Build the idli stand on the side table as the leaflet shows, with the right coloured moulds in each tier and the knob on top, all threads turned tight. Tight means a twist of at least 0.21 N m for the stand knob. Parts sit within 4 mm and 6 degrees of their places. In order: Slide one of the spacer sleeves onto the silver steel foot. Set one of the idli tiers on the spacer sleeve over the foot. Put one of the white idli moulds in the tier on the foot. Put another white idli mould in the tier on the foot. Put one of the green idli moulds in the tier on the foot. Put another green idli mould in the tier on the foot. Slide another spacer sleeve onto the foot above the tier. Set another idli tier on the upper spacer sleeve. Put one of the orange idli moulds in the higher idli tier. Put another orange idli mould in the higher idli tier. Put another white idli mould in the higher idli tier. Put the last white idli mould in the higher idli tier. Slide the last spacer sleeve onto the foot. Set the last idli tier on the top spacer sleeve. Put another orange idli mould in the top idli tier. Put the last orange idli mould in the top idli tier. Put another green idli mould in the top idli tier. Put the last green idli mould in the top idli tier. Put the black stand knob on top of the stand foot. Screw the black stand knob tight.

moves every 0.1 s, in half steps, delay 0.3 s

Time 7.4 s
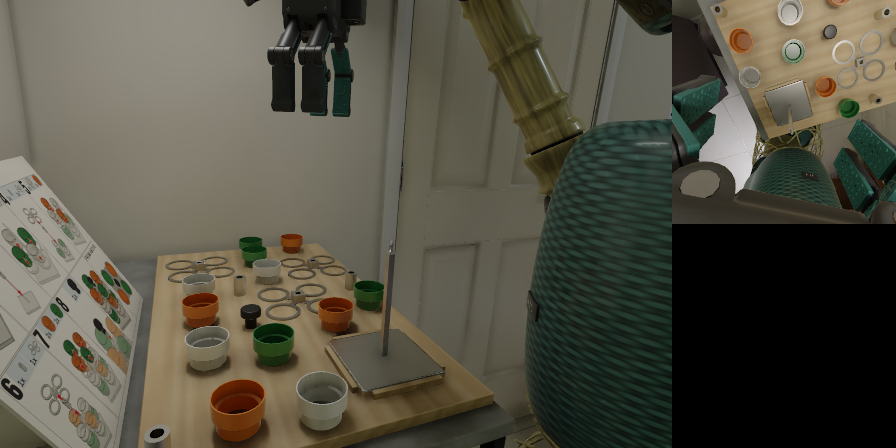C513 R495496364501600500523500597112e561423463

hold
R498494496
R495488493500500500460
R484492478498504496460
R470506461494510492460
R458530444492516486460e444526457
R453552437490522482476e430538454
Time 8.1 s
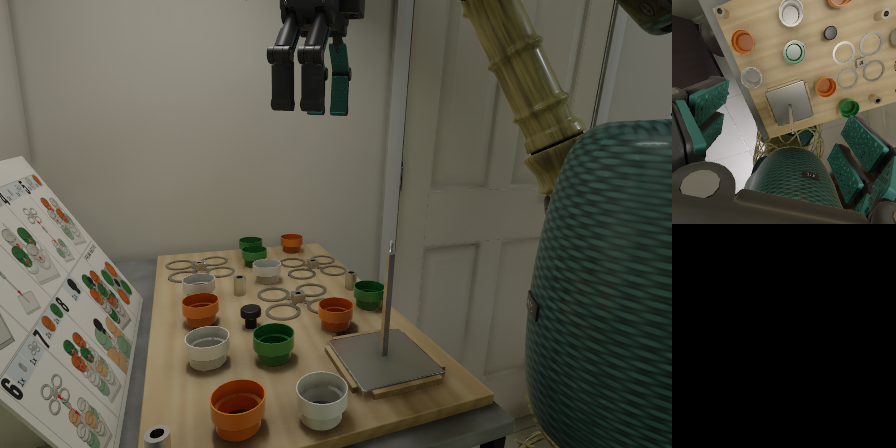C513 R494495363502600500524500597078e560423460

R457564440488522483500e431542460
R463564450489520485500
R473556464490518487500
R482546473492514491500
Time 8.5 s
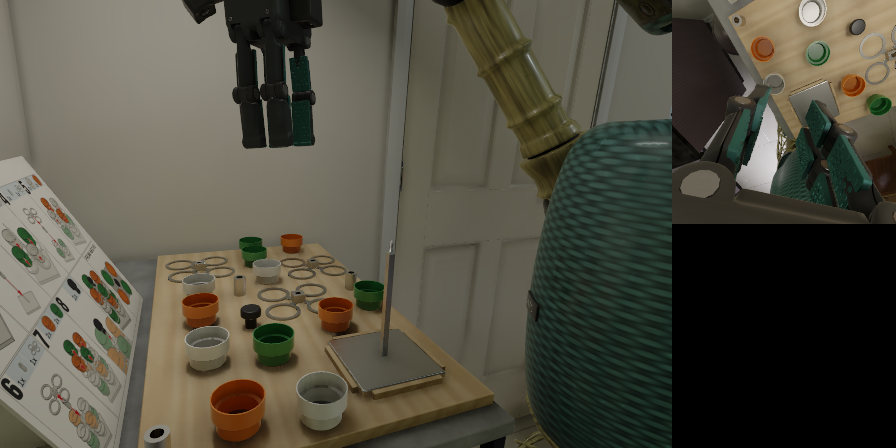C513 R484504350513599492538503593038e547430451

R482550473492514491500
R474568465489518485500e447546488
R469582459488522481500e437558486
R467590458488524481500e437564486
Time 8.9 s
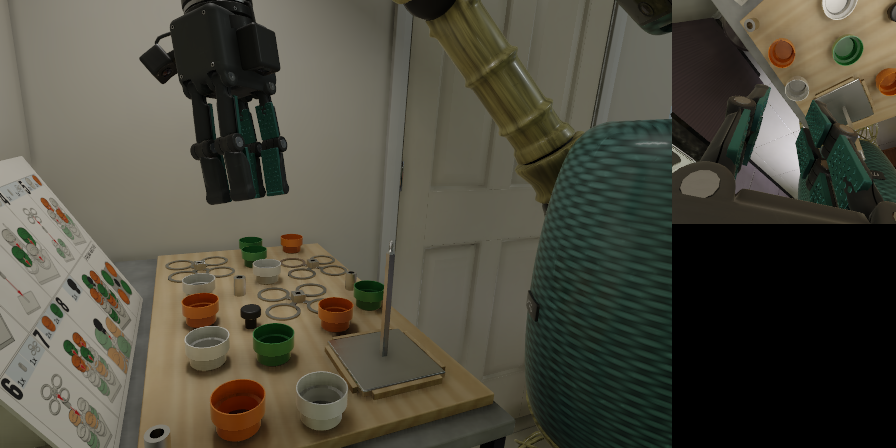C513 R479516343520597484549504587038e538437446

R468588457488524481500e440566487
R470588456488524481500e442568486
R469588459488524483500e445570489
R472588460488522483500
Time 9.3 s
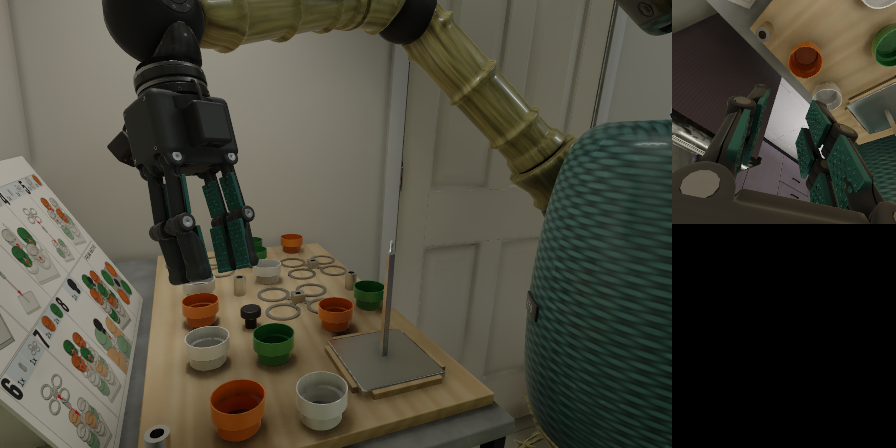C513 R472534334530591472563503577038e524451442

R478572468491516489500
R484550478495508493500
R493526488497504499500
hold
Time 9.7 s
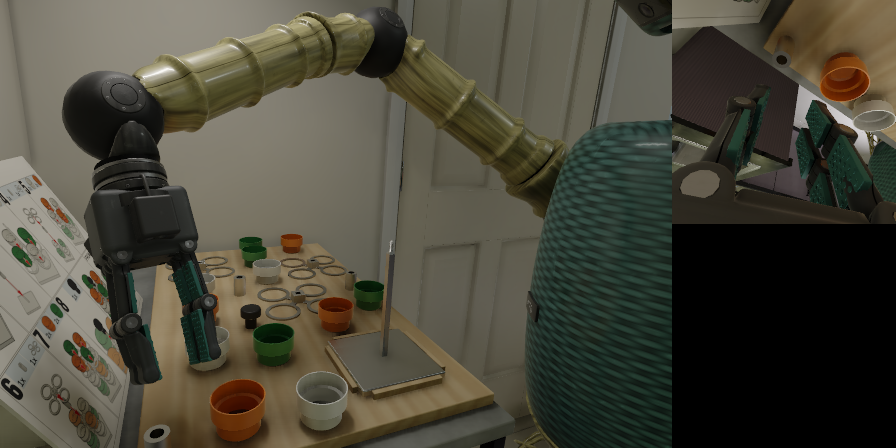C513 R466553325536584460575500567038e513465439

hold
hold
R500502500
R499510498
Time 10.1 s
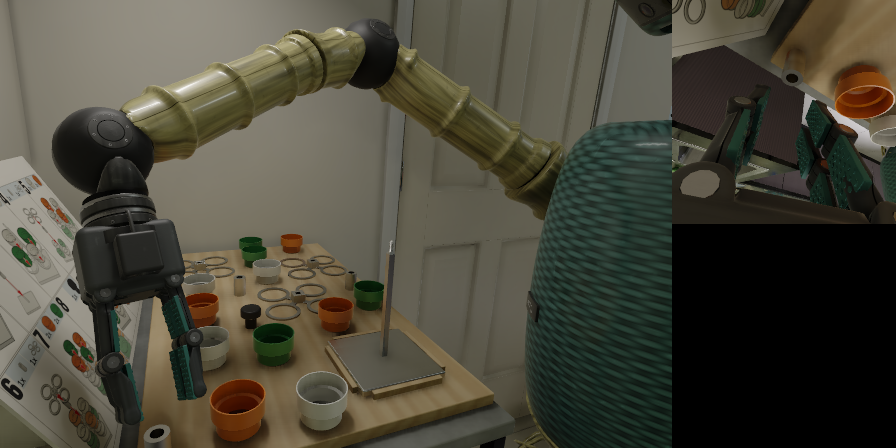C513 R465556324536584459576500565038e512468438

R499522498
R499536498
R499542498
R500534500
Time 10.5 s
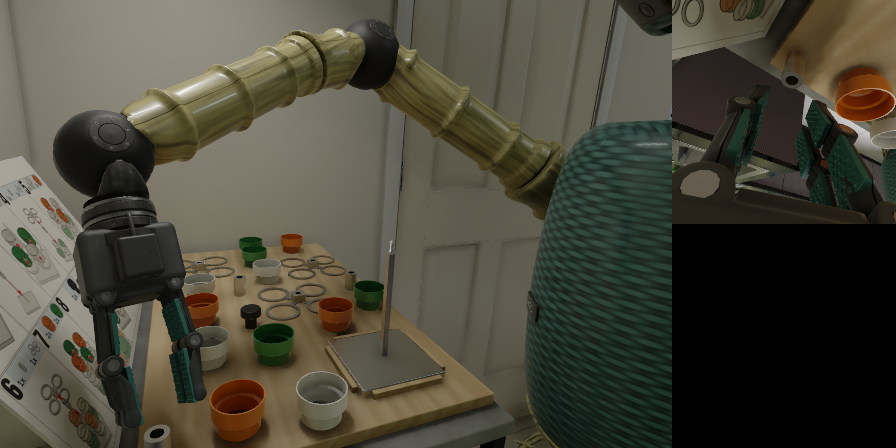C513 R465558324536584459576500565038e511469438

R502522499e490514502
R502512499
hold
hold
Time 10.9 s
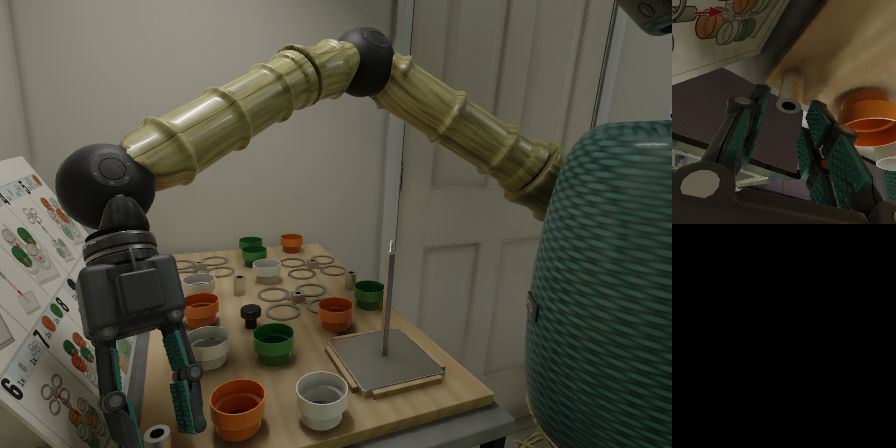C513 R465566323536584459576500565038e509472437

R500498500500498500462
hold
hold
hold
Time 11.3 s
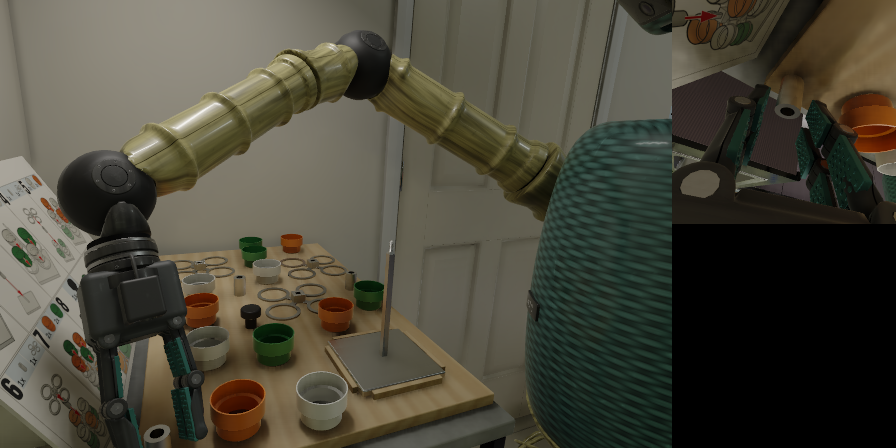C513 R465566323536584459575500566038e509473437

hold
hold
R500482500
R503466501
R508460508
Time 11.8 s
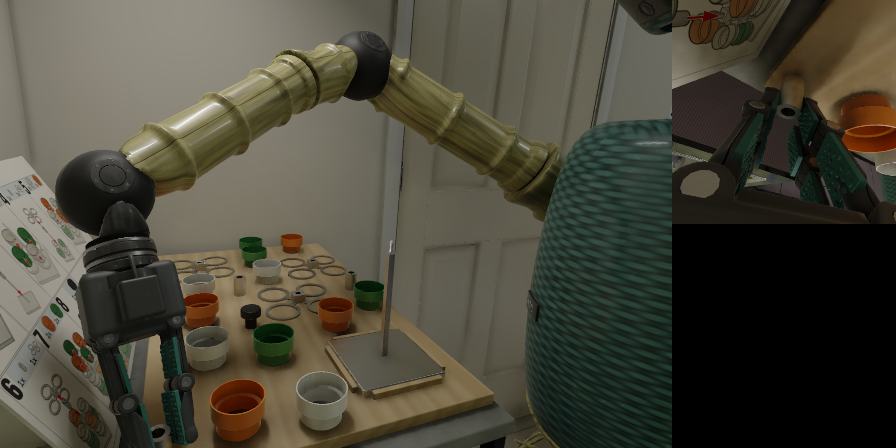C513 R464566323536584459575500566021e509473437

R515460515
R525446528500496500500
R538432538500492500500e530456544
R548424547500492500500e535454555
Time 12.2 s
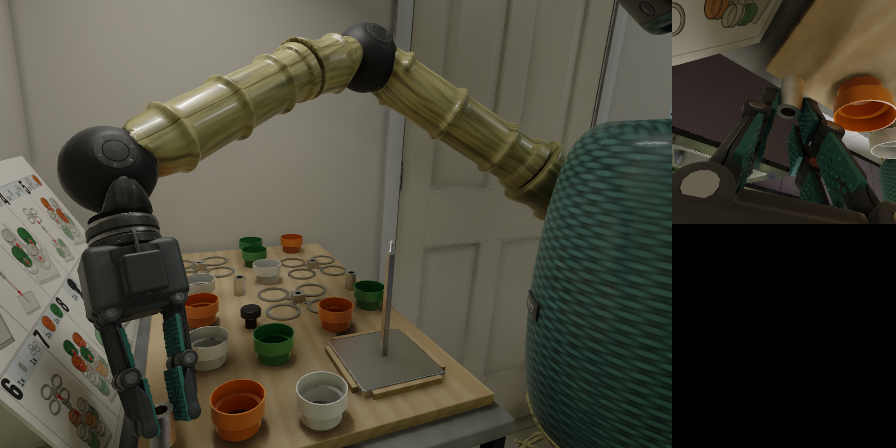C513 R466558325536584459575500566021e512468439

R553426553502492499500e541452559
R556428559501492497500
R559432562501492497500
R563438564499490498500
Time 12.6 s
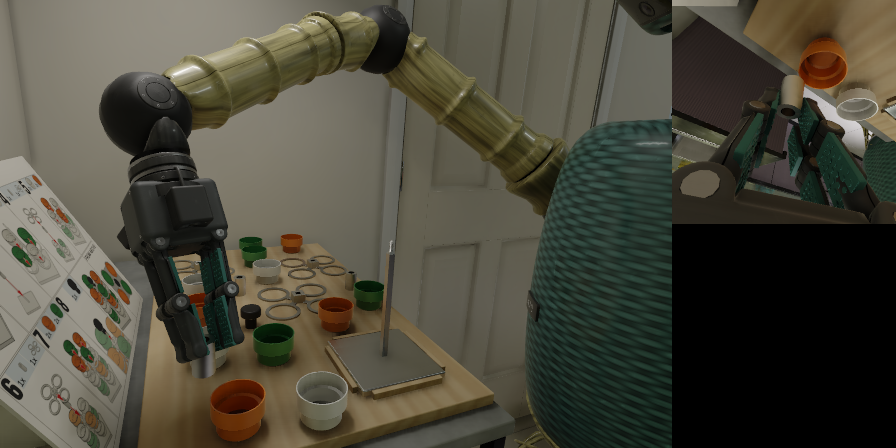C513 R476543335537584461572501570021e520457451

R565440566500490500500
R563442566502492499500e551468567
R565446566501492497500e550474570
R567454569501490497500e552476571
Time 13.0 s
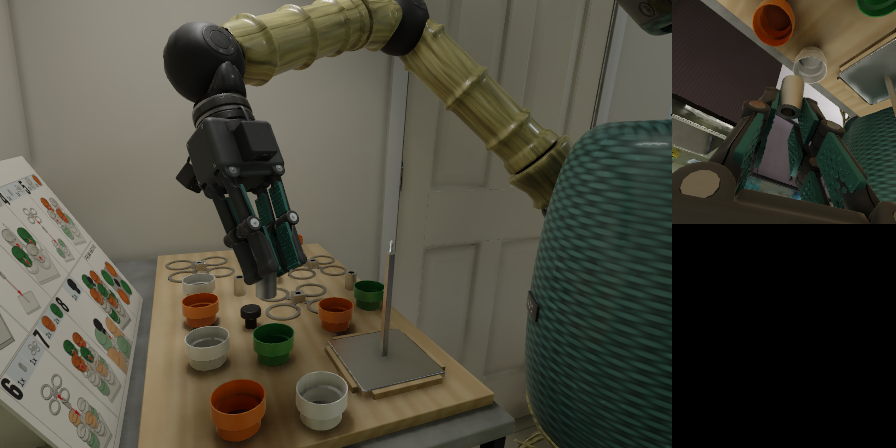C513 R489529349539584463567501574021e531447465

R568460573501490497500e555480572
R571470574502492499500e555486572
R569480570502492499500
R553492553
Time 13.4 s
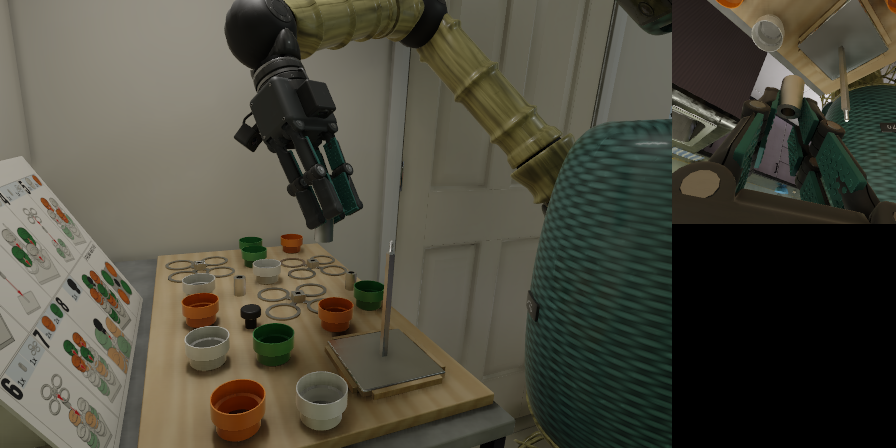C513 R504519363542584465563501578021e543441481

R534500533
R515502515
hold
hold
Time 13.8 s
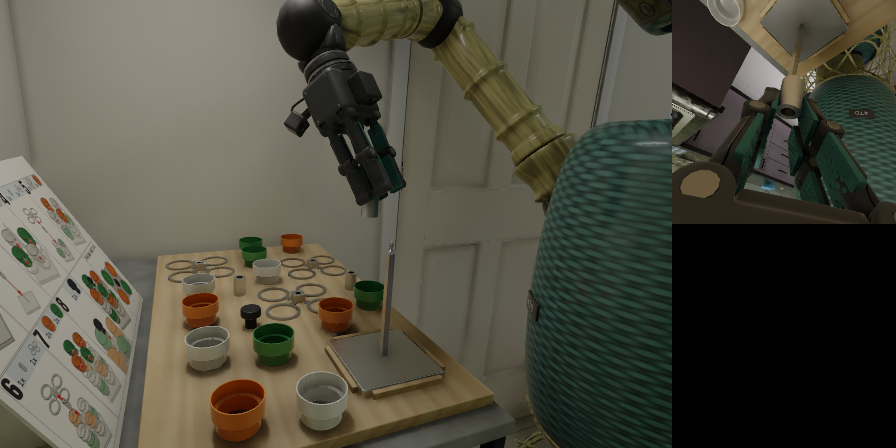C513 R516516375543584467561501580021e553439493

hold
R509506490
R518512477
R525516467
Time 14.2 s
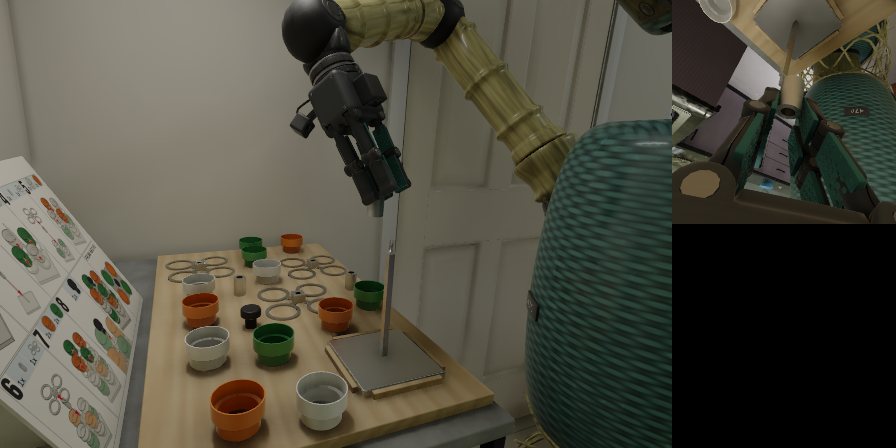C513 R516517376543584467560500580021e553439493

R524518466e488500481
R515522478e485506491
R504526494e488508497
R500532500
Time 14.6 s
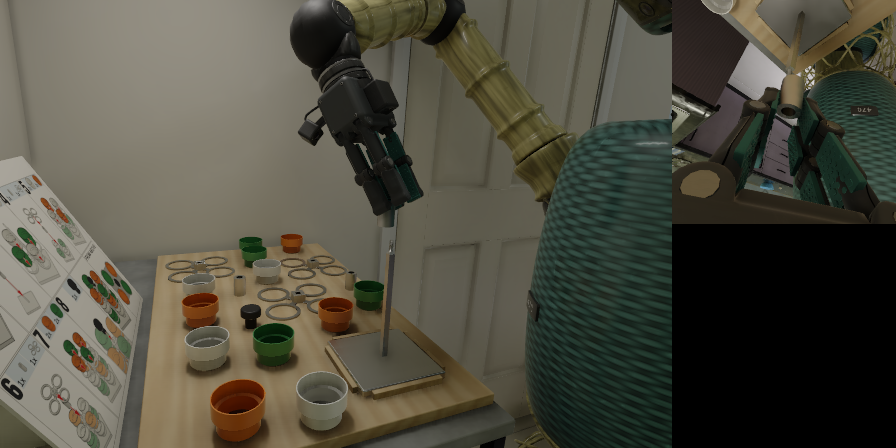C513 R521520370543584468560500580021e552438489

R500540500
R502552499
R500562500
R500572500e467524495
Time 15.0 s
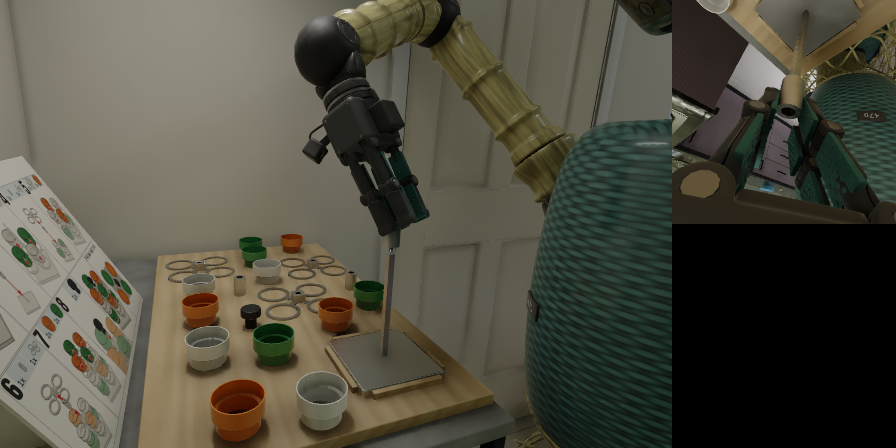C513 R521527369543584467560500580021e549440488

R500580500
R500584500
R500582500
R499578498e464528487
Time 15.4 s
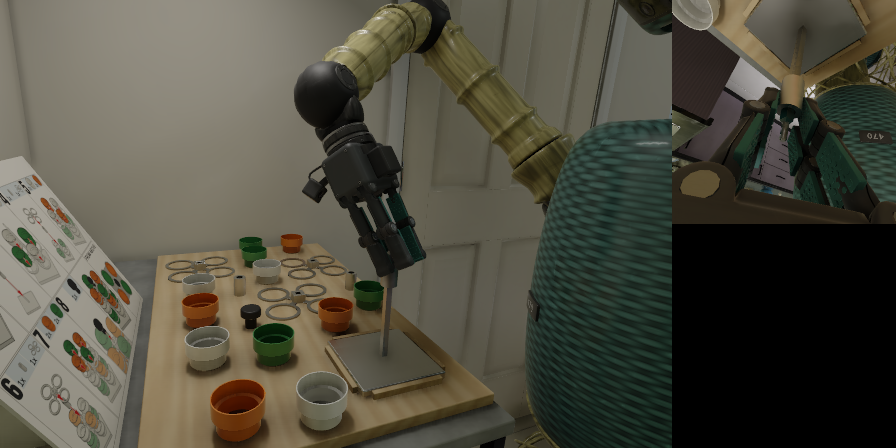C513 R522543369544584467560500580021e542445487

R498570501
R500552500
R502532499
R502514499
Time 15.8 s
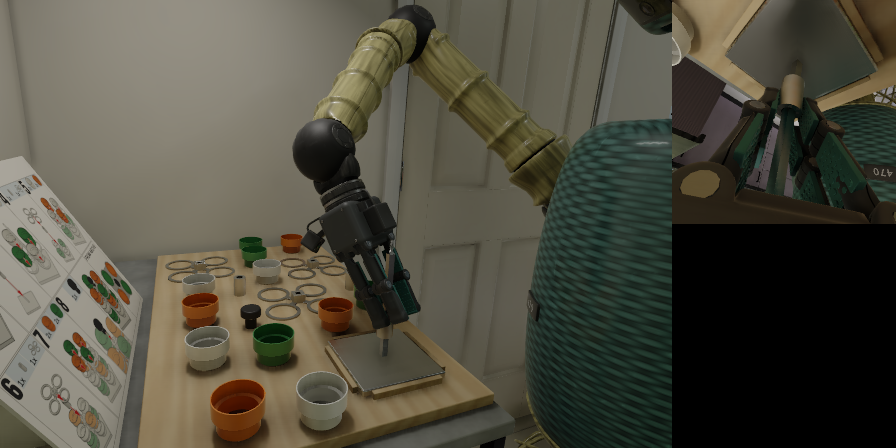C513 R521560369544584467560500580021e534451484

hold
hold
R500502500500498500511
hold
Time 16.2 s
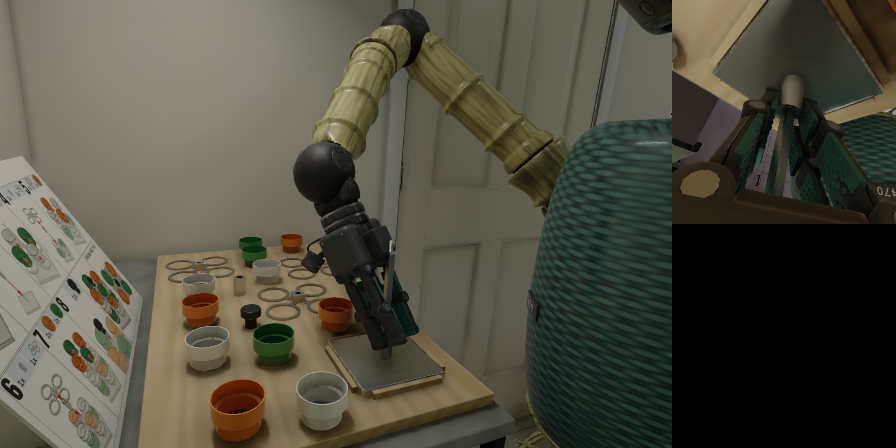C513 R522564369543584467560500580021e533452482

hold
hold
hold
hold
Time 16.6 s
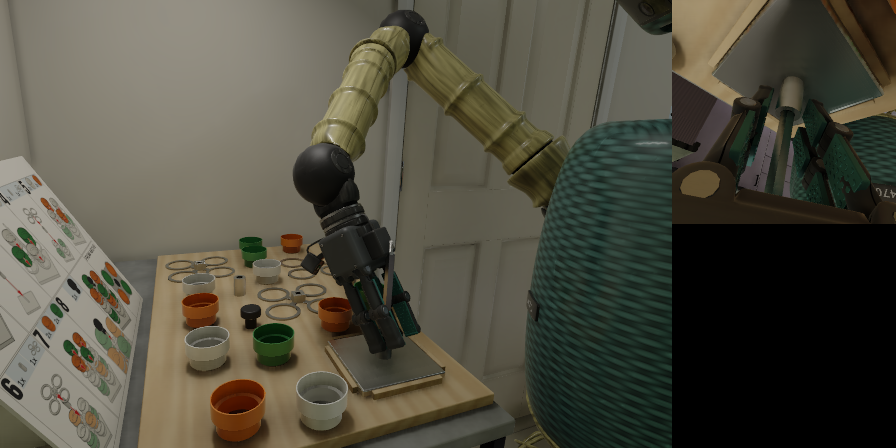C513 R522564369544584468560500580032e533452482

R494486502
R489474509500496500500
R475474522500484500500
R460480533500474500504e486526517
R449484539500468500500
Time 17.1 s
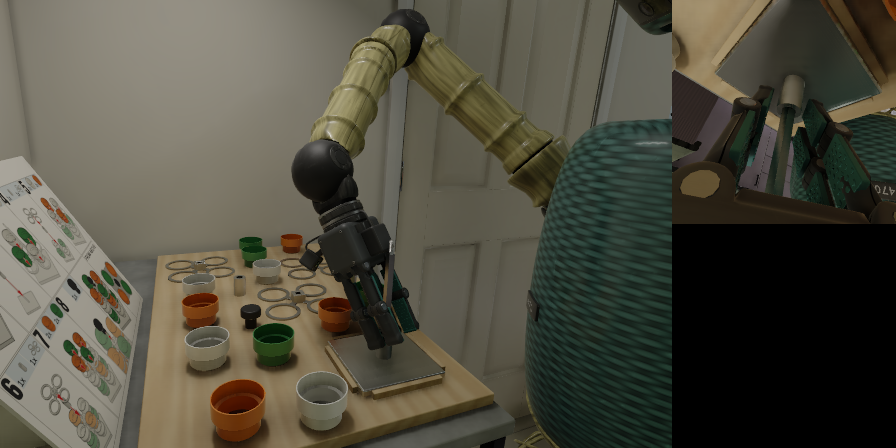C513 R520561370544584468559500581032e534451483

R452484545502464499500
R454484546502462499500
R455486548502462499500e483524505
R459488551500462500500e485524506
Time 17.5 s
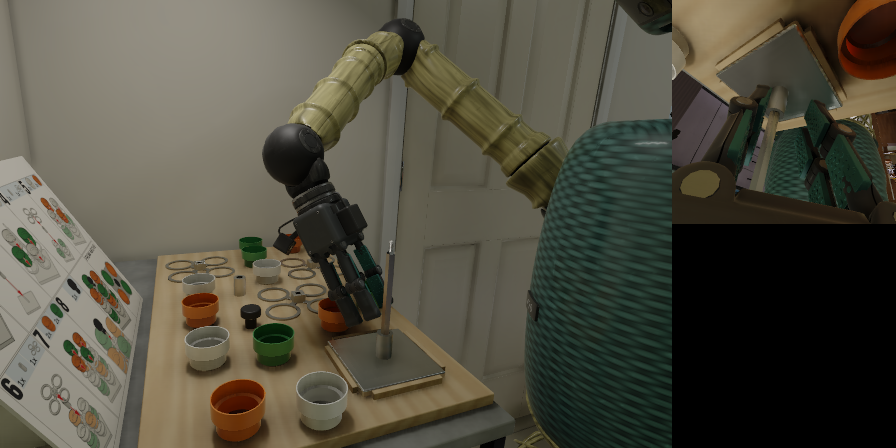C513 R511557378550584479539500592036e531456487

R464490553500464500500e490518507
R474492546503468501500e493512505
R482496540503474501500
R483498542502474499500
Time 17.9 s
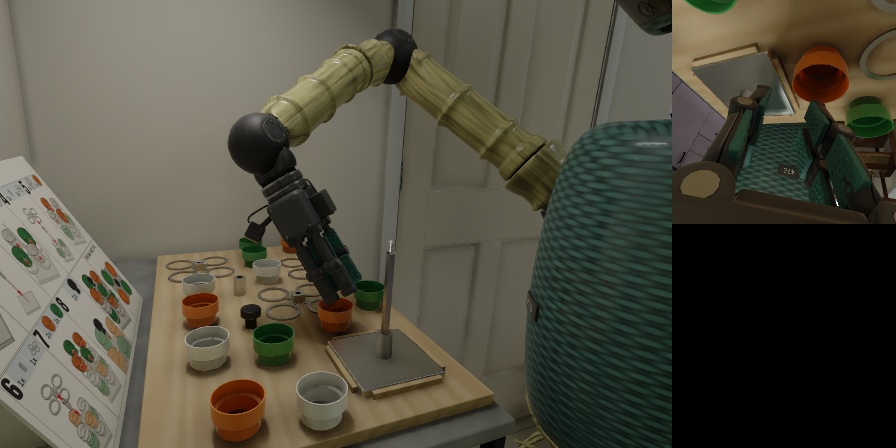C513 R502554389554584492512501599036e528461489

R483500547502472499500
R476502552503468501500e496512511
R470502557501464502500e495516513
R467504560500464500500e495516513
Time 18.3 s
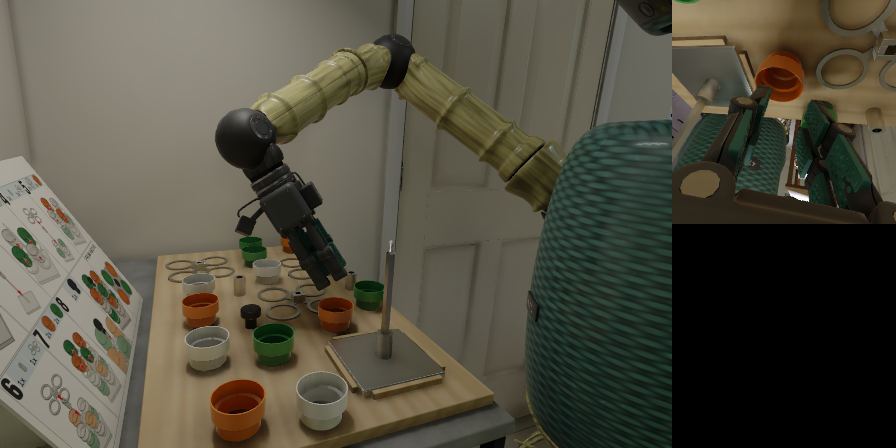C513 R498553399555584504492500600036e528463490

R466506558502466499500e494516511
R469506548503476501500
R476506534503488501500
R486504519
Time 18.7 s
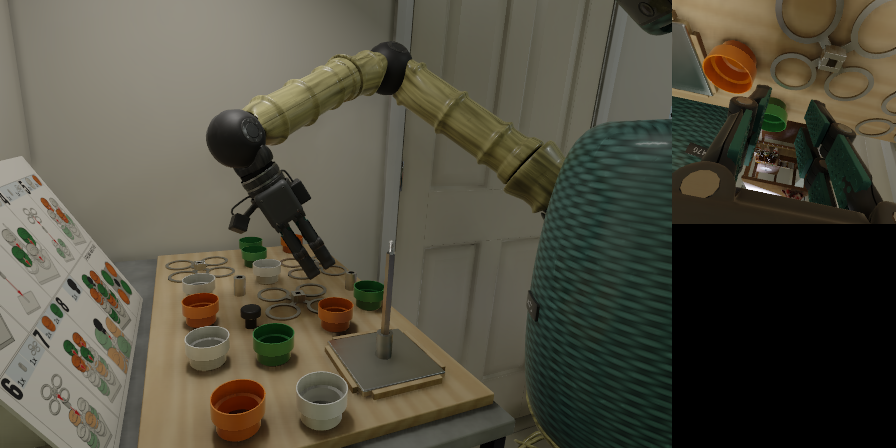C513 R491554412552584517467501594036e527467494

hold
R500500500500500500500
hold
R502502499
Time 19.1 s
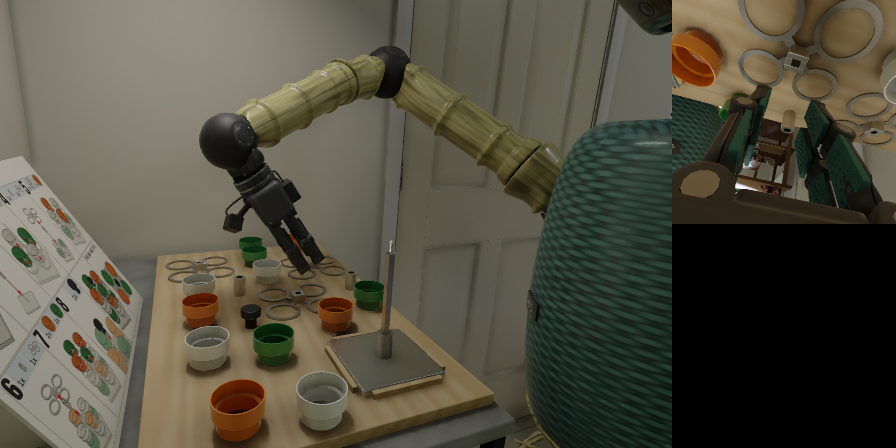C513 R488555417551584521462500593036e527467495

R501516497
R501532497
R499548498e484526503
R500556500e481530502
R500548500e485524500
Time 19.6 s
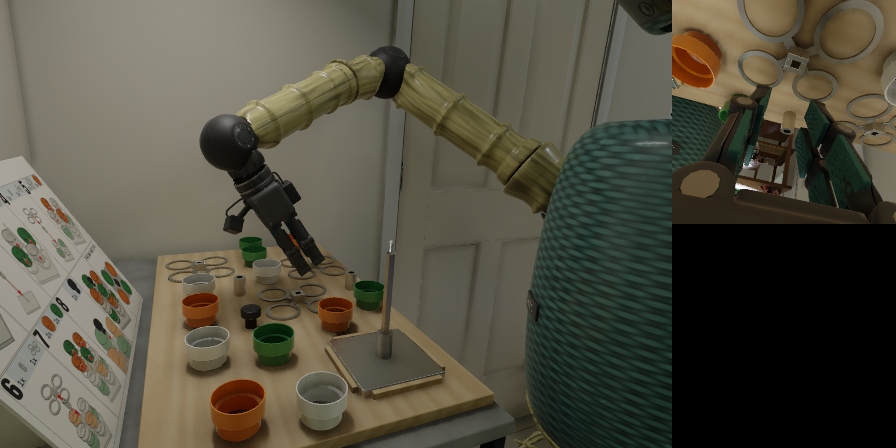C513 R488557416551584521462500593036e526469495

R501532497
R500514500
R500504500
hold
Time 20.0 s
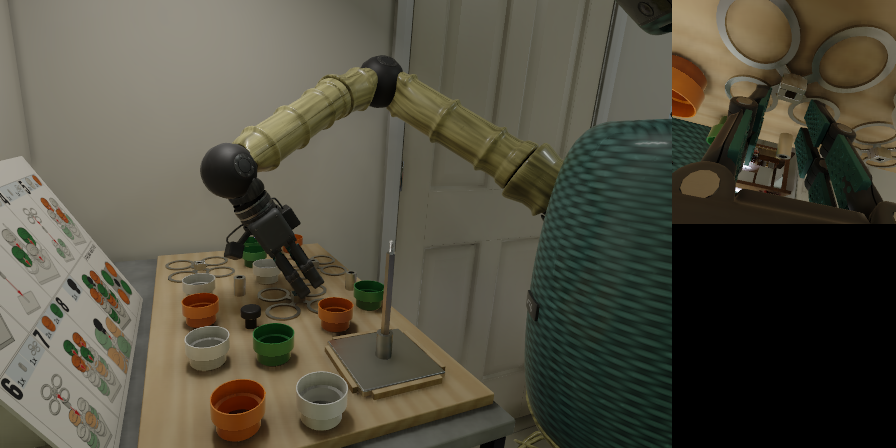C513 R488568416551584521462500593036e522474495

R500500500500500500464
hold
hold
hold
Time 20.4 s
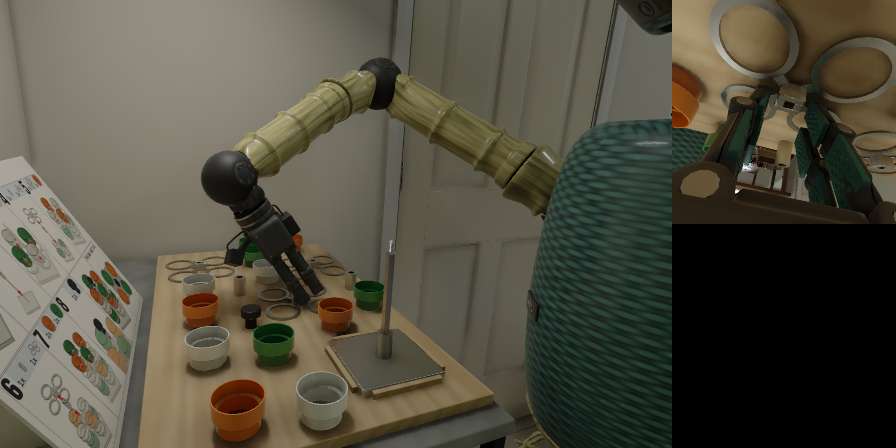C513 R488569416551584521462500593036e522474495

hold
hold
R501484497
R501464497
R501436497e521472504
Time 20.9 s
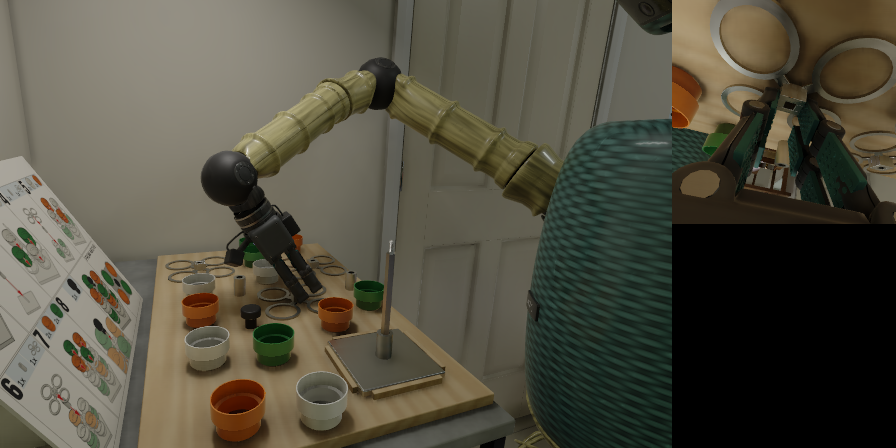C513 R488569416551584521462500593022e522474495

R503412497e526464504
R508402488e527458497
R514402477e525454487
R523408462e523456477
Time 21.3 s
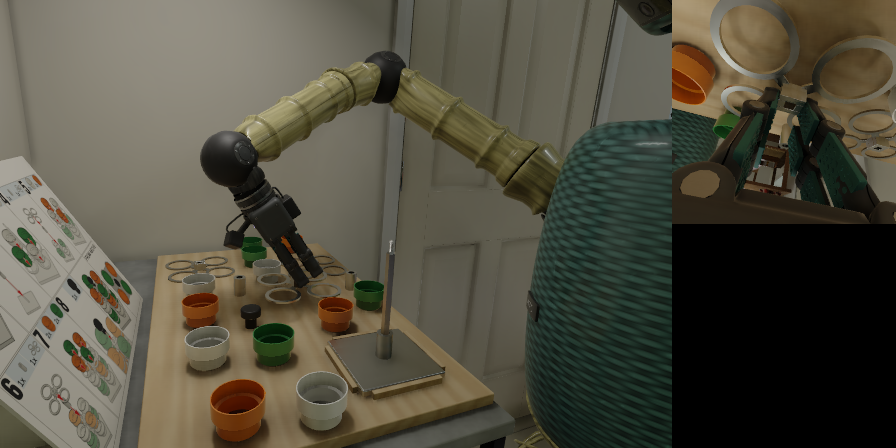C513 R488556416550584520462500593022e526468495

R529416451e518458471
R535426439e513460464
R541434432500498500500e510462458
R544446425e508466453
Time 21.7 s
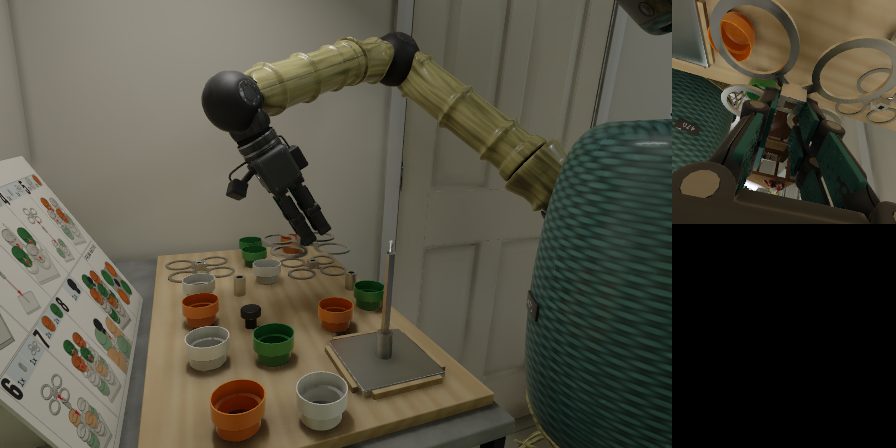C513 R493536408550584521462500592022e531459491

R547454421e506468449
R549464416e503472446
R551474415e500474444
R551488415499500498500e497480442
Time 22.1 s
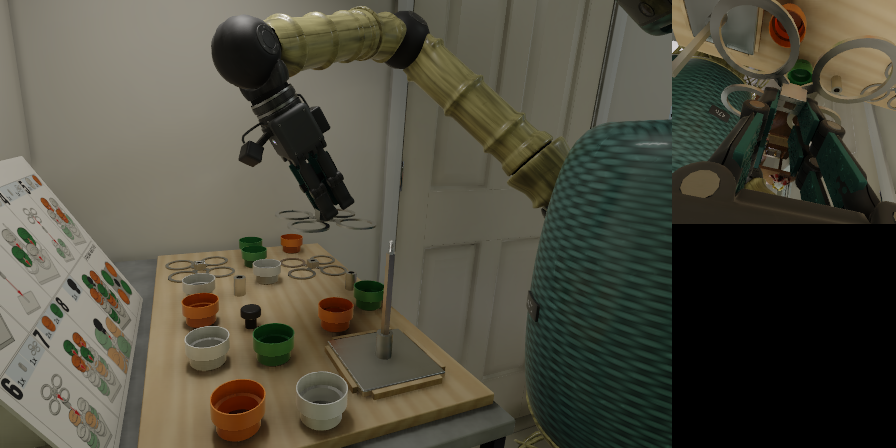C513 R502524392550584522461499592022e533450480

R546498419e493486444
R535506439
R521508463
R510506483
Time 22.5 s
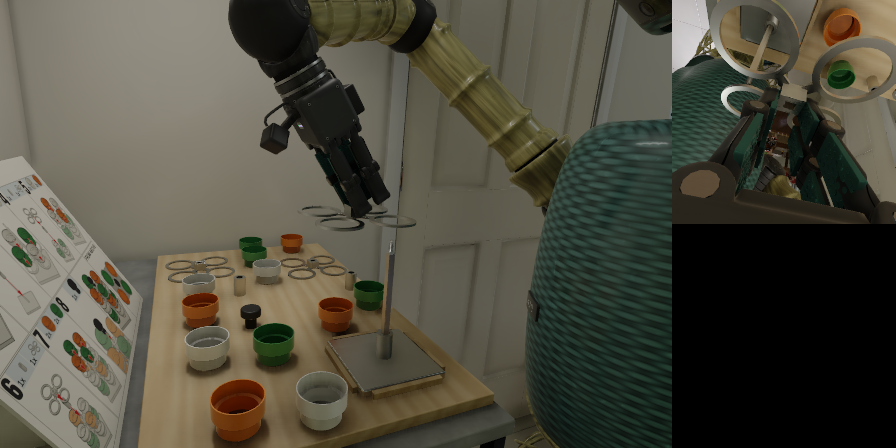C513 R512521374550584522461499592022e533446468

hold
hold
hold
R513502505
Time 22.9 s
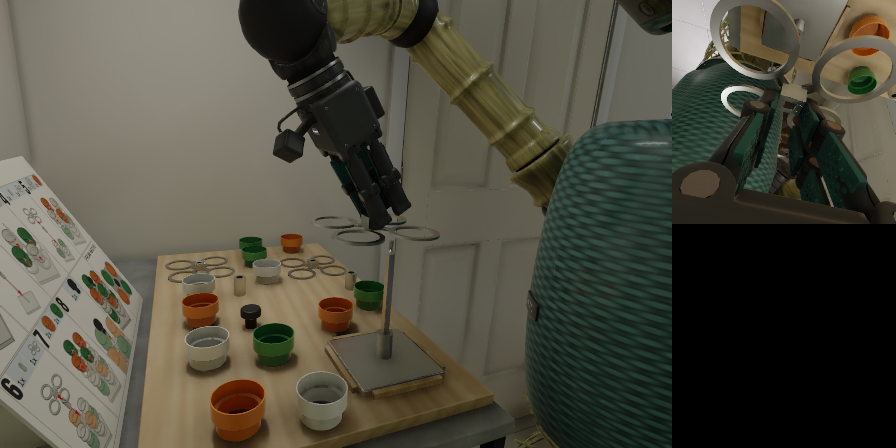C513 R515522369550584522461500592022e532445464

R525506509
R533506510
R527506508
R517510504
R504514500e493508505
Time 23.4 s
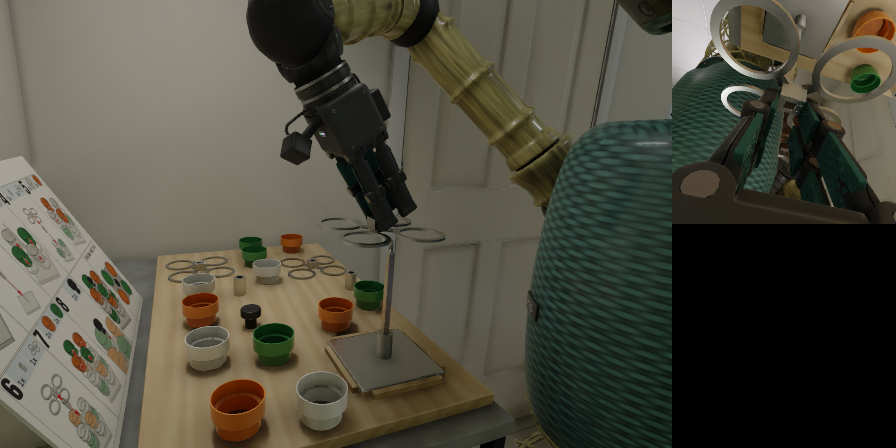C513 R519523370550584522461500592022e534444466

R500518500
R500518500
hold
hold
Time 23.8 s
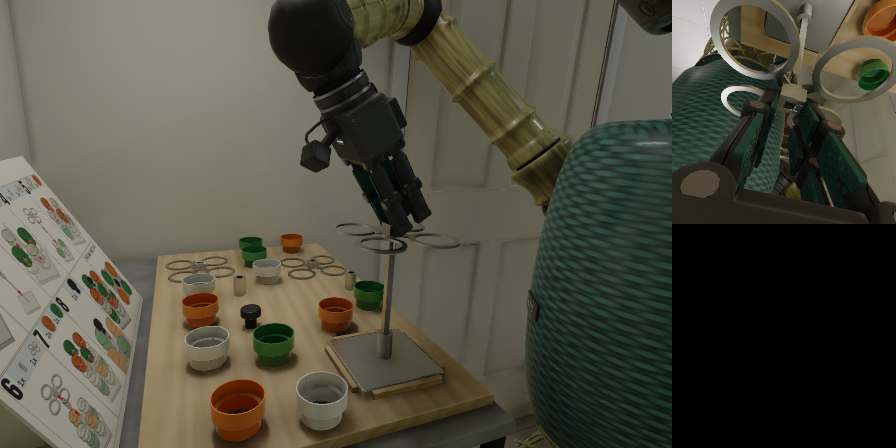C513 R522525371550584521461500592022e534444467

hold
R500500500
R500502500
R500514500
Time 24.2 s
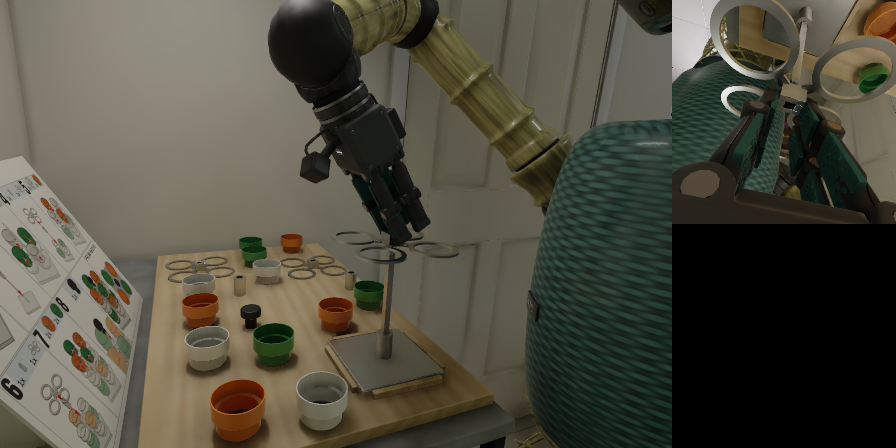C513 R522527371550584521461500592022e533445467

R500528500
R499544498
R499556498e477522497
R500570500e471530497
R500582500e471532493
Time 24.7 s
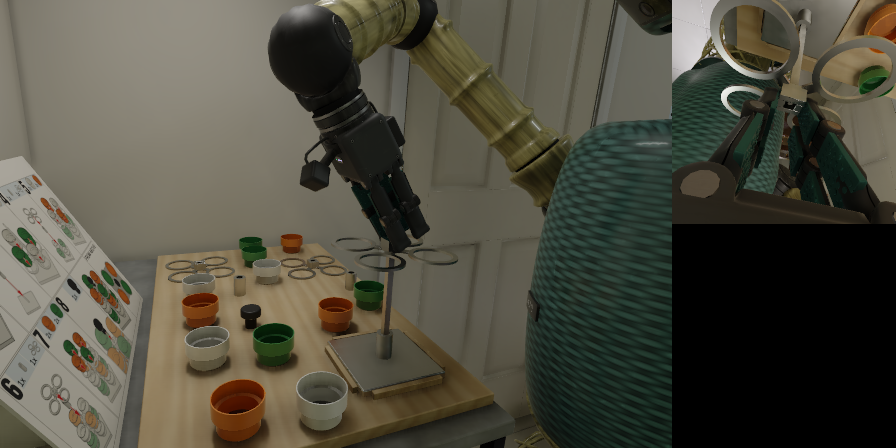C513 R522532371550584521461500592022e532446466

R500584500e471530489
R500576500e474528490
R500554500
R500532500
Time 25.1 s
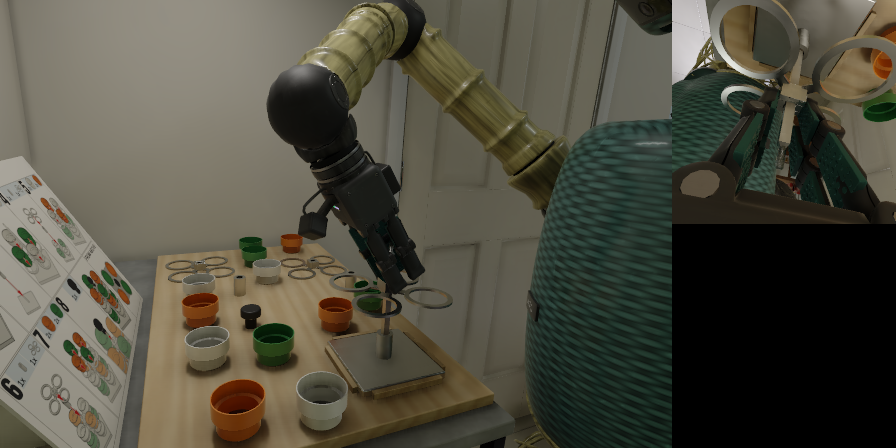C513 R522548371551584522461500592022e525453464

R502514499
R502504499
hold
hold
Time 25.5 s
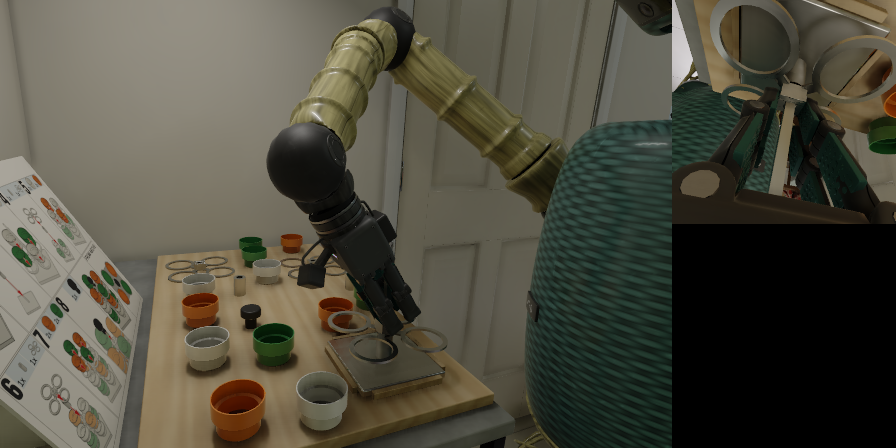C513 R522558371550584521461500592022e522456462

R500502500500500500510
R500502500500500500509
hold
hold
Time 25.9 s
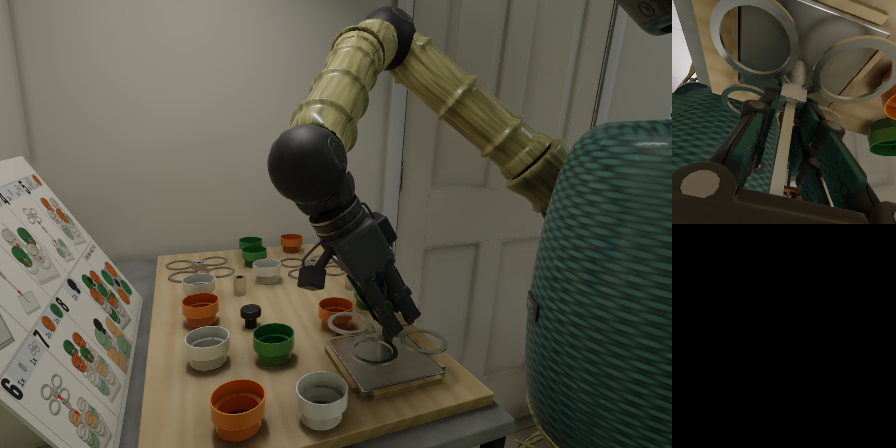C513 R522558371550584522461500592022e522456462

R502500499
hold
hold
hold
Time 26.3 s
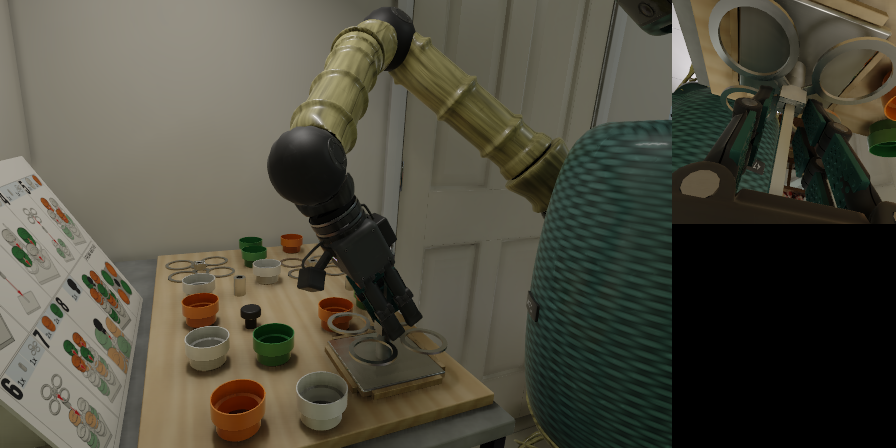C513 R522559371550584522461500592031e522456462

R497486499498498501500
R492476497496496502500
R482480493495494504500
R472490486493488509500e497502497
R463492479488482514500
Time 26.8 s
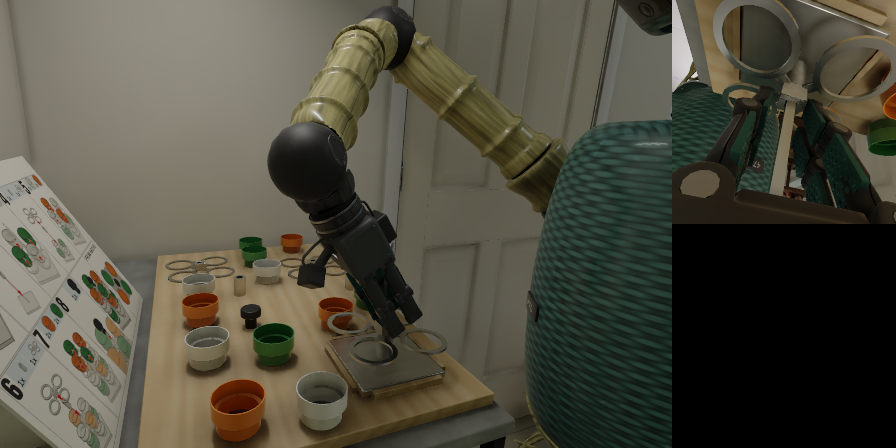C513 R521556371549584521460501592031e523455462

R459492476486476517536
R462494473485474520500
R466496467485474520500
R473498464484476518500e498502494
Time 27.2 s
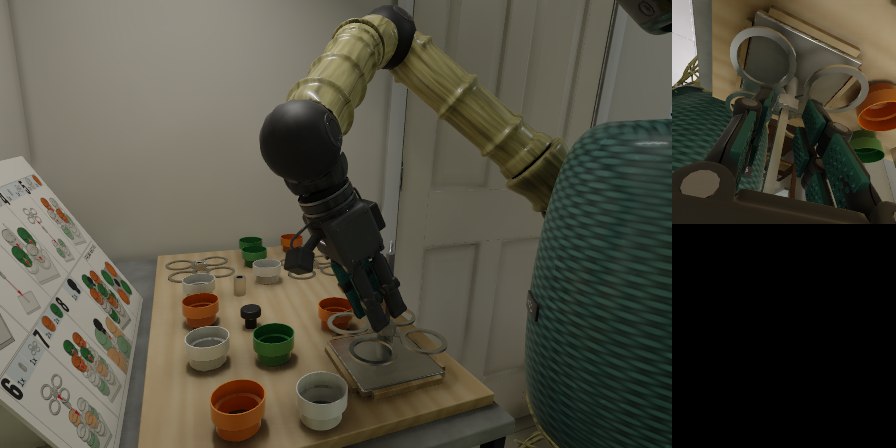C513 R514554367539590520448503585031e523455462

R484500463486478517500e496504495
R493502468487480514500
R495504467488482514500
R490506463487480514500
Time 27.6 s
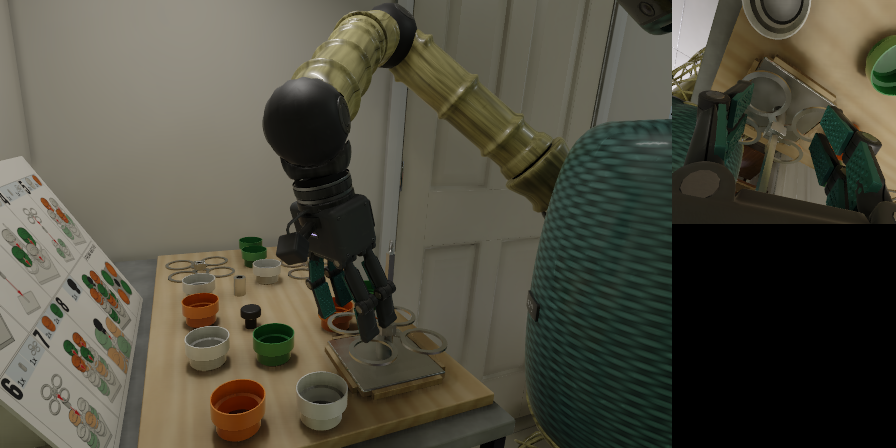C513 R508554360523596515433504574067e522456460

R485506456484476518500
R482506453482476519500e494506492
R478508455484478518500e490510491
R477508462490484513500e489512485
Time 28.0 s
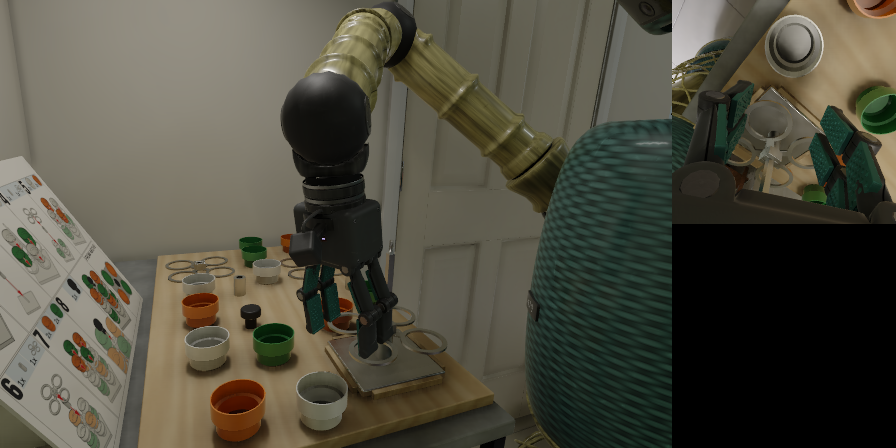C513 R505555352510599508421503562067e522455457

R479508467494492507500
R489504481
hold
hold
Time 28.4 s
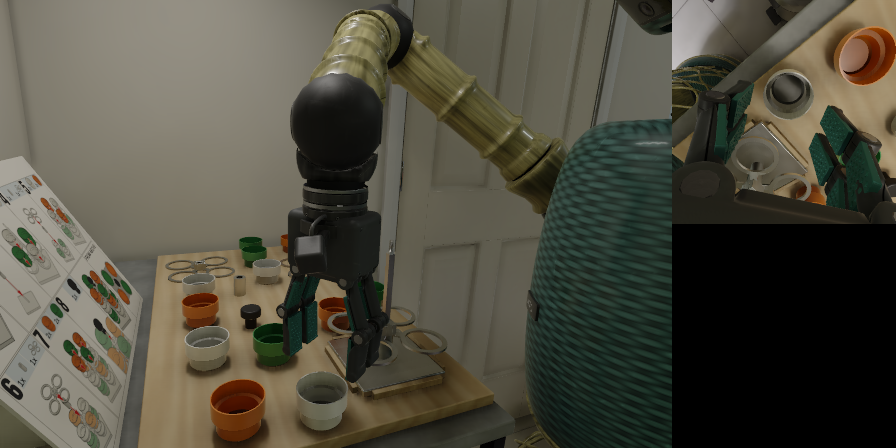C513 R501557343500600501414500552067e519458454

R500500500
R499502498
R500512500
R499524503
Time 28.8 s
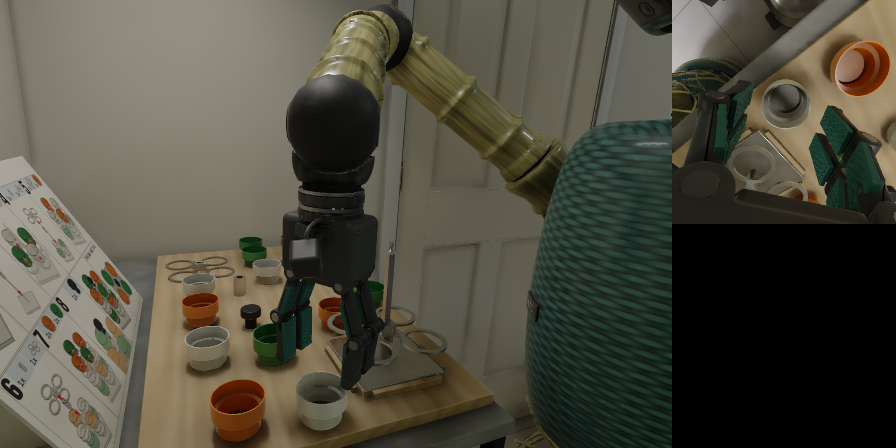C513 R500557342500600500414500552067e519458453

R498536501
R498542501
R500534500e488516497
R500522500
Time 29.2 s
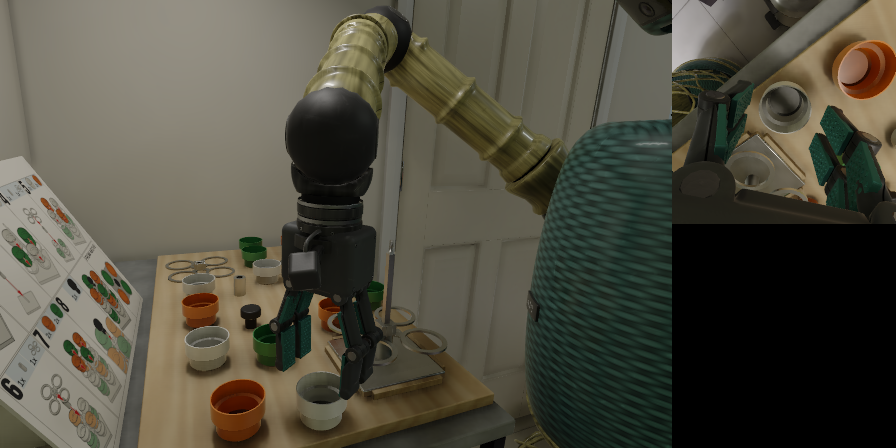C513 R500562343500600500414500552067e518459452

R499512503
R500504500
hold
R500498500500500500473
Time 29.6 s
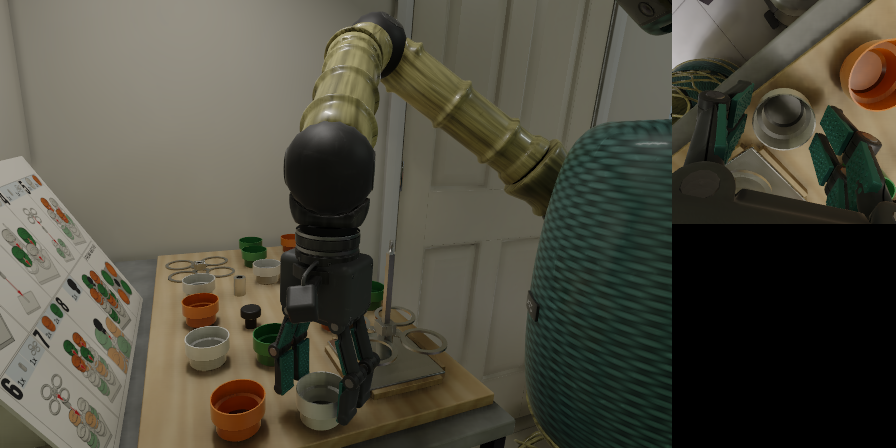C513 R500567343500600500414500552067e516462451

hold
hold
hold
hold
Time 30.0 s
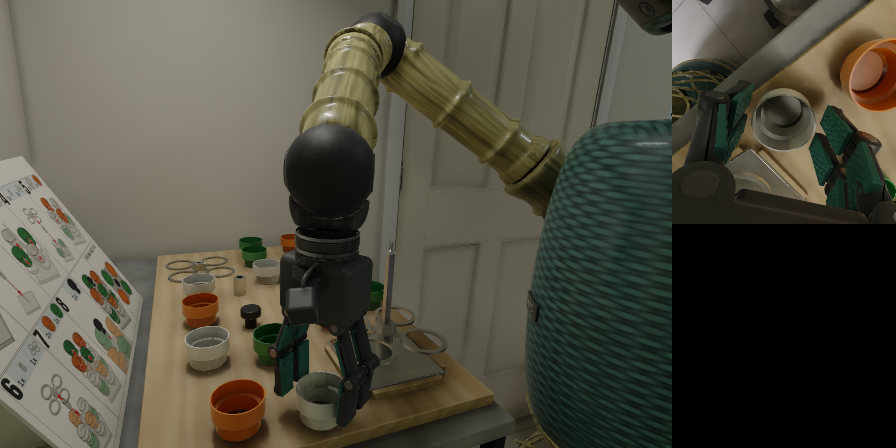C513 R500567343500600500414500552053e516462451

hold
R502484499
R503466501500498500500
R508458508500492500500
R513458514500486500500e510492528
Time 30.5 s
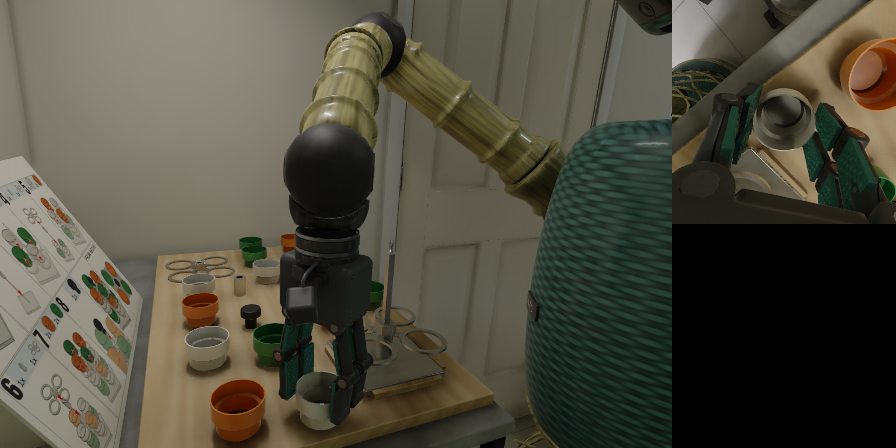C513 R500566343500600500414500552053e517461451

R520454522500476500500e510496537
R525450528500468500500e511496545
R527456528500470500500
R527472528502474499500
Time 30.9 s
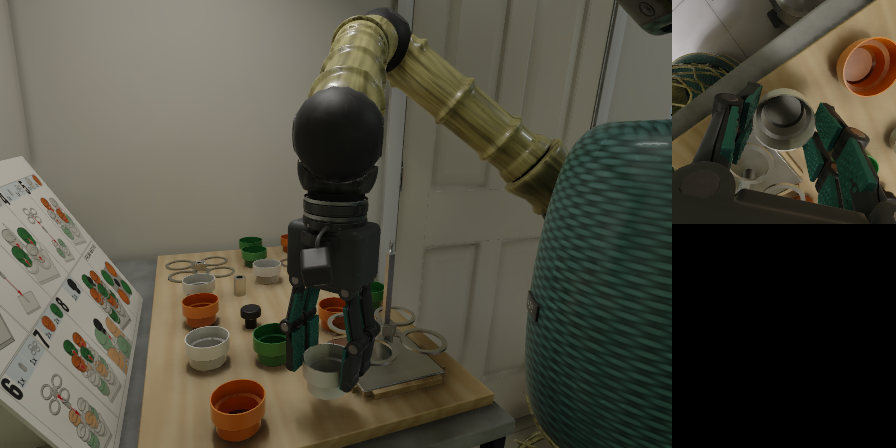C513 R502557346500600500409500542053e519458457

R531488530502474499500
R535498535502474499500e505508541
R536504537499482498500e504510540
R529508531499492498500e507504532
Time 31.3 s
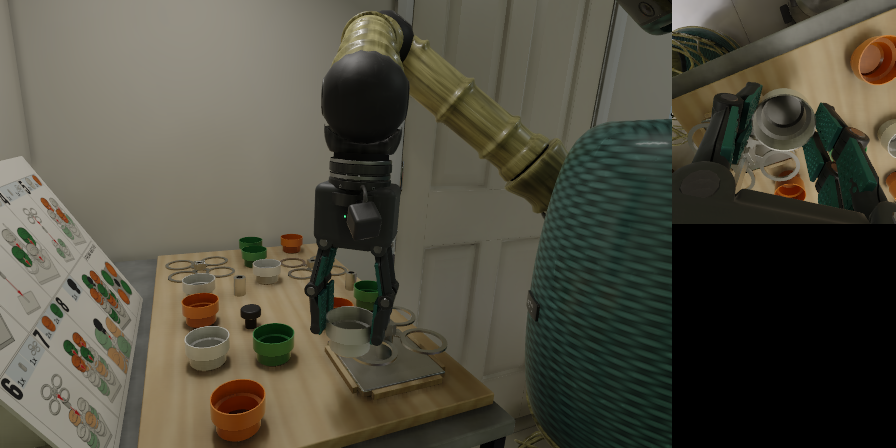C513 R509550352499600500402499521053e522457466

R516506517e504502515
R506502504502498499500
hold
hold
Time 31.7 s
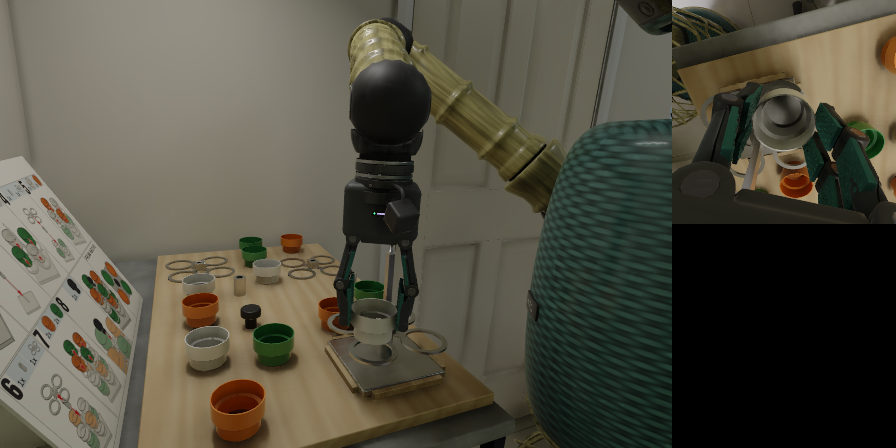C513 R515551358500600499401500513053e523458473

R500510500
R498524501
R497532499
R499534498e487514495
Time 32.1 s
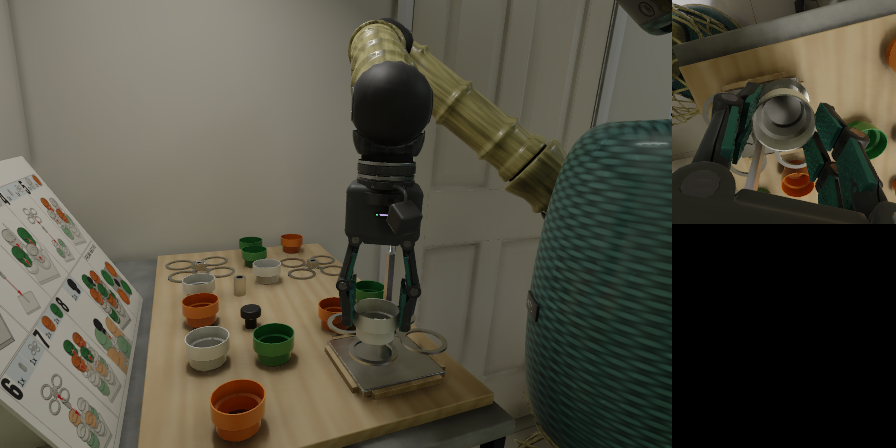C513 R515552358500600500401500512053e523459473

R502530499e488514497
R500526500e492510497
R500514500e497504499
Re498502501
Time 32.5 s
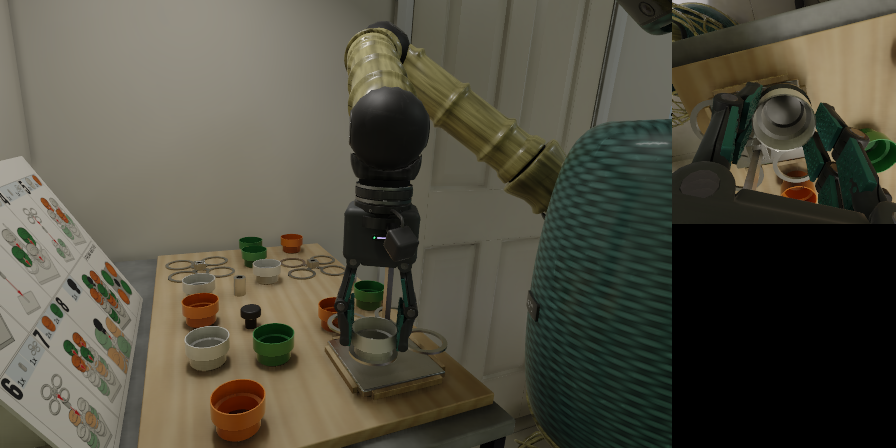C513 R515559358500600500401500512053e521461471

hold
hold
R500500500500500500510
hold
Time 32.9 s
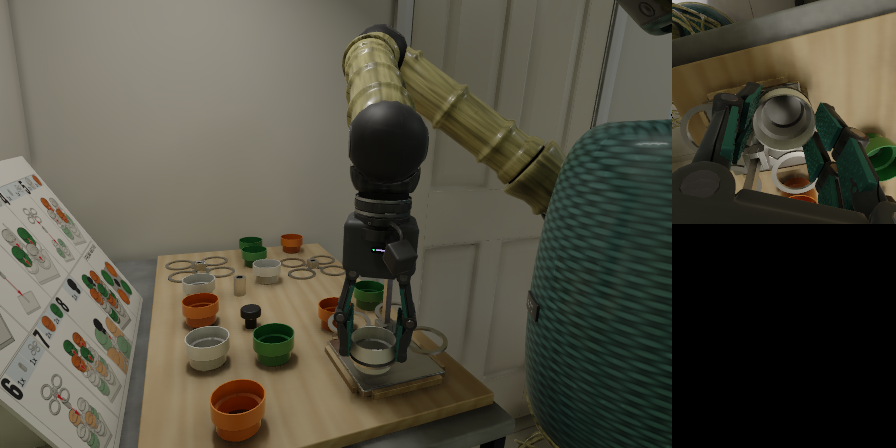C513 R515561358500600500401500512053e520462471

hold
hold
hold
hold
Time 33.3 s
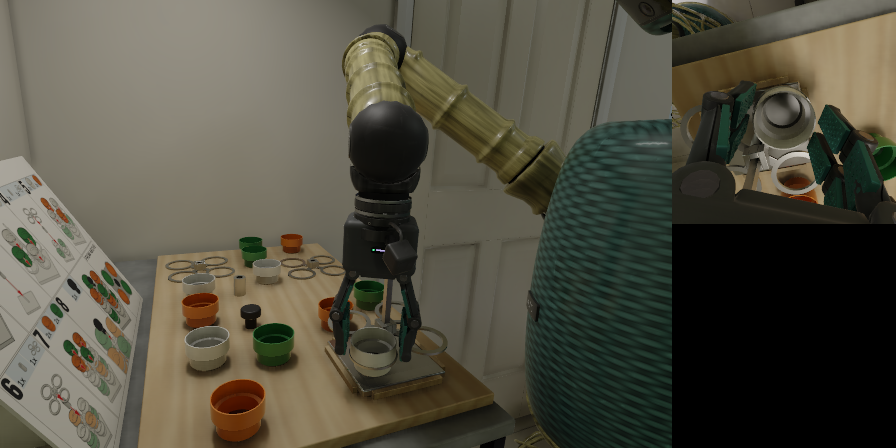C513 R515561358500600500401500512063e520462471

hold
R500484500
R500470500
R494462501500504500500
R486462502500510500500e513488510
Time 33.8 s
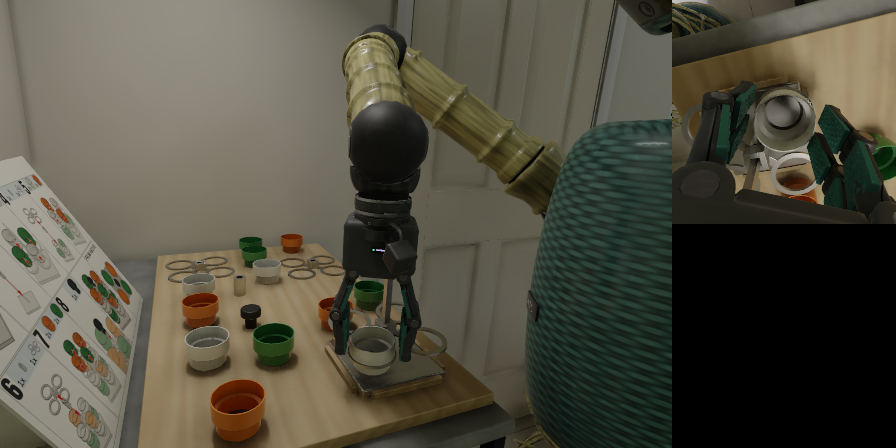C513 R514560358500600500401500512063e520462471

R472458506500518500500e514488512
R460452508500524500504e517482510
R449450509500530500500e517480508
R441456510500534500500e515484504
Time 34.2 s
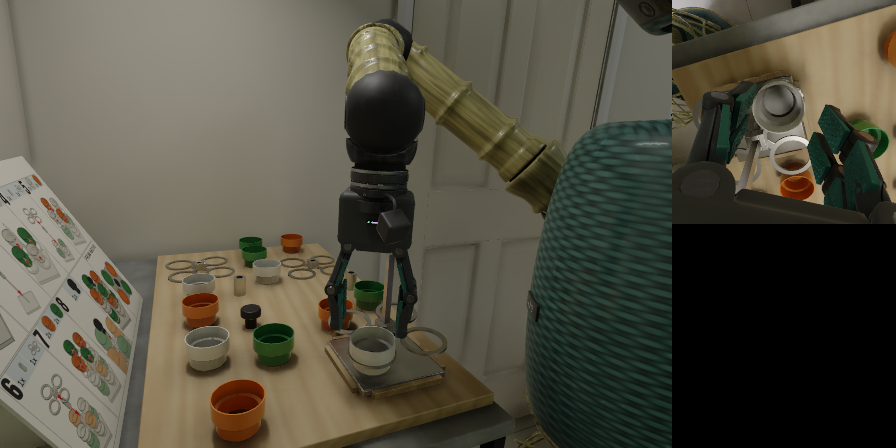C513 R511551359500600500402500519063e524458473

R431472512500534500500e509492501
R429488513500532500500e501498497
R443500509501526502500e498500494
R457510507501520502500
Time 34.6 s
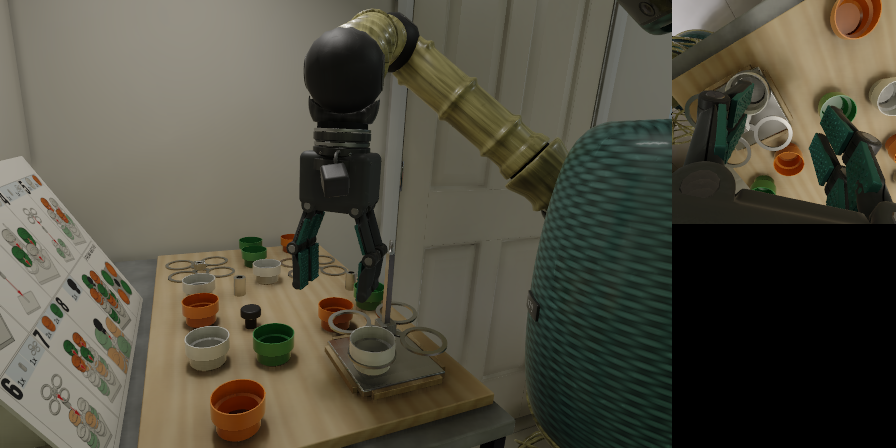C513 R499542361500600500409501542067e527455474

R457518507501522502500
R446526510500526500500
R435534511500530500500e483516490
R431538512500534500500e479520487
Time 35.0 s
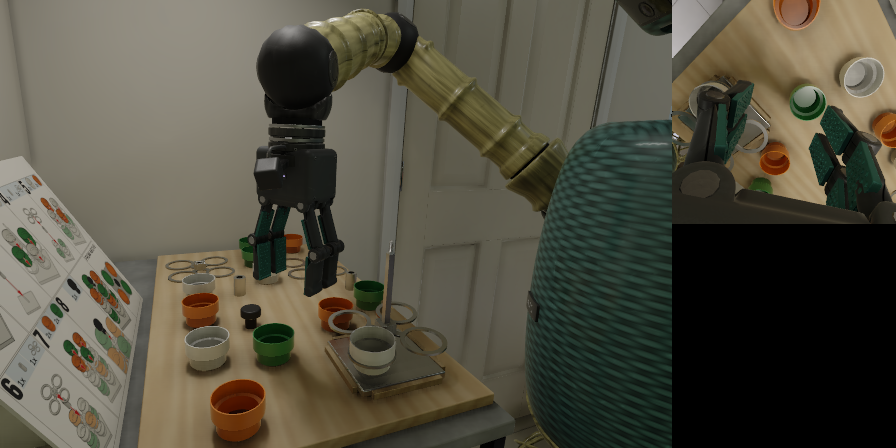C513 R487544364500600500419500558067e526456473

R431540512501534502500e481518486
R436540512501530502500e483518486
R449532509501520502500e484518489
R465522504e489514494
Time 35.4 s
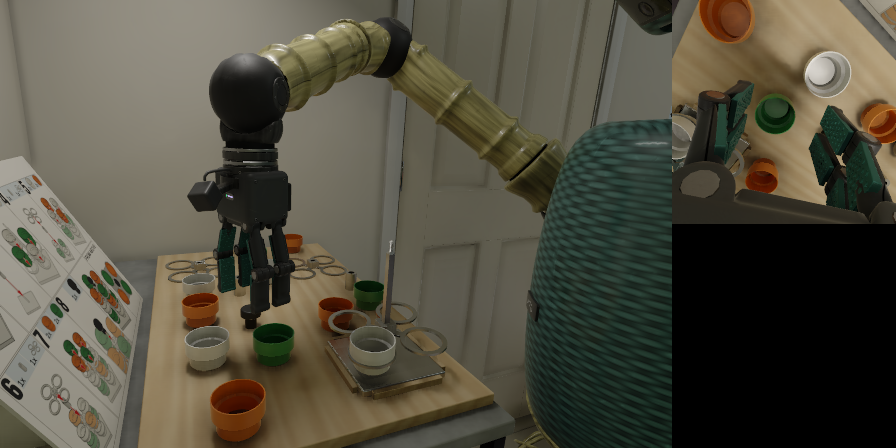C513 R473551366501600500435500576067e521460470

R484512503
hold
hold
hold
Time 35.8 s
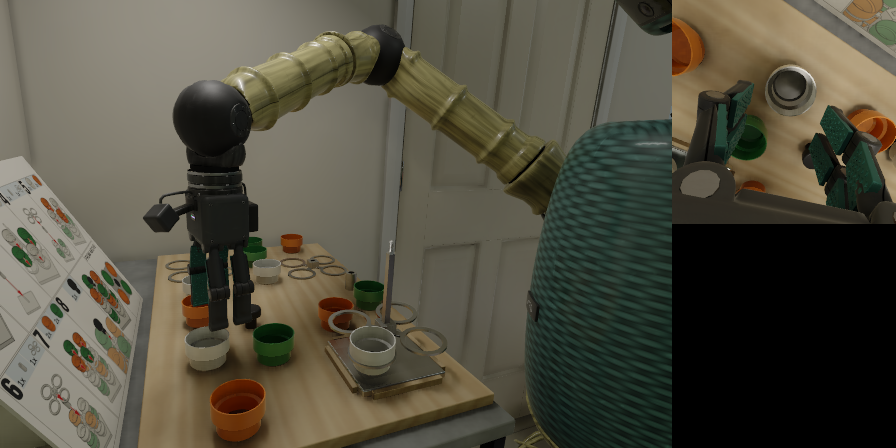C513 R464557368500600500443500582067e518463468

R497510499
R497522499
R497536499
R500542500
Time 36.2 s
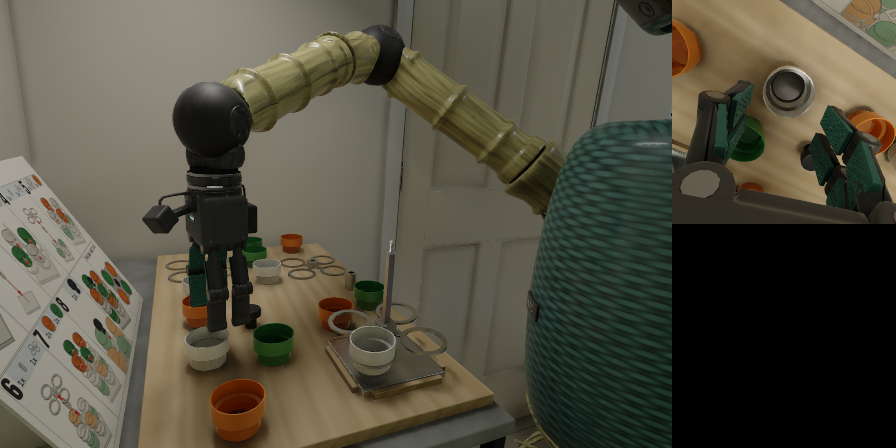C513 R464558368500600500442500582067e518463468

R500536500e487518501
R500524500
R500512500
hold
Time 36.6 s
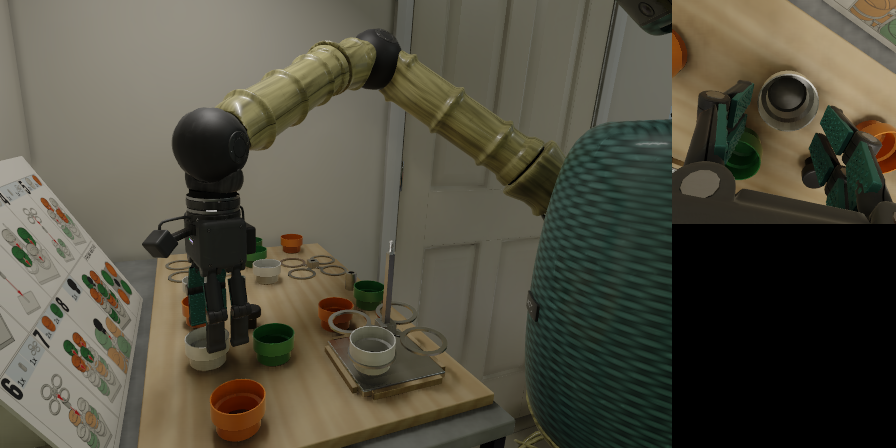C513 R464566368500600501442500582067e516466467

hold
R500500500498500501473
hold
hold
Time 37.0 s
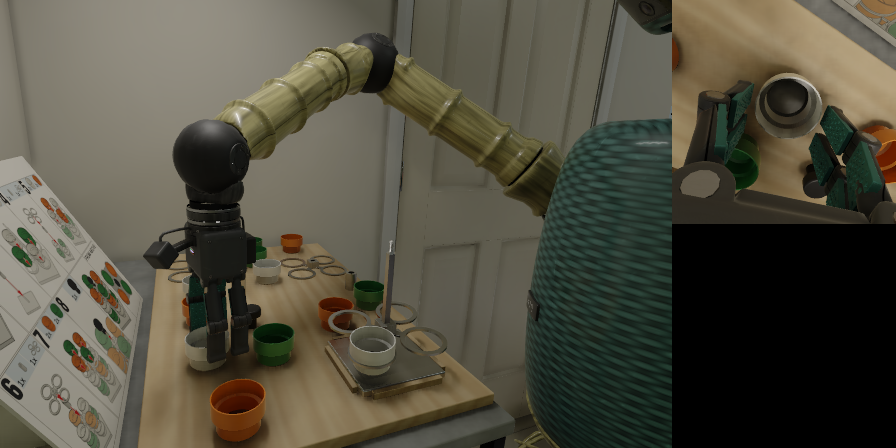C513 R464567368500600500442500582067e515467467

hold
hold
hold
hold
hold
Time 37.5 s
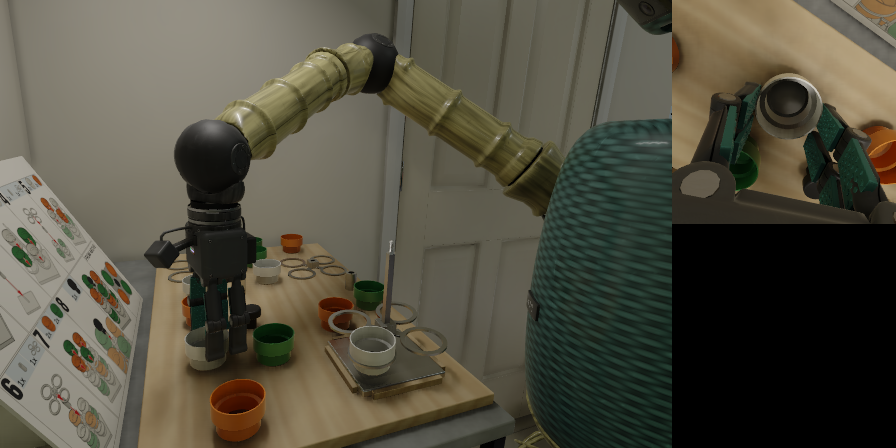C513 R464567368500600500442500582055e516467468

R502484499
R502468499
R509460501
R518460505500502500500e516482513
R534452514e526474524
R551442522502504499500e538462532
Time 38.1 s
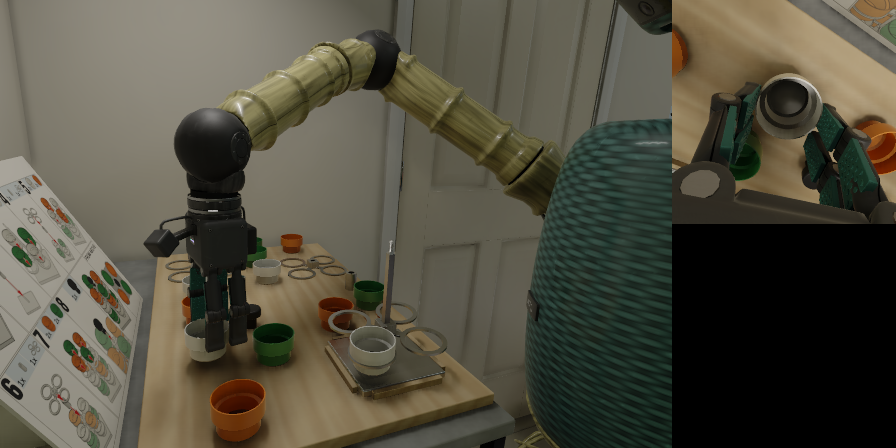C513 R465562368500600500442500582055e518464468

R567438530
R576446539499504498500
R580460548499504498500e557466561
R583472556501504497500e556474565
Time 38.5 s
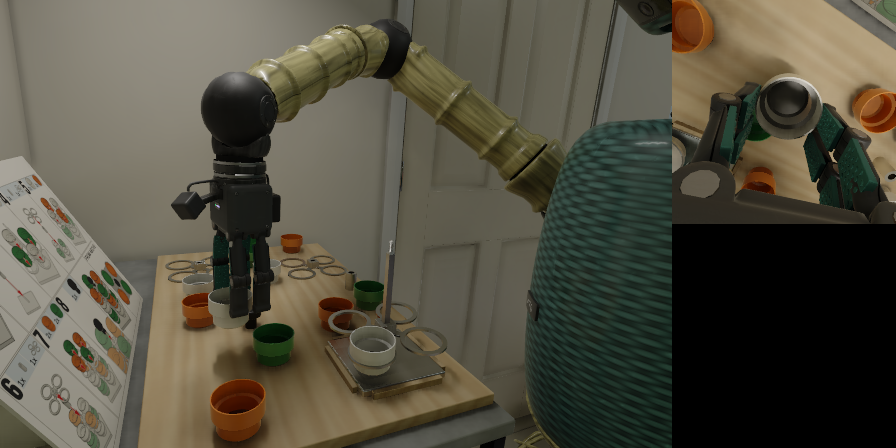C513 R475550372499600500444499583055e526456475

R584482559501504497500e556478565
R586490559501504497500e556480565
R589494555501504497500e557484561
R591496546e555484552
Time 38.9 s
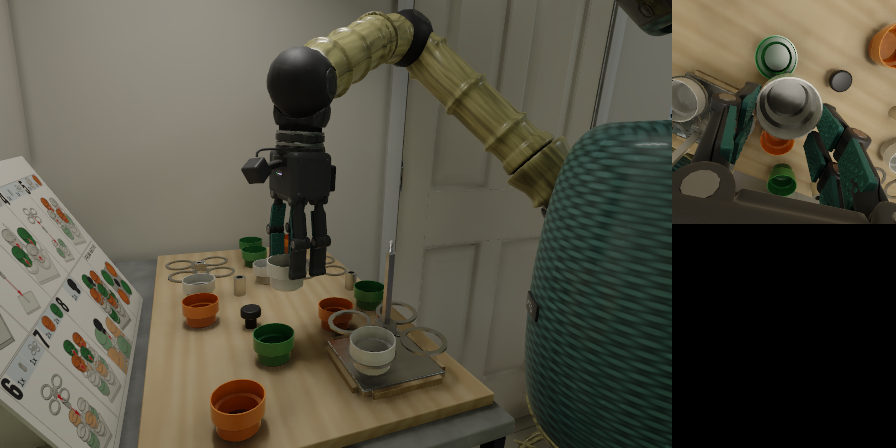C513 R493544384499600500447500585055e539450489

R590496522501504497500e547482532
R582494499e534478509
R562496482502502499500e518480490
R543502473500502500500
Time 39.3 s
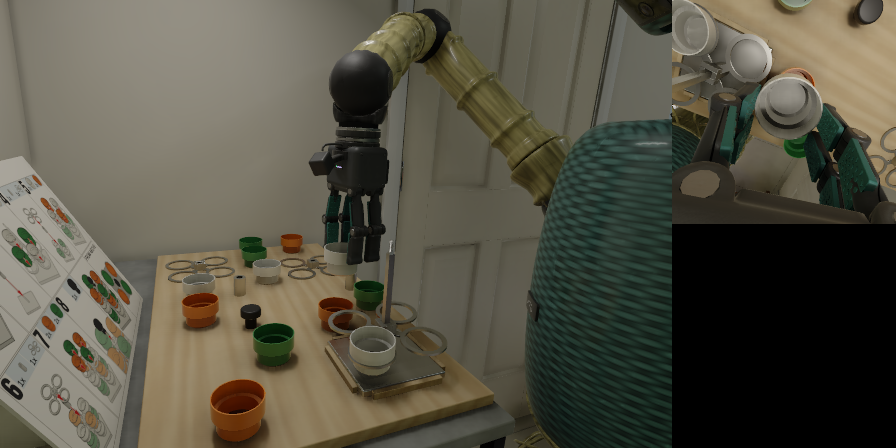C513 R513542393499600500449500586055e551445500

R539522464499502498500
R540538461499502498500
R528542473
R510536489e480506485
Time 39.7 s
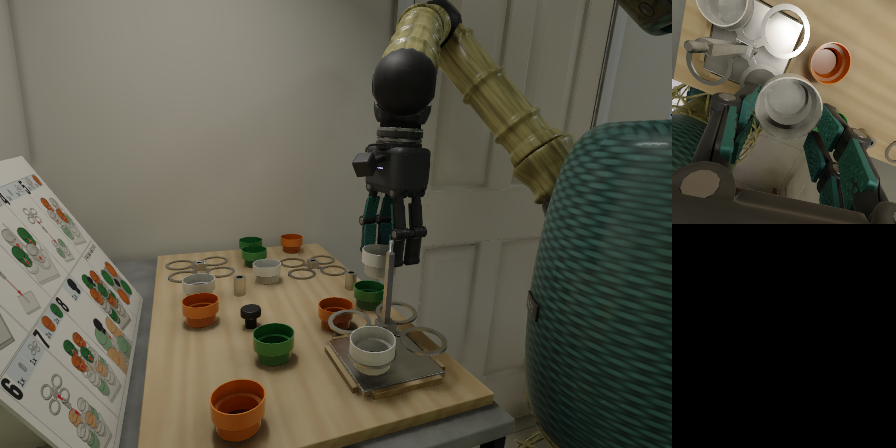C513 R524544388499600500451499587055e552441495

R502520499
R500506500
hold
hold
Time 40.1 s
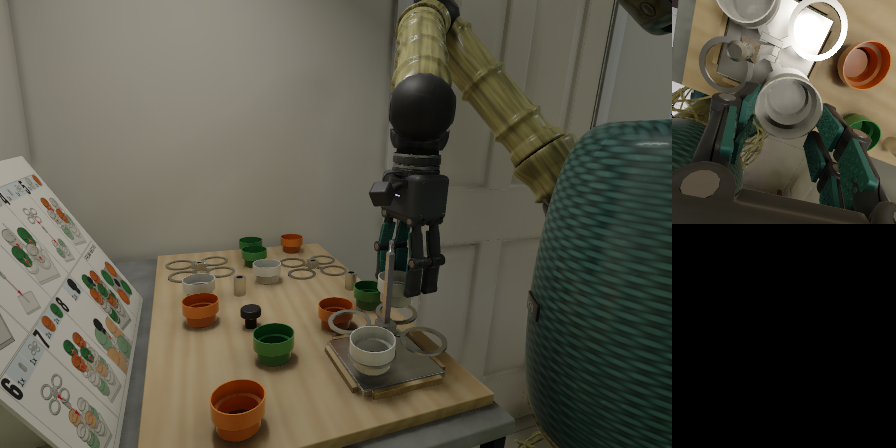C513 R527551384500600500451500587055e549441490

R500512500
R503524501
R502530499
R500532500
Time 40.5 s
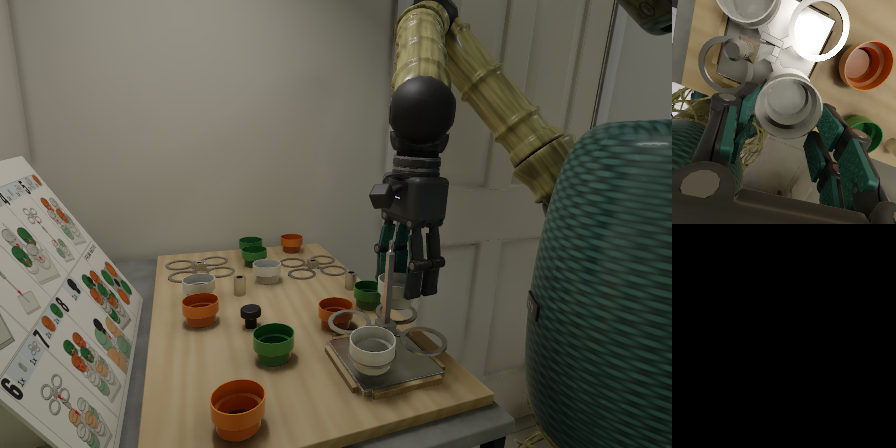C513 R528552384500600500451500587055e548441489

R498530501e484510494
R498524501
R498514501
hold
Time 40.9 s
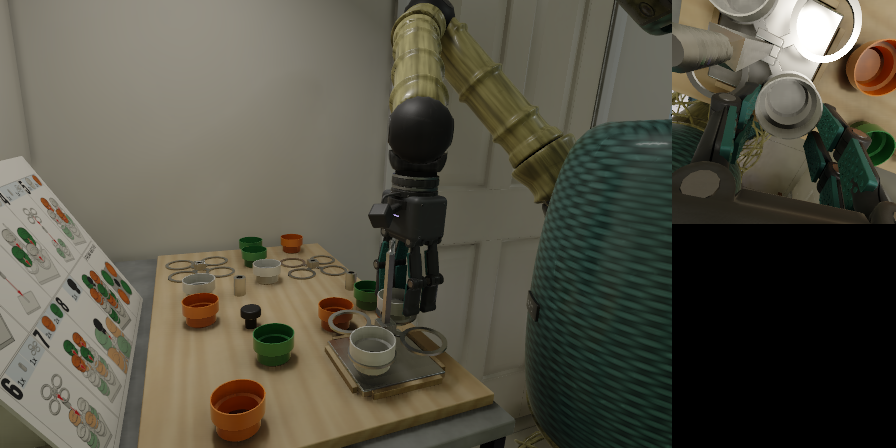C513 R528559384500600500451500587055e545442487

hold
hold
R500500500500502500510
R500500500500502500508
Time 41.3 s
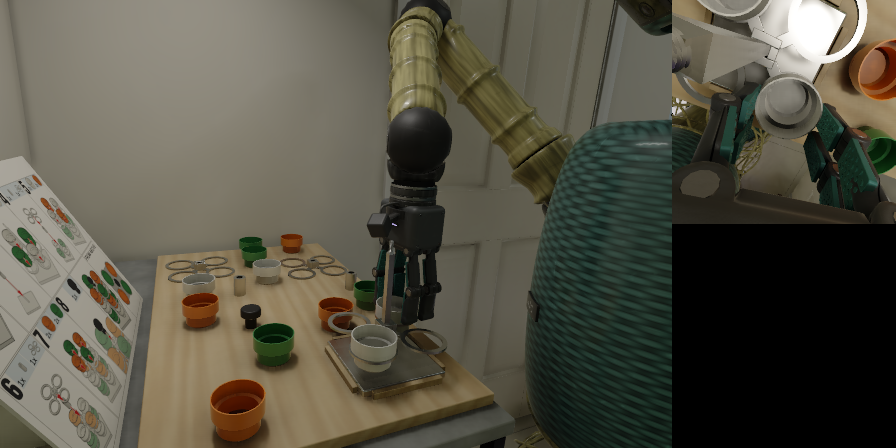C513 R527561384500600500451500587055e545443487

hold
hold
hold
hold
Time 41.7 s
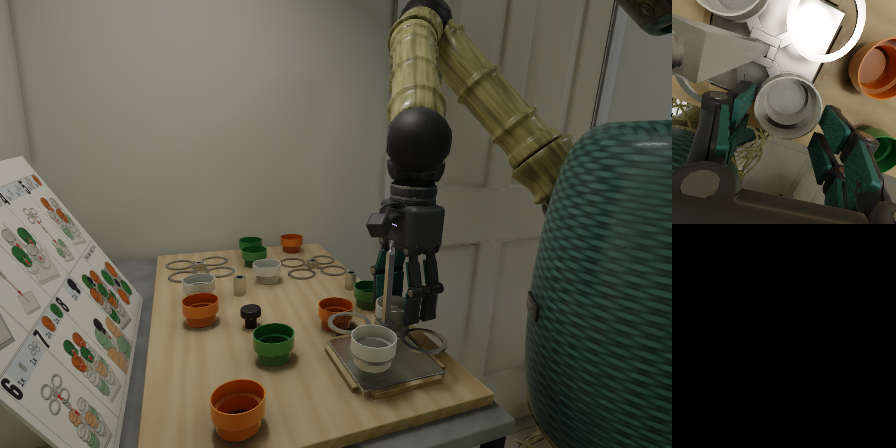C513 R527561384500600500452500588063e545443487

R500484500
R498466501
R488448507e521498528
R478444516e520502537
R470462522500504500500
R465488524500508500500
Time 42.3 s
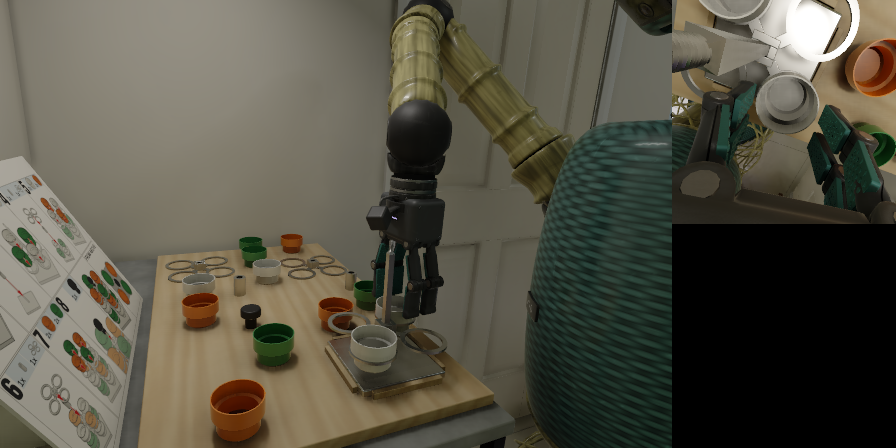C513 R527556385500600500452500588063e548442490

R454502524500518500500
R444506522500528500504e496506506
R439506505502532499500e485502485
R436508484502534499500e479496461
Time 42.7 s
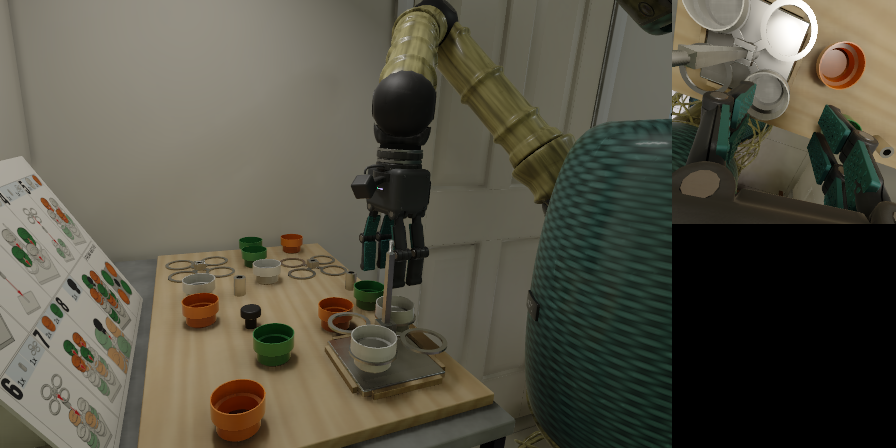C513 R520549389500600500456500590063e551443495

R452508469501530502500e479492452
R471506463501522502500
R478502459499522503500
R474504455498524501500
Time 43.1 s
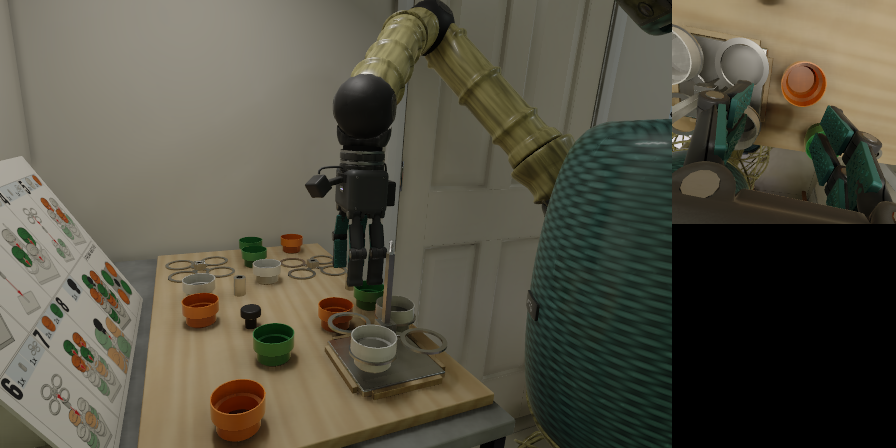C513 R507551389501600500479500598067e546443489

R464510448500528500500e476494439
R454516448500532500500e471498432
R444518452500534500500e471502434
R443518459498532501500e472506440
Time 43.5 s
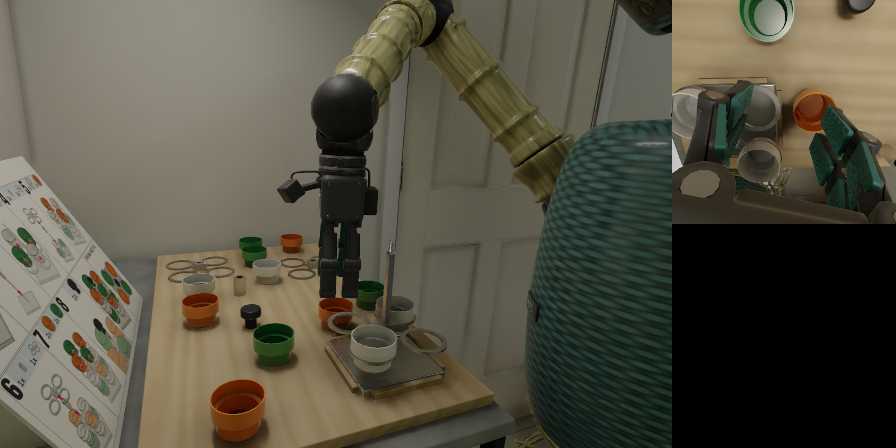C513 R501552380500600500497500600067e542440476

R452516470498520501500e475510458
R464514483499508503500e481512476
R482506493
hold
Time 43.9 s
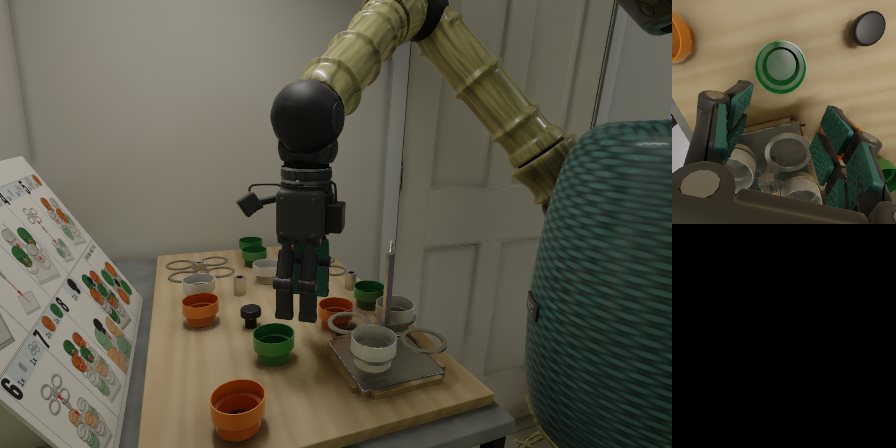C513 R489556370501600500521500598067e536442464

R500500500500500500500
hold
R500502500
R501510502
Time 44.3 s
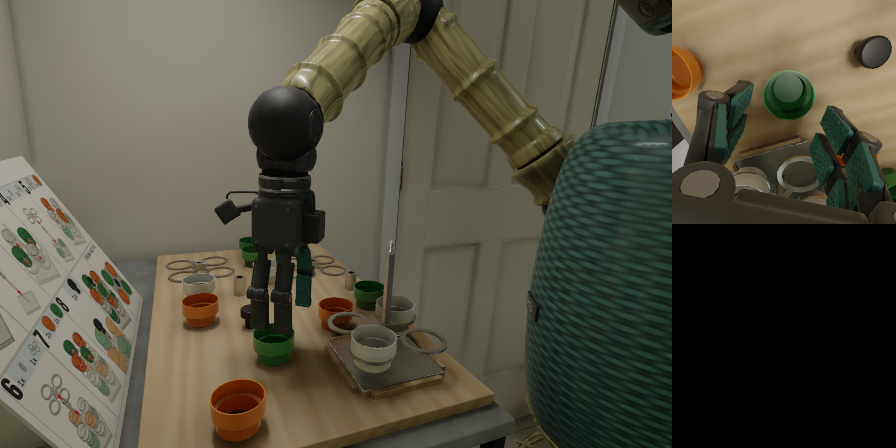C513 R486557369500600500522500597067e534443462

R501522502
R501534502
R501542502
R501534502e486512493
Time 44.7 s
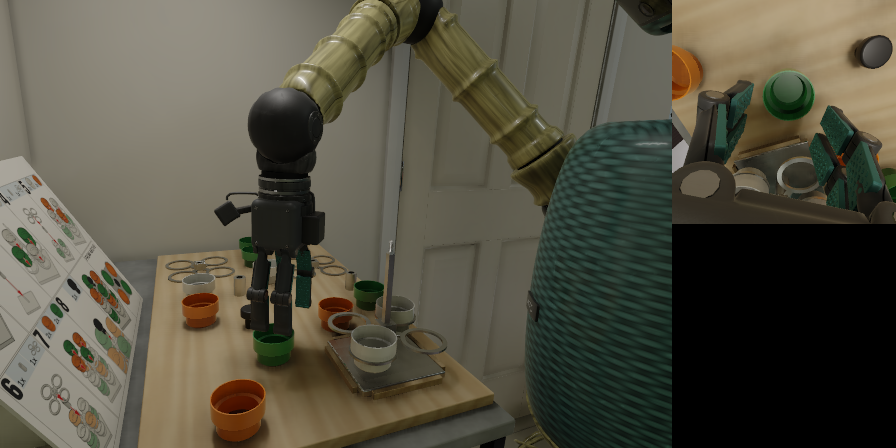C513 R486559369500600500523500597067e533443462

R499522498e488510497
R500510500
R502504499
hold
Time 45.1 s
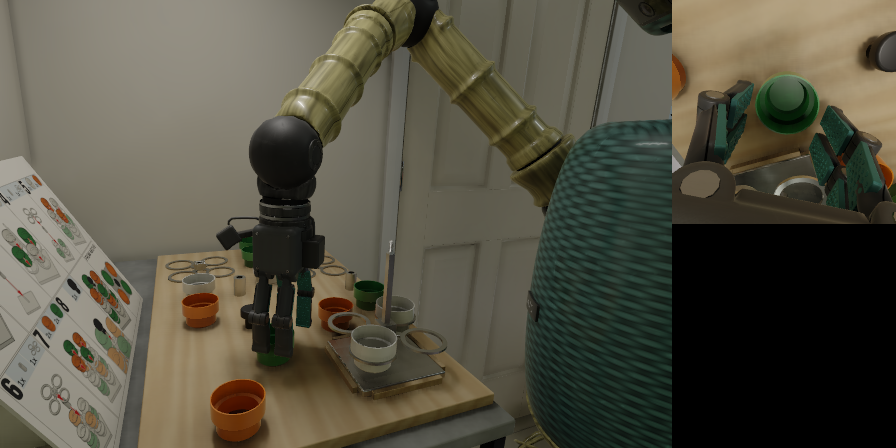C513 R486566369500600500523500597067e531446460

R500500500500500500473
hold
hold
hold
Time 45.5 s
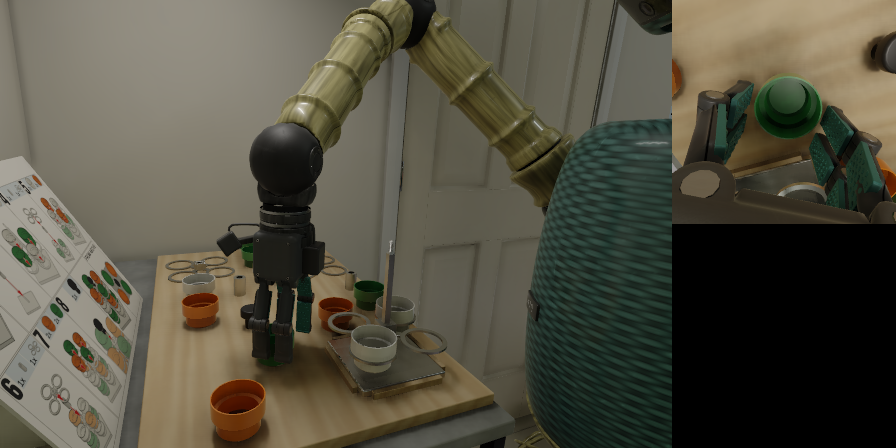C513 R486567369500600500523500597067e531446460

hold
hold
R500482500
R501462497
R512434488e525478509
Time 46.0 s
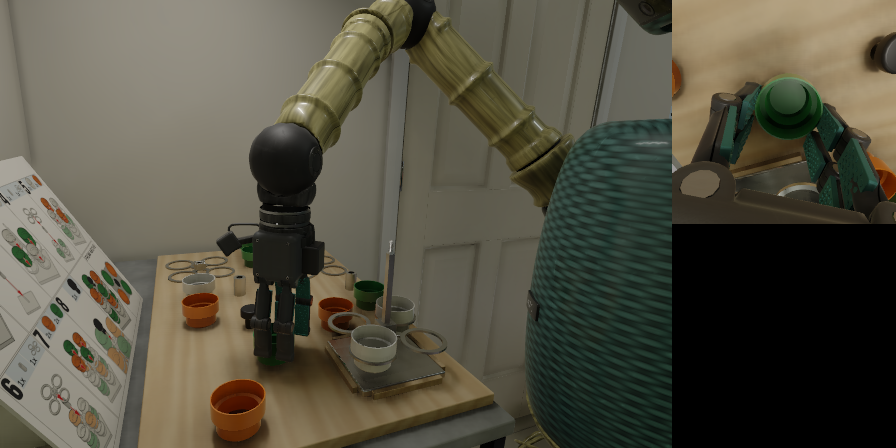C513 R486567369500600500523500597055e531446460

R528420475e534470503
R552432458e533466486
R569454442e529468466
R577474432e526470454
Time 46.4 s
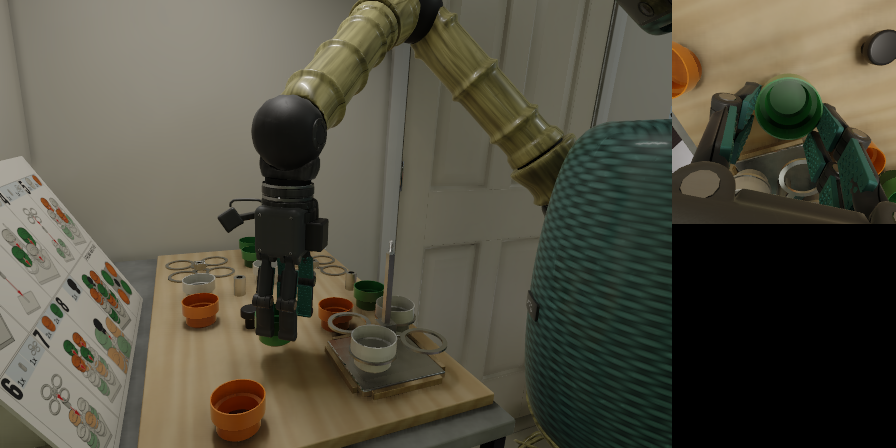C513 R488555367500600500523500597055e536441461

R584484433e525472452
R593486449e530472463
R597484467e535470480
R588482497e540472507
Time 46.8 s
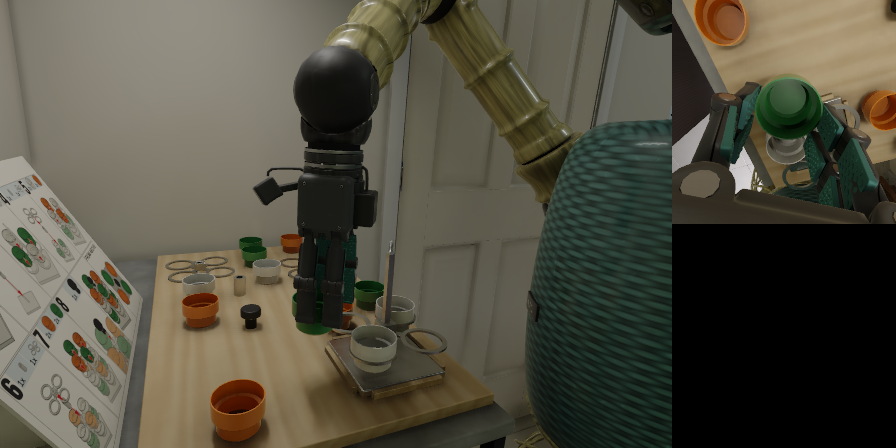C513 R505548353499600500523500597055e542434452

R574484525e539476531
R556490539e531484541
R541496544e525490542
R539512551e521494543
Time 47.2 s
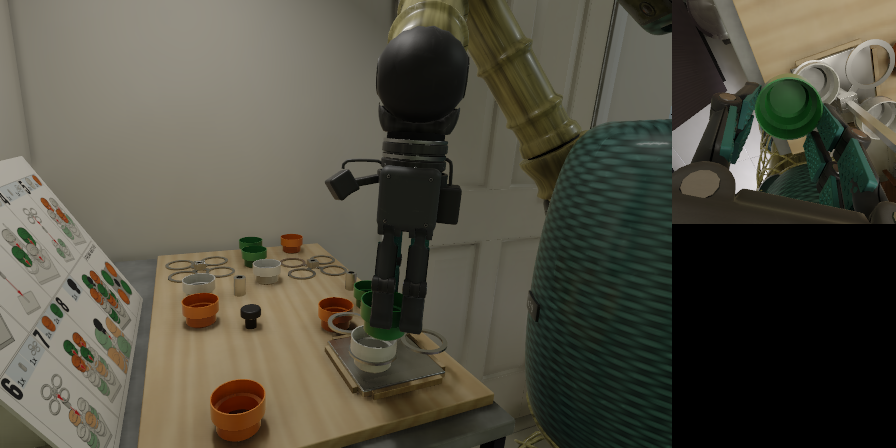C513 R524544351499600500523500597055e552427452

R543526555e522494541
R533534540e511498519
R514534518
R502524504
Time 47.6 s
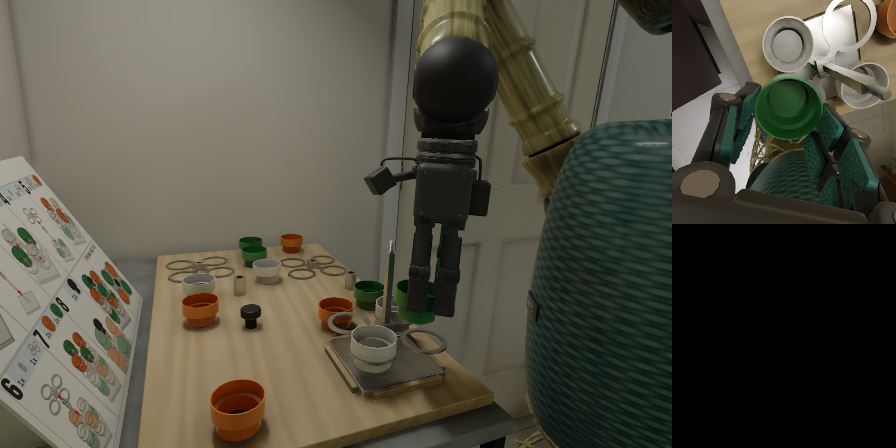C513 R533546362500600500523500597055e557425461

hold
hold
hold
R501508502
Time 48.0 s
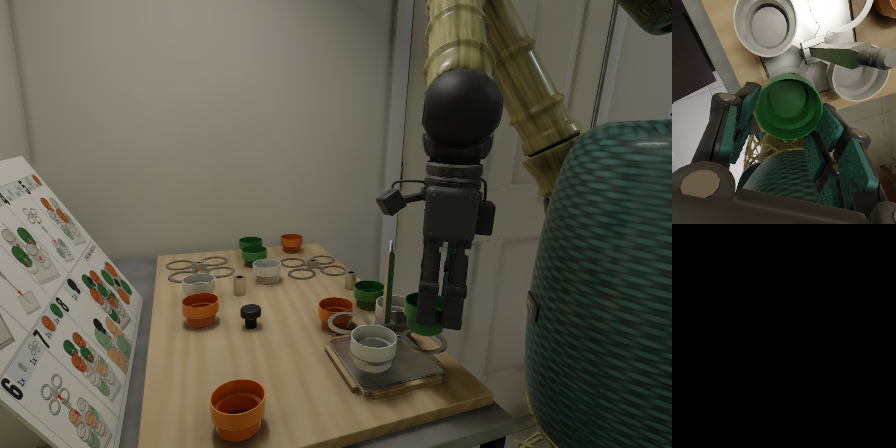C513 R535551364500600500523500597055e556425461

R502518504
R502528504
R501534502
R500534500e485508485
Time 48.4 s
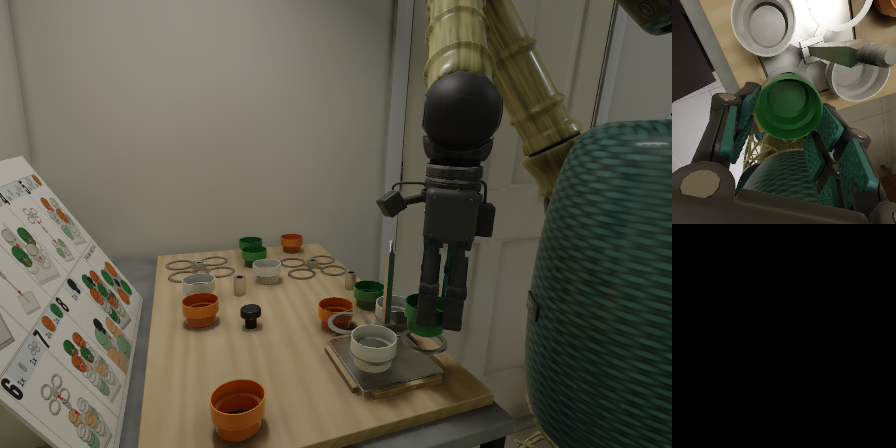C513 R535553365500600500523500597055e556425460

R500528500e484508487
R500516500e492502492
R500504500
hold
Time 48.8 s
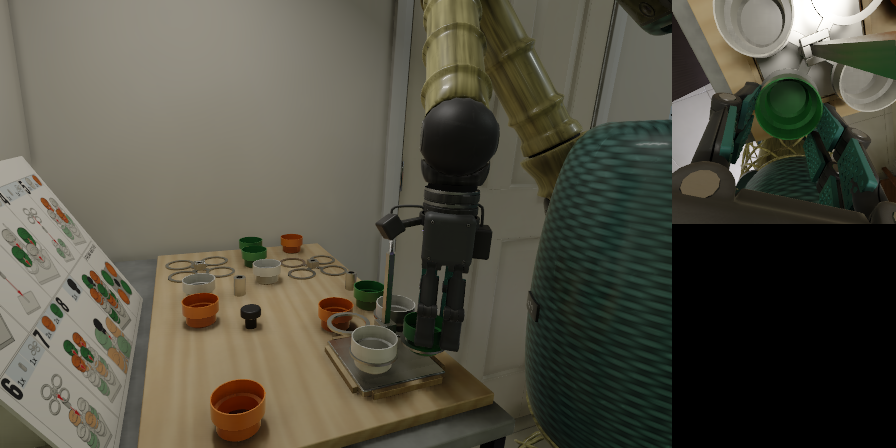C513 R535560365500600500523500597055e553427456

hold
R500500500500500500510
R500500500500500500508
hold
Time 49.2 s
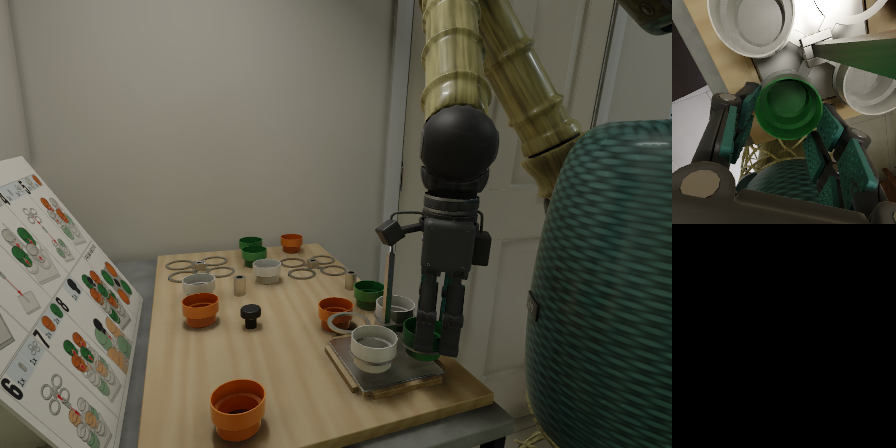C513 R535561365500600500523500597055e553427456

hold
hold
hold
R500482500
R501460502
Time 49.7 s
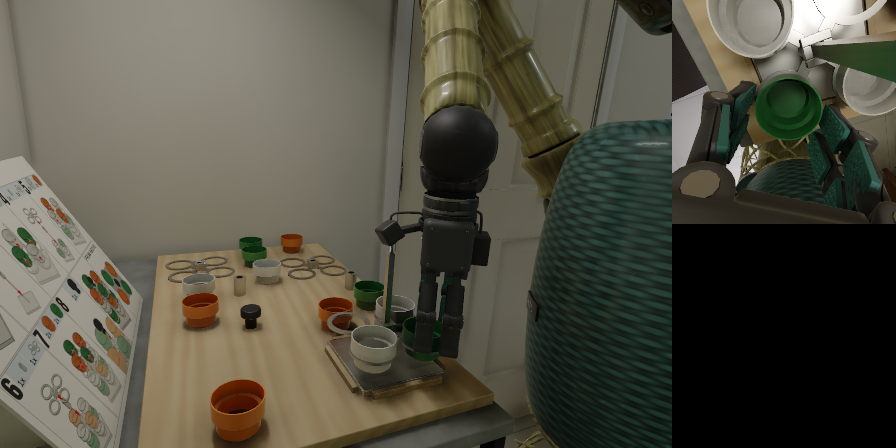C513 R535561365500600500523500597063e553427456

R508434509e531490547
R515422520e540490561
R520444531e536492558
R524480540500500500504e528496549
R518506557e524502555
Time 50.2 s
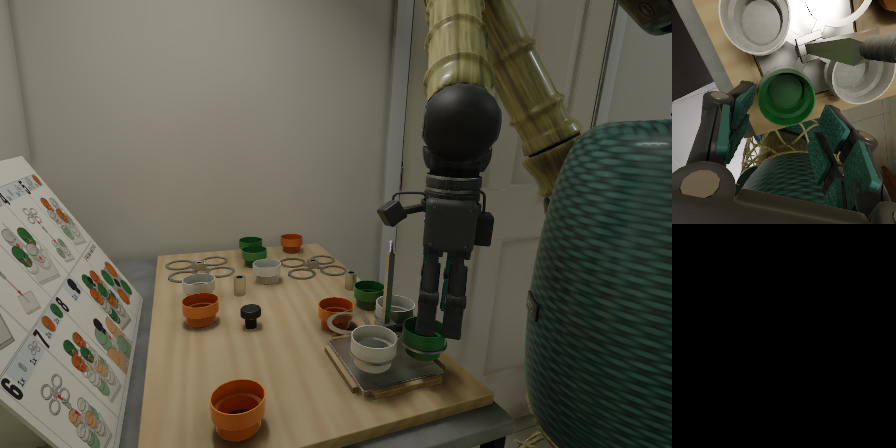C513 R536550367500600500523500597063e560425465

R508516575e522510567
R483518581e510520570
R458516575e500528565
R449514554
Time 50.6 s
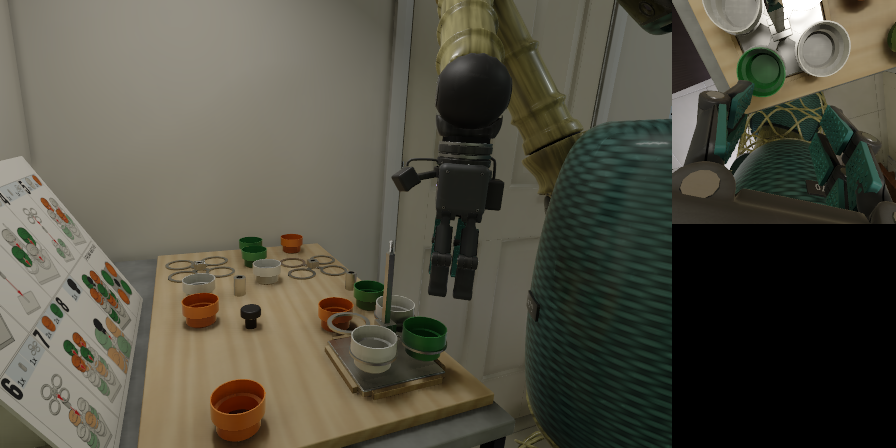C513 R540547377499600500522500597067e566425478

R453510538
R447510544e490522533
R433516562e487530547
R431524578e493536555
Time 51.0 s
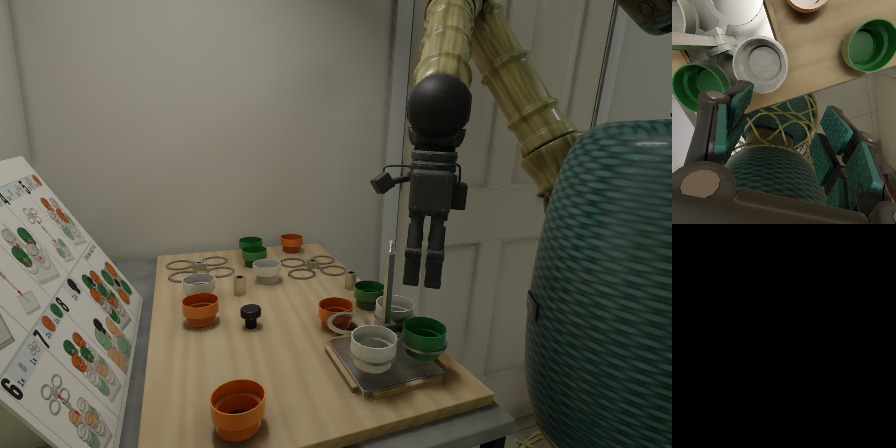C513 R532550392500600499522501597067e565430490

R439526581e500536556
R460520565e504528544
R475514543e503516527
R487508521e502506510
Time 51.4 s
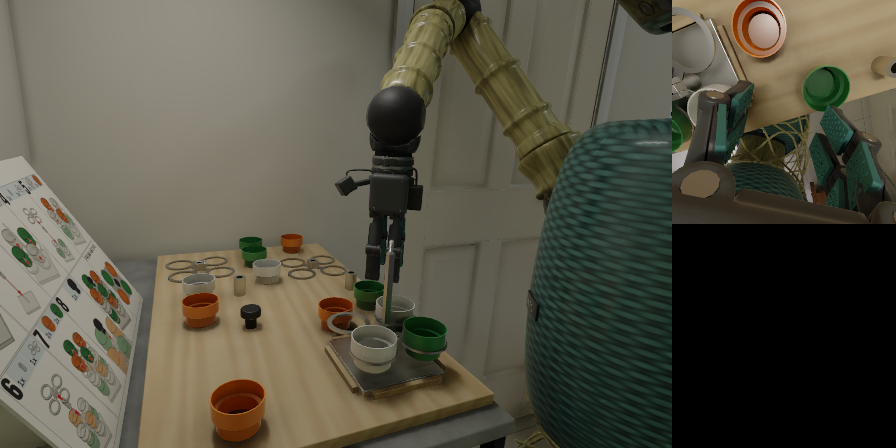C513 R519554406501600499522501597067e563438502

Re502500499
R499498498503500501500
hold
R500500500
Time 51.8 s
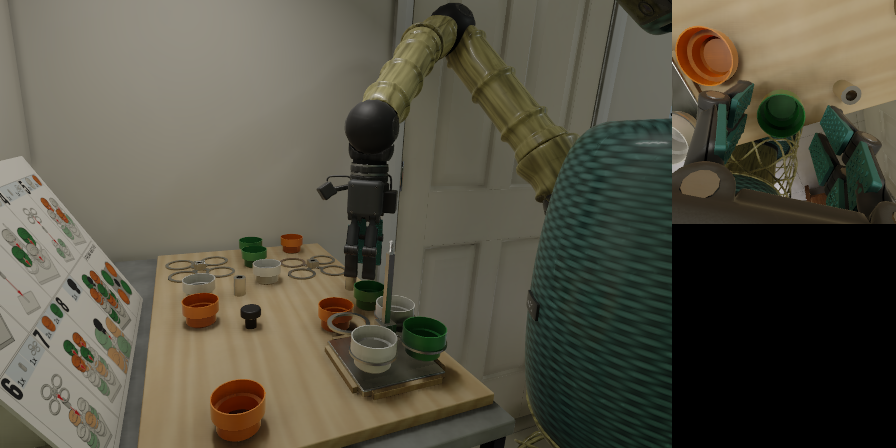C513 R514557414500600499522501597067e564441507

R500512500
R500524500
R499536498e478510494
R499542498
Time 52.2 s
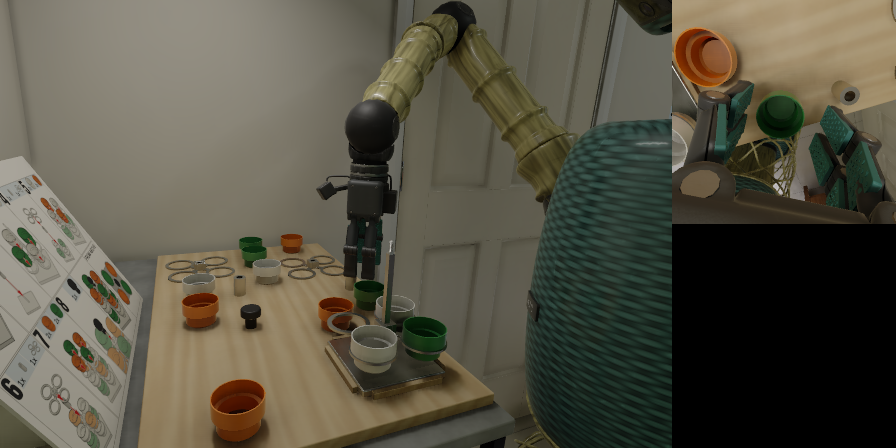C513 R514557414500600500522500597067e564440506

R500536500
R500524500
R502510499
hold
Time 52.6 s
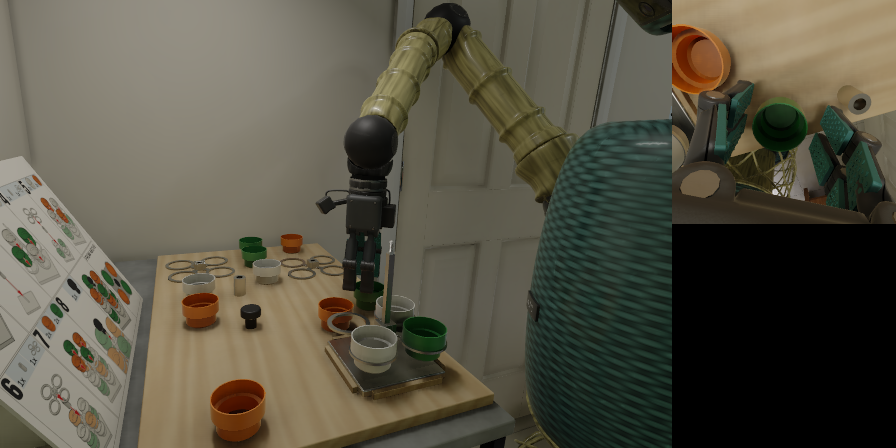C513 R514565414500600500522500597067e559442503

R500500500
R499500498500500500473
hold
R500500500
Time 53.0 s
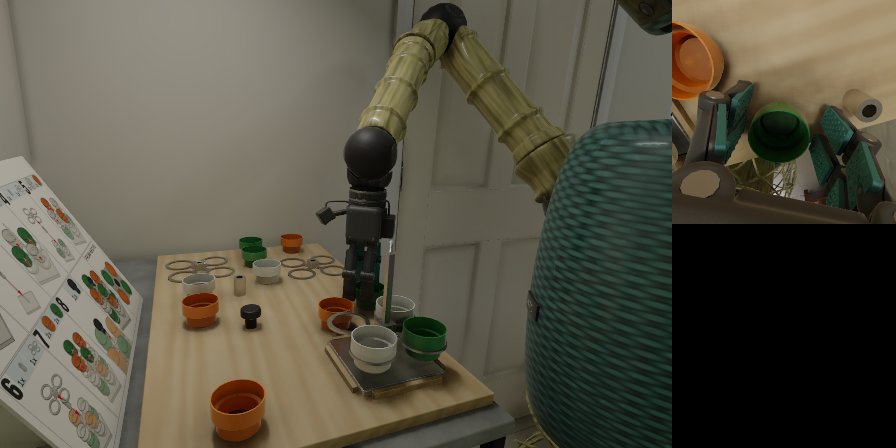C513 R514567414500600500522500597067e558442503

hold
hold
hold
R500484500
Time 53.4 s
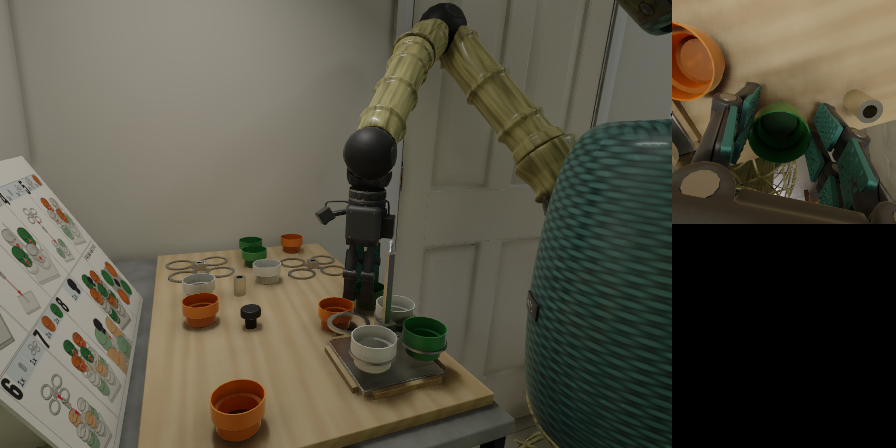C513 R514567414500600500522500597054e558442503

R498468496e515496509
R494452476e509490496
R489444455e500482476
R484438437e494478461
R483436429e491478454
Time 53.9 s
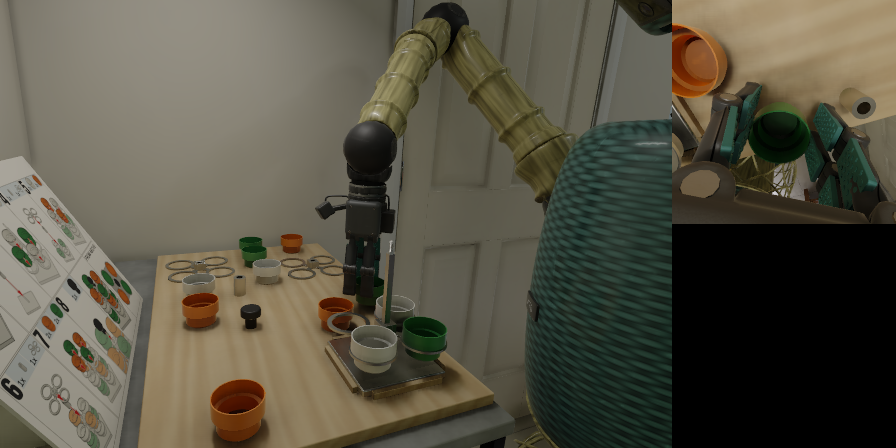C513 R514563413500600500522500597054e560441503

R481446432e486482452
R483460435e482486453
R485484445e477492458
R488504453e474498459
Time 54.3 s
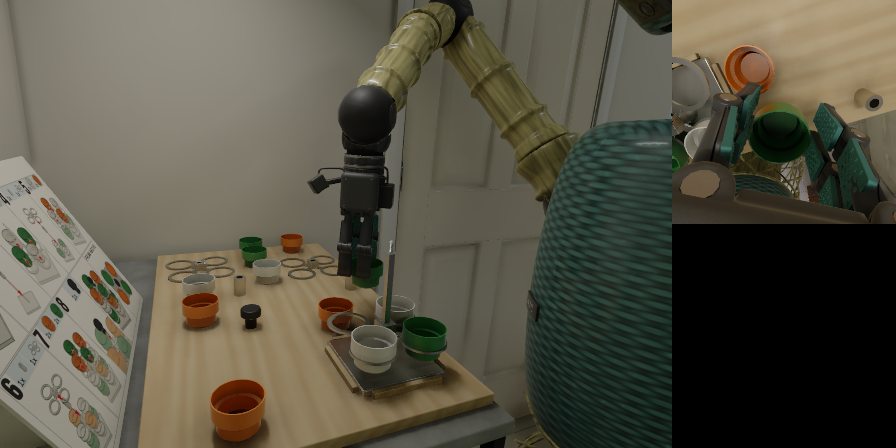C513 R510549400500600501522499597054e558436493

R484520444e464502446
R481526432e456504434
R485524439
R490516461
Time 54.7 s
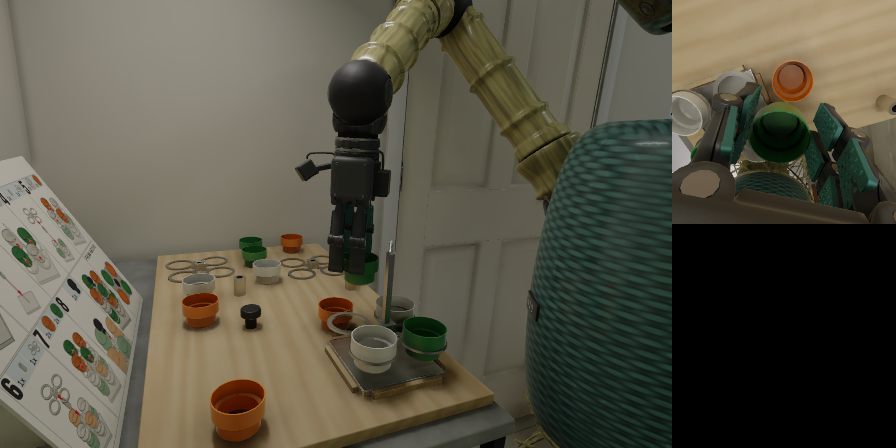C513 R507547388500600501522499597054e552435482

R497506484
hold
hold
hold
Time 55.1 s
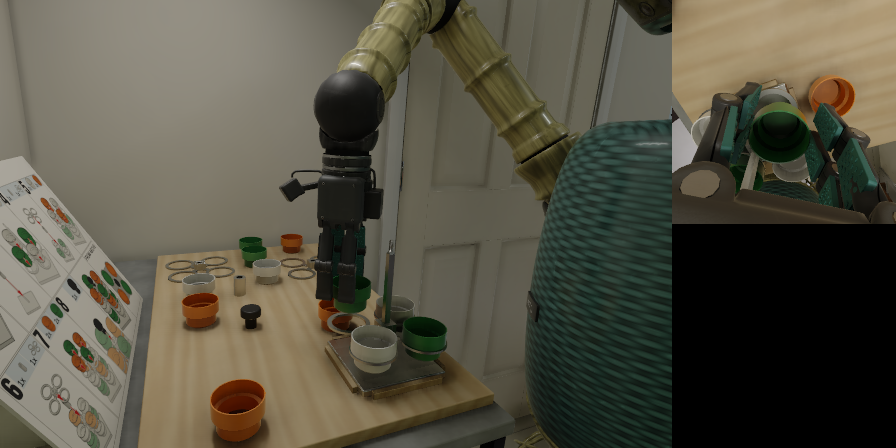C513 R504551377500600501522499597054e546436473

R500508496
R499518494
R499528494
R499534498e482512493
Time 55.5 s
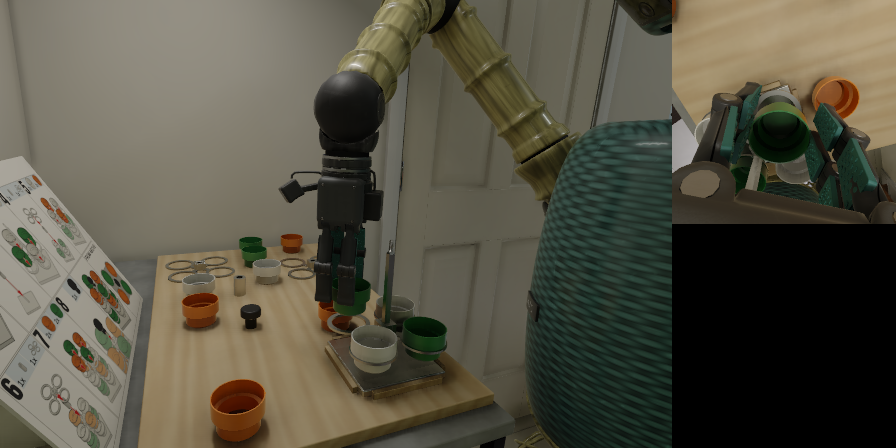C513 R504552377500600500522500597054e546436472

R501534502
R502528504
R503516501
hold
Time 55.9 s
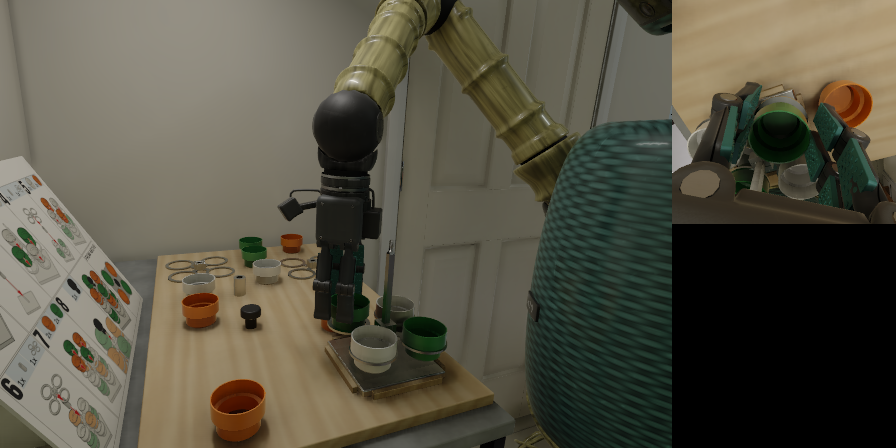C513 R504559376500600500522500597054e543438470

R500500500
hold
R500500500500500500510
hold
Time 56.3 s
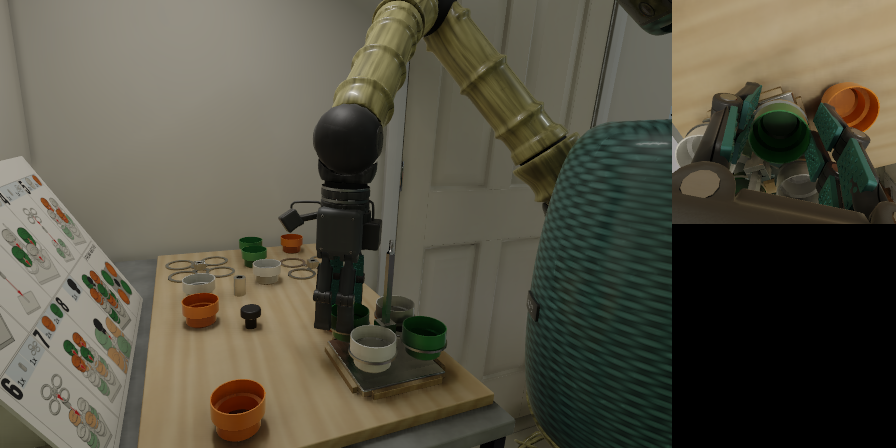C513 R504561376500600500523500597054e542438469

hold
hold
hold
hold
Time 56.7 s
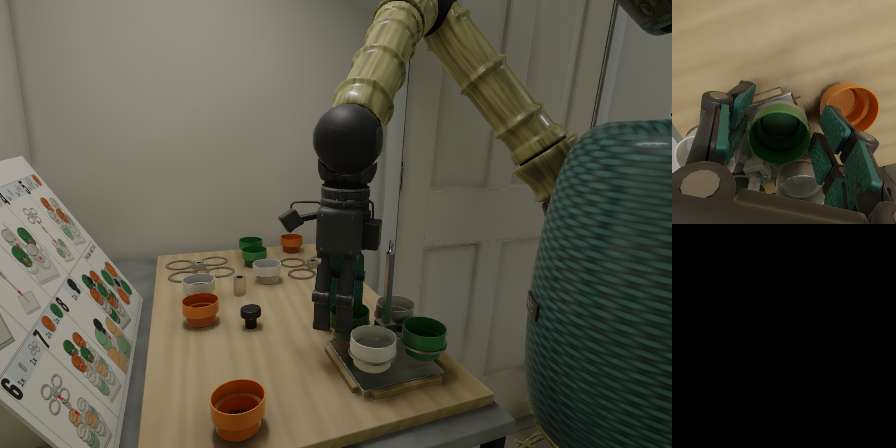C513 R504561377500600500523500597064e542438469

R500484500
R498468501
R487468506
R475478517e500508526
R464484542
R465486570500502500500
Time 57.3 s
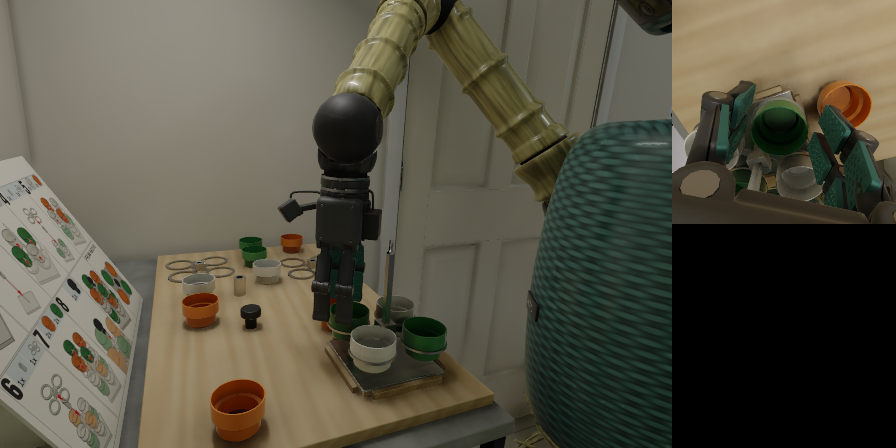C513 R503556377500600500522500597064e544437471

R487492586500508500500e531506572
R511498587500514500500e542500571
R519500568500516500500e542494552
R520500550502516499500e536490532
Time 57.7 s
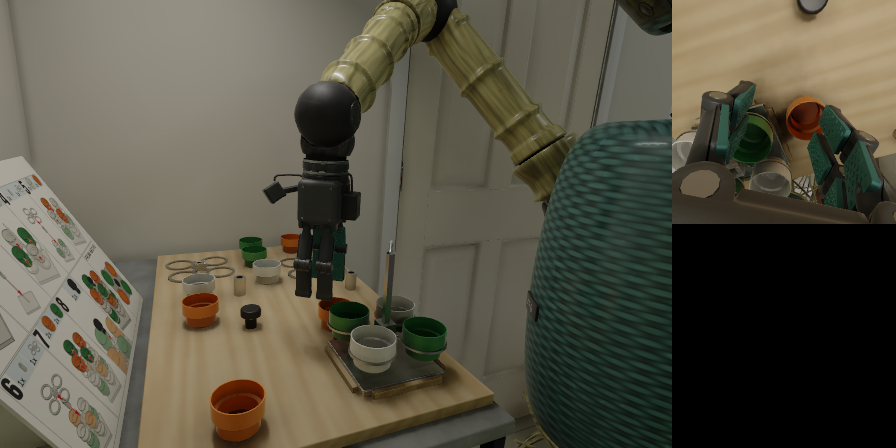C513 R497553390500600500525500597064e547439483

R524504551502522499500e539488531
R528504564500530500474e552486539
R531504578500534500500e559488546
R530504585502534499500e563492549
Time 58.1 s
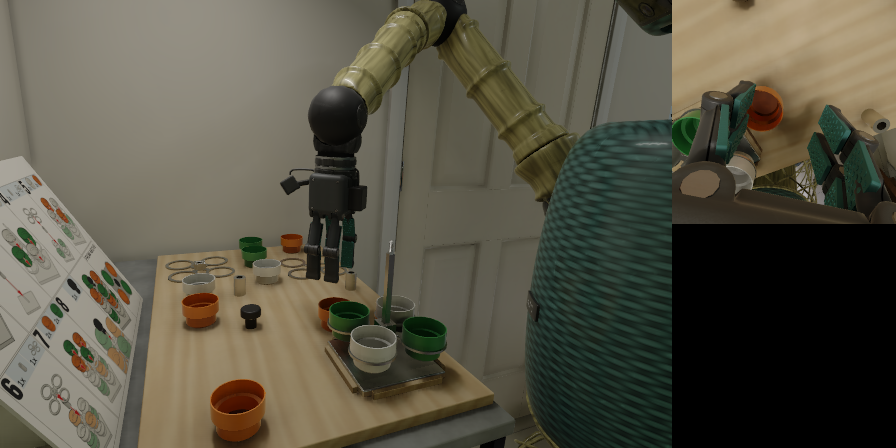C513 R502554404500600500538500592064e556438493

R525508587502534499500e563496549
R519508585502532499500e559500546
R513506566502522499500e544502537
R508504544e526504526
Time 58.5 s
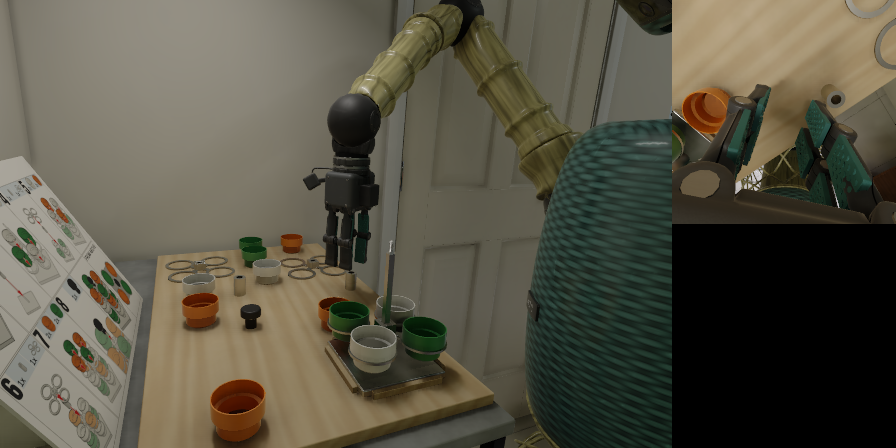C513 R508555422500600499561500580038e570436505

R502504521503502501500e512502512
Re503500501
hold
hold
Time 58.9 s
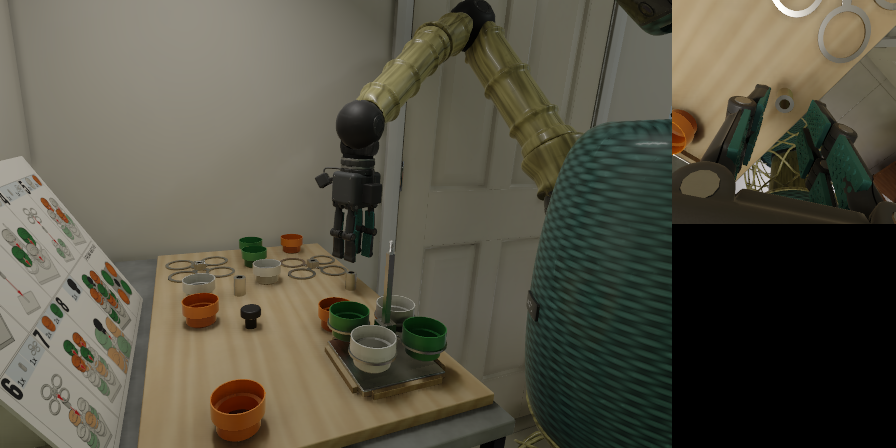C513 R510556432500600500568500573038e577437511

hold
hold
R499512498
R499524498
R501538497
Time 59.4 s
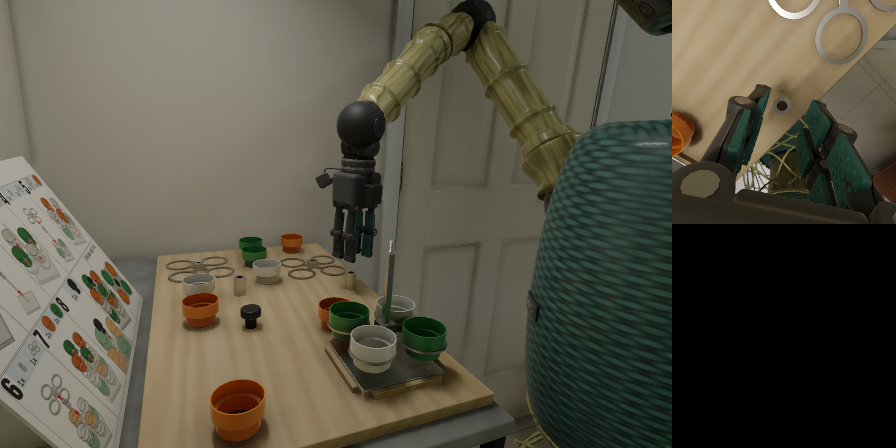C513 R510556432500600500568500573038e577437511

R501544497
R499538498e473510494
R499526498e480510500
Re491504499
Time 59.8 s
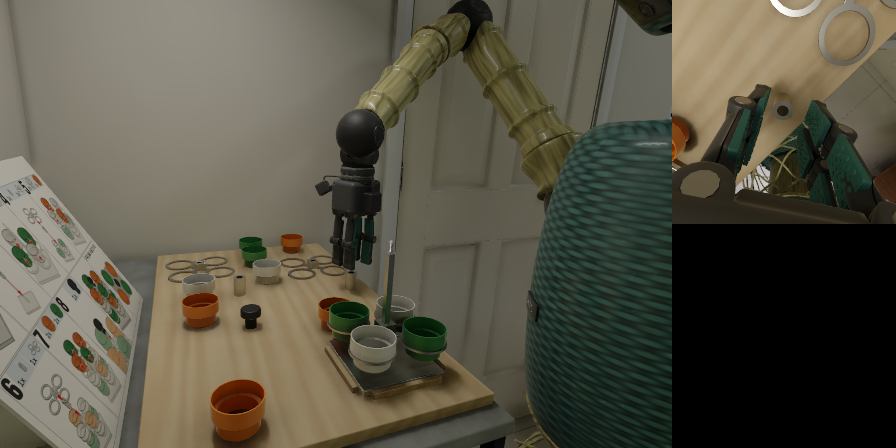C513 R510563432500600500568500573038e572437508

R502502499
hold
R500500500499500498462
hold
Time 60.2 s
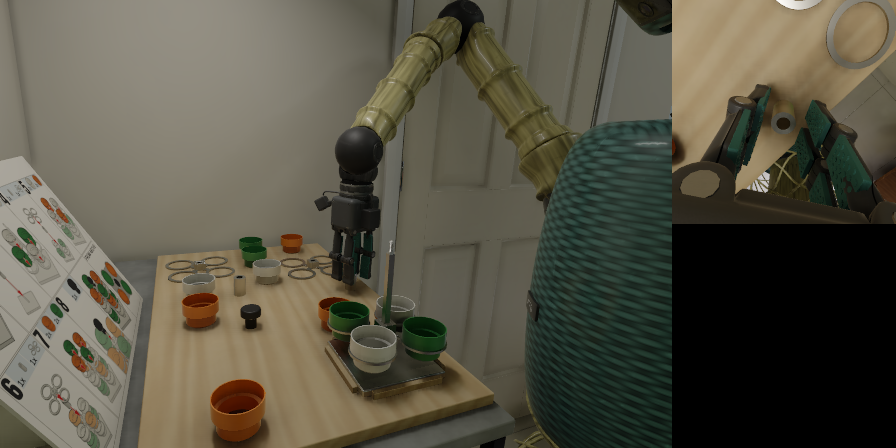C513 R510567432500600500568500573038e570439508

R500500500500500500500
hold
hold
hold
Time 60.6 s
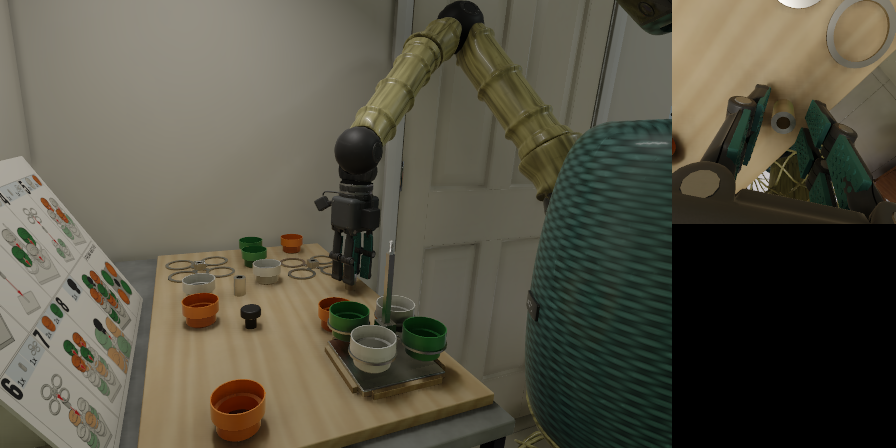C513 R510568432500600500568500573038e569439508

hold
hold
hold
hold
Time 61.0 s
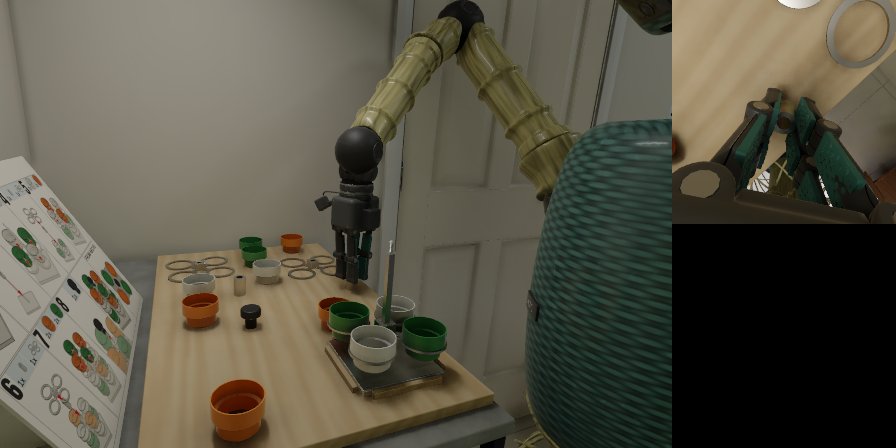C513 R510567432500600500568500573017e569439508

R499484498
R501466497
R502460490
R502460480500498500500
R504448463500496500500e512486488
R508432449500494500500e513484484
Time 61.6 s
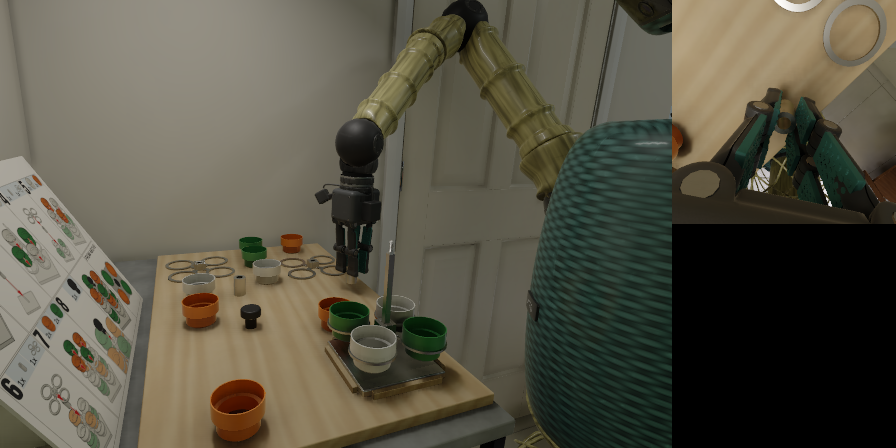C513 R511562431500600500568500573017e573437508

R512424436500492500500e510478474
R510424428499490498500e507476466
R511428424499490498500e503476462
R512434423499492498500e500478461
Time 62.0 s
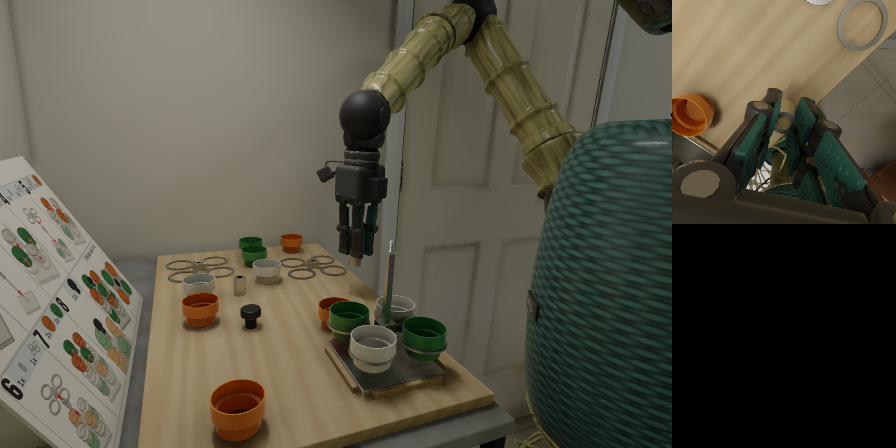C513 R512548421499600500565500576017e576433504

R511446434500494500500e498482466
R508458447498494501500e497486473
R506464449497494499500e494486472
R509464444499494498500e494486466
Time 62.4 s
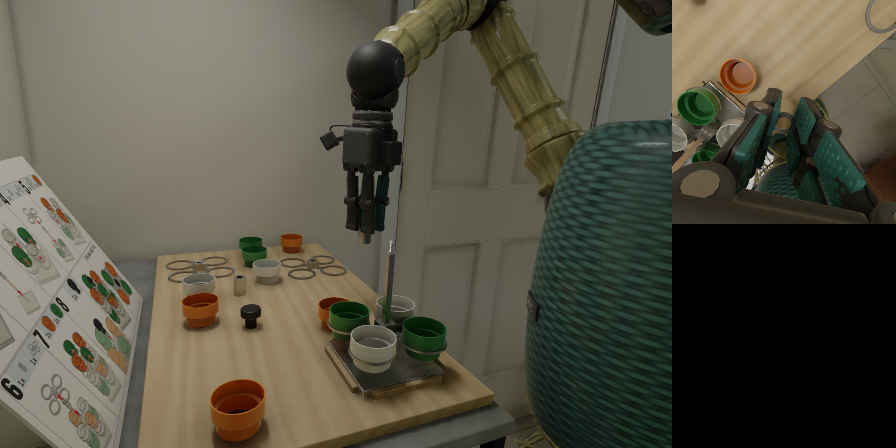C513 R515534405500600501560499580017e577428495

R511460425500494500500e490484452
R515458409500492500500e485482441
R515468402500492500500e480482433
R514482407499492498500
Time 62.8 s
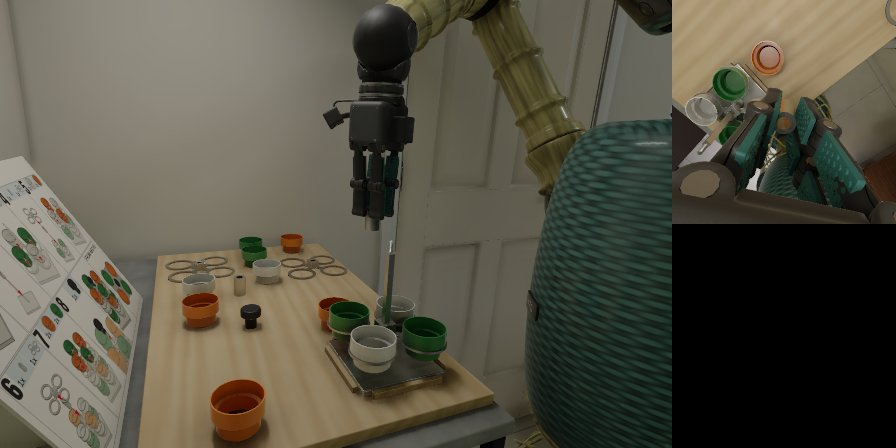C513 R516525392500600500556500583017e575424487

R512492427
R508498453
R504502479
R499502494498500501500
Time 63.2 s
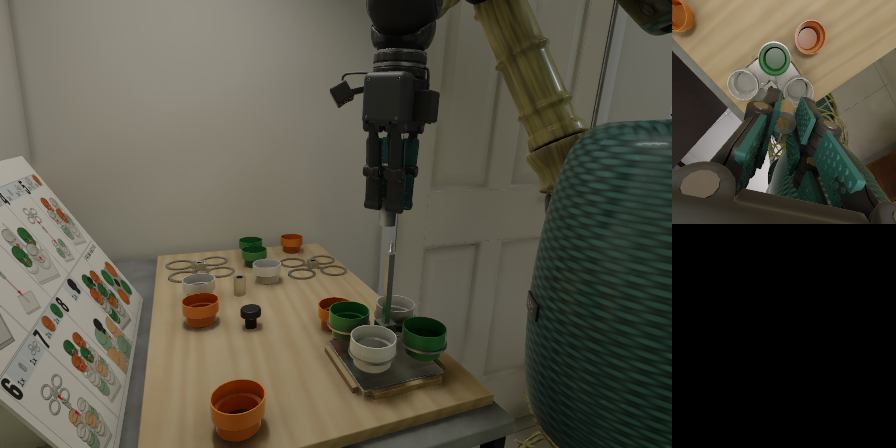C513 R519520373500600501552499585017e571420472

hold
hold
R501512502
R501524502e487506501
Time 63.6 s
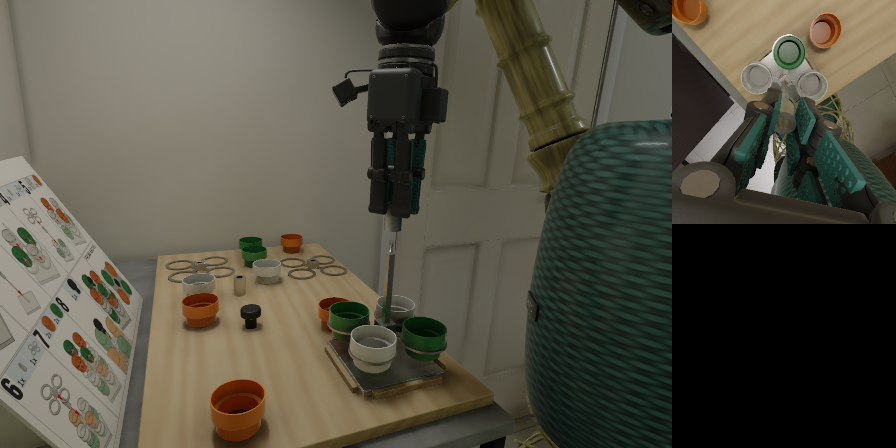C513 R520521370500600500552500585017e571420470

R500532500
R500538500
R502544499
R502552499
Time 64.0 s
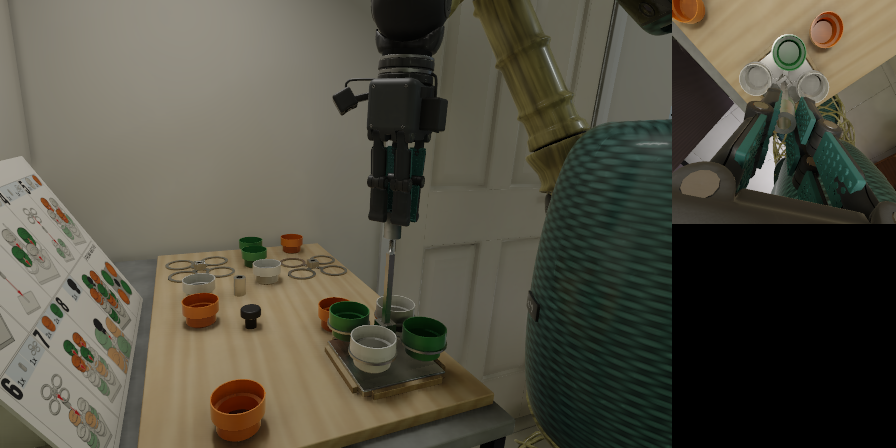C513 R520525370500600500552500585017e569421469

R500566500e471510484
R498576501e463514481
R500576500
R502568499
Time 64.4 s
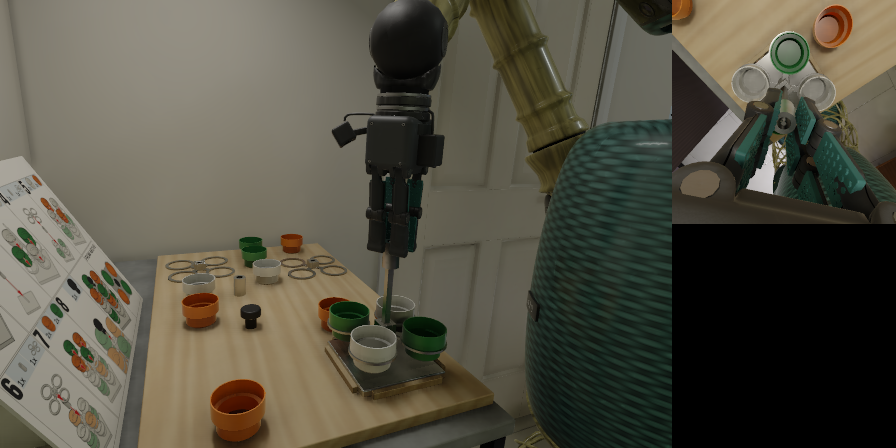C513 R520537370500600500552500585017e565422466

R502548499
R500530500
R500512500
R500504500
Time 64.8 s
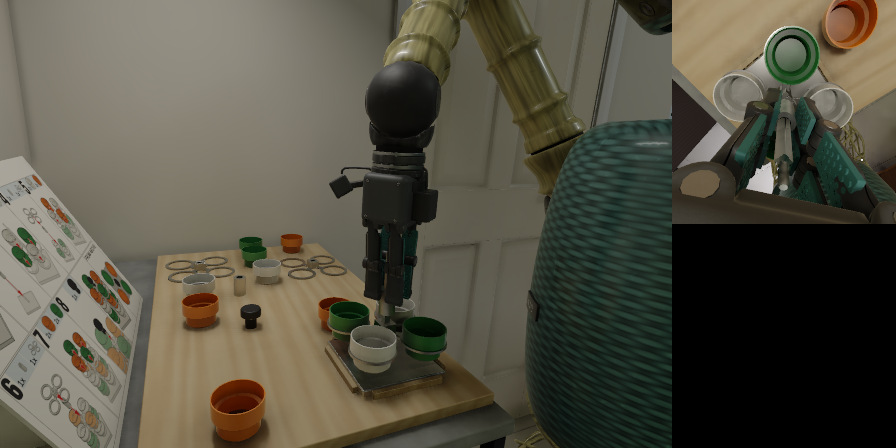C513 R520551370500600500552500585017e559424459

Re492506506
hold
hold
R500504500500498500515
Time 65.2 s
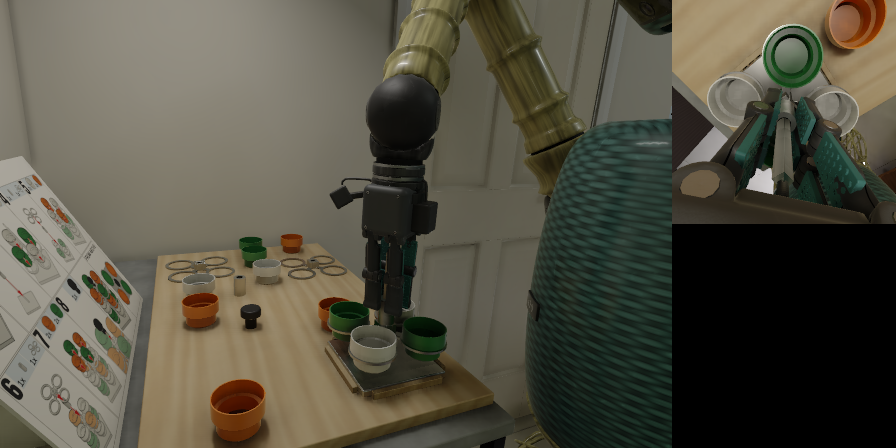C513 R520553371500600500552500585017e558424459

hold
hold
hold
hold
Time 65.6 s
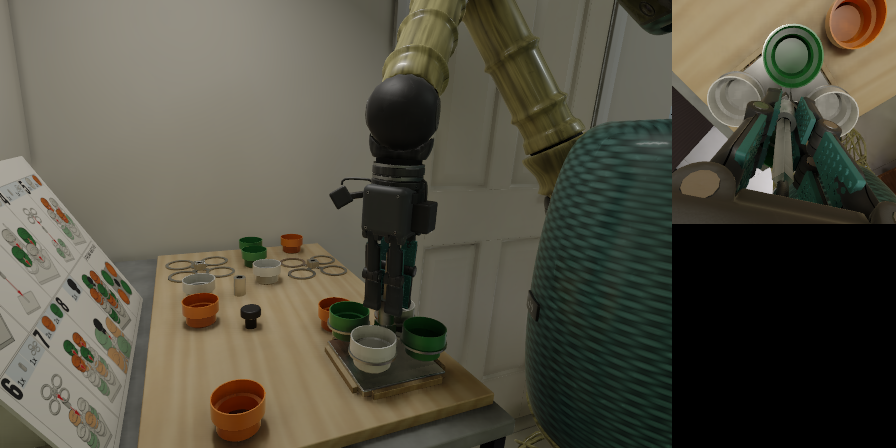C513 R520553371500600500551500586029e557425460

hold
hold
R496486502
R491474504500502500500
R476472515500504500500
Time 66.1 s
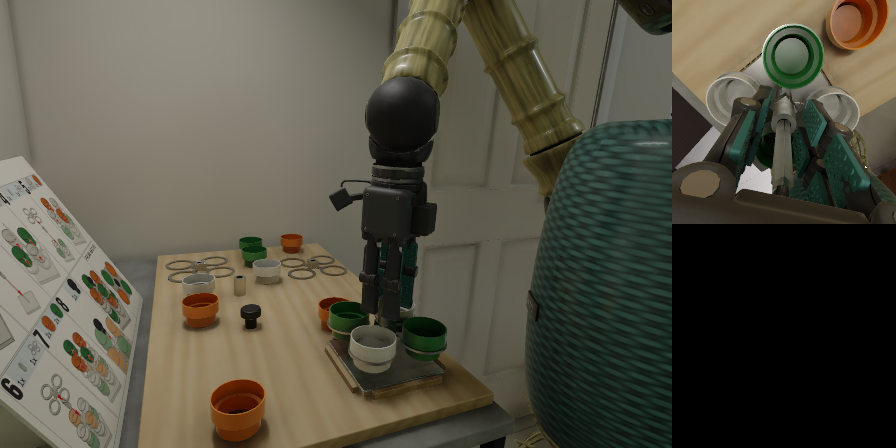C513 R520553371500600500551500586032e557425460

R456478530500508500504
R435482546500510500500e493514540
R419482559500514500500e487518547
R413492570500516500500e488520542
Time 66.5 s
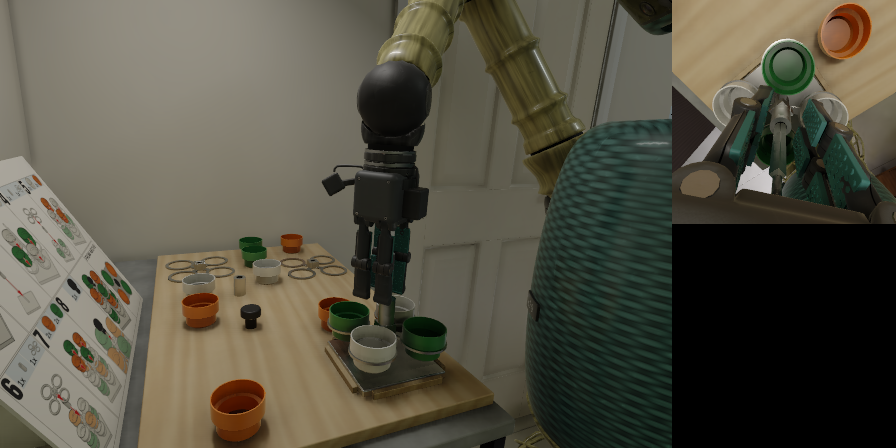C513 R514548374500600500554500584035e559425464

R414500574500516500500e488520538
R416506573501514502500e485522535
R417510575503514501500e483522531
R419516574503516501500e480524528
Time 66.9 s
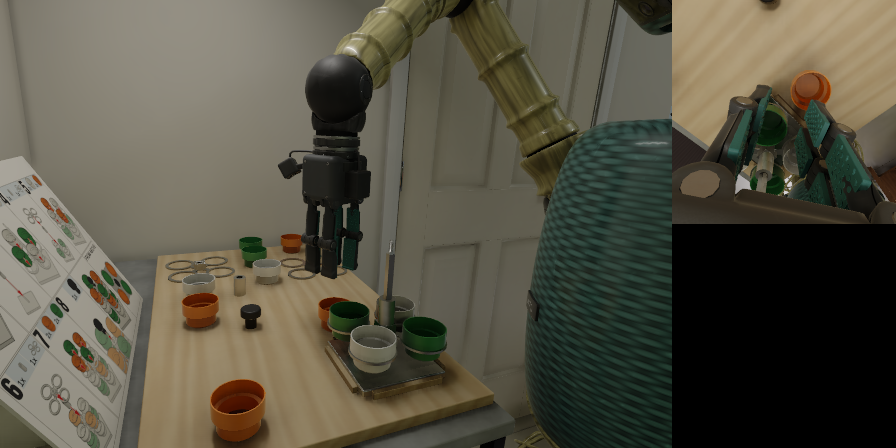C513 R496546388501600499563500578036e556429474

R419516574501516502500e479524527
R420516576501516502500e480524524
R420514576501516502500e479526522
R419516574503514501500e476530521
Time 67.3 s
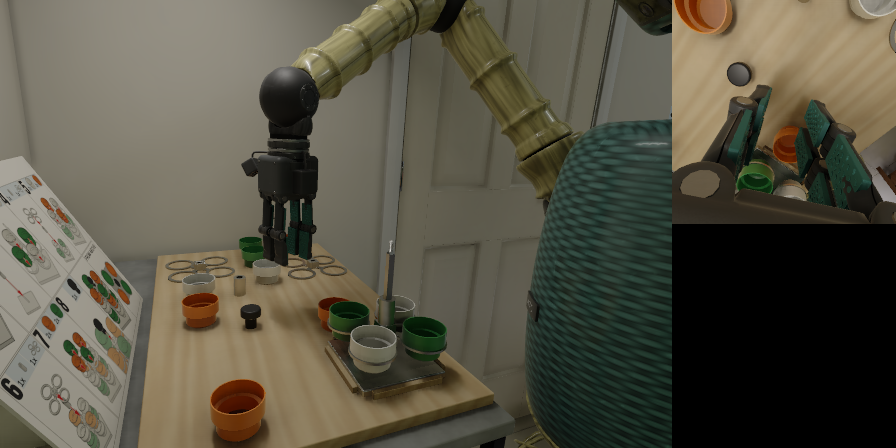C513 R478548405501600499571500570036e552435482

R417514575503514501500e473530518
R417516575501516502500e472530516
R419514574501516502500e472532516
R419516574501514502500e469534513
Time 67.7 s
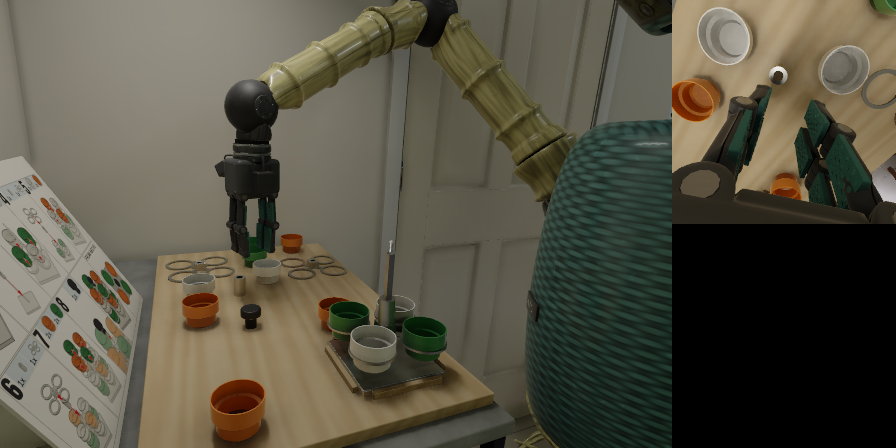C513 R461552422501600500579499561036e546442487

R419516574501514502500e467536510
R418514572501516502500e466538508
R423514568501514502500e466540506
R440512552503508501500e473532503
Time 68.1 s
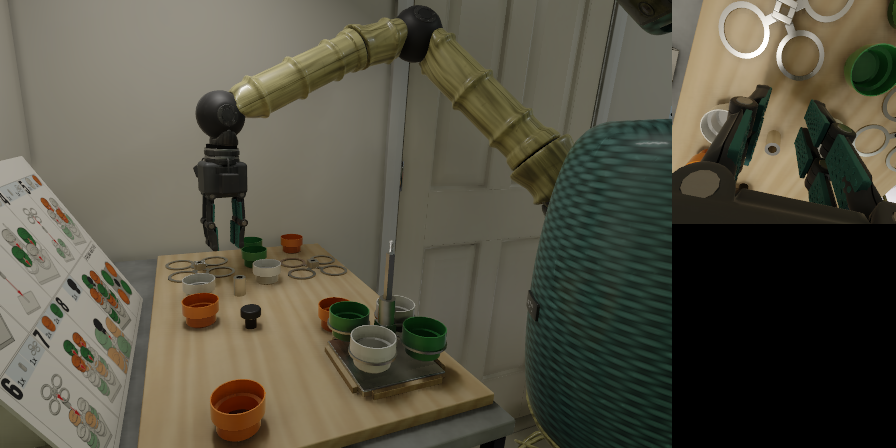C513 R443555438501600499585500552036e539450491

R461508532503504501500
R481500512
R494498502501500502500
hold
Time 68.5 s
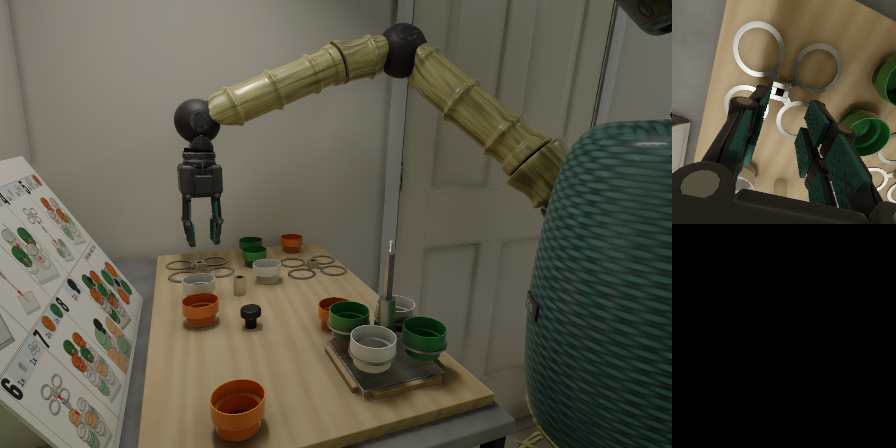C513 R430558450501600500589499546036e533457492

hold
R499516498
R498534496
R498552496
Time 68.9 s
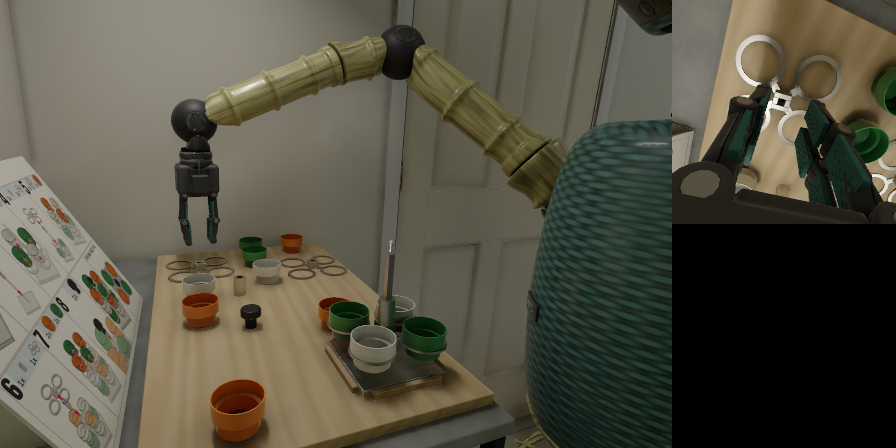C513 R429557451500600500589500546036e533457492

R499560498e482524503
R501548497
R501532497
R501514497
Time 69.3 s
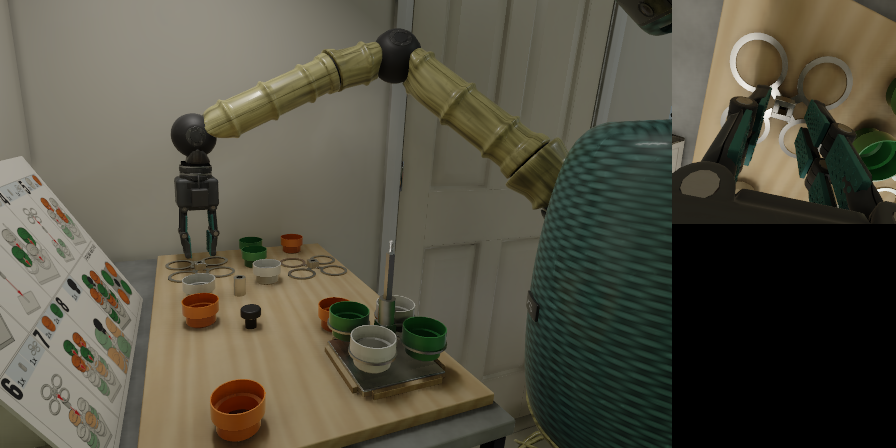C513 R429568450500600500589499546036e530461491

hold
R500500500
R500500500500500500464
hold
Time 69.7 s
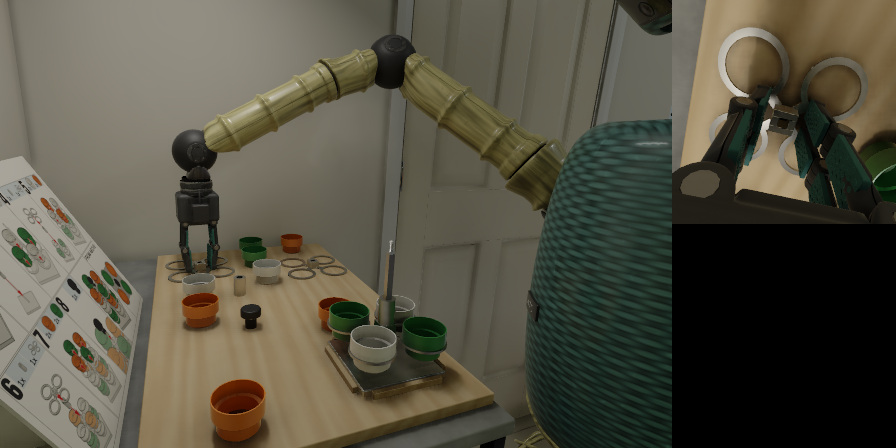C513 R429572450500600500589500546036e528462491

hold
hold
hold
hold
R500484500
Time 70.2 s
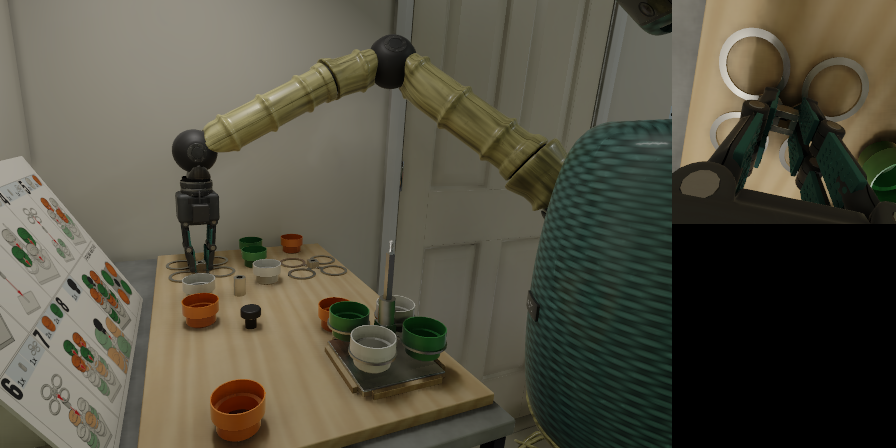C513 R429572450500600500589500546022e529462491

R501466497
R510458489500496500500
R524458479500490500500e522478506
R541454465500478500500e531472511
R557444451500468500500e538462508
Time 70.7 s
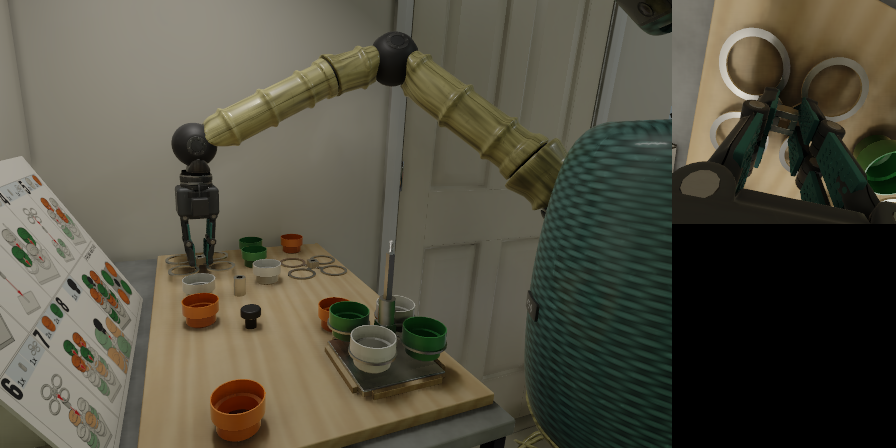C513 R430566449500600500588500547022e531459491

R570440439500464500500e542460506
R574444435500464500500e542462506
R576450434499462498500e537466504
R577454432499462498500e534470503
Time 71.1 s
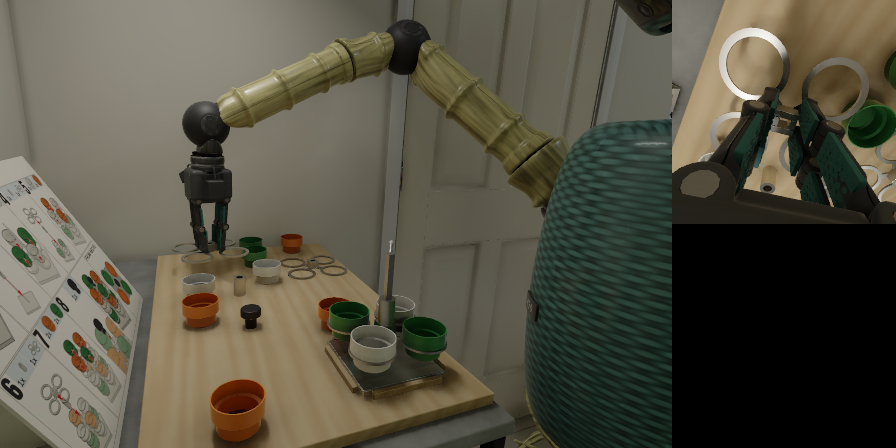C513 R441555439499600500576500564022e539452492

R579458431501462497500e531474502
R579458431501462497500e529476501
R579460431499460498500e528478499
R581460430499460498500e525480498
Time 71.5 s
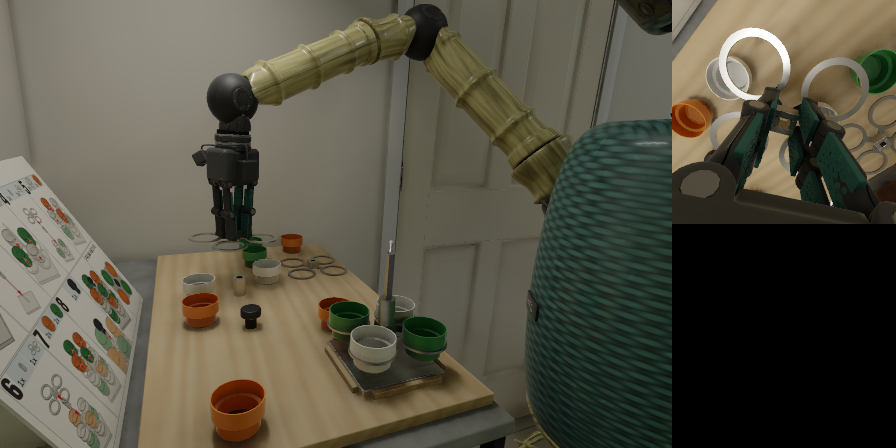C513 R458545425499600501555500583022e547444493

R581460430499462498500e523482497
R578458429499462498500e519482494
R580460428499462498500e516484491
R580460428499462498500e515484489
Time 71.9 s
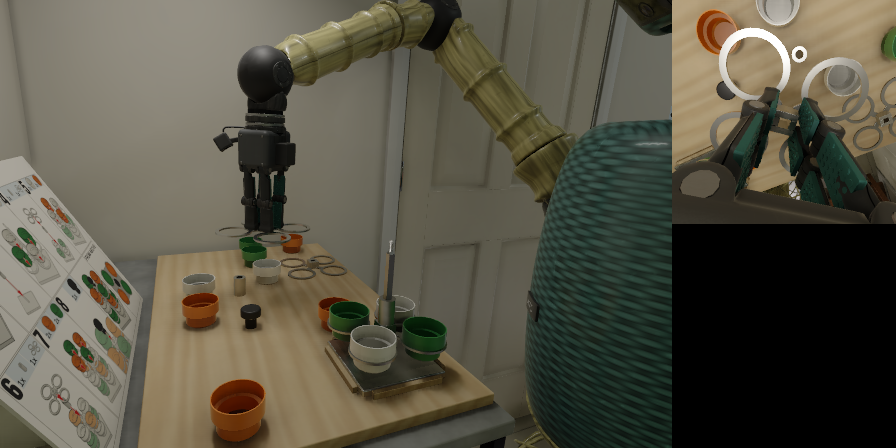C513 R475536410499600501528500596022e553439492

R580460428499462498500e512486488
R580464428499460498500e509486485
R582470428499460498500e505488481
R582478428499462498500e499488477
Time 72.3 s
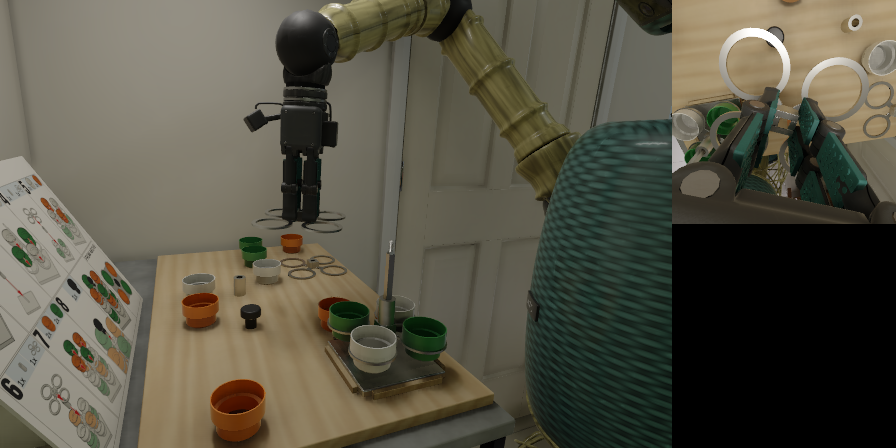C513 R493528394499600500500500600022e557435489

R582490428499464498500e494490472
R578500429499466498500e490492467
R561508445499478498500e490496472
R540510466499490498500e493496479
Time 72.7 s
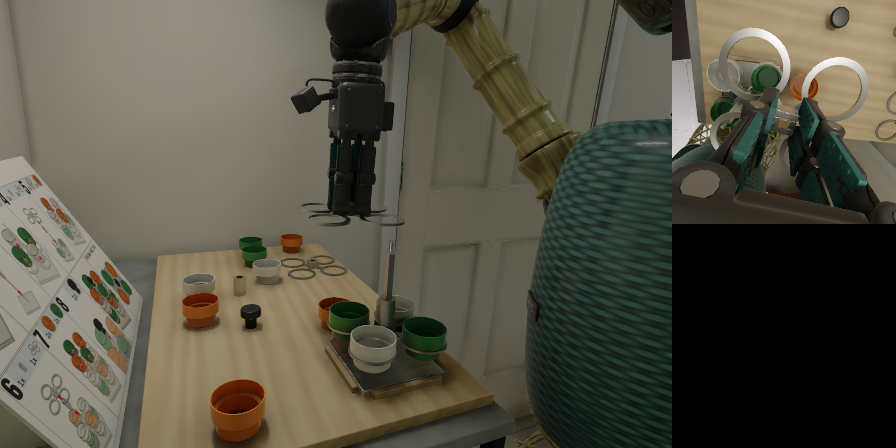C513 R510523379499600501471499596022e558432484

R519506483
hold
hold
hold
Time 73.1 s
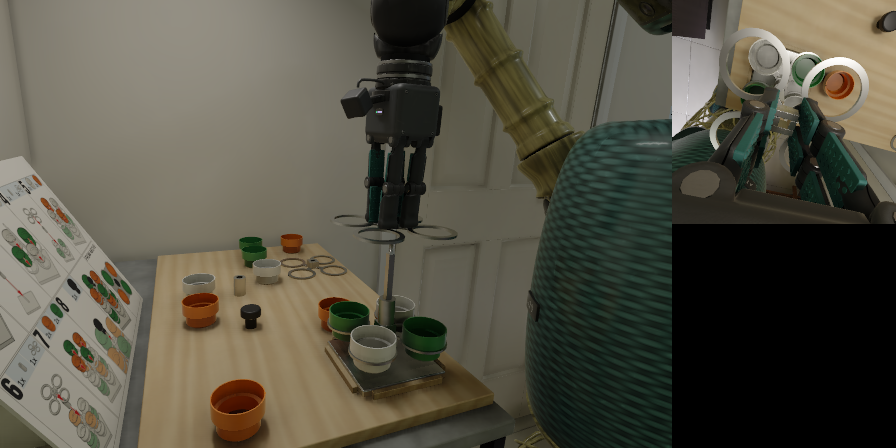C513 R520525371499600501461499592022e557430479

R500510500
R502520499
R499524498
R499520498
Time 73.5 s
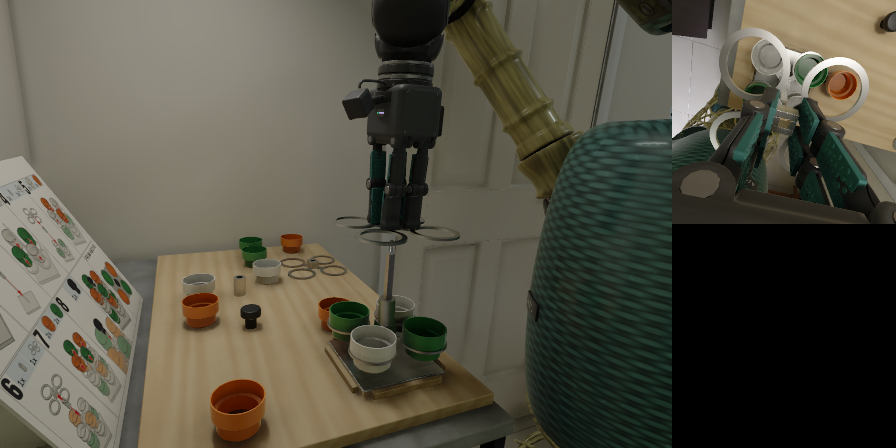C513 R520525371500600500461500592022e556431479

R500512500
hold
hold
hold
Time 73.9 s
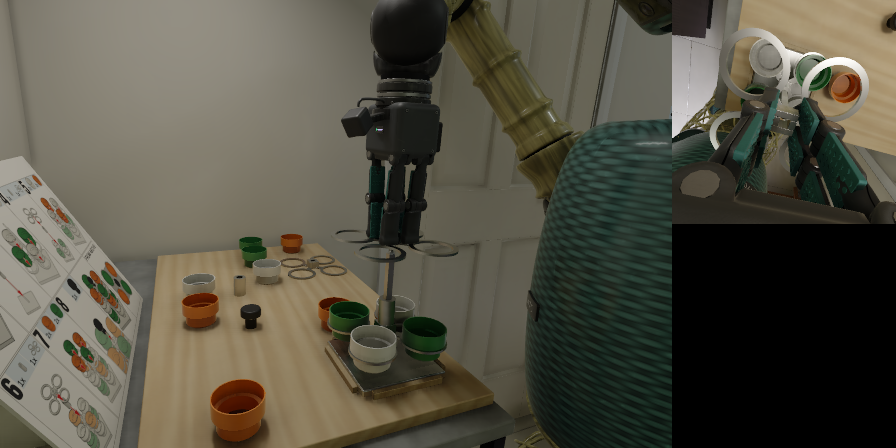C513 R520530370500600500461500592022e555431477

R502512499
R502526499
R500538500e481512495
R500548500
R500560500
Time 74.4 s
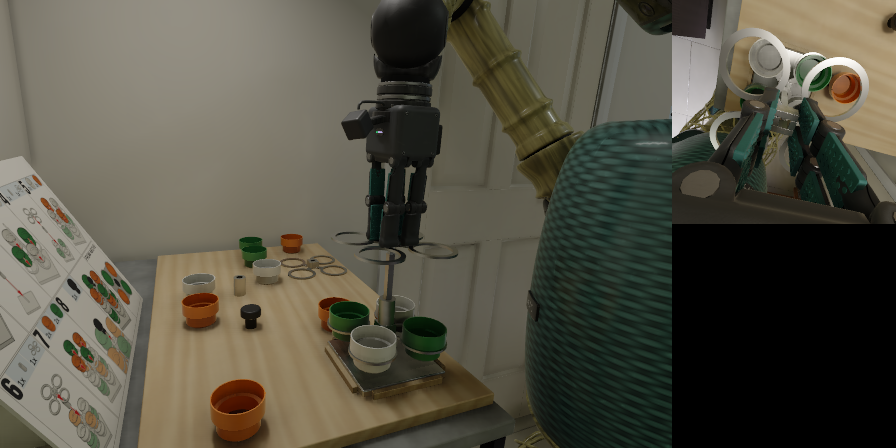C513 R520532371500600500461500592022e554431477

R500562500
R500546500
R500528500e485510496
R502512499e490508502
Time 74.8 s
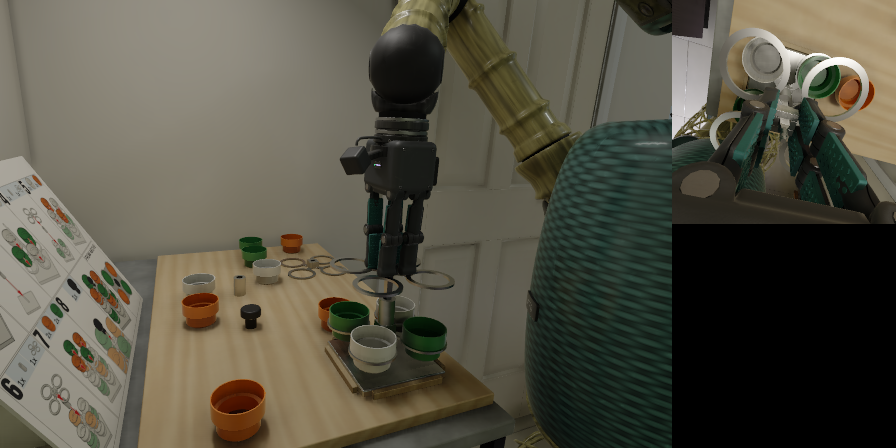C513 R520543371500600500461500592022e549434473

Re496502502
hold
hold
R500502500499500498510
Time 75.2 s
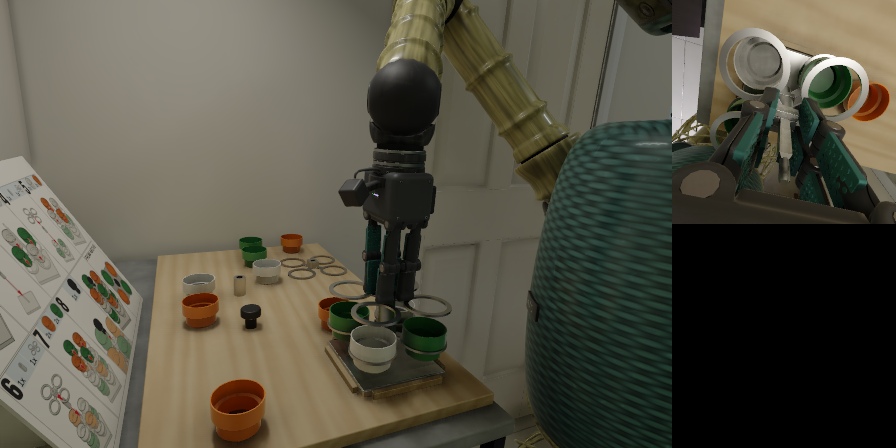C513 R520548371500600500461500592022e547435473

hold
hold
hold
hold
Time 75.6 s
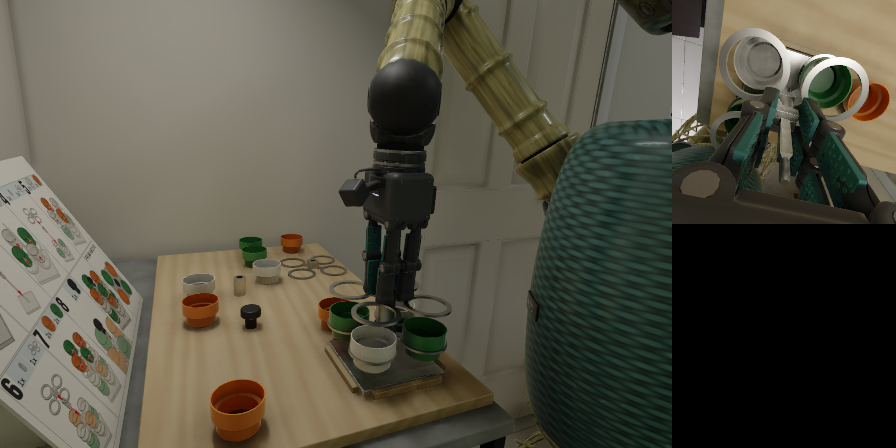C513 R520548371500600500461500592030e547435473

hold
R504488500
R511474504500496500500
R532458514500488500500
R553448527500482500535
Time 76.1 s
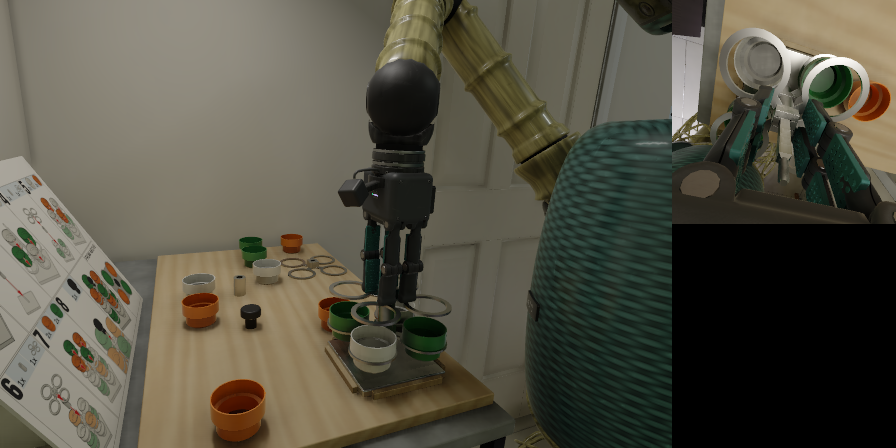C513 R520548371500600500461500592032e548435473

R557444541500476500500e545498568
R544450553500472500500e537512580
R501476563500472500500e513530581
R459504566502472499500e490546572
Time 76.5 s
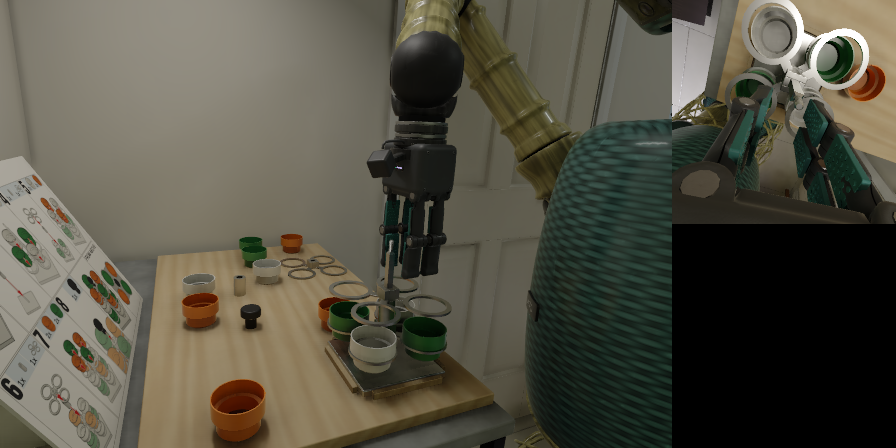C513 R530537376500600500450500587053e556433484

R432526560502472499500e470556557
R421536549502472499500e460556543
R420544541502472499500e455556532
R422554536503470501500e456556525
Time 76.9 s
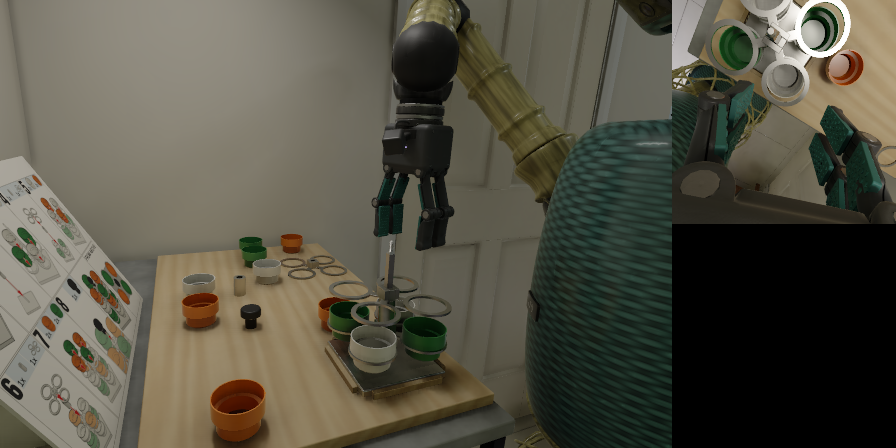C513 R524536390500600499433500574067e555442500

R434564524501472502500e455550513
R452570510501476502500e455544502
R475558498501486502500
R493540490501494502500
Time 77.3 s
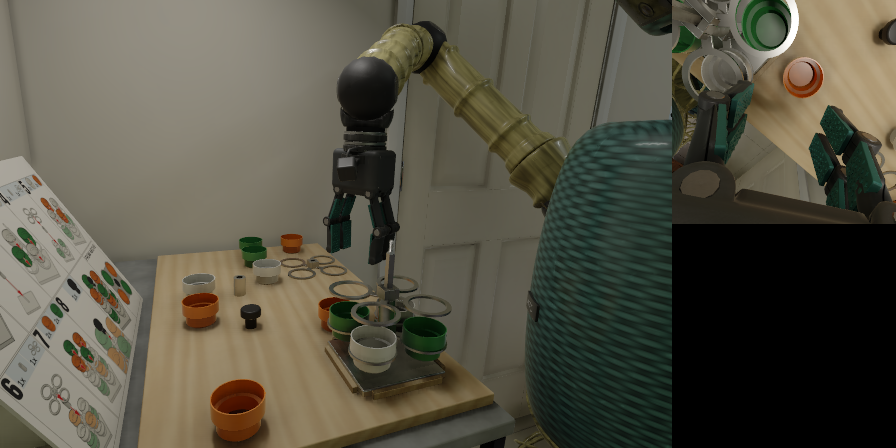C513 R508548397501600500418501558067e545454505

R501518491
hold
R500500500
hold
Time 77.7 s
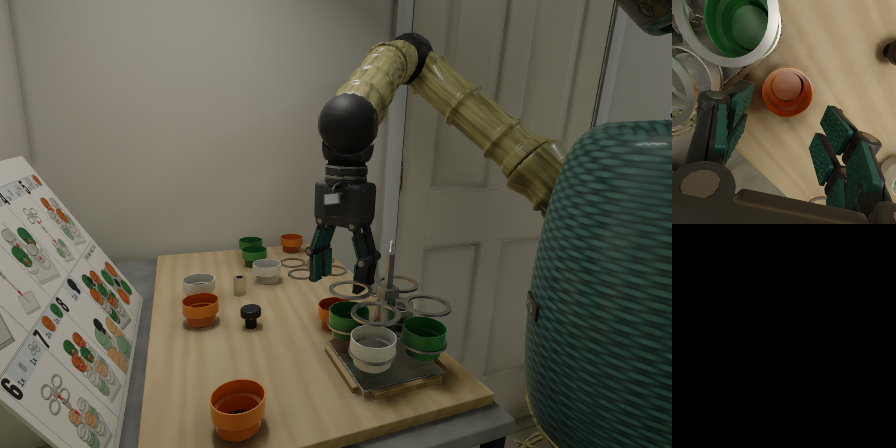C513 R505557396500600500414500552067e540458503

R500502500
R500512500
R500524500
R500536500e484516498
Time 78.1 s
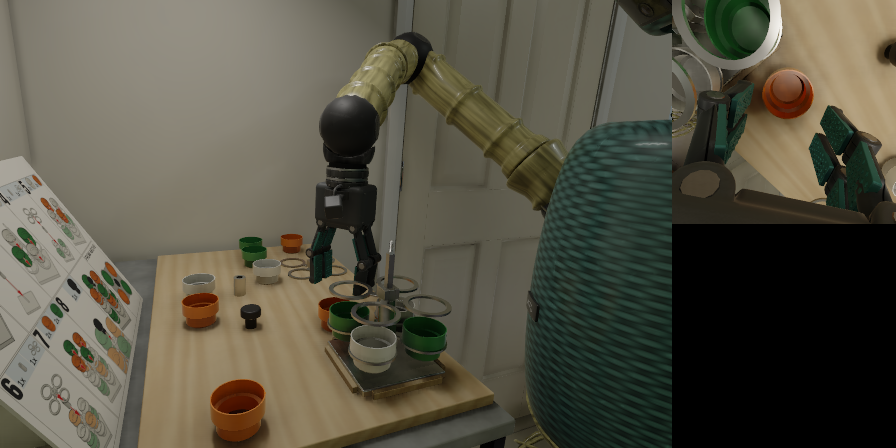C513 R505557396500600500414500552067e540458503

R499540498
R500536500
R500524500
R500510500
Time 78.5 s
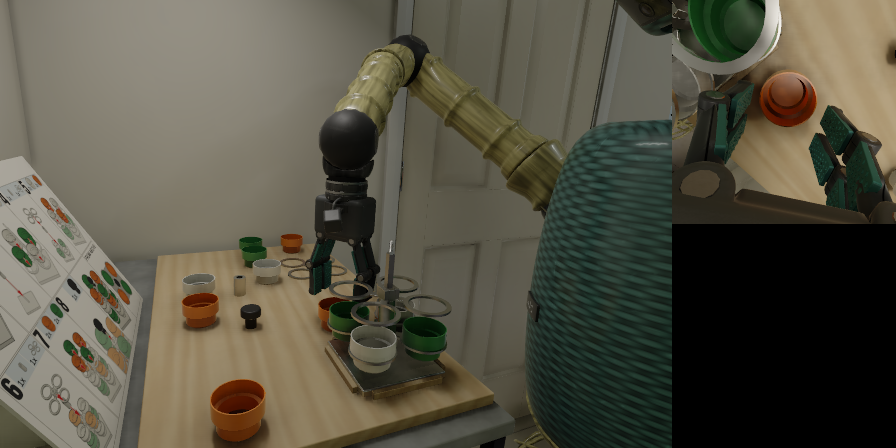C513 R505564396500600500414500552067e537461502

R500502500
hold
R500500500500500500473
hold
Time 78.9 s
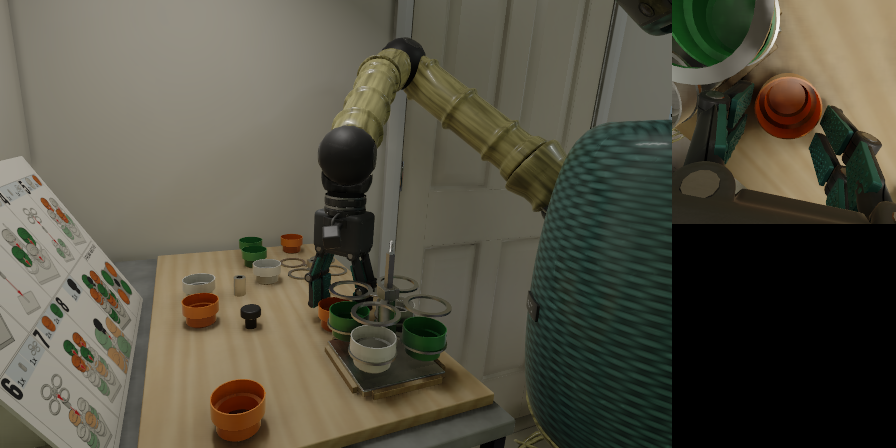C513 R505567397500600500414500552067e536462502

hold
hold
hold
hold
R500484500
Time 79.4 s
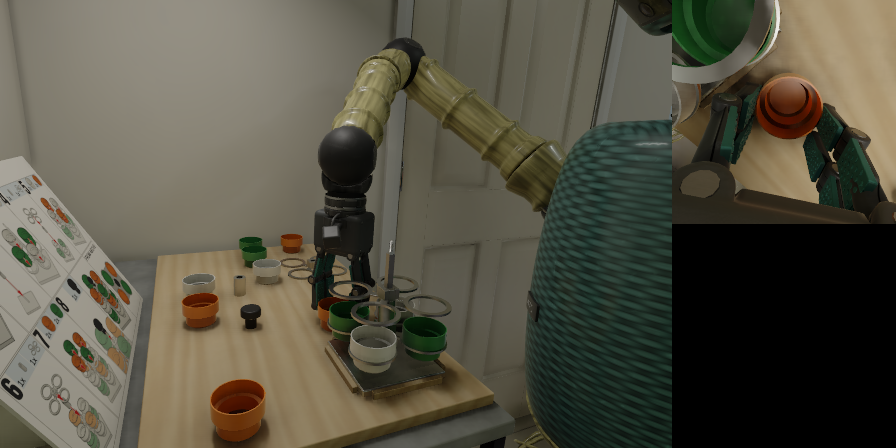C513 R505567397500600500414500552054e536462502

R502466499e512490508
R501438497e522482510
R503416497e533474510
R507404495e536468508
R515404494e537466506
R528418488e532468499
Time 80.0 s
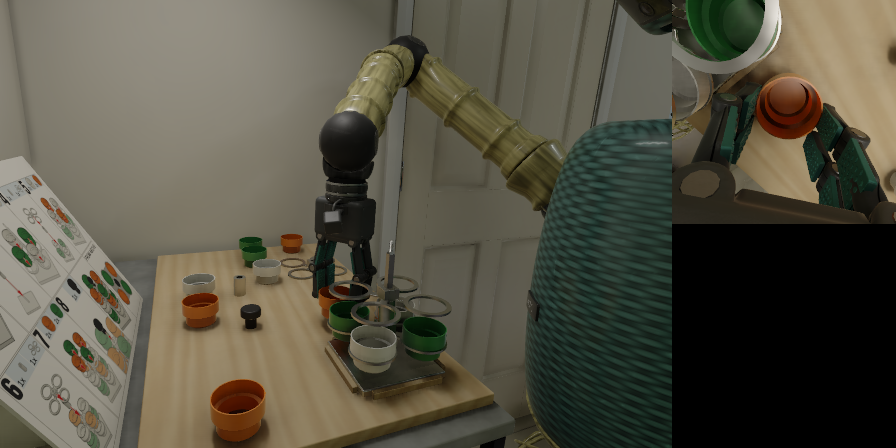C513 R505557396500600500414500552054e541458504

R536438482
R539464479
R541486478
R553504471e503484481
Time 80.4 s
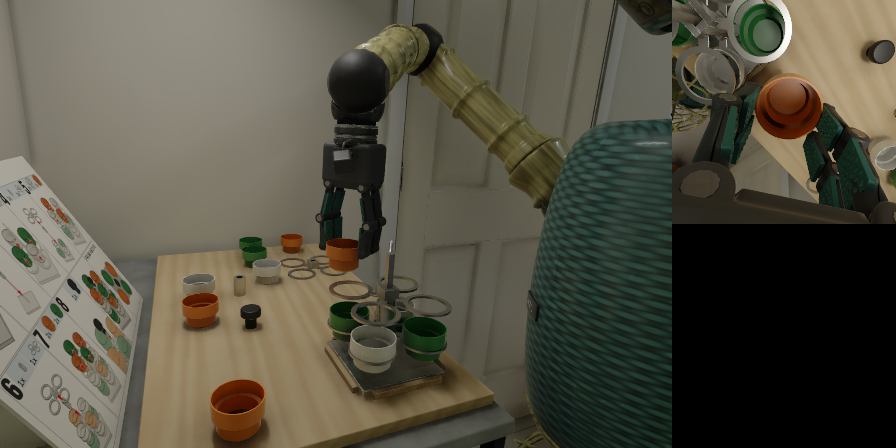C513 R509538394499600500414500552054e548450504

R566514465e499486478
R555518472
R536516482
R517510493
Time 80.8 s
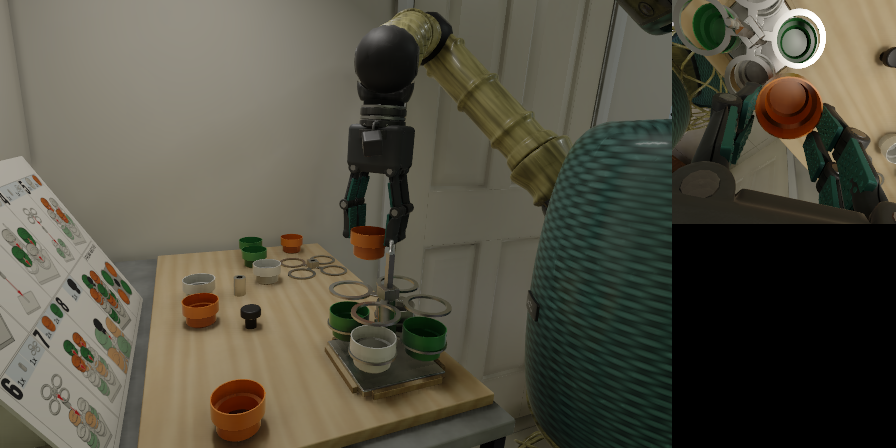C513 R520536389500600500414499552054e550446500

hold
hold
hold
R499512498
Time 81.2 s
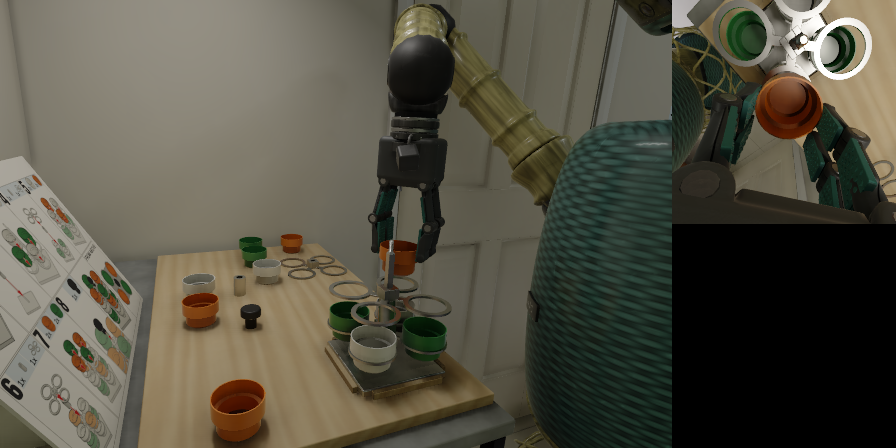C513 R526539386500600500414500552054e550445497

R499524498
R499532498
R500534500e483510496
R500532500
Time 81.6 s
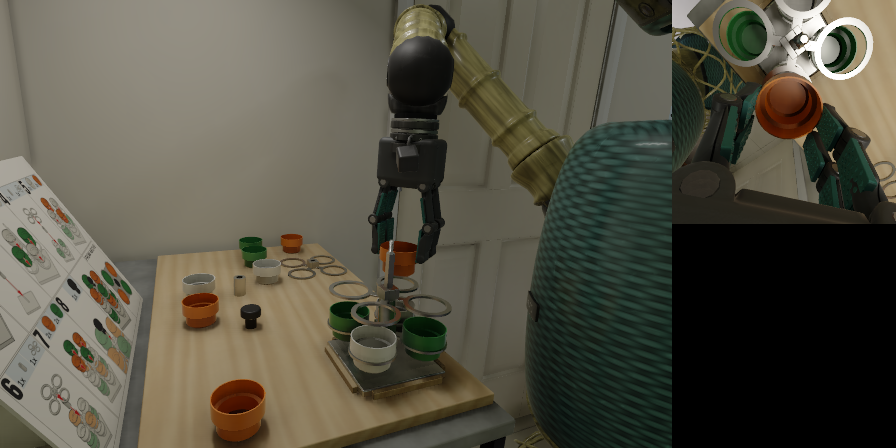C513 R526541386500600500414500552054e549445497

R500526500
R502514499
hold
hold
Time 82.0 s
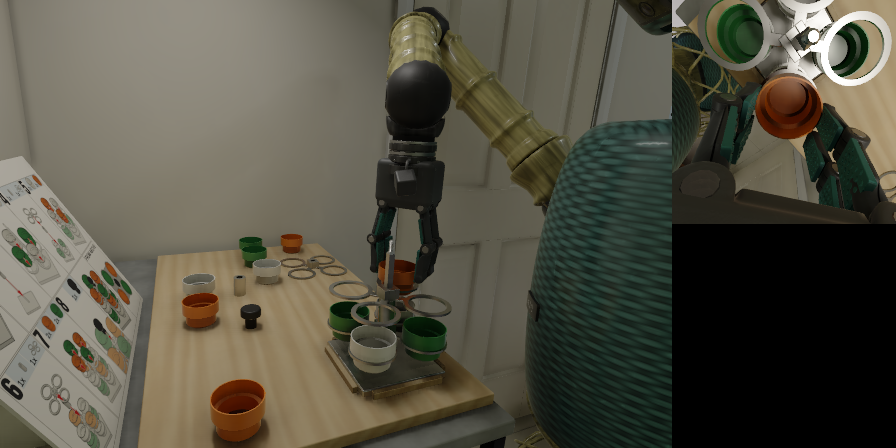C513 R526548386500600500414500552054e546447495

hold
R499500498500500500510
R499500498500500500509
hold
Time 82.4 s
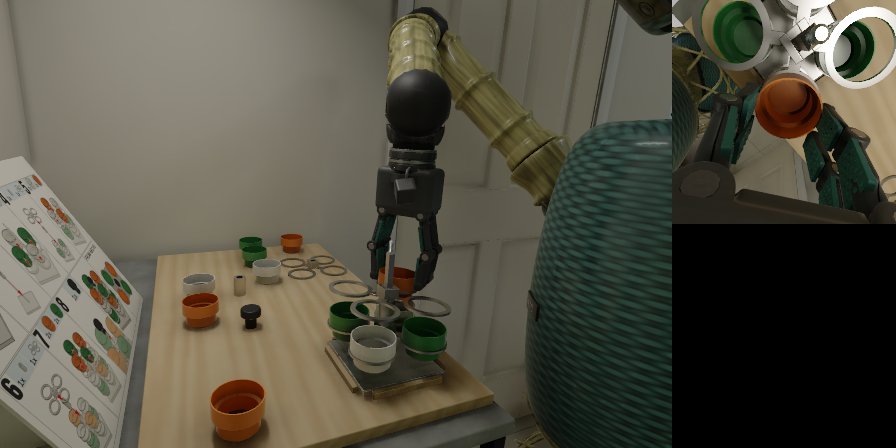C513 R526549386500600500414500552054e546447495

hold
hold
hold
R500482500
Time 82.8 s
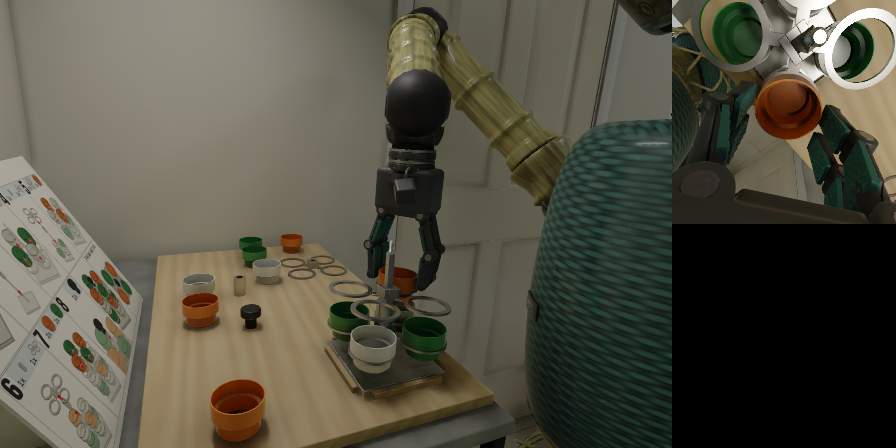C513 R526549385500600500414500552063e546447495

R498462494
R484448474e501490487
R469444448e486490462
R452446429e477488440
R445452419500500500504e468490427
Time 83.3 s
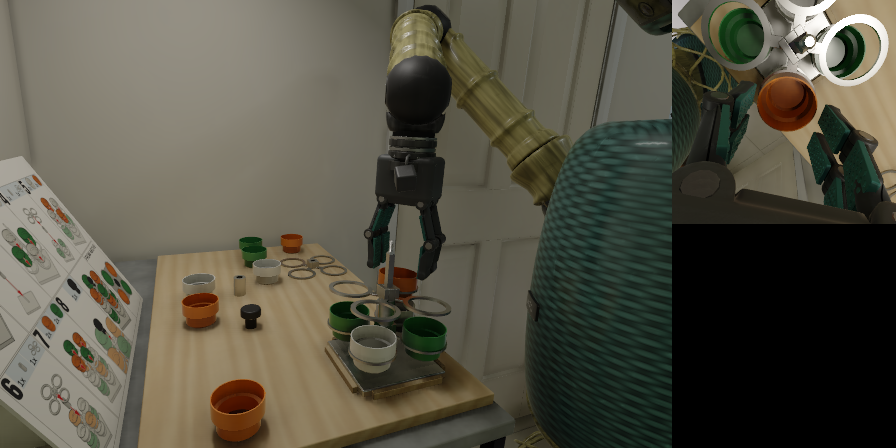C513 R525542383500600500414500552063e547445494

R436474417e457498421
R428496420e450508419
R431518436e454516433
R443530453e462520447
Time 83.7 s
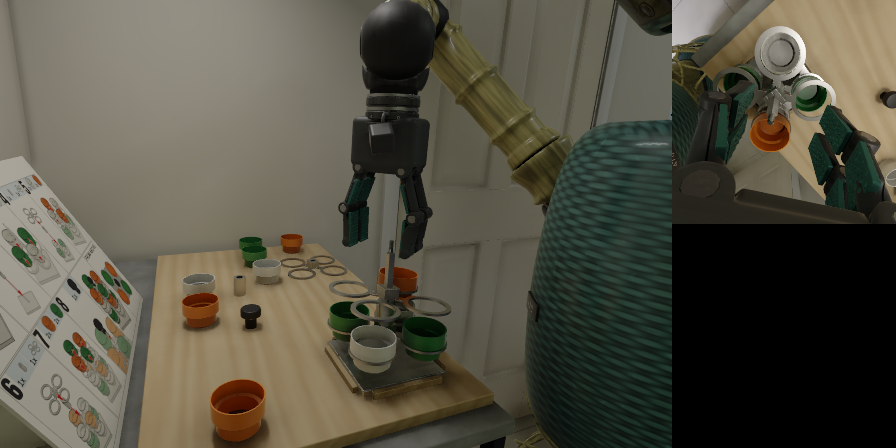C513 R513532367500600500414500552067e540443480

R454536463e465522459
R453540466
R442552457
R433562446e452542438
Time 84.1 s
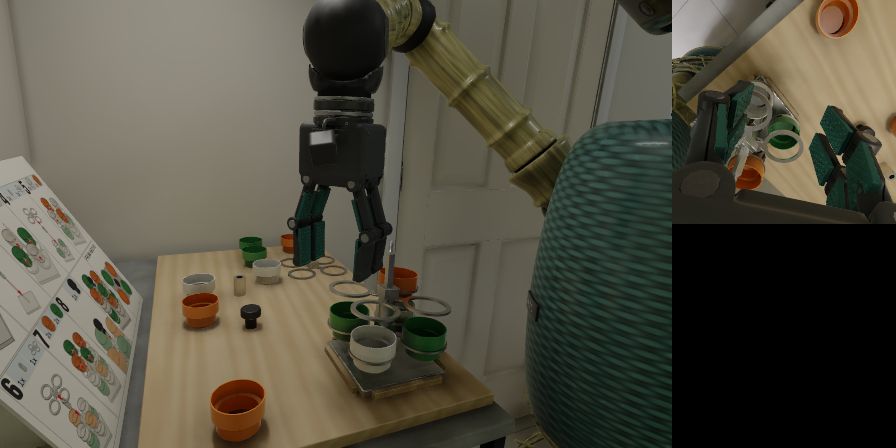C513 R500537356500600500414500552067e531448467

R430566439e448550431
R433562442e455548432
R450546454
R469532470
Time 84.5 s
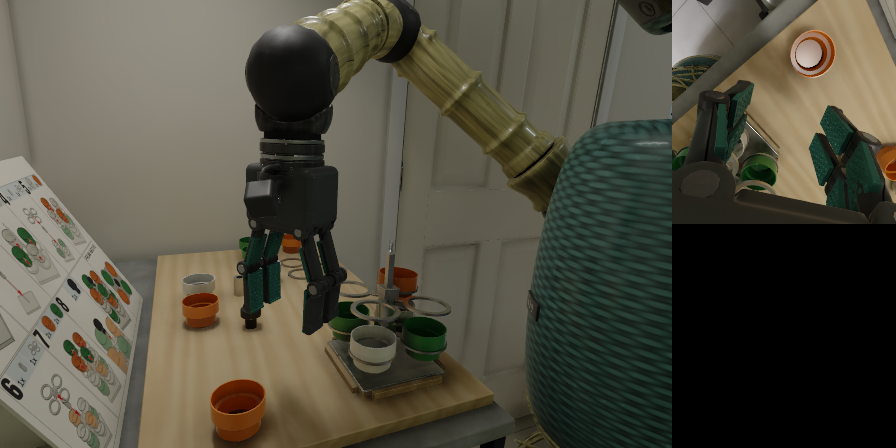C513 R486549345501600500414500552067e521456454

R486514487
hold
R500500500
hold
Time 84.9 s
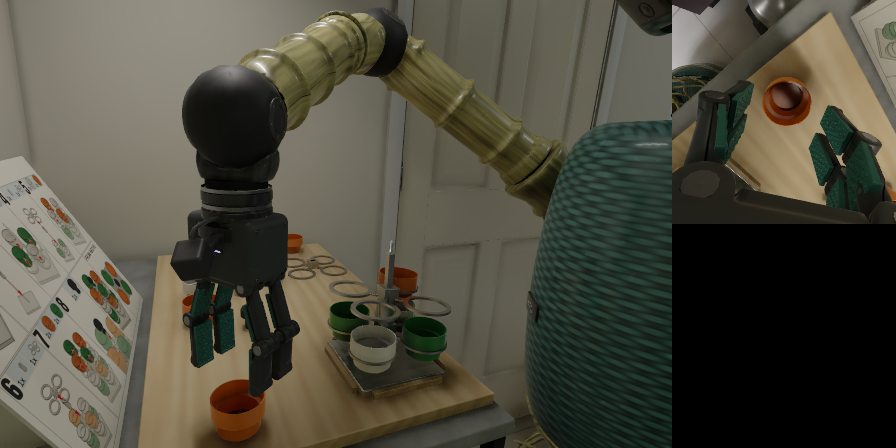C513 R479557337500600500414500552067e516462445

R500504500
R498512501
R498522501
R500534500
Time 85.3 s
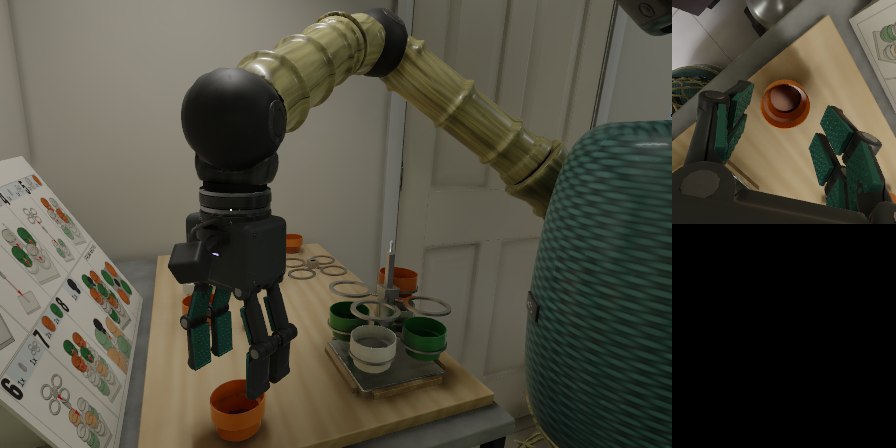C513 R479557337500600500414500552067e516462445

R500542500e485520496
R500534500
R500524500
hold
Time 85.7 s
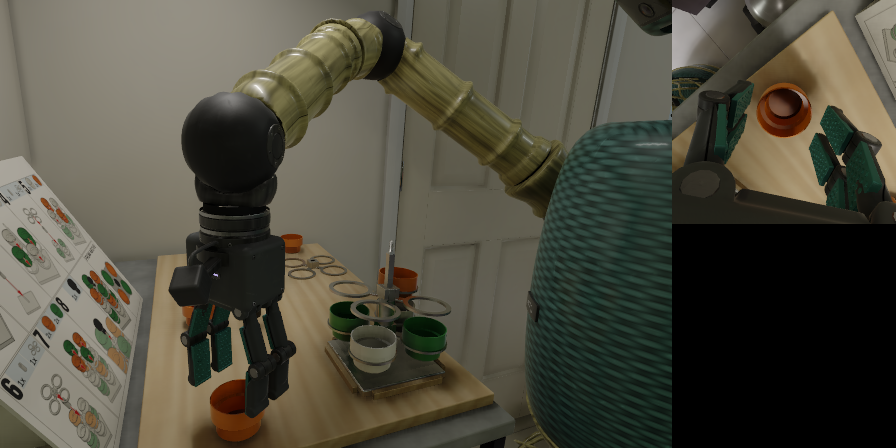C513 R478564338500600500414500552067e514464444

R500504500
R500500500500500500473
R500500500
hold
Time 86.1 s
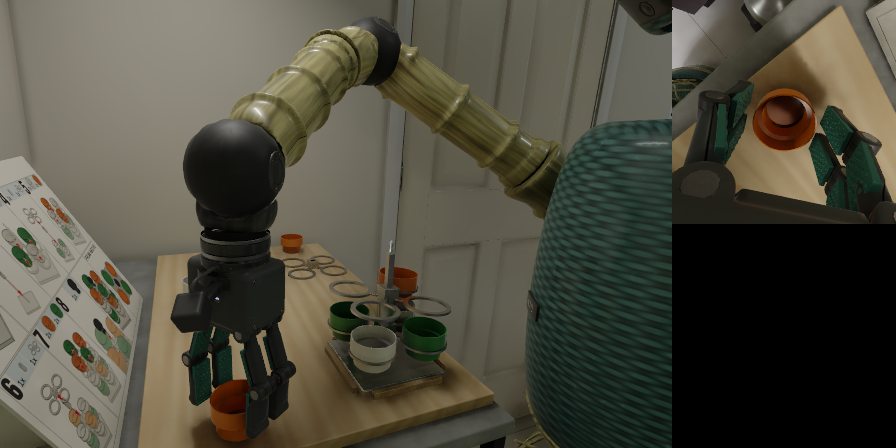C513 R478567338500600500414500552067e513466444

hold
hold
hold
R500484500
R503468501
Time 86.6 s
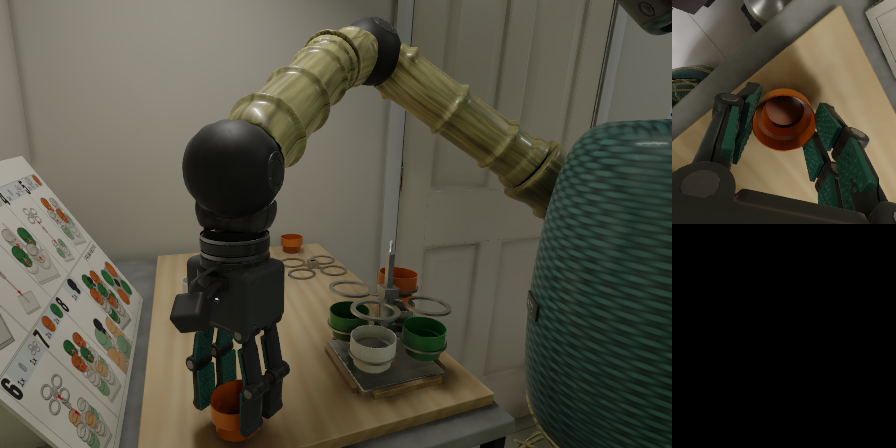C513 R478567338500600500414500552052e513466444

R509462505
R515460509e512484517
R527448517e518476527
R541438524e528464536
R552430530e537456541
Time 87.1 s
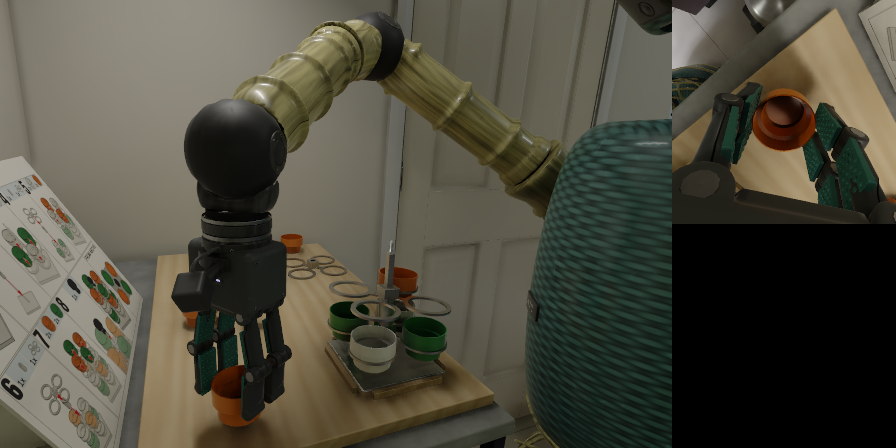C513 R479561338500600500415500552052e516462446

R557430532e540458542
R552444530
R545462524
R545476524
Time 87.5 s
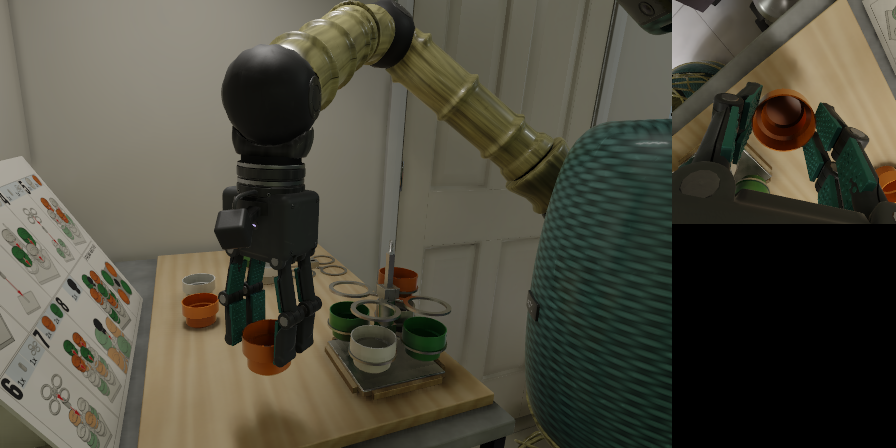C513 R489547344499600500414499552052e523453455

R552484530e524482535
R569490538e527482543
R575496544e531482546
R561500535
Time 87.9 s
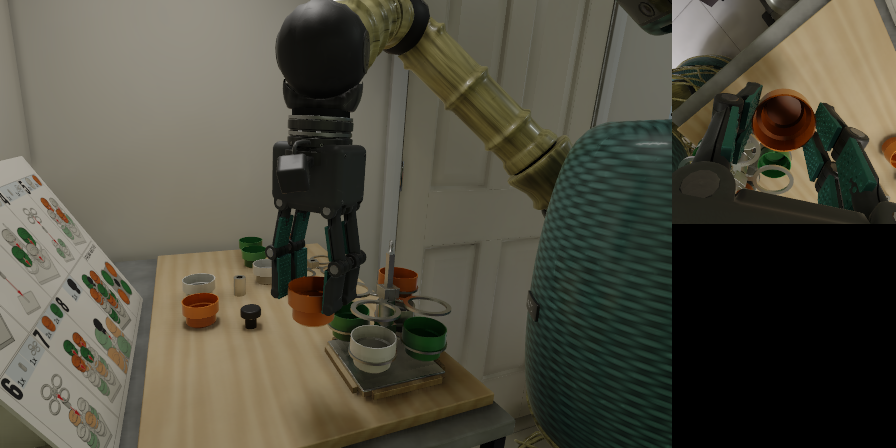C513 R499540350499600500414499552052e530447462

R538502523
R517504510
hold
hold
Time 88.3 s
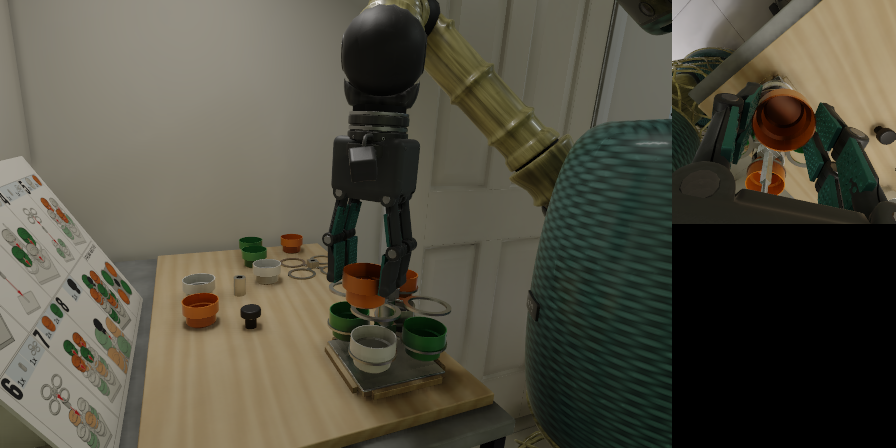C513 R513539358499600500414499552052e536444470

hold
R500510500
R500522500
R500530500
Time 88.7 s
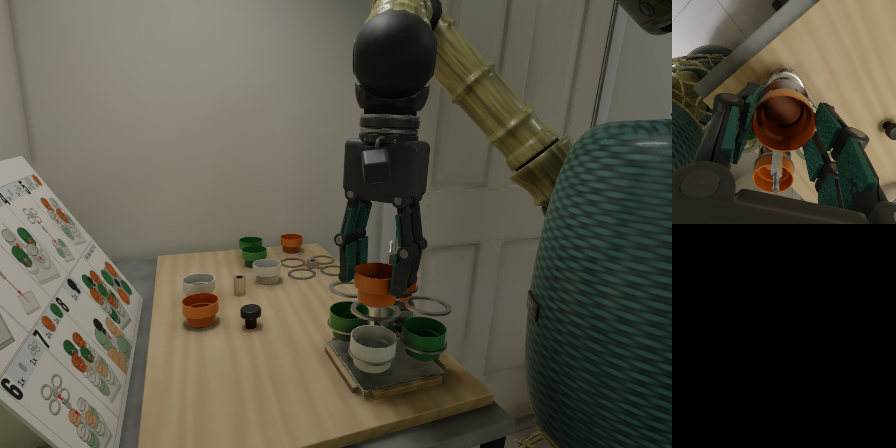C513 R515539358500600500414500552052e536444470

R500532500
R500530500e485514496
R500524500e486514497
R500514500e495506498
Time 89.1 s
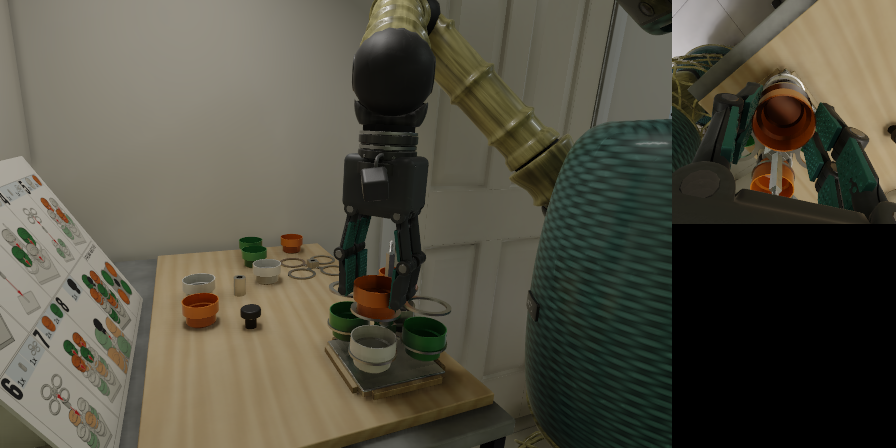C513 R515545358500600500414500552052e534445469

Re499500498
hold
hold
R500502500500500500511
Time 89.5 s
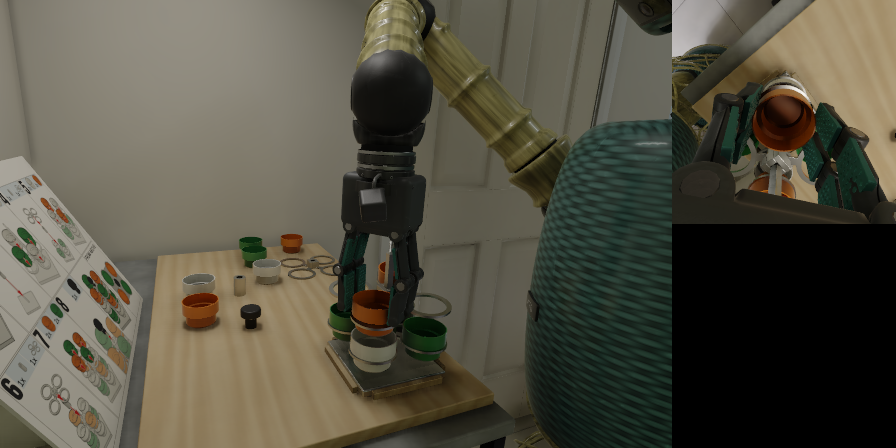C513 R515548359500600500414500552052e532446468

hold
hold
hold
hold
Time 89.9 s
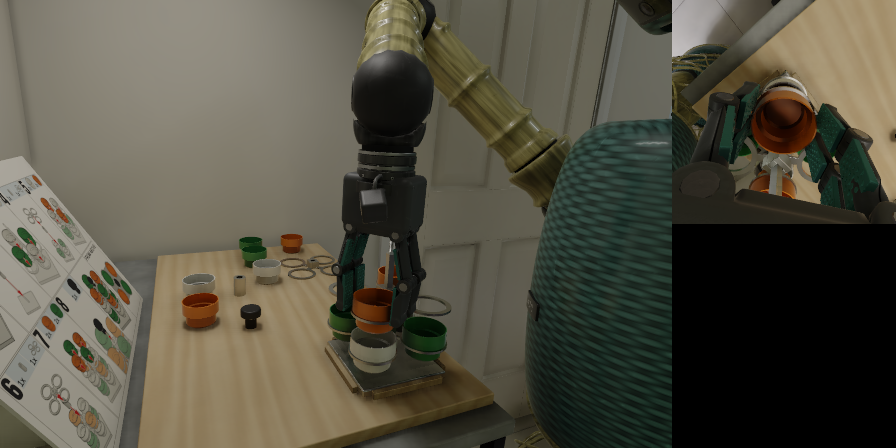C513 R515549358500600500414500552063e532446468

hold
R500484500
R498468501
R490466507500504500500
R478472516500508500500
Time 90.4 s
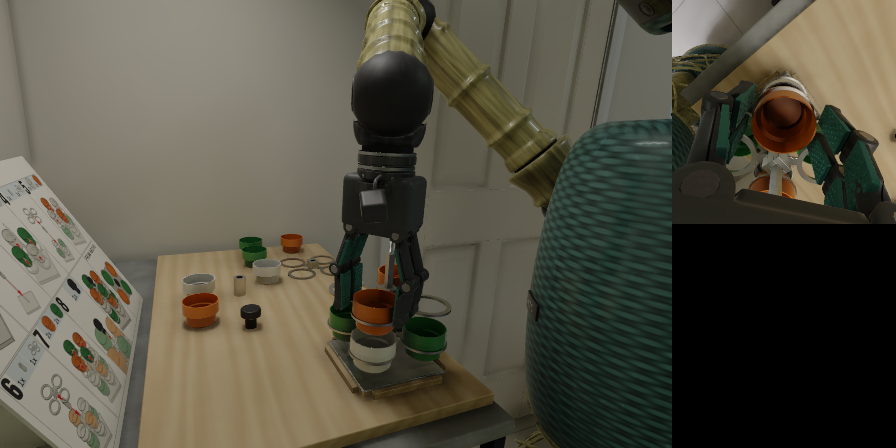C513 R515547359500600500414500552063e533446469

R458476529499518498500e510502528
R442480542499528498504e510504533
R433488551500534500500e510502533
R427498553501536502500e509502527
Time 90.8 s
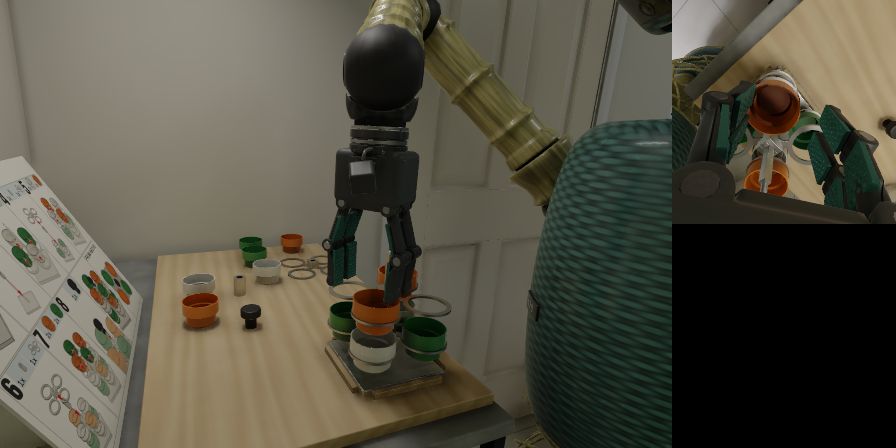C513 R510541362500600500418500558063e536445473

R425506554501536502500e506504524
R427512553500536500500e503506518
R427516553500536500500e500508515
R427520553501536502500e497510512
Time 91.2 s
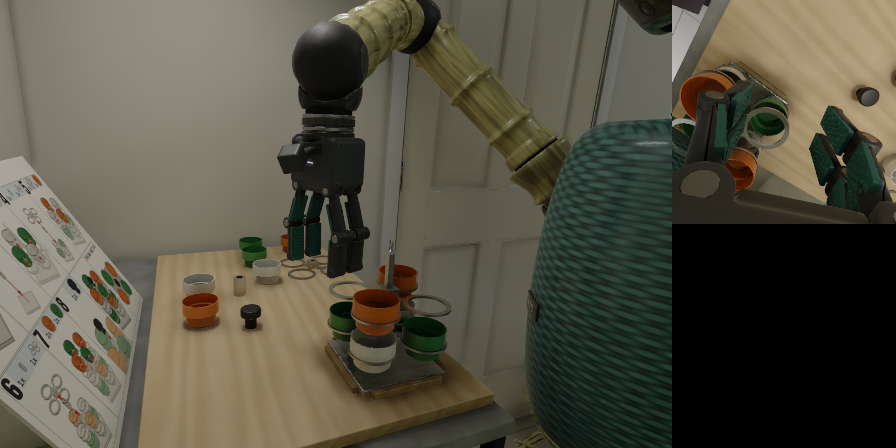C513 R494540374500600500436500577067e537446479

R426520551501536502500e494510511
R426520551501536502500e492512508
R427520553501536502500e492512506
R429520552501536502500e491512504
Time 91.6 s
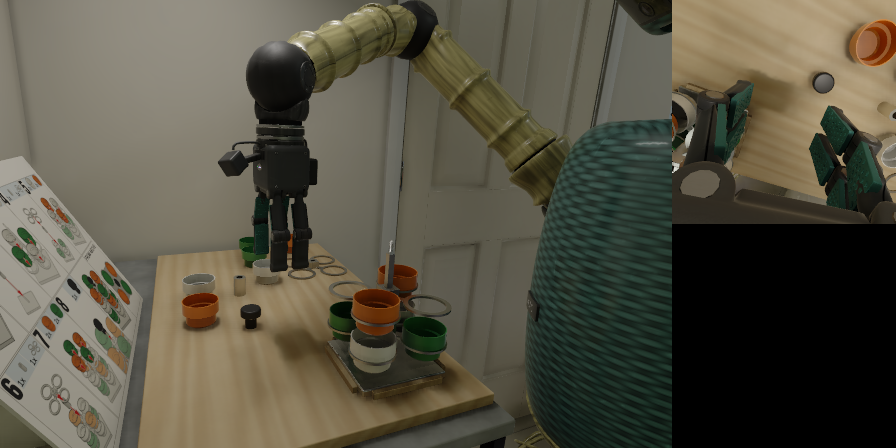C513 R478544385500600499460501592067e537448483

R429522552501536502500e487514501
R429522552500536500500e487516499
R429522552500536500500e484516498
R428524551503534501500e481518497
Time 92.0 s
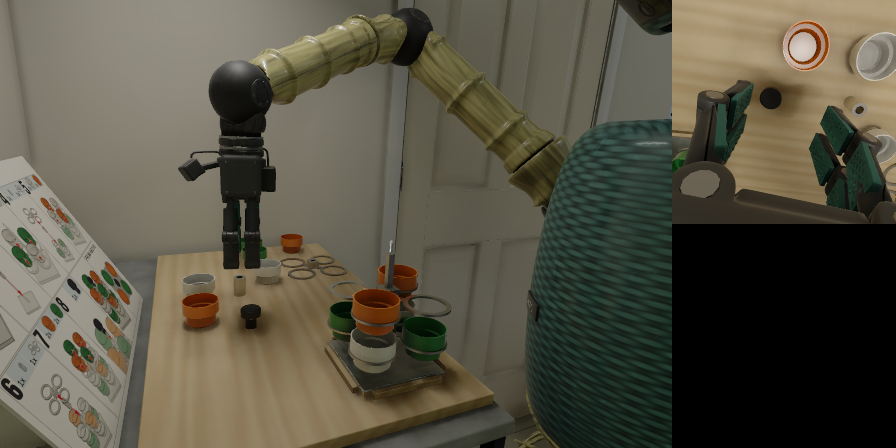C513 R462548397500600499487501599067e534451485

R428524551501534502500e481520495
R434526548501532502500e481520495
R449520537501520502500e484518498
R465512526501508502500e487514501
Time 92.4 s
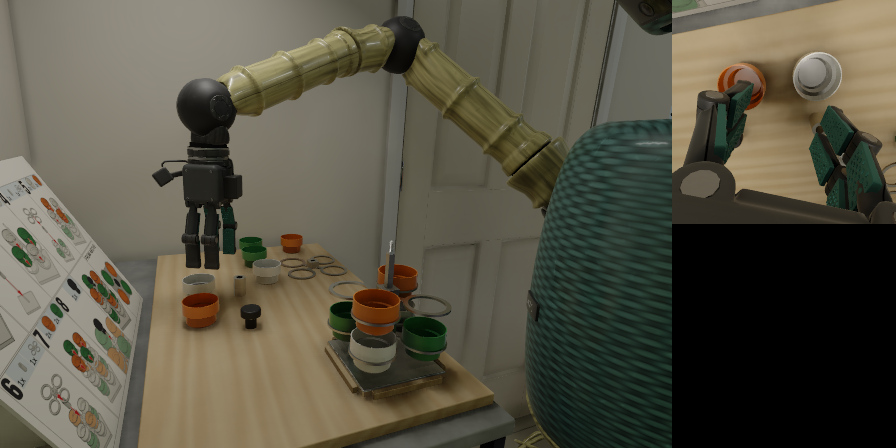C513 R447554408501600500514500599067e530456484

R483506512
hold
hold
hold
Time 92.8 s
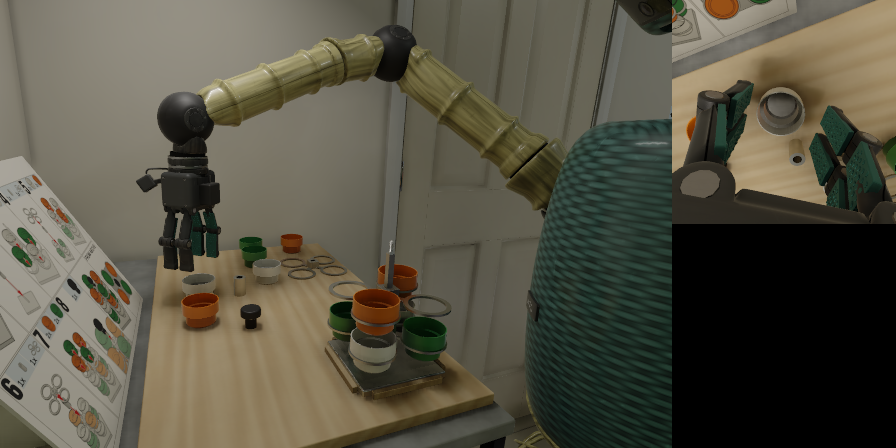C513 R438557415500600500523500597067e527459484

hold
hold
R499510498
R499522498
R497536499
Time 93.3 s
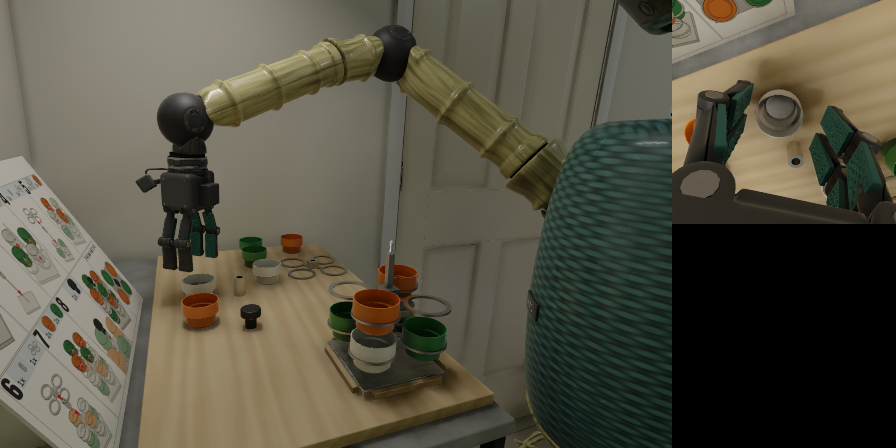C513 R438557415500600500523500597067e527459484

R497542499
R499536498
R501524497e492514501
R502512499
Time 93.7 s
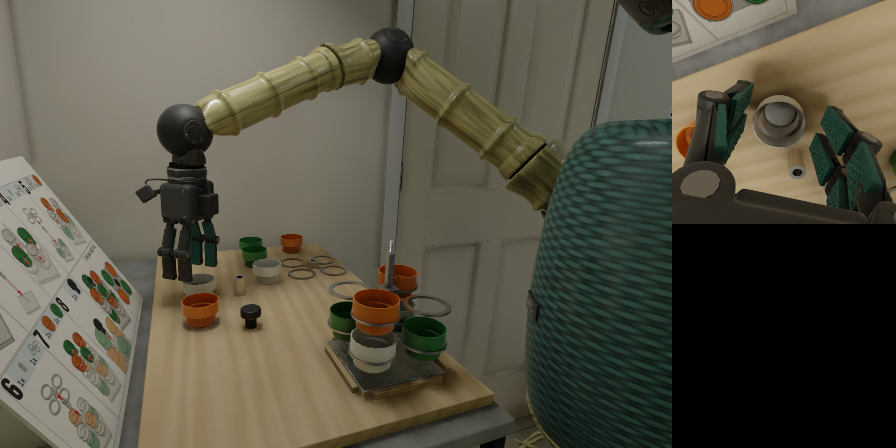C513 R438564415500600500523500597067e525461483

hold
hold
R499498498500500500473
hold
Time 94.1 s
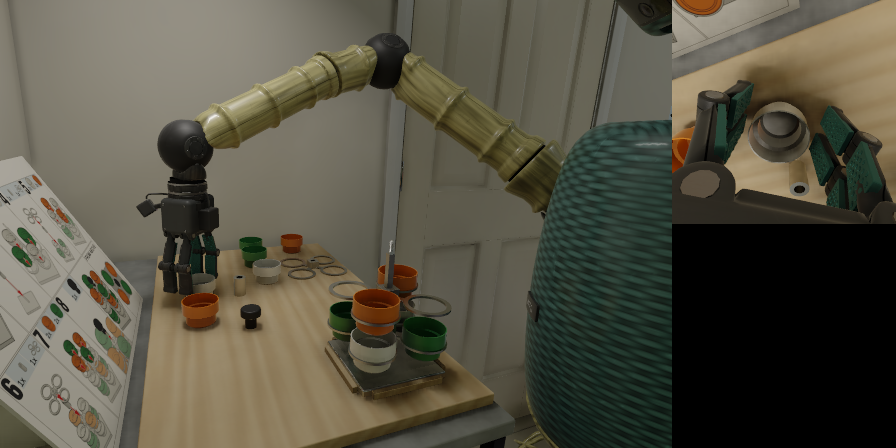C513 R438567415500600500523500597067e524463484

hold
hold
R502500499
hold
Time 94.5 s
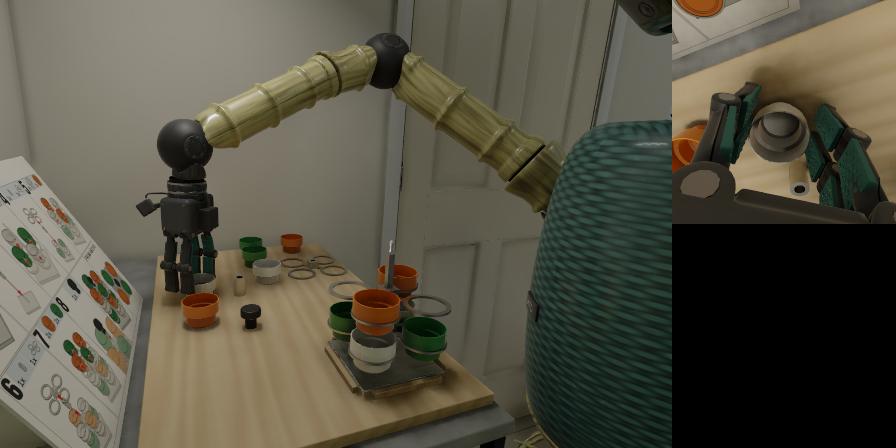C513 R438567414500600500523500597055e524463484

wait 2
R500484500
R504468498
R516462491
R530468483
R552466469500502500500e526468500
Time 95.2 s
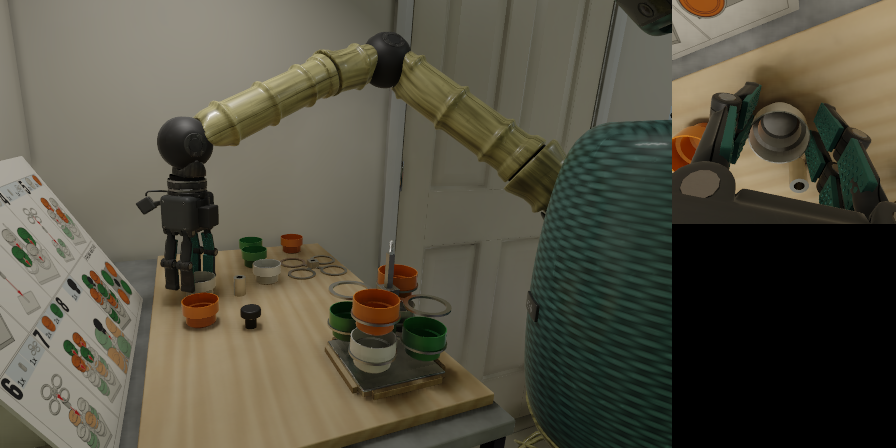C513 R438564414500600500523500597055e525461483

R573458458500504500500e534458498
R584454453500506500500e541450493
R589454449499504498500e542450491
R589458449499504498500e541454489
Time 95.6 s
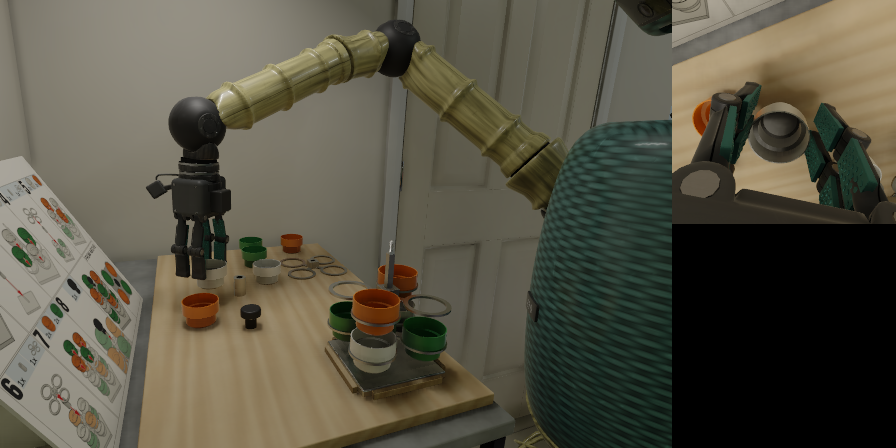C513 R449556408499600500524500597055e531454483

R590460450499504498500e542454486
R591460448499504498500e543456484
R591460448499504498500e542458482
R593466447499504498500e541460480
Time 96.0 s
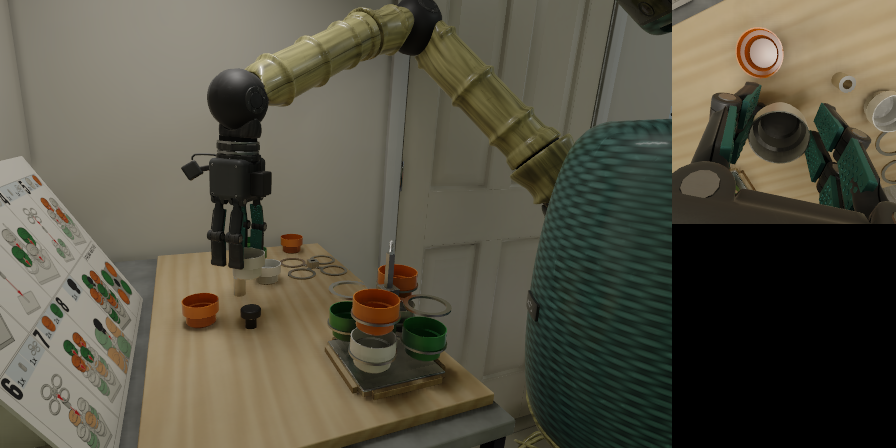C513 R468547397499600500528500596055e541443480

R594472446499504498500e540462476
R594482446499504498500e536466473
R589490449501504497500e532470473
R568496460
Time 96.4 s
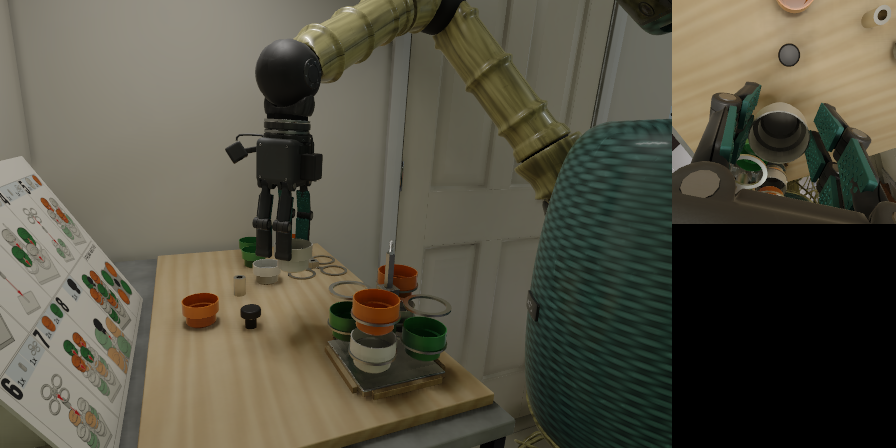C513 R488540386499600500531500595055e551433476

R544500475498502496500
R520502487
hold
R502500499500500500500
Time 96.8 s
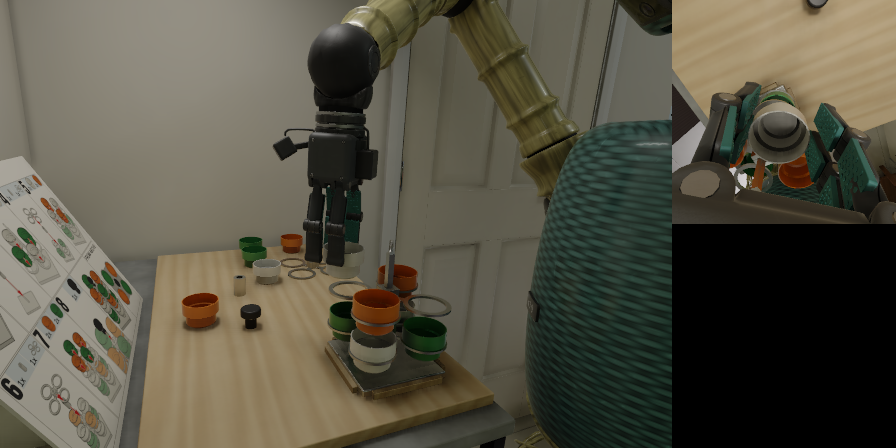C513 R503538377500600500533500594055e557428470

hold
R500502500
R499512498
R499524498
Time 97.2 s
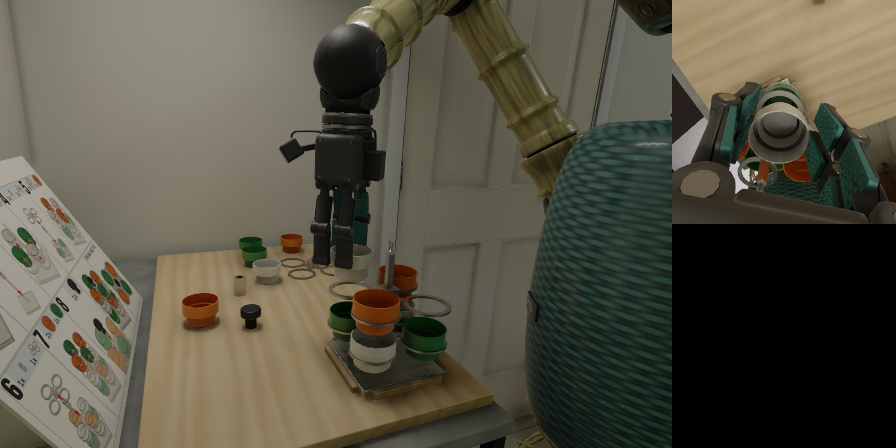C513 R504539377500600500533500594055e557428470

R499532498
R500534500e482508495
R500530500e483510496
R500526500
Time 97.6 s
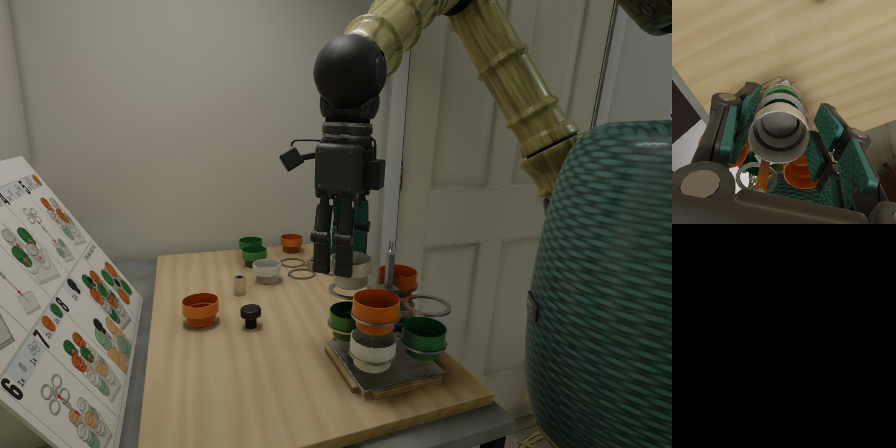C513 R504543376500600500533500594055e555428468

R502514499
R502504499
hold
hold
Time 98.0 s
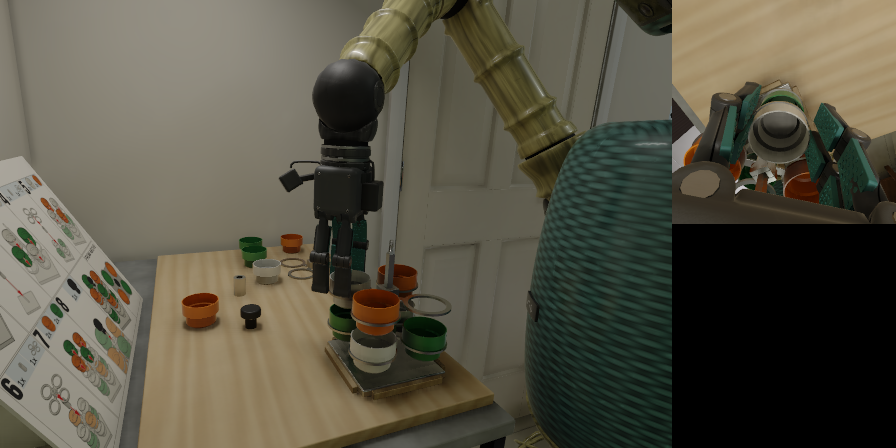C513 R504548376500600500533500594055e552430467

R500500500500500500510
R500500500500500500508
hold
hold
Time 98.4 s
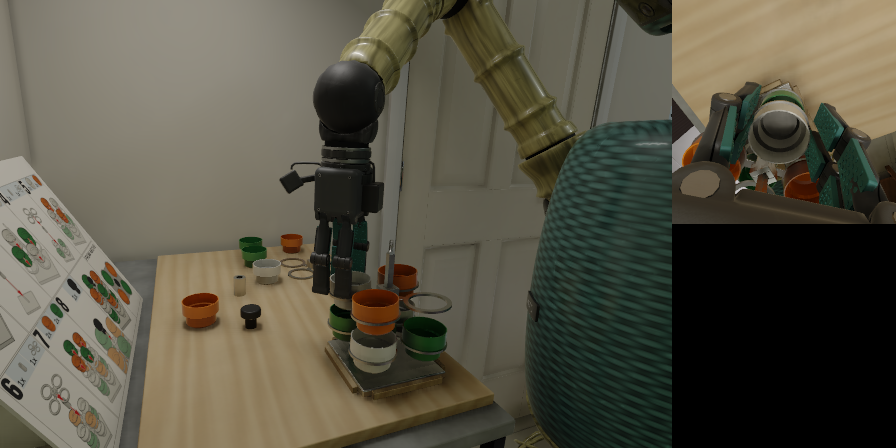C513 R504548377500600500533500594055e552430468

R499500498
hold
hold
hold
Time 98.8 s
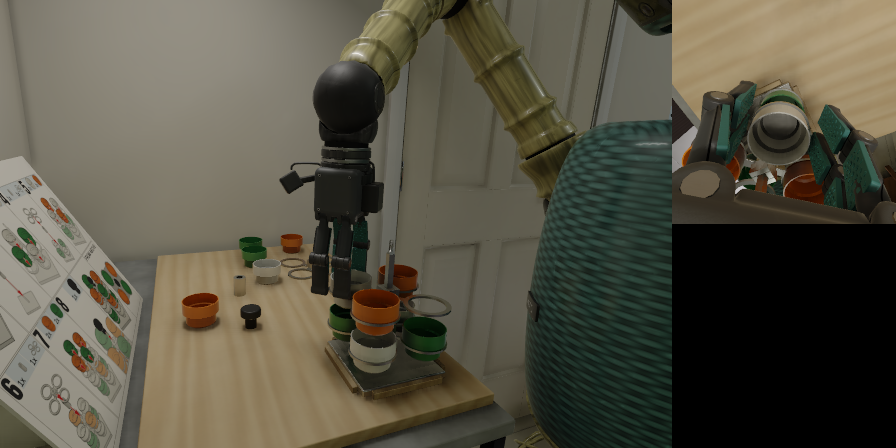C513 R504549376500600500533500594063e552430467

R500484500
R499468503
R493468514
R483478531500504500500e509502531
R465490556500508500500e508508544
R455498578500512500504e508512553
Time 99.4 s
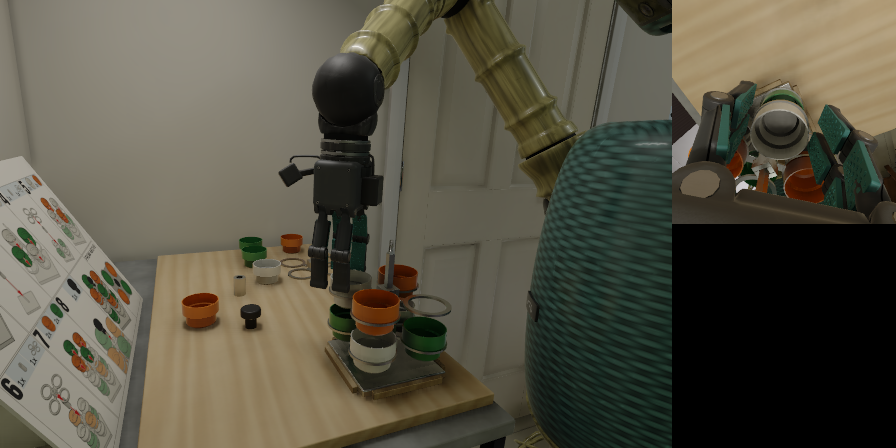C513 R504544377500600500533500594063e555429469

R449508589500514500500e507516556
R449516589501514502500e504518550
R457518573503512501500e501516539
R467516555502510499500
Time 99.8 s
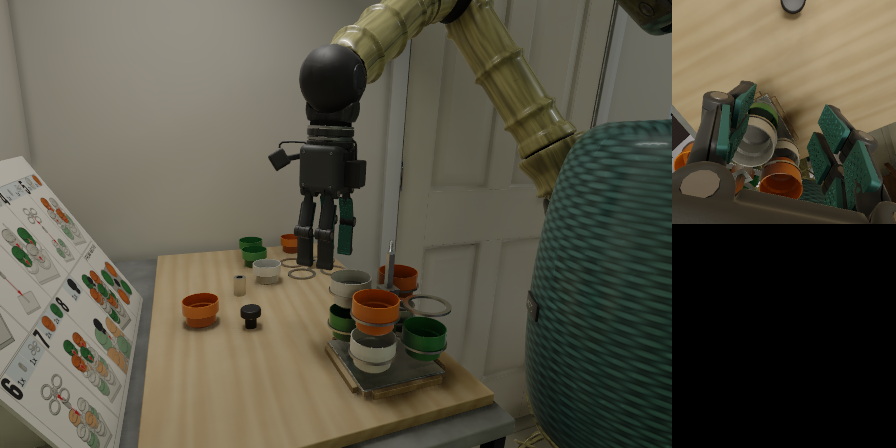C513 R496543391500600499540500592066e556431481

R468518553500510500500
R465520561501510502500
R458524575501512502500e498518531
R451528584503516501500e494524537
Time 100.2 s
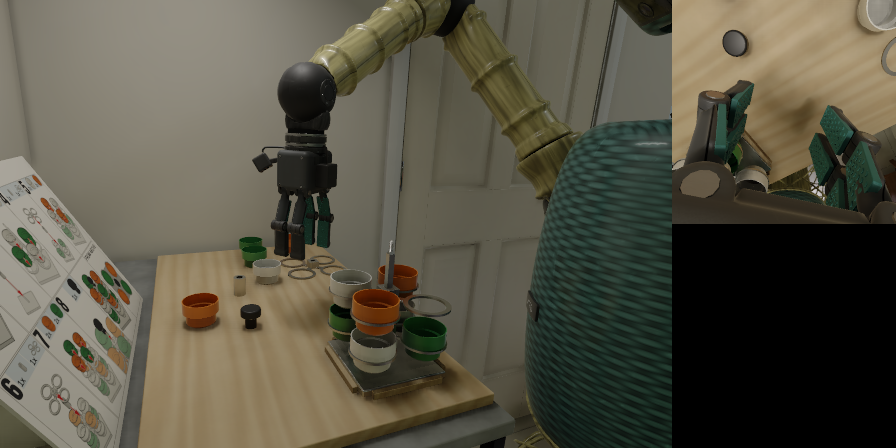C513 R487546406501600500547500588067e556435489

R449532589502516499500
R451532584500514500500
R462524564501508502500
R476514541
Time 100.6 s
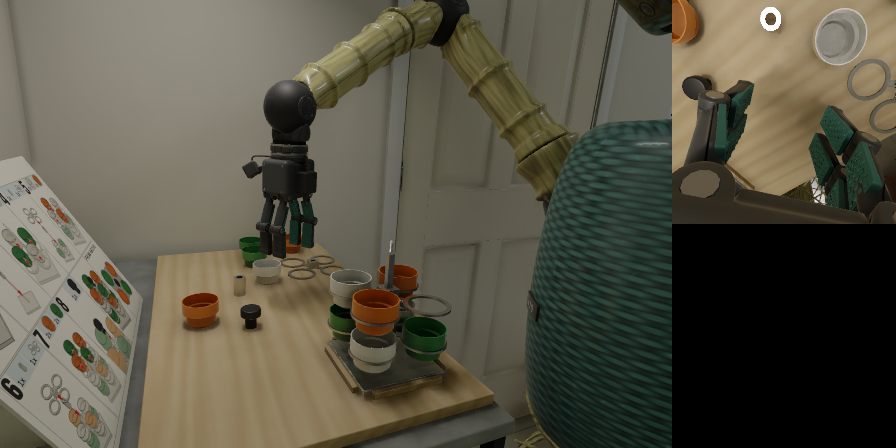C513 R478552423500600500556500583067e555440496

R488506518
hold
hold
hold
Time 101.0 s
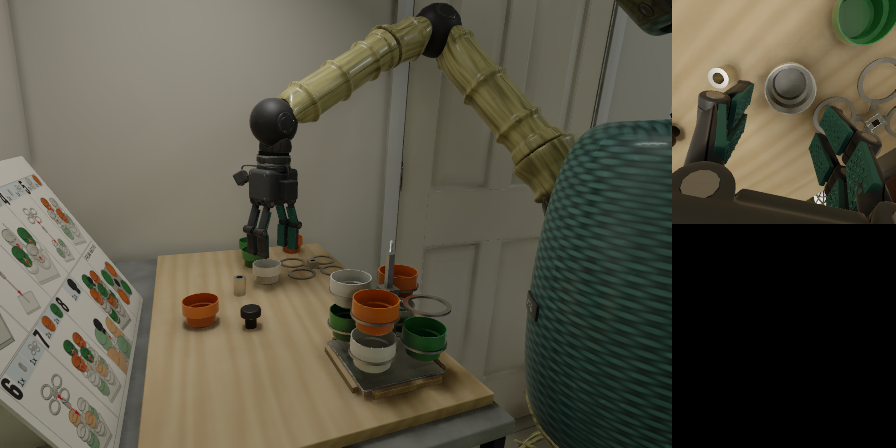C513 R471557435500600499560500580067e554443500

hold
R500510500e493506503
R501524497e488510503
R499536498e484512498
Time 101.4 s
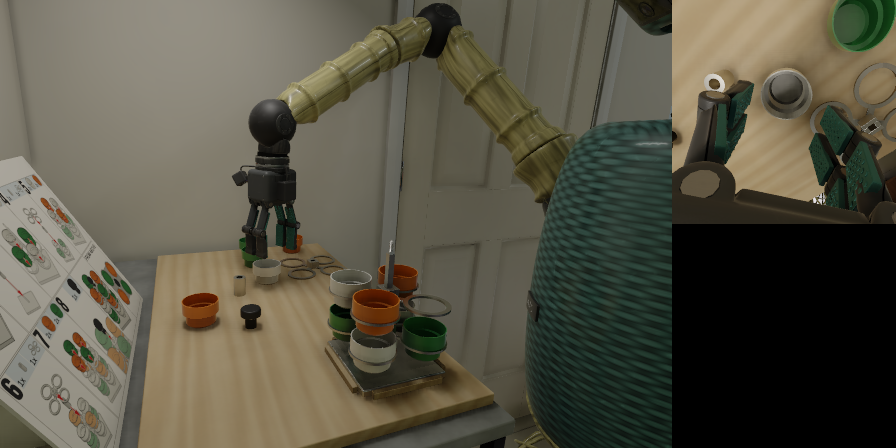C513 R470557435500600500560500580067e554443500

R499540498e482512495
R501534497e483510496
R502524499e488508498
R500512500
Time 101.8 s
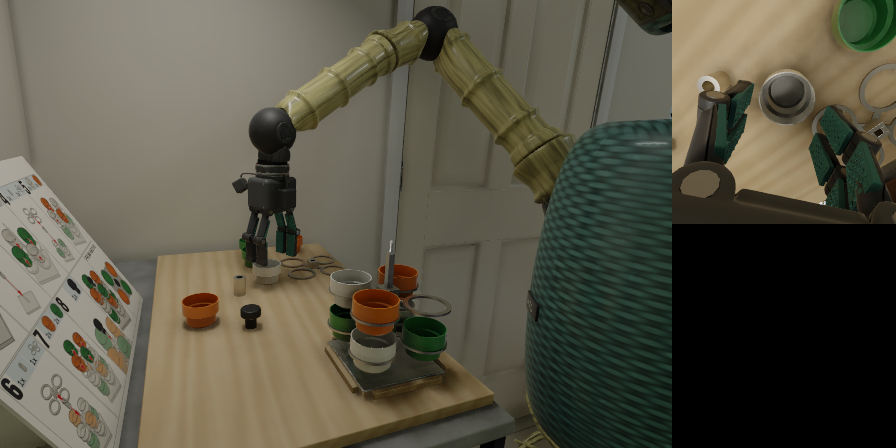C513 R470563435500600500560500580067e551446500

hold
hold
R502500499500502500473
hold
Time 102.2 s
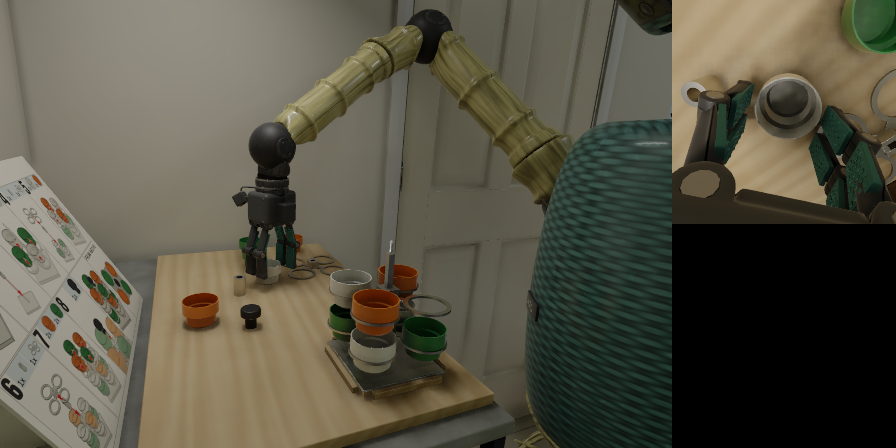C513 R470567435500600500560500580067e549447500

R500500500500500500500
hold
hold
hold
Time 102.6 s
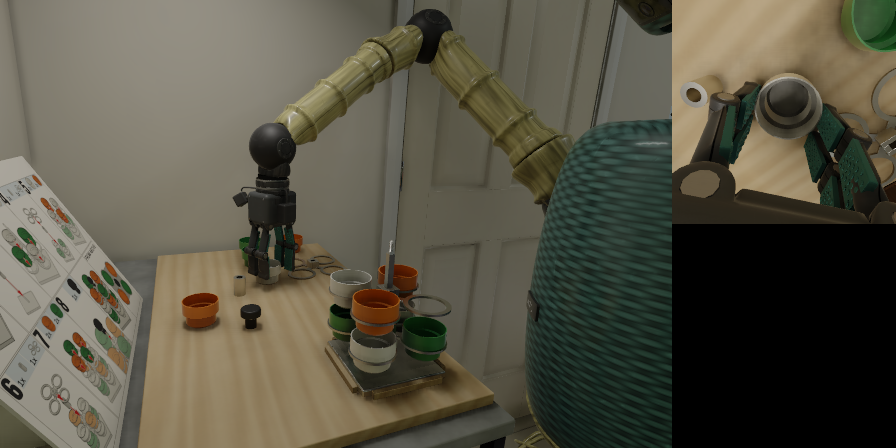C513 R470567435500600500561500579055e549447500

R501482497
R504462494
R521442478500496500500e527476497
R540434457500494500500e534470492
R552428445500492500500e538464486
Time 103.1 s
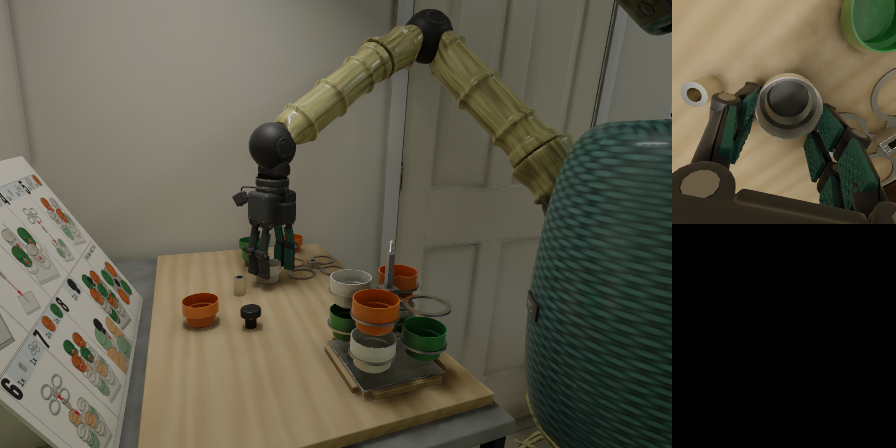C513 R470565435500600500561500580055e551445499

R557428441500492500500e539464485
R567434438499492498500e541466484
R573442438499490498500e541468484
R582452438499490498500e541470484
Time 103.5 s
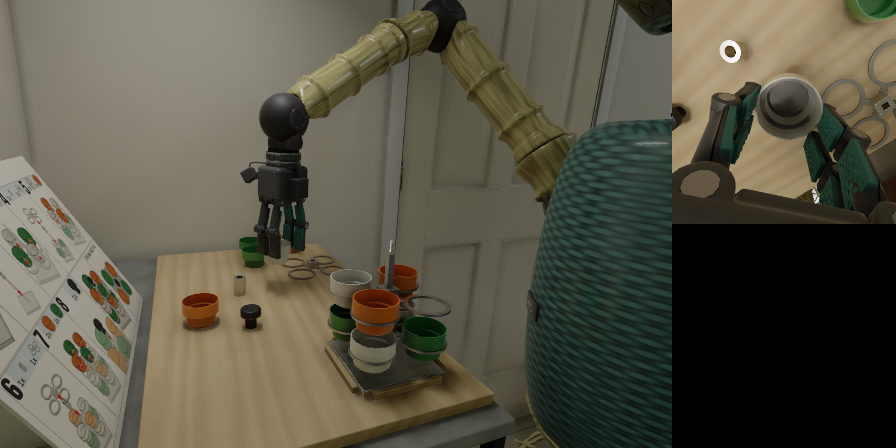C513 R479550426499600500557500582055e560437497

R589464440499490498500e540470487
R594478444499490498500e538474488
R597486447499492498500e538476488
R602492448499492498500e536478487
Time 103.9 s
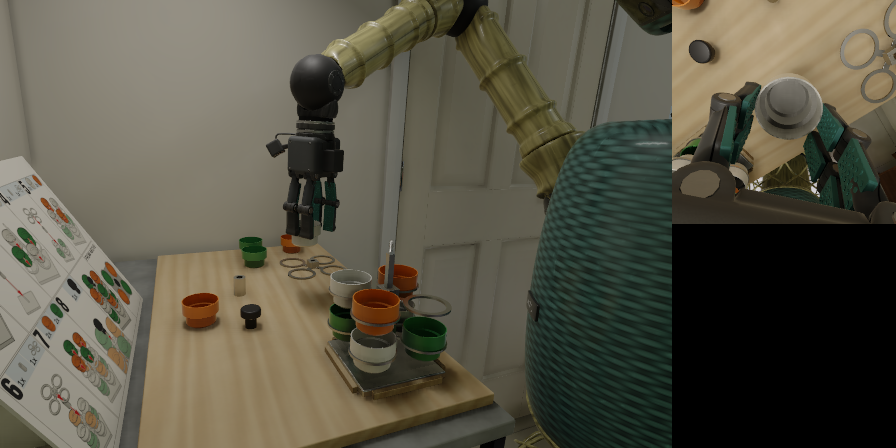C513 R496539412499600500551500586055e570430493

R602496449499490498500e532478484
R598498445499490498500e523482482
R592498434499490498500e493498490
R574496420499490498500e475498472
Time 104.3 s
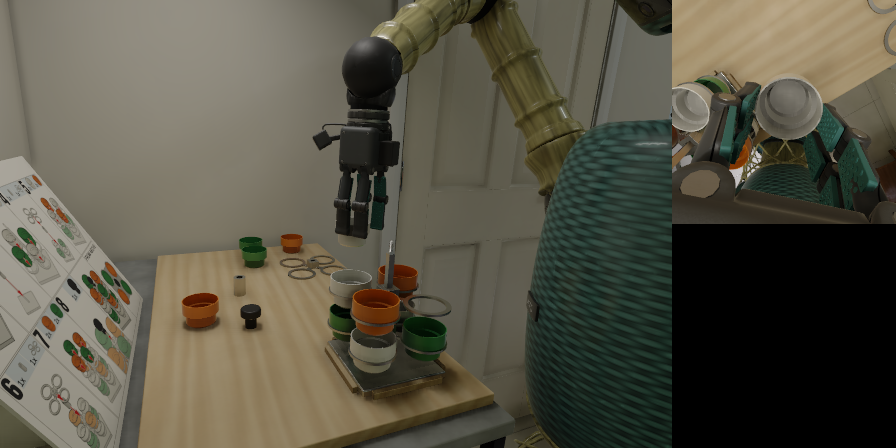C513 R517536401499600500545500589055e578424490

R554496409498490496500e473488442
R528496409498492496500e471488432
R507498421499494498500e469494437
R492502431497496499500e465498443
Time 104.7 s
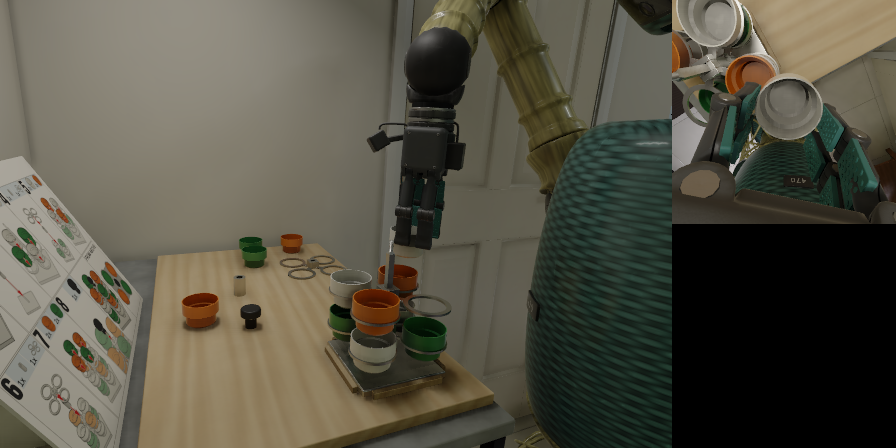C513 R535535386499600501538500592055e576421481

R486508438497496499500e465500445
R488520453498496501500e469502453
R494528470
R496518486
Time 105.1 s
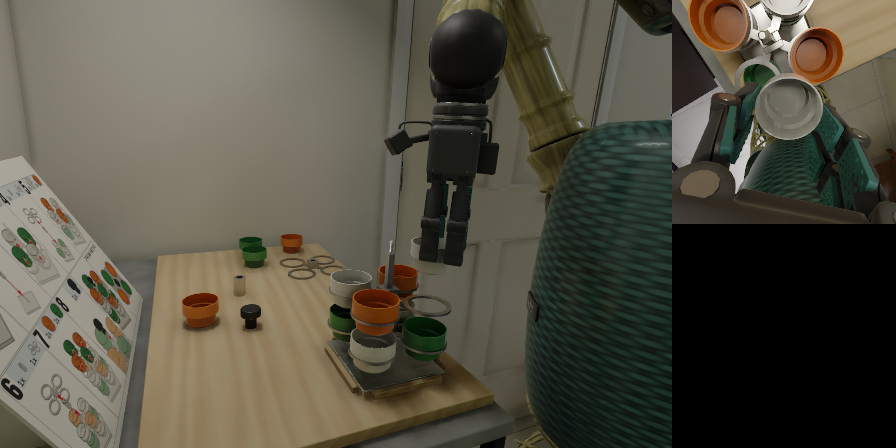C513 R536535370500600501534499594055e569420467

hold
R500500500
hold
R500502500
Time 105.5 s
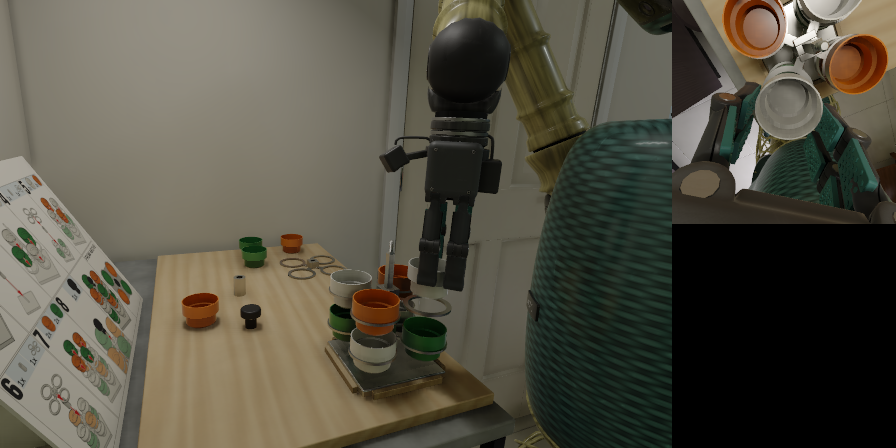C513 R535539364500600500533500594055e566420462

R501510502
R501520502
R499530503
R500534500
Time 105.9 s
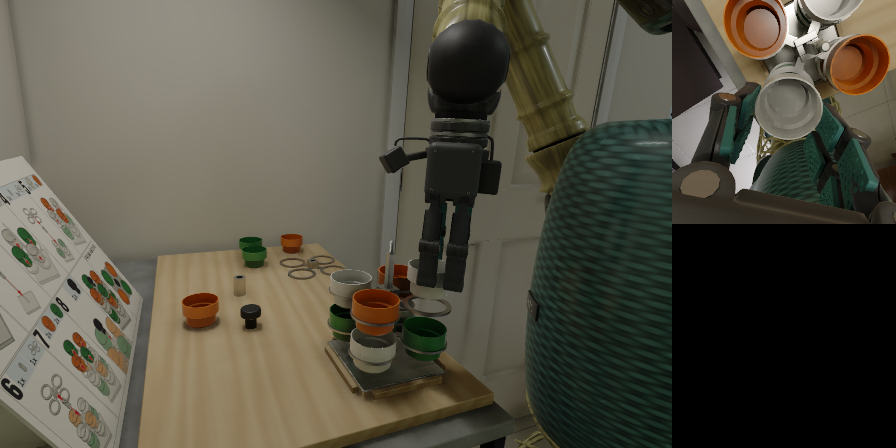C513 R535540364500600500533500594055e566420462

R500530500
R500524500e485508491
R500514500e488506498
R500504500e497502499
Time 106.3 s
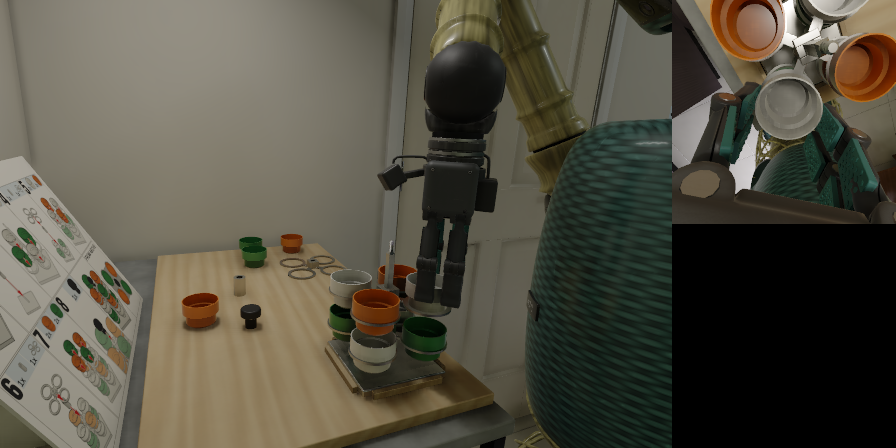C513 R535546365500600500533500594055e564421459

hold
hold
R500500500500500500510
R500500500500500500508
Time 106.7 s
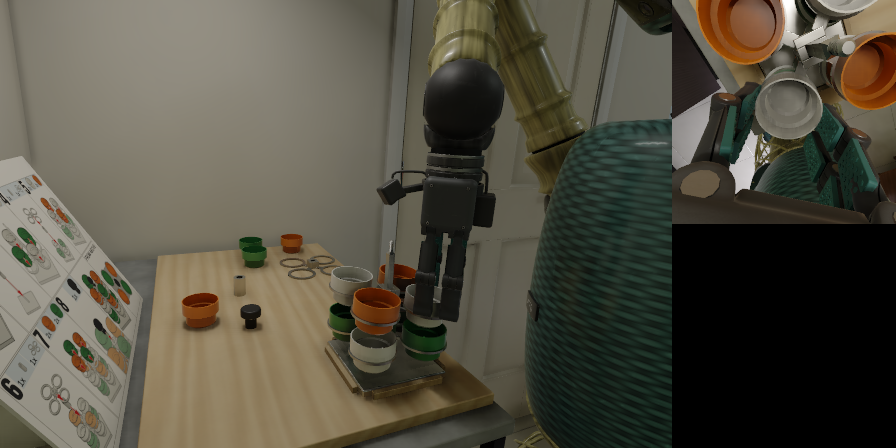C513 R535549365500600500533500594055e562422458

hold
hold
hold
hold
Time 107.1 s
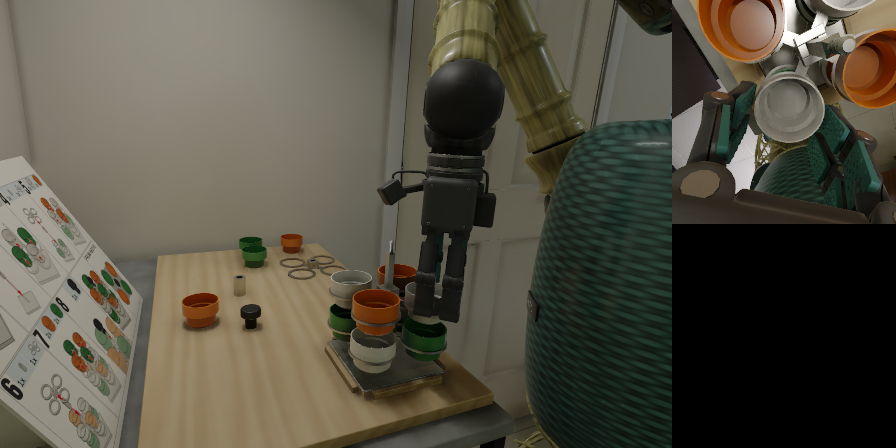C513 R535549365500600500533500594063e562422458

R499482498
R496462500
R475442508
R453432518e503508547
R435428526e496514552
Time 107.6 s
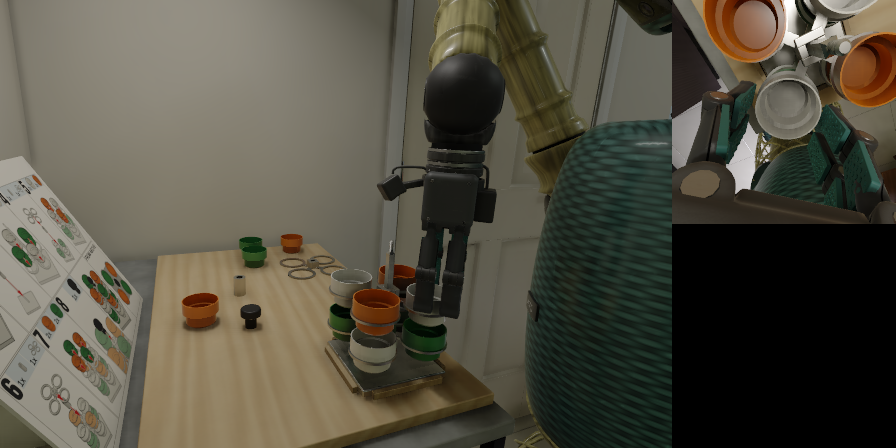C513 R534545365499600500533500594063e564421460

R424432531e496514545
R418444537e491516541
R414460548502500499475e484520539
R410486558e477526538
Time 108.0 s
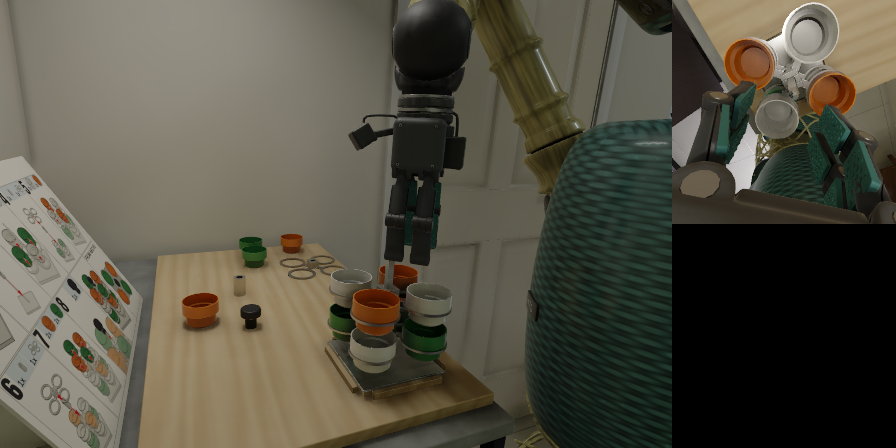C513 R521530370500600500533500594063e565423471

R410510565e475528537
R419530565501500502500e472530536
R425542567e469532535
R425550569e469534533
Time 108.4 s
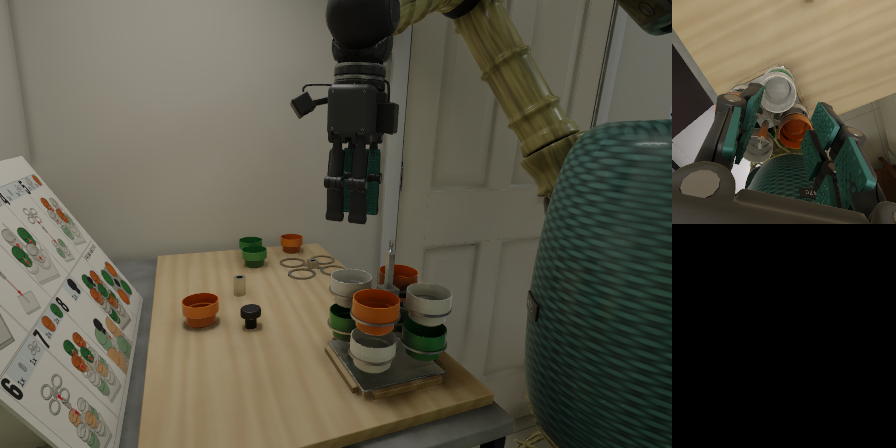C513 R503525382501600500533500594038e560429480

R426552567e470536531
R426552567e469538529
R428552566e468538527
R427554564e467538525
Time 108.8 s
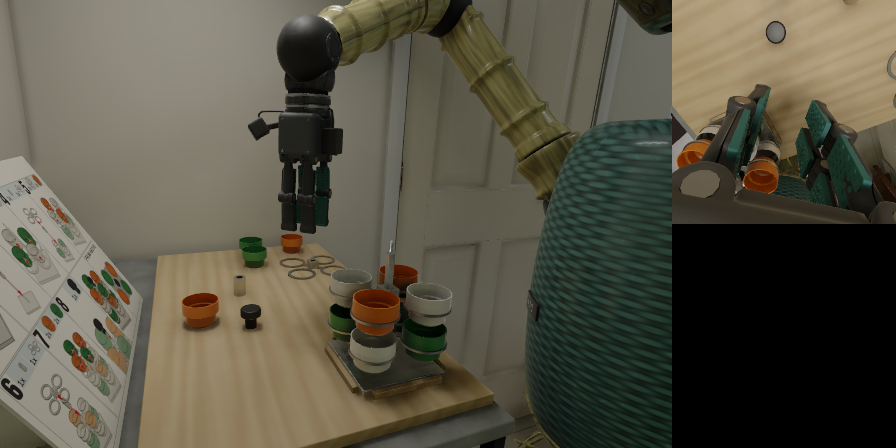C513 R486535397501600500533500594038e553437488

R427556562e466540521
R426556560e464542518
R431556556e465542515
R448544540e473532509
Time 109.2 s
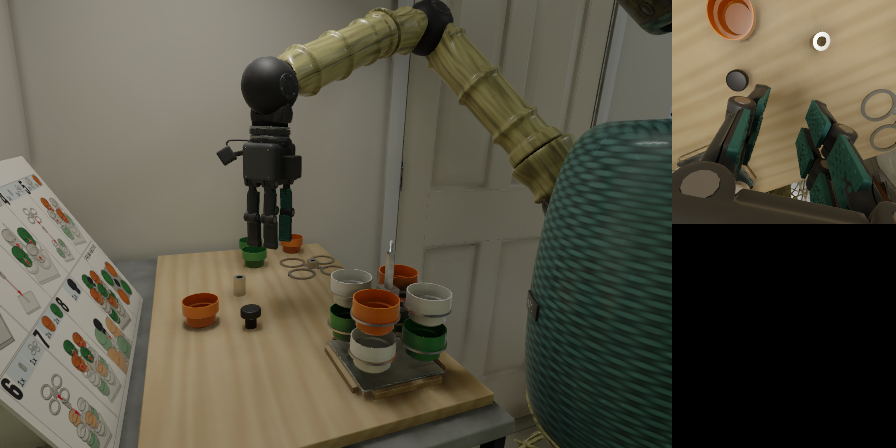C513 R470546411501600499533500594038e546446494

R466530523e482520503
R484512509e491508499
R496504502e497502499
hold
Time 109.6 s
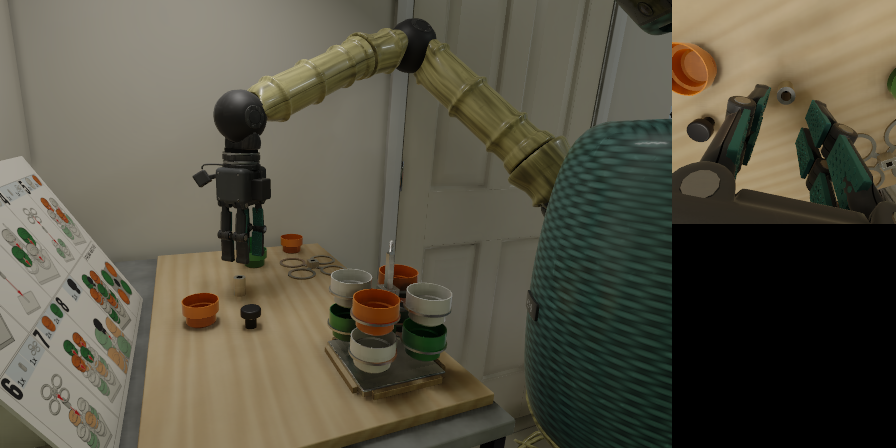C513 R459556420501600499533500594038e540453496

hold
R499512498
R501526497
R501540497
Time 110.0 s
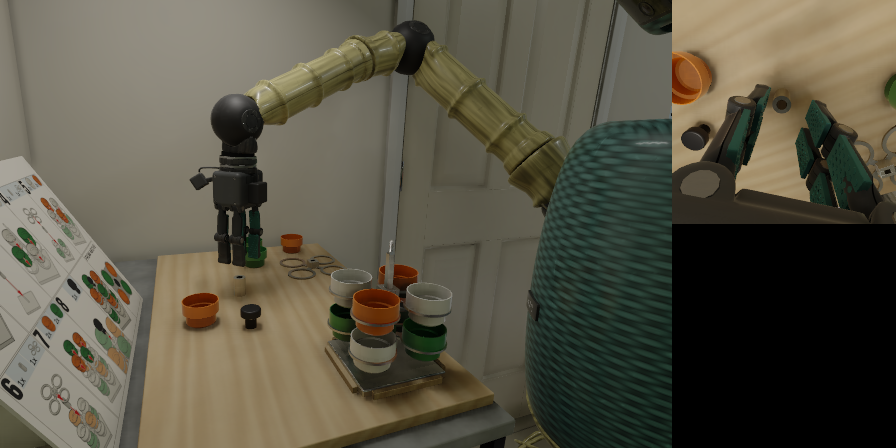C513 R458556421500600500533500594038e539454496

R501544497e483516496
R499536498e487516499
R500524500e491510499
R500512500e496504500
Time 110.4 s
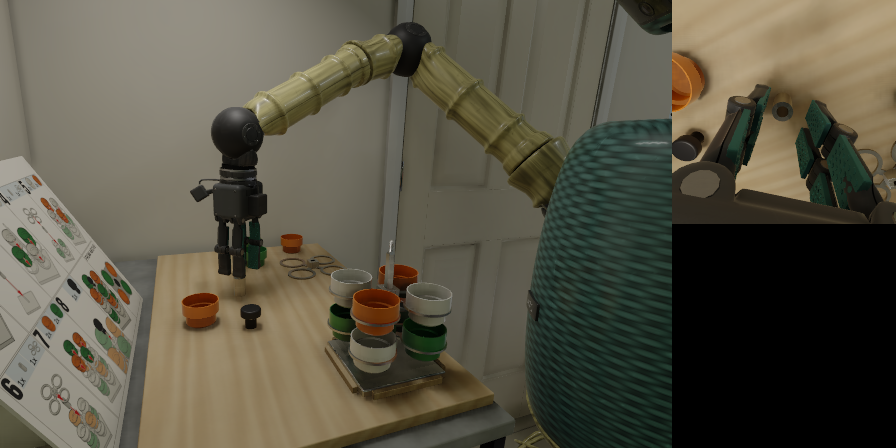C513 R458564420500600500533500594038e536456495

Re497502499
hold
R502500499500500500462
hold
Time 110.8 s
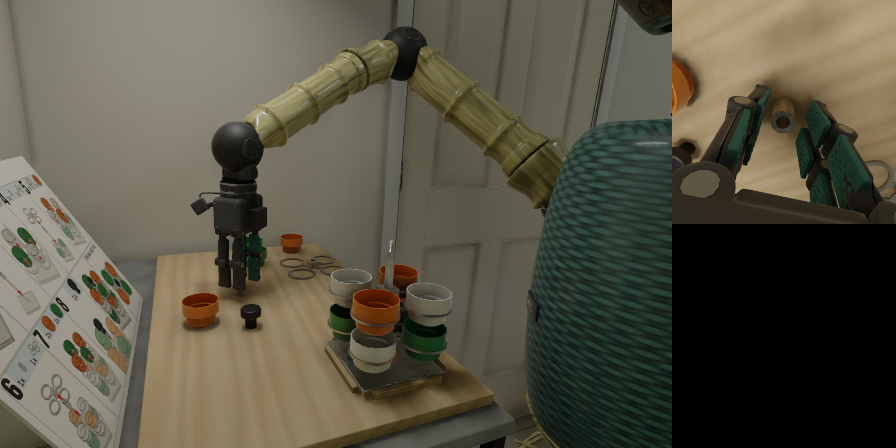C513 R458567420500600500533500594038e535457495

hold
hold
hold
hold
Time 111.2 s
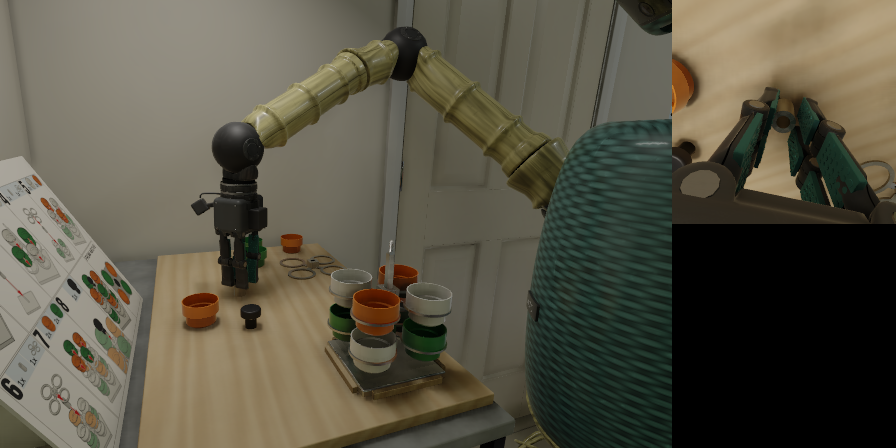C513 R458567420500600500533500594018e535457495

R499482498
R501466497
R509460492
R521462482e517482499
R539454468500498500500e523474497
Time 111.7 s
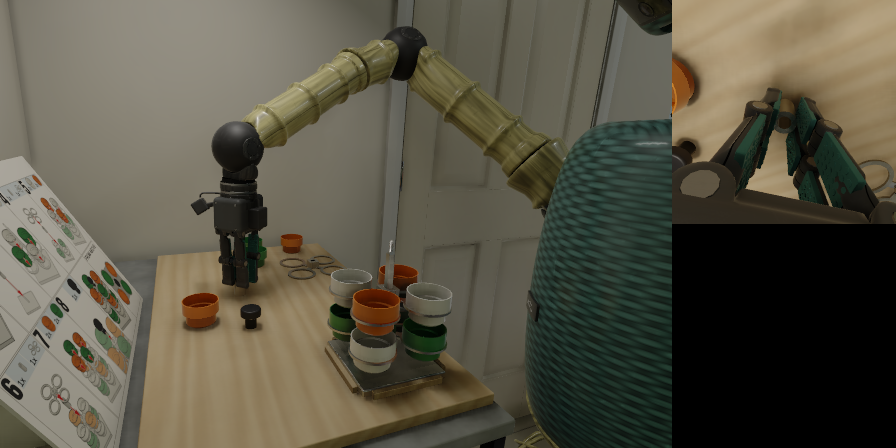C513 R458565420500600500533500594018e537456495

R555442457500496500500e531464491
R565434448500496500500e535458485
R569436444501496497500e536458482
R571440443501496497500e533460481
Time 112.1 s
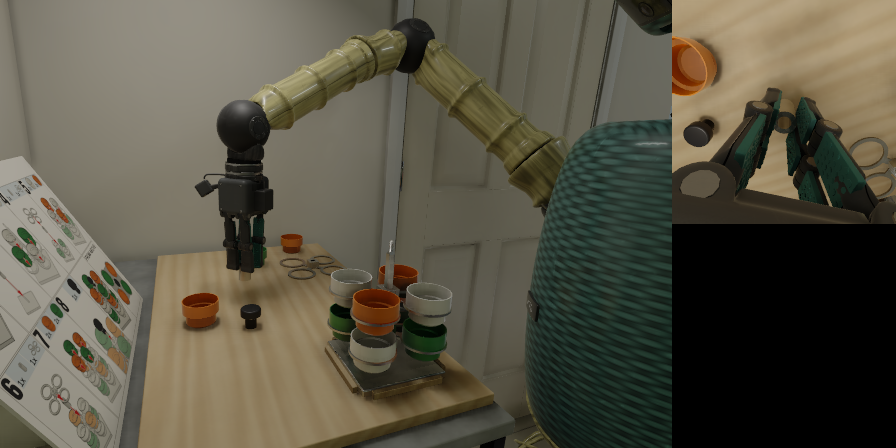C513 R464556415500600500532500595018e542449494

R571440441499496498500e534462483
R572440440499496498500e535464480
R574442440499496498500e534466479
R574446440499496498500e534466477
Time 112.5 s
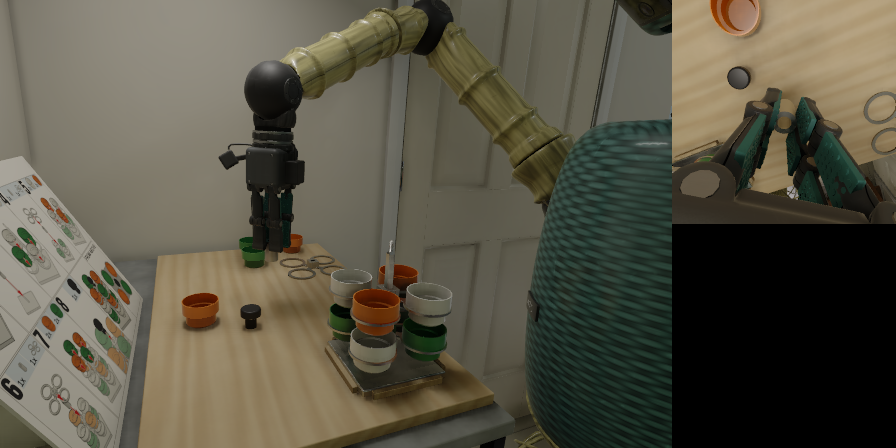C513 R479542403500600500529500596018e550440490

R574446440499496498500e533466475
R577452436499496498500e529468472
R579458435499496498500e529470470
R581470435e524472466
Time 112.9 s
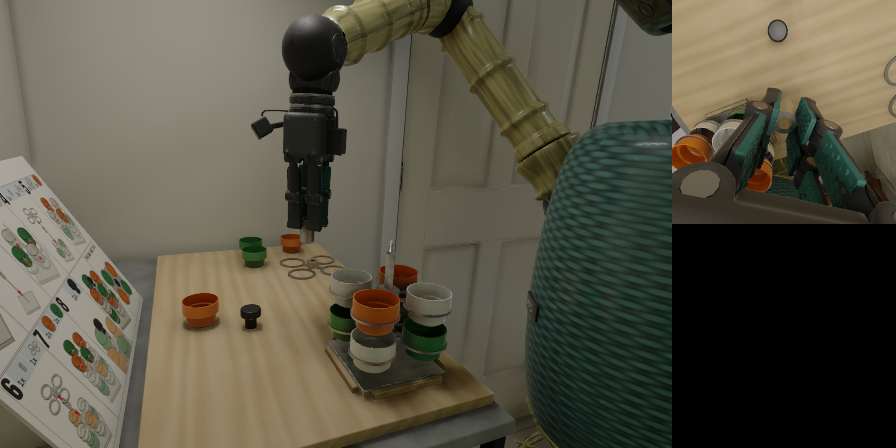C513 R495529390499600500526500597018e558432484

R577482436499496498500e521476463
R559492451e513482470
R540500467e507490480
R519502483e501498491
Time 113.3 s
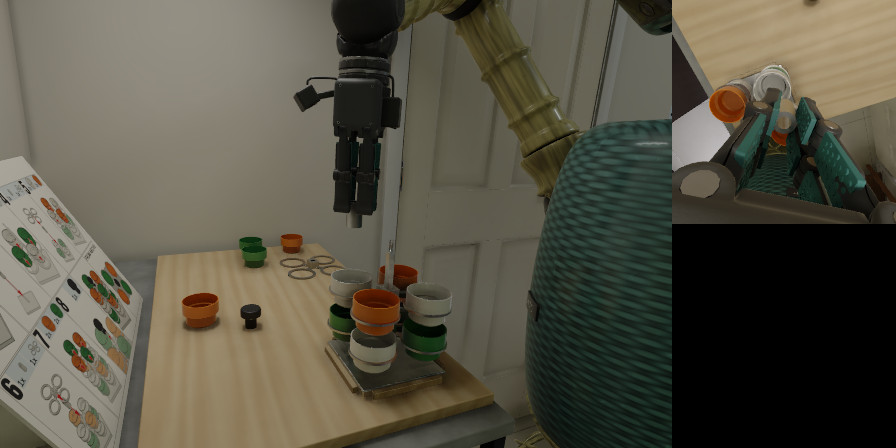C513 R512521376499600500524500597018e564425477

Re497502499
hold
hold
R500514500
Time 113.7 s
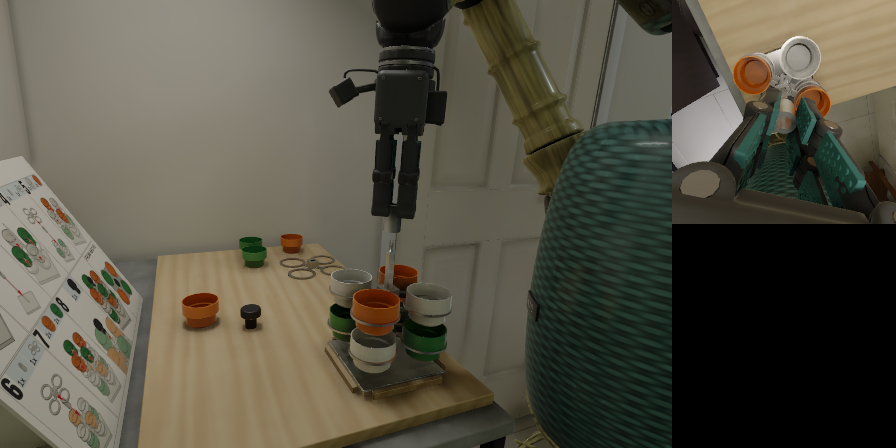C513 R520521370500600500523500597018e565424474

R500530500
R500540500
R500546500e483506492
R500556500e477508488
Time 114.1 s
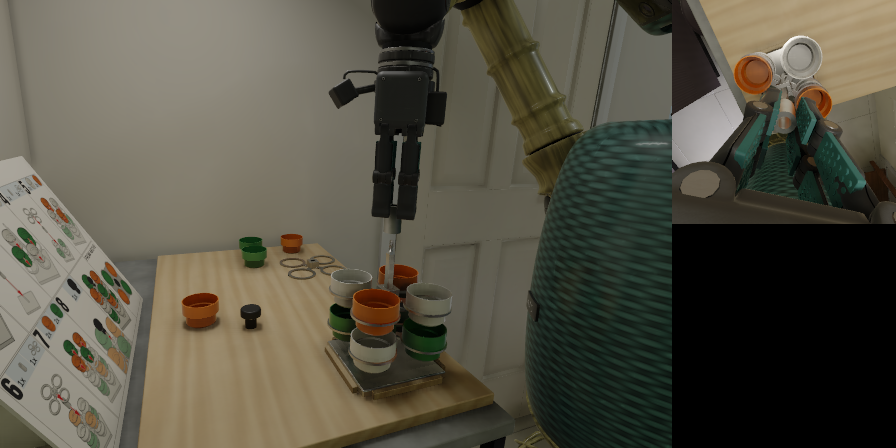C513 R520523370500600500523500597018e564424473

R500562500e476508484
R500552500e481508486
R500536500e487506490
R500518500
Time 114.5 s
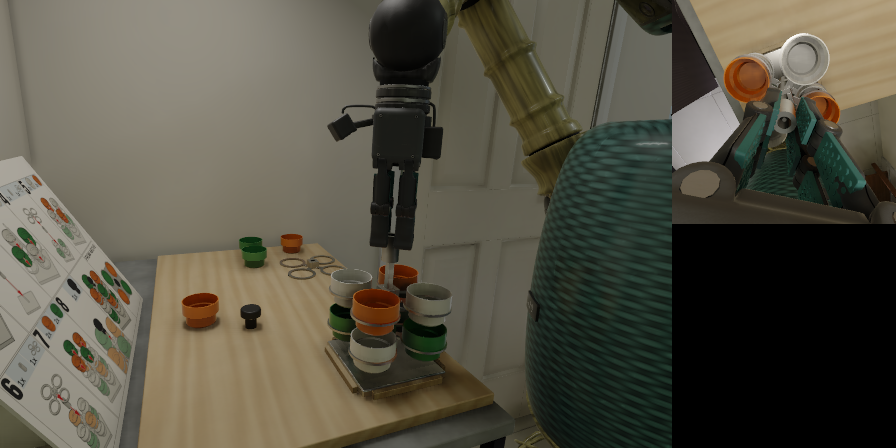C513 R520534370501600500523500597018e560426470

hold
hold
R500508500500500500514
hold
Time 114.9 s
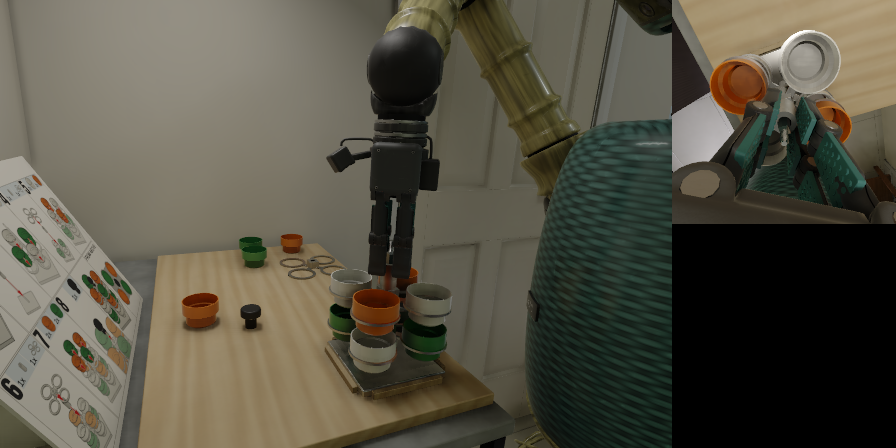C513 R520540370500600500523500597018e558426469

hold
hold
hold
hold
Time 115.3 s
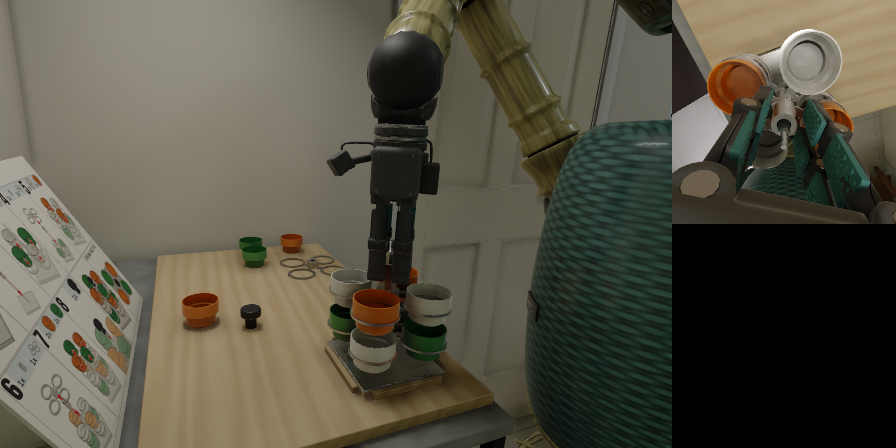C513 R520541370500600500523500597032e558427469

hold
R494482501
R485466504500504500500
R460452513500512500500e509498516
R433446520500520500504e504502515
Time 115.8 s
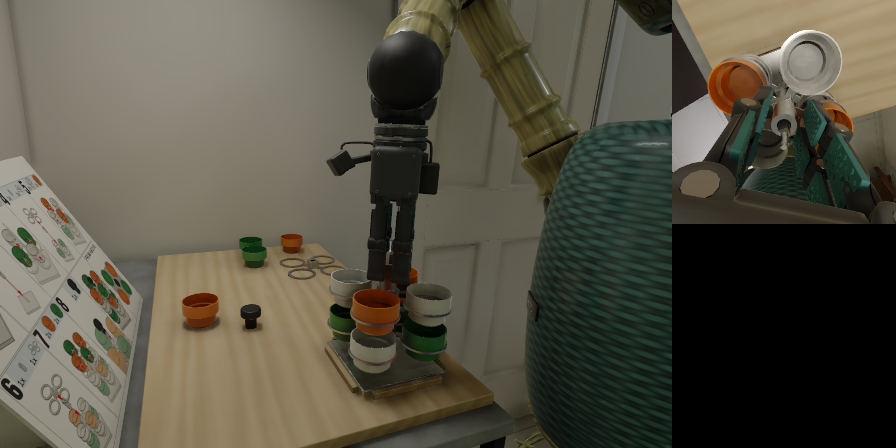C513 R520541370500600500523500597032e558426469

R420448537500526500500e505504522
R423458555500528500500e510504528
R438478579500528500500e515504539
R453500594503528501500e521506550
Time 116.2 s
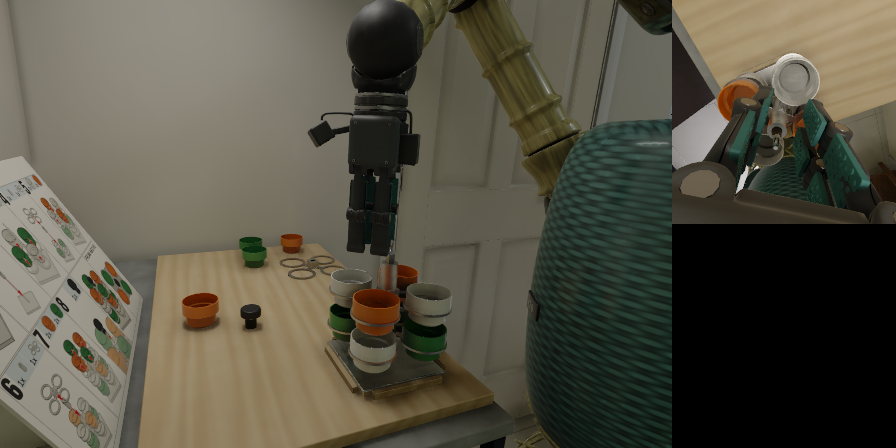C513 R509530374500600500533500594036e560427473

R473520603503528501500e528506555
R488532603501528502500e533506557
R494538603501528502500e533506556
R497540604502528499500e534508553
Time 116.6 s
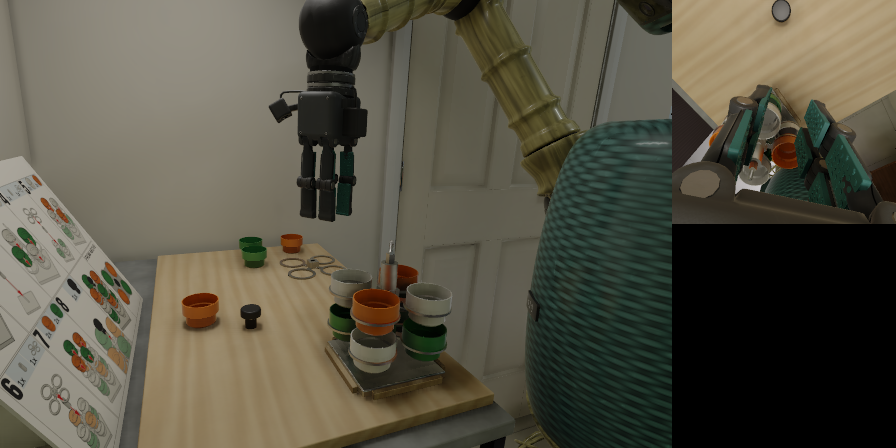C513 R496527392500600500553500585036e564428484

R497542604502528499500e533510551
R496540602501526502500e532512549
R496540602503526501500e529512546
R493542601502528499500e527514543
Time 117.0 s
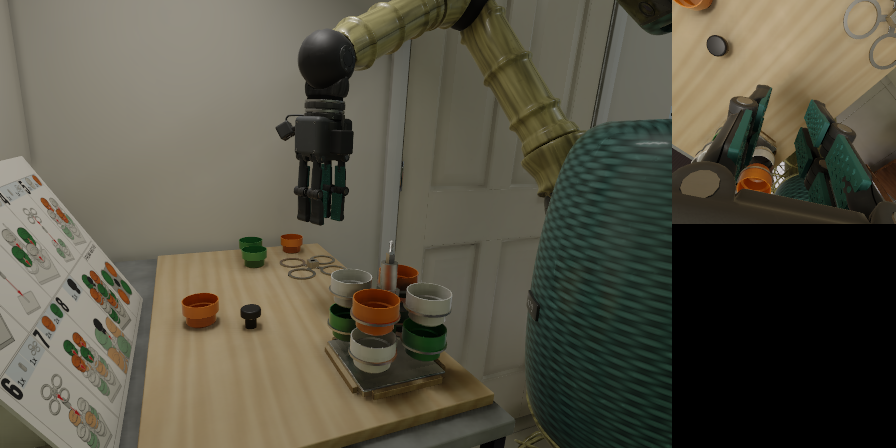C513 R495535414500600499569500572036e571431497

R491546600502528499500e521516539
R488548599503528501500e516516537
R484550594503526501500e510518533
R483550586501524502500e503518527
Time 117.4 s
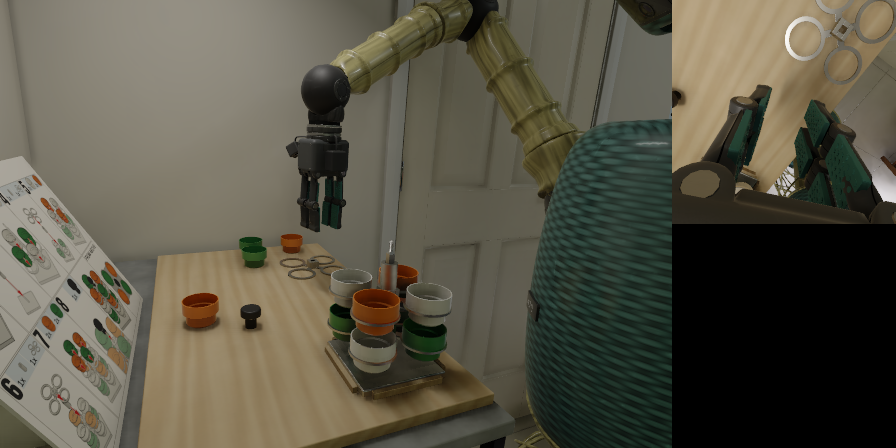C513 R494545437500600499583500556036e577434507

R483540566500516500500e498516520
R488526542502506499500e494510511
R495512518503502501500e497506503
hold
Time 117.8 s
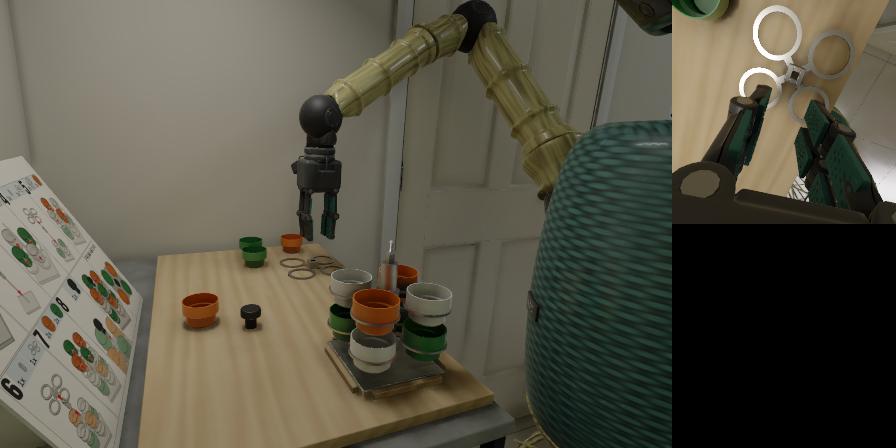C513 R491556456500600499592500540036e578439514

hold
hold
hold
hold
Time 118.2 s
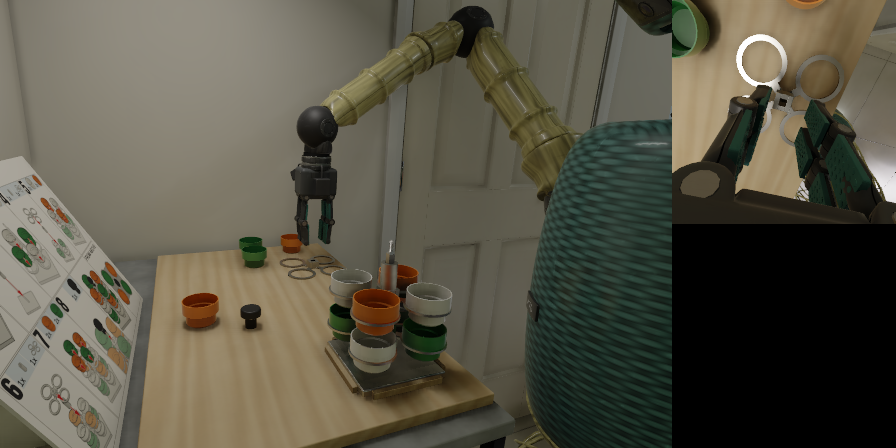C513 R490558460500600500593500538036e578440515

hold
R499500498
hold
hold
hold
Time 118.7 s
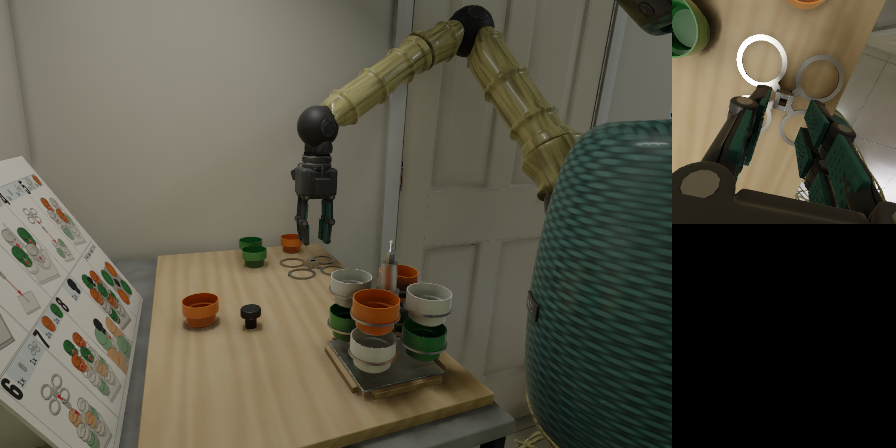C513 R490558460500600500592500538036e578440515

R499514498
R499532498
R499550498e472512497
R501558497e467514499
R502548499e472512497
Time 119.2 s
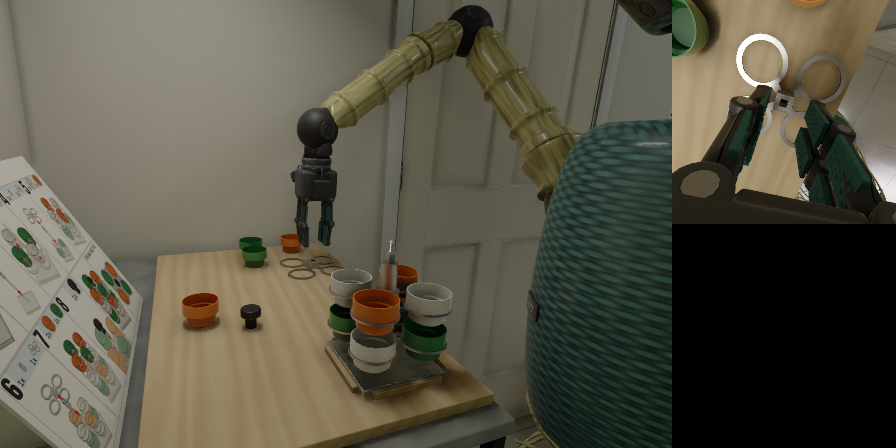C513 R489561460500600500592500538036e576440514

R500530500e483508496
R502514499
hold
hold
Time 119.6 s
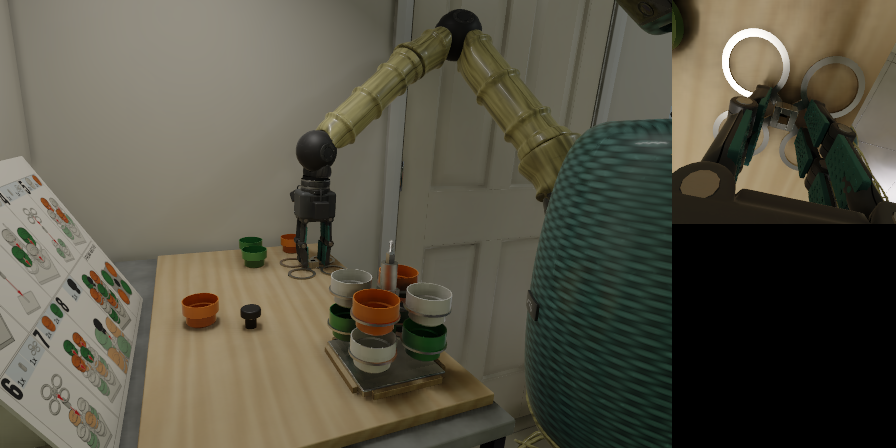C513 R489571460500600500592500538036e570443513

R499500498500500500464
hold
hold
R500500500
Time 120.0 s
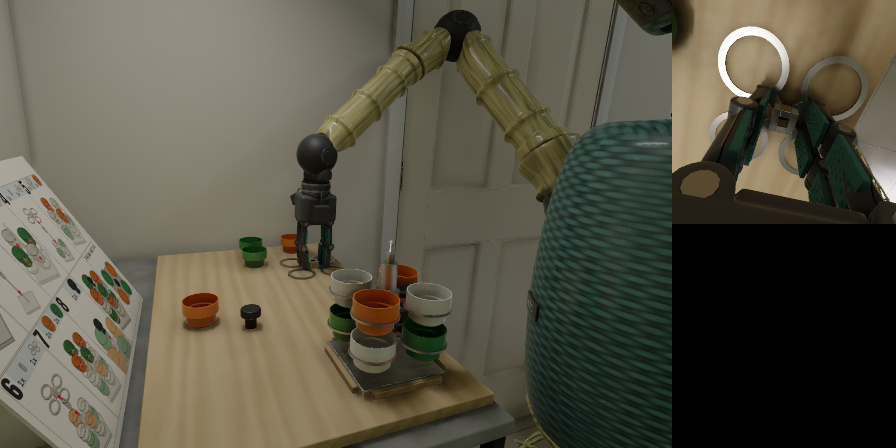C513 R490572460500600500592500538032e570443513

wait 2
R500482500
R502464495500498500500
R509450475500486500500e520488502
R515442454502476499500e519488498
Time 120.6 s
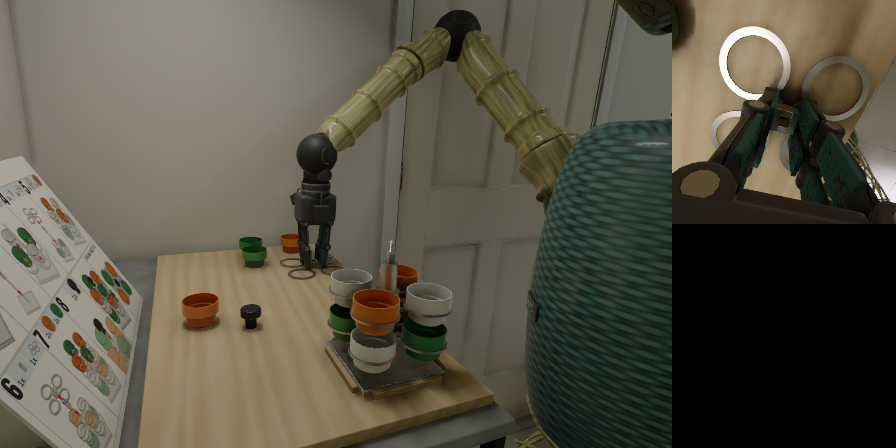C513 R490572460500600500592500538022e570442513

R517442445502468499500
R520442441499464498500
R521442439499462498500
R522446436500462500500e507494495
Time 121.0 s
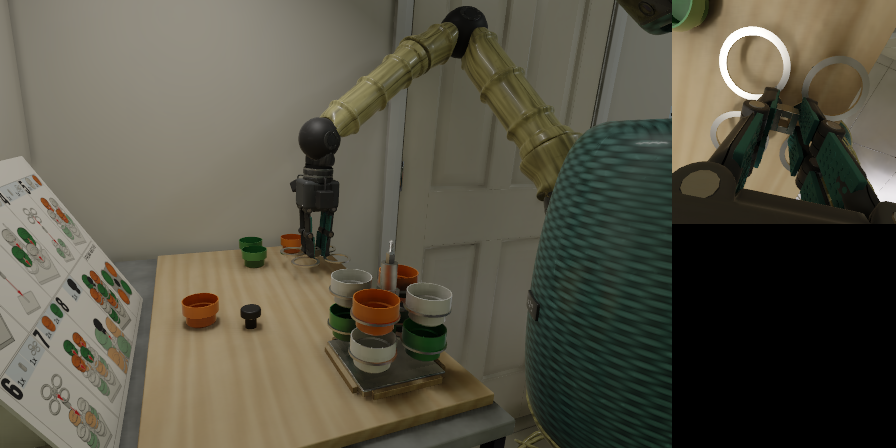C513 R492561453500600501587500549022e575439512

R523450433500462500500e500496496
R523452433499462498500e497494493
R523454431499462498500e494494487
R524458429499462498500e491494484
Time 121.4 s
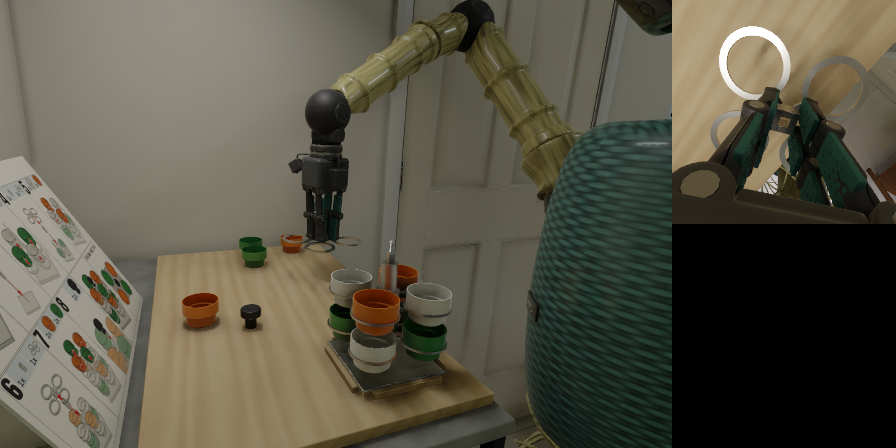C513 R496548440499600501569500572022e577437511

R525462426497462499500e488494481
R525464426497462499500e484492478
R524468424500462500500e479494476
R526470424500462500500
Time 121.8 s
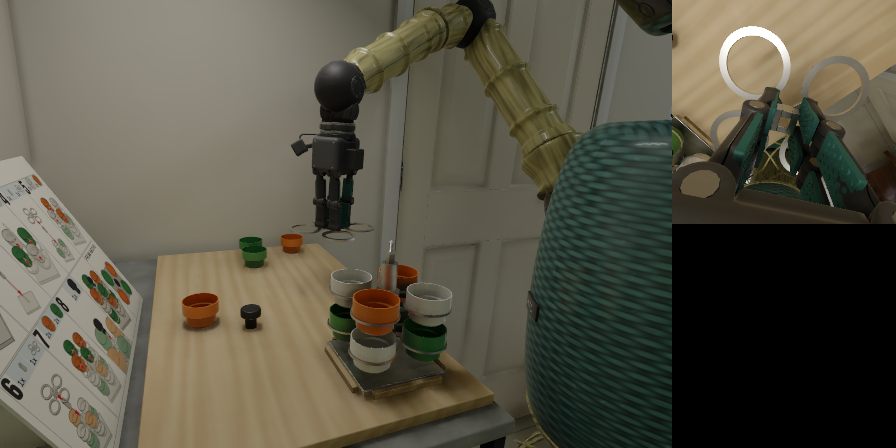C513 R502539425500600501545499589022e575435507

R526472424499462498500
R525470422497462499500
R527474421497462499500e471496467
R527478421500462500500e468498466
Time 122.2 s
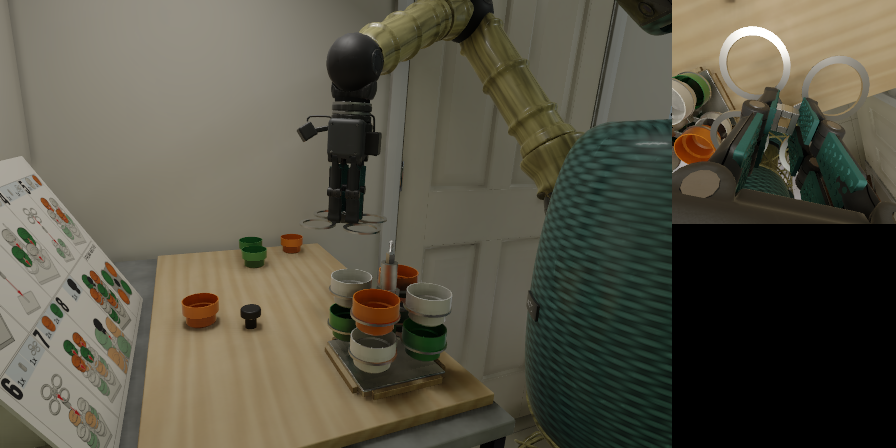C513 R507532408500600501518499598022e570433500

R527482421500462500500e466498460
R529484420499462498500e467500458
R529488420499464498500e463500455
R526496424498468501500e464500452
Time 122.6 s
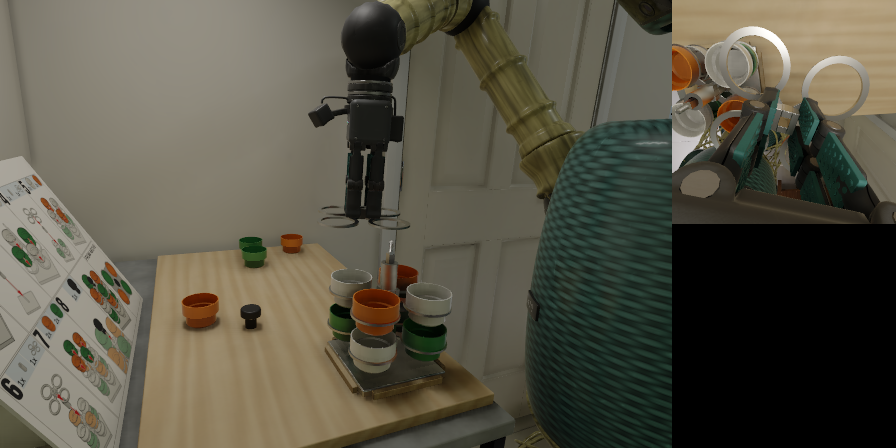C513 R513526392499600501489499599022e564432491

R521500437498478501500
R515502454499490498500
R508502477
hold
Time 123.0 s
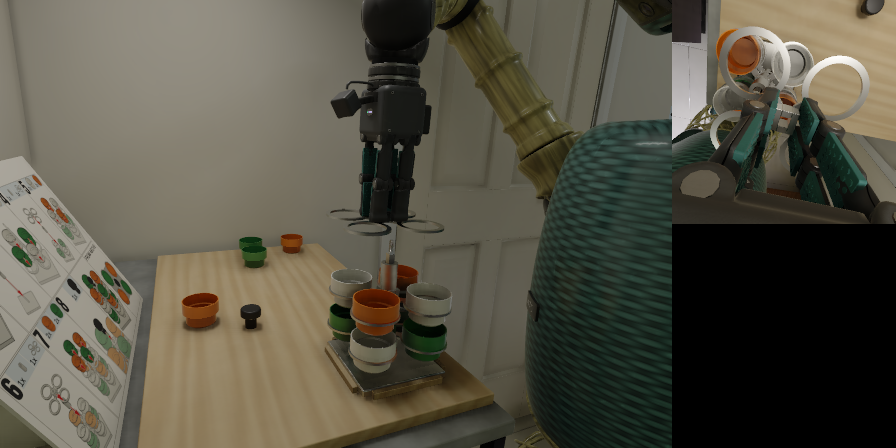C513 R519524375499600500464499593022e557431481

R501500502498500501500
hold
hold
R499508498
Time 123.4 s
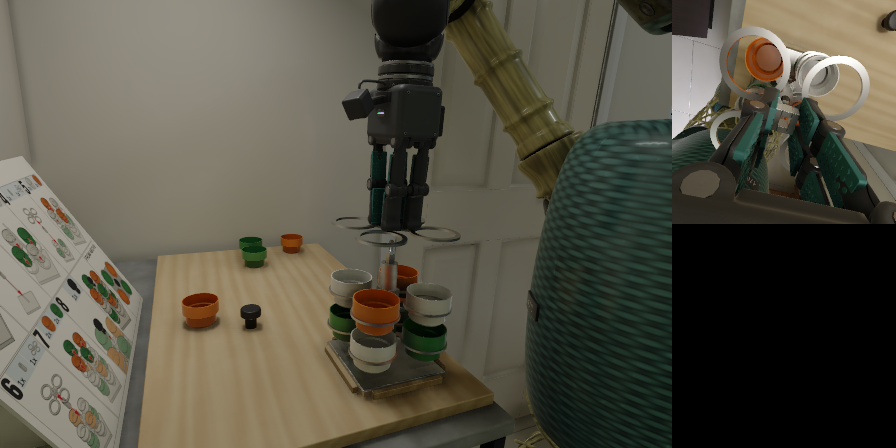C513 R520525370500600500462500592022e556431479

R499518498
R500524500
R500522500
R500512500
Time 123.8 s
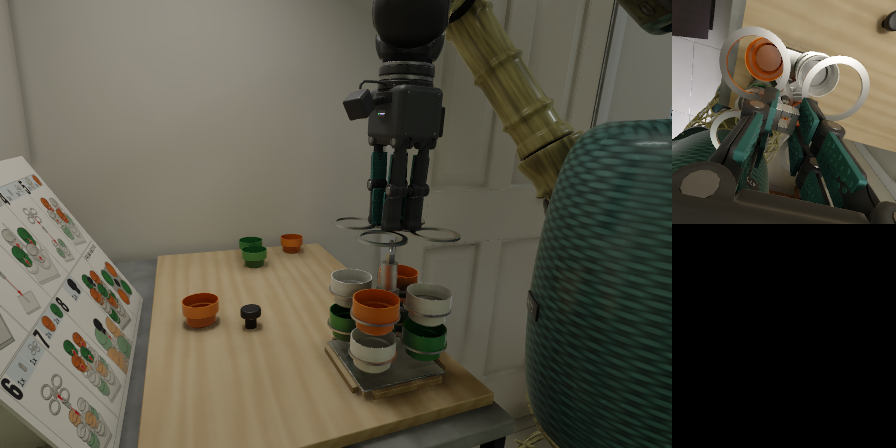C513 R520526370500600500462500592022e556431478

hold
hold
R500512500e489508500
R500528500
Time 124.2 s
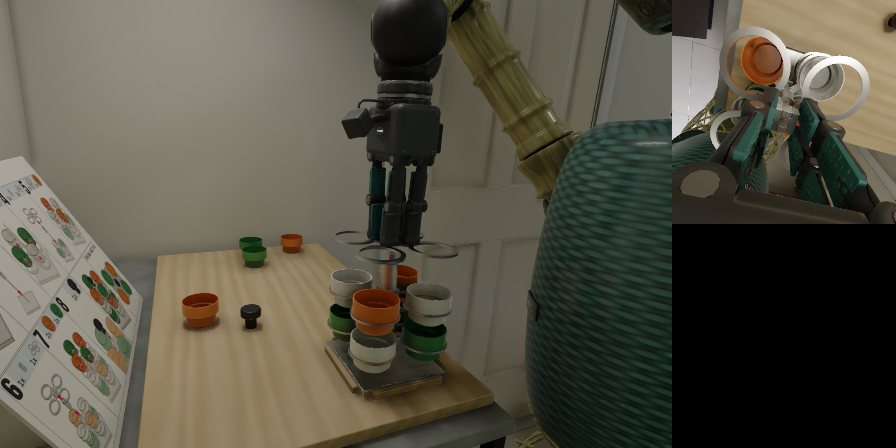C513 R520530370500600500462500592022e555431478

R500532500
R499524498
R502512499
hold
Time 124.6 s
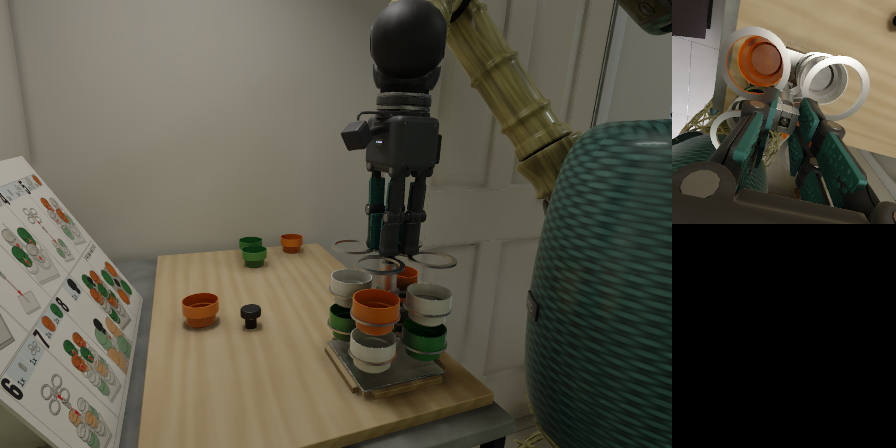C513 R520535371500600500462500592022e553432477

R500502500
hold
R500502500502500499510
hold
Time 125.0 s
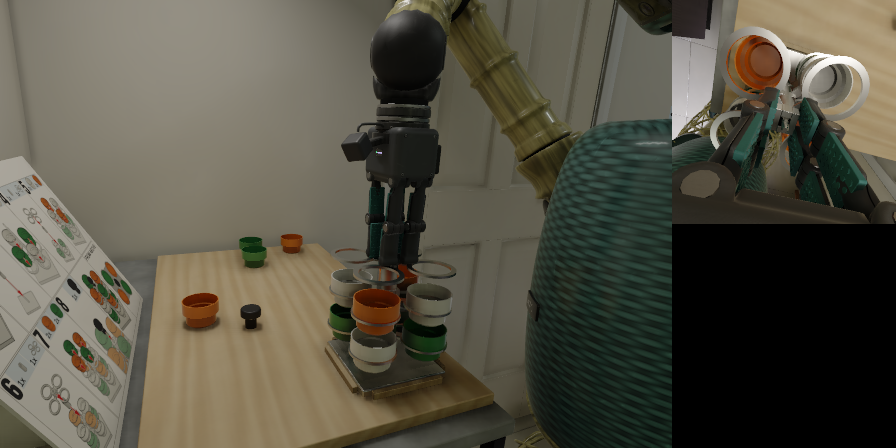C513 R520536370500600500462500592022e552432477

hold
hold
hold
hold
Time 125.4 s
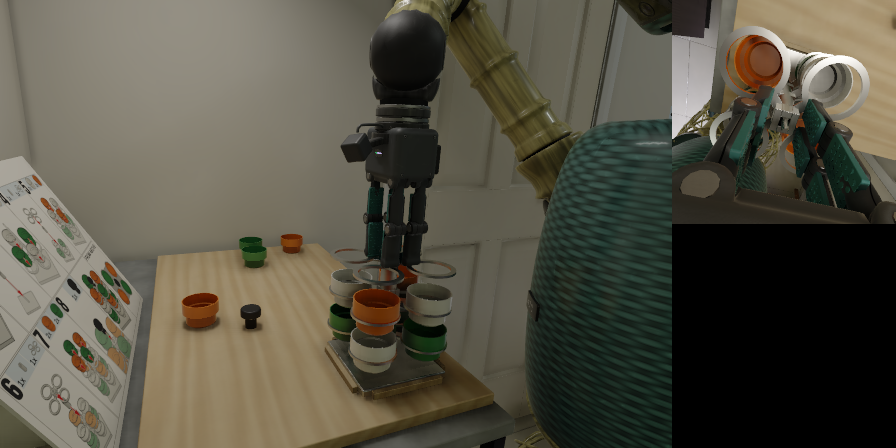C513 R520536370500600500462500592032e552432476

R497488497
R489476496
R472472490e493506499
R451478486498500501535e480512493
R421490493e467520490
R400500502e458526490
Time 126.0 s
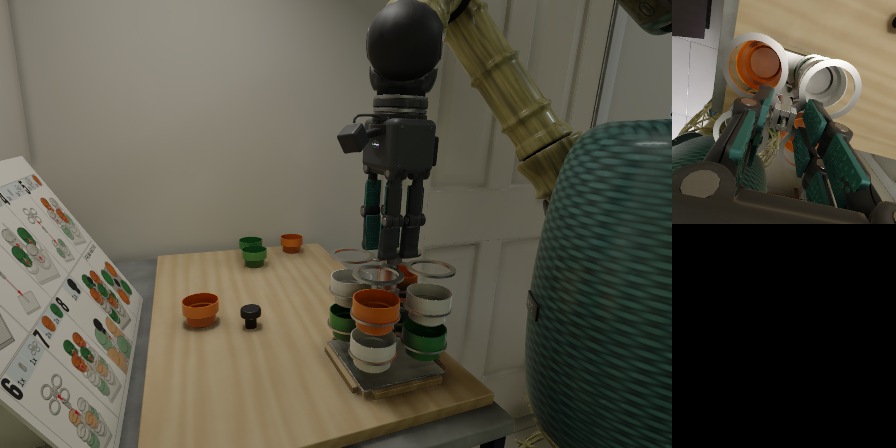C513 R517532369500600500462500592032e552433476

R396512517e457532497
R397524529e459536507
R402536540501500502500e460540513
R406540545e462540514
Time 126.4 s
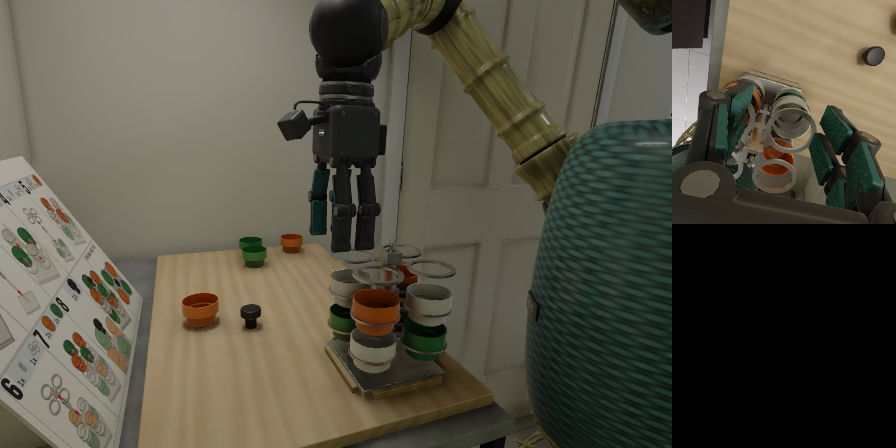C513 R497532370501600500462501592067e544438475

R406542545e464540513
R408544544e464542511
R409548541e462544508
R408550540e460546504
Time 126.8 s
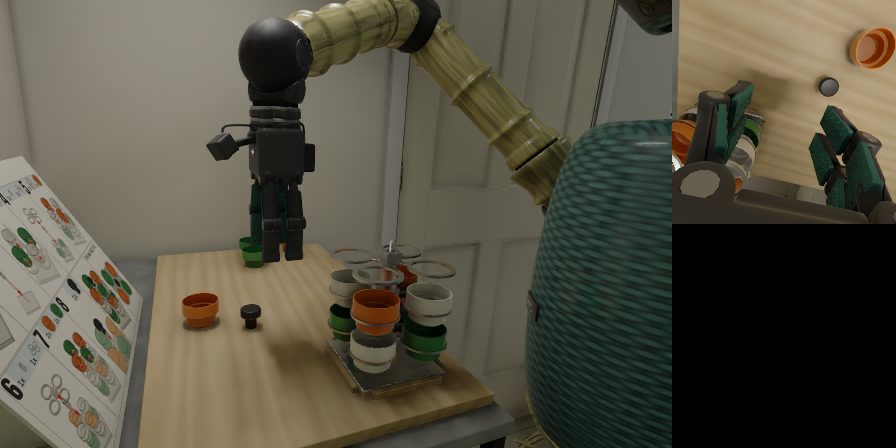C513 R476540379501600500462500592067e535447478

R408552535e461546500
R416552532e461546495
R435540521e471536493
R458528514e480524493
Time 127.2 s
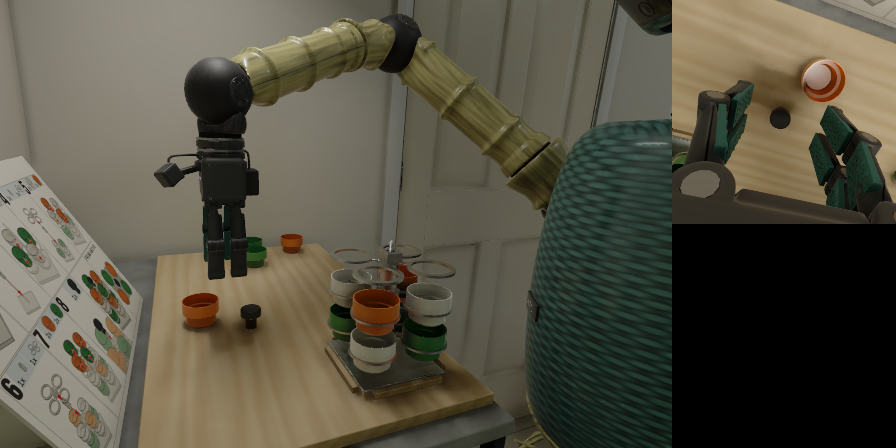C513 R456550388501600500462501592067e526458479

R480512504
hold
hold
hold
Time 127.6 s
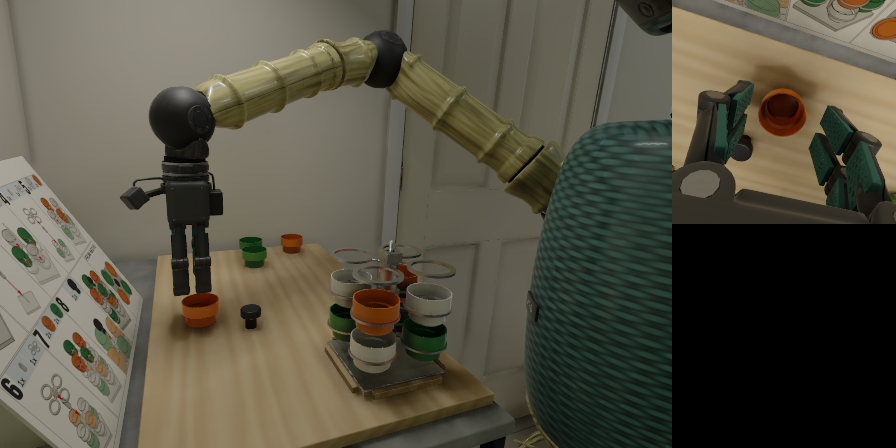C513 R446557391500600500462501592067e521464478

R500510500
R500524500
R499536498
R499540498e488518498
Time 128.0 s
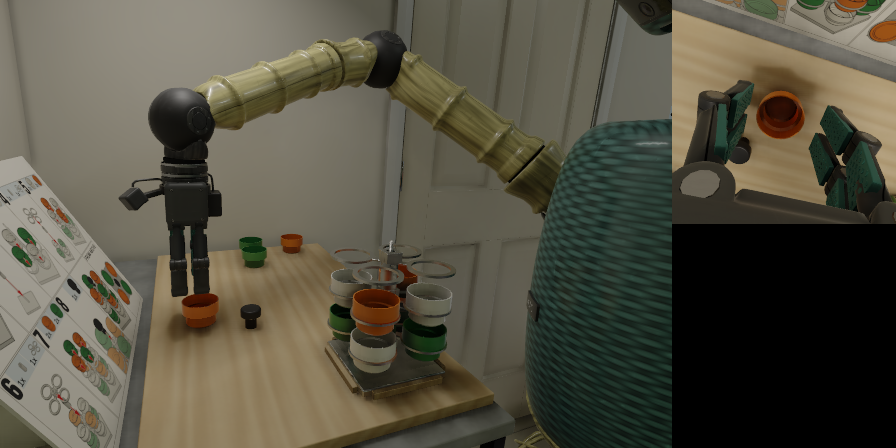C513 R446558391500600500462500592067e521464477

R500534500e489516500
R500524500e492512501
hold
R502502499
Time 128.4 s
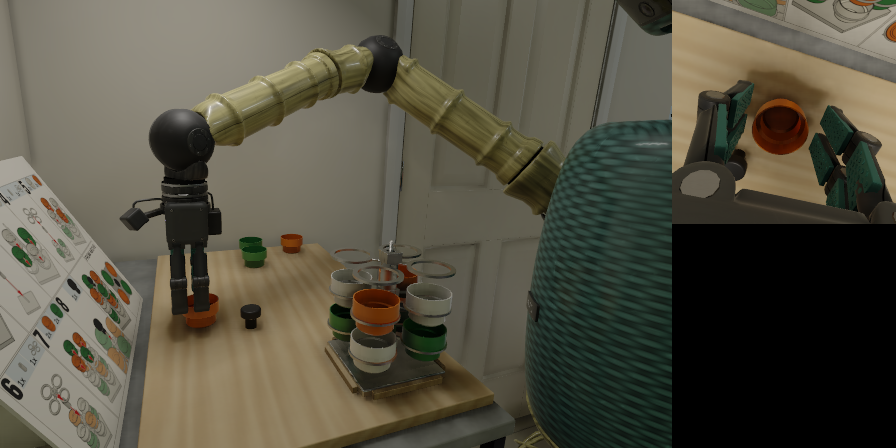C513 R446566391500600500462500592067e519467477

hold
R500500500500500500473
hold
hold
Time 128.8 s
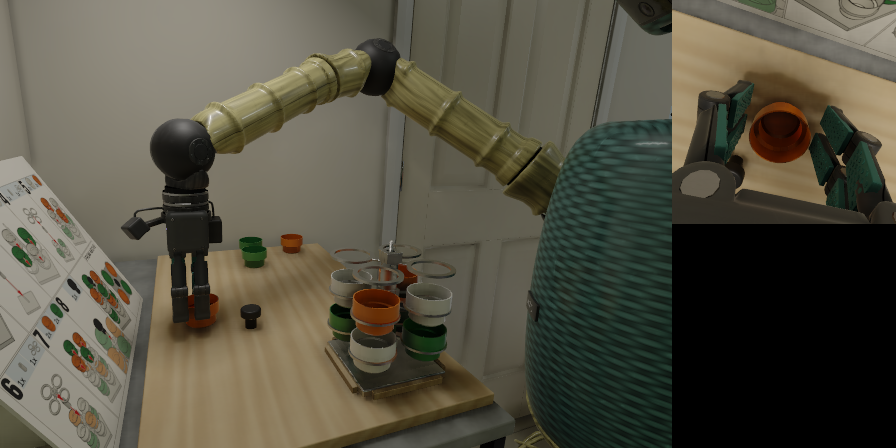C513 R446567391500600500462500592067e518468477

hold
hold
hold
hold
hold
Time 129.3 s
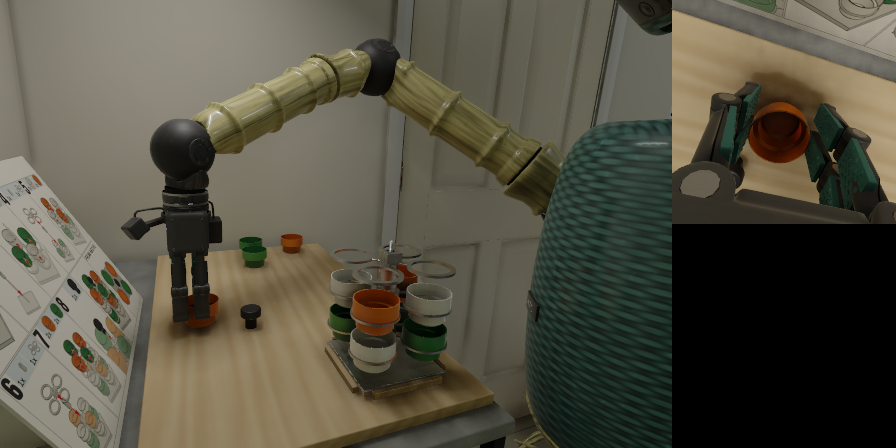C513 R446567391500600500462500592055e518468477

R500482500
R506464498
R527448491
R550440485e532460508
R566430482e537454510
R572428480e541452509
R575428476e544452505
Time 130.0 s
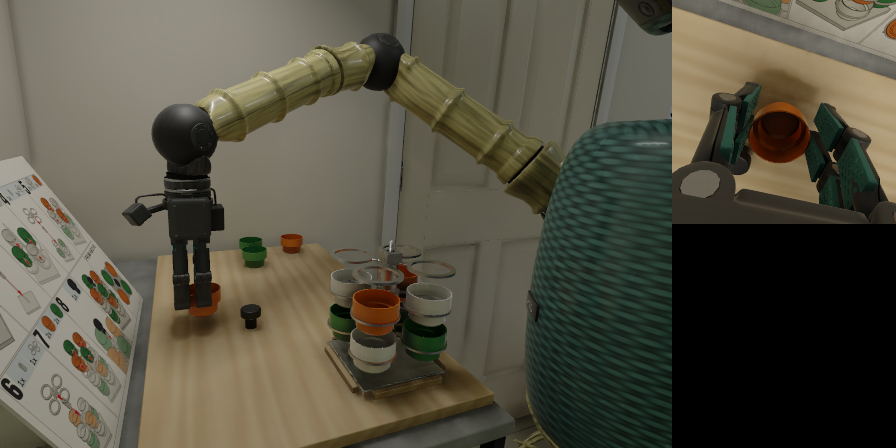C513 R450559390499600500462500592055e523461478

R578430475e544454505
R579432477e544456505
R577438476e542460501
R563452479e533470501
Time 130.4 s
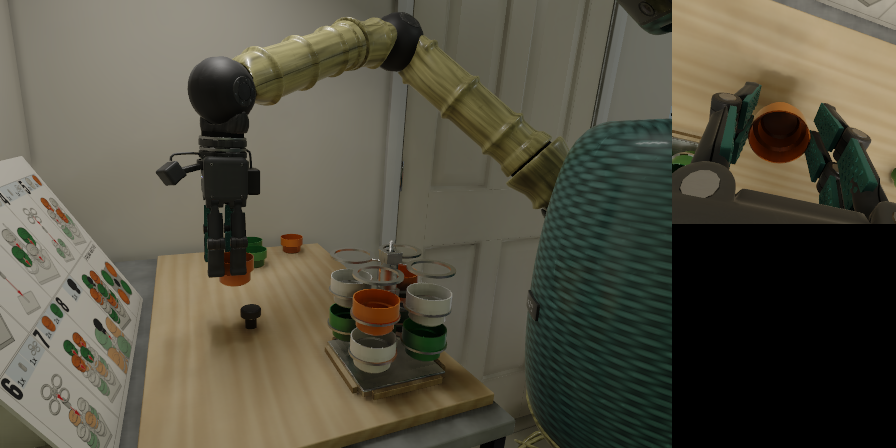C513 R466543385499600500462500592055e533450480

R549464483e524478500
R551472482e523478499
R563472479e528476499
R581478476e534472498
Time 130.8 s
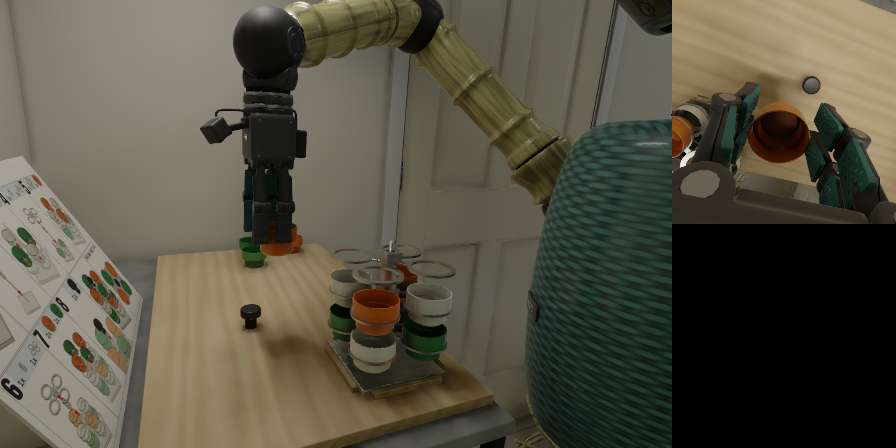C513 R481531380499600500462500592055e541443480

R588486477e534472498
R571496483e525480498
R545502489e514490498
R521504493
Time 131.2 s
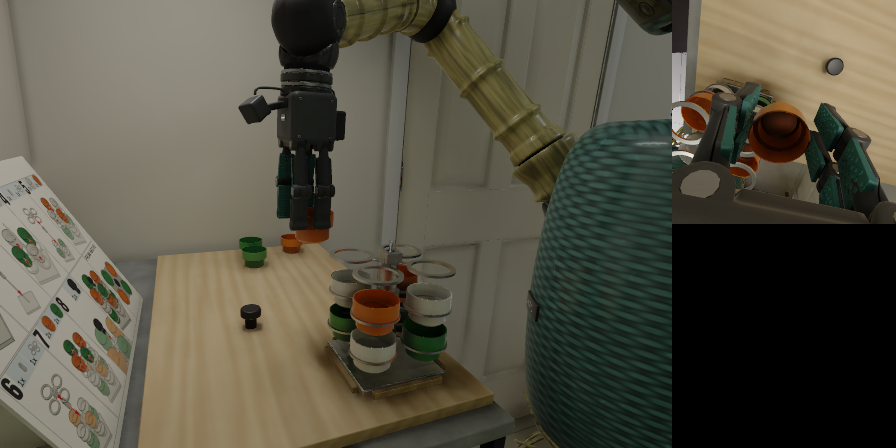C513 R496526376499600500462500592055e548437480

R507500497
hold
R500500500
hold
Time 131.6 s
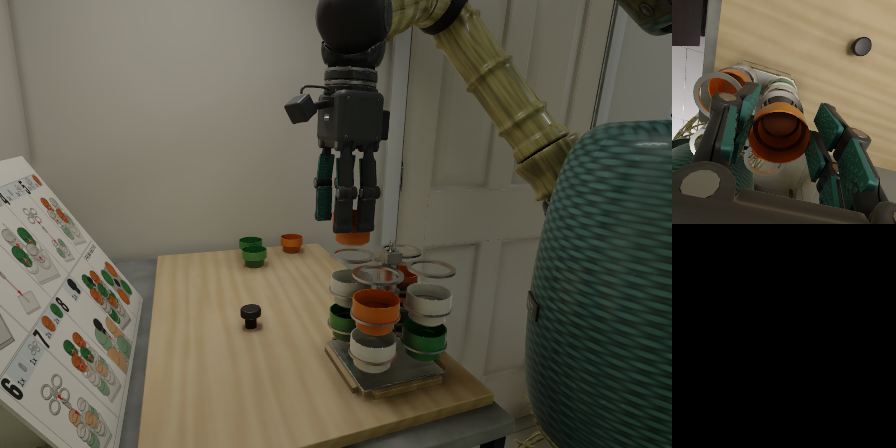C513 R504526374500600500462500592055e550435479

hold
R499510498
R499522498
R499530498
R500532500
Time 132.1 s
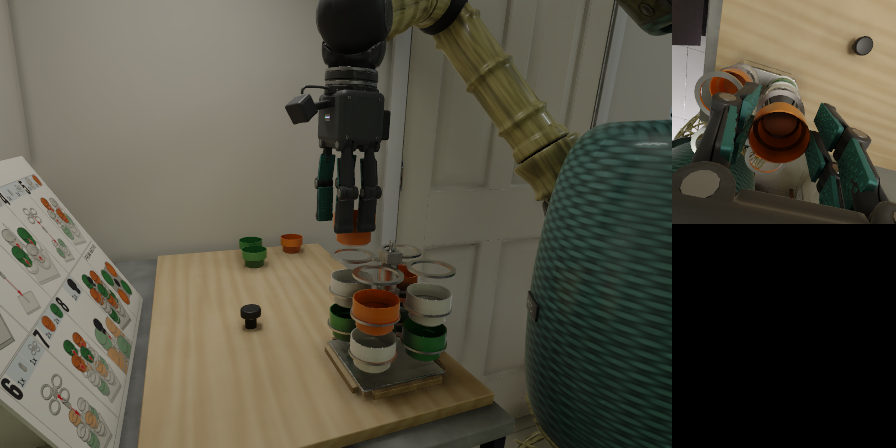C513 R504527374500600500462500592055e550435479

R500530500e487510499
R500524500
R500514500
hold
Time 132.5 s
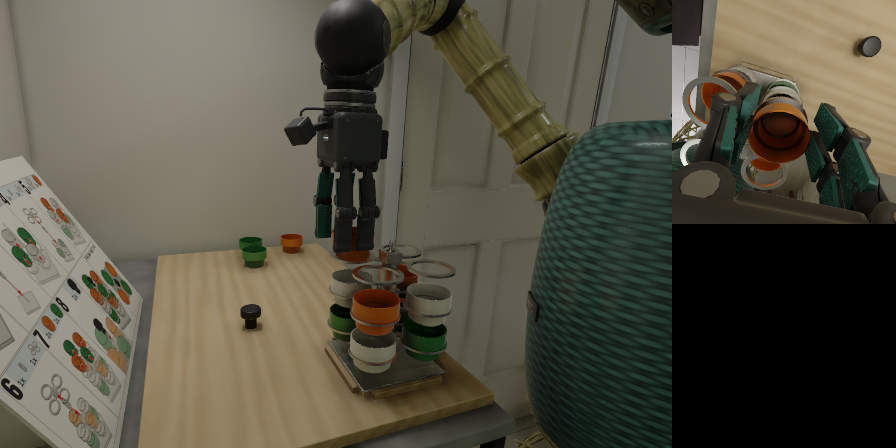C513 R504534374500600500462500592055e548437478

hold
hold
hold
R500500500500500500510
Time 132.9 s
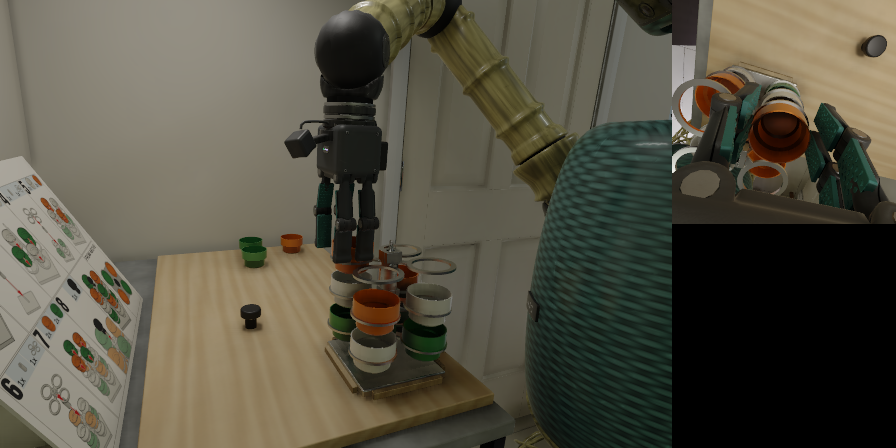C513 R504536374500600500462500592055e547437478

R500500500500500500508
hold
hold
hold
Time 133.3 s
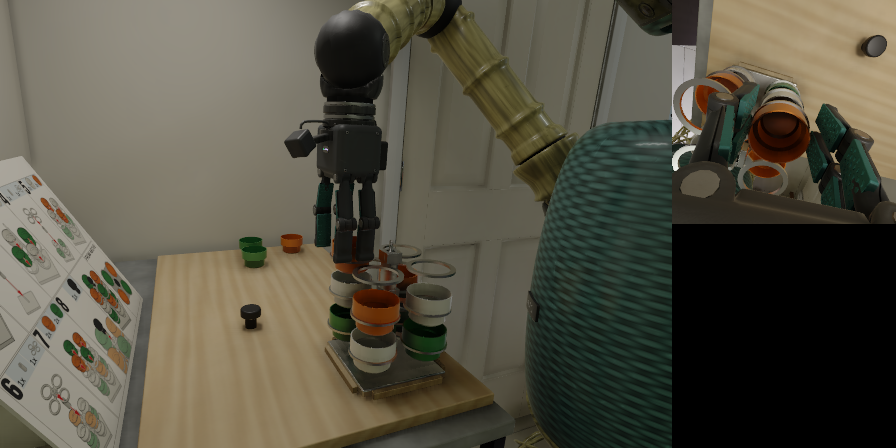C513 R504536374500600500462500592063e547437478

hold
R500482500
R498464501
R492458501500504500500
R483462505500512500500e510492502
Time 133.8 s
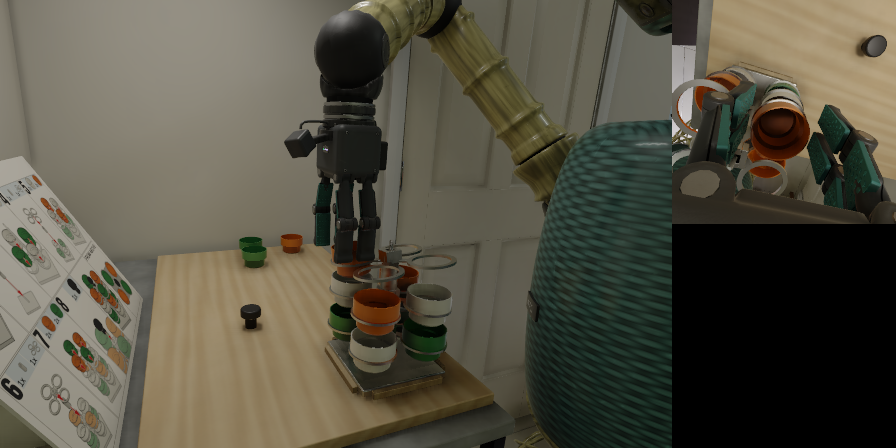C513 R504534374500600500462500592063e548437478

R468458512500522500500e512492503
R459454522500530500504e517488504
R456456539500536500500e524488509
R457466551500538500500e525490518
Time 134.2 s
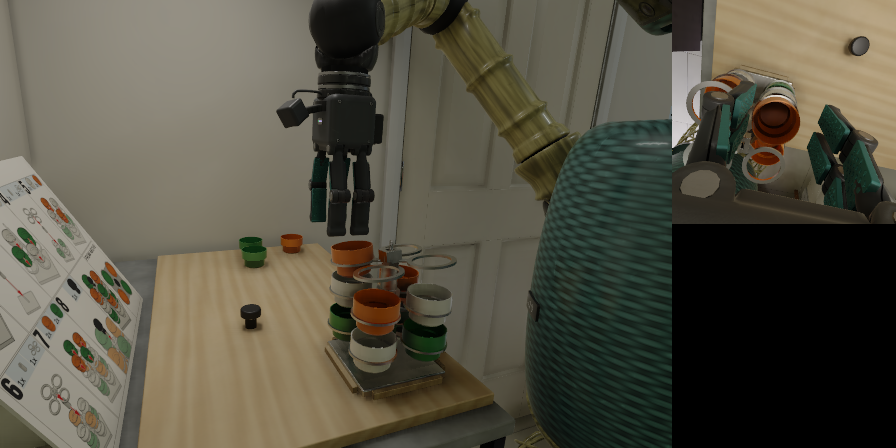C513 R500525375500600500470500595063e551435479

R462484564500538500500e526494526
R468496573500538500500e529494531
R478510575503538501500e529496533
R485520576503538501500e528498534
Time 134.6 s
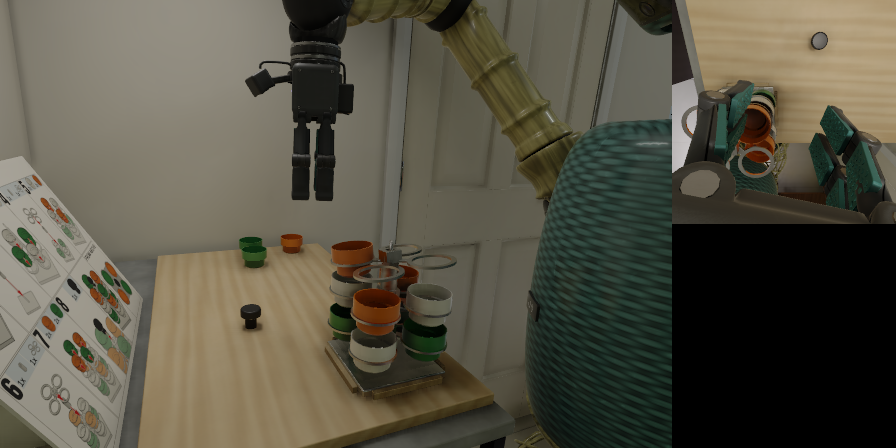C513 R491518386500600499498501600067e556433483

R489526575500538500500
R489526575500538500500
R490528574502538499500e527500528
R489526575503538501500e525502528
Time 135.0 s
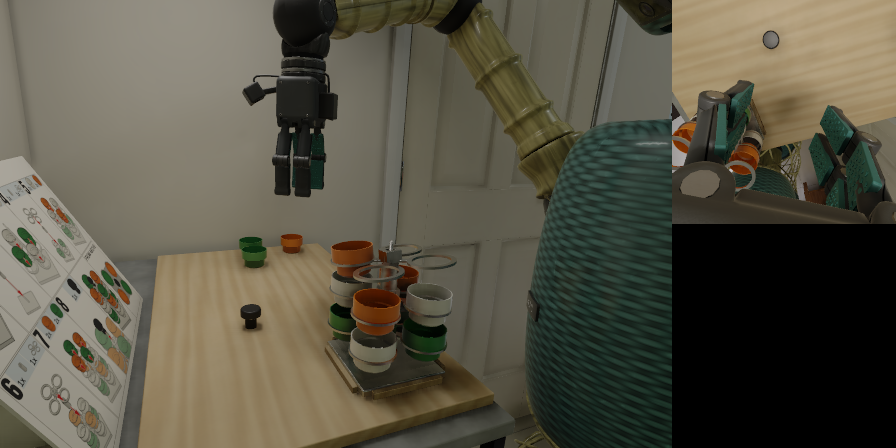C513 R487522402500600499527501596067e562432491

R489526575501538502500
R489526575500538500500
R489528575502538499500
R489528575502538499500e520502522
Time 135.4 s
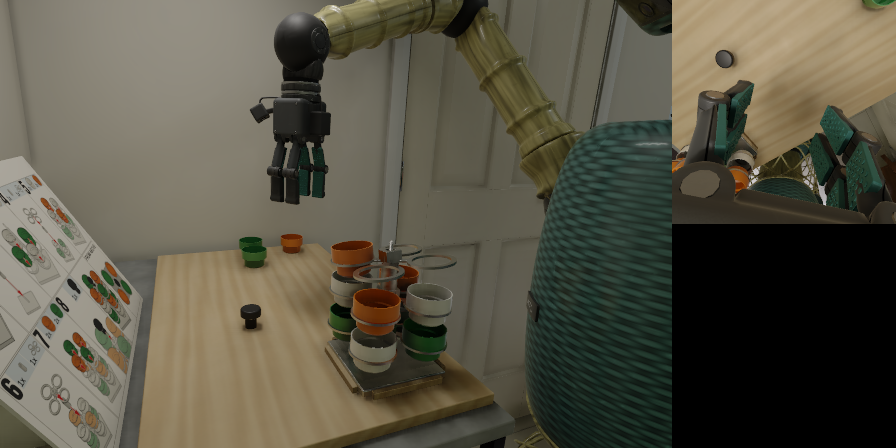C513 R485528419500600500554500584067e568433497

R490526574501538502500e520506526
R489526576501538502500e518504523
R489526575500538500500e516502517
R488526573502538499500e514502513
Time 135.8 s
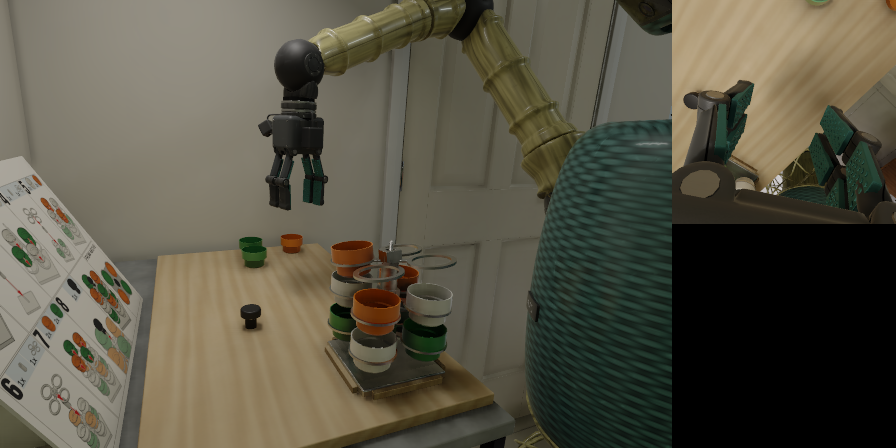C513 R482534435500600500576500565067e572433502

R490528574502538499500e514502512
R489528575501538502500e512502512
R488528573501538502500e507502512
R488530573502538499500e504504509
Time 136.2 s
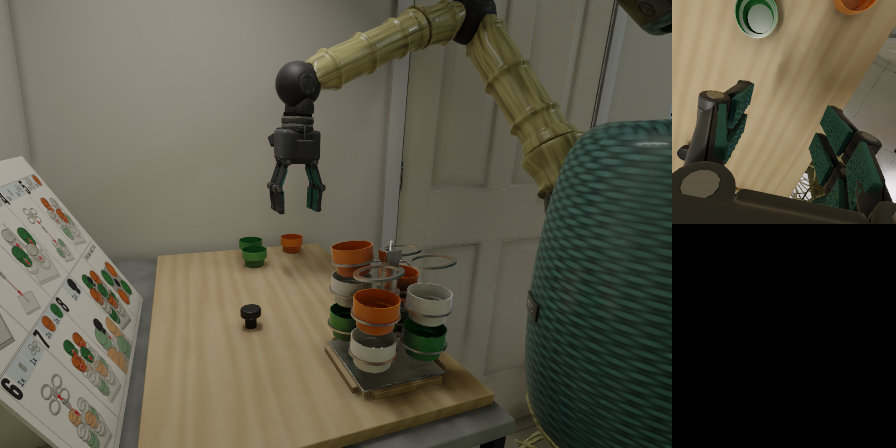C513 R480540452501600500591500541067e576434506

R485534572502538499500e499506507
R484536570501538502500e496506506
R485536567501536502500e493506505
R486536565502534499500e489510505
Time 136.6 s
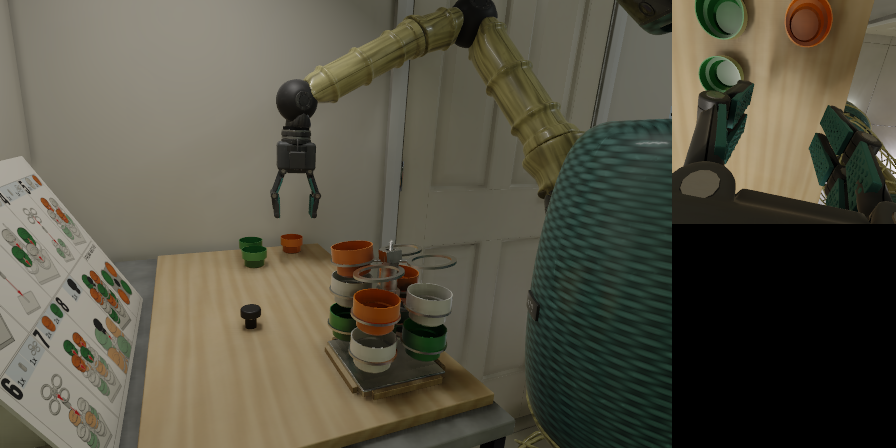C513 R477547468501600500599500512067e576436509

R488532553502522499500
R490524537501510502500
R495512519
hold
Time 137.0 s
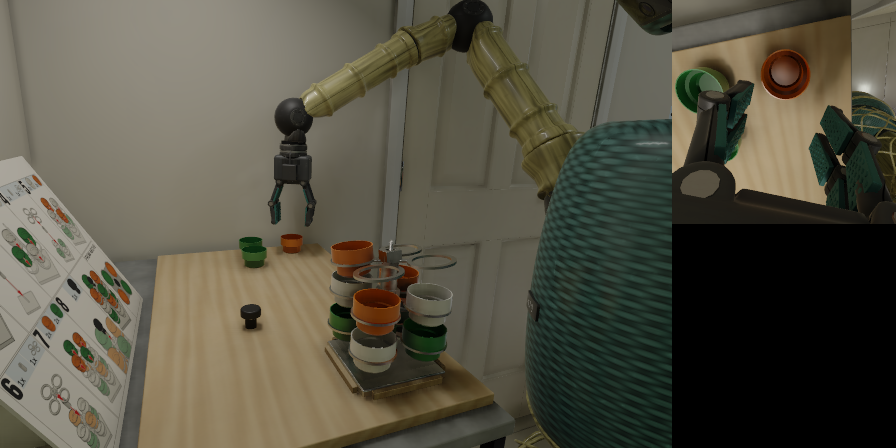C513 R474555482501600500599499489067e574438511

R499500498502500499500
hold
hold
R501510497
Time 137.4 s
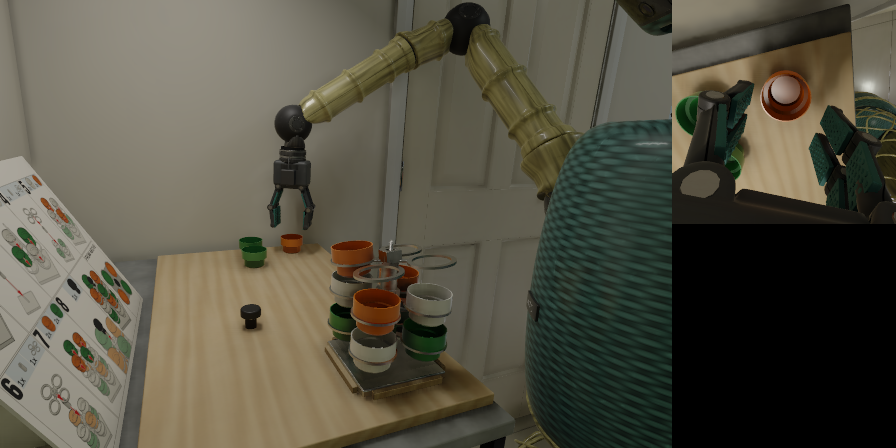C513 R474557484500600500599500487067e574439511

R500522496
R499536494
R499542494e480514504
R501536497
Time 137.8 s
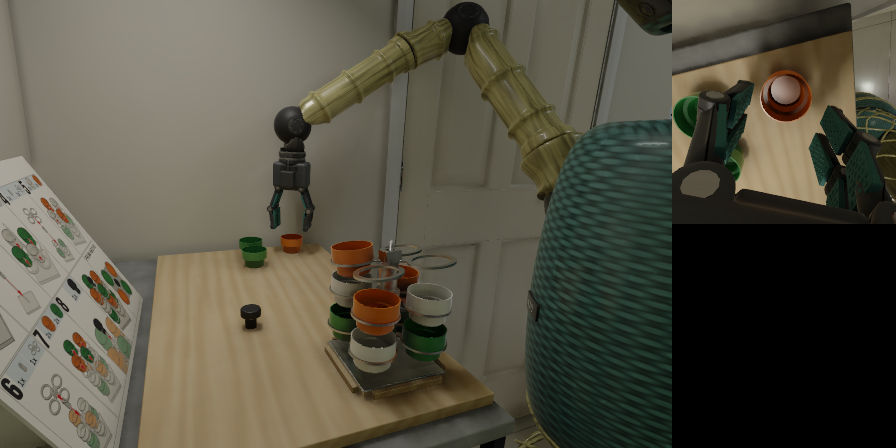C513 R474559484500600500599500487067e572439511

R500524500
hold
R501502497
R501500497500500500473
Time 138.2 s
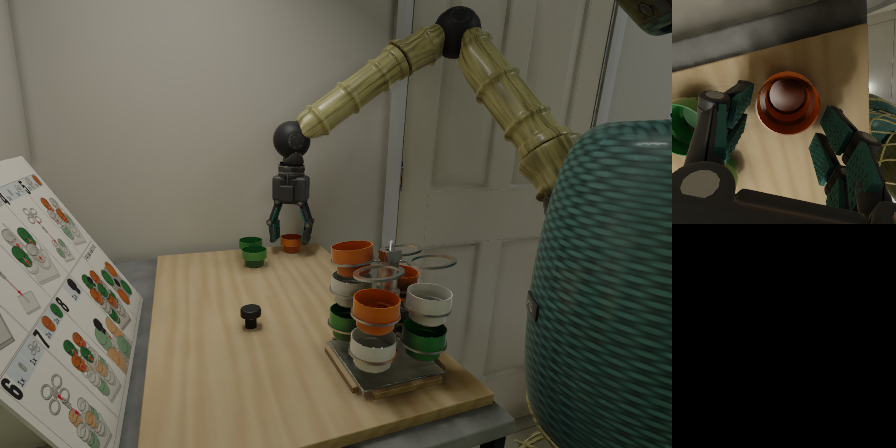C513 R474567484500600500599500487067e569441511

R500500500
hold
hold
hold
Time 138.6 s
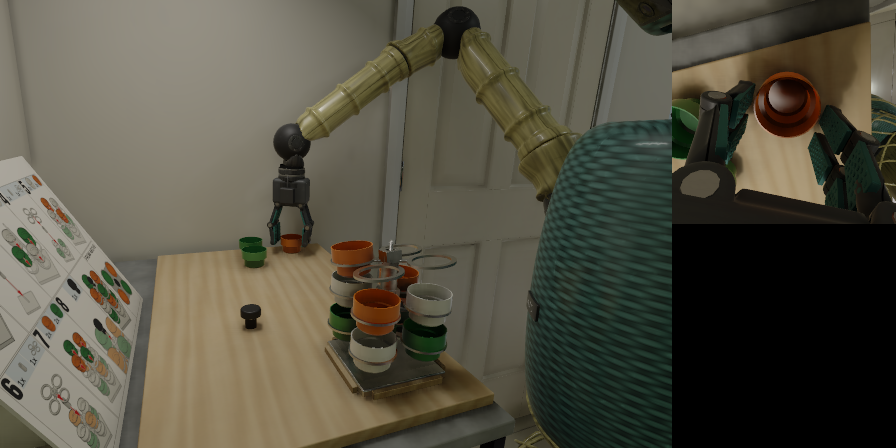C513 R474567483500600500599500487055e568442511

hold
R499484498
R501468497
R508460488500496500500
R513460475500492500500e522488501
R522456456500482500500
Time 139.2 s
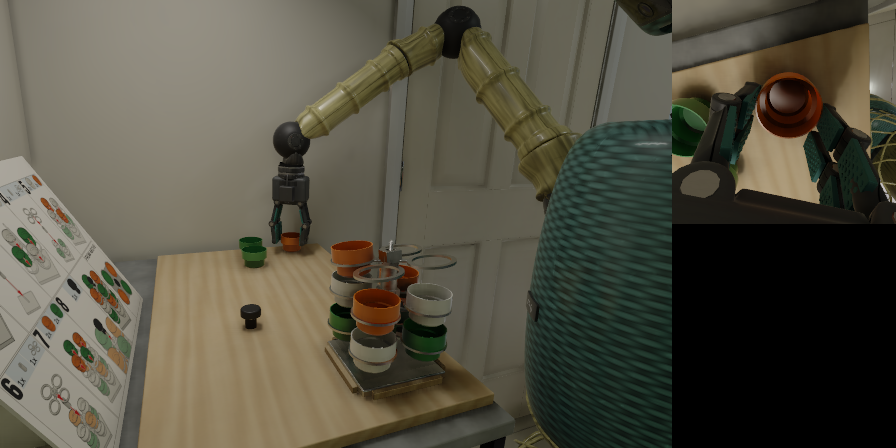C513 R474564483500600500599500487055e570440511

R532448438500474500500
R539442424500468500500e535476489
R544444416499466498500e531480491
R545452413499466498500e527482491
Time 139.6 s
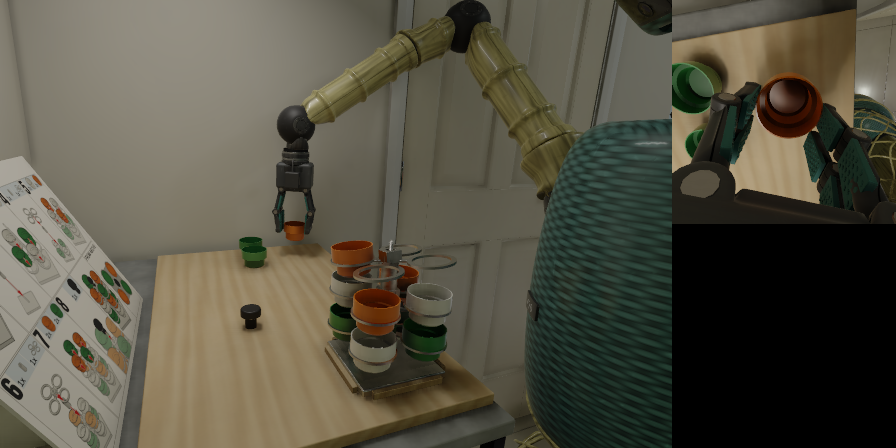C513 R478554475500600500600500500055e576436509

R543456414499466498500e521484489
R544458411499466498500e517486488
R546460409499466498500e516486487
R548460410499466498500e511486484
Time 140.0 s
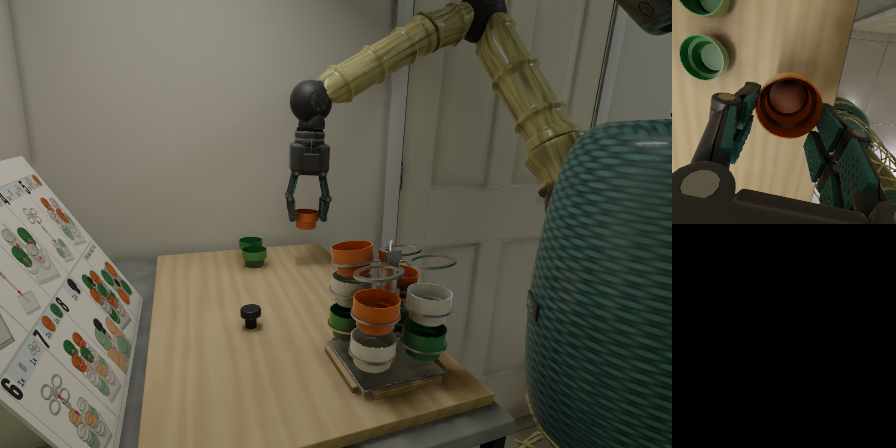C513 R488543456500600501597500526055e582431506

R548460410497466499500e509486485
R546460409497466499500e505486482
R546462409499466498500e502490480
R546462409499466498500e499490478
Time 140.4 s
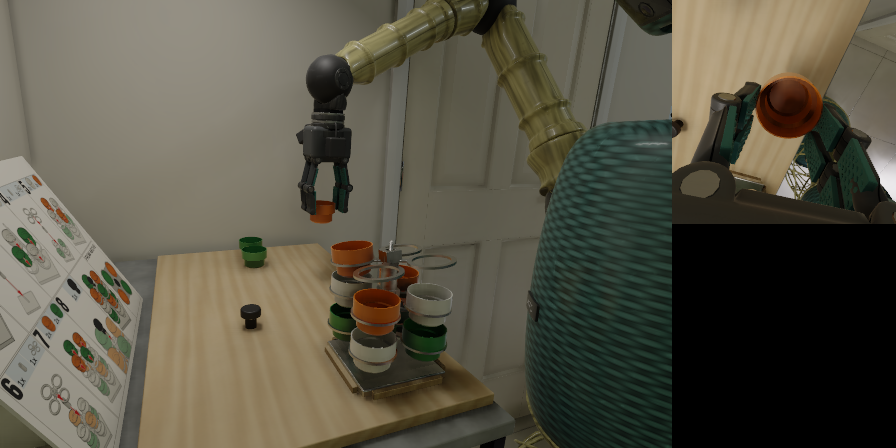C513 R498534437500600501587500549055e586428502

R548462410499466498500e485502496
R548460410497466499500e472512506
R544460411497466499500e475504491
R544460409497466499500e482494473
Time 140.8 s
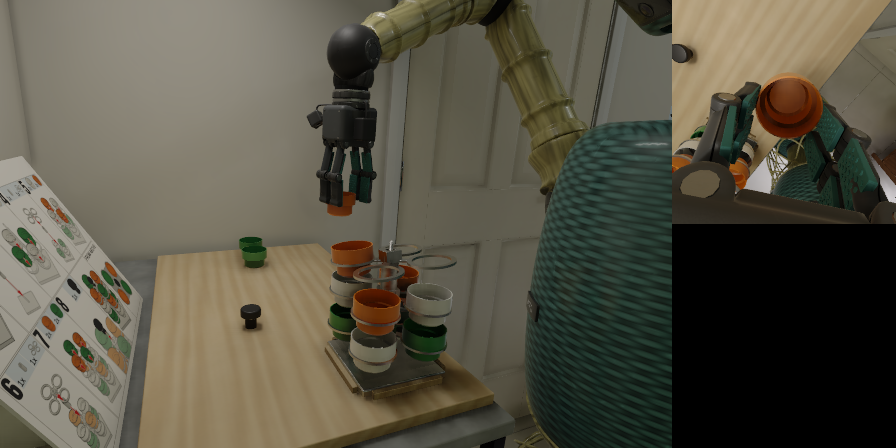C513 R508526417500600501571499570055e585426498

R547462406499466498500e482488464
R548468405499466498500e480488459
R549480407499466498500e476488454
R548498405497466499500e469490448
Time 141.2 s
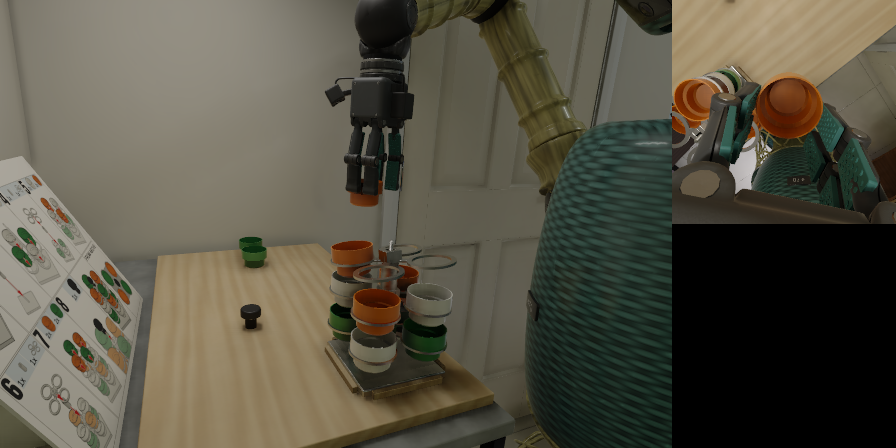C513 R518517397499600501551500586055e581424493

R548516405497466499500e461494445
R544536411499468498500e455498441
R538550422499470498500e453502442
R526546445497480499500
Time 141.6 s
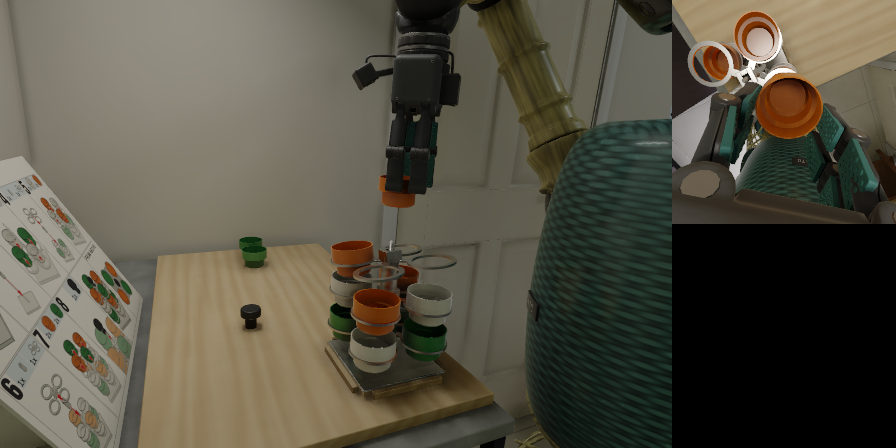C513 R529516377499600501528499596055e575422481

R516534467497492499500
R507518486
R502506495
hold
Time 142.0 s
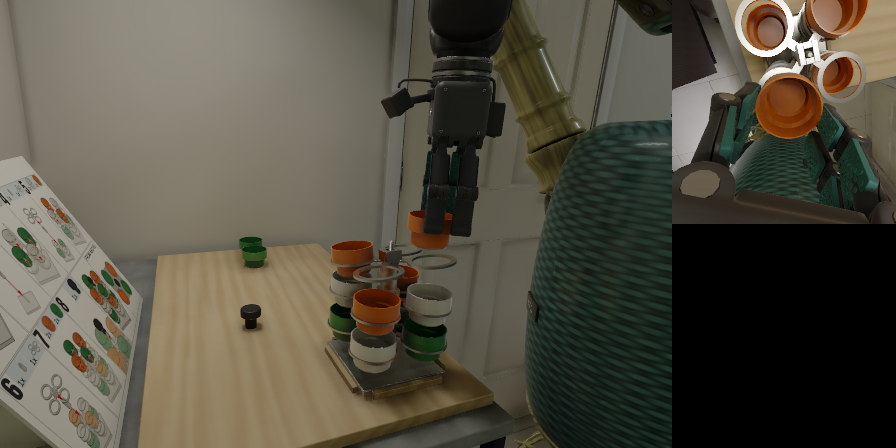C513 R535525365500600501513499599055e568421470

hold
R499508503
R498518505
R499528503
R500534500e485504491
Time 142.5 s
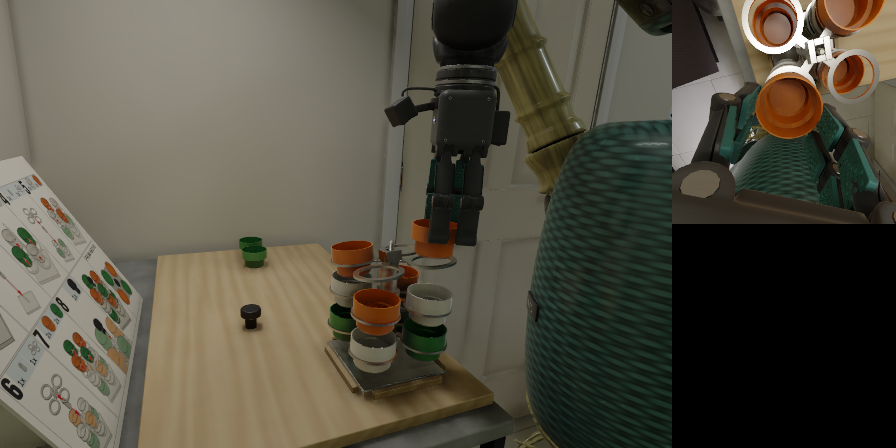C513 R535526365500600500513500599055e568422470

R499532498e483504492
R499526498
R499514498
hold
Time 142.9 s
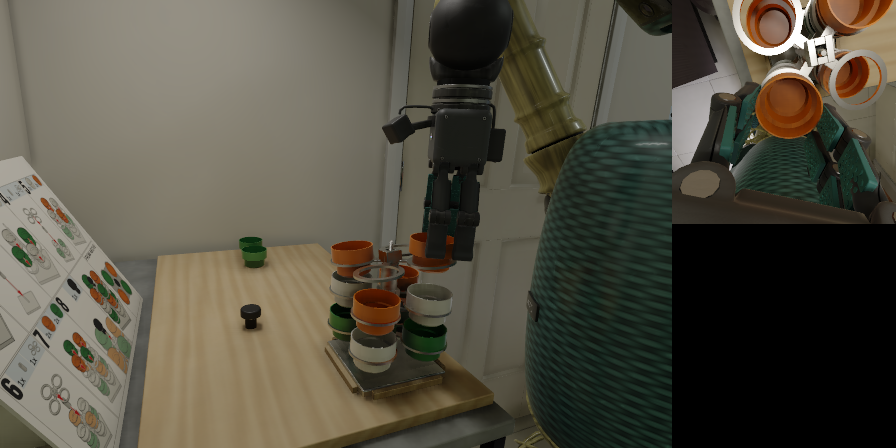C513 R535533365500600500513500599055e565422468

R500500500
hold
hold
hold
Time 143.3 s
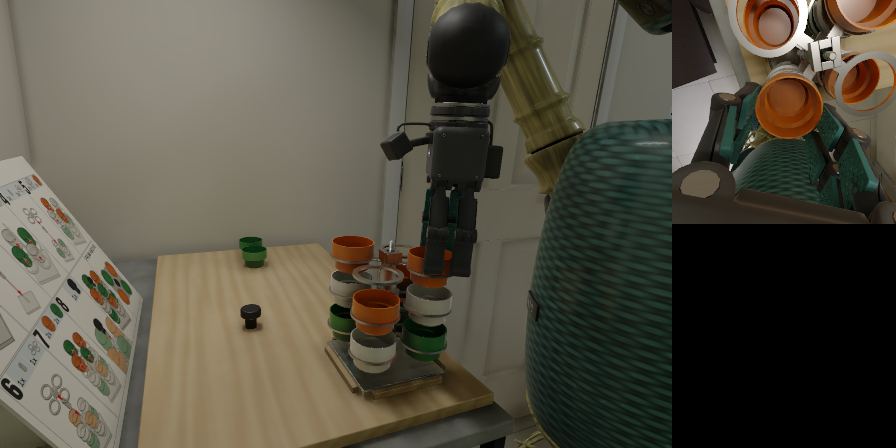C513 R535535365500600500513500599055e564422467

R500500500500500500510
R500500500500500500508
hold
hold
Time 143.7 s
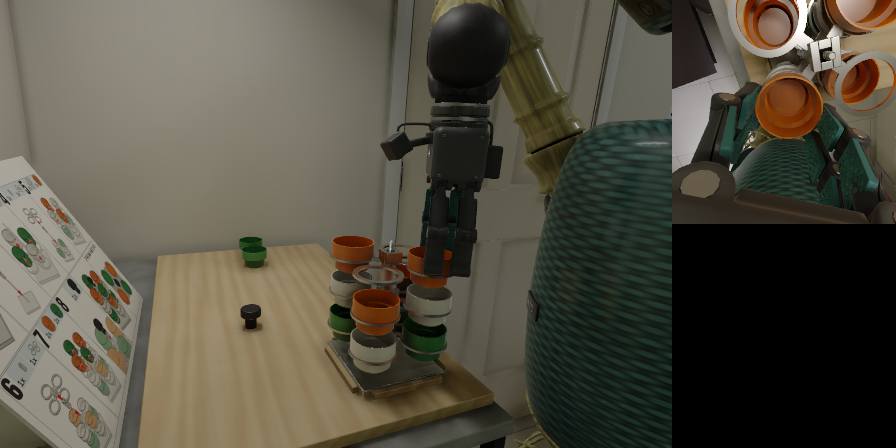C513 R535535365500600500513500599055e564422467

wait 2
R500482500
R498466501
R493462509500502500500
R485464520500508500500e513502529
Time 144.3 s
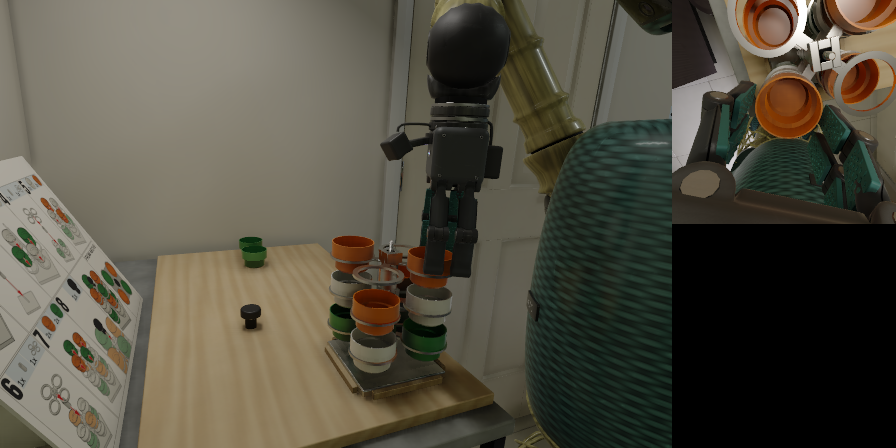C513 R535535365500600500513500599063e565422468

R465464539500518500500e516504543
R447466560500524500504e523504549
R436480573500530500500e521506550
R430496580500532500500e515510544
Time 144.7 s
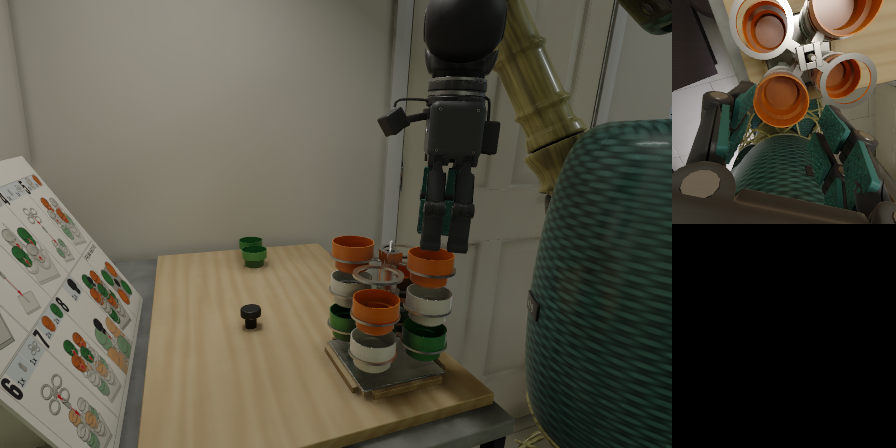C513 R532527368500600500517500598063e569422474

R428516581502532499500e508512538
R428528581503534501500e501512532
R430536580501534502500e498512527
R432538579501532502500e495512524
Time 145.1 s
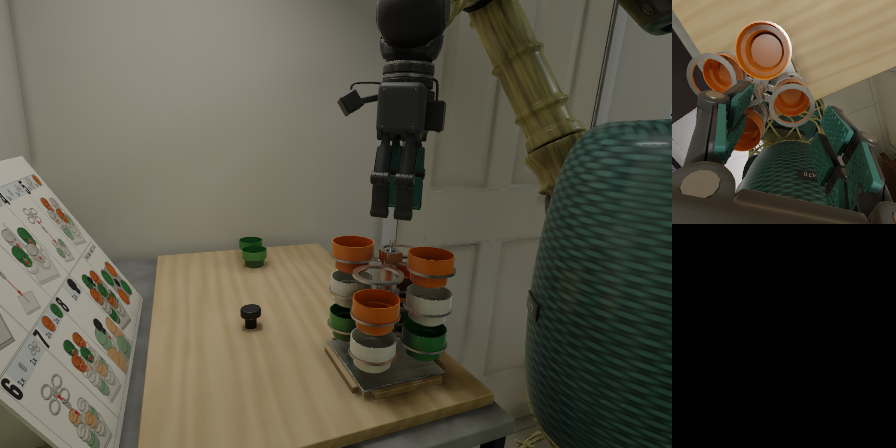C513 R518524384500600499539501592067e572425484

R434538579503532501500e491512519
R431538578503532501500e489512516
R431538578501534502500e488514514
R431540578501534502500e487516514
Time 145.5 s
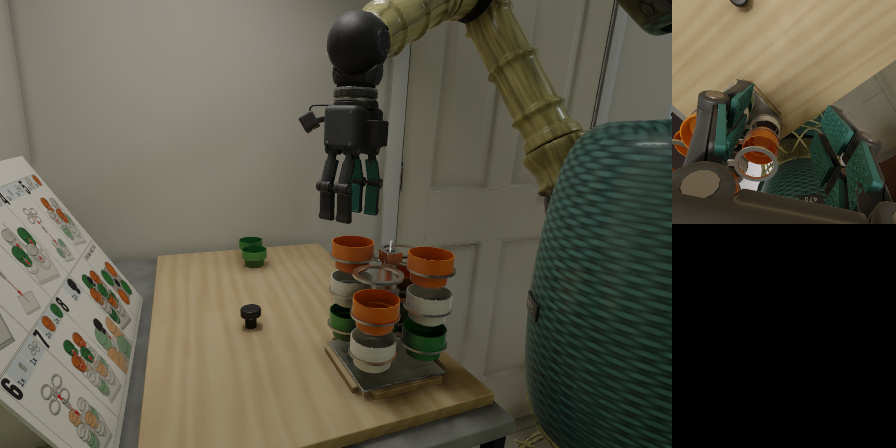C513 R503531402501600499560500580067e570428491

R432540579501532502500e481516512
R431538578503532501500e479516511
R431538578503532501500e477516508
R433540577501532502500e475520507
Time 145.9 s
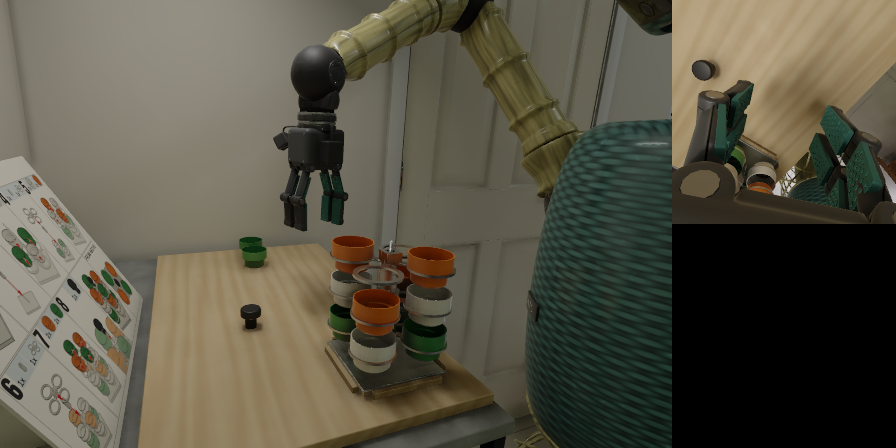C513 R489540419501600499578500562067e567432495

R431538578501534502500e475520507
R432538579503534501500e470522506
R433536577503532501500e470524506
R437534571501528502500e470524506
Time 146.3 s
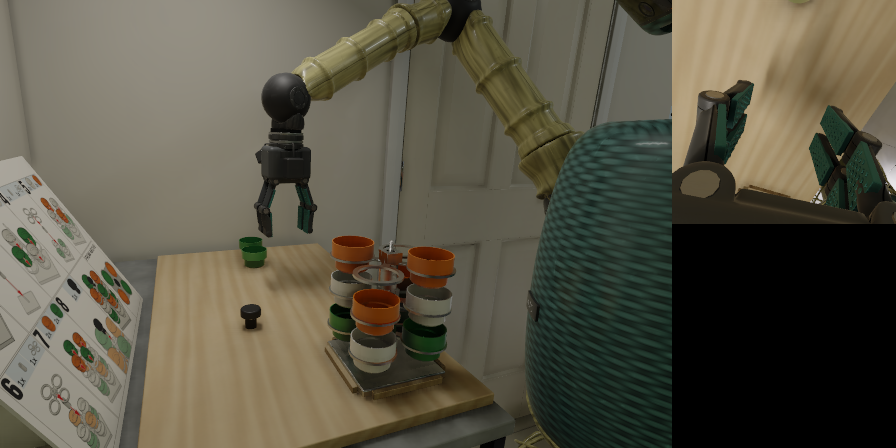C513 R474548436501600499591500541067e561437497

R449526554502518504500e476520506
R468516536
R483506516501502502500
R495502504
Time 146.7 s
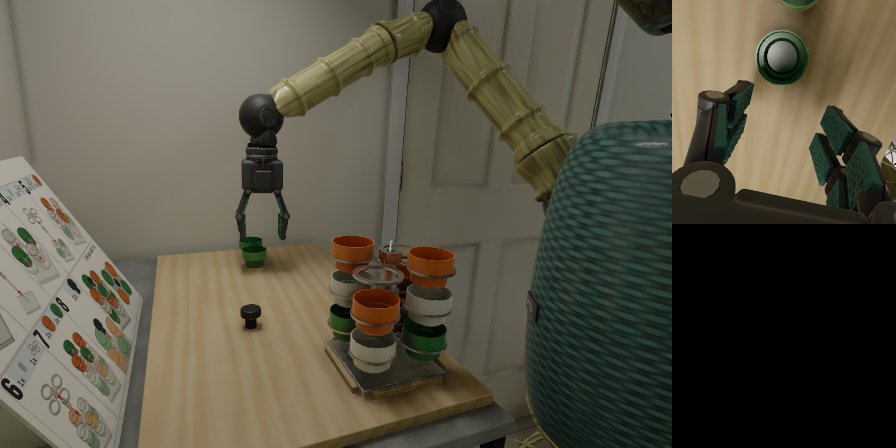C513 R460556452501600499598499520067e555442499

hold
hold
R502510499
R502524499
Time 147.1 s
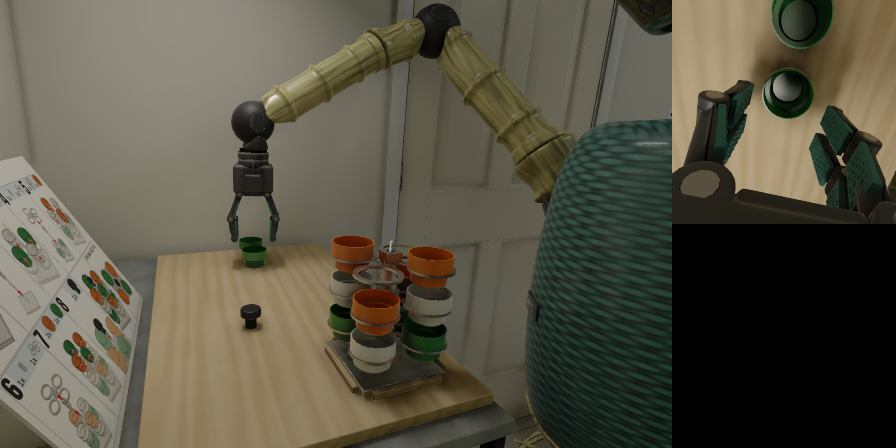C513 R457557456500600500598500518067e554443500

R499536498
R499540498
R502534499e485512500
R500524500e490510502
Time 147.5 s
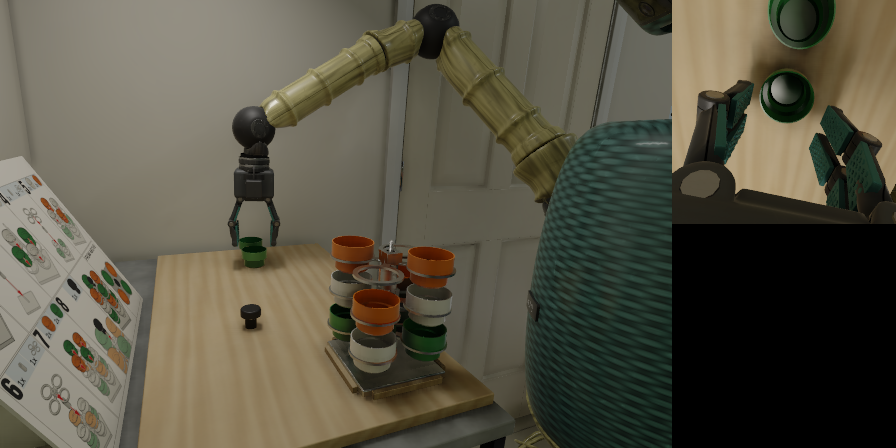C513 R457562456500600500598500518067e552444499

R500512500e494506501
Re498502501
hold
R500498500500500500473
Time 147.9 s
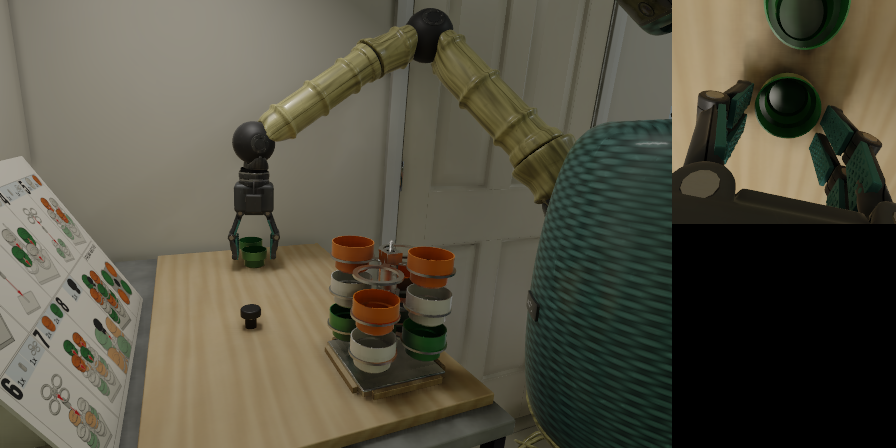C513 R457567456500600500598500518067e549446499

hold
hold
hold
hold
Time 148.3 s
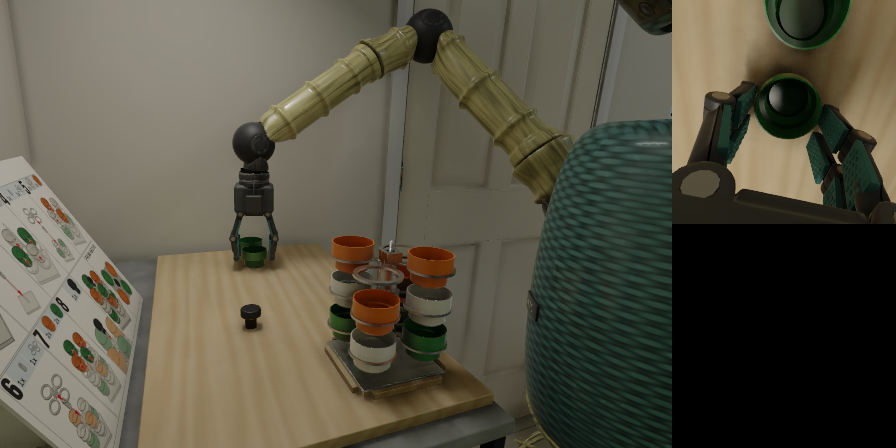C513 R457567456500600500598500518055e549446499

hold
R501482497
R503466497
R508460488
R515462474500504500500e517480488
R525452452502506499500e523470477
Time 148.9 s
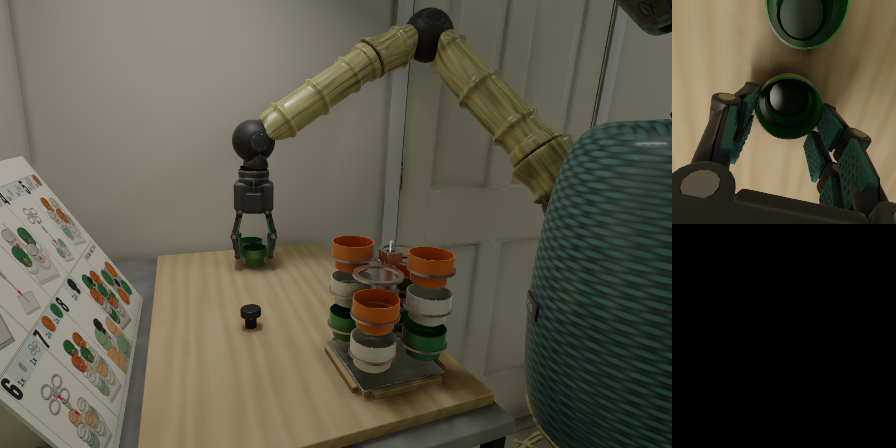C513 R457564456500600500598500518055e551445499

R536440432502508499500e529460466
R544436420500510500500e532454458
R547440417500510500500e533454455
R549446416499510498500e532458453
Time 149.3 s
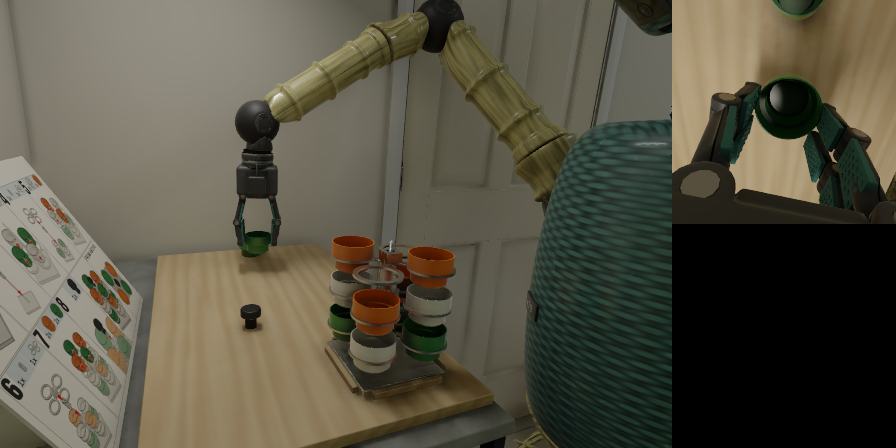C513 R463553446500600501599500514055e556438494

R550450413497512499500e531462452
R551450411499512498500e531462452
R550450409499510498500e531464450
R551452411499510498500e532466449
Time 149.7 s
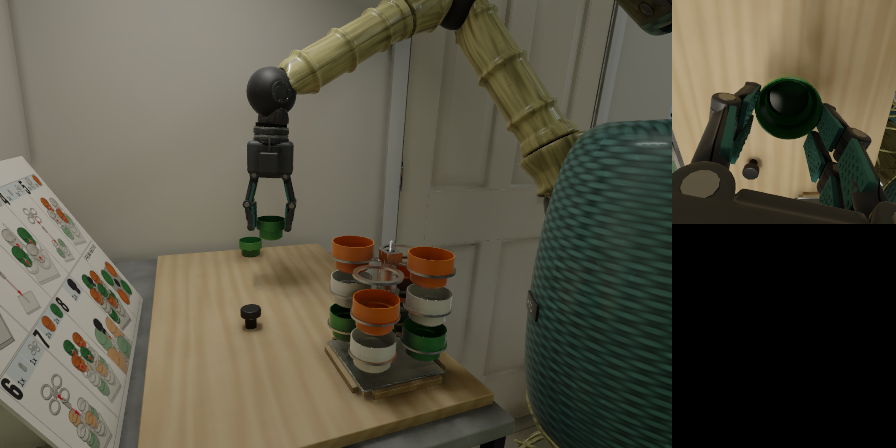C513 R473541428499600501600500506055e564428483

R551452411497510499500e532468449
R550450409497510499500e532470449
R551452411499512498500e534474448
R551452411499512498500e534476446
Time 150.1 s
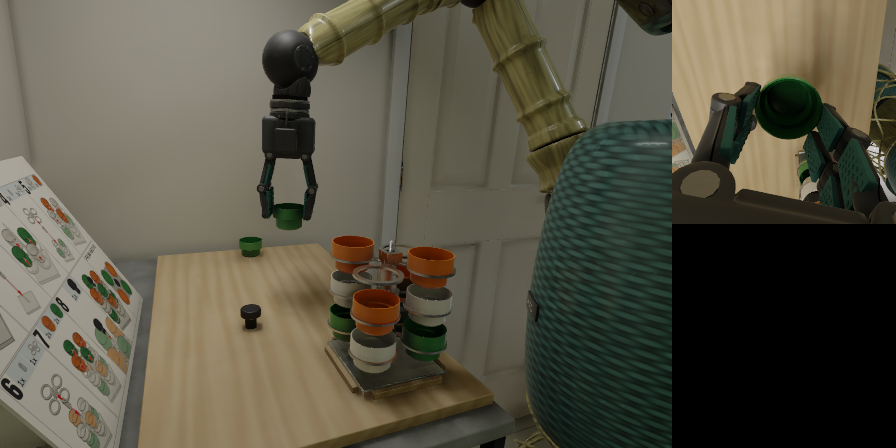C513 R484530408500600501600500498055e571420472

R550452409498510501500e534476448
R552456408498510501500e533478445
R552466408499510498500e531482441
R553484405499510498500e522486436
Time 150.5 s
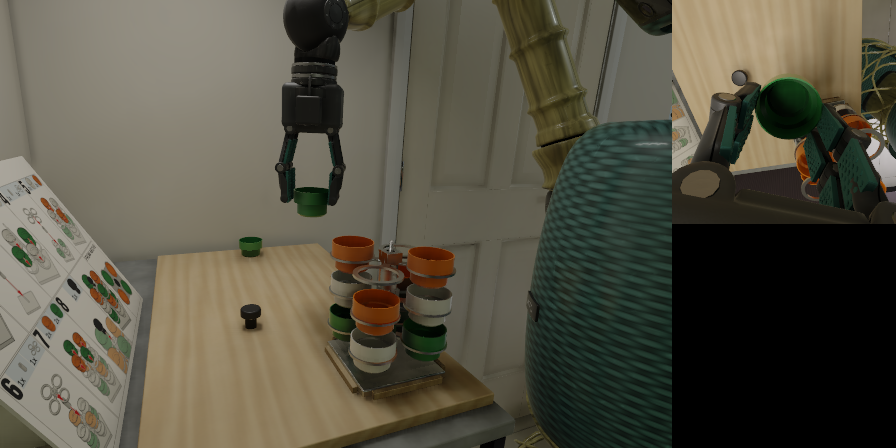C513 R495520389499600501599501490055e579414459

R552504404497510499500e517490434
R550530409497510499500e509494431
R544548420499510498500e501500432
R531548441e496502450
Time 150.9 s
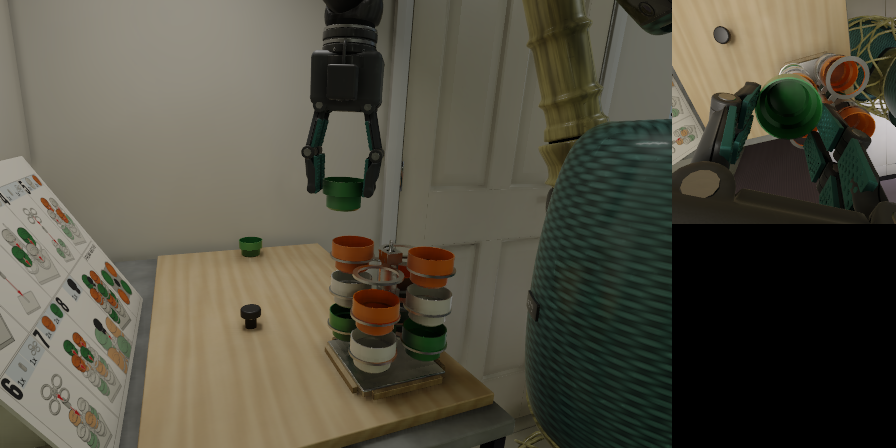C513 R506516369500600501598500482055e585411445

R520536465498502501500e494502470
R509518485
hold
hold
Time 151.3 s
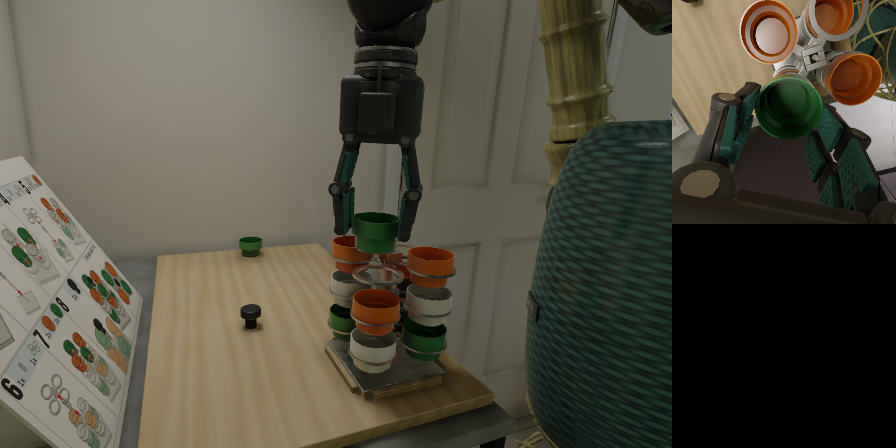C513 R513525355500600501597500477055e585411433

hold
R502512499
R502522499
R501530497
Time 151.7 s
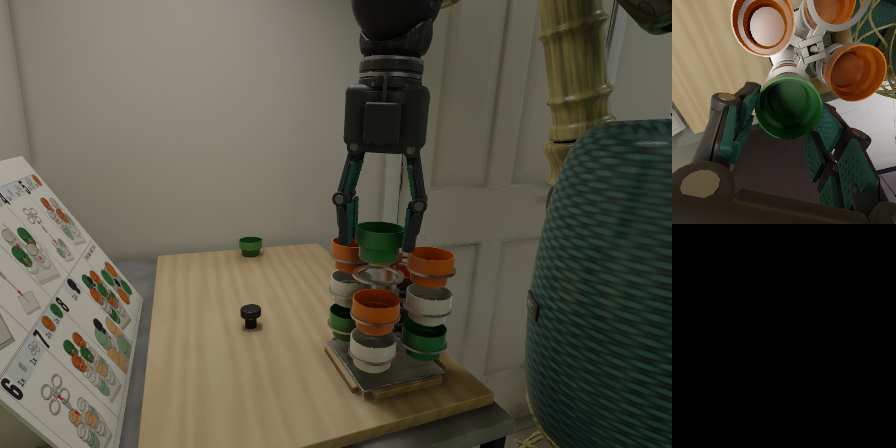C513 R514526355500600500597500477055e585411433

R500534500
R501532502
R500524500
R500512500
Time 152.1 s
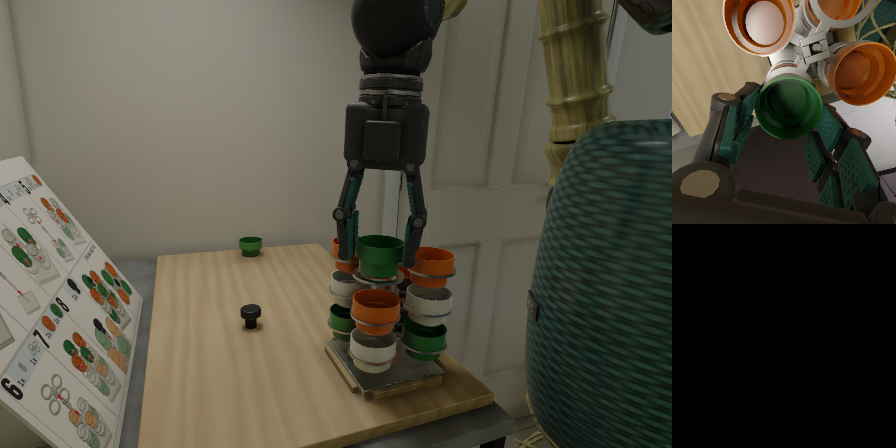C513 R514532355500600501597500477055e583412430

hold
R502500499
hold
hold
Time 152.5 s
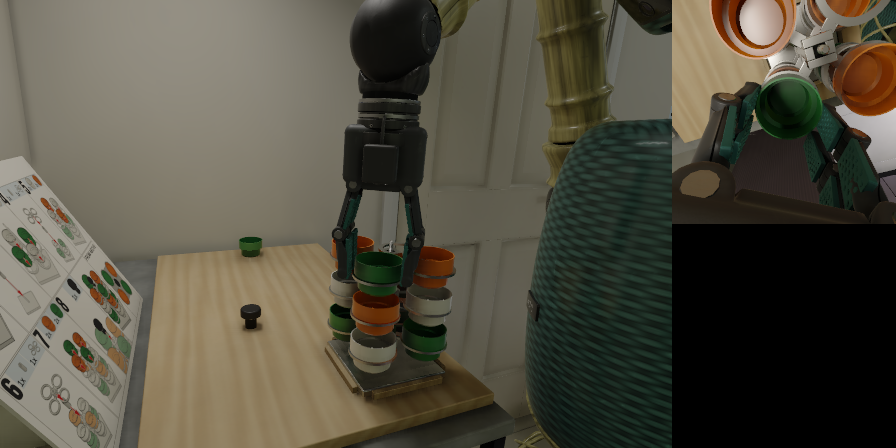C513 R514535355500600500597500477055e582412428

hold
hold
R500502500
hold
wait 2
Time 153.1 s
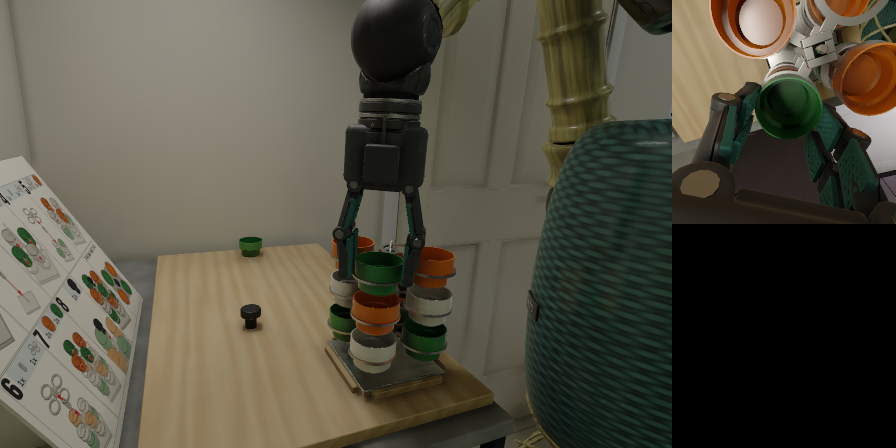C513 R514535355500600500597500477055e582412428

R500500500500500500510
R500500500499500498508
Re492502508
hold
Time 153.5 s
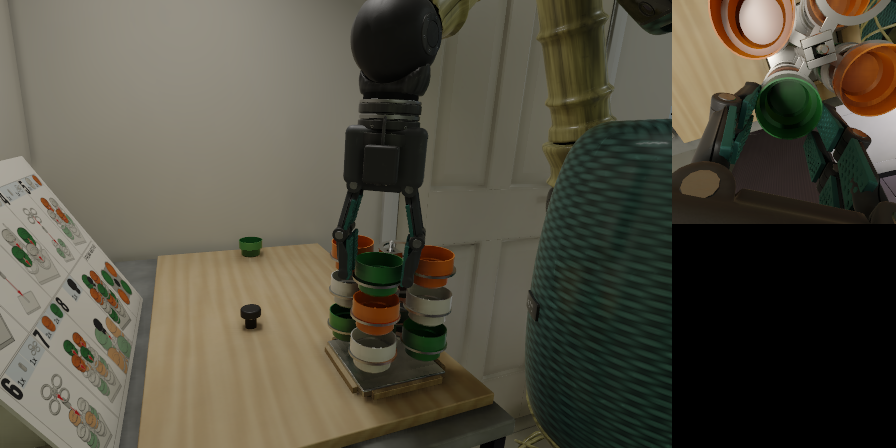C513 R514536355500600501597500477055e582412428

hold
hold
hold
R500484500
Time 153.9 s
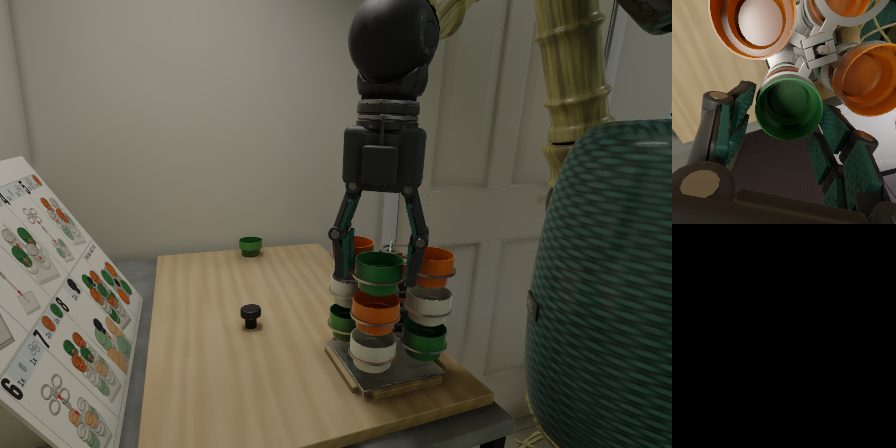C513 R514536355501600500597499477063e581412429

R501466502
R504464515e518494527
R504472535e517494540
R497478564500496500500e517492560
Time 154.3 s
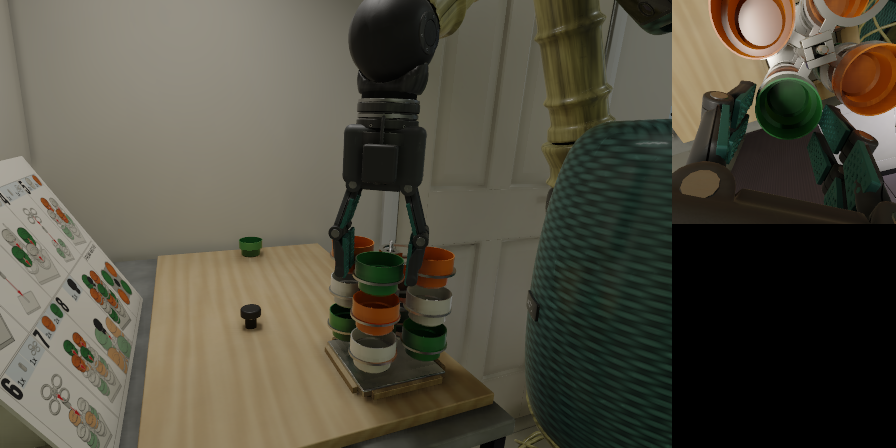C513 R514533355501600500597499477063e583412430

R490480589500494500504e515494576
R478490601500494500500e506500580
R464500603500492500500e493508575
R451512598502492499500e481514567
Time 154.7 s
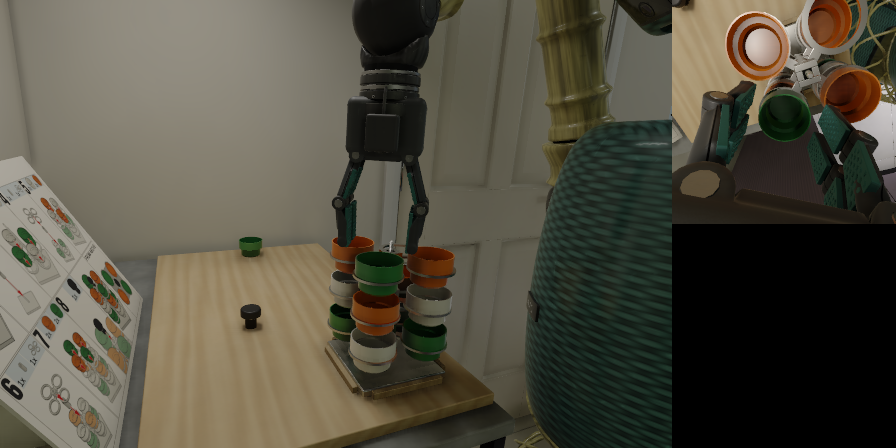C513 R514527365500600500598500479063e586410443

R443520594503494501500e472518560
R440524593503494501500e467520555
R439524592503492501500e468520553
R439524592503492501500e468522551
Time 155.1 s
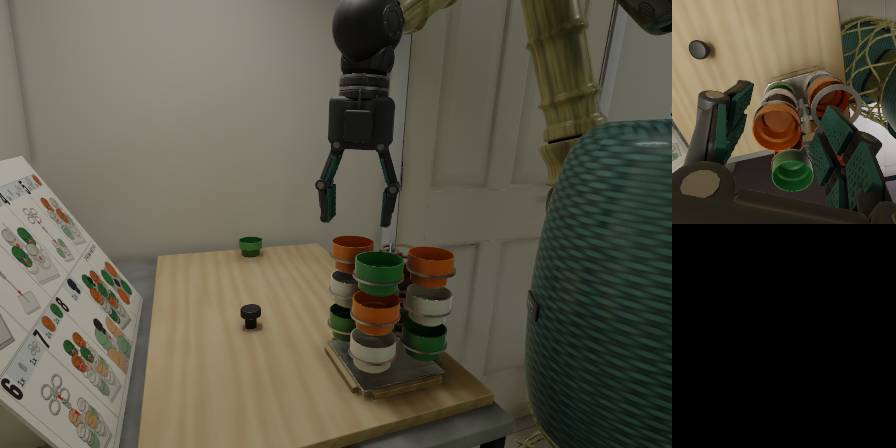C513 R506528387500600499599499484067e583413459

R439524592503492501500e470524552
R439524592500494500500e469528550
R438524590500494500500e469530550
R439524592503492501500e469530548
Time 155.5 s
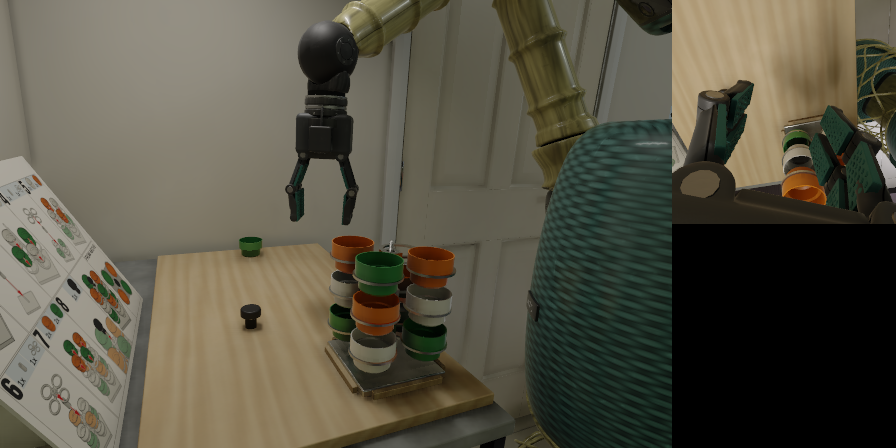C513 R493533407500600500600500490067e576418472

R437524592503492501500e470532548
R438524590501494502500e470534548
R438526590501494502500e471534545
R437526592503492501500e471536543
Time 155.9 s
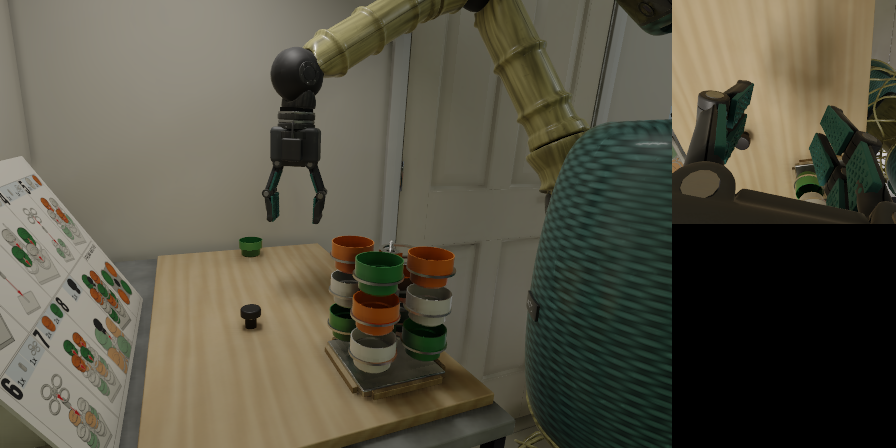C513 R480538427501600499600499496067e569426484

R439528592503492501500e470540541
R441532591503492501500e470540541
R444538587501492502500e469542539
R448542586501494502500e468544538
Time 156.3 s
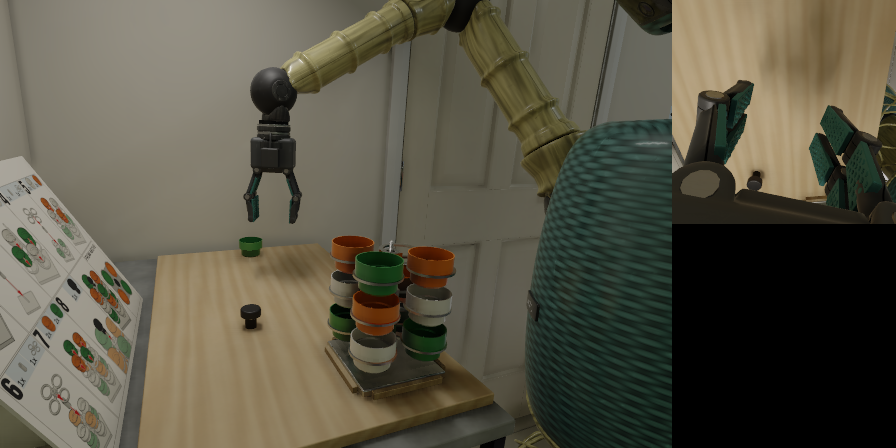C513 R467544447501600500600499501067e563434494

R452544580503494501500e469544533
R463536562
R475526539
R489512516
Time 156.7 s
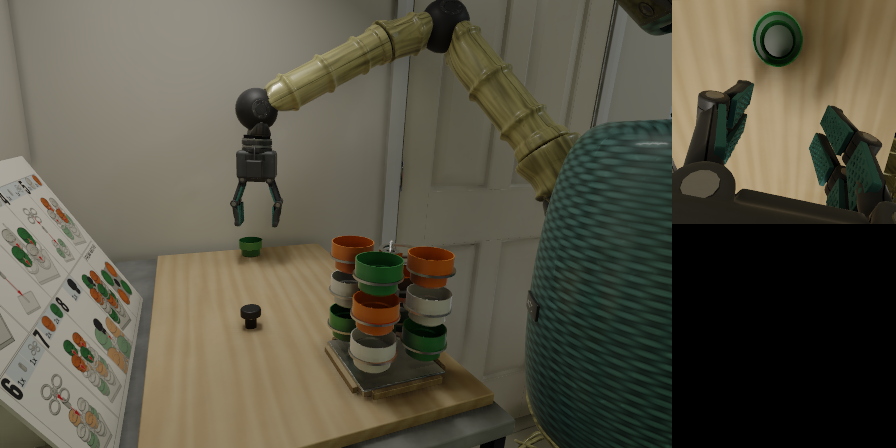C513 R455553466501600499600499507067e556444503

R497504503
hold
hold
R499510498
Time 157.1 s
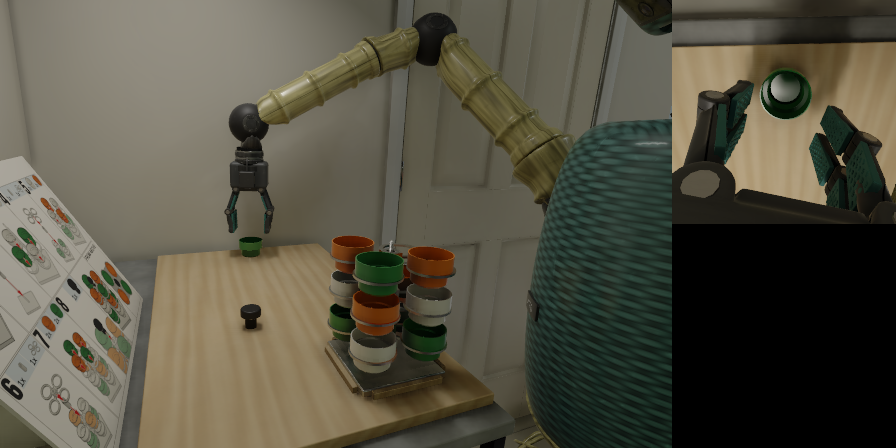C513 R451558474500600500600500508067e554447505

R499520498
R499534498
R499540498e485516504
R499534498
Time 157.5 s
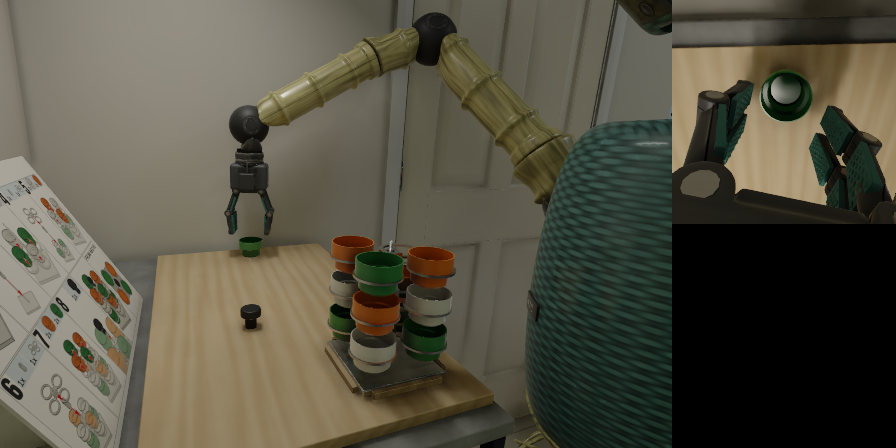C513 R451560474500600500600500508067e553447504

R500522500
R501510497
R501504497
hold
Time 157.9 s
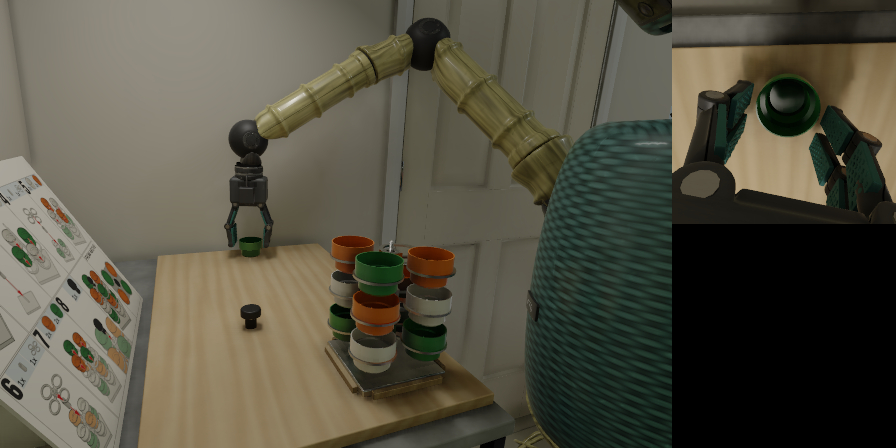C513 R451567474500600500600500508067e550450505

R500500500500500500473
hold
hold
hold
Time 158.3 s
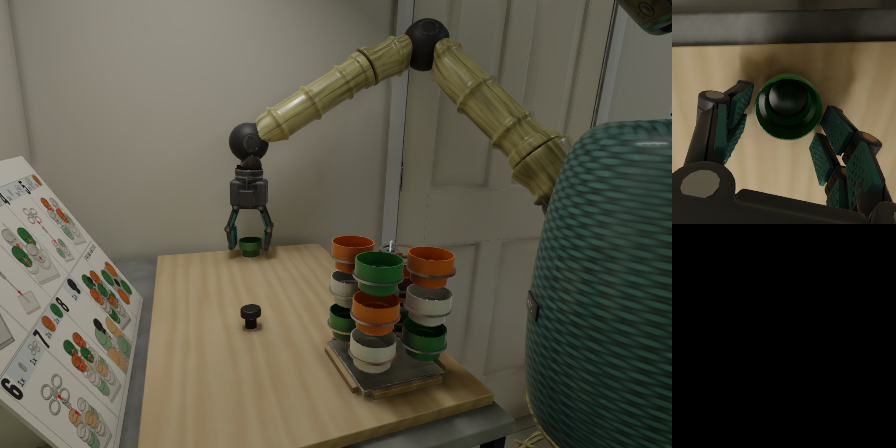C513 R451568474500600500600500508061e550450505

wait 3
R502482499
R504466498500498500500
R509462490500492500500
R514466481500486500500
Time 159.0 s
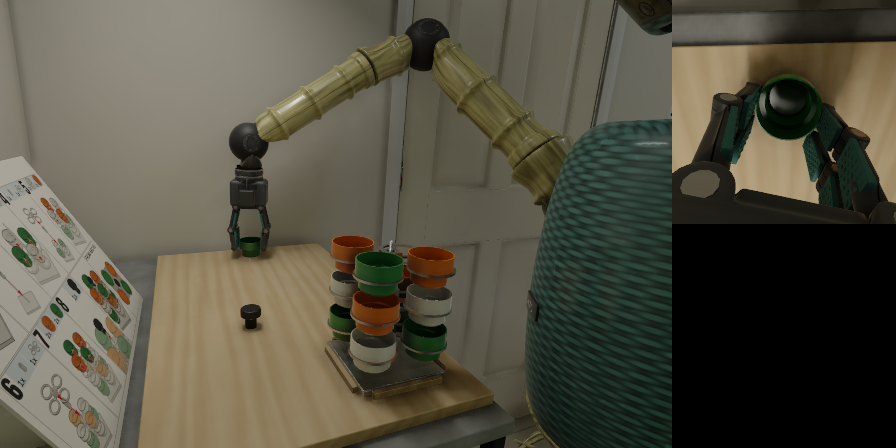C513 R451566474500600500600500508053e550449505

R519466474500478500500e522490510
R528464468500470500500e523492514
R534466463500464500500e524490511
R535466459500462500500e524490509
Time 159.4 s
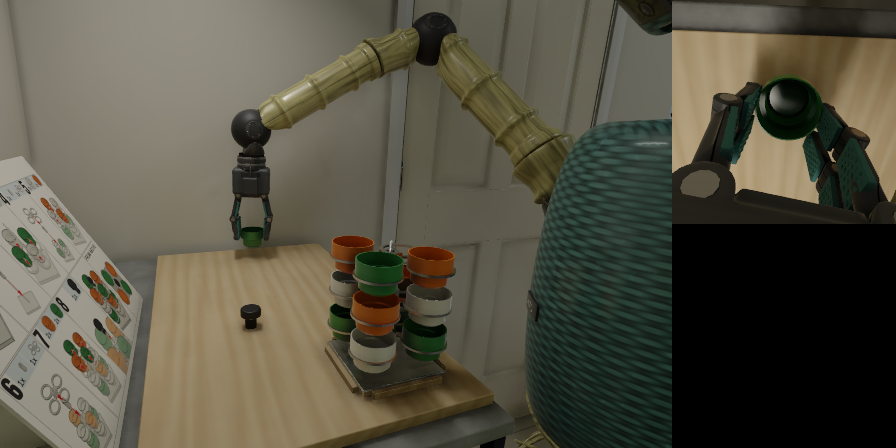C513 R453559470500600500598500518053e555446505

R536470456499462498500e522492510
R536472458499464498500e519494509
R536474458500464500500e519494509
R537476456500462500500e517496508
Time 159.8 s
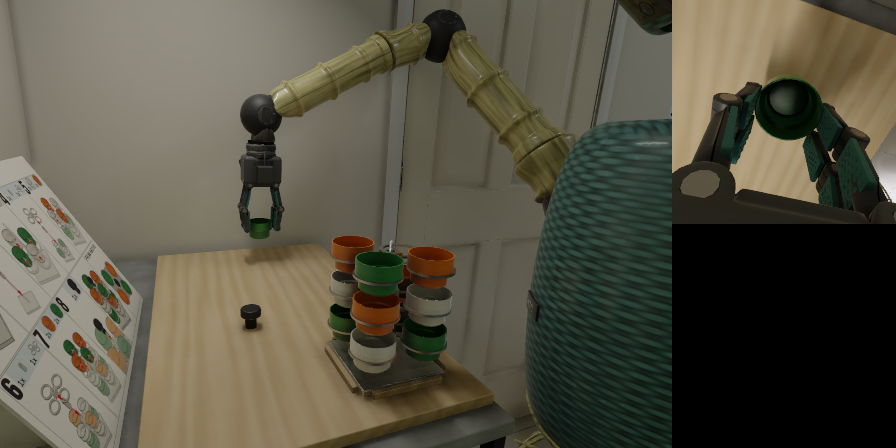C513 R461551461500600500589500545053e560444507

R537478456499462498500e514496507
R539480455499462498500e514498507
R539480455500462500500e512498508
R539480455500462500500e509498507
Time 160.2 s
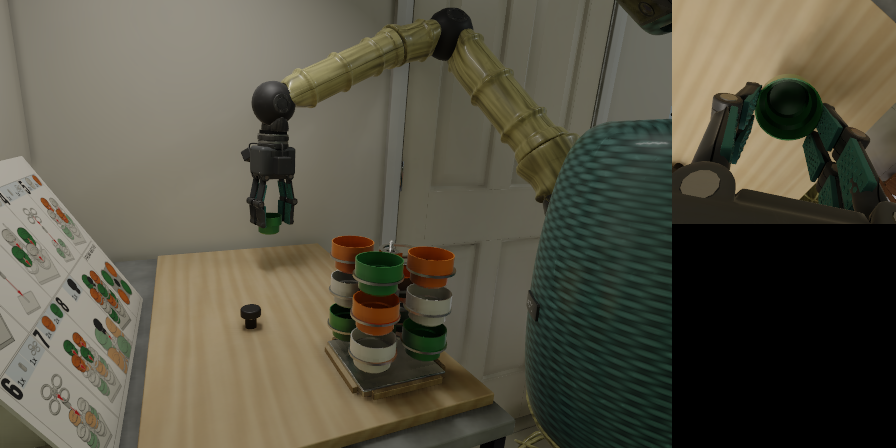C513 R469546452499600500573500568053e564443509

R539482453499464498500e508498503
R539484453499464498500e505500502
R539482455500462500500e506500504
R539480455500462500500e504500505
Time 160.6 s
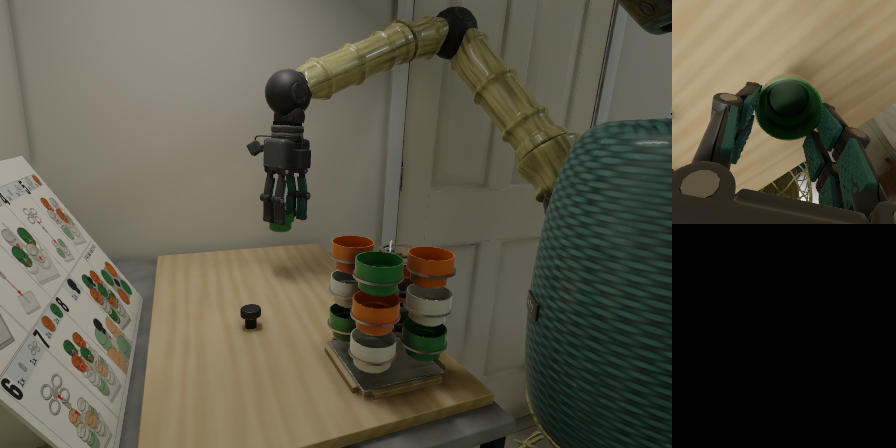C513 R478542442499600500551500586053e567442510

R539482455499462498500e503500501
R539484455499462498500e502500499
R539482455500462500500
R539482455500464500500e497500499
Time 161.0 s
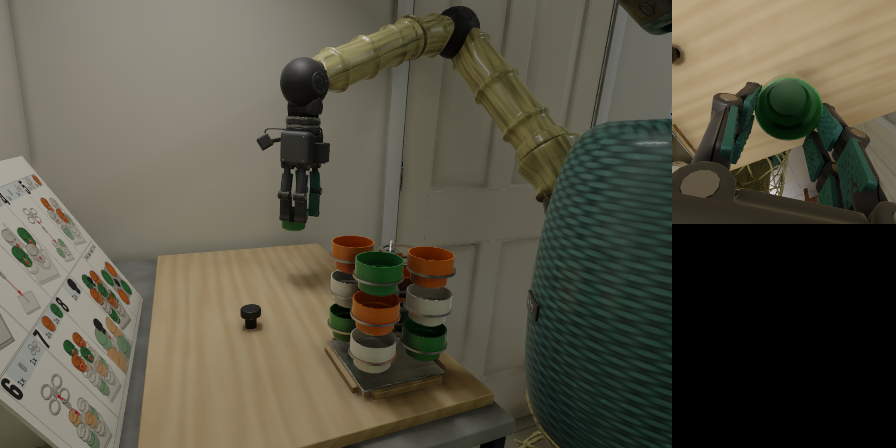C513 R486538432500600500524500597053e568441511

R539482453500464500500e496502500
R537482454499462498500e495502498
R539482455499462498500e494502496
R539482455499462498500e493500494
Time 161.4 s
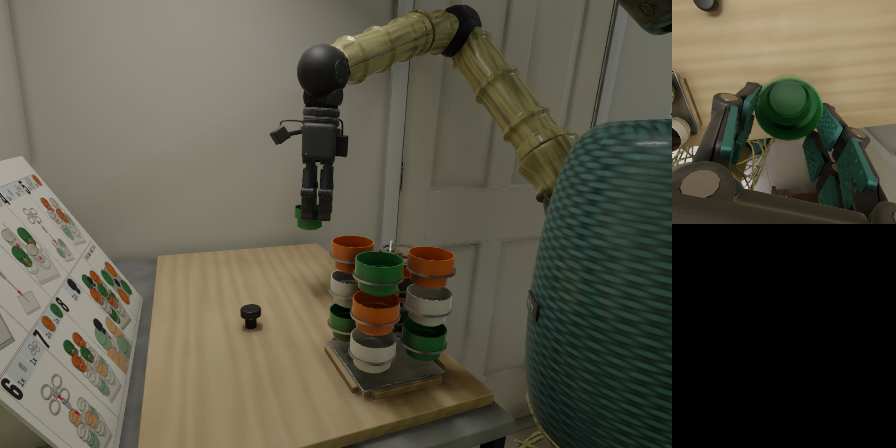C513 R495534422499600500495500600053e568441510

R539484453500462500500e492500492
R539484453500462500500e490500491
R539484455499464498500e489500490
R541486454499464498500e486498488
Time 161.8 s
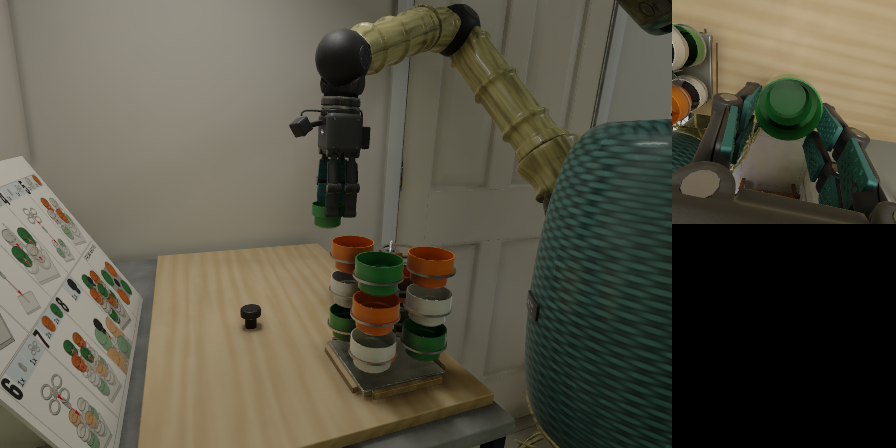C513 R503531412499600500466500594053e567441509

R540488452500462500500e486500487
R540488452500462500500e485500485
R540490452499462498500
R540494452499462498500
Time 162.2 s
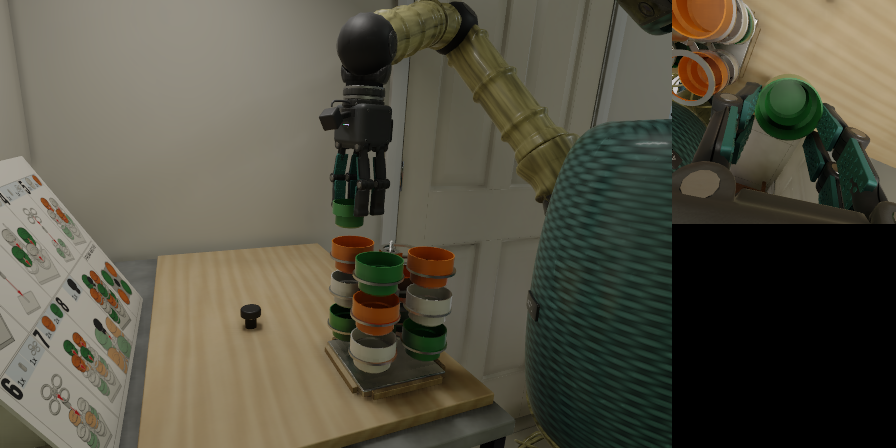C513 R512527402499600500441499581053e565440506

R540498452499464498500
R541500454499468498500e478500479
R535500459500478500500e481498480
R527502467498488501500
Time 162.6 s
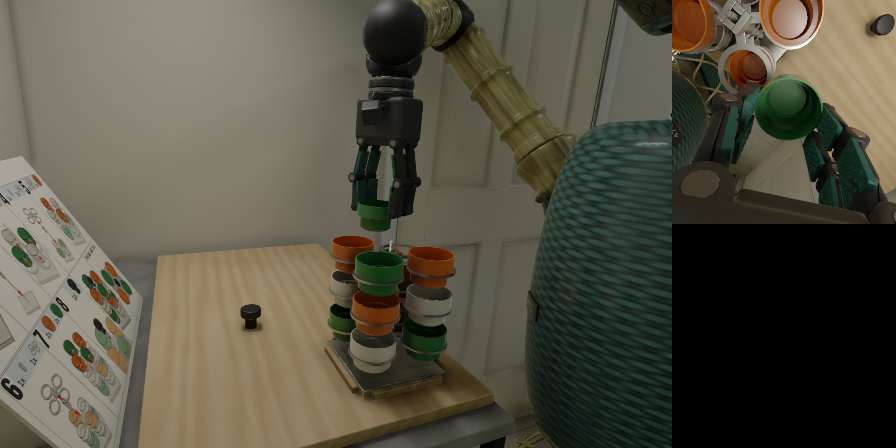C513 R521526392500600500421500561053e561439501

R516502482
hold
R500500500
hold
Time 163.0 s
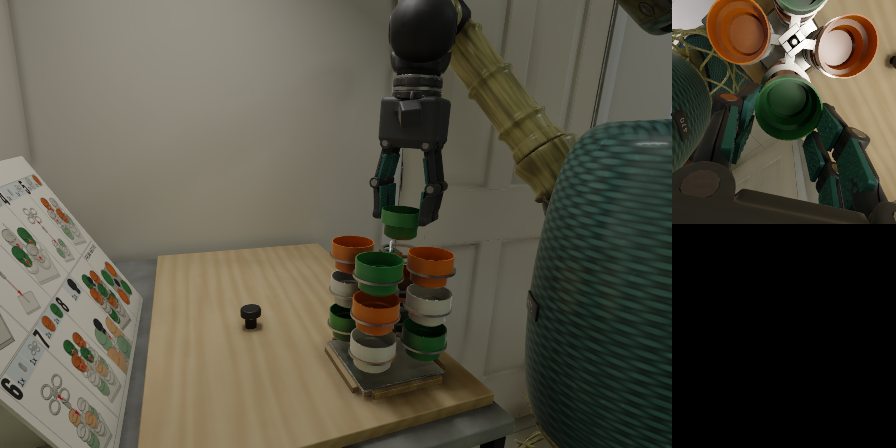C513 R527526385499600500414500552053e558438497

R499502498
R497508499
R496518500
R497528499
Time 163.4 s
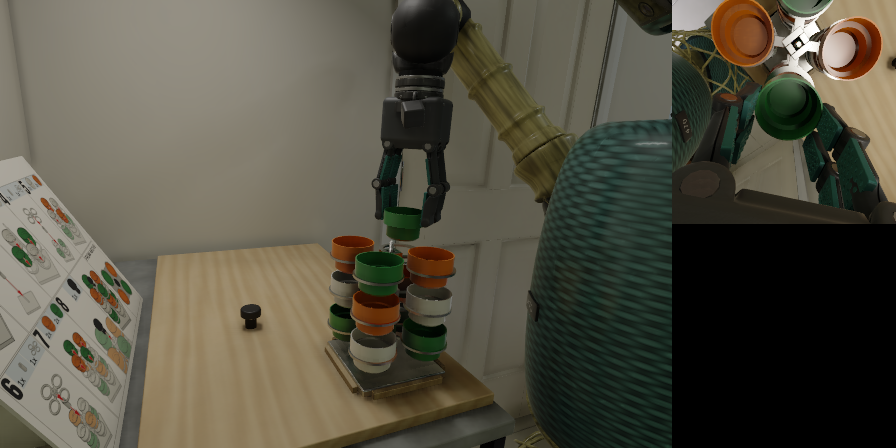C513 R527527385500600500414500552053e558439497

R499534498
R500532500
R500526500e486508497
R502516499
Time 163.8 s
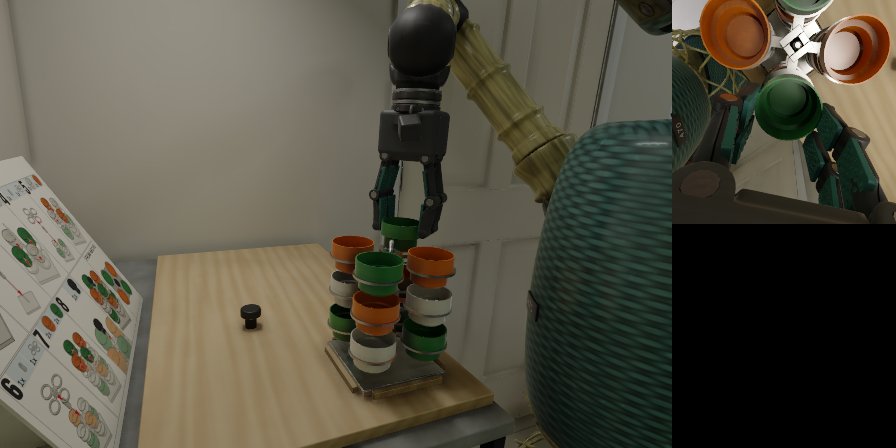C513 R526532385500600500414500552053e556439496

hold
hold
hold
R498500501502500499510
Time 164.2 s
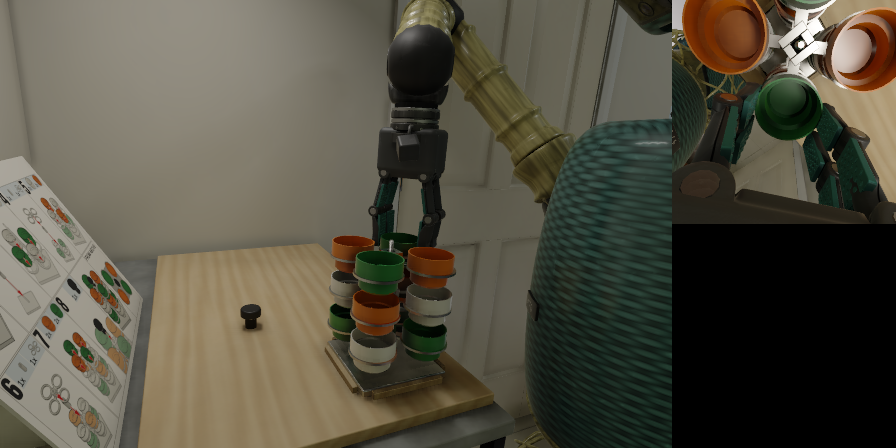C513 R526536385500600499415500552053e554440496

R500500500
R499500498500500500500
hold
hold
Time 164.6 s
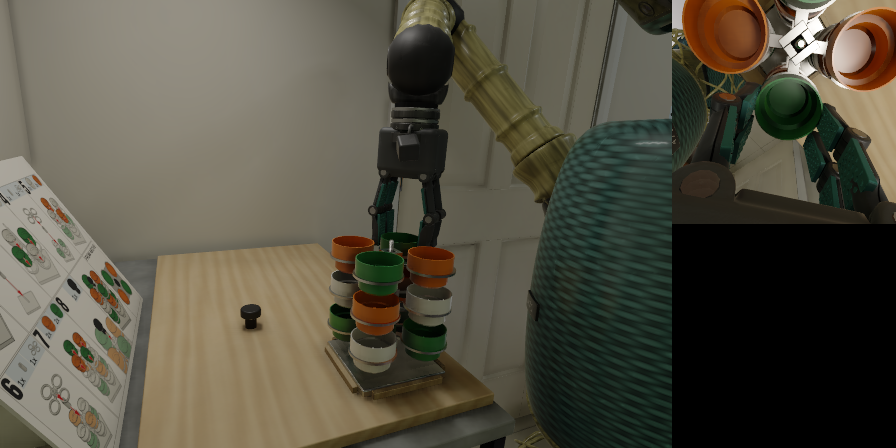C513 R526536385500600500415500552064e554440495

hold
R502484499
R500468500
R494460501
R483460501
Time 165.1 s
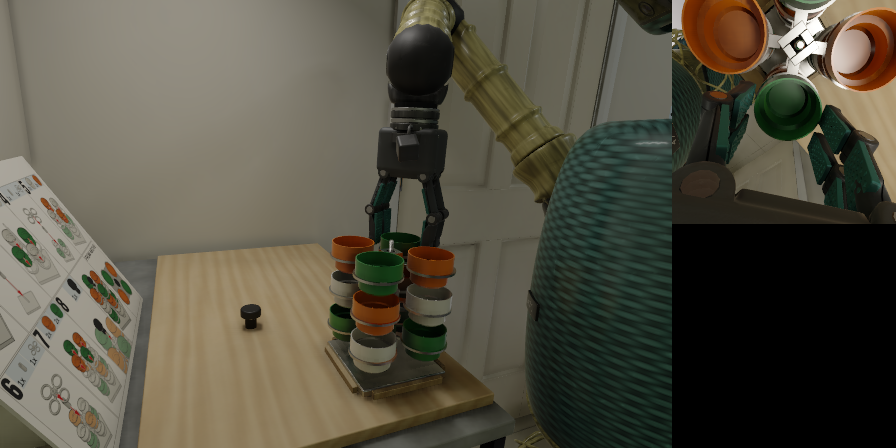C513 R526536385500600500415500552064e555440495

R464452502e501504506
R446442506e495508504
R427442508e488508498
R415452506500500500483e482508493
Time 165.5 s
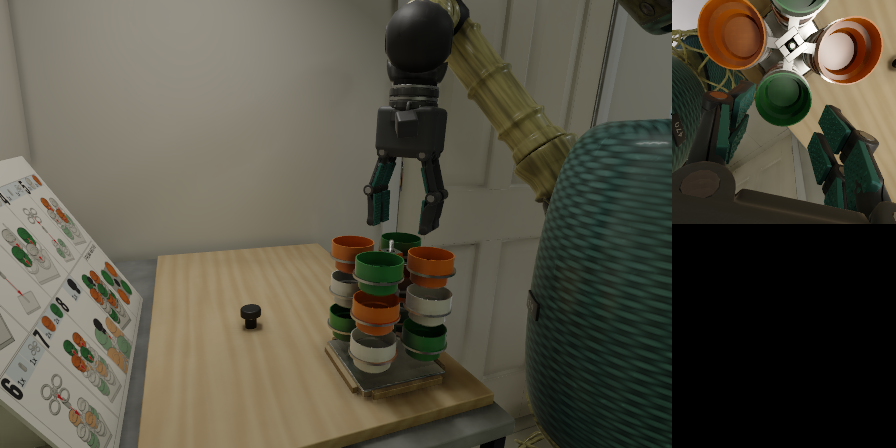C513 R524527385500600500414500552064e557439497

R415474506e476512489
R424494505e473514488
R437506505e473514488
R445516504e474514490
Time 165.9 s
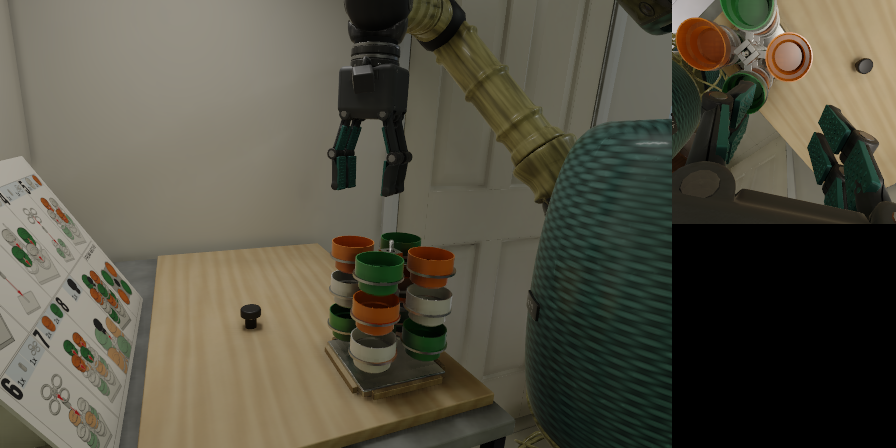C513 R507515387501600499414501552060e553441496

R437536505e465522489
R426556506e456530489
R428574505e453536487
R441584504501500502500e454538489
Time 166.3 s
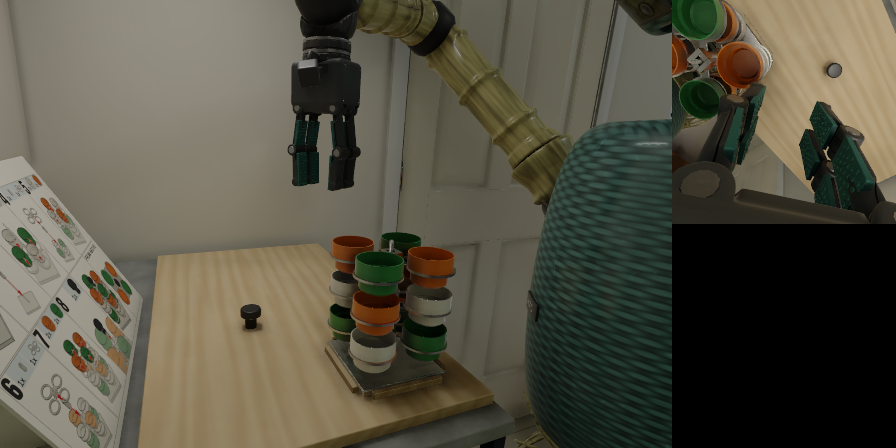C513 R494517388501600500414501552047e546445494

R451592504e455540491
R458596503e457540492
R462598503e459540491
R468592503e464538492
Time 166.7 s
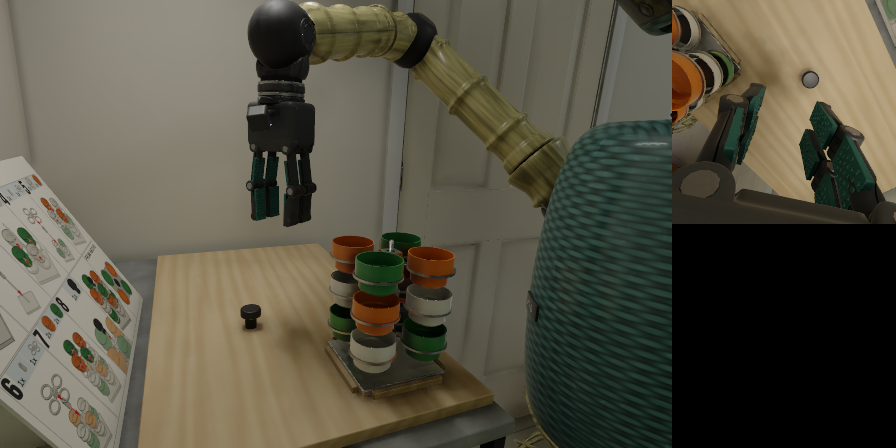C513 R479534389501600500414501552047e536454491

R477570501e473530492
R485546500e482520495
R493520499
R500506500
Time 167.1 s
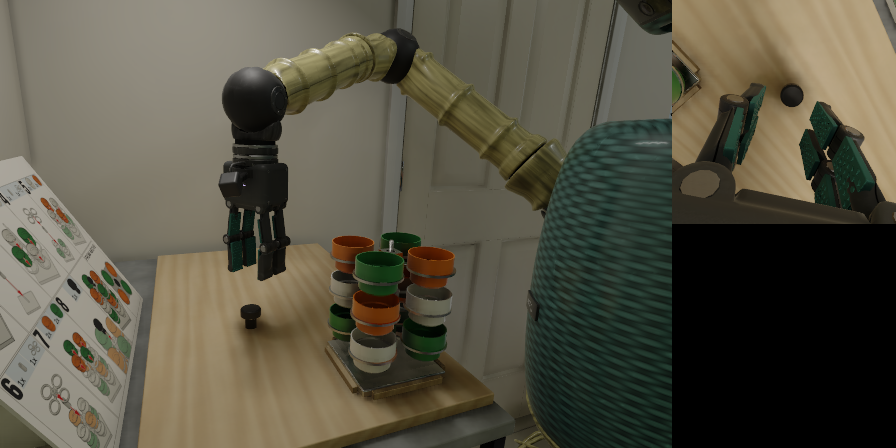C513 R471554390501600500414501552047e528462489

hold
hold
R500512500
R502526499
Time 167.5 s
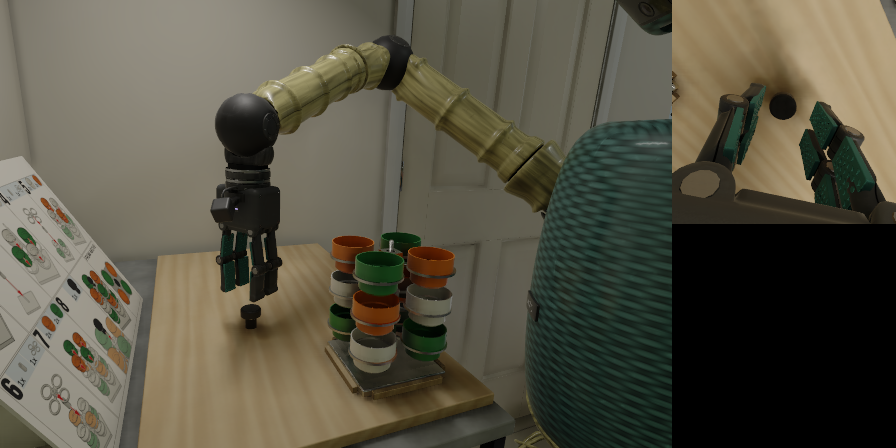C513 R470558390500600500414500552047e527463489

R502540499
R501548502e485520500
R501540502e487520501
R500526500e491512499
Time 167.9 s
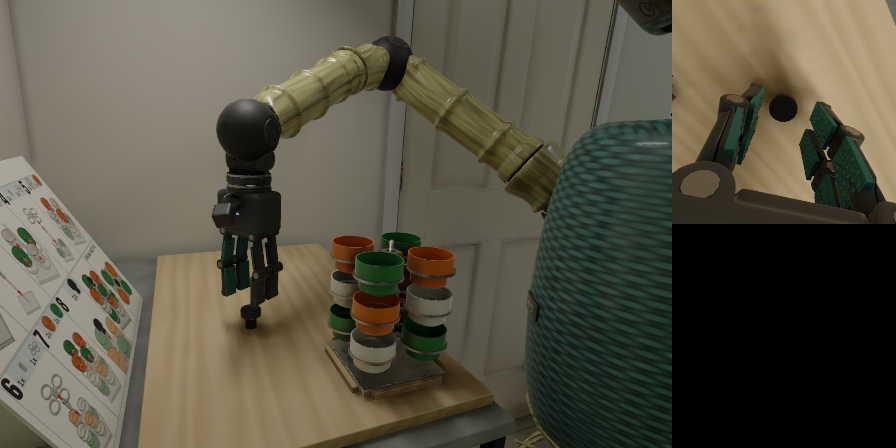C513 R470562390500600500415500552047e525465488

R502512499
hold
hold
R500498500500500500460
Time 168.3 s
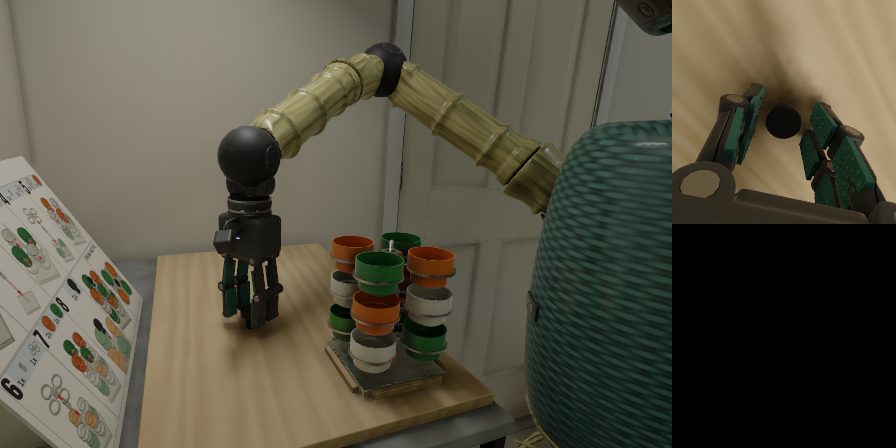C513 R470569390500600500414500552047e523468488

R499498498500500500460
R499500498500500500460
R500500500500500500490
R500500500500500500490
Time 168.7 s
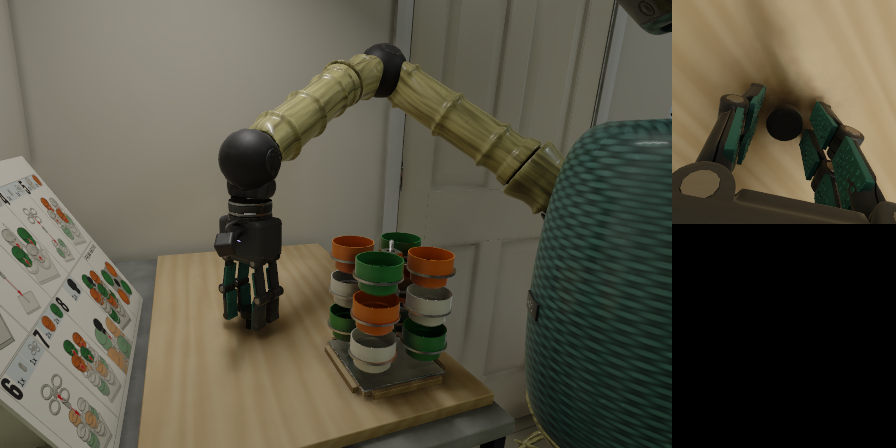C513 R470570391500600500414500552033e523467488

R500500500500500500490
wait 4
R500482500
R504462498
R518436492e523472503
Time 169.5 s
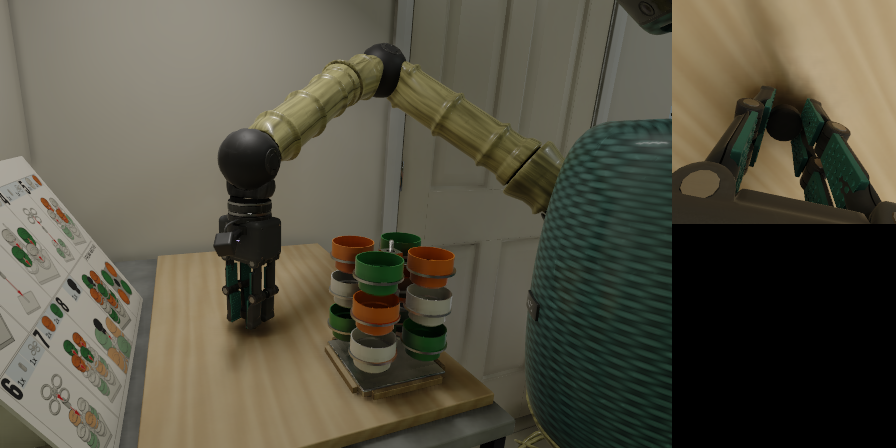C513 R470570390500600500414500552028e523468488

R533416486e532462504
R544406481e538454501
R551406478e537454499
R558410477e539456499
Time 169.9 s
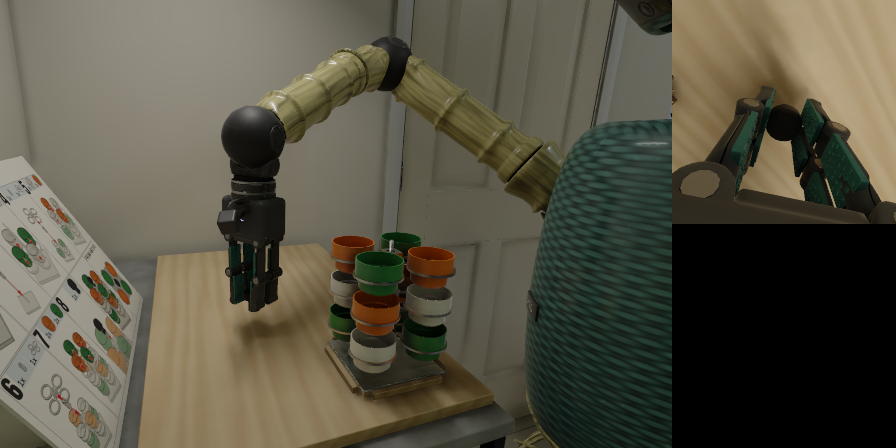C513 R473557389500600500415500552028e528461489

R560414477e538456497
R560424477e535460496
R557436475e533466495
R548452479e525476493
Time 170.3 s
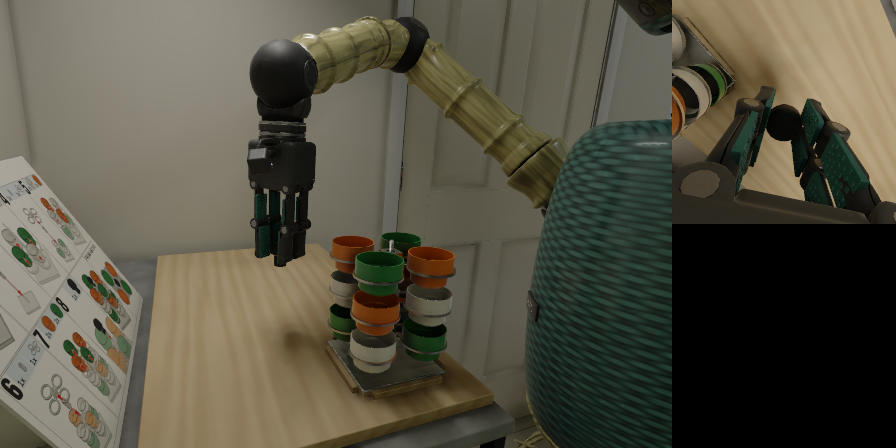C513 R485537384499600500414500552028e537451489

R540462483e519480494
R553462477e523474492
R574458470e530468489
R589464464e533466486
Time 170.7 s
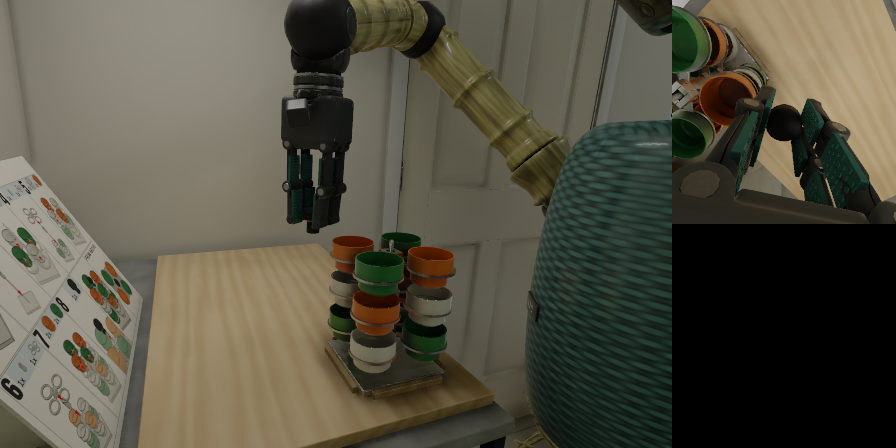C513 R496525380500600500414500552028e543445488

R589476464e530470483
R568492471e520478485
R544500481e509488490
R522502490
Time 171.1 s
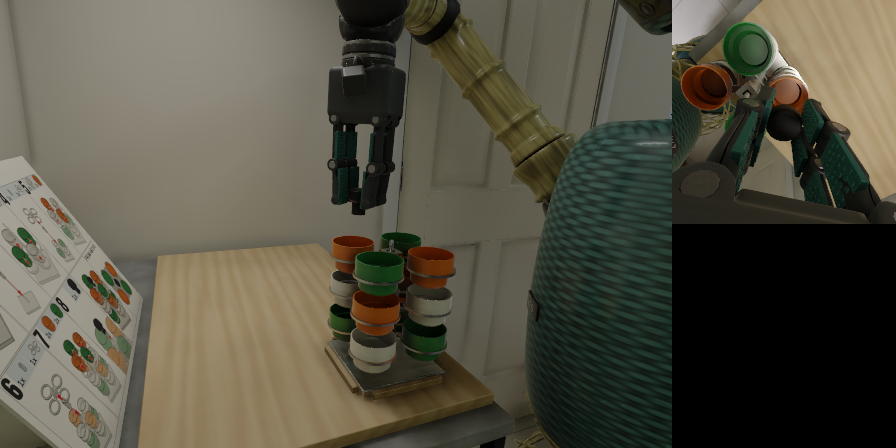C513 R514518373499600500415499552028e550437485

hold
hold
hold
R500508500
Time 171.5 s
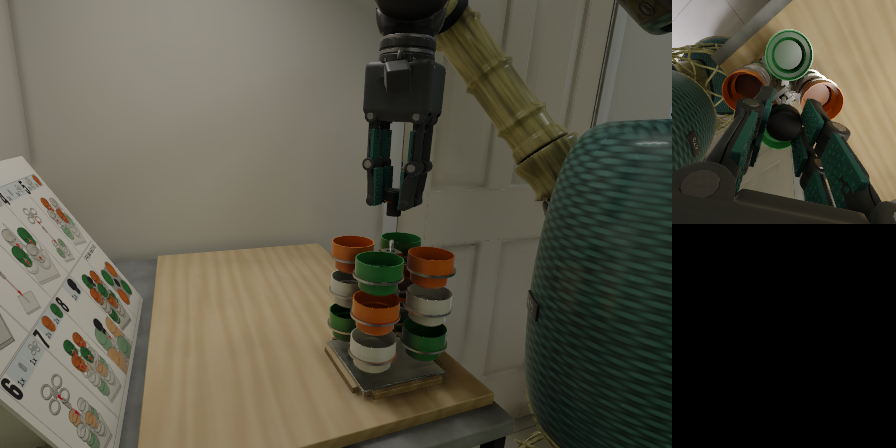C513 R520518370500600500415500552028e552436483

R500518500
R500524500
R500526500
R500524500
R500522500500494500500
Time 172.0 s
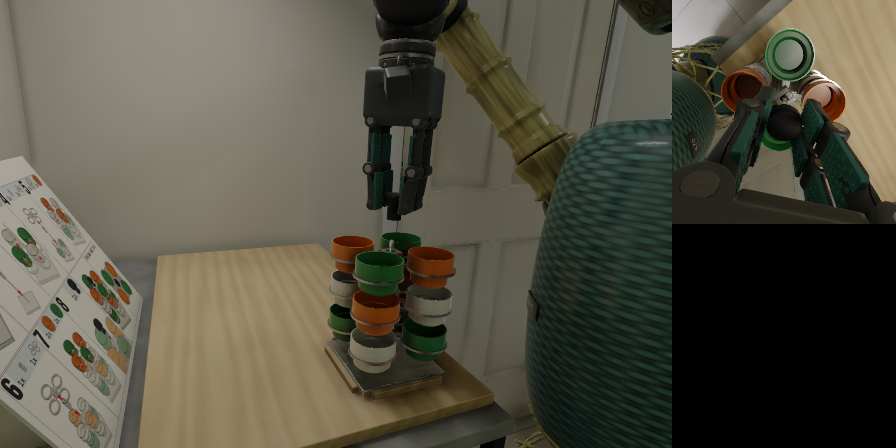C513 R520521370500600500414500552028e551436483

R500514500500462500500e469530513
R500506500500428500500e451552523
R498504501500412500500
R500504500500408500500e446560521
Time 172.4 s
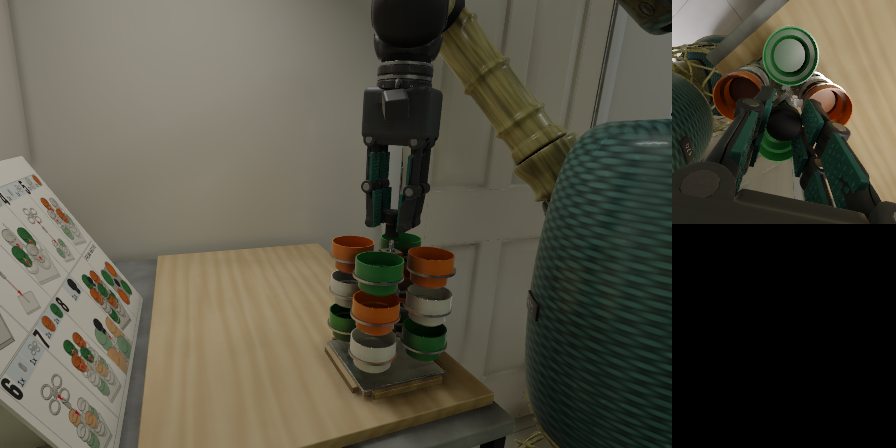C513 R520526370500600500412500547028e547439483

R501502497501408502500
R500504500500408500500e451560512
R500504500500410500500e451564512
R500502500500416500500
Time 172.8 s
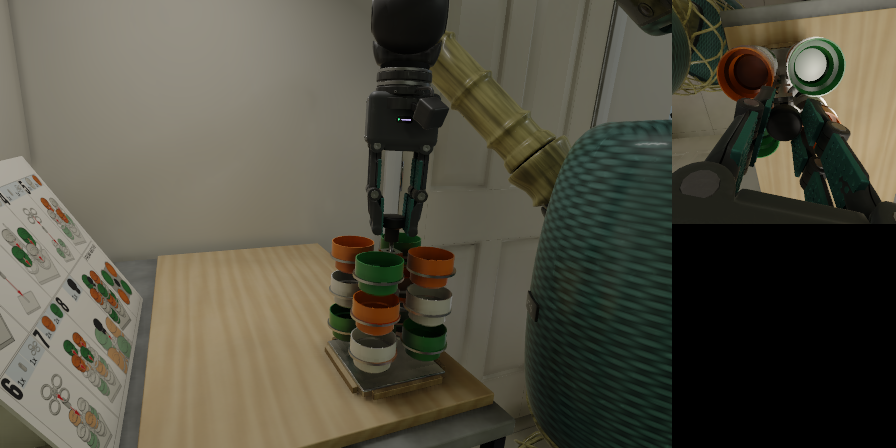C513 R520527370500600500402500482028e536451488

R500502500500448500500
R501502497500482500500
hold
R500498500
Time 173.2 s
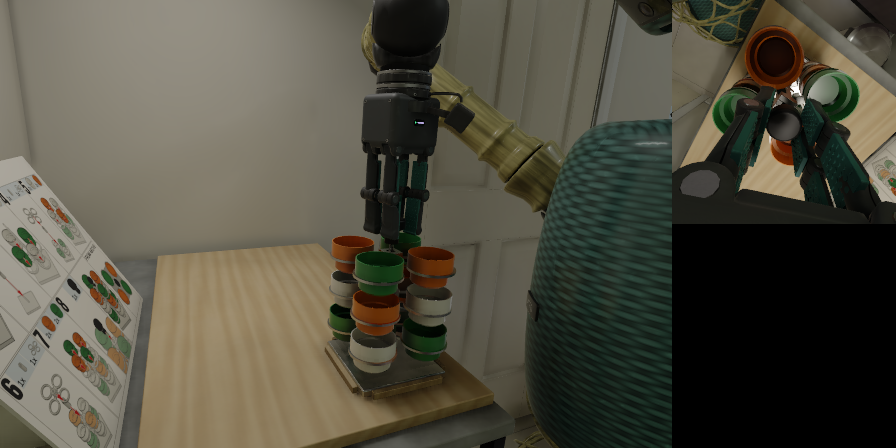C513 R520527371500600500431500427028e528462490

hold
hold
hold
hold
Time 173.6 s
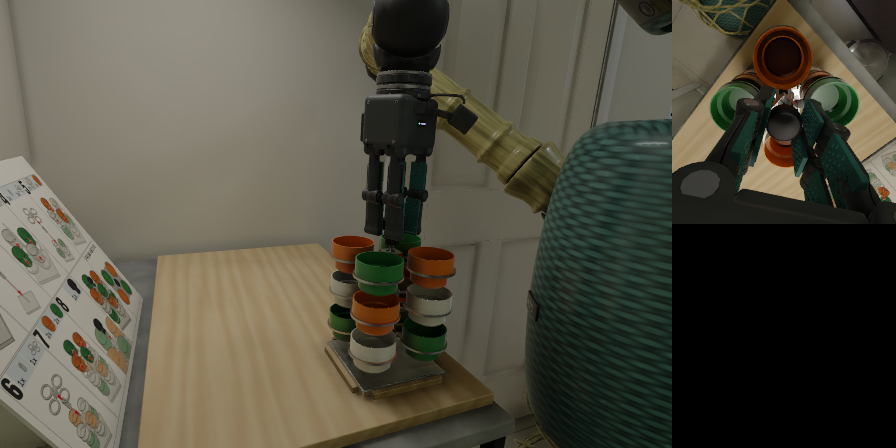C513 R520527371500600500434500425028e528462490

hold
R500500500501458502500e478530501
R500502500501416502500
R500506500502402499500e457566501
R502504499502400499500
R502504499500400500500e461564495
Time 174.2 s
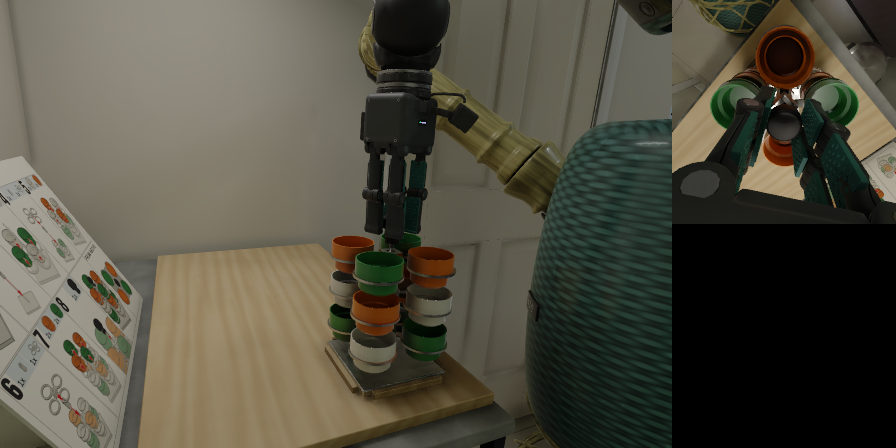C513 R520527370499600500451499413028e524468491

R500504500500400500500e462564492
R500506500500400500500e466562491
R500504500501402502500e467562490
R502504499501402502500
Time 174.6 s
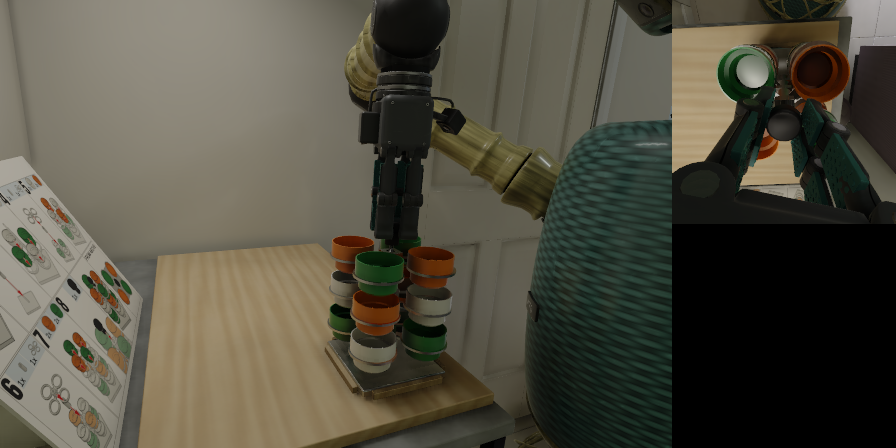C513 R520528371500600500525500403028e516482490

R502504499503400501500e471556484
R502504499503400501500e471560482
R500504500502408499500
R501502502500442500500e487534490
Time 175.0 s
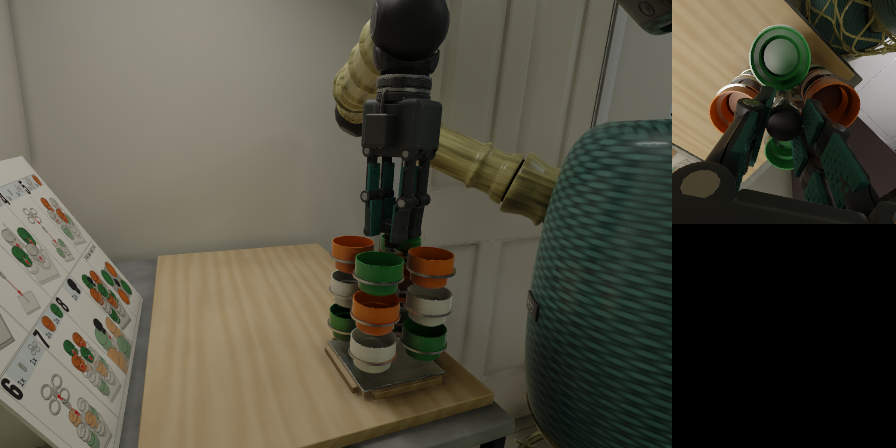C513 R520529371500600499584500446028e509495488

R501502502500478500500
hold
hold
R501502502502544499500
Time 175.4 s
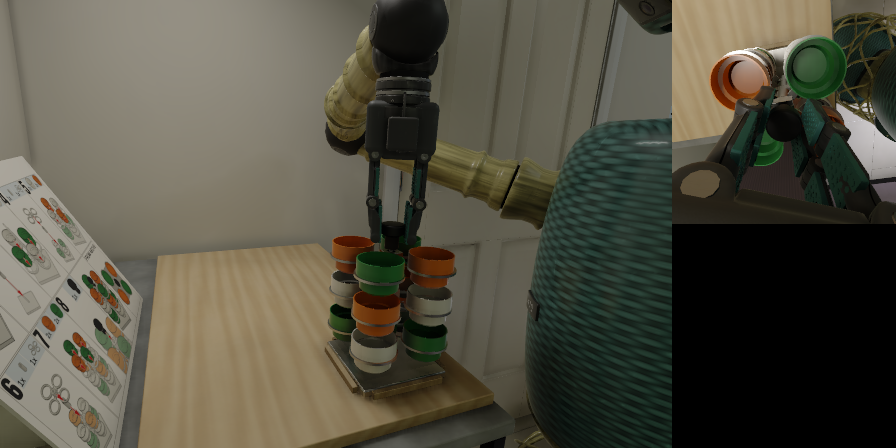C513 R520529370500600499600500496029e506502486

R500502500502588499500e521448513
R500502500500608500500e526442515
R501502502499610498500e529442516
R500502500499612498500
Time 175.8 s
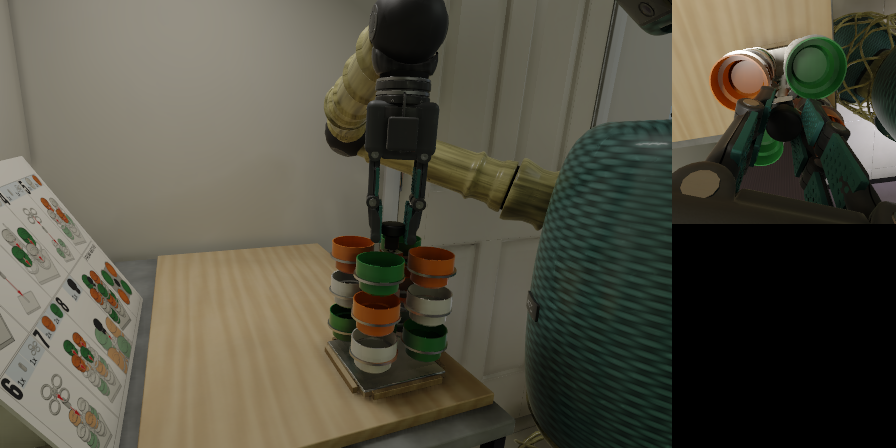C513 R520529370500600500597500475028e508497487

R500502500499612498500e534434509
R500502500500610500500e534438507
R500502500501610497500
R500502500499610498500e540434502
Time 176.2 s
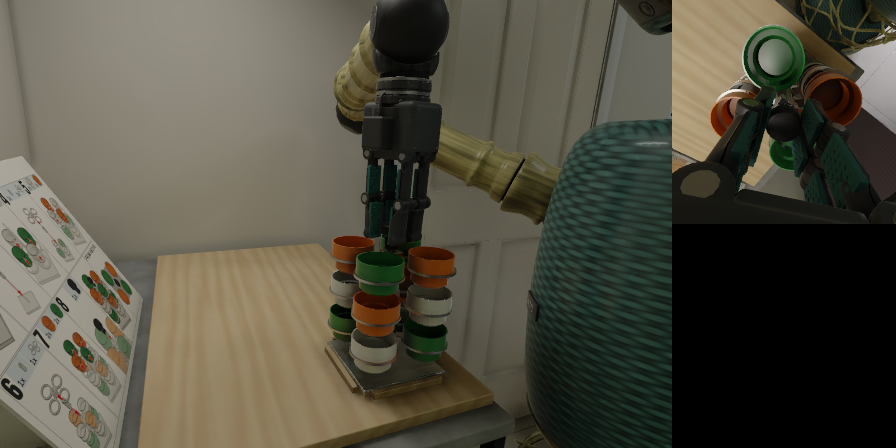C513 R520529370500600500548500412028e515483490

R500502500500610500500e539438500
R500502500500608500500
R500502500500608500500e546432495
R500502500500610500500e546434491
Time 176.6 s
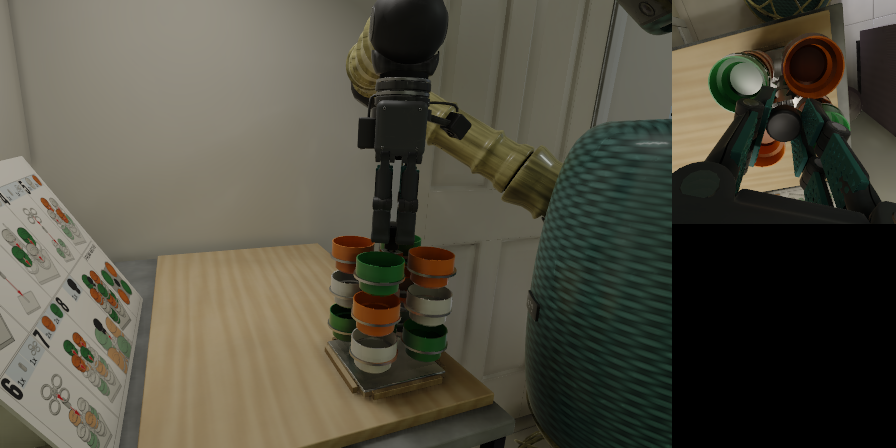C513 R520529370500600500468500405028e523469490

R500502500500608500500
R500502500500608500500e554432483
R500502500502608499500
R500502500501608497500e557434475
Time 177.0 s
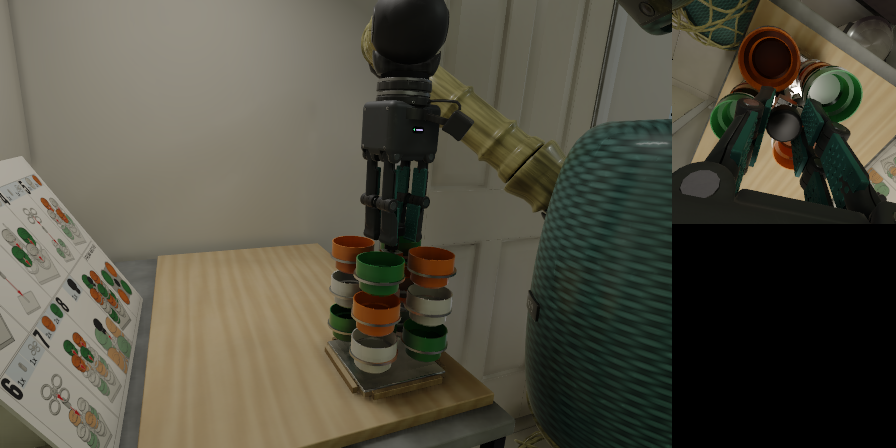C513 R520529370500600499409500460028e534454489

R500502500500608500500e560434472
R500502500500608500500
R500502500500608500500e568434460
R500502500500608500500
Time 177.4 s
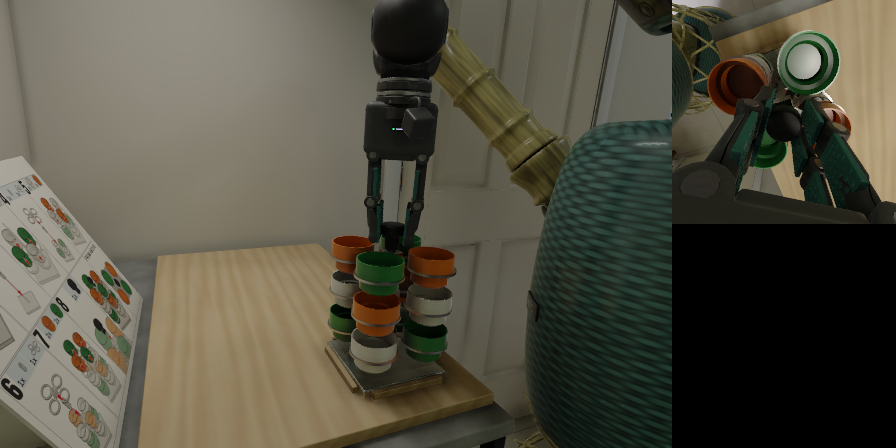C513 R520529370500600500408500539028e546440483

R500502500500608500500e571438448
R500502500500610500500
R500502500500608500500e576444434
R500502500500608500500
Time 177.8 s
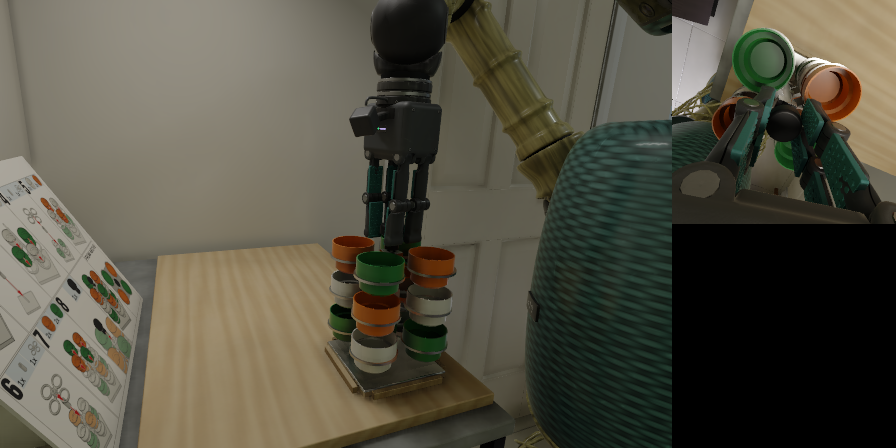C513 R520529370500600500466500594028e561426473

R500502500500608500500e580452422
R500502500502608499500
R500502500500600500500e575466417
R500502500501562502500
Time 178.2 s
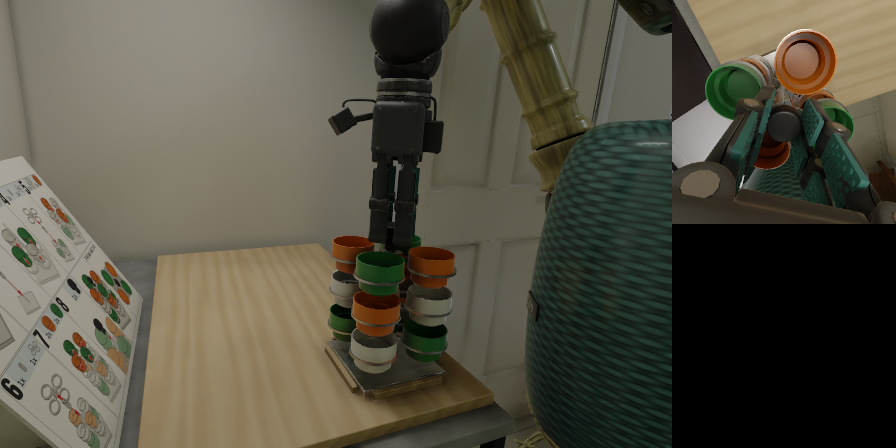C513 R520529370500600499546500589028e578415459

R500502500503522501500
hold
hold
R500502500500498500511
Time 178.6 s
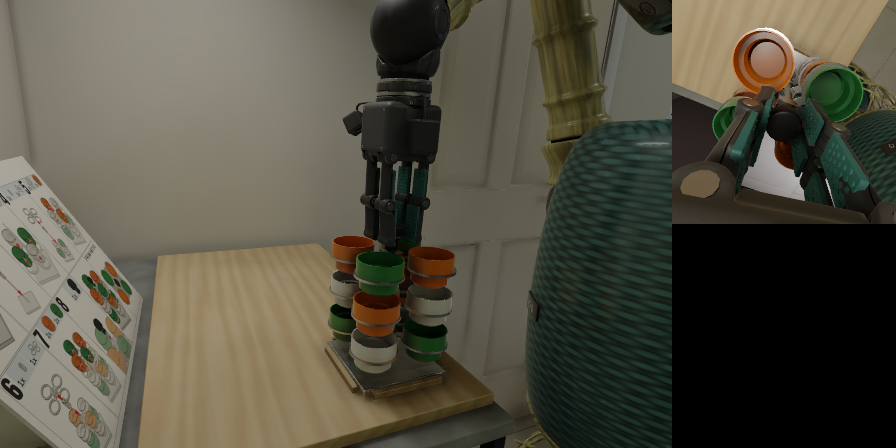C513 R520529370500600500588500548028e589410447

hold
hold
hold
R502498499502492499500
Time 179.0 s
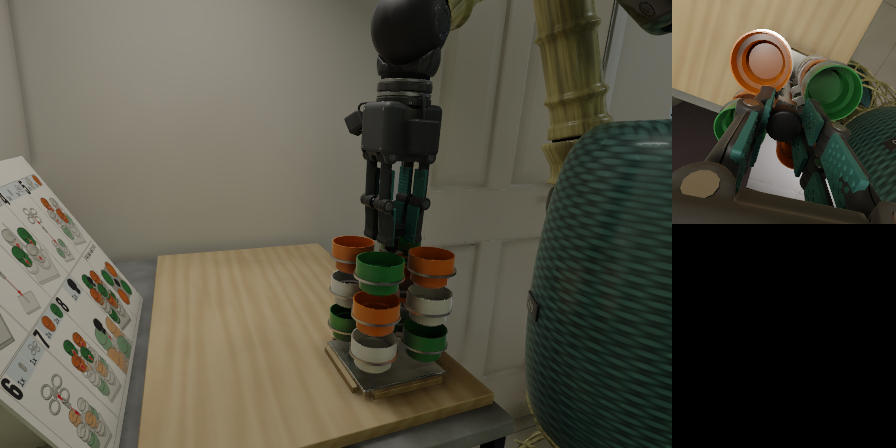C513 R520529370500600500588500548032e589410447

R500498500502454499500e465514539
R500500500500412500500
R499502503500394500500e419540585
R500500500500392500500
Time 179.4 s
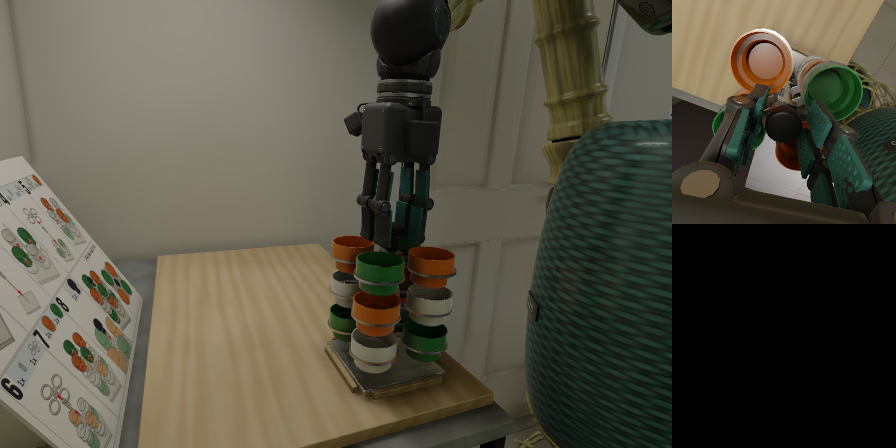C513 R520529370500600501584500554039e585411450

R501500497500392500500e417552575
R499500498500390500500
R498500501500390500500e420560563
R500500500500392500500
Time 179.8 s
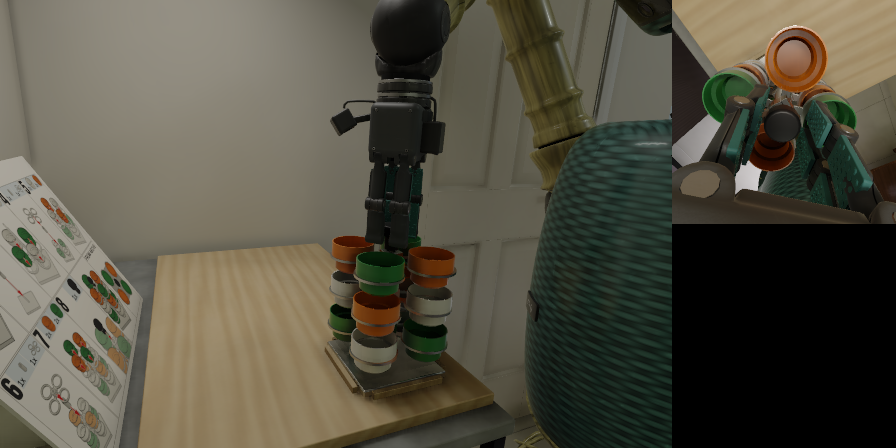C513 R520529370500600500521500598039e568421468

R502500499502392499500e427566547
R502500499502390499500
R500502500500390500500e431570536
R499500498500392500500
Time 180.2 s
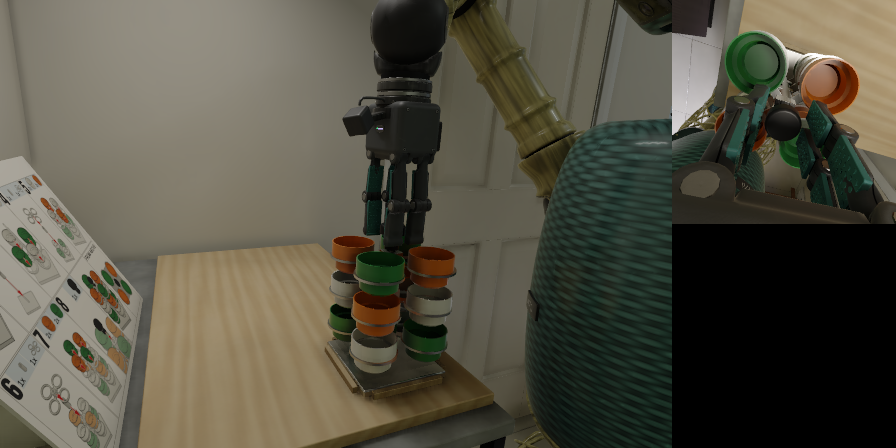C513 R520529371500600500442500581039e552434480

R499500498500392500500e439570526
R501502497500390500500e440574522
R500502500500390500500e444572517
R500500500501392502500e449568513
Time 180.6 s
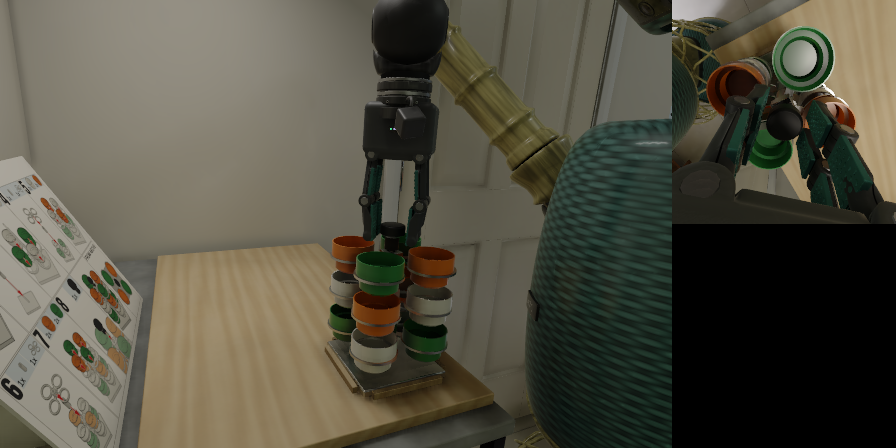C513 R520529371500600500401500511039e538449487

R500500500501392502500
R500502500500390500500e454566505
R502502499502390499500e452570501
R500502500501392502500e455570497
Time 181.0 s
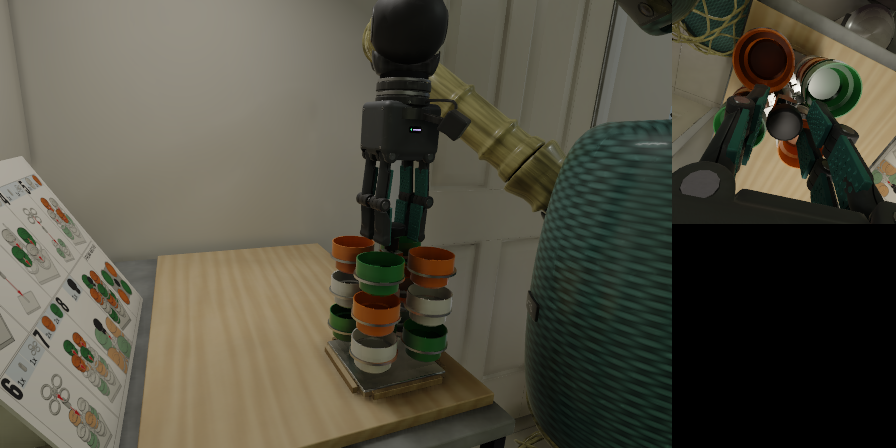C513 R520529371500600500425499434039e527464490

R501500497501392502500
R502500499500390500500e464564492
R502500499500390500500e464568487
R500502500500392500500e467566488
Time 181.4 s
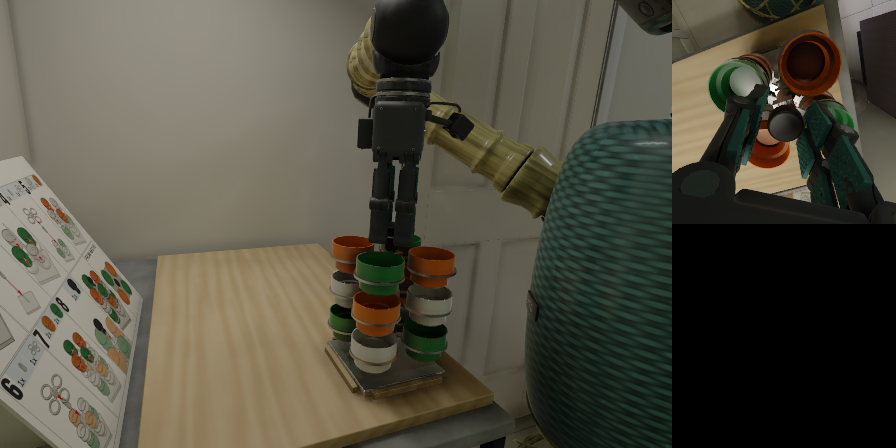C513 R520529371500600500498500400039e517478490

R500500500501392502500e469562483
R501500497501398502500
R499502498502436499500e482536488
R500500500502478499500
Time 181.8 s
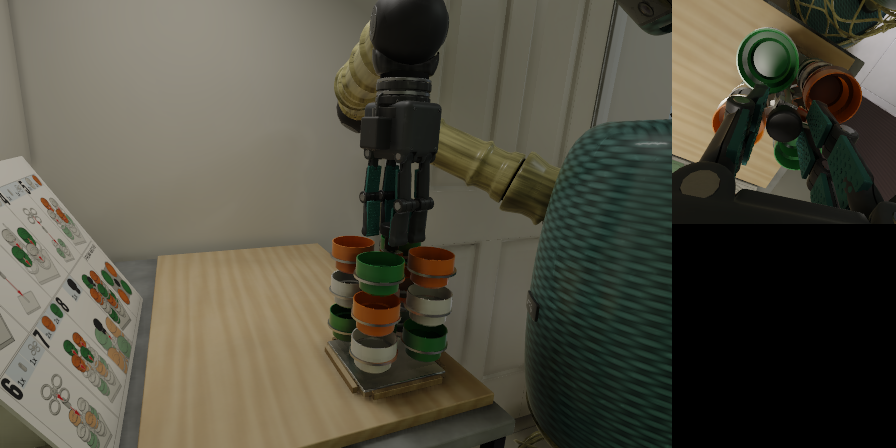C513 R520529371500600499572500431039e510493489

hold
R502500499500500500461
hold
hold
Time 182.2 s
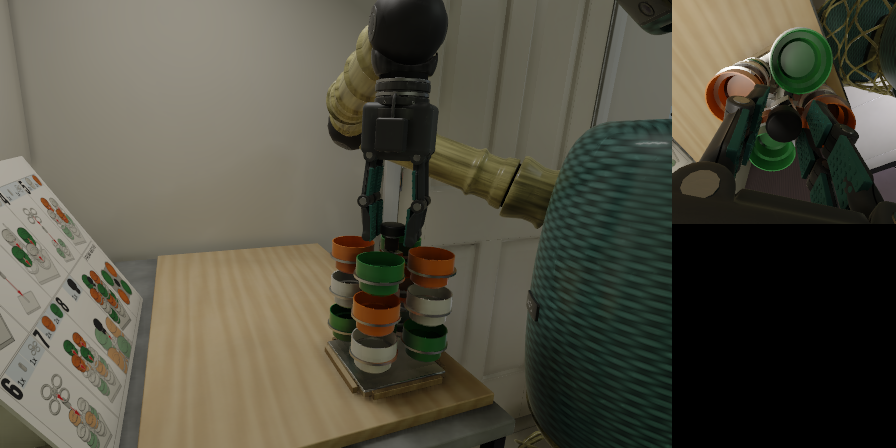C513 R520529371500600500593500464039e508498487

hold
hold
hold
R500500500500544500500e511476506
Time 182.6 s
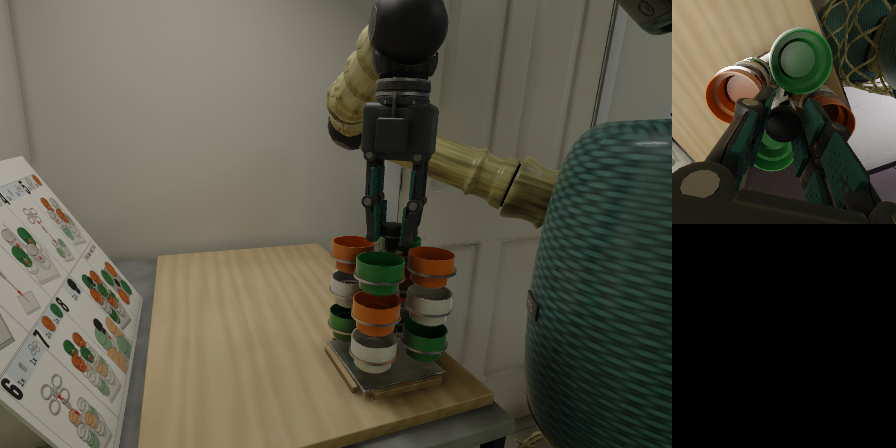C513 R520529371500600500593500464029e508498487

R500500500500588500500
R500500500500604500500e530440513
R500500500500604500500
R500500500500604500500e532440508
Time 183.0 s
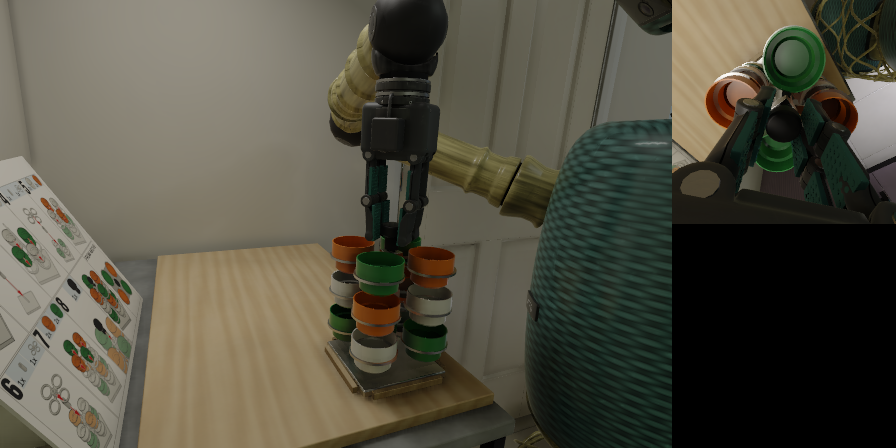C513 R520529371500600500577500436029e510492488

R500500500500604500500
R500500500499604498500e535440505
R500500500500604500500e534442503
R498500501500602500500
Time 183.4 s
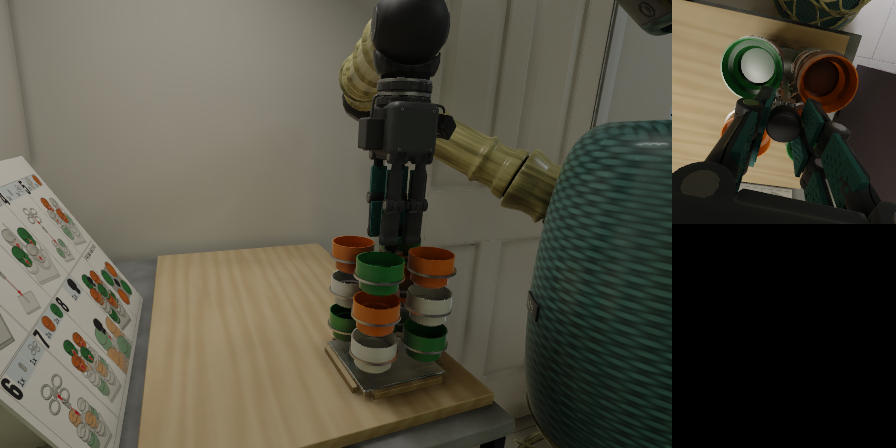C513 R520529370500600500509500400029e517479490

R498500501500602500500e542436497
R498500501500604500500
R499500503500604500500e544436492
R501500502502604499500
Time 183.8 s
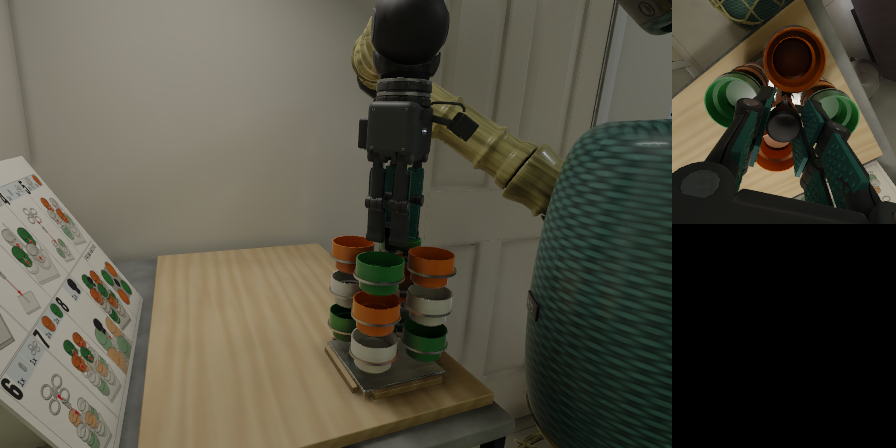C513 R520529370500600500436500423029e525466490

R501500502502604499500e550436485
R501500502500604500500
R501500502499602498500e554436479
R501500502499602498500e554436474
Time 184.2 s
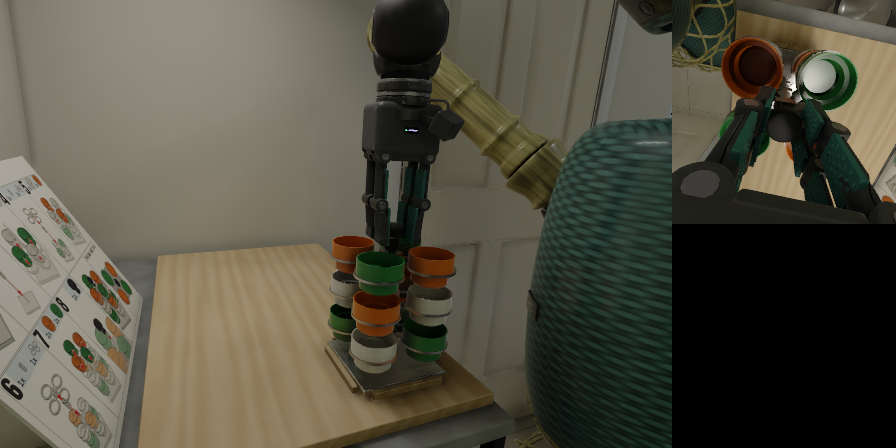C513 R520529370500600500400500491029e536452488

R501500502502604499500e560436468
R501500502502604499500
R503500501500604500500e567438458
R503500501500602500500
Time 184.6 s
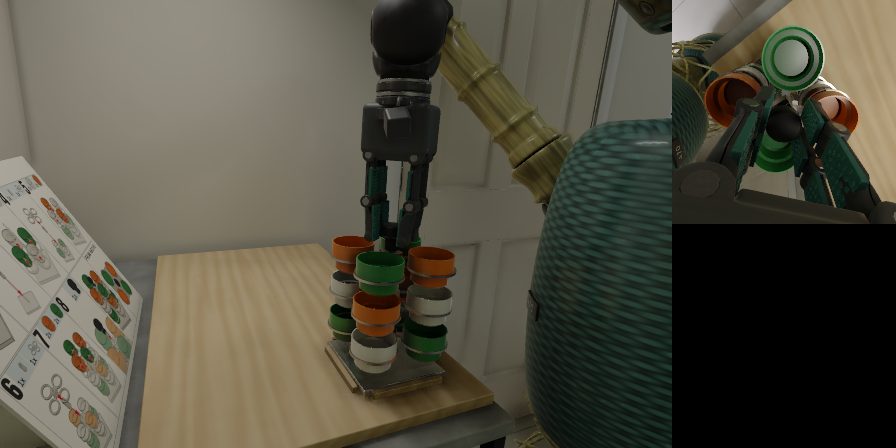C513 R520529370500600500423500564029e548438482

R503500501500602500500e572440445
R503502501502604499500
R503502501502604499500e575446433
R503502501502604499500
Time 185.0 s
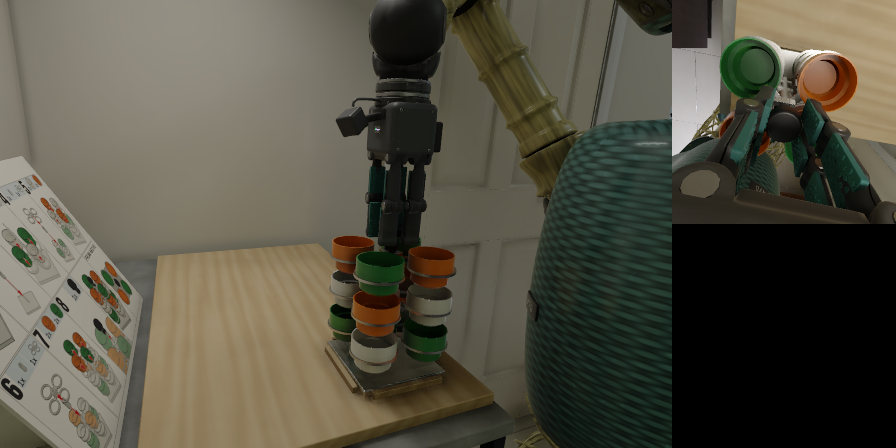C513 R520529370500600499491501600029e563425472

R502502499502602499500e577456421
R502502499503602501500
R502502499503596501500e573468416
R502502499502560499500
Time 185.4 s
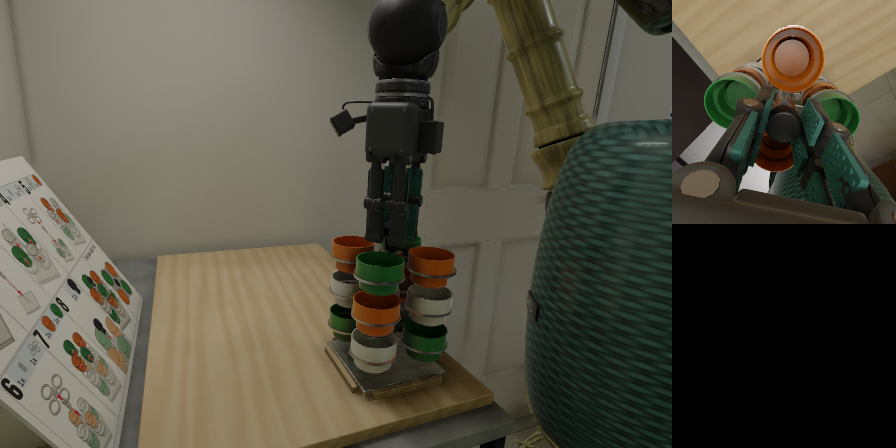C513 R520529371500600499564501577029e579414458

hold
R500502500500502500500
R500502500502500499500
R500502500502500499510
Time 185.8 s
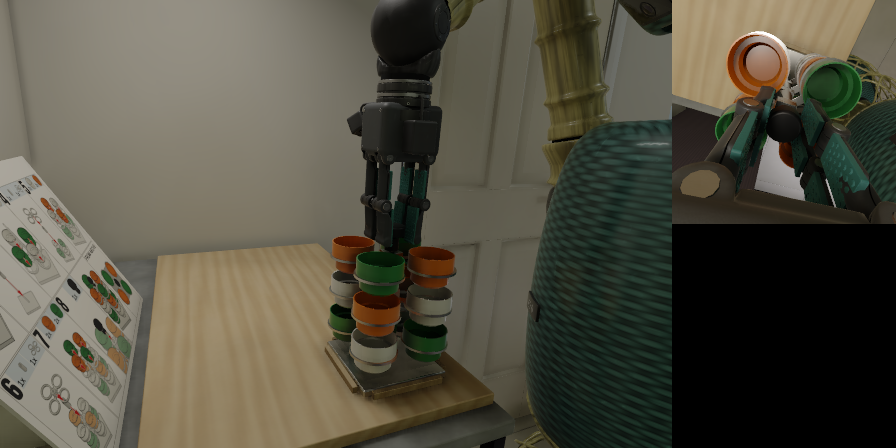C513 R520529371500600500592500540029e589410447

hold
hold
hold
R502500499500492500500
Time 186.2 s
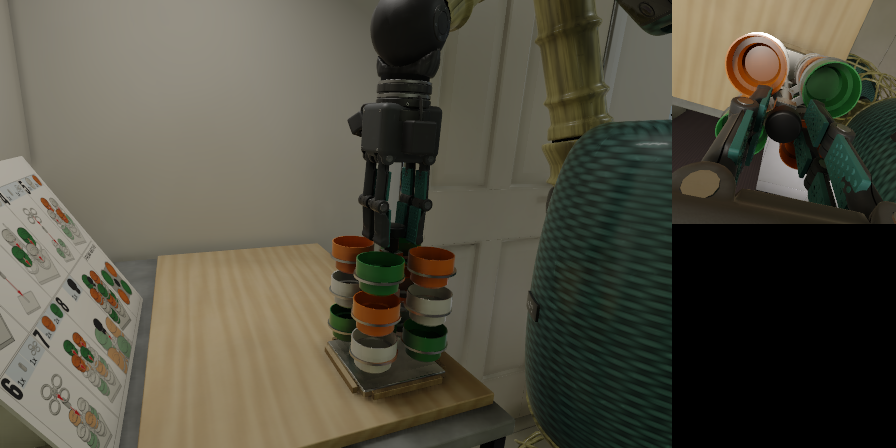C513 R520530371500600500592500540039e589410446

R502500499500454500500
R500498500500414500500e435526572
R498500501500396500500
R498500501500392500500e417546581
R501500497500392500500
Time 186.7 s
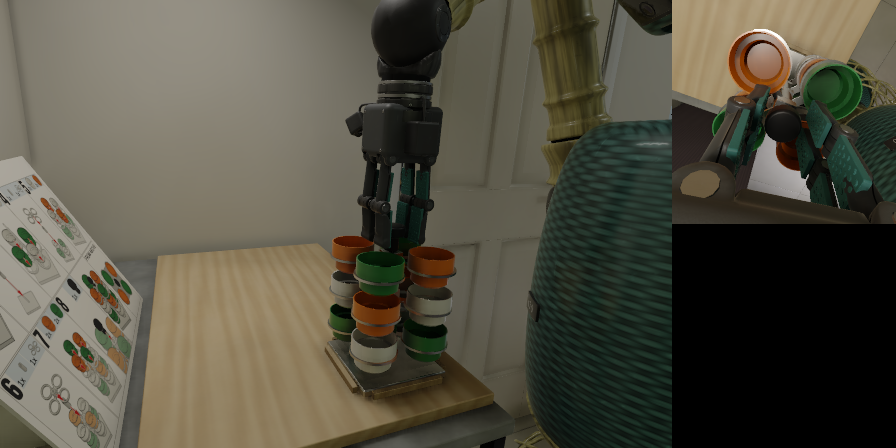C513 R520529370500600500579500561039e582413454

R499500498500392500500e419556570
R500500500500392500500
R500500500502392499500e423562555
R502500499502392499500
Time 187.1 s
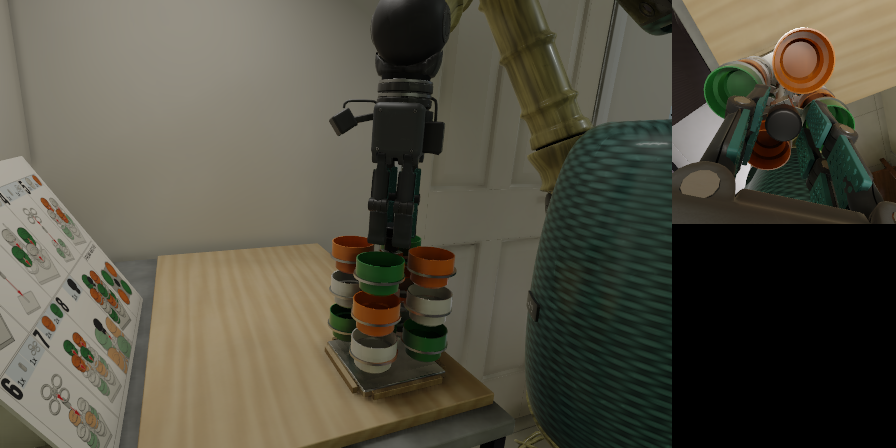C513 R520529370500600500510500600039e565423471

R500502500500394500500e428568544
R500502500500392500500
R500500500500392500500e435568532
R501500497500392500500e438570527
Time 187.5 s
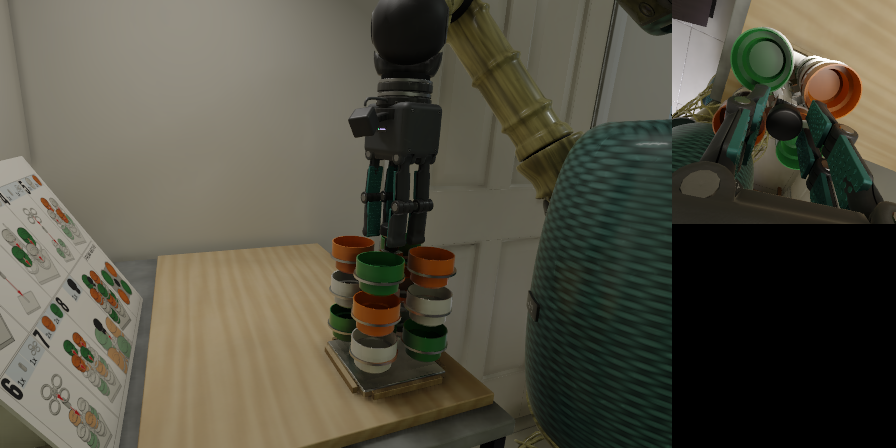C513 R520529371500600500434500575039e549437482

R499502498501392502500e441570521
R500502500501392502500
R500500500502392499500e449568513
R502500499502392499500e447572510
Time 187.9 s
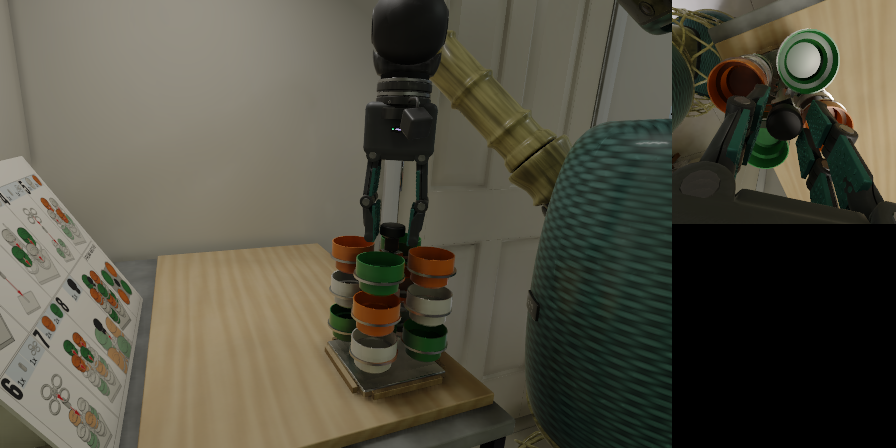C513 R520529370500600500400500502039e535452488

R500502500500392500500
R500500500500392500500e456566504
R502500499501392502500e456568499
R499502498501392502500e459566496
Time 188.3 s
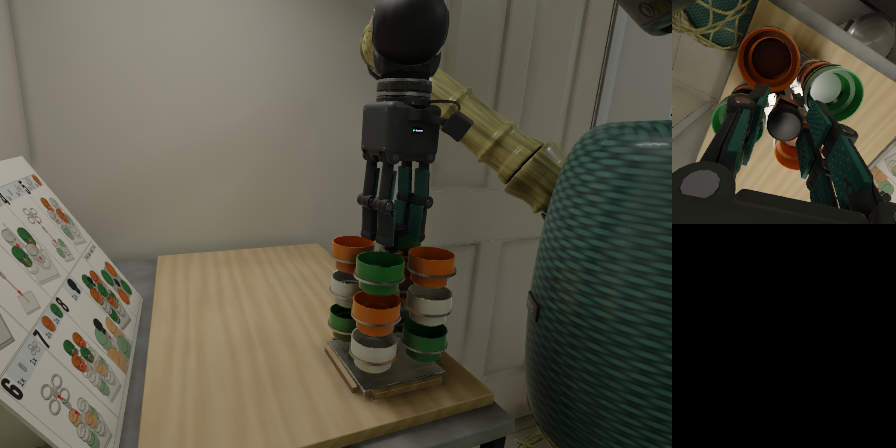C513 R520529371500600500431500428039e525467490

R499502498500392500500e463564494
R502500499500392500500e464564492
R502500499501392502500e467562488
R500502500501394502500e468562487
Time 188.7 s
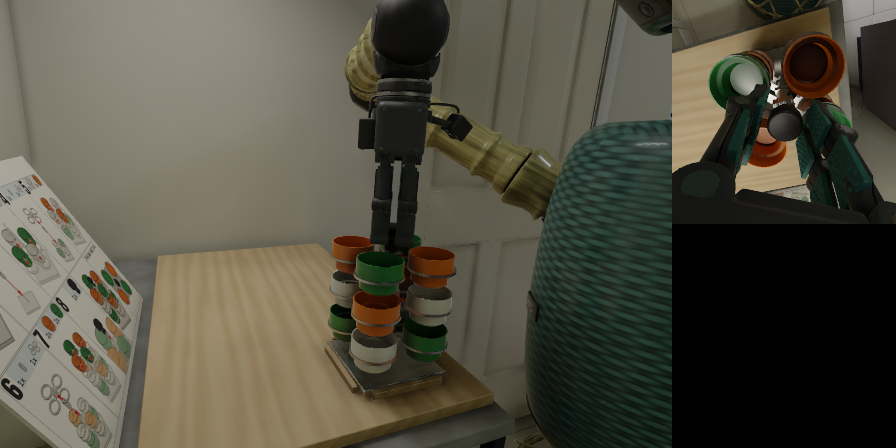C513 R520529371500600500506500400039e516481490

R500502500502400499500
R500500500502438499500e483534490
R501500497500478500500
hold
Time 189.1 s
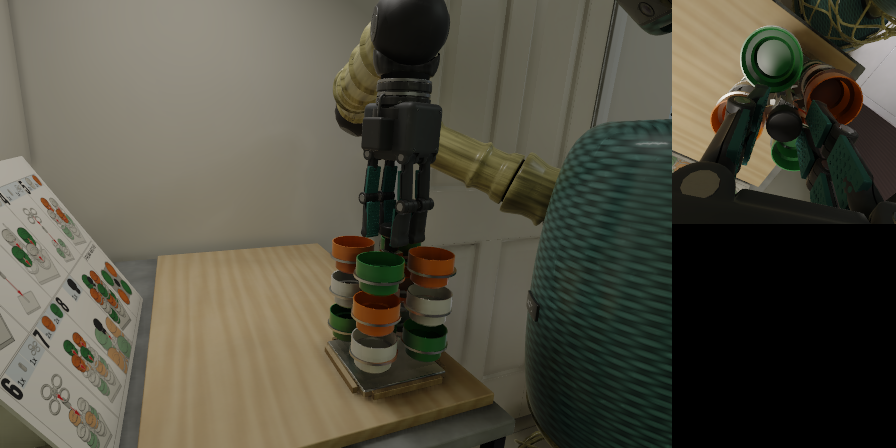C513 R520529371500600500576500435039e509494488

R500500500500500500461
hold
hold
hold
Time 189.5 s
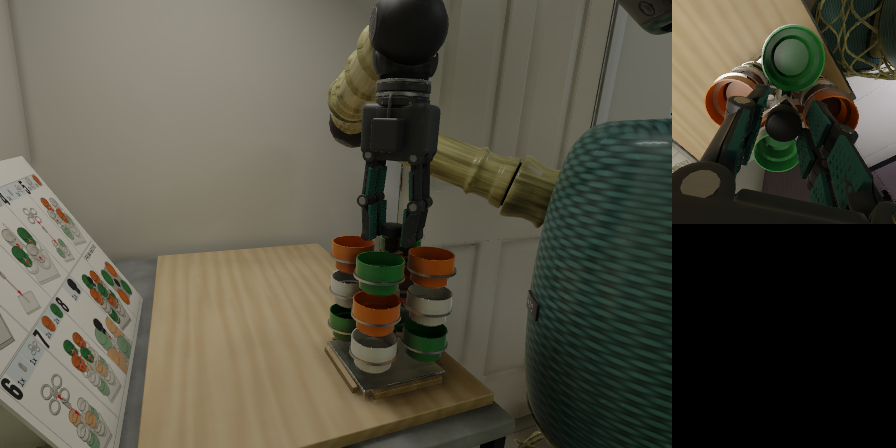C513 R520529370500600500587500451038e508496488

hold
hold
R500500500500548500500e513472505
R500500500500594500500e526446510
R500500500502608499500
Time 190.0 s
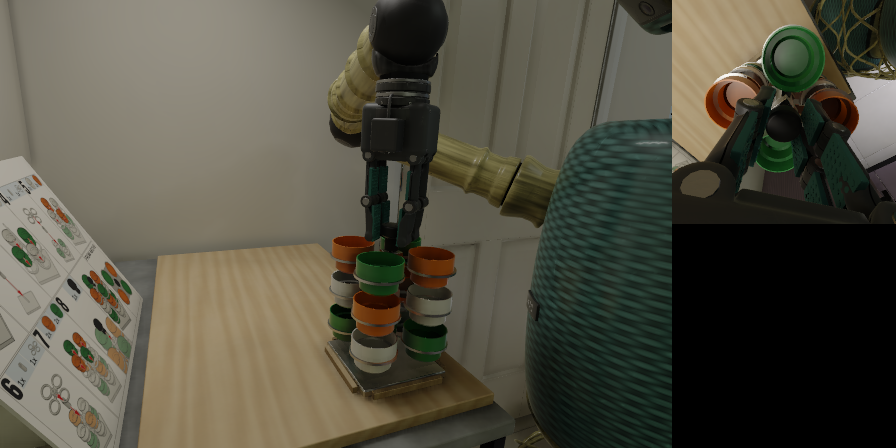C513 R520529371500600500587500451029e508496488

R500500500502610499500e532434508
R500500500500610500500
R500500500500610500500e537434506
R500500500500610500500e538436503
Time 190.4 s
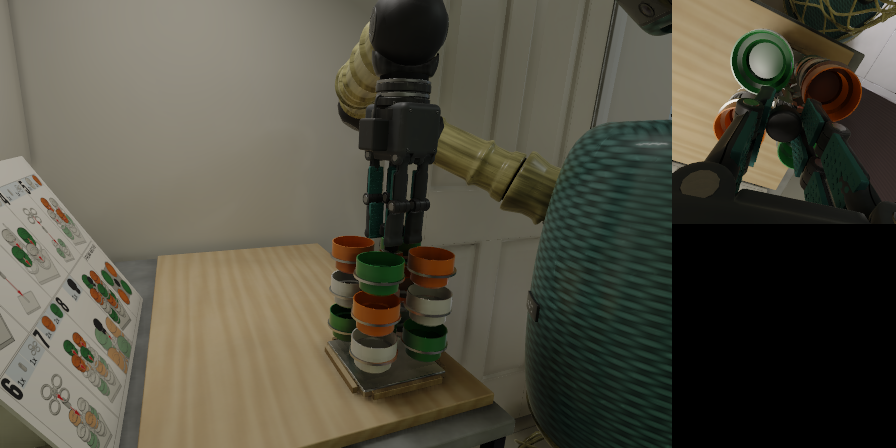C513 R520529370500600500530500404029e515484490

R500500500500610500500
R500500500502610499500e544430496
R500500500502610499500e543436494
R501500502502610499500
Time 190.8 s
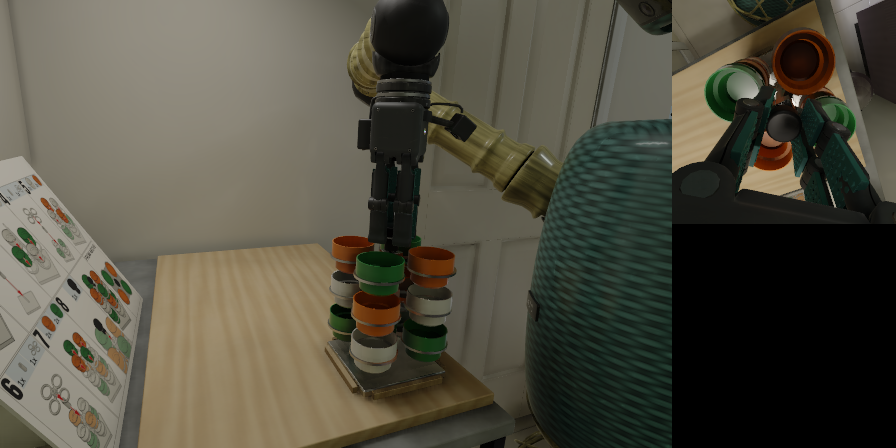C513 R520529370500600499449499414029e523469491

R501500502502610499500e551430487
R501500502500608500500
R501500502499608498500e554432479
R501500502501610497500e556434474
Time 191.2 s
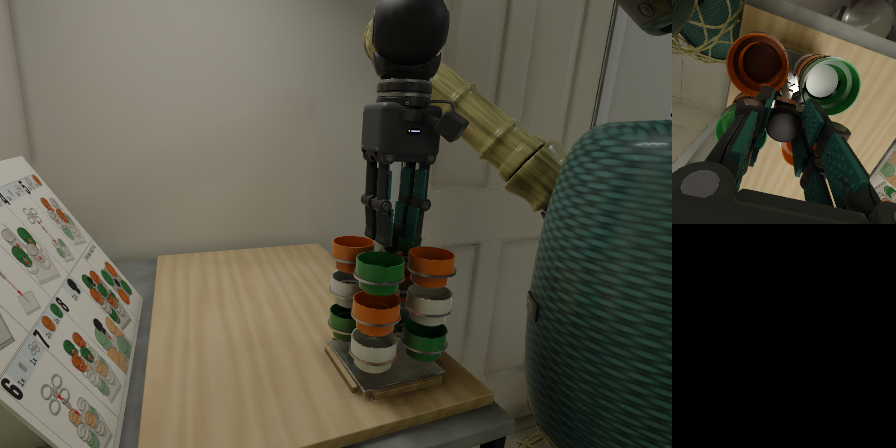C513 R520529370500600500402500480029e534455488

R501500502501610497500e561434469
R501500502500610500500e565432463
R503500501500610500500
R503502501502610499500e573434451
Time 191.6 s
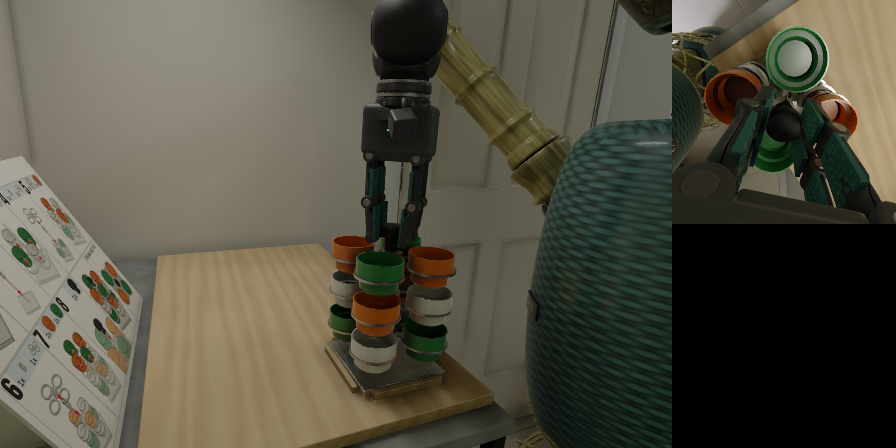C513 R520530370500600500419500559029e546440483

R503502501502608499500
R503502501502608499500e576440439
R502502499502610499500
R502502499502610499500e580446424
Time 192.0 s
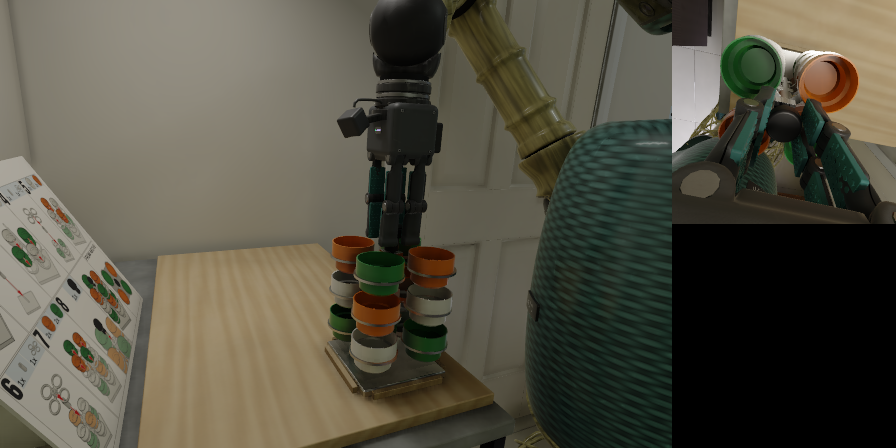C513 R520530370500600499489501599029e561426473

R502502499503610501500
R502502499503610501500e582456412
R502502499502602499500
R500502500502562499500
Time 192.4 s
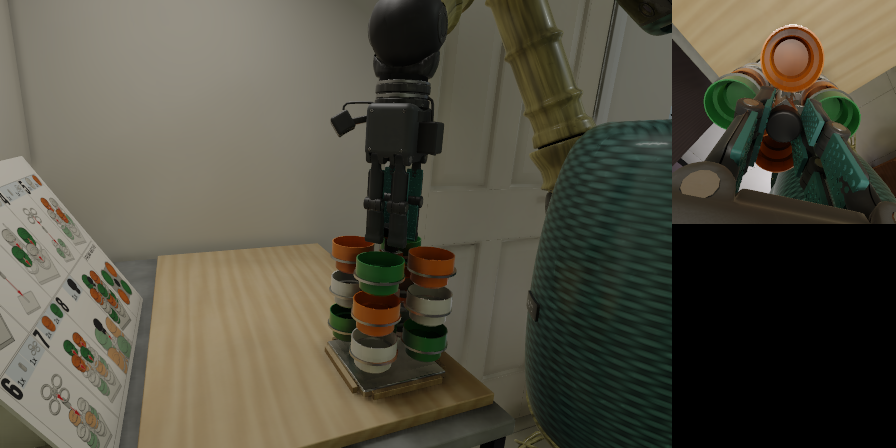C513 R520530371500600499566501575029e579414458

R500502500502522499500
hold
hold
R500502500500498500510
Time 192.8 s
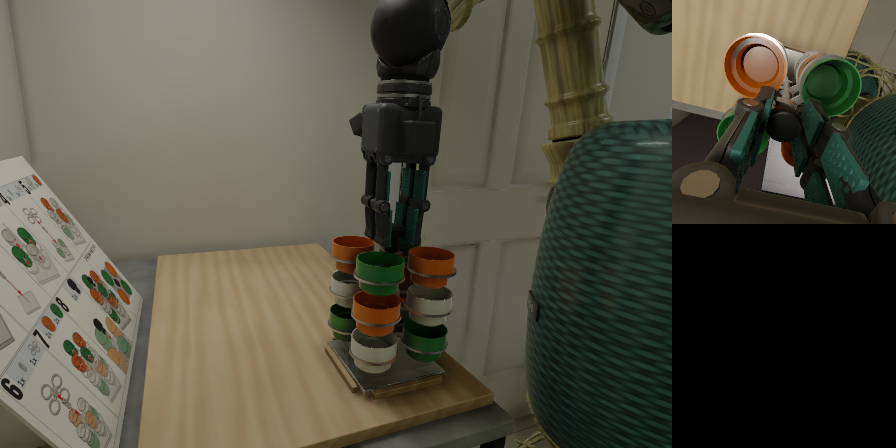C513 R520529370500600500594500534029e589410446

hold
hold
hold
R500500500500492500500
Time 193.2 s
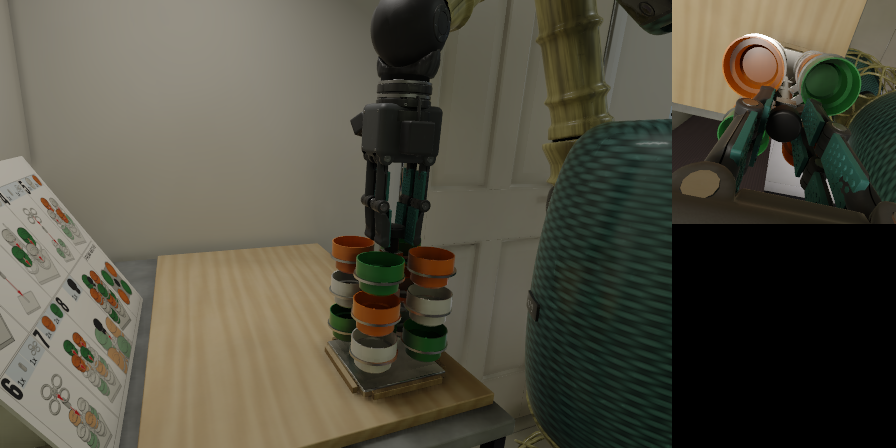C513 R520530371500600500594500534039e589410446

R502500499500454500500
R500500500502414499500e435528572
R498500501502396499500
R498500501500394500500e417544581
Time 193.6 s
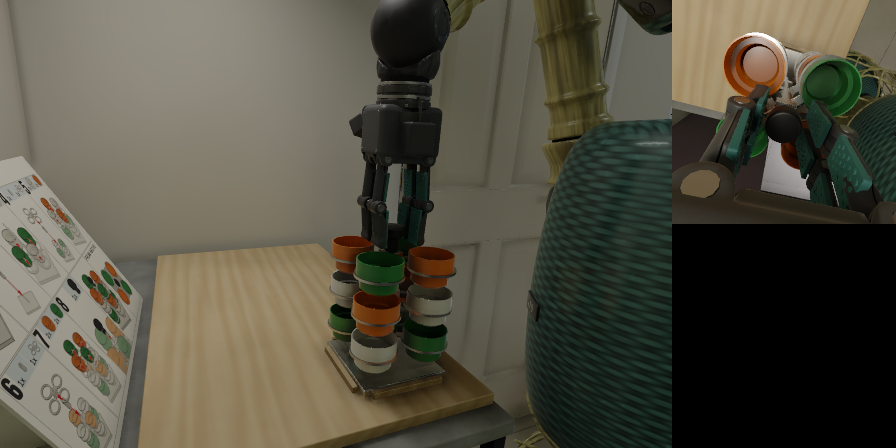C513 R520530370500600500588500548039e586411449

R501498497500394500500
R502500499500394500500e421554569
R500500500500394500500
R500500500500394500500e424562557
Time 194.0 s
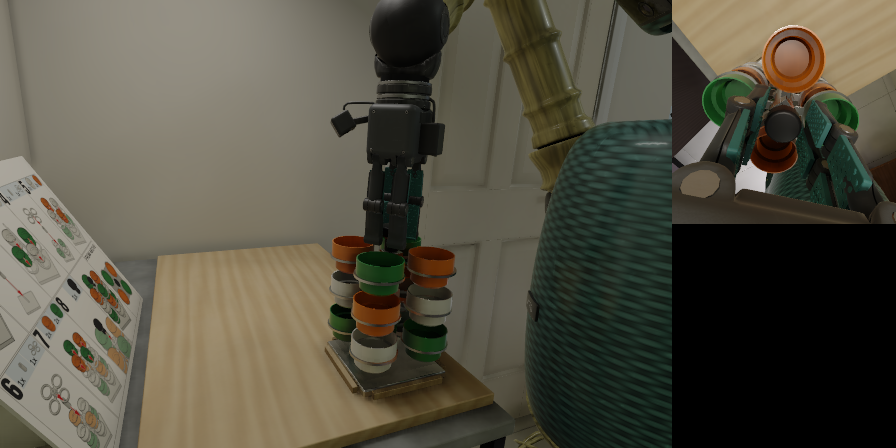C513 R520530371500600500527500596039e569420466

R499500498500394500500
R499502498500394500500e429566543
R500502500502392499500e432568538
R500500500502392499500e435568532
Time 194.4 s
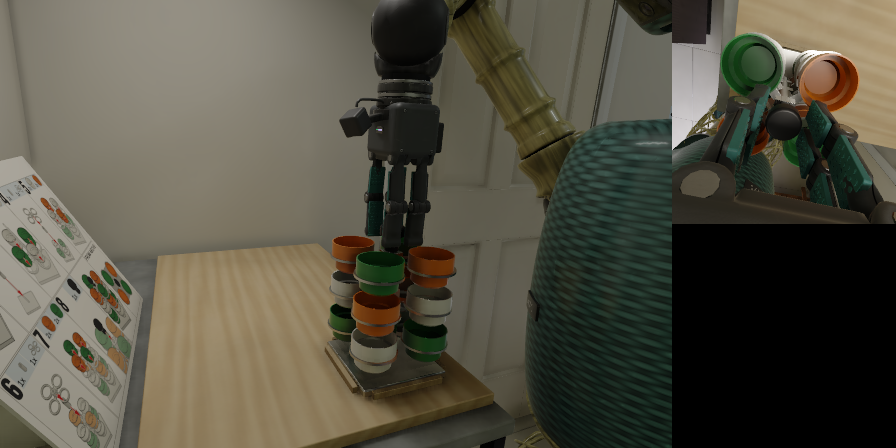C513 R520529371500600500449500586039e553433479

R499500498500394500500e440568528
R502500499500394500500e442568523
R502502499501394502500e445568519
R500502500501394502500
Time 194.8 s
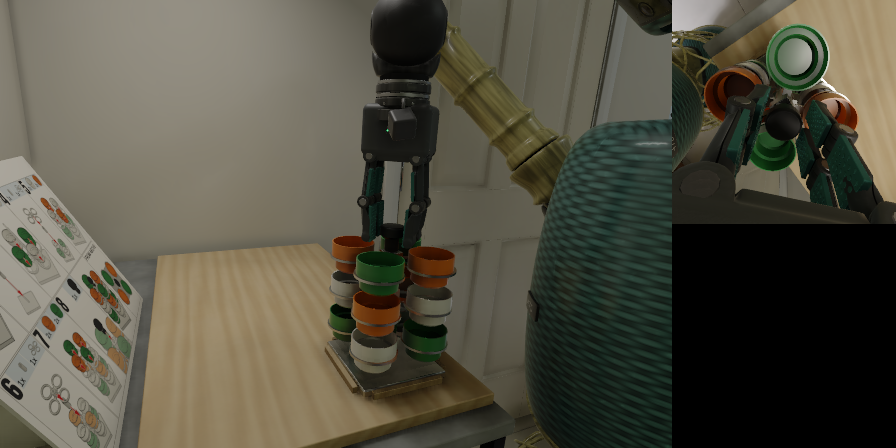C513 R520529371500600500402500522039e539448486

R500500500500394500500e452566510
R502500499500394500500e451568508
R500502500500394500500e453570503
R500502500503394501500
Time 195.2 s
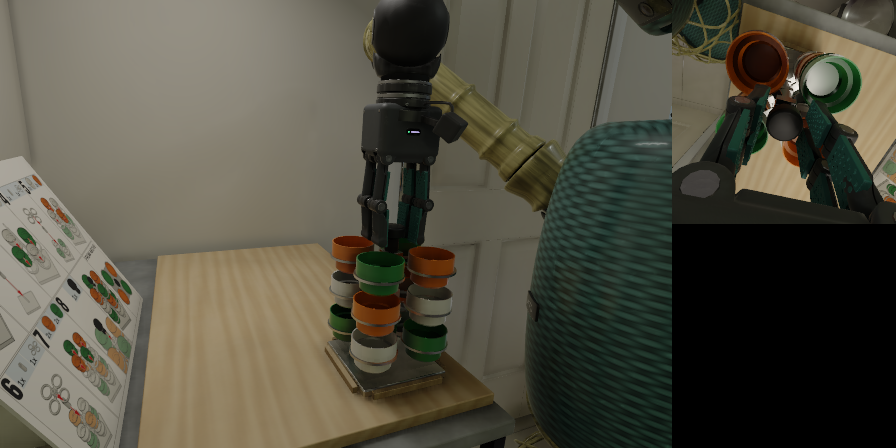C513 R520529371500600500417500444039e528462490

R499500498503394501500e460564498
R501500497500394500500
R500502500500392500500e463568494
R500500500501392502500
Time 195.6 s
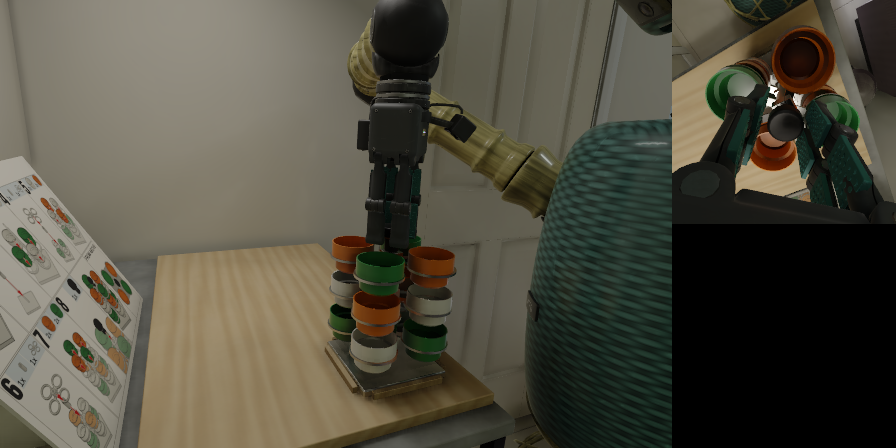C513 R520529371500600500483500401039e519476490

R502500499501394502500e468562487
R502500499502402499500
R500502500502438499500
R499500498500478500500e491516495
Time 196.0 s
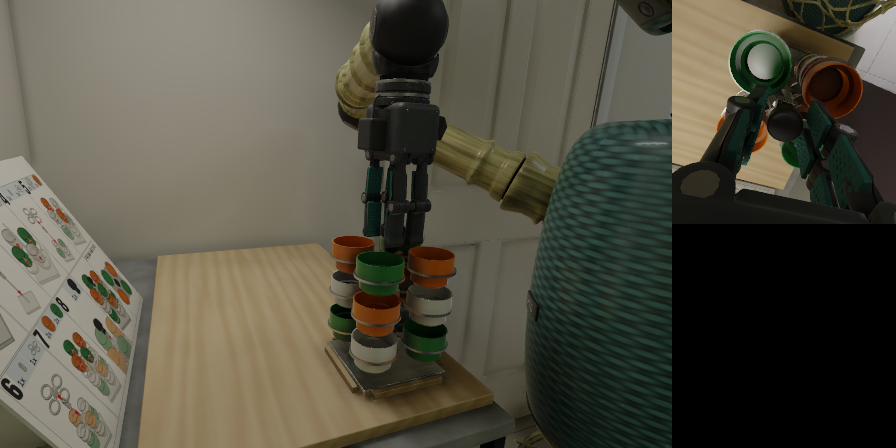C513 R520529371500600500560500420039e511490489

R502500499
R500502500500500500461
hold
hold
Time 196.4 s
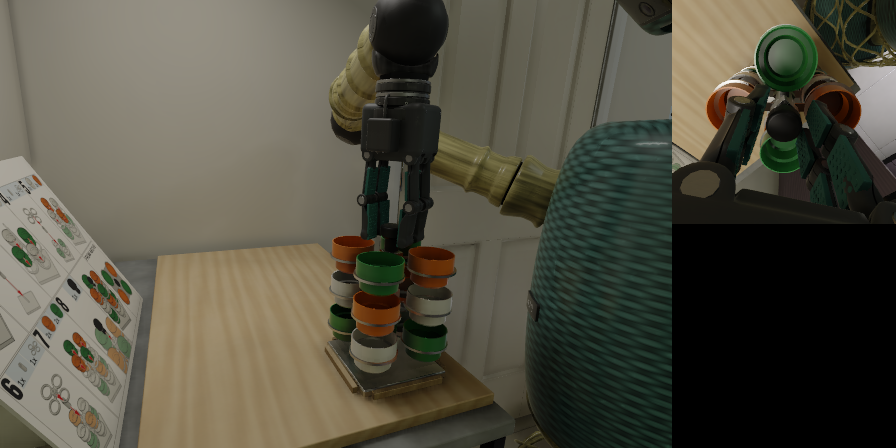C513 R520529371500600500580500440039e509495488

R500498500
hold
hold
R500498500500546500500
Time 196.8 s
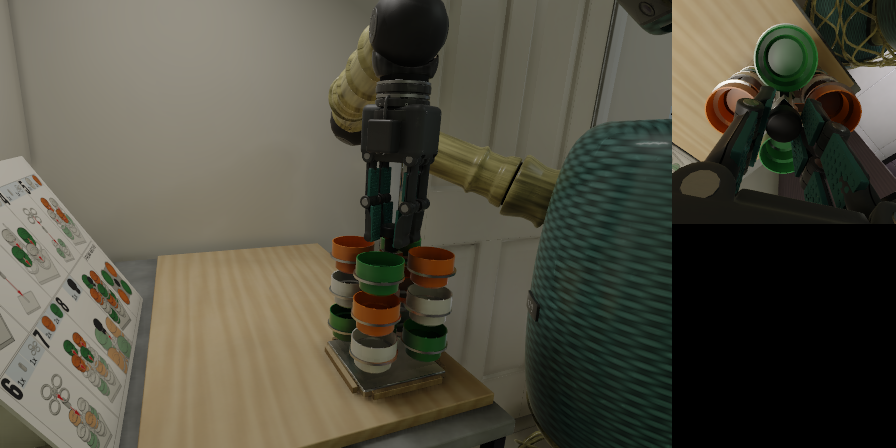C513 R520530370500600500580500440028e509495488

R500498500500592500500e526446510
R500498500500608500500
R500498500500608500500e533438510
R500500500500608500500
R500500500499608498500e537436504
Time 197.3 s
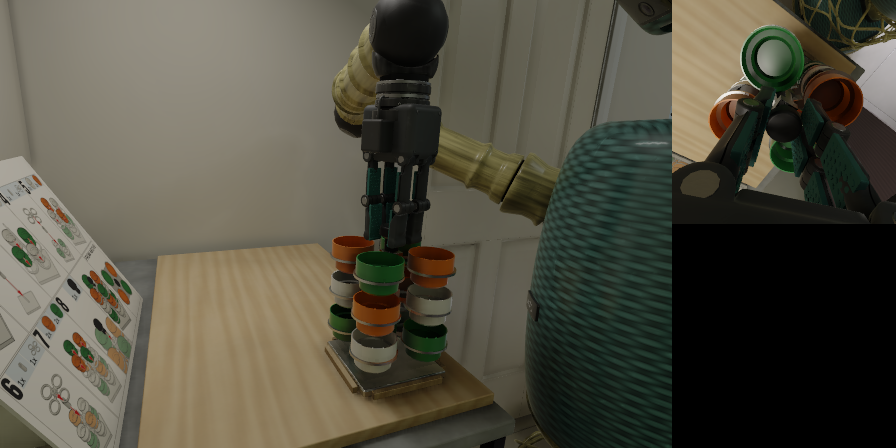C513 R520530370500600500547500412028e514486490

R500500500500608500500e538436501
R500500500500608500500e540436498
R500500500500608500500
R500500500500608500500e545432494
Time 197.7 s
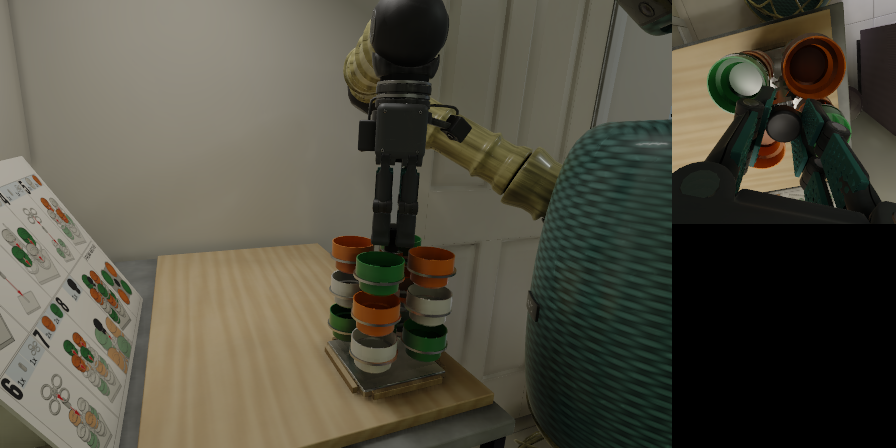C513 R520530370500600500468500405028e521472491

R500500500502608499500
R501500502501608497500e550432485
R501500502500608500500e552436484
R501500502500608500500
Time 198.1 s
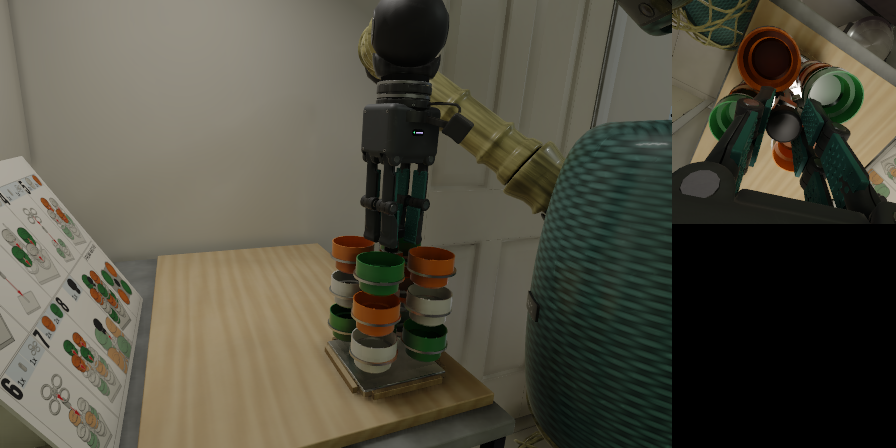C513 R520530370500600499409500459028e531457489

R500500500500608500500e558432473
R500500500502608499500
R500500500502608499500e565432463
R500500500500608500500
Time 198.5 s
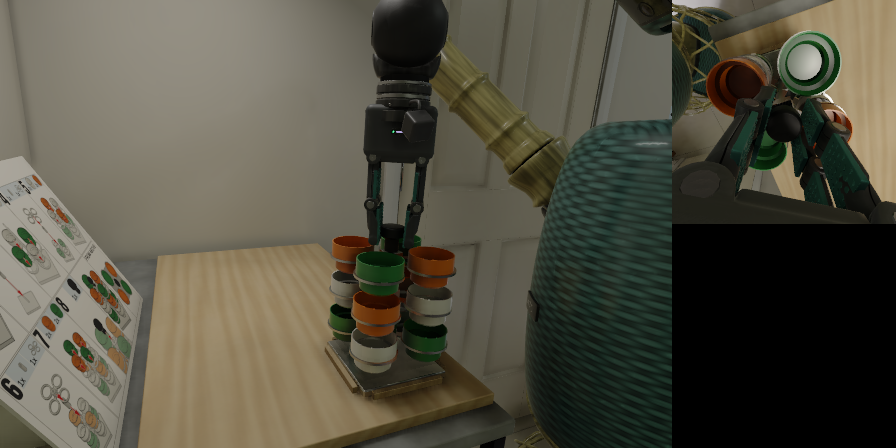C513 R520530370500600499408500539028e543443485

R500500500500606500500e570436455
R502500499500606500500
R500500500502608499500e576440439
R502500499502608499500
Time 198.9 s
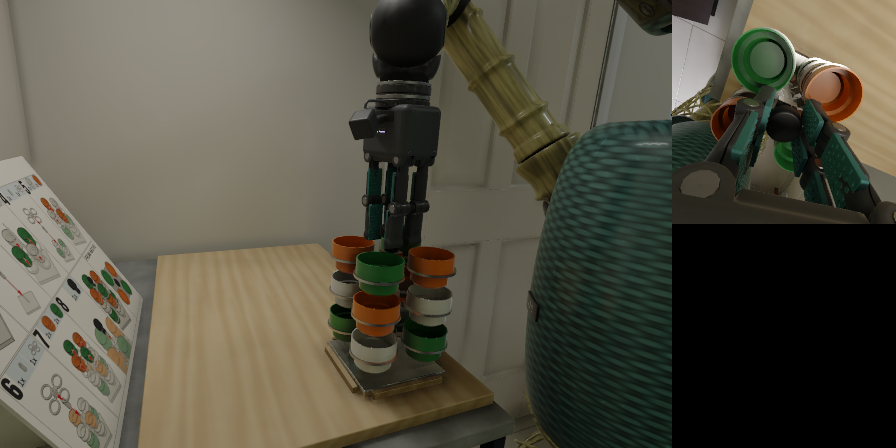C513 R520530370500600499466501594028e557429476

R500500500502608499500e579448427
R502500499503608501500e577452421
R500500500503606501500
R500500500502600499500
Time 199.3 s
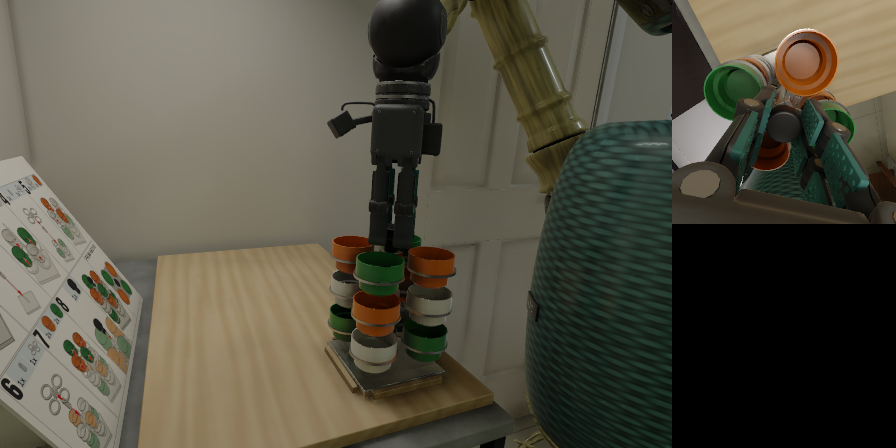C513 R520530370501600499545501589028e574417462

R500500500502562499500e548482444
R500500500503522501500
hold
hold
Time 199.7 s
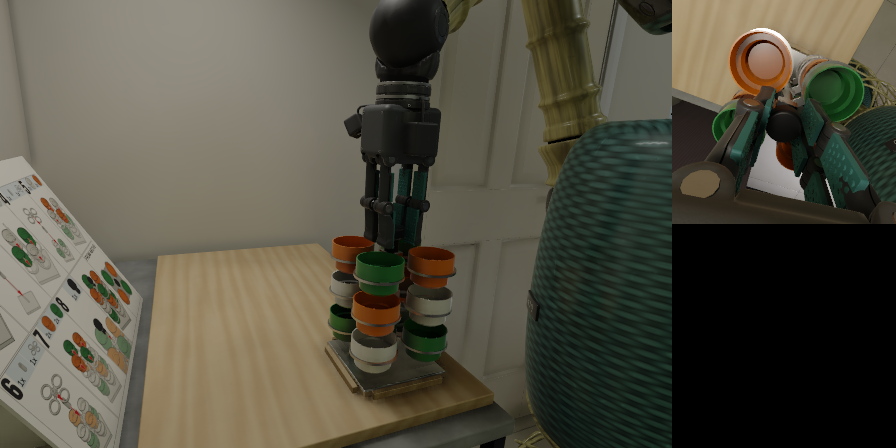C513 R520530370500600499594500534028e588410447

R500500500500498500511
hold
hold
hold
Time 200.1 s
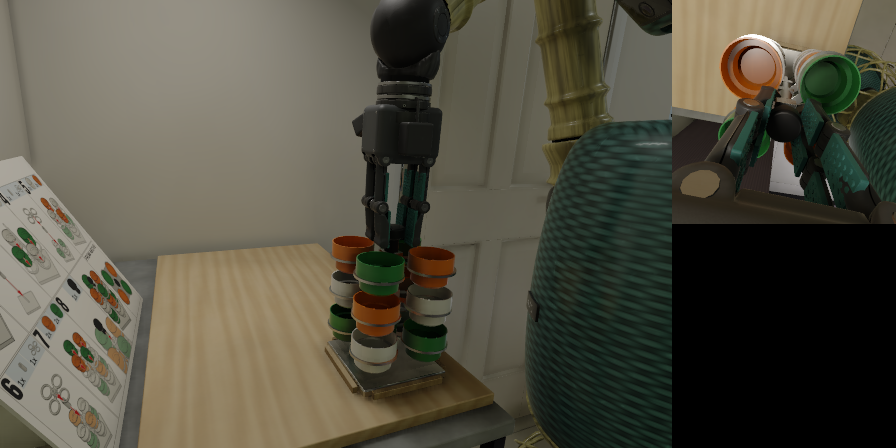C513 R520530370500600500595500530028e589410446

R500500500500492500500
R500500500500456500500e464512537
R500500500502416499500
R498500501502398499500e423536579
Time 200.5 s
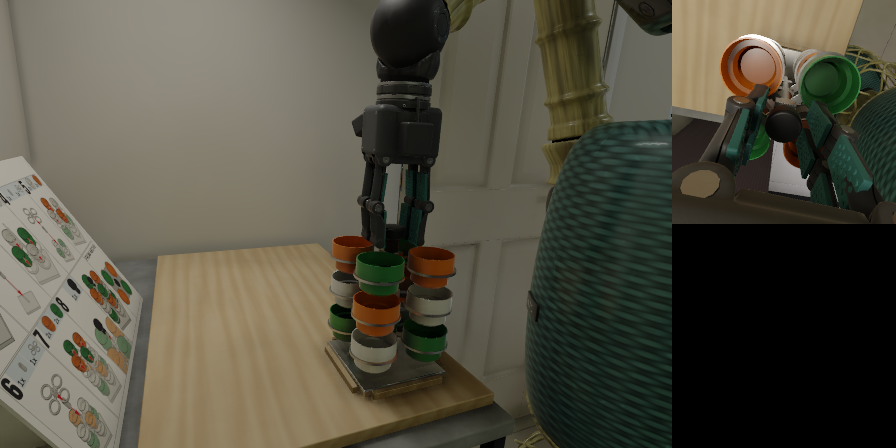C513 R520530370500600500595500531039e588410447

R500500500500396500500
R502500499500396500500e421550575
R502500499500396500500
R499500498500398500500e424556561
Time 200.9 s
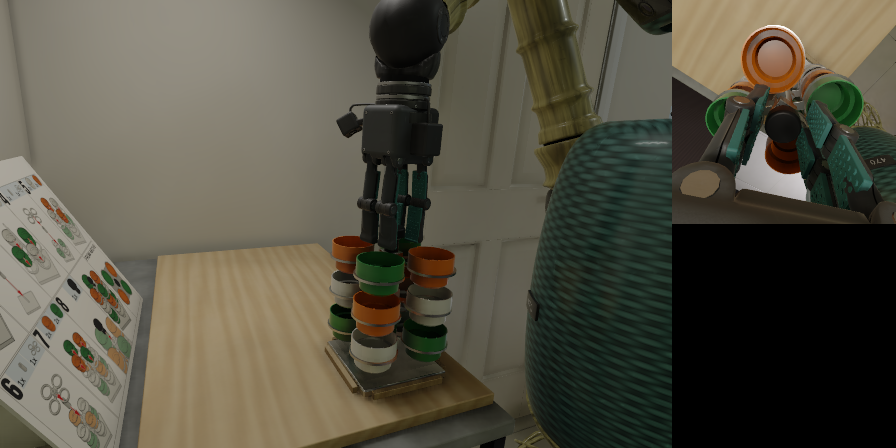C513 R520530371500600500559500581039e574417462

R499500498500398500500
R500502500500396500500e427562549
R500502500500396500500e430566545
R500500500500396500500e433566537
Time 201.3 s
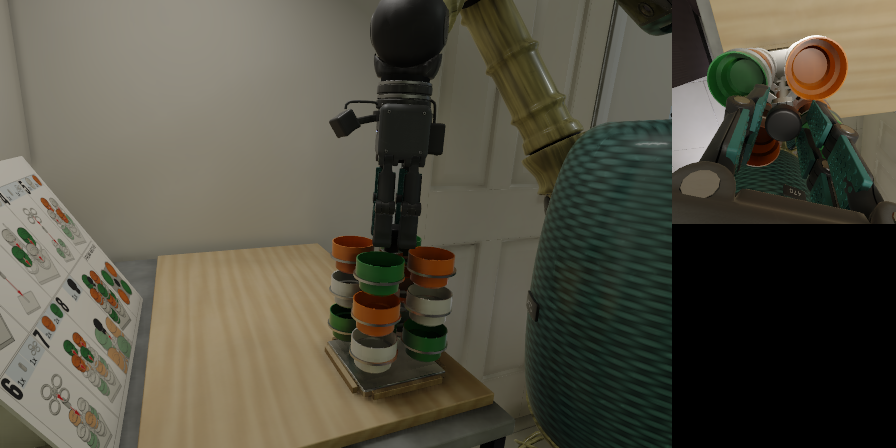C513 R520530370500600500484500599039e557429476

R500500500500396500500e437566531
R501500497500398500500e441566525
R501502497501398502500e443566520
R500500500501396502500
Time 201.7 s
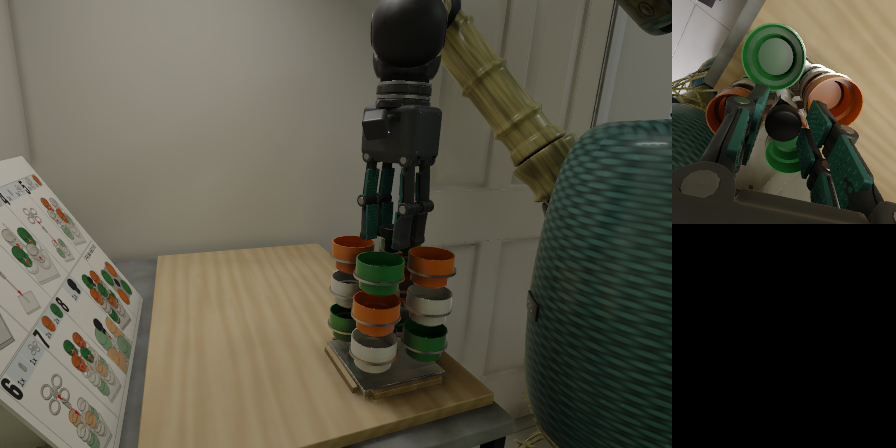C513 R520530371500600500418500558039e543443485

R500500500502396499500e450564515
R500500500502396499500e448568511
R499502498500396500500
R502502499500396500500e457564506
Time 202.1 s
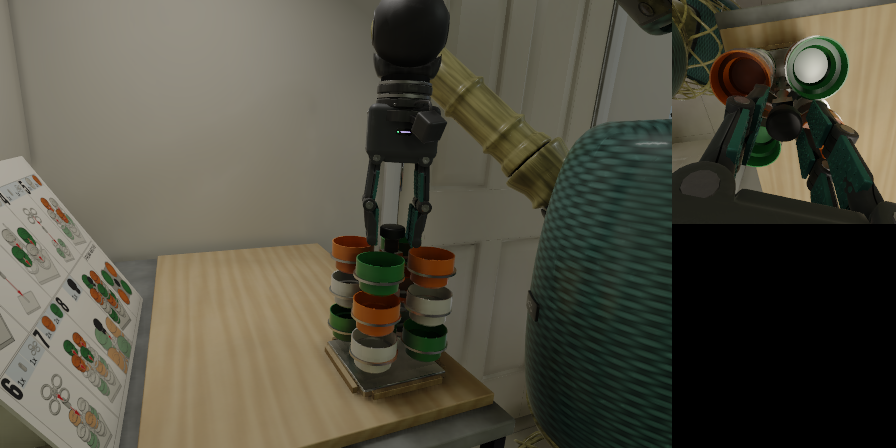C513 R520530371500600500401500483039e531457489

R502500499501396502500e457568501
R499500498501396502500
R499502498500396500500e462562497
R502500499500396500500e461566495
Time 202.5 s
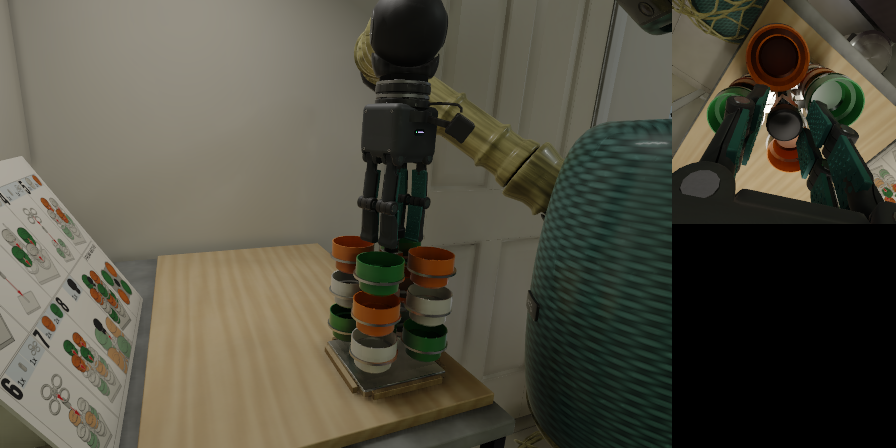C513 R520530371500600500443500418039e522472491

R500502500500396500500e466564491
R500502500501396502500e469560489
R502500499501404502500e473554488
R502500499502440499500
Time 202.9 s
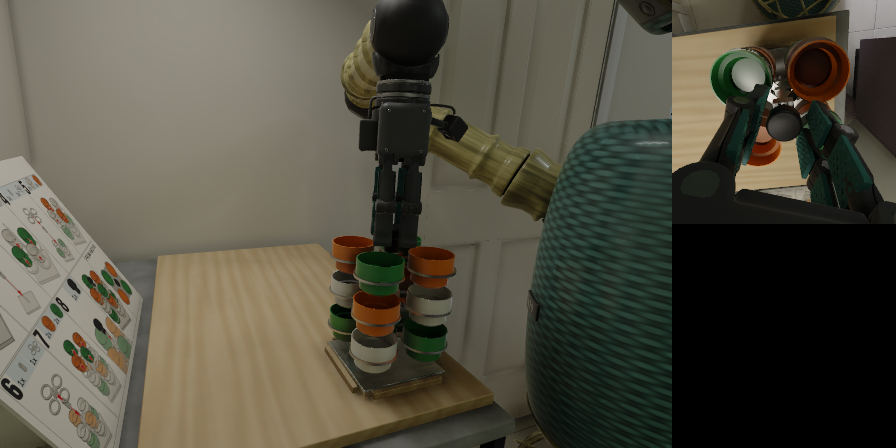C513 R520530371500600499518499402039e514485490

hold
R499500498500498500500
R500500500500500500461
R500500500
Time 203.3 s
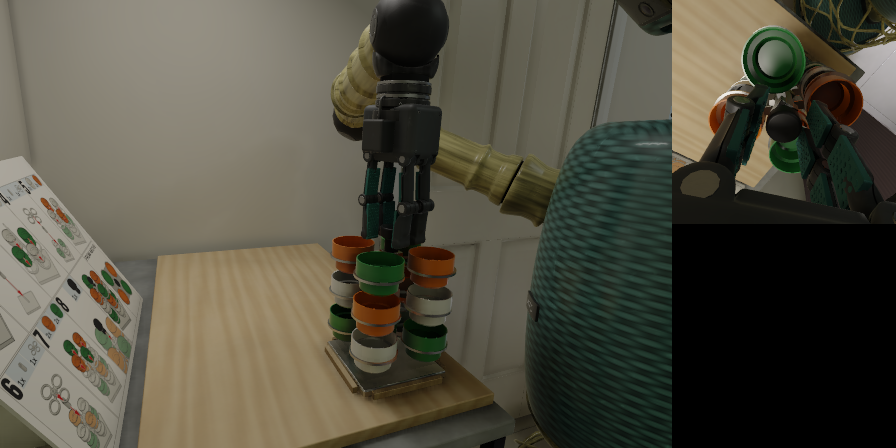C513 R520530371500600500568500427039e510493488

hold
hold
hold
hold
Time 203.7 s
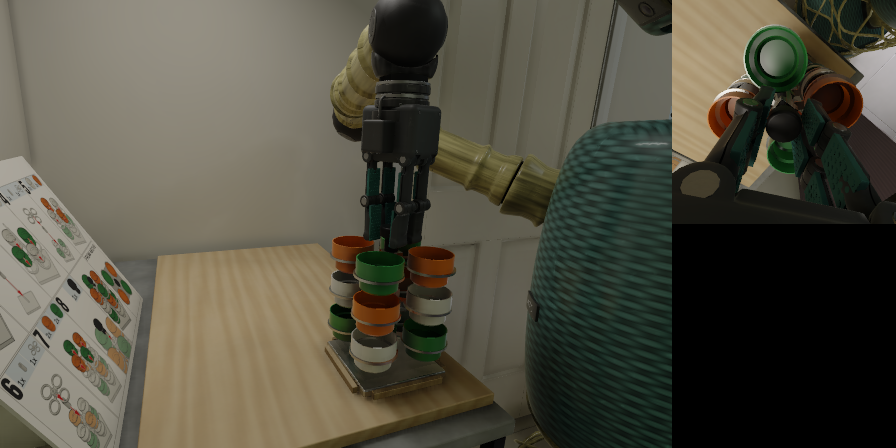C513 R520530371500600500568500427029e510493488

R500500500500544500500e511476506
R500500500500588500500e524452509
R500500500500602500500
R500500500500602500500e534438507
R500500500500604500500e533442505
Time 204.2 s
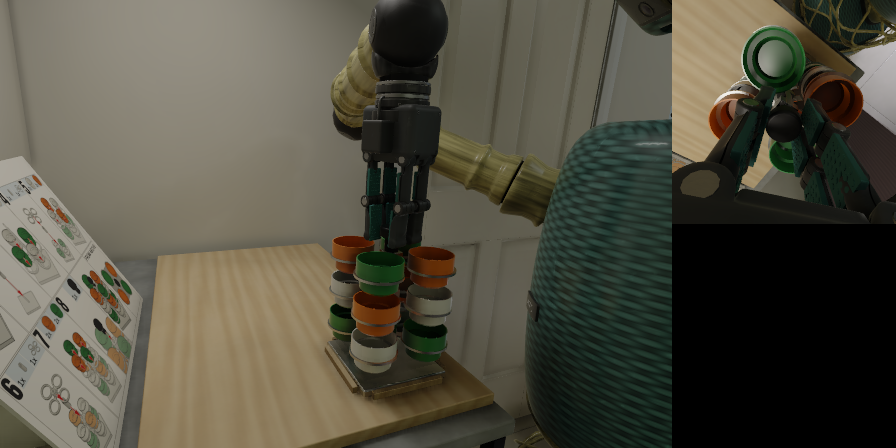C513 R520530371500600500550500414029e512488489

R500500500500604500500
R500500500500602500500e538438501
R498500501500602500500
R498500501500602500500e540438496
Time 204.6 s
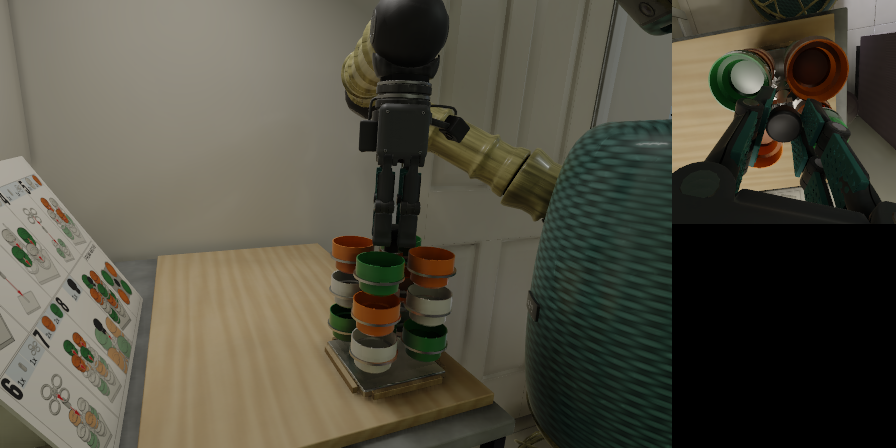C513 R520530370500600500475500403029e520474490

R500500500500604500500
R501500502500604500500e545436489
R501500502502602499500
R501500502501602497500e549436483
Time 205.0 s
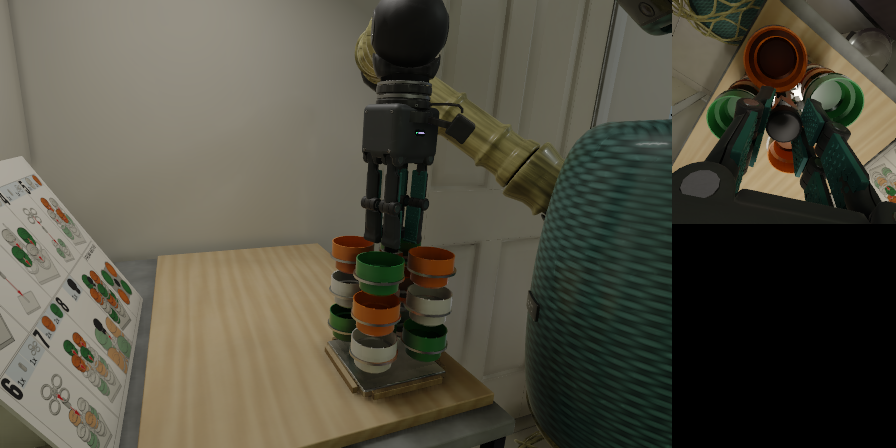C513 R520530370500600499414500448029e529461490

R501500502499602498500
R501500502500602500500e555438476
R501500502502602499500
R501500502502602499500e561436465
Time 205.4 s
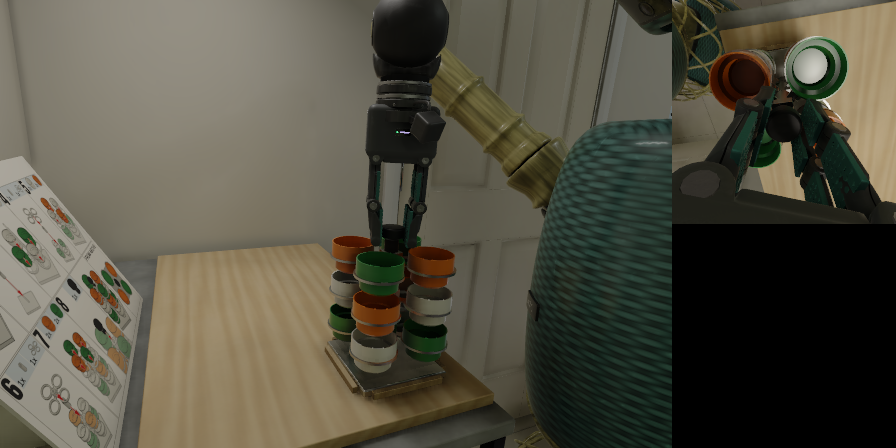C513 R520530370500600500403500524029e540447486

R503500501500604500500
R503500501500604500500e566438456
R503500501502602499500
R502500499502604499500e571440443
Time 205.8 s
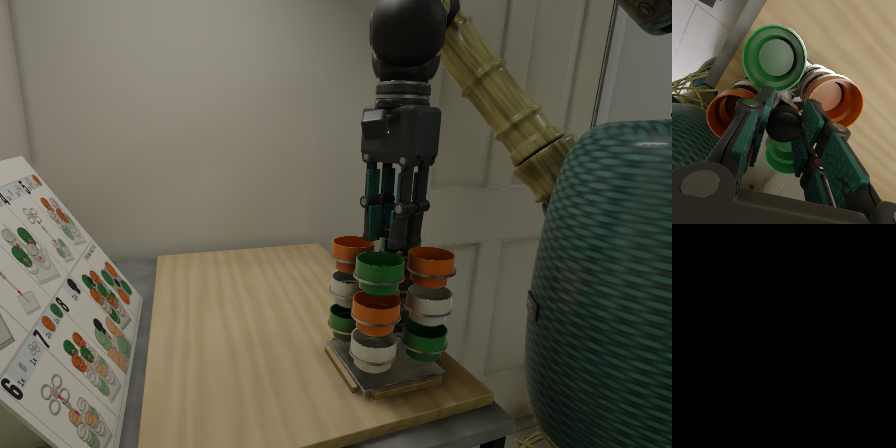C513 R520530370500600500447500585029e553433479

R502502499502606499500
R500502500500604500500e577446432
R500500500501604502500e578452429
R500500500501606502500
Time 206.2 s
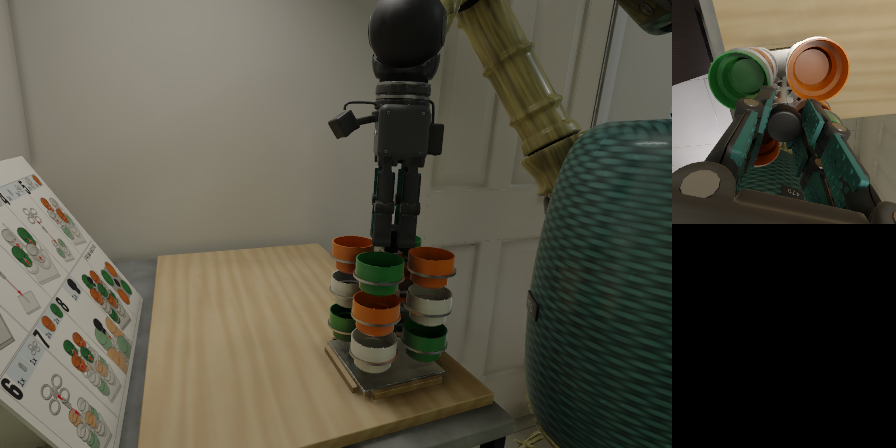C513 R520530370500600500522500598029e567421468

R500500500500598500500e575464422
R500500500500562500500
hold
hold
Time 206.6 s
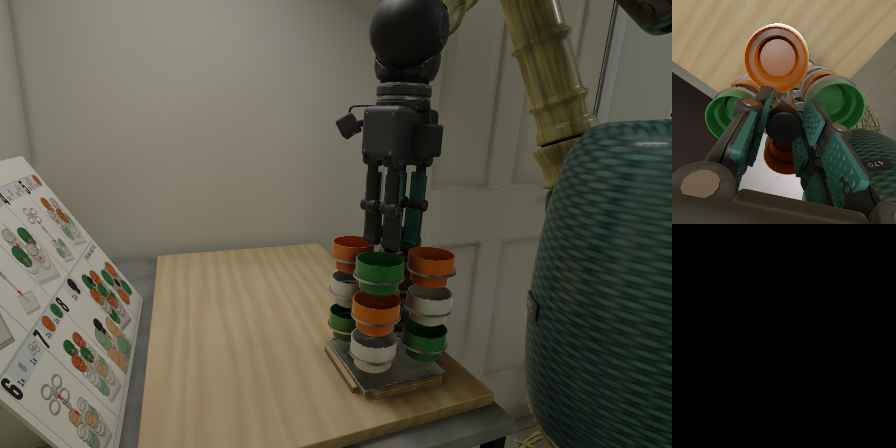C513 R520530370500600500584500555029e583412452

R500498500500502500515
hold
hold
R500500500
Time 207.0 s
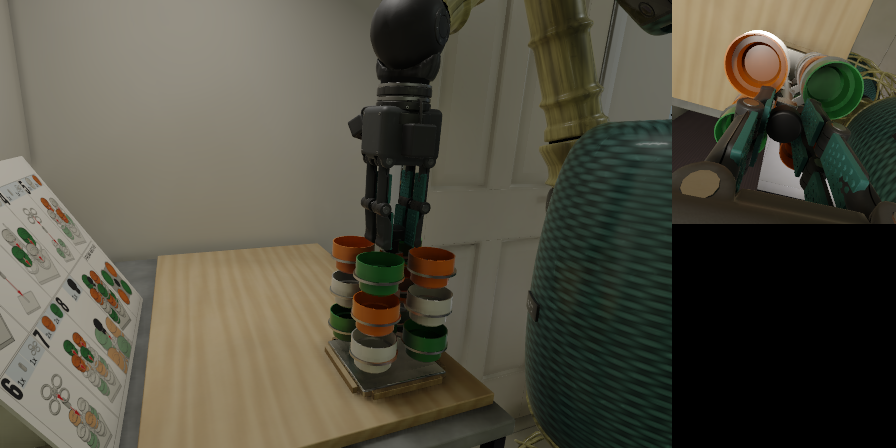C513 R520530370500600500592500539028e586411450

R500498500
R500484500e490504522
R502466499500498500500e480510545
R501446502500490500500e470518567
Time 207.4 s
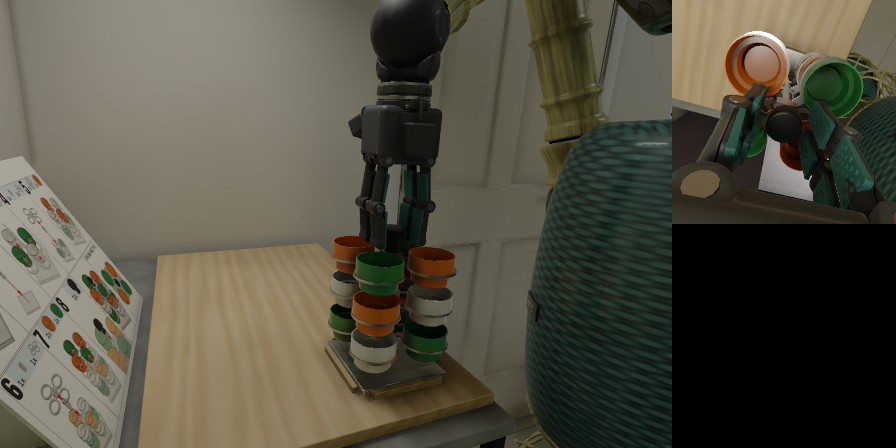C513 R520530370500600500592500538044e586411450

R503434501500482500536e459528581
R509436501500474500500e449536585
R514446503502468499500e458534570
R520452502502464499500e478524549
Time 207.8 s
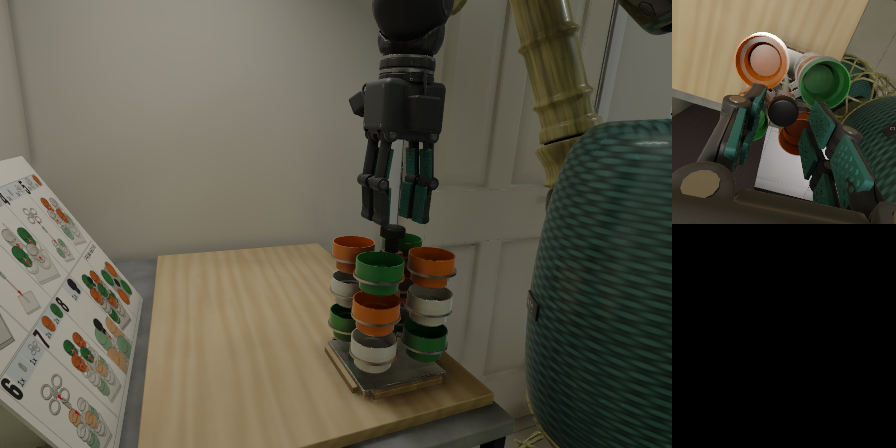C513 R520519371500600500589500545048e580415463

R529454501500462500500
R533458501500464500500
R534462503502466499500
R533468501501476497500
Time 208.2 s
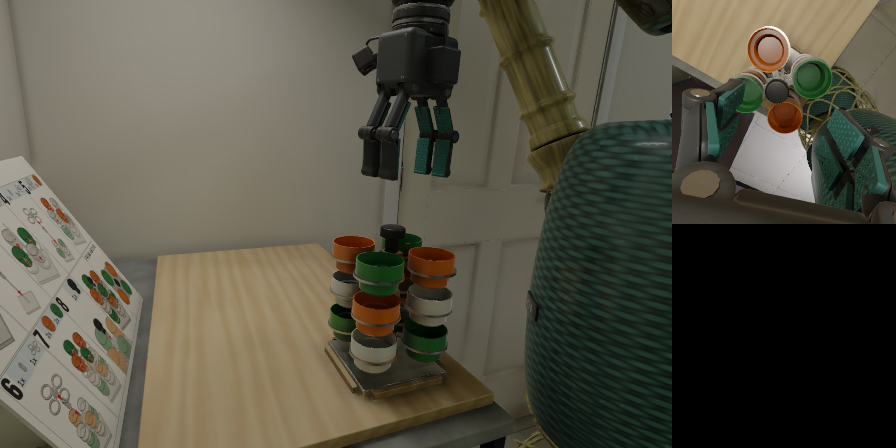C513 R525508371499600500575501567080e575420476

R529474501499486498500e505504517
R518486501e503502512
R505496502e499502503
hold
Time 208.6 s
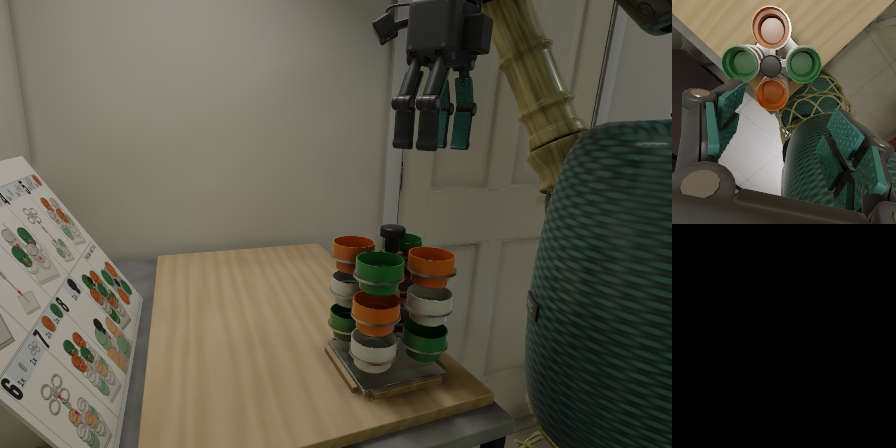C513 R532501371500600500561500579080e577421480

hold
hold
hold
hold
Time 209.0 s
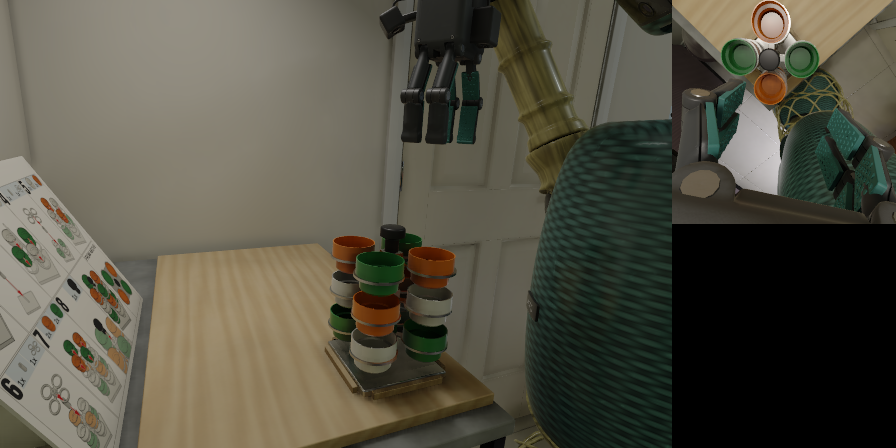C513 R532500372500600500560500580080e577421481

hold
hold
hold
hold
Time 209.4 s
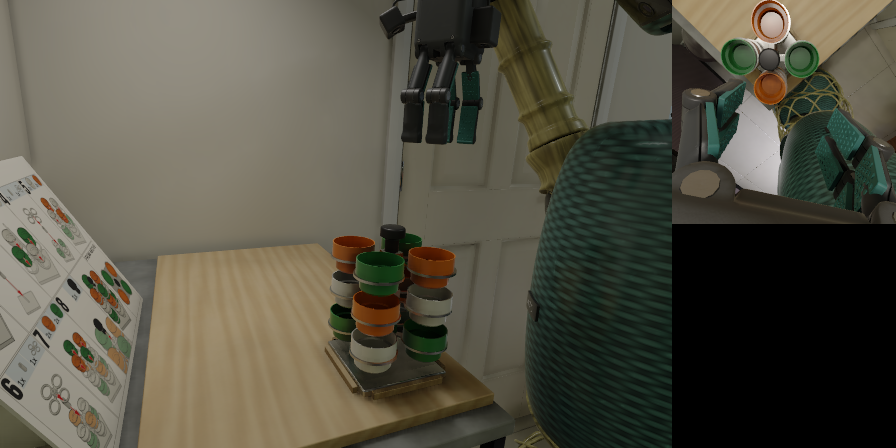C513 R532500372500600500560500580080e577421481

hold
hold
hold
hold
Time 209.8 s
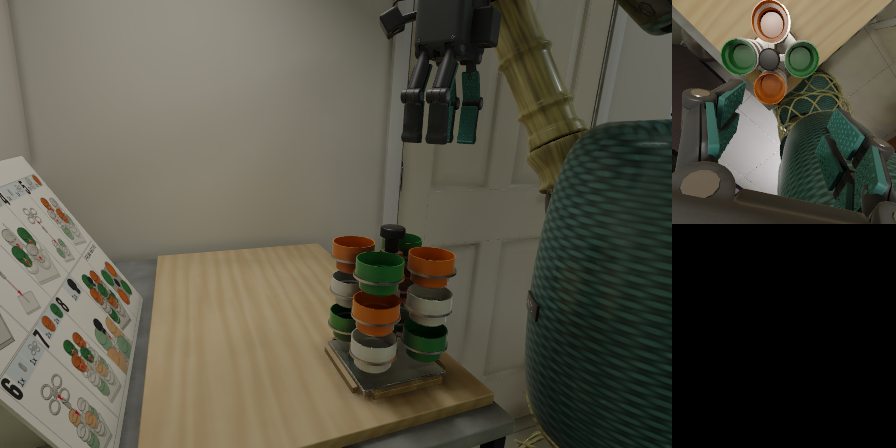C513 R532500372500600500560500580080e577421481

done
